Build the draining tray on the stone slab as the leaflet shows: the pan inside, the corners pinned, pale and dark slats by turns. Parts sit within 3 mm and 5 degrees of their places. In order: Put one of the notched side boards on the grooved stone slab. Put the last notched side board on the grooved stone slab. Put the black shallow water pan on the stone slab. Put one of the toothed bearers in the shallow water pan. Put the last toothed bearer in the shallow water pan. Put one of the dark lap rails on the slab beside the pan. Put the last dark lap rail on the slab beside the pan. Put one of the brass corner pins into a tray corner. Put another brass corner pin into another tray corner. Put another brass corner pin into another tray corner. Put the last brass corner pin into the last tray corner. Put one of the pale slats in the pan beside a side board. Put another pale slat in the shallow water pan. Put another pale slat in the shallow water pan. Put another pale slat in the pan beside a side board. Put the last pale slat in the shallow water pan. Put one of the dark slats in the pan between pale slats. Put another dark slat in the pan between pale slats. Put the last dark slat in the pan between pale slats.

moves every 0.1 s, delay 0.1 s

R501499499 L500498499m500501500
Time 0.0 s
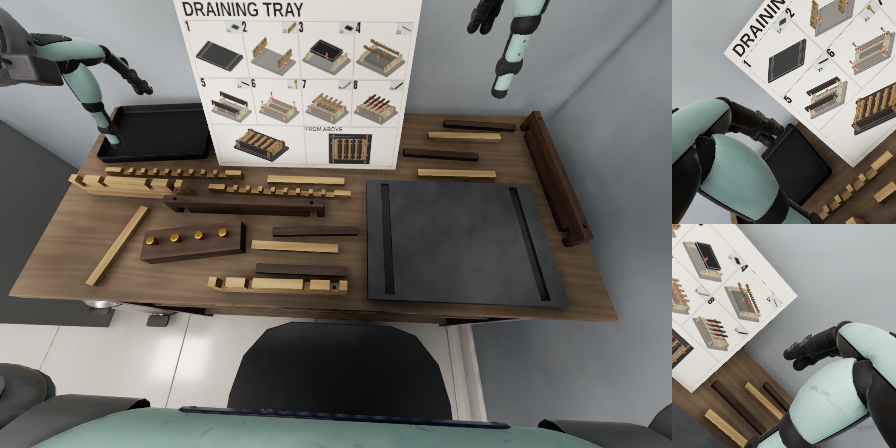C565 R538538312500600500503500600081t513490603i518589604m503590605e610505269 L430561317500600500497500400081t513510603i518411604m503410605e372542253

L495497499t500494501i500506501m500506500
L487495500t500489501i500511501m500512500
R500498498 L477497501t500488501i500512501m500512500
L467502502500501500500t500488500i500511500m500512500e495522485
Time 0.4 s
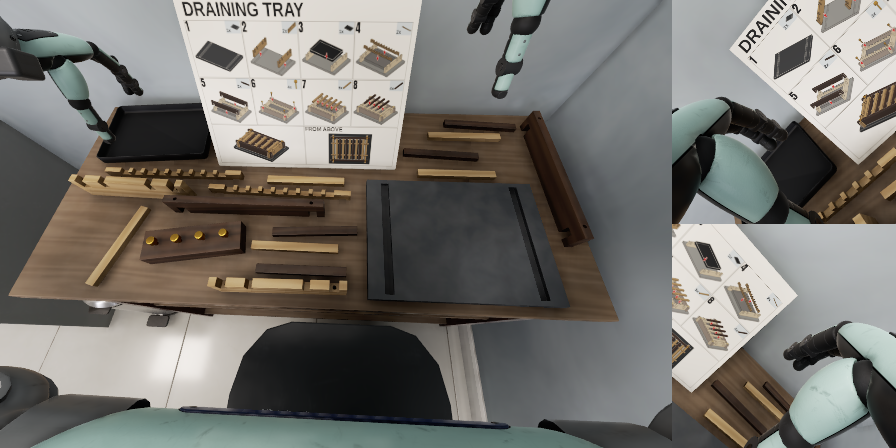C565 R538538311499600500503500600081t513490603i518589604m503590605e610505269 L424560317500600500497500400067t513501605i518421606m503421605e370543249

L460510503t500489500i500511500m500512500e496536485
L457517504500501501500t500488500i500511500m500512500e499541486
L459524504t500487500i500511500m500512500e502543487
L462530503t500489500i500511500m500511500e505542487
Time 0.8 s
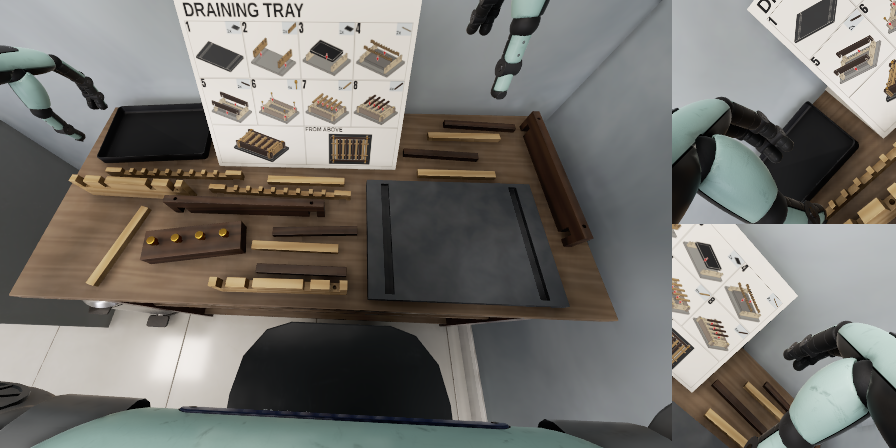C565 R539538312500600500503500600081t513490603i518589604m503590605e610505269 L406568319501600500495500400041t513488605i518434606m503434605e370561242

L468536502500500501500t500491500i500506500m500505500e509543488
L474540501t500497500i500505500m500504500e512542489
L481542501t500501500i500502500m500501500e514539490
L487541501t500497499i500505499m500503499e516536492
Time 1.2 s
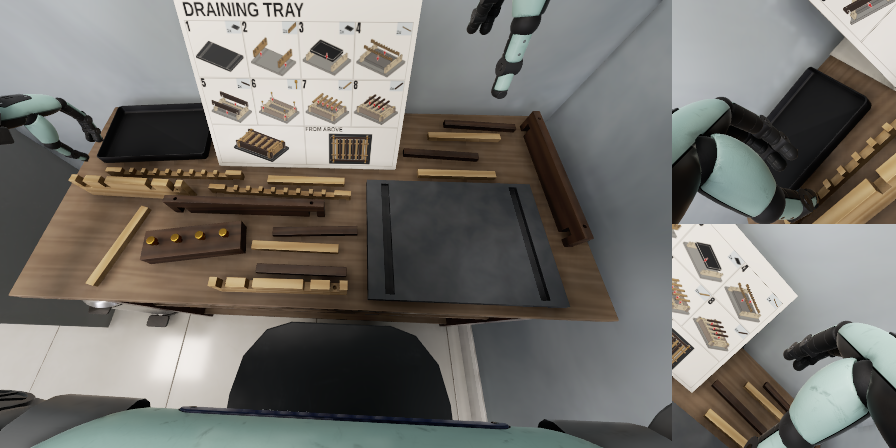C565 R538538311500600500503500600081t513490603i518589604m503590605e610505269 L394583320501600500495500400027t513480605i518441606m504441605e373575237

L493536501t500498500i500501500m500501500
L498530500t500496499i500503499
L500519499t500493499i500504499m500502500
L501506499t500501500i500499500m500501500
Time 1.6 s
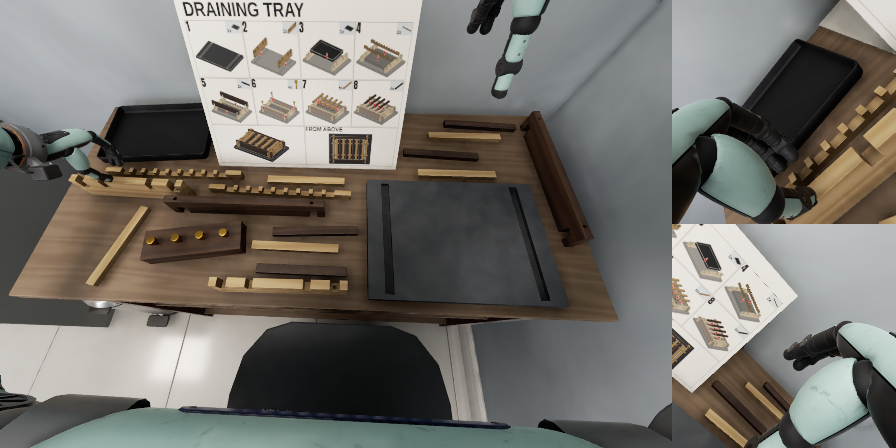C565 R538538312500600500503500600081t513490603i518589604m503590605e610505269 L391599321501600500495500400022t513478604i518444605m504442605e379588233

Lt500502501m499500500
L501498499m500499500
hold
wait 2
L501496498
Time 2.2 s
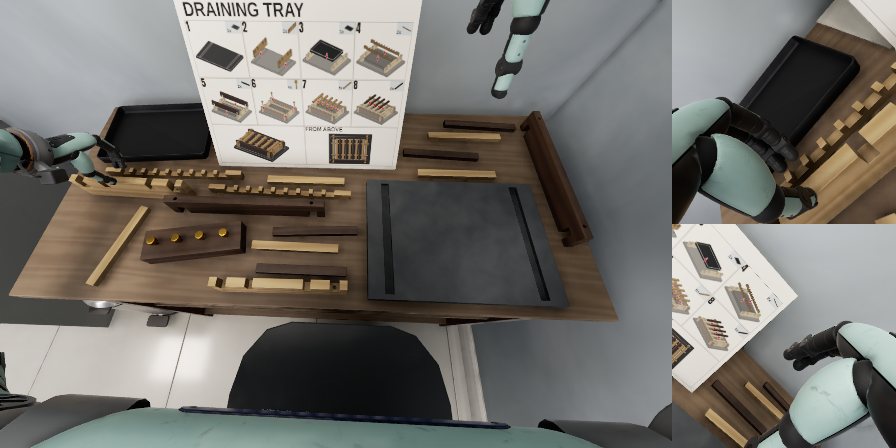C565 R538538312500600500503500600081t513490603i518589604m503590605e610505269 L391600321500600500495500400024t513479605i518443605m503442605e380589233

hold
hold
hold
L500506500500501500500
L500514500
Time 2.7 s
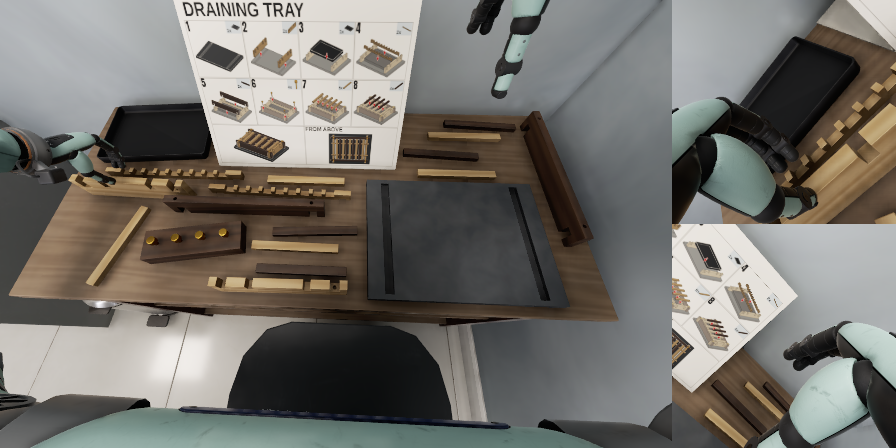C565 R538538312500600500503500600081t513490603i518589604m503590605e610505269 L391599320500600500495500400024t513479605i518443605m504442605e380589233

L500515499e510514499
L500513499e509512499
L501510499
L501507499
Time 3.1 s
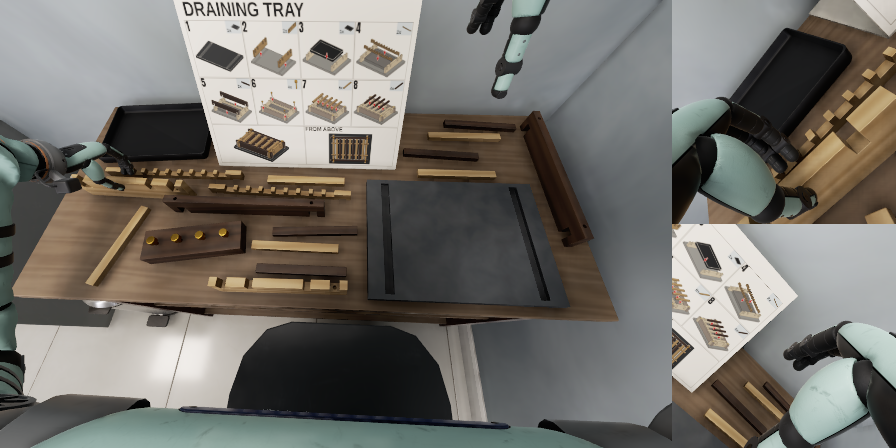C565 R538538312500600500503500600081t513490603i518589604m503590605e610505269 L391606321500600500494500400024t513479605i518443605m504442605e383593232

L501503499
hold
hold
hold
Lt500494500i500503501m500503501
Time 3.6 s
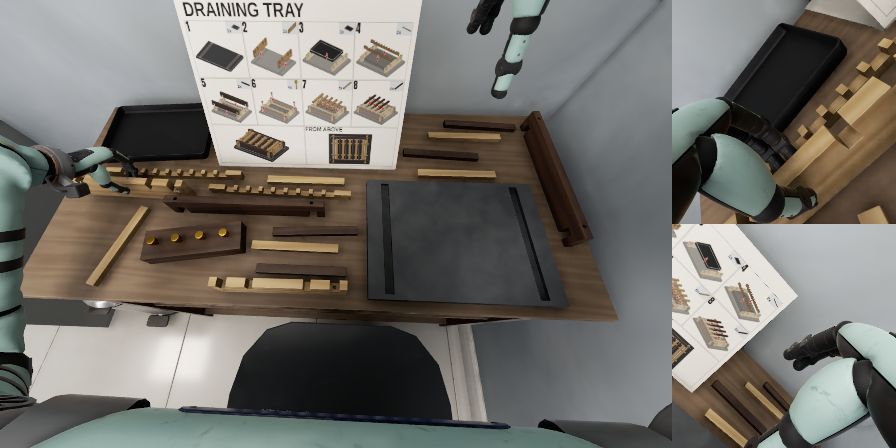C565 R538538312500600500503500600081t513490603i518589604m503590605e610505269 L391609321500600500494500400024t513479605i518443605m504442605e384595231

hold
Lt501493500
Li500504500m500504500
Li500505499m500504499
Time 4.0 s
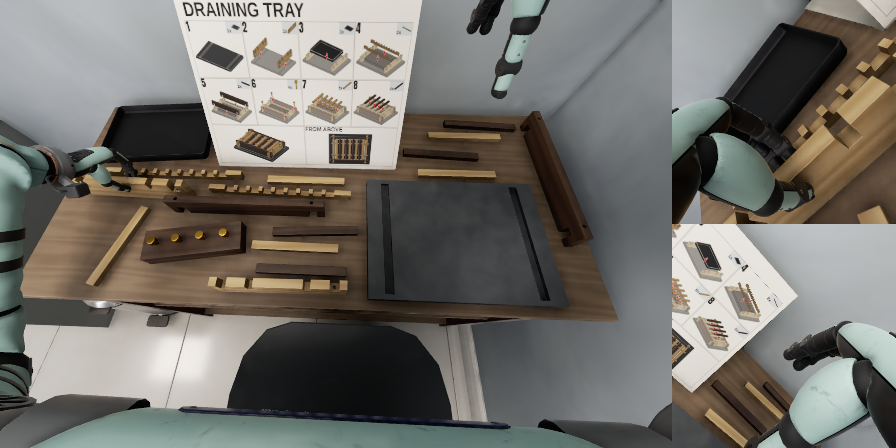C565 R538538312500600500503500600081t513490603i518589604m503590605e610505269 L391609321500600500494500400015t513473605i518446606m504445606e384595231

Lt500498499m500504499
Li500506498m500505499
Lt499498499i500506498
Lt499496499i500506498m500505499
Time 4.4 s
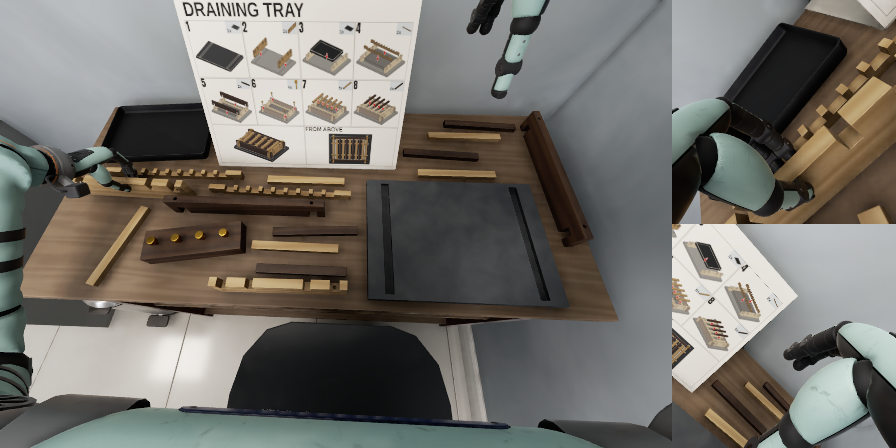C565 R538538312500600500503500600081t513490603i518589604m503590605e610505269 L391609321500600500494500400013t513475605i518449605m503449606e384595231

Lt500493498m500505498
Lt500490498i500504499
Li500503500
hold
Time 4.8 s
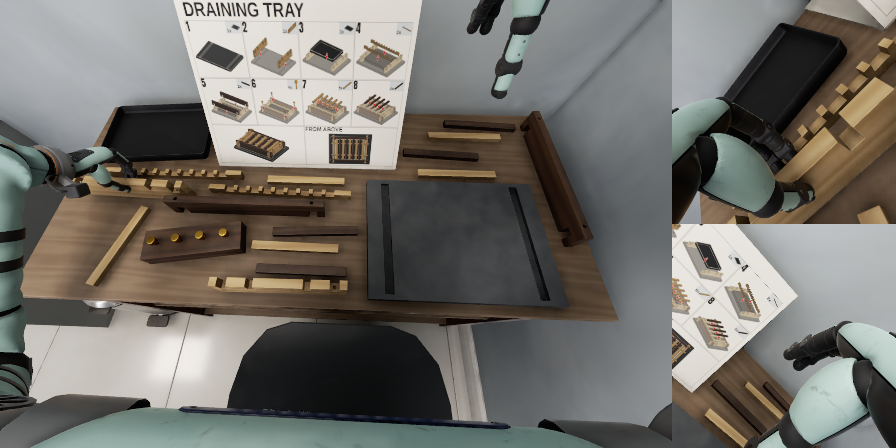C565 R538538312500600500503500600081t513490603i518589604m503590605e610505269 L391609321500600500494500400012t513475605i518450605m503450605e384595231

Le488486496
Le477470491
Le475462491
L500498499e477459493
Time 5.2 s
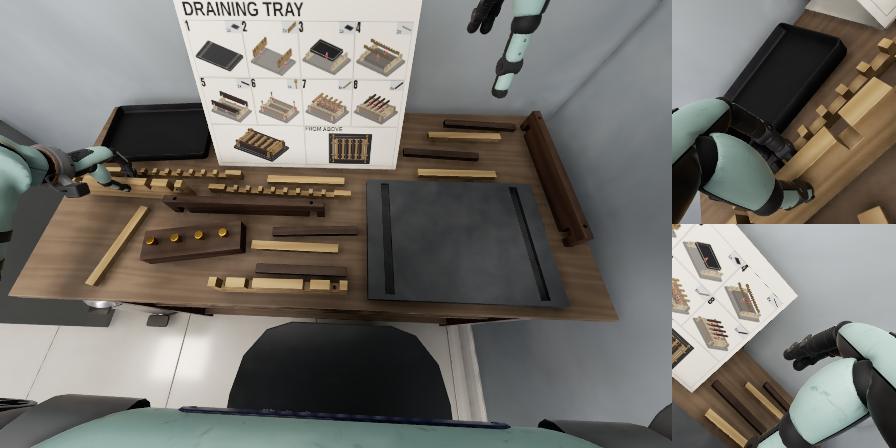C565 R538538311500600500503500600081t513490603i518589604m503590605e610505269 L391609321500600500494500400012t513474605i518449606m503450606e379588229

Le480457496
Le484460499
Le492477501
hold
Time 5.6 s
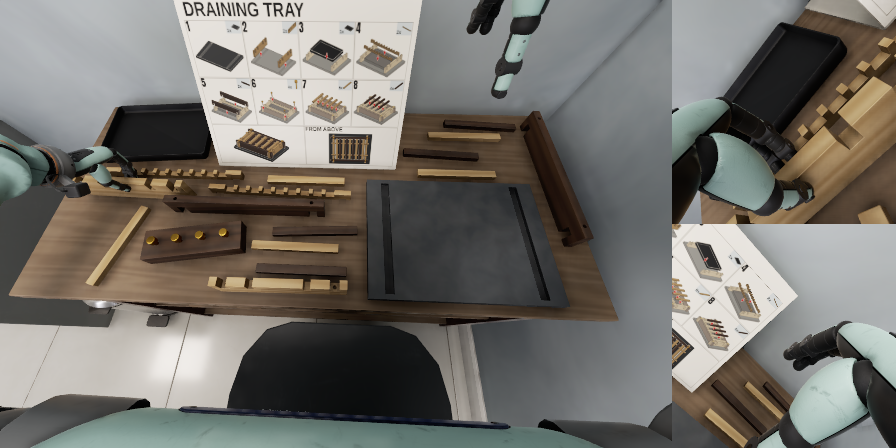C565 R538538312500600500503500600081t513490603i518589604m503590605e610504269 L391609321500600500494500400012t513474605i518449606m503449606e370570227

hold
hold
R508496505t500504501i500496501m500496500 L501496499
R516494511t500510501i500490501m500490500 L501491499
R523498512t500511501i500488501m500488500 L501480499
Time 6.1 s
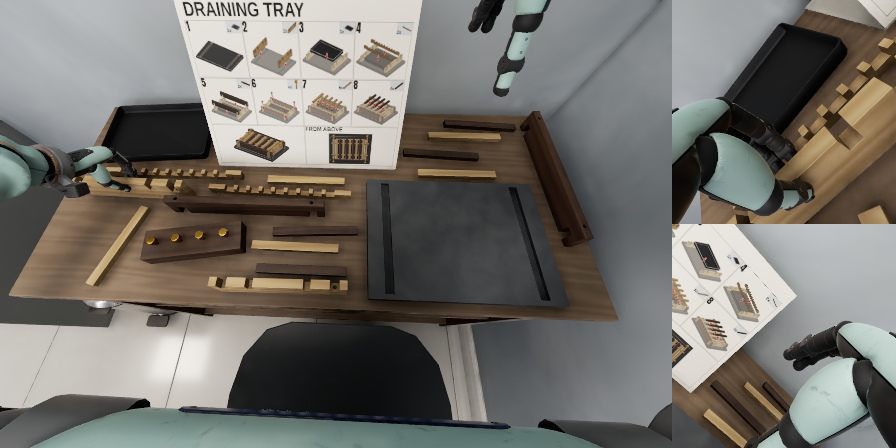C565 R540538313500600500503500600081t513490603i518588605m503589605e611505269 L391608321500600500494500400012t513474605i518449606m503450606e370568227

R527504514t500513500i500488500m500488500 L502470499
R523509525t500511500i500489500m500488500 L505461498501501500500
R516514536t500511500i500489500m500488500 L510457499501503500500
R511520541t500513500i500489500m500488500 L522461500501508500500
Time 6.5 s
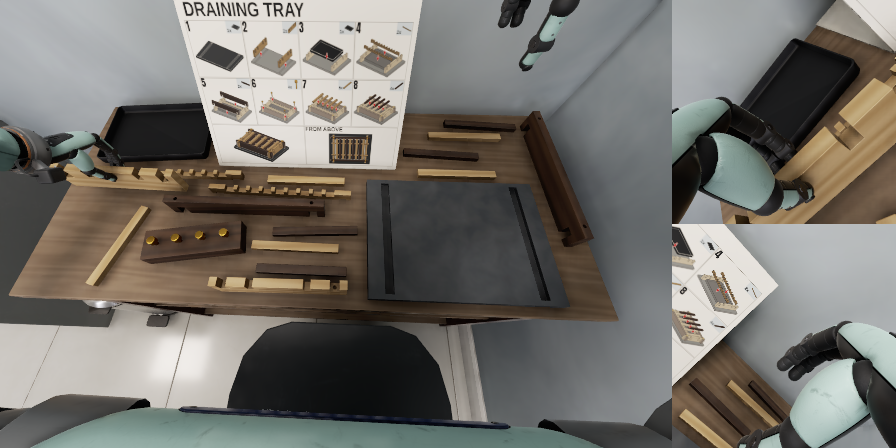C565 R550540321499600499503501600056t513505605i518573606m503574605e616511267 L392597321500600501493501400012t513474605i518449606m503450606e368560227

R508525543t500512500i500489500m500488500 L536466499501512499500
R507530540t500510500i500495500m500495500 L545473497502514499500
R506534536t500503500i500494500m500495500 L550480496503516499500
R505538532502499500500t500503500i500497500m500497500 L552486495503517499500e502490519
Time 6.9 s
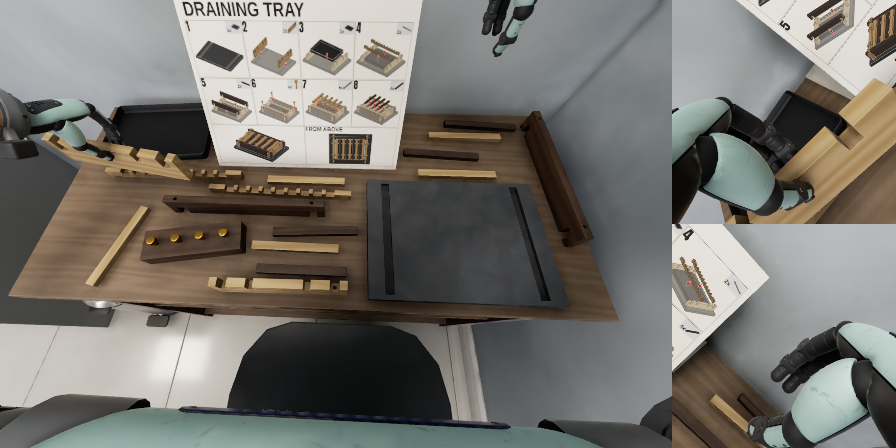C565 R554551340500600499504501600030t513518605i518561606m503561605e614519274 L406582321501600503477503403012t513474605i518449606m503450606e367551232

R504542528t500502499i500495499 L552492494502517498500e504494523
R503545524t500501500i500499500 L553496494502518498500e505498526
R502547519501500500500t500501500 L553497493503518498500e507508529
R501546513 L553498491503518497500e509518531
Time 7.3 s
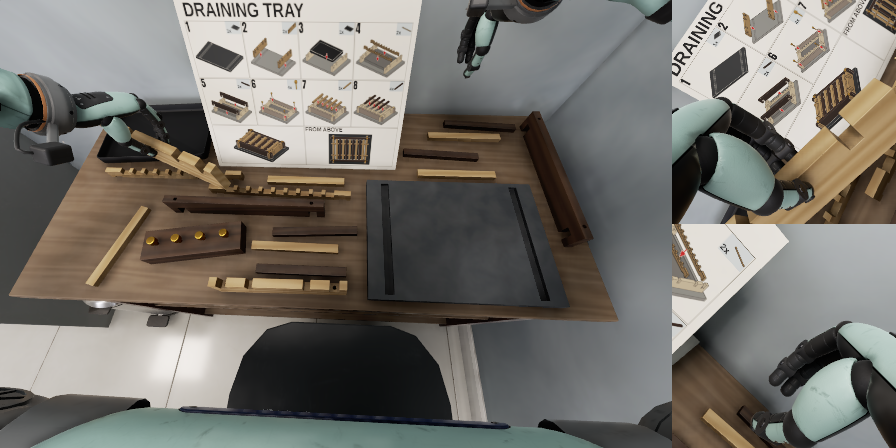C565 R555570354500600499503501600024t513521604i518557605m504558605e611530280 L429579319503600506453506412012t513474605i518449606m503450606e368547241

R501544508 L554498490502518497500e513523536
R501537504 L553498490502518497500e517525538
R500529501 L553498489502518497500e520525538
R500516499 L553498487502518497500e524524539
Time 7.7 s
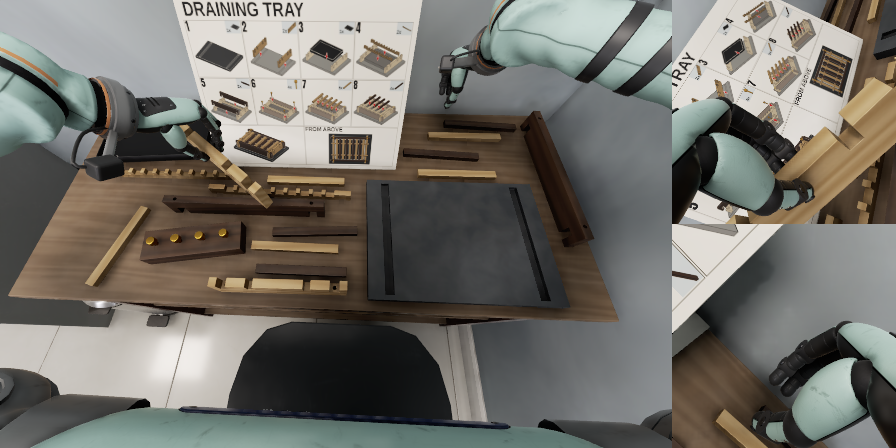C565 R556589358500600500503500600024t513521605i518558606m504558605e609540283 L452579316507599507432510428012t513474605i518449606m503450606e373555256

L554498486502518496500e528523538
L553498486501518496500e532521537
L552497485501518497500e535519536
L552499484501518497500
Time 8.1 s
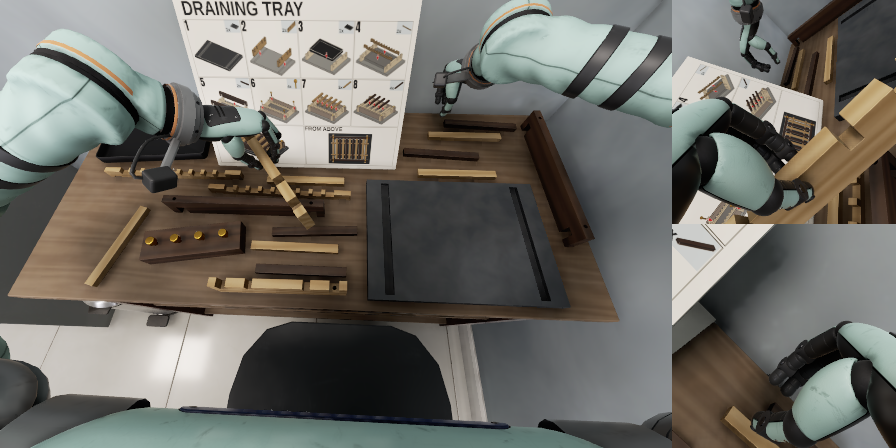C566 R556594358500600500503500600024t513521605i518558606m504558605e609543283 L478579310514599506414515452012t513474605i518449606m503450606e389565276

L552501483501517497500
L551504482501517497500
L550508481501518496500
L548513481500517496500e544526513
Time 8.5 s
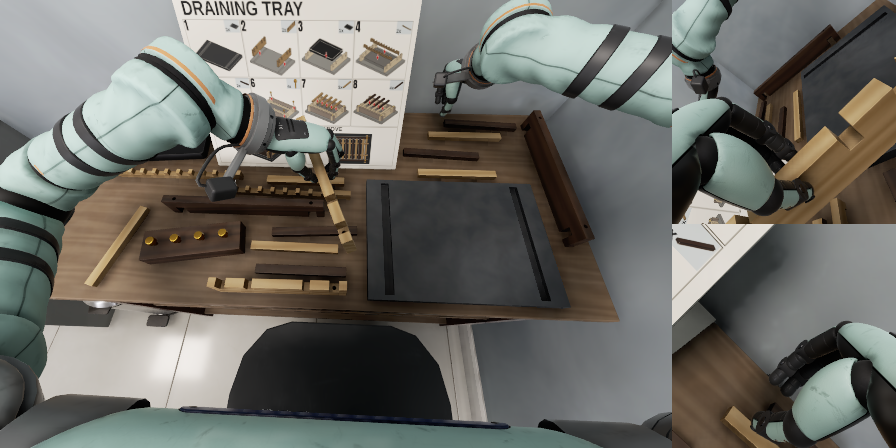C566 R556594358500600500503500600024t513521605i518558606m504558605e609542283 L501581302519598503405519476012t513474605i518449606m503450606e406572288

L546518481500516497500
L540525483500514497500
L532530486501511497500
L520530490501507498500
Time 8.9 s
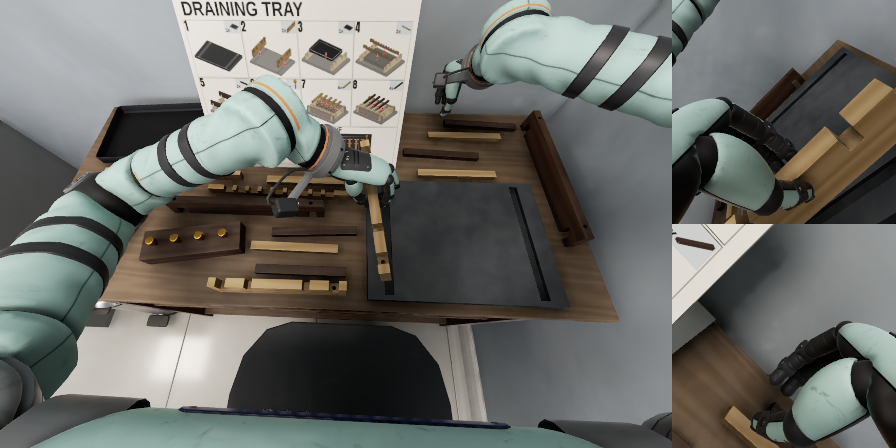C566 R556594358500600500503500600024t513521605i518558606m504558605e609542283 L518589296522597498403522496012t513474605i518449606m503450606e419580290

L509526494500504499500
L503515496
hold
hold
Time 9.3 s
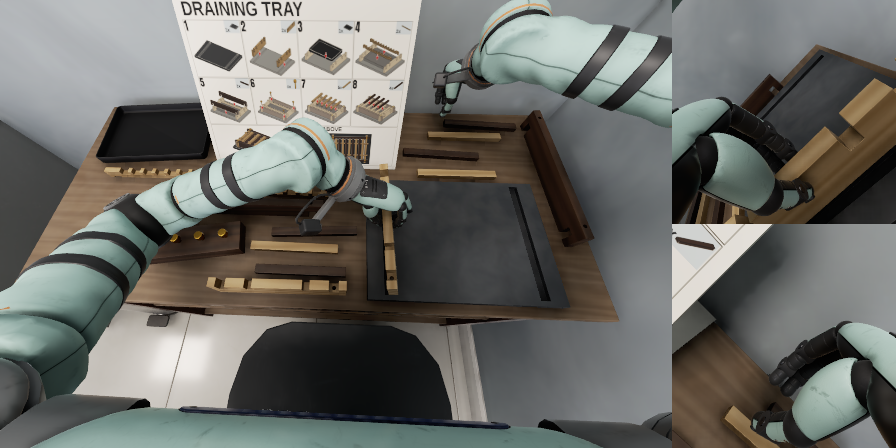C566 R556594358500600500503500600024t513521605i518558606m504558605e609542283 L524600294524597497403524503012t513474605i518449606m503450606e423588286

hold
hold
R499498499
R498497498 L499498499
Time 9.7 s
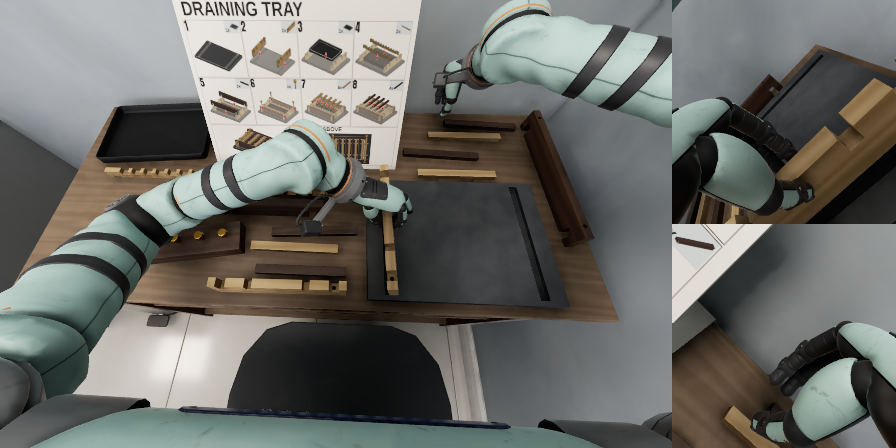C566 R556594358500600500503500600024t513521605i518558606m504558605e609542283 L524600294524597497403524503012t513474605i518449606m503450606e423588286

hold
L499499499
hold
L499498499
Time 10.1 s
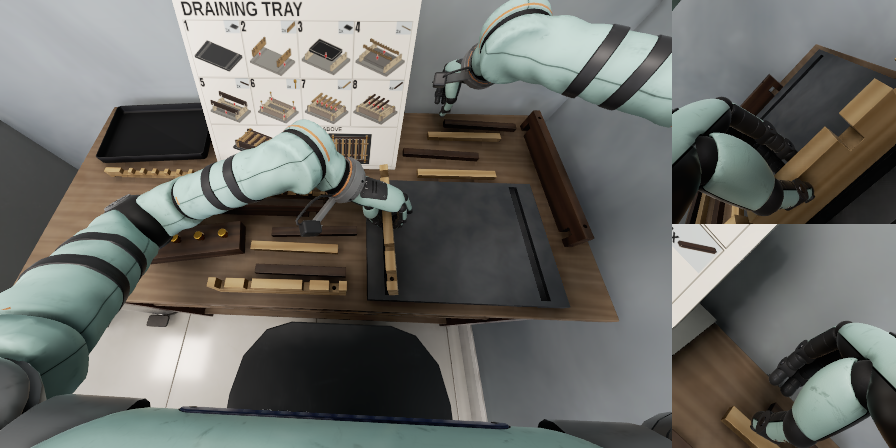C566 R555593358500600500503500600024t513521605i518558606m504558605e609542283 L523600294524597497403524503012t513474605i518449606m503450606e423588286

hold
L500499500499501500500
L500501501498502500500
L500503501
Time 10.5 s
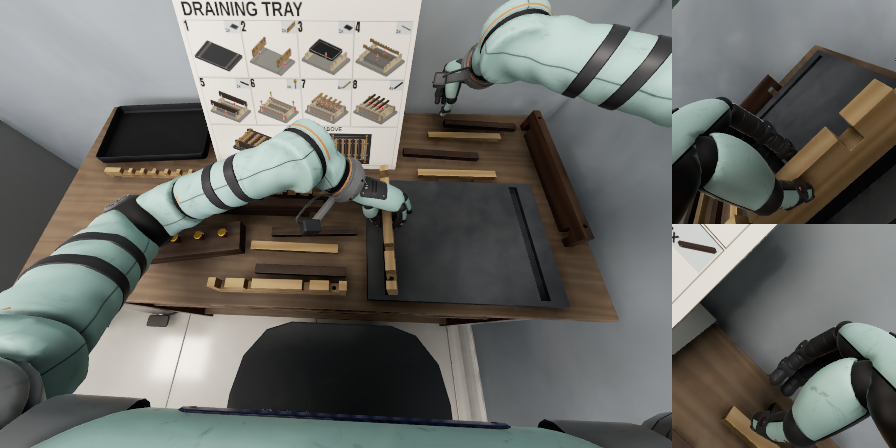C566 R555593358500600500503500600024t513521605i518558606m504558605e609542283 L523601294524597495403524504012t513474605i518449606m503450606e423588286

L500504500
L499504499
L499504499
L499502500
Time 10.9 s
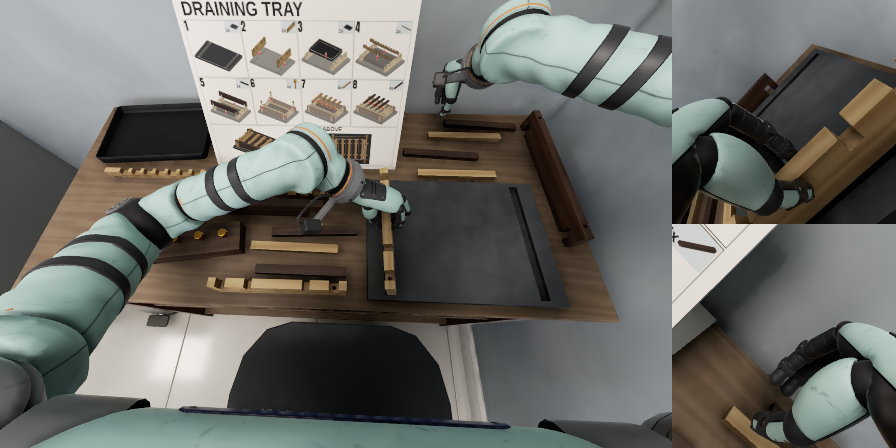C566 R555593358500600500503500600024t513521605i518558606m504558605e609542283 L524603294524597494403524504012t513474605i518449606m503450606e423589286

L499500502
L499499501501500500500
L500499498502500500500e502504497
L499499498502500501500
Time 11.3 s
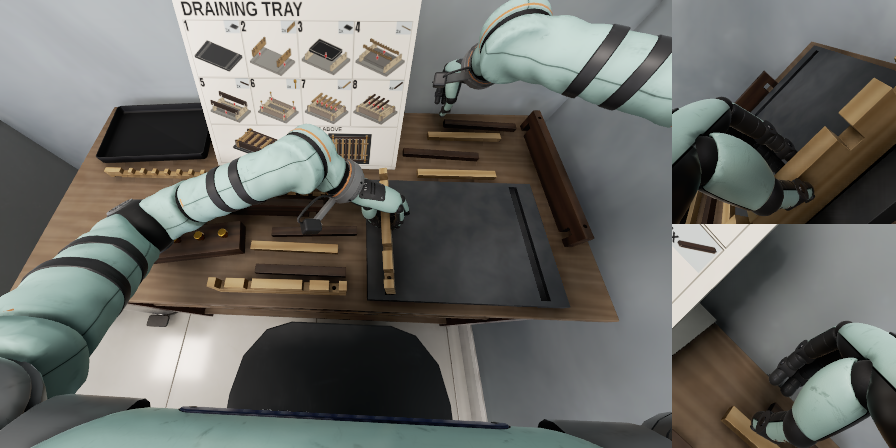C566 R555593358500600500503500600024t513521605i518558606m504558605e609542283 L523604295524597495403524505012t513474605i518449606m503450606e423590285

L498498498501500502500
L498498498500500502500
L500499499500500503500
L504500499500500507500
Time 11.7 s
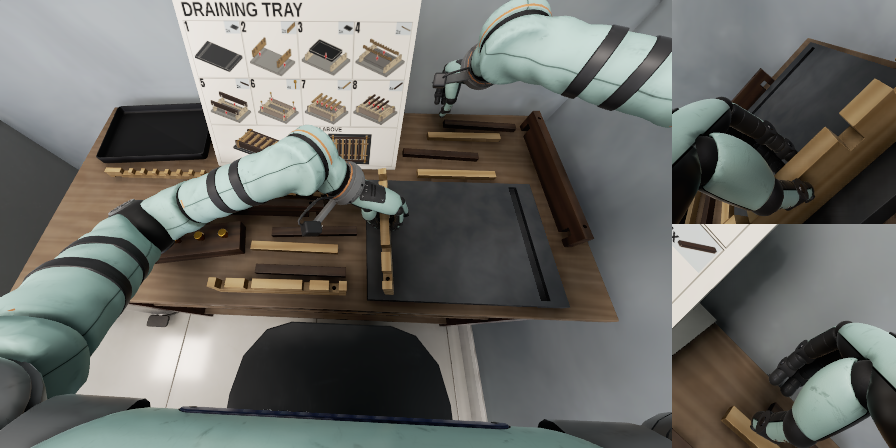C565 R555593358500600500503500600024t513521605i518558606m504558605e609542283 L523605295521598496402521505012t513474605i518449606m503450606e424590285

L507500498500500512500
L508500498501500514500
L507501499501500512500
L504500499501500507500
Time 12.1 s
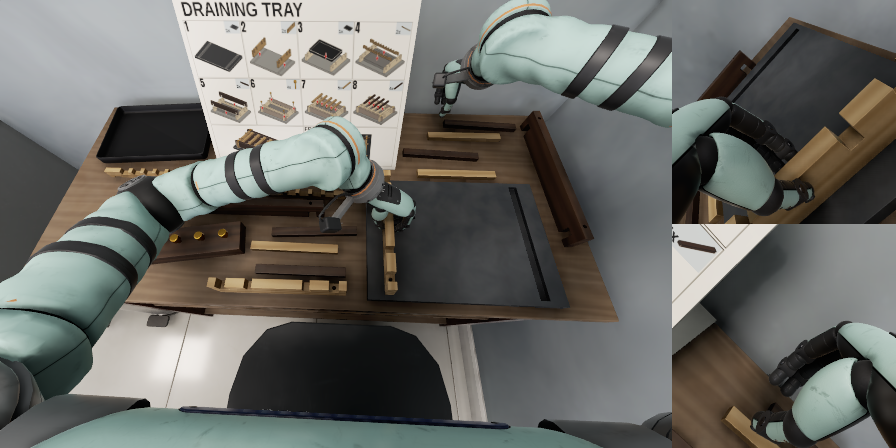C566 R555594358500600500503500600024t513521605i518558606m504558605e609542283 L526606295503600497400504505012t513474605i518449606m503450606e430583292

hold
hold
R499498499 Lt499498500i499500500m500501500
L500499499t500499500i499500500m500501500
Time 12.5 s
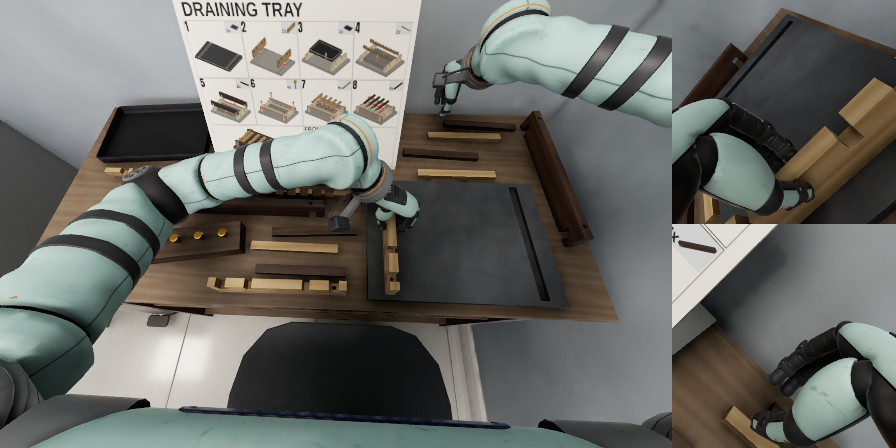C565 R555593358500600500503500600024t513521605i518558606m504558605e609542283 L526606295499600497400499505012t513474605i518449606m503449606e433580294

Lt500501500i500499500m500499500
L499497499
L496487499t500501500i501498500m500498500
R498497497 L492478500500498500500t500502500i500497500m500497500
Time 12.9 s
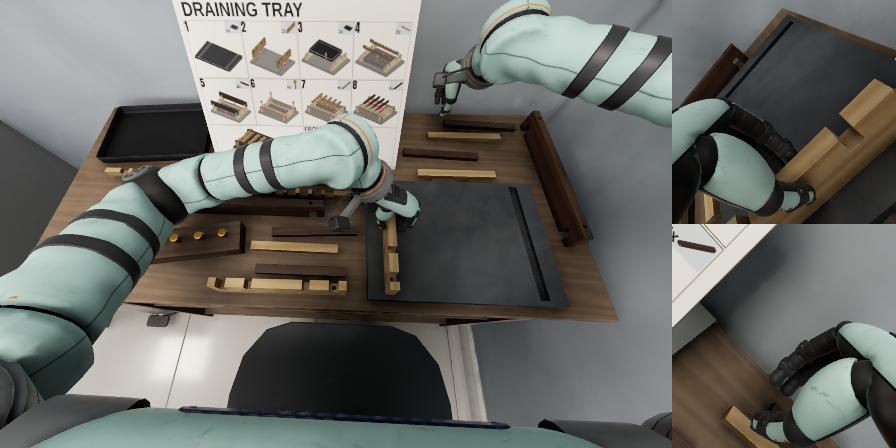C566 R555593358500600500503500600024t513521605i518558606m504558605e609542283 L526605295499600497400500505015t513476606i518448606m503448606e433580294

R491495489 L479476503500494500500t500505500i500494500m500495500
R482493478500499500500 L466477506500490500500t500504499i500494499m500495499
R472494469500498500500 L456481509500487500500i500496499e459490493
R465497463500497500500 L451485511500485500500t500500499i500499499
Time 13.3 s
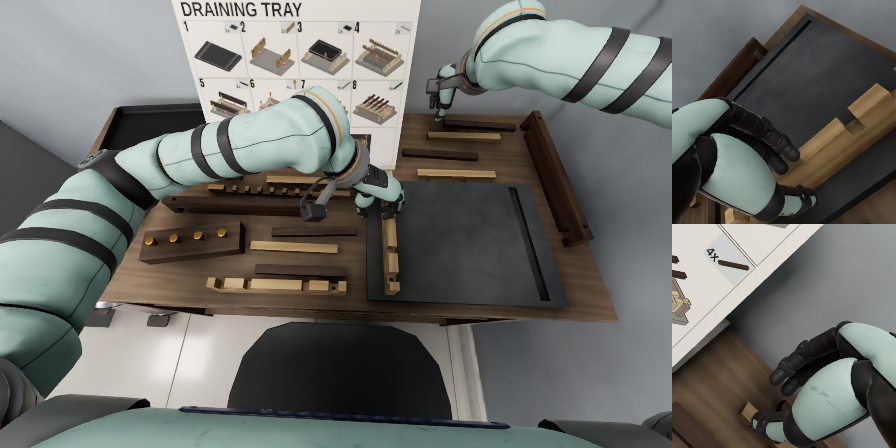C566 R550592352500600500502500600024t513521605i518558606m504558605e609541282 L515595297500600498400500493024t513479605i518442606m503443605e424573295

R461498461500497500500 L449489512500484500500
R459498461499498500500 L449492513500484500500
R458499462499498500500 L449494514500484501500
R457499464500497500500 L449496515500484501500e458490471
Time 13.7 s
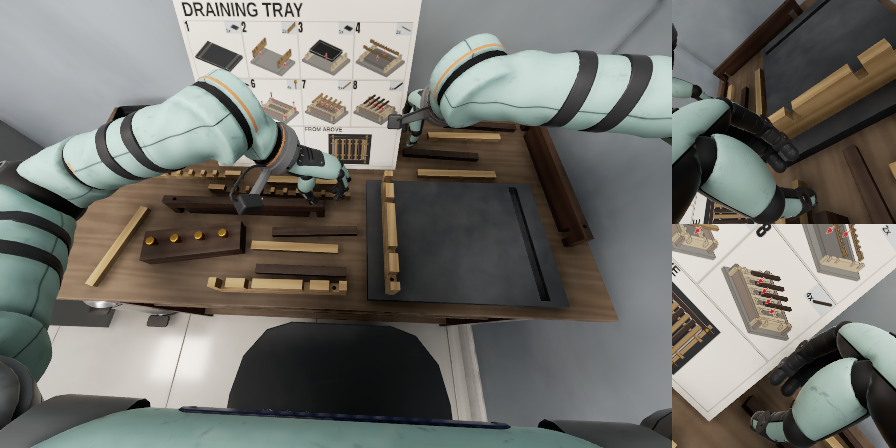C565 R533592335500600500498500600024t513521605i518558606m504558605e606540285 L493591303501600498405501469024t513479604i518442605m503442605e403569288

R455498467500497500500 L449497516500484500500e461492468
R454498469499497500500 L449498516500484501500e465489467
R452499473499497500500 L450499517500484501500
R450499476500497500500 L451499518500484501500
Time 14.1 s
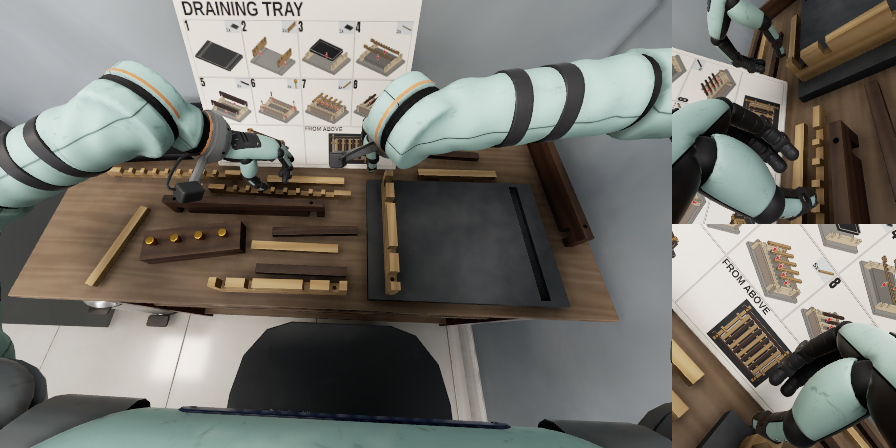C565 R513592321500600500493500600024t513521605i518558606m504558605e592539294 L471590310502600498415501447024t513479604i518442605m503442605e386564273

R449499480500497500500 L451499518500484501500
R448498485500498500500 L451499519501484501500
R447498491500498500500 L452499520501484501500
R447498496500497501500 L453498520500484501500
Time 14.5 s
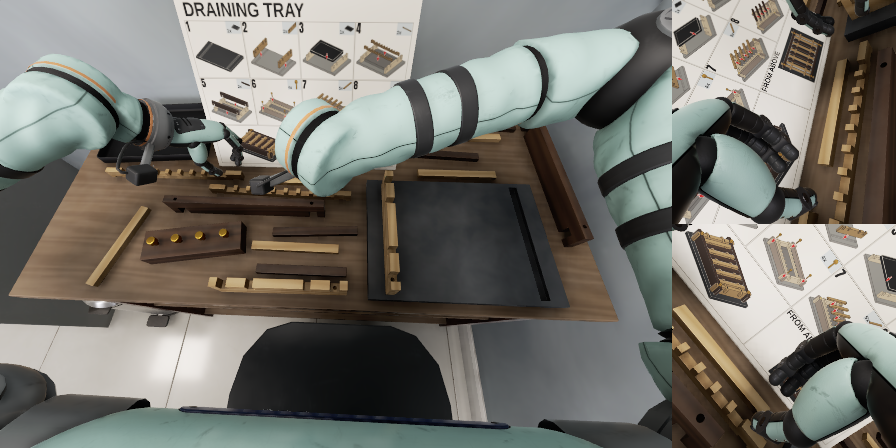C565 R490592313501600500490500599024t513521605i518558606m504558605e568537300 L448591319502600499431500428024t513479604i518442605m503442605e375556259

R447499502500497501500 L454498521500484501500e493490485
R448502508500497501500 L454498521501484501500e495493487
R453505512501497501500 L454499522501484501500
R461508514 L454499522500484500500
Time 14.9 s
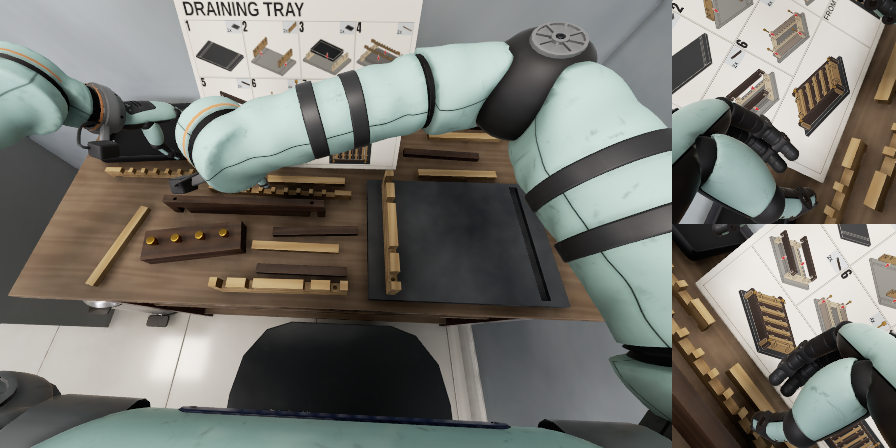C565 R466593315501600499486501599024t513521605i518558606m503558605e545539299 L427591329501600499451500413024t513479604i518442605m503442605e371550250

R474513511501498502500 L455499523500483501500
R486514508 L456498524501483501500
R495509504 L456498524501484501500
L456498525501484501500
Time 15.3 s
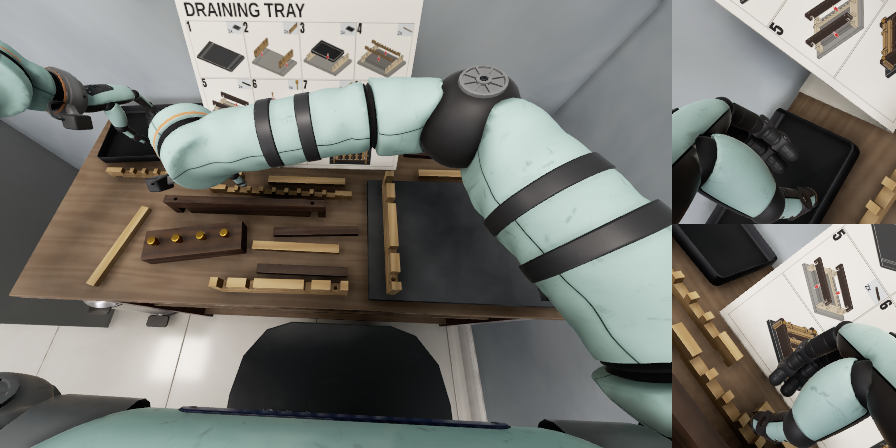C565 R455599319501600500484501599024t513521605i518558606m503558605e534546296 L406591339502600500474500403024t513479604i518442605m503442605e371548249

L456498525501484501500
L456498526500484501500
L457499526500484501500
L459499526501484502500
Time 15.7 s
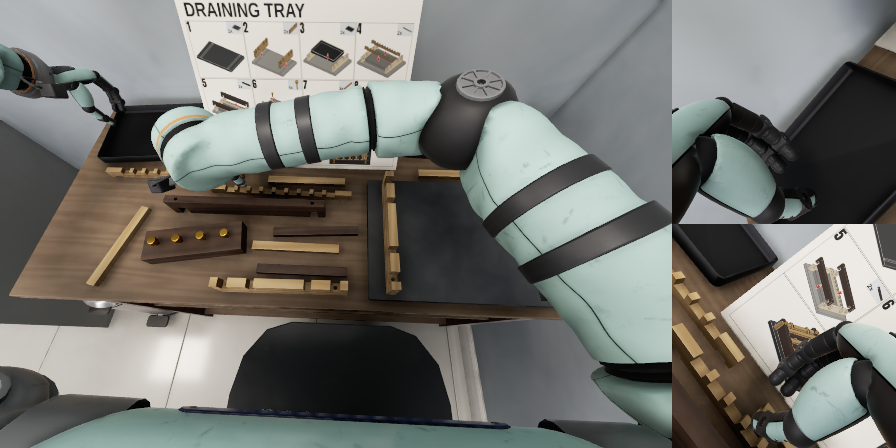C565 R455600319500600500484500599024t513521605i518558606m503558605e534546296 L383591353502600500501500400024t513479604i518442605m503442605e374552256

L463499525501485502500
L468500523501487501500
L478505516500491501500
L487508510500494501500
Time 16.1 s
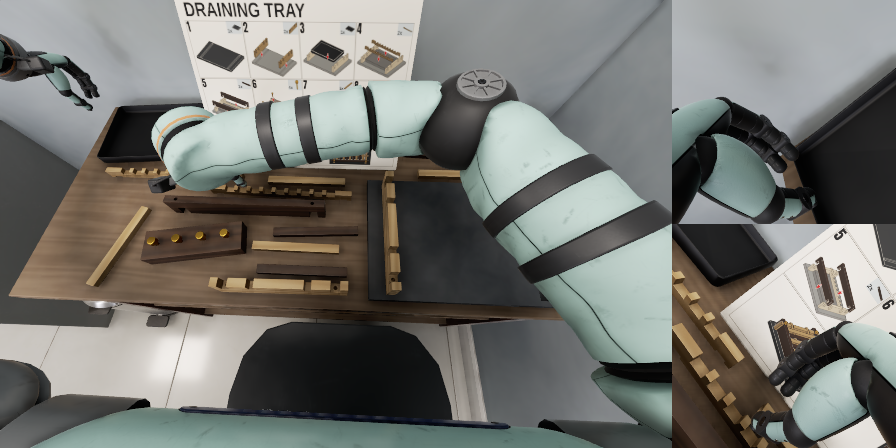C565 R455600319500600500484500599024t513521605i518558606m504558605e534546295 L369591361502600500519500402024t513479604i518442605m503442605e378554264

R501498499 L495505505501497502500
hold
hold
hold
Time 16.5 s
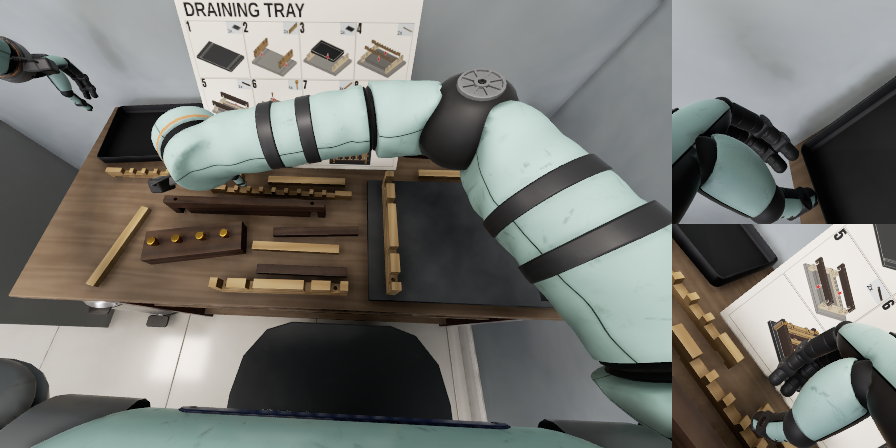C565 R455600319500600500484500599024t513521605i518558606m503558605e534546295 L366594364500600500523500403024t513479604i518442605m503442605e380556267

hold
hold
R502499499 L503498499
hold
R502498499
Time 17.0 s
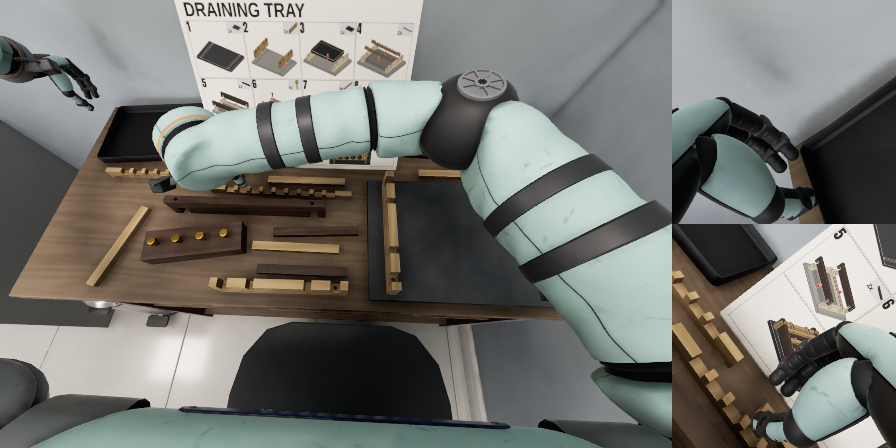C565 R455600319500600500484500599024t513521605i518558606m503558605e534546296 L366594364500600500523500403024t513479604i518442605m503442605e380556268

hold
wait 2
B494500497
B482499492
B469498486
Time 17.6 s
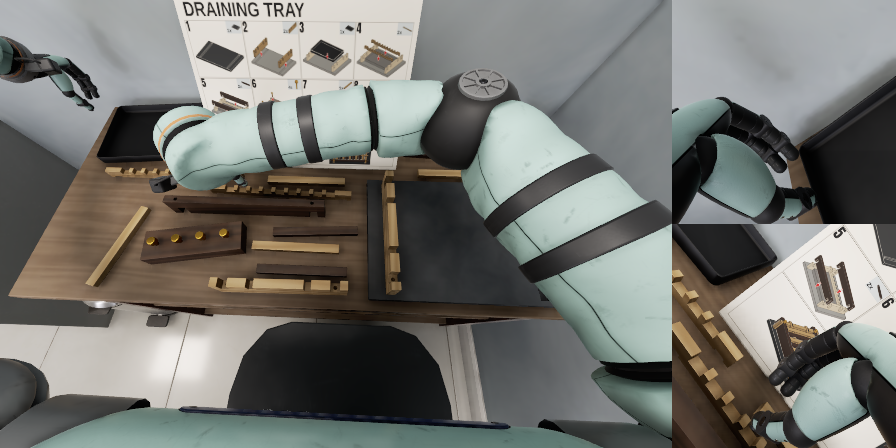C566 R455600319500600500484500599024t513521605i518558606m504558605e534546294 L366594363500600500523500403024t513479604i518442605m503442605e380556266

L502492493 B458497481
B449496477
B443496474
B441497473
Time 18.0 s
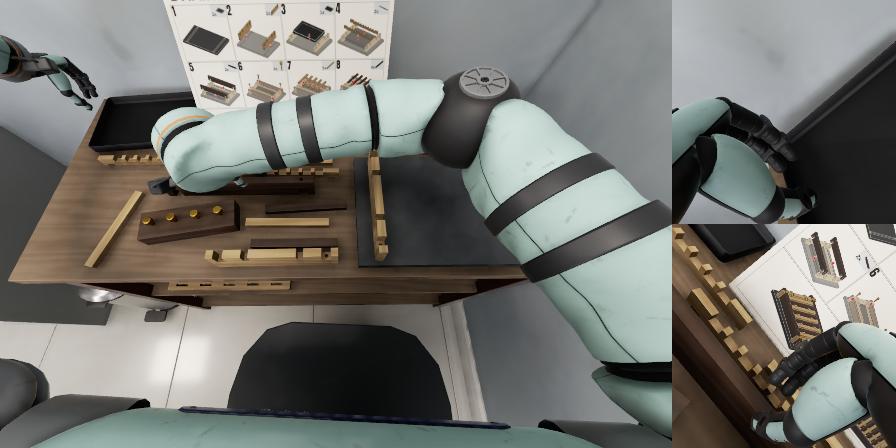C566 R455599319500600500484500599024t513521605i518558606m503558605e534546295 L367593363500600500523500403024t513479604i518442605m503442605e380555266

B441497473
B444497474
B451497478
B460497482
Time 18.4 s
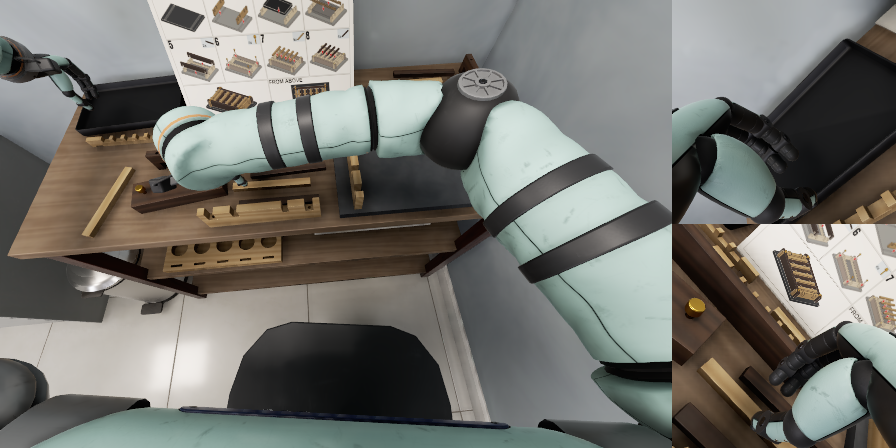C565 R455600320500600500484500599024t513521605i518558606m503558605e534546296 L366594364500600500523500403024t513479604i518442605m503442605e380556268

B472498487
B485499493
L500501502
hold
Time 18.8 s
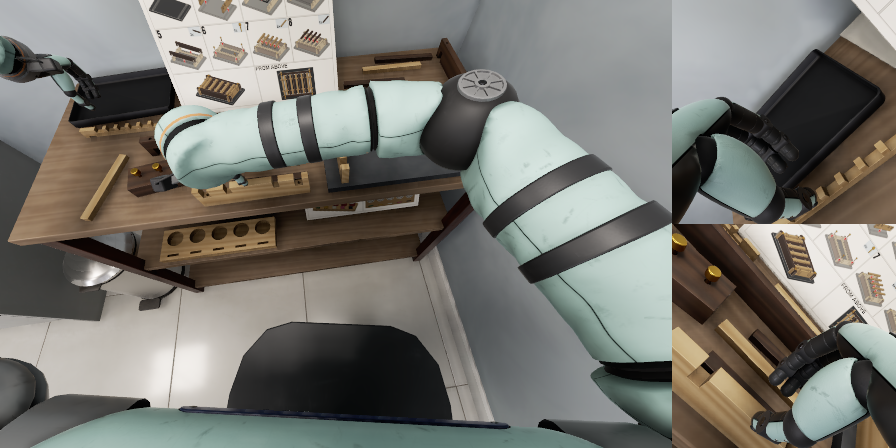C565 R455600321500600501484499599024t513521605i518558606m503558605e534547297 L366594365500600501523501403024t513479604i518442605m503442605e380556270

hold
hold
hold
hold
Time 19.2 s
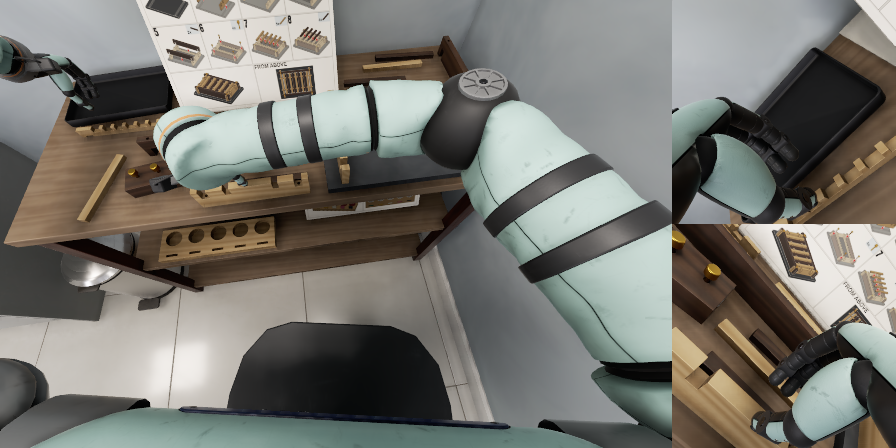C565 R455600319500600500484500599024t513521605i518558606m503558605e534546295 L366594364500600500523500403024t513479604i518442605m503442605e380556267

hold
hold
R501507500
R502514499 L501497498
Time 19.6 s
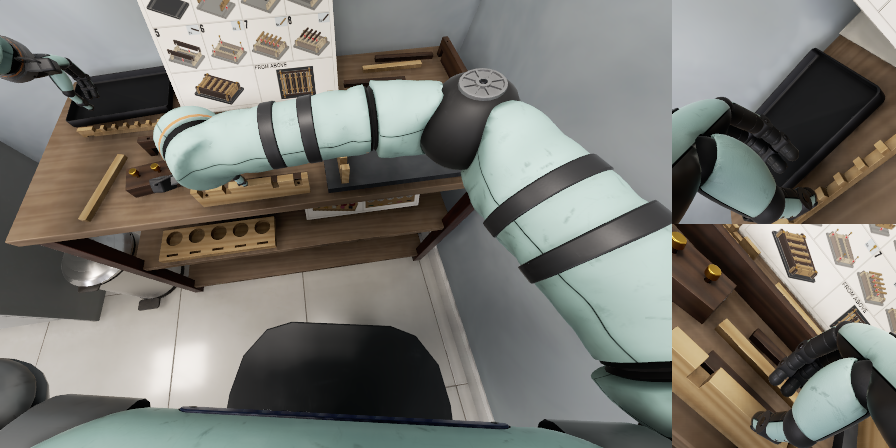C565 R455600320500600500484500599024t513521605i518558606m503558605e534547295 L366594364500600500523500403024t513479604i518442605m503442605e380556267

R502515499
R501513499
R501510499
R501507499
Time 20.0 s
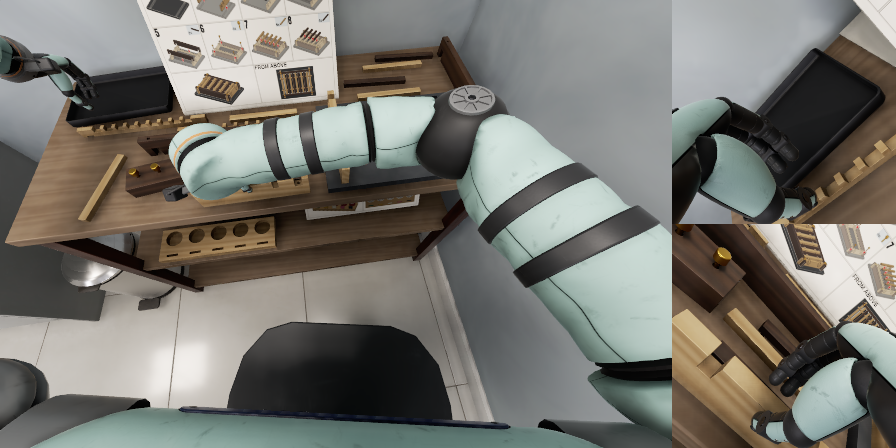C565 R456607320500600500484500599024t513521605i518558606m503558605e534551295 L366594364500600500523500403024t513479604i518442605m503442605e380556267

R501503499
hold
hold
Rt500506500i500497500m500497500
hold
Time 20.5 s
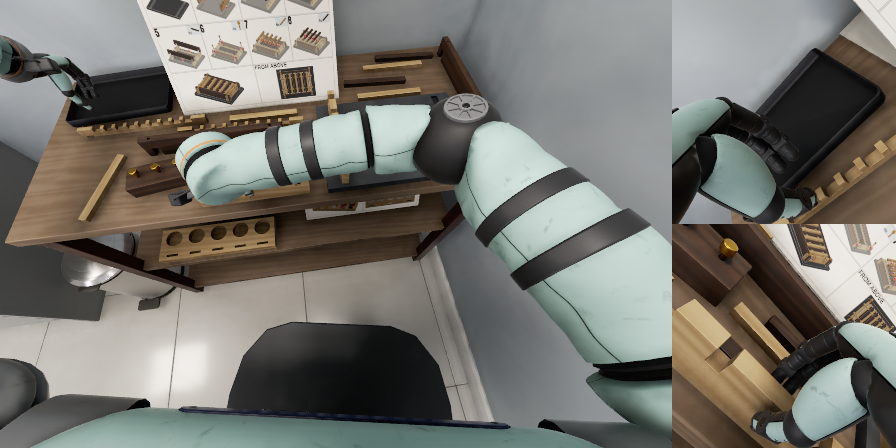C565 R456609320500600500484500599024t513521605i518558606m503558605e534552295 L366594364500600500523500403024t513479604i518442605m503442605e380556267

hold
Rt501505500i500497500m500497500
Rt501503500i500497500m500497500
Ri500497500m500497500
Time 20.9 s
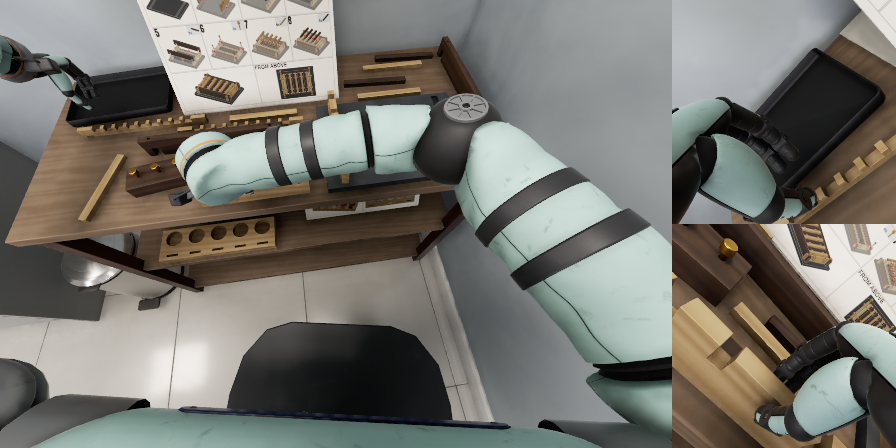C565 R456609320500600500484500599015t513527605i518554606m504554605e534552295 L366594364500600500523500403024t513479604i518442605m503442605e380556267

Rt500503499i500496500m500496500
Rt500504499
Rt500505499i500495499
Rt500506499m500496500
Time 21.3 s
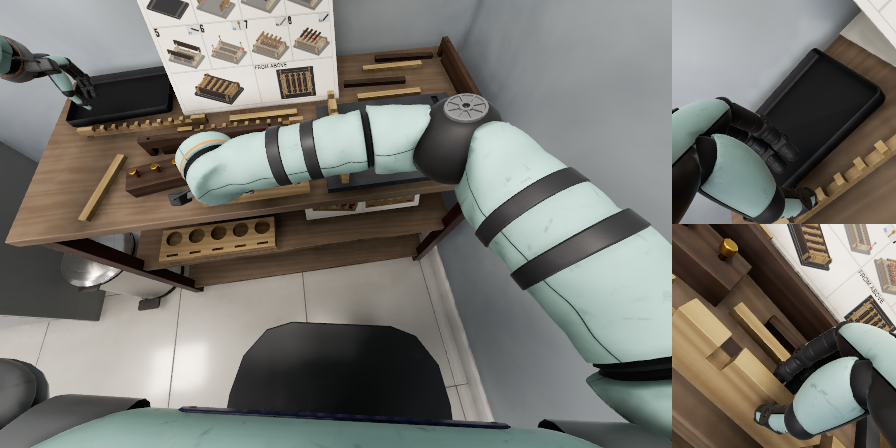C565 R456609320500600500484500599013t513527605i518552606m503552606e534552295 L366594364500600500523500403024t513479604i518442605m503442605e380556267

Rt500507498m499495499
Rt500508498m500495498
hold
Le505509504
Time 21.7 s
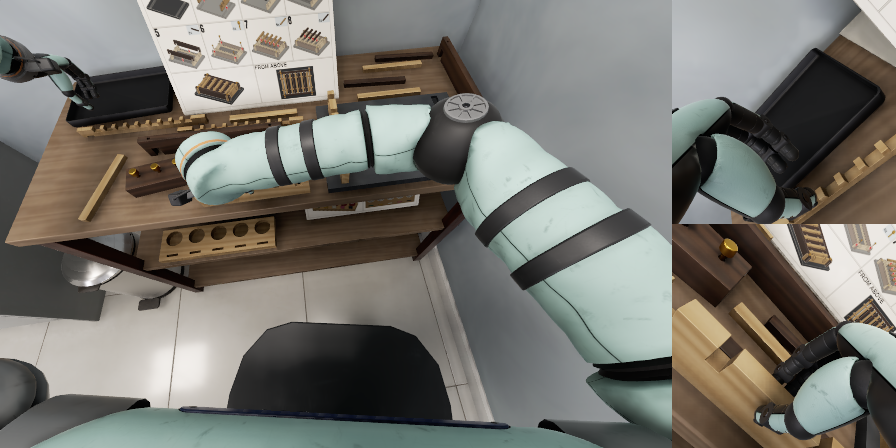C565 R456609320500600500484500599012t513526605i518551606m503551606e534552295 L366594364500600500523500403024t513479604i518442605m503442605e380556267

Le507516506
Le509519507
Le510519508
Le509514507
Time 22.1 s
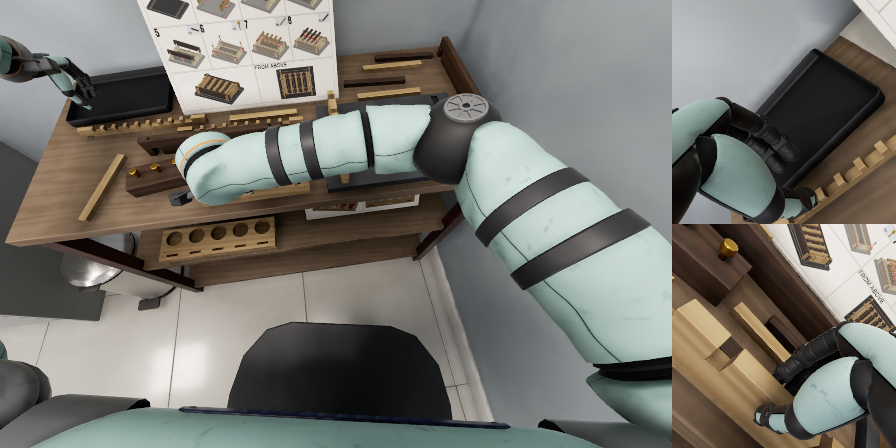C565 R456609320500600500484500599012t513526605i518551606m503551606e534552295 L366594364500600500523500403024t513479604i518442605m503442605e382561269

hold
hold
hold
R501496499 L498495490504500501500t500499500
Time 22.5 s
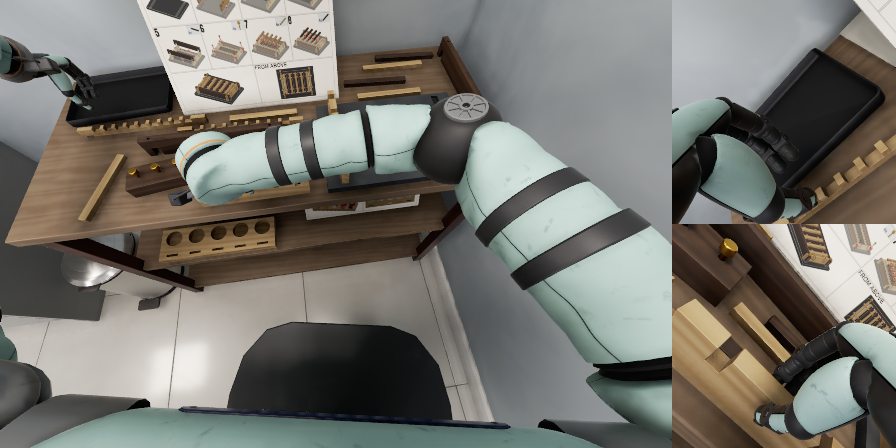C565 R456609320500600500484500599012t513526605i518551606m503551606e534552295 L366594364500600500523500403024t513479604i518442605m503442605e384565270

R501492498 L494493483508500502500t500495499i499502500m500501500
R501482495500501500500 L490495489509500502500t500498500i500501500m500502500
R503473492499503500500 L489499501511500502500t500498500m500501500
R510471483499507500500 L491505518513500503500t500495499i500503499m500502499
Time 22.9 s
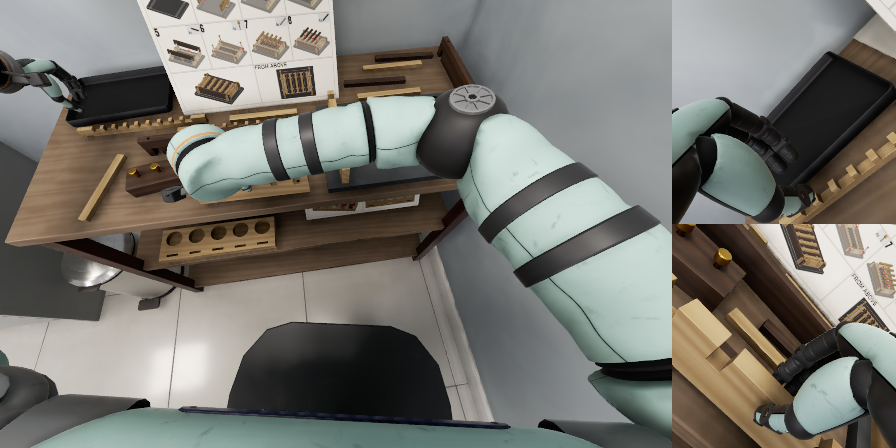C565 R456604319500600500485500599012t513526605i518551606m503551606e534550295 L363592361497599512523512403021t513476604i518443605m503443605e379566262

R518472473498511500500 L493511531515500504500t500501500i499500500m501500500
R531475477497514499500 L495519535517500504500t500496499i500503500m500501500
R542480487497515499500 L496525532516500504500t500502501i500500501
R549484498497517499500 L498527521511499503500t500499500
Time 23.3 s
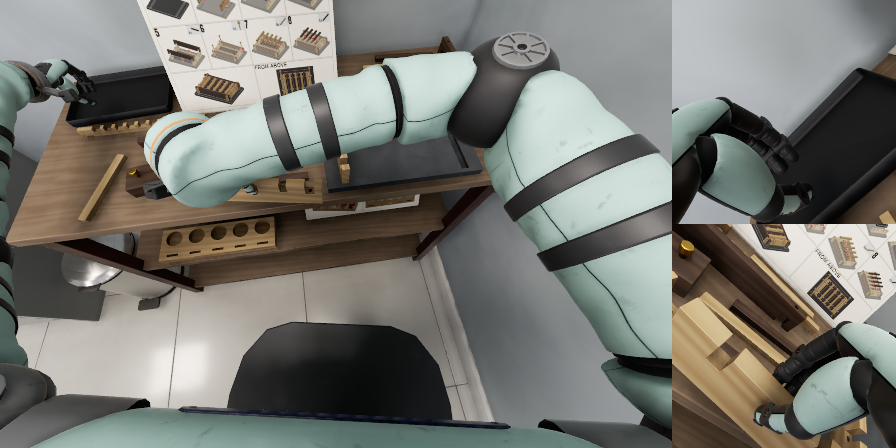C565 R469592310499600497505503600012t513526605i518551606m503551606e542537298 L358601376492593536521537410017t513474604i518445605m503444605e387574269

R551486508497518499500 L501525510506499502500t500494499i500503499m500502500
R550488515497517499500 L501515503t500502500i500501500m500500501
R550490520497517499500 Li500499500
R549492522497518500500 L502498498i500498501
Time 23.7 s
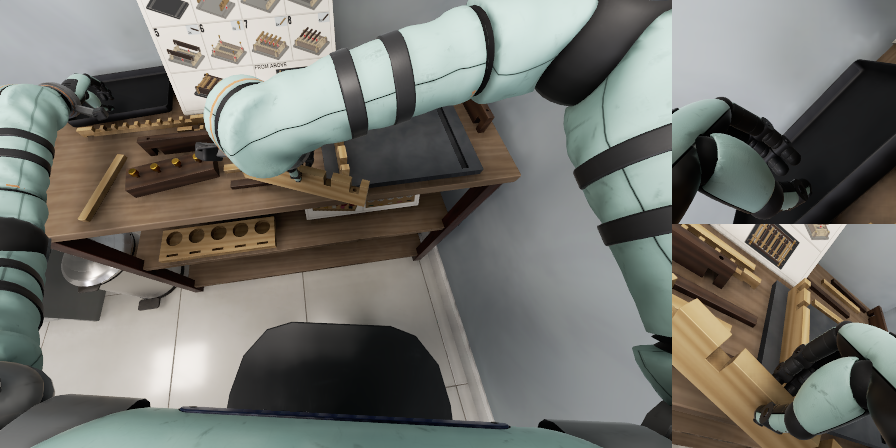C565 R488588314498600494528507596012t513526605i518551606m503551606e553529299 L358609379491591541521542412015t513473604i518446605m503445605e390576271

R549493524497518500500 Li500499500
R549494525497518500500e533499497 Lm500500499
R548496526497518501500
R547497527498518501500
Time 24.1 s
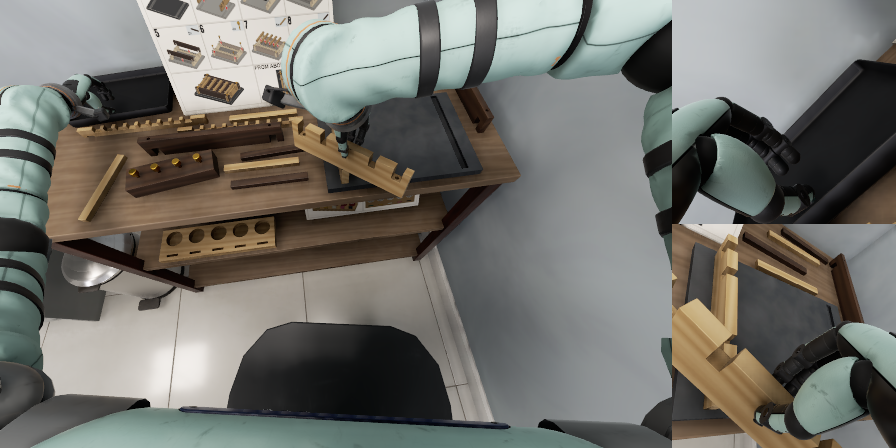C565 R509586326494599490553512584012t513526605i518551606m503551606e570526298 L358609379490591541521542412019t513477604i518445605m503445605e390577271

R547498527498518500500
R546498527498517501500
R546499527498517502500e521508495
R546500527498517501500e517510496
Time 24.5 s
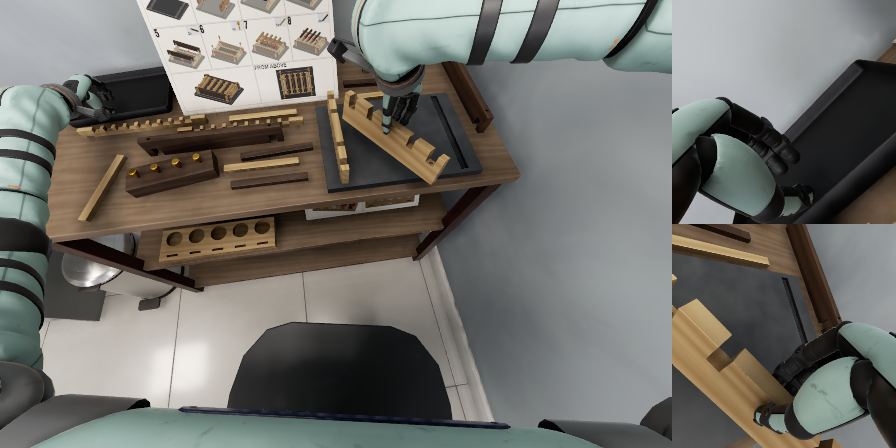C565 R529586339489599488573516566012t513526605i518551606m503551606e582526296 L358609379490591541521542412019t513477604i518445605m503445605e390577271

R546501527499517501500
R545503527499517502500
R545505527499517502500
R545508526500517502500
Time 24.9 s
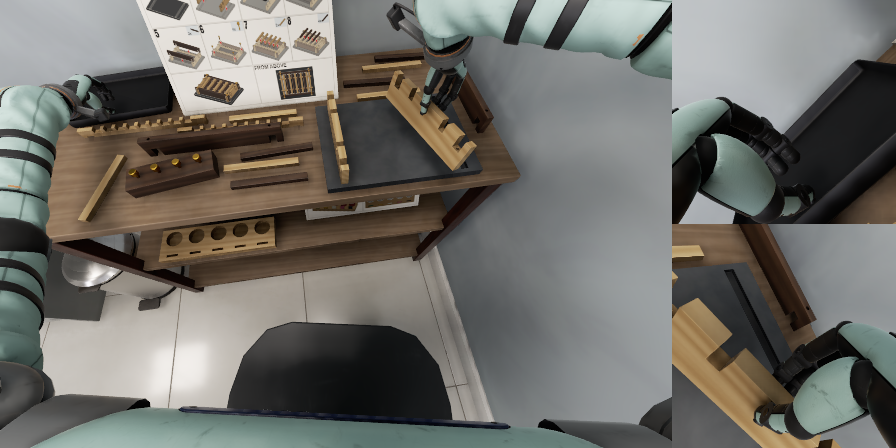C565 R549588352483598489587520544012t513526605i518551606m503551606e589529294 L358609379490591541521542412019t513477604i518445605m503445605e390577271

R544510526500517502500
R541514524500516501500
R535517521500513501500
R524520514501509501500
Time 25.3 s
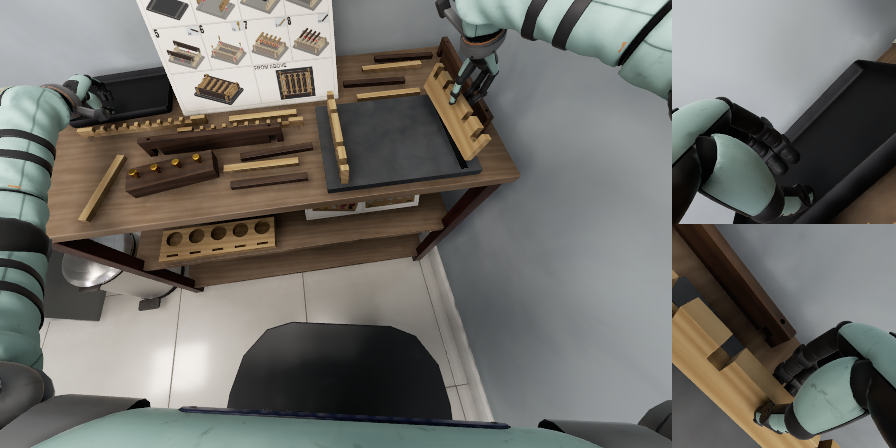C565 R567594364478597492595524520012t513526605i518551606m503551606e589535295 L358609379490591541521542412019t513477604i518445605m503445605e390577271

R513520506501505500500
R506512501 L501497498
hold
R500498498501500500500
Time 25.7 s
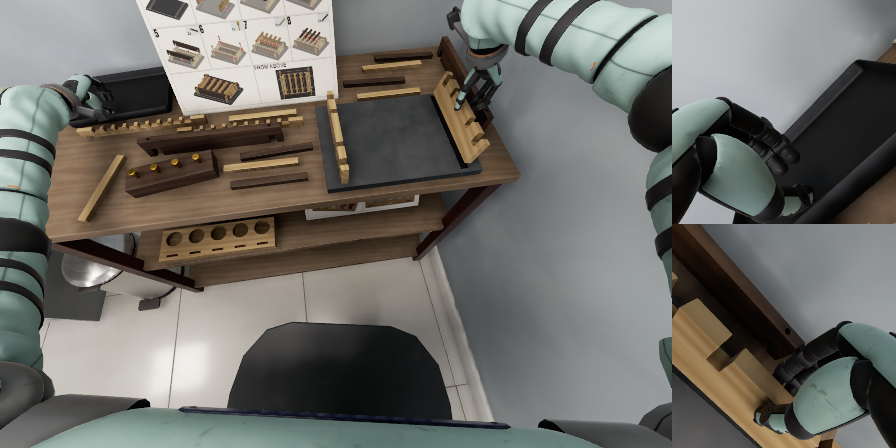C565 R573601367476597493596524514012t513526605i518551606m503551606e586541296 L358609379490591541521542412019t513477604i518445605m503445605e390577271

hold
hold
hold
hold
R500498498 L501497497
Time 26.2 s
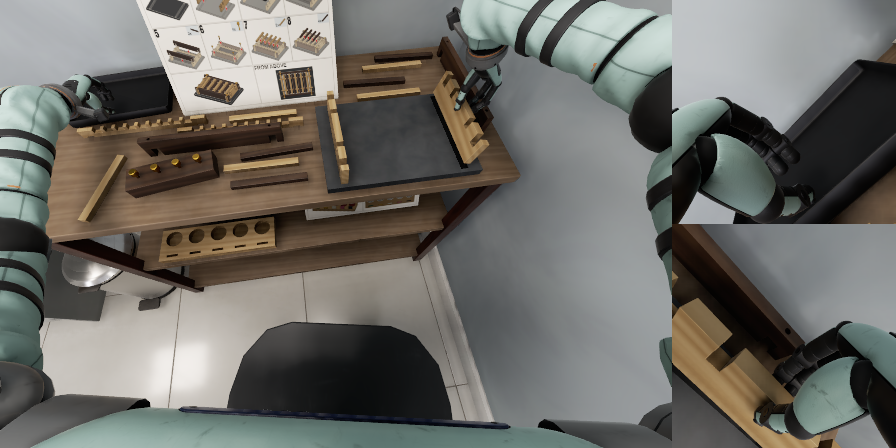C565 R573601367476597494596524514012t513526605i518551606m503551606e587541296 L358609379490591541521542412019t513477604i518445605m503445605e390577271

hold
R500498498
hold
hold
R501500498501499501500 L502505499
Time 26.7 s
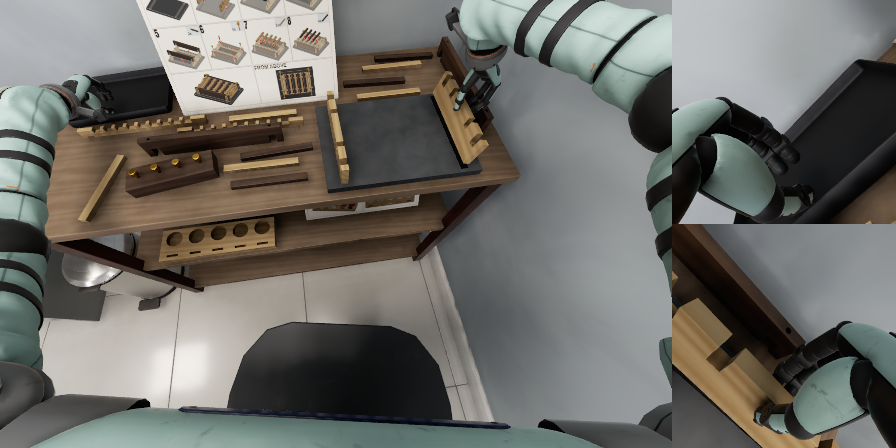C565 R572601367477597494596524514012t513526605i518551606m503551606e587541296 L357609379490591541521542412019t513477604i518445605m503445605e390577271

R501501497501497501500 L502511499
R501503498 L502510498
R501504498 L502507498
R501504498 L501506498
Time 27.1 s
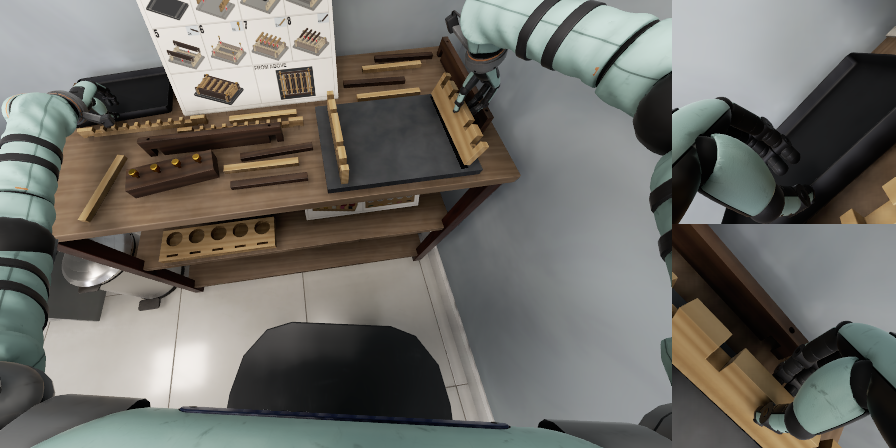C565 R572603367476597494595525517012t513526605i518551606m503551606e588542295 L358613379490591541521542412019t513477604i518445605m503445605e391578272

R501503499 L501505498
R500501500 L501504498
R500499501 L501502498
R501499499502500500500 L502500499
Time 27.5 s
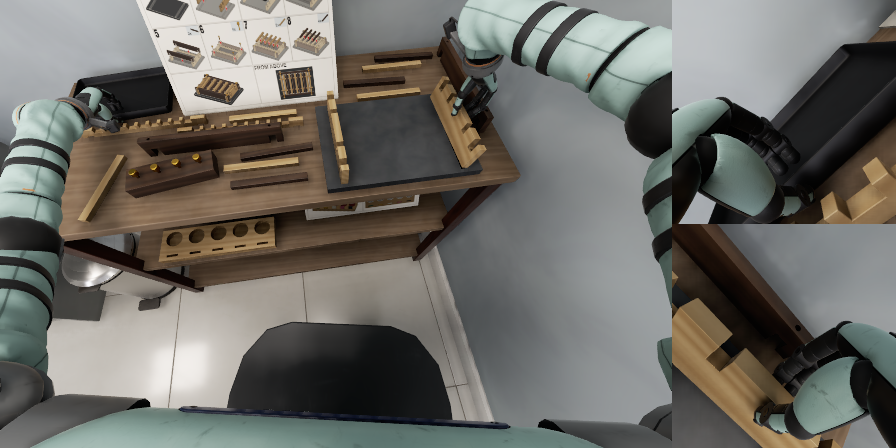C565 R572605367476597494595525517012t513526605i518551606m503551606e587543296 L357617379490591541521542412019t513477604i518445605m503445605e392579272

hold
R502499498501500500500 L502498498
R502499498501500499500
R502499498501500498500
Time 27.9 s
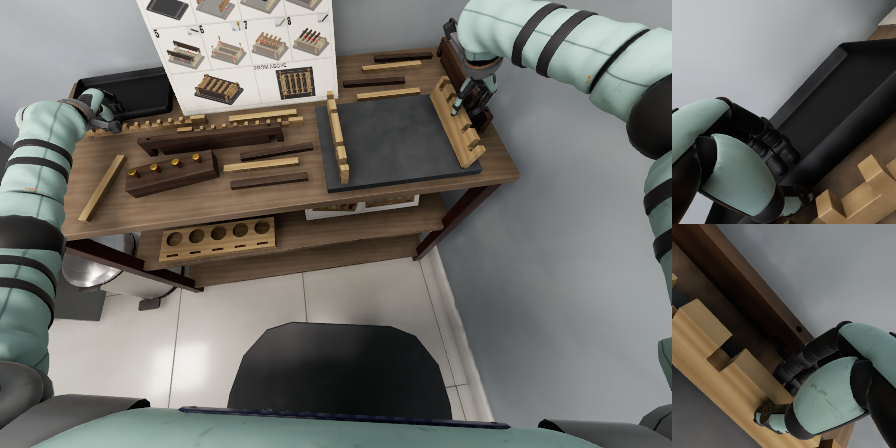C565 R573605367476597496595524517012t513526605i518551606m503551606e588543295 L358617379490591541521542412019t513476604i518445605m503445605e393579273

R500498498501500497500
R496499498501500492500 Lt500500501
R493500497502500487500
R492500497502500486500
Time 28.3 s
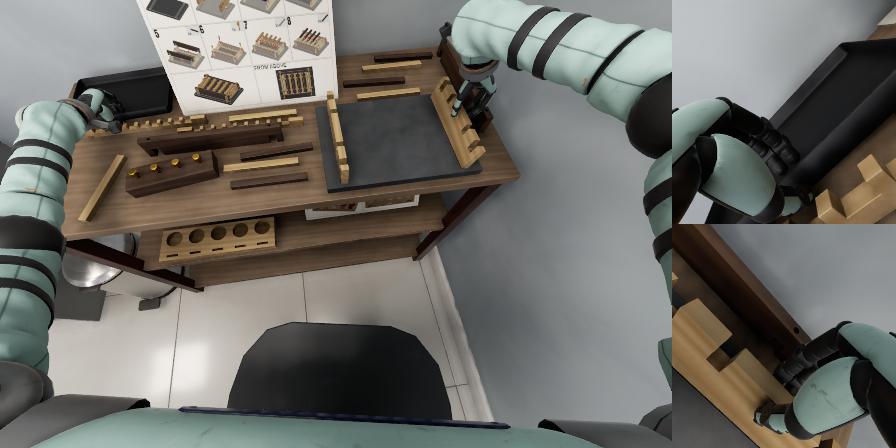C565 R572606367483599497597517518012t513526605i518551606m503551606e586543296 L357617379490591541521542412019t513476604i518445605m503445605e392579273

R493501497502500489500
R496500498501500494500
R499499499500500498500
Lt500502500
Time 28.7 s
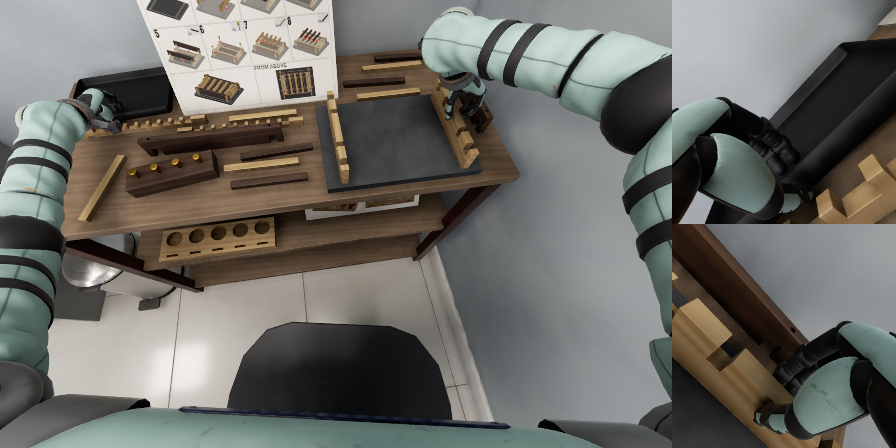C565 R570607367499600500598501518012t513526605i518551606m503551606e581543298 L358617379490591541521542412018t513475605i518445605m503445605e393579273

hold
Lt500497500i500502500m500502500
Lt500495500i500504500m500504500
L501499498i500504500
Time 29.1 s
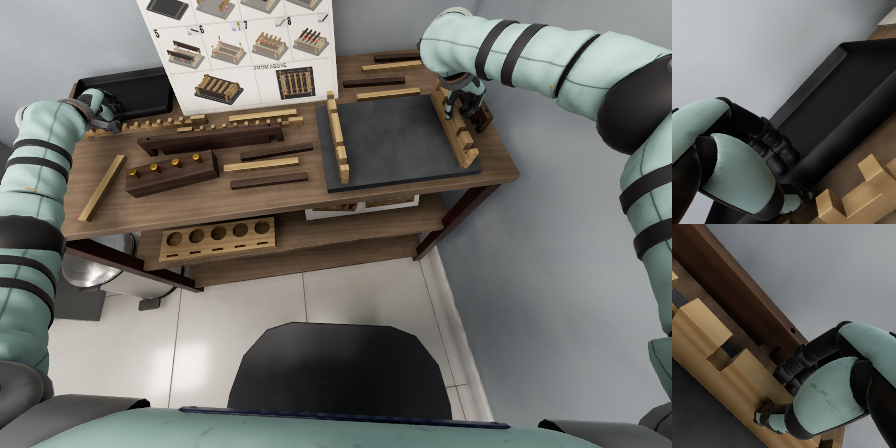C565 R570607367500600500598500518012t513526605i518551606m503551606e581544298 L358617379490591541521542412018t513475605i518445605m503445605e393579273

Lt500500499i500505500m500504500
Lt500502500i500505500m500504500
Li500505500m500504500
Li500505500m500504500
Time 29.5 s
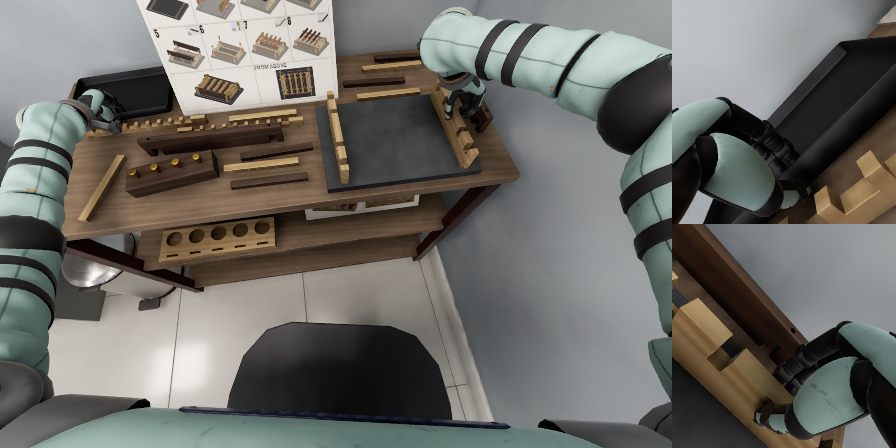C565 R570607367499600500598501518012t513526605i518551606m503551606e581544298 L357618379490591541521542412009t513472604i518451605m503450605e393579273

Li500505500m500504500
Li500505500m500504500
Lm500505500
Lt500497500m501500500
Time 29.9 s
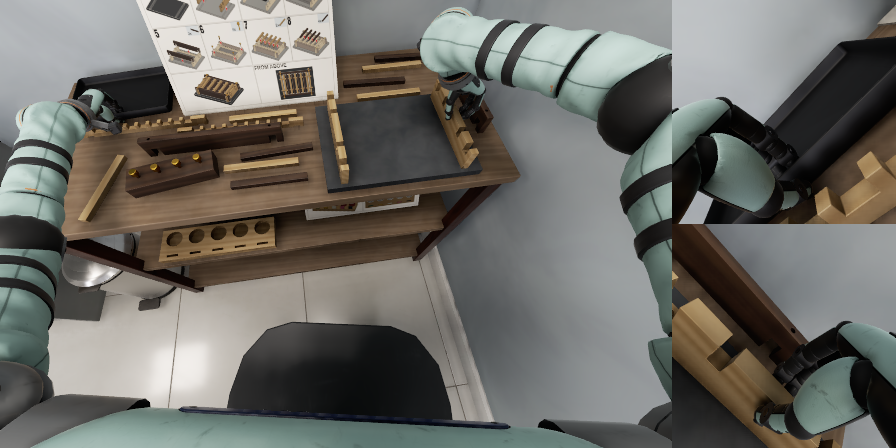C565 R570607367499600500598501518012t513526605i518551606m503551606e581544298 L357618379490591541521542412005t513473604i518456606m503454605e393579273

Lt500493499i499504498m500500499
L502498498t500490499
Lt500490499
Lt500489498
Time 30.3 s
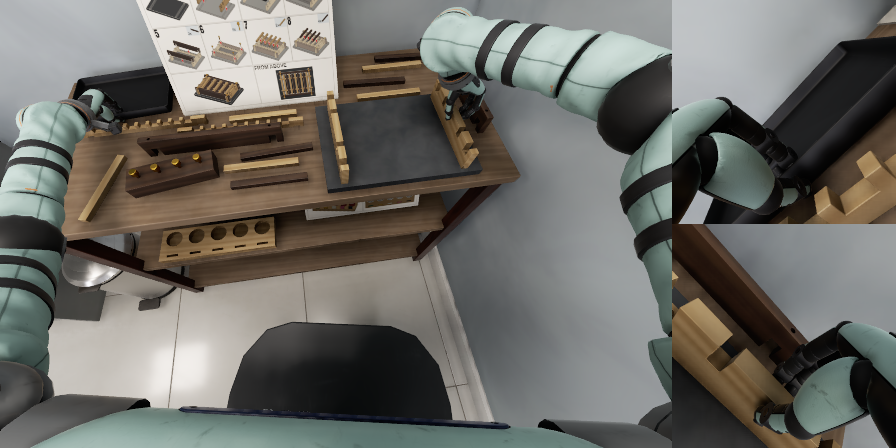C565 R570607367499600500598501518012t513526605i518551606m503551606e581544298 L357618379490591541521542412001t513470605i517457605m503456604e393579273

Lt501486496
Lt502481492
Lt502480491
Li500506498
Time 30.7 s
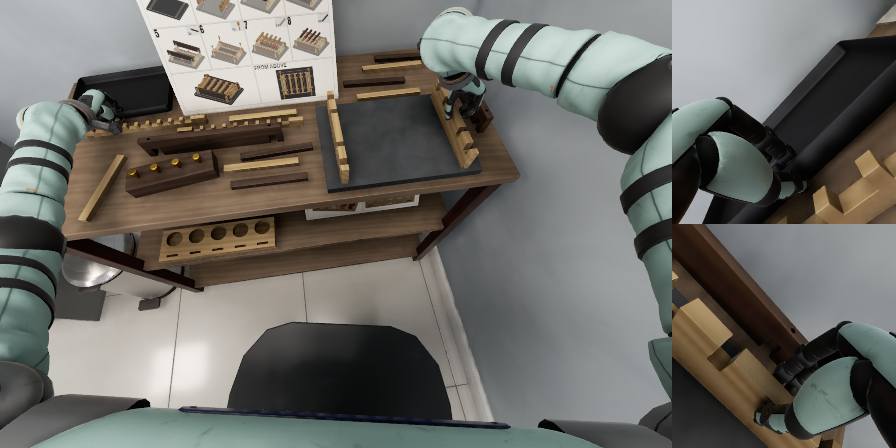C565 R570607367499600500598501518012t513526605i518551606m503551606e581544298 L358618379490591541521542412000t513466605i517454606m503454605e393579273

hold
hold
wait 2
L502496498
hold
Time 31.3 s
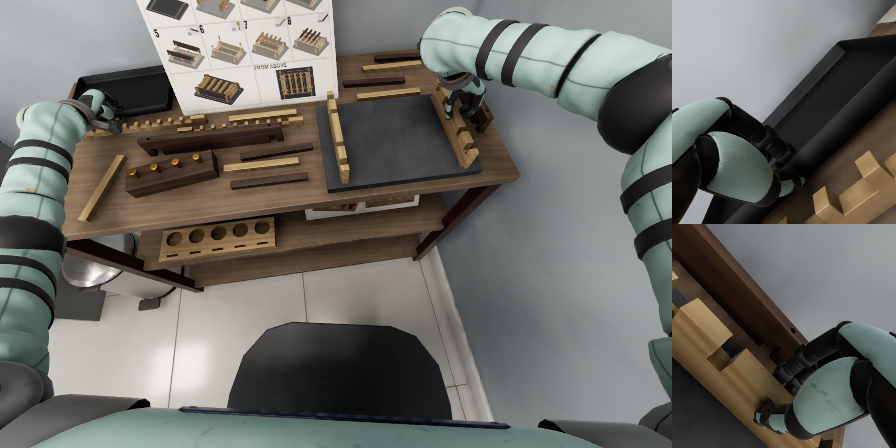C565 R570607367499600500598501518012t513526605i518551606m503551606e581543298 L358618379490591541521542412000t513464604i518453607m503452606e393579273

hold
hold
R501499498t500501500i500498500m500499500 L501482498
R501500498t500501500i500499500m500499500 L501466498
R501499498t500499500i500501500m500501500 L502454497
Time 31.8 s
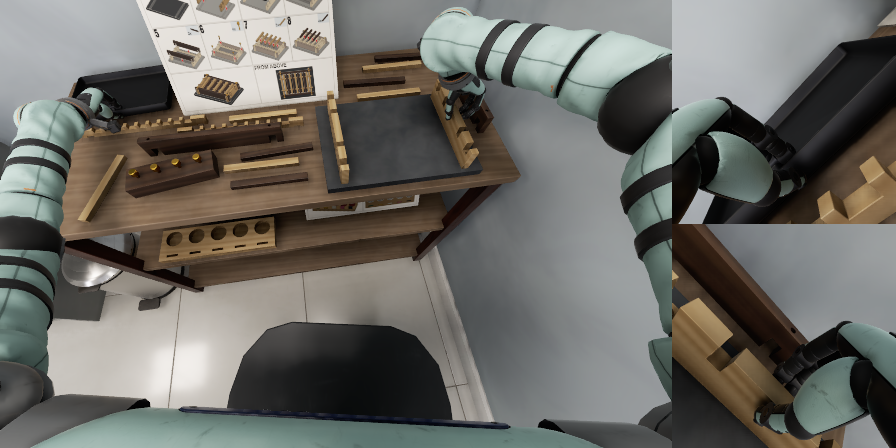C565 R570607366500600500598501518012t513526605i518551606m503551606e581543297 L358615379490591541521542412000t513464604i518452607m503452606e392578272

R501497498t500499500i500502500m500502500 L503446497t500498499
R502486498t500498500i500503500m500503500 L502443497t501496498i499509498
R505474499t500497500i500503500m500503500 L502442495
R516467500500501500500t500495499i500506499m500506499 L503443487t502493497i499507498
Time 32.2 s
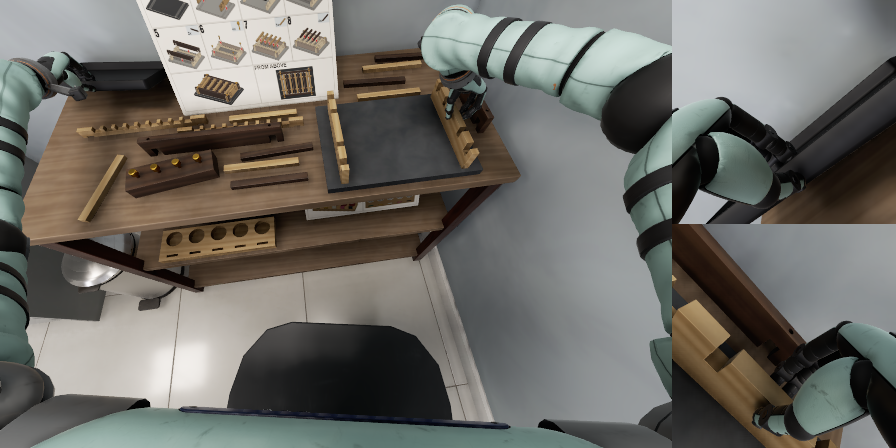C565 R570605366499600500598501518016t513524605i518553606m503553606e582542297 L358594379490591540521542412002t511466604i518451607m503451606e386572269

R526467501t500497499i500504499m500504499 L505447477501500501500m500504498
R531476501500501500500 L508452468
R531488501 L512458462500501500500
R523500501500501499500 L516464458
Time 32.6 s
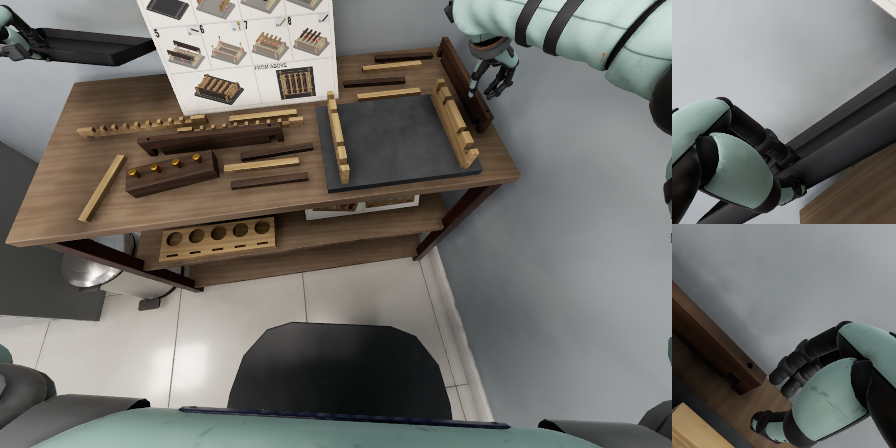C565 R580592368499600500599501517025t513521605i518558605m503558605e587536295 L360572370489591541521542412004t510468604i518452607m503452606e379565262

R514508500 L520470457500501500500
R507506499i500499500 L526474458500502500500e487491469
R503501499501500500500 L532477459e491494474
L537480461500501500500
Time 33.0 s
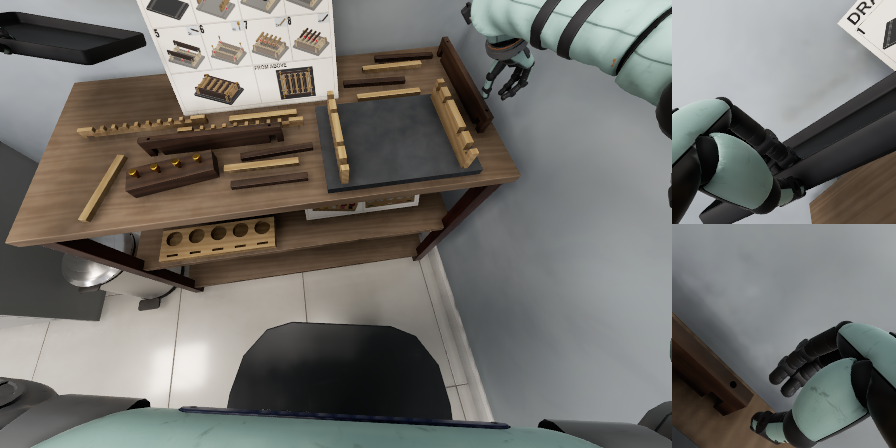C565 R587594368500600499599500516025t513521604i518558605m503558605e589538295 L369558352489590541519543412004t509469604i518453607m503452606e371560246

L542483465
L547486471499501500500
L550488476499502500500
L552491481
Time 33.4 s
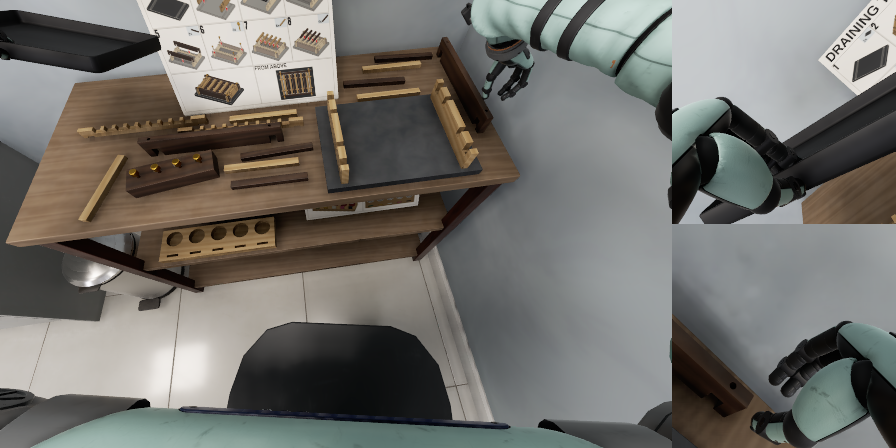C565 R587594369500600500599500516024t513521604i518557605m503558605e589538295 L390551336488590541518543411004t509469604i518453607m503452606e368554238

L553492484500501500500
L551494488500501500500
L549496492500502500500e508447512
L542498493e509462516
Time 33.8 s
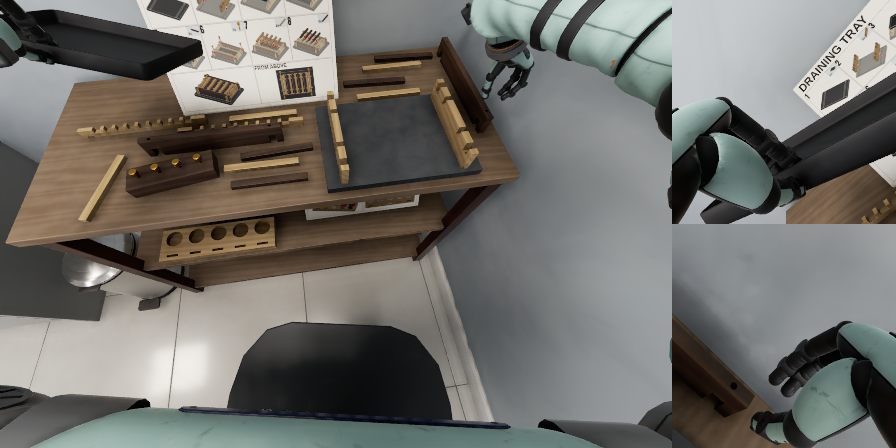C565 R587594369500600500599500516024t513521604i518557605m503558605e589538295 L410549331488590541517543411004t509469604i518453607m503452606e369540241

L535498494e509496529
R500498498 L533497497
L537498498500501500500
L546498499
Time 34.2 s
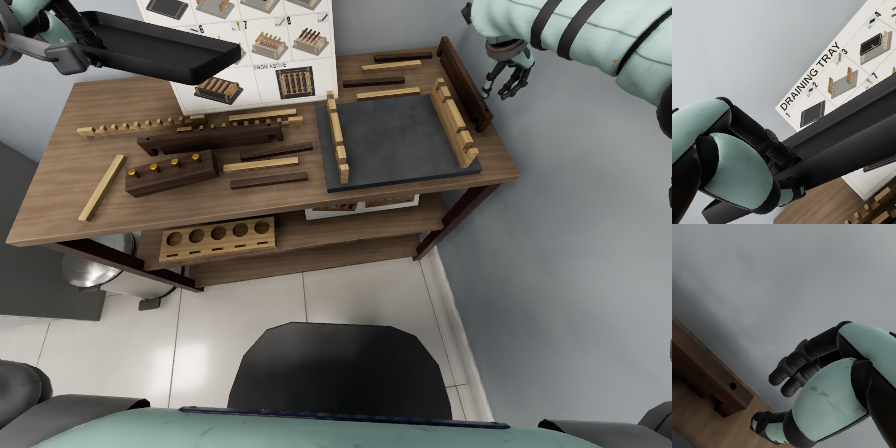C565 R587594369500600500599500516024t513521604i518557605m503558605e589538295 L428549329488591541516542411004t509469604i518453607m503451606e374537258

L555497500500502501500
L558497500
L557497501501501501500
L556496502
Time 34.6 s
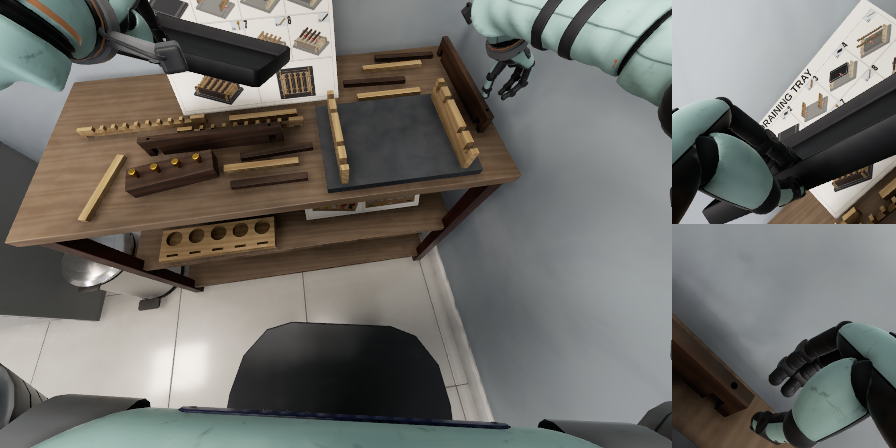C565 R587594368500600500599500516024t513521604i518557605m503558605e589538294 L449549330488591540514541410004t509469604i518453607m503451606e386538277

L556496502501502500500e549481535
L555497502e548473526
L555498502e549470520
L555499503500501500500e552478517
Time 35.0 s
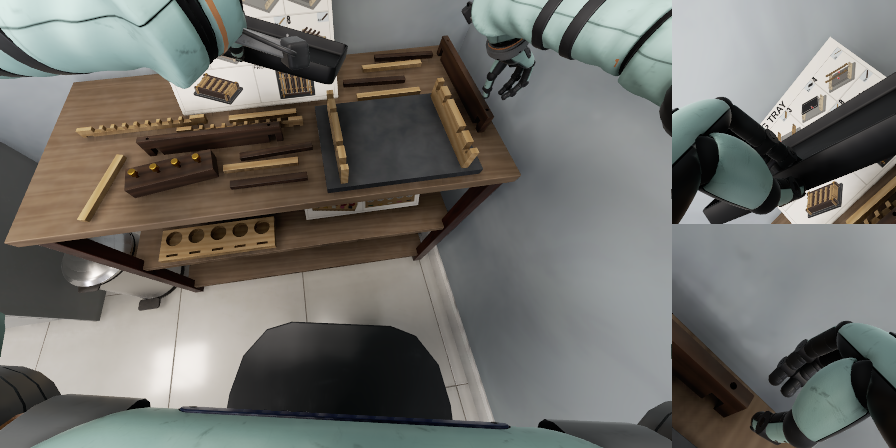C566 R586594368500600500599500516024t513521604i518557605m503558605e589538294 L473549332487590541512542410004t509469604i518453607m503451606e408528293

L554501503500502500500e552485513
L554504504e552495511
L553508504e553507510
L552512504501501499500e552516508
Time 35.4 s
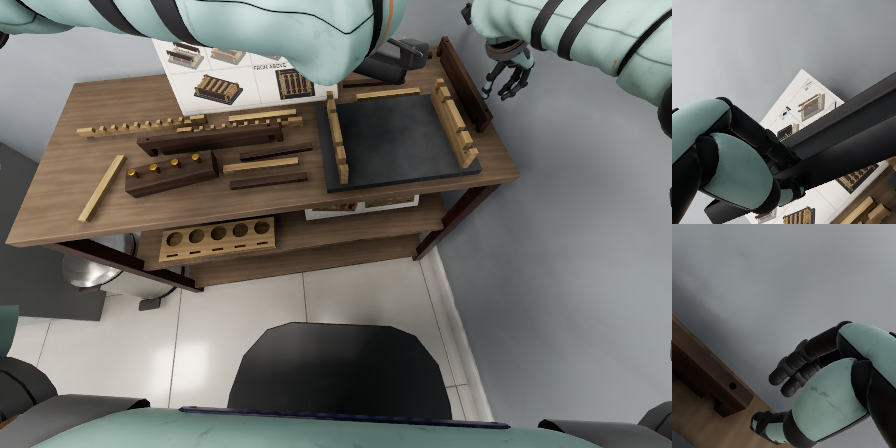C565 R586594368500600500599500516024t513521604i518557605m503558605e589538295 L501551335486590540511542410004t509469604i517454607m503451606e438519301

L551516503501502500500e549522505
L548521503e546526502
L543527502
L536533502500502499500
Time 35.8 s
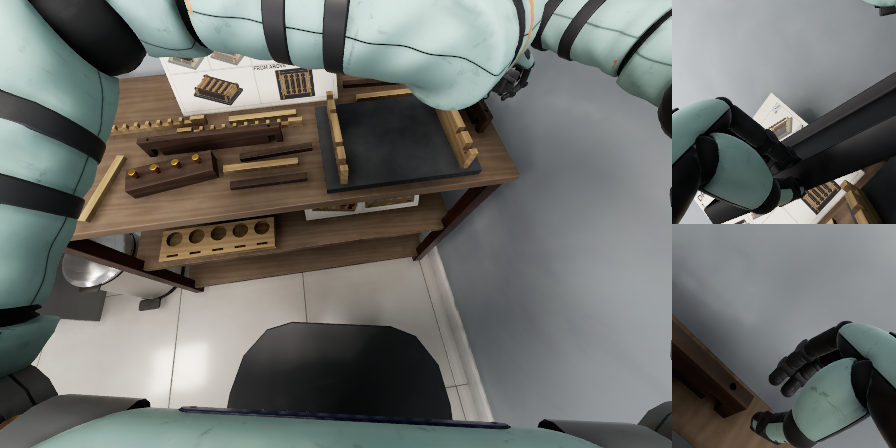C565 R586594368500600500599500516024t513521604i518557605m503558605e589538294 L521559337485590541509542410003t509469604i517454607m503451606e455525302

L527535501
L515533500
L505526500
L500513500
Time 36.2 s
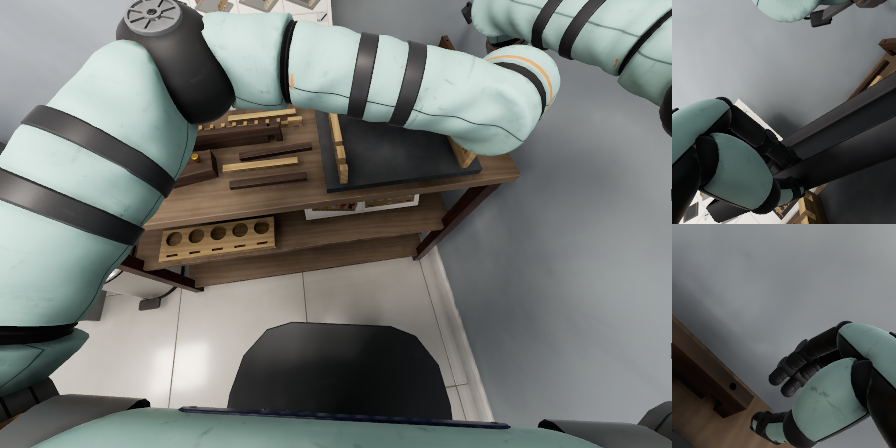C565 R586594368500600500599500516024t513521604i518557605m503558605e589538294 L534575338485590541508542410004t509469604i517454607m503451606e467538300

L498503499
hold
hold
hold
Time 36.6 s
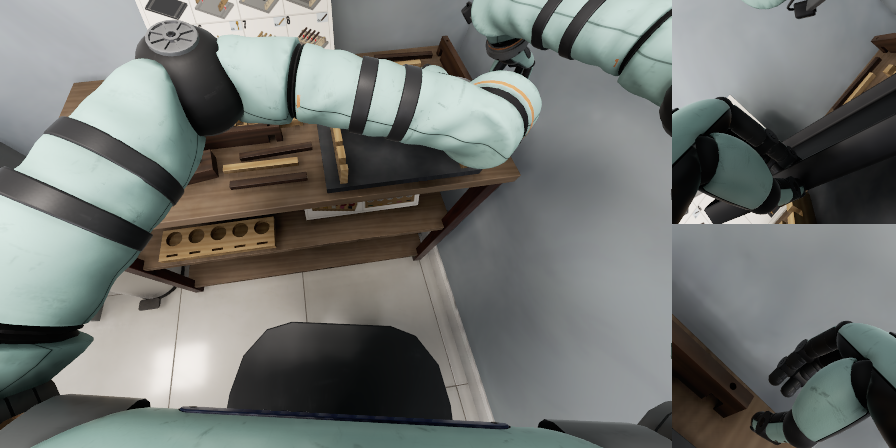C565 R586594368500600500599500516024t513521604i518557605m503558605e589538294 L534578338486590541508542410004t509468604i518453607m503451606e467539300

hold
L498498499
R498497498 L496499499
hold
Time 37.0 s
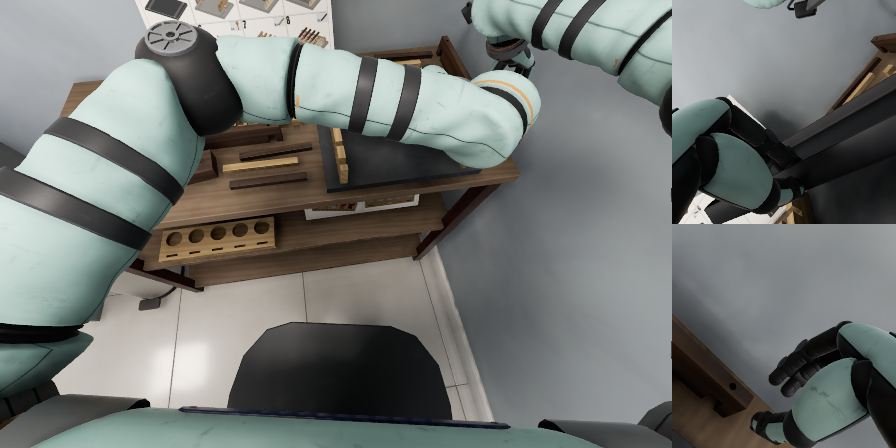C565 R586594368500600500599500516024t513521604i518557605m503558605e589538294 L534578338486590540508542409004t509468604i518453607m503451606e467539300

hold
hold
L499498499501498499500
L500499499501495499500
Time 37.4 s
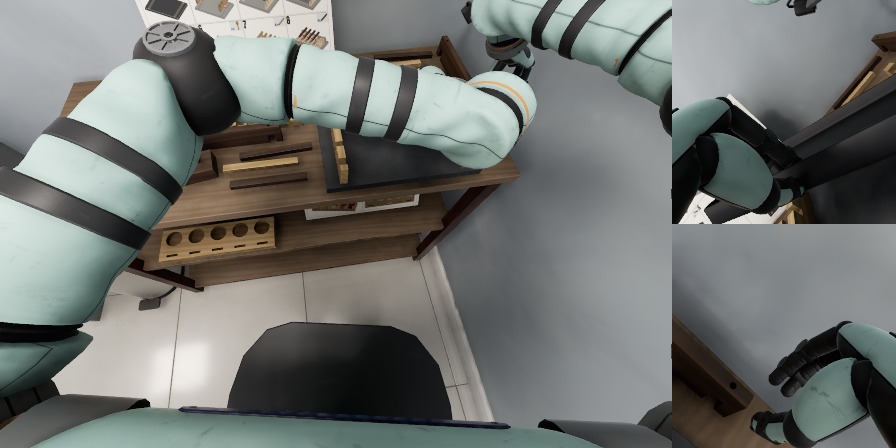C565 R586594368500600500599500516024t513521604i518557605m503558605e589537294 L533578338486590540508542409004t509468604i518453607m503451606e467539300

L500500499500493498500
L500501499500492498500
L500503500501491498500
L501506499501491497500
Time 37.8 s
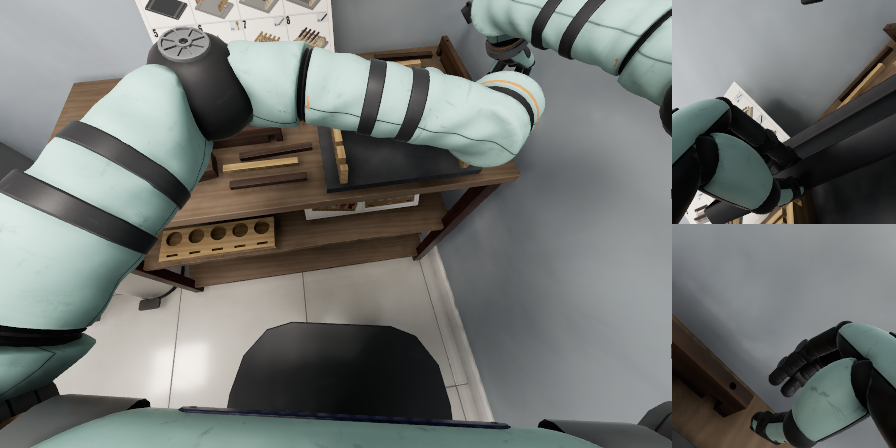C565 R586594368500600500599500516024t513521604i518557605m503558605e589537294 L534579339485591539518541411004t509468604i518453607m503451606e470540299

L500508499500491497500
L500508499500491497500
L500504499501494498500
hold
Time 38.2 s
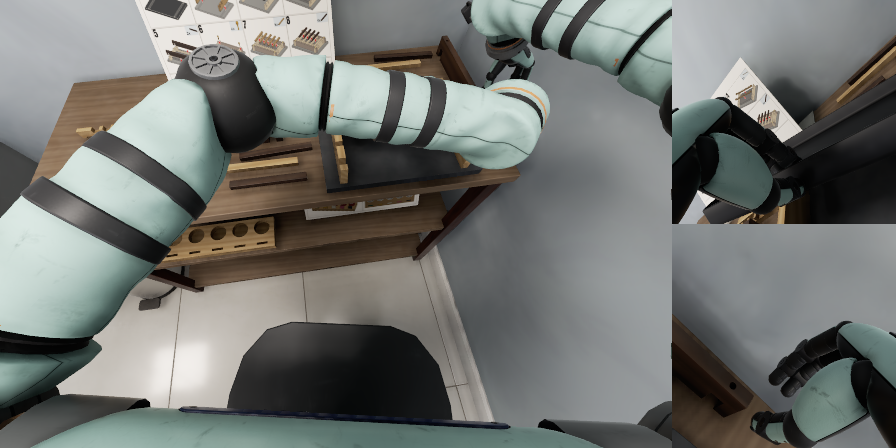C565 R586594368500600500599500516024t513521604i518557605m503558605e589537294 L535584339483592536532540414004t509468604i518453607m503451606e475542297

L498497498
hold
L499497499
L504497499500498501500
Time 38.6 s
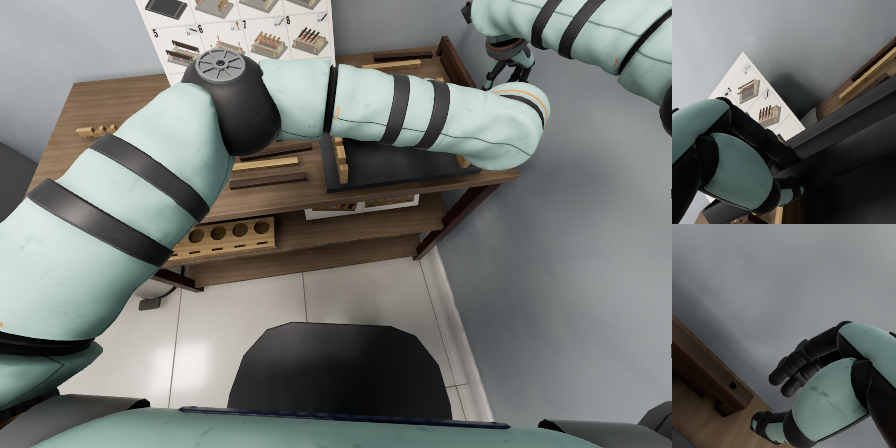C565 R586594368500600500599500516024t513521604i518557605m503558605e589537294 L534584339483592536534540415004t509468604i518453607m503451606e476543297

L508496499500495502500
L508497499501496501500
L506500499502499499500e510499494
L502505499501500496500e503498499
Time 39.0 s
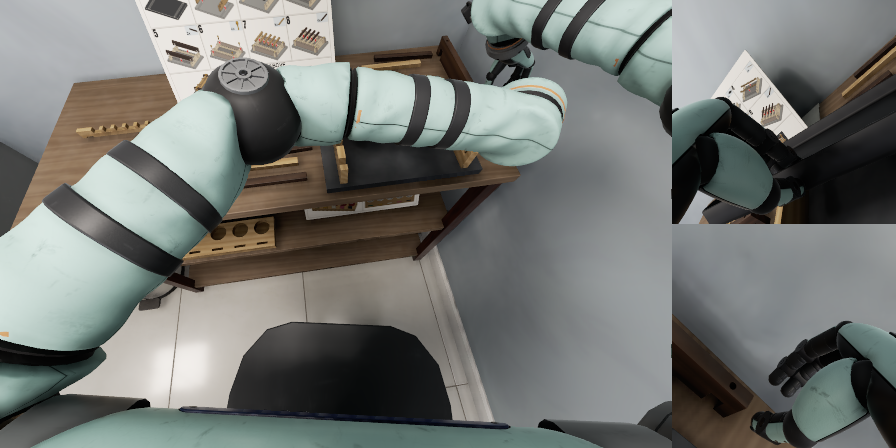C565 R586594368500600500599500516024t513521604i518557605m503558605e589537294 L537584339479591535537540416004t509468604i518453607m503451606e481543294

L499509498501499494500e498501501
L498513498501498493500e497506501
L498513498501498493500
L498507498
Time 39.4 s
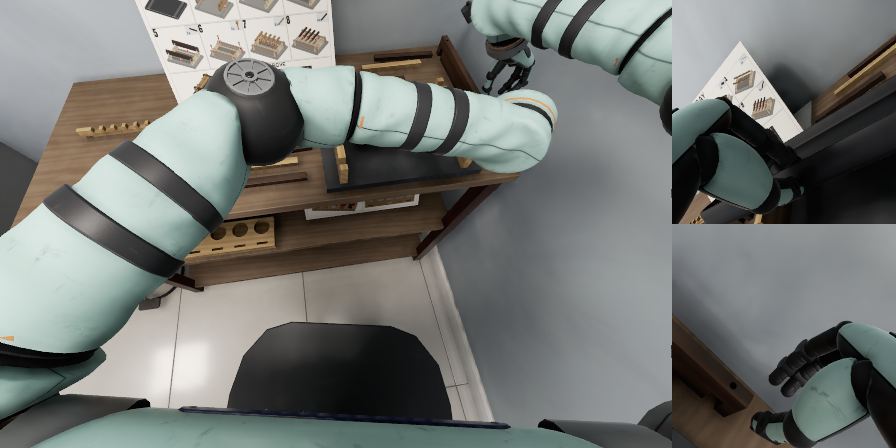C565 R586594368500600500599500516024t513521604i518557605m503558605e589537294 L539589340486592535542538417004t509468604i518453607m503451606e481543294

L498500498501500499500
hold
hold
L498502499501501498500
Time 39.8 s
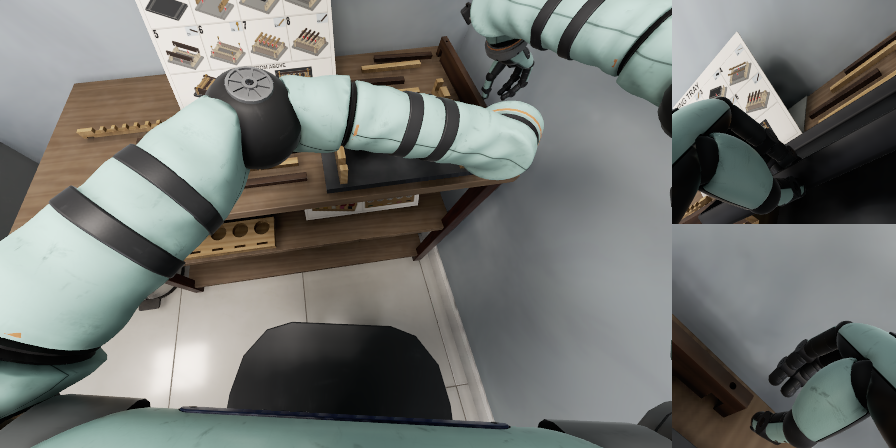C565 R586594368500600500599500516024t513521604i518557605m503558605e589538294 L538592339489593536544537418004t509468604i518453607m503451606e480545294

L498507499501502497500
L499510498
L499511498501501500500
L499513498
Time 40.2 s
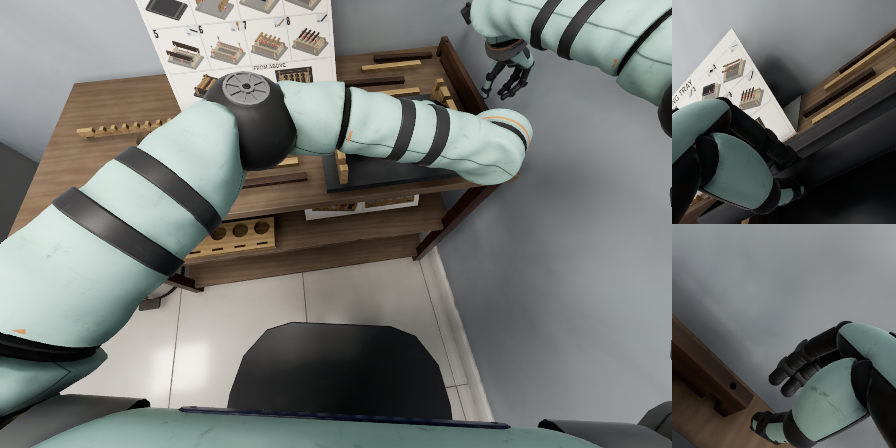C565 R586594368500600500599500516024t513521604i518557605m503558605e589538294 L538596340492593537543536417004t509468604i518453607m503452606e479548295

L499514499500501500500
L498515499500502500500
L498516499500503500500
L498515499500504499500t503492498i500505499
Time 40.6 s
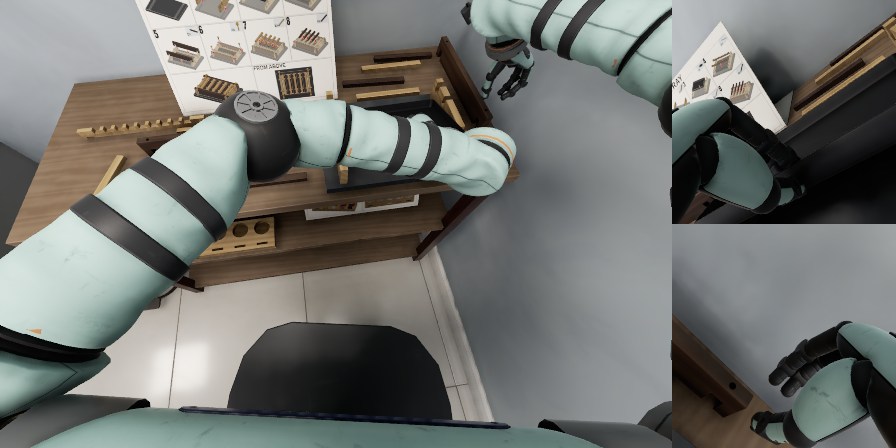C565 R586594368500600500599500516024t513521604i518557605m503558605e589538295 L538603340493593537541536416002t510468604i517454607m503452606e479552294

L498514499501504499500t503493498
L499512499501504500500t502494498i500505499
L499510498500503500500t502495498i499505498
L499507498i499506498
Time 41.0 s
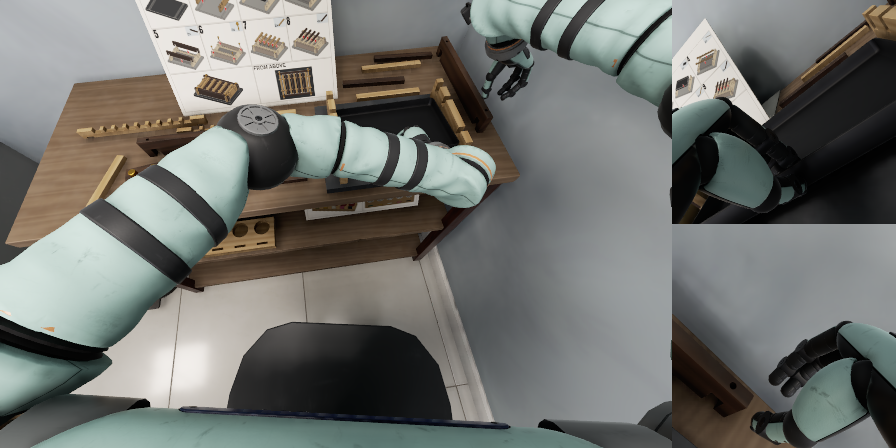C565 R586594368500600500599500516024t513521604i518557605m503558605e589538294 L538610340495593538536537414001t511468604i518455606m503453605e478555294

L499504499
hold
hold
L498498498
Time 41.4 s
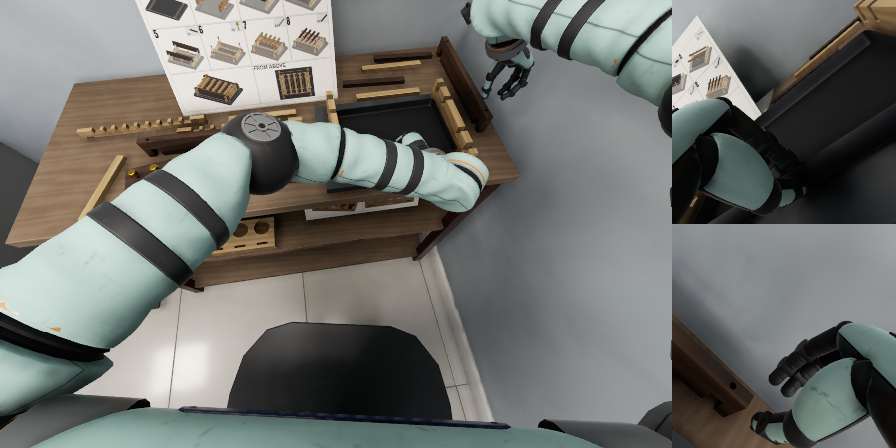C565 R586594368500600500599500516024t513521604i518557605m503558605e589538294 L538613340496593537535536414001t510470604i517458605m503454605e478557294

hold
L499498499500501500500
L499497499500503500500
L498497499500504500500
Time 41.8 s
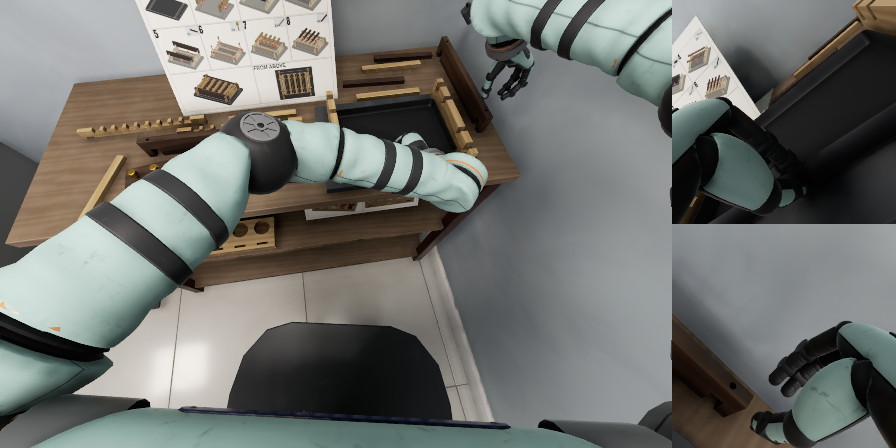C565 R586594368500600500599500516024t513521604i518557605m503558605e589538294 L538613340496593537534536413001t510470604i517458605m503454605e478557294

L498498499500504500500
L499498499500504500500
L499498499
hold
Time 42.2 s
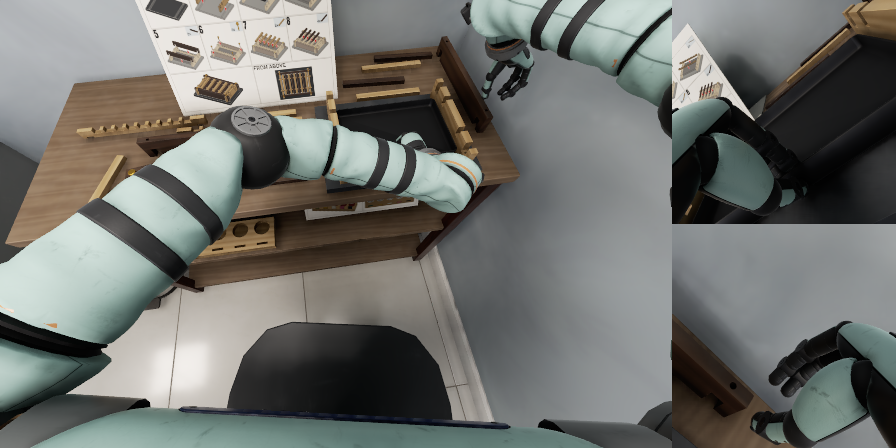C565 R586594368500600500599500516024t513521604i518557605m503558605e589538294 L538613340498593537529536411001t511470604i517458605m503455605e476556295

hold
L499498499t501495498i500502499
L499499499t500498500i500501500
Lt500501500i500499500m500499500
Lt500501500m500498500
L499497499t500502500i500497501m500497500
Lt500502500i500496501m500497500
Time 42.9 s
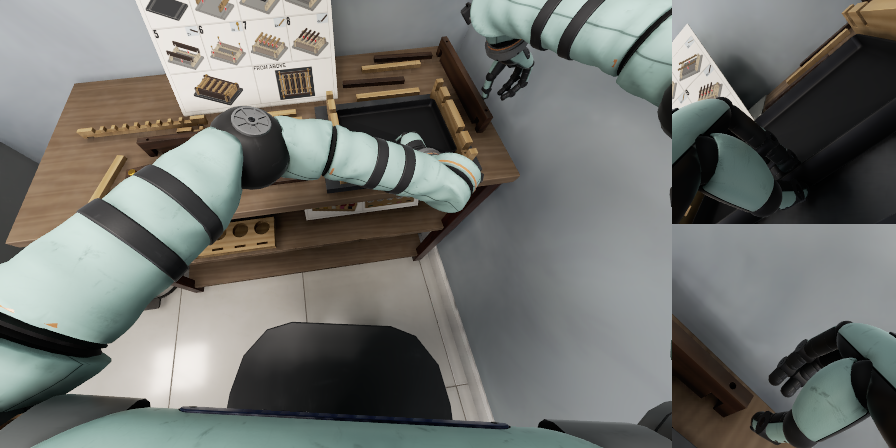C565 R586594368500600500599500516024t513521604i518557605m503558605e589538295 L538613340498593537529536411004t510473604i517458605m503453604e475556296

Lt501505500i500491500m500494500
Lt502507500i500487500m500493501
L498496499t502504500
L499493498t502501500i501493499
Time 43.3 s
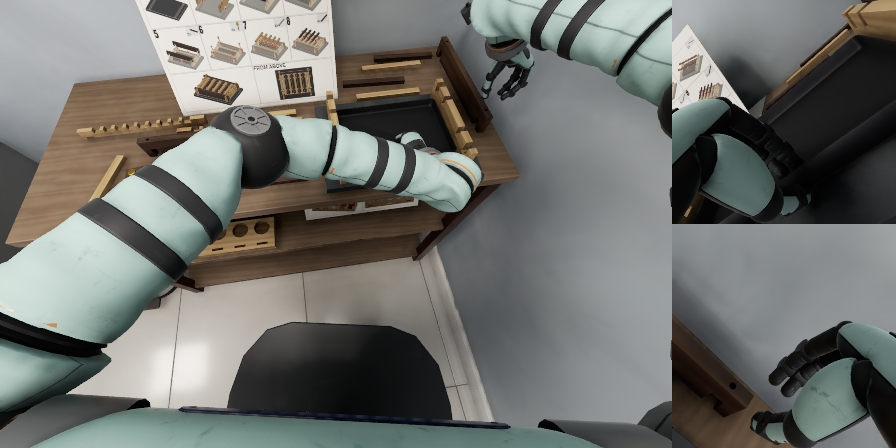C565 R586594368500600500599500516024t513521604i518557605m503558605e589538295 L538613340498593537529536411017t511477604i517449606m503447605e475556296

L499485495t501498500e499490502
L498477491
L494476478499501500500
L487479467497501500500
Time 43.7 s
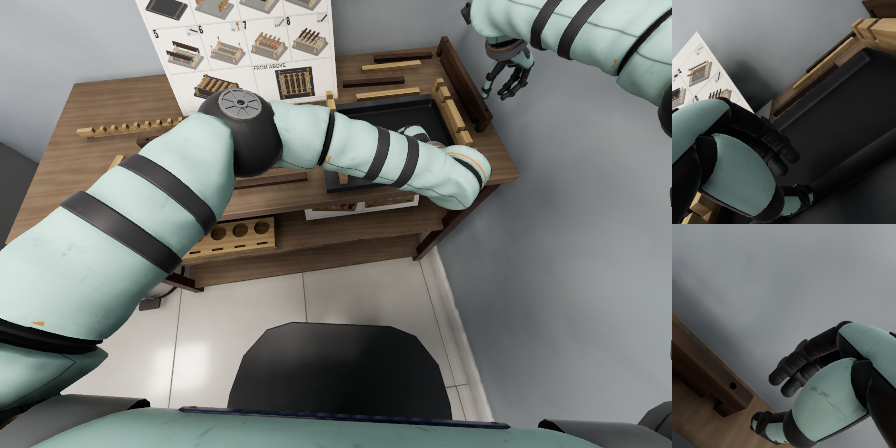C565 R586594368500600500599500516024t513521604i518557605m503558605e589538294 L537604335499593537528536411019t512477604i518445605m503445605e473550298

L477485470497500500500
L470491475497501500500e468522508
L465493480497501500500e456577497
L454494488497500500500e451594484
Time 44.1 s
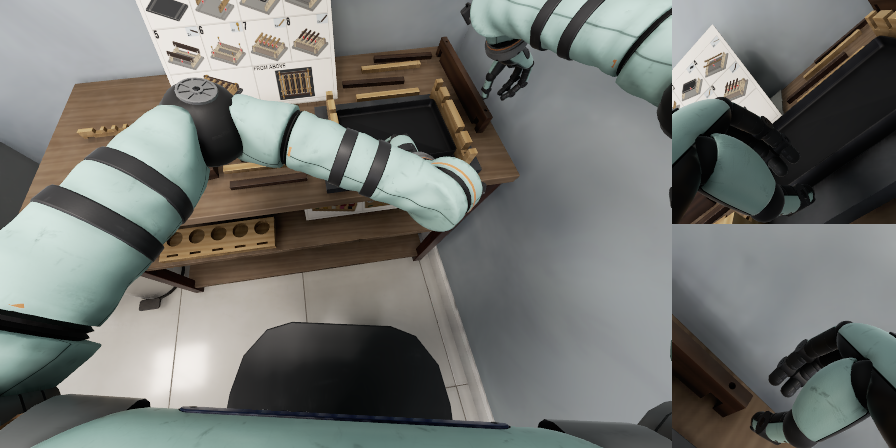C565 R586594369500600500599500516024t513521604i518557605m503558605e589538295 L526599324500595532526531409019t512476604i518445605m503445605e458563300

L444496495497500501500e448561484
L442498496497500501500e446521493
L443498496497500501500
L443499498497500501500
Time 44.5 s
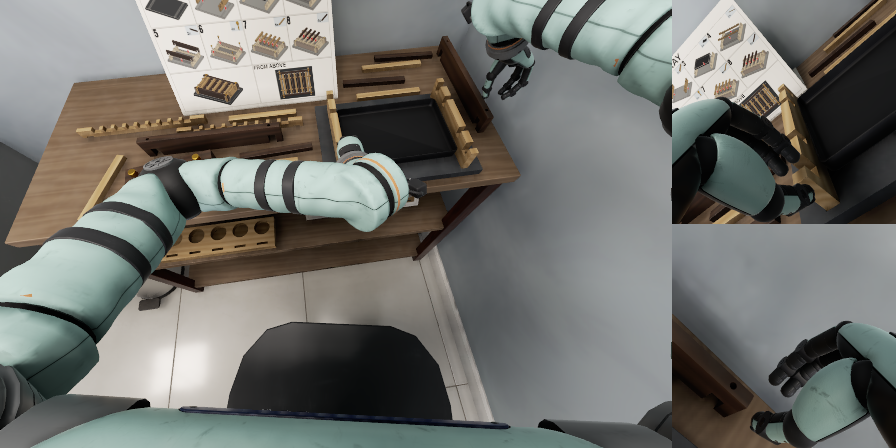C565 R586594368500600500599500516024t513521604i518557605m503558605e589538294 L505598322501596528526527407019t512476604i518445605m503445605e441578296

L443499501497500501500
L444499503496501501500
L444499503496501501500
L444499504497501501500
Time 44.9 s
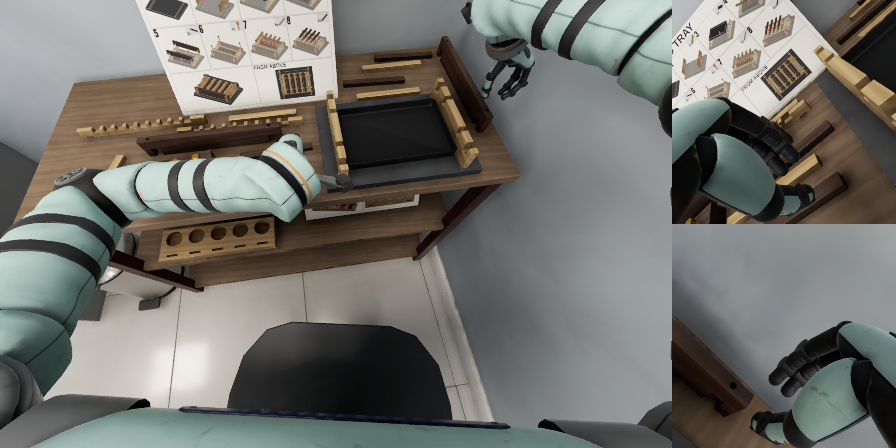C565 R586594368500600500599500516024t513521604i518557605m503558605e589538294 L480598322501597523524522405019t512476604i518445605m503445605e415577290

L444499505496501501500
L445498506496501501500
L446498506497501500500
L445499506497501500500
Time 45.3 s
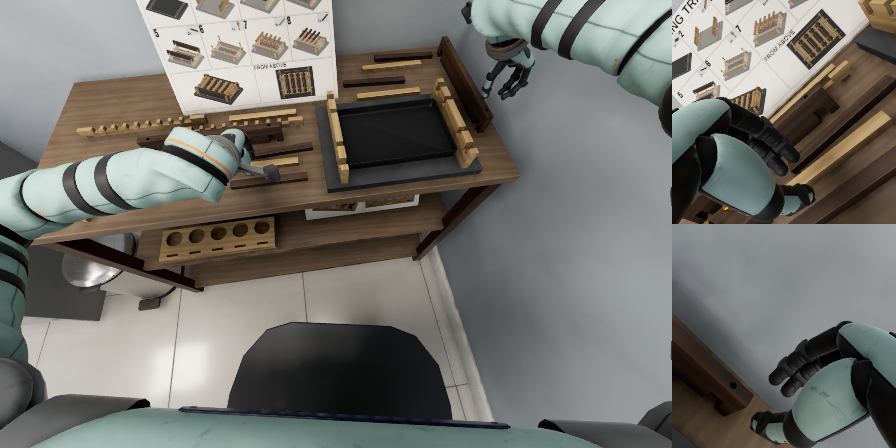C565 R586594368500600500599500516024t513521604i518557605m503558605e589538295 L452599325501599517522516404019t512476604i518445605m503445605e385566272

L445499506496501501500
L446498507496501501500
L447498507496501500500e480461467
L446499507497501500500e486462470
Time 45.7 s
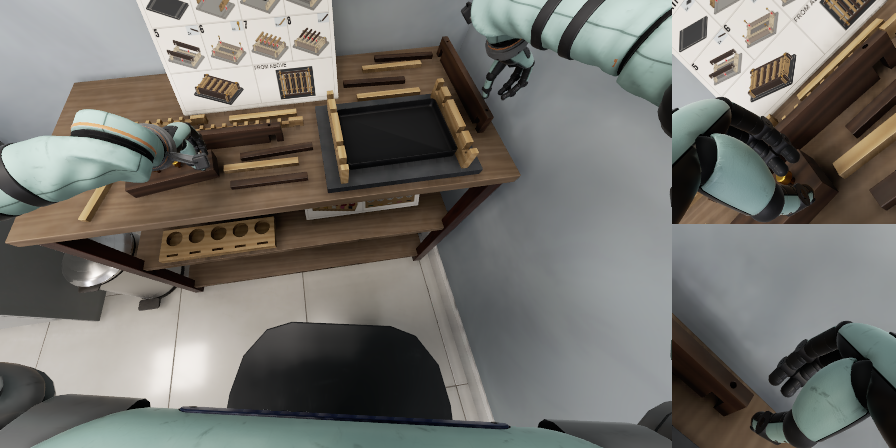C565 R586594368500600500599500516024t513521604i518557605m503558605e589538295 L430599328501599511520511403019t512476604i518445605m503445605e374554258

L446498507497501500500
L447498507497501500500
L447500506497501500500
L447503506497502500500
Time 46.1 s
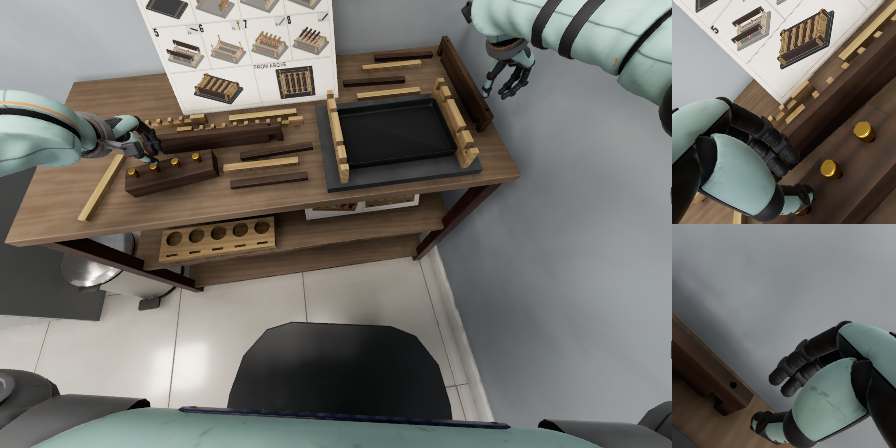C565 R586594368500600500599500516024t513521604i518557605m503558605e589538295 L403599331501600506518505402019t512476604i518445605m503445605e370535244

L448505506497502501500
L451509506497501501500
L459513505498501501500
L473517502498501501500
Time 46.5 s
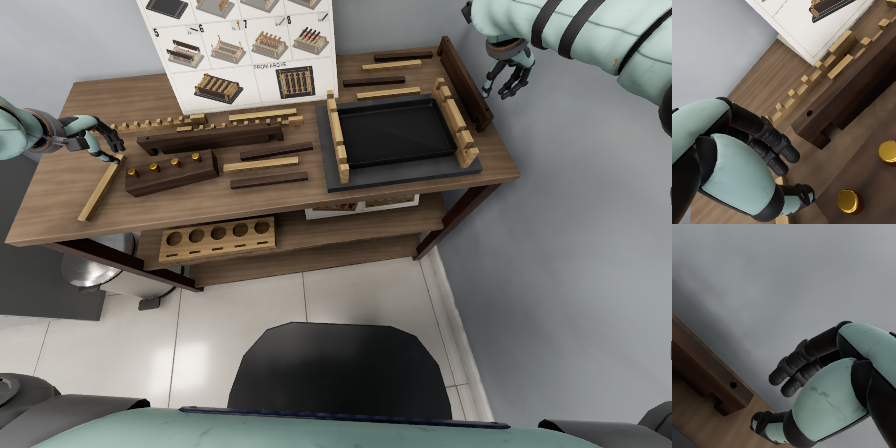C565 R586594368500600500599500516024t513521604i518557605m503558605e590538295 L383603334501600501515501401019t512476604i518445605m503445605e370533242

L487517500
L496509499
hold
hold
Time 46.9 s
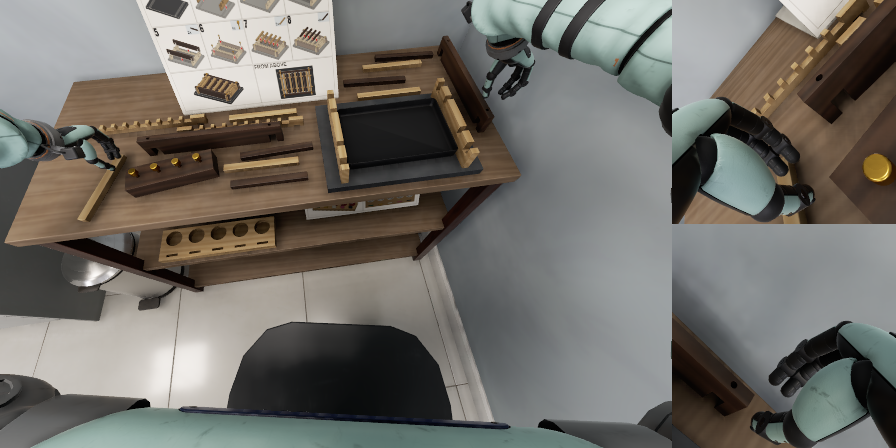C565 R586594368500600500599500516024t513521604i518557605m503558605e590538295 L377609334500600500515500401019t512476604i518445605m503445605e369537243

hold
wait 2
L502498500
L503497500
hold
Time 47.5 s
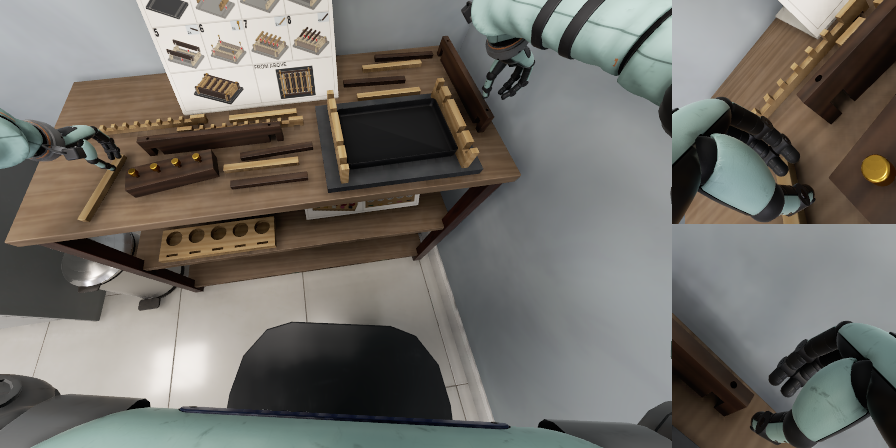C565 R586594368500600500599500516024t513521604i518557605m503558605e590538295 L377609335500600500515500401019t512476604i518445605m503445605e369537243

hold
hold
B503500500
B512501500
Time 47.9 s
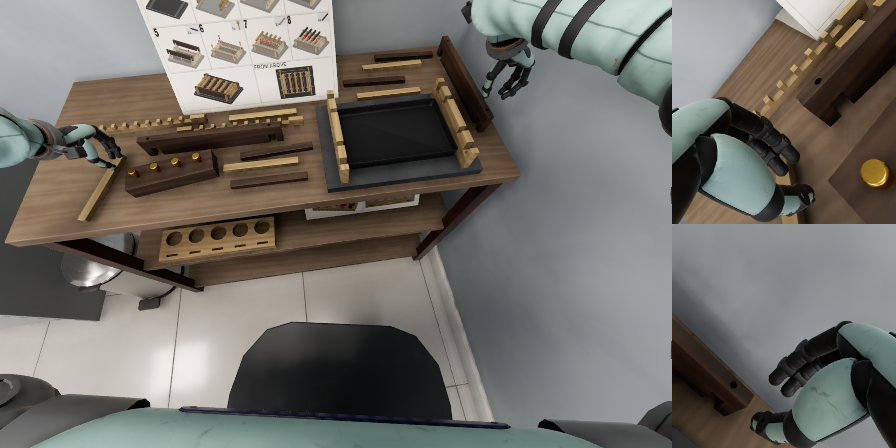C565 R586594368500600500599500516024t513521604i518557605m503558605e590538295 L378609335500600500515500401019t512476604i518445605m503445605e369537243

B525502500
R500502503 B537502501
B545502501
B549503501
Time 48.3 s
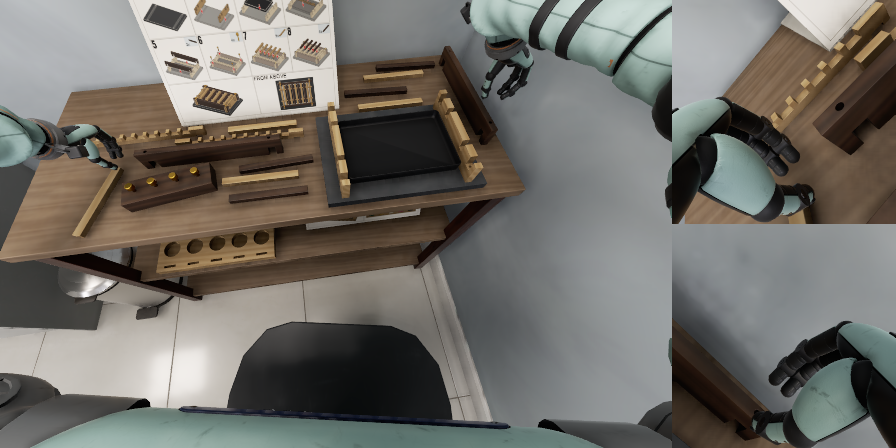C565 R586594369500600500599500516024t513521604i518557605m503558605e589538296 L378609335500600500515500401019t512476604i518445605m503445605e369538244

B549503501
B543502501
B534502500
B522502500
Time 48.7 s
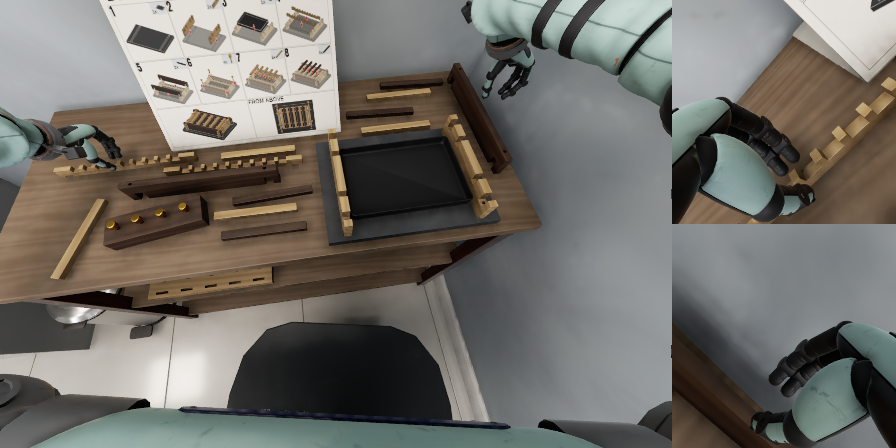C566 R586594368500600500599500516024t513521604i518557605m503558605e590537291 L378609334500600499515499401019t512476604i518445605m503445605e369537240

hold
hold
hold
hold
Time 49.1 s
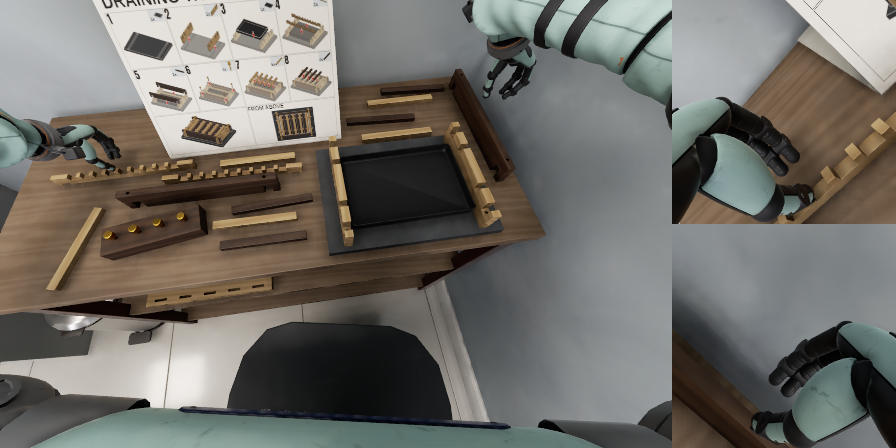C565 R586593368500600500599500516024t513521604i518557605m503558605e590537294 L378608334500600500515500401019t512476604i518445605m503445605e369536243

L501501502
hold
hold
hold
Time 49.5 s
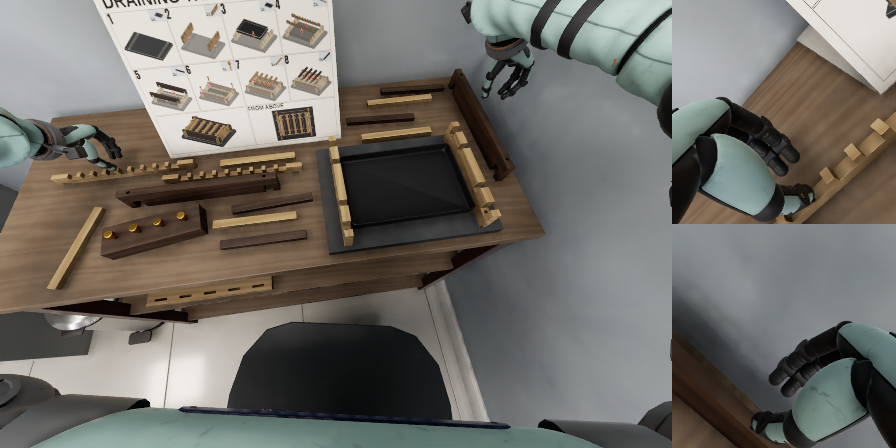C566 R586594368500600500599500516024t513521604i518557605m503558605e589538294 L378609334500600500515500401019t512476604i518445605m503445605e369537243

hold
hold
L501506499
L501514499
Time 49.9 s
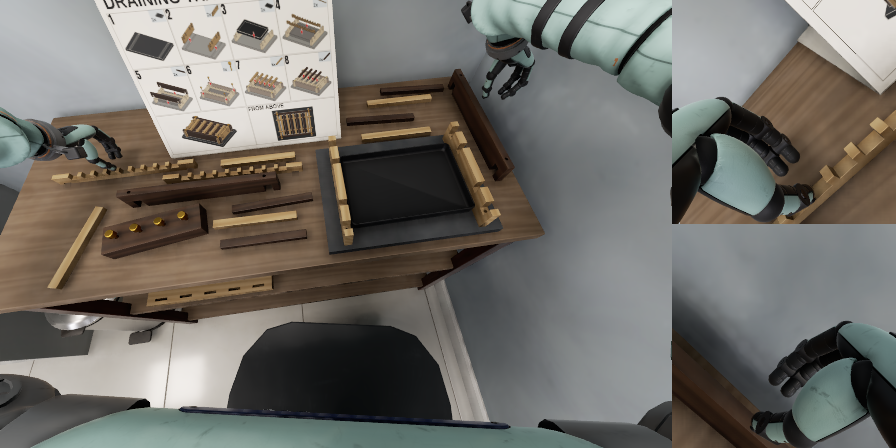C565 R586594369500600500599500516024t513521604i518557605m503558605e589538295 L378609335500600500515500401019t512476604i518445605m503445605e369537243

L501515499
L501514498
L501511498
L501507498
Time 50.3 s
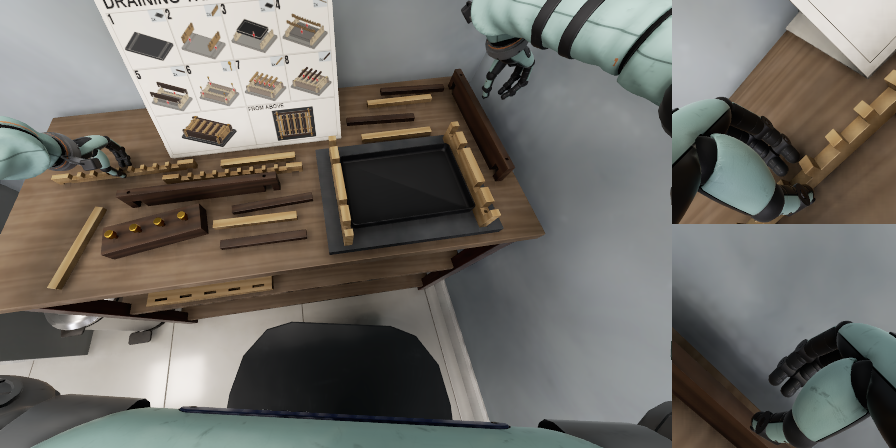C565 R586594368500600500599500516024t513521604i518557605m503558605e590538295 L378616334500600500515500401019t512476604i518445605m503445605e369542244

L500503499
hold
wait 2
L501498498t500495500i500503500m501505500
L501499498
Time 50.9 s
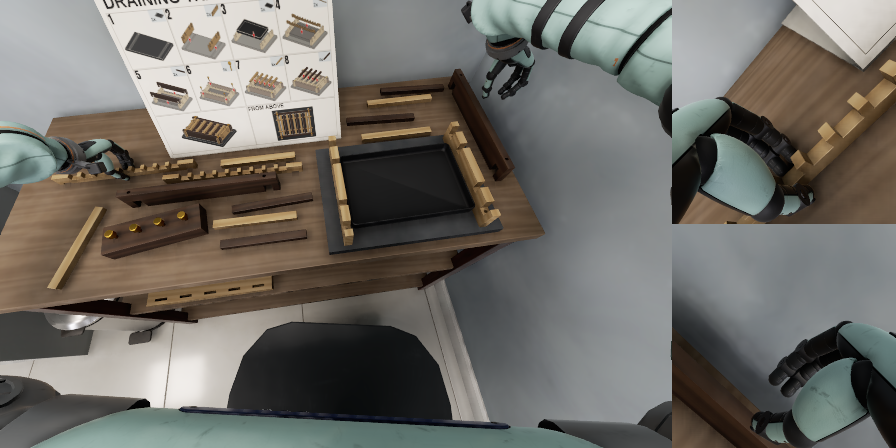C565 R586594368500600500599500516024t513521604i518557605m503558605e589538295 L378618334500600500515500401019t512476604i518445605m503445605e369544244

L501499499i500504500m500506500
Lt500496500i500504500m500506500
Lt500501500m500501500
Li500504500m500500499
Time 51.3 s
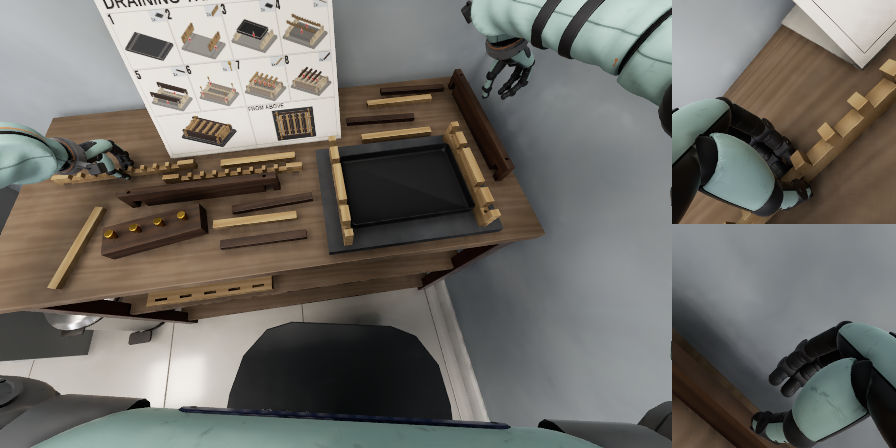C565 R586594368500600500599500516024t513521604i518557605m503558605e589538295 L378618334500600500515500401010t512472605i518449605m503450606e369544244

Li500504500
Li500504500
Lt501495499i500501500m500502500
Lt501490497i499503498m500503499
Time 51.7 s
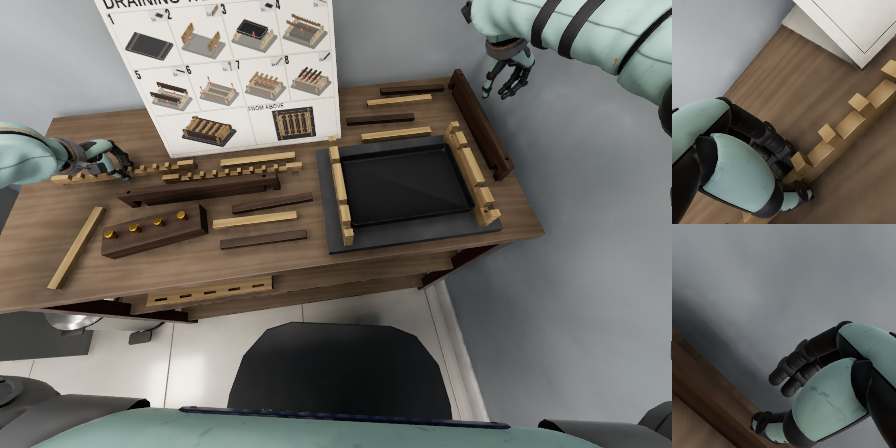C565 R586594368500600500599500516024t513521604i518557605m503558605e589538295 L378618334500600500515500401011t512474605i518452606m503450605e369544244

Lt502488497i499504498m500504499
hold
Lt501491497i500505498
hold
hold
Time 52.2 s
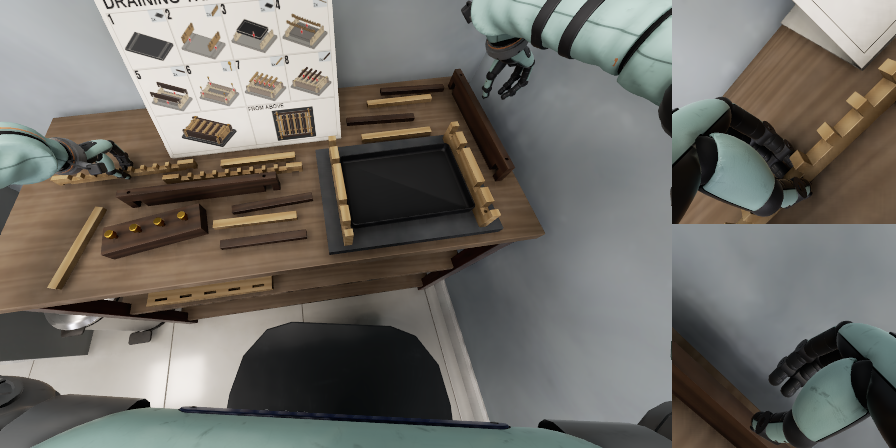C565 R586594368500600500599500516024t513521604i518557605m503558605e589538295 L378619334500600500515500401008t513472604i517451605m503451605e369544244

hold
hold
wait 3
R502493497 L504485498
R503490496 L509471497
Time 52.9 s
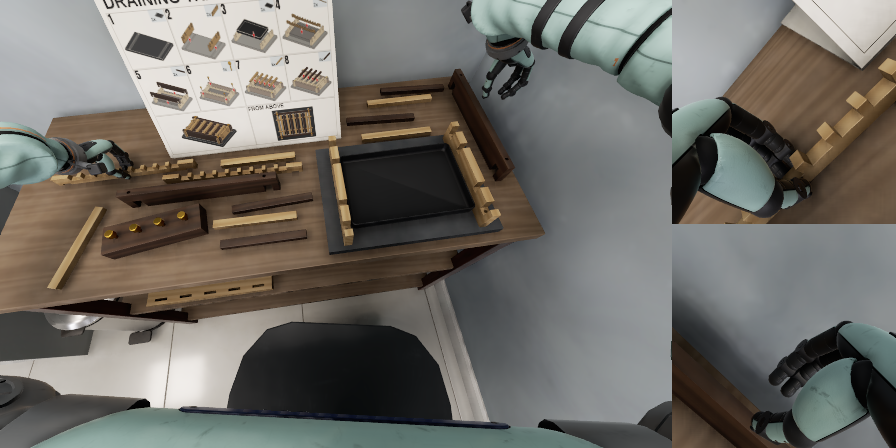C565 R586594368500600500599500516024t513521604i518557605m503558605e590538295 L378619334500600500515500401008t513472604i518451605m503451605e369544244

R503497496 L523467494499500500500
R502507497 L537469492498500499500
L546474491497500499500
R500501499 L551480491497500500500
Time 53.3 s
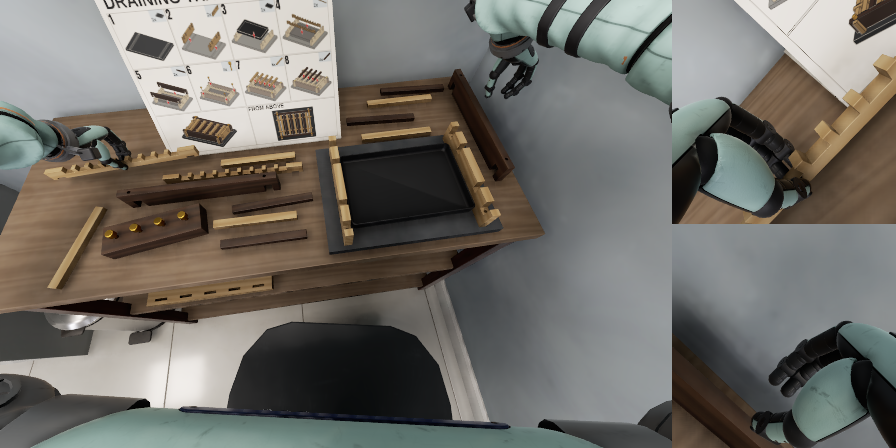C565 R587593368500600500599500516024t513521604i518557605m503558605e591537294 L387606333500600499515499401008t513472604i518451605m503451605e369536243

L553483491497500500500
L554486491497500499500
L554488493497500499500
L555490494497500499500
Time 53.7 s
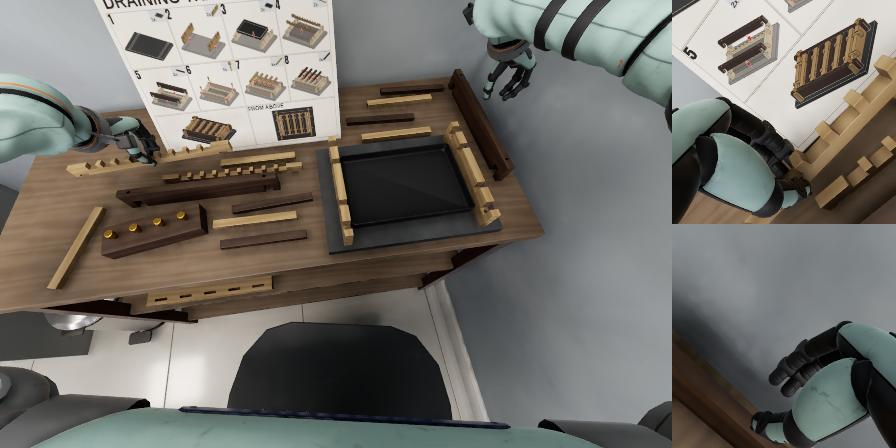C565 R587594368500600500599500516024t513521604i518557605m503558605e591537294 L410599329501600494515494401008t513472604i518451605m503451605e370539248

L555491495497500499500
L555493495497501500500
L555494496497501500500
L555495497498500499500
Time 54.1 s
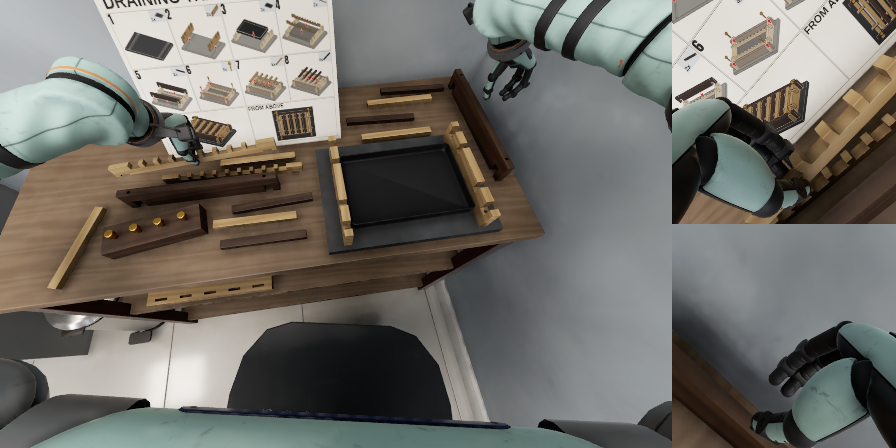C565 R587594368500600500599500516024t513521604i518557605m503558605e591537294 L438596327501599489515489402008t513471604i518451605m503451605e380551269

L555496498498500499500
L555497499497500499500
L555498500497500499500
L555498501498500500500
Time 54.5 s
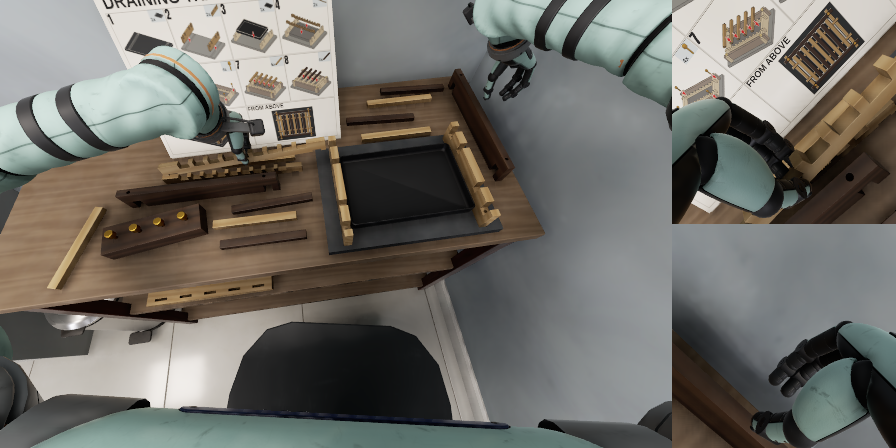C565 R587594368500600500599500516024t513521604i518557605m503558605e591537294 L459595326502599486515485402008t513472604i518451605m503451605e392555283

L555498501498500500500
L555498502497501499500
L554498504497501498500e550504520
L554498505498500499500e553505516
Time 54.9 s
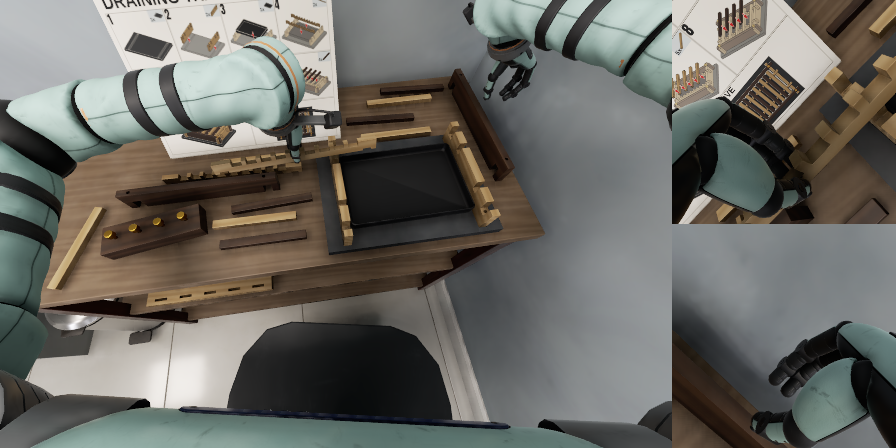C566 R587594367500600500599500516024t513521604i518557605m503558605e590537294 L484595328502598481514481403008t513471604i518451605m503451605e413554297

L554499506498500499500
L554499507498500498500
L553498508498500498500
L552498509498500498500
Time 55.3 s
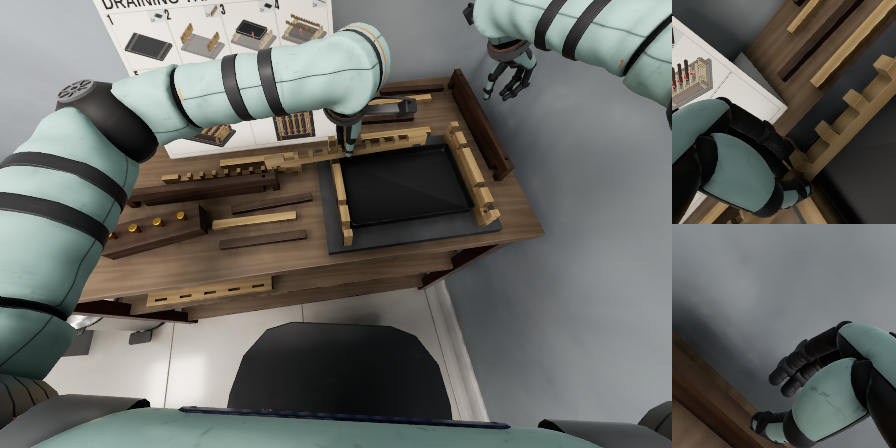C566 R587594367500600500599500516024t513521604i518557605m503558605e590537294 L509595331503597477514477404008t513471604i518451605m503451605e437554303

L548499509498500498500
L542500509
L530504507500500499500
L518508504
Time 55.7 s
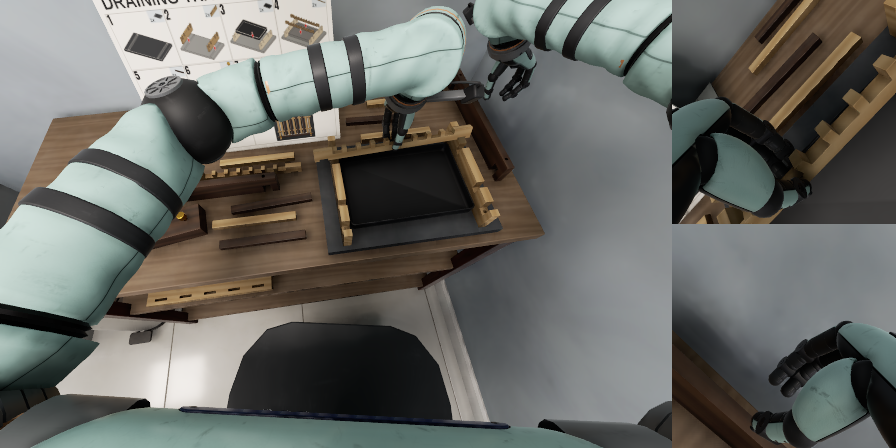C566 R587594367500600500599500516024t513521604i518557605m503558605e590537294 L531595335503596473514473405008t513471604i518451605m503451605e461552301

L507506502500500498500
L500501501
hold
hold
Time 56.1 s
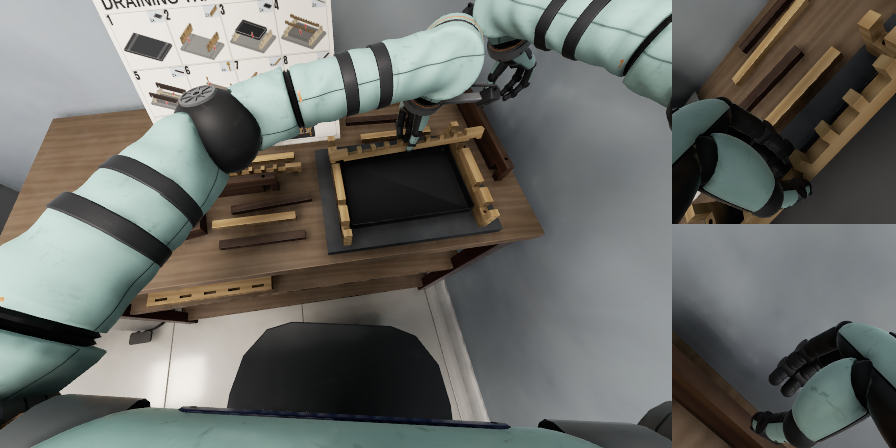C566 R587594367500600500599500516024t513521604i518557605m503558605e590537294 L536598337504596472514472405008t513471604i518451605m503451605e467553299

hold
hold
L498499499
L497499499
L497498499
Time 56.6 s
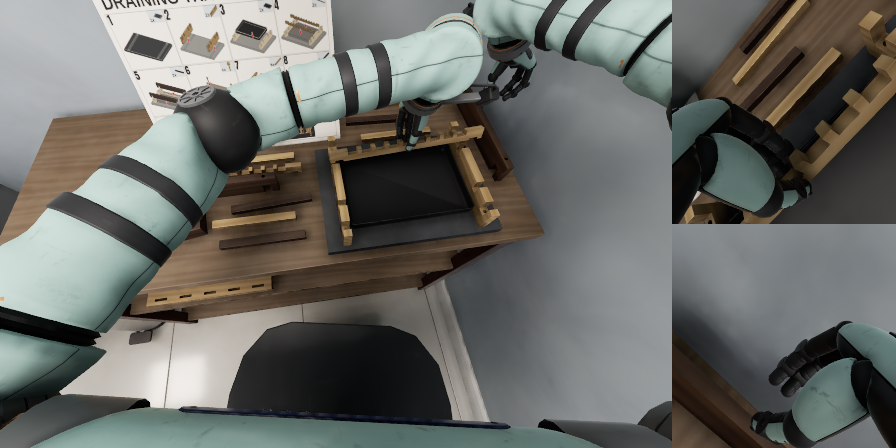C565 R587594367500600500599500516024t513521604i518557605m503558605e590537294 L536598337504596472514472405008t513471604i518451605m503451605e466554299

hold
hold
L498500499503502502500
L498502499505504503500
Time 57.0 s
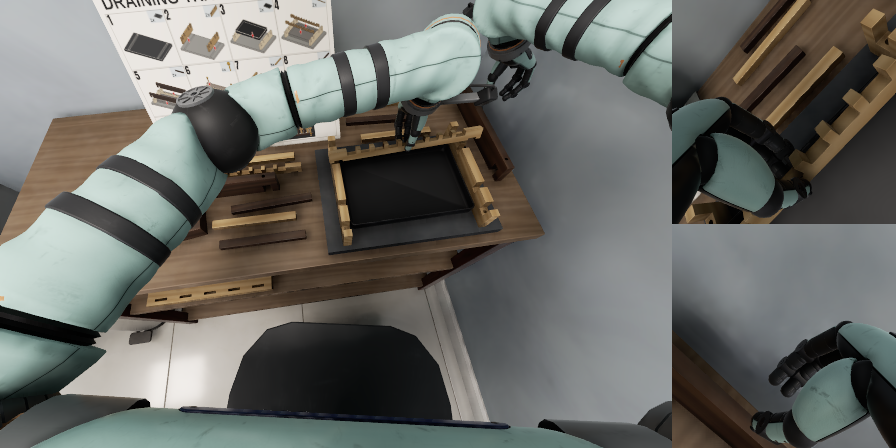C565 R587594367500600500599500516024t513521604i518557605m503558605e590537294 L535598337504596472514472405008t513471604i518451605m503451605e466554300

L499504498503503502500
L499505499
L499505499
L499504499
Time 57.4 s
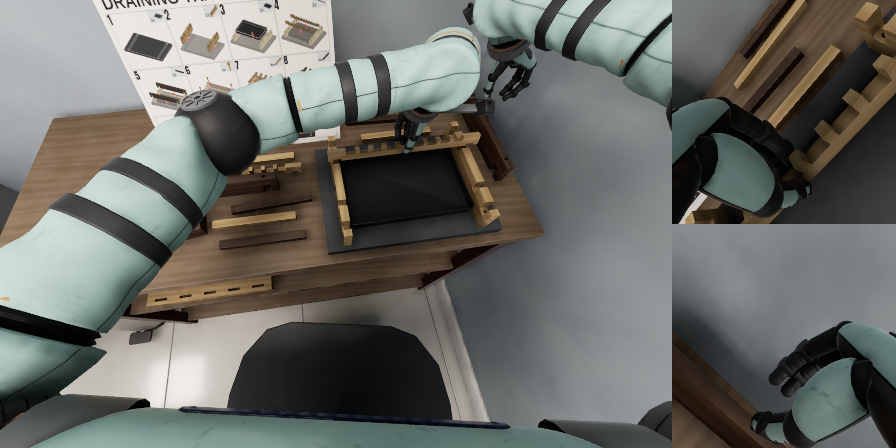C565 R587594367500600500599500516024t513521604i518557605m503558605e590537294 L535601337500597477511477403008t513471604i518451605m503451605e466555299

hold
L498499500
L498498500502500500500
L499499499505500500500
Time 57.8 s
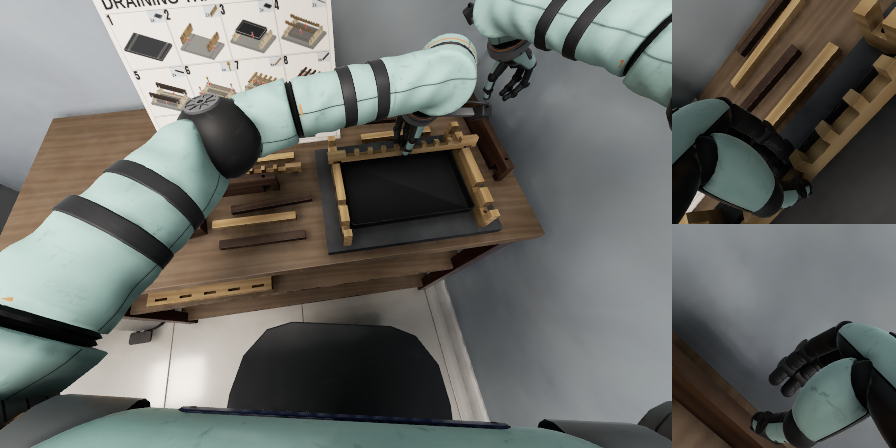C565 R587594367500600500599500516024t513521604i518557605m503558605e590537294 L535602337500597477511477403008t513472604i518451605m503451605e466556299

L499501497509500501500
L498502496512500502500
L498501497509500501500
hold
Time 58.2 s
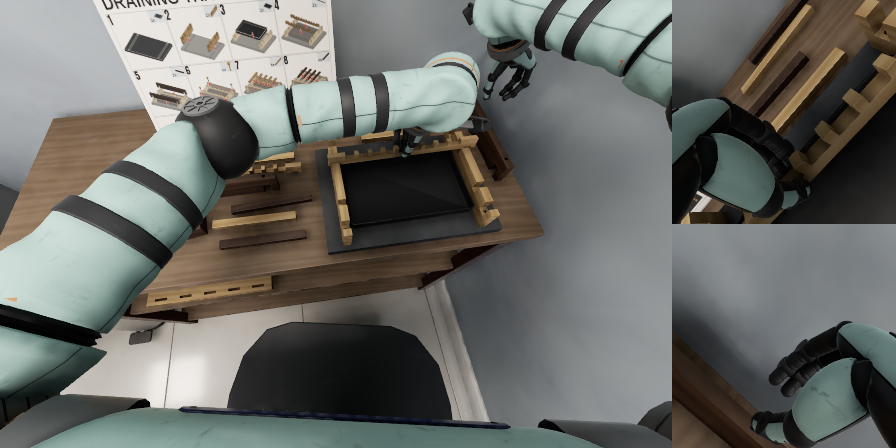C565 R587594368500600500599500516024t513521604i518557605m503558605e590537294 L535603337498599489511490401008t513472604i518452605m503452605e465557299

hold
L499503498506500501500
L498507496512500502500
L498506497509500501500
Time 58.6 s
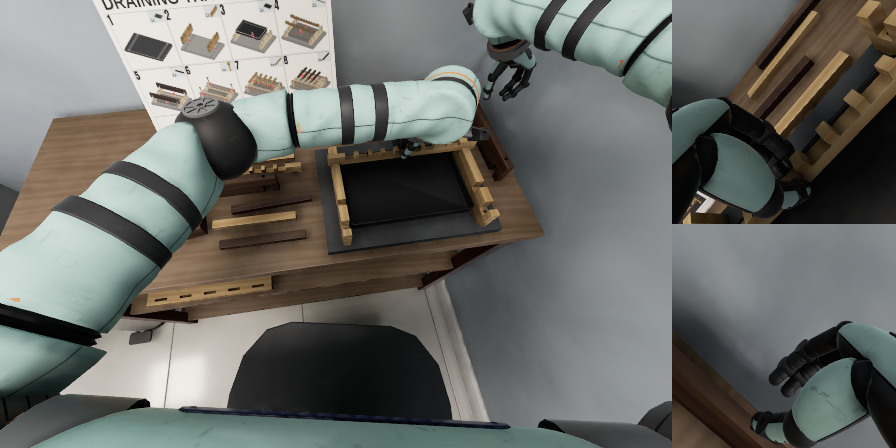C565 R587594368500600500599500516024t513521604i518557605m503558605e590537294 L535604337497600496511496401008t513472604i518452605m503452605e465557299

L498503498
L497501498
L496499499
L496498499
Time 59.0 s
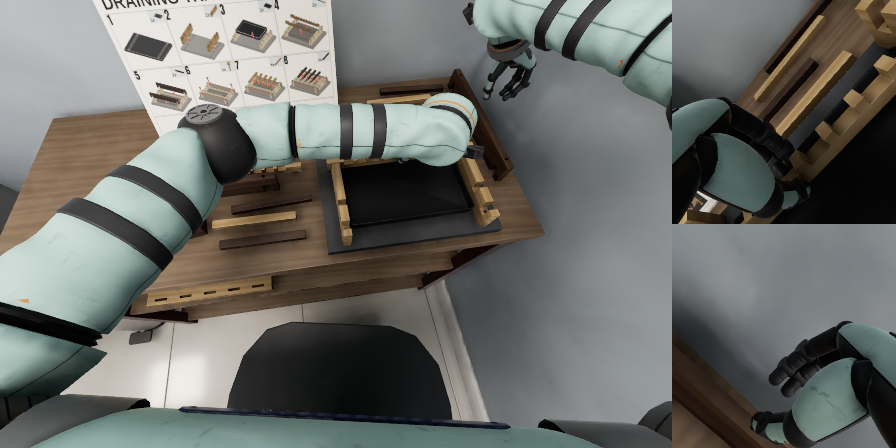C565 R587594367500600500599500516024t513521604i518557605m503558605e590537294 L534607337496600504511504401008t513472604i518452605m503452605e464559299

L496498498
L498499499
L501499499
L503498499
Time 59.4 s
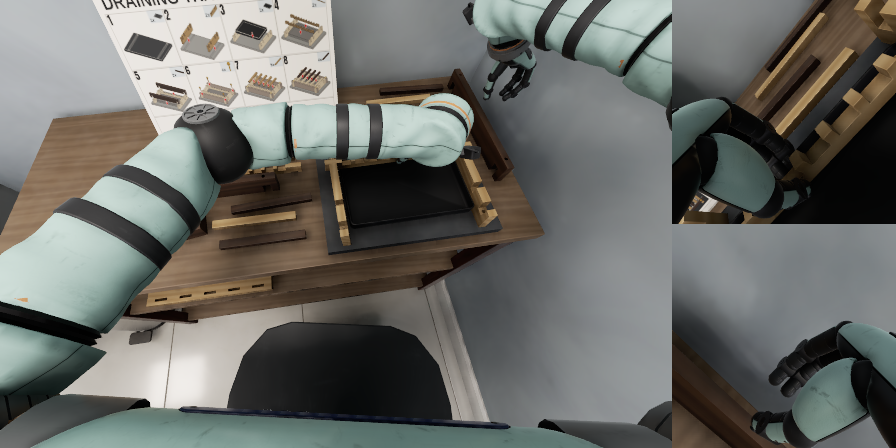C565 R587594367500600500599500516024t513521604i518557605m503558605e590537294 L534607337496600504511504401008t513472604i518452605m503452605e464559299

L503498499
L500499499
L498500499
hold
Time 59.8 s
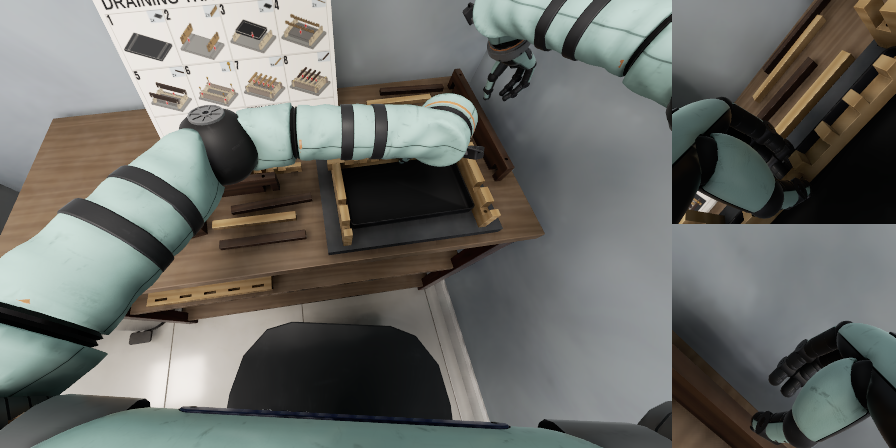C565 R587594367500600500599500516024t513521604i518557605m503558605e590537294 L535607337496600504511504401008t513472604i518452605m503452605e464559299

L498499499
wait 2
Lt501493498i500504499m500502499
L499499499t500498500i500501500m500501500
Lt500501500i500499500m500499500
L498496498t500501500i500499500
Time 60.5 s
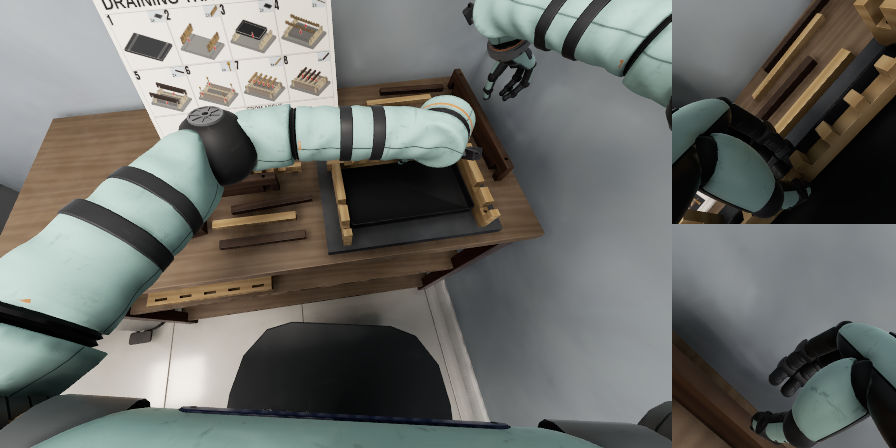C565 R587594368500600500599500516024t513521604i518557605m503558605e590537294 L534608337496600504511504401009t513473604i518451605m503451606e464560299

L497488498t500502500i500498500m500498500
L493480497t500502500i500497500m500497500
L482478491499500500500t500503500i500496500m500495500
L469481487t500502500i500496500m500495500
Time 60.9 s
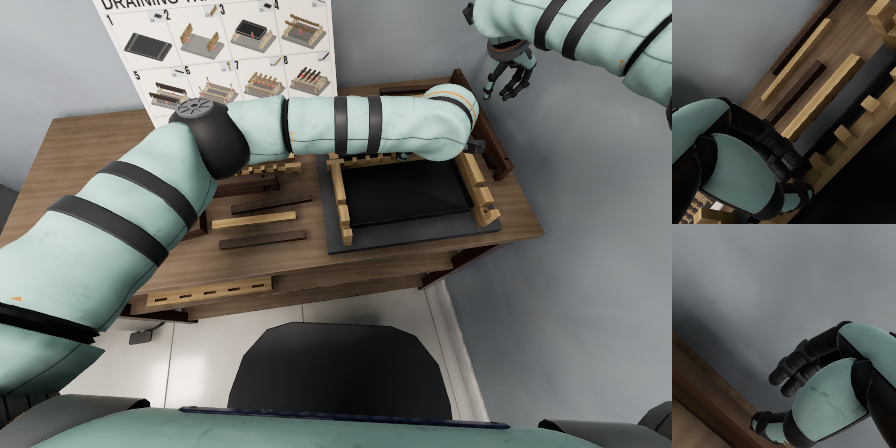C565 R587594367500600500599500516024t513521604i518557605m503558605e590537294 L532602336497600504511504401014t513475604i518449605m503449605e462558300

L459485486498499500500
L453489485497499499500i500498500
L451492486
L450494488498500500500
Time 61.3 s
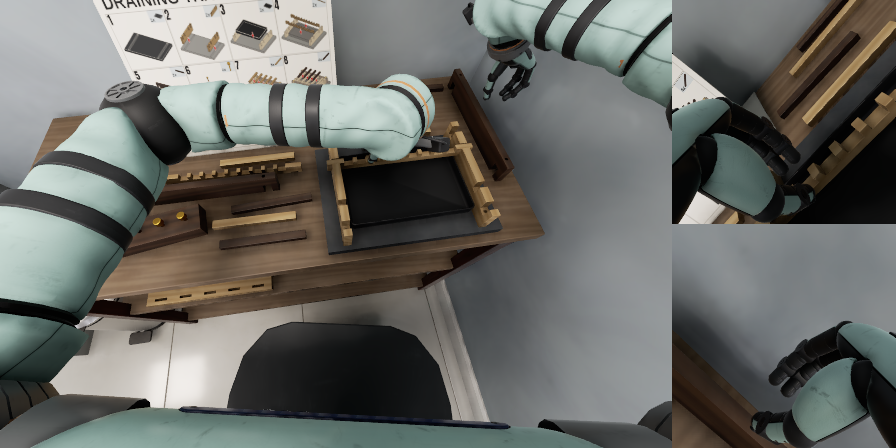C565 R587594367500600500599500516024t513521604i518557605m503558605e590537294 L511596329498600502511502401019t513476604i518445605m503445606e440554303

L449497490497500500500e451501494
L448498492e450504490
L448499495497499500500e450503486
L448499497e451502481
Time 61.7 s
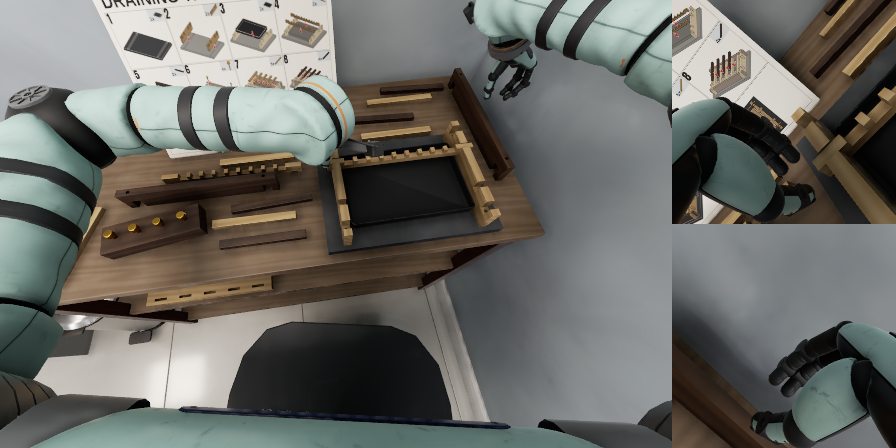C566 R587594367500600500599500516024t513521604i518557605m503558605e590537294 L492595325499600499511500401019t513477604i518445605m503445606e423554300

L448500500497499500500
L448501502
L449502504498500500500
L450503506498500500500
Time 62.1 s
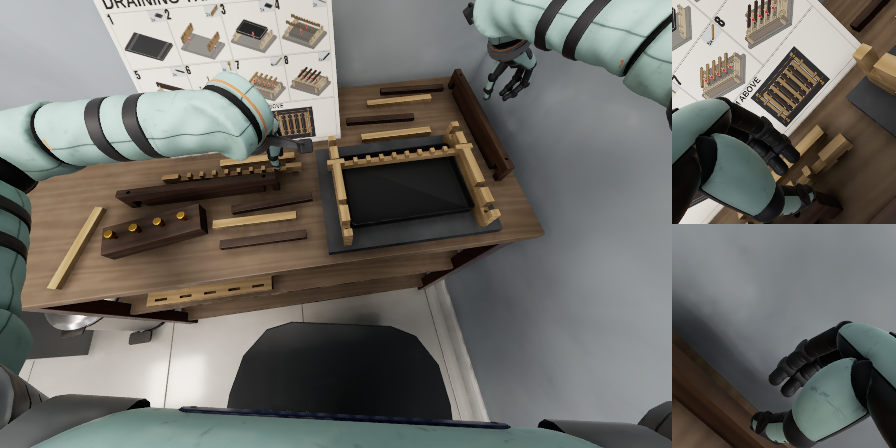C565 R587594367500600500599500516024t513521604i518557605m503558605e591537294 L469596326500600496512496401019t513477604i518445605m503445606e401554290

L451506508498500500500
L452509509498500500500
L456512509498499500500
L462514509
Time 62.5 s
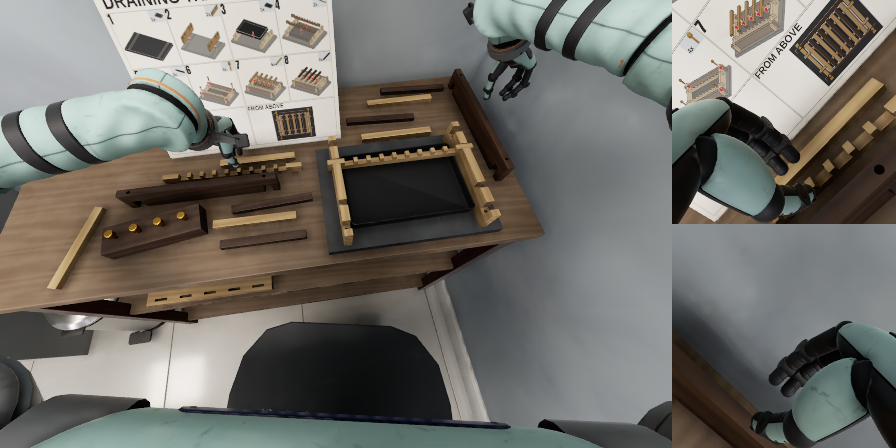C565 R587594368500600500599500516024t513521604i518557605m503558605e591537294 L447600330501600493512492401019t513477604i518445605m503445606e385553275

L474517507500500500500
L486518504500500500500
L495511501
hold
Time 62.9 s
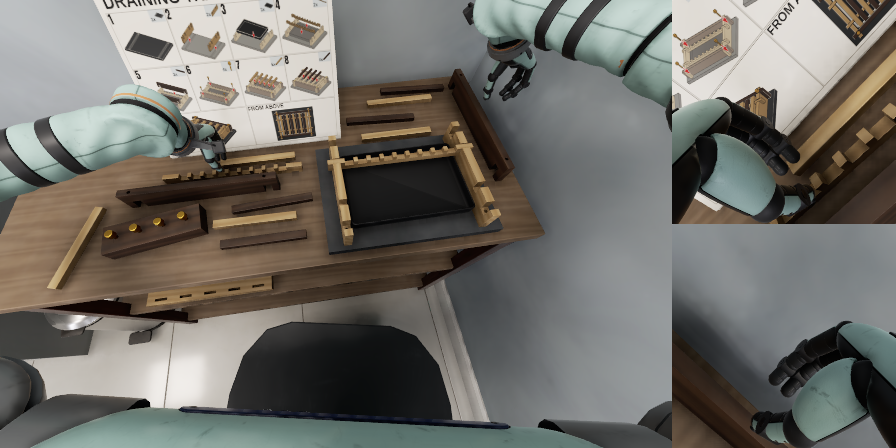C565 R587594368500600500599500516024t513521604i518557605m503558605e591537294 L437608333501600491512491401019t513477604i518445605m503445606e380554268

hold
hold
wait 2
L502498499
hold
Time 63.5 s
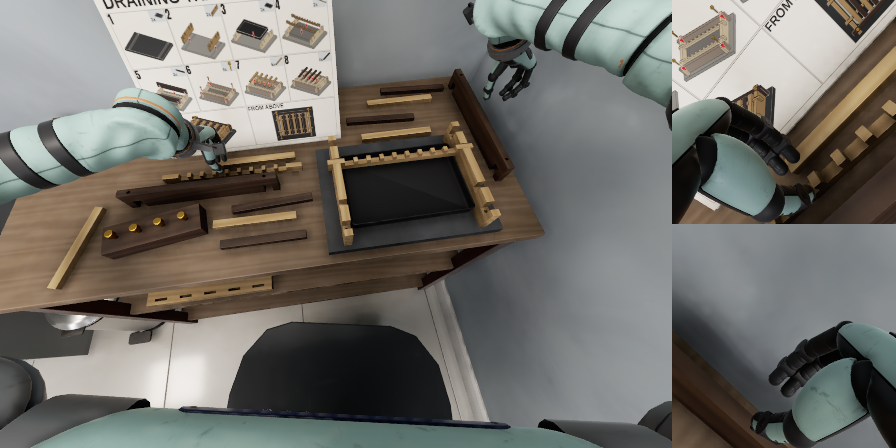C565 R587594368500600500599500516024t513521604i518557605m503558605e591537294 L437608333501600492512492401019t513477604i518445605m503445606e380554268

hold
hold
L501507500
L501514500
L500513499
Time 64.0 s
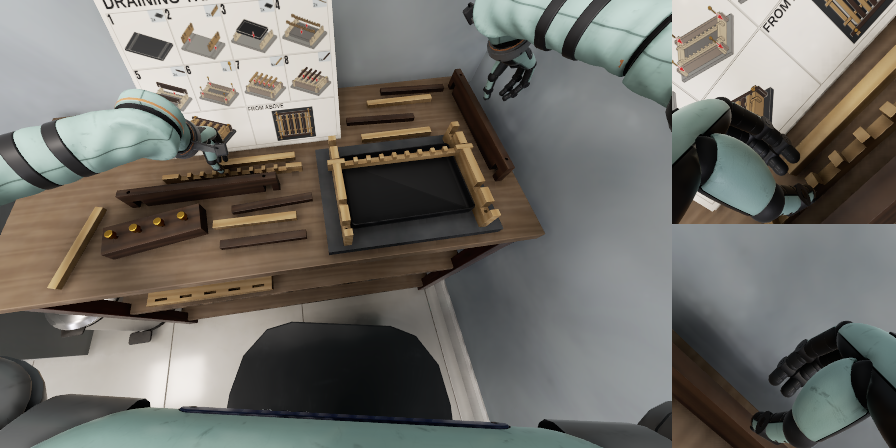C565 R587594368500600500599500516024t513521604i518557605m503558605e591537294 L438610333501600492512492401019t513477604i518445605m503445606e380556268

L500509499
L501507499
L501507498
L500506499
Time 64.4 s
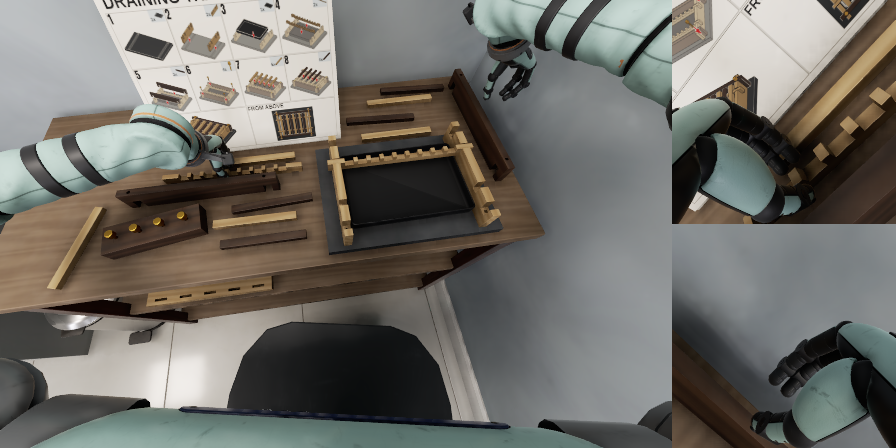C565 R587594368500600500599500516024t513521604i518557605m503558605e591537294 L438615333501600492512492401019t513477604i518445605m503445606e381559268

L500504499
L500502499
hold
hold
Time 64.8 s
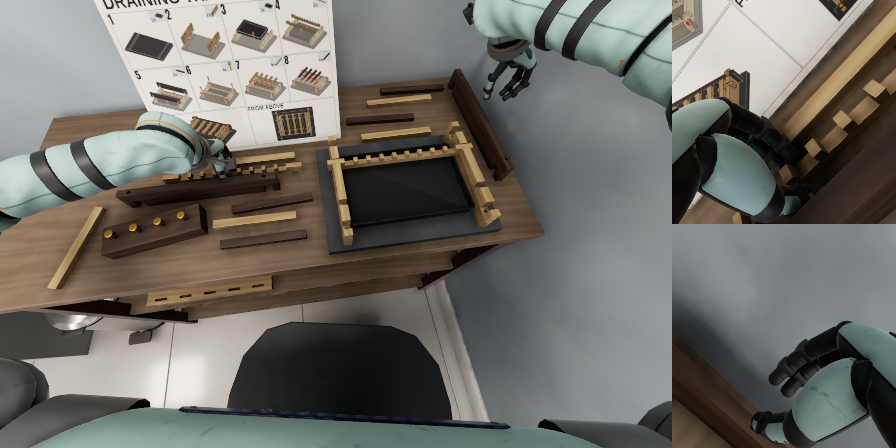C565 R587594368500600500599500516024t513521604i518557605m503558605e590537294 L438618333501600492512492401019t513477604i518445605m503445605e381560268

R500499499
Lt500498500i500502500m500502500
L500501499t500495500i500504500m500504500
Lm500504500
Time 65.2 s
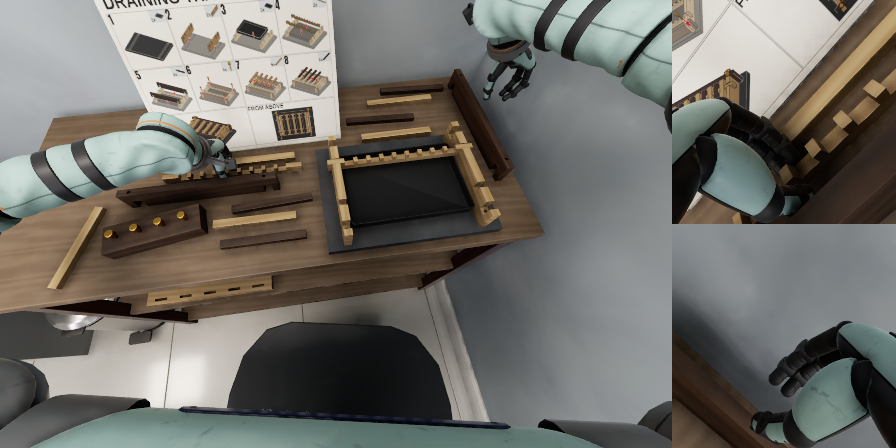C565 R587594368500600500599500516024t513521604i518557605m503558605e590538294 L438618333501600492512492401017t513476604i518446605m503447605e381560268

Lt500496500i500504500m500504500
L500501499t500496500i500504500m500499501
Lt500501500i500504500
Li500504500
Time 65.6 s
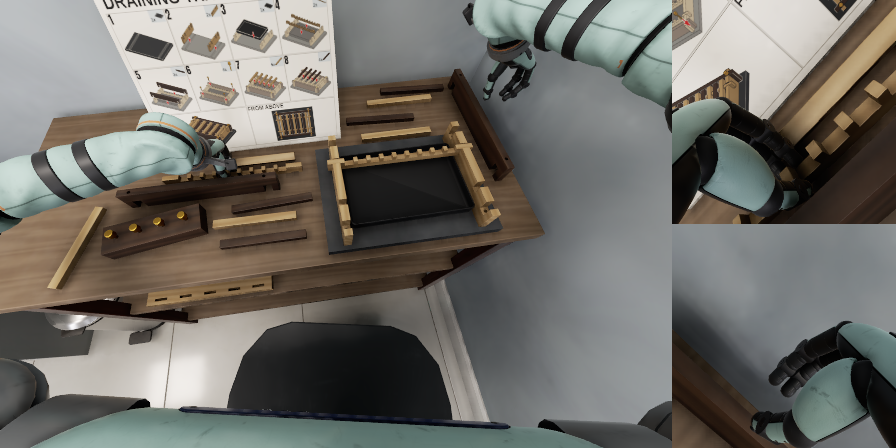C565 R587594368500600500599500516024t513521604i518557605m503558605e590538294 L438618333501600492512492401010t513473605i518450605m503451605e381560268

Lt500497499i500501500m500500501
Lt500491498i499502499m500501500
Lt501486496i499504498m500502499
Lt501486496i499506498
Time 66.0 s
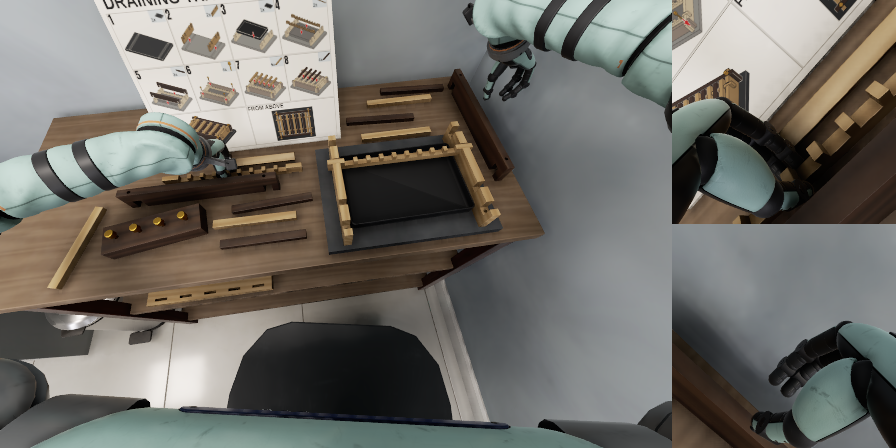C565 R587594368500600500599500516024t513521604i518557605m503558605e590538294 L438618333501600492512492401009t513473605i518451605m503452605e381560268

Lm500502499
Lt502488496
Li500507497
hold
hold
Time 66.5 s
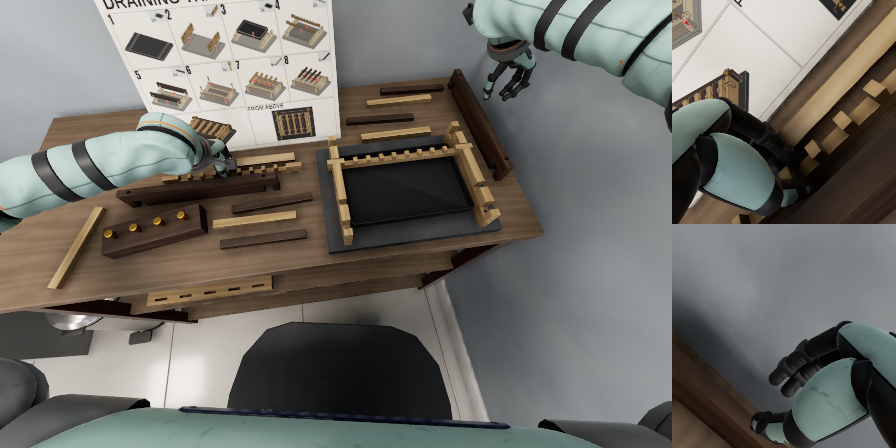C565 R587594368500600500599500516024t513521604i518557605m503558605e590538294 L438618333501600492512492401007t513471604i517451605m503451604e381560268

Lt501488496i500506498
Lt500488496m500501499
hold
hold
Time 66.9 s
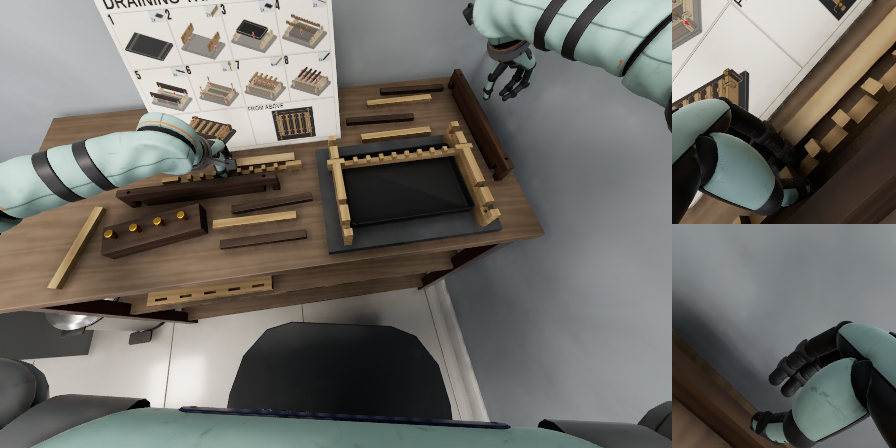C565 R587594368500600500599500516024t513521604i518557605m503558605e590538294 L438618333501600492512492401007t513471604i518451605m503451604e381560268

hold
hold
hold
R501497503 L500488499
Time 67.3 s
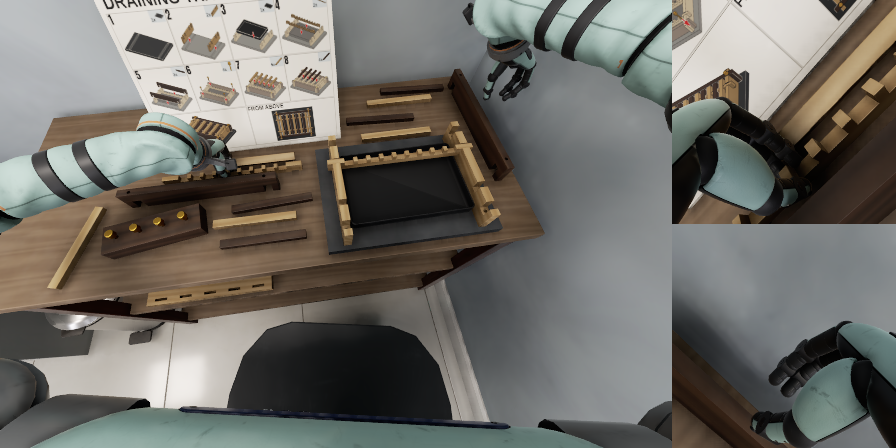C565 R587594368500600500599500516024t513521604i518557605m503558605e590538294 L438618333501600492512492401007t513471604i518451605m503451604e381560268

R502497506 L500474499
R502506506 L503463498t502489497
R502515505 L508458494499500500500m500503499
R501518503 L519460489498500500500
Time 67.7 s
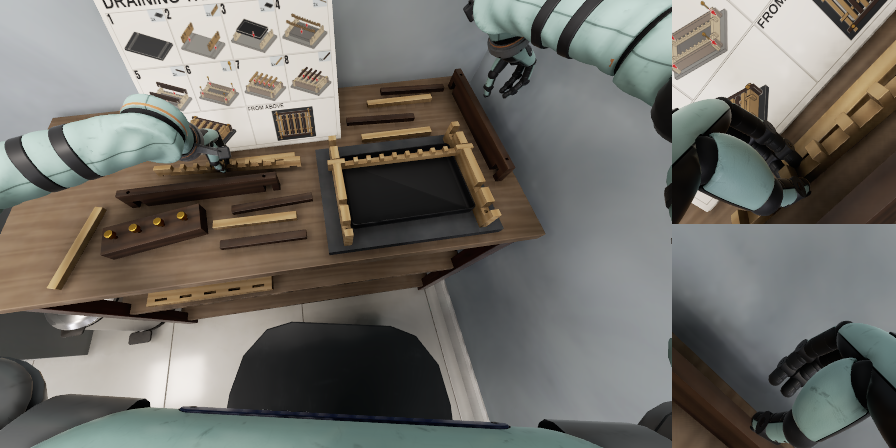C566 R588595370500600500599500516024t513521604i518557605m503558605e588539295 L439608333501600492512492401008t512470604i518451605m503450605e380555268

R500516500 L530466483497500499500
R501509499 L538474480496500499500i500506498m500502499
L543481479496500499500
L546487478497499499500
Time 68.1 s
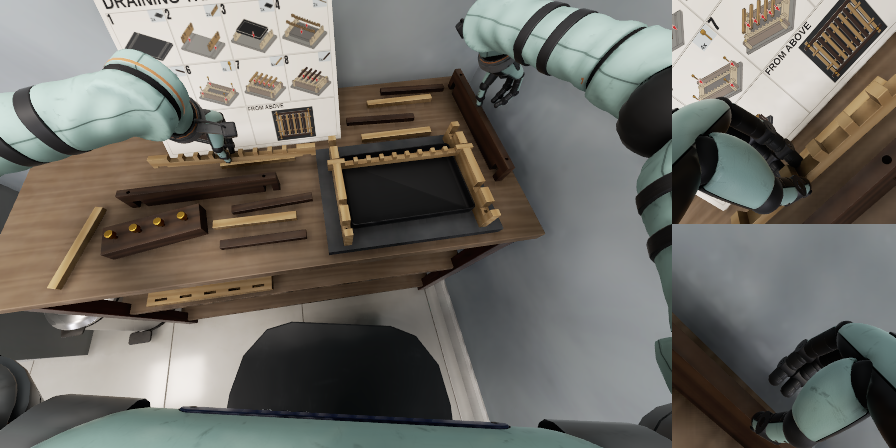C565 R588602371500600500599500516024t513521604i518557605m503558605e585544296 L453593325502599488512487402008t513470604i518450605m503450605e387548278

L547492479497499499500
L548495481496500499500
L549497483496500499500
L549498485496500499500
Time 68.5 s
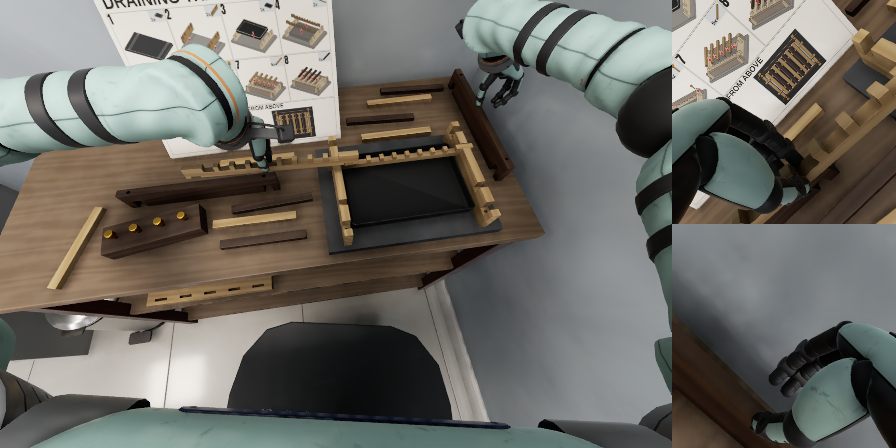C565 R588602371500600500599500516024t513521604i518557605m503558605e585544296 L474590317504598483513483402008t513470604i519450605m503449605e403545293

L549498486496500499500e547498523
L549498488497499498500e548500519
L550498490497499498500e548500516
L550499492497500499500e549501512
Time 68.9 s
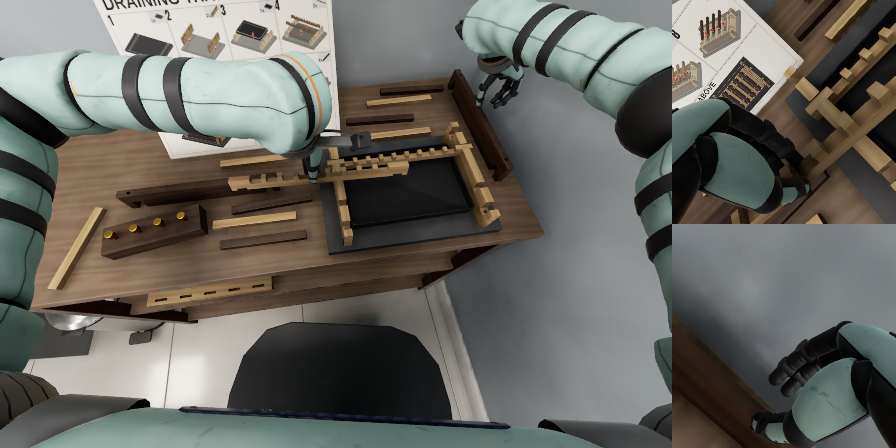C565 R588602372500600500599500516024t513521604i518557605m503558605e585544296 L493591312505597478514478404008t513470604i519450605m503449605e419544300

L550498495497500498500e548502507
L550498497497500498500e547504503
L549499499497500498500e546506501
L545502502497499498500e541510498
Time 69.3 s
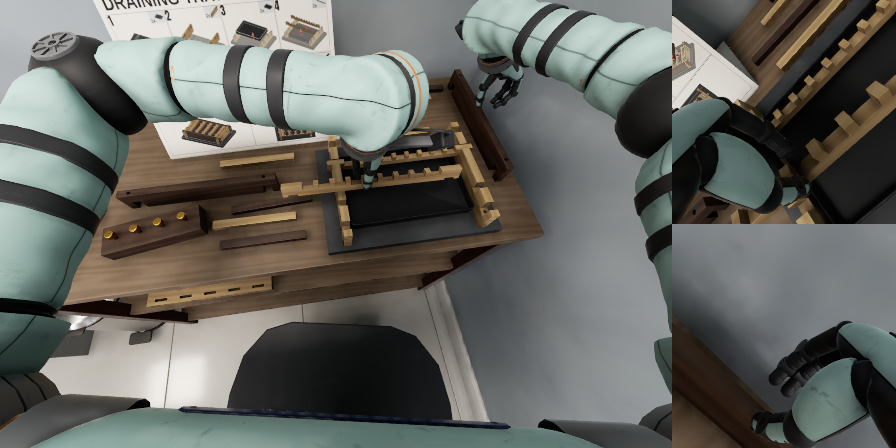C565 R588602372500600500599500516024t513521604i518557605m503558605e585544296 L519591310506596472514472405008t513470604i519450605m503449605e447543304

L538506504498499498500
L525511503499500498500
L513515501
L504510500
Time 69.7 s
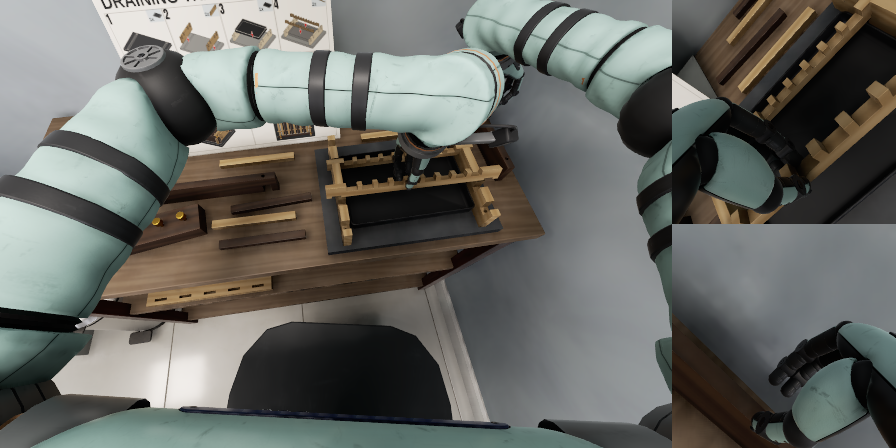C566 R587602371500600500599500516024t513521604i518557605m503558605e585543296 L533595311507595469514468406008t513470604i519450605m503449605e459548302

hold
L499499500
hold
R499500498
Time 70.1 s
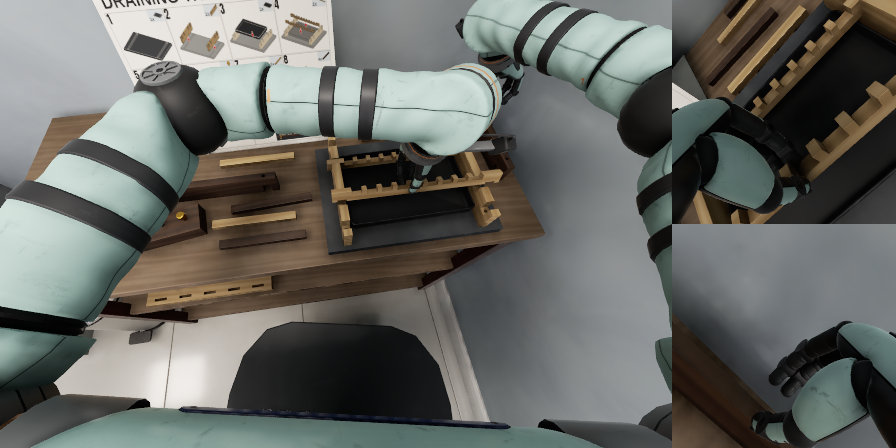C566 R588602371500600500599500516024t513521604i518557605m503558605e585543296 L534597311508595469514468406008t513470604i519450605m503449605e459549302

R499506497 L498500499501499500500
R498512496 L498502500502499501500
R498512497 L499505500
R499511498 L499507499501500501500
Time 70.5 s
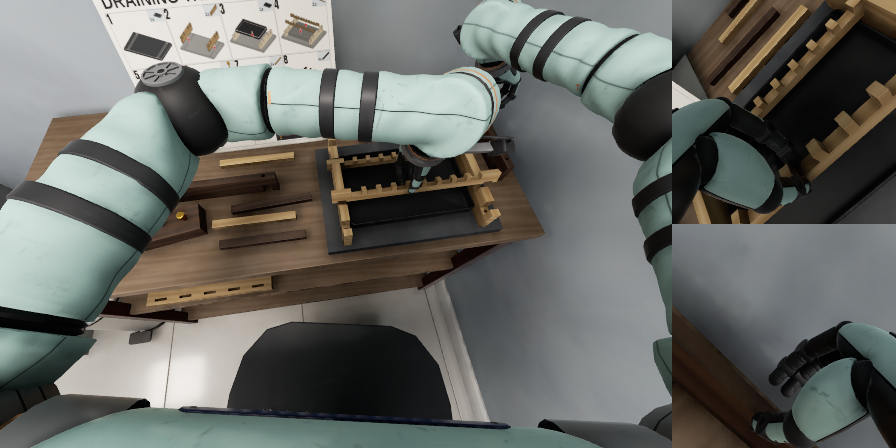C566 R587605371500600500599500516024t513521604i518557605m503558605e585545296 L534598311507595470515470406008t513470604i519450605m503449605e459549302

R499508498 L499506499
R499505498 L499503499
R499502498 L499501500
hold
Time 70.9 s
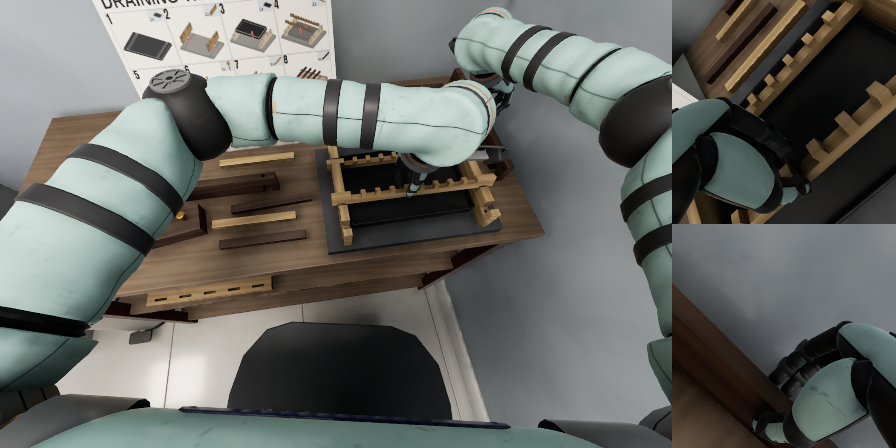C566 R587610371500600500599500516024t513521604i518557605m503558605e584548296 L534601312506596471515471406008t513470604i519450605m503449605e460551302

L499498500502500500500
L499499500505500500500
L500501498509500501500
L500502496512500502500
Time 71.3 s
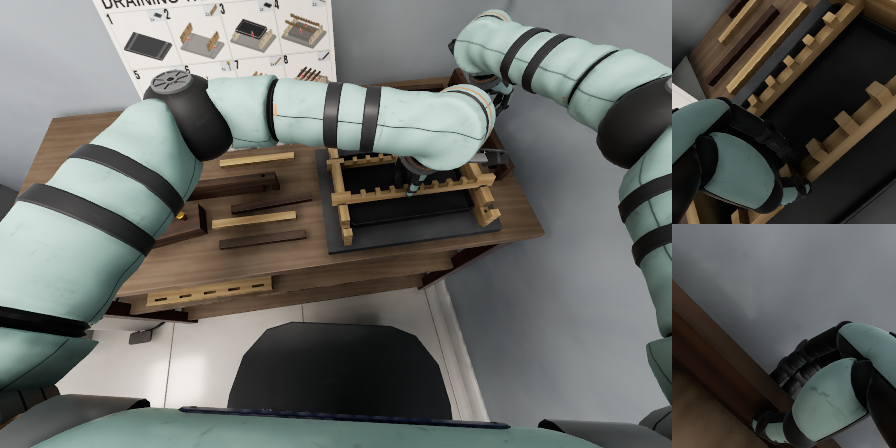C566 R587610371500600500599500516024t513521604i518557605m503558605e584548296 L534601312506596474515474405008t513470604i519450605m503449605e460551302

L500502497509500501500
hold
hold
hold
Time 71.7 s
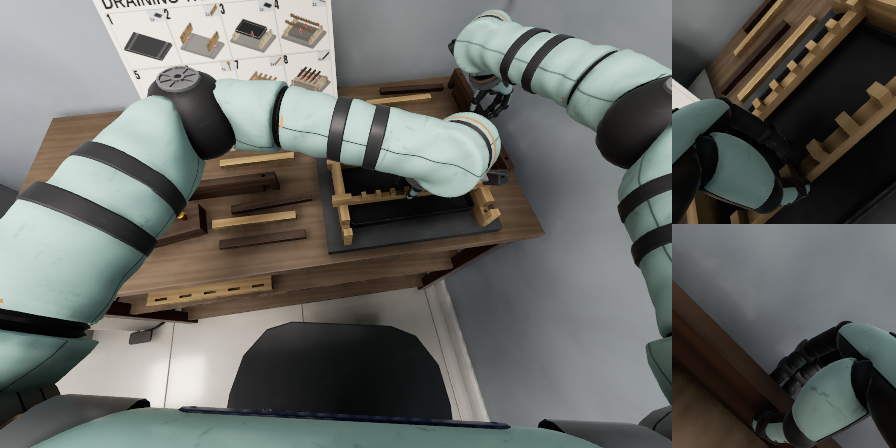C566 R587611371500600500599500516024t513521604i518557605m503558605e584548296 L535602312505599486516486402008t513470605i519450605m503450604e462550302

L499503498507500501500e504505498
L500507496513500501500
L501506497509500501500
L500504498
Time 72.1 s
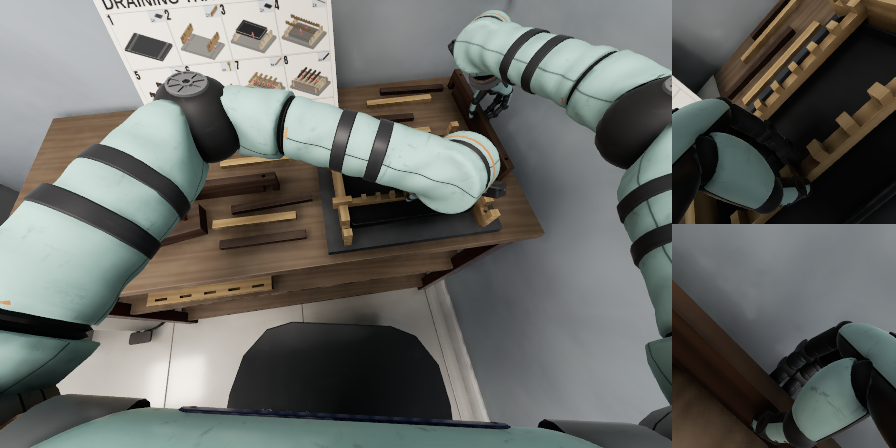C565 R587611371500600500599500516024t513521604i518557605m503558605e584548296 L535605311503600498516497401008t513470605i519450605m503449604e464551301

R499498498 L500501499
L502499499t501489497
L503499499t500489497m500501500
L502499500
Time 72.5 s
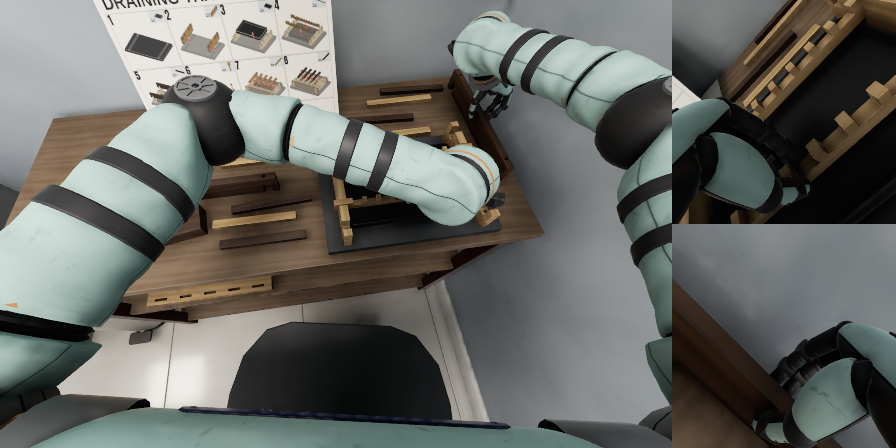C565 R587611371500600500599500516024t513521604i518557605m503558605e584548296 L536606311503600498516498401008t513470605i519450605m503449604e465551300

L499500499
L496500499
L495500499t502490497
L495500499
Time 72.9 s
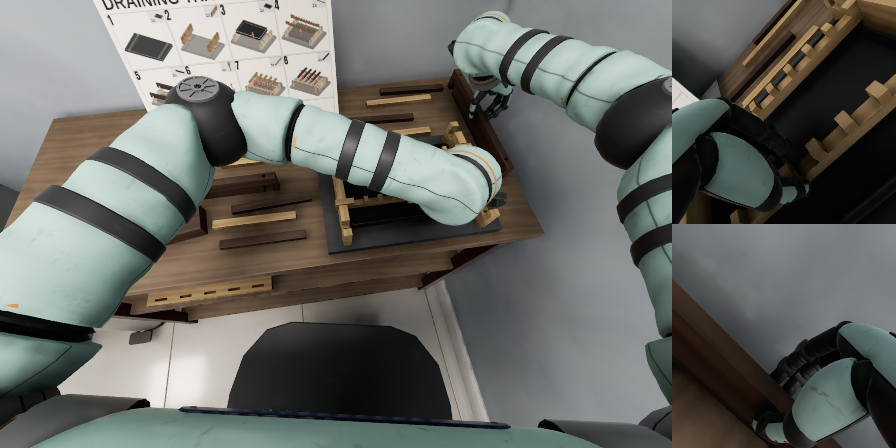C565 R587611371500600500599500516024t513521604i518557605m503558605e584548296 L536606311503600498516498401008t513470605i519450605m503449605e465551301

L497501499
L500502499i499506498
Lt500490497
hold
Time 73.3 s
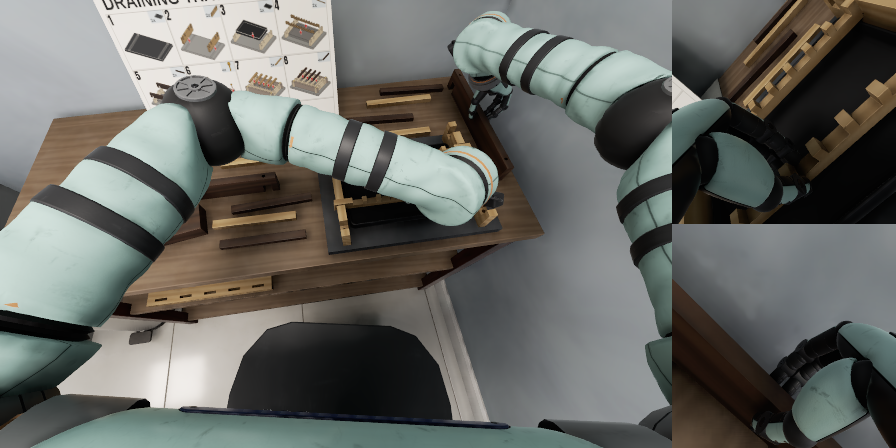C565 R587611371500600500599500516024t513521604i518557605m503558605e584548297 L535606311503600499516498401008t514470605i519450605m503449605e465551301

hold
Lt501493498i499505499
L498500499t500498500i500502500m500501500
Lt500501500i500499500m500499500
L499499499t500501500m500498500
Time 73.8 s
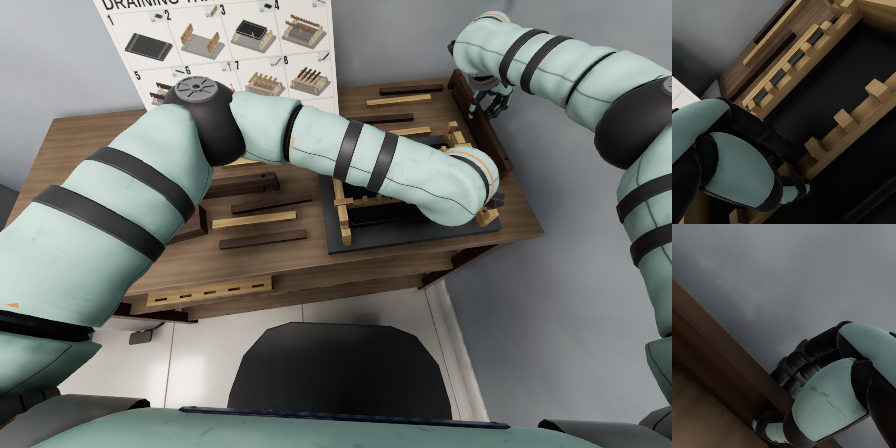C565 R587611371500600500599500516024t513521604i518557605m503558605e584548297 L535606311503600498516498401008t513470605i518450606m503449605e465551301

L504491500501500501500t500502500i500498500m500497500
L508483501501501502500t500502500i500497500m500497500
L507484504t500506499i500496500m500496500
L503489507501501501500t500505499m500498500
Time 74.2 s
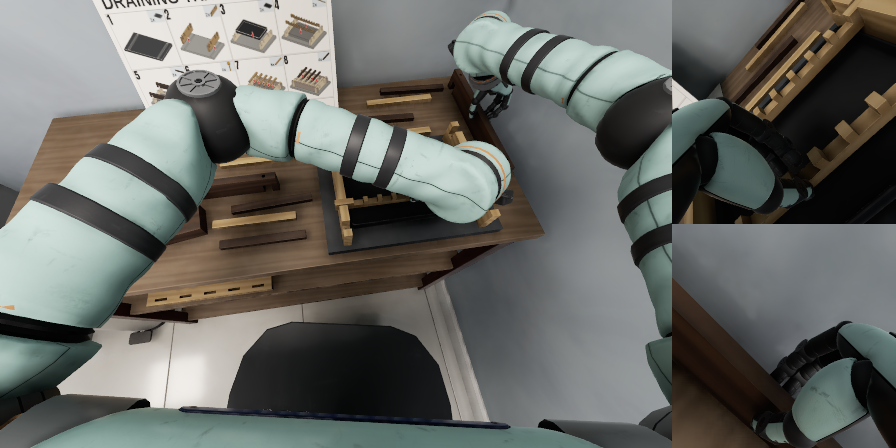C565 R587611371500600500599500516024t513521604i518557605m503558605e584548296 L537603312501600499515499401013t513473605i518448606m503446605e467549300

L500494508
L498499508t500501500i499499500m501500500
L498505504
L498507500
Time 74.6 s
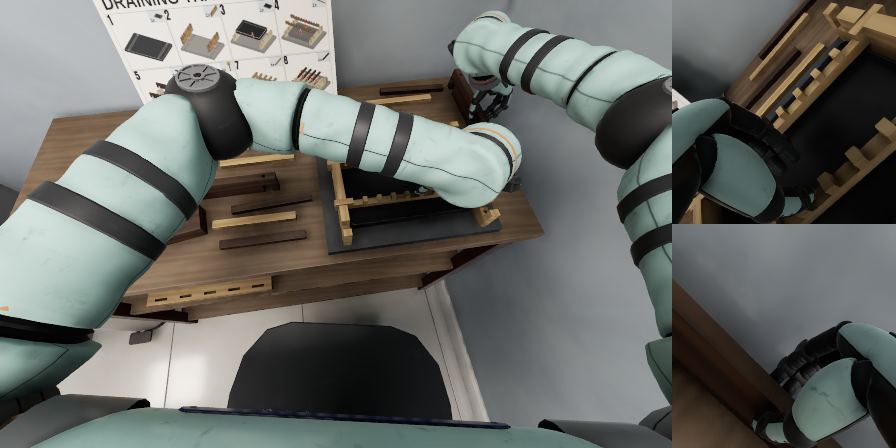C565 R587611371500600500599500516024t513521604i518557605m503558605e584548296 L538601316500600500515500401020t513477604i518445606m503444605e467548300

L497505498
L496502498
L496500499
L496499499
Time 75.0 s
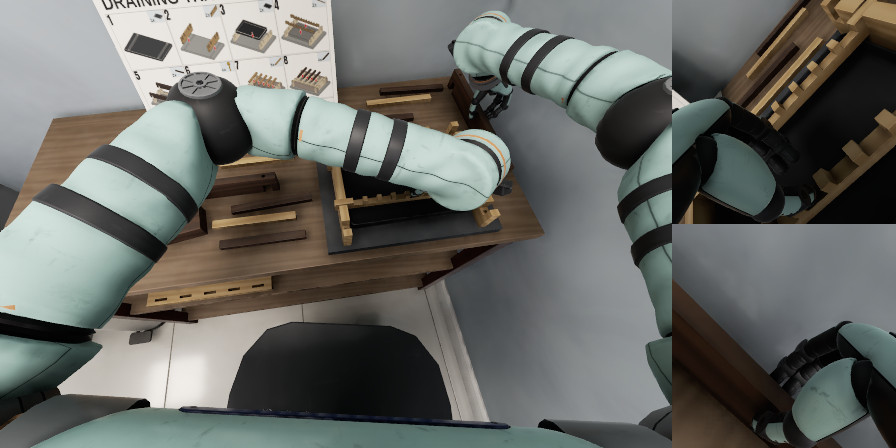C565 R587611371500600500599500516024t513521604i518557605m503558605e584548296 L537604316500600500515500401020t513477604i517444606m504444605e466550300

L495500498t499500500
hold
L498497499
L500494500
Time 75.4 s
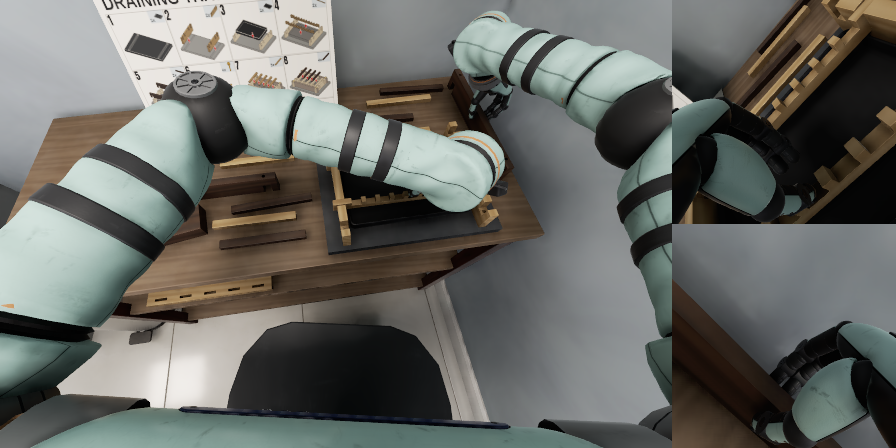C565 R587611371500600500599500516024t513521604i518557605m503558605e584548296 L536604316500600500514500401020t513477604i517444606m504444605e465550301

L501490500
L500489499
hold
L499496499
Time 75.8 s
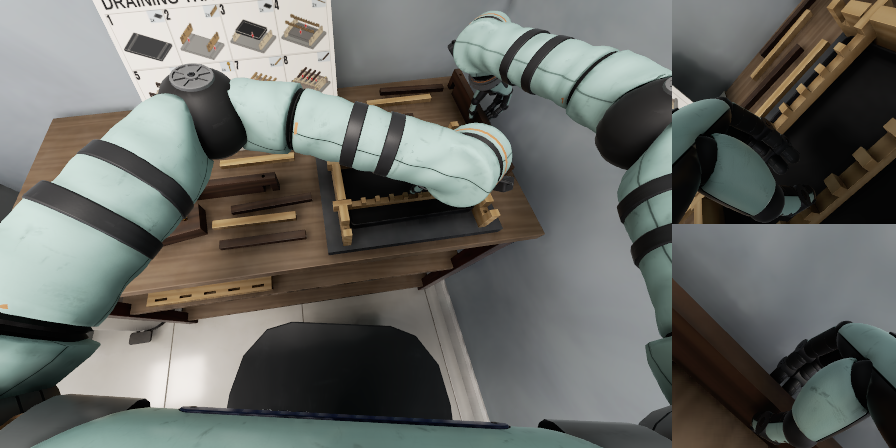C565 R587611371500600500599500516024t513521604i518557605m503558605e584548296 L536601316500600500515500401020t513477604i517444606m504444605e466548300

hold
hold
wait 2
L498499498
L497499498
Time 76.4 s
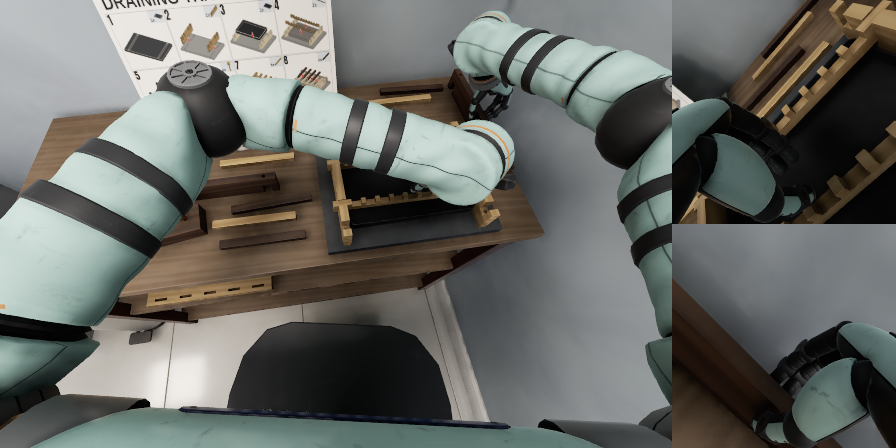C565 R587611371500600500599500516024t513521604i518557605m503558605e584548296 L536600316500600500515500401020t513477604i517444606m504444605e466548300

hold
hold
hold
Rt500505500i500497500m500497500
hold
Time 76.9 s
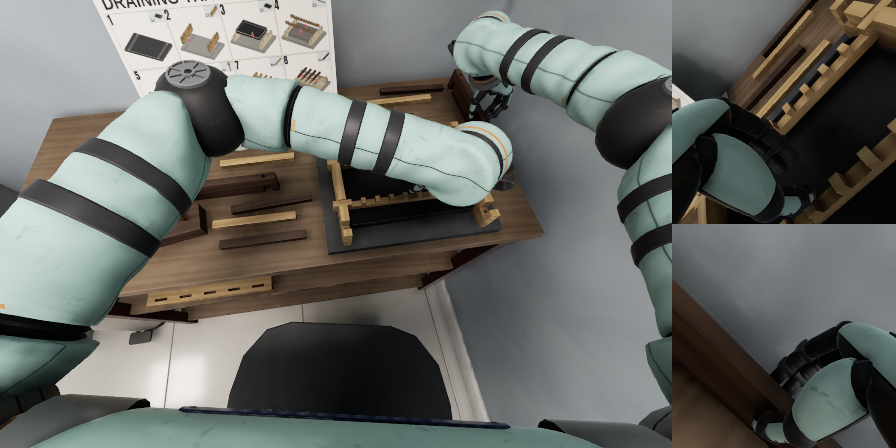C565 R587611371500600500599500516023t513521604i518557605m503557605e584548296 L536601316500600500515500401020t513477604i517444606m504444605e465548301

Rt500505500
Rt501505500i500497500m500497500
Ri500497500m500497500
Rt501506499i500497500m500497500
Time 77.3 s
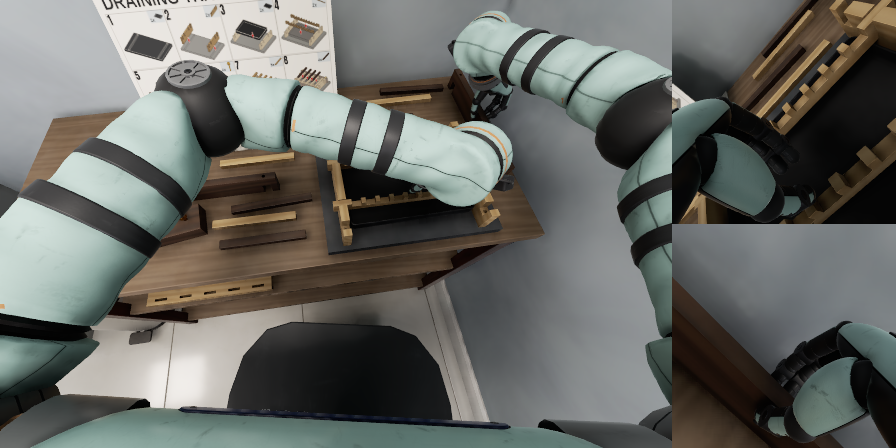C565 R587611371500600500599500516015t513526605i518554605m503554605e584548296 L536601316500600500514500401020t513477604i517444606m504444605e465548301

Rt500507499i500497500m500496500
Rt500508498
Rt500509498m501497500
Ri499497500m501496500
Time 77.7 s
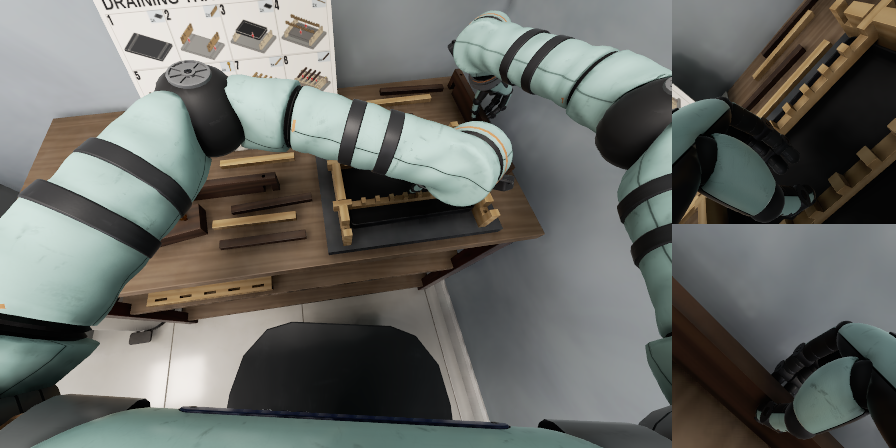C565 R587611371500600500599500516012t513528605i518553606m503553606e584548296 L536601316500600500514500401020t513477604i517444606m504444605e465548301

Rt500509498m501495499
Ri499496499m500494498
L499496499
R499496498 L496485499
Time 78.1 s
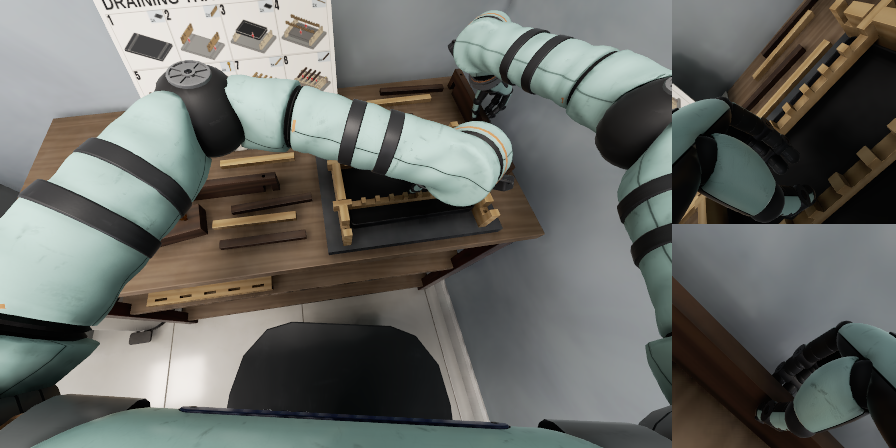C565 R587611371500600500599500516012t513528605i517553606m504552607e584548296 L536600316500600500514500401020t513477604i517444606m504444605e465547301

R499492498 L492472499500501500500e491487503
R498481497500499500500 L483463499500503500500e481482506
R495470496500496501500 L473459498500505500500e470478507
R489467493500491502500 L464461497500507500500e460481506
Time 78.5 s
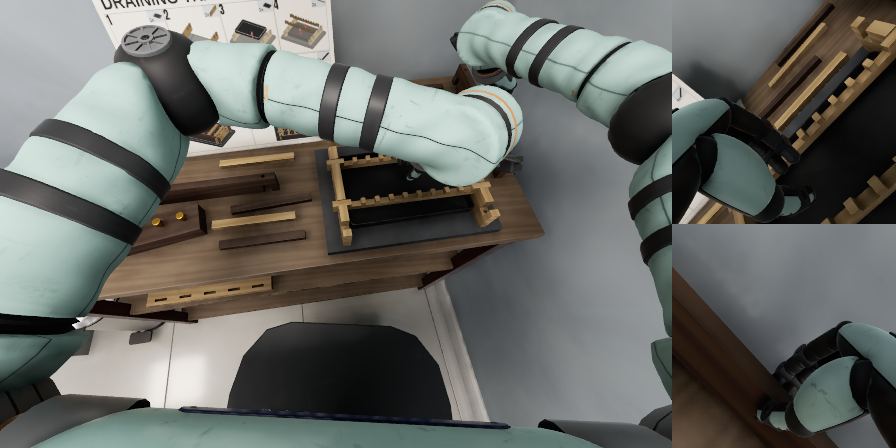C566 R586604370499600500598501519012t513528605i517553606m503552607e587544295 L529586315501600500510500400020t513477604i517444606m504444605e457538303

R484470489500486502500 L458465497500510500500
R482476487499483503500 L453472496499513501500
R481482488498482503500 L451476496499514501500
R481486489498482503500 L450479497500516501500e440512493
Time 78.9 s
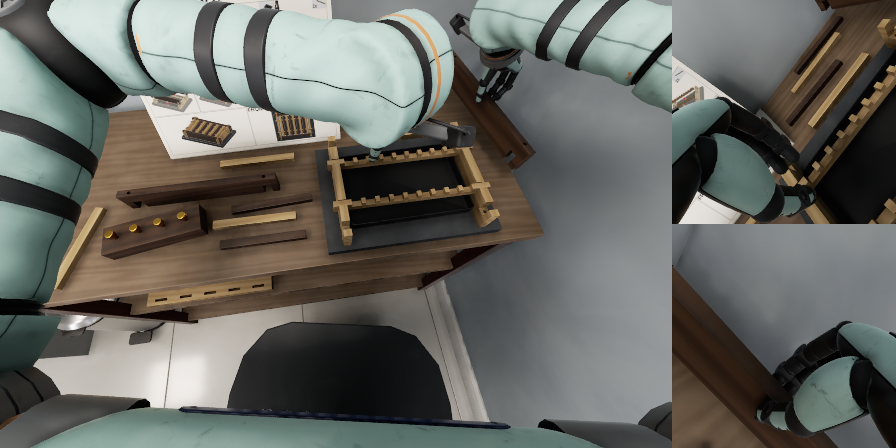C565 R580595367496600499592504539012t513528605i517553606m503552607e594538292 L512574314501600500494500400020t513477604i517444606m504444605e440534304

R481488488498482503500 L449483496500517501500e439521488
R481489488498482503500 L449487496499518501500
R480489489498482503500 L450489495499518501500
R481492488498482503500 L450491495500518501500
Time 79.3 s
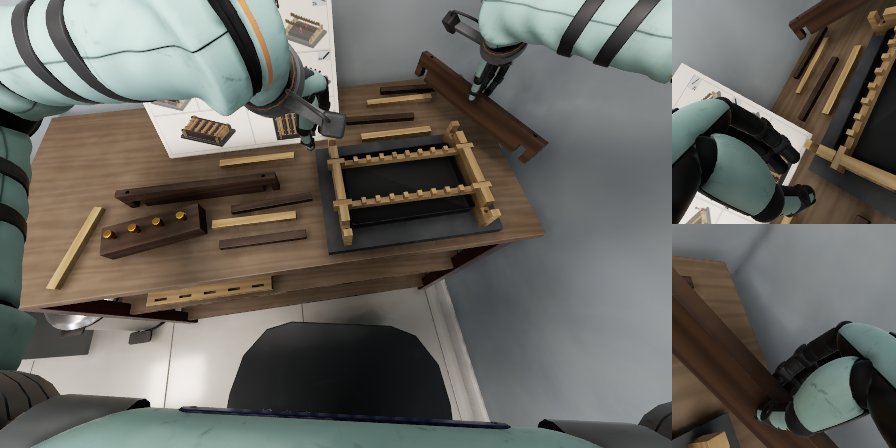C566 R572590361493600495577508563012t513528605i517553606m503552607e600535288 L490567312501600500467500405020t513477604i517444606m504444605e413540297

R481493488498482503500 L450493495500518501500e448522463
R481494489497482502500 L449496495500518501500e452522458
R481495490497482502500 L448498495499518501500e455519453
R481496490497482502500 L447499495499517501500e460514450
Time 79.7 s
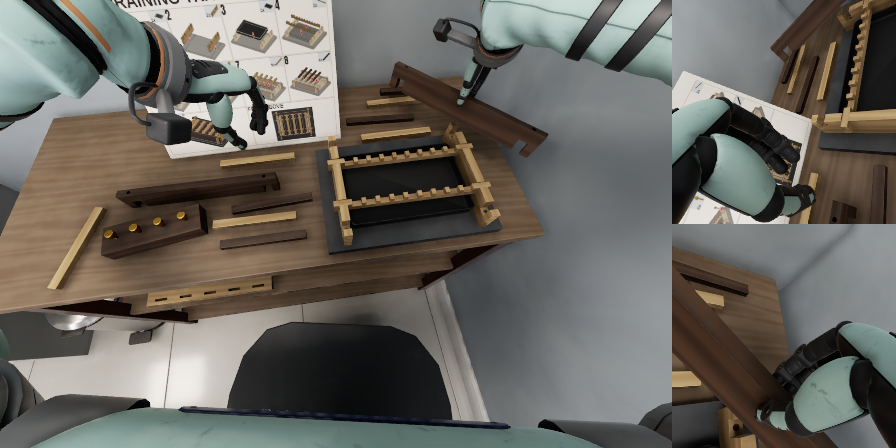C565 R563588357492599489557513581012t513528605i517553606m503552607e604534286 L468565311500600500443501418020t513477604i517444606m504444605e389548281

R481495491497482502500 L446499495500516500500e467514449
R483497494497483501500 L446499494500514500500e475514453
R486497498497484501500e495502503 L446499495500512501500e482512459
R497498506497484501500e497504502 L447500495499508501500e488512464
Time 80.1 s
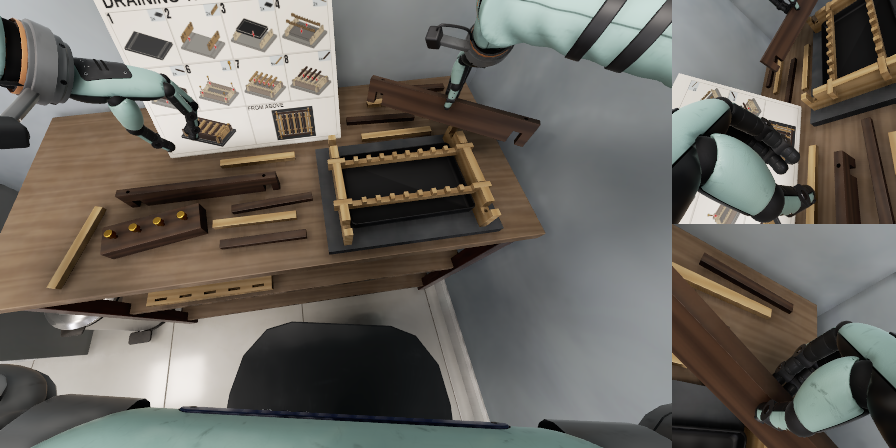C566 R555587354495598482529519594012t513528605i517553606m503552607e604535286 L441564308501600501424501435020t513477604i517444606m504444605e373556254

R508498513498483501500e499508501 L447500494499504501500e491513468
R514499514497482501500 L447502494e494514471
R516499514497482501500 L447505494e497514476
R515499513498484501500 L448510494e499515478
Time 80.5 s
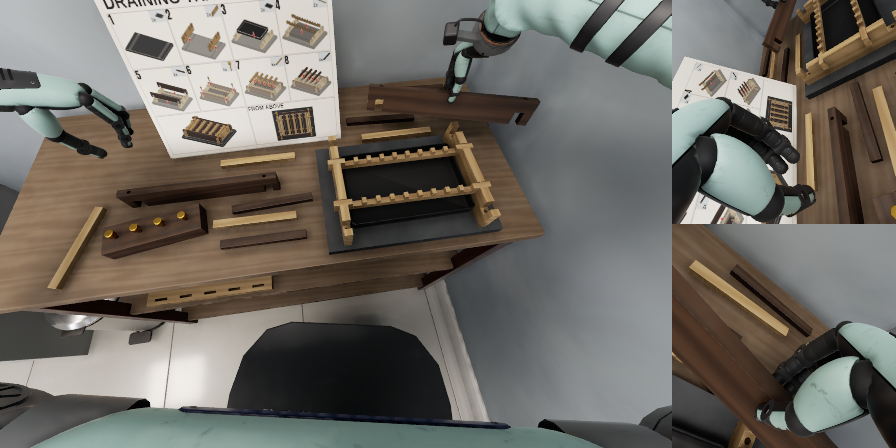C565 R559587360499597477506523597012t513528605i517553606m503552607e604538287 L421566306501600501421502438020t513477604i517444606m504444605e370562243

R514500510498486500500 L449515494e500516480
R510503507499489499500 L453523494e503519483
R506508504499493499500 L461531495e506524486
R504505502500496500500 L475537496e510527490
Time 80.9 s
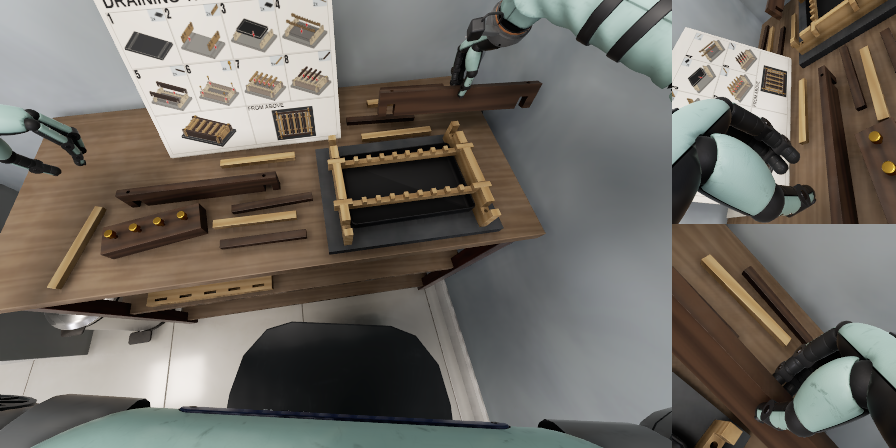C565 R564589364503597475487526596012t513528605i517553606m503552607e603541288 L400574304501600501421502438020t513477604i517444606m504444605e371570233

L488540497e513530493
L496537498
L500529499
L501515499
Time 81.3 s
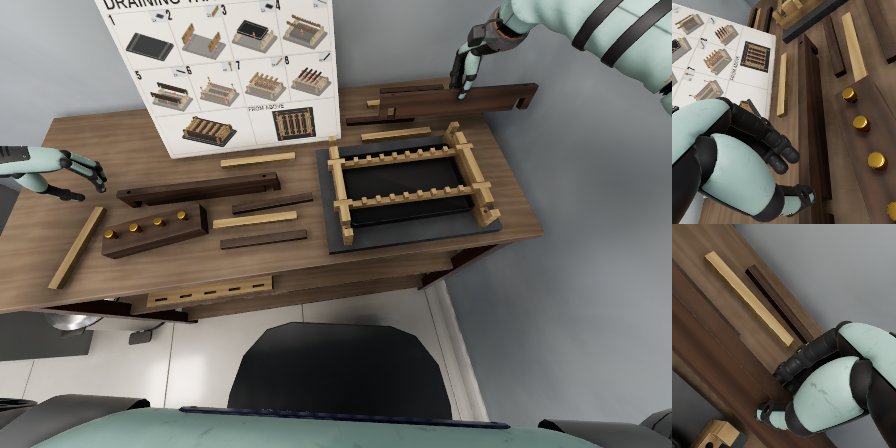C565 R565590365504597475485526596012t513528605i517553606m503552607e602542288 L394593303501600500421501438020t513477604i517444606m504444605e377585228

hold
hold
hold
hold
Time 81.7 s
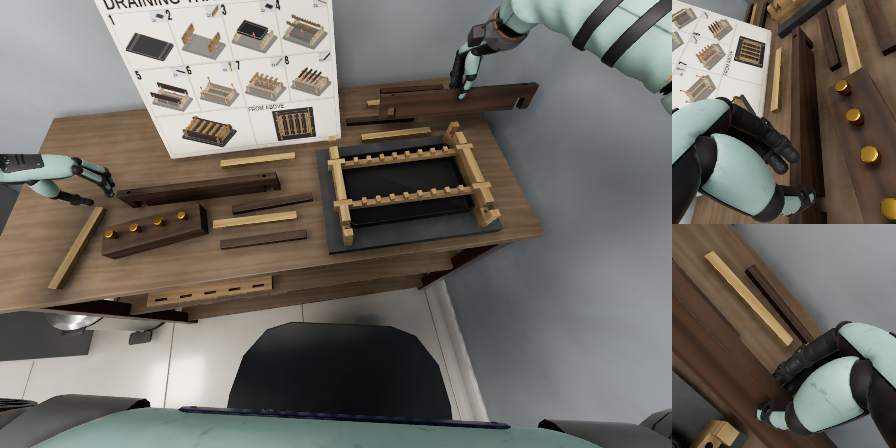C565 R565590365504597475485526596012t513528605i517553606m503552607e602542288 L394594303500600500421500438020t513477604i517444606m504444605e377586228

hold
R501499499 L501499499
hold
R501498499 L501498499
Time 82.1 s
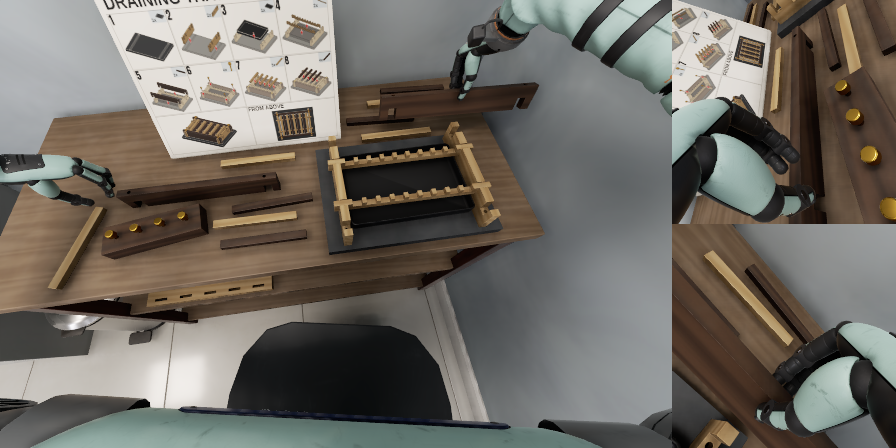C565 R565591365504597475485526596012t513528605i517553606m503552607e602542288 L394594303500600500421500438020t513477604i517444606m504444605e377586228

hold
L501498499
B500501500
B497508500
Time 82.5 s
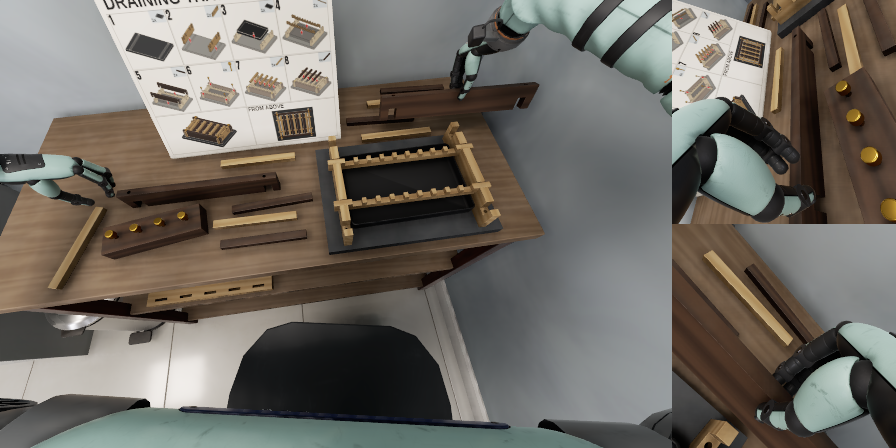C565 R565590365504597475485526596012t513528605i517553606m503552607e602542288 L395594303500600500421500438020t513477604i517444606m504444605e377586228

B490520500
B484533500
B480543499
B478548499
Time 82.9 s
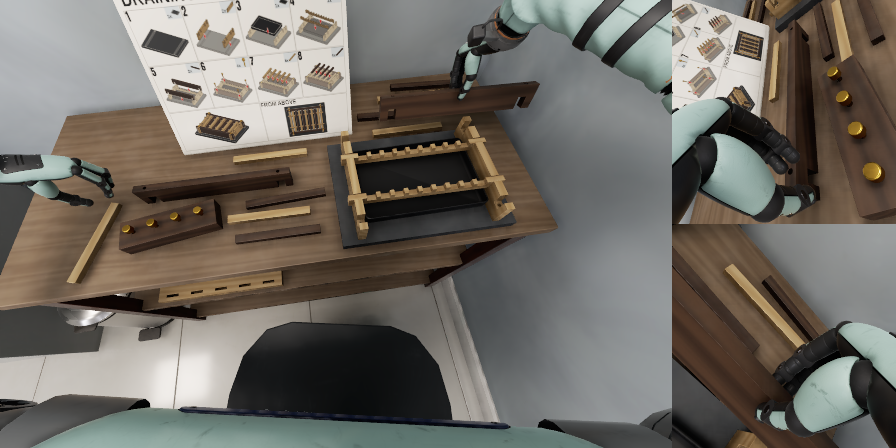C565 R564590364503597475485525596012t513528605i517553606m503552607e601542288 L394594303500600500421500438020t513477604i517444606m504444605e376586227

B479547500
B481542500
B485532500
B492518500
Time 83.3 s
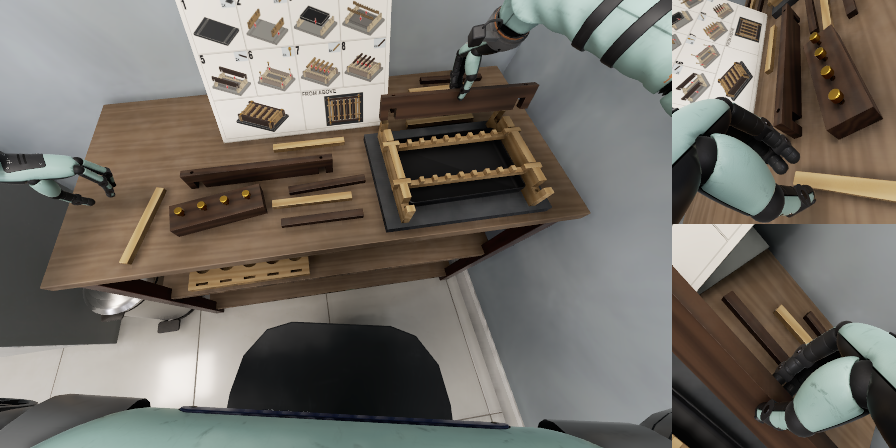C565 R565590365504597475485526596012t513528605i517553606m503552607e605542289 L395595304501600500421501438020t513477604i517444606m504444605e381586229

hold
hold
hold
hold
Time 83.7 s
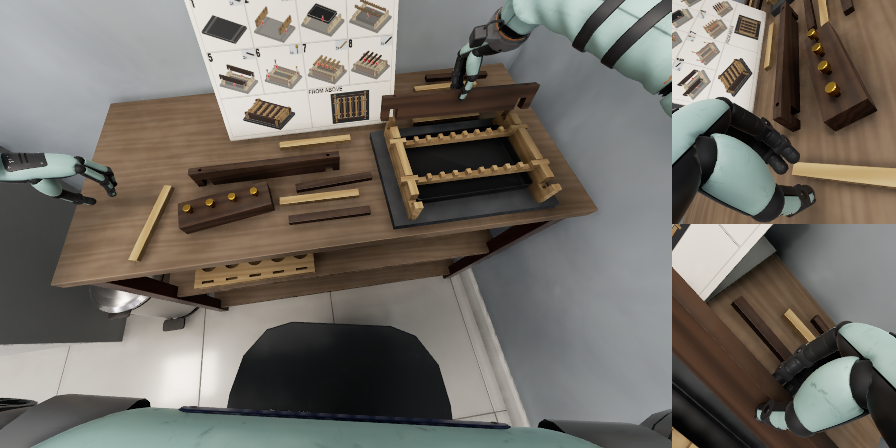C565 R565591365503597474485526595012t513528605i517553606m503552607e602543288 L395594304500600500421500438020t513477604i517444606m504444605e377586228

hold
hold
hold
hold
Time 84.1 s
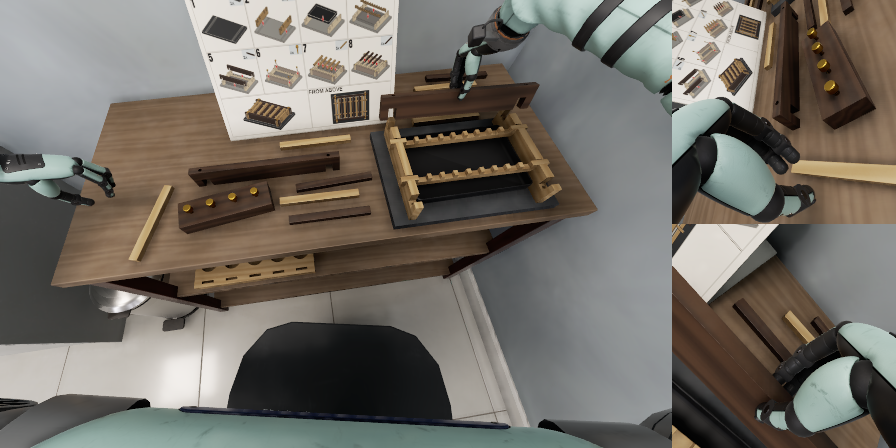C565 R565590365504597475485525596012t513528605i517553606m503552607e602542288 L395594304500600500421500438020t513477604i517444606m504444605e378586228

hold
hold
R502499498501497501500
R504501498502495502500
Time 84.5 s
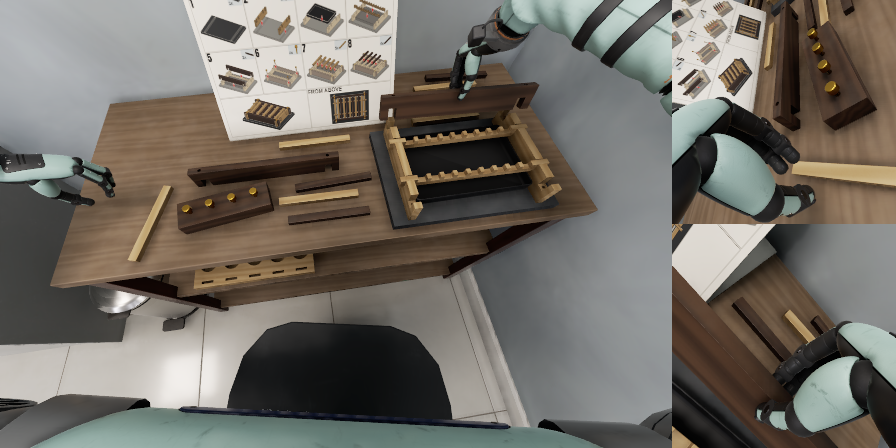C565 R565591365504597475484525595012t513528605i517553606m503552607e602542288 L395594303500600500421500438020t513477604i517444606m504444605e377586228

R504504498
R502505498
R500505499500499500500
R499504499
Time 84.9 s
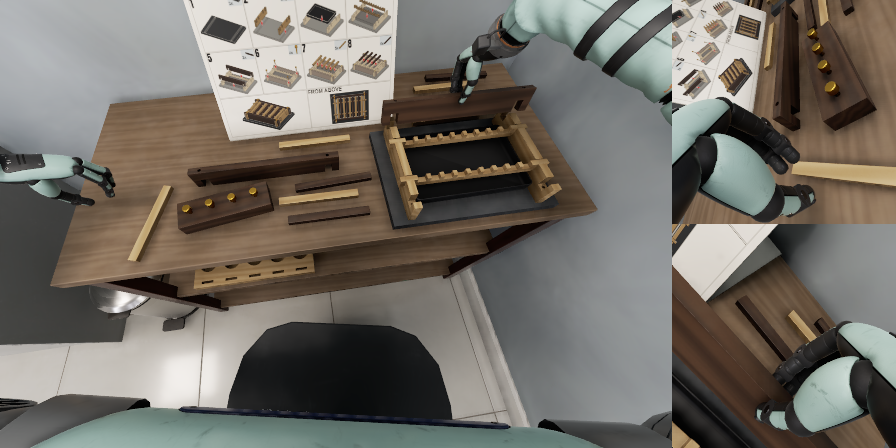C565 R566594365503597476480524595012t513528605i517553606m503552607e604545287 L395594303500600500421500438020t513477604i517444606m504444605e377586228

R500501500
R500499501
R500498501501500500500
R501499499503500501500
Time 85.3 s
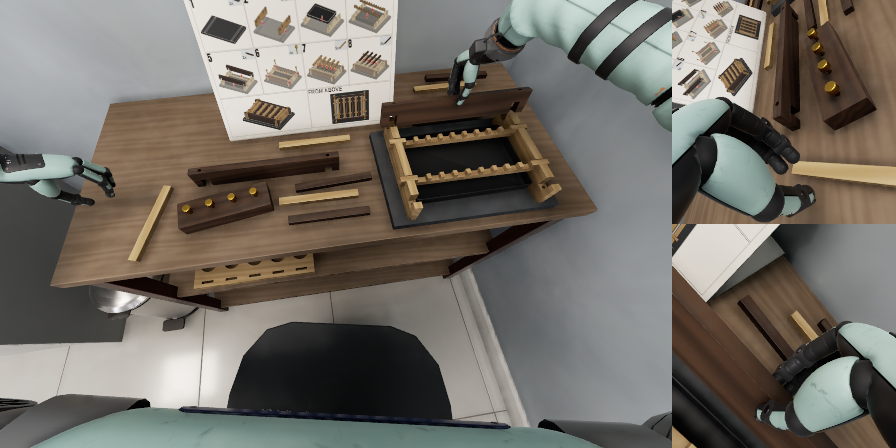C565 R565594365503597477480523595012t513528605i517553606m503552607e603545288 L395594303500600500421500438020t513477604i517444606m504444605e377586228

R502500495509501502500
R502501491514500502500
R502501492510500501500
R501500497503500501500
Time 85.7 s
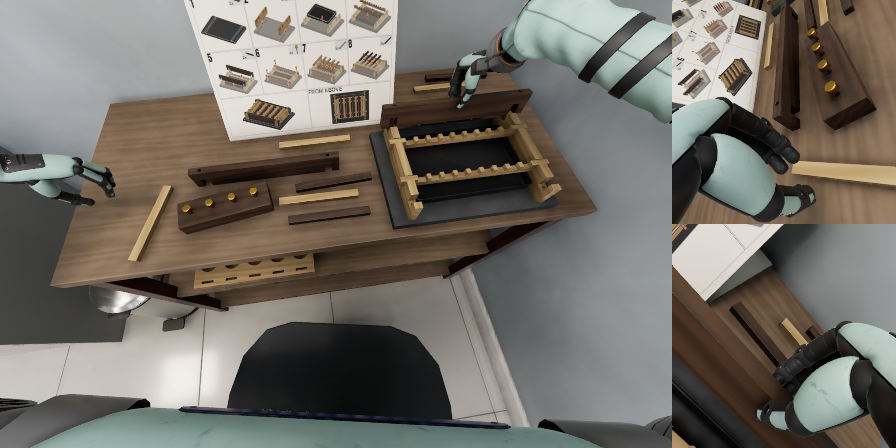C565 R566595364502600491480510597012t513528605i517553606m503552607e609546283 L395594304500600500421500438020t513477604i517444606m504444605e377586228

hold
hold
R501502496504500501500
R502505494508500501500
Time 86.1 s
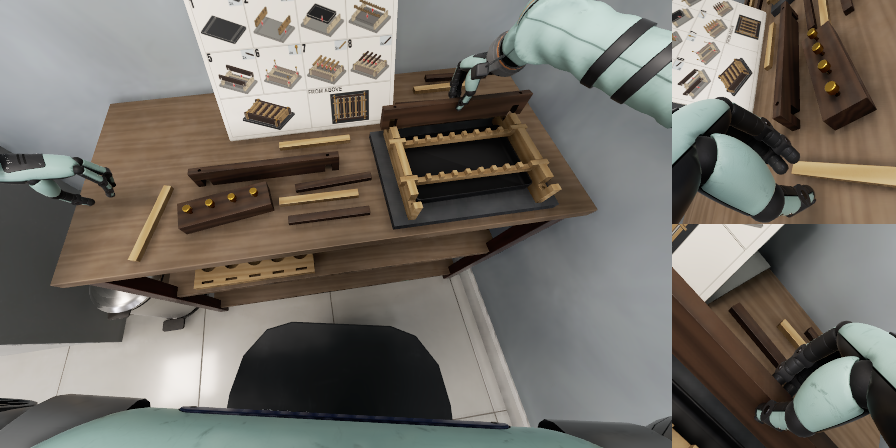C565 R566596364501600493480507598012t513528605i517553606m503552607e610547282 L395594304500600500421500438020t513477604i517444606m504444605e377586228

R501506494508500501500
R501506496506500501500
R500505498
R501502498
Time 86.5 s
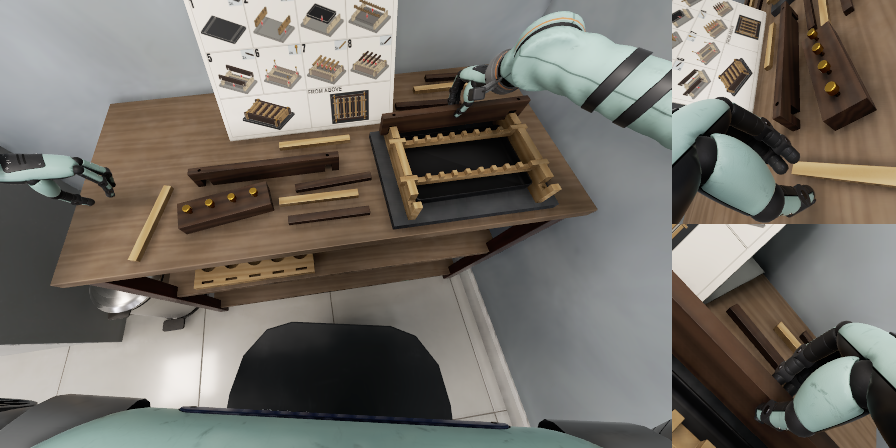C565 R566599362499600503480497598012t513528605i517553606m503552607e614549278 L395594304500600500421500438020t513477604i517444606m504444605e377586228

R502500499
R503499499
R504499499
hold
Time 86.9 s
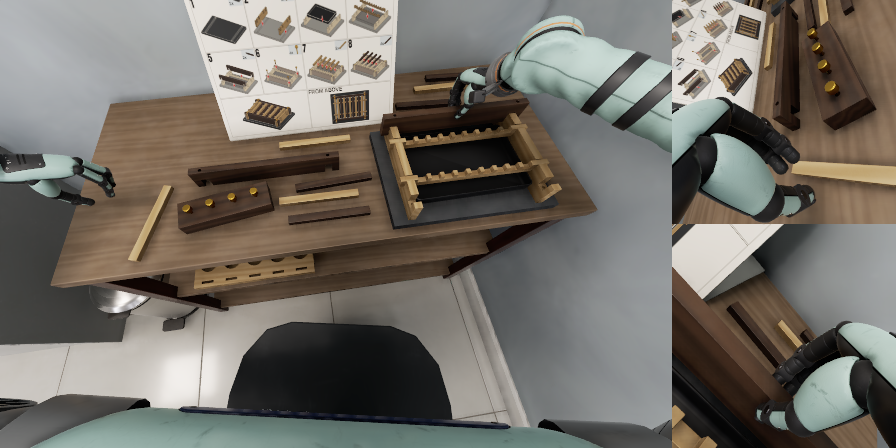C565 R567600363499600503479497598012t513528605i517553606m503552607e615550278 L395594304500600500421500438020t513477604i517444606m504444605e377586228

R501499499
R499499499
R498499499
R498499499
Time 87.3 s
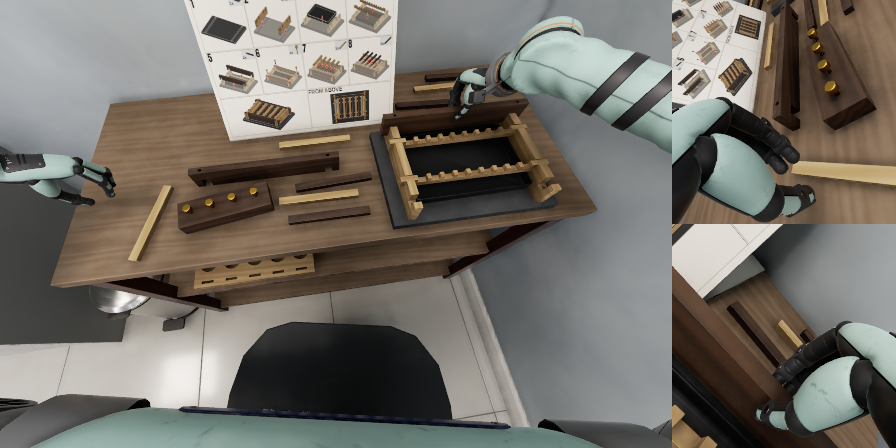C565 R567600363499600503480497598012t513528605i517553606m503552607e615550278 L395594304500600500421500438020t513477604i517444606m504444605e377586228

R499500498
R501499498
R501499498
R501499499
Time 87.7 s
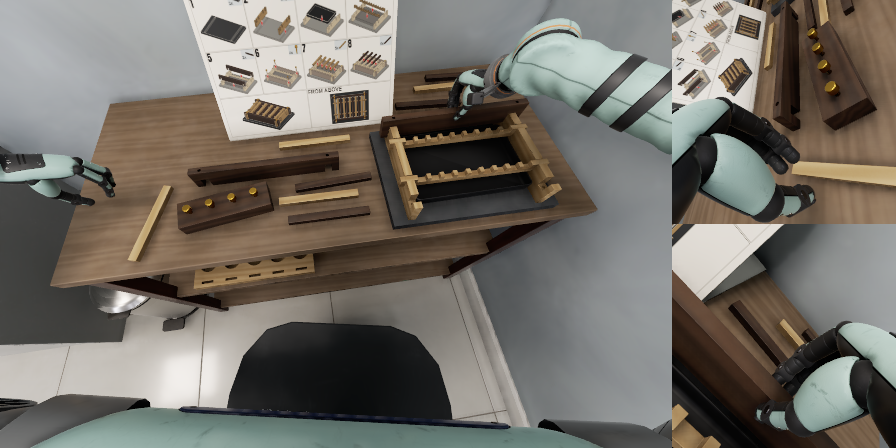C565 R567601362499600503480497598012t513528605i517553606m503552607e614550278 L395594304500600500421500438020t513477604i517444606m504444605e377586228

hold
hold
R501498500500500501500
R502498500500499502500
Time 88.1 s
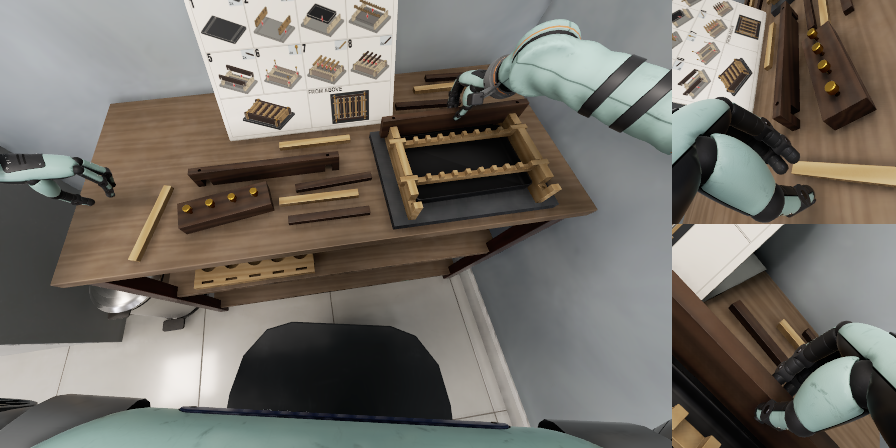C565 R567601363499600503479497598012t513528605i517553606m503552607e615550278 L395594304500600500421500438020t513477604i517444606m504444605e377586228

R501499500500499502500
hold
R501499498
hold
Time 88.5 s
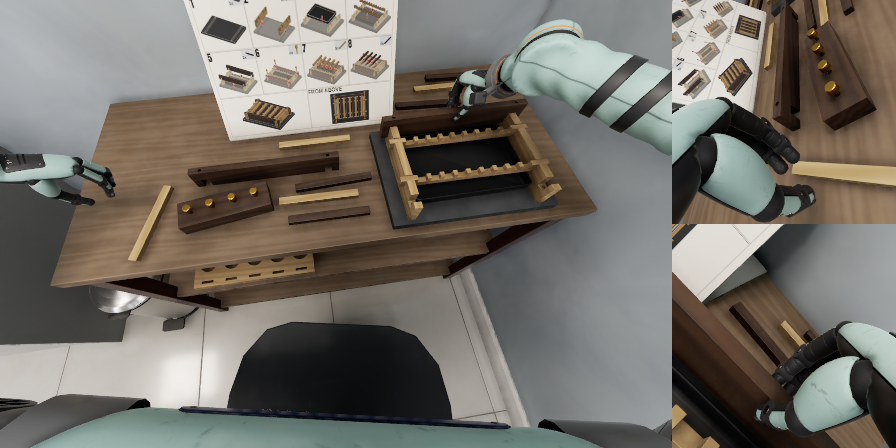C565 R567601363497600502479497598012t513528605i517553606m503552607e615551277 L395594304500600500421500438020t513477604i517444606m504444605e377586228

R501499498
hold
R500498498
R500499499
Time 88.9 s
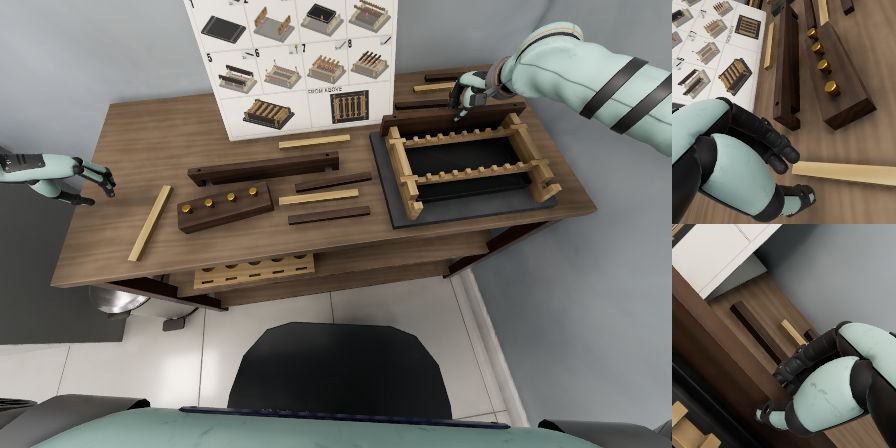C565 R567601362497600502479497598012t513528605i517553606m503552607e615551277 L395594304500600500421500438020t513477604i517444606m504444605e377586228

hold
hold
hold
R500501499500500499500
R500504498
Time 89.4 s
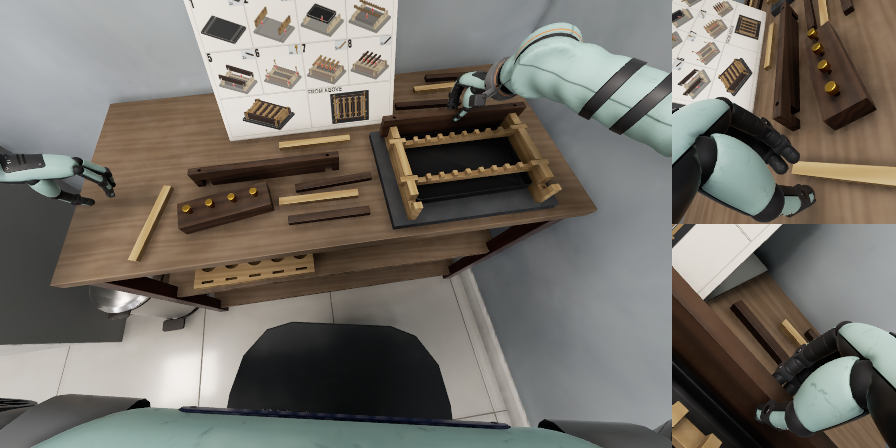C565 R567602363498600502479497598012t513528605i517553606m503552607e615551277 L395594304500600500421500438020t513477604i517444606m504444605e377586228

R500506498500500499500
R500506499
R500504499
R500502498
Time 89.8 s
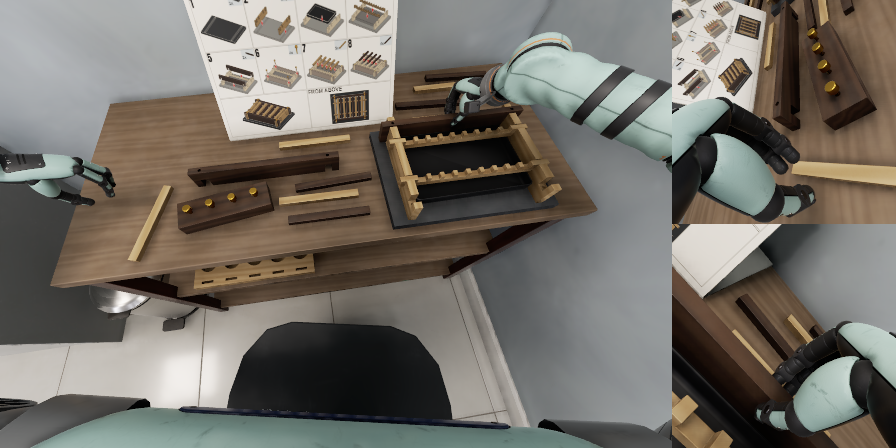C565 R567605363499600502479498598012t513528605i517553606m503552607e614553278 L395594304500600500421500438020t513477604i517444606m504444605e377586228

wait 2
R501499499t499500499i500497499m500496498
R501500499t499500500i500499500m500499500
R501499499t500499500i500501500m500501500
R500497498i500502500m500502500
R499489497t500499500i500502500m500502500
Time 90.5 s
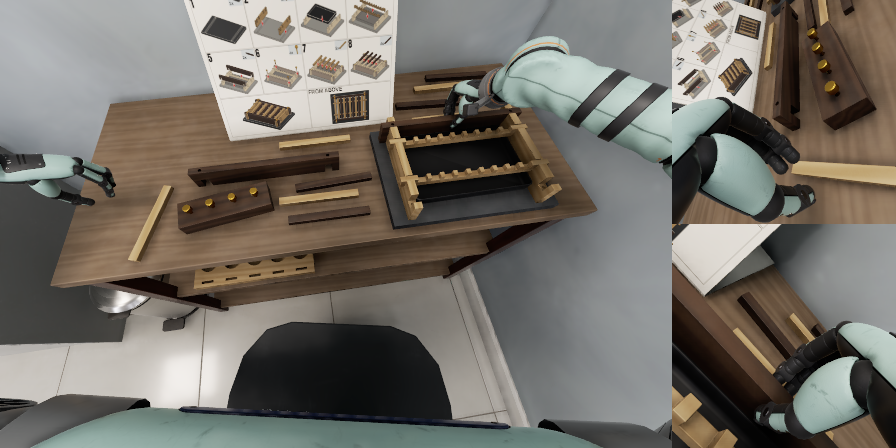C565 R567606363499600502478497598014t513527605i517554606m503553607e614553278 L395594304500600500421500438020t513477604i517444606m504444605e378586228

R496481496t500498500i500503500m500503500
R485483490t500494500i500505500m500505500
R473488483500501500500i500504499m500504499
R464493478t500496499i500501499m500502499
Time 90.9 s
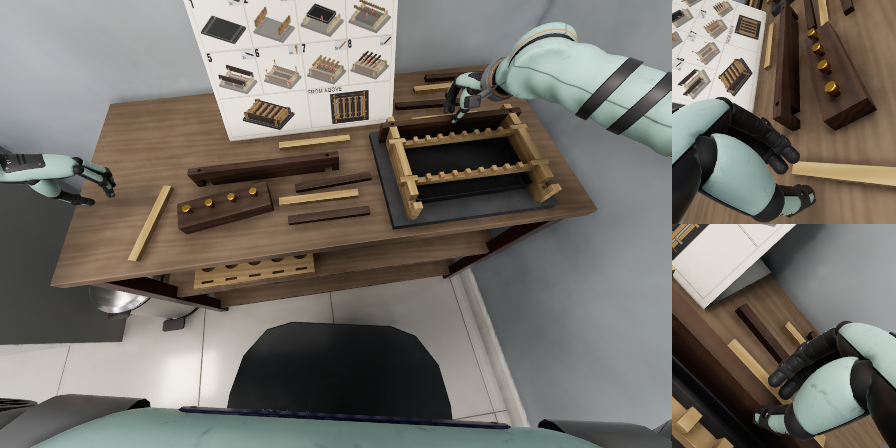C565 R563601360499600502479497598019t513525605i517557606m503556607e614551278 L395594304500600500421500438020t513477604i517444606m504444605e377586228

R458497476m500500499
R455498477500501500500e485500514
R454498478
R453498479499501500500
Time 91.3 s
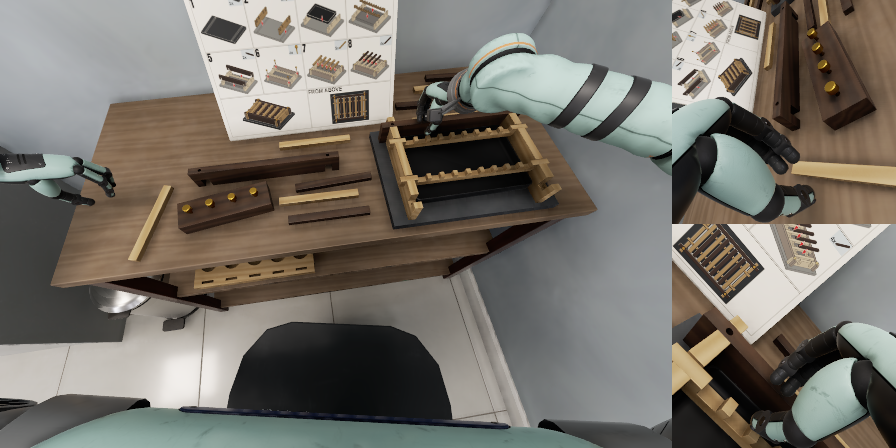C565 R545599351499600503480497598025t513521604i517558605m503558606e610550282 L395594304500600500421500438020t513477604i517444606m504444605e377586228

R453499480
R453498482
R452498484499501500500
R451499485
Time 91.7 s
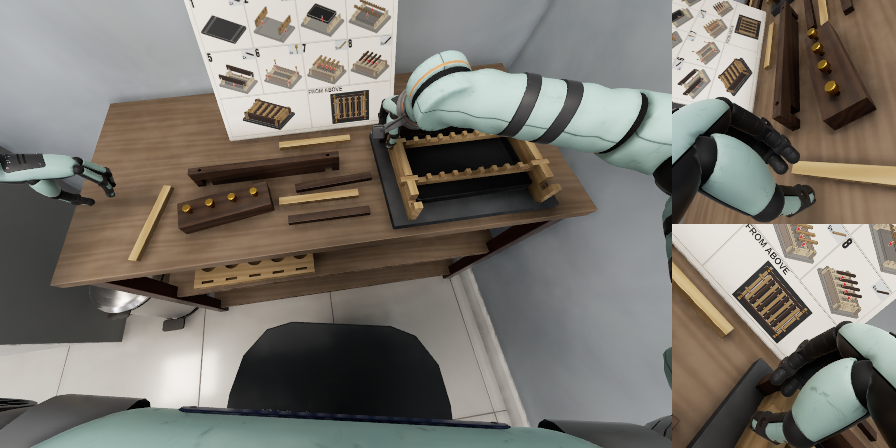C565 R524599342499600502481498598025t513521604i517558605m503558605e599552290 L395594304500600500421500438020t513477604i517444606m504444605e378586228

R451498487
R452498489500501500500
R451498490
R450498492
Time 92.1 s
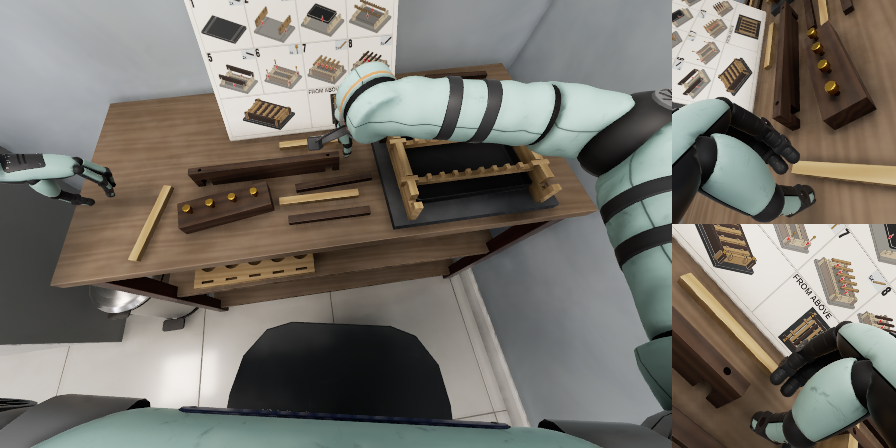C565 R502599336500600501483499599025t513521604i517558605m503558605e580553298 L395594304500600500421500438020t513477604i517444606m504444605e378586228

R450498494
R451498496500501501500e450497502
R452498498
R456498499
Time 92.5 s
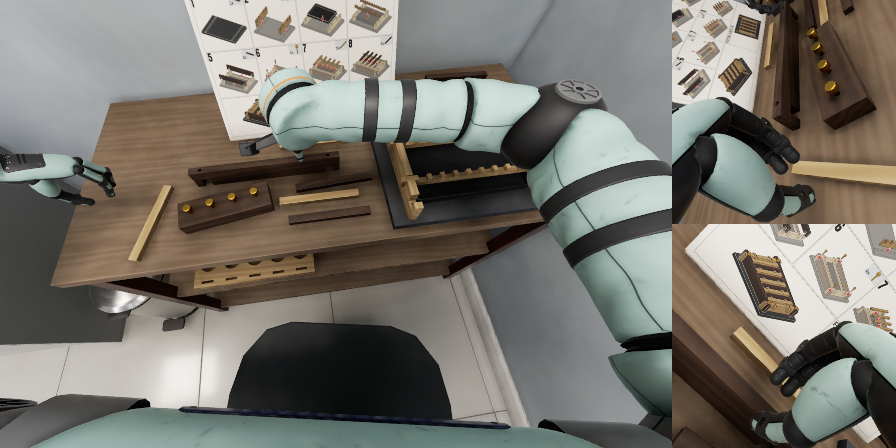C565 R479599334500600500484500599025t513521604i517558605m503558605e558552300 L395594304500600500421500438020t513477604i517444606m504444605e378586228

R463499500501501500500
R475504501
R485508501
R494505500
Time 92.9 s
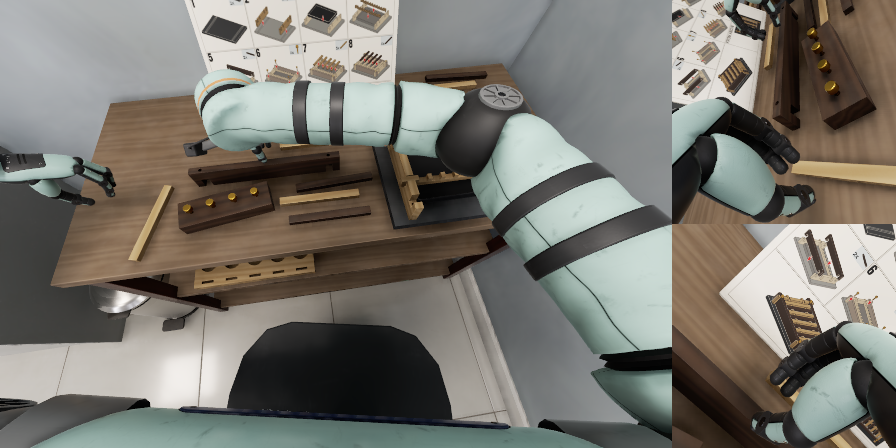C565 R462601334501600500486500599025t513521604i517558605m503558605e538553297 L395594304500600500421500438020t513477604i517444606m504444605e378586228

R500501500
hold
hold
R502506499
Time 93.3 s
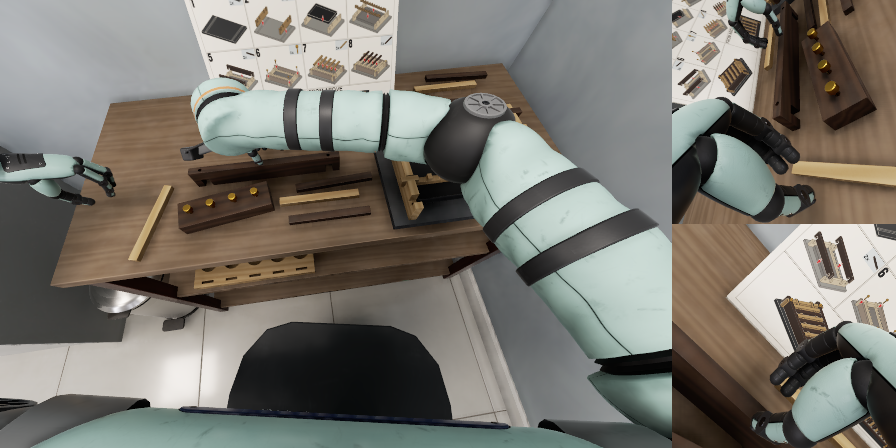C565 R460602334500600500485500599025t513521604i517558605m503558605e538553296 L395594304500600500421500438020t513477604i517444606m504444605e378586228

R502514499
R502514499
R502511499
R501508499500500501500
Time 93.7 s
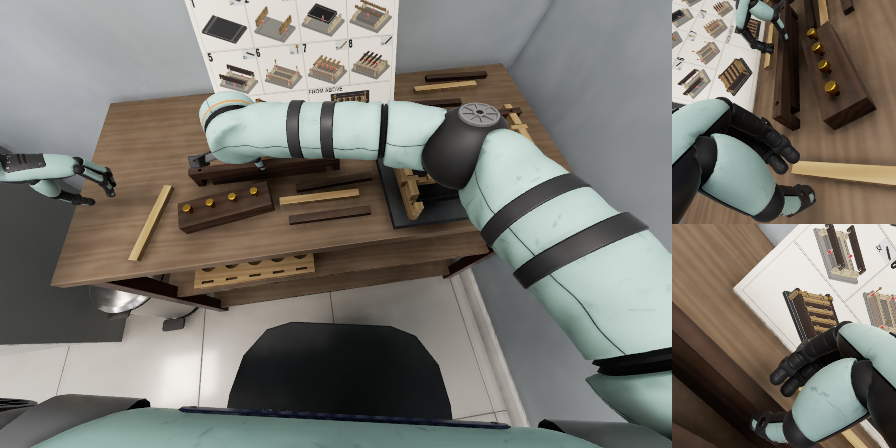C565 R461607334500600500485500599025t513521604i517558605m503558605e538556296 L395594304500600500421500438020t513477604i517444606m504444605e378586228

R501506499
R501503499
hold
hold
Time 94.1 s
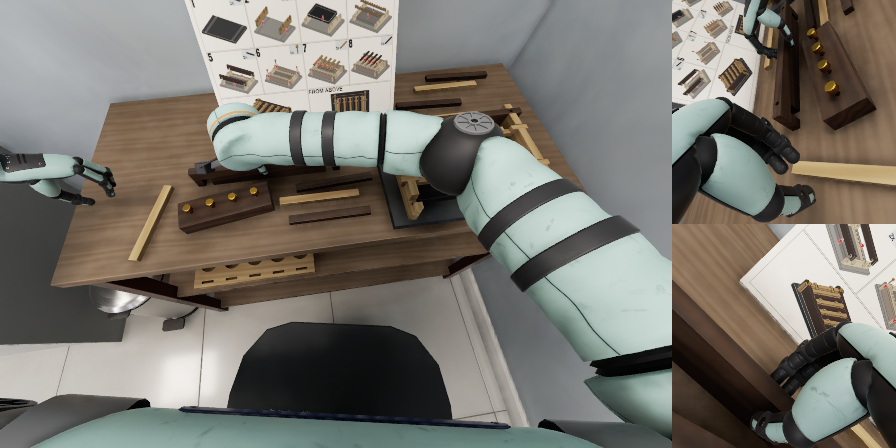C565 R461611334499600500485500599025t513521604i517558605m503558605e538558295 L395594304500600500421500438020t513477604i517444606m504444605e378586228

Rt500505500i501497500m500496500
Rm500497500
hold
Rt500505500i500497500m500497500
Ri500497500m500496500
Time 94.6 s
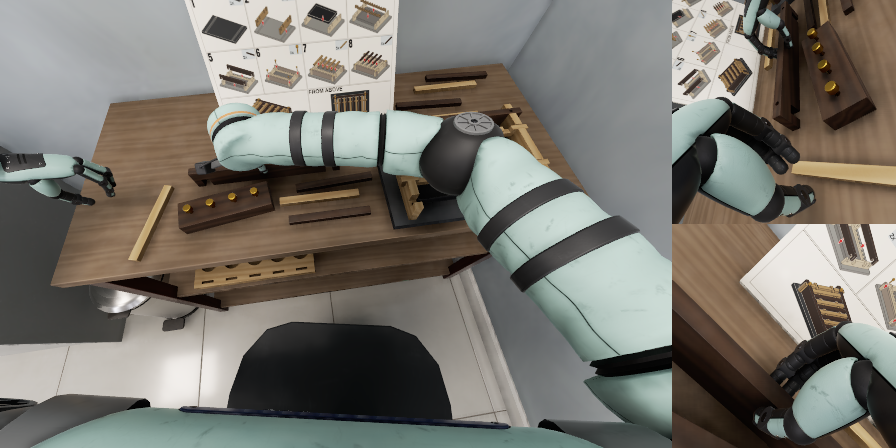C565 R461611334499600500485500599018t513525604i518556605m503555605e538558295 L395594304500600500421500438020t513477604i517444606m504444605e378586228

Rt500506500
Rt500506499i500497500m500496499
Rt500507499m500496499
Rt500508498m500495499
Ri499497500
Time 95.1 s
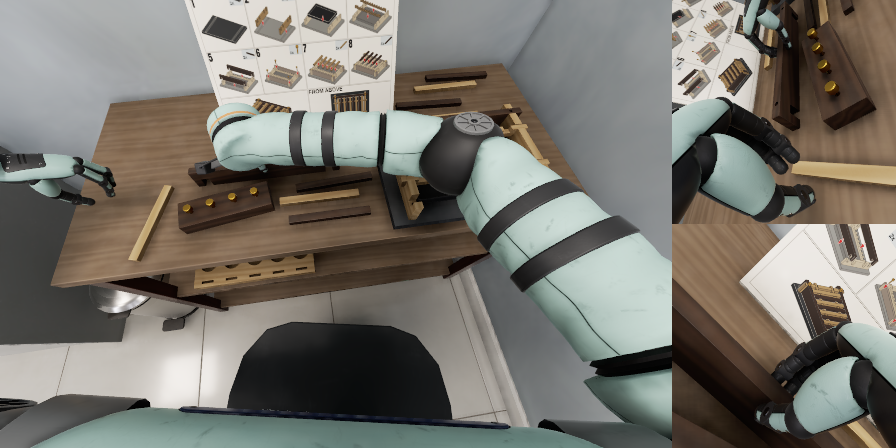C565 R461611334499600500485500599012t513528605i518553606m503552606e538558295 L395594304500600500421500438020t513477604i517444606m504444605e378586228

hold
Rm501494498
Rt499506498i500495499
R501496499
R501492499
R503481498
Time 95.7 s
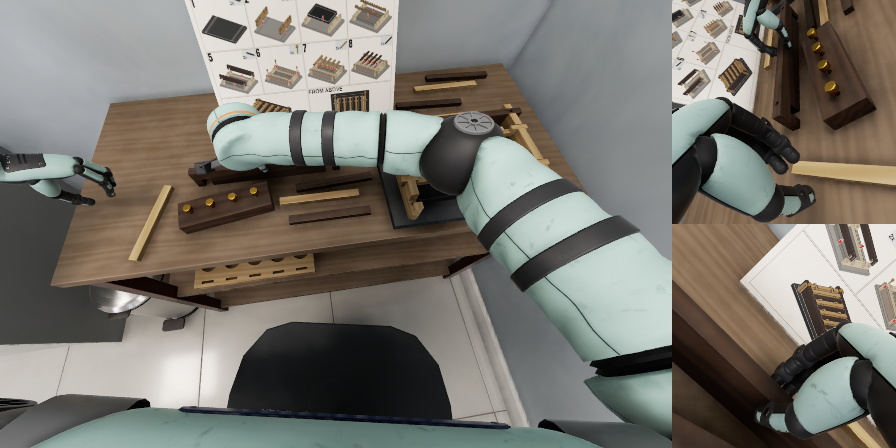C565 R461610334499600500485500599012t513527605i518552606m504552606e538558295 L395594304500600500421500438020t513477604i517444606m504444605e378586228

R507470497 L503498499
R519464495499500500500e518480508 L514495499
R532463493497500499500e531478510 L527493500
R542468489497500499500e539482509 L540496501
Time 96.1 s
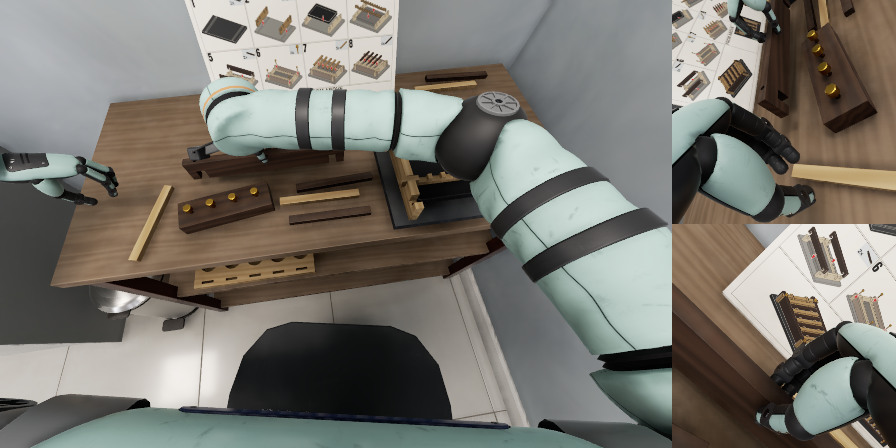C565 R465600334499600500485500599012t512526605i518551606m504551606e544552298 L398594304500600500421500438020t513477604i517444606m504444605e378586229

R548475486497500499500e545486505 L549501501
R550482485496500499500e547488502 L549506501
R551488483495500499500 L543510500
R551493481495500498500 L531515500
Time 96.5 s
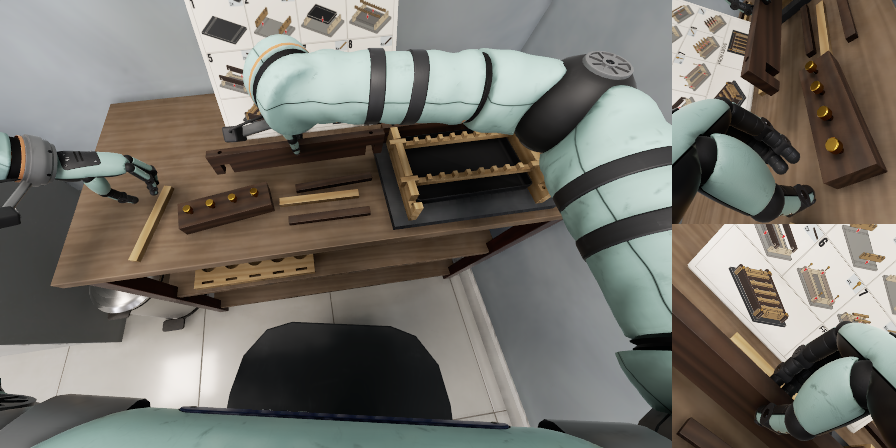C565 R484589328500600496485504599012t512526605i518551606m504551606e563545301 L417595305499600500421499438020t513477604i517444606m504444605e380589233

R551495481496500498500 L518516500e515518502
R552498480496500499500 L509510499
R553499480495500499500
R553499482495500499500
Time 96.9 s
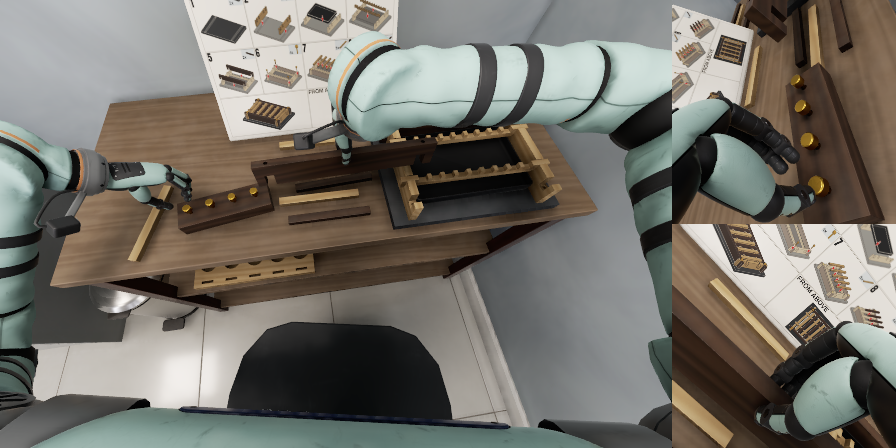C565 R507587320500600491485509598012t512526605i518551606m504551606e586542296 L426601305500600500421500438020t513477604i517444606m504444605e385595234

R552499484495500499500
R553499486495500498500e546500469
R554499487496500498500
R554499490496500499500
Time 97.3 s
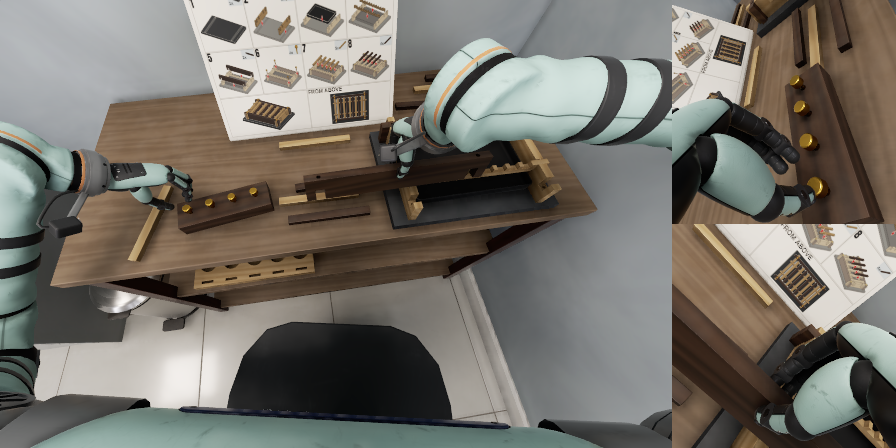C565 R533587313502599484485516598012t512526605i518551606m504551606e612541280 L426601305500600500421500438020t513477604i517444606m504444605e385595234

R555499494495500499500
R555499500496500499500
R553499505496500499500 L500499499
R548498509496500499500
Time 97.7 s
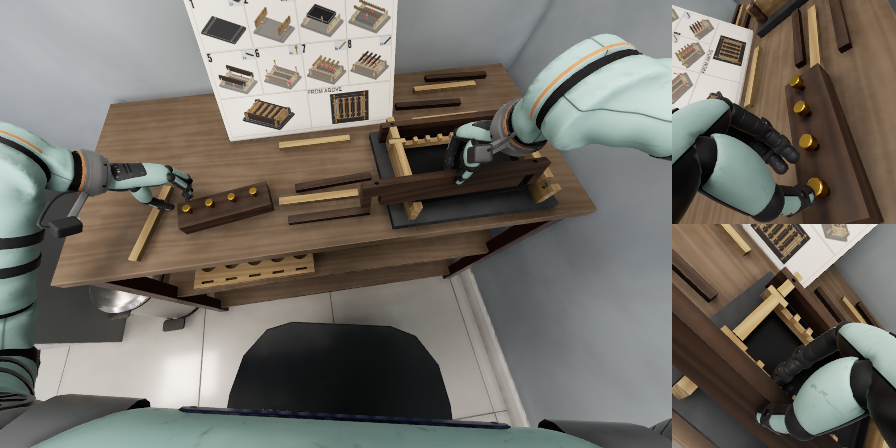C565 R554587311502598479485521597012t512526605i518551606m504551606e624538265 L426601305500600500421500438020t513477604i517444606m504444605e385595234

R541499511497500499500
R529505509
R517508506499501499500
R507505503
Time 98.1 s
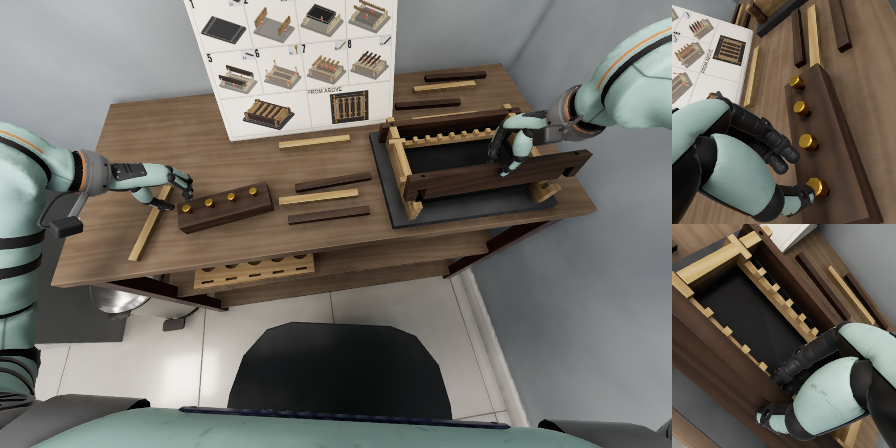C565 R573589316503597475485525596012t512526605i518551606m504551606e630536254 L426602305500600500421500438020t513477604i517444606m504444605e384595234

hold
R500498499
hold
hold
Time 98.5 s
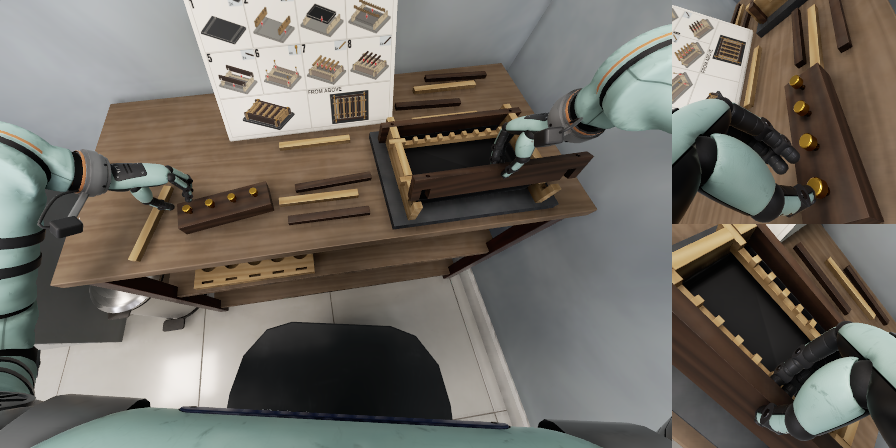C565 R574590317504597474486526596012t512526605i518551606m504551606e630536254 L426601305500600500421500438020t513477604i517444606m504444605e385595234

hold
R499498500 L499499499
hold
R499498499
hold
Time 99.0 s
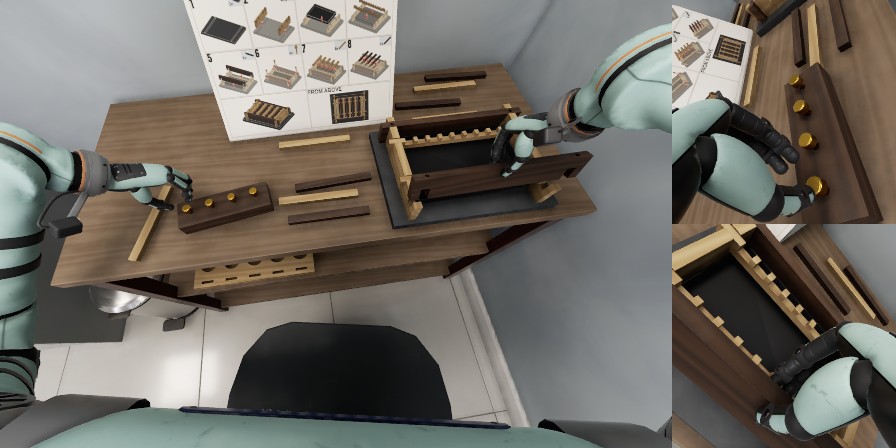C565 R574590317504597474486526596012t512526605i518551606m504551606e630536255 L425602305500600500421500438020t513477604i517444606m504444605e385595234

hold
R499500499501501500500 L500507499
R499502499 L500514500
R500504499501501500500 L500515499
R500505499 L500512499
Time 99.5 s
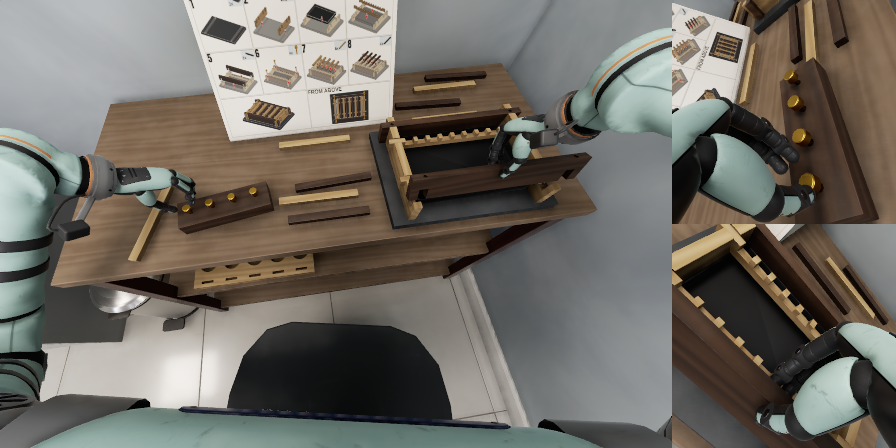C565 R574592317503597475487525596012t512526605i518551606m504551606e630537255 L425606305500600500421500438020t513477604i517444606m504444605e387598232

R500505499 L500506499
R500504499
R499501500
R499499501
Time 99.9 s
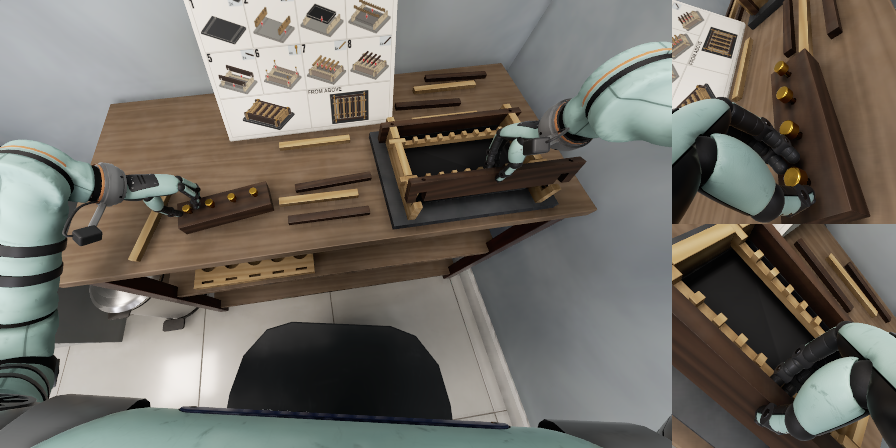C565 R574594317503597476487525596012t512526605i518551606m504551606e630538255 L425609305500600500421500438020t513477604i517444606m504444605e388599232

R500498501501500500500
R500499500503500500500
R501500496510500501500
R501501491514500502500
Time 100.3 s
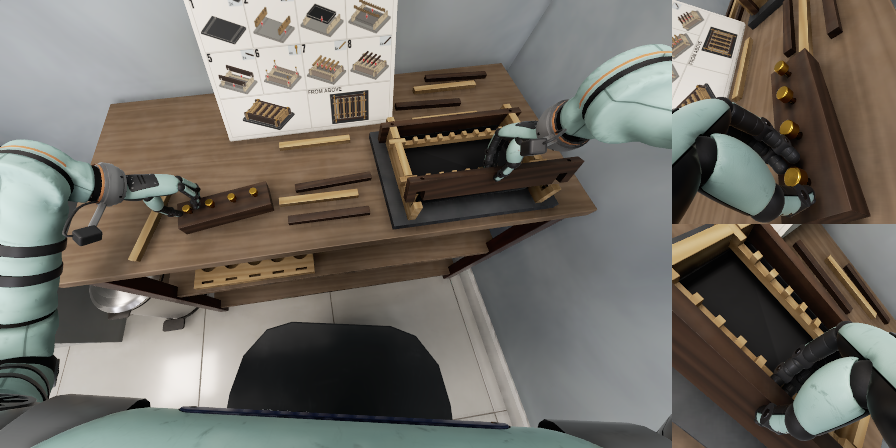C565 R573595318503597477487523597012t512526605i518551606m504551606e630539255 L425609305500600500421500438020t513477604i517444606m504444605e388599232

R500500492510500502500
hold
hold
hold
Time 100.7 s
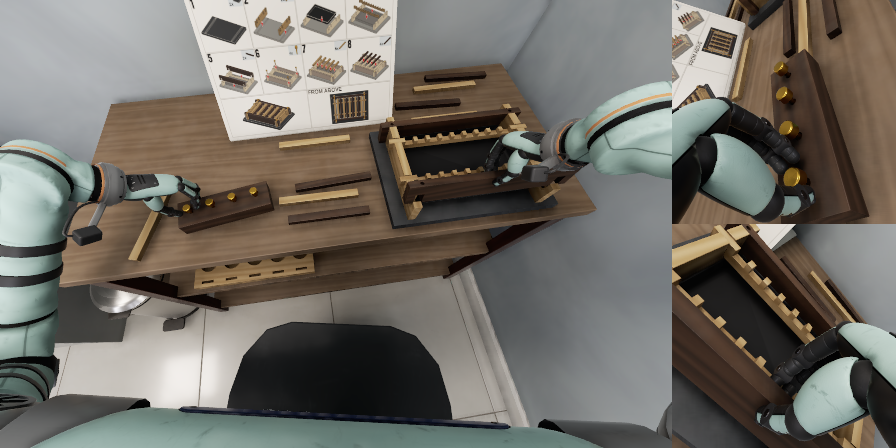C565 R573595316501600491487509599012t512526605i518551606m504551606e632537249 L425609306500600500421500438020t513477604i517444606m504444605e388599232

R500502497504500500500
R500506495508500501500
R501507495507500501500
R500506496505500501500
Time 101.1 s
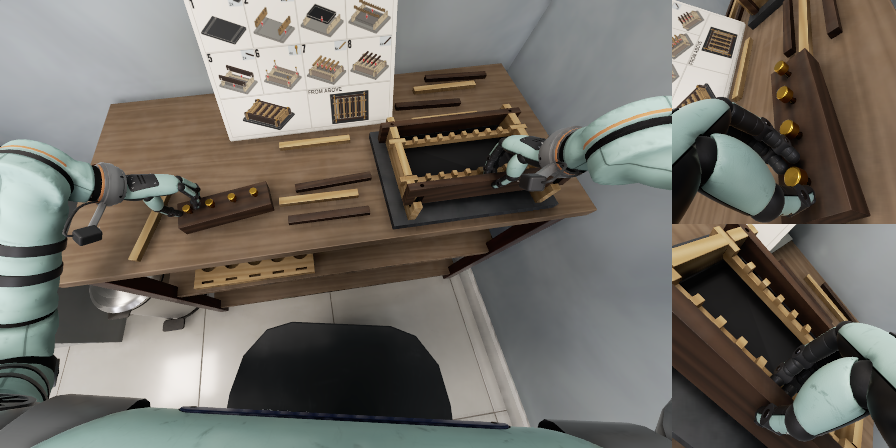C565 R574597316500600497487503599012t512526605i518551606m504551606e633537247 L425609305500600500421500438020t513477604i517444606m504444605e388599232

R500504498503500501500
R499503498
hold
R498500499
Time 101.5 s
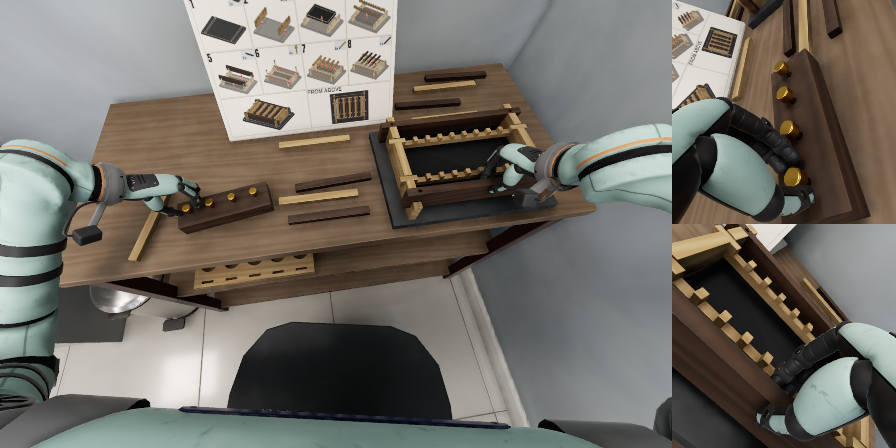C565 R573600315499600502487498599012t512526605i518551606m504551606e633538245 L425609305500600500421500438020t513477604i517444606m504444605e388599232

R497500499
hold
R499499500
R500499500
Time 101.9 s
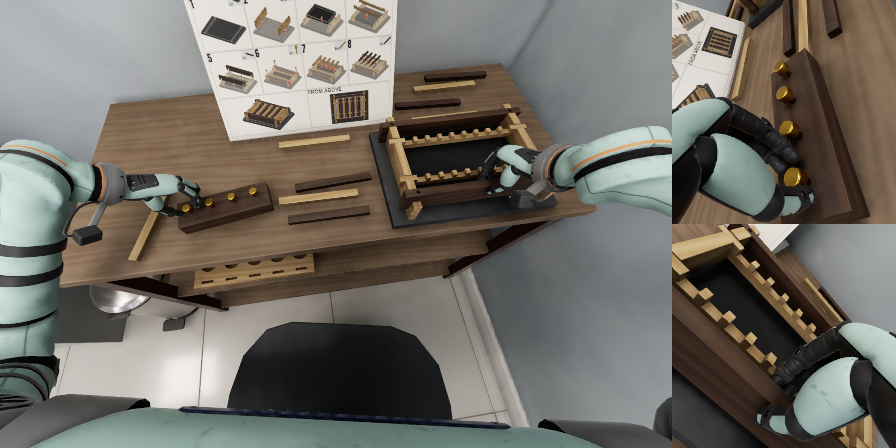C565 R573600315499600502487498599012t512526605i518551606m504551606e633539246 L425609305500600500421500438020t513477604i517444606m504444605e388599232

R501499499
R501500498
hold
hold
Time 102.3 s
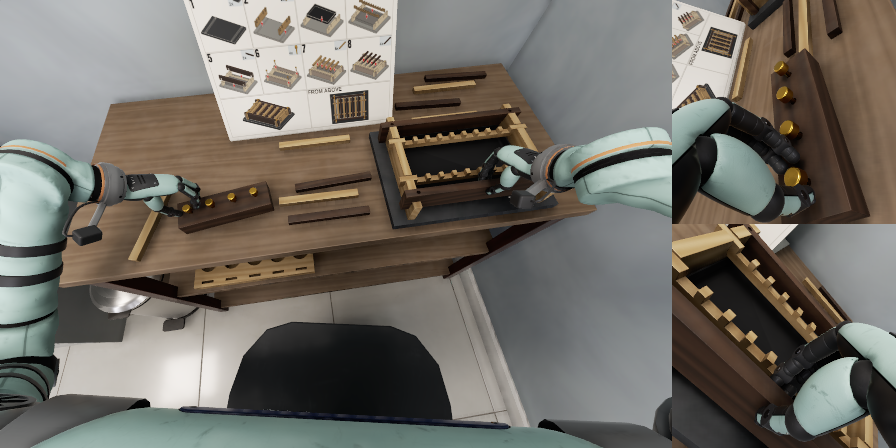C565 R573601315499600502487498599012t512526605i518551606m504551606e633539246 L425609305500600500421500438020t513477604i517444606m504444605e388599232

R500498499
hold
hold
R499502499
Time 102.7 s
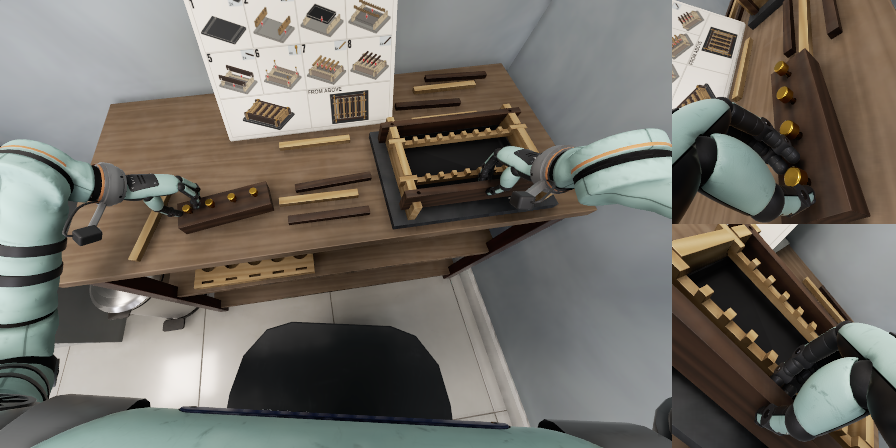C565 R573601315499600502487498599012t512526605i518551606m504551606e633539246 L425609305500600500421500438020t513477604i517444606m504444605e388599232

R499506499501500500500
R500507499
R500506499
R500505499
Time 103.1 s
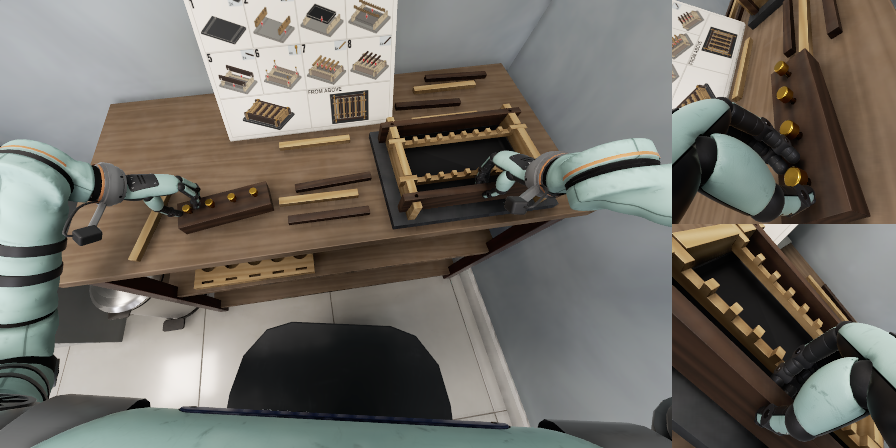C565 R573604315499600503487497599012t512526605i518551606m504551606e633541246 L425609305500600500421500438020t513477604i517444606m504444605e388599232

R500503499
R500501499
hold
hold
Re500507500
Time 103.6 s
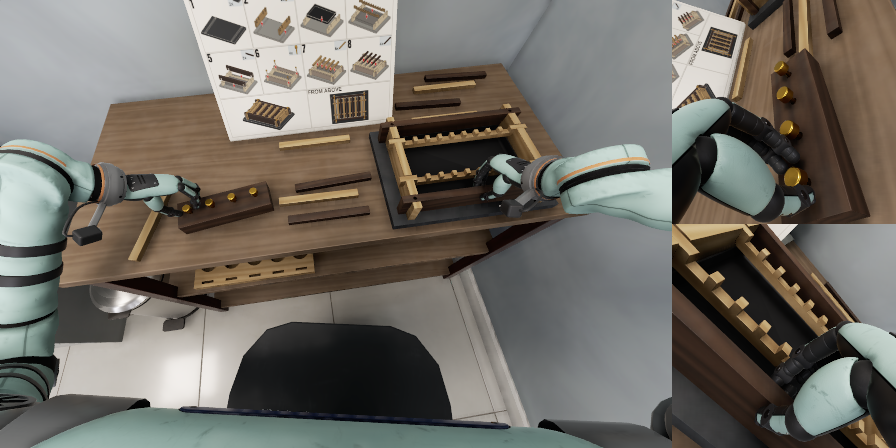C565 R573606315499600503487497599012t512526605i518551606m504551606e633542246 L425609305500600500421500438020t513477604i517444606m504444605e388599232

Re501517497
Re501527494
R499498499e500534493
Re498539493
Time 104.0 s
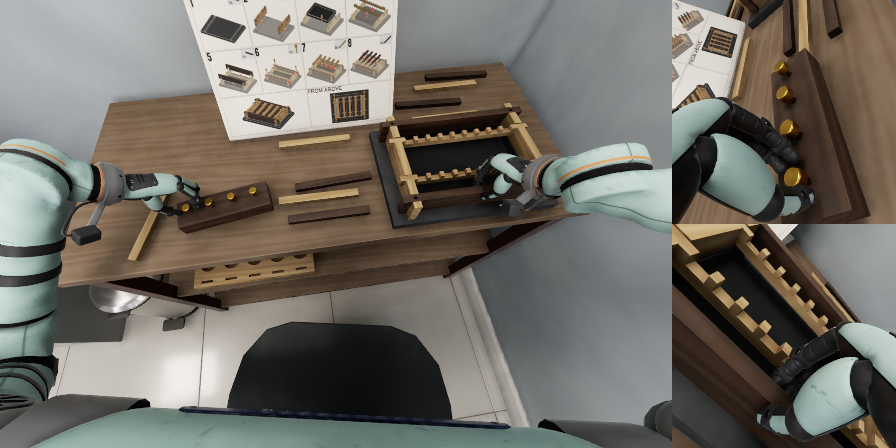C565 R573606315499600502487497599012t512526605i518551606m504551606e634549244 L425609305500600500421500438020t513477604i517444606m504444605e388599232

Re495544492
Re490549493
Re485553493
Re479555495
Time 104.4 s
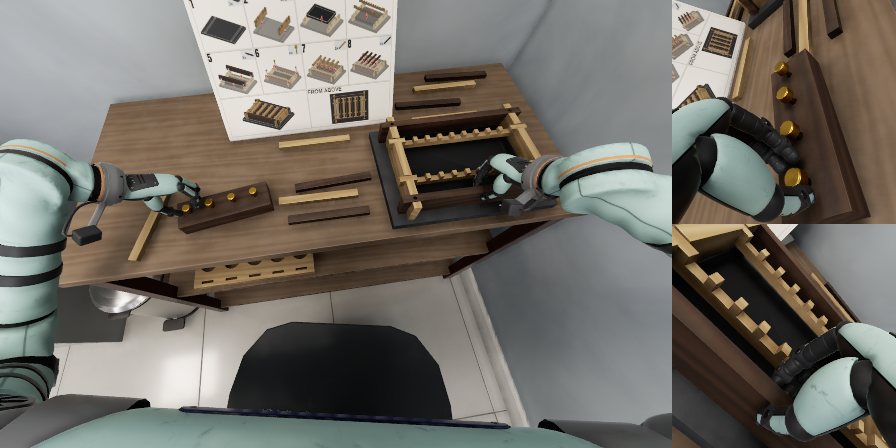C565 R573606315499600502487497599012t512526605i518551606m504551606e632567240 L425609305500600500421500438020t513477604i517444606m504444605e388599232

R499498500e473555497
Re472545499
hold
R499498499
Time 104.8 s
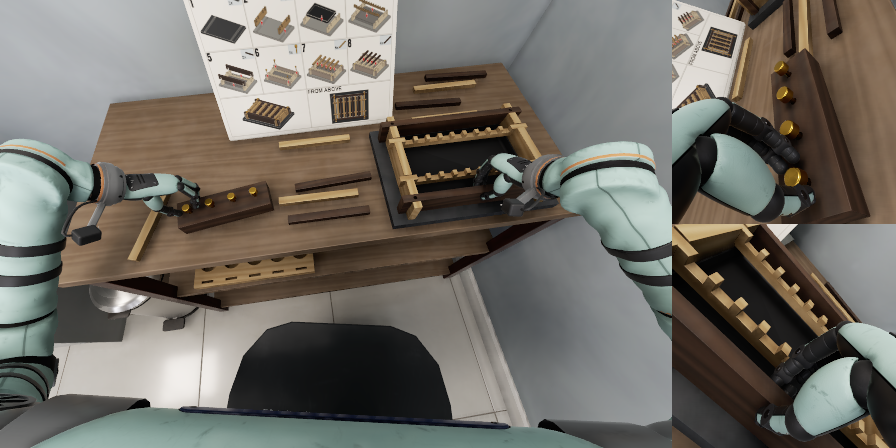C565 R573606315498600502487498599012t512526605i518551606m504551606e622590238 L425609305500600500421500438020t513477604i517444606m504444605e388599232

hold
hold
R500499500t500502500i500498500m500499500 L500499499t500496500i500505500m500503500
Rt500501500i500499500m500499500 L500500499t500495500i500506500m500504500
R500499499t500499500i500501500m500501500 Lt500495500i500506500m500504500
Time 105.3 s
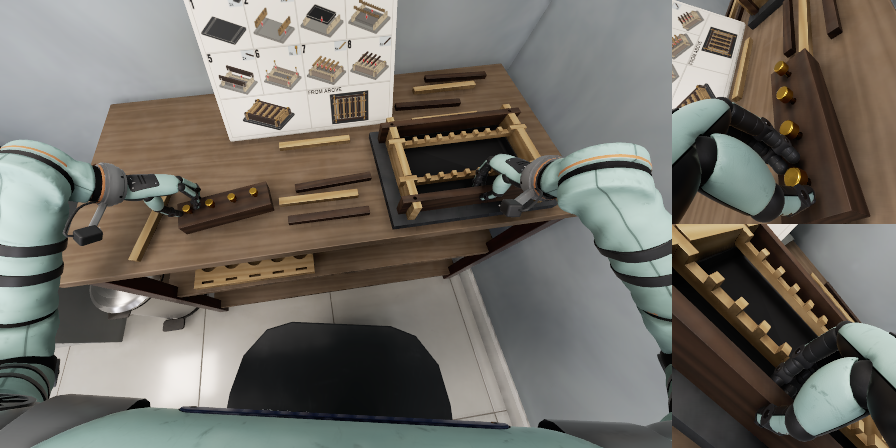C565 R573606315499600503487497599013t512525605i518551606m504551606e621591238 L425609306500600500421500438017t513476605i517446606m504445605e388600232

R500497499i500502500m500502500 Lt500495500i500507499m500505500
R502488498t500498500i500503500m500502500e502496505 Lt500497500i500507499m500505500
R506478496t500498500i500503500m500503500e507489505 Lt500501500i500501500m500503500
R517476491500501499500t500495499i500507499m500506499e513483494 Lt501494498i500503499m500500499
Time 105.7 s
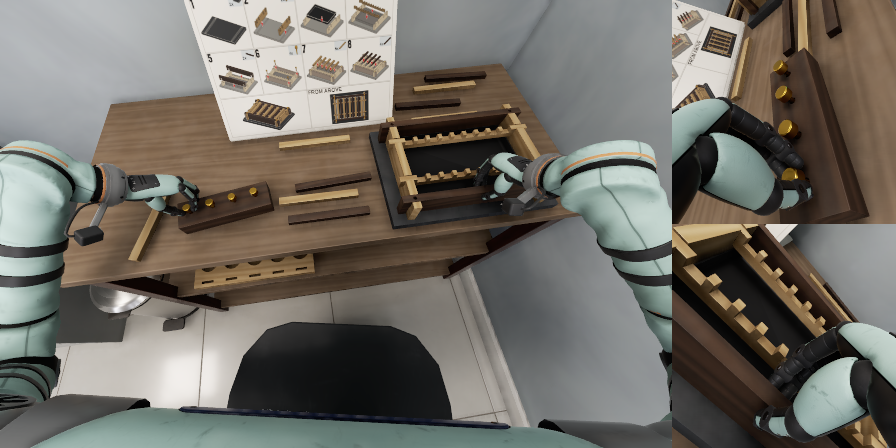C565 R573604315499600503487497599016t512524605i518553606m504553606e621590239 L425609305500600500421500438010t513473605i518452606m504449605e388600232

R529478485500502500500t501497499i500505499m500505499e515482481 L500496499t501489496i500504498m500500499
R538483481499503500500e514485470 L500484499t501485495i500507497m500501498e494492508
R543486479499504500500m500501500e510490465 L502471500t501488496m500503498e487484513
R545489478499504500500i500499500e505495463 L510465502i499507497m500505498e485477521
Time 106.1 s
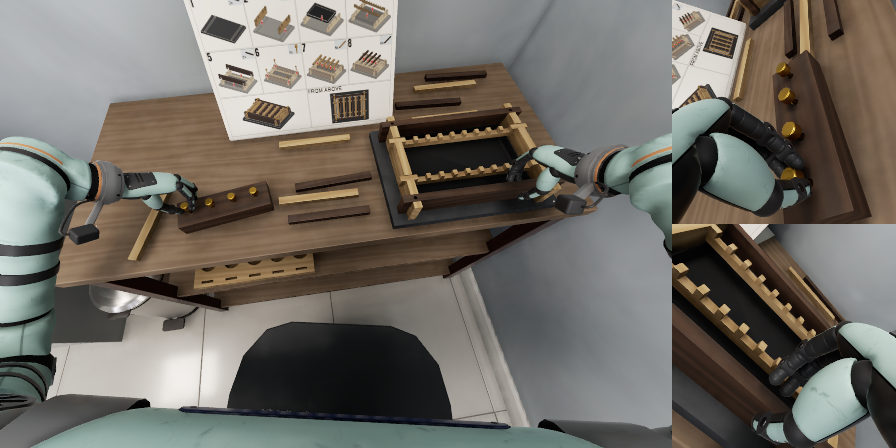C565 R585595309499600502490498599025t512521604i518558605m504558605e628582230 L425606305500600500421500438008t513471604i518452605m504448605e387598233

R546493478499504499500i500499500e501499465 L521464505i499506498e488476529
R546495478499504499500e498501468 L534470508e495479537
R546497478499504500500e496503471 L545478510500500500500e504484543
R546499478499504500500e494504474 L551486510e513491545
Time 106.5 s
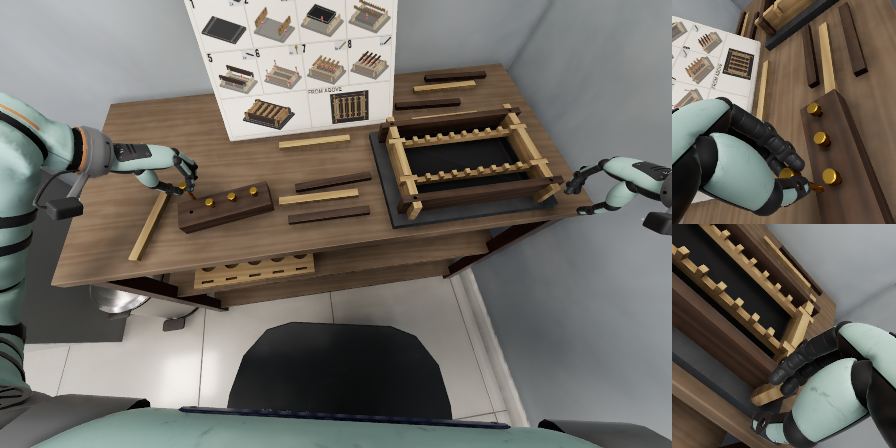C565 R605591300499600502495498600025t513521604i518558605m504558606e628582214 L435592308500600500421500438006t513470604i518454605m503448605e382588245

R546499478499504499500e494503478 L553492509e521497543
R542500479499503499500e495503483 L554496507e527501541
R536501481499503499500e495503488 L554498506e531502540
R526505487 L555499505e535503538
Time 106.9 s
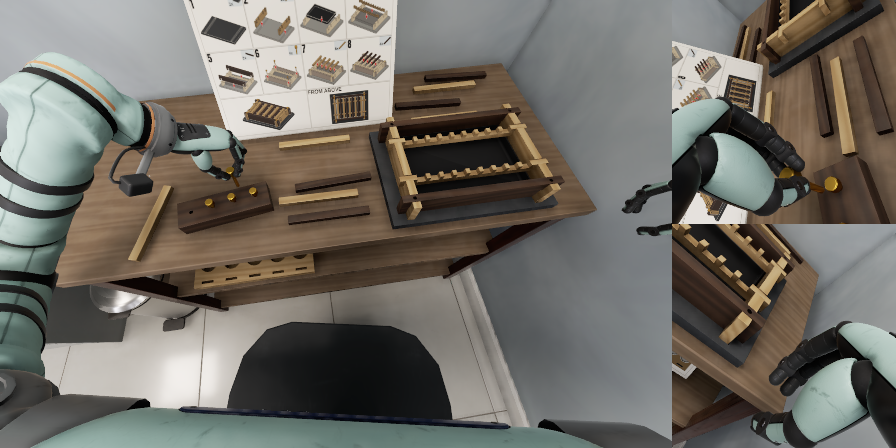C565 R625591291499600501501499600025t513521604i518558605m504558606e626584204 L458589313499600499422499438006t513470604i518454605m503448605e389585265

R516509492499502499500 L555498503e539503535
R507506496 L555498501e542502532
R501501498 L555498499e545502528
R499498498500500500500 L555499498e547501524
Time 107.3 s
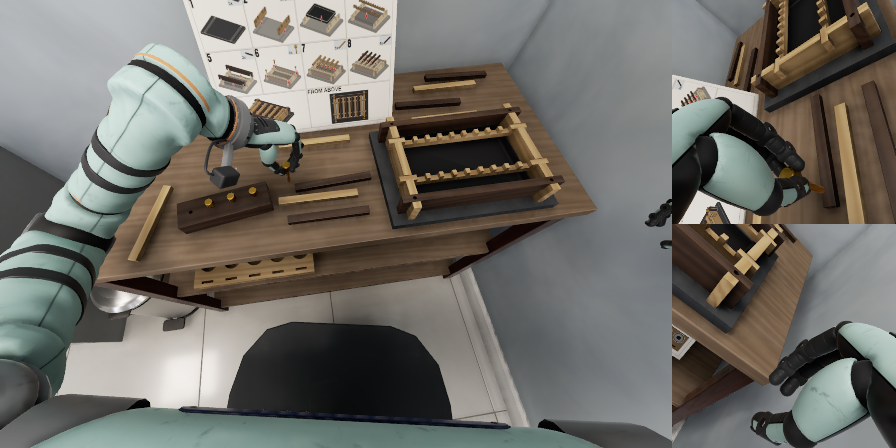C565 R633594287500600500503500600025t513521604i518558605m504558606e623586201 L482588315499600499422499438006t513470604i518454605m503448605e405584281

L555499496e548500520
L555499494e549499516
L555498493e549499513
L554498492e550498509
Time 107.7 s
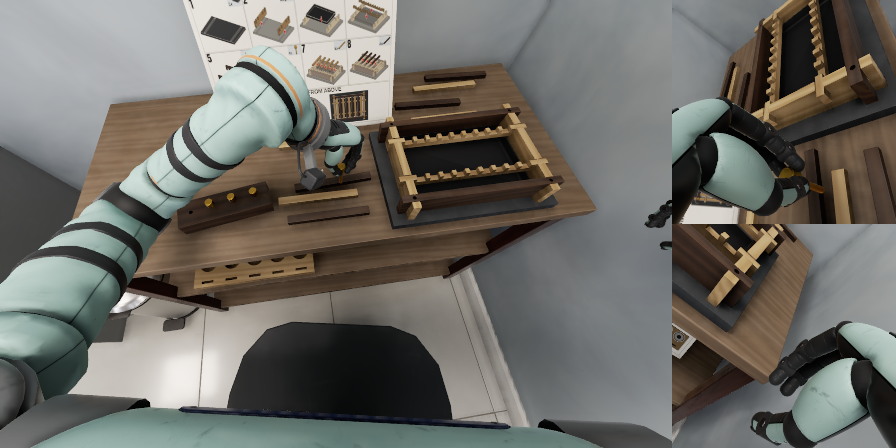C565 R633594287500600500503500600025t513521604i518558605m504558606e623586201 L509589314499600499422499438006t513470604i518454605m503448605e432583293

L553499491e549497505
L548498490e544496502
L542499490t501491497m501506497e535491503
R499498499 L530504492e520488504
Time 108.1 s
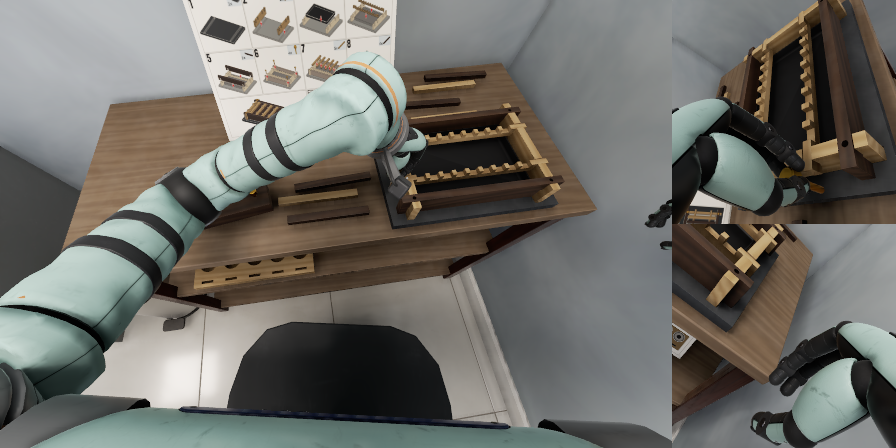C565 R633594287500600500503500600025t513521604i518558605m504558606e623586201 L529589311499600499422499438006t513470604i518454605m503448605e447581295

L518509494e508491503
L508506496e503496501
hold
hold
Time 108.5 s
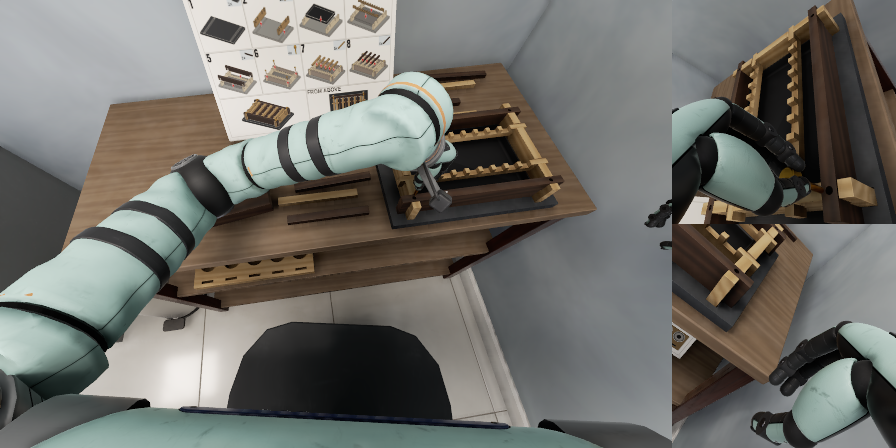C565 R633594287500600500503500600025t513521604i518558605m504558606e623586201 L539592309499600500422499438006t513470604i518454605m504449605e452576296

L500501499499500499500
L500503498498500498500
L499504498
L499505499
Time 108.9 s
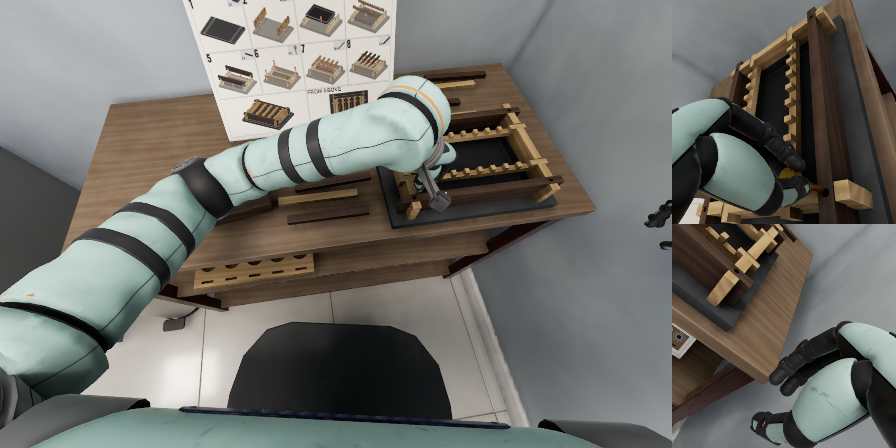C565 R633595287500600500503500600025t513521604i518558605m504558606e623586201 L539593309501600498422500438006t513470604i518454605m504449605e452578296

hold
hold
hold
hold
hold
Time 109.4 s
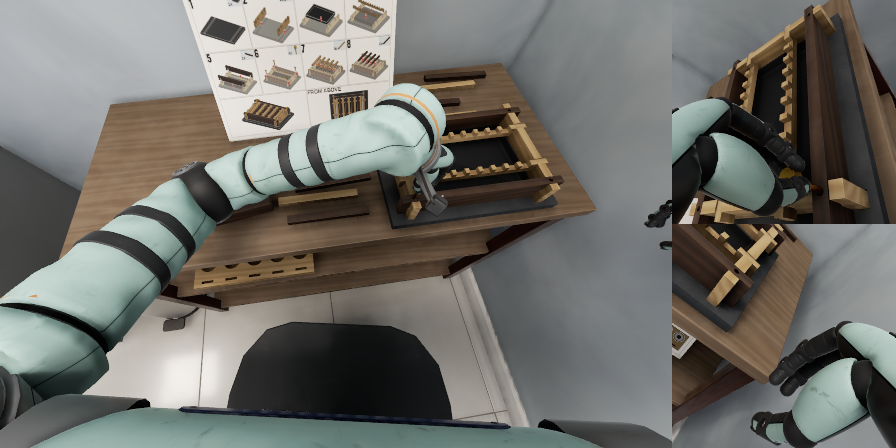C565 R633594287500600500503500600025t513521604i518558605m504558606e623586201 L539594309501600498422500438006t513470604i518454605m504449605e451579295

L498498499
hold
hold
hold
L499504499499500500500
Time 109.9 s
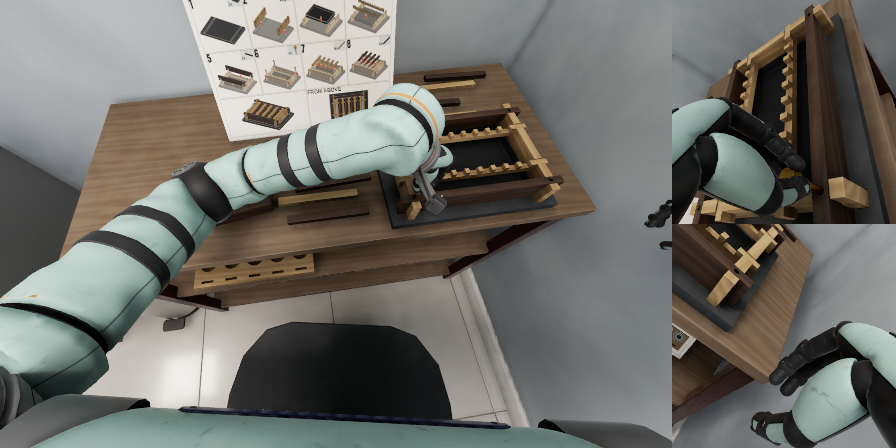C565 R633594287500600500503500600025t513521604i518558605m504558606e623586201 L539594309501600498422500438006t513470604i518454605m504449605e451579295

L499510499
L499512498
L499512499
L499510499
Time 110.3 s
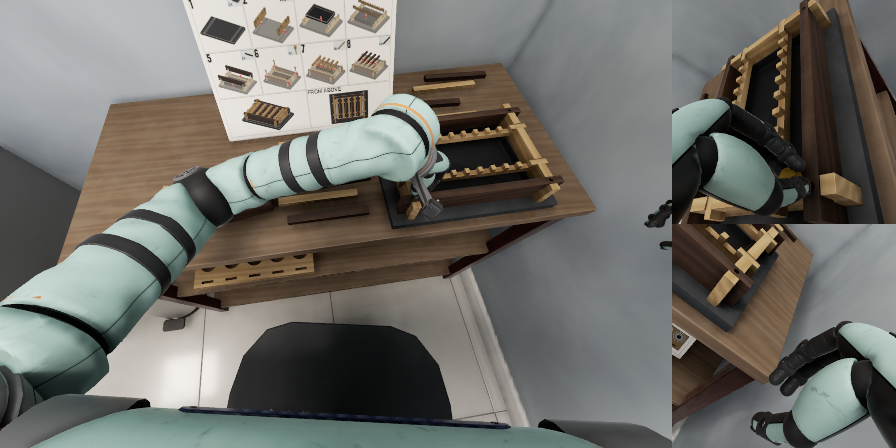C565 R633594287500600500503500600025t513521604i518558605m504558606e623586201 L539598309501600497422499438006t513470604i518454605m504449605e451581294

L499507499
L499503499
hold
hold
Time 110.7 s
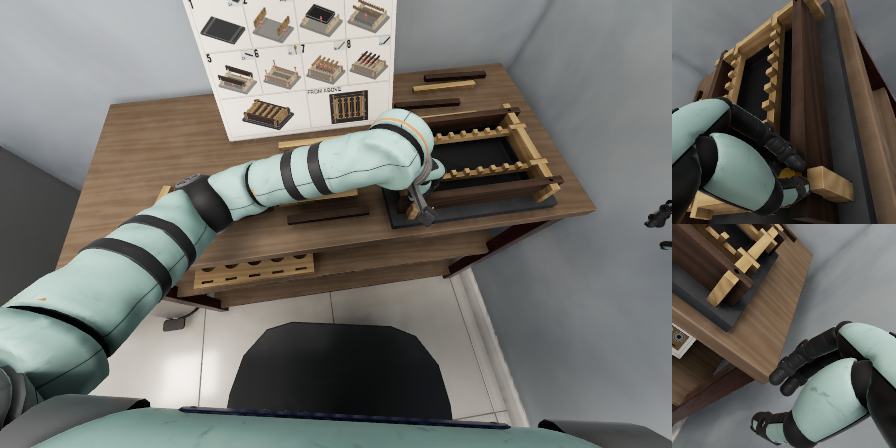C565 R633594287500600500503500600025t513521604i518558605m504558606e623586201 L539602309501600497422499438006t513470604i518454605m504449604e450583293

Lt500495499i500502499m500503499
L499500499t500501500i500500501m500501500
L499499499i500499500m500499500
L499498499t500502500i500498500m500498500
L496491500t500501500i500497500m500497500
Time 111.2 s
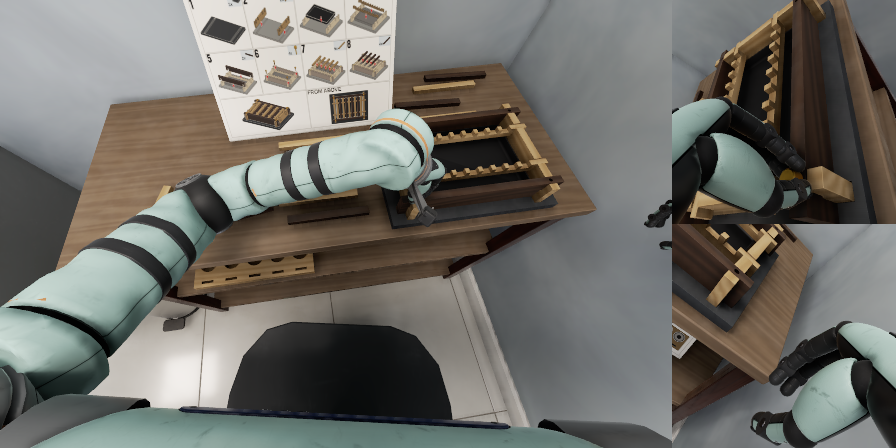C565 R633595287500600500503500600025t513521604i518558605m504558606e623586201 L539602309501600497422499438009t513472604i518454605m504448605e450583293

L491485500t500502500i500496500m500497500
L478487499t500504500i500496500m500497500
L464493499t500503500i500497499m500499500
L454497500501500500500i500495500
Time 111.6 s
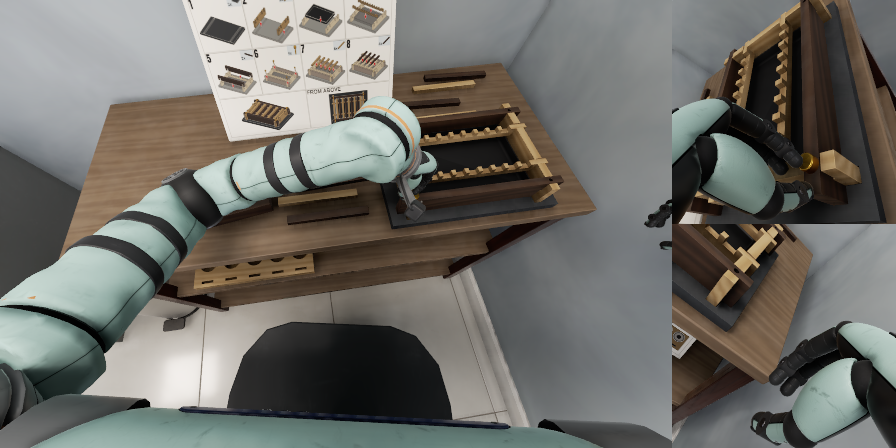C565 R633595287500600500503500600025t513521604i518558605m504558606e623586201 L530598309501600498422500438016t513476604i518449605m503444605e442582294

L449499500t500501500e456506493
L448499499500500501500t500501500e454505489
L448499499m500499500e453502487
L447499499t500501500i500499500e452499483
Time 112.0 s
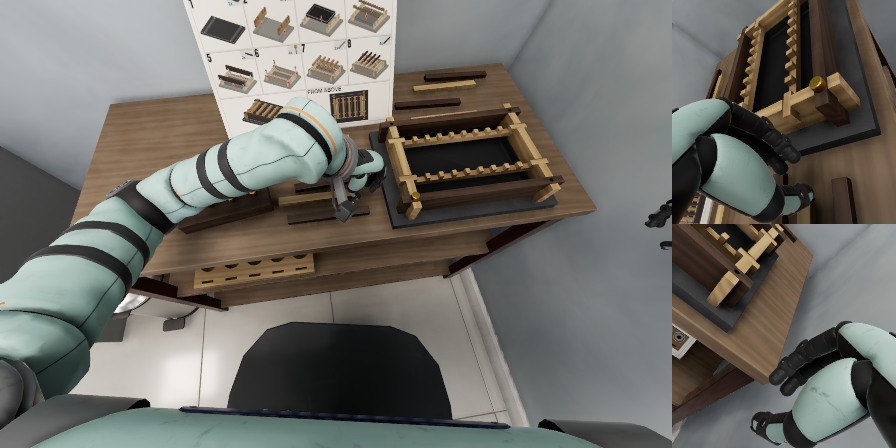C565 R633594287500600500503500600025t513521604i518558605m504558606e623586201 L510598309502600499422500438019t513476604i518445605m503445605e426584291

L447500500e452498479
L447499500500500501500e453496476
L447499500e454494472
L447499500e456492468
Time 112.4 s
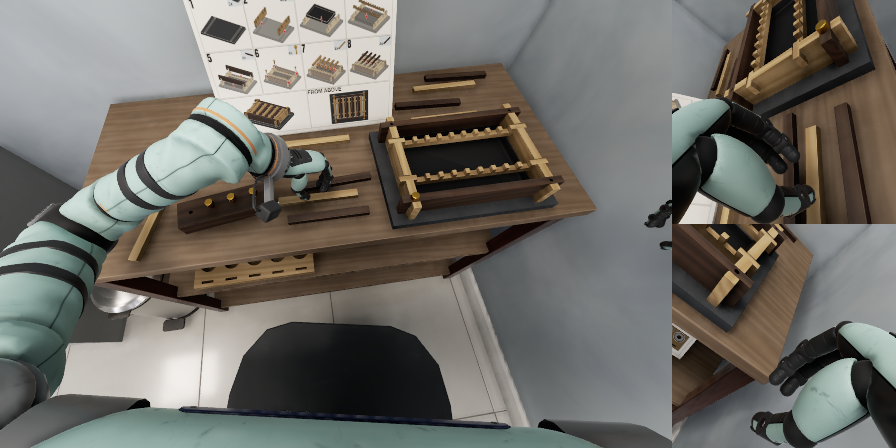C565 R633594287500600500503500600025t513521604i518558605m504558606e623586201 L487598309501600499422500438020t513477604i518444605m503444605e405583281

L447499500e458491465
L447500499500500501500e461490462
L447500500e465488460
L447499500e470487459
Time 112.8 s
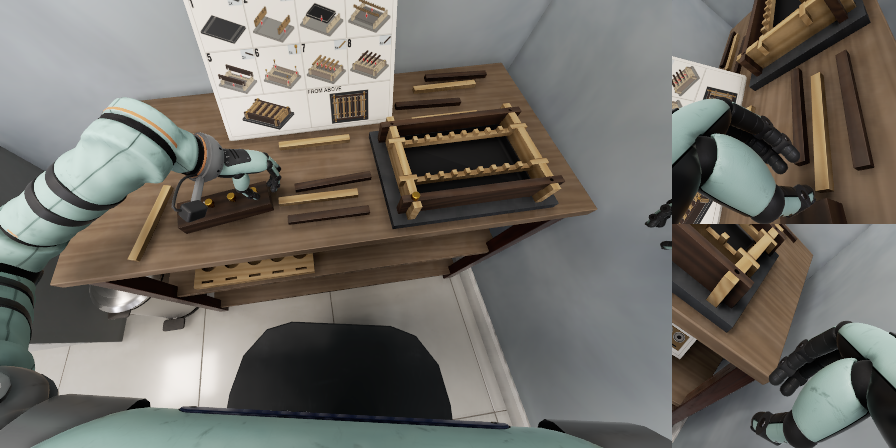C565 R633594287500600500503500600025t513521604i518558605m504558606e623586201 L461598309501600499422500438020t513477604i518444605m503444605e382578260

L448499500e475488460
L453500500501500501500
L459502499
L470507499
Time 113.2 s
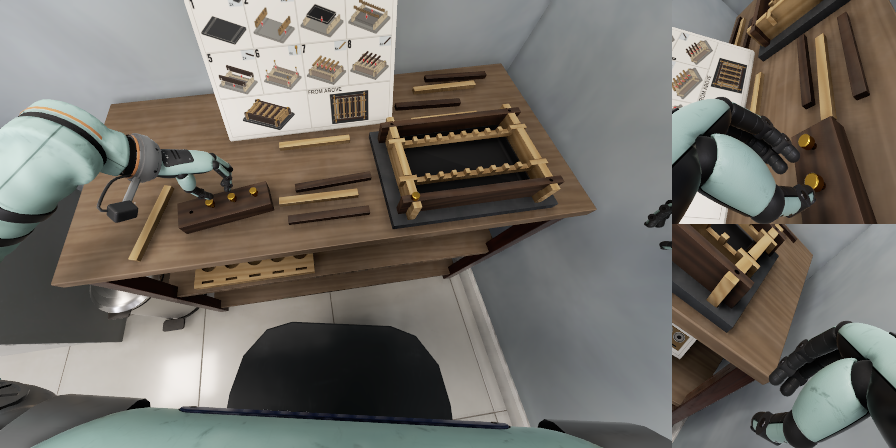C565 R633594287500600500503500600025t513521604i518558605m504558606e624586201 L441598309501600500421501438020t513477604i518444605m503444605e374574244

L481511500
L491507500
hold
hold
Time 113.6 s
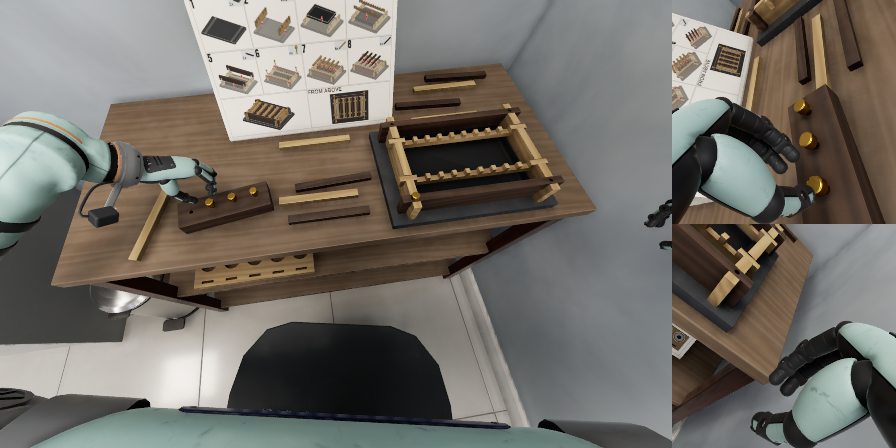C565 R633594287500600500503500600025t513521604i518558605m504558606e624586201 L436602309500600500422500438020t513477604i518444605m503444605e373575240

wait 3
L500499499
hold
hold
L500507499
L501514500e506514498
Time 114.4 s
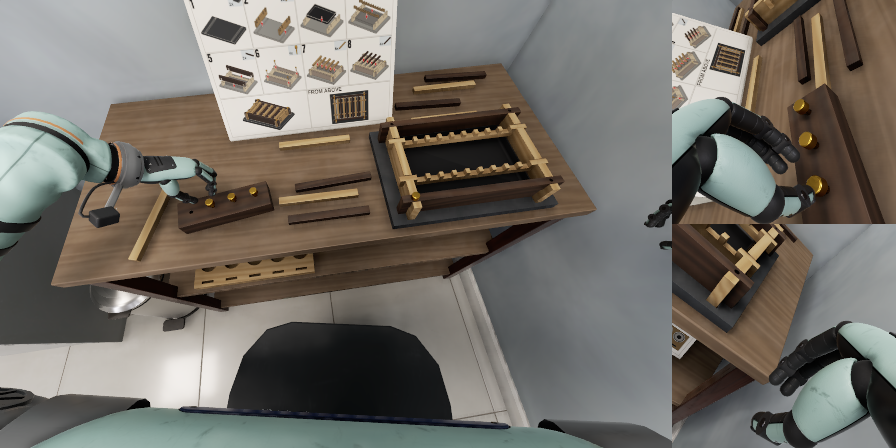C565 R633594287500600500503500600025t513521604i518558605m504558606e624586201 L436602309500600500422500438020t513477604i518444605m503444605e373575240

L500515500e506515497
L500513499
L500507498
hold
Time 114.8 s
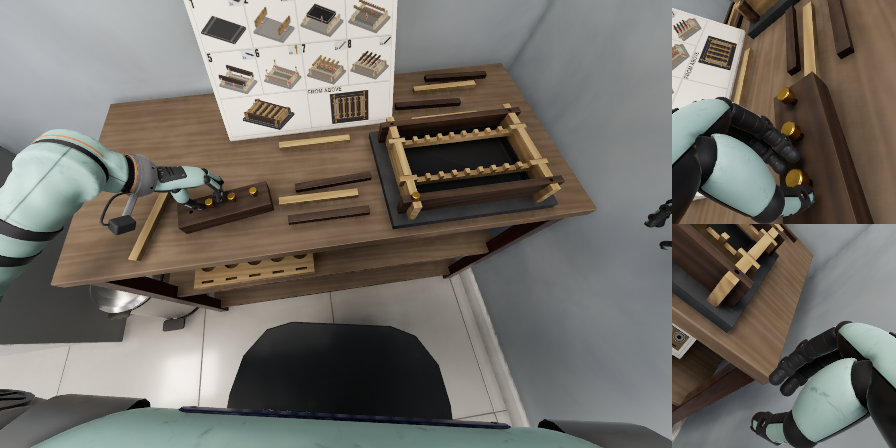C565 R633594287500600500503500600025t513521604i518558605m504558606e624586201 L436609309500600500422500438020t513477604i518444605m503444605e375580239

hold
hold
L500499500t500496500i499504500m500504500
hold
L499499499i500504500
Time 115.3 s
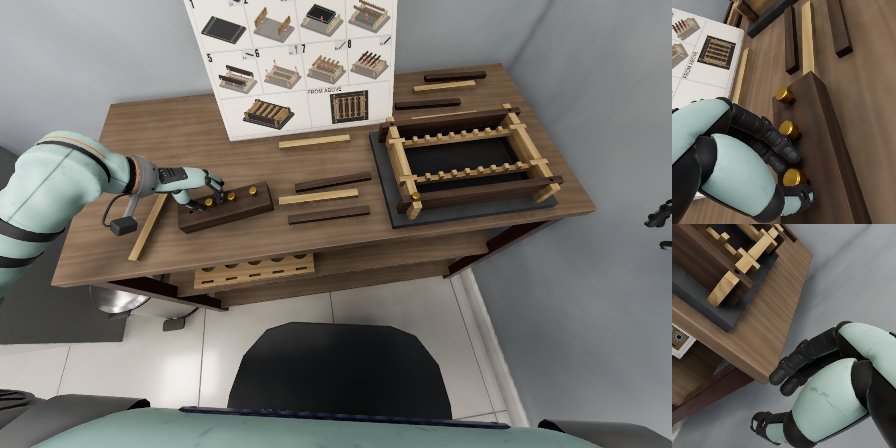C565 R633594287500600500503500600025t513521604i518558605m504558606e624586201 L436609309500600500422500438016t513475604i518447605m503446605e376581238

L499499499t500497500i500504500m500504500
Lt500497500i500504500m500504500
Lt500497500i500504500m500504500
Lt500501500i500505500m500499500
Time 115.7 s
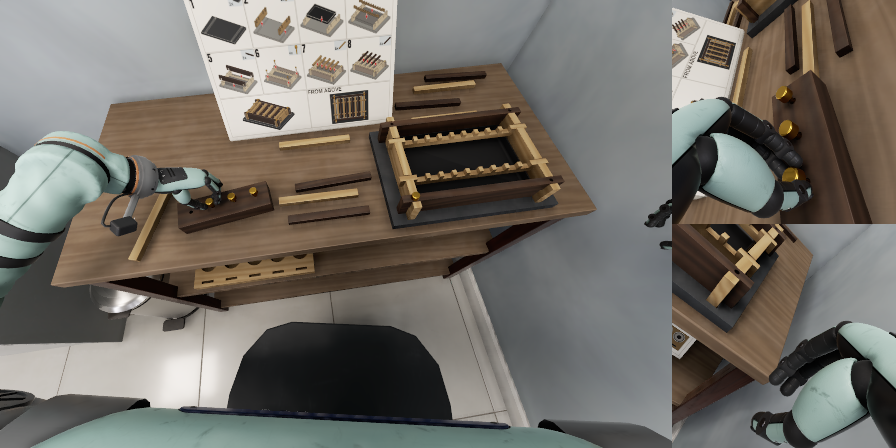C565 R633594287500600500503500600025t513521604i518558605m504558606e624586201 L436609309500600500422500438011t513473604i518450605m503449605e375581238

L500497499t500497499i500501499m500500499
L500486499t501492497i500503498m500502499
L501473500t501488497i500504498m500503499
L508466500t501492498i500503499
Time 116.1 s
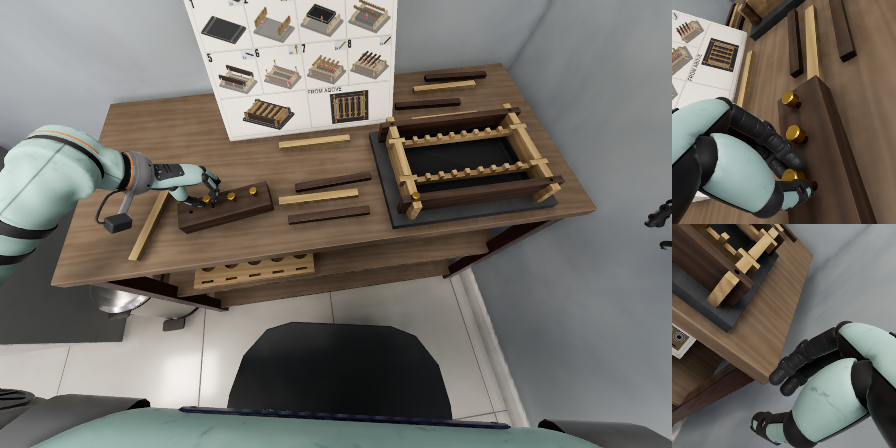C565 R633594287500600500503500600025t513521604i518558605m504558606e624586201 L436605309500600500422500438009t513472604i518452605m503449605e375579239

L519465501e499481525
L532470504i499504499m500504499e507487536
L542477507t500493498e514492545
L548484510t500492497i499505498m501505498e522499549
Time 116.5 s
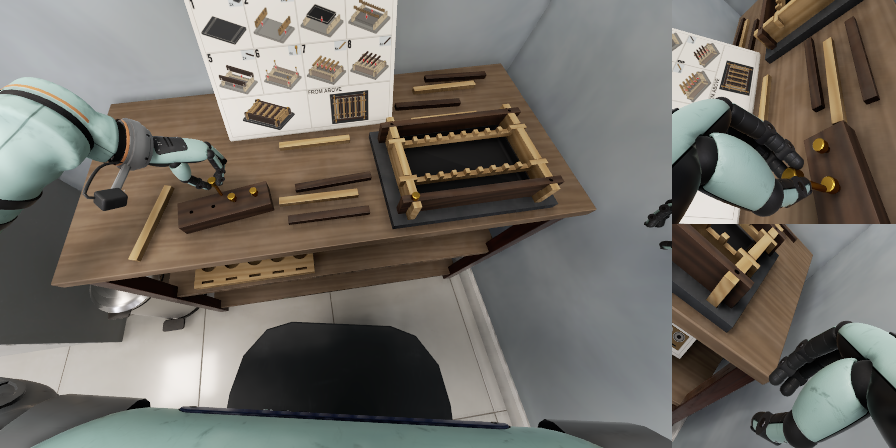C565 R633594287500600500503500600025t513521604i518558605m504558606e624586201 L447592311499600500422499438008t513471604i518452605m503449605e374570250

L550491512t500491497e530506549
L550495514t500490497i500506498m501506498e535509546
L550497515e539509543
L549498517e542508539
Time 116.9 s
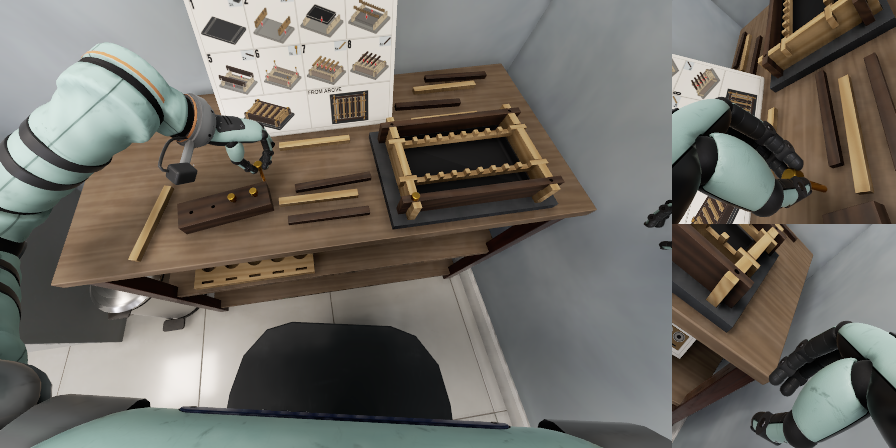C565 R633595287500600500503500600025t513521604i518558605m504558606e623586201 L469589317499600499422499438007t513471604i518453605m504449605e386571272

L548499519e544507535
L548499521e546506530
L547498523
L545498525
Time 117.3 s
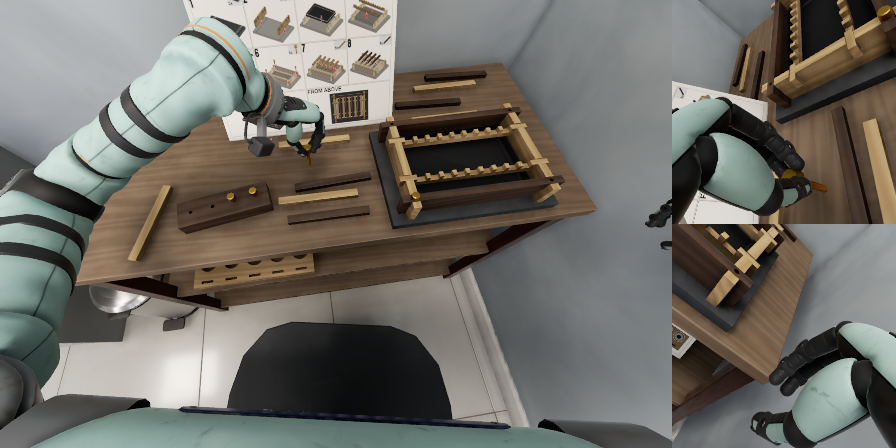C565 R633594287500600500503500600025t513521604i518558605m504558606e623586201 L490588327499600499422499438007t513471604i518453605m504449606e406572288

L544500526
L544500528
L543499529
L541499529
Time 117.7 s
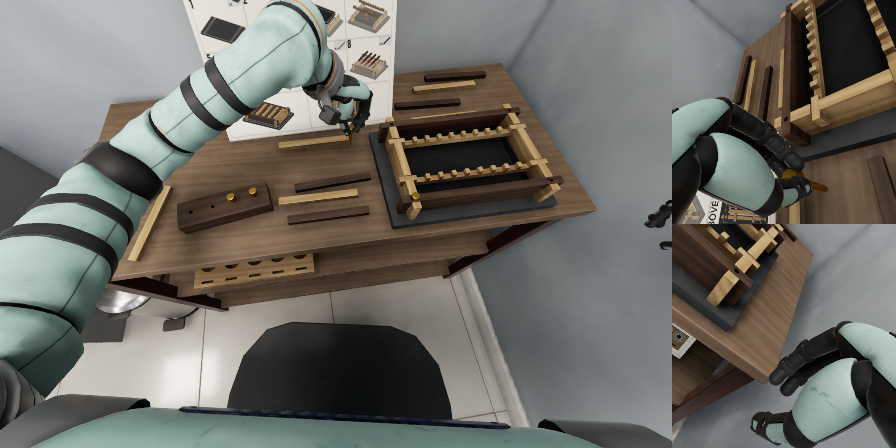C565 R633595287500600500503500600025t513521604i518558605m504558606e623586201 L512588341499600499422499438007t513471604i518453605m504449606e431570299

L539499530
L536499529
L530500525
L520505517
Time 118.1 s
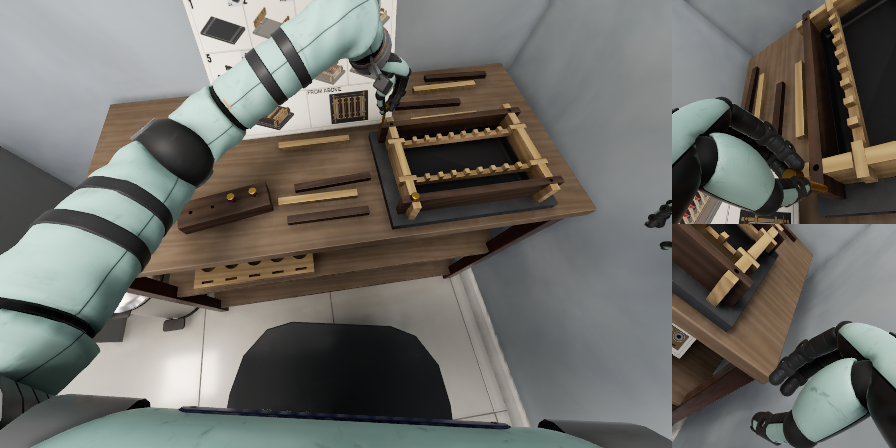C565 R633595287500600500503500600025t513521604i518558605m504558606e623586201 L527588353499600499421498438007t513471604i518453605m504449606e447565301

L512510510i499504499m500507497
L505507504
L500502500
L499500499t500492498i500503499m500506497
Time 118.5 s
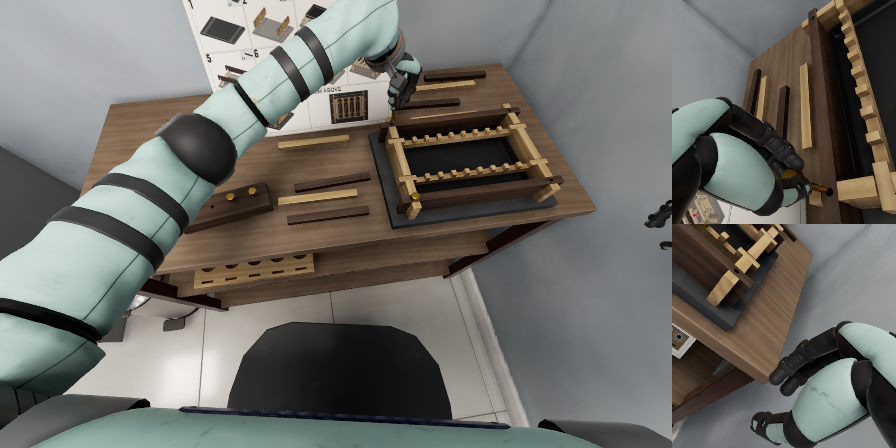C565 R633594287500600500503500600025t513521604i518558605m504558606e623586201 L532591357500600500422499438007t513471604i518453605m503449606e455563301

Lt499494498i500502499
L499500498501500500500m501505497
L499502497505500500500
L500504496508500500500
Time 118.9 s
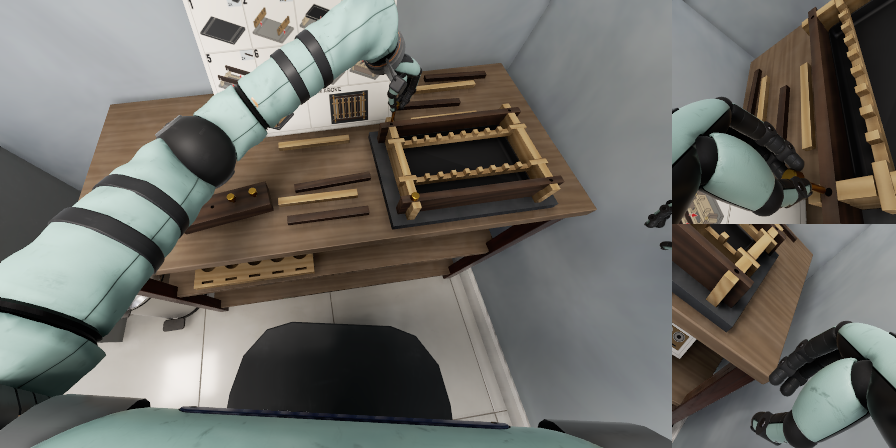C565 R633595287500600500503500600025t513521604i518558605m504558606e623586201 L532592357500600503422502438007t513471604i518453605m504450605e454564300

L500505497506500500500
L499505498
L499502499t500492498
Lt500491497m500505498
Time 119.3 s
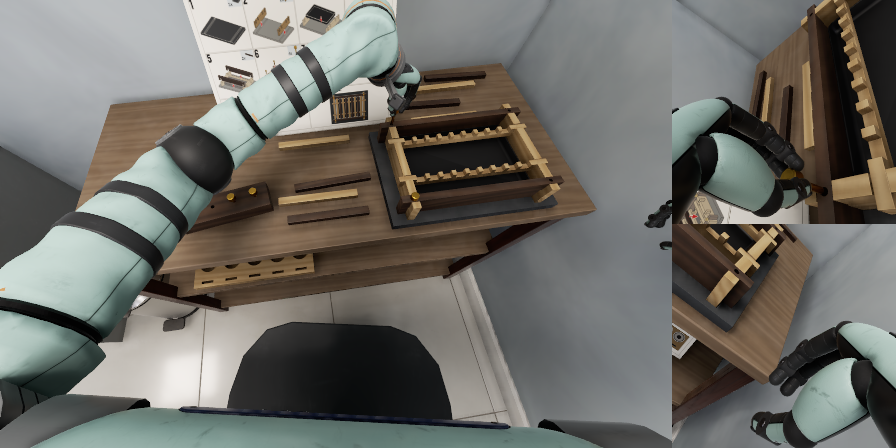C565 R633595287500600500503500600025t513521604i518558605m504558606e623586201 L532594357500600509422505438007t513472604i518453605m504450604e453567300

Lt500490497i499503499
Lt500489497m500506498
Lt500490497
L498499499
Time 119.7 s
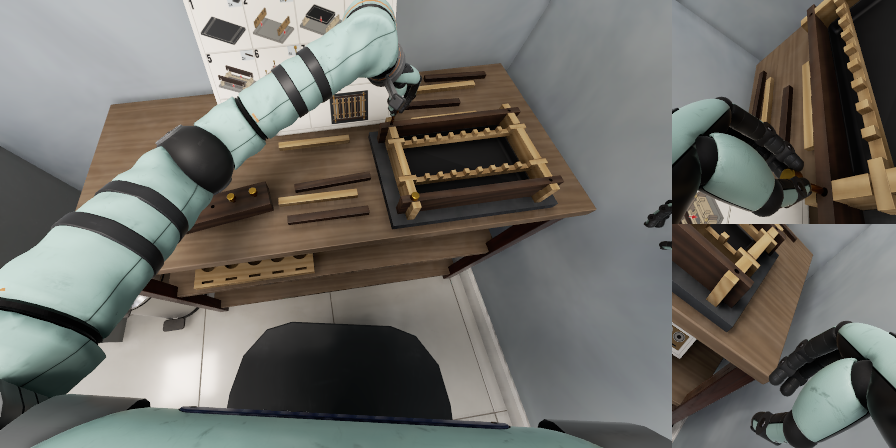C565 R633595287500600500503500600025t513521604i518558605m504558606e623586201 L532594357500600509422505438007t513471604i517453605m503450604e453567300

L498497500
L499497501
L500498501
R499498499 L499501500
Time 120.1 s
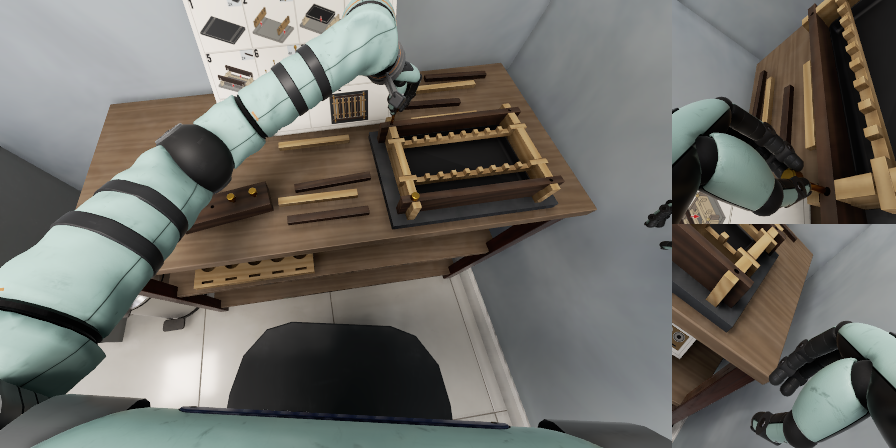C565 R633594287500600500503500600025t513521604i518558605m504558606e623586201 L532594357499600508422505438007t513471604i517453605m503449605e454566300

L499503499
hold
hold
hold
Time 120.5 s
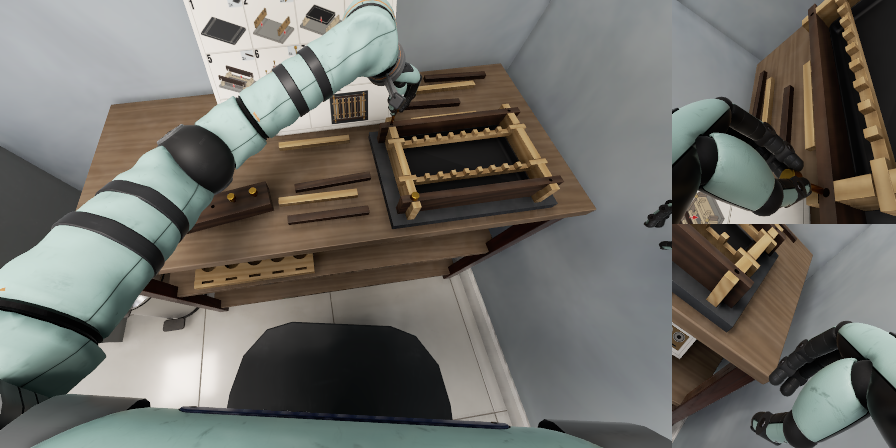C565 R633595287500600500503500600025t513521604i518558605m504558606e623586201 L532594358500600509422505438007t513471604i517453605m503450605e454566300

L498500500
L498498499
L499498500
L499499501
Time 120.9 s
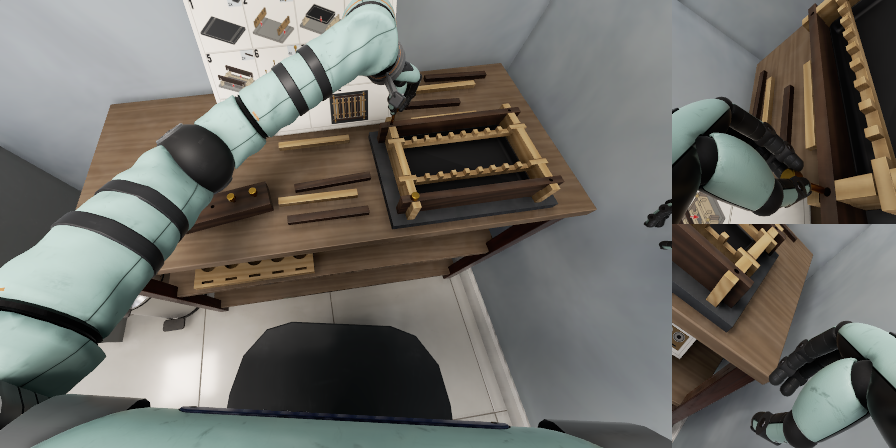C565 R633595287500600500503500600025t513521604i518558605m504558606e623586201 L532594358499600508422505438007t513471604i517453605m503449605e454566300

L499501500
L499503499
hold
hold
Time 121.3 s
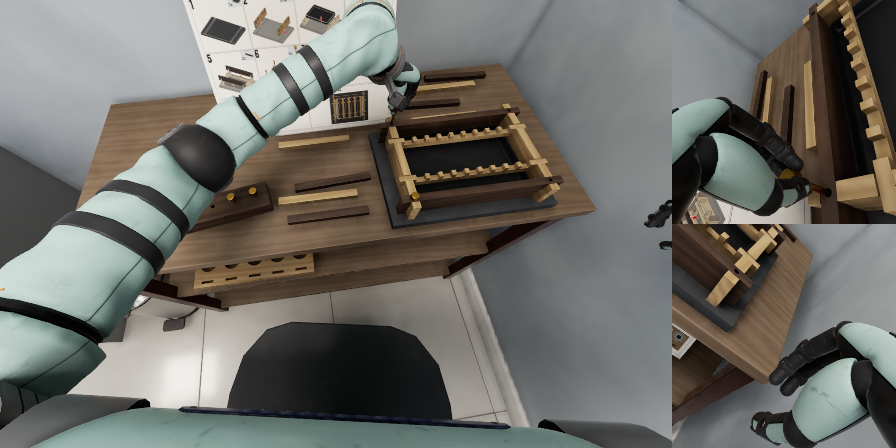C565 R633595287500600500503500600025t513521604i518558605m504558606e623586201 L532594358500600508422505438007t513471604i517453605m503449605e454566300

hold
L499498500
L499494499
L498493497
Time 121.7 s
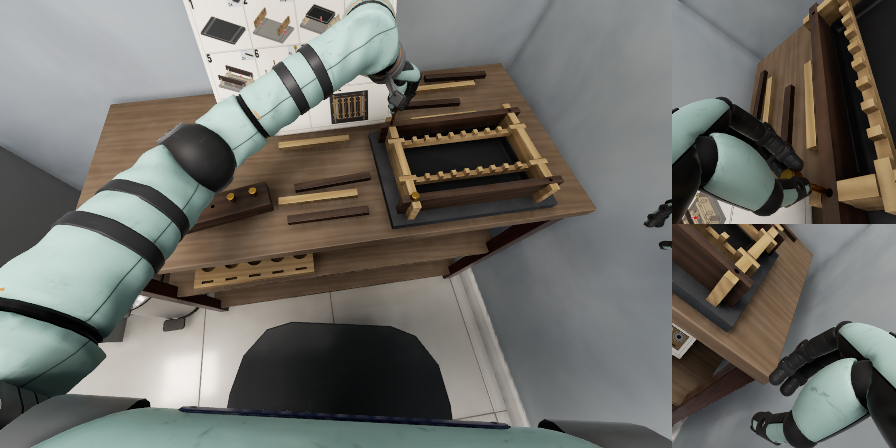C565 R633595287500600500503500600025t513521604i518558605m504558606e623586201 L532594358499600508422505438007t513471604i517453605m503449605e454566300

L498493494
hold
hold
hold
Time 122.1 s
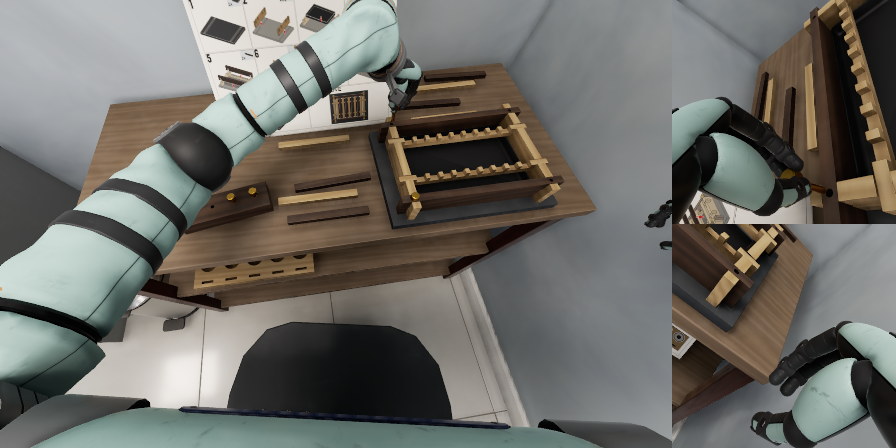C565 R633594287500600500503500600025t513521604i518558605m504558606e623586201 L532592357499600508422505438007t513471604i517453605m503449605e453566300

hold
L499501498500500501500
L500503498501500502500t499491497i500503499m501507497
L500504499
L499504499
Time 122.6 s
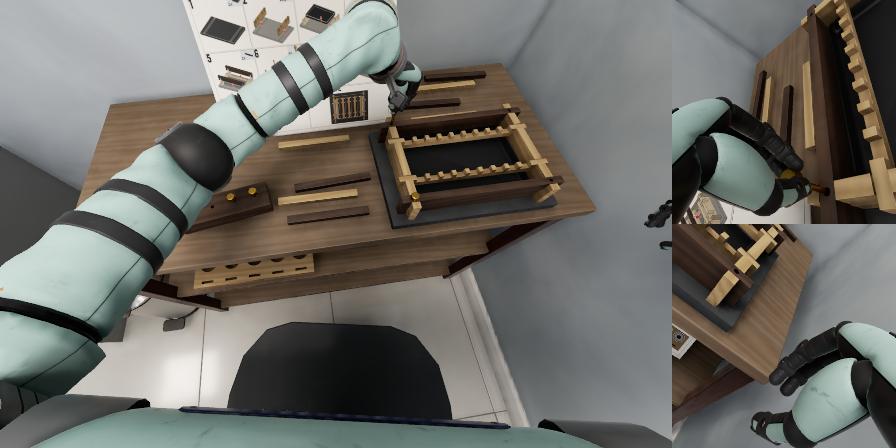C565 R633594287500600500503500600025t513521604i518558605m504558606e623586201 L532594357498600509422504438007t513471604i517453605m504449605e454566300

L499503499
L499500499
hold
hold
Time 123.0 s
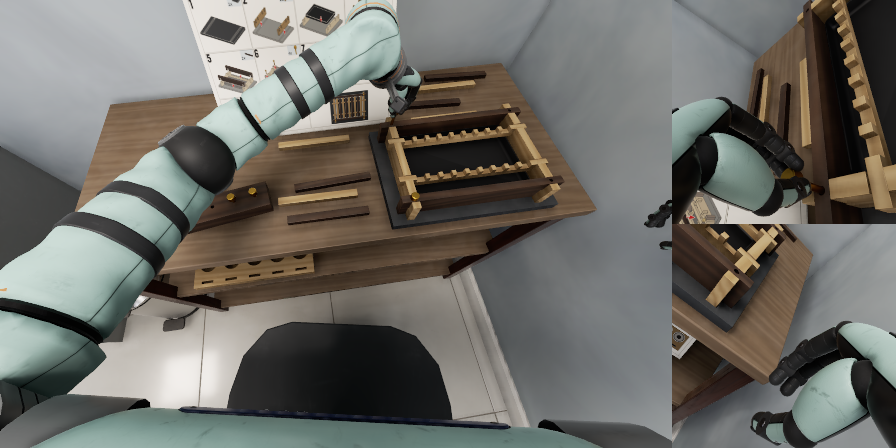C565 R633595287500600500503500600025t513521604i518558605m504558606e623586201 L532595357498600509422504438007t513471604i518453605m504449605e454567300

hold
hold
L498498499
hold
hold
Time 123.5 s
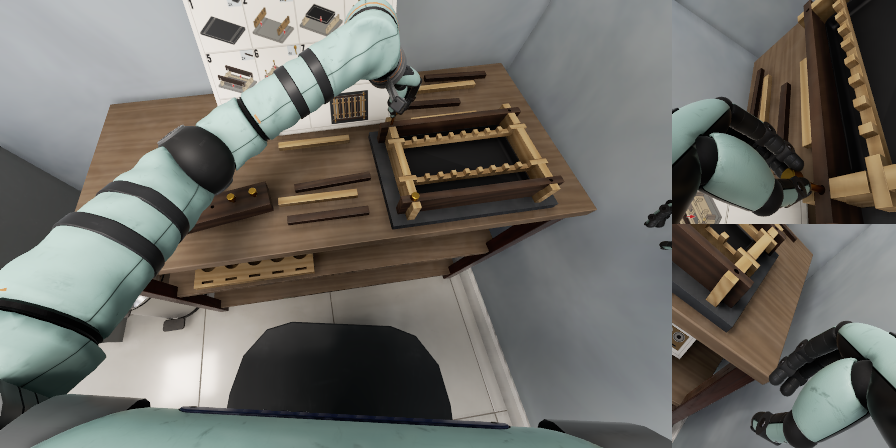C565 R633595287500600500503500600025t513521604i518558605m504558606e623586201 L532595357498600509422504438007t513471604i518453605m504449605e454567300

hold
L499503499
L499509499
L499512498
L499512498
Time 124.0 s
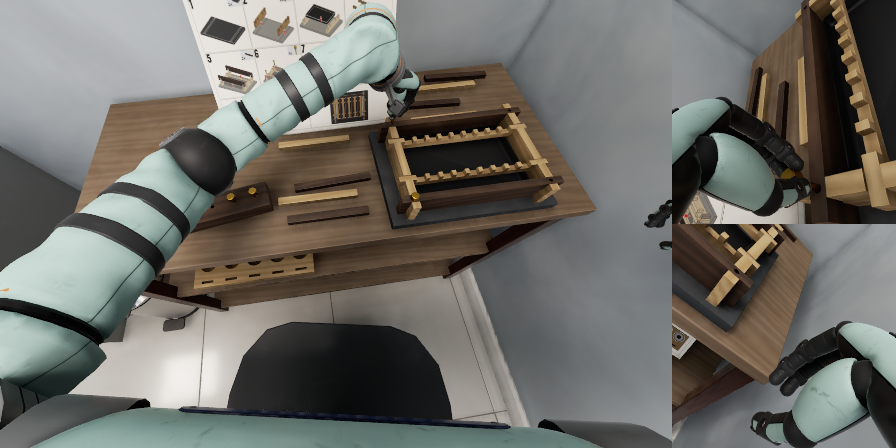C565 R633595287500600500503500600025t513521604i518558605m504558606e623586201 L532597357498600509421504438007t513471604i518453605m504449605e454568300

L499509499
L499506499
L499503499
hold
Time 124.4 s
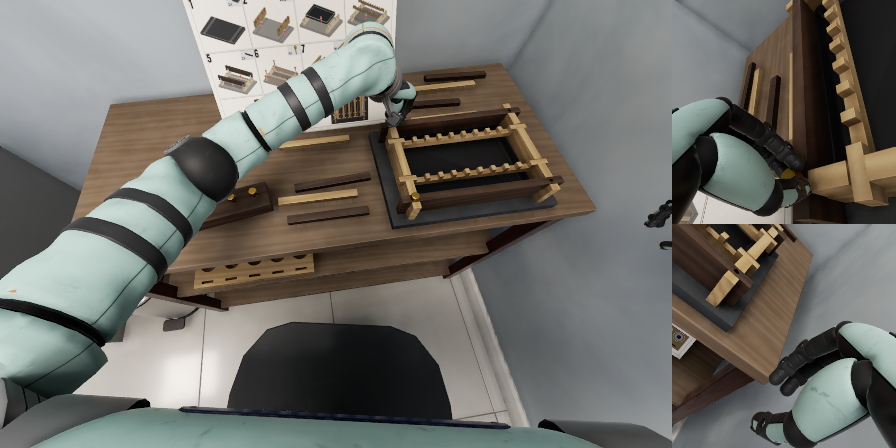C565 R633595287500600500503500600025t513521604i518558605m504558606e623586201 L532602357498600509422504438007t513471604i518453605m504449605e454570299

L499501499
hold
R498497500t500502500i500499500m499498500 Lt499493498i500502499m500506497
R489489502500498500500t500503499i500498499m500498499 L499502499t500498499i500501500m500502499
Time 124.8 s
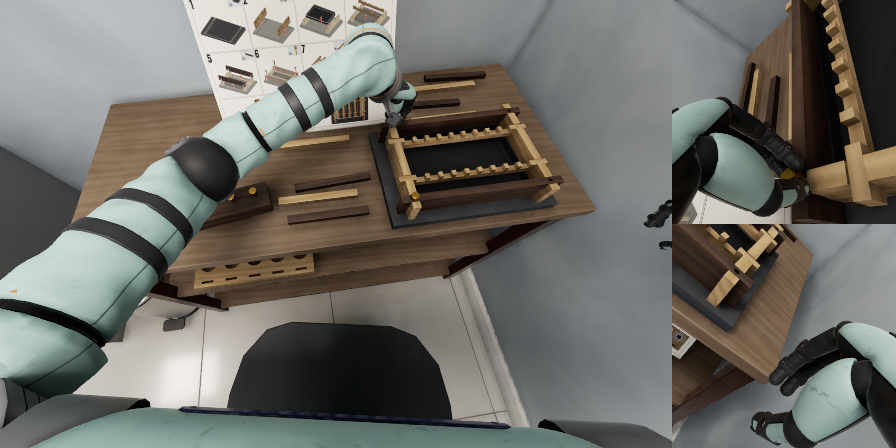C565 R633594287500600500503500600024t513521604i518557605m504558606e623586201 L532602357498600509421504438007t513471604i518453605m504449605e454570299

R478482505500496500500t500501500i500499500m500498500 Lt500501500i500499500m500499500
R465481509500494500500t500502500i500498500m500499500 Lt500502500i500498500m500499500
R454484512500491500500t501506499i500496499m500498499e511487515 L498499499t500502500i500498500m500498500
R449489513501489500500t500500501i500500501m499500500e509491520 L496490498t500503500i500497500
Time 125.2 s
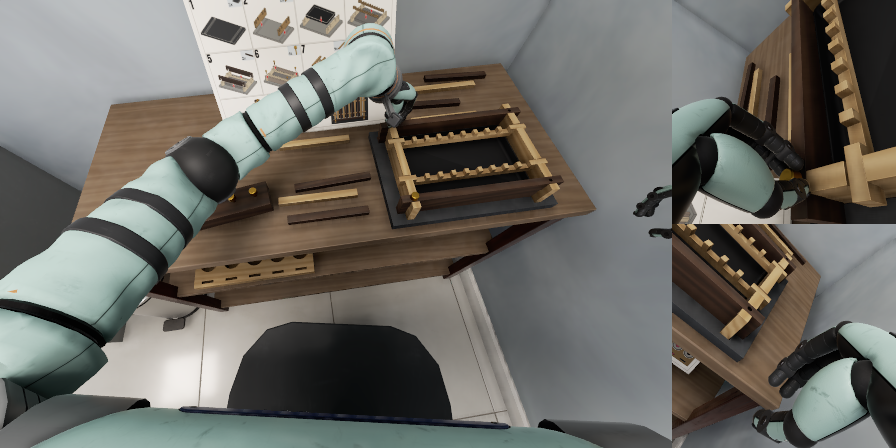C565 R618587291500600500494500600019t513524604i518555605m504556605e628579205 L532602357497600509421504438010t512471604i518451605m504447605e454570299

R447492513501487501500i500501500e508491524 L492480496t500506500i500496500m500497499
R446494512500485501500m500501501e508491528 L480477489m500497500
R445496511500484501500i500501500e506491532 L468480481499501500500i500495500m500498500
R444497511501483501500e504491536 L458486477t501501501
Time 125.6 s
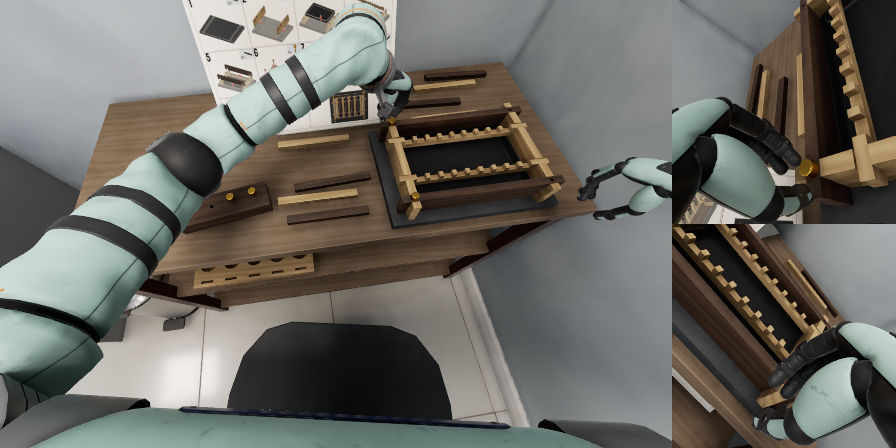C565 R598586296500600499475501597021t513523605i518556605m503556606e631575213 L526595353498600509421504438018t512476604i518448605m504444605e448569299

R445497511501482501500e502491540 L453489476499501500500
R445498511500482501500e499494545 L451493476498501500500t500500501i500498501
R445498511501482501500e495497548 L451496476498501500500
R445498510501481501500e489501551 L450498476498501500500
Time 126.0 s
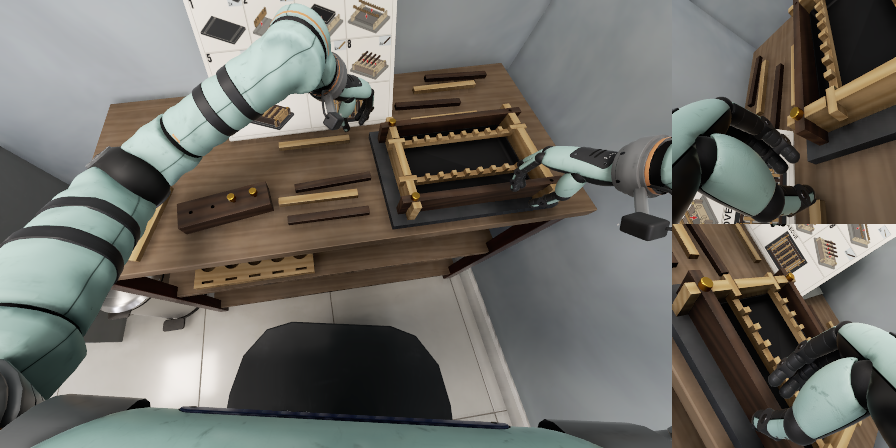C565 R574586301501600499451501587021t513522605i518556605m503556606e632571230 L506591343499600509421504439020t513477605i518444605m504444605e428573297

R444497509501481501500e482506554 L449499477498502500500
R444497508501481501500e476510554 L450498478498502500500
R444498508500482501500e470512553 L449499478
R444498508500483501500e464511551 L448499479498501501500
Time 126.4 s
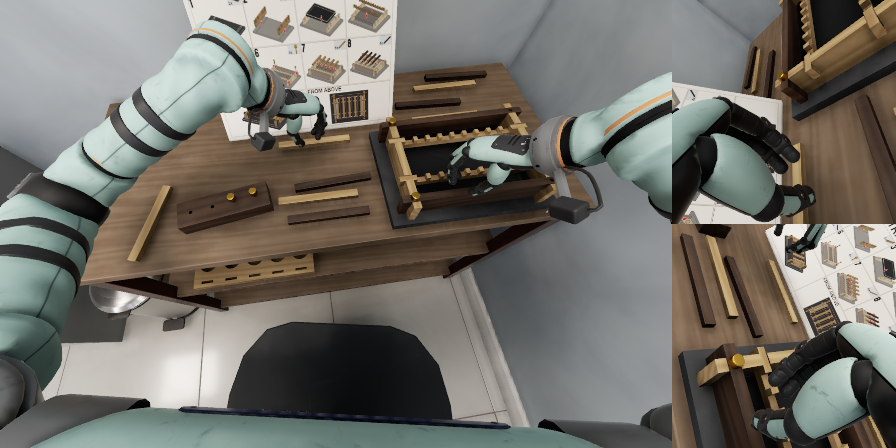C565 R547585305501600499426501568021t513522605i518556605m503556606e622573259 L482591331499600508419504441021t512477605i518444606m504444605e401574284

R444497507501483501500e460510547 L449499480497502501500
R444497506501484501500e457509543 L449499481e462494464
R443498506501486501500e454508539 L448499482498501500500e464493460
R444498505501488501500e452506534 L448499482498501500500e467489458
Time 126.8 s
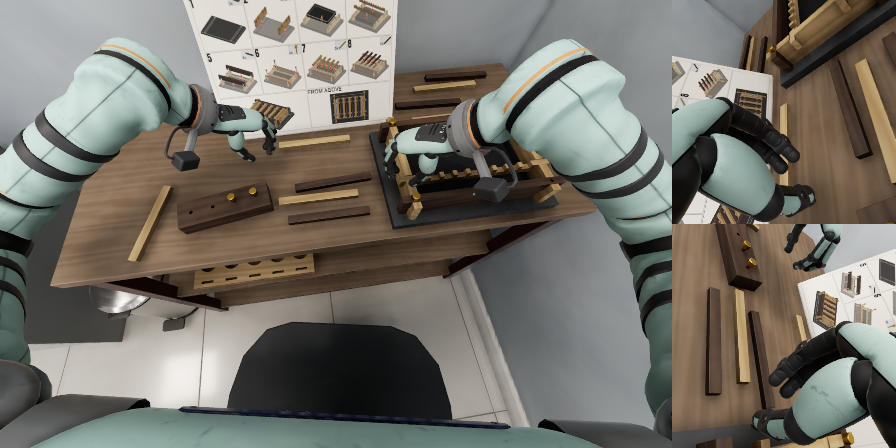C565 R525585308500600500414501551021t513522605i518556605m503556606e609575274 L462591324499600506418503442021t512477605i518444606m504444605e388572272

R444498505501489501500e451504530 L448499483e470487457
R444498504501492501500e450503525 L448499484499501500500e475487457
R444499503500495501500e449502520 L448499485498502500500e480488458
R445500502e449501516 L448499486e485490461
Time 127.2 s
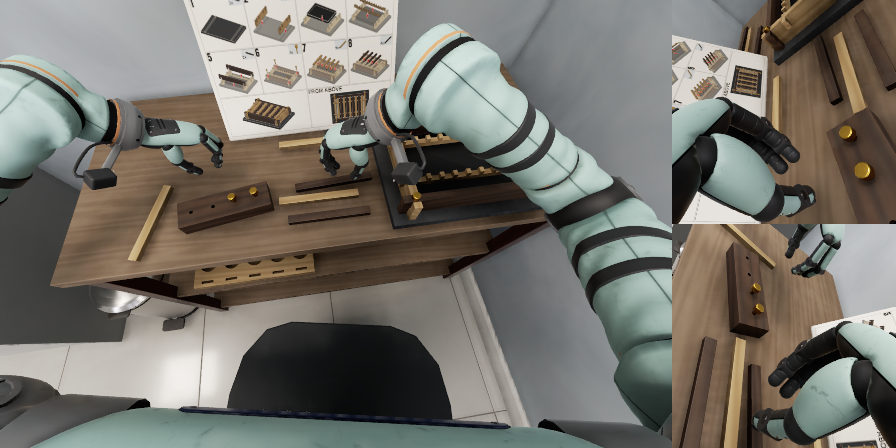C565 R498585311500600499407501537021t513522605i518556605m503556606e582576290 L436591316500600504417502444021t512477605i518444606m504444605e372565247

R445502502e450500511 L447499487499501501500e489493465
R445504502e449500507 L447499488499501501500e493497469
R445505501502500501500e450500503 L447499489498501501500e496499474
R446508500e454494502 L447499490
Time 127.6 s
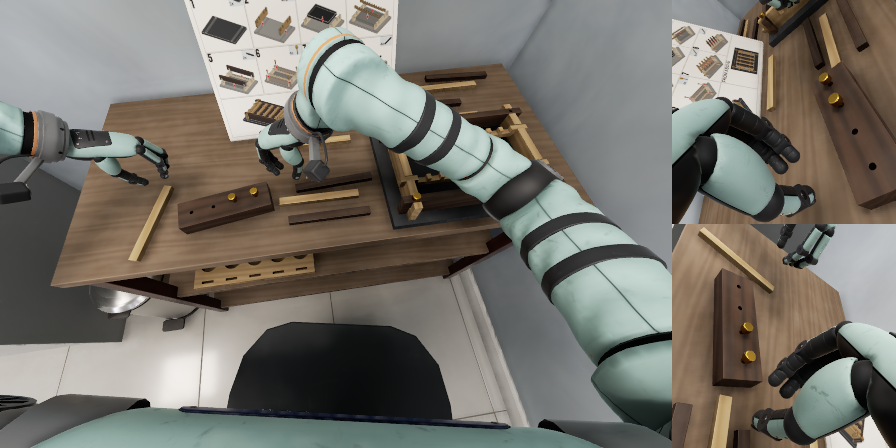C565 R476587312501600499407501537021t513522605i518556605m503556606e566575293 L416591311500600503416502445021t512477605i518444606m504444605e369564235

R447510499501500501500e460483504 L448498490499501501500
R450514499e463483502 L448498491499501500500
R456518499 L448499492498501501500
R469521499 L451499493499501501500
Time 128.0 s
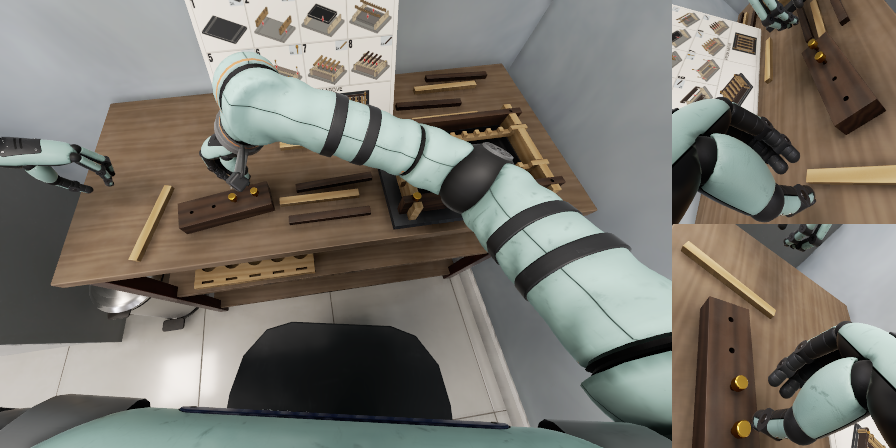C565 R454594312501600499407501537021t513522605i518556605m503556606e547569295 L392591307501600501415501447021t512477605i518444606m504444605e369564226

R483522499 L457499494499501501500
R494514498 L469504496
R499503498 L480508497
R500499499 L490506498
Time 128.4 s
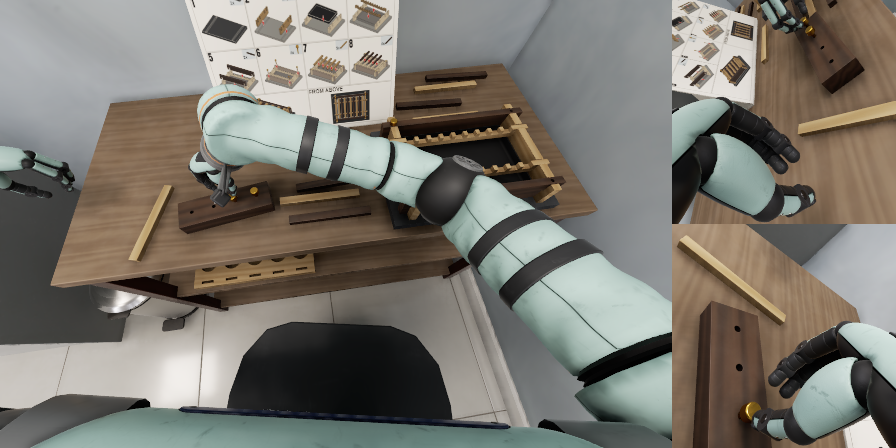C565 R447601312500600500407500537021t513522605i518556605m503556606e540572292 L376593305501600500415501448021t512477605i518444606m504444605e369562226

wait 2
L501498498500500500500
hold
L501498499
hold
R502498499
hold
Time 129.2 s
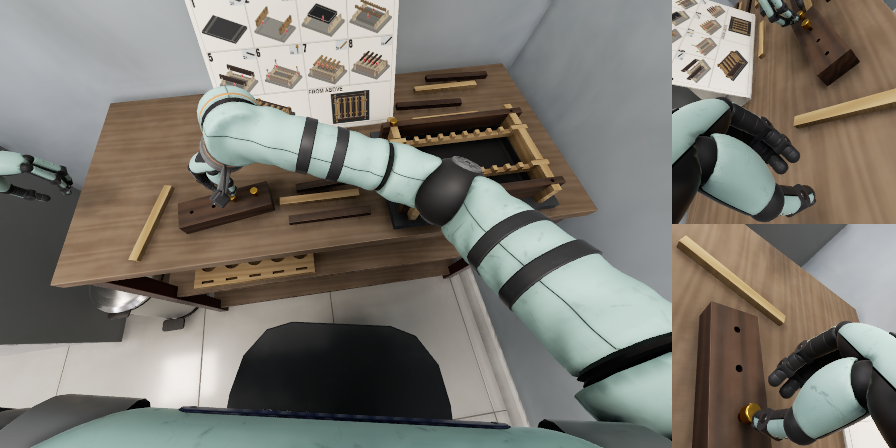C565 R447601312500600500407500537021t513522605i518556605m503556606e540572291 L374594305500600500415500448021t512477605i518444606m504444605e369563226

R502498499
hold
hold
R501507499
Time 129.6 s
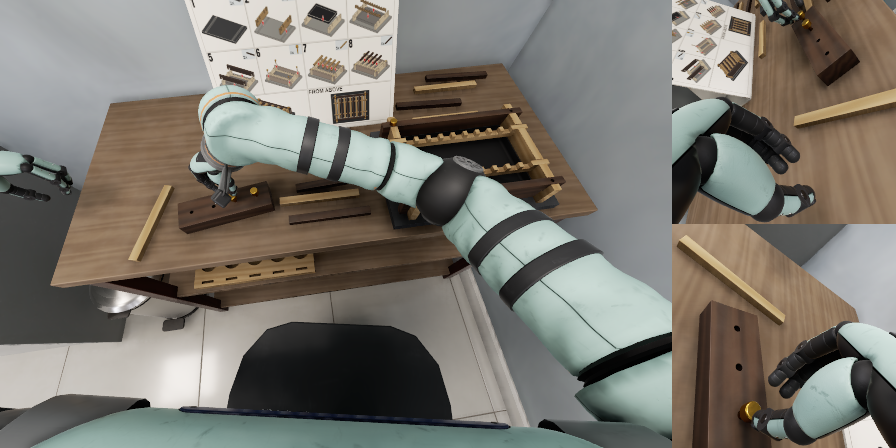C565 R447601312500600500407500537021t513522605i518556605m503556606e540572292 L374594305500600500415500448021t512477605i518444606m504444605e369563226

R502515500
R502515500
R501512499
R501506498
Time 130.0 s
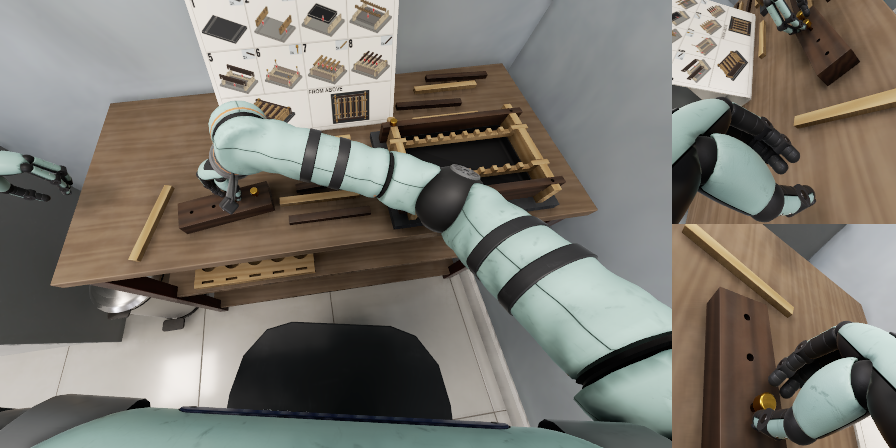C565 R447608312500600500407500537021t513522605i518556605m503556606e540576290 L374594305500600500415500448021t512477605i518444606m504444605e369563226

hold
R501499499
hold
Rt500505500i500497500m500496500
Rt500507500i500495500m500494500
R501499499t500507500i500495500
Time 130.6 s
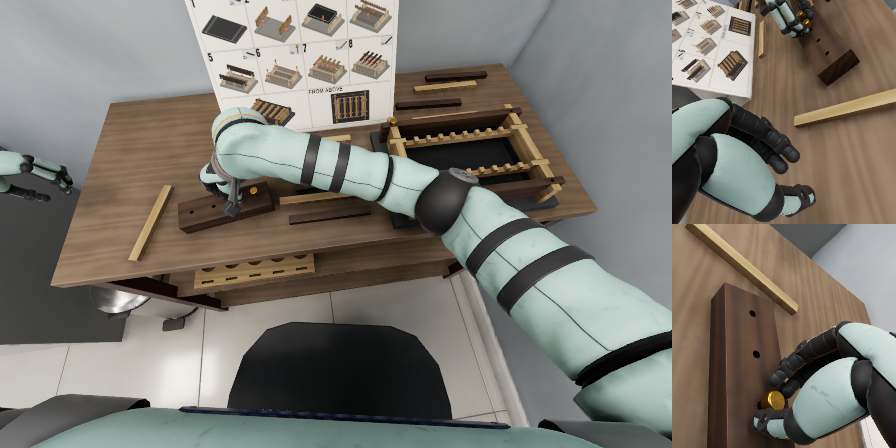C565 R447609312500600500407500537020t513523605i518556605m504556606e540576290 L374594305500600500415500448021t512477605i518444606m504444605e369563226

Rt500507500i500494500m500494500
Rt500502499i500494500m500498499
Rt500505498i500498499m500498499
Rt501510496i499496498m500497498
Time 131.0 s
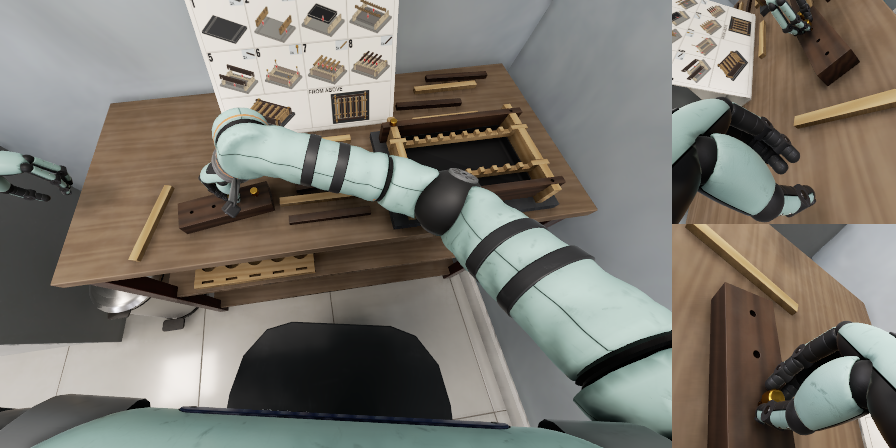C565 R447609312500600500407500537010t513527605i518550606m503550606e540576290 L374594305500600500415500448021t512477605i518444606m504444605e369563226

Rt501515495i499495497m500496498
R501496499i499493497
R501484499t501512496
R503472499
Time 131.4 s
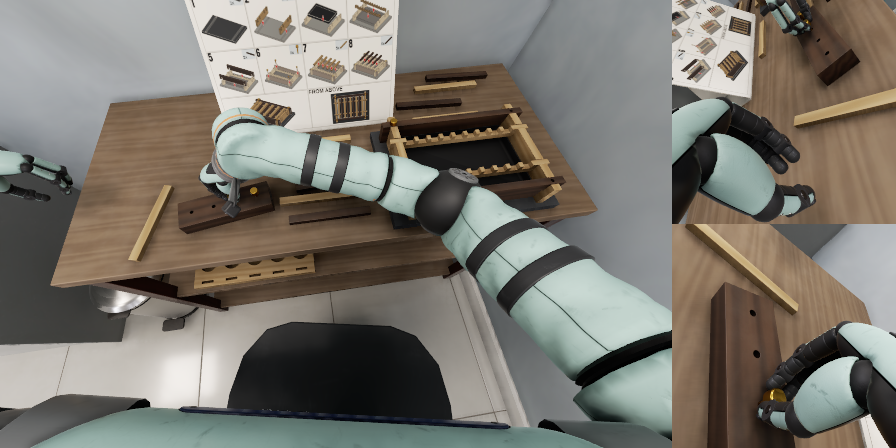C565 R447609312500600500407500537008t513530604i517551605m503551606e540576290 L374594305500600500415500448021t512477605i518444606m504444605e369563226

R512467497500501500500t501510497i500494498
R523468495500502500500t500508498i500495499
R536473493500503500500t500509497i500494498
R546477492500504500500t500511497i500493498
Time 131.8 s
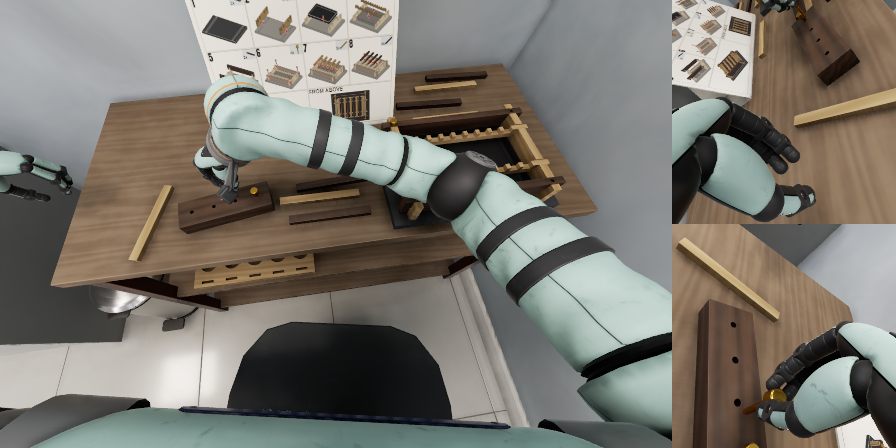C565 R454595311500600500408499539009t513529605i518551605m503550605e549570295 L374594305500600500415500448021t512477605i518444606m504444605e369563226

R552482492499505499500t501512496
R554486492499505499500
R554489493499505499500m501495498
R554491493499505499500
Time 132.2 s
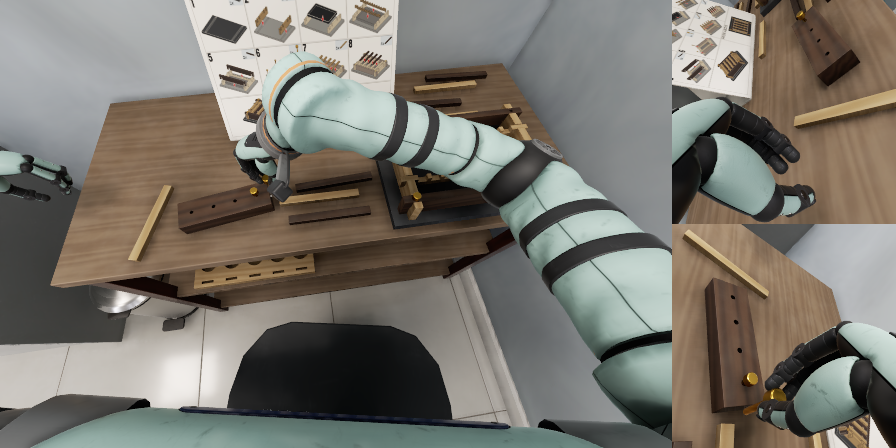C565 R474588309499600501411499545008t513530604i519550605m503551605e565569296 L374594305500600500415500448021t512477605i518444606m504444605e369563226

R554493494499505499500e548499489
R555495496499505499500e548501485
R555497496499505499500
R555498497499505499500
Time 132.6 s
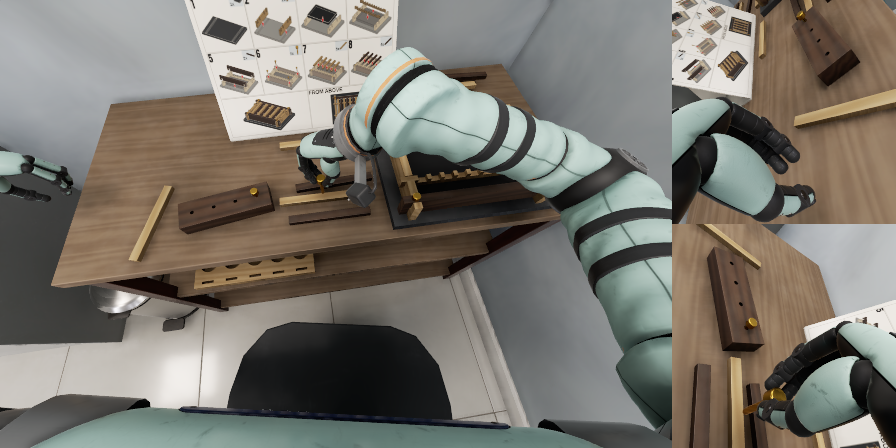C565 R498585307499600501415499552008t513530604i519550605m504551606e587568292 L374594305500600500415500448021t512477605i518444606m504444605e368563226

R556498499499505500500
R556499499499505499500e546498466
R556499500500505499500
R555499501500505499500
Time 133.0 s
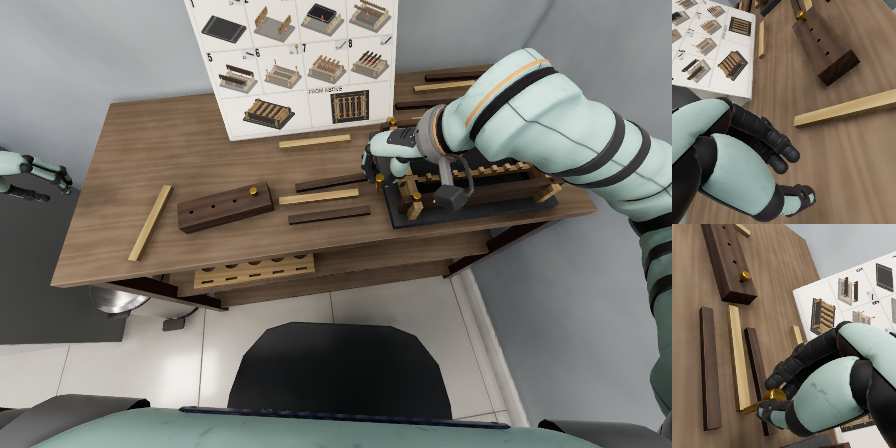C565 R522585306499600500419499558008t513530604i519550605m504551606e609567279 L374594305500600500415500448021t512477605i518444606m504444605e368563226

R555500502499505499500
R556500503499505500500e532491455
R556499504500505500500e526491456
R556499505500505499500e521488459
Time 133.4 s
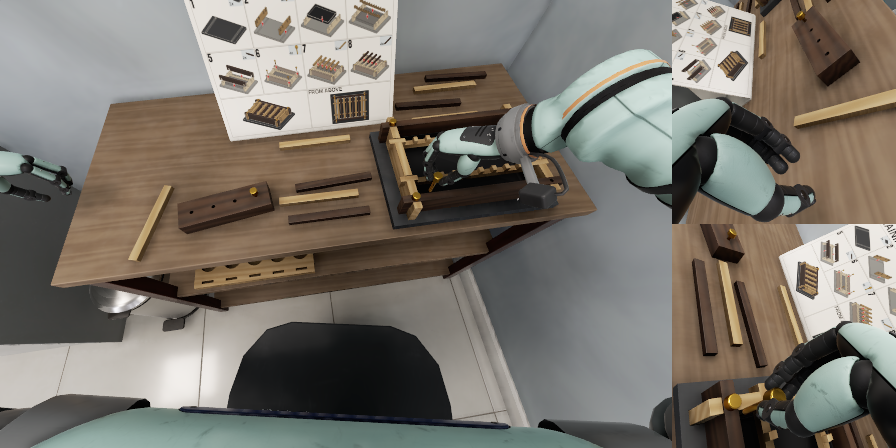C565 R549585308499600500424499565008t513530604i519550605m504551606e629562254 L374594305500600500415500448021t512477605i518444606m504444605e368563226

R555500506500505499500e516488462
R555500507500505499500e512490466
R555500508500505499500e508493472
R555500509499506500500e506496477
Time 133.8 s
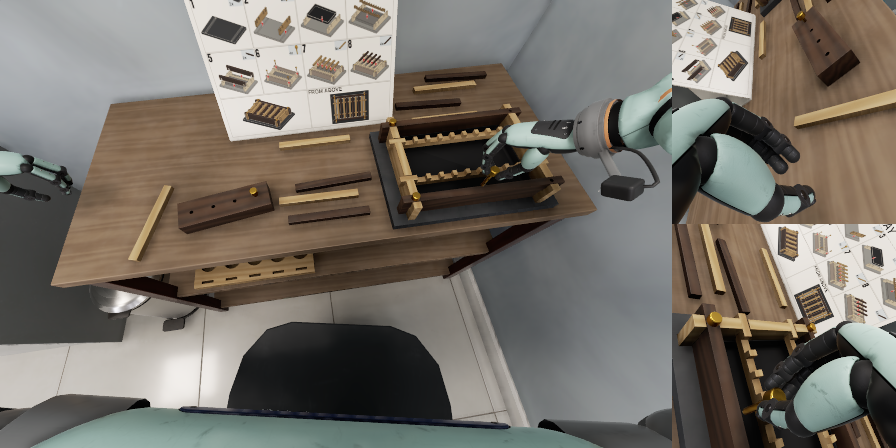C565 R570585311500600500428499570008t513530604i519550605m504551606e634558242 L374594305500600500415500448021t512477605i518444606m504444605e368563226

R555500510500506499500e503499484
R554501511500505499500
R550504510500505499500
R543508509500504499500
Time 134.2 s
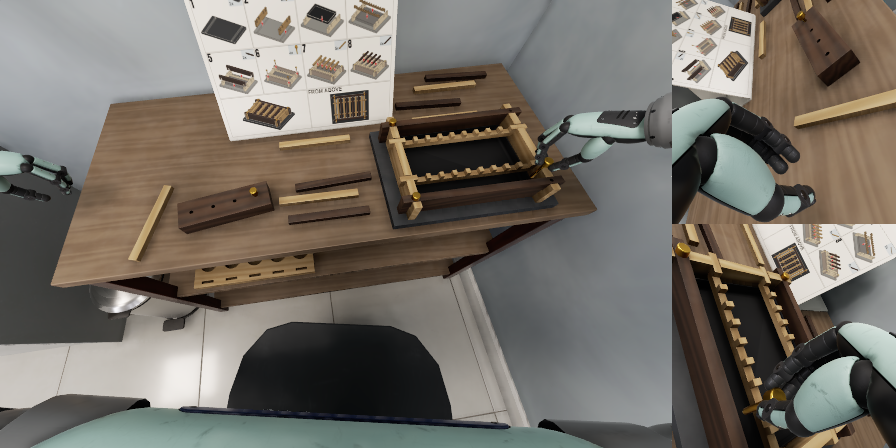C565 R594585316499600500434499575008t513530604i519550605m504551606e636558233 L374594305500600500415500448021t512477605i518444606m504444605e368563226

R531512506500503499500
R518515503
R508510501
hold
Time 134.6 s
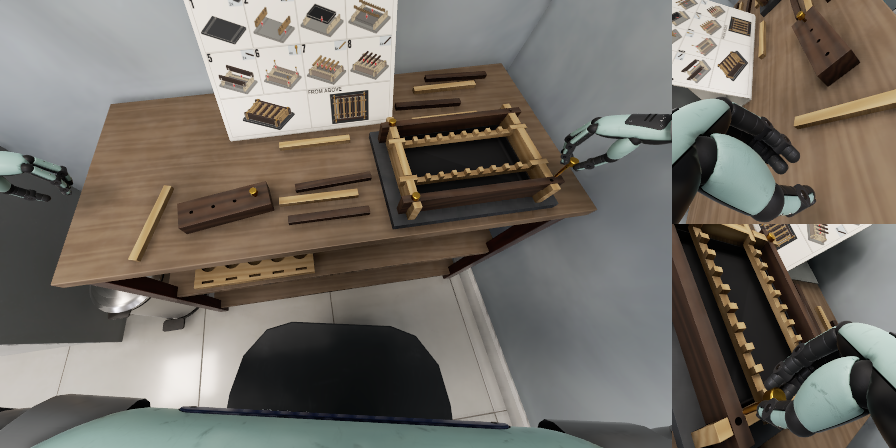C565 R608591320499600500437500578008t513530604i519550605m504551606e635561232 L373594305500600500415500448021t512477605i518444606m504444605e368563226

hold
R501498499500501500500
hold
R500499499501500500500
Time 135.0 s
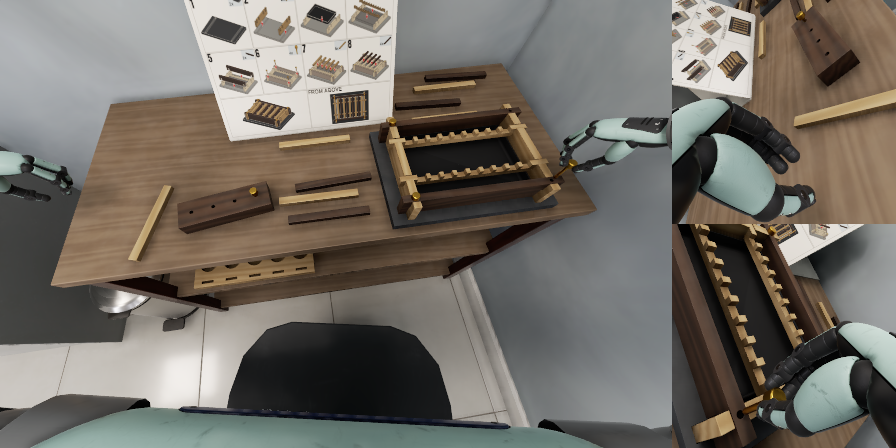C565 R608592320500600500438500578008t513530604i519550605m504551606e635561232 L374594305500600500415500448021t512477605i518444606m504444605e368563226

R500501498503500501500
R502503497505500502500
R502505497
R501505498
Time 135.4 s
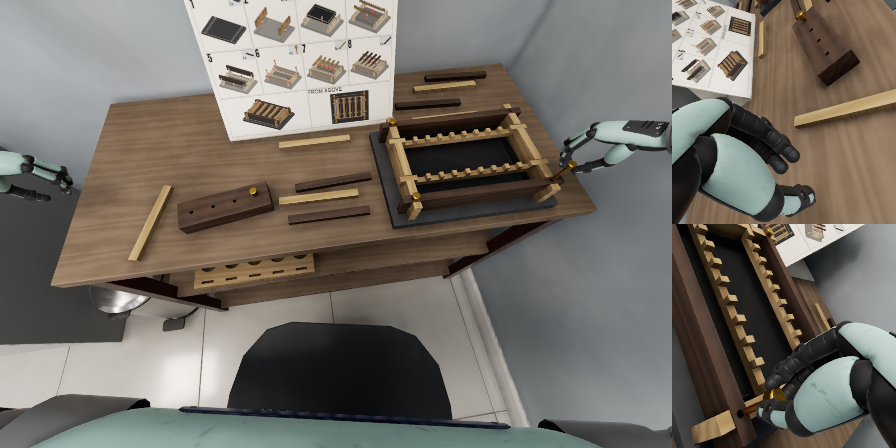C565 R608593319498600504438496578008t513530604i519550605m504551606e635564230 L374594305500600500415500448021t512477605i518444606m504444605e368563226

R500503499
hold
hold
hold
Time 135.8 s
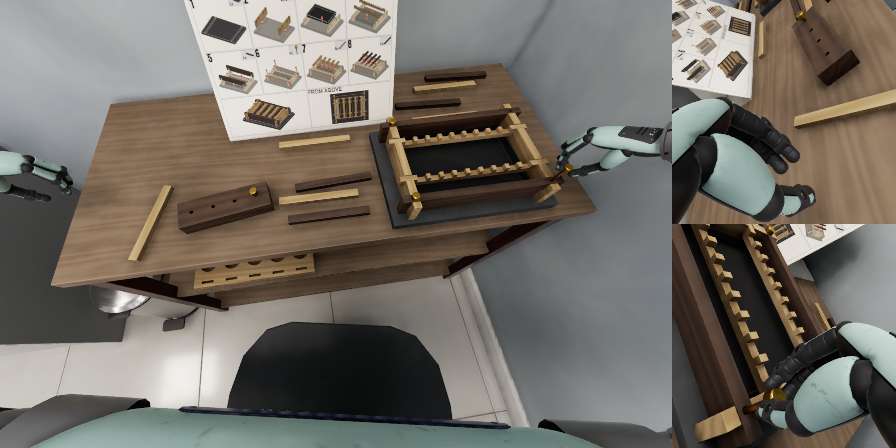C565 R608595319498600505438495578008t513530604i519550605m504551606e635565230 L374594305500600500415500448021t512477605i518444606m504444605e368563226

Rt500511496i499493497
R500499499
R500504499
R500509499t500507498i499496499
R500511498
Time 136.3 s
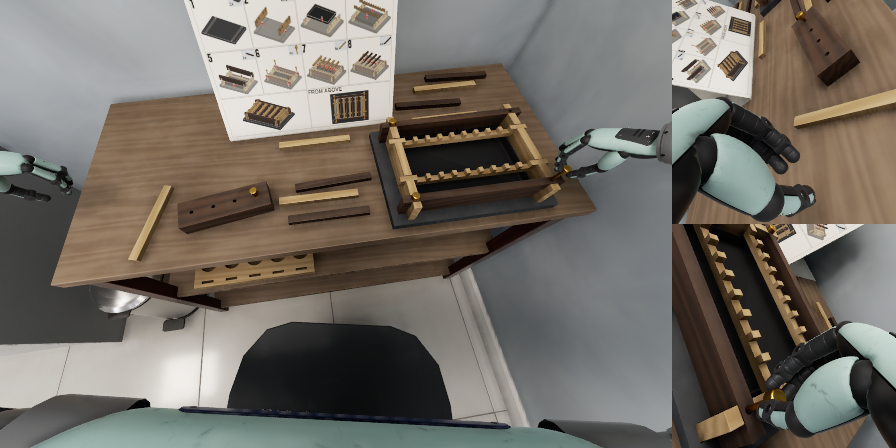C565 R608596319498600505438495578008t513530604i518550605m504551606e634566230 L374594305500600500415500448021t512477605i518444606m504444605e368563226

R500511498
R500510499m500496498
R500507500
R500503499
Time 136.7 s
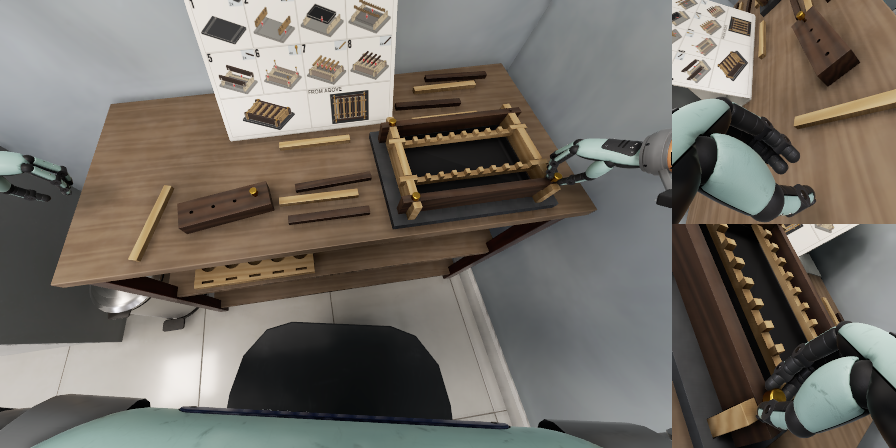C565 R608602319498600505438495578008t513529605i518550605m504551605e634569229 L374594305500600500415500448021t512477605i518444606m504444605e368563226

hold
Rt500509497i499494498m500495498
Rt501510497
Rt501508497i499495498m500496498
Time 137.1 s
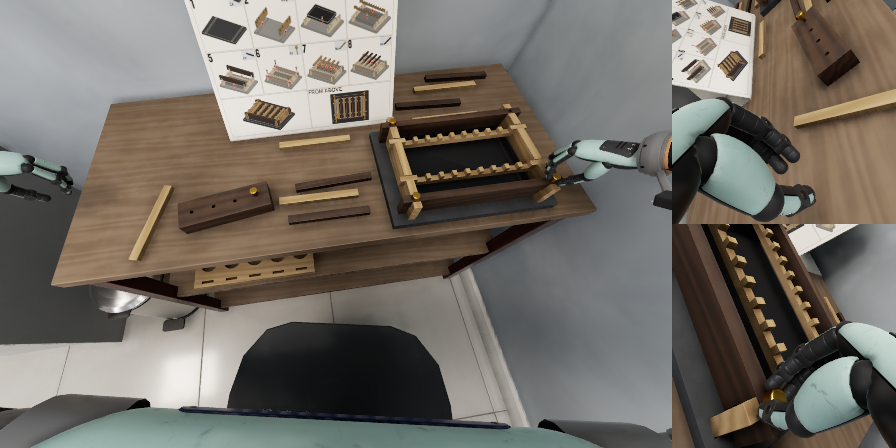C565 R608602319498600505438495578008t513530604i518550605m503551605e634570229 L374594305500600500415500448021t512477605i518444606m504444605e368563227

R500501499t500503499i500498499m501499499
Rt500499500i500501500m500501500e498506501
Rt500498500i500502500m500502500
R500499499t500497500i500502500m500502500
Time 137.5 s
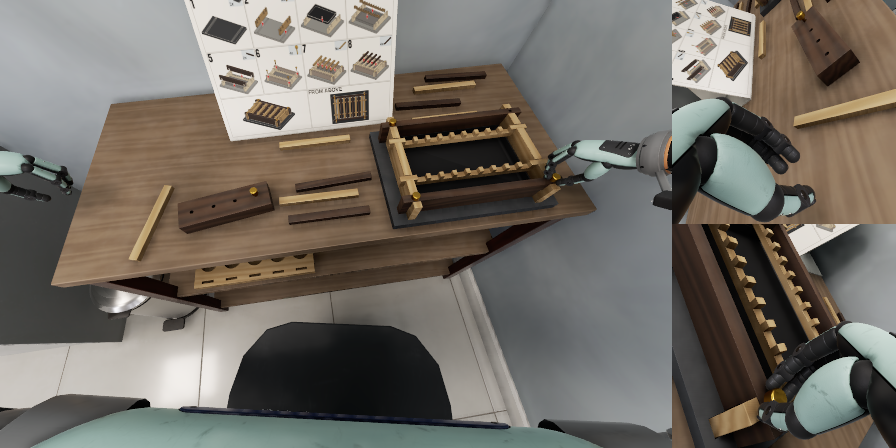C565 R608602319498600505438495578010t512529604i518552605m503552605e633570229 L374594305500600500415500448021t512477605i518444606m504444605e368563227

R498491499t500497500i500502500m500502500
R494482497t501493500i500504500m500504500
R481481493500498500500m500503500
R467486490500496500500t500496500i500502500
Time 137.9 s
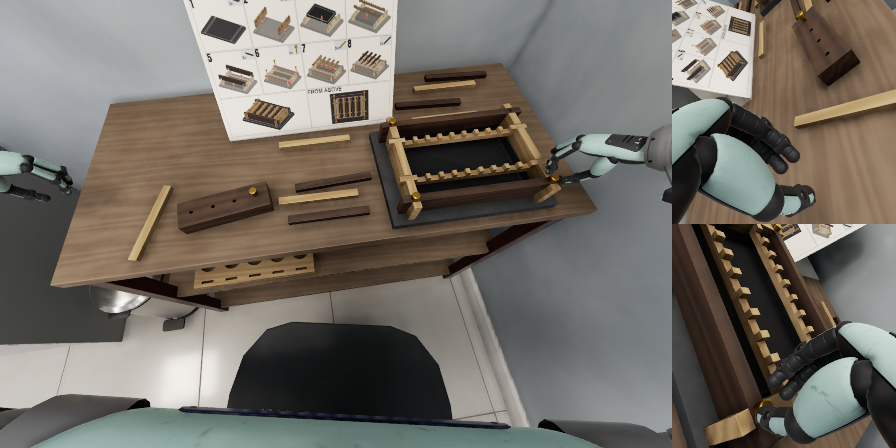C565 R606597318498600505438495578018t512525604i518555605m503555605e634568229 L373594305500600500415500448021t512477605i518444606m504444605e368563226

R456491489500495500500
R451494489500495500500
R449497489500495501500e497502515
R448498490499495501500e495506521
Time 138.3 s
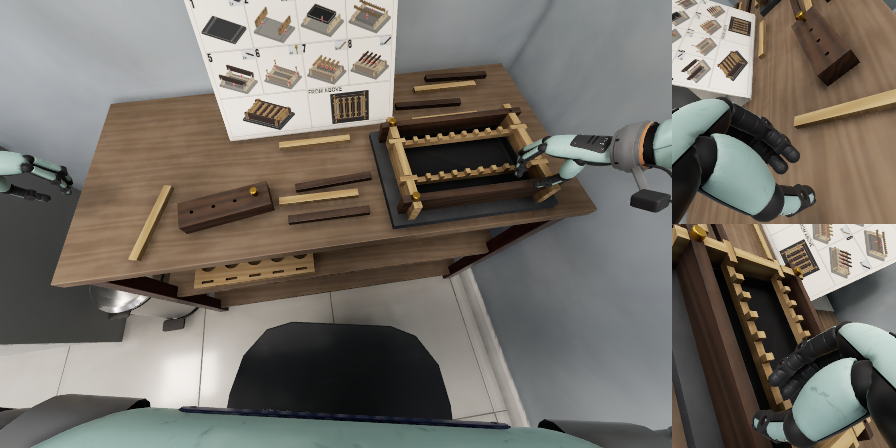C565 R586594314499600504432496574022t512522604i518556605m503557605e635565231 L374594305500600500415500448021t512477605i518444606m504444605e368563226

R447498491499494501500
R447498492500494501500
R447498493500495501500
R448498494500495500500e482515539
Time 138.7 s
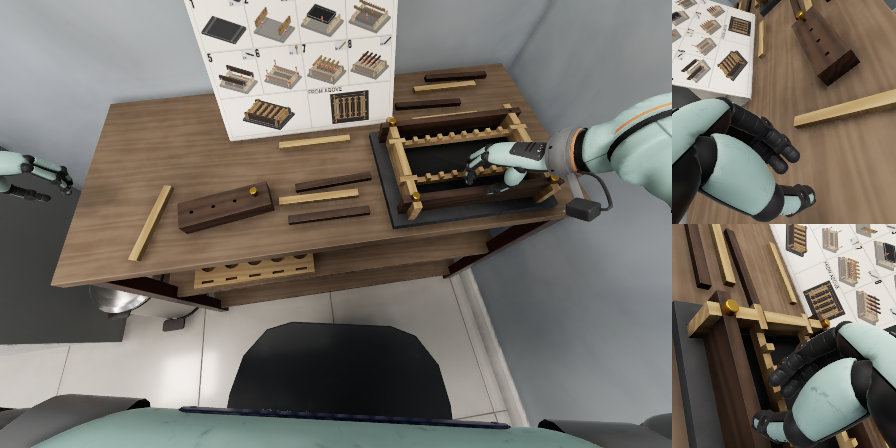C565 R559594310499600503426497567022t512522604i518556605m503557605e631567246 L374594305500600500415500448021t512477605i518444606m504444605e368563226

R447498495500494500500e476518542
R447498496500494501500e472516543
R447498497500494501500e468513543
R447499498500494501500e463512543
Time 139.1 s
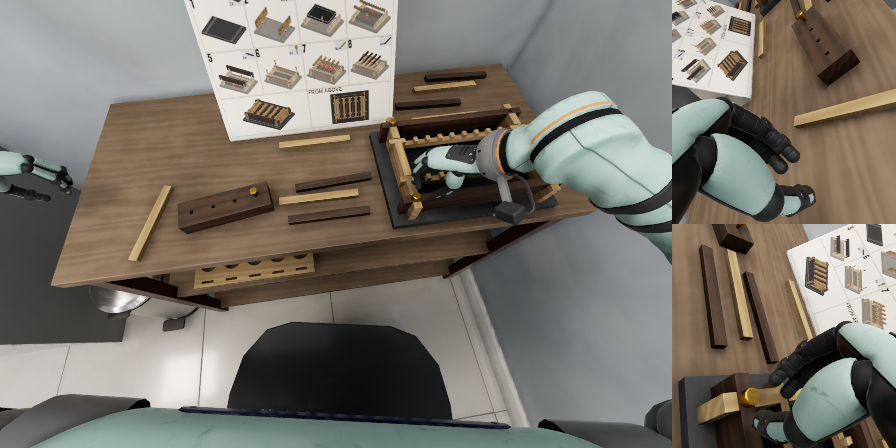C565 R539594308499600502421498561022t512522604i518556605m503557605e622572260 L374594305500600500415500448021t512477605i518444606m504444605e368563226

R447498500500495500500e459510540
R447498501500495500500e456508537
R447498501500495501500e454506533
R448498502500495501500e453505529
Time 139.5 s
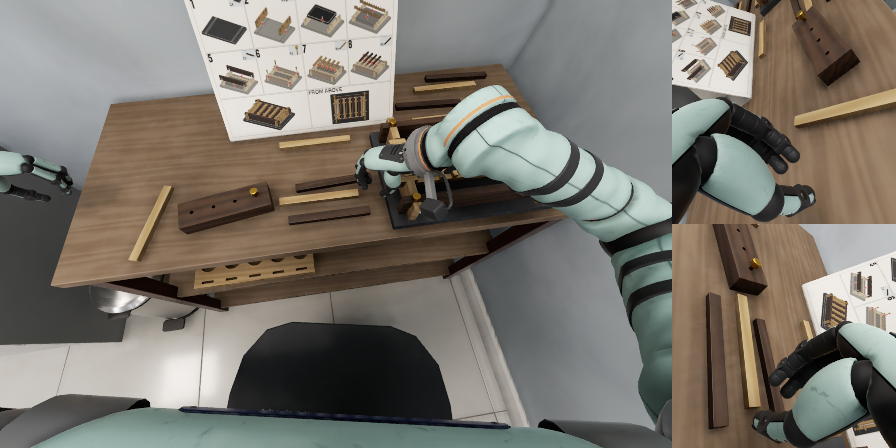C565 R515594309499600502416499555022t512522604i518556605m503557605e604576278 L374594305500600500415500448021t512477605i518444606m504444605e368563226

R448498503500494500500e451502525
R448498504500494500500e450501521
R448498505500495501500
R448499506500495501500
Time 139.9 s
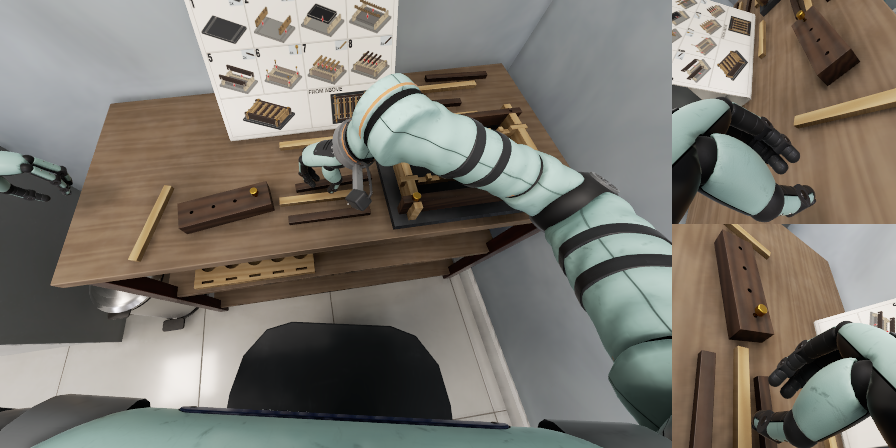C565 R491594310500600501412500548022t512522604i518556605m503557605e583577289 L374594305500600500415500448021t512477605i518444606m504444605e368563226

R448500507500495500500
R449502508500495500500
R454505508501495501500
R461508507501496501500
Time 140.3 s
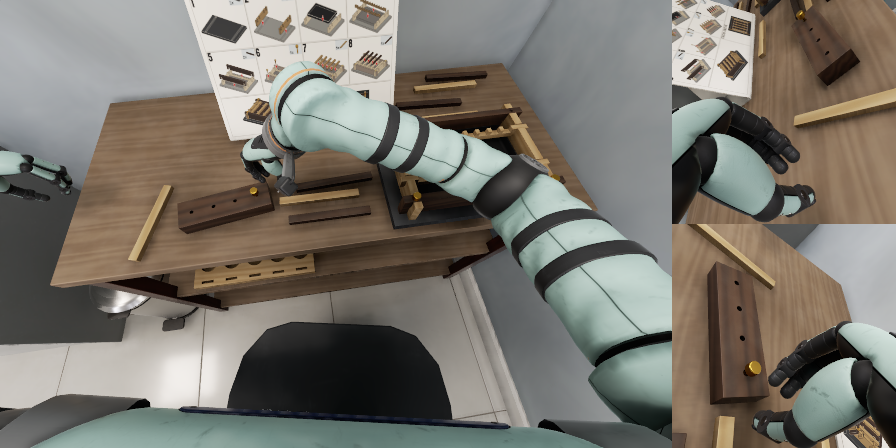C565 R466596314501600500408501540022t512522604i518556605m503557605e557574294 L374594305500600500415500448021t512477605i518444606m504444605e369563226

R473512505501497501500
R485515503
R494509501
R500502500
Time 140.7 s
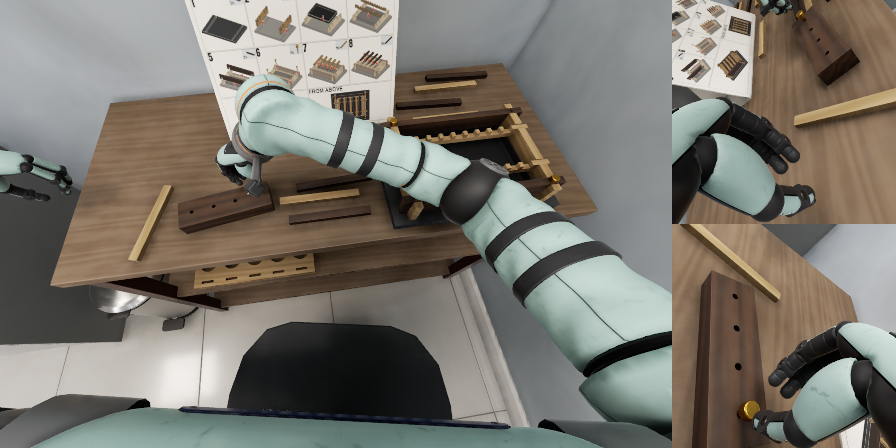C565 R458601315501600500407501537022t512522604i518556605m503557605e549575293 L374594305500600500415500448021t512477605i518444606m504444605e369563226

hold
hold
R501507499
R502514500
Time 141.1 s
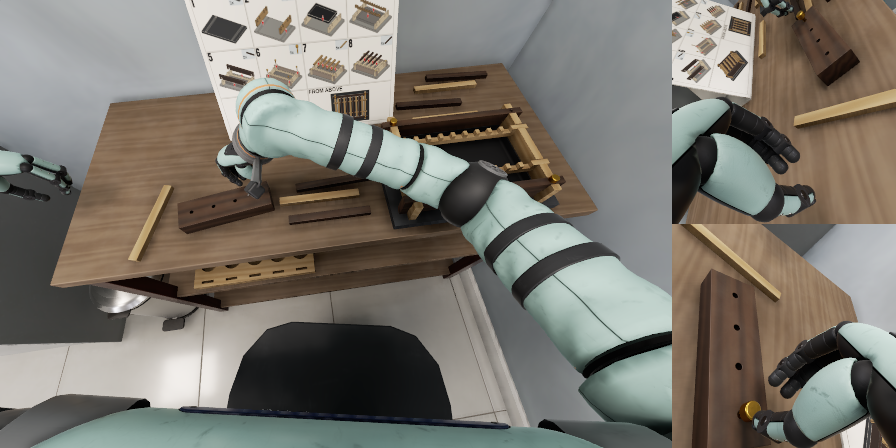C565 R458602316500600500407500537022t512522604i518556605m503557605e549575292 L374594305500600500415500448021t512477605i518444606m504444605e369563226

R502514499
R502512499e498510494
R501506499
hold
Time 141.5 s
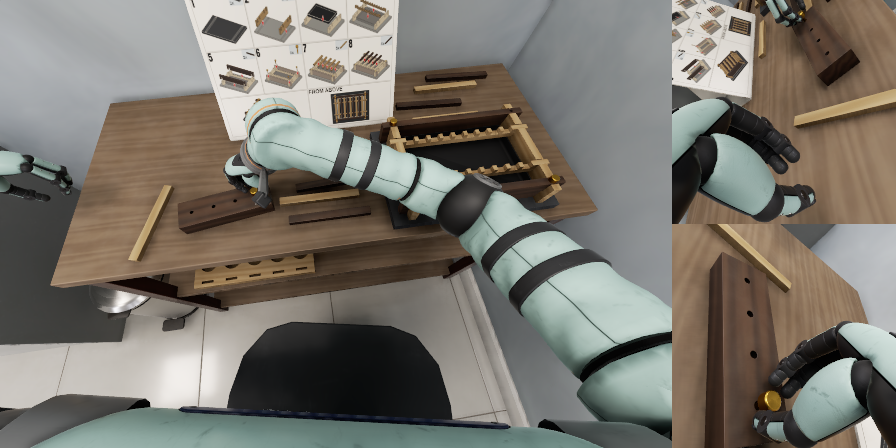C565 R458609316500600500407500537022t512522604i518556605m503557605e549580290 L374594305500600500415500448021t512477605i518444606m504444605e369563226

hold
hold
R501499499t500505500i500496500m500495500 L509495492500504500500t500501500i500499500m500499500
L517492484500509500500
Ri500496500m500495500 L524495476500512500500
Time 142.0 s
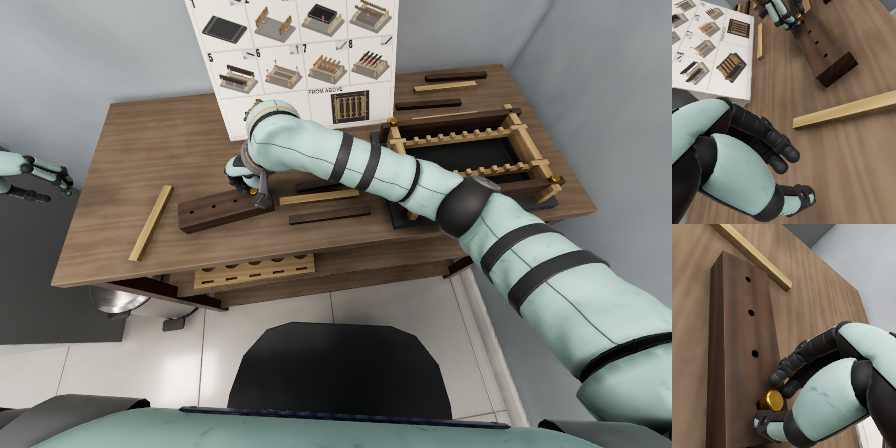C565 R458609316500600500407500537020t512523604i518556605m503556605e549580290 L375594304500600500413500450021t512477605i518444606m504444605e369563225

Rt500504500i500496500m500494500 L530499471500515500500
Rt500504500i500496500m500494500 L533502470500517500500
Rt500502500i500495500m500494500 L535504471499517499500
Ri500499499m501499499 L534506479499516499500e502508496
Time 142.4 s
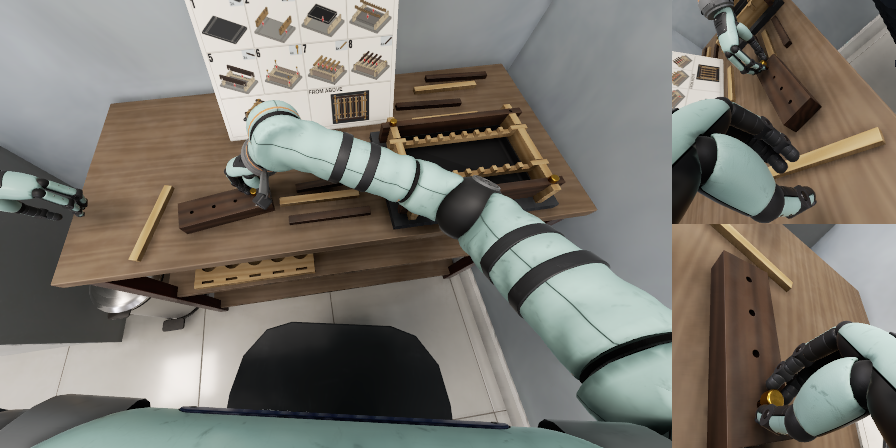C565 R458609316500600500407500537010t512527605i518551605m503549606e549580290 L389594292499600500404500473022t512478605i518443606m504443605e369564216

R501497499t501507497i499497498m501499498 L531507489500514499500
R501486500t501512496i499495498m501498498 L524509507499514499500
R502473500t501512496 L515512522499514500500
R511469500499501500500i500494498m500496498 L507517530500513500500
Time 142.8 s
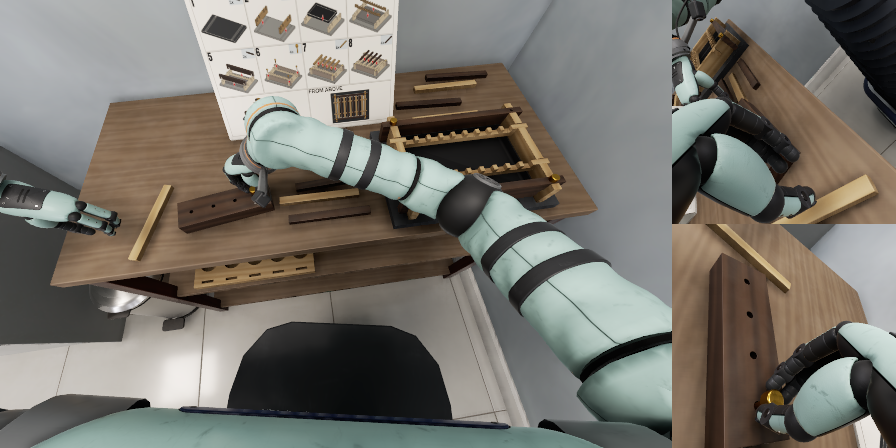C565 R458606316500600500407500537009t513528604i517550605m504549605e549579291 L400597289500600500400500492023t512478605i518443606m504443605e369566220

R522470501499502500500t501510497i500493498e519483510 L501522531501512499500
R536475503500503500500m500495498e532485509 L500524522501509500500
R548480504500504500500 L501523511501505501500
R554485506500505500500 L501513503
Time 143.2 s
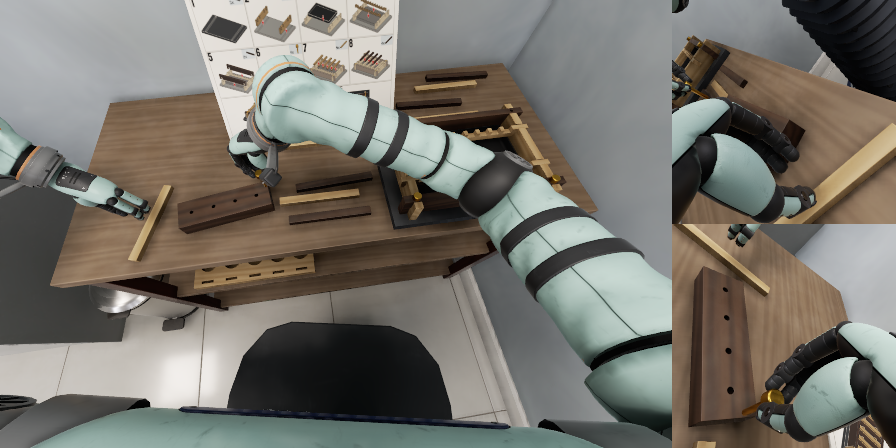C565 R470593317500600500409500541009t513528604i518550605m503549605e563572295 L402609302500600499401500511023t512478605i518443606m504443605e372571236

R555488508499505500500 L501502499501500500500
R554491509499505499500
R554494510499506499500
R555496512499506499500e541501486
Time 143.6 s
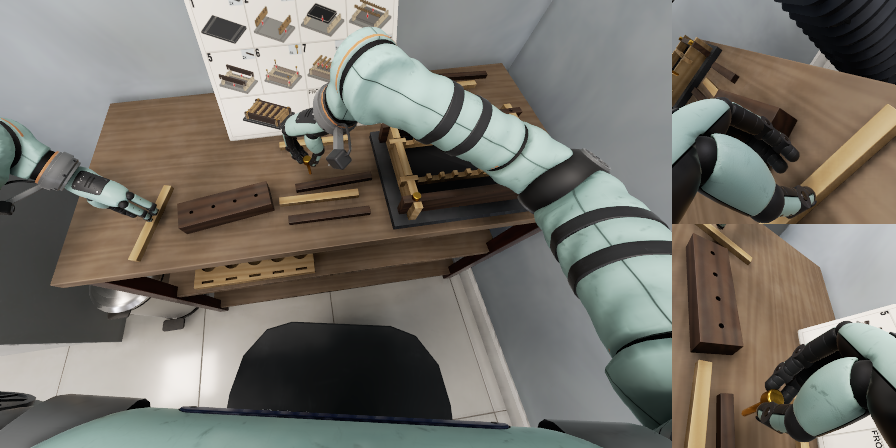C565 R493589322499600500412499548009t513528604i518550605m503549605e583570292 L401611303500600500401500512023t512478605i518443606m504443605e372572237

R555497513500505499500
R554498514500505500500
R554499515500505500500
R554499516500505499500
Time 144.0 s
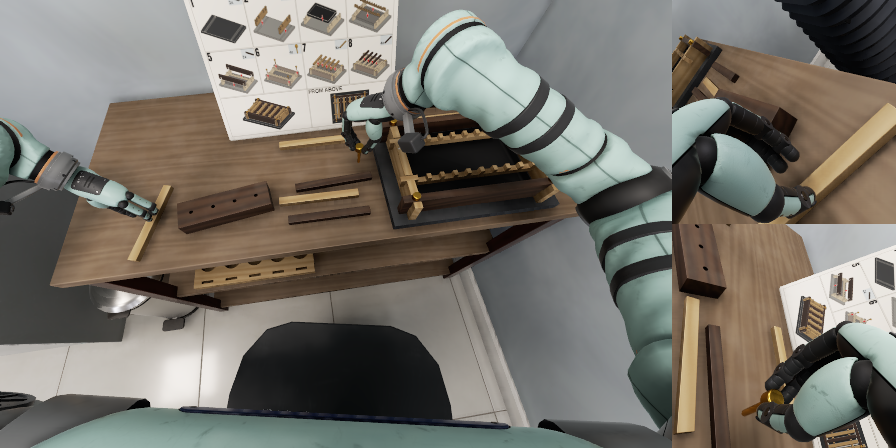C565 R514588327499600500416499554009t513528604i518550605m503549605e597570286 L401611303500600500401500512023t512478605i518443606m504443605e372572236

R553499517500506499500e525498481
R552499518500506499500e521499482
R552499519500505500500e519497484
R552499520499505500500e516496487
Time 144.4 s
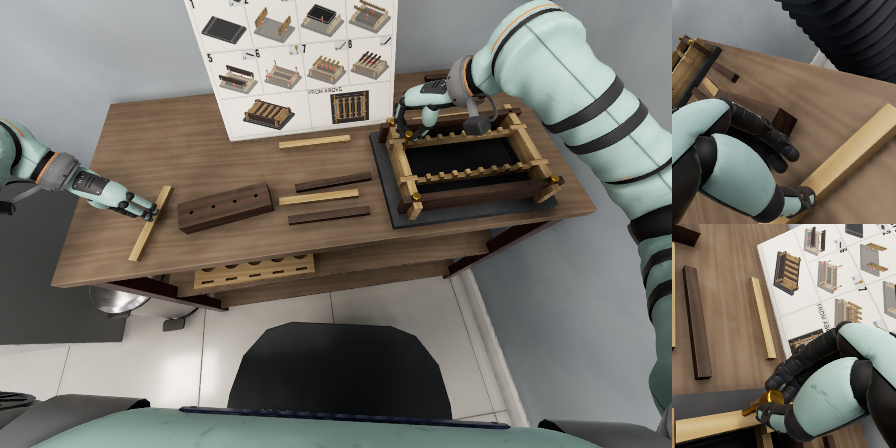C565 R538588336500600500421500561009t513528604i518550605m503549605e609569278 L401612303500600500401500512023t512478605i518443606m504443605e372572237

R551499520500506499500e512496490
R550499521500506499500
R549498522500506500500
R549498524501506499500 L500499499
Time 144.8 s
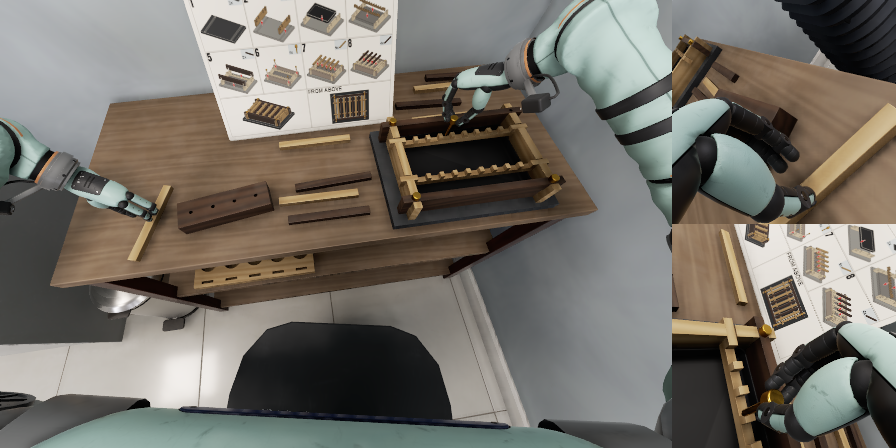C565 R563588346499600499427500568009t513528604i518550605m503549605e616566272 L401611303500600500401500512023t512478605i518443606m504443605e372572236

R549499524501505499500
R548499525500505499500
R547499526500506499500
R543499525501505499500
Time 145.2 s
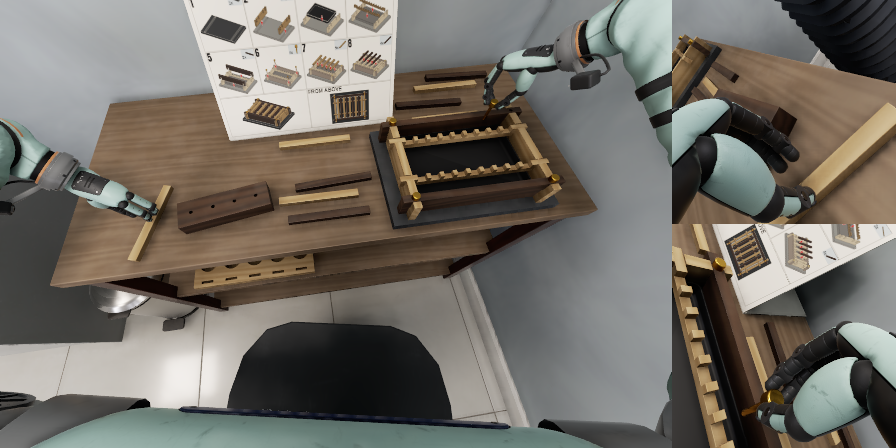C565 R582588357499600499432500573009t513528604i518550605m503549605e616564273 L401611303500600500401500512023t512478605i518443606m504443605e372572237

R537499522501504499500
R527504516501504499500
R517508509
R508505504
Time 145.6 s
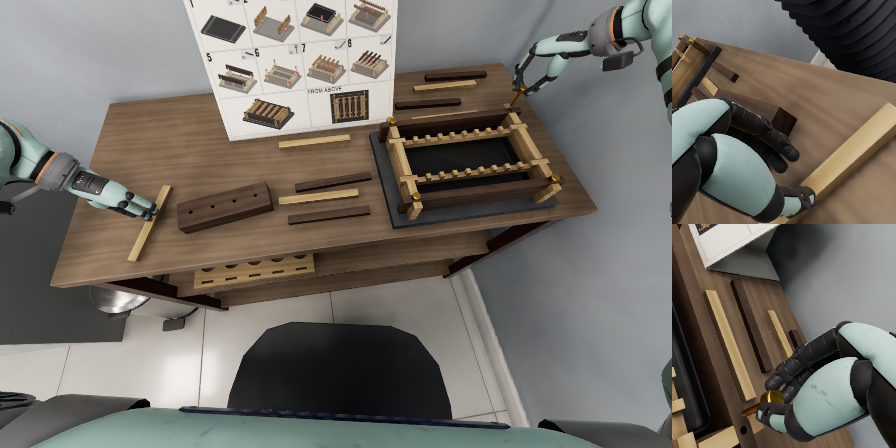C565 R600590367499600500437500578009t513528604i518550605m503549605e610560280 L401611303500600500401500512023t512478605i518443606m504443605e372572236

hold
hold
hold
hold
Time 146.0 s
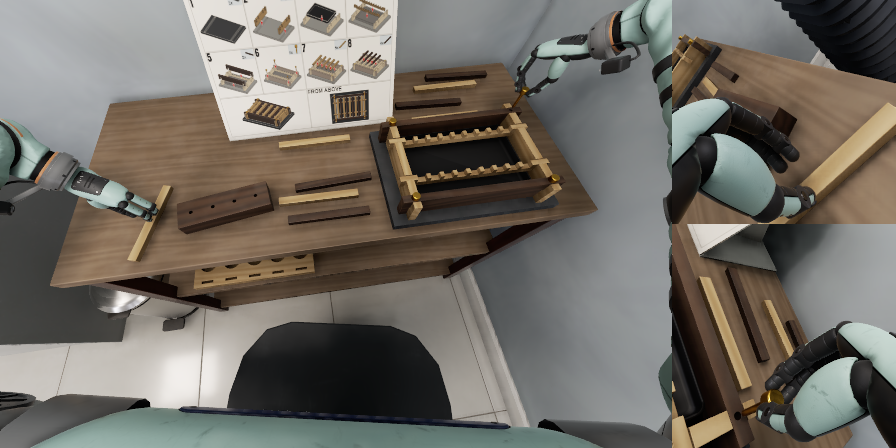C565 R601591368500600500438500578009t513528604i518550605m503549605e610560280 L401611303500600500401500512023t512478605i518443606m504443605e372572236

hold
R499498499500501500500
L501498499
hold
hold
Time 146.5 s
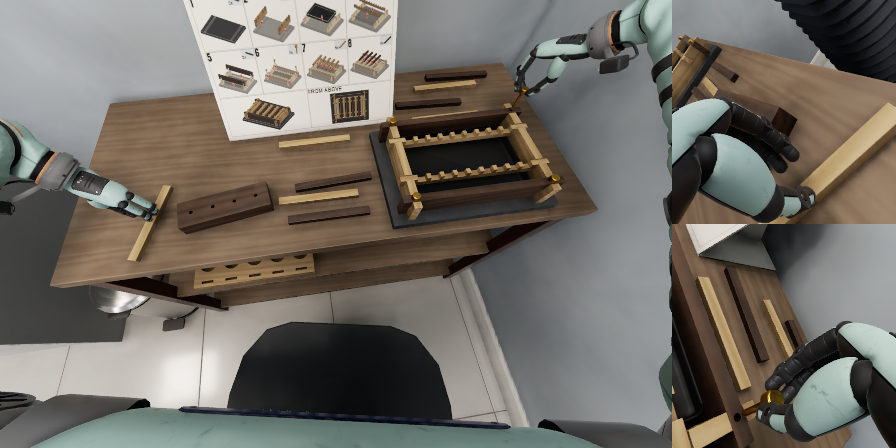C565 R601591368500600500438500579009t513528604i518550605m503549605e610560280 L401611303500600500401500512023t512478605i518443606m504443605e372572236

R501500497501500502500 L501506499
R503501497502500503500 L501513500e506514502
R502502497501500502500 L501514500
R500502498 L500511499
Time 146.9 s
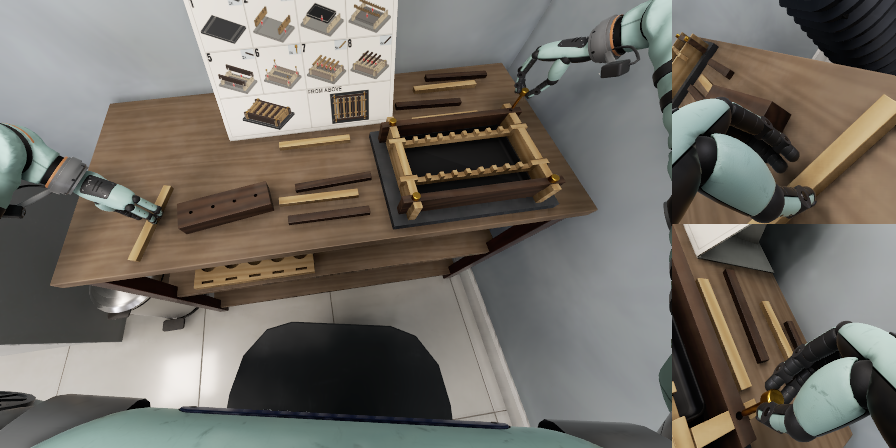C565 R601592367497600501438497579009t513528604i518550605m503549605e610562279 L401616303500600500401500512023t512478605i518443606m504443605e373576237

R500503499 L500506498
R500504499
hold
hold
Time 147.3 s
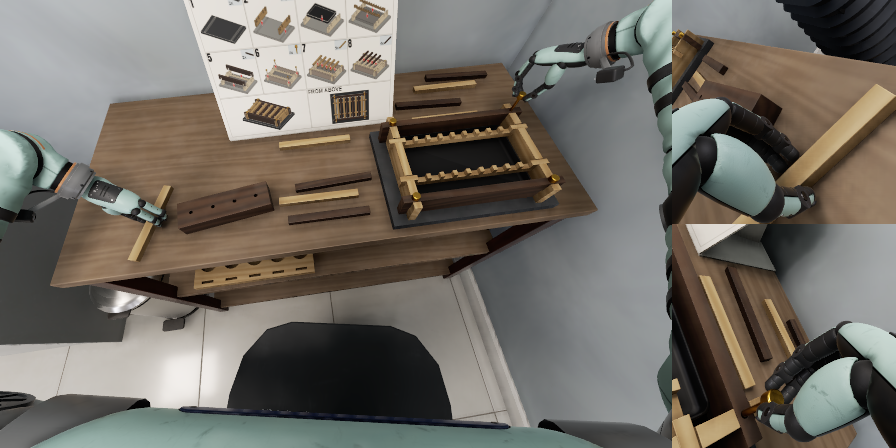C565 R601594368497600501438497579009t513528604i518550605m503549605e610562279 L401618303500600500401500512023t512478605i518443606m504443605e374577236

R500499498
hold
R501499499
R501504499
R500509498
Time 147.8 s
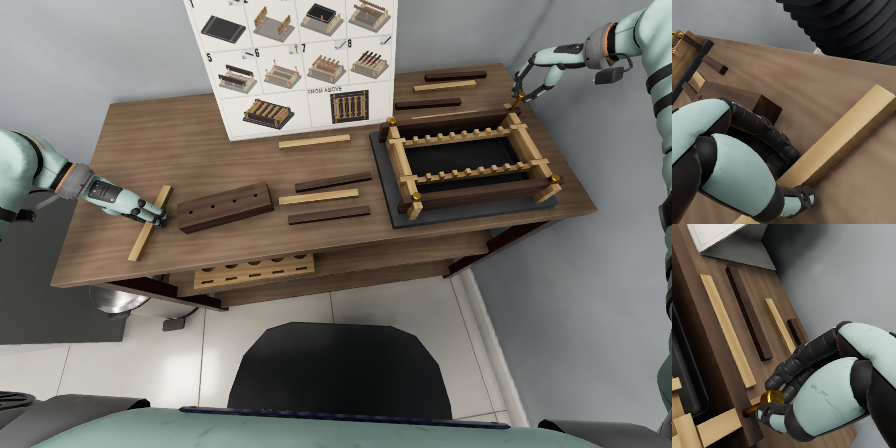C565 R601594368497600501438497579009t513528604i518550605m503549605e610563279 L401618303500600500401500512023t512478605i518443606m504443605e374577236

R499511498
R499511499
R500510499
R500507498
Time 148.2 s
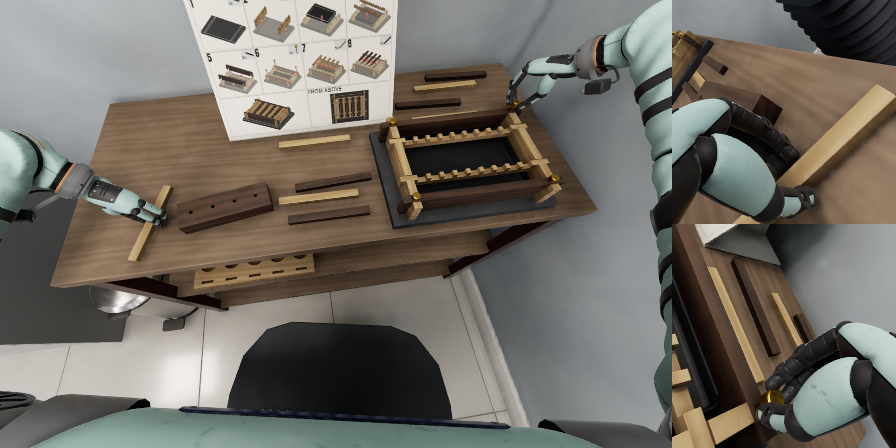C565 R601600368497600501438497579009t513528604i518550605m503549605e610565278 L401618303500600500401500512023t512478605i518443606m504443605e374577236

R500503498
hold
Rt500509497m500497498
hold
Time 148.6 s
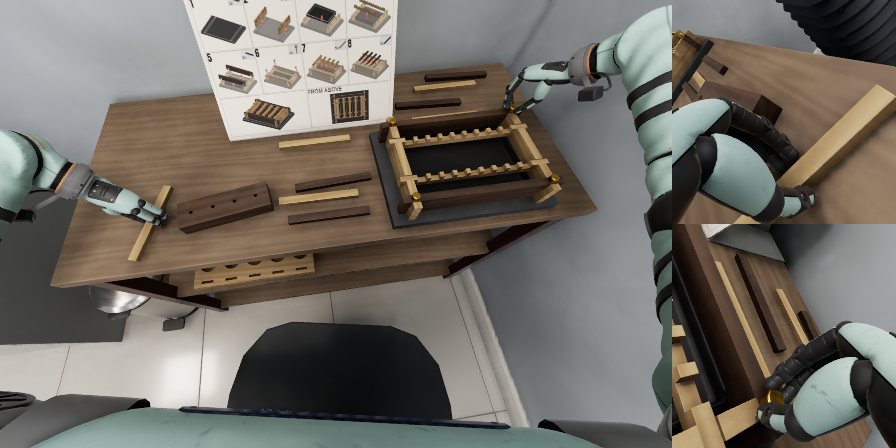C565 R601602367497600501438497579008t513528604i518550605m503549605e609566278 L401618303500600500401500512023t512478605i518443606m504443605e374577236

R500499499t500507498i500495498m500497499 Lt500496500i500504500m500502500
Rt500502499i500498499m500499500 Lt500494500i500506500m500505500
R500500499t500499500i500501500m500500501 L500499499i500507500
R500499499t500499500i500502500m500501500 Lt500494500i500507500m500505500
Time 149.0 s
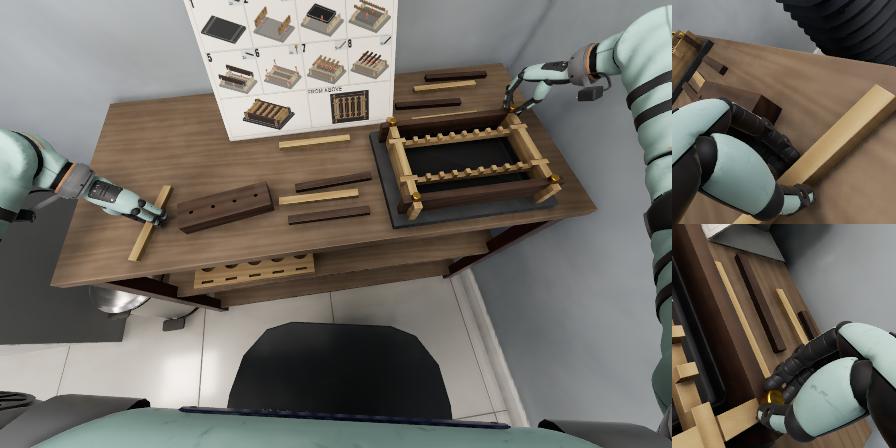C565 R601602368497600501438497579009t513528604i518550605m503549605e609566278 L401618303500600500401500512016t512475605i518446606m504446605e374577236

R500497498t500498500i500502500m500502500 Lt500498499i500503499m500501500
R501489497t500498500i500503500m500503500 Lt501493498i500505498m500501499
R502481493500501501500t500496500i500504500m500505500 L501497500t501488496i499508497m500502499
R504479482500504500500t500497500 L503486499t502486496i499509497m500503499
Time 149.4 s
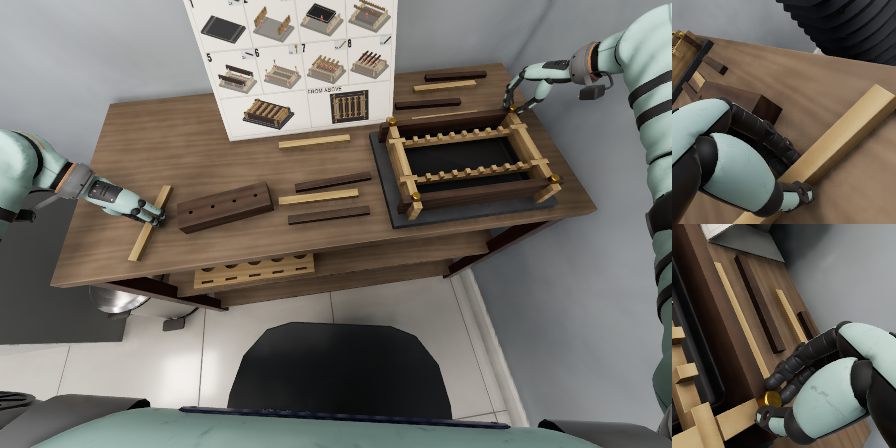C565 R601600367497600501438497579013t512526604i518552605m503551605e610566278 L401618303500600500401500512015t512475605i518448606m504447605e374577236

R507482469500507500500m500504500 L508473498m500503499
R510486458500509500500 L523467498500498501500m500504498
R512490452500511500500 L538468498500497502500
R513494450499511501500 L546473498500498501500e502496515
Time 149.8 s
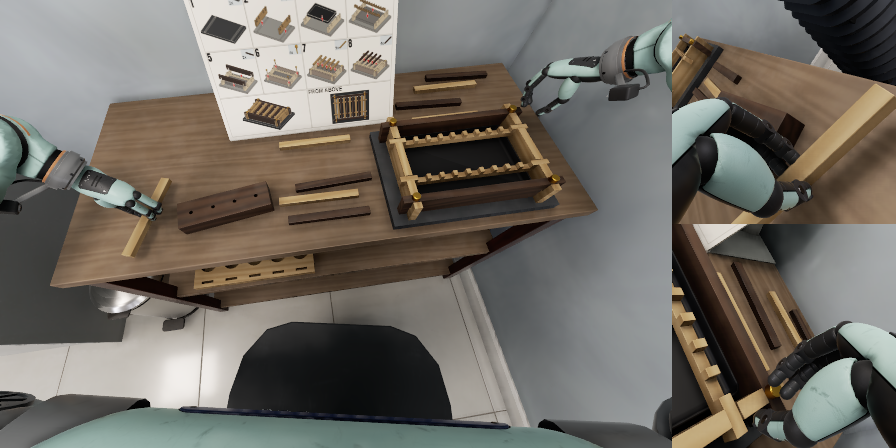C565 R604593355498600502447497584020t512523604i518556605m503556606e622565264 L407609303499600500401499511013t512473605i518448606m504447605e372572237

R513496450499511501500 L550478500500498501500
R513497451499512500500e520483450 L553483501501497501500
R513499451498512500500 L554485502501497501500
R515499450498511501500 L554487503500497500500
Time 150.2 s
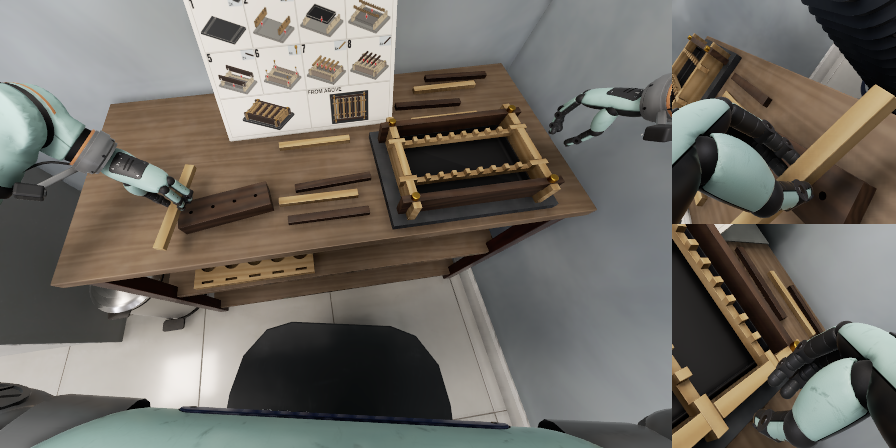C565 R610591334499600503463497593020t512523604i518556605m503556606e634559241 L428600303496600500400496507013t512474605i517448606m503447605e373570246

R516499451499511501500e506485450 L554489504500497500500e520508539
R518499452499511500500e501502452 L555490506501497501500e526510542
R522499454499511500500e497511455 L556491507501497501500e530507544
R527499457498512500500e494513458 L556493508500497501500e534506543
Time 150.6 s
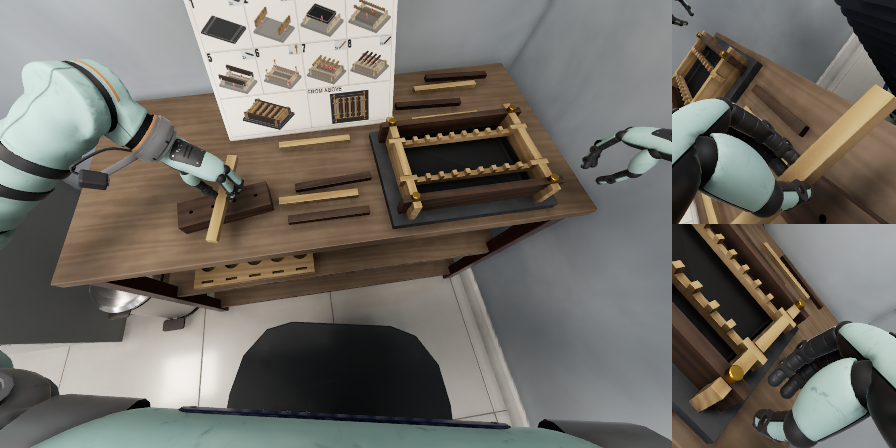C565 R618591310499600502481498598020t512523604i518556605m503556606e636555212 L455595306492600500400492502013t512474605i517448606m503447605e384572268

R530499459498512499500 L555494509500497501500e538505542
R526499462499510499500 L554495511501497501500e542504539
R520500465499509500500 L554496511501497501500e545503535
R513504473499507500500 L554496512501497501500e548501531
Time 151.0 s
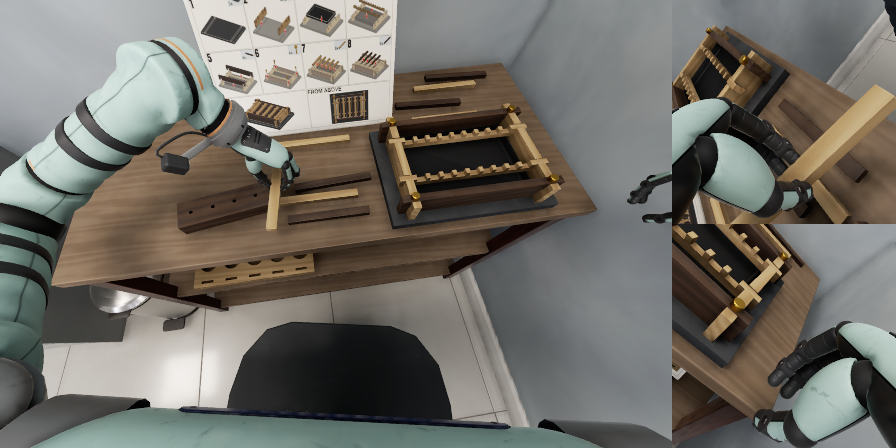C565 R630591293500600501498499600020t512523604i518556605m503556606e632561195 L479593311489599499401489497013t512474605i517448606m503447605e402573286

R507508482499504499500 L554498514501497501500
R503506491499502499500 L554499516501497501500
R501501497499501500500 L553498516501497501500
L552498517501497500500
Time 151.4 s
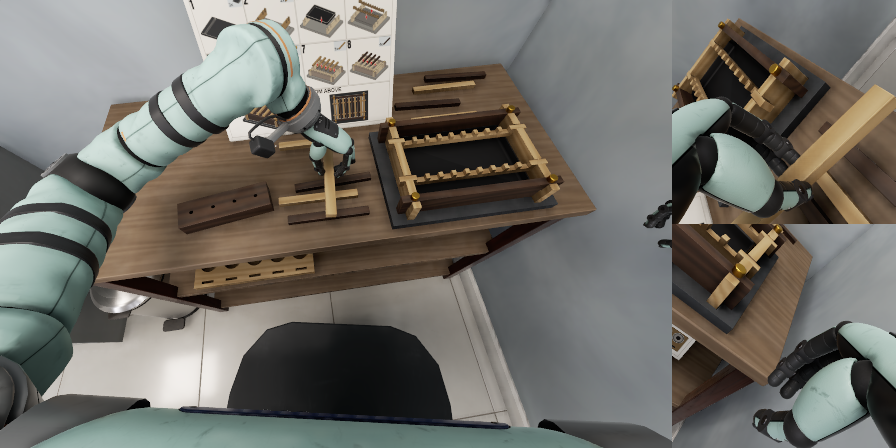C565 R633595287500600501503499600020t512523604i518556605m503556606e630563192 L500593317487599498401487494013t513474605i517448606m503447605e419571295

L552499518501497500500e554496511
L552499519501497501500e557494507
L551500519501497501500t500487496i500510497m500503499
L546503519502497501500
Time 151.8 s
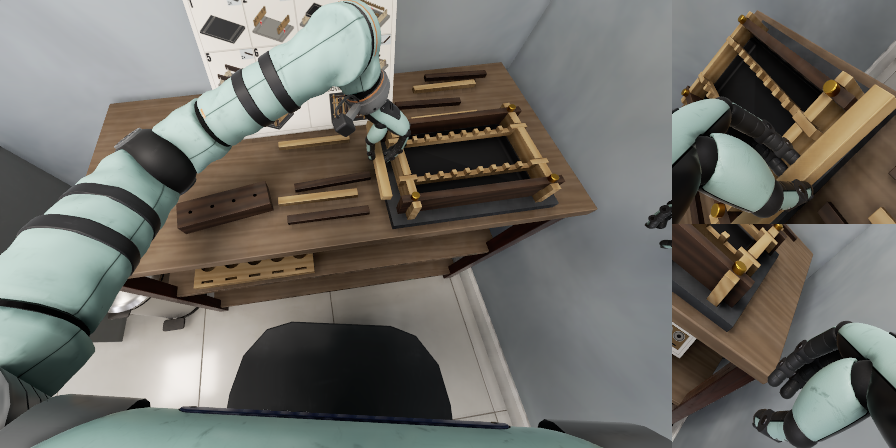C565 R633594287500600500504500600020t512523604i518556605m503556606e630563191 L523592326485599497402484489013t513474605i517448606m503447605e443567300

L540507517502497501500
L528512511
L515515506502499500500
L506509503
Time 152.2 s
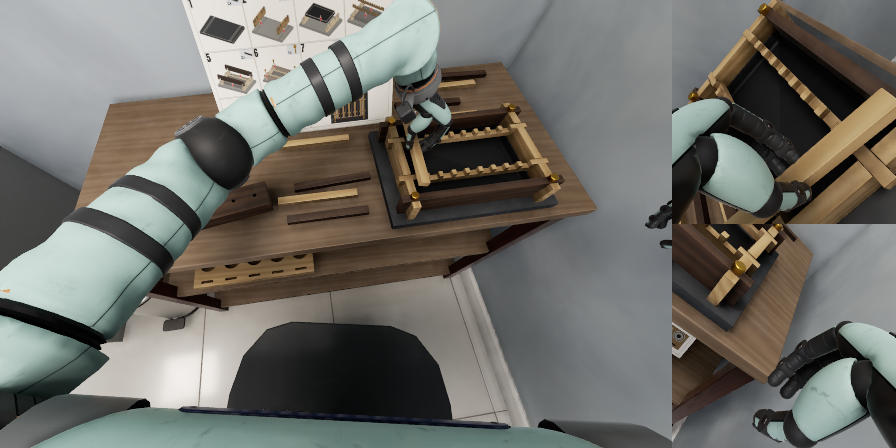C565 R633594287500600500504500600020t512523604i518556605m503556606e630563191 L540596333483598496403482486013t511473605i518448606m503447605e462563299

L501502500t503488496i499509497
hold
hold
hold
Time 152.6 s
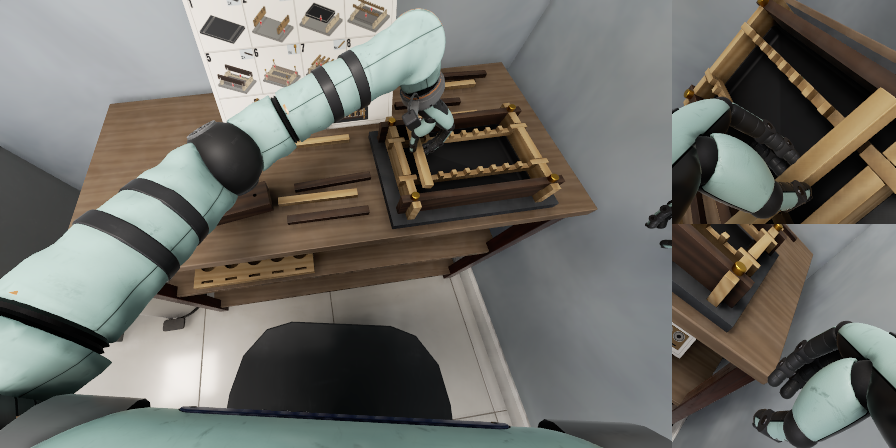C565 R633594287500600500503500600020t512523604i518556605m503556606e630563191 L542599334483598497403482485013t512474604i518448606m503447605e465564298

hold
hold
L498498499
hold
hold
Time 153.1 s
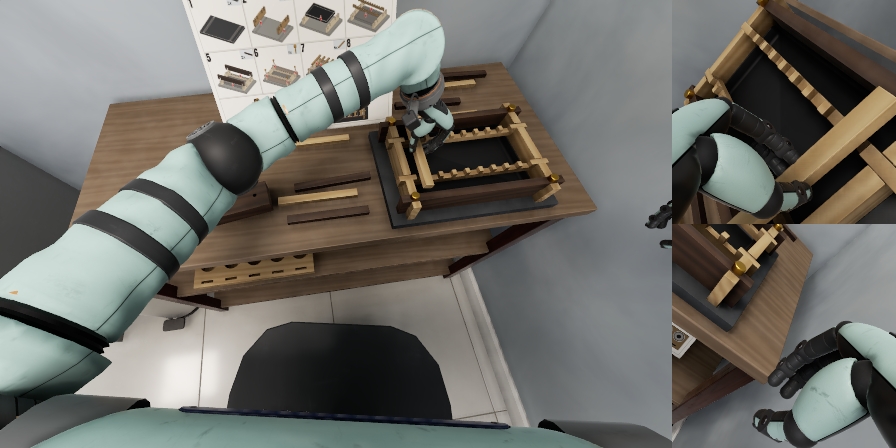C565 R633594287500600500504500600020t512523604i518556605m503556606e630563191 L542599334483598497403483485013t512474604i518448606m503447605e464564298

hold
L499499498500498500500
L498500498501496499500
L498502498
L499503498
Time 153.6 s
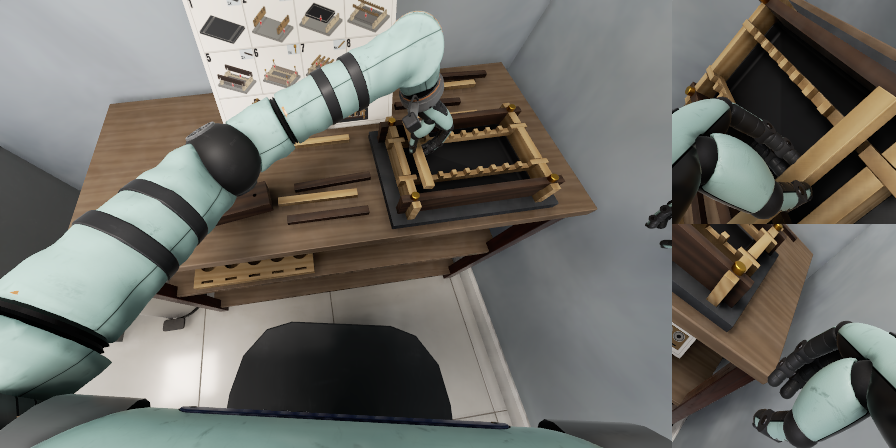C565 R633594287500600500504500600020t512523604i518556605m503556606e630563191 L542599334483599497403483482013t512474604i518448606m503447605e463565298

L499504499
L499504499
L500502499
L500500499500500499500
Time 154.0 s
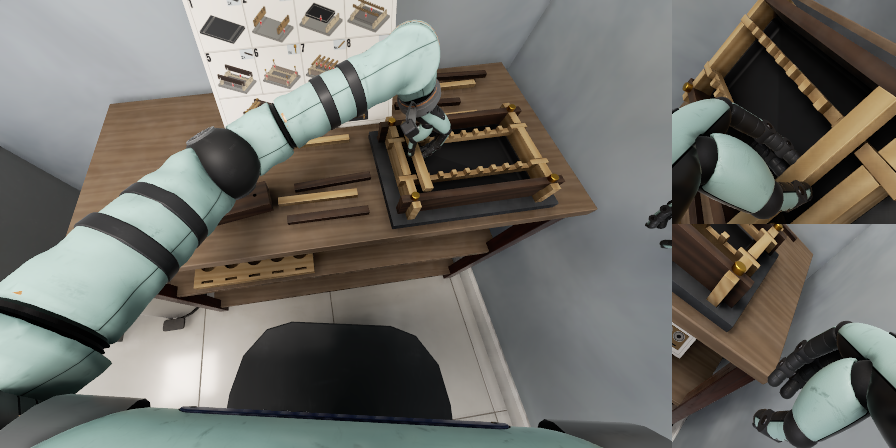C565 R633594287500600500504500600020t512523604i518556605m503556606e630563191 L542602334484599498403483482013t512474604i518448606m503447605e463566298

L498500499501500493500
L496500498502500488500
L495501498501500489500
L496502499501500492500
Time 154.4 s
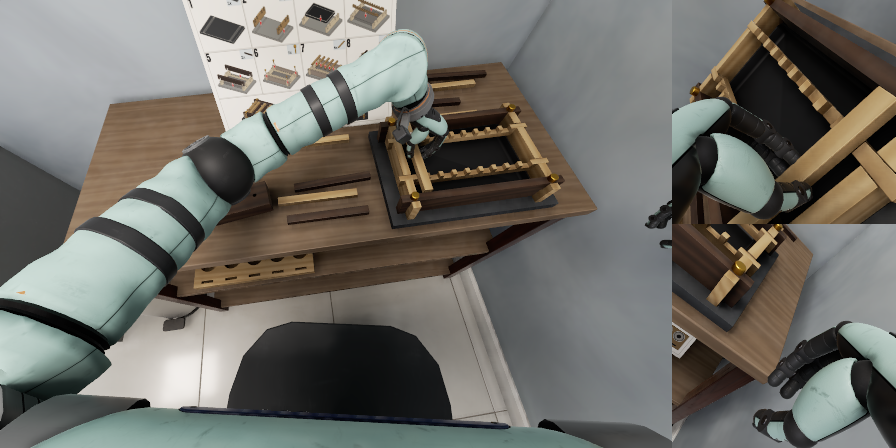C565 R633594287500600500503500600020t512523604i518556605m503556606e630563191 L542603334495600499402495481013t512474604i518448606m503447605e457572297

hold
L499499499500500499500
hold
hold
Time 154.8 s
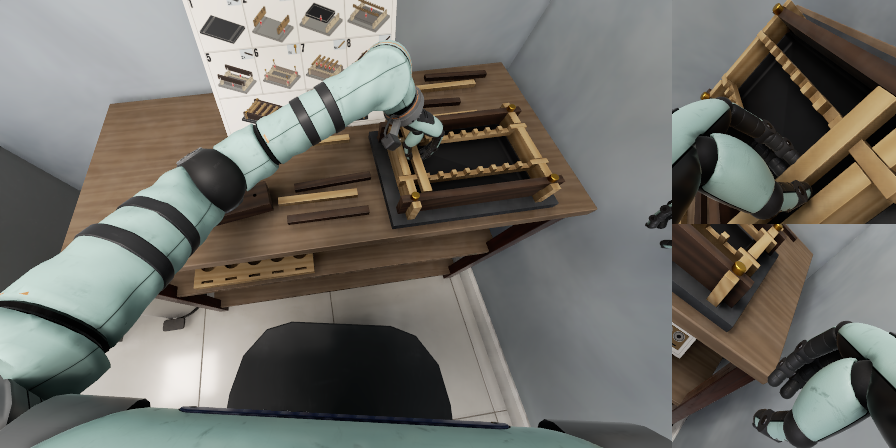C565 R633594287500600500504500600020t512523604i518556605m503556606e630563191 L542603334500600500402500481013t512474604i518448606m503447605e456574297

R493495508t500499501i499501500m500501500 Lt502491498i499507498m500503499
R486493517500499500500 Lt501497499i500502499m500501499
R478494524500498500500 Lt500501500i500499500m500499500
R470496530501498500500i500501500 Lt500501500i500499500m500498500
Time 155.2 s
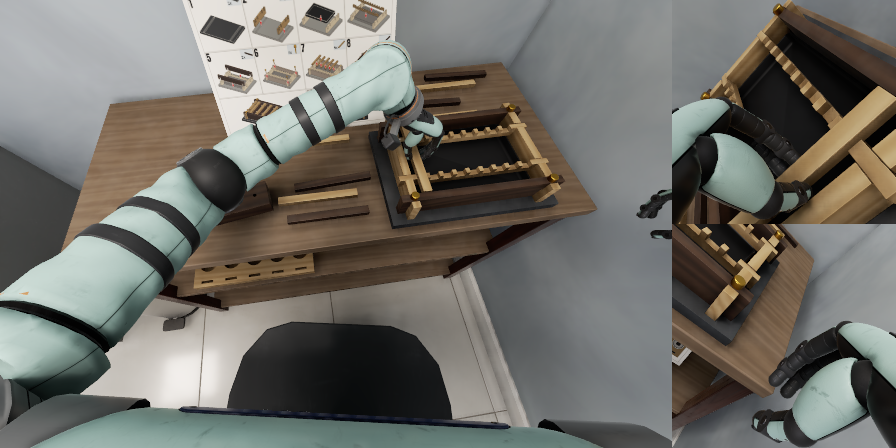C565 R629593292500600500502500600022t512522605i517556605m503557606e632561195 L542603334500600500402500481014t512474604i518447606m503446605e456574297

R464498531501498500500 L498496499t500502500i500498500m500498500
R460498531500497500500 L498494499t500503500i500498500m500498500
R458497531500497500500 L499486496500499499500t500505500i500497500m500497500
R458498530501498501500e503468546 L500478492500497499500m500498500
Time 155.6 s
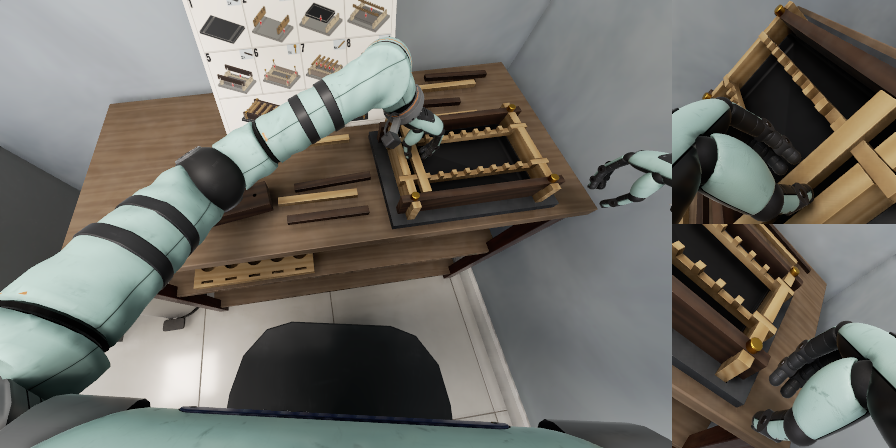C565 R612593306500600499499501600023t512522605i518557605m503557606e636552211 L542602334500600500402500481019t512476604i518445606m503444605e456573297

R463498530501498501500e499473546 L502478480500494500500t500502500i500498499m500499500
R469497531501498501500e497500544 L504482469500490500500t501500500e498499501
R472496534502498500500e495531544 L504485460500486500500e496498498
R471497539501497500500 L505488451500483500500e499498499
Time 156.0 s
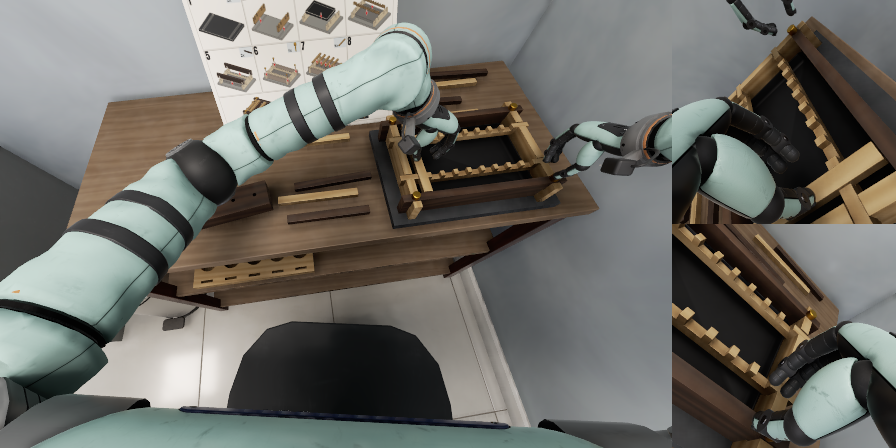C566 R598592320500600499496501600023t512522605i518557605m503557606e636542230 L543593323501600500405501469023t512479604i518443605m503442605e454572298

R471498543501497501500 L504492448499482500500e505499500
R472498546501497500500 L502495448499482500500e510498500
R473498546501497500500 L498496452499483500500e511496499
R475498546501497500500 L492497456499484500500e509495500
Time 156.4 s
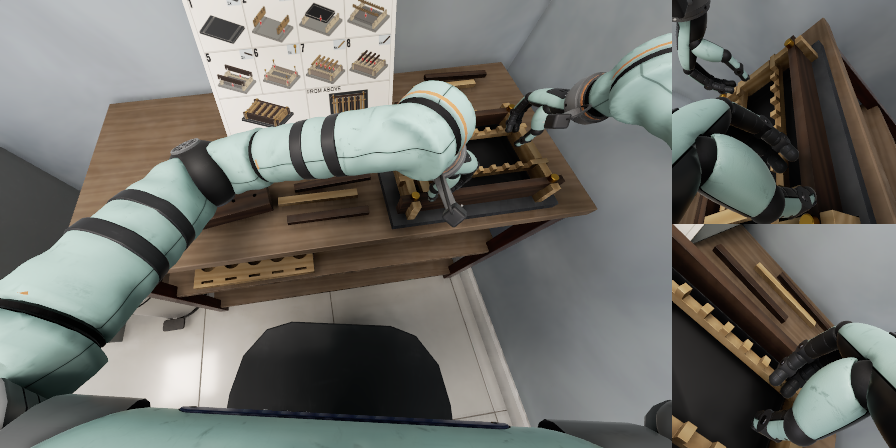C565 R586593340500600499492501600023t512522605i518557605m503557606e629559253 L545591301501600501417501444023t513478604i518443605m503442605e454571298

R477499546501497500500 L481498471499485501500e499495502
R478501546502497500500 L470499490499486501500
R479507546502497499500 L462499508499485501500
R481514545 L459499522499483501500
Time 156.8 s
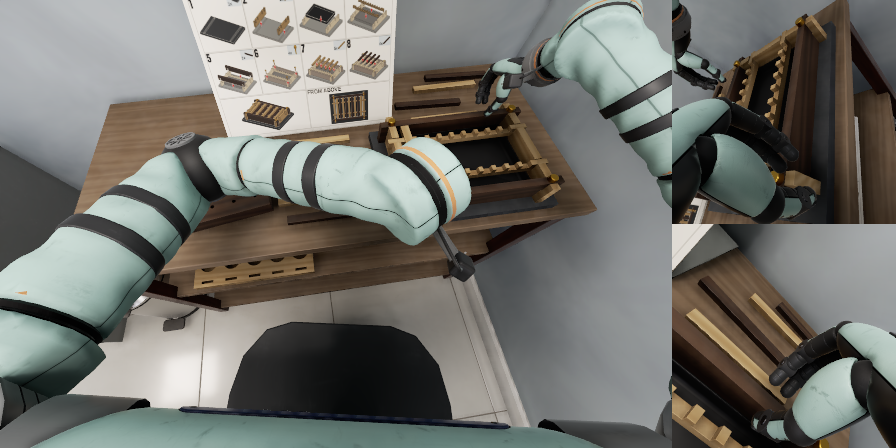C565 R576595364500600499488501599023t512522605i518557605m503557606e611566276 L533591293501600500435501424023t513478604i518443605m503442605e450569300

R483521539501498500500 L459499530499482501500
R486528531 L460499534500481501500
R491530520502499499500 L461499535500481501500e468497499
R495527509502499499500 L463499536500481501500e471498497
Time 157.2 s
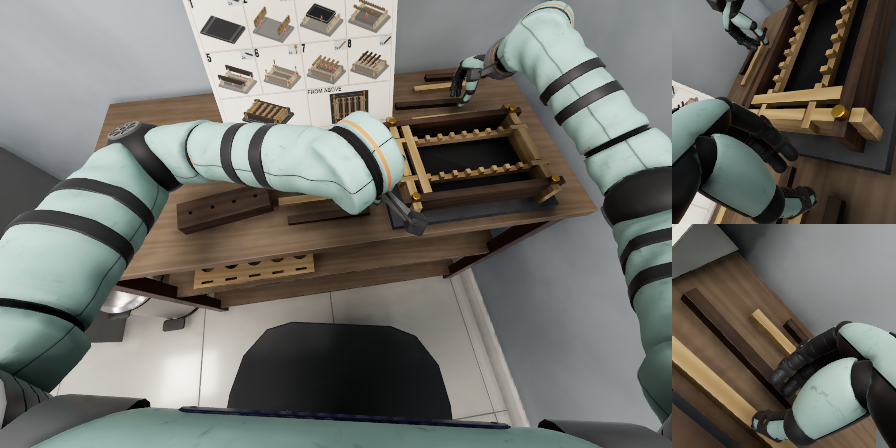C565 R571607378500600499486501599023t512522605i518557605m503557606e598569285 L516591308501600500458500409023t513478604i518443605m503442605e435566300

R497517502 L464499537500481501500e473496497
R498506499 L463498537500482501500e475495496
L464498537500482501500e478497496
L465498538500481501500
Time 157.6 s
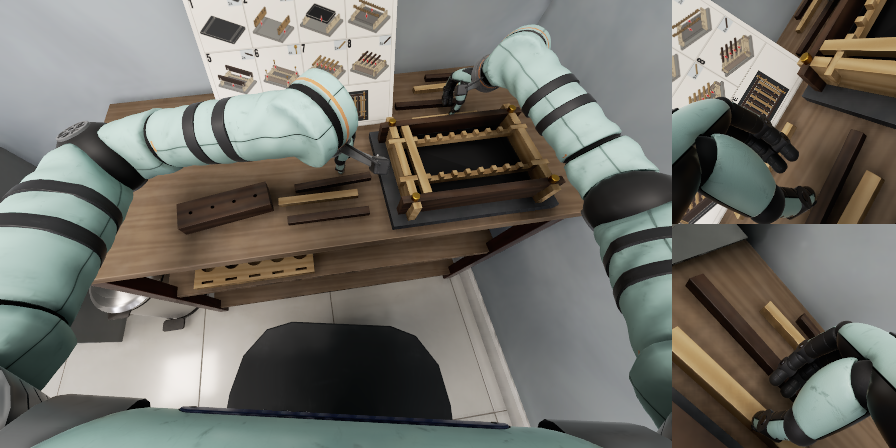C565 R571612379500600500485500599023t512522605i518557605m503557606e596571285 L500591325501600500486500401023t513478604i518443605m503442605e423564298

L467500535500483501500
L471499532501484500500
L477502525501487500500
L484508516501492501500
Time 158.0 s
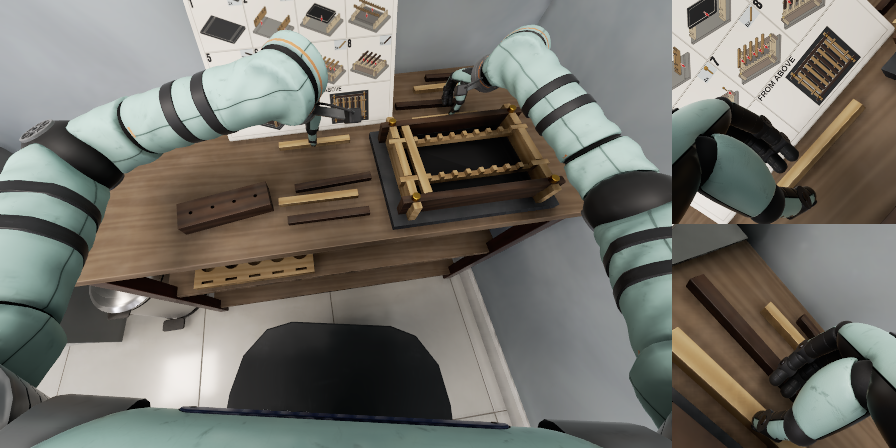C565 R571612379500600500485500599023t512522605i518557605m503557606e596571285 L488591338501600499508499400023t513478604i518443605m503442605e418562297

L492507507501496501500
hold
L500499499
hold
hold
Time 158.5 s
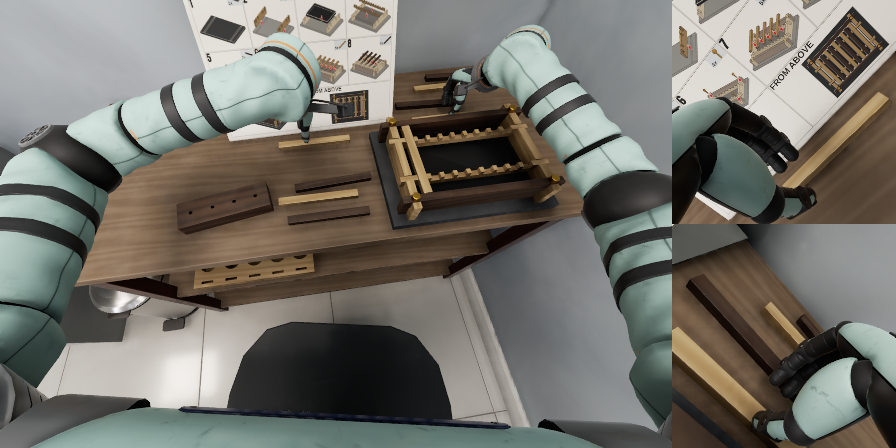C565 R571612379500600500485500599023t512522605i518557605m503557606e596571285 L485594341500600500514500401023t513478604i518443605m503442605e417563297

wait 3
L501498498
hold
hold
R500506498
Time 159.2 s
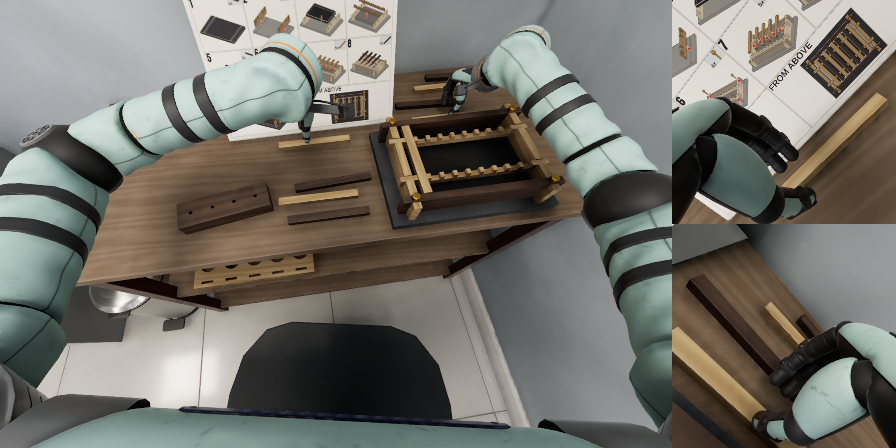C565 R571612379500600500485500599023t512522605i518557605m503557606e596571285 L485594341500600500514500401023t513478604i518443605m503442605e417563297

R500513497
R500511498
R500505498
R499503498 L499498499
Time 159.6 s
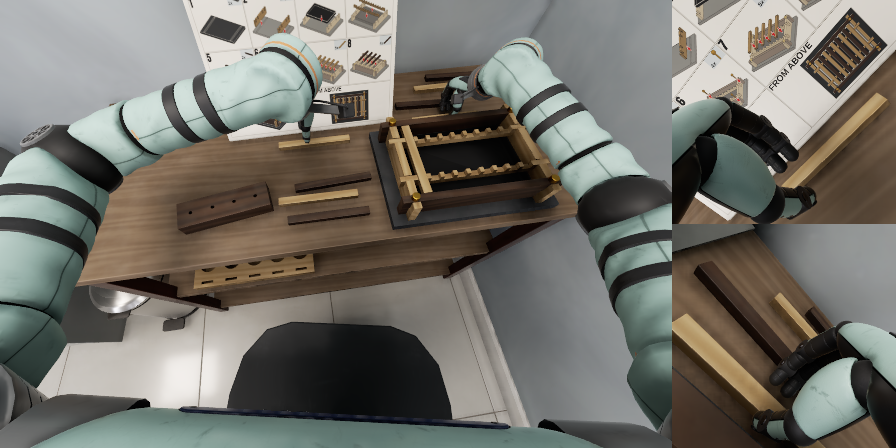C565 R571617378500600500485500599023t512522605i518557605m503557606e596573284 L485594341500600500514500401023t513478604i518443605m503442605e417563297

R499503499
R499502499
R499501498
R500500498
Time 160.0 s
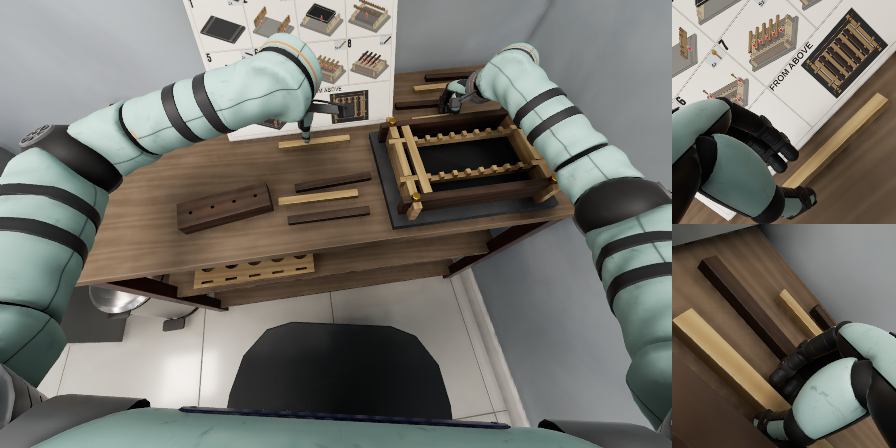C565 R571618378500600500485500599023t512522605i518557605m503557606e595574284 L485594341500600500514500401023t513478604i518443605m503442605e417563297

hold
hold
R499498499
Rt500504500i500498500m500496500 L500498497
Rt500507500i500495500m500494500 L501496490
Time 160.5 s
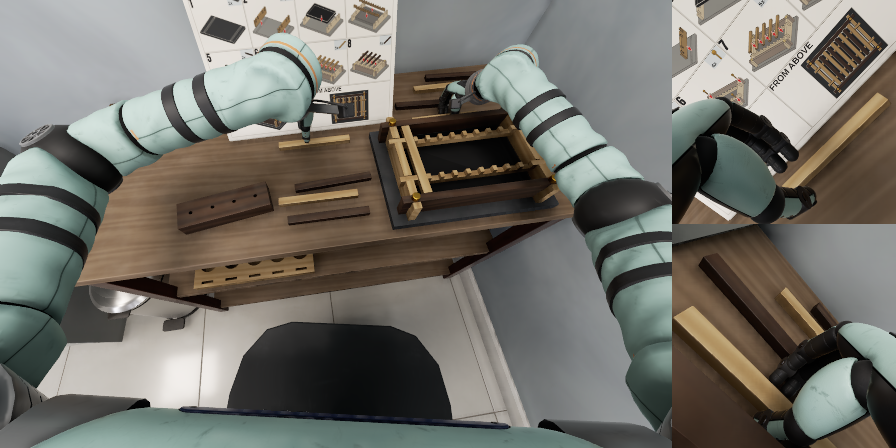C565 R571619378500600500485500599022t512522605i518557605m503557606e595574284 L485594341500600500514500401023t513478604i518443605m503442605e417563297

R499499498 L503495480
Rt500506499i500495500m500494499 L507499469
Rt501503499i500499500m501498499 L509506462
R500499499t501508498i500497499m501497499 L510512464499500499500
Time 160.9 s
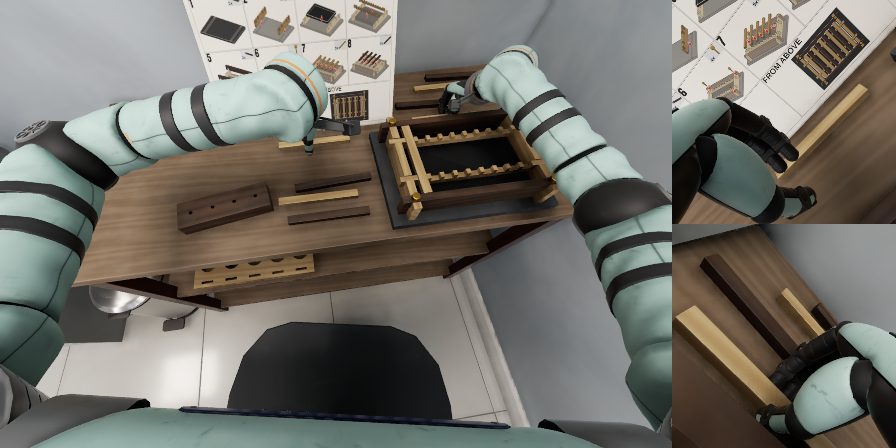C565 R571619378500600500485500599015t512526605i518553606m503553606e595574284 L487594331500600501514501401023t513478604i518443605m503442605e417562297

R500496499t501512496i500495498m501496498 L511517470
R500485499t501514496i500493498m500495498 L512521479e512516499
R500472499 L512523488e513521497
R500462496500499500500m500494498 L508525492
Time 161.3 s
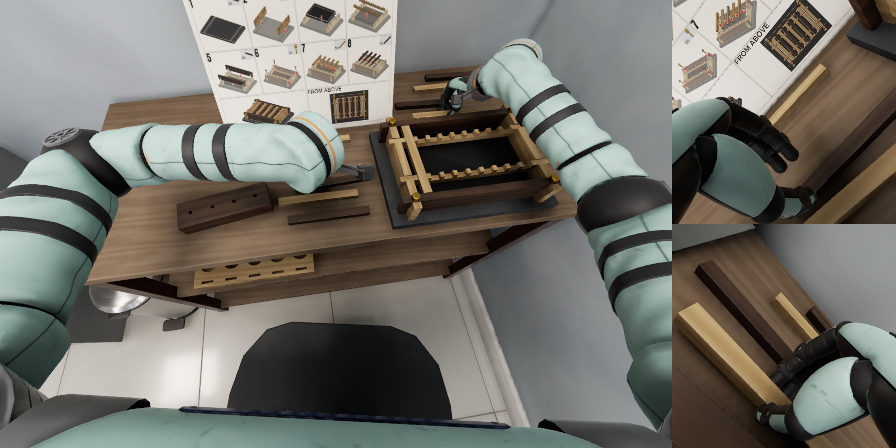C565 R571615378500600500485500599013t513527605i518553605m504553606e596573285 L493603320500600500513500401023t513478604i518443605m503442605e420565297

R501457491499497500500 L503524494
R503458480499492500500 L501514496
R506464468498486500500
R508473461497483500500
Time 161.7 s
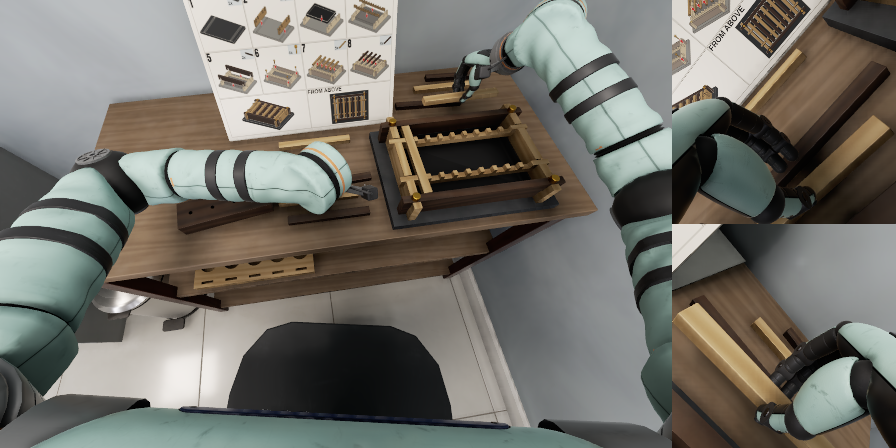C565 R573596370501600499473501596013t513527605i518553605m504553606e606566281 L494612318500600499514499401023t513478604i518443605m503442605e423573295

R509480459497482500500
R509485459497482500500
R508489459497482499500
R508493459497482499500
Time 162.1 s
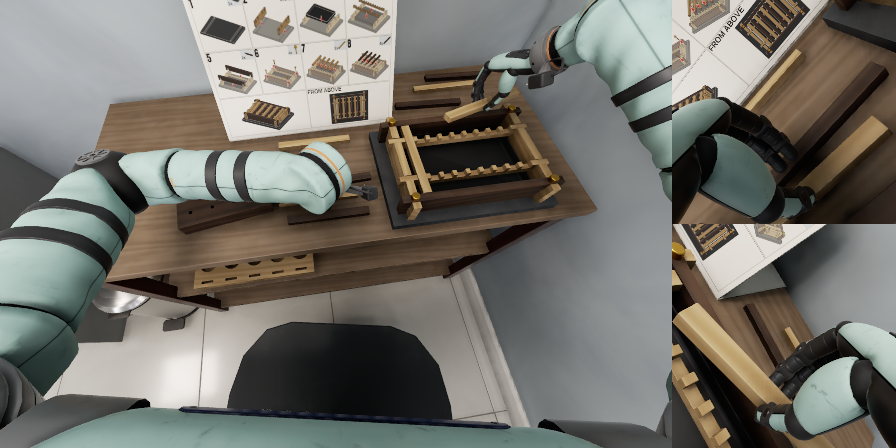C565 R576590355502600497451503587013t513527605i518553605m504553606e615564273 L494611318500600499513499401023t513478604i518443605m503442605e422573295

R507496459497481499500
R508498458498481499500
R508499458498482499500
R508499459497482499500
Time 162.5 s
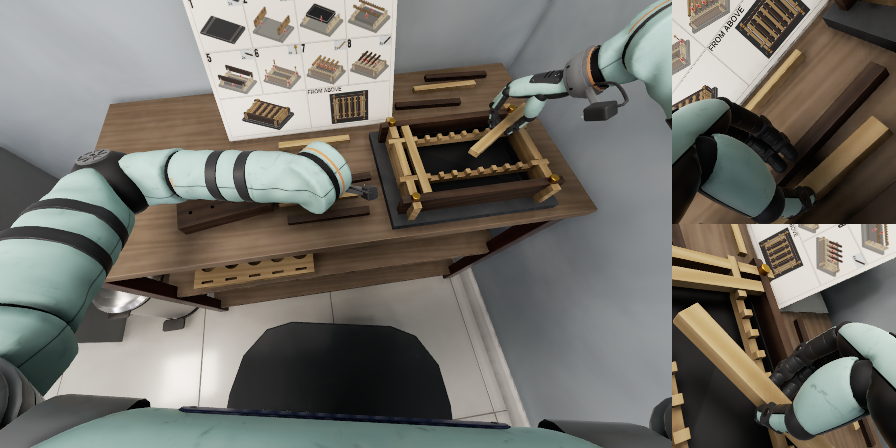C565 R580589337506600496429506570013t513527605i518553605m504553606e624562261 L494611318501600499513499401023t513478604i518443605m503442605e422573295

R508499459497482499500
R508499459497482499500
R508498460498482498500
R508498465498484498500
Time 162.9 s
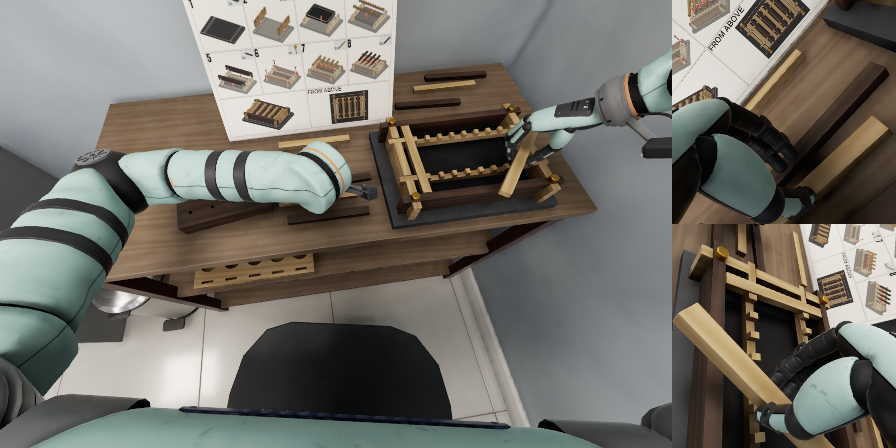C565 R584589319509600496413510548013t513527605i518553605m504553606e631558249 L494611318501600499513499401023t513478604i518443605m503442605e422573295

R507499472498487499500
R505499488498488499500
R503499505499489499500
R499499522499487499500
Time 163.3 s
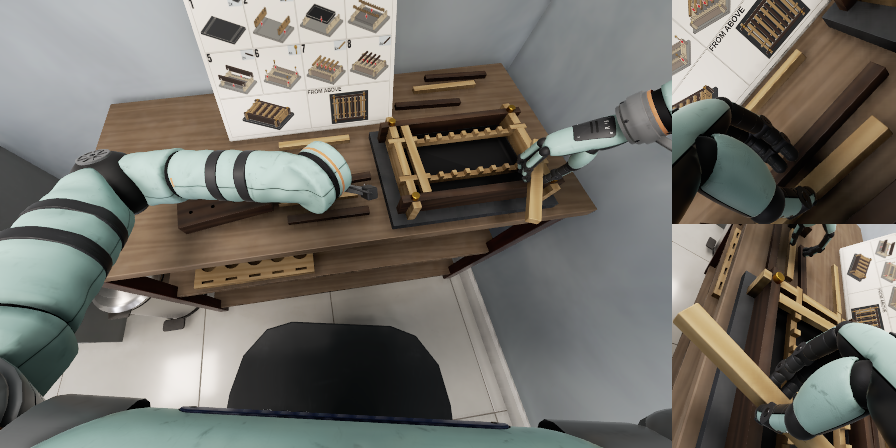C565 R587589312512599497405512528013t513527605i518553605m504553606e633556244 L494611319500600500514500401023t513478604i518443605m503442605e422573295

R496499533499485498500
R494499538500484498500
R493501539500483498500
R493507537501483497500
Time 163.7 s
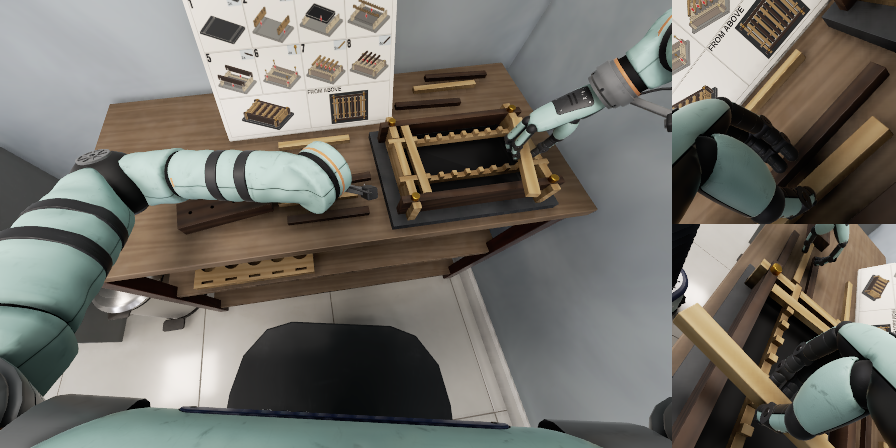C565 R586590326514599498401514506013t513527605i518553605m504553606e626559259 L494611318500600499514499401023t513478604i518443605m503442605e422573295

R494513533501484497500
R495518523501489498500
R496520512501494499500
R498513504e490513506
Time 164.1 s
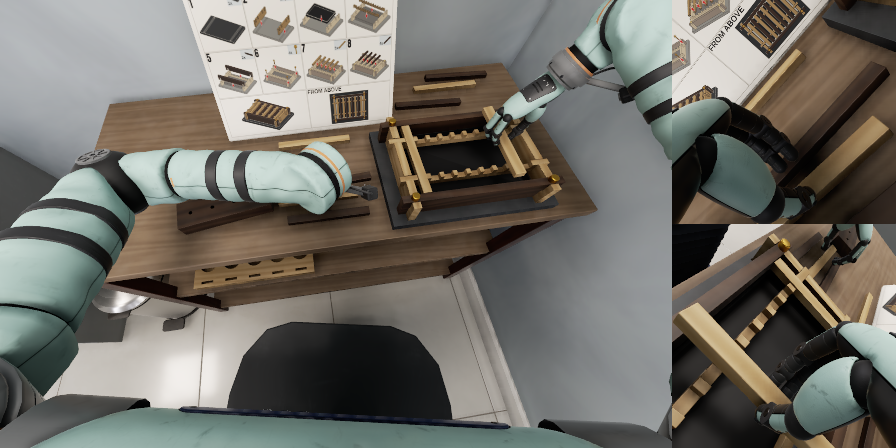C565 R584597339517599501402517486013t513527605i518553605m504553606e615562274 L494611318500600499514499401023t513478604i518443605m503442605e423573295

hold
hold
R500498499501500499500
hold
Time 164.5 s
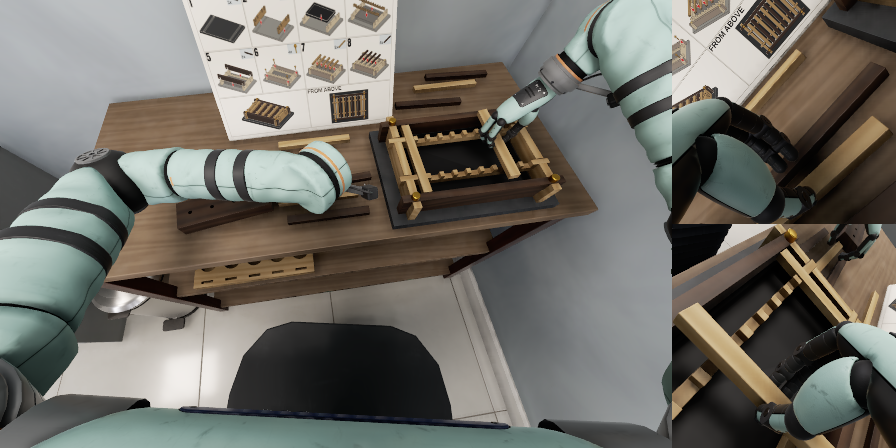C566 R583599340517599502403517485013t513527605i518553605m504553606e612564275 L494611318500600500514499401023t513478604i518443605m503442605e422573295

hold
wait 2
R499499499501499502500 L499506499
R500500499501497503500 L498513499
R500502499 L498511499
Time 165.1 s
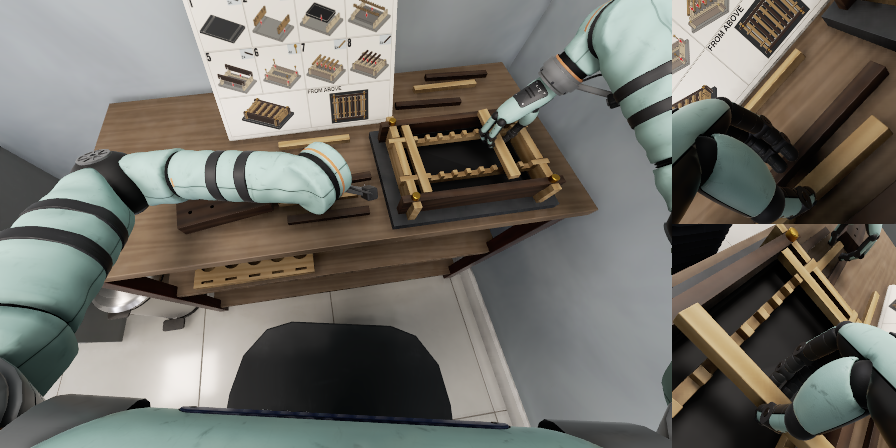C565 R584599340515599503403516484013t513527605i518553605m504553606e612565275 L494614318500600499514499401023t513478604i518443605m503442605e422575294

R499503499 L499506499
R499503498 L499504499
R499503498 L499503499
R498502499 L499503498500500501500
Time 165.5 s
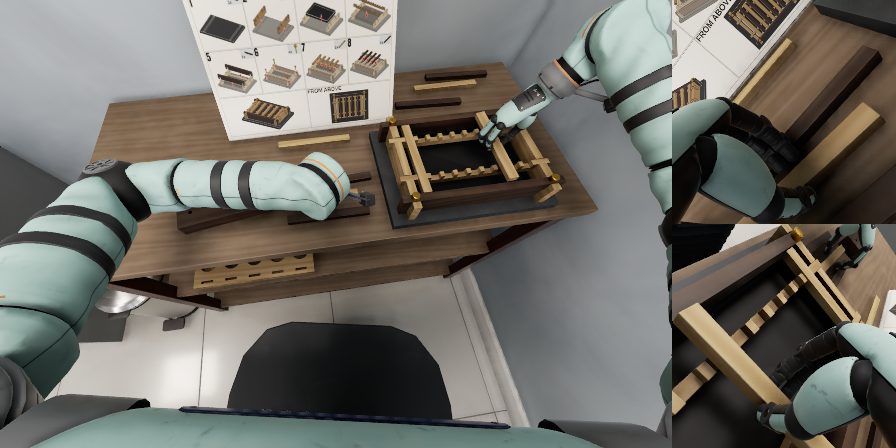C566 R584602340515599504403515483013t513527605i518553605m504553606e612566275 L494617318500600500514500401023t513478604i518443605m503442605e422577293

R498500499500500501500 L499502498
R500499499499500507500
R502500500498500512500 Lm500499501
R502503500499500511500t500512496i499492497 L500500500
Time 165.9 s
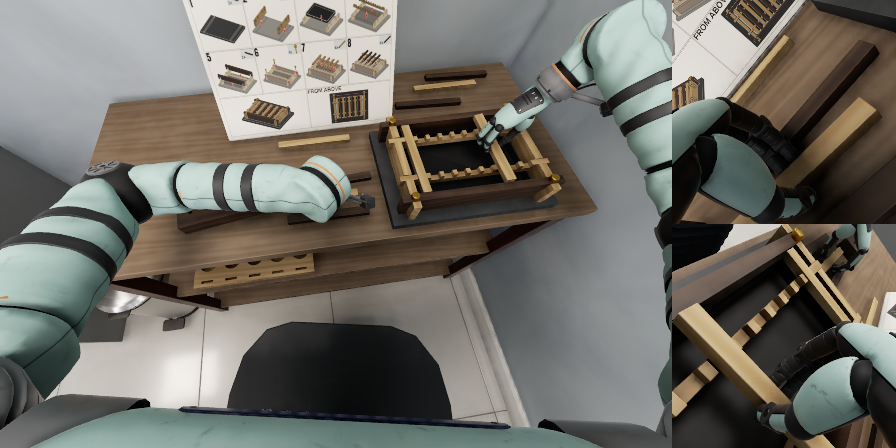C565 R584602340510599503402510483013t513527605i518553605m504553606e612567275 L494618318499600500513500401023t513478604i518443605m503444605e422577293

R501504499500500508500
L499500499
Lm500497501
R499498499
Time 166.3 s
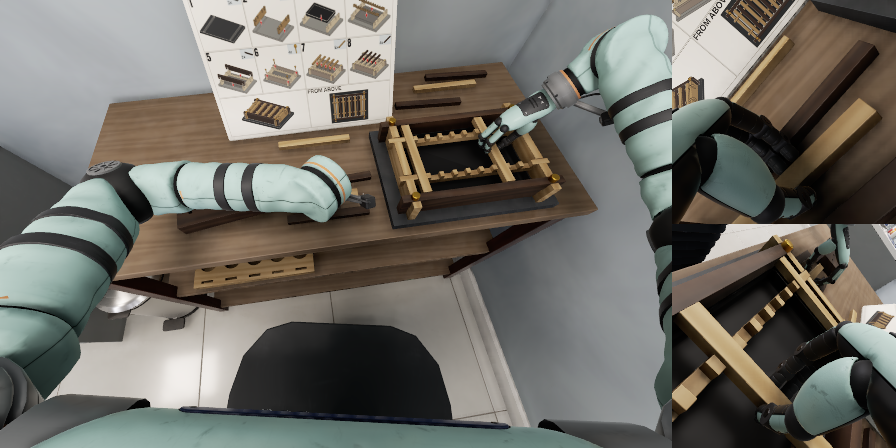C565 R584604340497600502402498483013t512527605i517553605m504553606e611569275 L494618318499600500514500401022t513478604i518443605m503444605e422577293

hold
Rt501509497i500495498m500496498 Lt500498500i500502500m500501501
R499498499499500500500t500503499i500498499m500499499 L499501499t500495500i500504500m500504500
R499497499t500499500i500501500m500501500 L499502499
Rt500499500i500501500m500501500 Lt500496500i500504500m500505500
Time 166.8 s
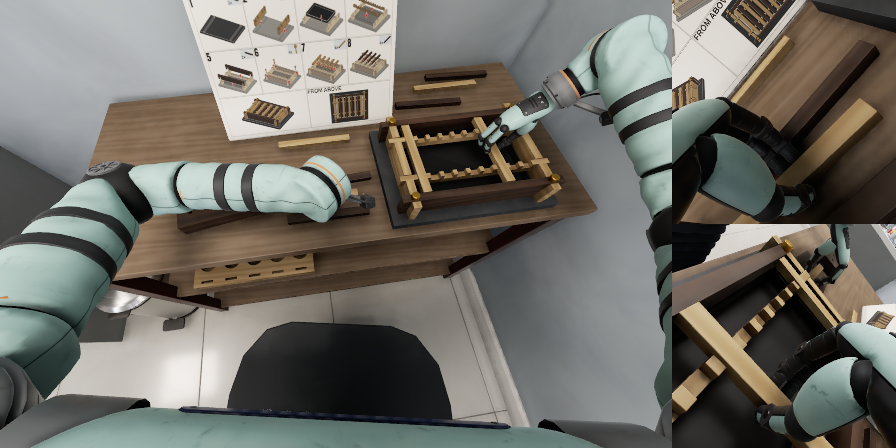C565 R584604340497600501402498483015t512526605i517554605m503553606e611569275 L494618319499600500513500401016t513475604i518446605m503447605e422577293

Rt500498500i500502500m500502500 Lt500501500i500504500m500499500
R499497500t500498500i500502500m500503500 Li500504500
R499494499t500496500i500504500m500504500 L499500499t500499499i500501500m500499500
R499486497500501500500i500503500 L501488498t500493498m500501500
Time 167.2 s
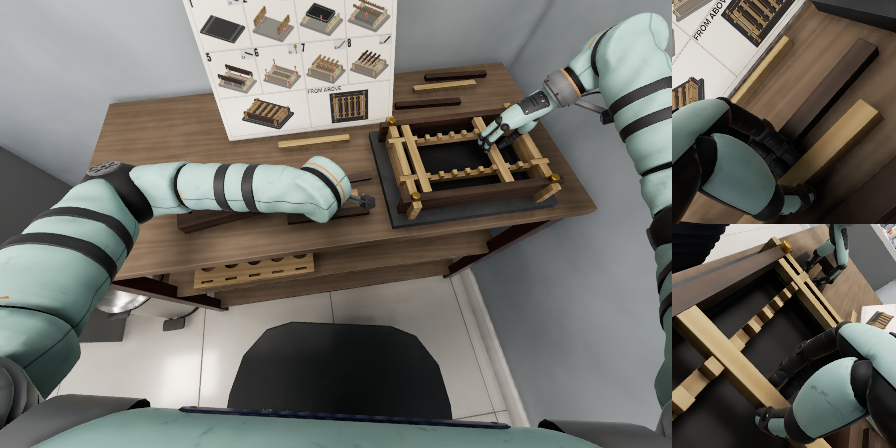C565 R584604340497600501402498483019t512524605i517556605m503556606e611569275 L494618319499600500513500401016t513477605i518448605m503448604e422577293

R500479493500503500500i500501501m500501500 L504474496500502499500t501488497i500503499m500503500
R502479483500509500500t500499500 L515465489501507500500t501487497i499506498m500504499
R503482474500514500500i500499500 L525463482501513500500i499507497m500505498
R504486468500516500500 L532467477502516500500i499508497
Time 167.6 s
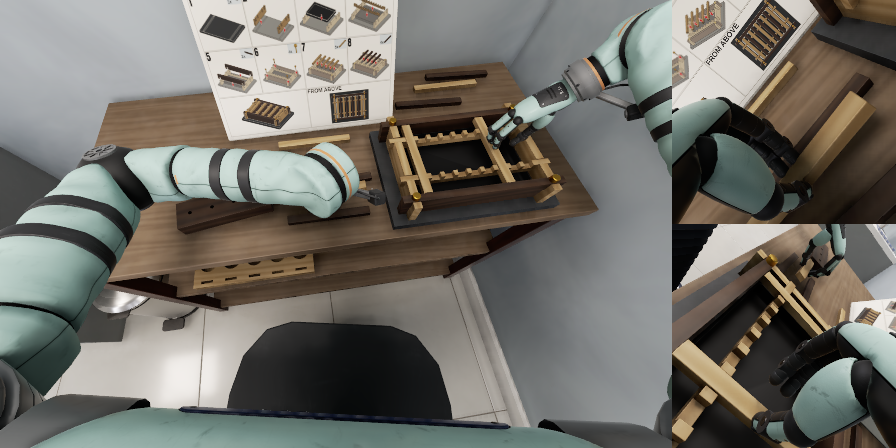C566 R585595333498600502400498495024t512521605i517557606m503558606e620566266 L501605314500600501502501400013t513474604i517447605m503447605e427570297

R505490466500518500500t500501500 L535474476502517500500
R504492466499519501500 L536479476502518500500i500507498
R504494465499519501500 L535483475502518500500
R505495465499519501500e516493456 L535486475501518500500e529504499
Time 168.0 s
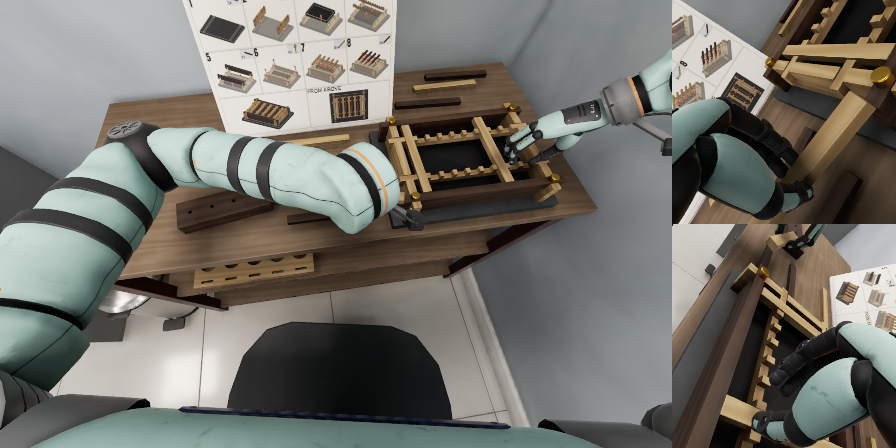C565 R587592321499600502402498520023t512522605i517557605m503557606e628564252 L515596306500600504479504402013t513474604i517448605m503448605e437566300

R505496465499519501500e513492456 L535487476501518499500
R506497465499518500500e510491456 L536488477502518499500
R506498466499518500500 L537490479502518499500
R507498467499519500500 L538492482502519498500
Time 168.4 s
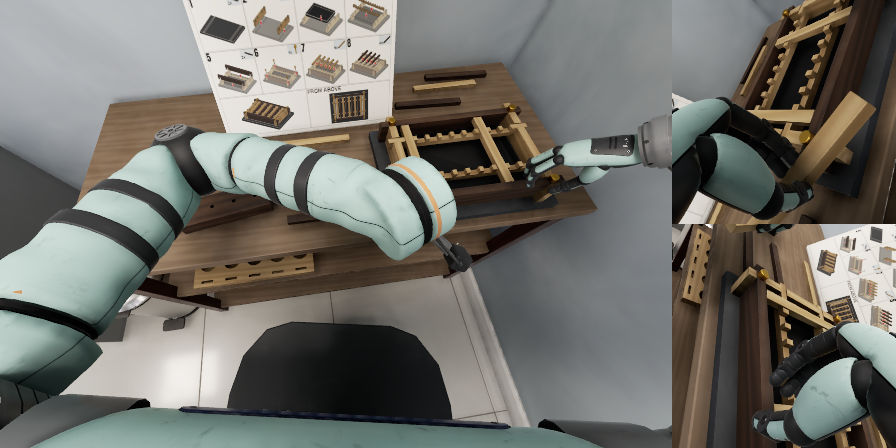C565 R590591306499600502412498548023t512522605i517557605m503557606e635560231 L532592296501600507452506412013t513474604i517448605m503448605e451567300

R509499467499518500500 L538494487502519498500
R512499468499518500500 L538494498502518498500
R515499469499519500500 L536495509502518497500
R519499472499519500500 L528496522501518497500
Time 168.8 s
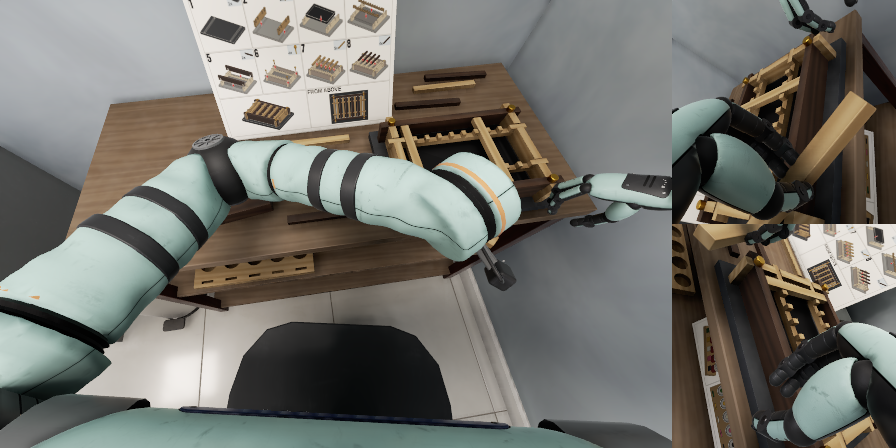C565 R595591292499600502430498571023t512522605i517557605m503557606e635560211 L549590293504600508430509429013t513474604i517448605m503448605e462568298

R522499476499518500500 L519497533501518497500
R526499482499518500500 L510498540502518497500
R530499488499519499500 L504499544502518497500
R532499494499519499500e494504486 L500501545502518497500
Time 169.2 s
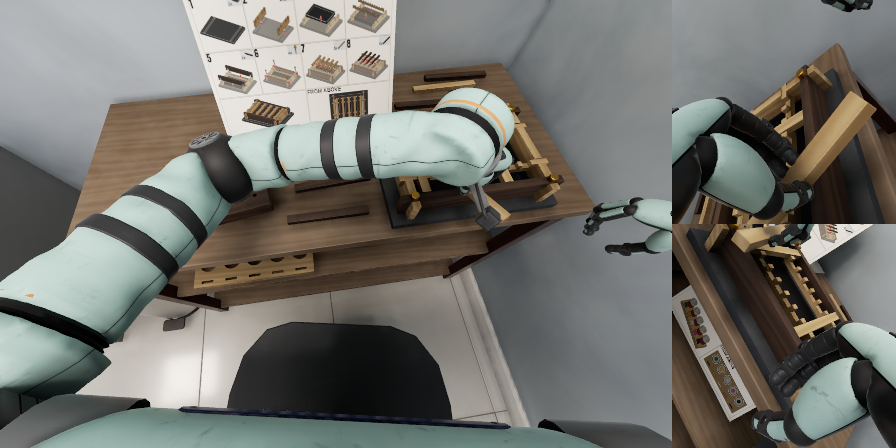C565 R608591282500600501456499590023t512522605i517557605m503557606e630564191 L558589310510599508411512455013t513474604i517448605m503448605e461568298

R533499499499519500500e496505494 L497505545501518497500
R534499504499519500500e500501500 L495509542501517497500
R533499507500519499500 L493513537501514497500
R530500508500518499500 L494518527501510498500
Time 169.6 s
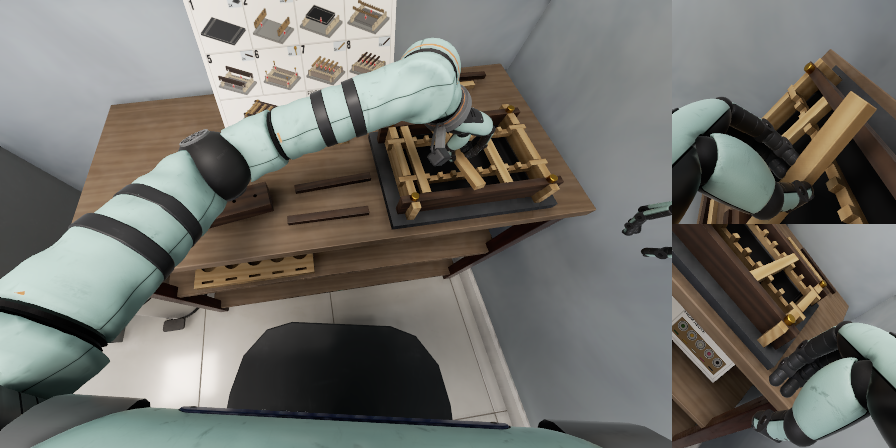C565 R623591283500600500484500599023t512522605i517557605m503557606e629564190 L557594328515599506403516480013t513474604i517448605m503448605e460568298

R526500508500516500500 L496518515501506499500
R519504506500511500500 L497511506
R512508504500507499500
R505505501500504499500
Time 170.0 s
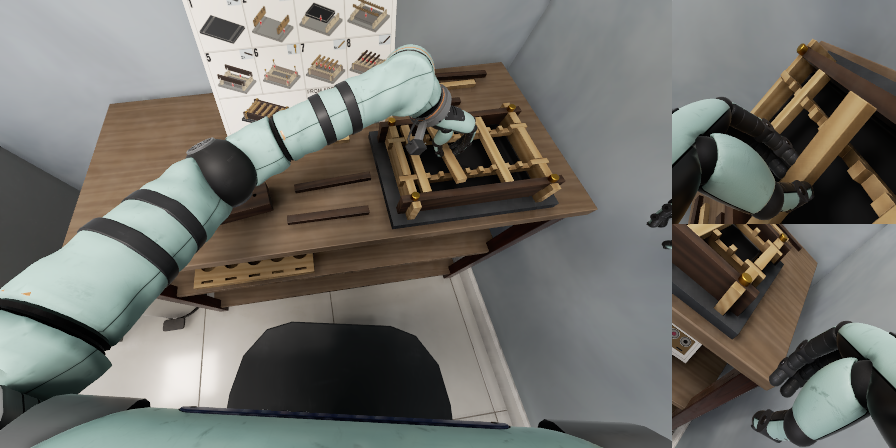C565 R631593286499600500501500600023t512522605i517557605m503557606e630564191 L556599333516599505403517485013t513474604i517448605m503448605e461570297

hold
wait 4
Lt500490497
R499498500
L498498499
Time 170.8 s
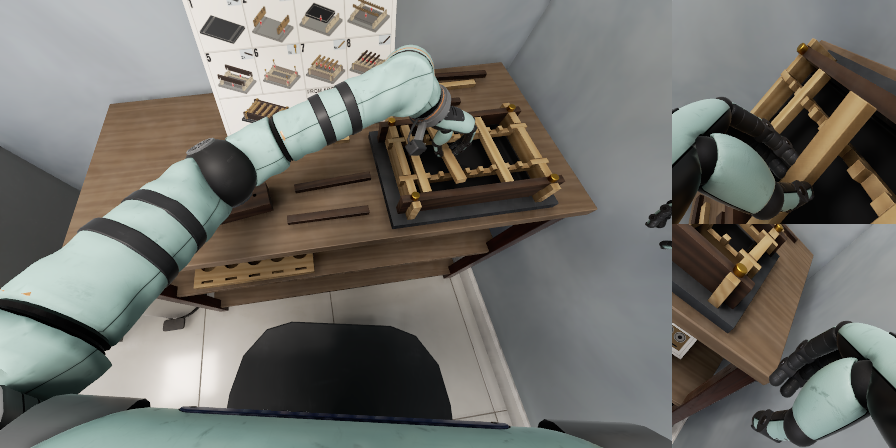C565 R632594287500600500503500600023t512522605i517557605m503557606e629564191 L556599333516599506403517485013t513474604i517448605m503448605e461570297

hold
L499498499
L499498499502501499500
L499498498505501499500
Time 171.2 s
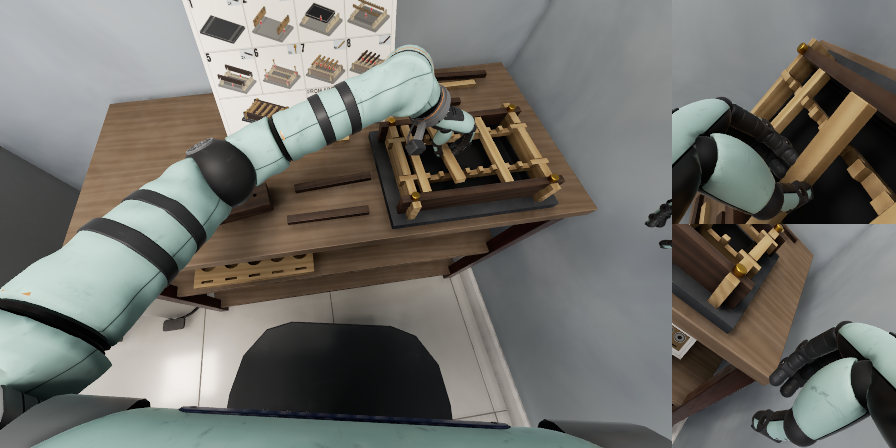C565 R632594287500600500503500600023t512522605i517557605m503557606e630564192 L556599333516598506403517485013t513474604i517448605m503448605e461570297

L498499498507500499500
L498499498508500498500
L498500498507501499500
L499502498
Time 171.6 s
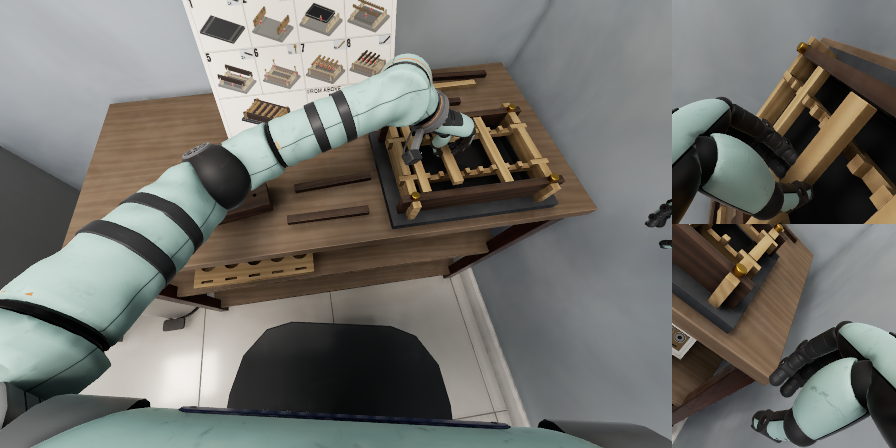C565 R632594287500600500503500600023t512522605i517557605m503557606e630564192 L556599333518597517403520488013t513474604i517448605m503448605e458572297

L499503498
L499504498
L499503499
L498500499
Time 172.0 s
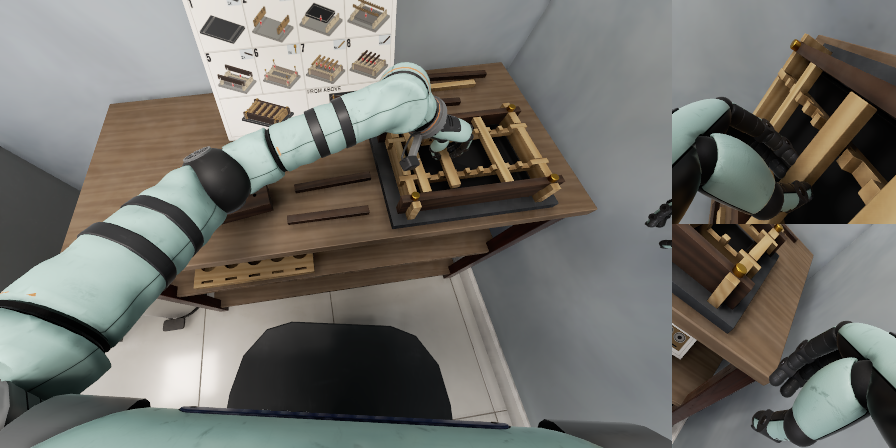C565 R632594287500600500503500600023t512522605i517557605m503557606e630564192 L556602332518597518403520489013t513474604i517448605m503448605e458573297

L498499499500500503500
L501500499499500509500
L502501499498500512500
R499499499 L501502499499500510500
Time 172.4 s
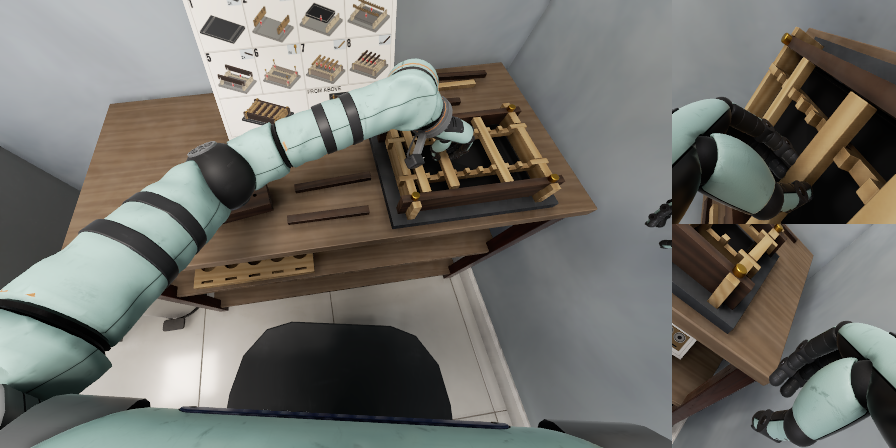C565 R632594287500600500503500600023t512522605i517557605m503557606e630564192 L556602333509598516401511489013t513474604i517448605m503448605e460571297

L501502499500500506500
hold
hold
L498498499500500500500
L499498499
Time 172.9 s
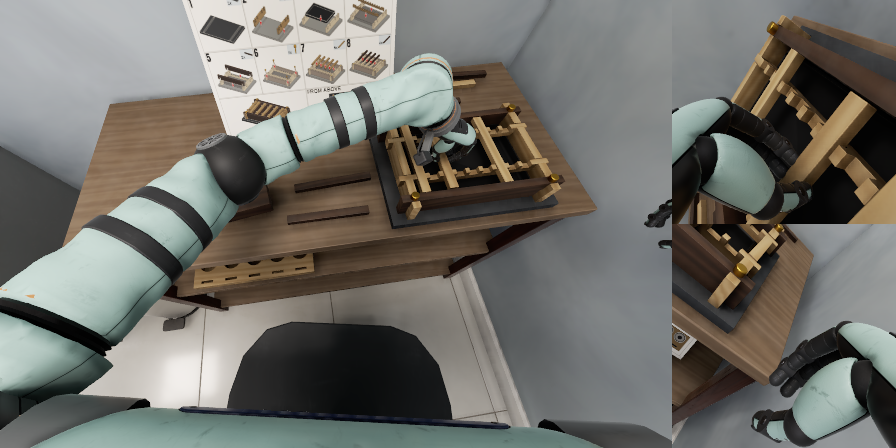C565 R632594287500600500503500600023t512522605i517557605m503557606e630564192 L556604333502599515401503489013t513474604i517448605m503448605e465568297

hold
hold
Le505508495
Le508514491
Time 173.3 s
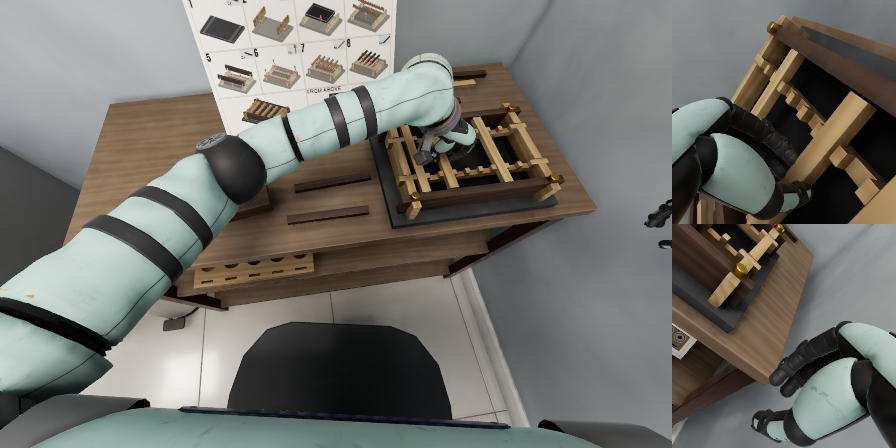C565 R632594287500600500503500600023t512522605i517557605m503557606e630564192 L556604333501599515401503489013t513474604i517448605m503448605e465568297

hold
hold
hold
R488495506 Lt500493498i500505498
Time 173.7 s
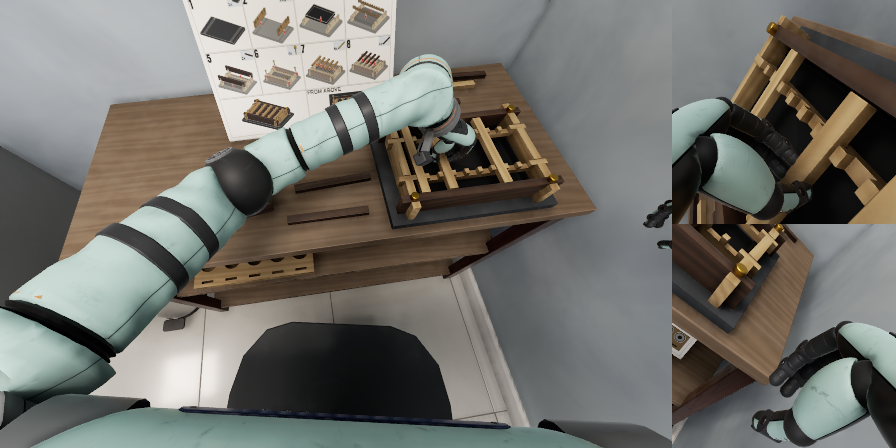C565 R632594287500600500503500600023t512522605i517557605m503557606e630564192 L556604333502599515401503489013t513474604i517448605m503448605e466571295

R476492514 L499497499t500498500i500501500m500501500
R466494521500499500500 Lt500501500i500499500m500499500
R459497526500498500500 Lt500501500i500498500m500498500
R455497528501498500500e511485537 L499497499t500501500i500498500m500498500
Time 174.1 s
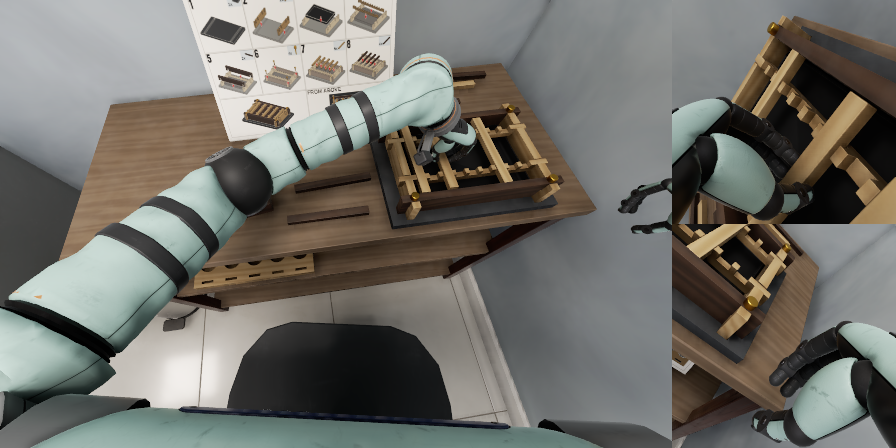C565 R621593295500600499502501600023t512522605i517557605m503557606e632560198 L556604333502599515401503489016t512476605i518447605m503447605e466571295

R452497528501498500500e509480544 L498494499t500502500i500497500m500497500
R452498528501498500500 L496486497500499500500i500498500
R452497527501498501500 L493478495500498500500m500498500
R457497523501498501500e499472548 L484479490499496500500i500499500
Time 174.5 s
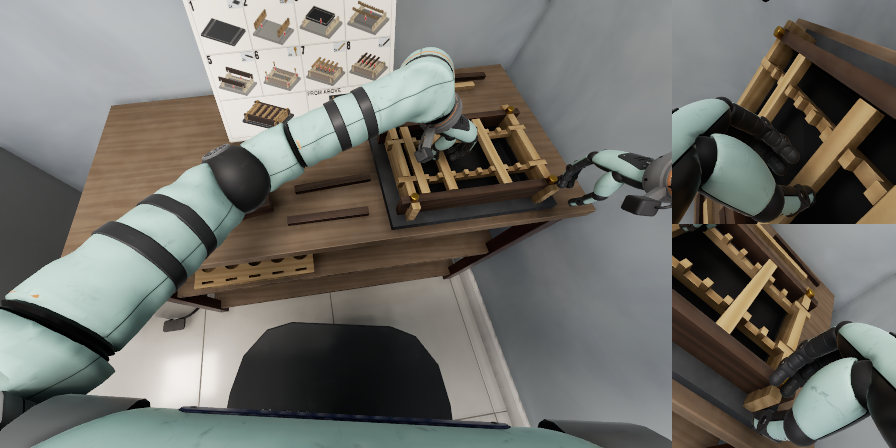C565 R600594308500600499500501600023t512522605i517557605m503557606e636550217 L555600332501599515401503487020t512477605i518444605m503444605e466570296

R463497520e497506542 L475483485499495500500m500499500e489504508
R461498522501499501500e494535544 L468486482499493500500e470506504
R456497524501498501500e487542552 L459487478499490500500
R451498525500497500500 L451492477497489500500
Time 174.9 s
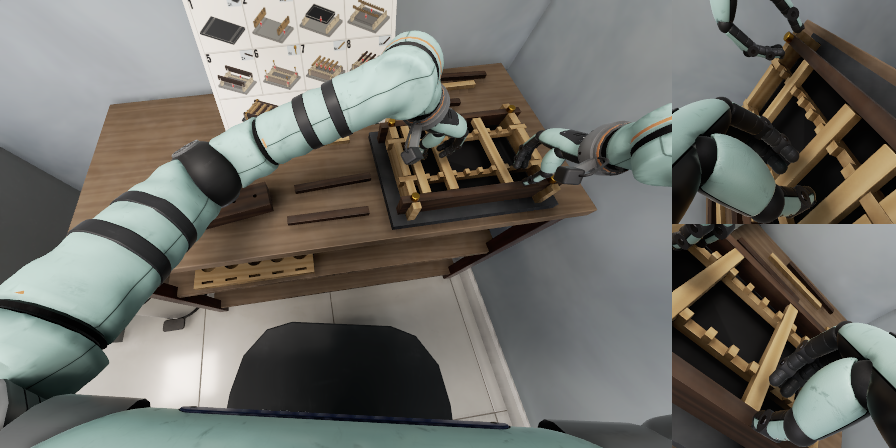C565 R582593317500600500498500600023t512522605i517557605m503557606e635549237 L544593325500599515403504478022t512478605i518444605m503443605e455571298

R449497526501497500500 L448494481497489500500
R449496525501498500500 L447496484497489501500t500501500
R450497523501498500500 L446498486497489501500
R451497522 L446498489498489500500
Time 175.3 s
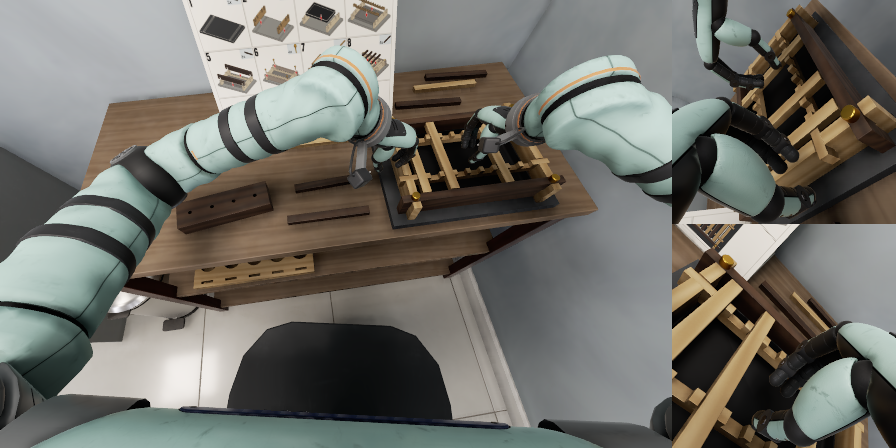C566 R558592330500600499494501600023t512522605i517557605m503557606e620564266 L518591316498599511409503459022t512478605i518443605m503443605e429573296

R451498522501498501500 L445499492498489500500e452500485
R450499522 L445499494497488501500e453499482
R450500521501499500500 L445499496497488501500
R450502521501498500500 L444499498498489500500
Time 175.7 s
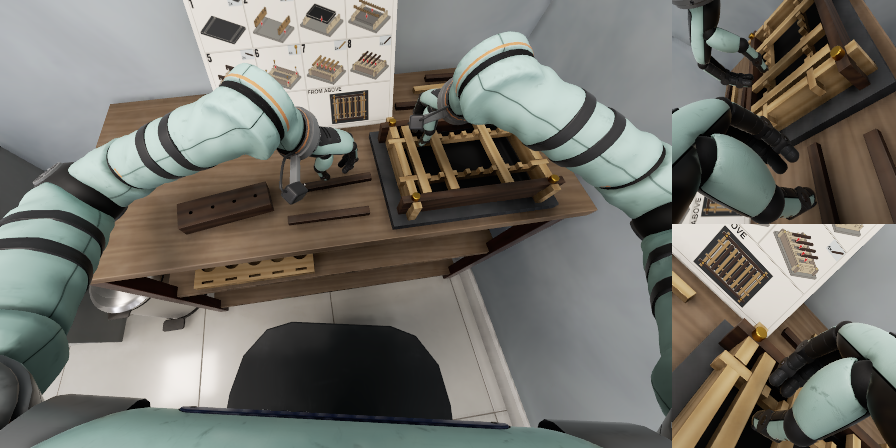C565 R538593339500600499492501600023t512522605i517557605m503557606e607567280 L497591314498600509416503445023t512479605i518443605m503443605e413574291

R451503520501498501500 L444499500498489500500
R451505519 L445499501498488500500e456491467
R451507518501499501500 L446499501498488500500e460491463
R451509518501498501500 L445499501498489500500e462487460
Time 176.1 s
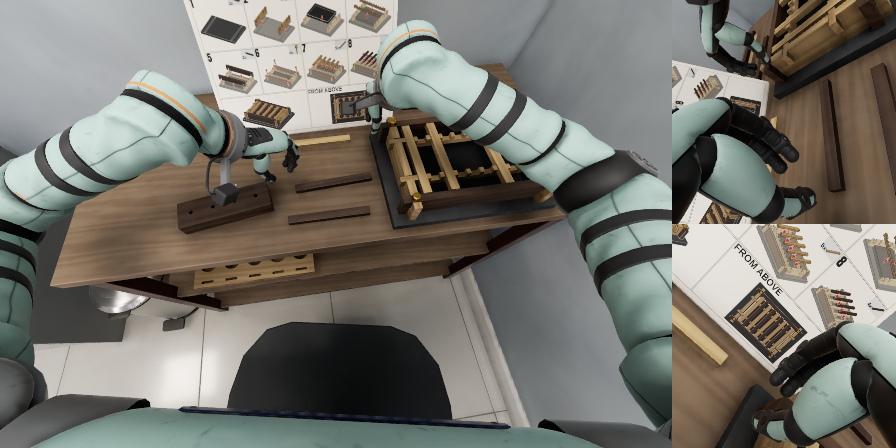C565 R516595348501600499490501599023t512522605i517557605m503557606e586568291 L473591314498600506427502431023t512479605i518443605m503443605e392570277

R452511517501498501500 L445499502498489500500e465483458
R454515516501498501500 L446499502498488500500e469481458
R457519514 L446498502499488500500e474479457
R466523511 L446499501499489499500e479479457
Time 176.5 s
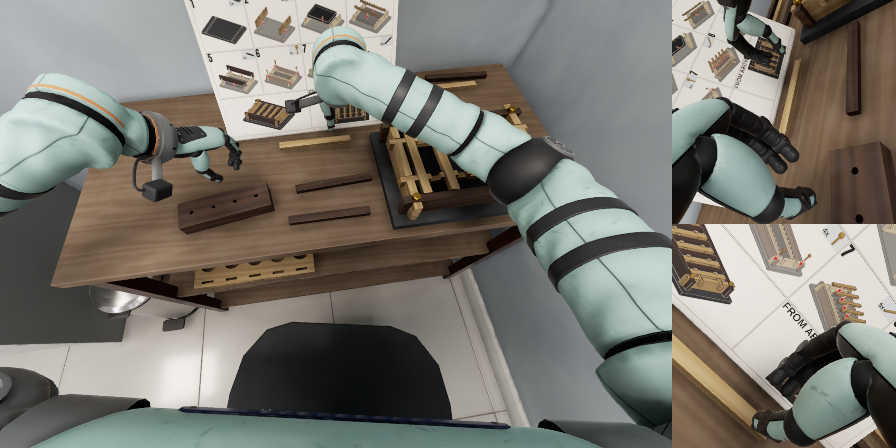C565 R492603357501600499487501599023t512522605i517557605m503557606e559568296 L445591315498600502442501418023t512479605i518443605m503443605e373560253

R480524507501499502500 L447499499499488499500e484480458
R492521503 L449499498499489500500e490484464
L453498497499490500500e494493469
R503503500e501499501 L461502496499491500500
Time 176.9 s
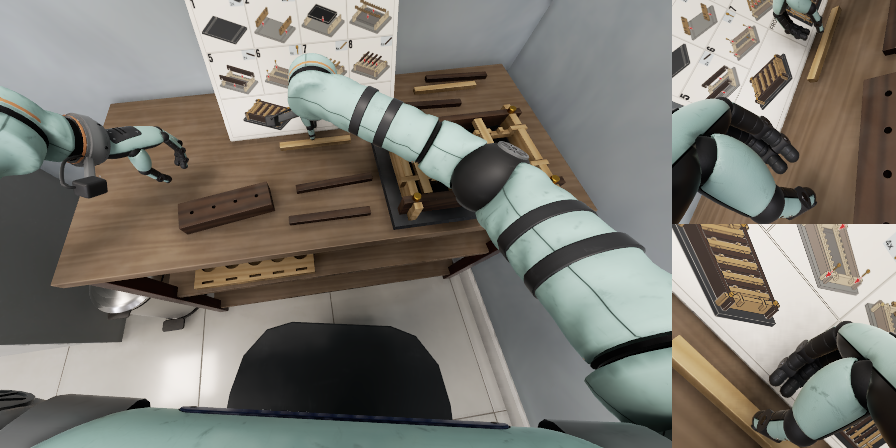C565 R486611359501600500485500599023t512522605i517557605m503557606e553569295 L425591315500600501455501411023t512479605i518443605m503443605e369553239

L473507497499494500500
L484508498499496501500
L494504498500498501500
hold
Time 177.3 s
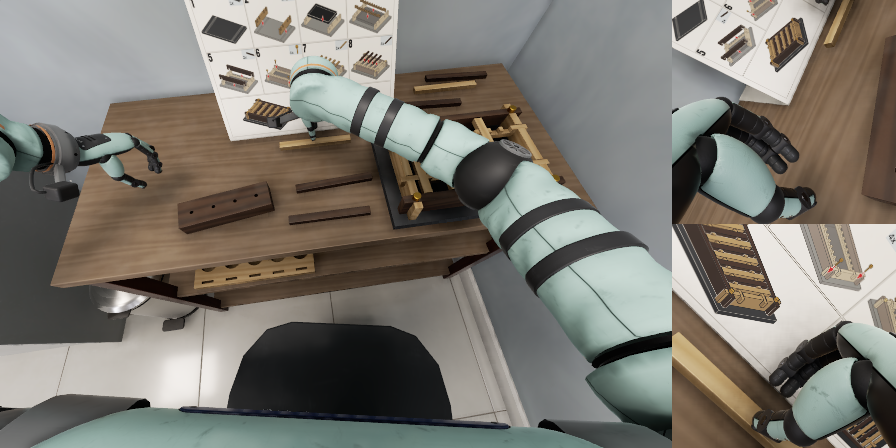C565 R486611359500600500486500599023t512522605i517557605m503557606e553569296 L414594314500600500463500407023t512479605i518443605m503443605e368556230

R501498498
hold
hold
hold
R503498499 L502498499
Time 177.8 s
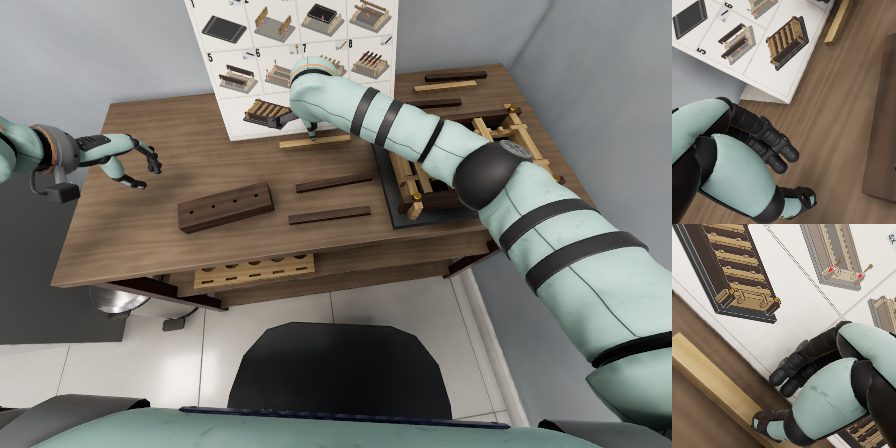C565 R486611359500600500486500599023t512522605i517557605m503557606e553569295 L414594314500600500463500407023t512479605i518443605m503443605e368556229

L503498499
hold
hold
hold
R501507497
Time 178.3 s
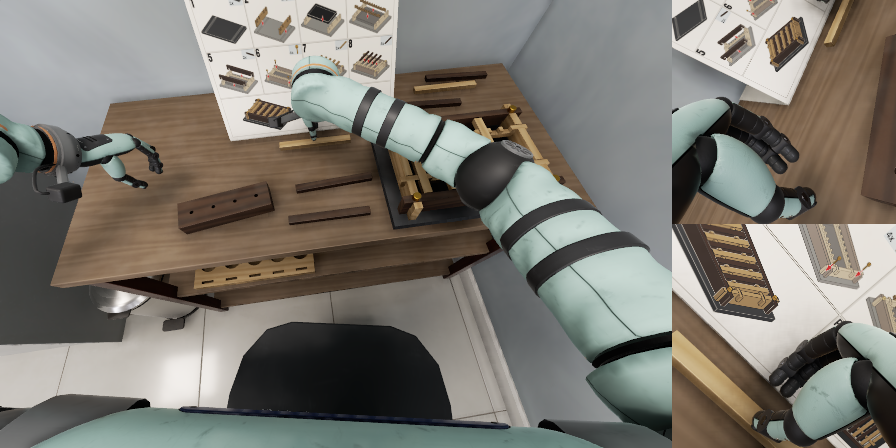C565 R486611359500600500486500599023t512522605i517557605m503557606e554569296 L415594314500600500463500407023t512479605i518443605m503443605e367556230

R502515497
R502515498
R502511498
R501506498
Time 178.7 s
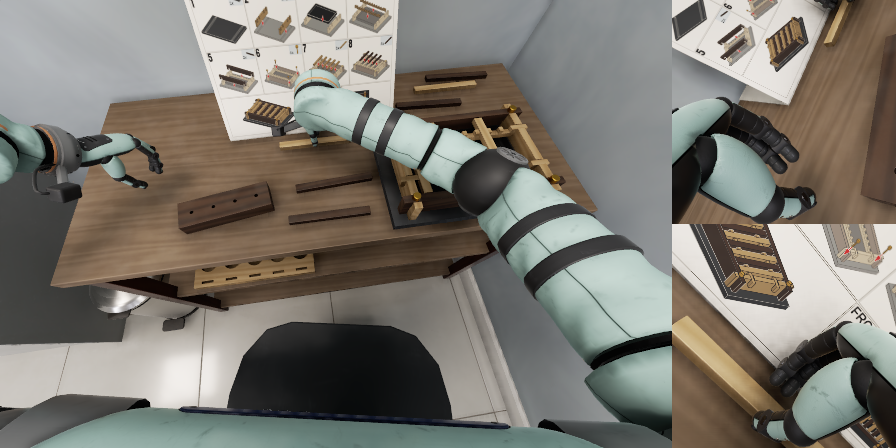C565 R487617358500600500486500599023t512522605i517557605m503557606e554572295 L415594314500600500463500407023t512479605i518443605m503443605e368556230

hold
hold
hold
Rt500506499i500496500m500494499
R501499499
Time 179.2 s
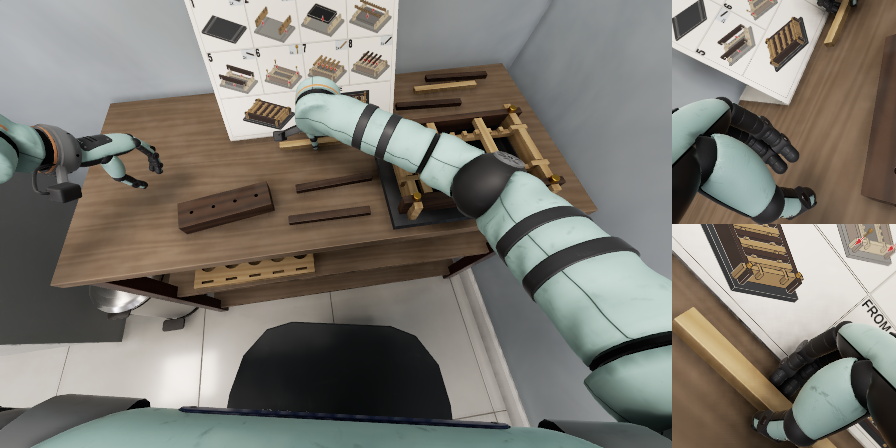C565 R487619358500600500486500599021t512523605i517556605m503556606e554573294 L415594314500600500463500407023t512479605i518443605m503443605e368556230

Rt500505500i500496500m500494500
Rt500499500i500496500m501500500
Rt501501500i500499500m500499500
R501496499t501506498i500497499m500498499
R502485497500499500500t501512496i500495498m500496498
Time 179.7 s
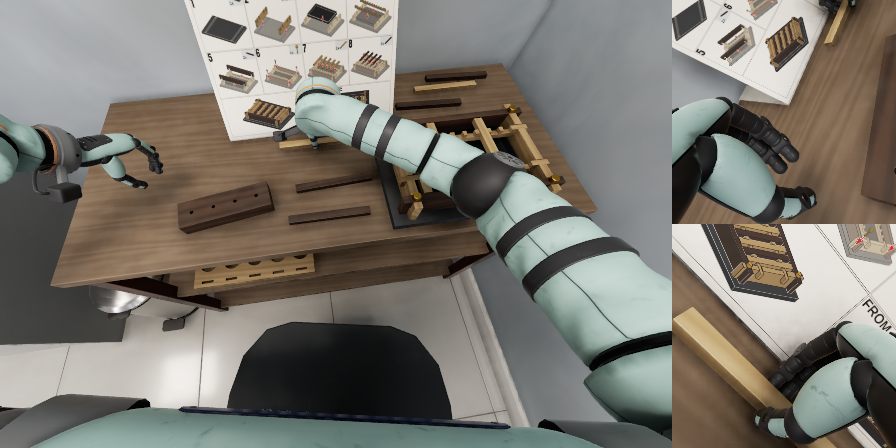C565 R487618358500600500486500599016t513525605i517553605m504553606e554573294 L415594314500600500463500407023t512479605i518443605m503443605e368556230

R505473492i500494498
R512468481499497500500t501511497i500493498m500495498
R519467470499494499500
R525471463498492499500e538497499
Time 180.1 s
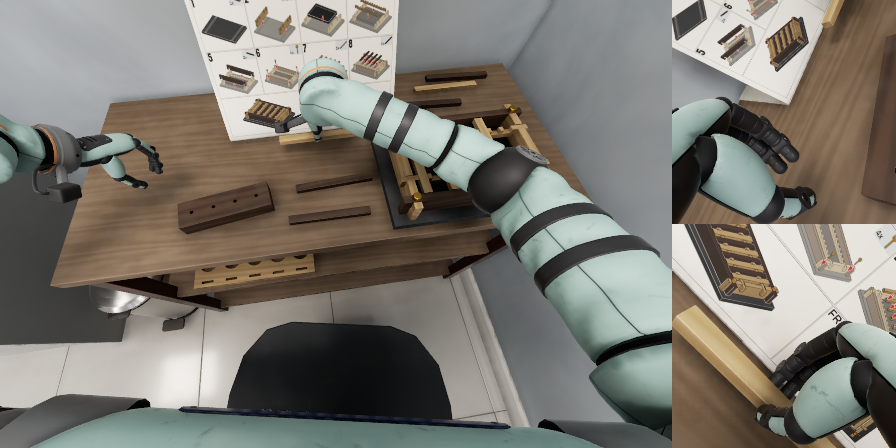C565 R490608353500600500482500598014t513527604i518553605m504553605e559571295 L415594314500600500463500407023t512479605i518443605m503443605e368556230

R528477460498491499500e540497497
R530481458497491499500e541498494
R532483458497491499500
R535486460497491499500
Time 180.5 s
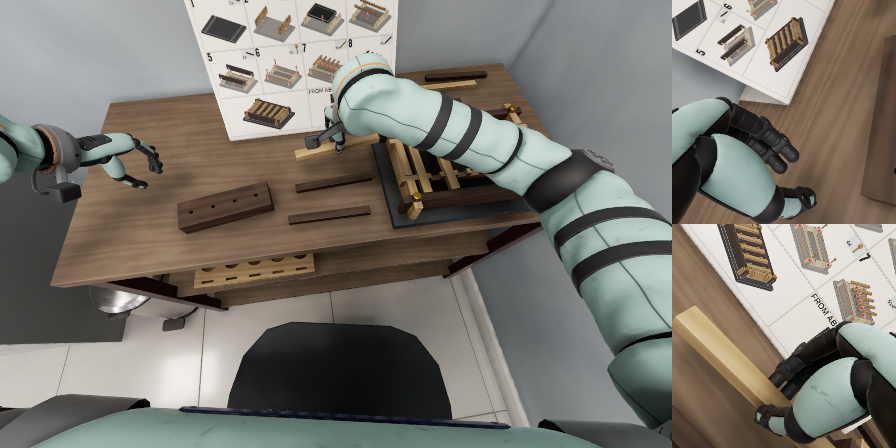C565 R503598335501600499469502595013t513526604i518552605m503552605e577570294 L414594314500600500463500407023t512479605i518443605m503443605e367556230

R538488462497491499500
R540489464497491499500
R543490467497491499500
R546492471497491499500
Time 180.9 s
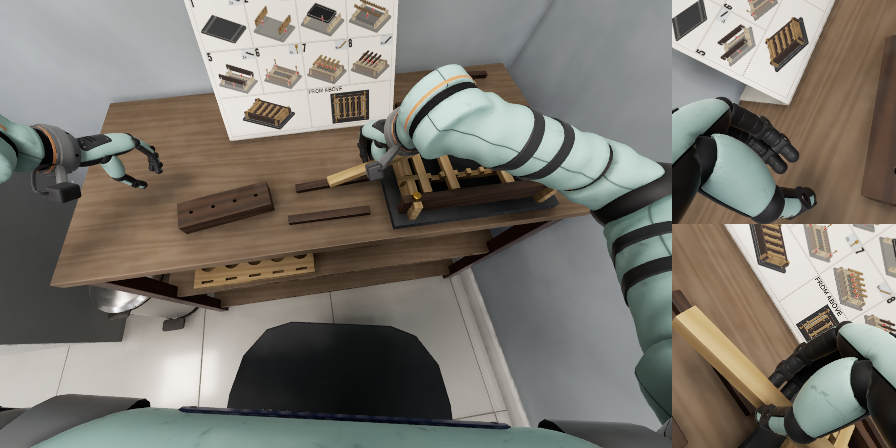C565 R522593317502600496454504589014t513526604i518552605m503552605e603567284 L414594314500600500463500407023t512479605i518443605m503443605e367556230

R548493475497490498500
R550494480497490498500e543491459
R552495485497491499500
R553496489498491499500
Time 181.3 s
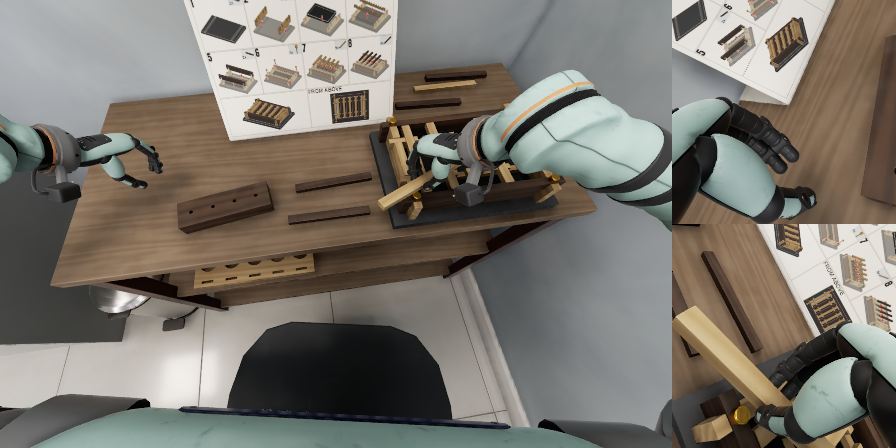C565 R541590309504600494443507582014t513526604i518552605m503552605e618564271 L414594314500600500463500407023t512479605i518443605m503443605e367556230

R554497492498490499500
R555497495498491498500e524482453
R554498496498491498500e517483458
R554499493498491499500e513482459
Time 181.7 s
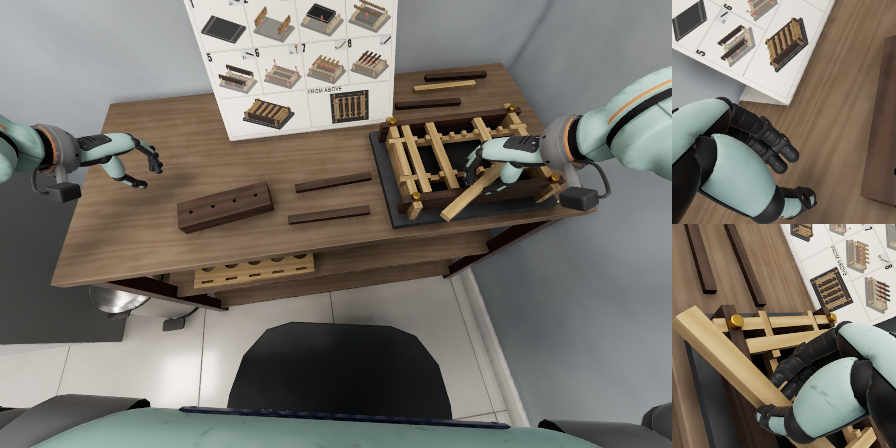C565 R564590307507600493432510573013t513526604i518552605m503552605e632556249 L414594314500600500463500407023t512479605i518443605m503443605e367556230

R553499490499491499500e510484460
R549499487499491498500e506490466
R542500486499492498500e503498473
R530505488499495498500e502505480
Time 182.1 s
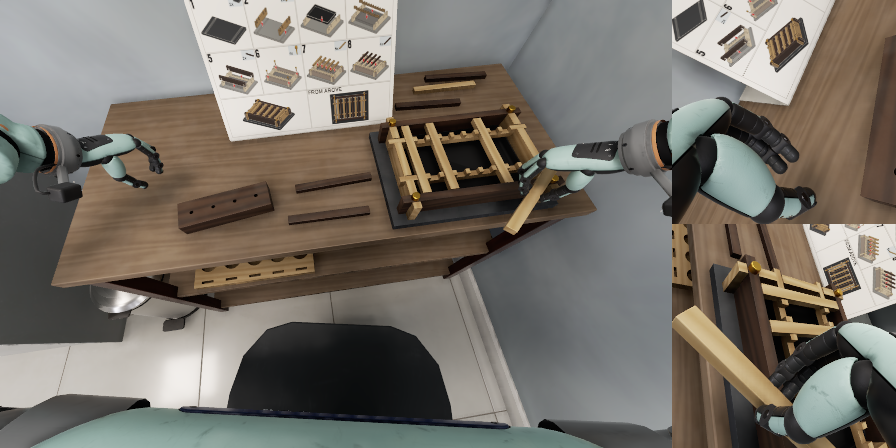C565 R586590303509599493423511563013t513526604i518552605m503552605e637550231 L414594315500600500463500407023t512479605i518443605m503443605e367556230

R519509491499497499500
R510506495499498499500
hold
hold
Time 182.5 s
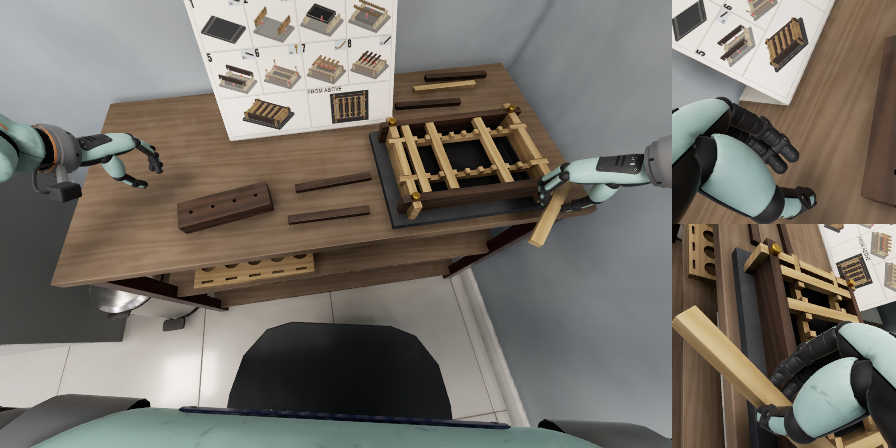C565 R594593300510599492420513559013t513526604i518552605m503552605e637553224 L414594314500600500463500407023t512479605i518443605m503443605e367556230

hold
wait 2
R499499499
hold
hold
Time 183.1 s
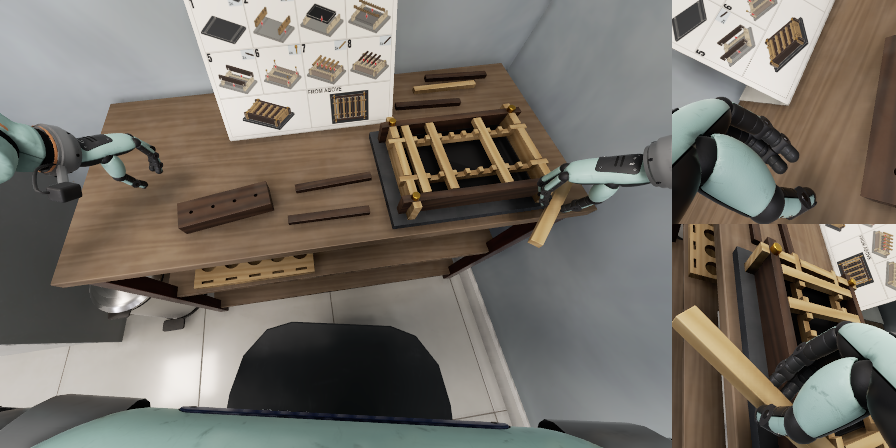C565 R594593300511599492420513559013t513526604i518552605m503552605e637553225 L414594314500600500463500407023t512479605i518443605m503443605e367556230

R500498499t500511497
hold
B500500501
B500497508
B501493520
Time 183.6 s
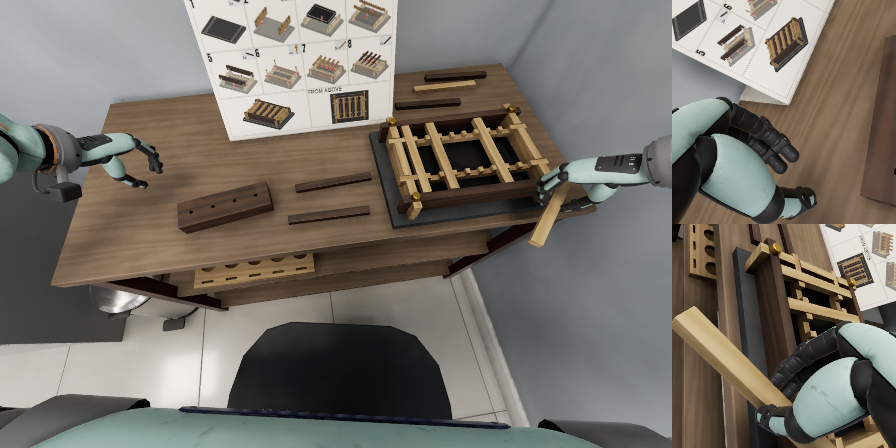C565 R593593300511599492420513559013t512526604i518552605m503552605e637553225 L414594314500600500463500407023t512479605i518443605m503443605e367556230

B501488534
B502483546
B503480557
B503477564
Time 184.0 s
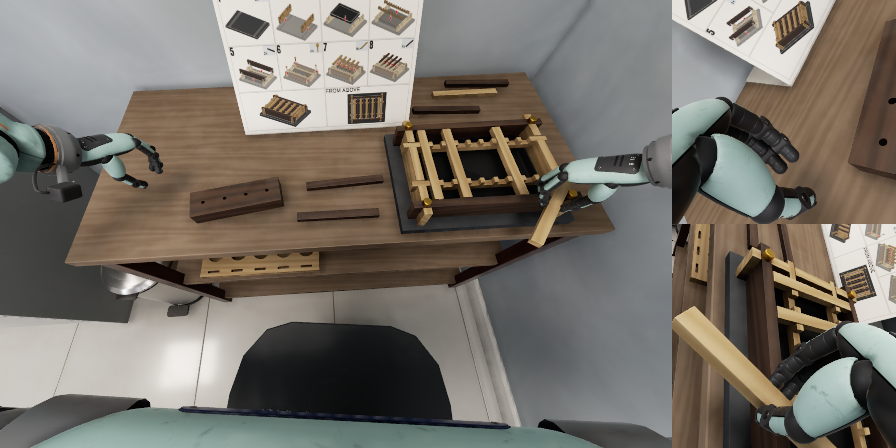C565 R594593300511599492420513559013t512526604i518552605m503552605e638553228 L414594315500600500463500407023t512479605i518443605m503443605e368556227

B503475569
B504475571
B504476569
B503477565
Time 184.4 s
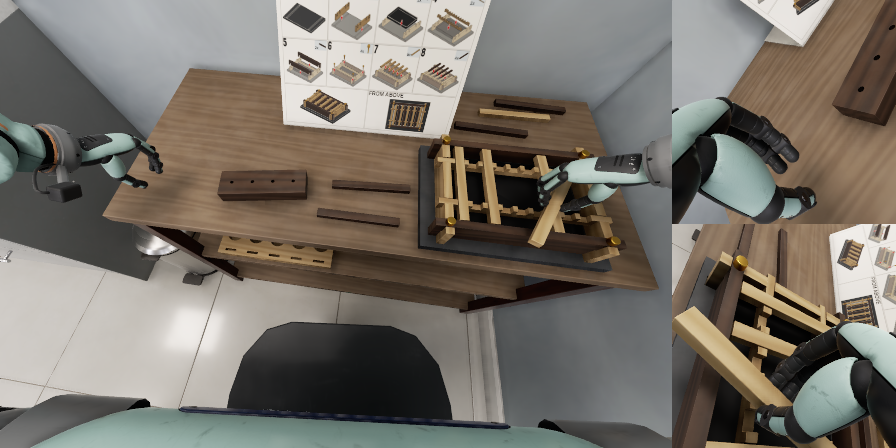C565 R593593300511599492420513559013t512526604i518552605m503552605e637553225 L414594315500600500463500407023t512479605i518443605m503443605e367556231

B503480557
B503483547
B501488534
B500493520
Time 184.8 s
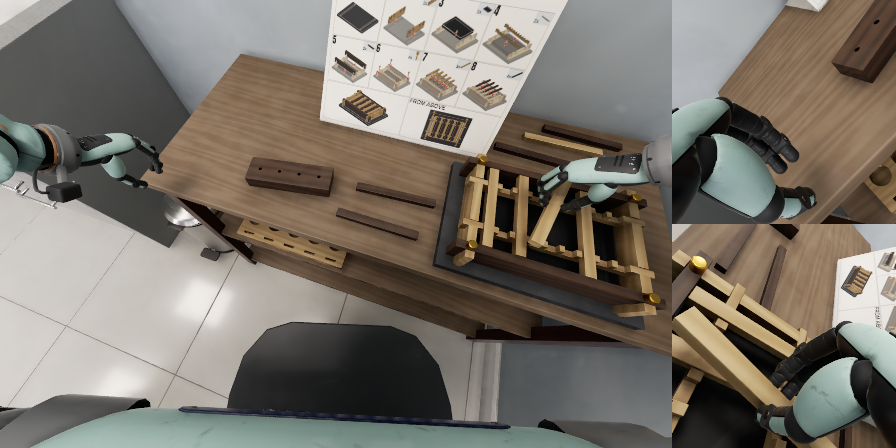C565 R593593300510599492420513559013t512526604i518552605m503553605e637552226 L414594314500600500463500407023t512479605i518443605m503443605e367556229

hold
hold
hold
hold
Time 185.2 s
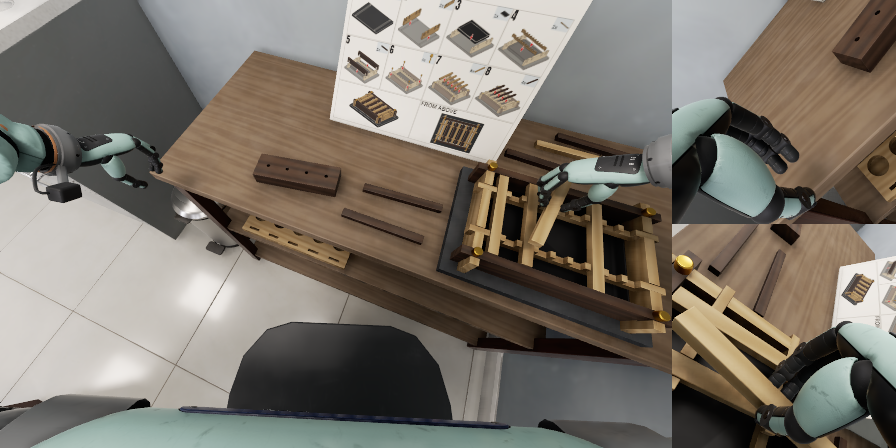C565 R593593300511599492420513559013t512526604i518552605m503553605e637553225 L414594314500600500463500407023t512479605i518443605m503443605e367556230

hold
hold
hold
hold
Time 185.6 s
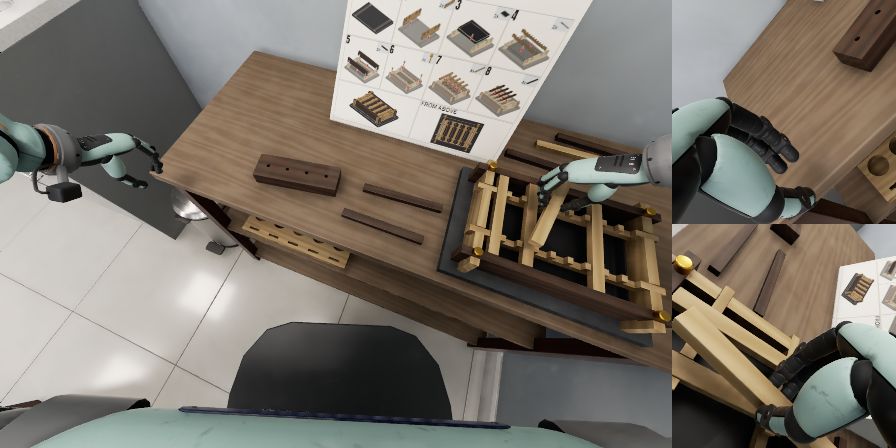C565 R593593300511599492420513559013t512526604i518552605m503553605e637553225 L414594314500600500463500407023t512479605i518443605m503443605e367556230

R510495493500498500500
R523493487500495499500
R533495481499493499500
R541498477499491499500
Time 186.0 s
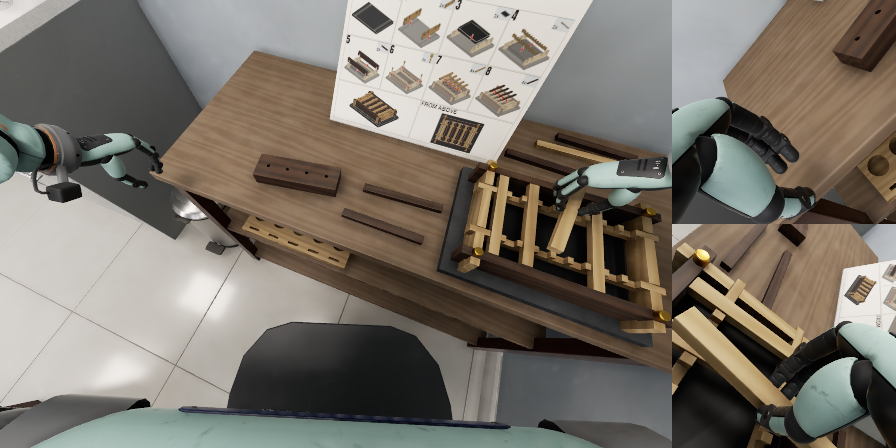C565 R603591295512599492417514554013t512526604i518552605m503553605e637554218 L414594314500600500463500407023t512479605i518443605m503443605e367556230

R545501475499490498500
R545503475499491498500
R541506477499492498500
R535509480498492498500
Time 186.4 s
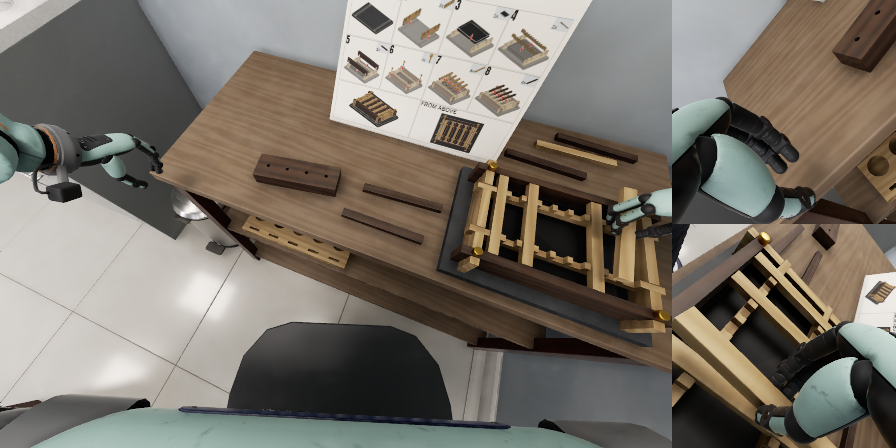C565 R622593285514599494410515542014t512526604i518552605m503553605e636558209 L414594315500600500463500407023t512479605i518443605m503443605e367556230

R524513486498494498500e498508496
R514514492
R506509496500499499500
hold
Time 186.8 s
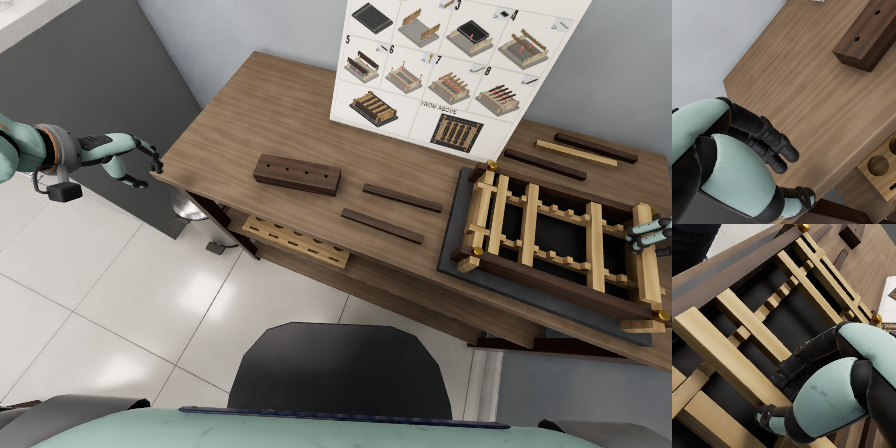C565 R629599281516599493409517537014t512526604i518552605m503553605e635561207 L414594315500600500463500407023t512479605i518443605m503443605e367556230

hold
hold
R499501499500499500500
R499505499
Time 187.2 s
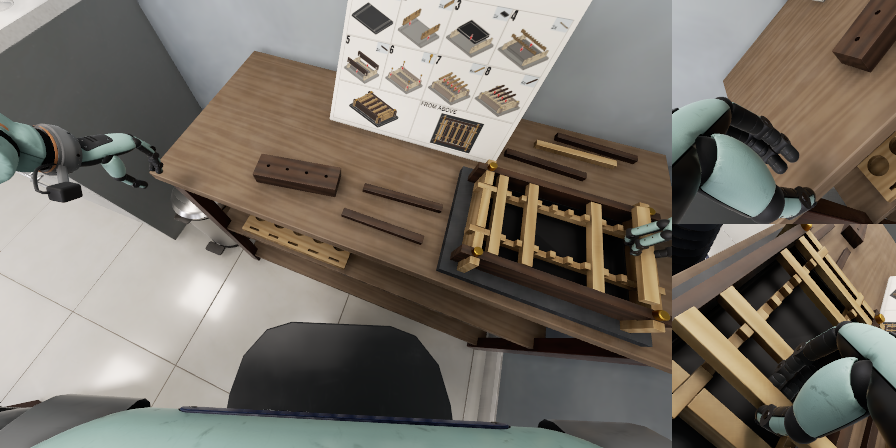C565 R629599281516599494408517536014t512526604i518552605m503553605e635562207 L414594315500600500463500407023t512479605i518443605m503443605e367556230

R499506500
R499504500
R499502499500500501500
R498500499
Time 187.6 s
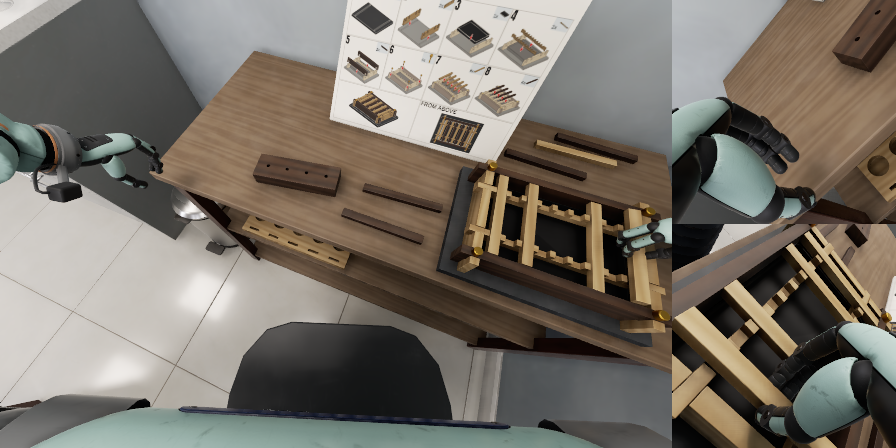C565 R629602281515599494408517536014t512526604i518552605m503553605e634563207 L414594315500600500463500407023t512479605i518443605m503443605e367556230

R500499499503500506500
R503500498505500512500
R503502498504500511500
R502502498503500507500
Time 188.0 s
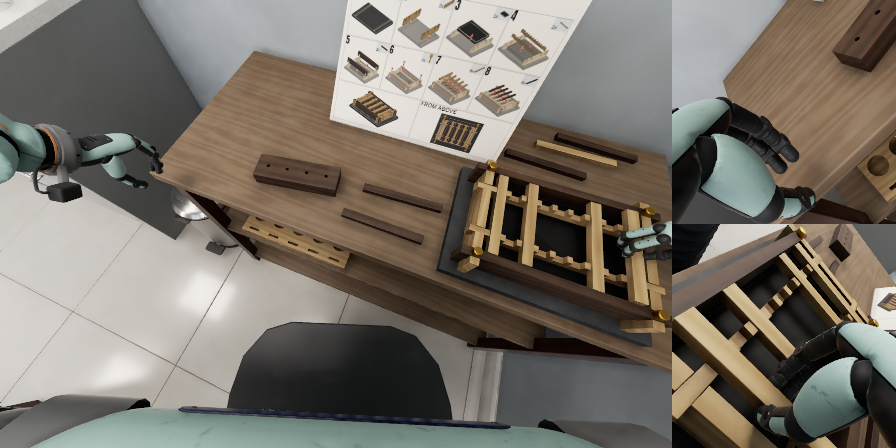C565 R629603281502600499407503536014t512526604i518552605m503552605e633567207 L414594315500600500463500407023t512479605i518443605m503443605e367556230

hold
hold
R500498499500500500500t500508498i499495499m500497499
Rt500503500i500498500m500499500
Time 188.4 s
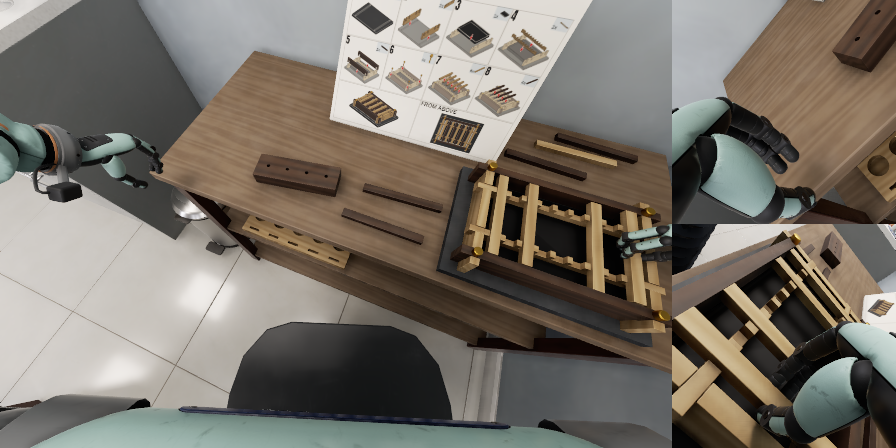C565 R630603281499600500407500536013t512526604i518552605m503552605e633568206 L414594315500600500463500407023t512479605i518443605m503443605e367556230

Rt500499500i500501500m500501500
Rt500498500m500501500
R500497499t500498500i500502500m500502500
R500494499t500497500i500502500m500502500
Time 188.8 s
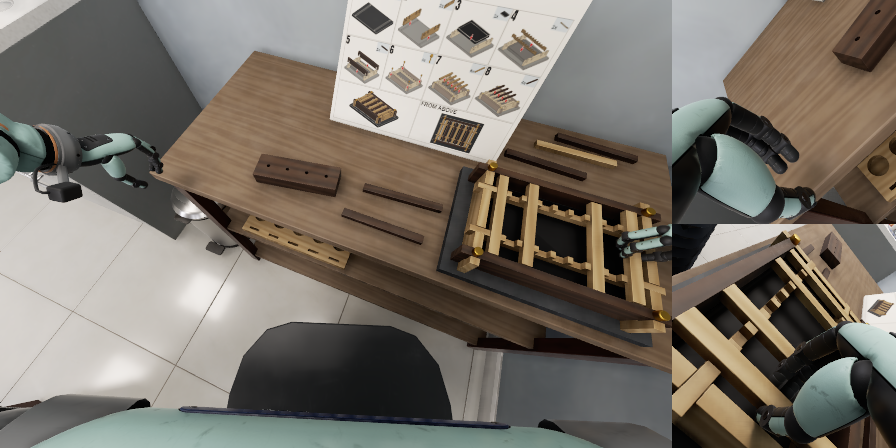C565 R630603281499600500407499536016t512525604i518554605m503555606e633567206 L414594315500600500463500407023t512479605i518443605m503443605e367556230

R499487497500501500500t500496500i500502500
R497482492500502500500m500502500
R491482480500507500500
R486486468500512500500
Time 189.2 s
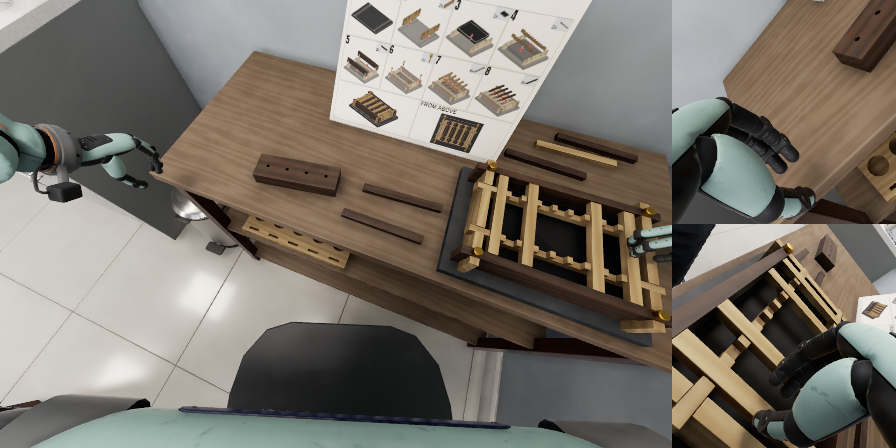C565 R628597277500600500409500541022t512522604i518556605m503557606e633565200 L414594314500600500463500407023t512479605i518443605m503443605e367556230

R483491460500515501500e482508455
R482495457500516501500i500501500e475512451
R482497462500515500500e474509457
R484498473499513501500e478506467
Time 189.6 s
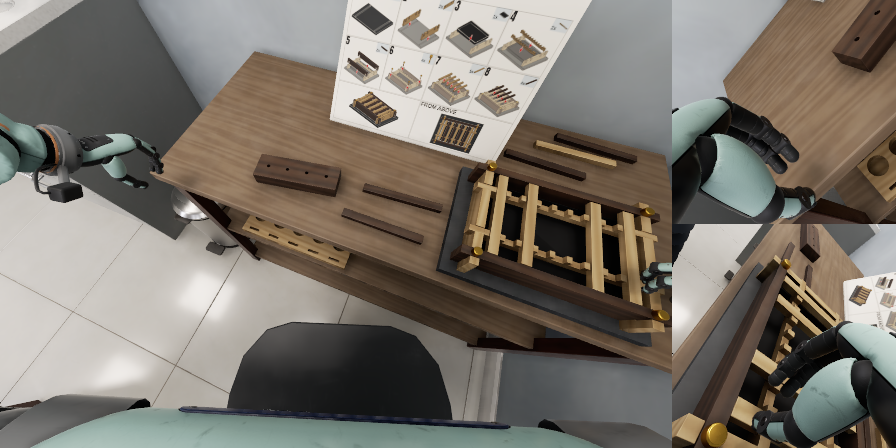C565 R621595262500600501419499559023t512522604i518557605m503557606e626568185 L414594315500600500463500407023t512479605i518443605m503443605e367556231

R492499495499511501500
R500500517499511501500
R506500534500514501500
R511499544500516500500
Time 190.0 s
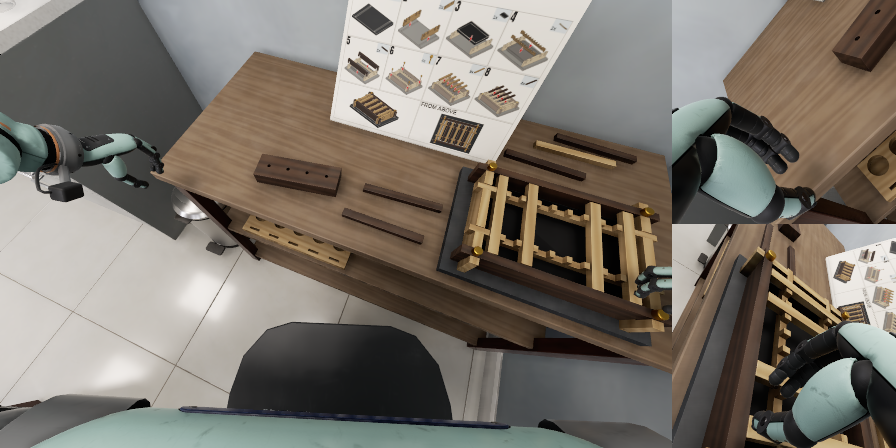C565 R619595263499600500432500573023t512522604i518557606m503557606e622570179 L414594315500600500463500407023t512479605i518443605m503443605e367556231

R513498547500517499500
R513498548501519499500e515502535
R513498548502519500500
R514498548501518499500
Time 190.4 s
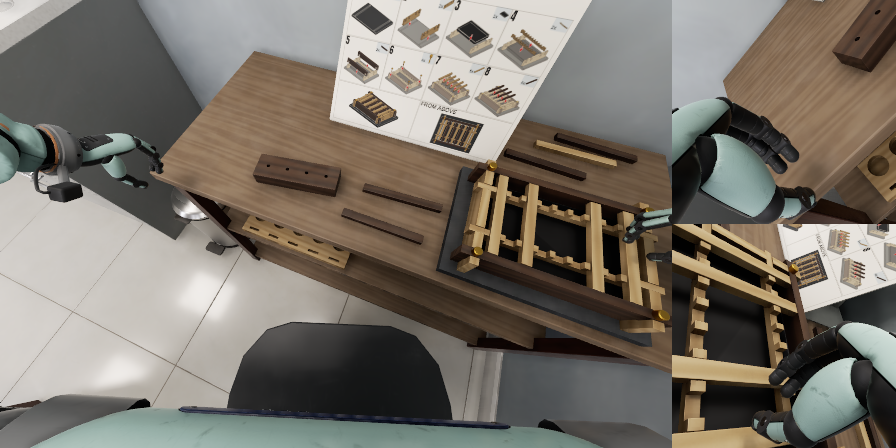C565 R625595287499600499457500590023t512522604i518557606m503557606e631569197 L414594315500600500463500407023t512479605i518443605m503443605e367556231

R514499548501519499500
R514500549502519499500
R515501549501519499500e507492541
R515502548501519499500
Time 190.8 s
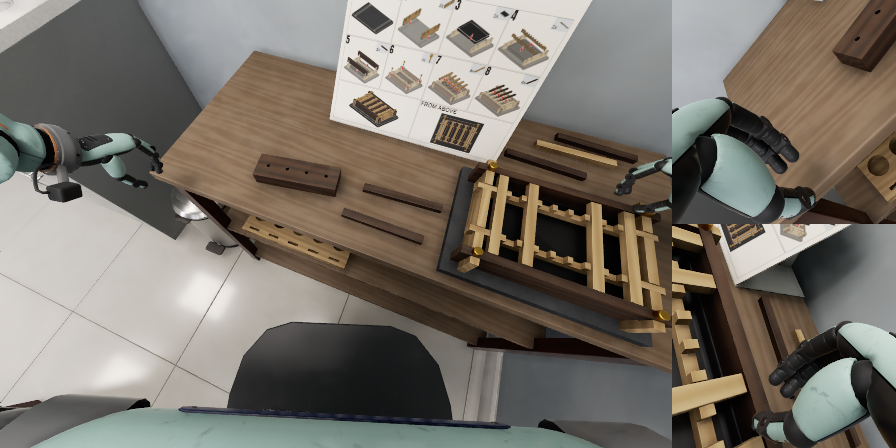C565 R631595306499600499481501598023t512522604i518557606m503557606e635565210 L414594315500600500463500407023t512479605i518443605m503443605e367556230

R514504548502518499500
R514506549502518499500
R515508549501519499500e493508548
R515510548501519499500e487516549
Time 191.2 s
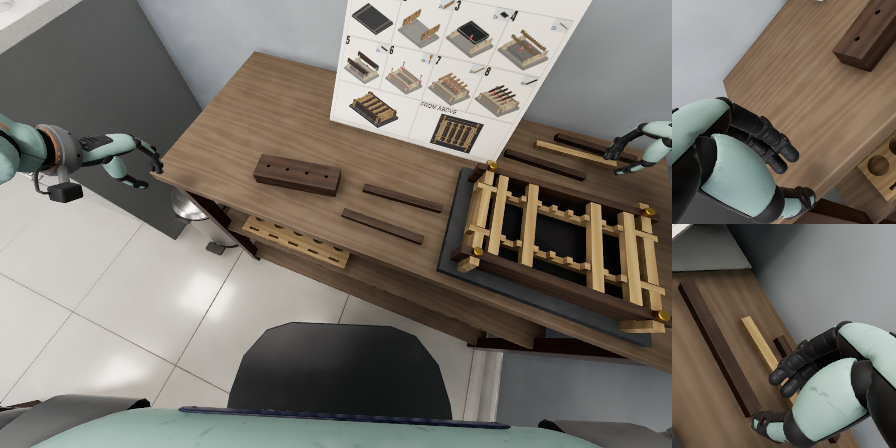C565 R638599331499600499512501599023t512522604i518557606m503557606e634563235 L414594314500600500463500407023t512479605i518443605m503443605e367556230

R513515545502517499500
R510518540502515498500
R506521527501511498500
R503521515501506499500
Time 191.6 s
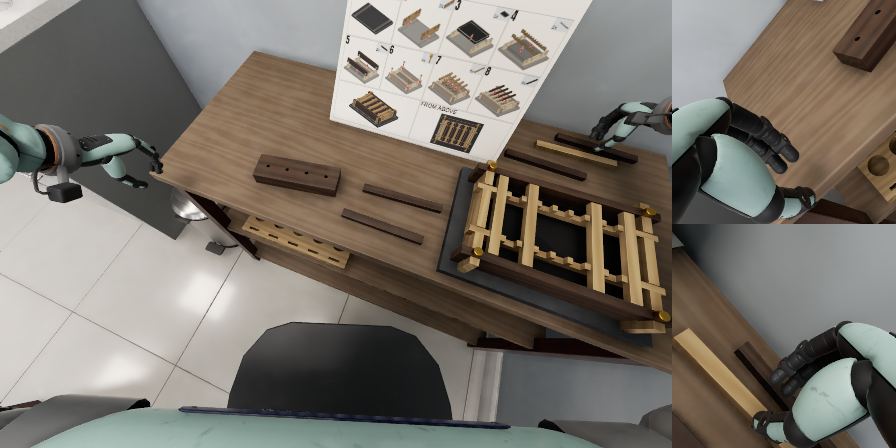C565 R643608348499600499534501594023t512522604i518557606m503557606e627570253 L414594314500600500463500407023t512479605i518443605m503443605e367556230

R501513506
R500504501
R500500499500500499500
hold
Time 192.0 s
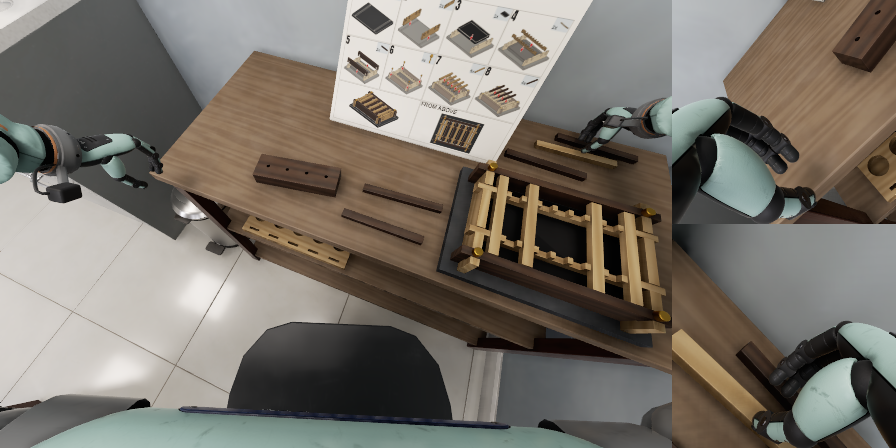C565 R643612350500600500536500593023t512522604i518557606m503557606e625572255 L414594314500600500463500407023t512479605i518443605m503443605e367556230

R500500499
R501506499500501500500
R501513498
R501514498
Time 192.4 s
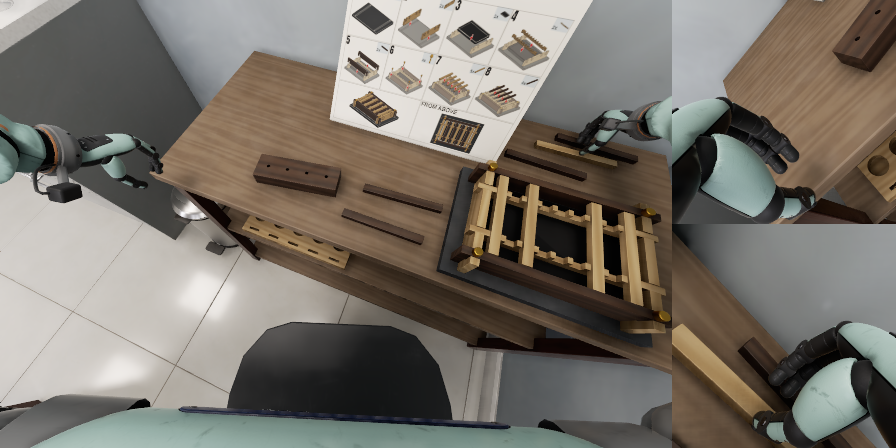C565 R644614349500600500537500593023t512522604i518557606m503557606e625572255 L414594314500600500463500407023t512479605i518443605m503443605e367556230

R501511498
R500506498
R499501499
hold
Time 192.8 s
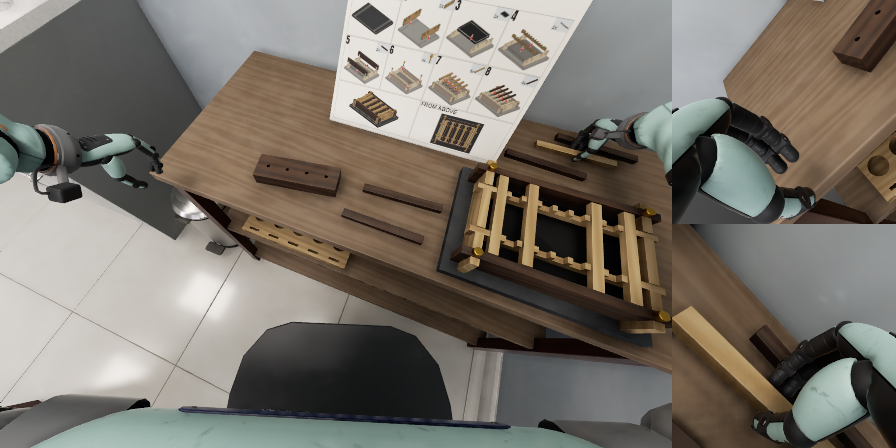C565 R644618349500600500537500593023t512522604i518557606m503557606e624574254 L414594314500600500463500407023t512479605i518443605m503443605e367556230

hold
R500500499t500503500i500497500m500497500
Rt500505500i500494500m500494500
hold
Rt500504500i500494500m500494500
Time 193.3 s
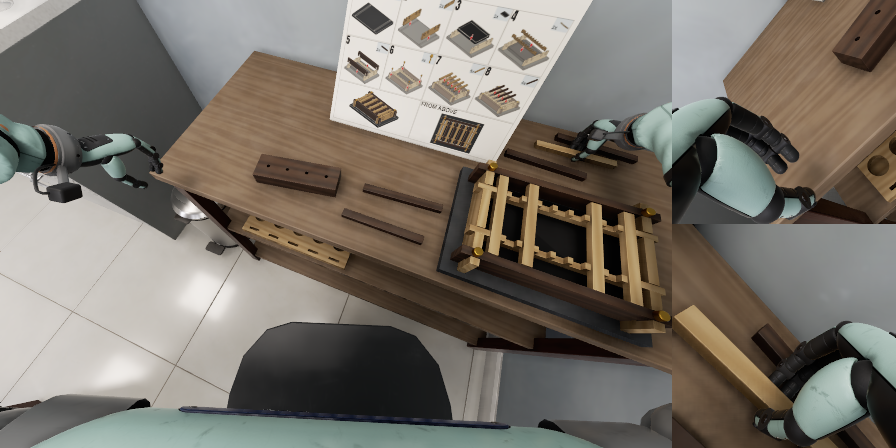C565 R644619349500600500537500593017t512524604i518554606m503553606e624575254 L414594314500600500463500407023t512479605i518443605m503443605e367556230

Rt501500500i500497500m500499500
R500497499t501505499i500497499m500498499
R499486497500499500500t501510497i499495498m500497498
R496474494500497500500t501513496i499493497m500496498
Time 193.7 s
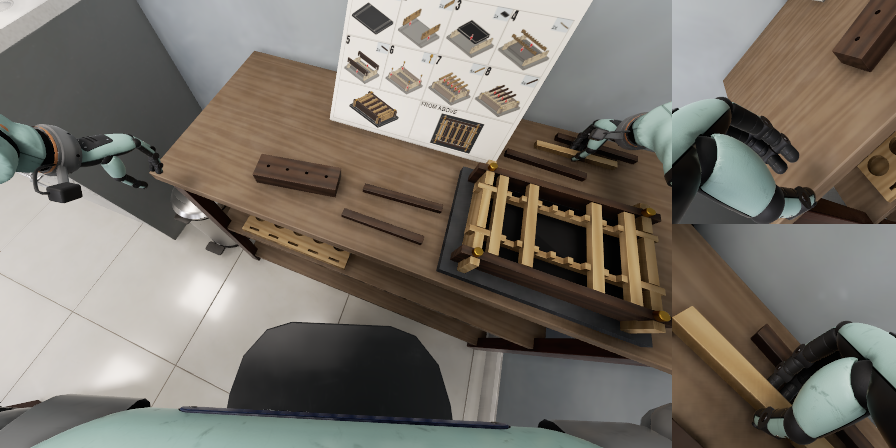C565 R644617349500600500536500593015t513524605i518552606m503552606e624574254 L414594314500600500463500407023t512479605i518443605m503443605e367556230

R491468485499492500500
R486468476499486501500i500492497m501495498
R483473471498483501500
R481479469497482501500
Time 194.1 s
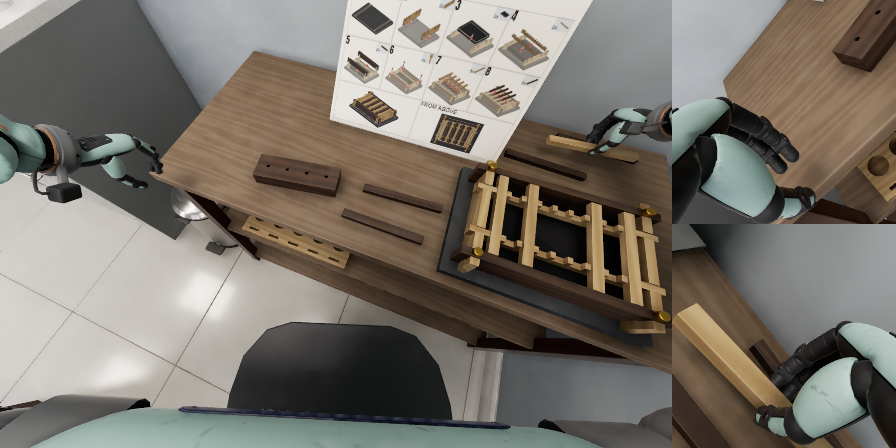C565 R639605342500600499522501598013t513526604i517551605m503551605e629569248 L414594314500600500463500407023t512479605i518443605m503443605e367556230

R481483469497482501500
R481486469497482501500
R481488468497482501500
R481489468498482501500
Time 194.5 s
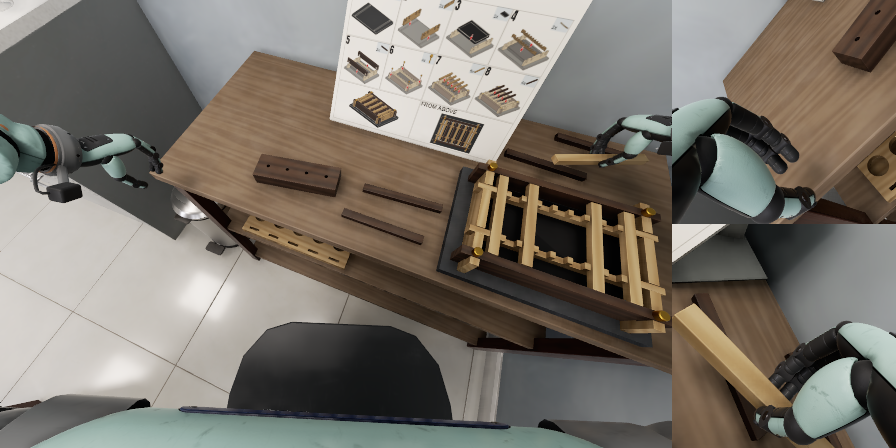C565 R630598326501600495491505599013t513525604i518551605m504551605e635561233 L414594314500600500463500407023t512479605i518443605m503443605e367556230

R481491468498482501500
R482492469497482500500e502498482
R481493469497482500500
R481494469497482500500
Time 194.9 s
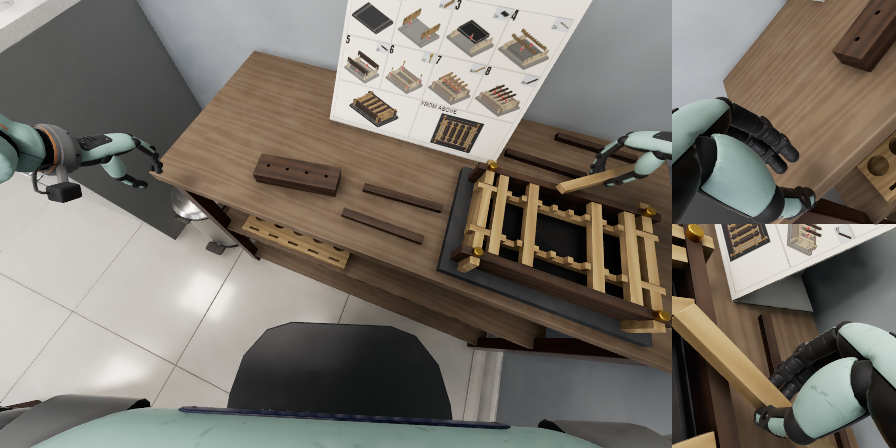C565 R621595313504600493465508593013t513525604i518551605m504551605e636559223 L414594314500600500463500407023t512479605i518443605m503443605e367556230

R481494469497481500500
R480495468497482500500
R480496468497482500500
R481496469498482499500
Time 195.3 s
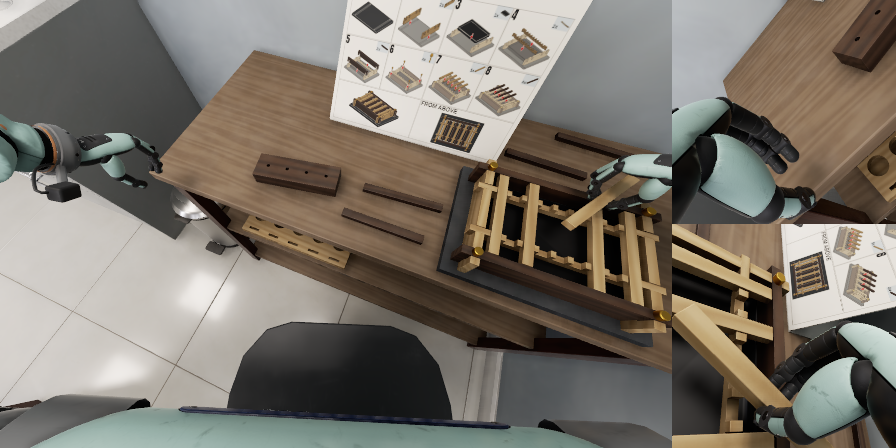C565 R614593301507599491443511582013t513525604i518551605m504551605e636559217 L414594314500600500463500407023t512479605i518443605m503443605e367556230

R481497470498482499500
R480498471498482500500
R481498473498484500500
R483499477498485499500
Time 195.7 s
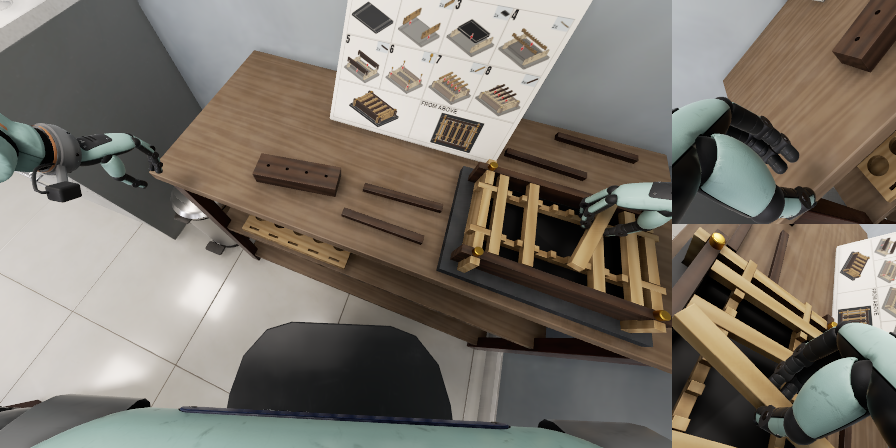C565 R605593288511599492424514563013t513525604i518551605m504551605e636560210 L414594314500600500463500407023t512479605i518443605m503443605e367556230

R487500488498487499500e500501504
R492501500498489499500e502499512
R500504511499489500500e503494520
R505507518499489500500t500512496i500493498e503495524
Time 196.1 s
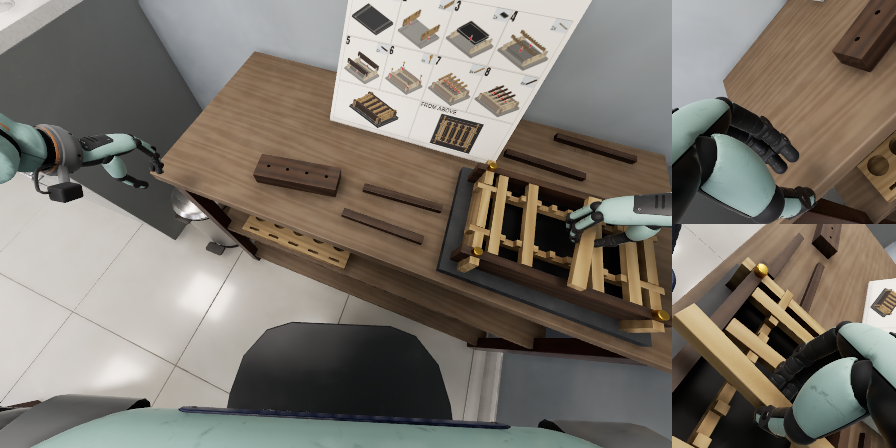C565 R601594285515599492413517547013t513525604i518551605m504551605e636560211 L414594315500600500463500407023t512479605i518443605m503443605e367556231

R505510516500491499500
R504512510500494499500
R502508503
hold
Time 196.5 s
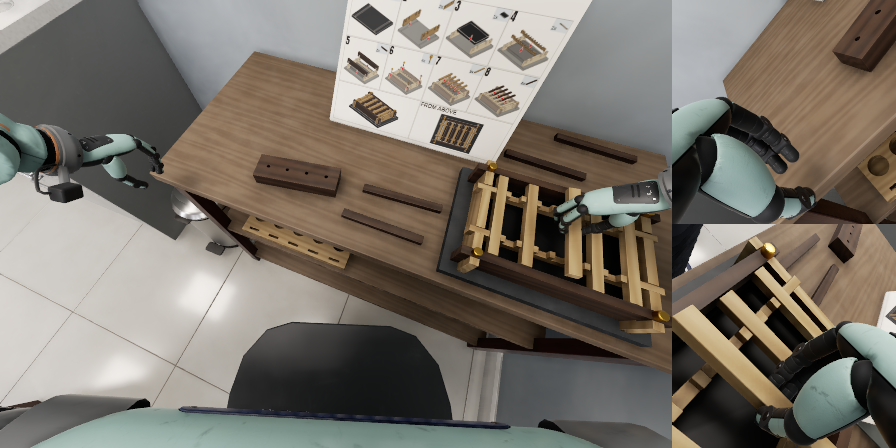C565 R603599291516598492409518536013t513525604i518551605m504551605e636560219 L414594315500600500463500407023t512479605i518443605m503443605e367556230

R500499499501500500500
hold
hold
R500502500501500500500
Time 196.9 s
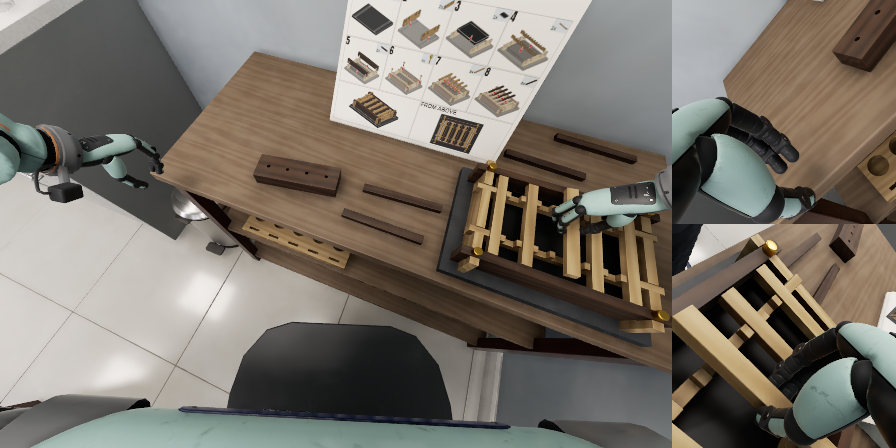C565 R603600291516598493408518536013t513525604i518551605m504551605e636561219 L414594315500600500463500407023t512479605i518443605m503443605e367556230

R499505500502501500500
R499506499502501500500
R500505499
R499502499
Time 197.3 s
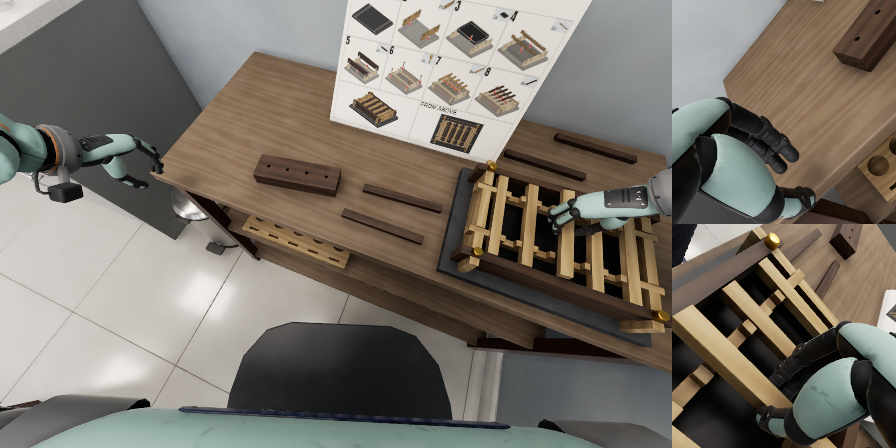C565 R603603292516599495409517537013t513525604i518551605m504551605e635564218 L414594315500600500463500407023t512479605i518443605m503443605e367556230

R498500499500500501500
R500500499503500506500
R503501498505500511500
R503503498504500511500
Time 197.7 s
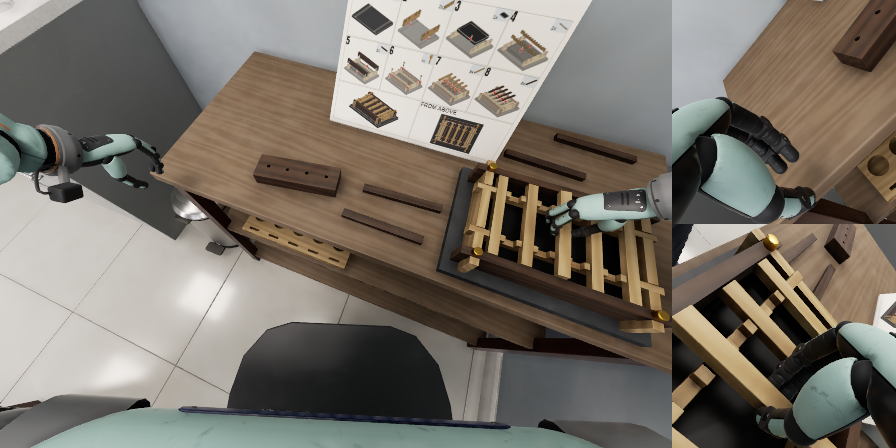C565 R603603292510600498408510538013t512525604i518551605m504551605e635566217 L414594315500600500463500407023t512479605i518443605m503443605e367556230

R502503498503500508500
R501501499
R500500499
hold
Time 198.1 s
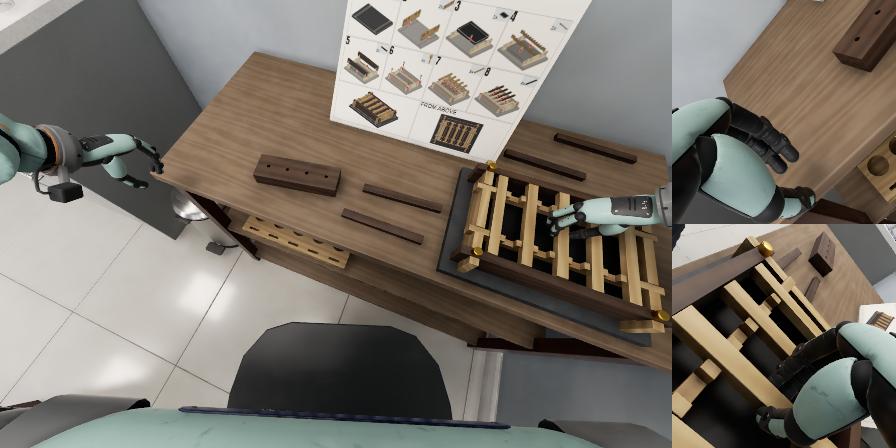C565 R603605292500600501408499538013t512525604i518551605m504551605e633571213 L414594315500600500463500407023t512479605i518443605m503443605e367556230

hold
R500498499t501509498i499495499m500497499
Rt500503500i500498500m500499500
R500498499t500499500i500501500m500501500
Rt500499500m500501500
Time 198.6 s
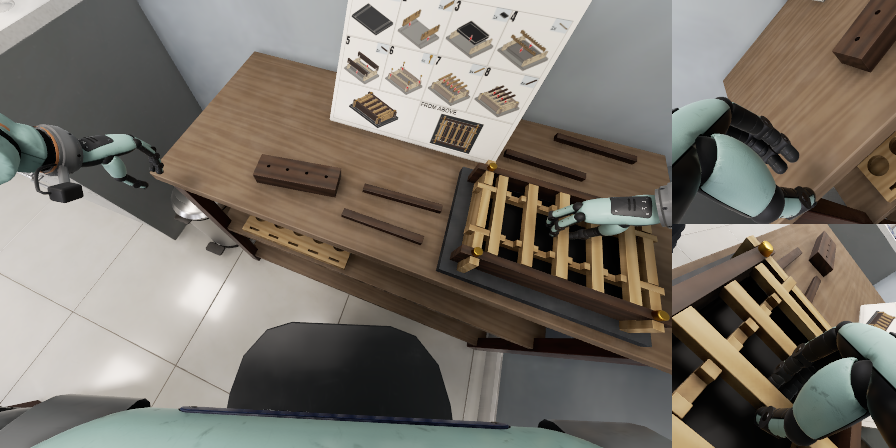C565 R603605292500600501408500538015t512524604i518551606m504552606e633571213 L414594315500600500463500407023t512479605i518443605m503443605e367556230

R500497499t500498499i500502499m500502499
R500494499t500498500i500502500m500503500
R499489496500501500500t500498500i500503500
R497485492500503500500i500504500m500504500
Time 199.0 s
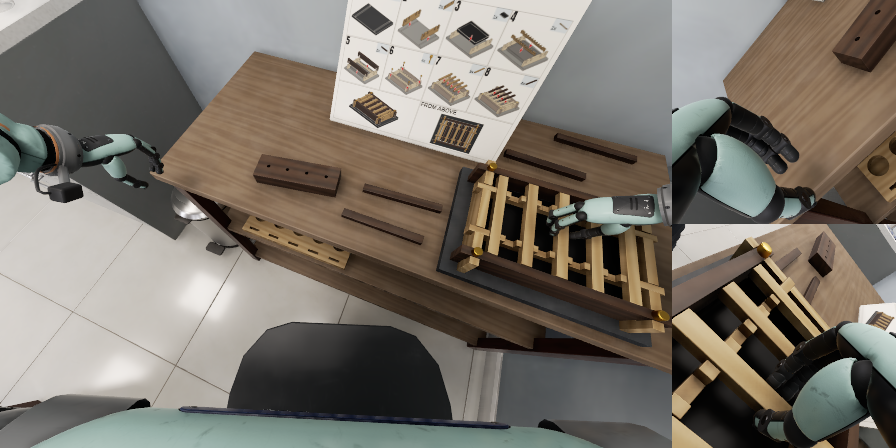C565 R603604292500600501408500538018t512522604i518553605m504554605e633571214 L414594315500600500463500407023t512479605i518443605m503443605e367556230

R494488485500507500500t501500500m500502500
R494494479500510500500
R502497484500511501500i499501500
R511498495500512501500
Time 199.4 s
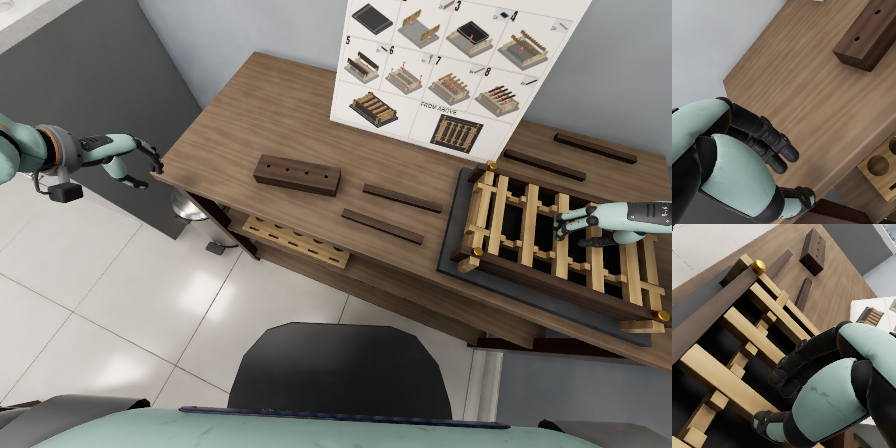C565 R602599286501600501412500547023t513522604i518557605m504557605e633569206 L414594315500600500463500407023t512479605i518443605m503443605e367556230

R518499510500514500500
R523499522500516500500e502502511
R524499527500517500500e503501517
R525498529500518499500e504499519
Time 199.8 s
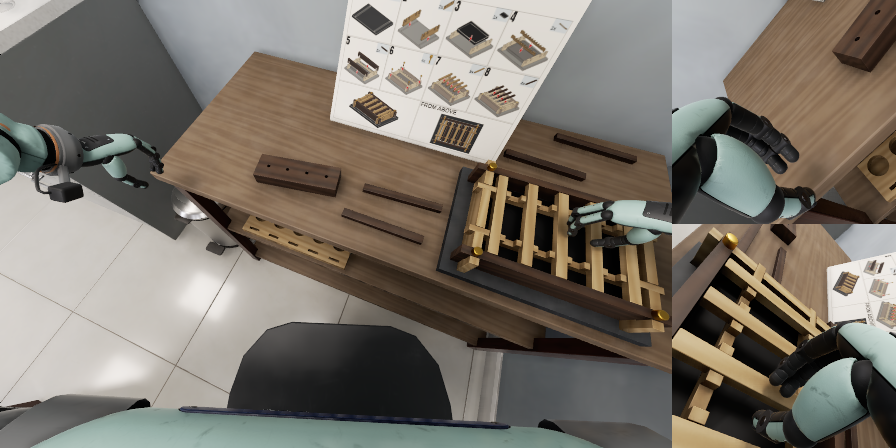C565 R609599289500600501424499565023t513522604i518557605m504557605e632570205 L414594315500600500463500407023t512479605i518443605m503443605e367556231

R525498530500518499500
R524498530501518500500
R524498530501518499500
R524498531500519499500
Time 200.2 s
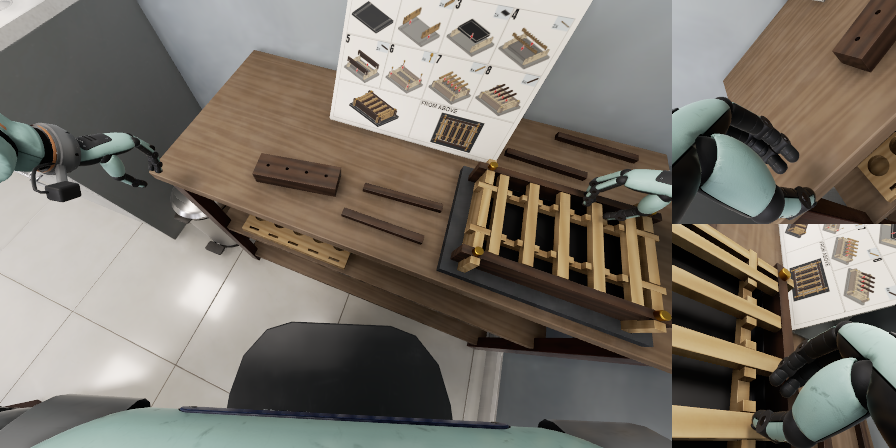C565 R620599303500600500445500583023t513522604i517557605m504557605e634568213 L414594314500600500463500407023t512479605i518443605m503443605e367556230

R523498531501519499500
R523498531501518499500
R524498531501518499500
R524498531501518499500
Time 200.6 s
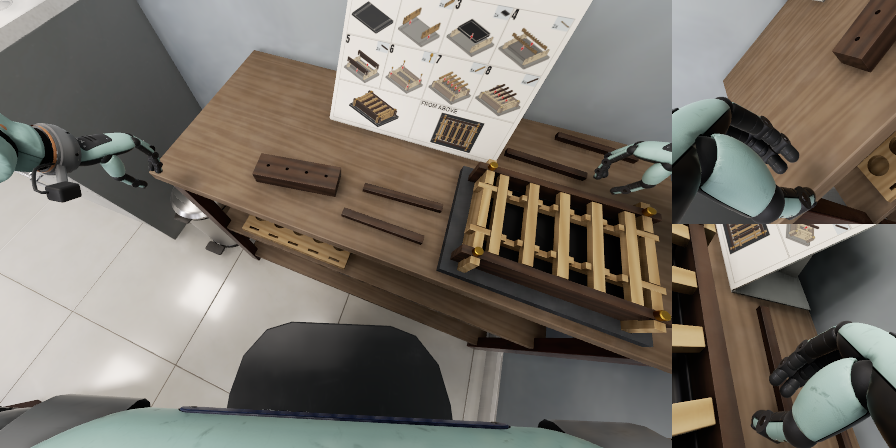C565 R630599317500600500470500595023t513522604i517557605m504557605e635565223 L414594314500600500463500407023t512479605i518443605m503443605e367556230

R523499531501518499500e496502530
R523500531501519499500
R523502531501519499500
R524503532501518499500
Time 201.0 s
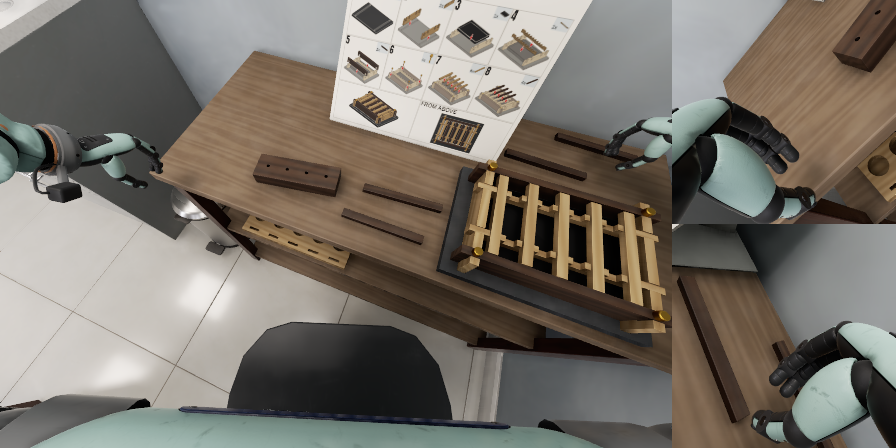C565 R641600331500600499498501600023t513522604i517557605m504557605e633565236 L414594314500600500463500407023t512479605i518443605m503443605e367556230

R524504532501518499500
R523506531501519499500
R521509529501518499500
R519512526501515498500
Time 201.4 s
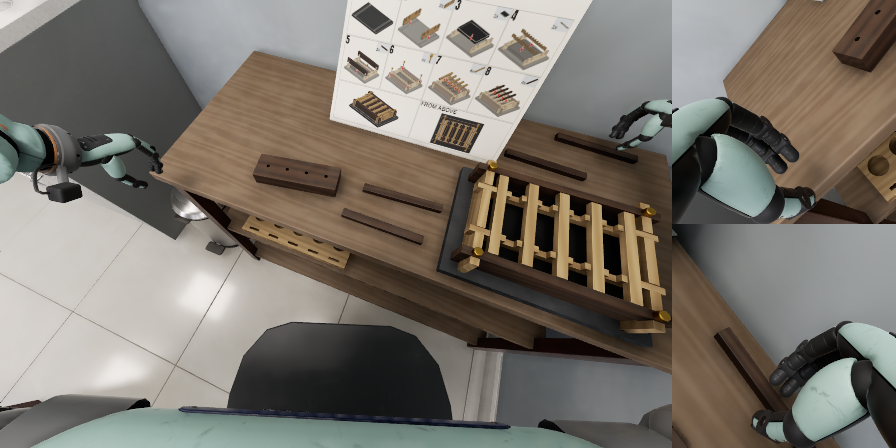C565 R652603345499600499526501597023t513522604i517557605m504557605e628566252 L414594314500600500463500407023t512479605i518443605m503443605e367556230

R513515518500511498500
R507517510500506498500
R503510504501503499500
hold
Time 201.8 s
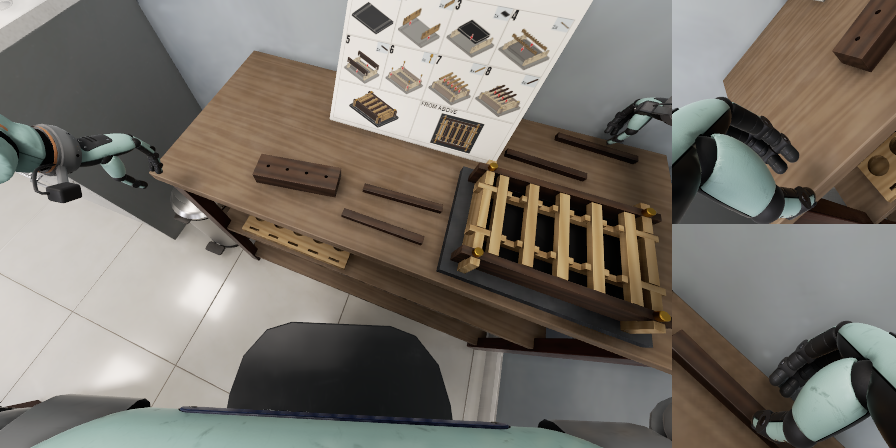C565 R658610353499600499541501591023t513522604i517557605m504557605e621567264 L414594314500600500463500407023t512479605i518443605m503443605e367556230

hold
R500498499500500499500
hold
R500503499
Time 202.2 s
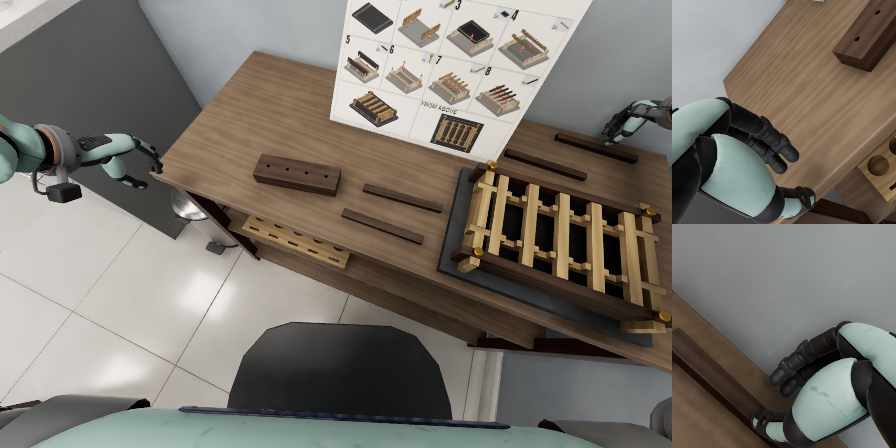C565 R658611354500600500542500591023t513522604i517557605m504557605e621568265 L414594314500600500463500407023t512479605i518443605m503443605e367556230

R500510499
R500514499
R500513499
R500509499
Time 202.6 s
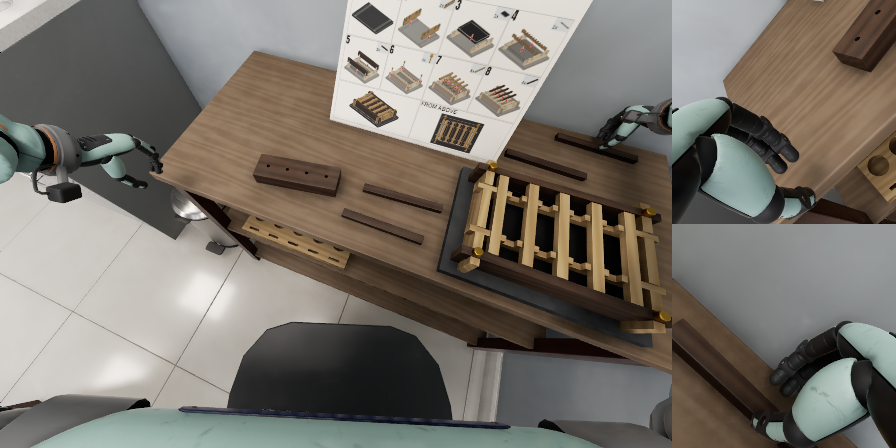C565 R658616354500600500542500591023t513522604i517557605m504557605e619570266 L414594314500600500463500407023t512479605i518443605m503443605e367556230

hold
R499499498
hold
hold
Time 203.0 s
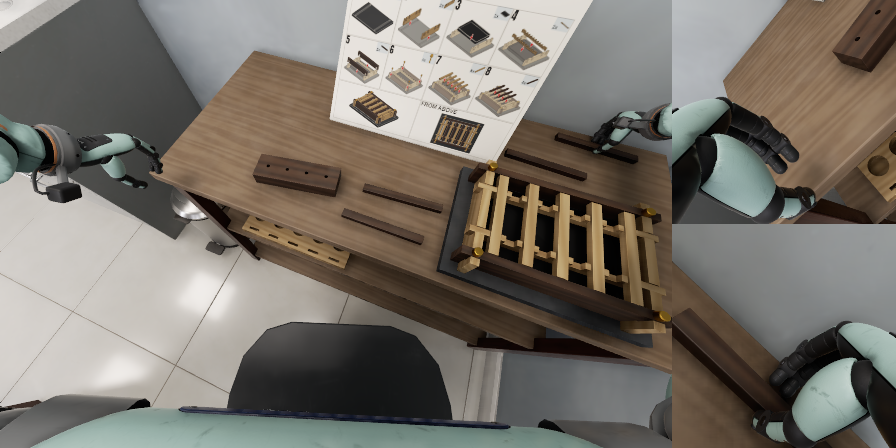C565 R658618354500600500542500591023t513522604i517557605m504557605e619570266 L414594314500600500463500407023t512479605i518443605m503443605e367556230

Rt500504500i500496500m500495500 L511496505
R499499499 L525493511
R500500500i500495500m500494500 L537494515e506497539
Rt500503500i500495500m500494499 L545497517e512514547
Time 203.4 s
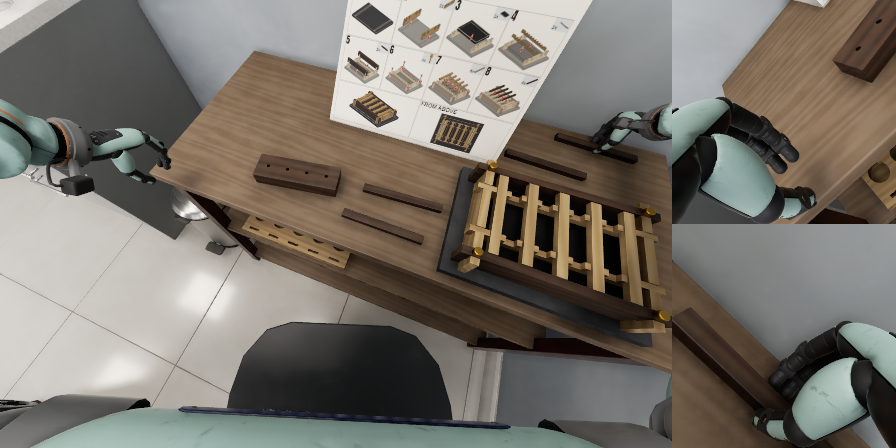C565 R658618354500600500542500591018t513524604i517555605m504554606e619570266 L420593317500600500463500407023t512479605i518443605m503443605e367553236

Rt500499500i500495500m500500499 L551498515e518523550
R499496498i500497500 L554497510e524525551
R498486496t500505499m500498499 L556497504e528524549
R497475492500498500500t501511497i500497498m500496499 L556498500
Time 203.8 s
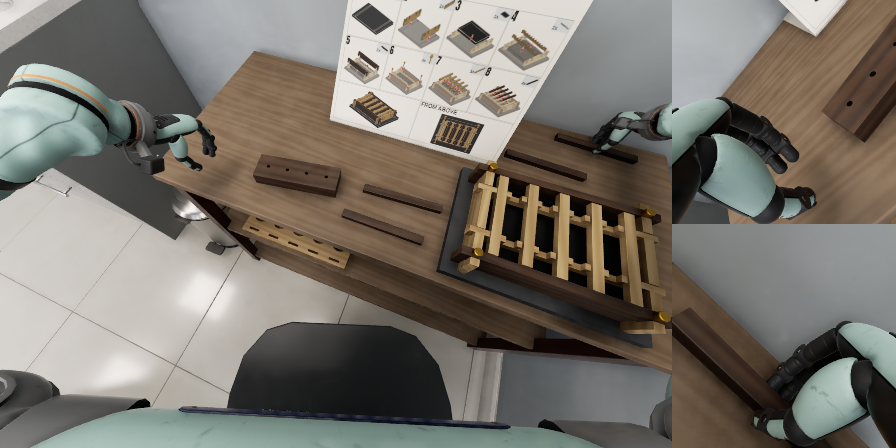C565 R658618354500600500542500591016t513522605i518551606m504552605e619570266 L441593324499600500463499407023t512479605i518443605m503443605e374560257

R492468481500493501500t501514496i500494497m500495499 L555498494
R486468468499489501500t501512497 L554498488
R482472460498485501500m500495498 L552499484
R480477456498483502500 L551501481
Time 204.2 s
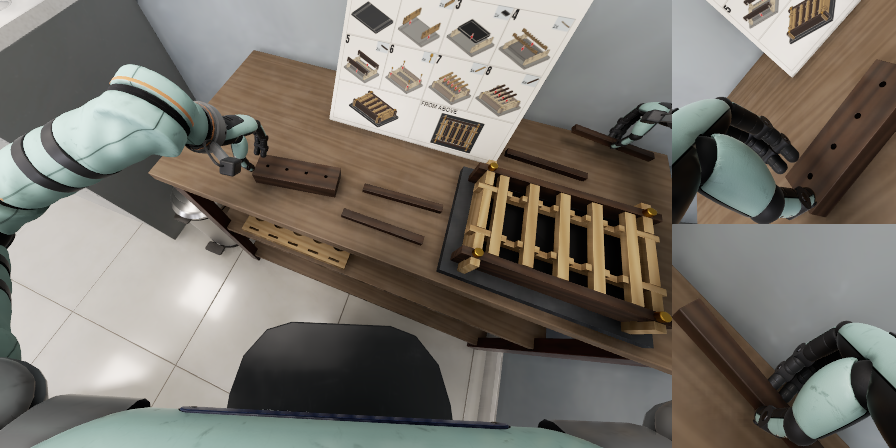C565 R655606346501600499534500594014t513525604i518551605m504551605e627568254 L466592322499600500463500407023t512479605i518443605m503443605e389566276

R479481454498482502500 L550503478500500499500e544511529
R478484453497482501500 L549504477e546510526
R477487453497482501500 L548505476e548507523
R477488453497482502500 L548507476e550507519
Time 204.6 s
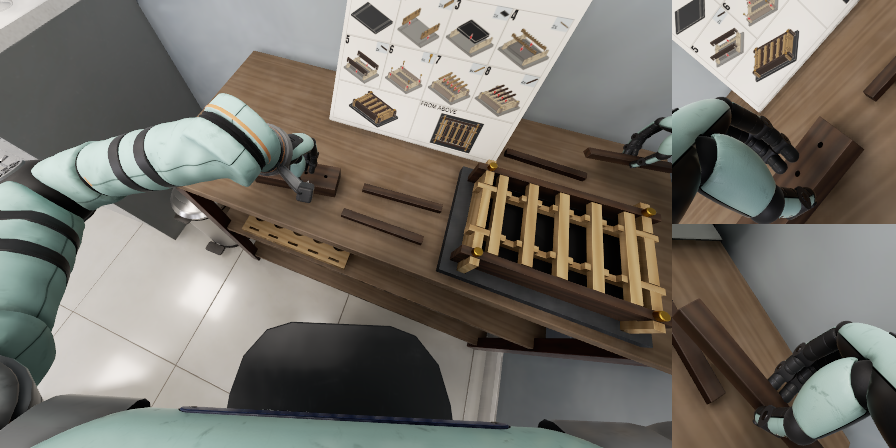C565 R644598324501600497505503600013t513525604i518551605m504551605e635560228 L492595312500600500463500407023t512479605i518443605m503443605e413571293

R477489453497482502500 L548510478e552508514
R477491453497481501500 L547513480e551509508
R477493453497481500500 L545517484e547513502
R478493453497482500500 L540520488
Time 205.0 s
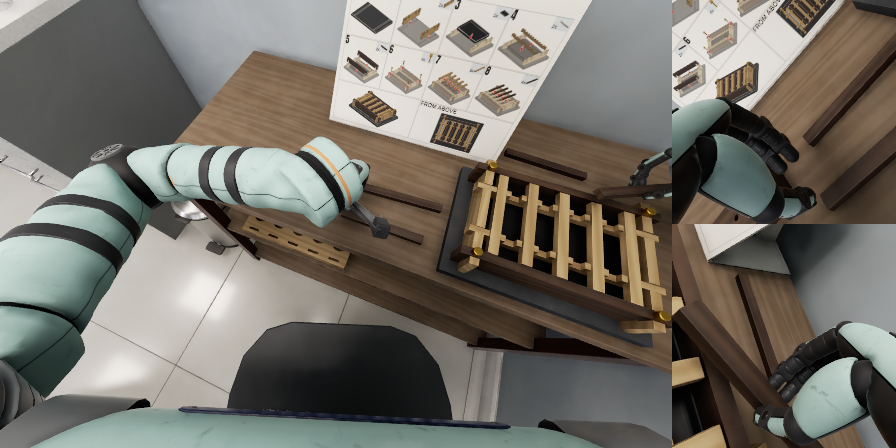C565 R636595306502600494480506598013t513525604i518551605m504551605e636560214 L511600304499600500463500407023t512479605i518443605m503443605e431573297

R477494453497482501500e493508470 L527523492
R477495453497482500500e492506472 L514523496
R477495454497482500500e491504471 L505514498
R477496454497482500500e490502472
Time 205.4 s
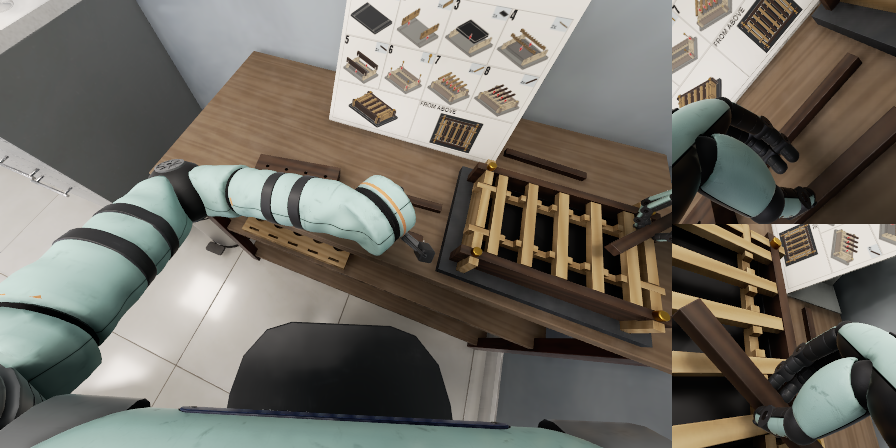C565 R626593286506600492455509589013t513525604i518551605m504551605e632563199 L524610301499600500463500407023t512479605i518443605m503443605e443579295

R477498454497482500500e488502471
R479498457497483500500
R482498464498486500500
R485499473498488500500
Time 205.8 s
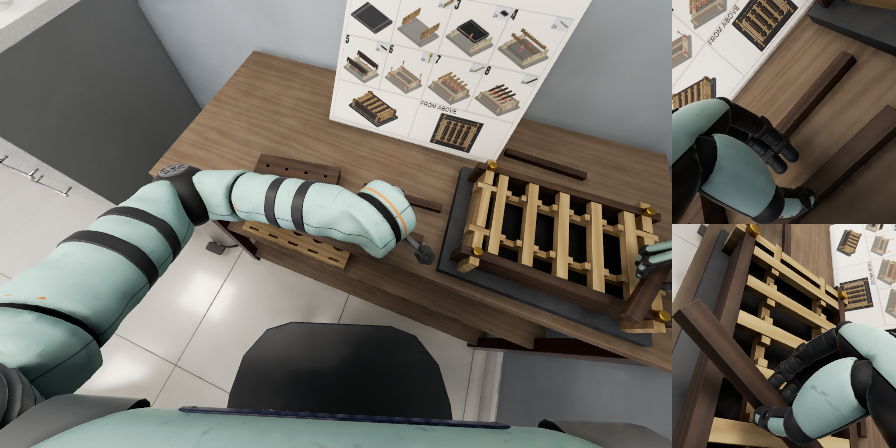C565 R616592264510599491431513571013t513525604i518551605m504551605e625565182 L525611301500600500463500407023t512479605i518443605m503443605e443581295

R493498493498489500500
R502498513498490500500
R510500529498487499500
R514501538499485499500
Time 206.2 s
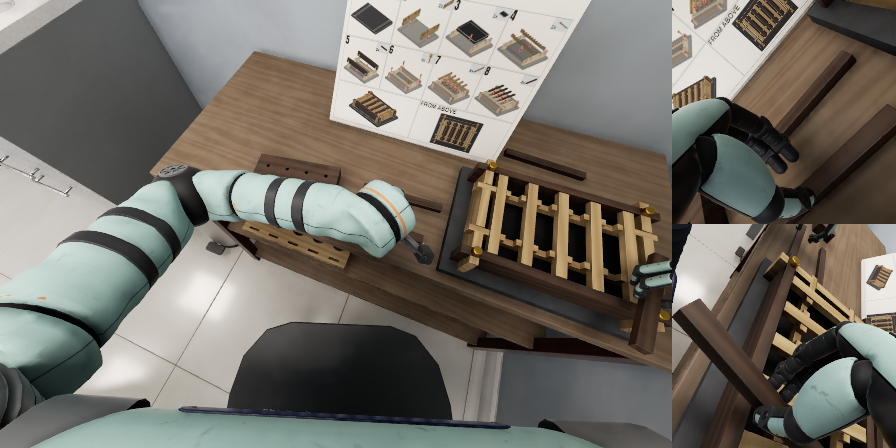C565 R615592263512599491422515560013t513525604i518551605m504551605e627563185 L525611301500600500463500407023t512479605i518443605m503443605e444581295

R514503539500485499500e517492548
R513506535500486498500e512495543
R509510524501490498500e506500531
R505512513501495499500e501507515
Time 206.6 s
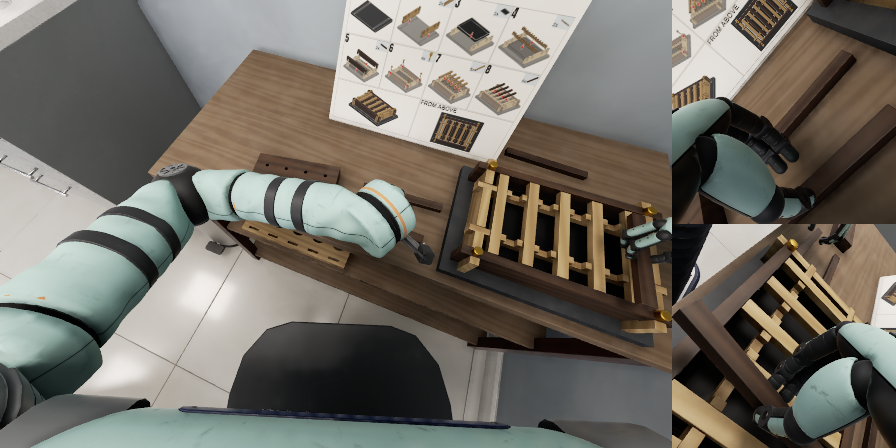C566 R621594279515598491410517541013t513525604i518551605m504551605e634558204 L524611301500600500463500407023t512479605i518443605m503443605e443580295

R502507505e500506507
hold
R499499499
hold
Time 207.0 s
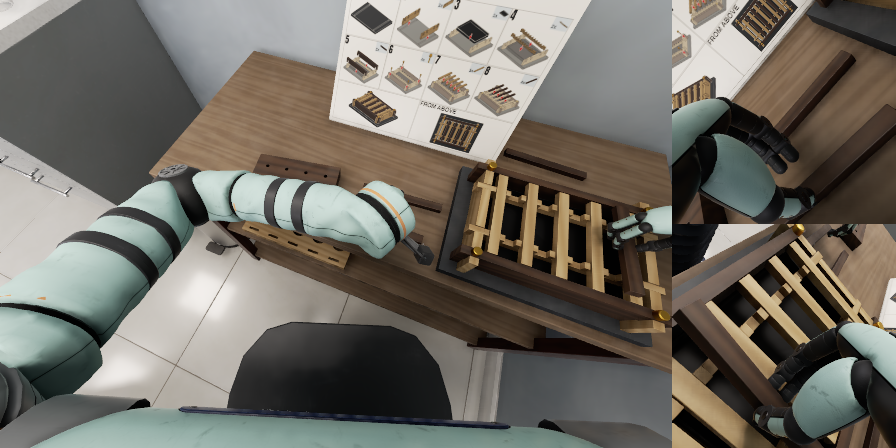C565 R622599284516598493409518537013t513525604i518551605m504551605e635560209 L524611301500600500463500407023t512479605i518443605m503443605e443581295

hold
hold
R498498499 L498499499
hold
hold
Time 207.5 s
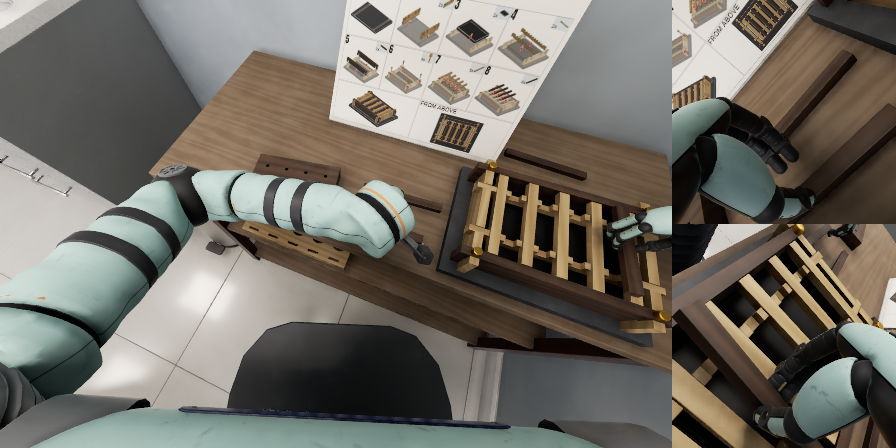C565 R622599283516598493409518537013t513525604i518551605m504551605e635560209 L524611301500600500463500407023t512479605i518443605m503443605e443581295

R499497499
hold
hold
R499499499503498499500 L499506500
R499499499506497498500 L499513500
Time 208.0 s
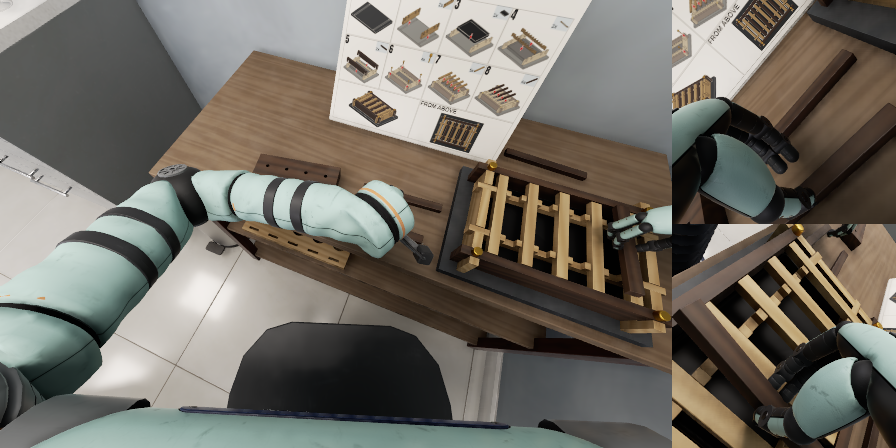C565 R622599283516598493409518537013t513525604i518551605m504551605e635560209 L524611301500600500463500407023t512479605i518443605m503443605e443581295

R498499499507497497500 L498514499
R498499499507497497500t500511497m500494498 L499512499
R498500499 L499506499
R499503499
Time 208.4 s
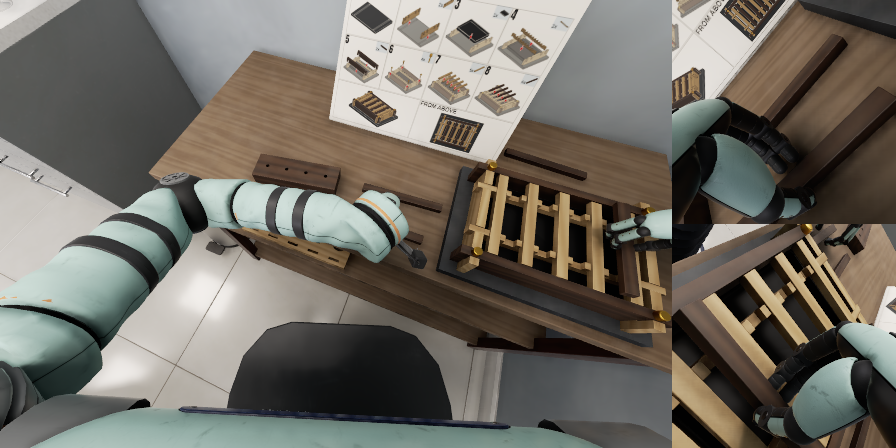C565 R622599284520598503408518534013t513525604i518551605m503551605e633565206 L524618301500600500463500407023t512479605i518443605m503443605e442584293

R499504499
R499504499
R498502499
R497499499501500501500
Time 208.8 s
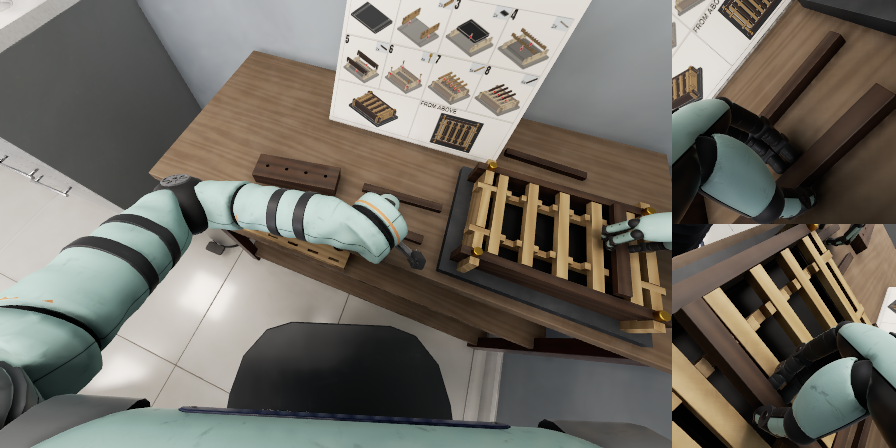C565 R622601284520598504408517534013t513525604i518551605m503550605e633566205 L524618301500600500463500407023t512479605i518443605m503443605e442584293

R499499499503500506500
R502500498505500511500
R503501498504500511500
R502500498503500507500
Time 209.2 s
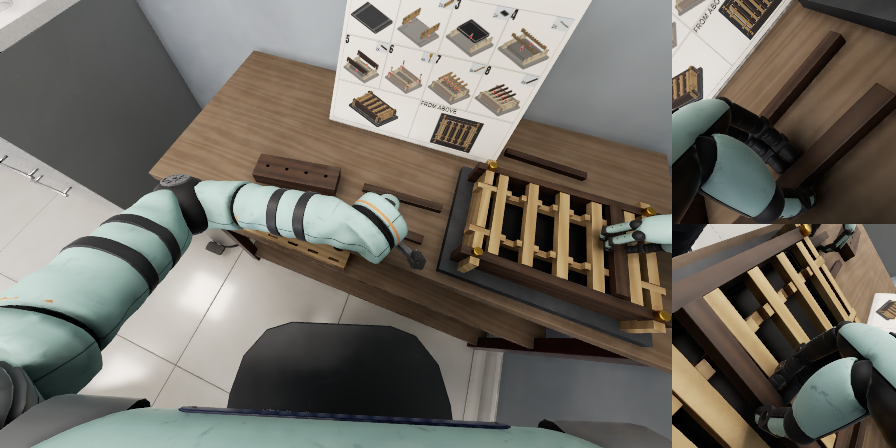C565 R622602284509599509406505535013t513525604i518551605m503551605e631571204 L524618301500600500463500407023t512479605i518443605m503443605e442584293

R500499499502500503500
hold
hold
hold
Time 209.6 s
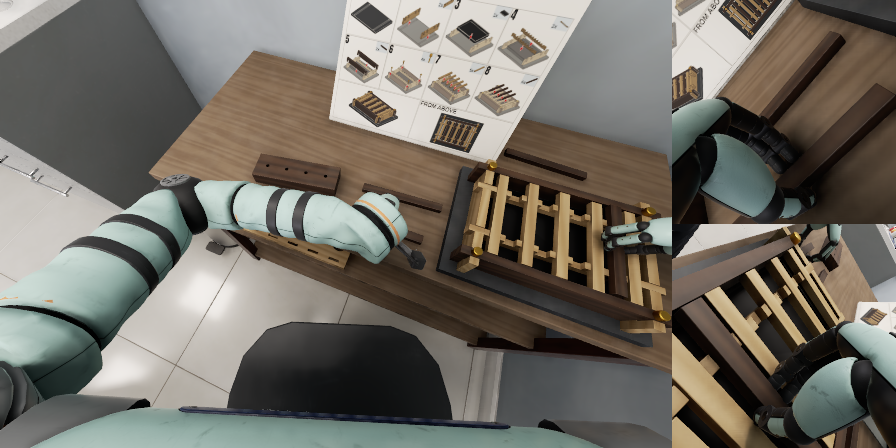C565 R622603284504599511406500535013t513525604i518551605m503550605e631572204 L524618301500600500463500407023t512479605i518443605m503443605e442584293

Rt500506499i500497500m500497499 L499499499t500494500i500504500m500505500
R499497498t499500500i500499500m500499500 L499500499
Rt500499500i500501500m500501500 Li500504500m500505500
Rt500499500i500502500m500502500 Lt500499500i500504500m501500500
R499497499t500498500i500503500m500503500 Lt501496499i500501500m500501500
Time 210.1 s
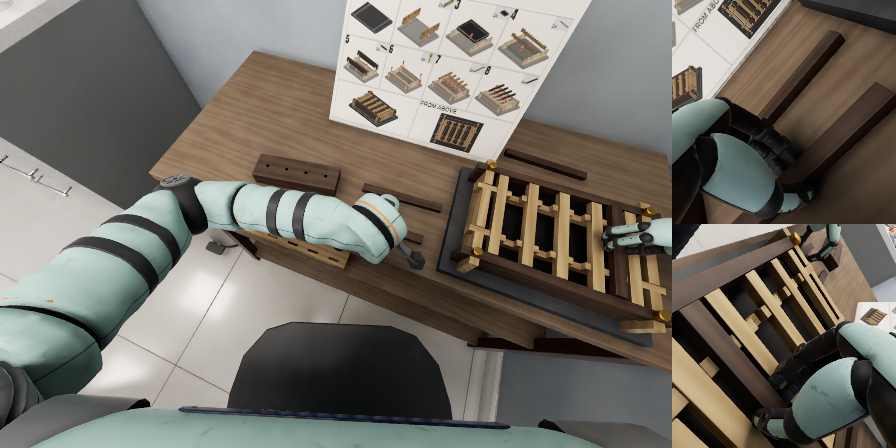C565 R622602284504599511406500535016t513523605i518552605m503552606e631572203 L524618301500600500463500407016t512475605i518447605m503447606e442584293

R499495500t500497500i500503500m500503500 L500497499t501492498i500504499m500502499
R498486501m500503500 L499486498t501487496i500506498m500504498
R495476504500502501500t500499500i500502500m500503500 L497474496500502500500
R486472513499507501500i500502500 L492467489501508499500i499508497m500505498
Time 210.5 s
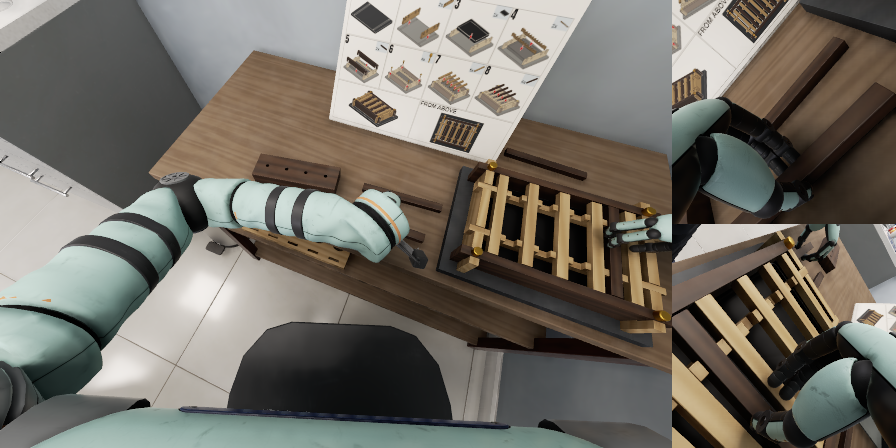C565 R622598284504599511406500535022t513521605i518555605m503555606e631570204 L524614301500600500462500407014t513473604i518447605m503447605e442583293

R478472523499510500500t500501500m500502500 L488466481502513499500
R472476530499513500500 L485472479502515499500
R469481535499515501500 L484479482502515499500i500507498
R467484537500516501500e505484532 L488484496502515499500
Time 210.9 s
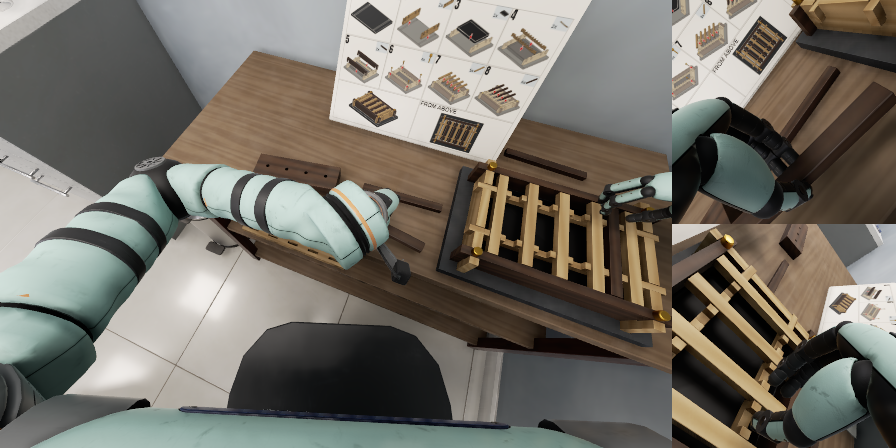C565 R612588296505600507414501550023t513521605i518557605m503557606e635562211 L519602293502600503445504416013t512473604i517447605m503447605e437578296

R467487537500516501500e503482535 L493487511502516499500
R466489538500516502500 L499488521501517498500
R466491538500517502500 L503489525502517497500
R466492537501517501500e496485540 L504491527502517497500
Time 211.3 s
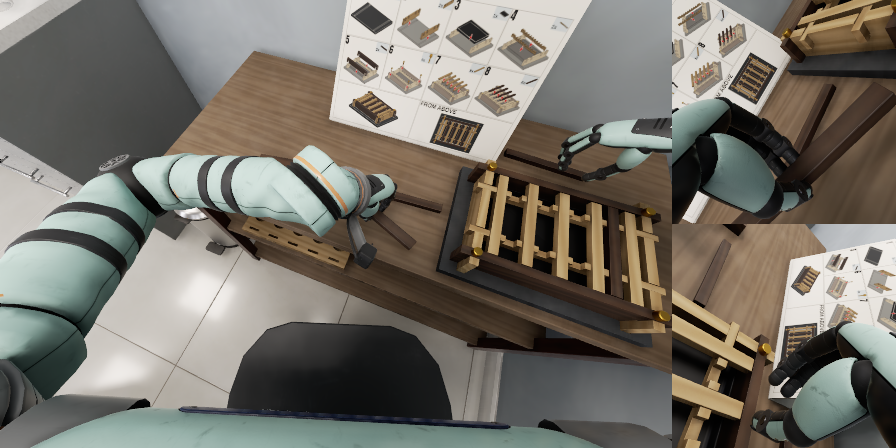C565 R597584313505600503429501570023t513522605i518557605m503557606e637552226 L517597299505600504426507433013t513473604i518447605m503447605e428576296

R467493537501517501500e492503545 L505492527502517497500
R466494538501517502500 L506493527502517497500e494495501
R465495539501516502500 L507494527502517497500e498494502
R465496539501516502500 L507495526501516497500
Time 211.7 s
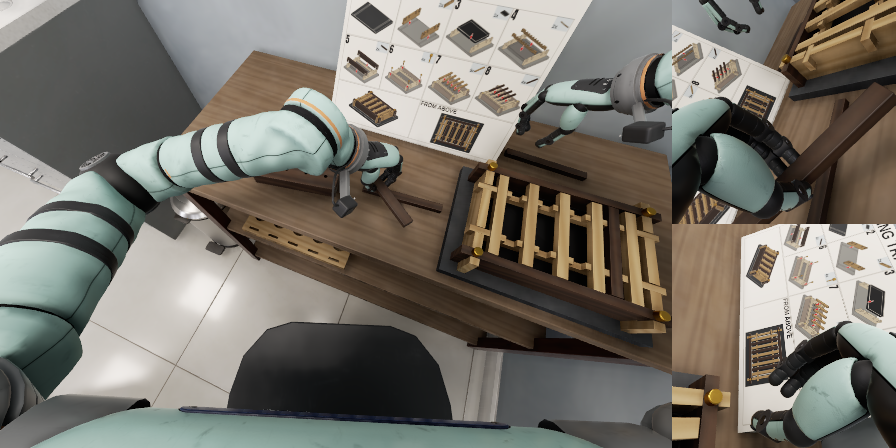C565 R583582329504600501449501586023t513522605i518557605m503557606e633549246 L520594312510599505411511455013t513473604i518447605m503447605e424574295

R465496538501517501500 L506497525501516497500
R464497538501517501500 L505497523501515497500
R464498538501516501500 L505499520501513497500
R468498534501515501500 L504504514501510497500
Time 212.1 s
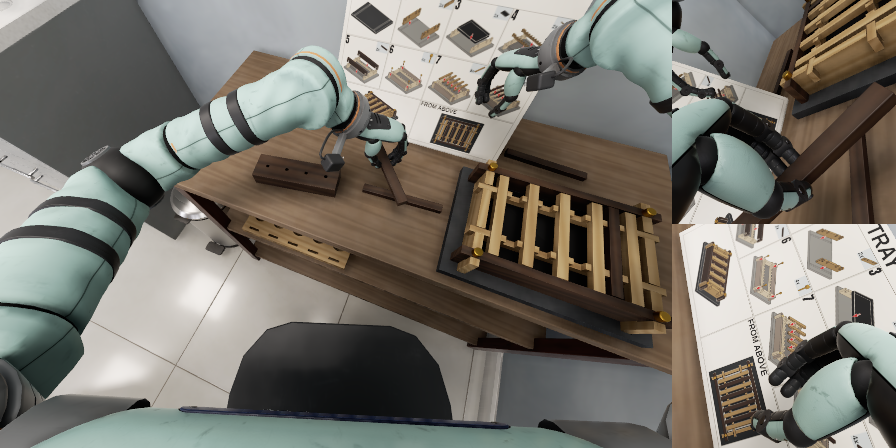C565 R568581346502600499473501596023t513522605i518557605m503557606e622555267 L523593323515599503404515477013t513473604i518447605m503447605e426572296

R472499529502513501500 L502508509501506498500
R479504521502509501500 L501505503501503499500
R487508512501506500500
R493505505501503500500
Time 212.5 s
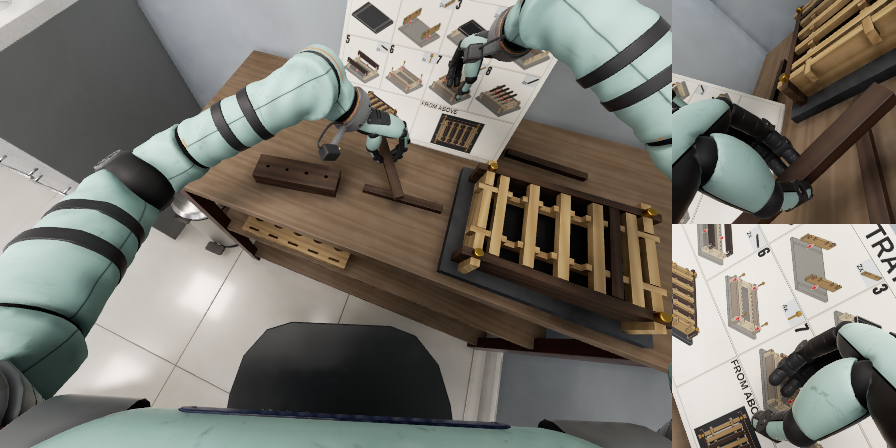C565 R558583358500600499489501599023t513522605i518557605m503557606e609557281 L525596326518598502403518486013t513473604i518447605m503447605e429574296

hold
hold
hold
B500500497
B500500487
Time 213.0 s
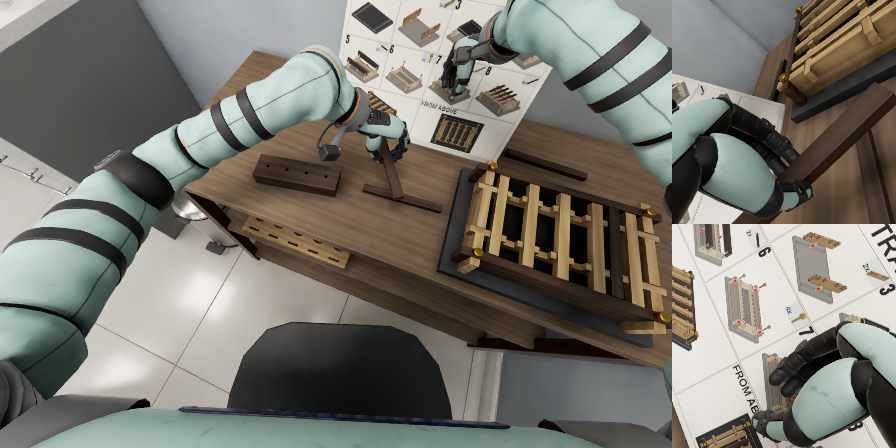C565 R556584359500600500491500600023t513522605i518557605m503557606e608558282 L525596326518598503403518486013t513473604i518447605m503447605e429574296

B500500472
B500501458
B501501447
B501501439
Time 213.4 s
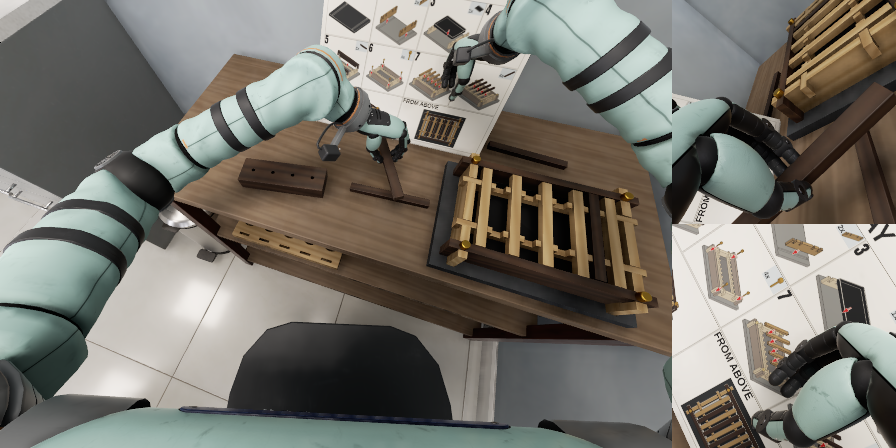C565 R557584359500600500491500600023t513522605i518557605m503557606e608558282 L525596326518598503403518486013t513473604i518447605m503447605e429574296

B500501433
B500501429
B501501430
B501500434
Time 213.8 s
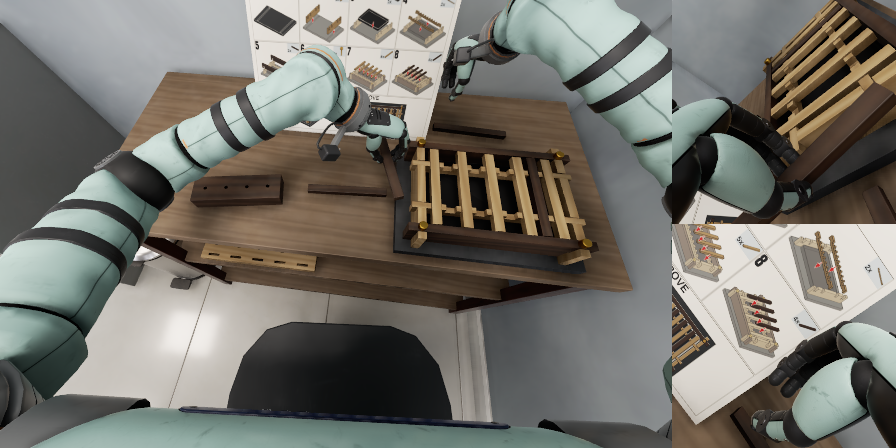C565 R556584359500600500491500600023t513522605i518557605m503557606e608558282 L525596326518598503403518486013t513473604i518447605m503447605e429574296

B500500440
B500501449
B500501461
B500500475
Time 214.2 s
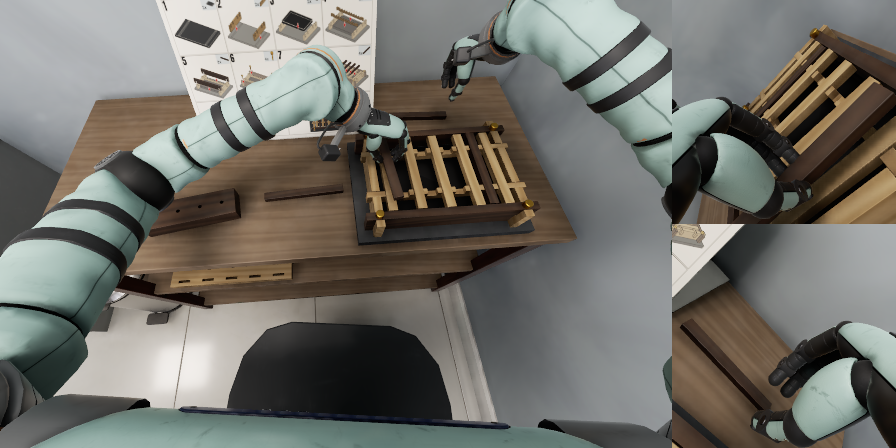C565 R556584359500600500491500600023t513522605i518557605m503557606e607558282 L525596326517598503403517486013t513473604i518447605m503447605e429574296

B500500489
hold
hold
hold
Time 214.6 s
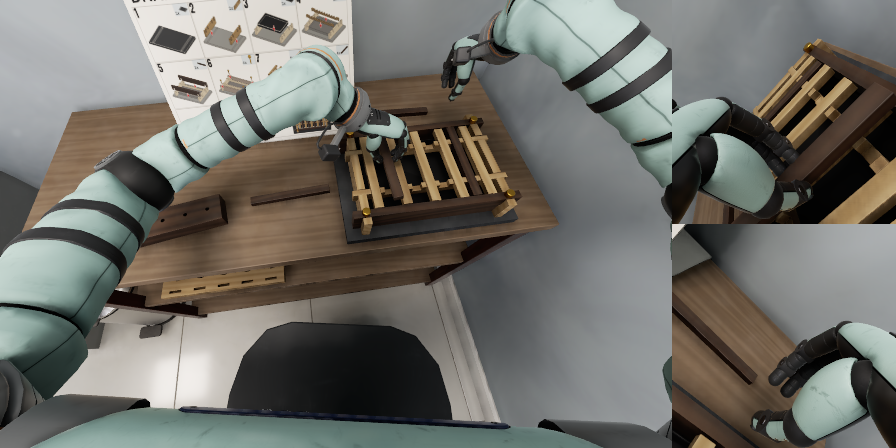C565 R556584359500600500491500600023t513522605i518557605m503557606e607558282 L525596326517598503403518486013t513473604i518447605m503447605e429574296

hold
hold
R511495504500501500500
R524493511500502500500
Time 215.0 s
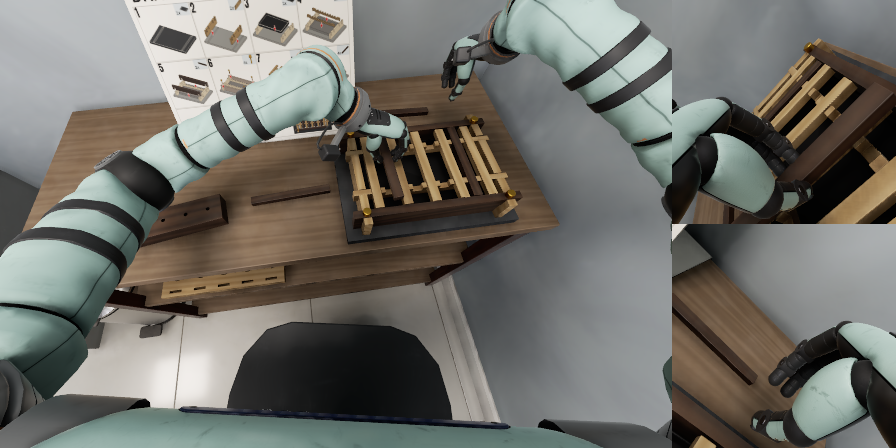C565 R557584359500600500491500600023t513522605i518557605m503557606e607558282 L525596326518598503403518486013t513473604i518447605m503447605e429574296

R535496516500503500500
R544499520500504500500
R548503522501504500500
R547506522501504499500
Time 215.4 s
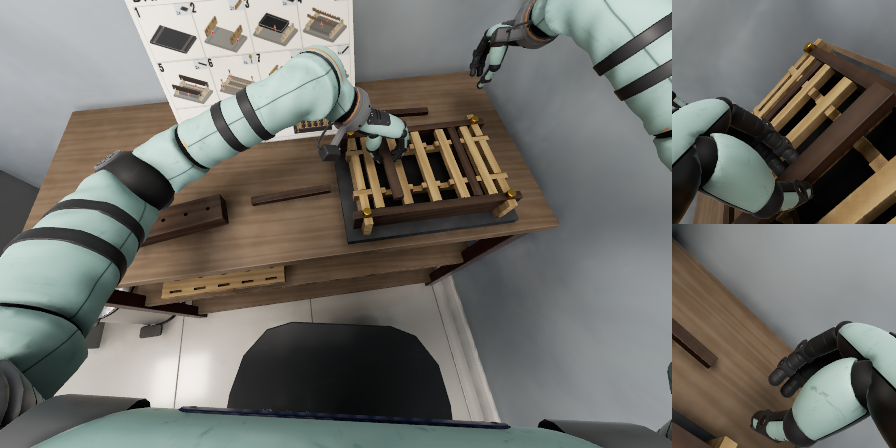C565 R574583368499600499496501600023t513522605i518557605m503557606e609556281 L525596326518598503403518486013t513473604i518447605m503447605e429574296

R544510521501504499500 Lt500489497i500508498m501504499
R539513519501504500500
R528517512501503499500
R515519506501502499500
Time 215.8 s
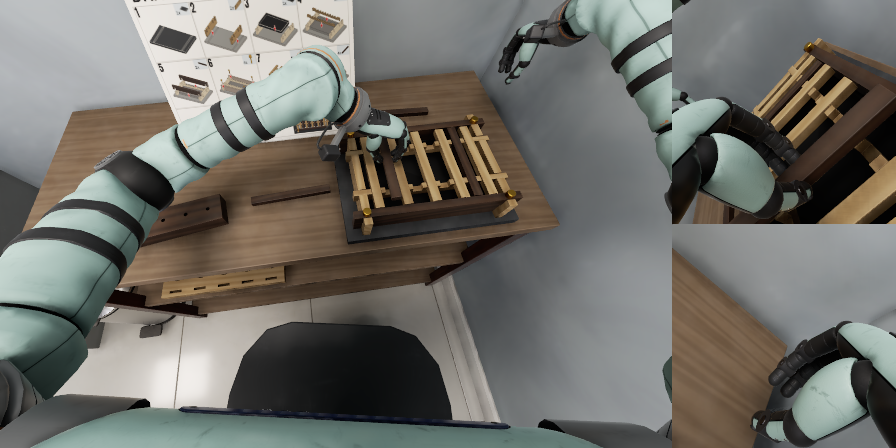C565 R593589377499600499502501600023t513522605i518557605m503557606e608557282 L525596326517598503403518486014t512474604i518448605m504447605e429574296

R506511502
hold
hold
hold
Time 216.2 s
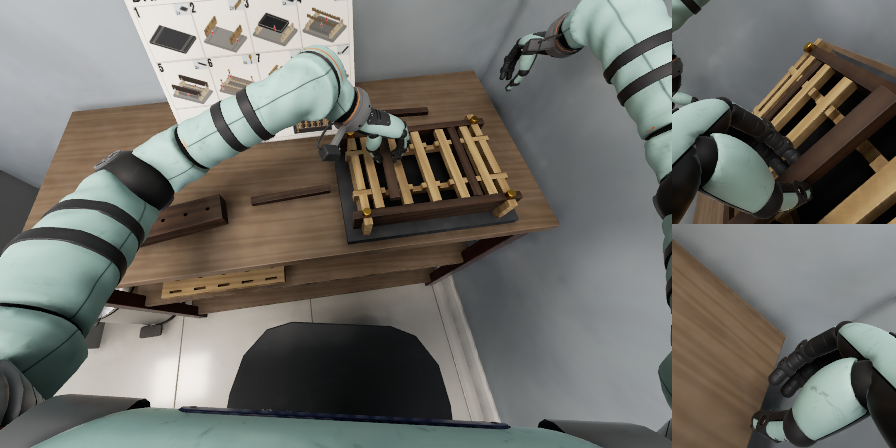C565 R596594378500600500503500600023t513522605i518557605m503557606e607559282 L525596326518598503403518486014t512474604i518448605m504447605e429574296

L500506499500498500500
L500512499499496499500
L500510499499497499500
L500506499
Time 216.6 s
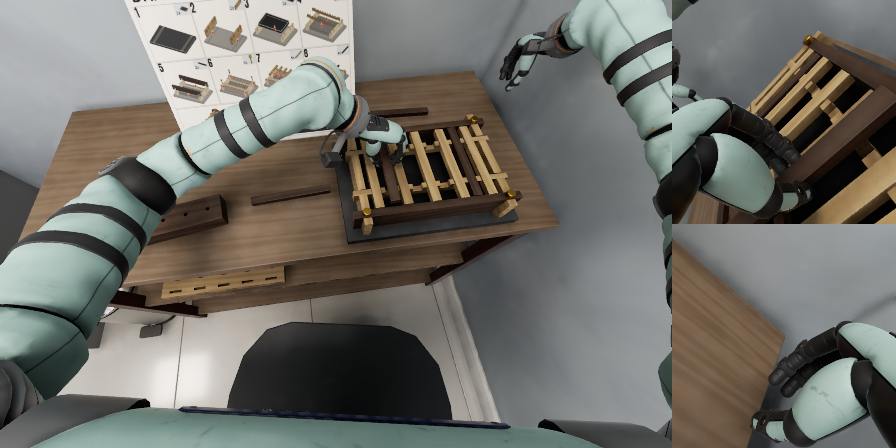C565 R596594378500600500503500600023t513522605i518557605m503557606e607559282 L525600326518598502403518482014t512474604i518448605m504447605e429577295

L499504499
L499504499
L498502499
L498499498500500501500t502488496m500505498
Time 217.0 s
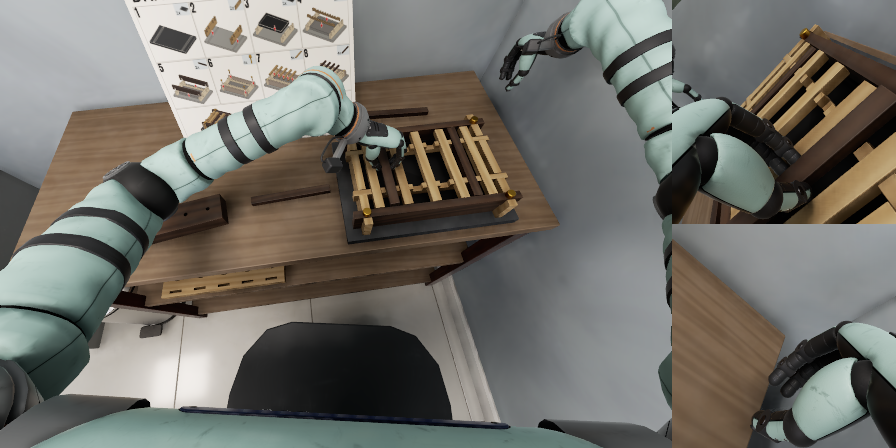C565 R596594378500600500503500600023t513522605i518557605m503557606e607559282 L525602326518598502403518482014t512474604i518448605m504447605e429578294

L500499498500500506500
L502500499499500512500
L502500500499500512500
L501499500499500508500
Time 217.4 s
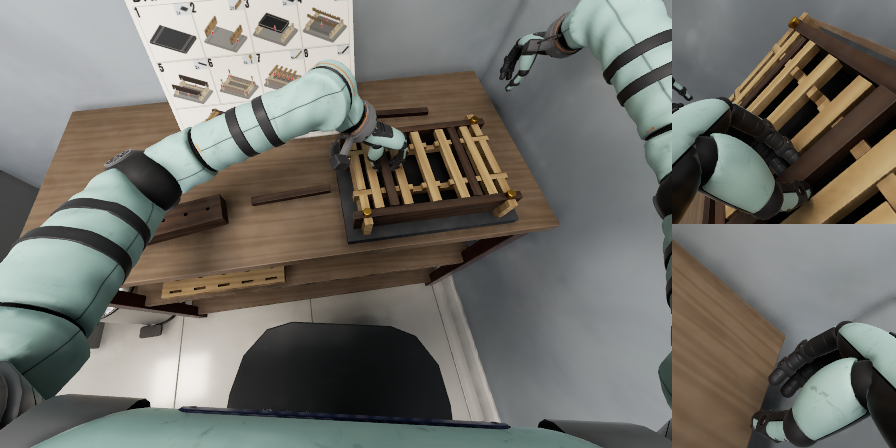C565 R596594378500600500503500600023t513522605i518557605m503557606e607559282 L525603326506600501402506482013t512473604i518448605m504447605e432574296

hold
L499498498500500501500
hold
hold
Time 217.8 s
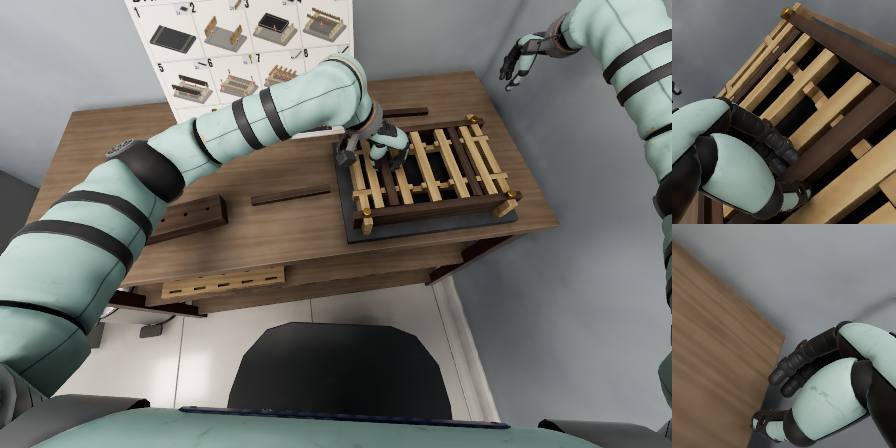C565 R596594378500600500503500600023t513522605i518557605m503557606e607559282 L525603326501600500402501481013t512473604i518448605m504447605e434571298

hold
hold
L500498499t503489497i499507497
hold
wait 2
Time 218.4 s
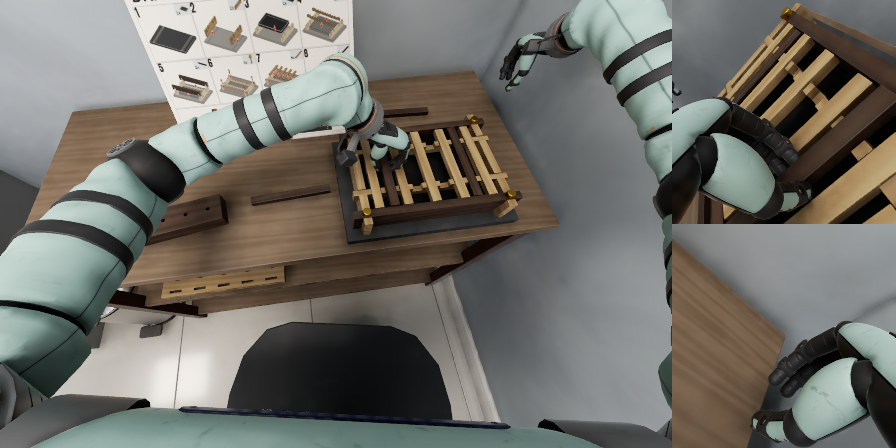C565 R596594378500600500503500600023t513522605i518557605m503557606e607559282 L525603326501600500402501482013t513474604i518448605m504447605e434571298

R488495493500499500500 Lt502490498i500505499m500503499
R476493488 Lt501496499i500502499m500501499
R466495485500498500500 Lt500501500i500499500m500499500
R457498485500497500500 L499497499i500499500m500499500
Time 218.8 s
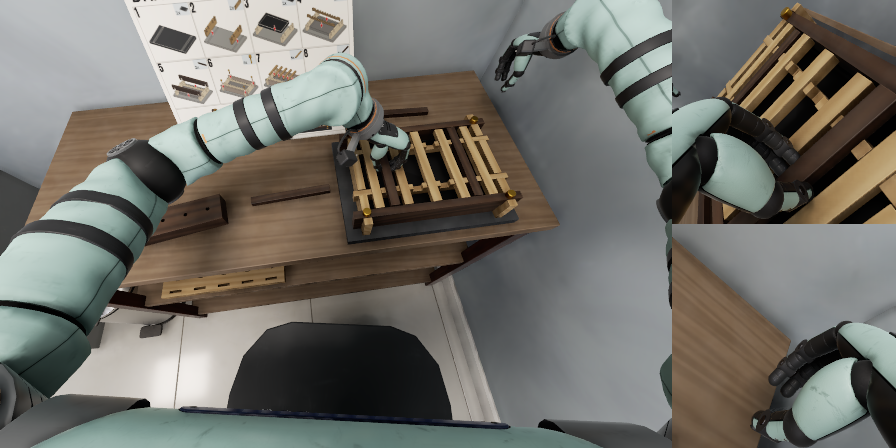C565 R591593376500600500502500600023t513522605i518557605m503557606e608560281 L525603326501600500402501482014t513474605i518448605m504447605e434571298

R451501489500497500500 L499497499t500502500i500498500m500498500
R448503494500497500500 L499495499t500502500i500498500m500497500
R448505501499497500500 L499486497500499500500t500502500i500497500
R450507508499497500500 L500477492500497500500t500502500i500498500
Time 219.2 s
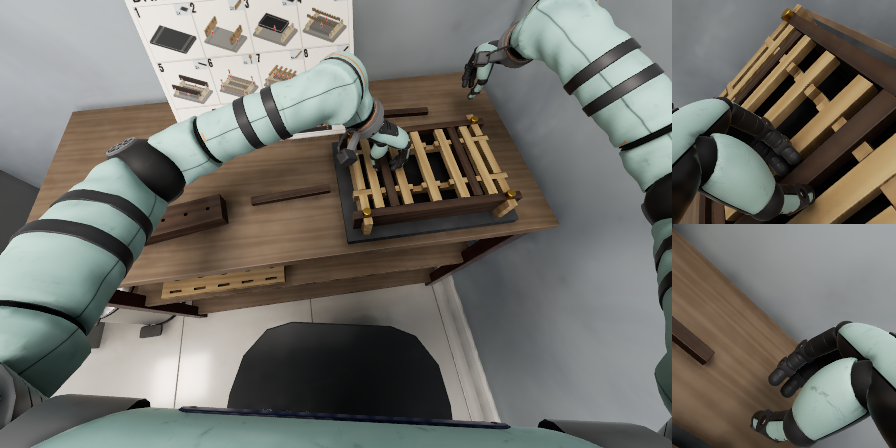C565 R570594372500600501498500600023t513522605i518557605m503557606e605562283 L525602326501600500402501481019t512477605i518446605m504445605e434571298

R452510513500497500500 L502475480500493500500
R454513515501497501500 L503478466500489500500i500499500
R459517517 L504485456500485500500
R466521516501498500500 L505492451500483500500e506495502
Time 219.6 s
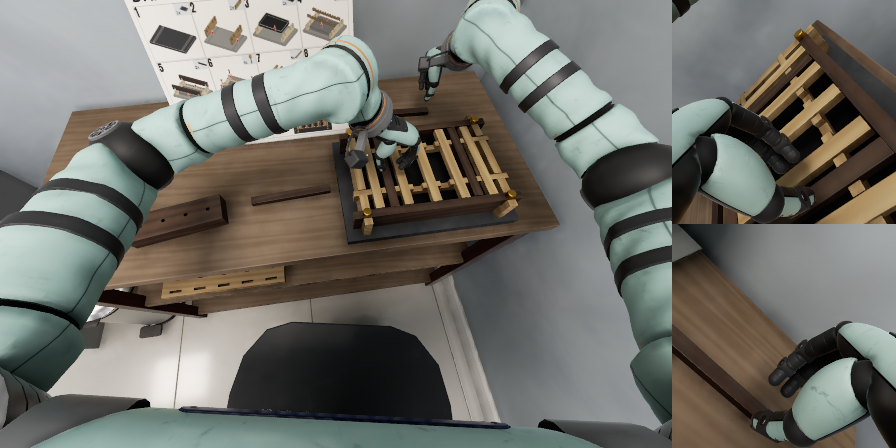C565 R549599377500600499493501600023t513522605i518557605m503557606e590565291 L527593318501600501404501471022t512478605i518444605m504443605e433565300

R477523511 L504496449499483500500e512496502
R489522506501499500500 L502498450499483500500e516493503
R497513502 L498499453499483500500
L491499460499484500500
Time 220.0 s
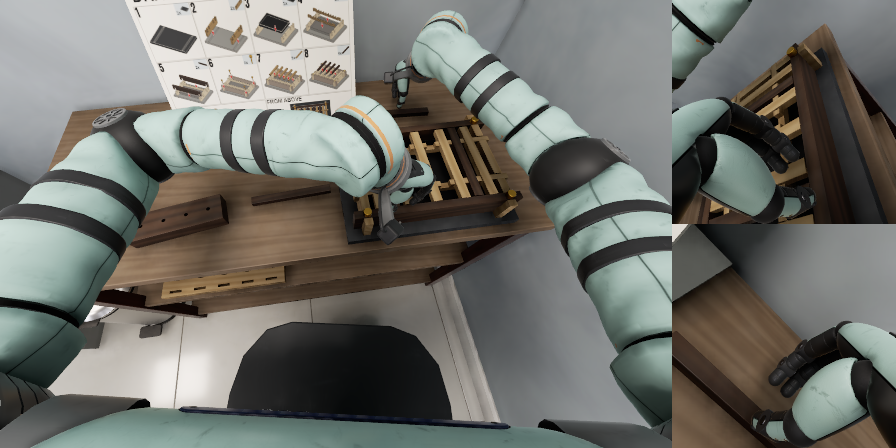C565 R538610383500600499491501600023t513522605i518557605m503557606e577567294 L529591296501600501415501447022t512478605i518443605m504443605e438562302

L479498477499485500500
L469498494499486501500
L463499512499485501500
L460499525499483501500
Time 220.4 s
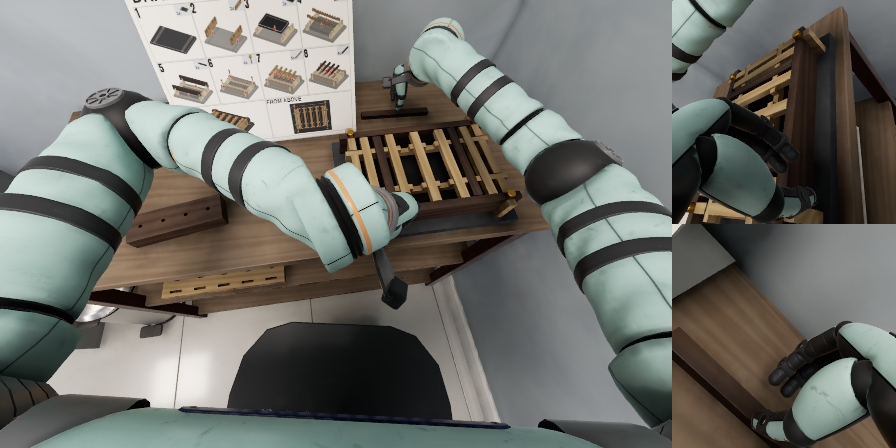C565 R538611383500600500491500600023t513522605i518557605m503557606e576568295 L520591286501600501430502429022t512478605i518443605m504443605e437556303

L461499531499482501500
L463499533499482501500e462498490
L464499535500482501500
L465498536500482501500
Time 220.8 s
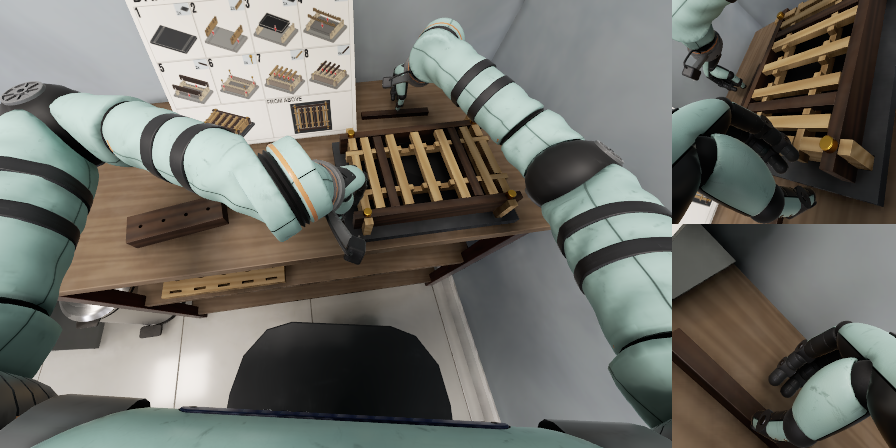C565 R538611383500600500491500600023t513522605i518557605m503557606e577568294 L503591298501600500451500413022t512478605i518443605m504443605e420553300

L466499537500482500500
L467499537500482500500
L467499537500482501500
L468498537501482501500
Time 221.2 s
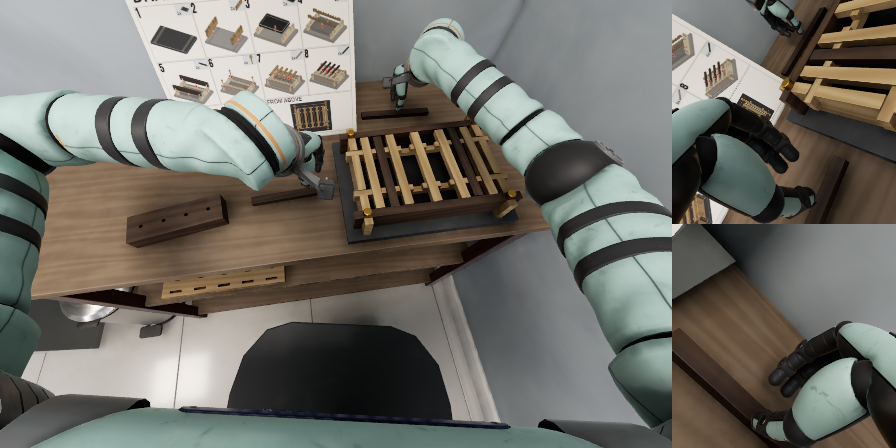C565 R538611383500600500491500600023t513522605i518557605m503557606e577568294 L486591317500600499480500402022t512478605i518443605m504443605e405550293

L468498537501482500500
L469498536500483500500
L472498532500485500500
L476500528501486501500
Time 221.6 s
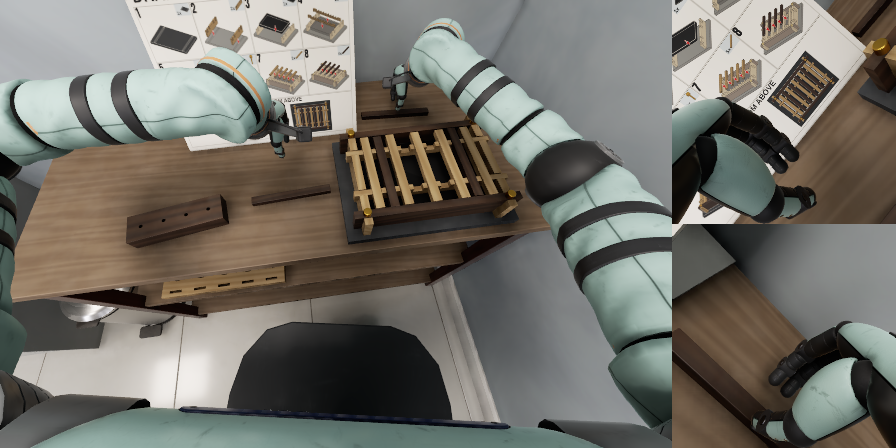C565 R538611383500600500491500600023t513522605i518557605m503557606e577568294 L473591332501600499503499400022t512478605i518443605m504443605e401549291

L483505520501490501500
L490508511501494500500
L496505504
L500501500
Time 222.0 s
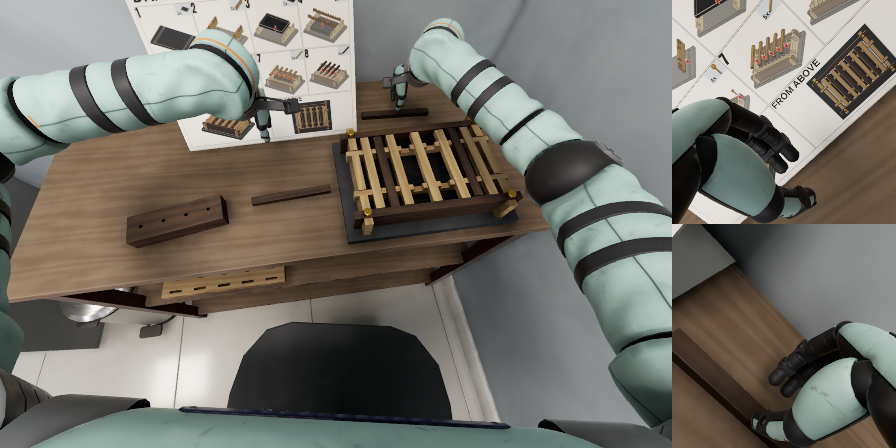C565 R538611383500600500491500600023t513522605i518557605m503557606e577568294 L465594341500600500520500402022t512478605i518443605m504443605e399550289

hold
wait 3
R501498498 L501498499
hold
L501498499
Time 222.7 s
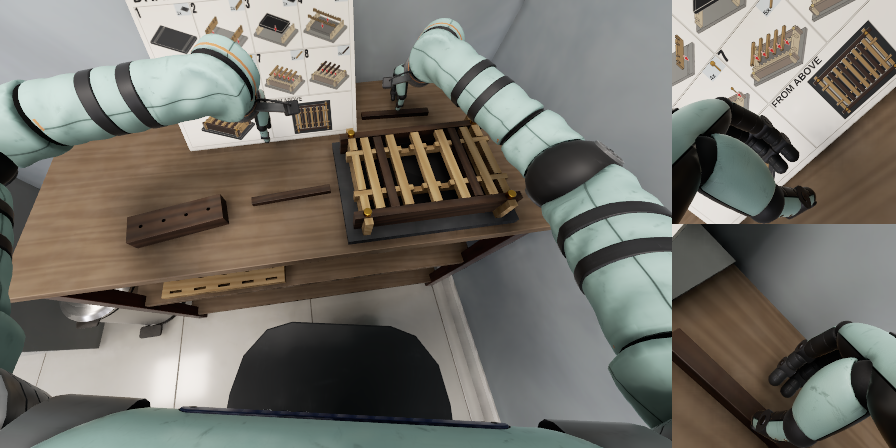C565 R538611383500600500491500600023t513522605i518557605m503557606e577568294 L465594342500600500520500402022t512478605i518443605m504443605e400550290

hold
hold
R501507498
R501515499
R501515499
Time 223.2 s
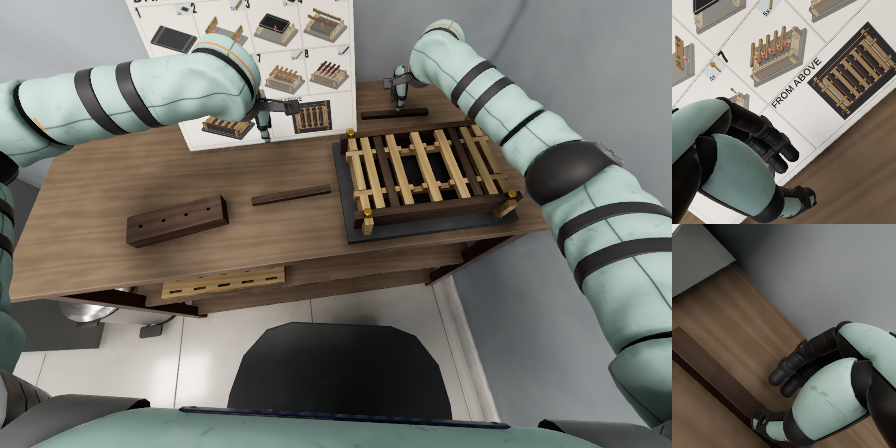C565 R539613383500600500491500600023t513522605i518557605m503557606e577568294 L465594342500600500520500402022t512478605i518443605m504443605e400550290

R500512498
R500506498
hold
hold
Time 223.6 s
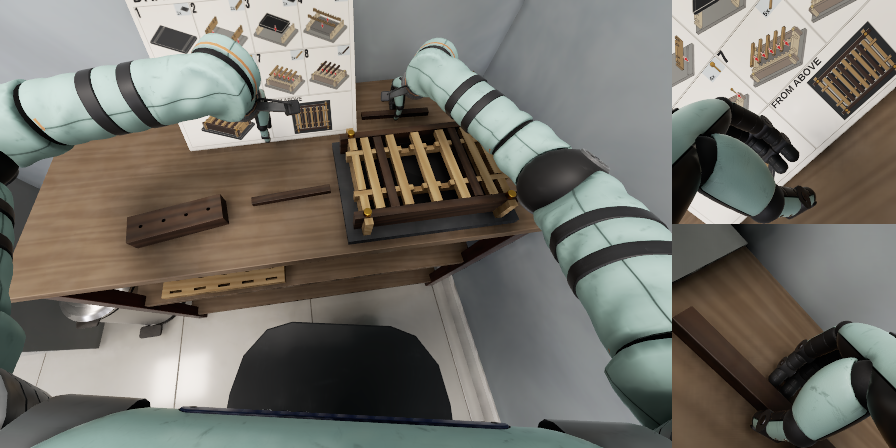C565 R539619383500600500491500600023t513522605i518557605m503557606e575571294 L465594342500600500520500402022t512478605i518443605m504443605e400550290

Rt500504500i500498500m500497500 L502496490
R500499498t500506500i500495500m500494500 L505494479
L508499469
Rt500505500i500495500m500494500 L510506462
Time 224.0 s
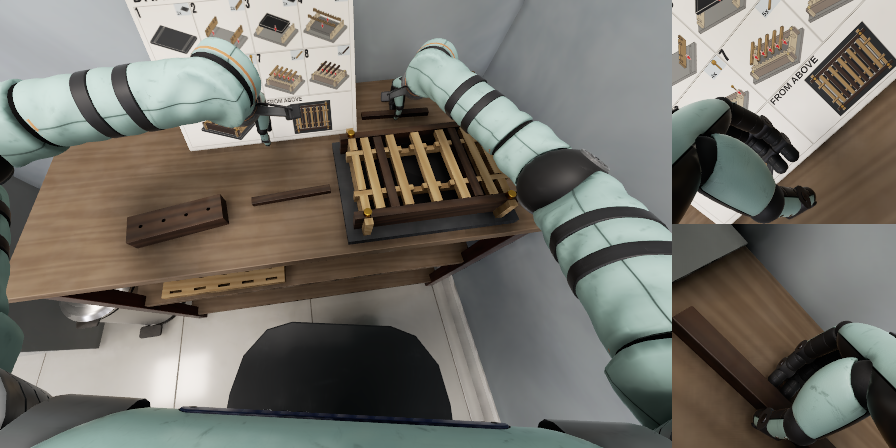C565 R539619383500600500491500600018t513524605i518555605m503555606e575571293 L466593337500600500519500402022t512478605i518443605m504443605e399549289

Rt500502499i500499499m500499499 L512512465
R501496499t500507498i499497499m500498499 L514517472
R501486500500499500500t501512496i499495498m501497498 L515521482
R501474502500497500500t501513496i499493498m501496498 L515523491
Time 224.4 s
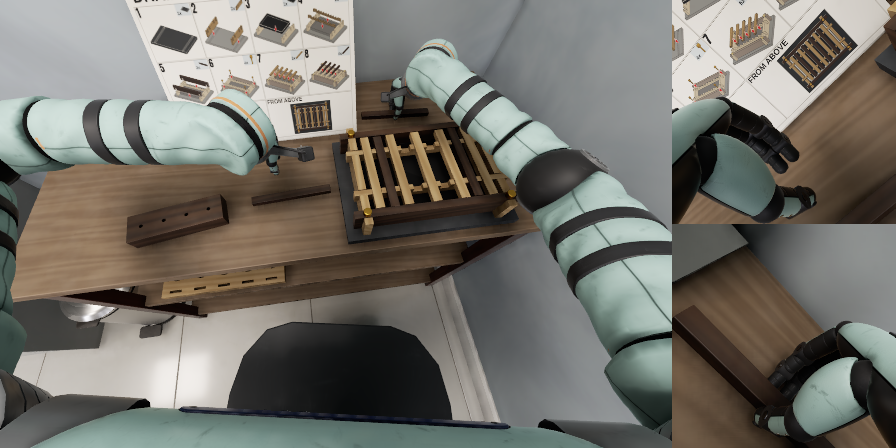C565 R539619383500600500491500600015t513525605i518553605m503553606e575571294 L471599323500600501519501402022t512478605i518443605m504443605e401551291

R502470504499493500500m500495498 L510525495
R504471503498488500500i500492498m500495498 L504523496
R506474493498485499500 L501513497
R507479482499484499500 L500503498
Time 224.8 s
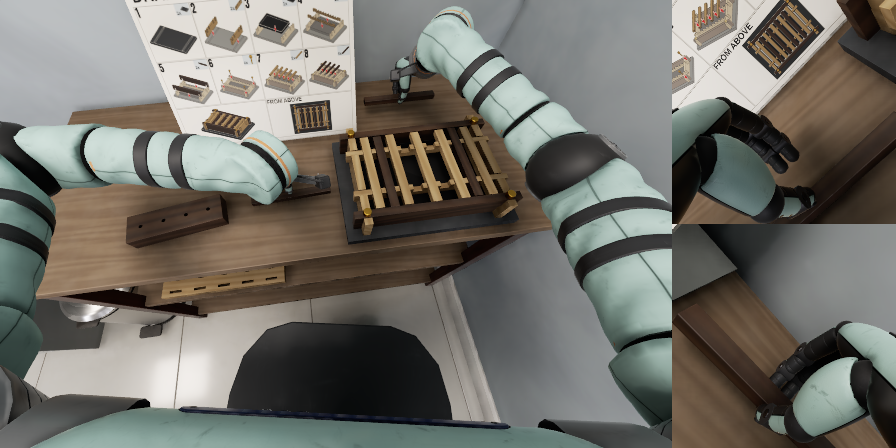C565 R540607385500600498480502598013t513527604i517553605m503553605e576565295 L476610321500600500520500402022t512478605i518443605m504443605e406559292

R507483477498483500500e523498494 L501499498
R507486476498483500500
R506488476498482499500
R505489477497482499500
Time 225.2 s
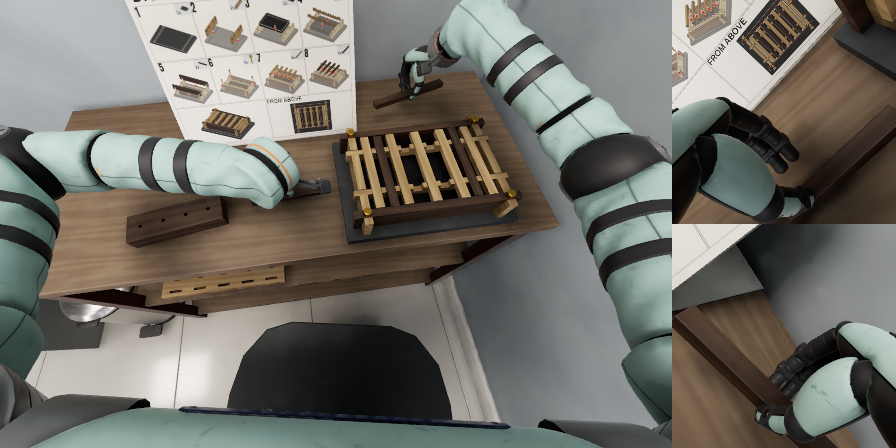C565 R543600376502600497456503590013t513527604i518553605m503553605e587564293 L476611320500600500520500402022t512478605i518443605m504443605e406560292

R505490477497483499500
R505491476498483499500
R505493475498482499500
R505494476497482499500
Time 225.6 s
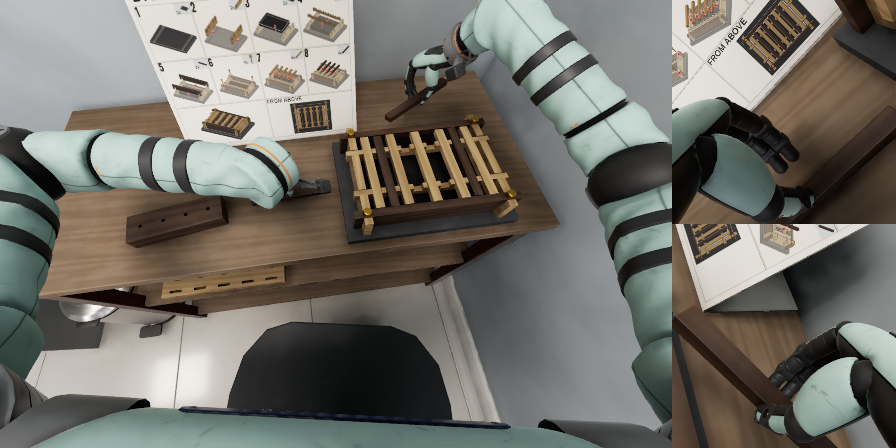C565 R545596366505600496433507574013t513527604i518553605m503553605e594564289 L476611320500600500520500402022t512478605i518443605m504443605e406560292

R505494476497483499500
R504495476498483499500
R505496476498482498500
R505496476498482498500
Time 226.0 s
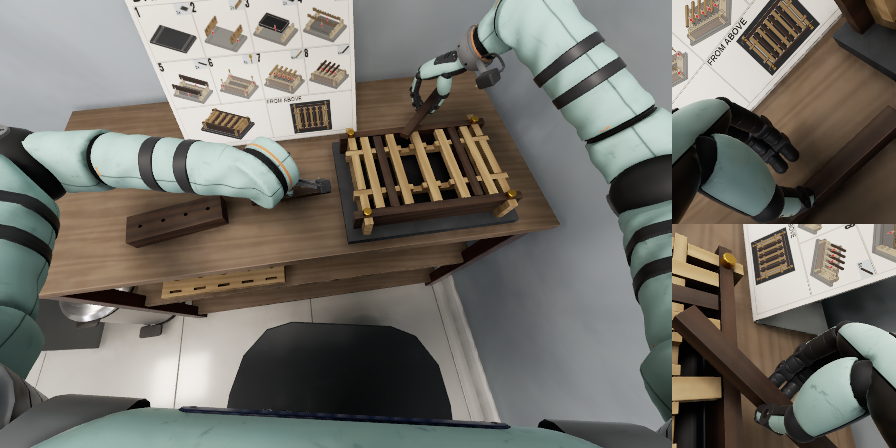C565 R547593356508600495416509554013t513527604i518553605m503553605e600564286 L476611320500600500520500402022t512478605i518443605m504443605e406560292

R505497476498483498500
R504498476498483498500
R504498476499483498500
R504499476499482498500
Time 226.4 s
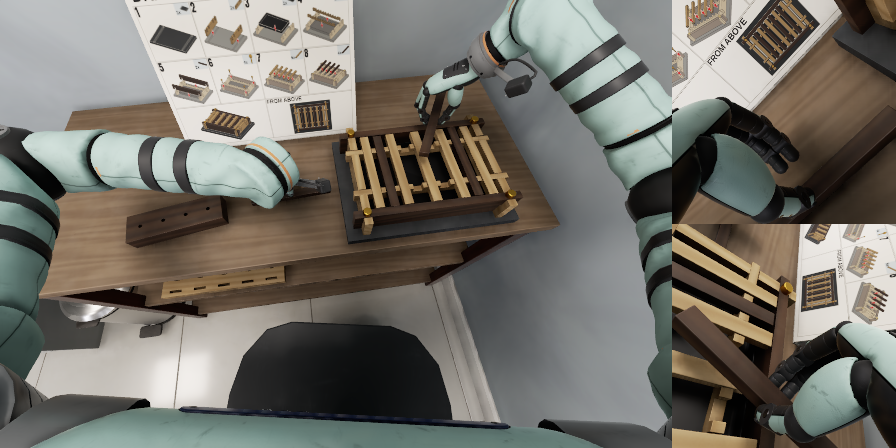C565 R550592346513599497405513529013t513527604i518553605m503553605e604563283 L476611320500600500520500402022t512478605i518443605m504443605e406560292

R505500476498482498500
R505502476498483498500
R505505478499485498500
R504507481499486499500
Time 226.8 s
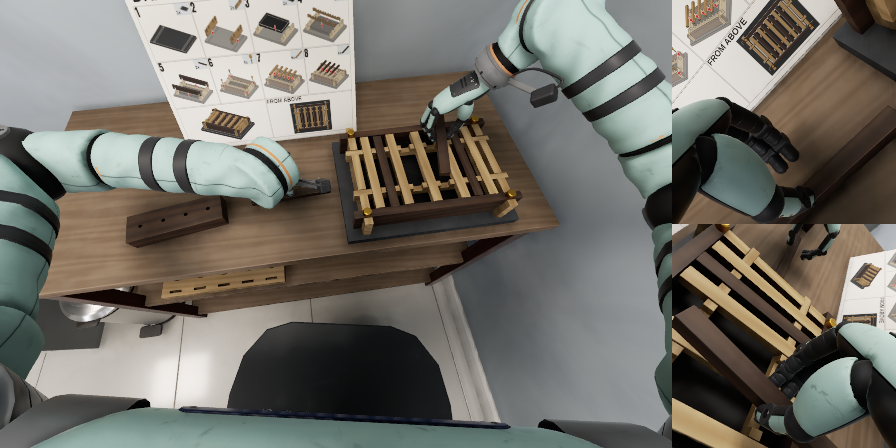C565 R552593336516599500401516502013t513527604i518553605m503553605e608563280 L476611320500600500520500402022t512478605i518443605m504443605e406560292

R503511486499490499500
R501514491499494499500
R500509495
hold
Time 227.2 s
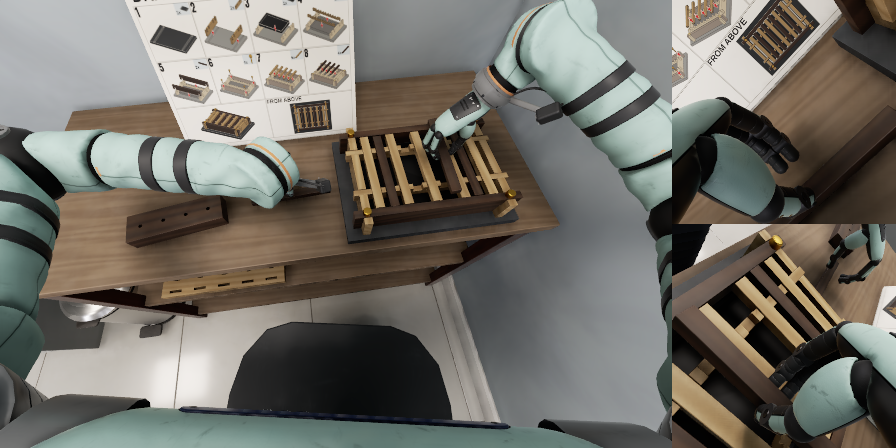C565 R553598330517598502402517486013t513527604i518553605m503553605e609566278 L476611320500600500520500402022t512478605i518443605m504443605e406560292

hold
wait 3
L499499499
hold
L499498499
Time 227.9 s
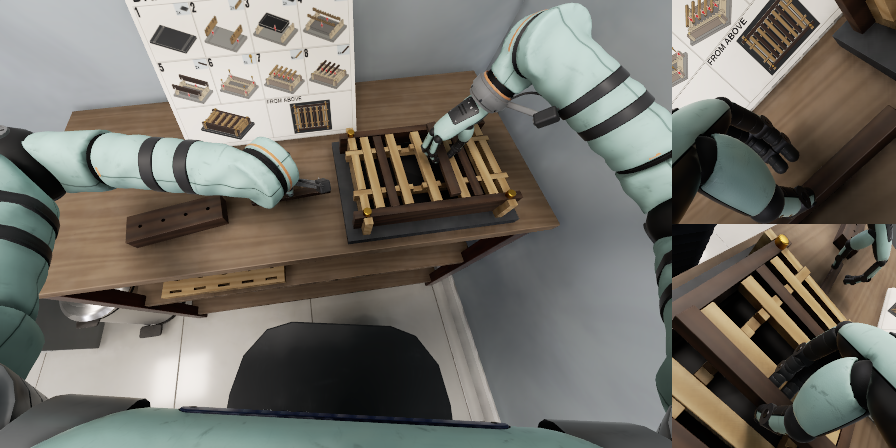C565 R554599330517598502403517486013t513527604i518553605m503553605e609566278 L475611320500600500520500402022t512478605i518443605m504443605e405560292

hold
hold
R499500500500498501500 L499507499
R499502501499497502500 L499514498
R499503500 L500514498
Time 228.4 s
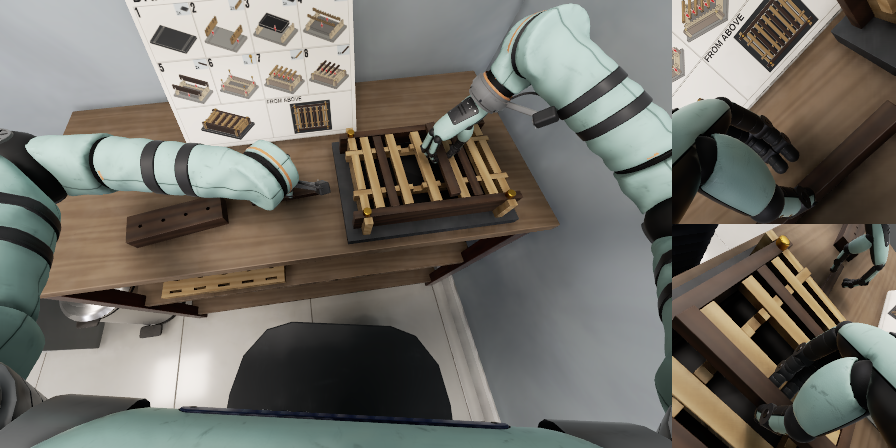C565 R553599330516599502403516484013t513527604i518553605m503553605e609567278 L475614320500600500520500402022t512478605i518443605m504443605e405561292

R499503499 L500512498
R499504499 L499506499
R500504499
R499502499
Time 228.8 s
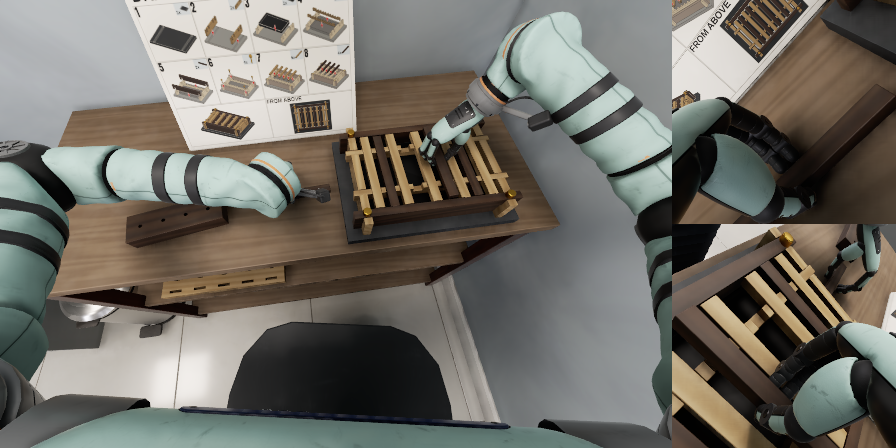C565 R553602331516599501403516483013t513527604i518553605m503553605e608568278 L475618320500600500519500402022t512478605i518443605m504443605e405564291

R498500499500500501500
R500500499499500507500 L500499499
R503501500499500512500
R503501500499500511500
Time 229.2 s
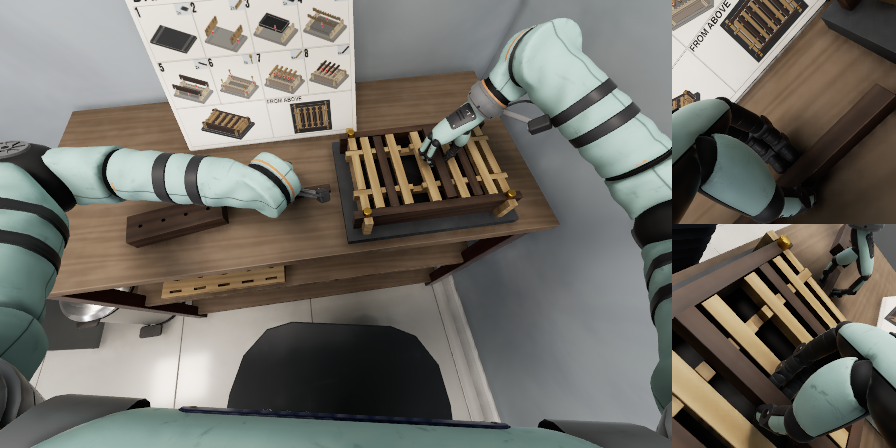C565 R553603331506600500402506483013t513526604i518552605m503552605e609571276 L475618320500600500520500402022t512478605i518443605m504443605e405564291

R502500499499500508500
hold
R500498499500500501500
hold
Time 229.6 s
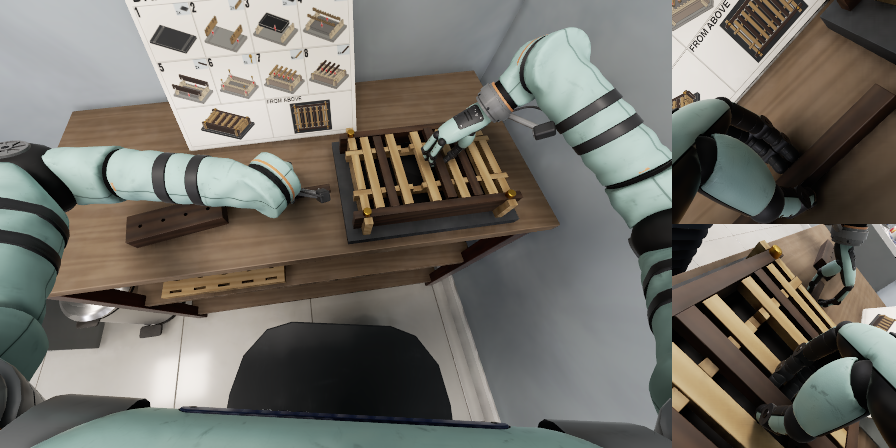C565 R553603331498600499401498483013t513526604i518552605m503552605e610573275 L475618320500600500520500402022t512478605i518443605m504443605e405564291

hold
Rt500508498i500495498m500497499 Lt501496500i500501500m500503500
Rt500503500i500498500m500499500 L500499499t501494500i500504500m500505500
R499497499t500499500i500501500m500501500
Rt500499500i500501500m500501500 Lt500495500i500504500m500505500
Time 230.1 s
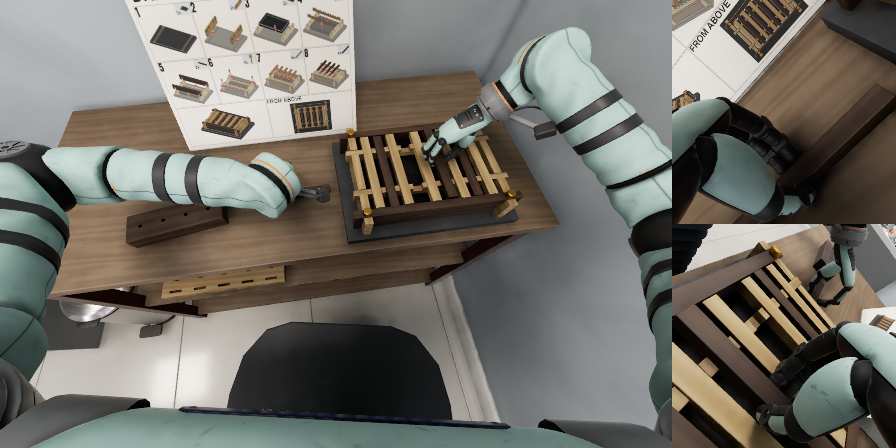C565 R553603331498600499401498483015t513526605i518553606m503553606e610572275 L475618320500600500520500402017t513475605i518445605m504446605e405564291

Rt500498500i500502500m500502500 Lt500500499i500504501m499500500
R500495498t500498500i500502500m500502500 L500497499t500495498i500501499m500502499
R499486497500501500500t500496500i500503500m500503500 L501486498t501490497i499503498m500503498
R495477496500503500500t500497500 L503473496500501500500t501486496i499505497m500504498
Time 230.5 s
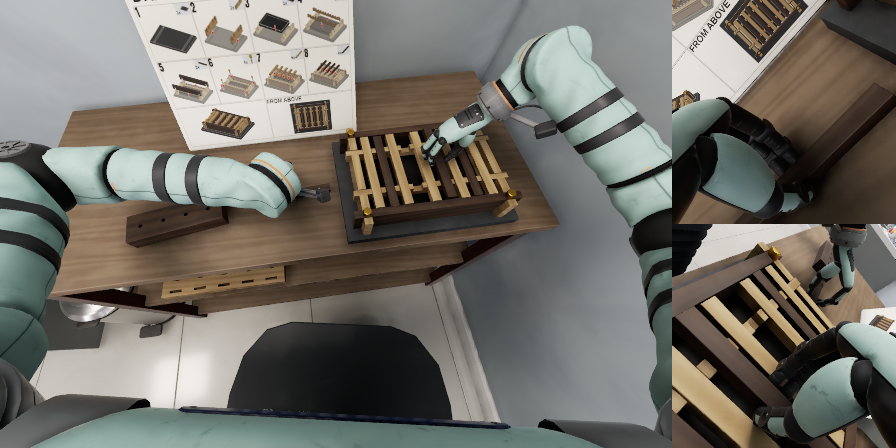C565 R553602331498600499401498483018t513524605i518555606m503555606e610572275 L475618320500600500519500402016t513475605i518447606m503447606e405564291

R486476490500508500500 L510463491500505500500
R477479483500513500500 L519459486501510500500t501489497i500507499
R472485480500516500500e502503496 L527464480502514501500i500507498m501505498
R470491481500517501500 L532471476502517501500
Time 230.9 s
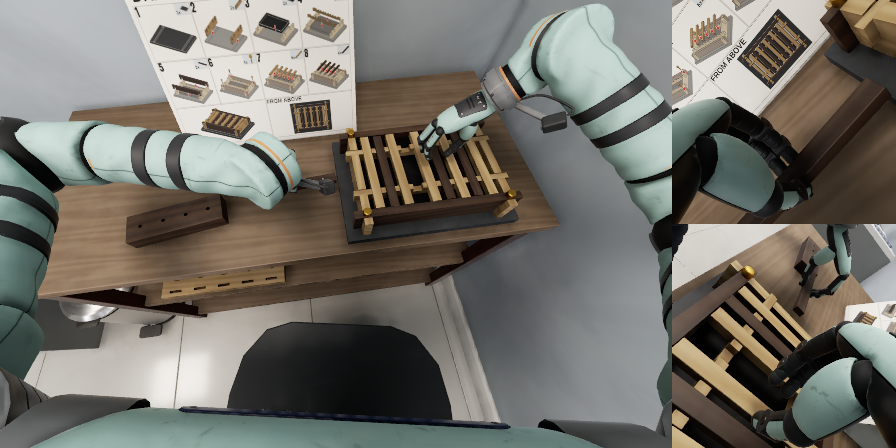C565 R546592326499600500400499498023t513521605i518557606m503557606e613569274 L482602316500600502509502400013t513473604i517446605m503447605e410554296

R475496487500515501500 L534478475501518500500
R484498495500514500500 L534484475501518499500
R498499507500515500500 L533489475501518499500
R512499518500516501500 L533493475502517499500
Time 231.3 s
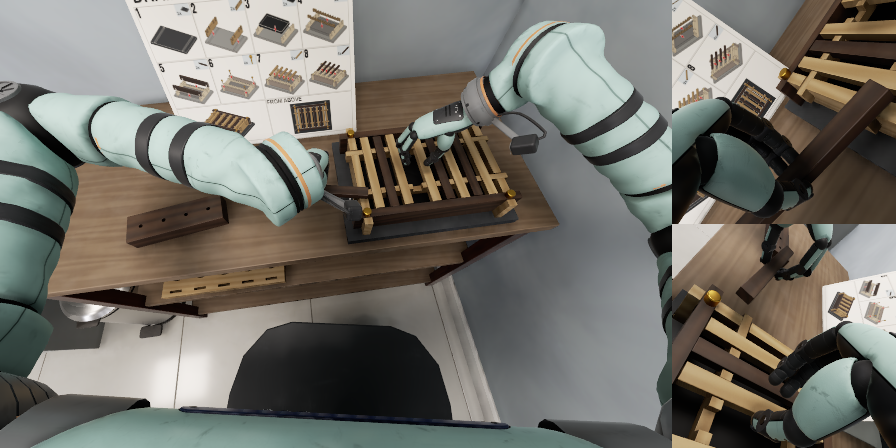C565 R537591322499600500402499520023t513521605i518557606m503557606e612570274 L495594307500600504485504401013t513473604i518447605m504447605e418551300

R522498523500517501500 L534496475502517499500e528512505
R526498525500517500500 L535497476501518499500e527515503
R526499525501518499500 L535498477501518499500e526515502
R526498524501518499500 L535498479502518498500
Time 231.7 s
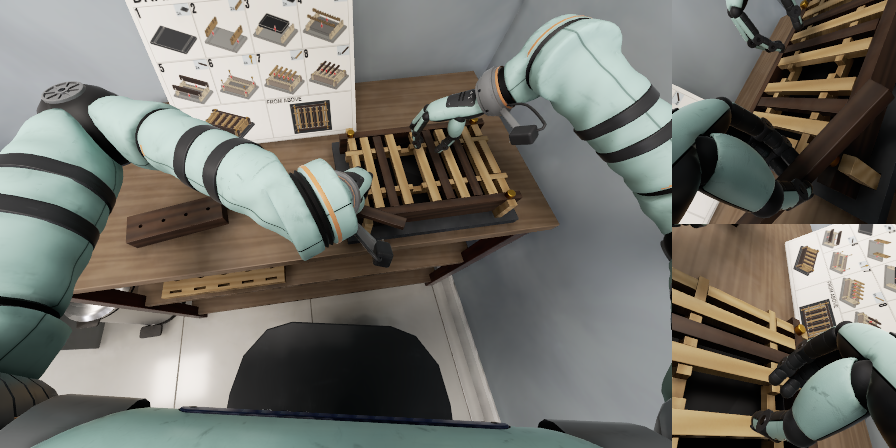C565 R547591333498600500412499547023t513521605i518557606m503557606e615568271 L512593295502600506455507411013t513473604i518447605m504447605e435556303

R527498524501518499500 L536498482502518498500
R527498525501518500500 L537499487501518498500
R527498524501518500500 L537499498501518498500
R527498524500518499500 L534499510501517498500
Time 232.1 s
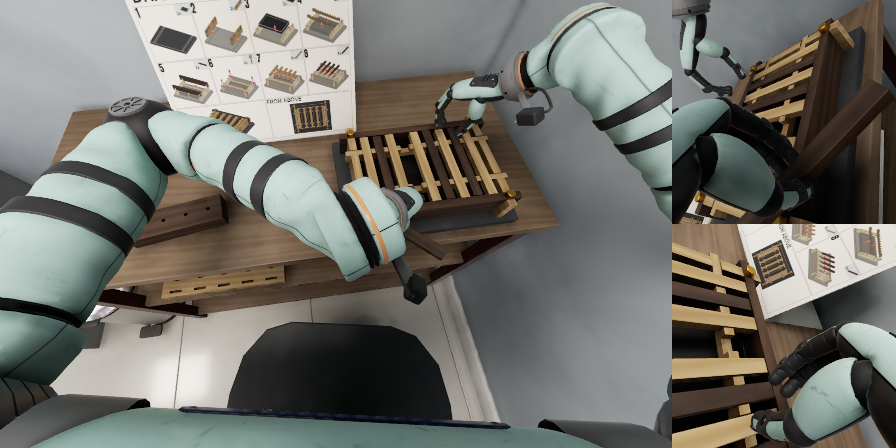C565 R559591345498600500428498570023t513521605i518557606m503557606e616566271 L529593289506600507433509427013t513473604i518447605m504447605e446561302

R527498525500518499500 L525499523501517497500
R527498524501518499500 L516498534501518497500
R526498524501518499500 L508498540501518497500
R526497524500518499500 L503499542501518497500
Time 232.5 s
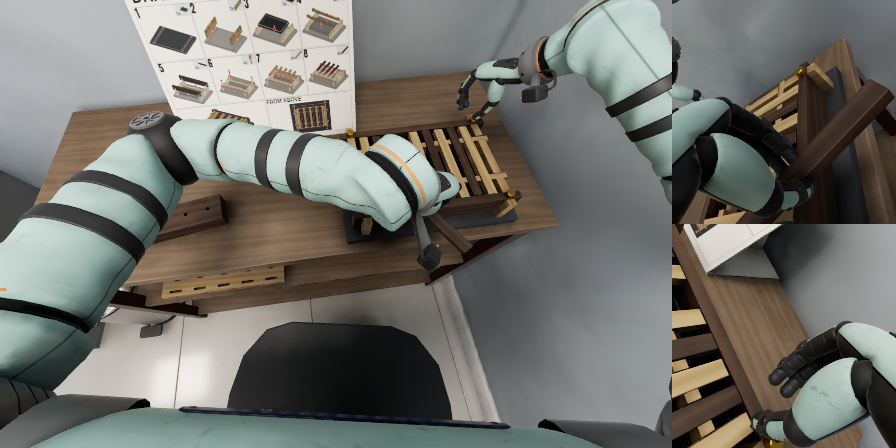C565 R570591354498600500447499585023t513521605i518557606m503557606e616564272 L540593298509599506417511445013t513473604i518447605m504447605e445563301

R527498524500518499500 L499499543501518497500
R527498524501518499500 L497499543501517497500
R526498524501518499500 L495501541501515496500
R525498524500517499500 L494504535501514497500t500489497
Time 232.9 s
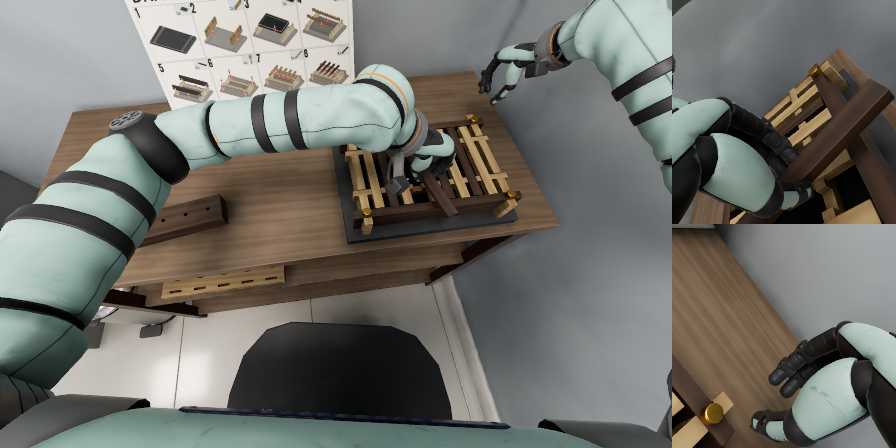C565 R582591366499600500473500596023t513521605i518557606m503557606e613562275 L541593317513599504406514470013t513473604i518447605m504447605e440563301

R523498522500516499500 L495512524501510498500
R519499519501514498500 L497516513501506499500
R513503513501510498500 L498510505
R508507508501506499500
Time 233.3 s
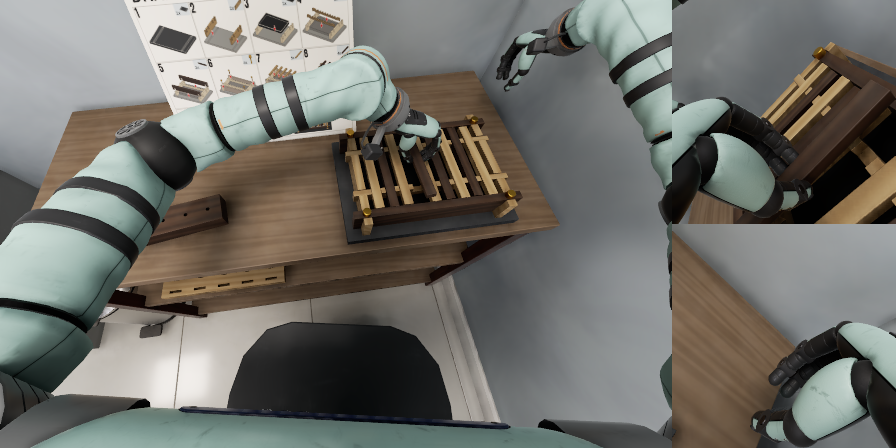C565 R593591376499600500497500600023t513521605i518557606m503557606e608560281 L539598328517599502402517486013t513473605i518447605m504447605e441566300

R503505503501503499500 L499499498
hold
hold
R499498499500500500500
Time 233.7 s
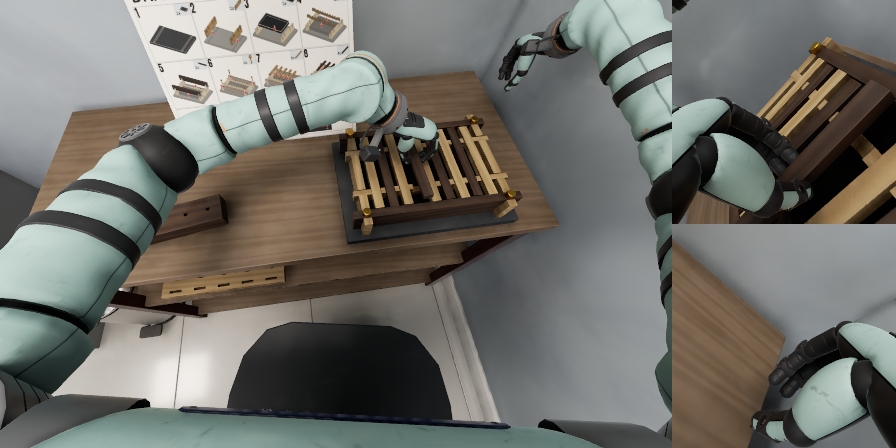C565 R595594379500600500503500600023t513521605i518557606m503557606e606560282 L539599328517599502402517486013t513473605i518447605m504447605e441567300

hold
L499498499
hold
R499497498
hold
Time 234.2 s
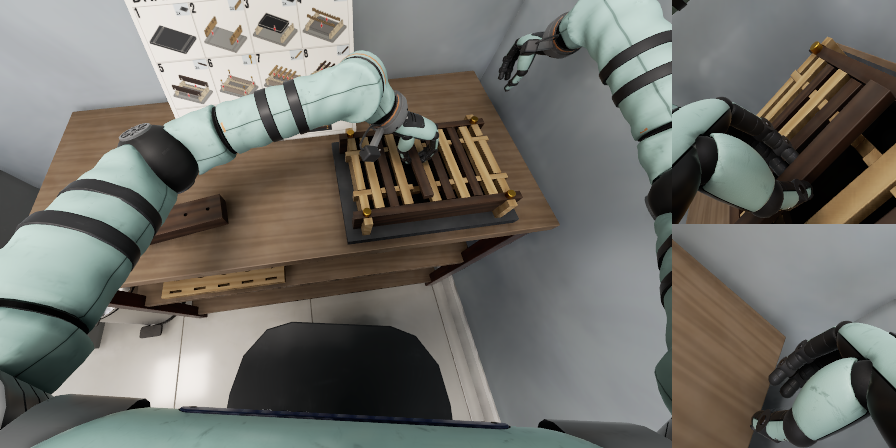C565 R595594379500600500503500600023t513521605i518557606m503557606e606560283 L539599328517599502402517486013t513473605i518447605m504447605e441567300

L499497498
hold
hold
hold
L498500499502501500500
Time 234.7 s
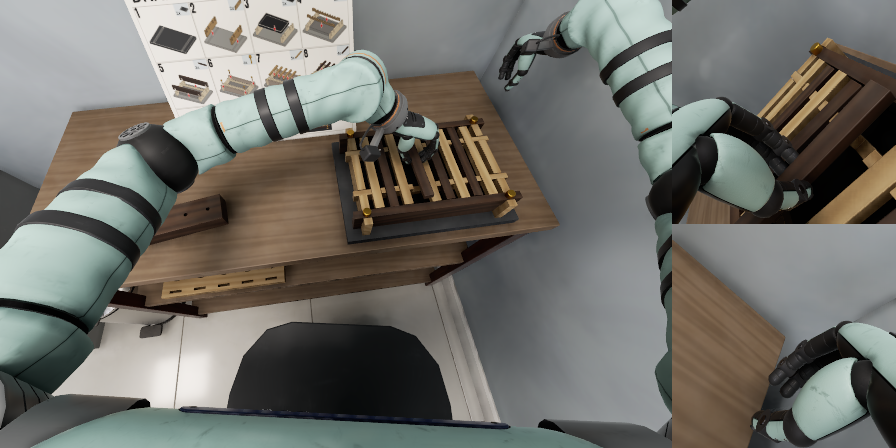C565 R595594379500600500503500600023t513521605i518557606m503557606e606560283 L539599328517599502402517486013t513473605i518447605m504447605e441567300

L497502498503502500500
L497503498
L498503499
L499504499
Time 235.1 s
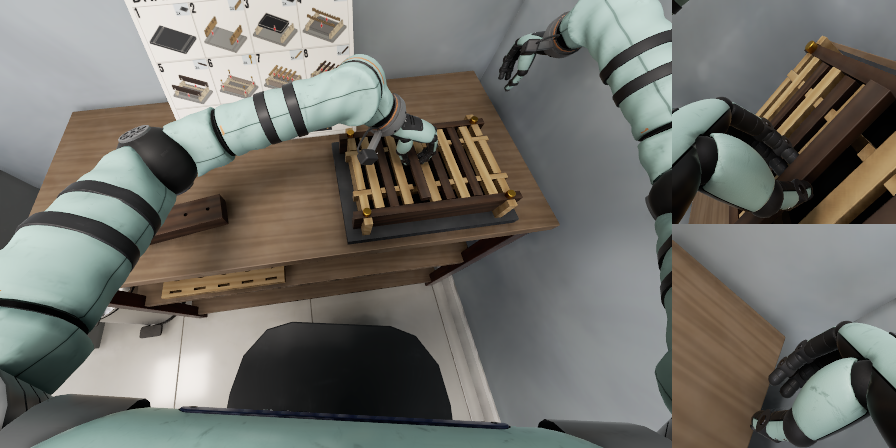C565 R595594379500600500503500600023t513521605i518557606m503557606e606560283 L539600328517598505402517488013t513473605i518447605m504447605e440568300

L499504499
L498502499
hold
L500499499500500506500
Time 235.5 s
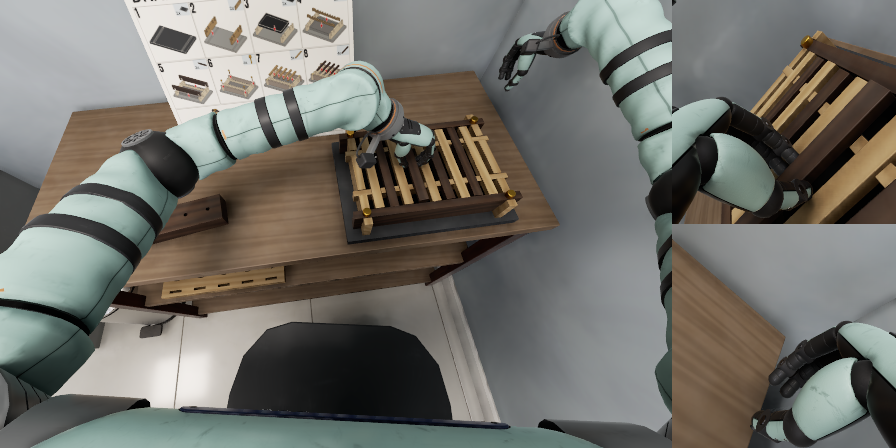C565 R595594379500600500503500600023t513521605i518557606m503557606e606560283 L538602328517598505402517488013t513473605i518447605m504447605e440569299

L502500499499500512500
L502500499499500512500
L501499499499500508500
L500498499499500504500
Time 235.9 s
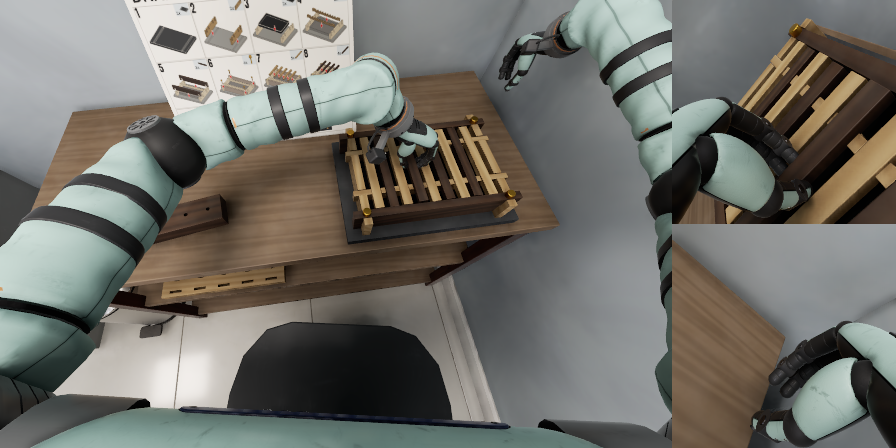C565 R595594379500600500503500600023t513521605i518557606m503557606e605560283 L539603328502600503401502488013t513473605i518447605m504447605e446563301

hold
hold
hold
Lt500491497i500504499m500503499
L499497498t500497500i500501500m500501500
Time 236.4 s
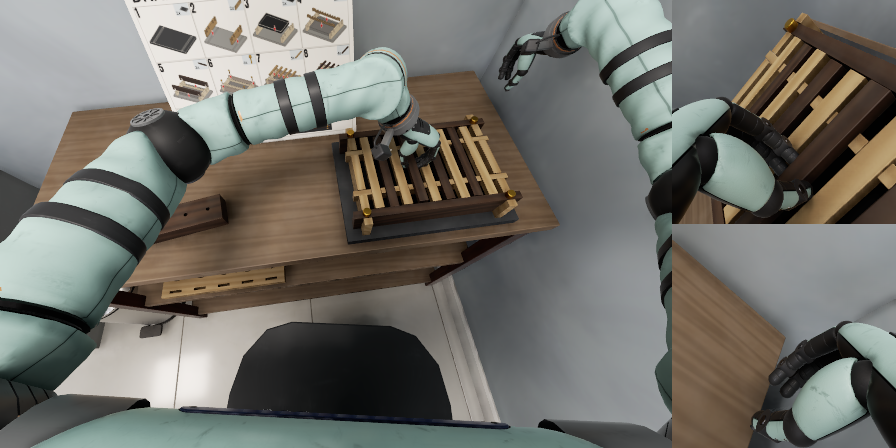C565 R595594379500600500503500600023t513521605i518557606m503557606e606560283 L539603328500600502401500488013t513473605i518447605m504447605e447562301

Lt500501500i500499500m500499500
Lt500501500i500499500m500499500
L499497499t500502500i500498500m500498500
L499495499t500502500i500498500m500498500
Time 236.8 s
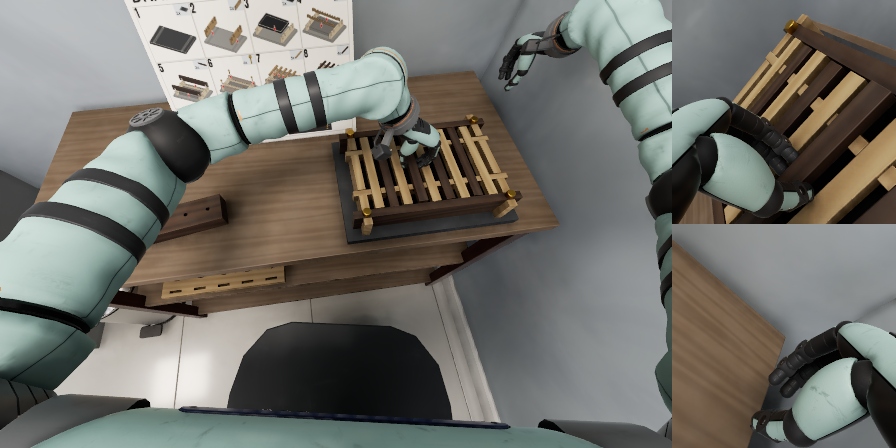C565 R595594379500600500503500600023t513521605i518557606m503557606e606560283 L539603328500600502401500488016t513475605i518446605m504446605e447562301

L498484498t500504500i500496500m500496500
L495473495t500505500m500497500
L488466486i500498500
L480464477
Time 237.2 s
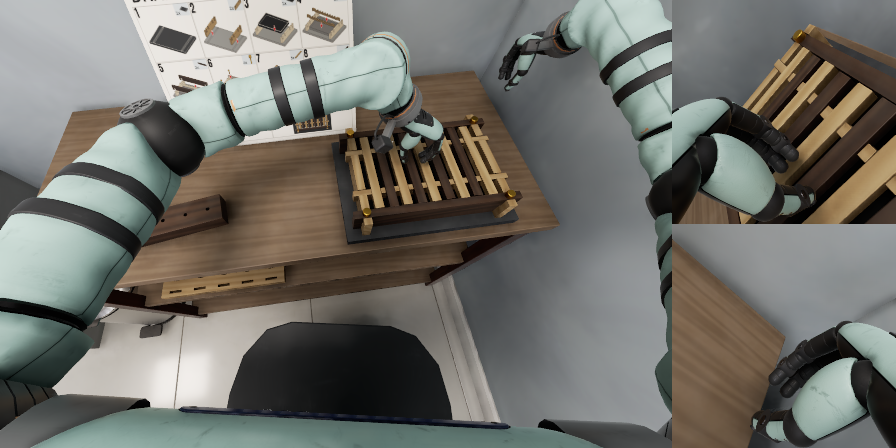C565 R595594379500600500503500600023t513521605i518557606m503557606e606560282 L538597327500600503401500488023t512478605i518442605m504442605e446559302

L472469471
L466474468499500500500
L462479468
L459483470
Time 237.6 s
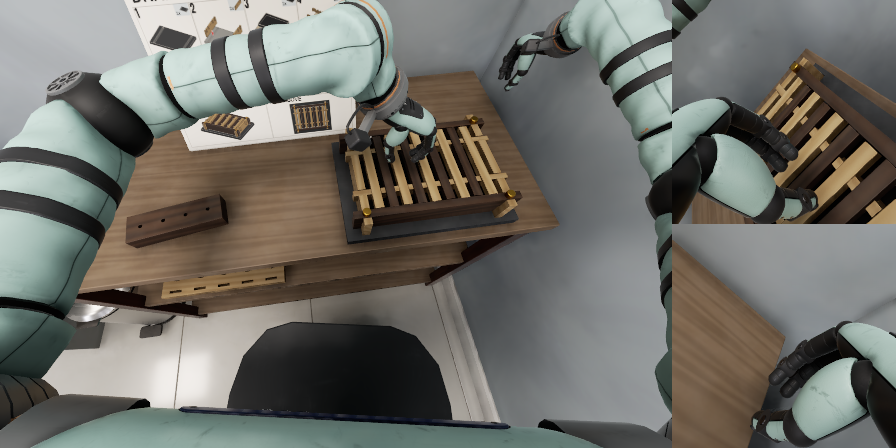C565 R595594379500600500503500600023t513521605i518557606m503557606e606560283 L527583316500600503401501488026t512480605i518442605m504442605e432551303

L456487473498501501500
L454489477
L451492483498500501500
L450494488
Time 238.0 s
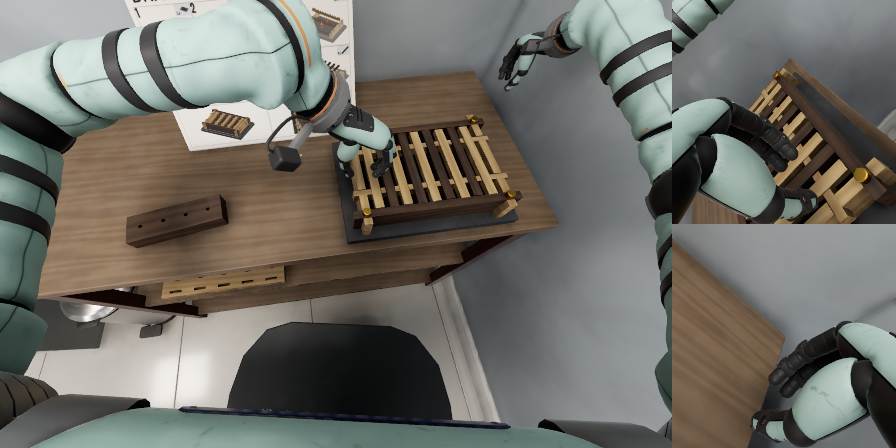C565 R595594379500600500503500600023t513521605i518557606m503557606e606560283 L506577303501600502401501488026t512480605i518442605m504442605e408545295

L453496494498500501500
L459499498
L471504500
L482509501
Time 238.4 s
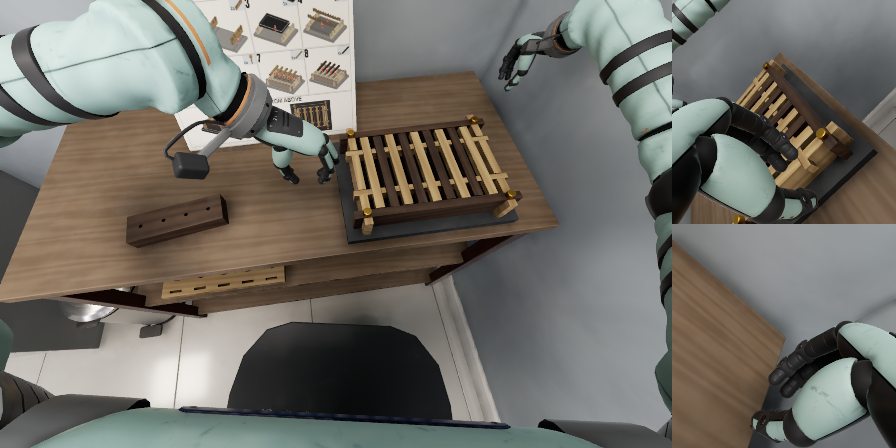C565 R596594379500600500503500600023t513521605i518557606m503557606e606560283 L488576301500600501401500488026t512480605i518442605m504442605e394544286

L491506501
L497501500499500500500
L500499499
hold
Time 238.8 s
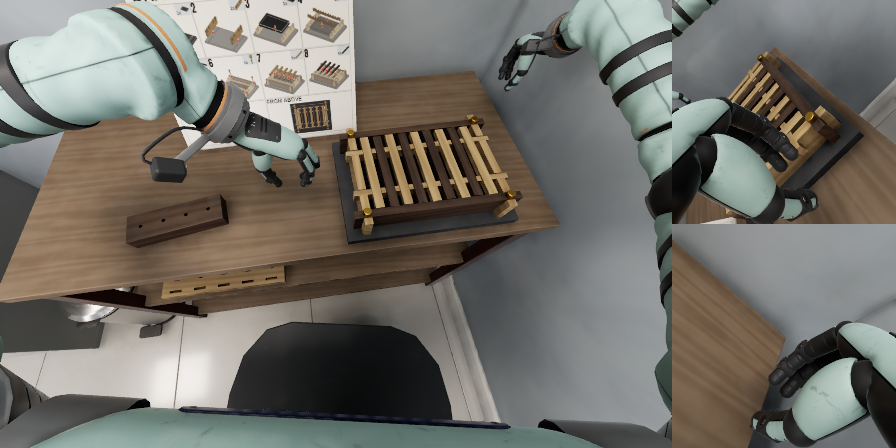C565 R596594379500600500503500600023t513521605i518557606m503557606e606560283 L483579301500600500401500488026t512480605i518442605m504442605e390545282

hold
hold
L500499499
hold
L500499499
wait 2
R499488499t500496500i500504500m500505500 Lt500504500i500495501m500495500
R500477499t500490500i500510500m500510500 Lt500509500i500490501m500490500
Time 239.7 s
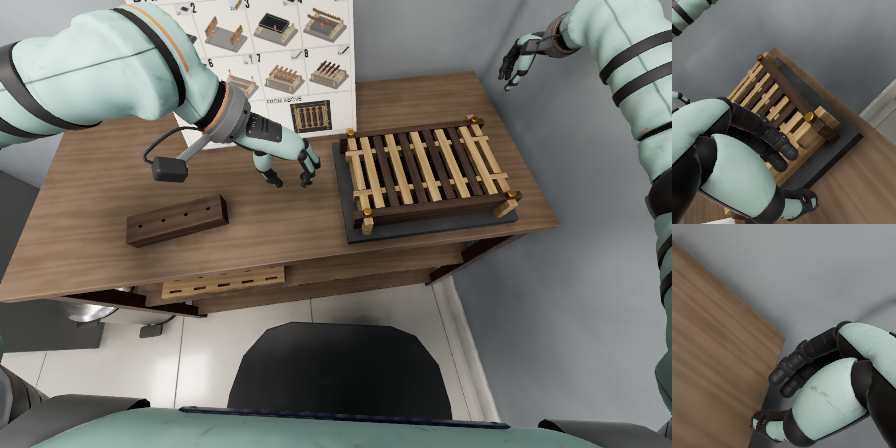C565 R596594379500600500503500600023t513521605i518557606m503557606e606560283 L484579301500600500401500488026t512480605i518442605m504442605e390545283

R500470498t500490500i500510500m500510500 Li500491500
R499466498
R499470498
R500477498
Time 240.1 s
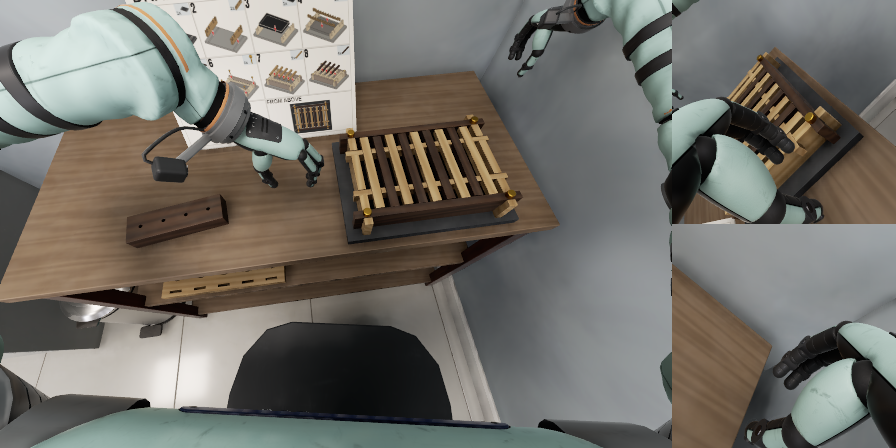C565 R595581379500600500503500600043t513512605i518567606m503567606e606554284 L484579301500600500401500488044t512489605i518432605m504432605e390545283

R500487499
hold
R499498499
hold
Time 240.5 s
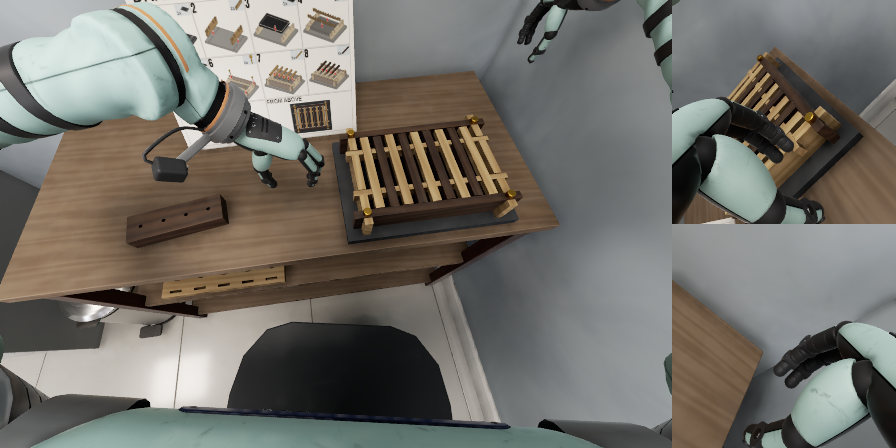C565 R596577379500600500503500600044t513511605i518568606m503568606e605552285 L484579301500600500401500488045t512489605i518432605m504432605e390545283

hold
hold
R500498498
hold
R499498498
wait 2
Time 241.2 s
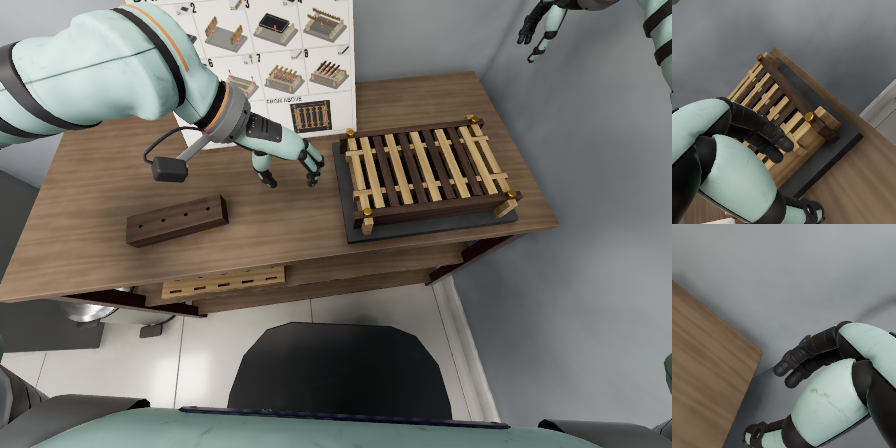C565 R595576379500600500502500600044t513511605i518568606m503568606e606552285 L484579301500600500401500488045t512489605i518432605m504432605e390545283

hold
hold
hold
hold
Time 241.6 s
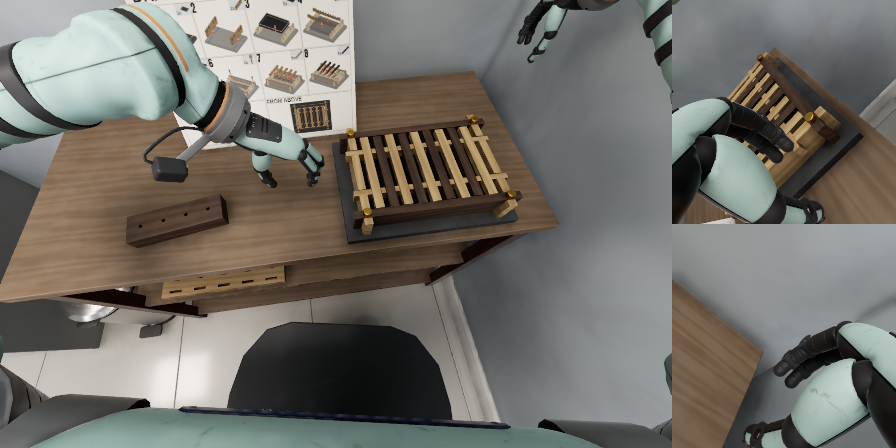C565 R595576379500600500503500600044t513511605i518568606m503568606e606552285 L484579301500600500401500488045t512489605i518432605m504432605e390545283

hold
hold
hold
hold
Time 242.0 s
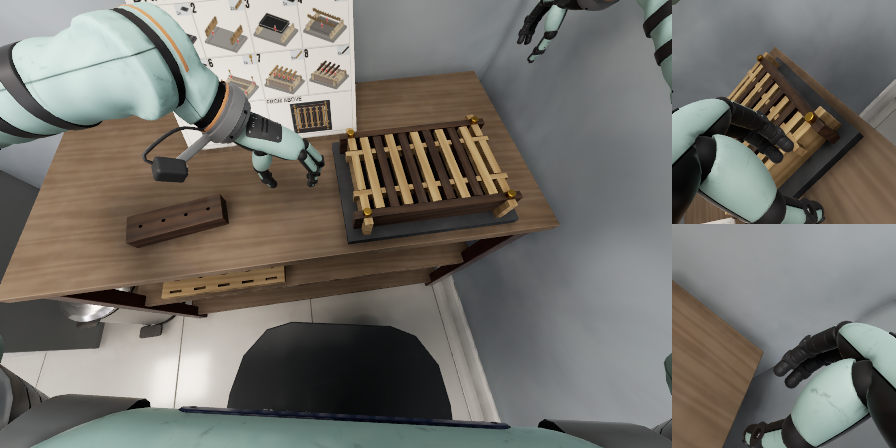C565 R595576379500600500503500600044t513511605i518568606m503568606e606552285 L484579301500600500401500488045t512489605i518432605m504432605e390545283

done
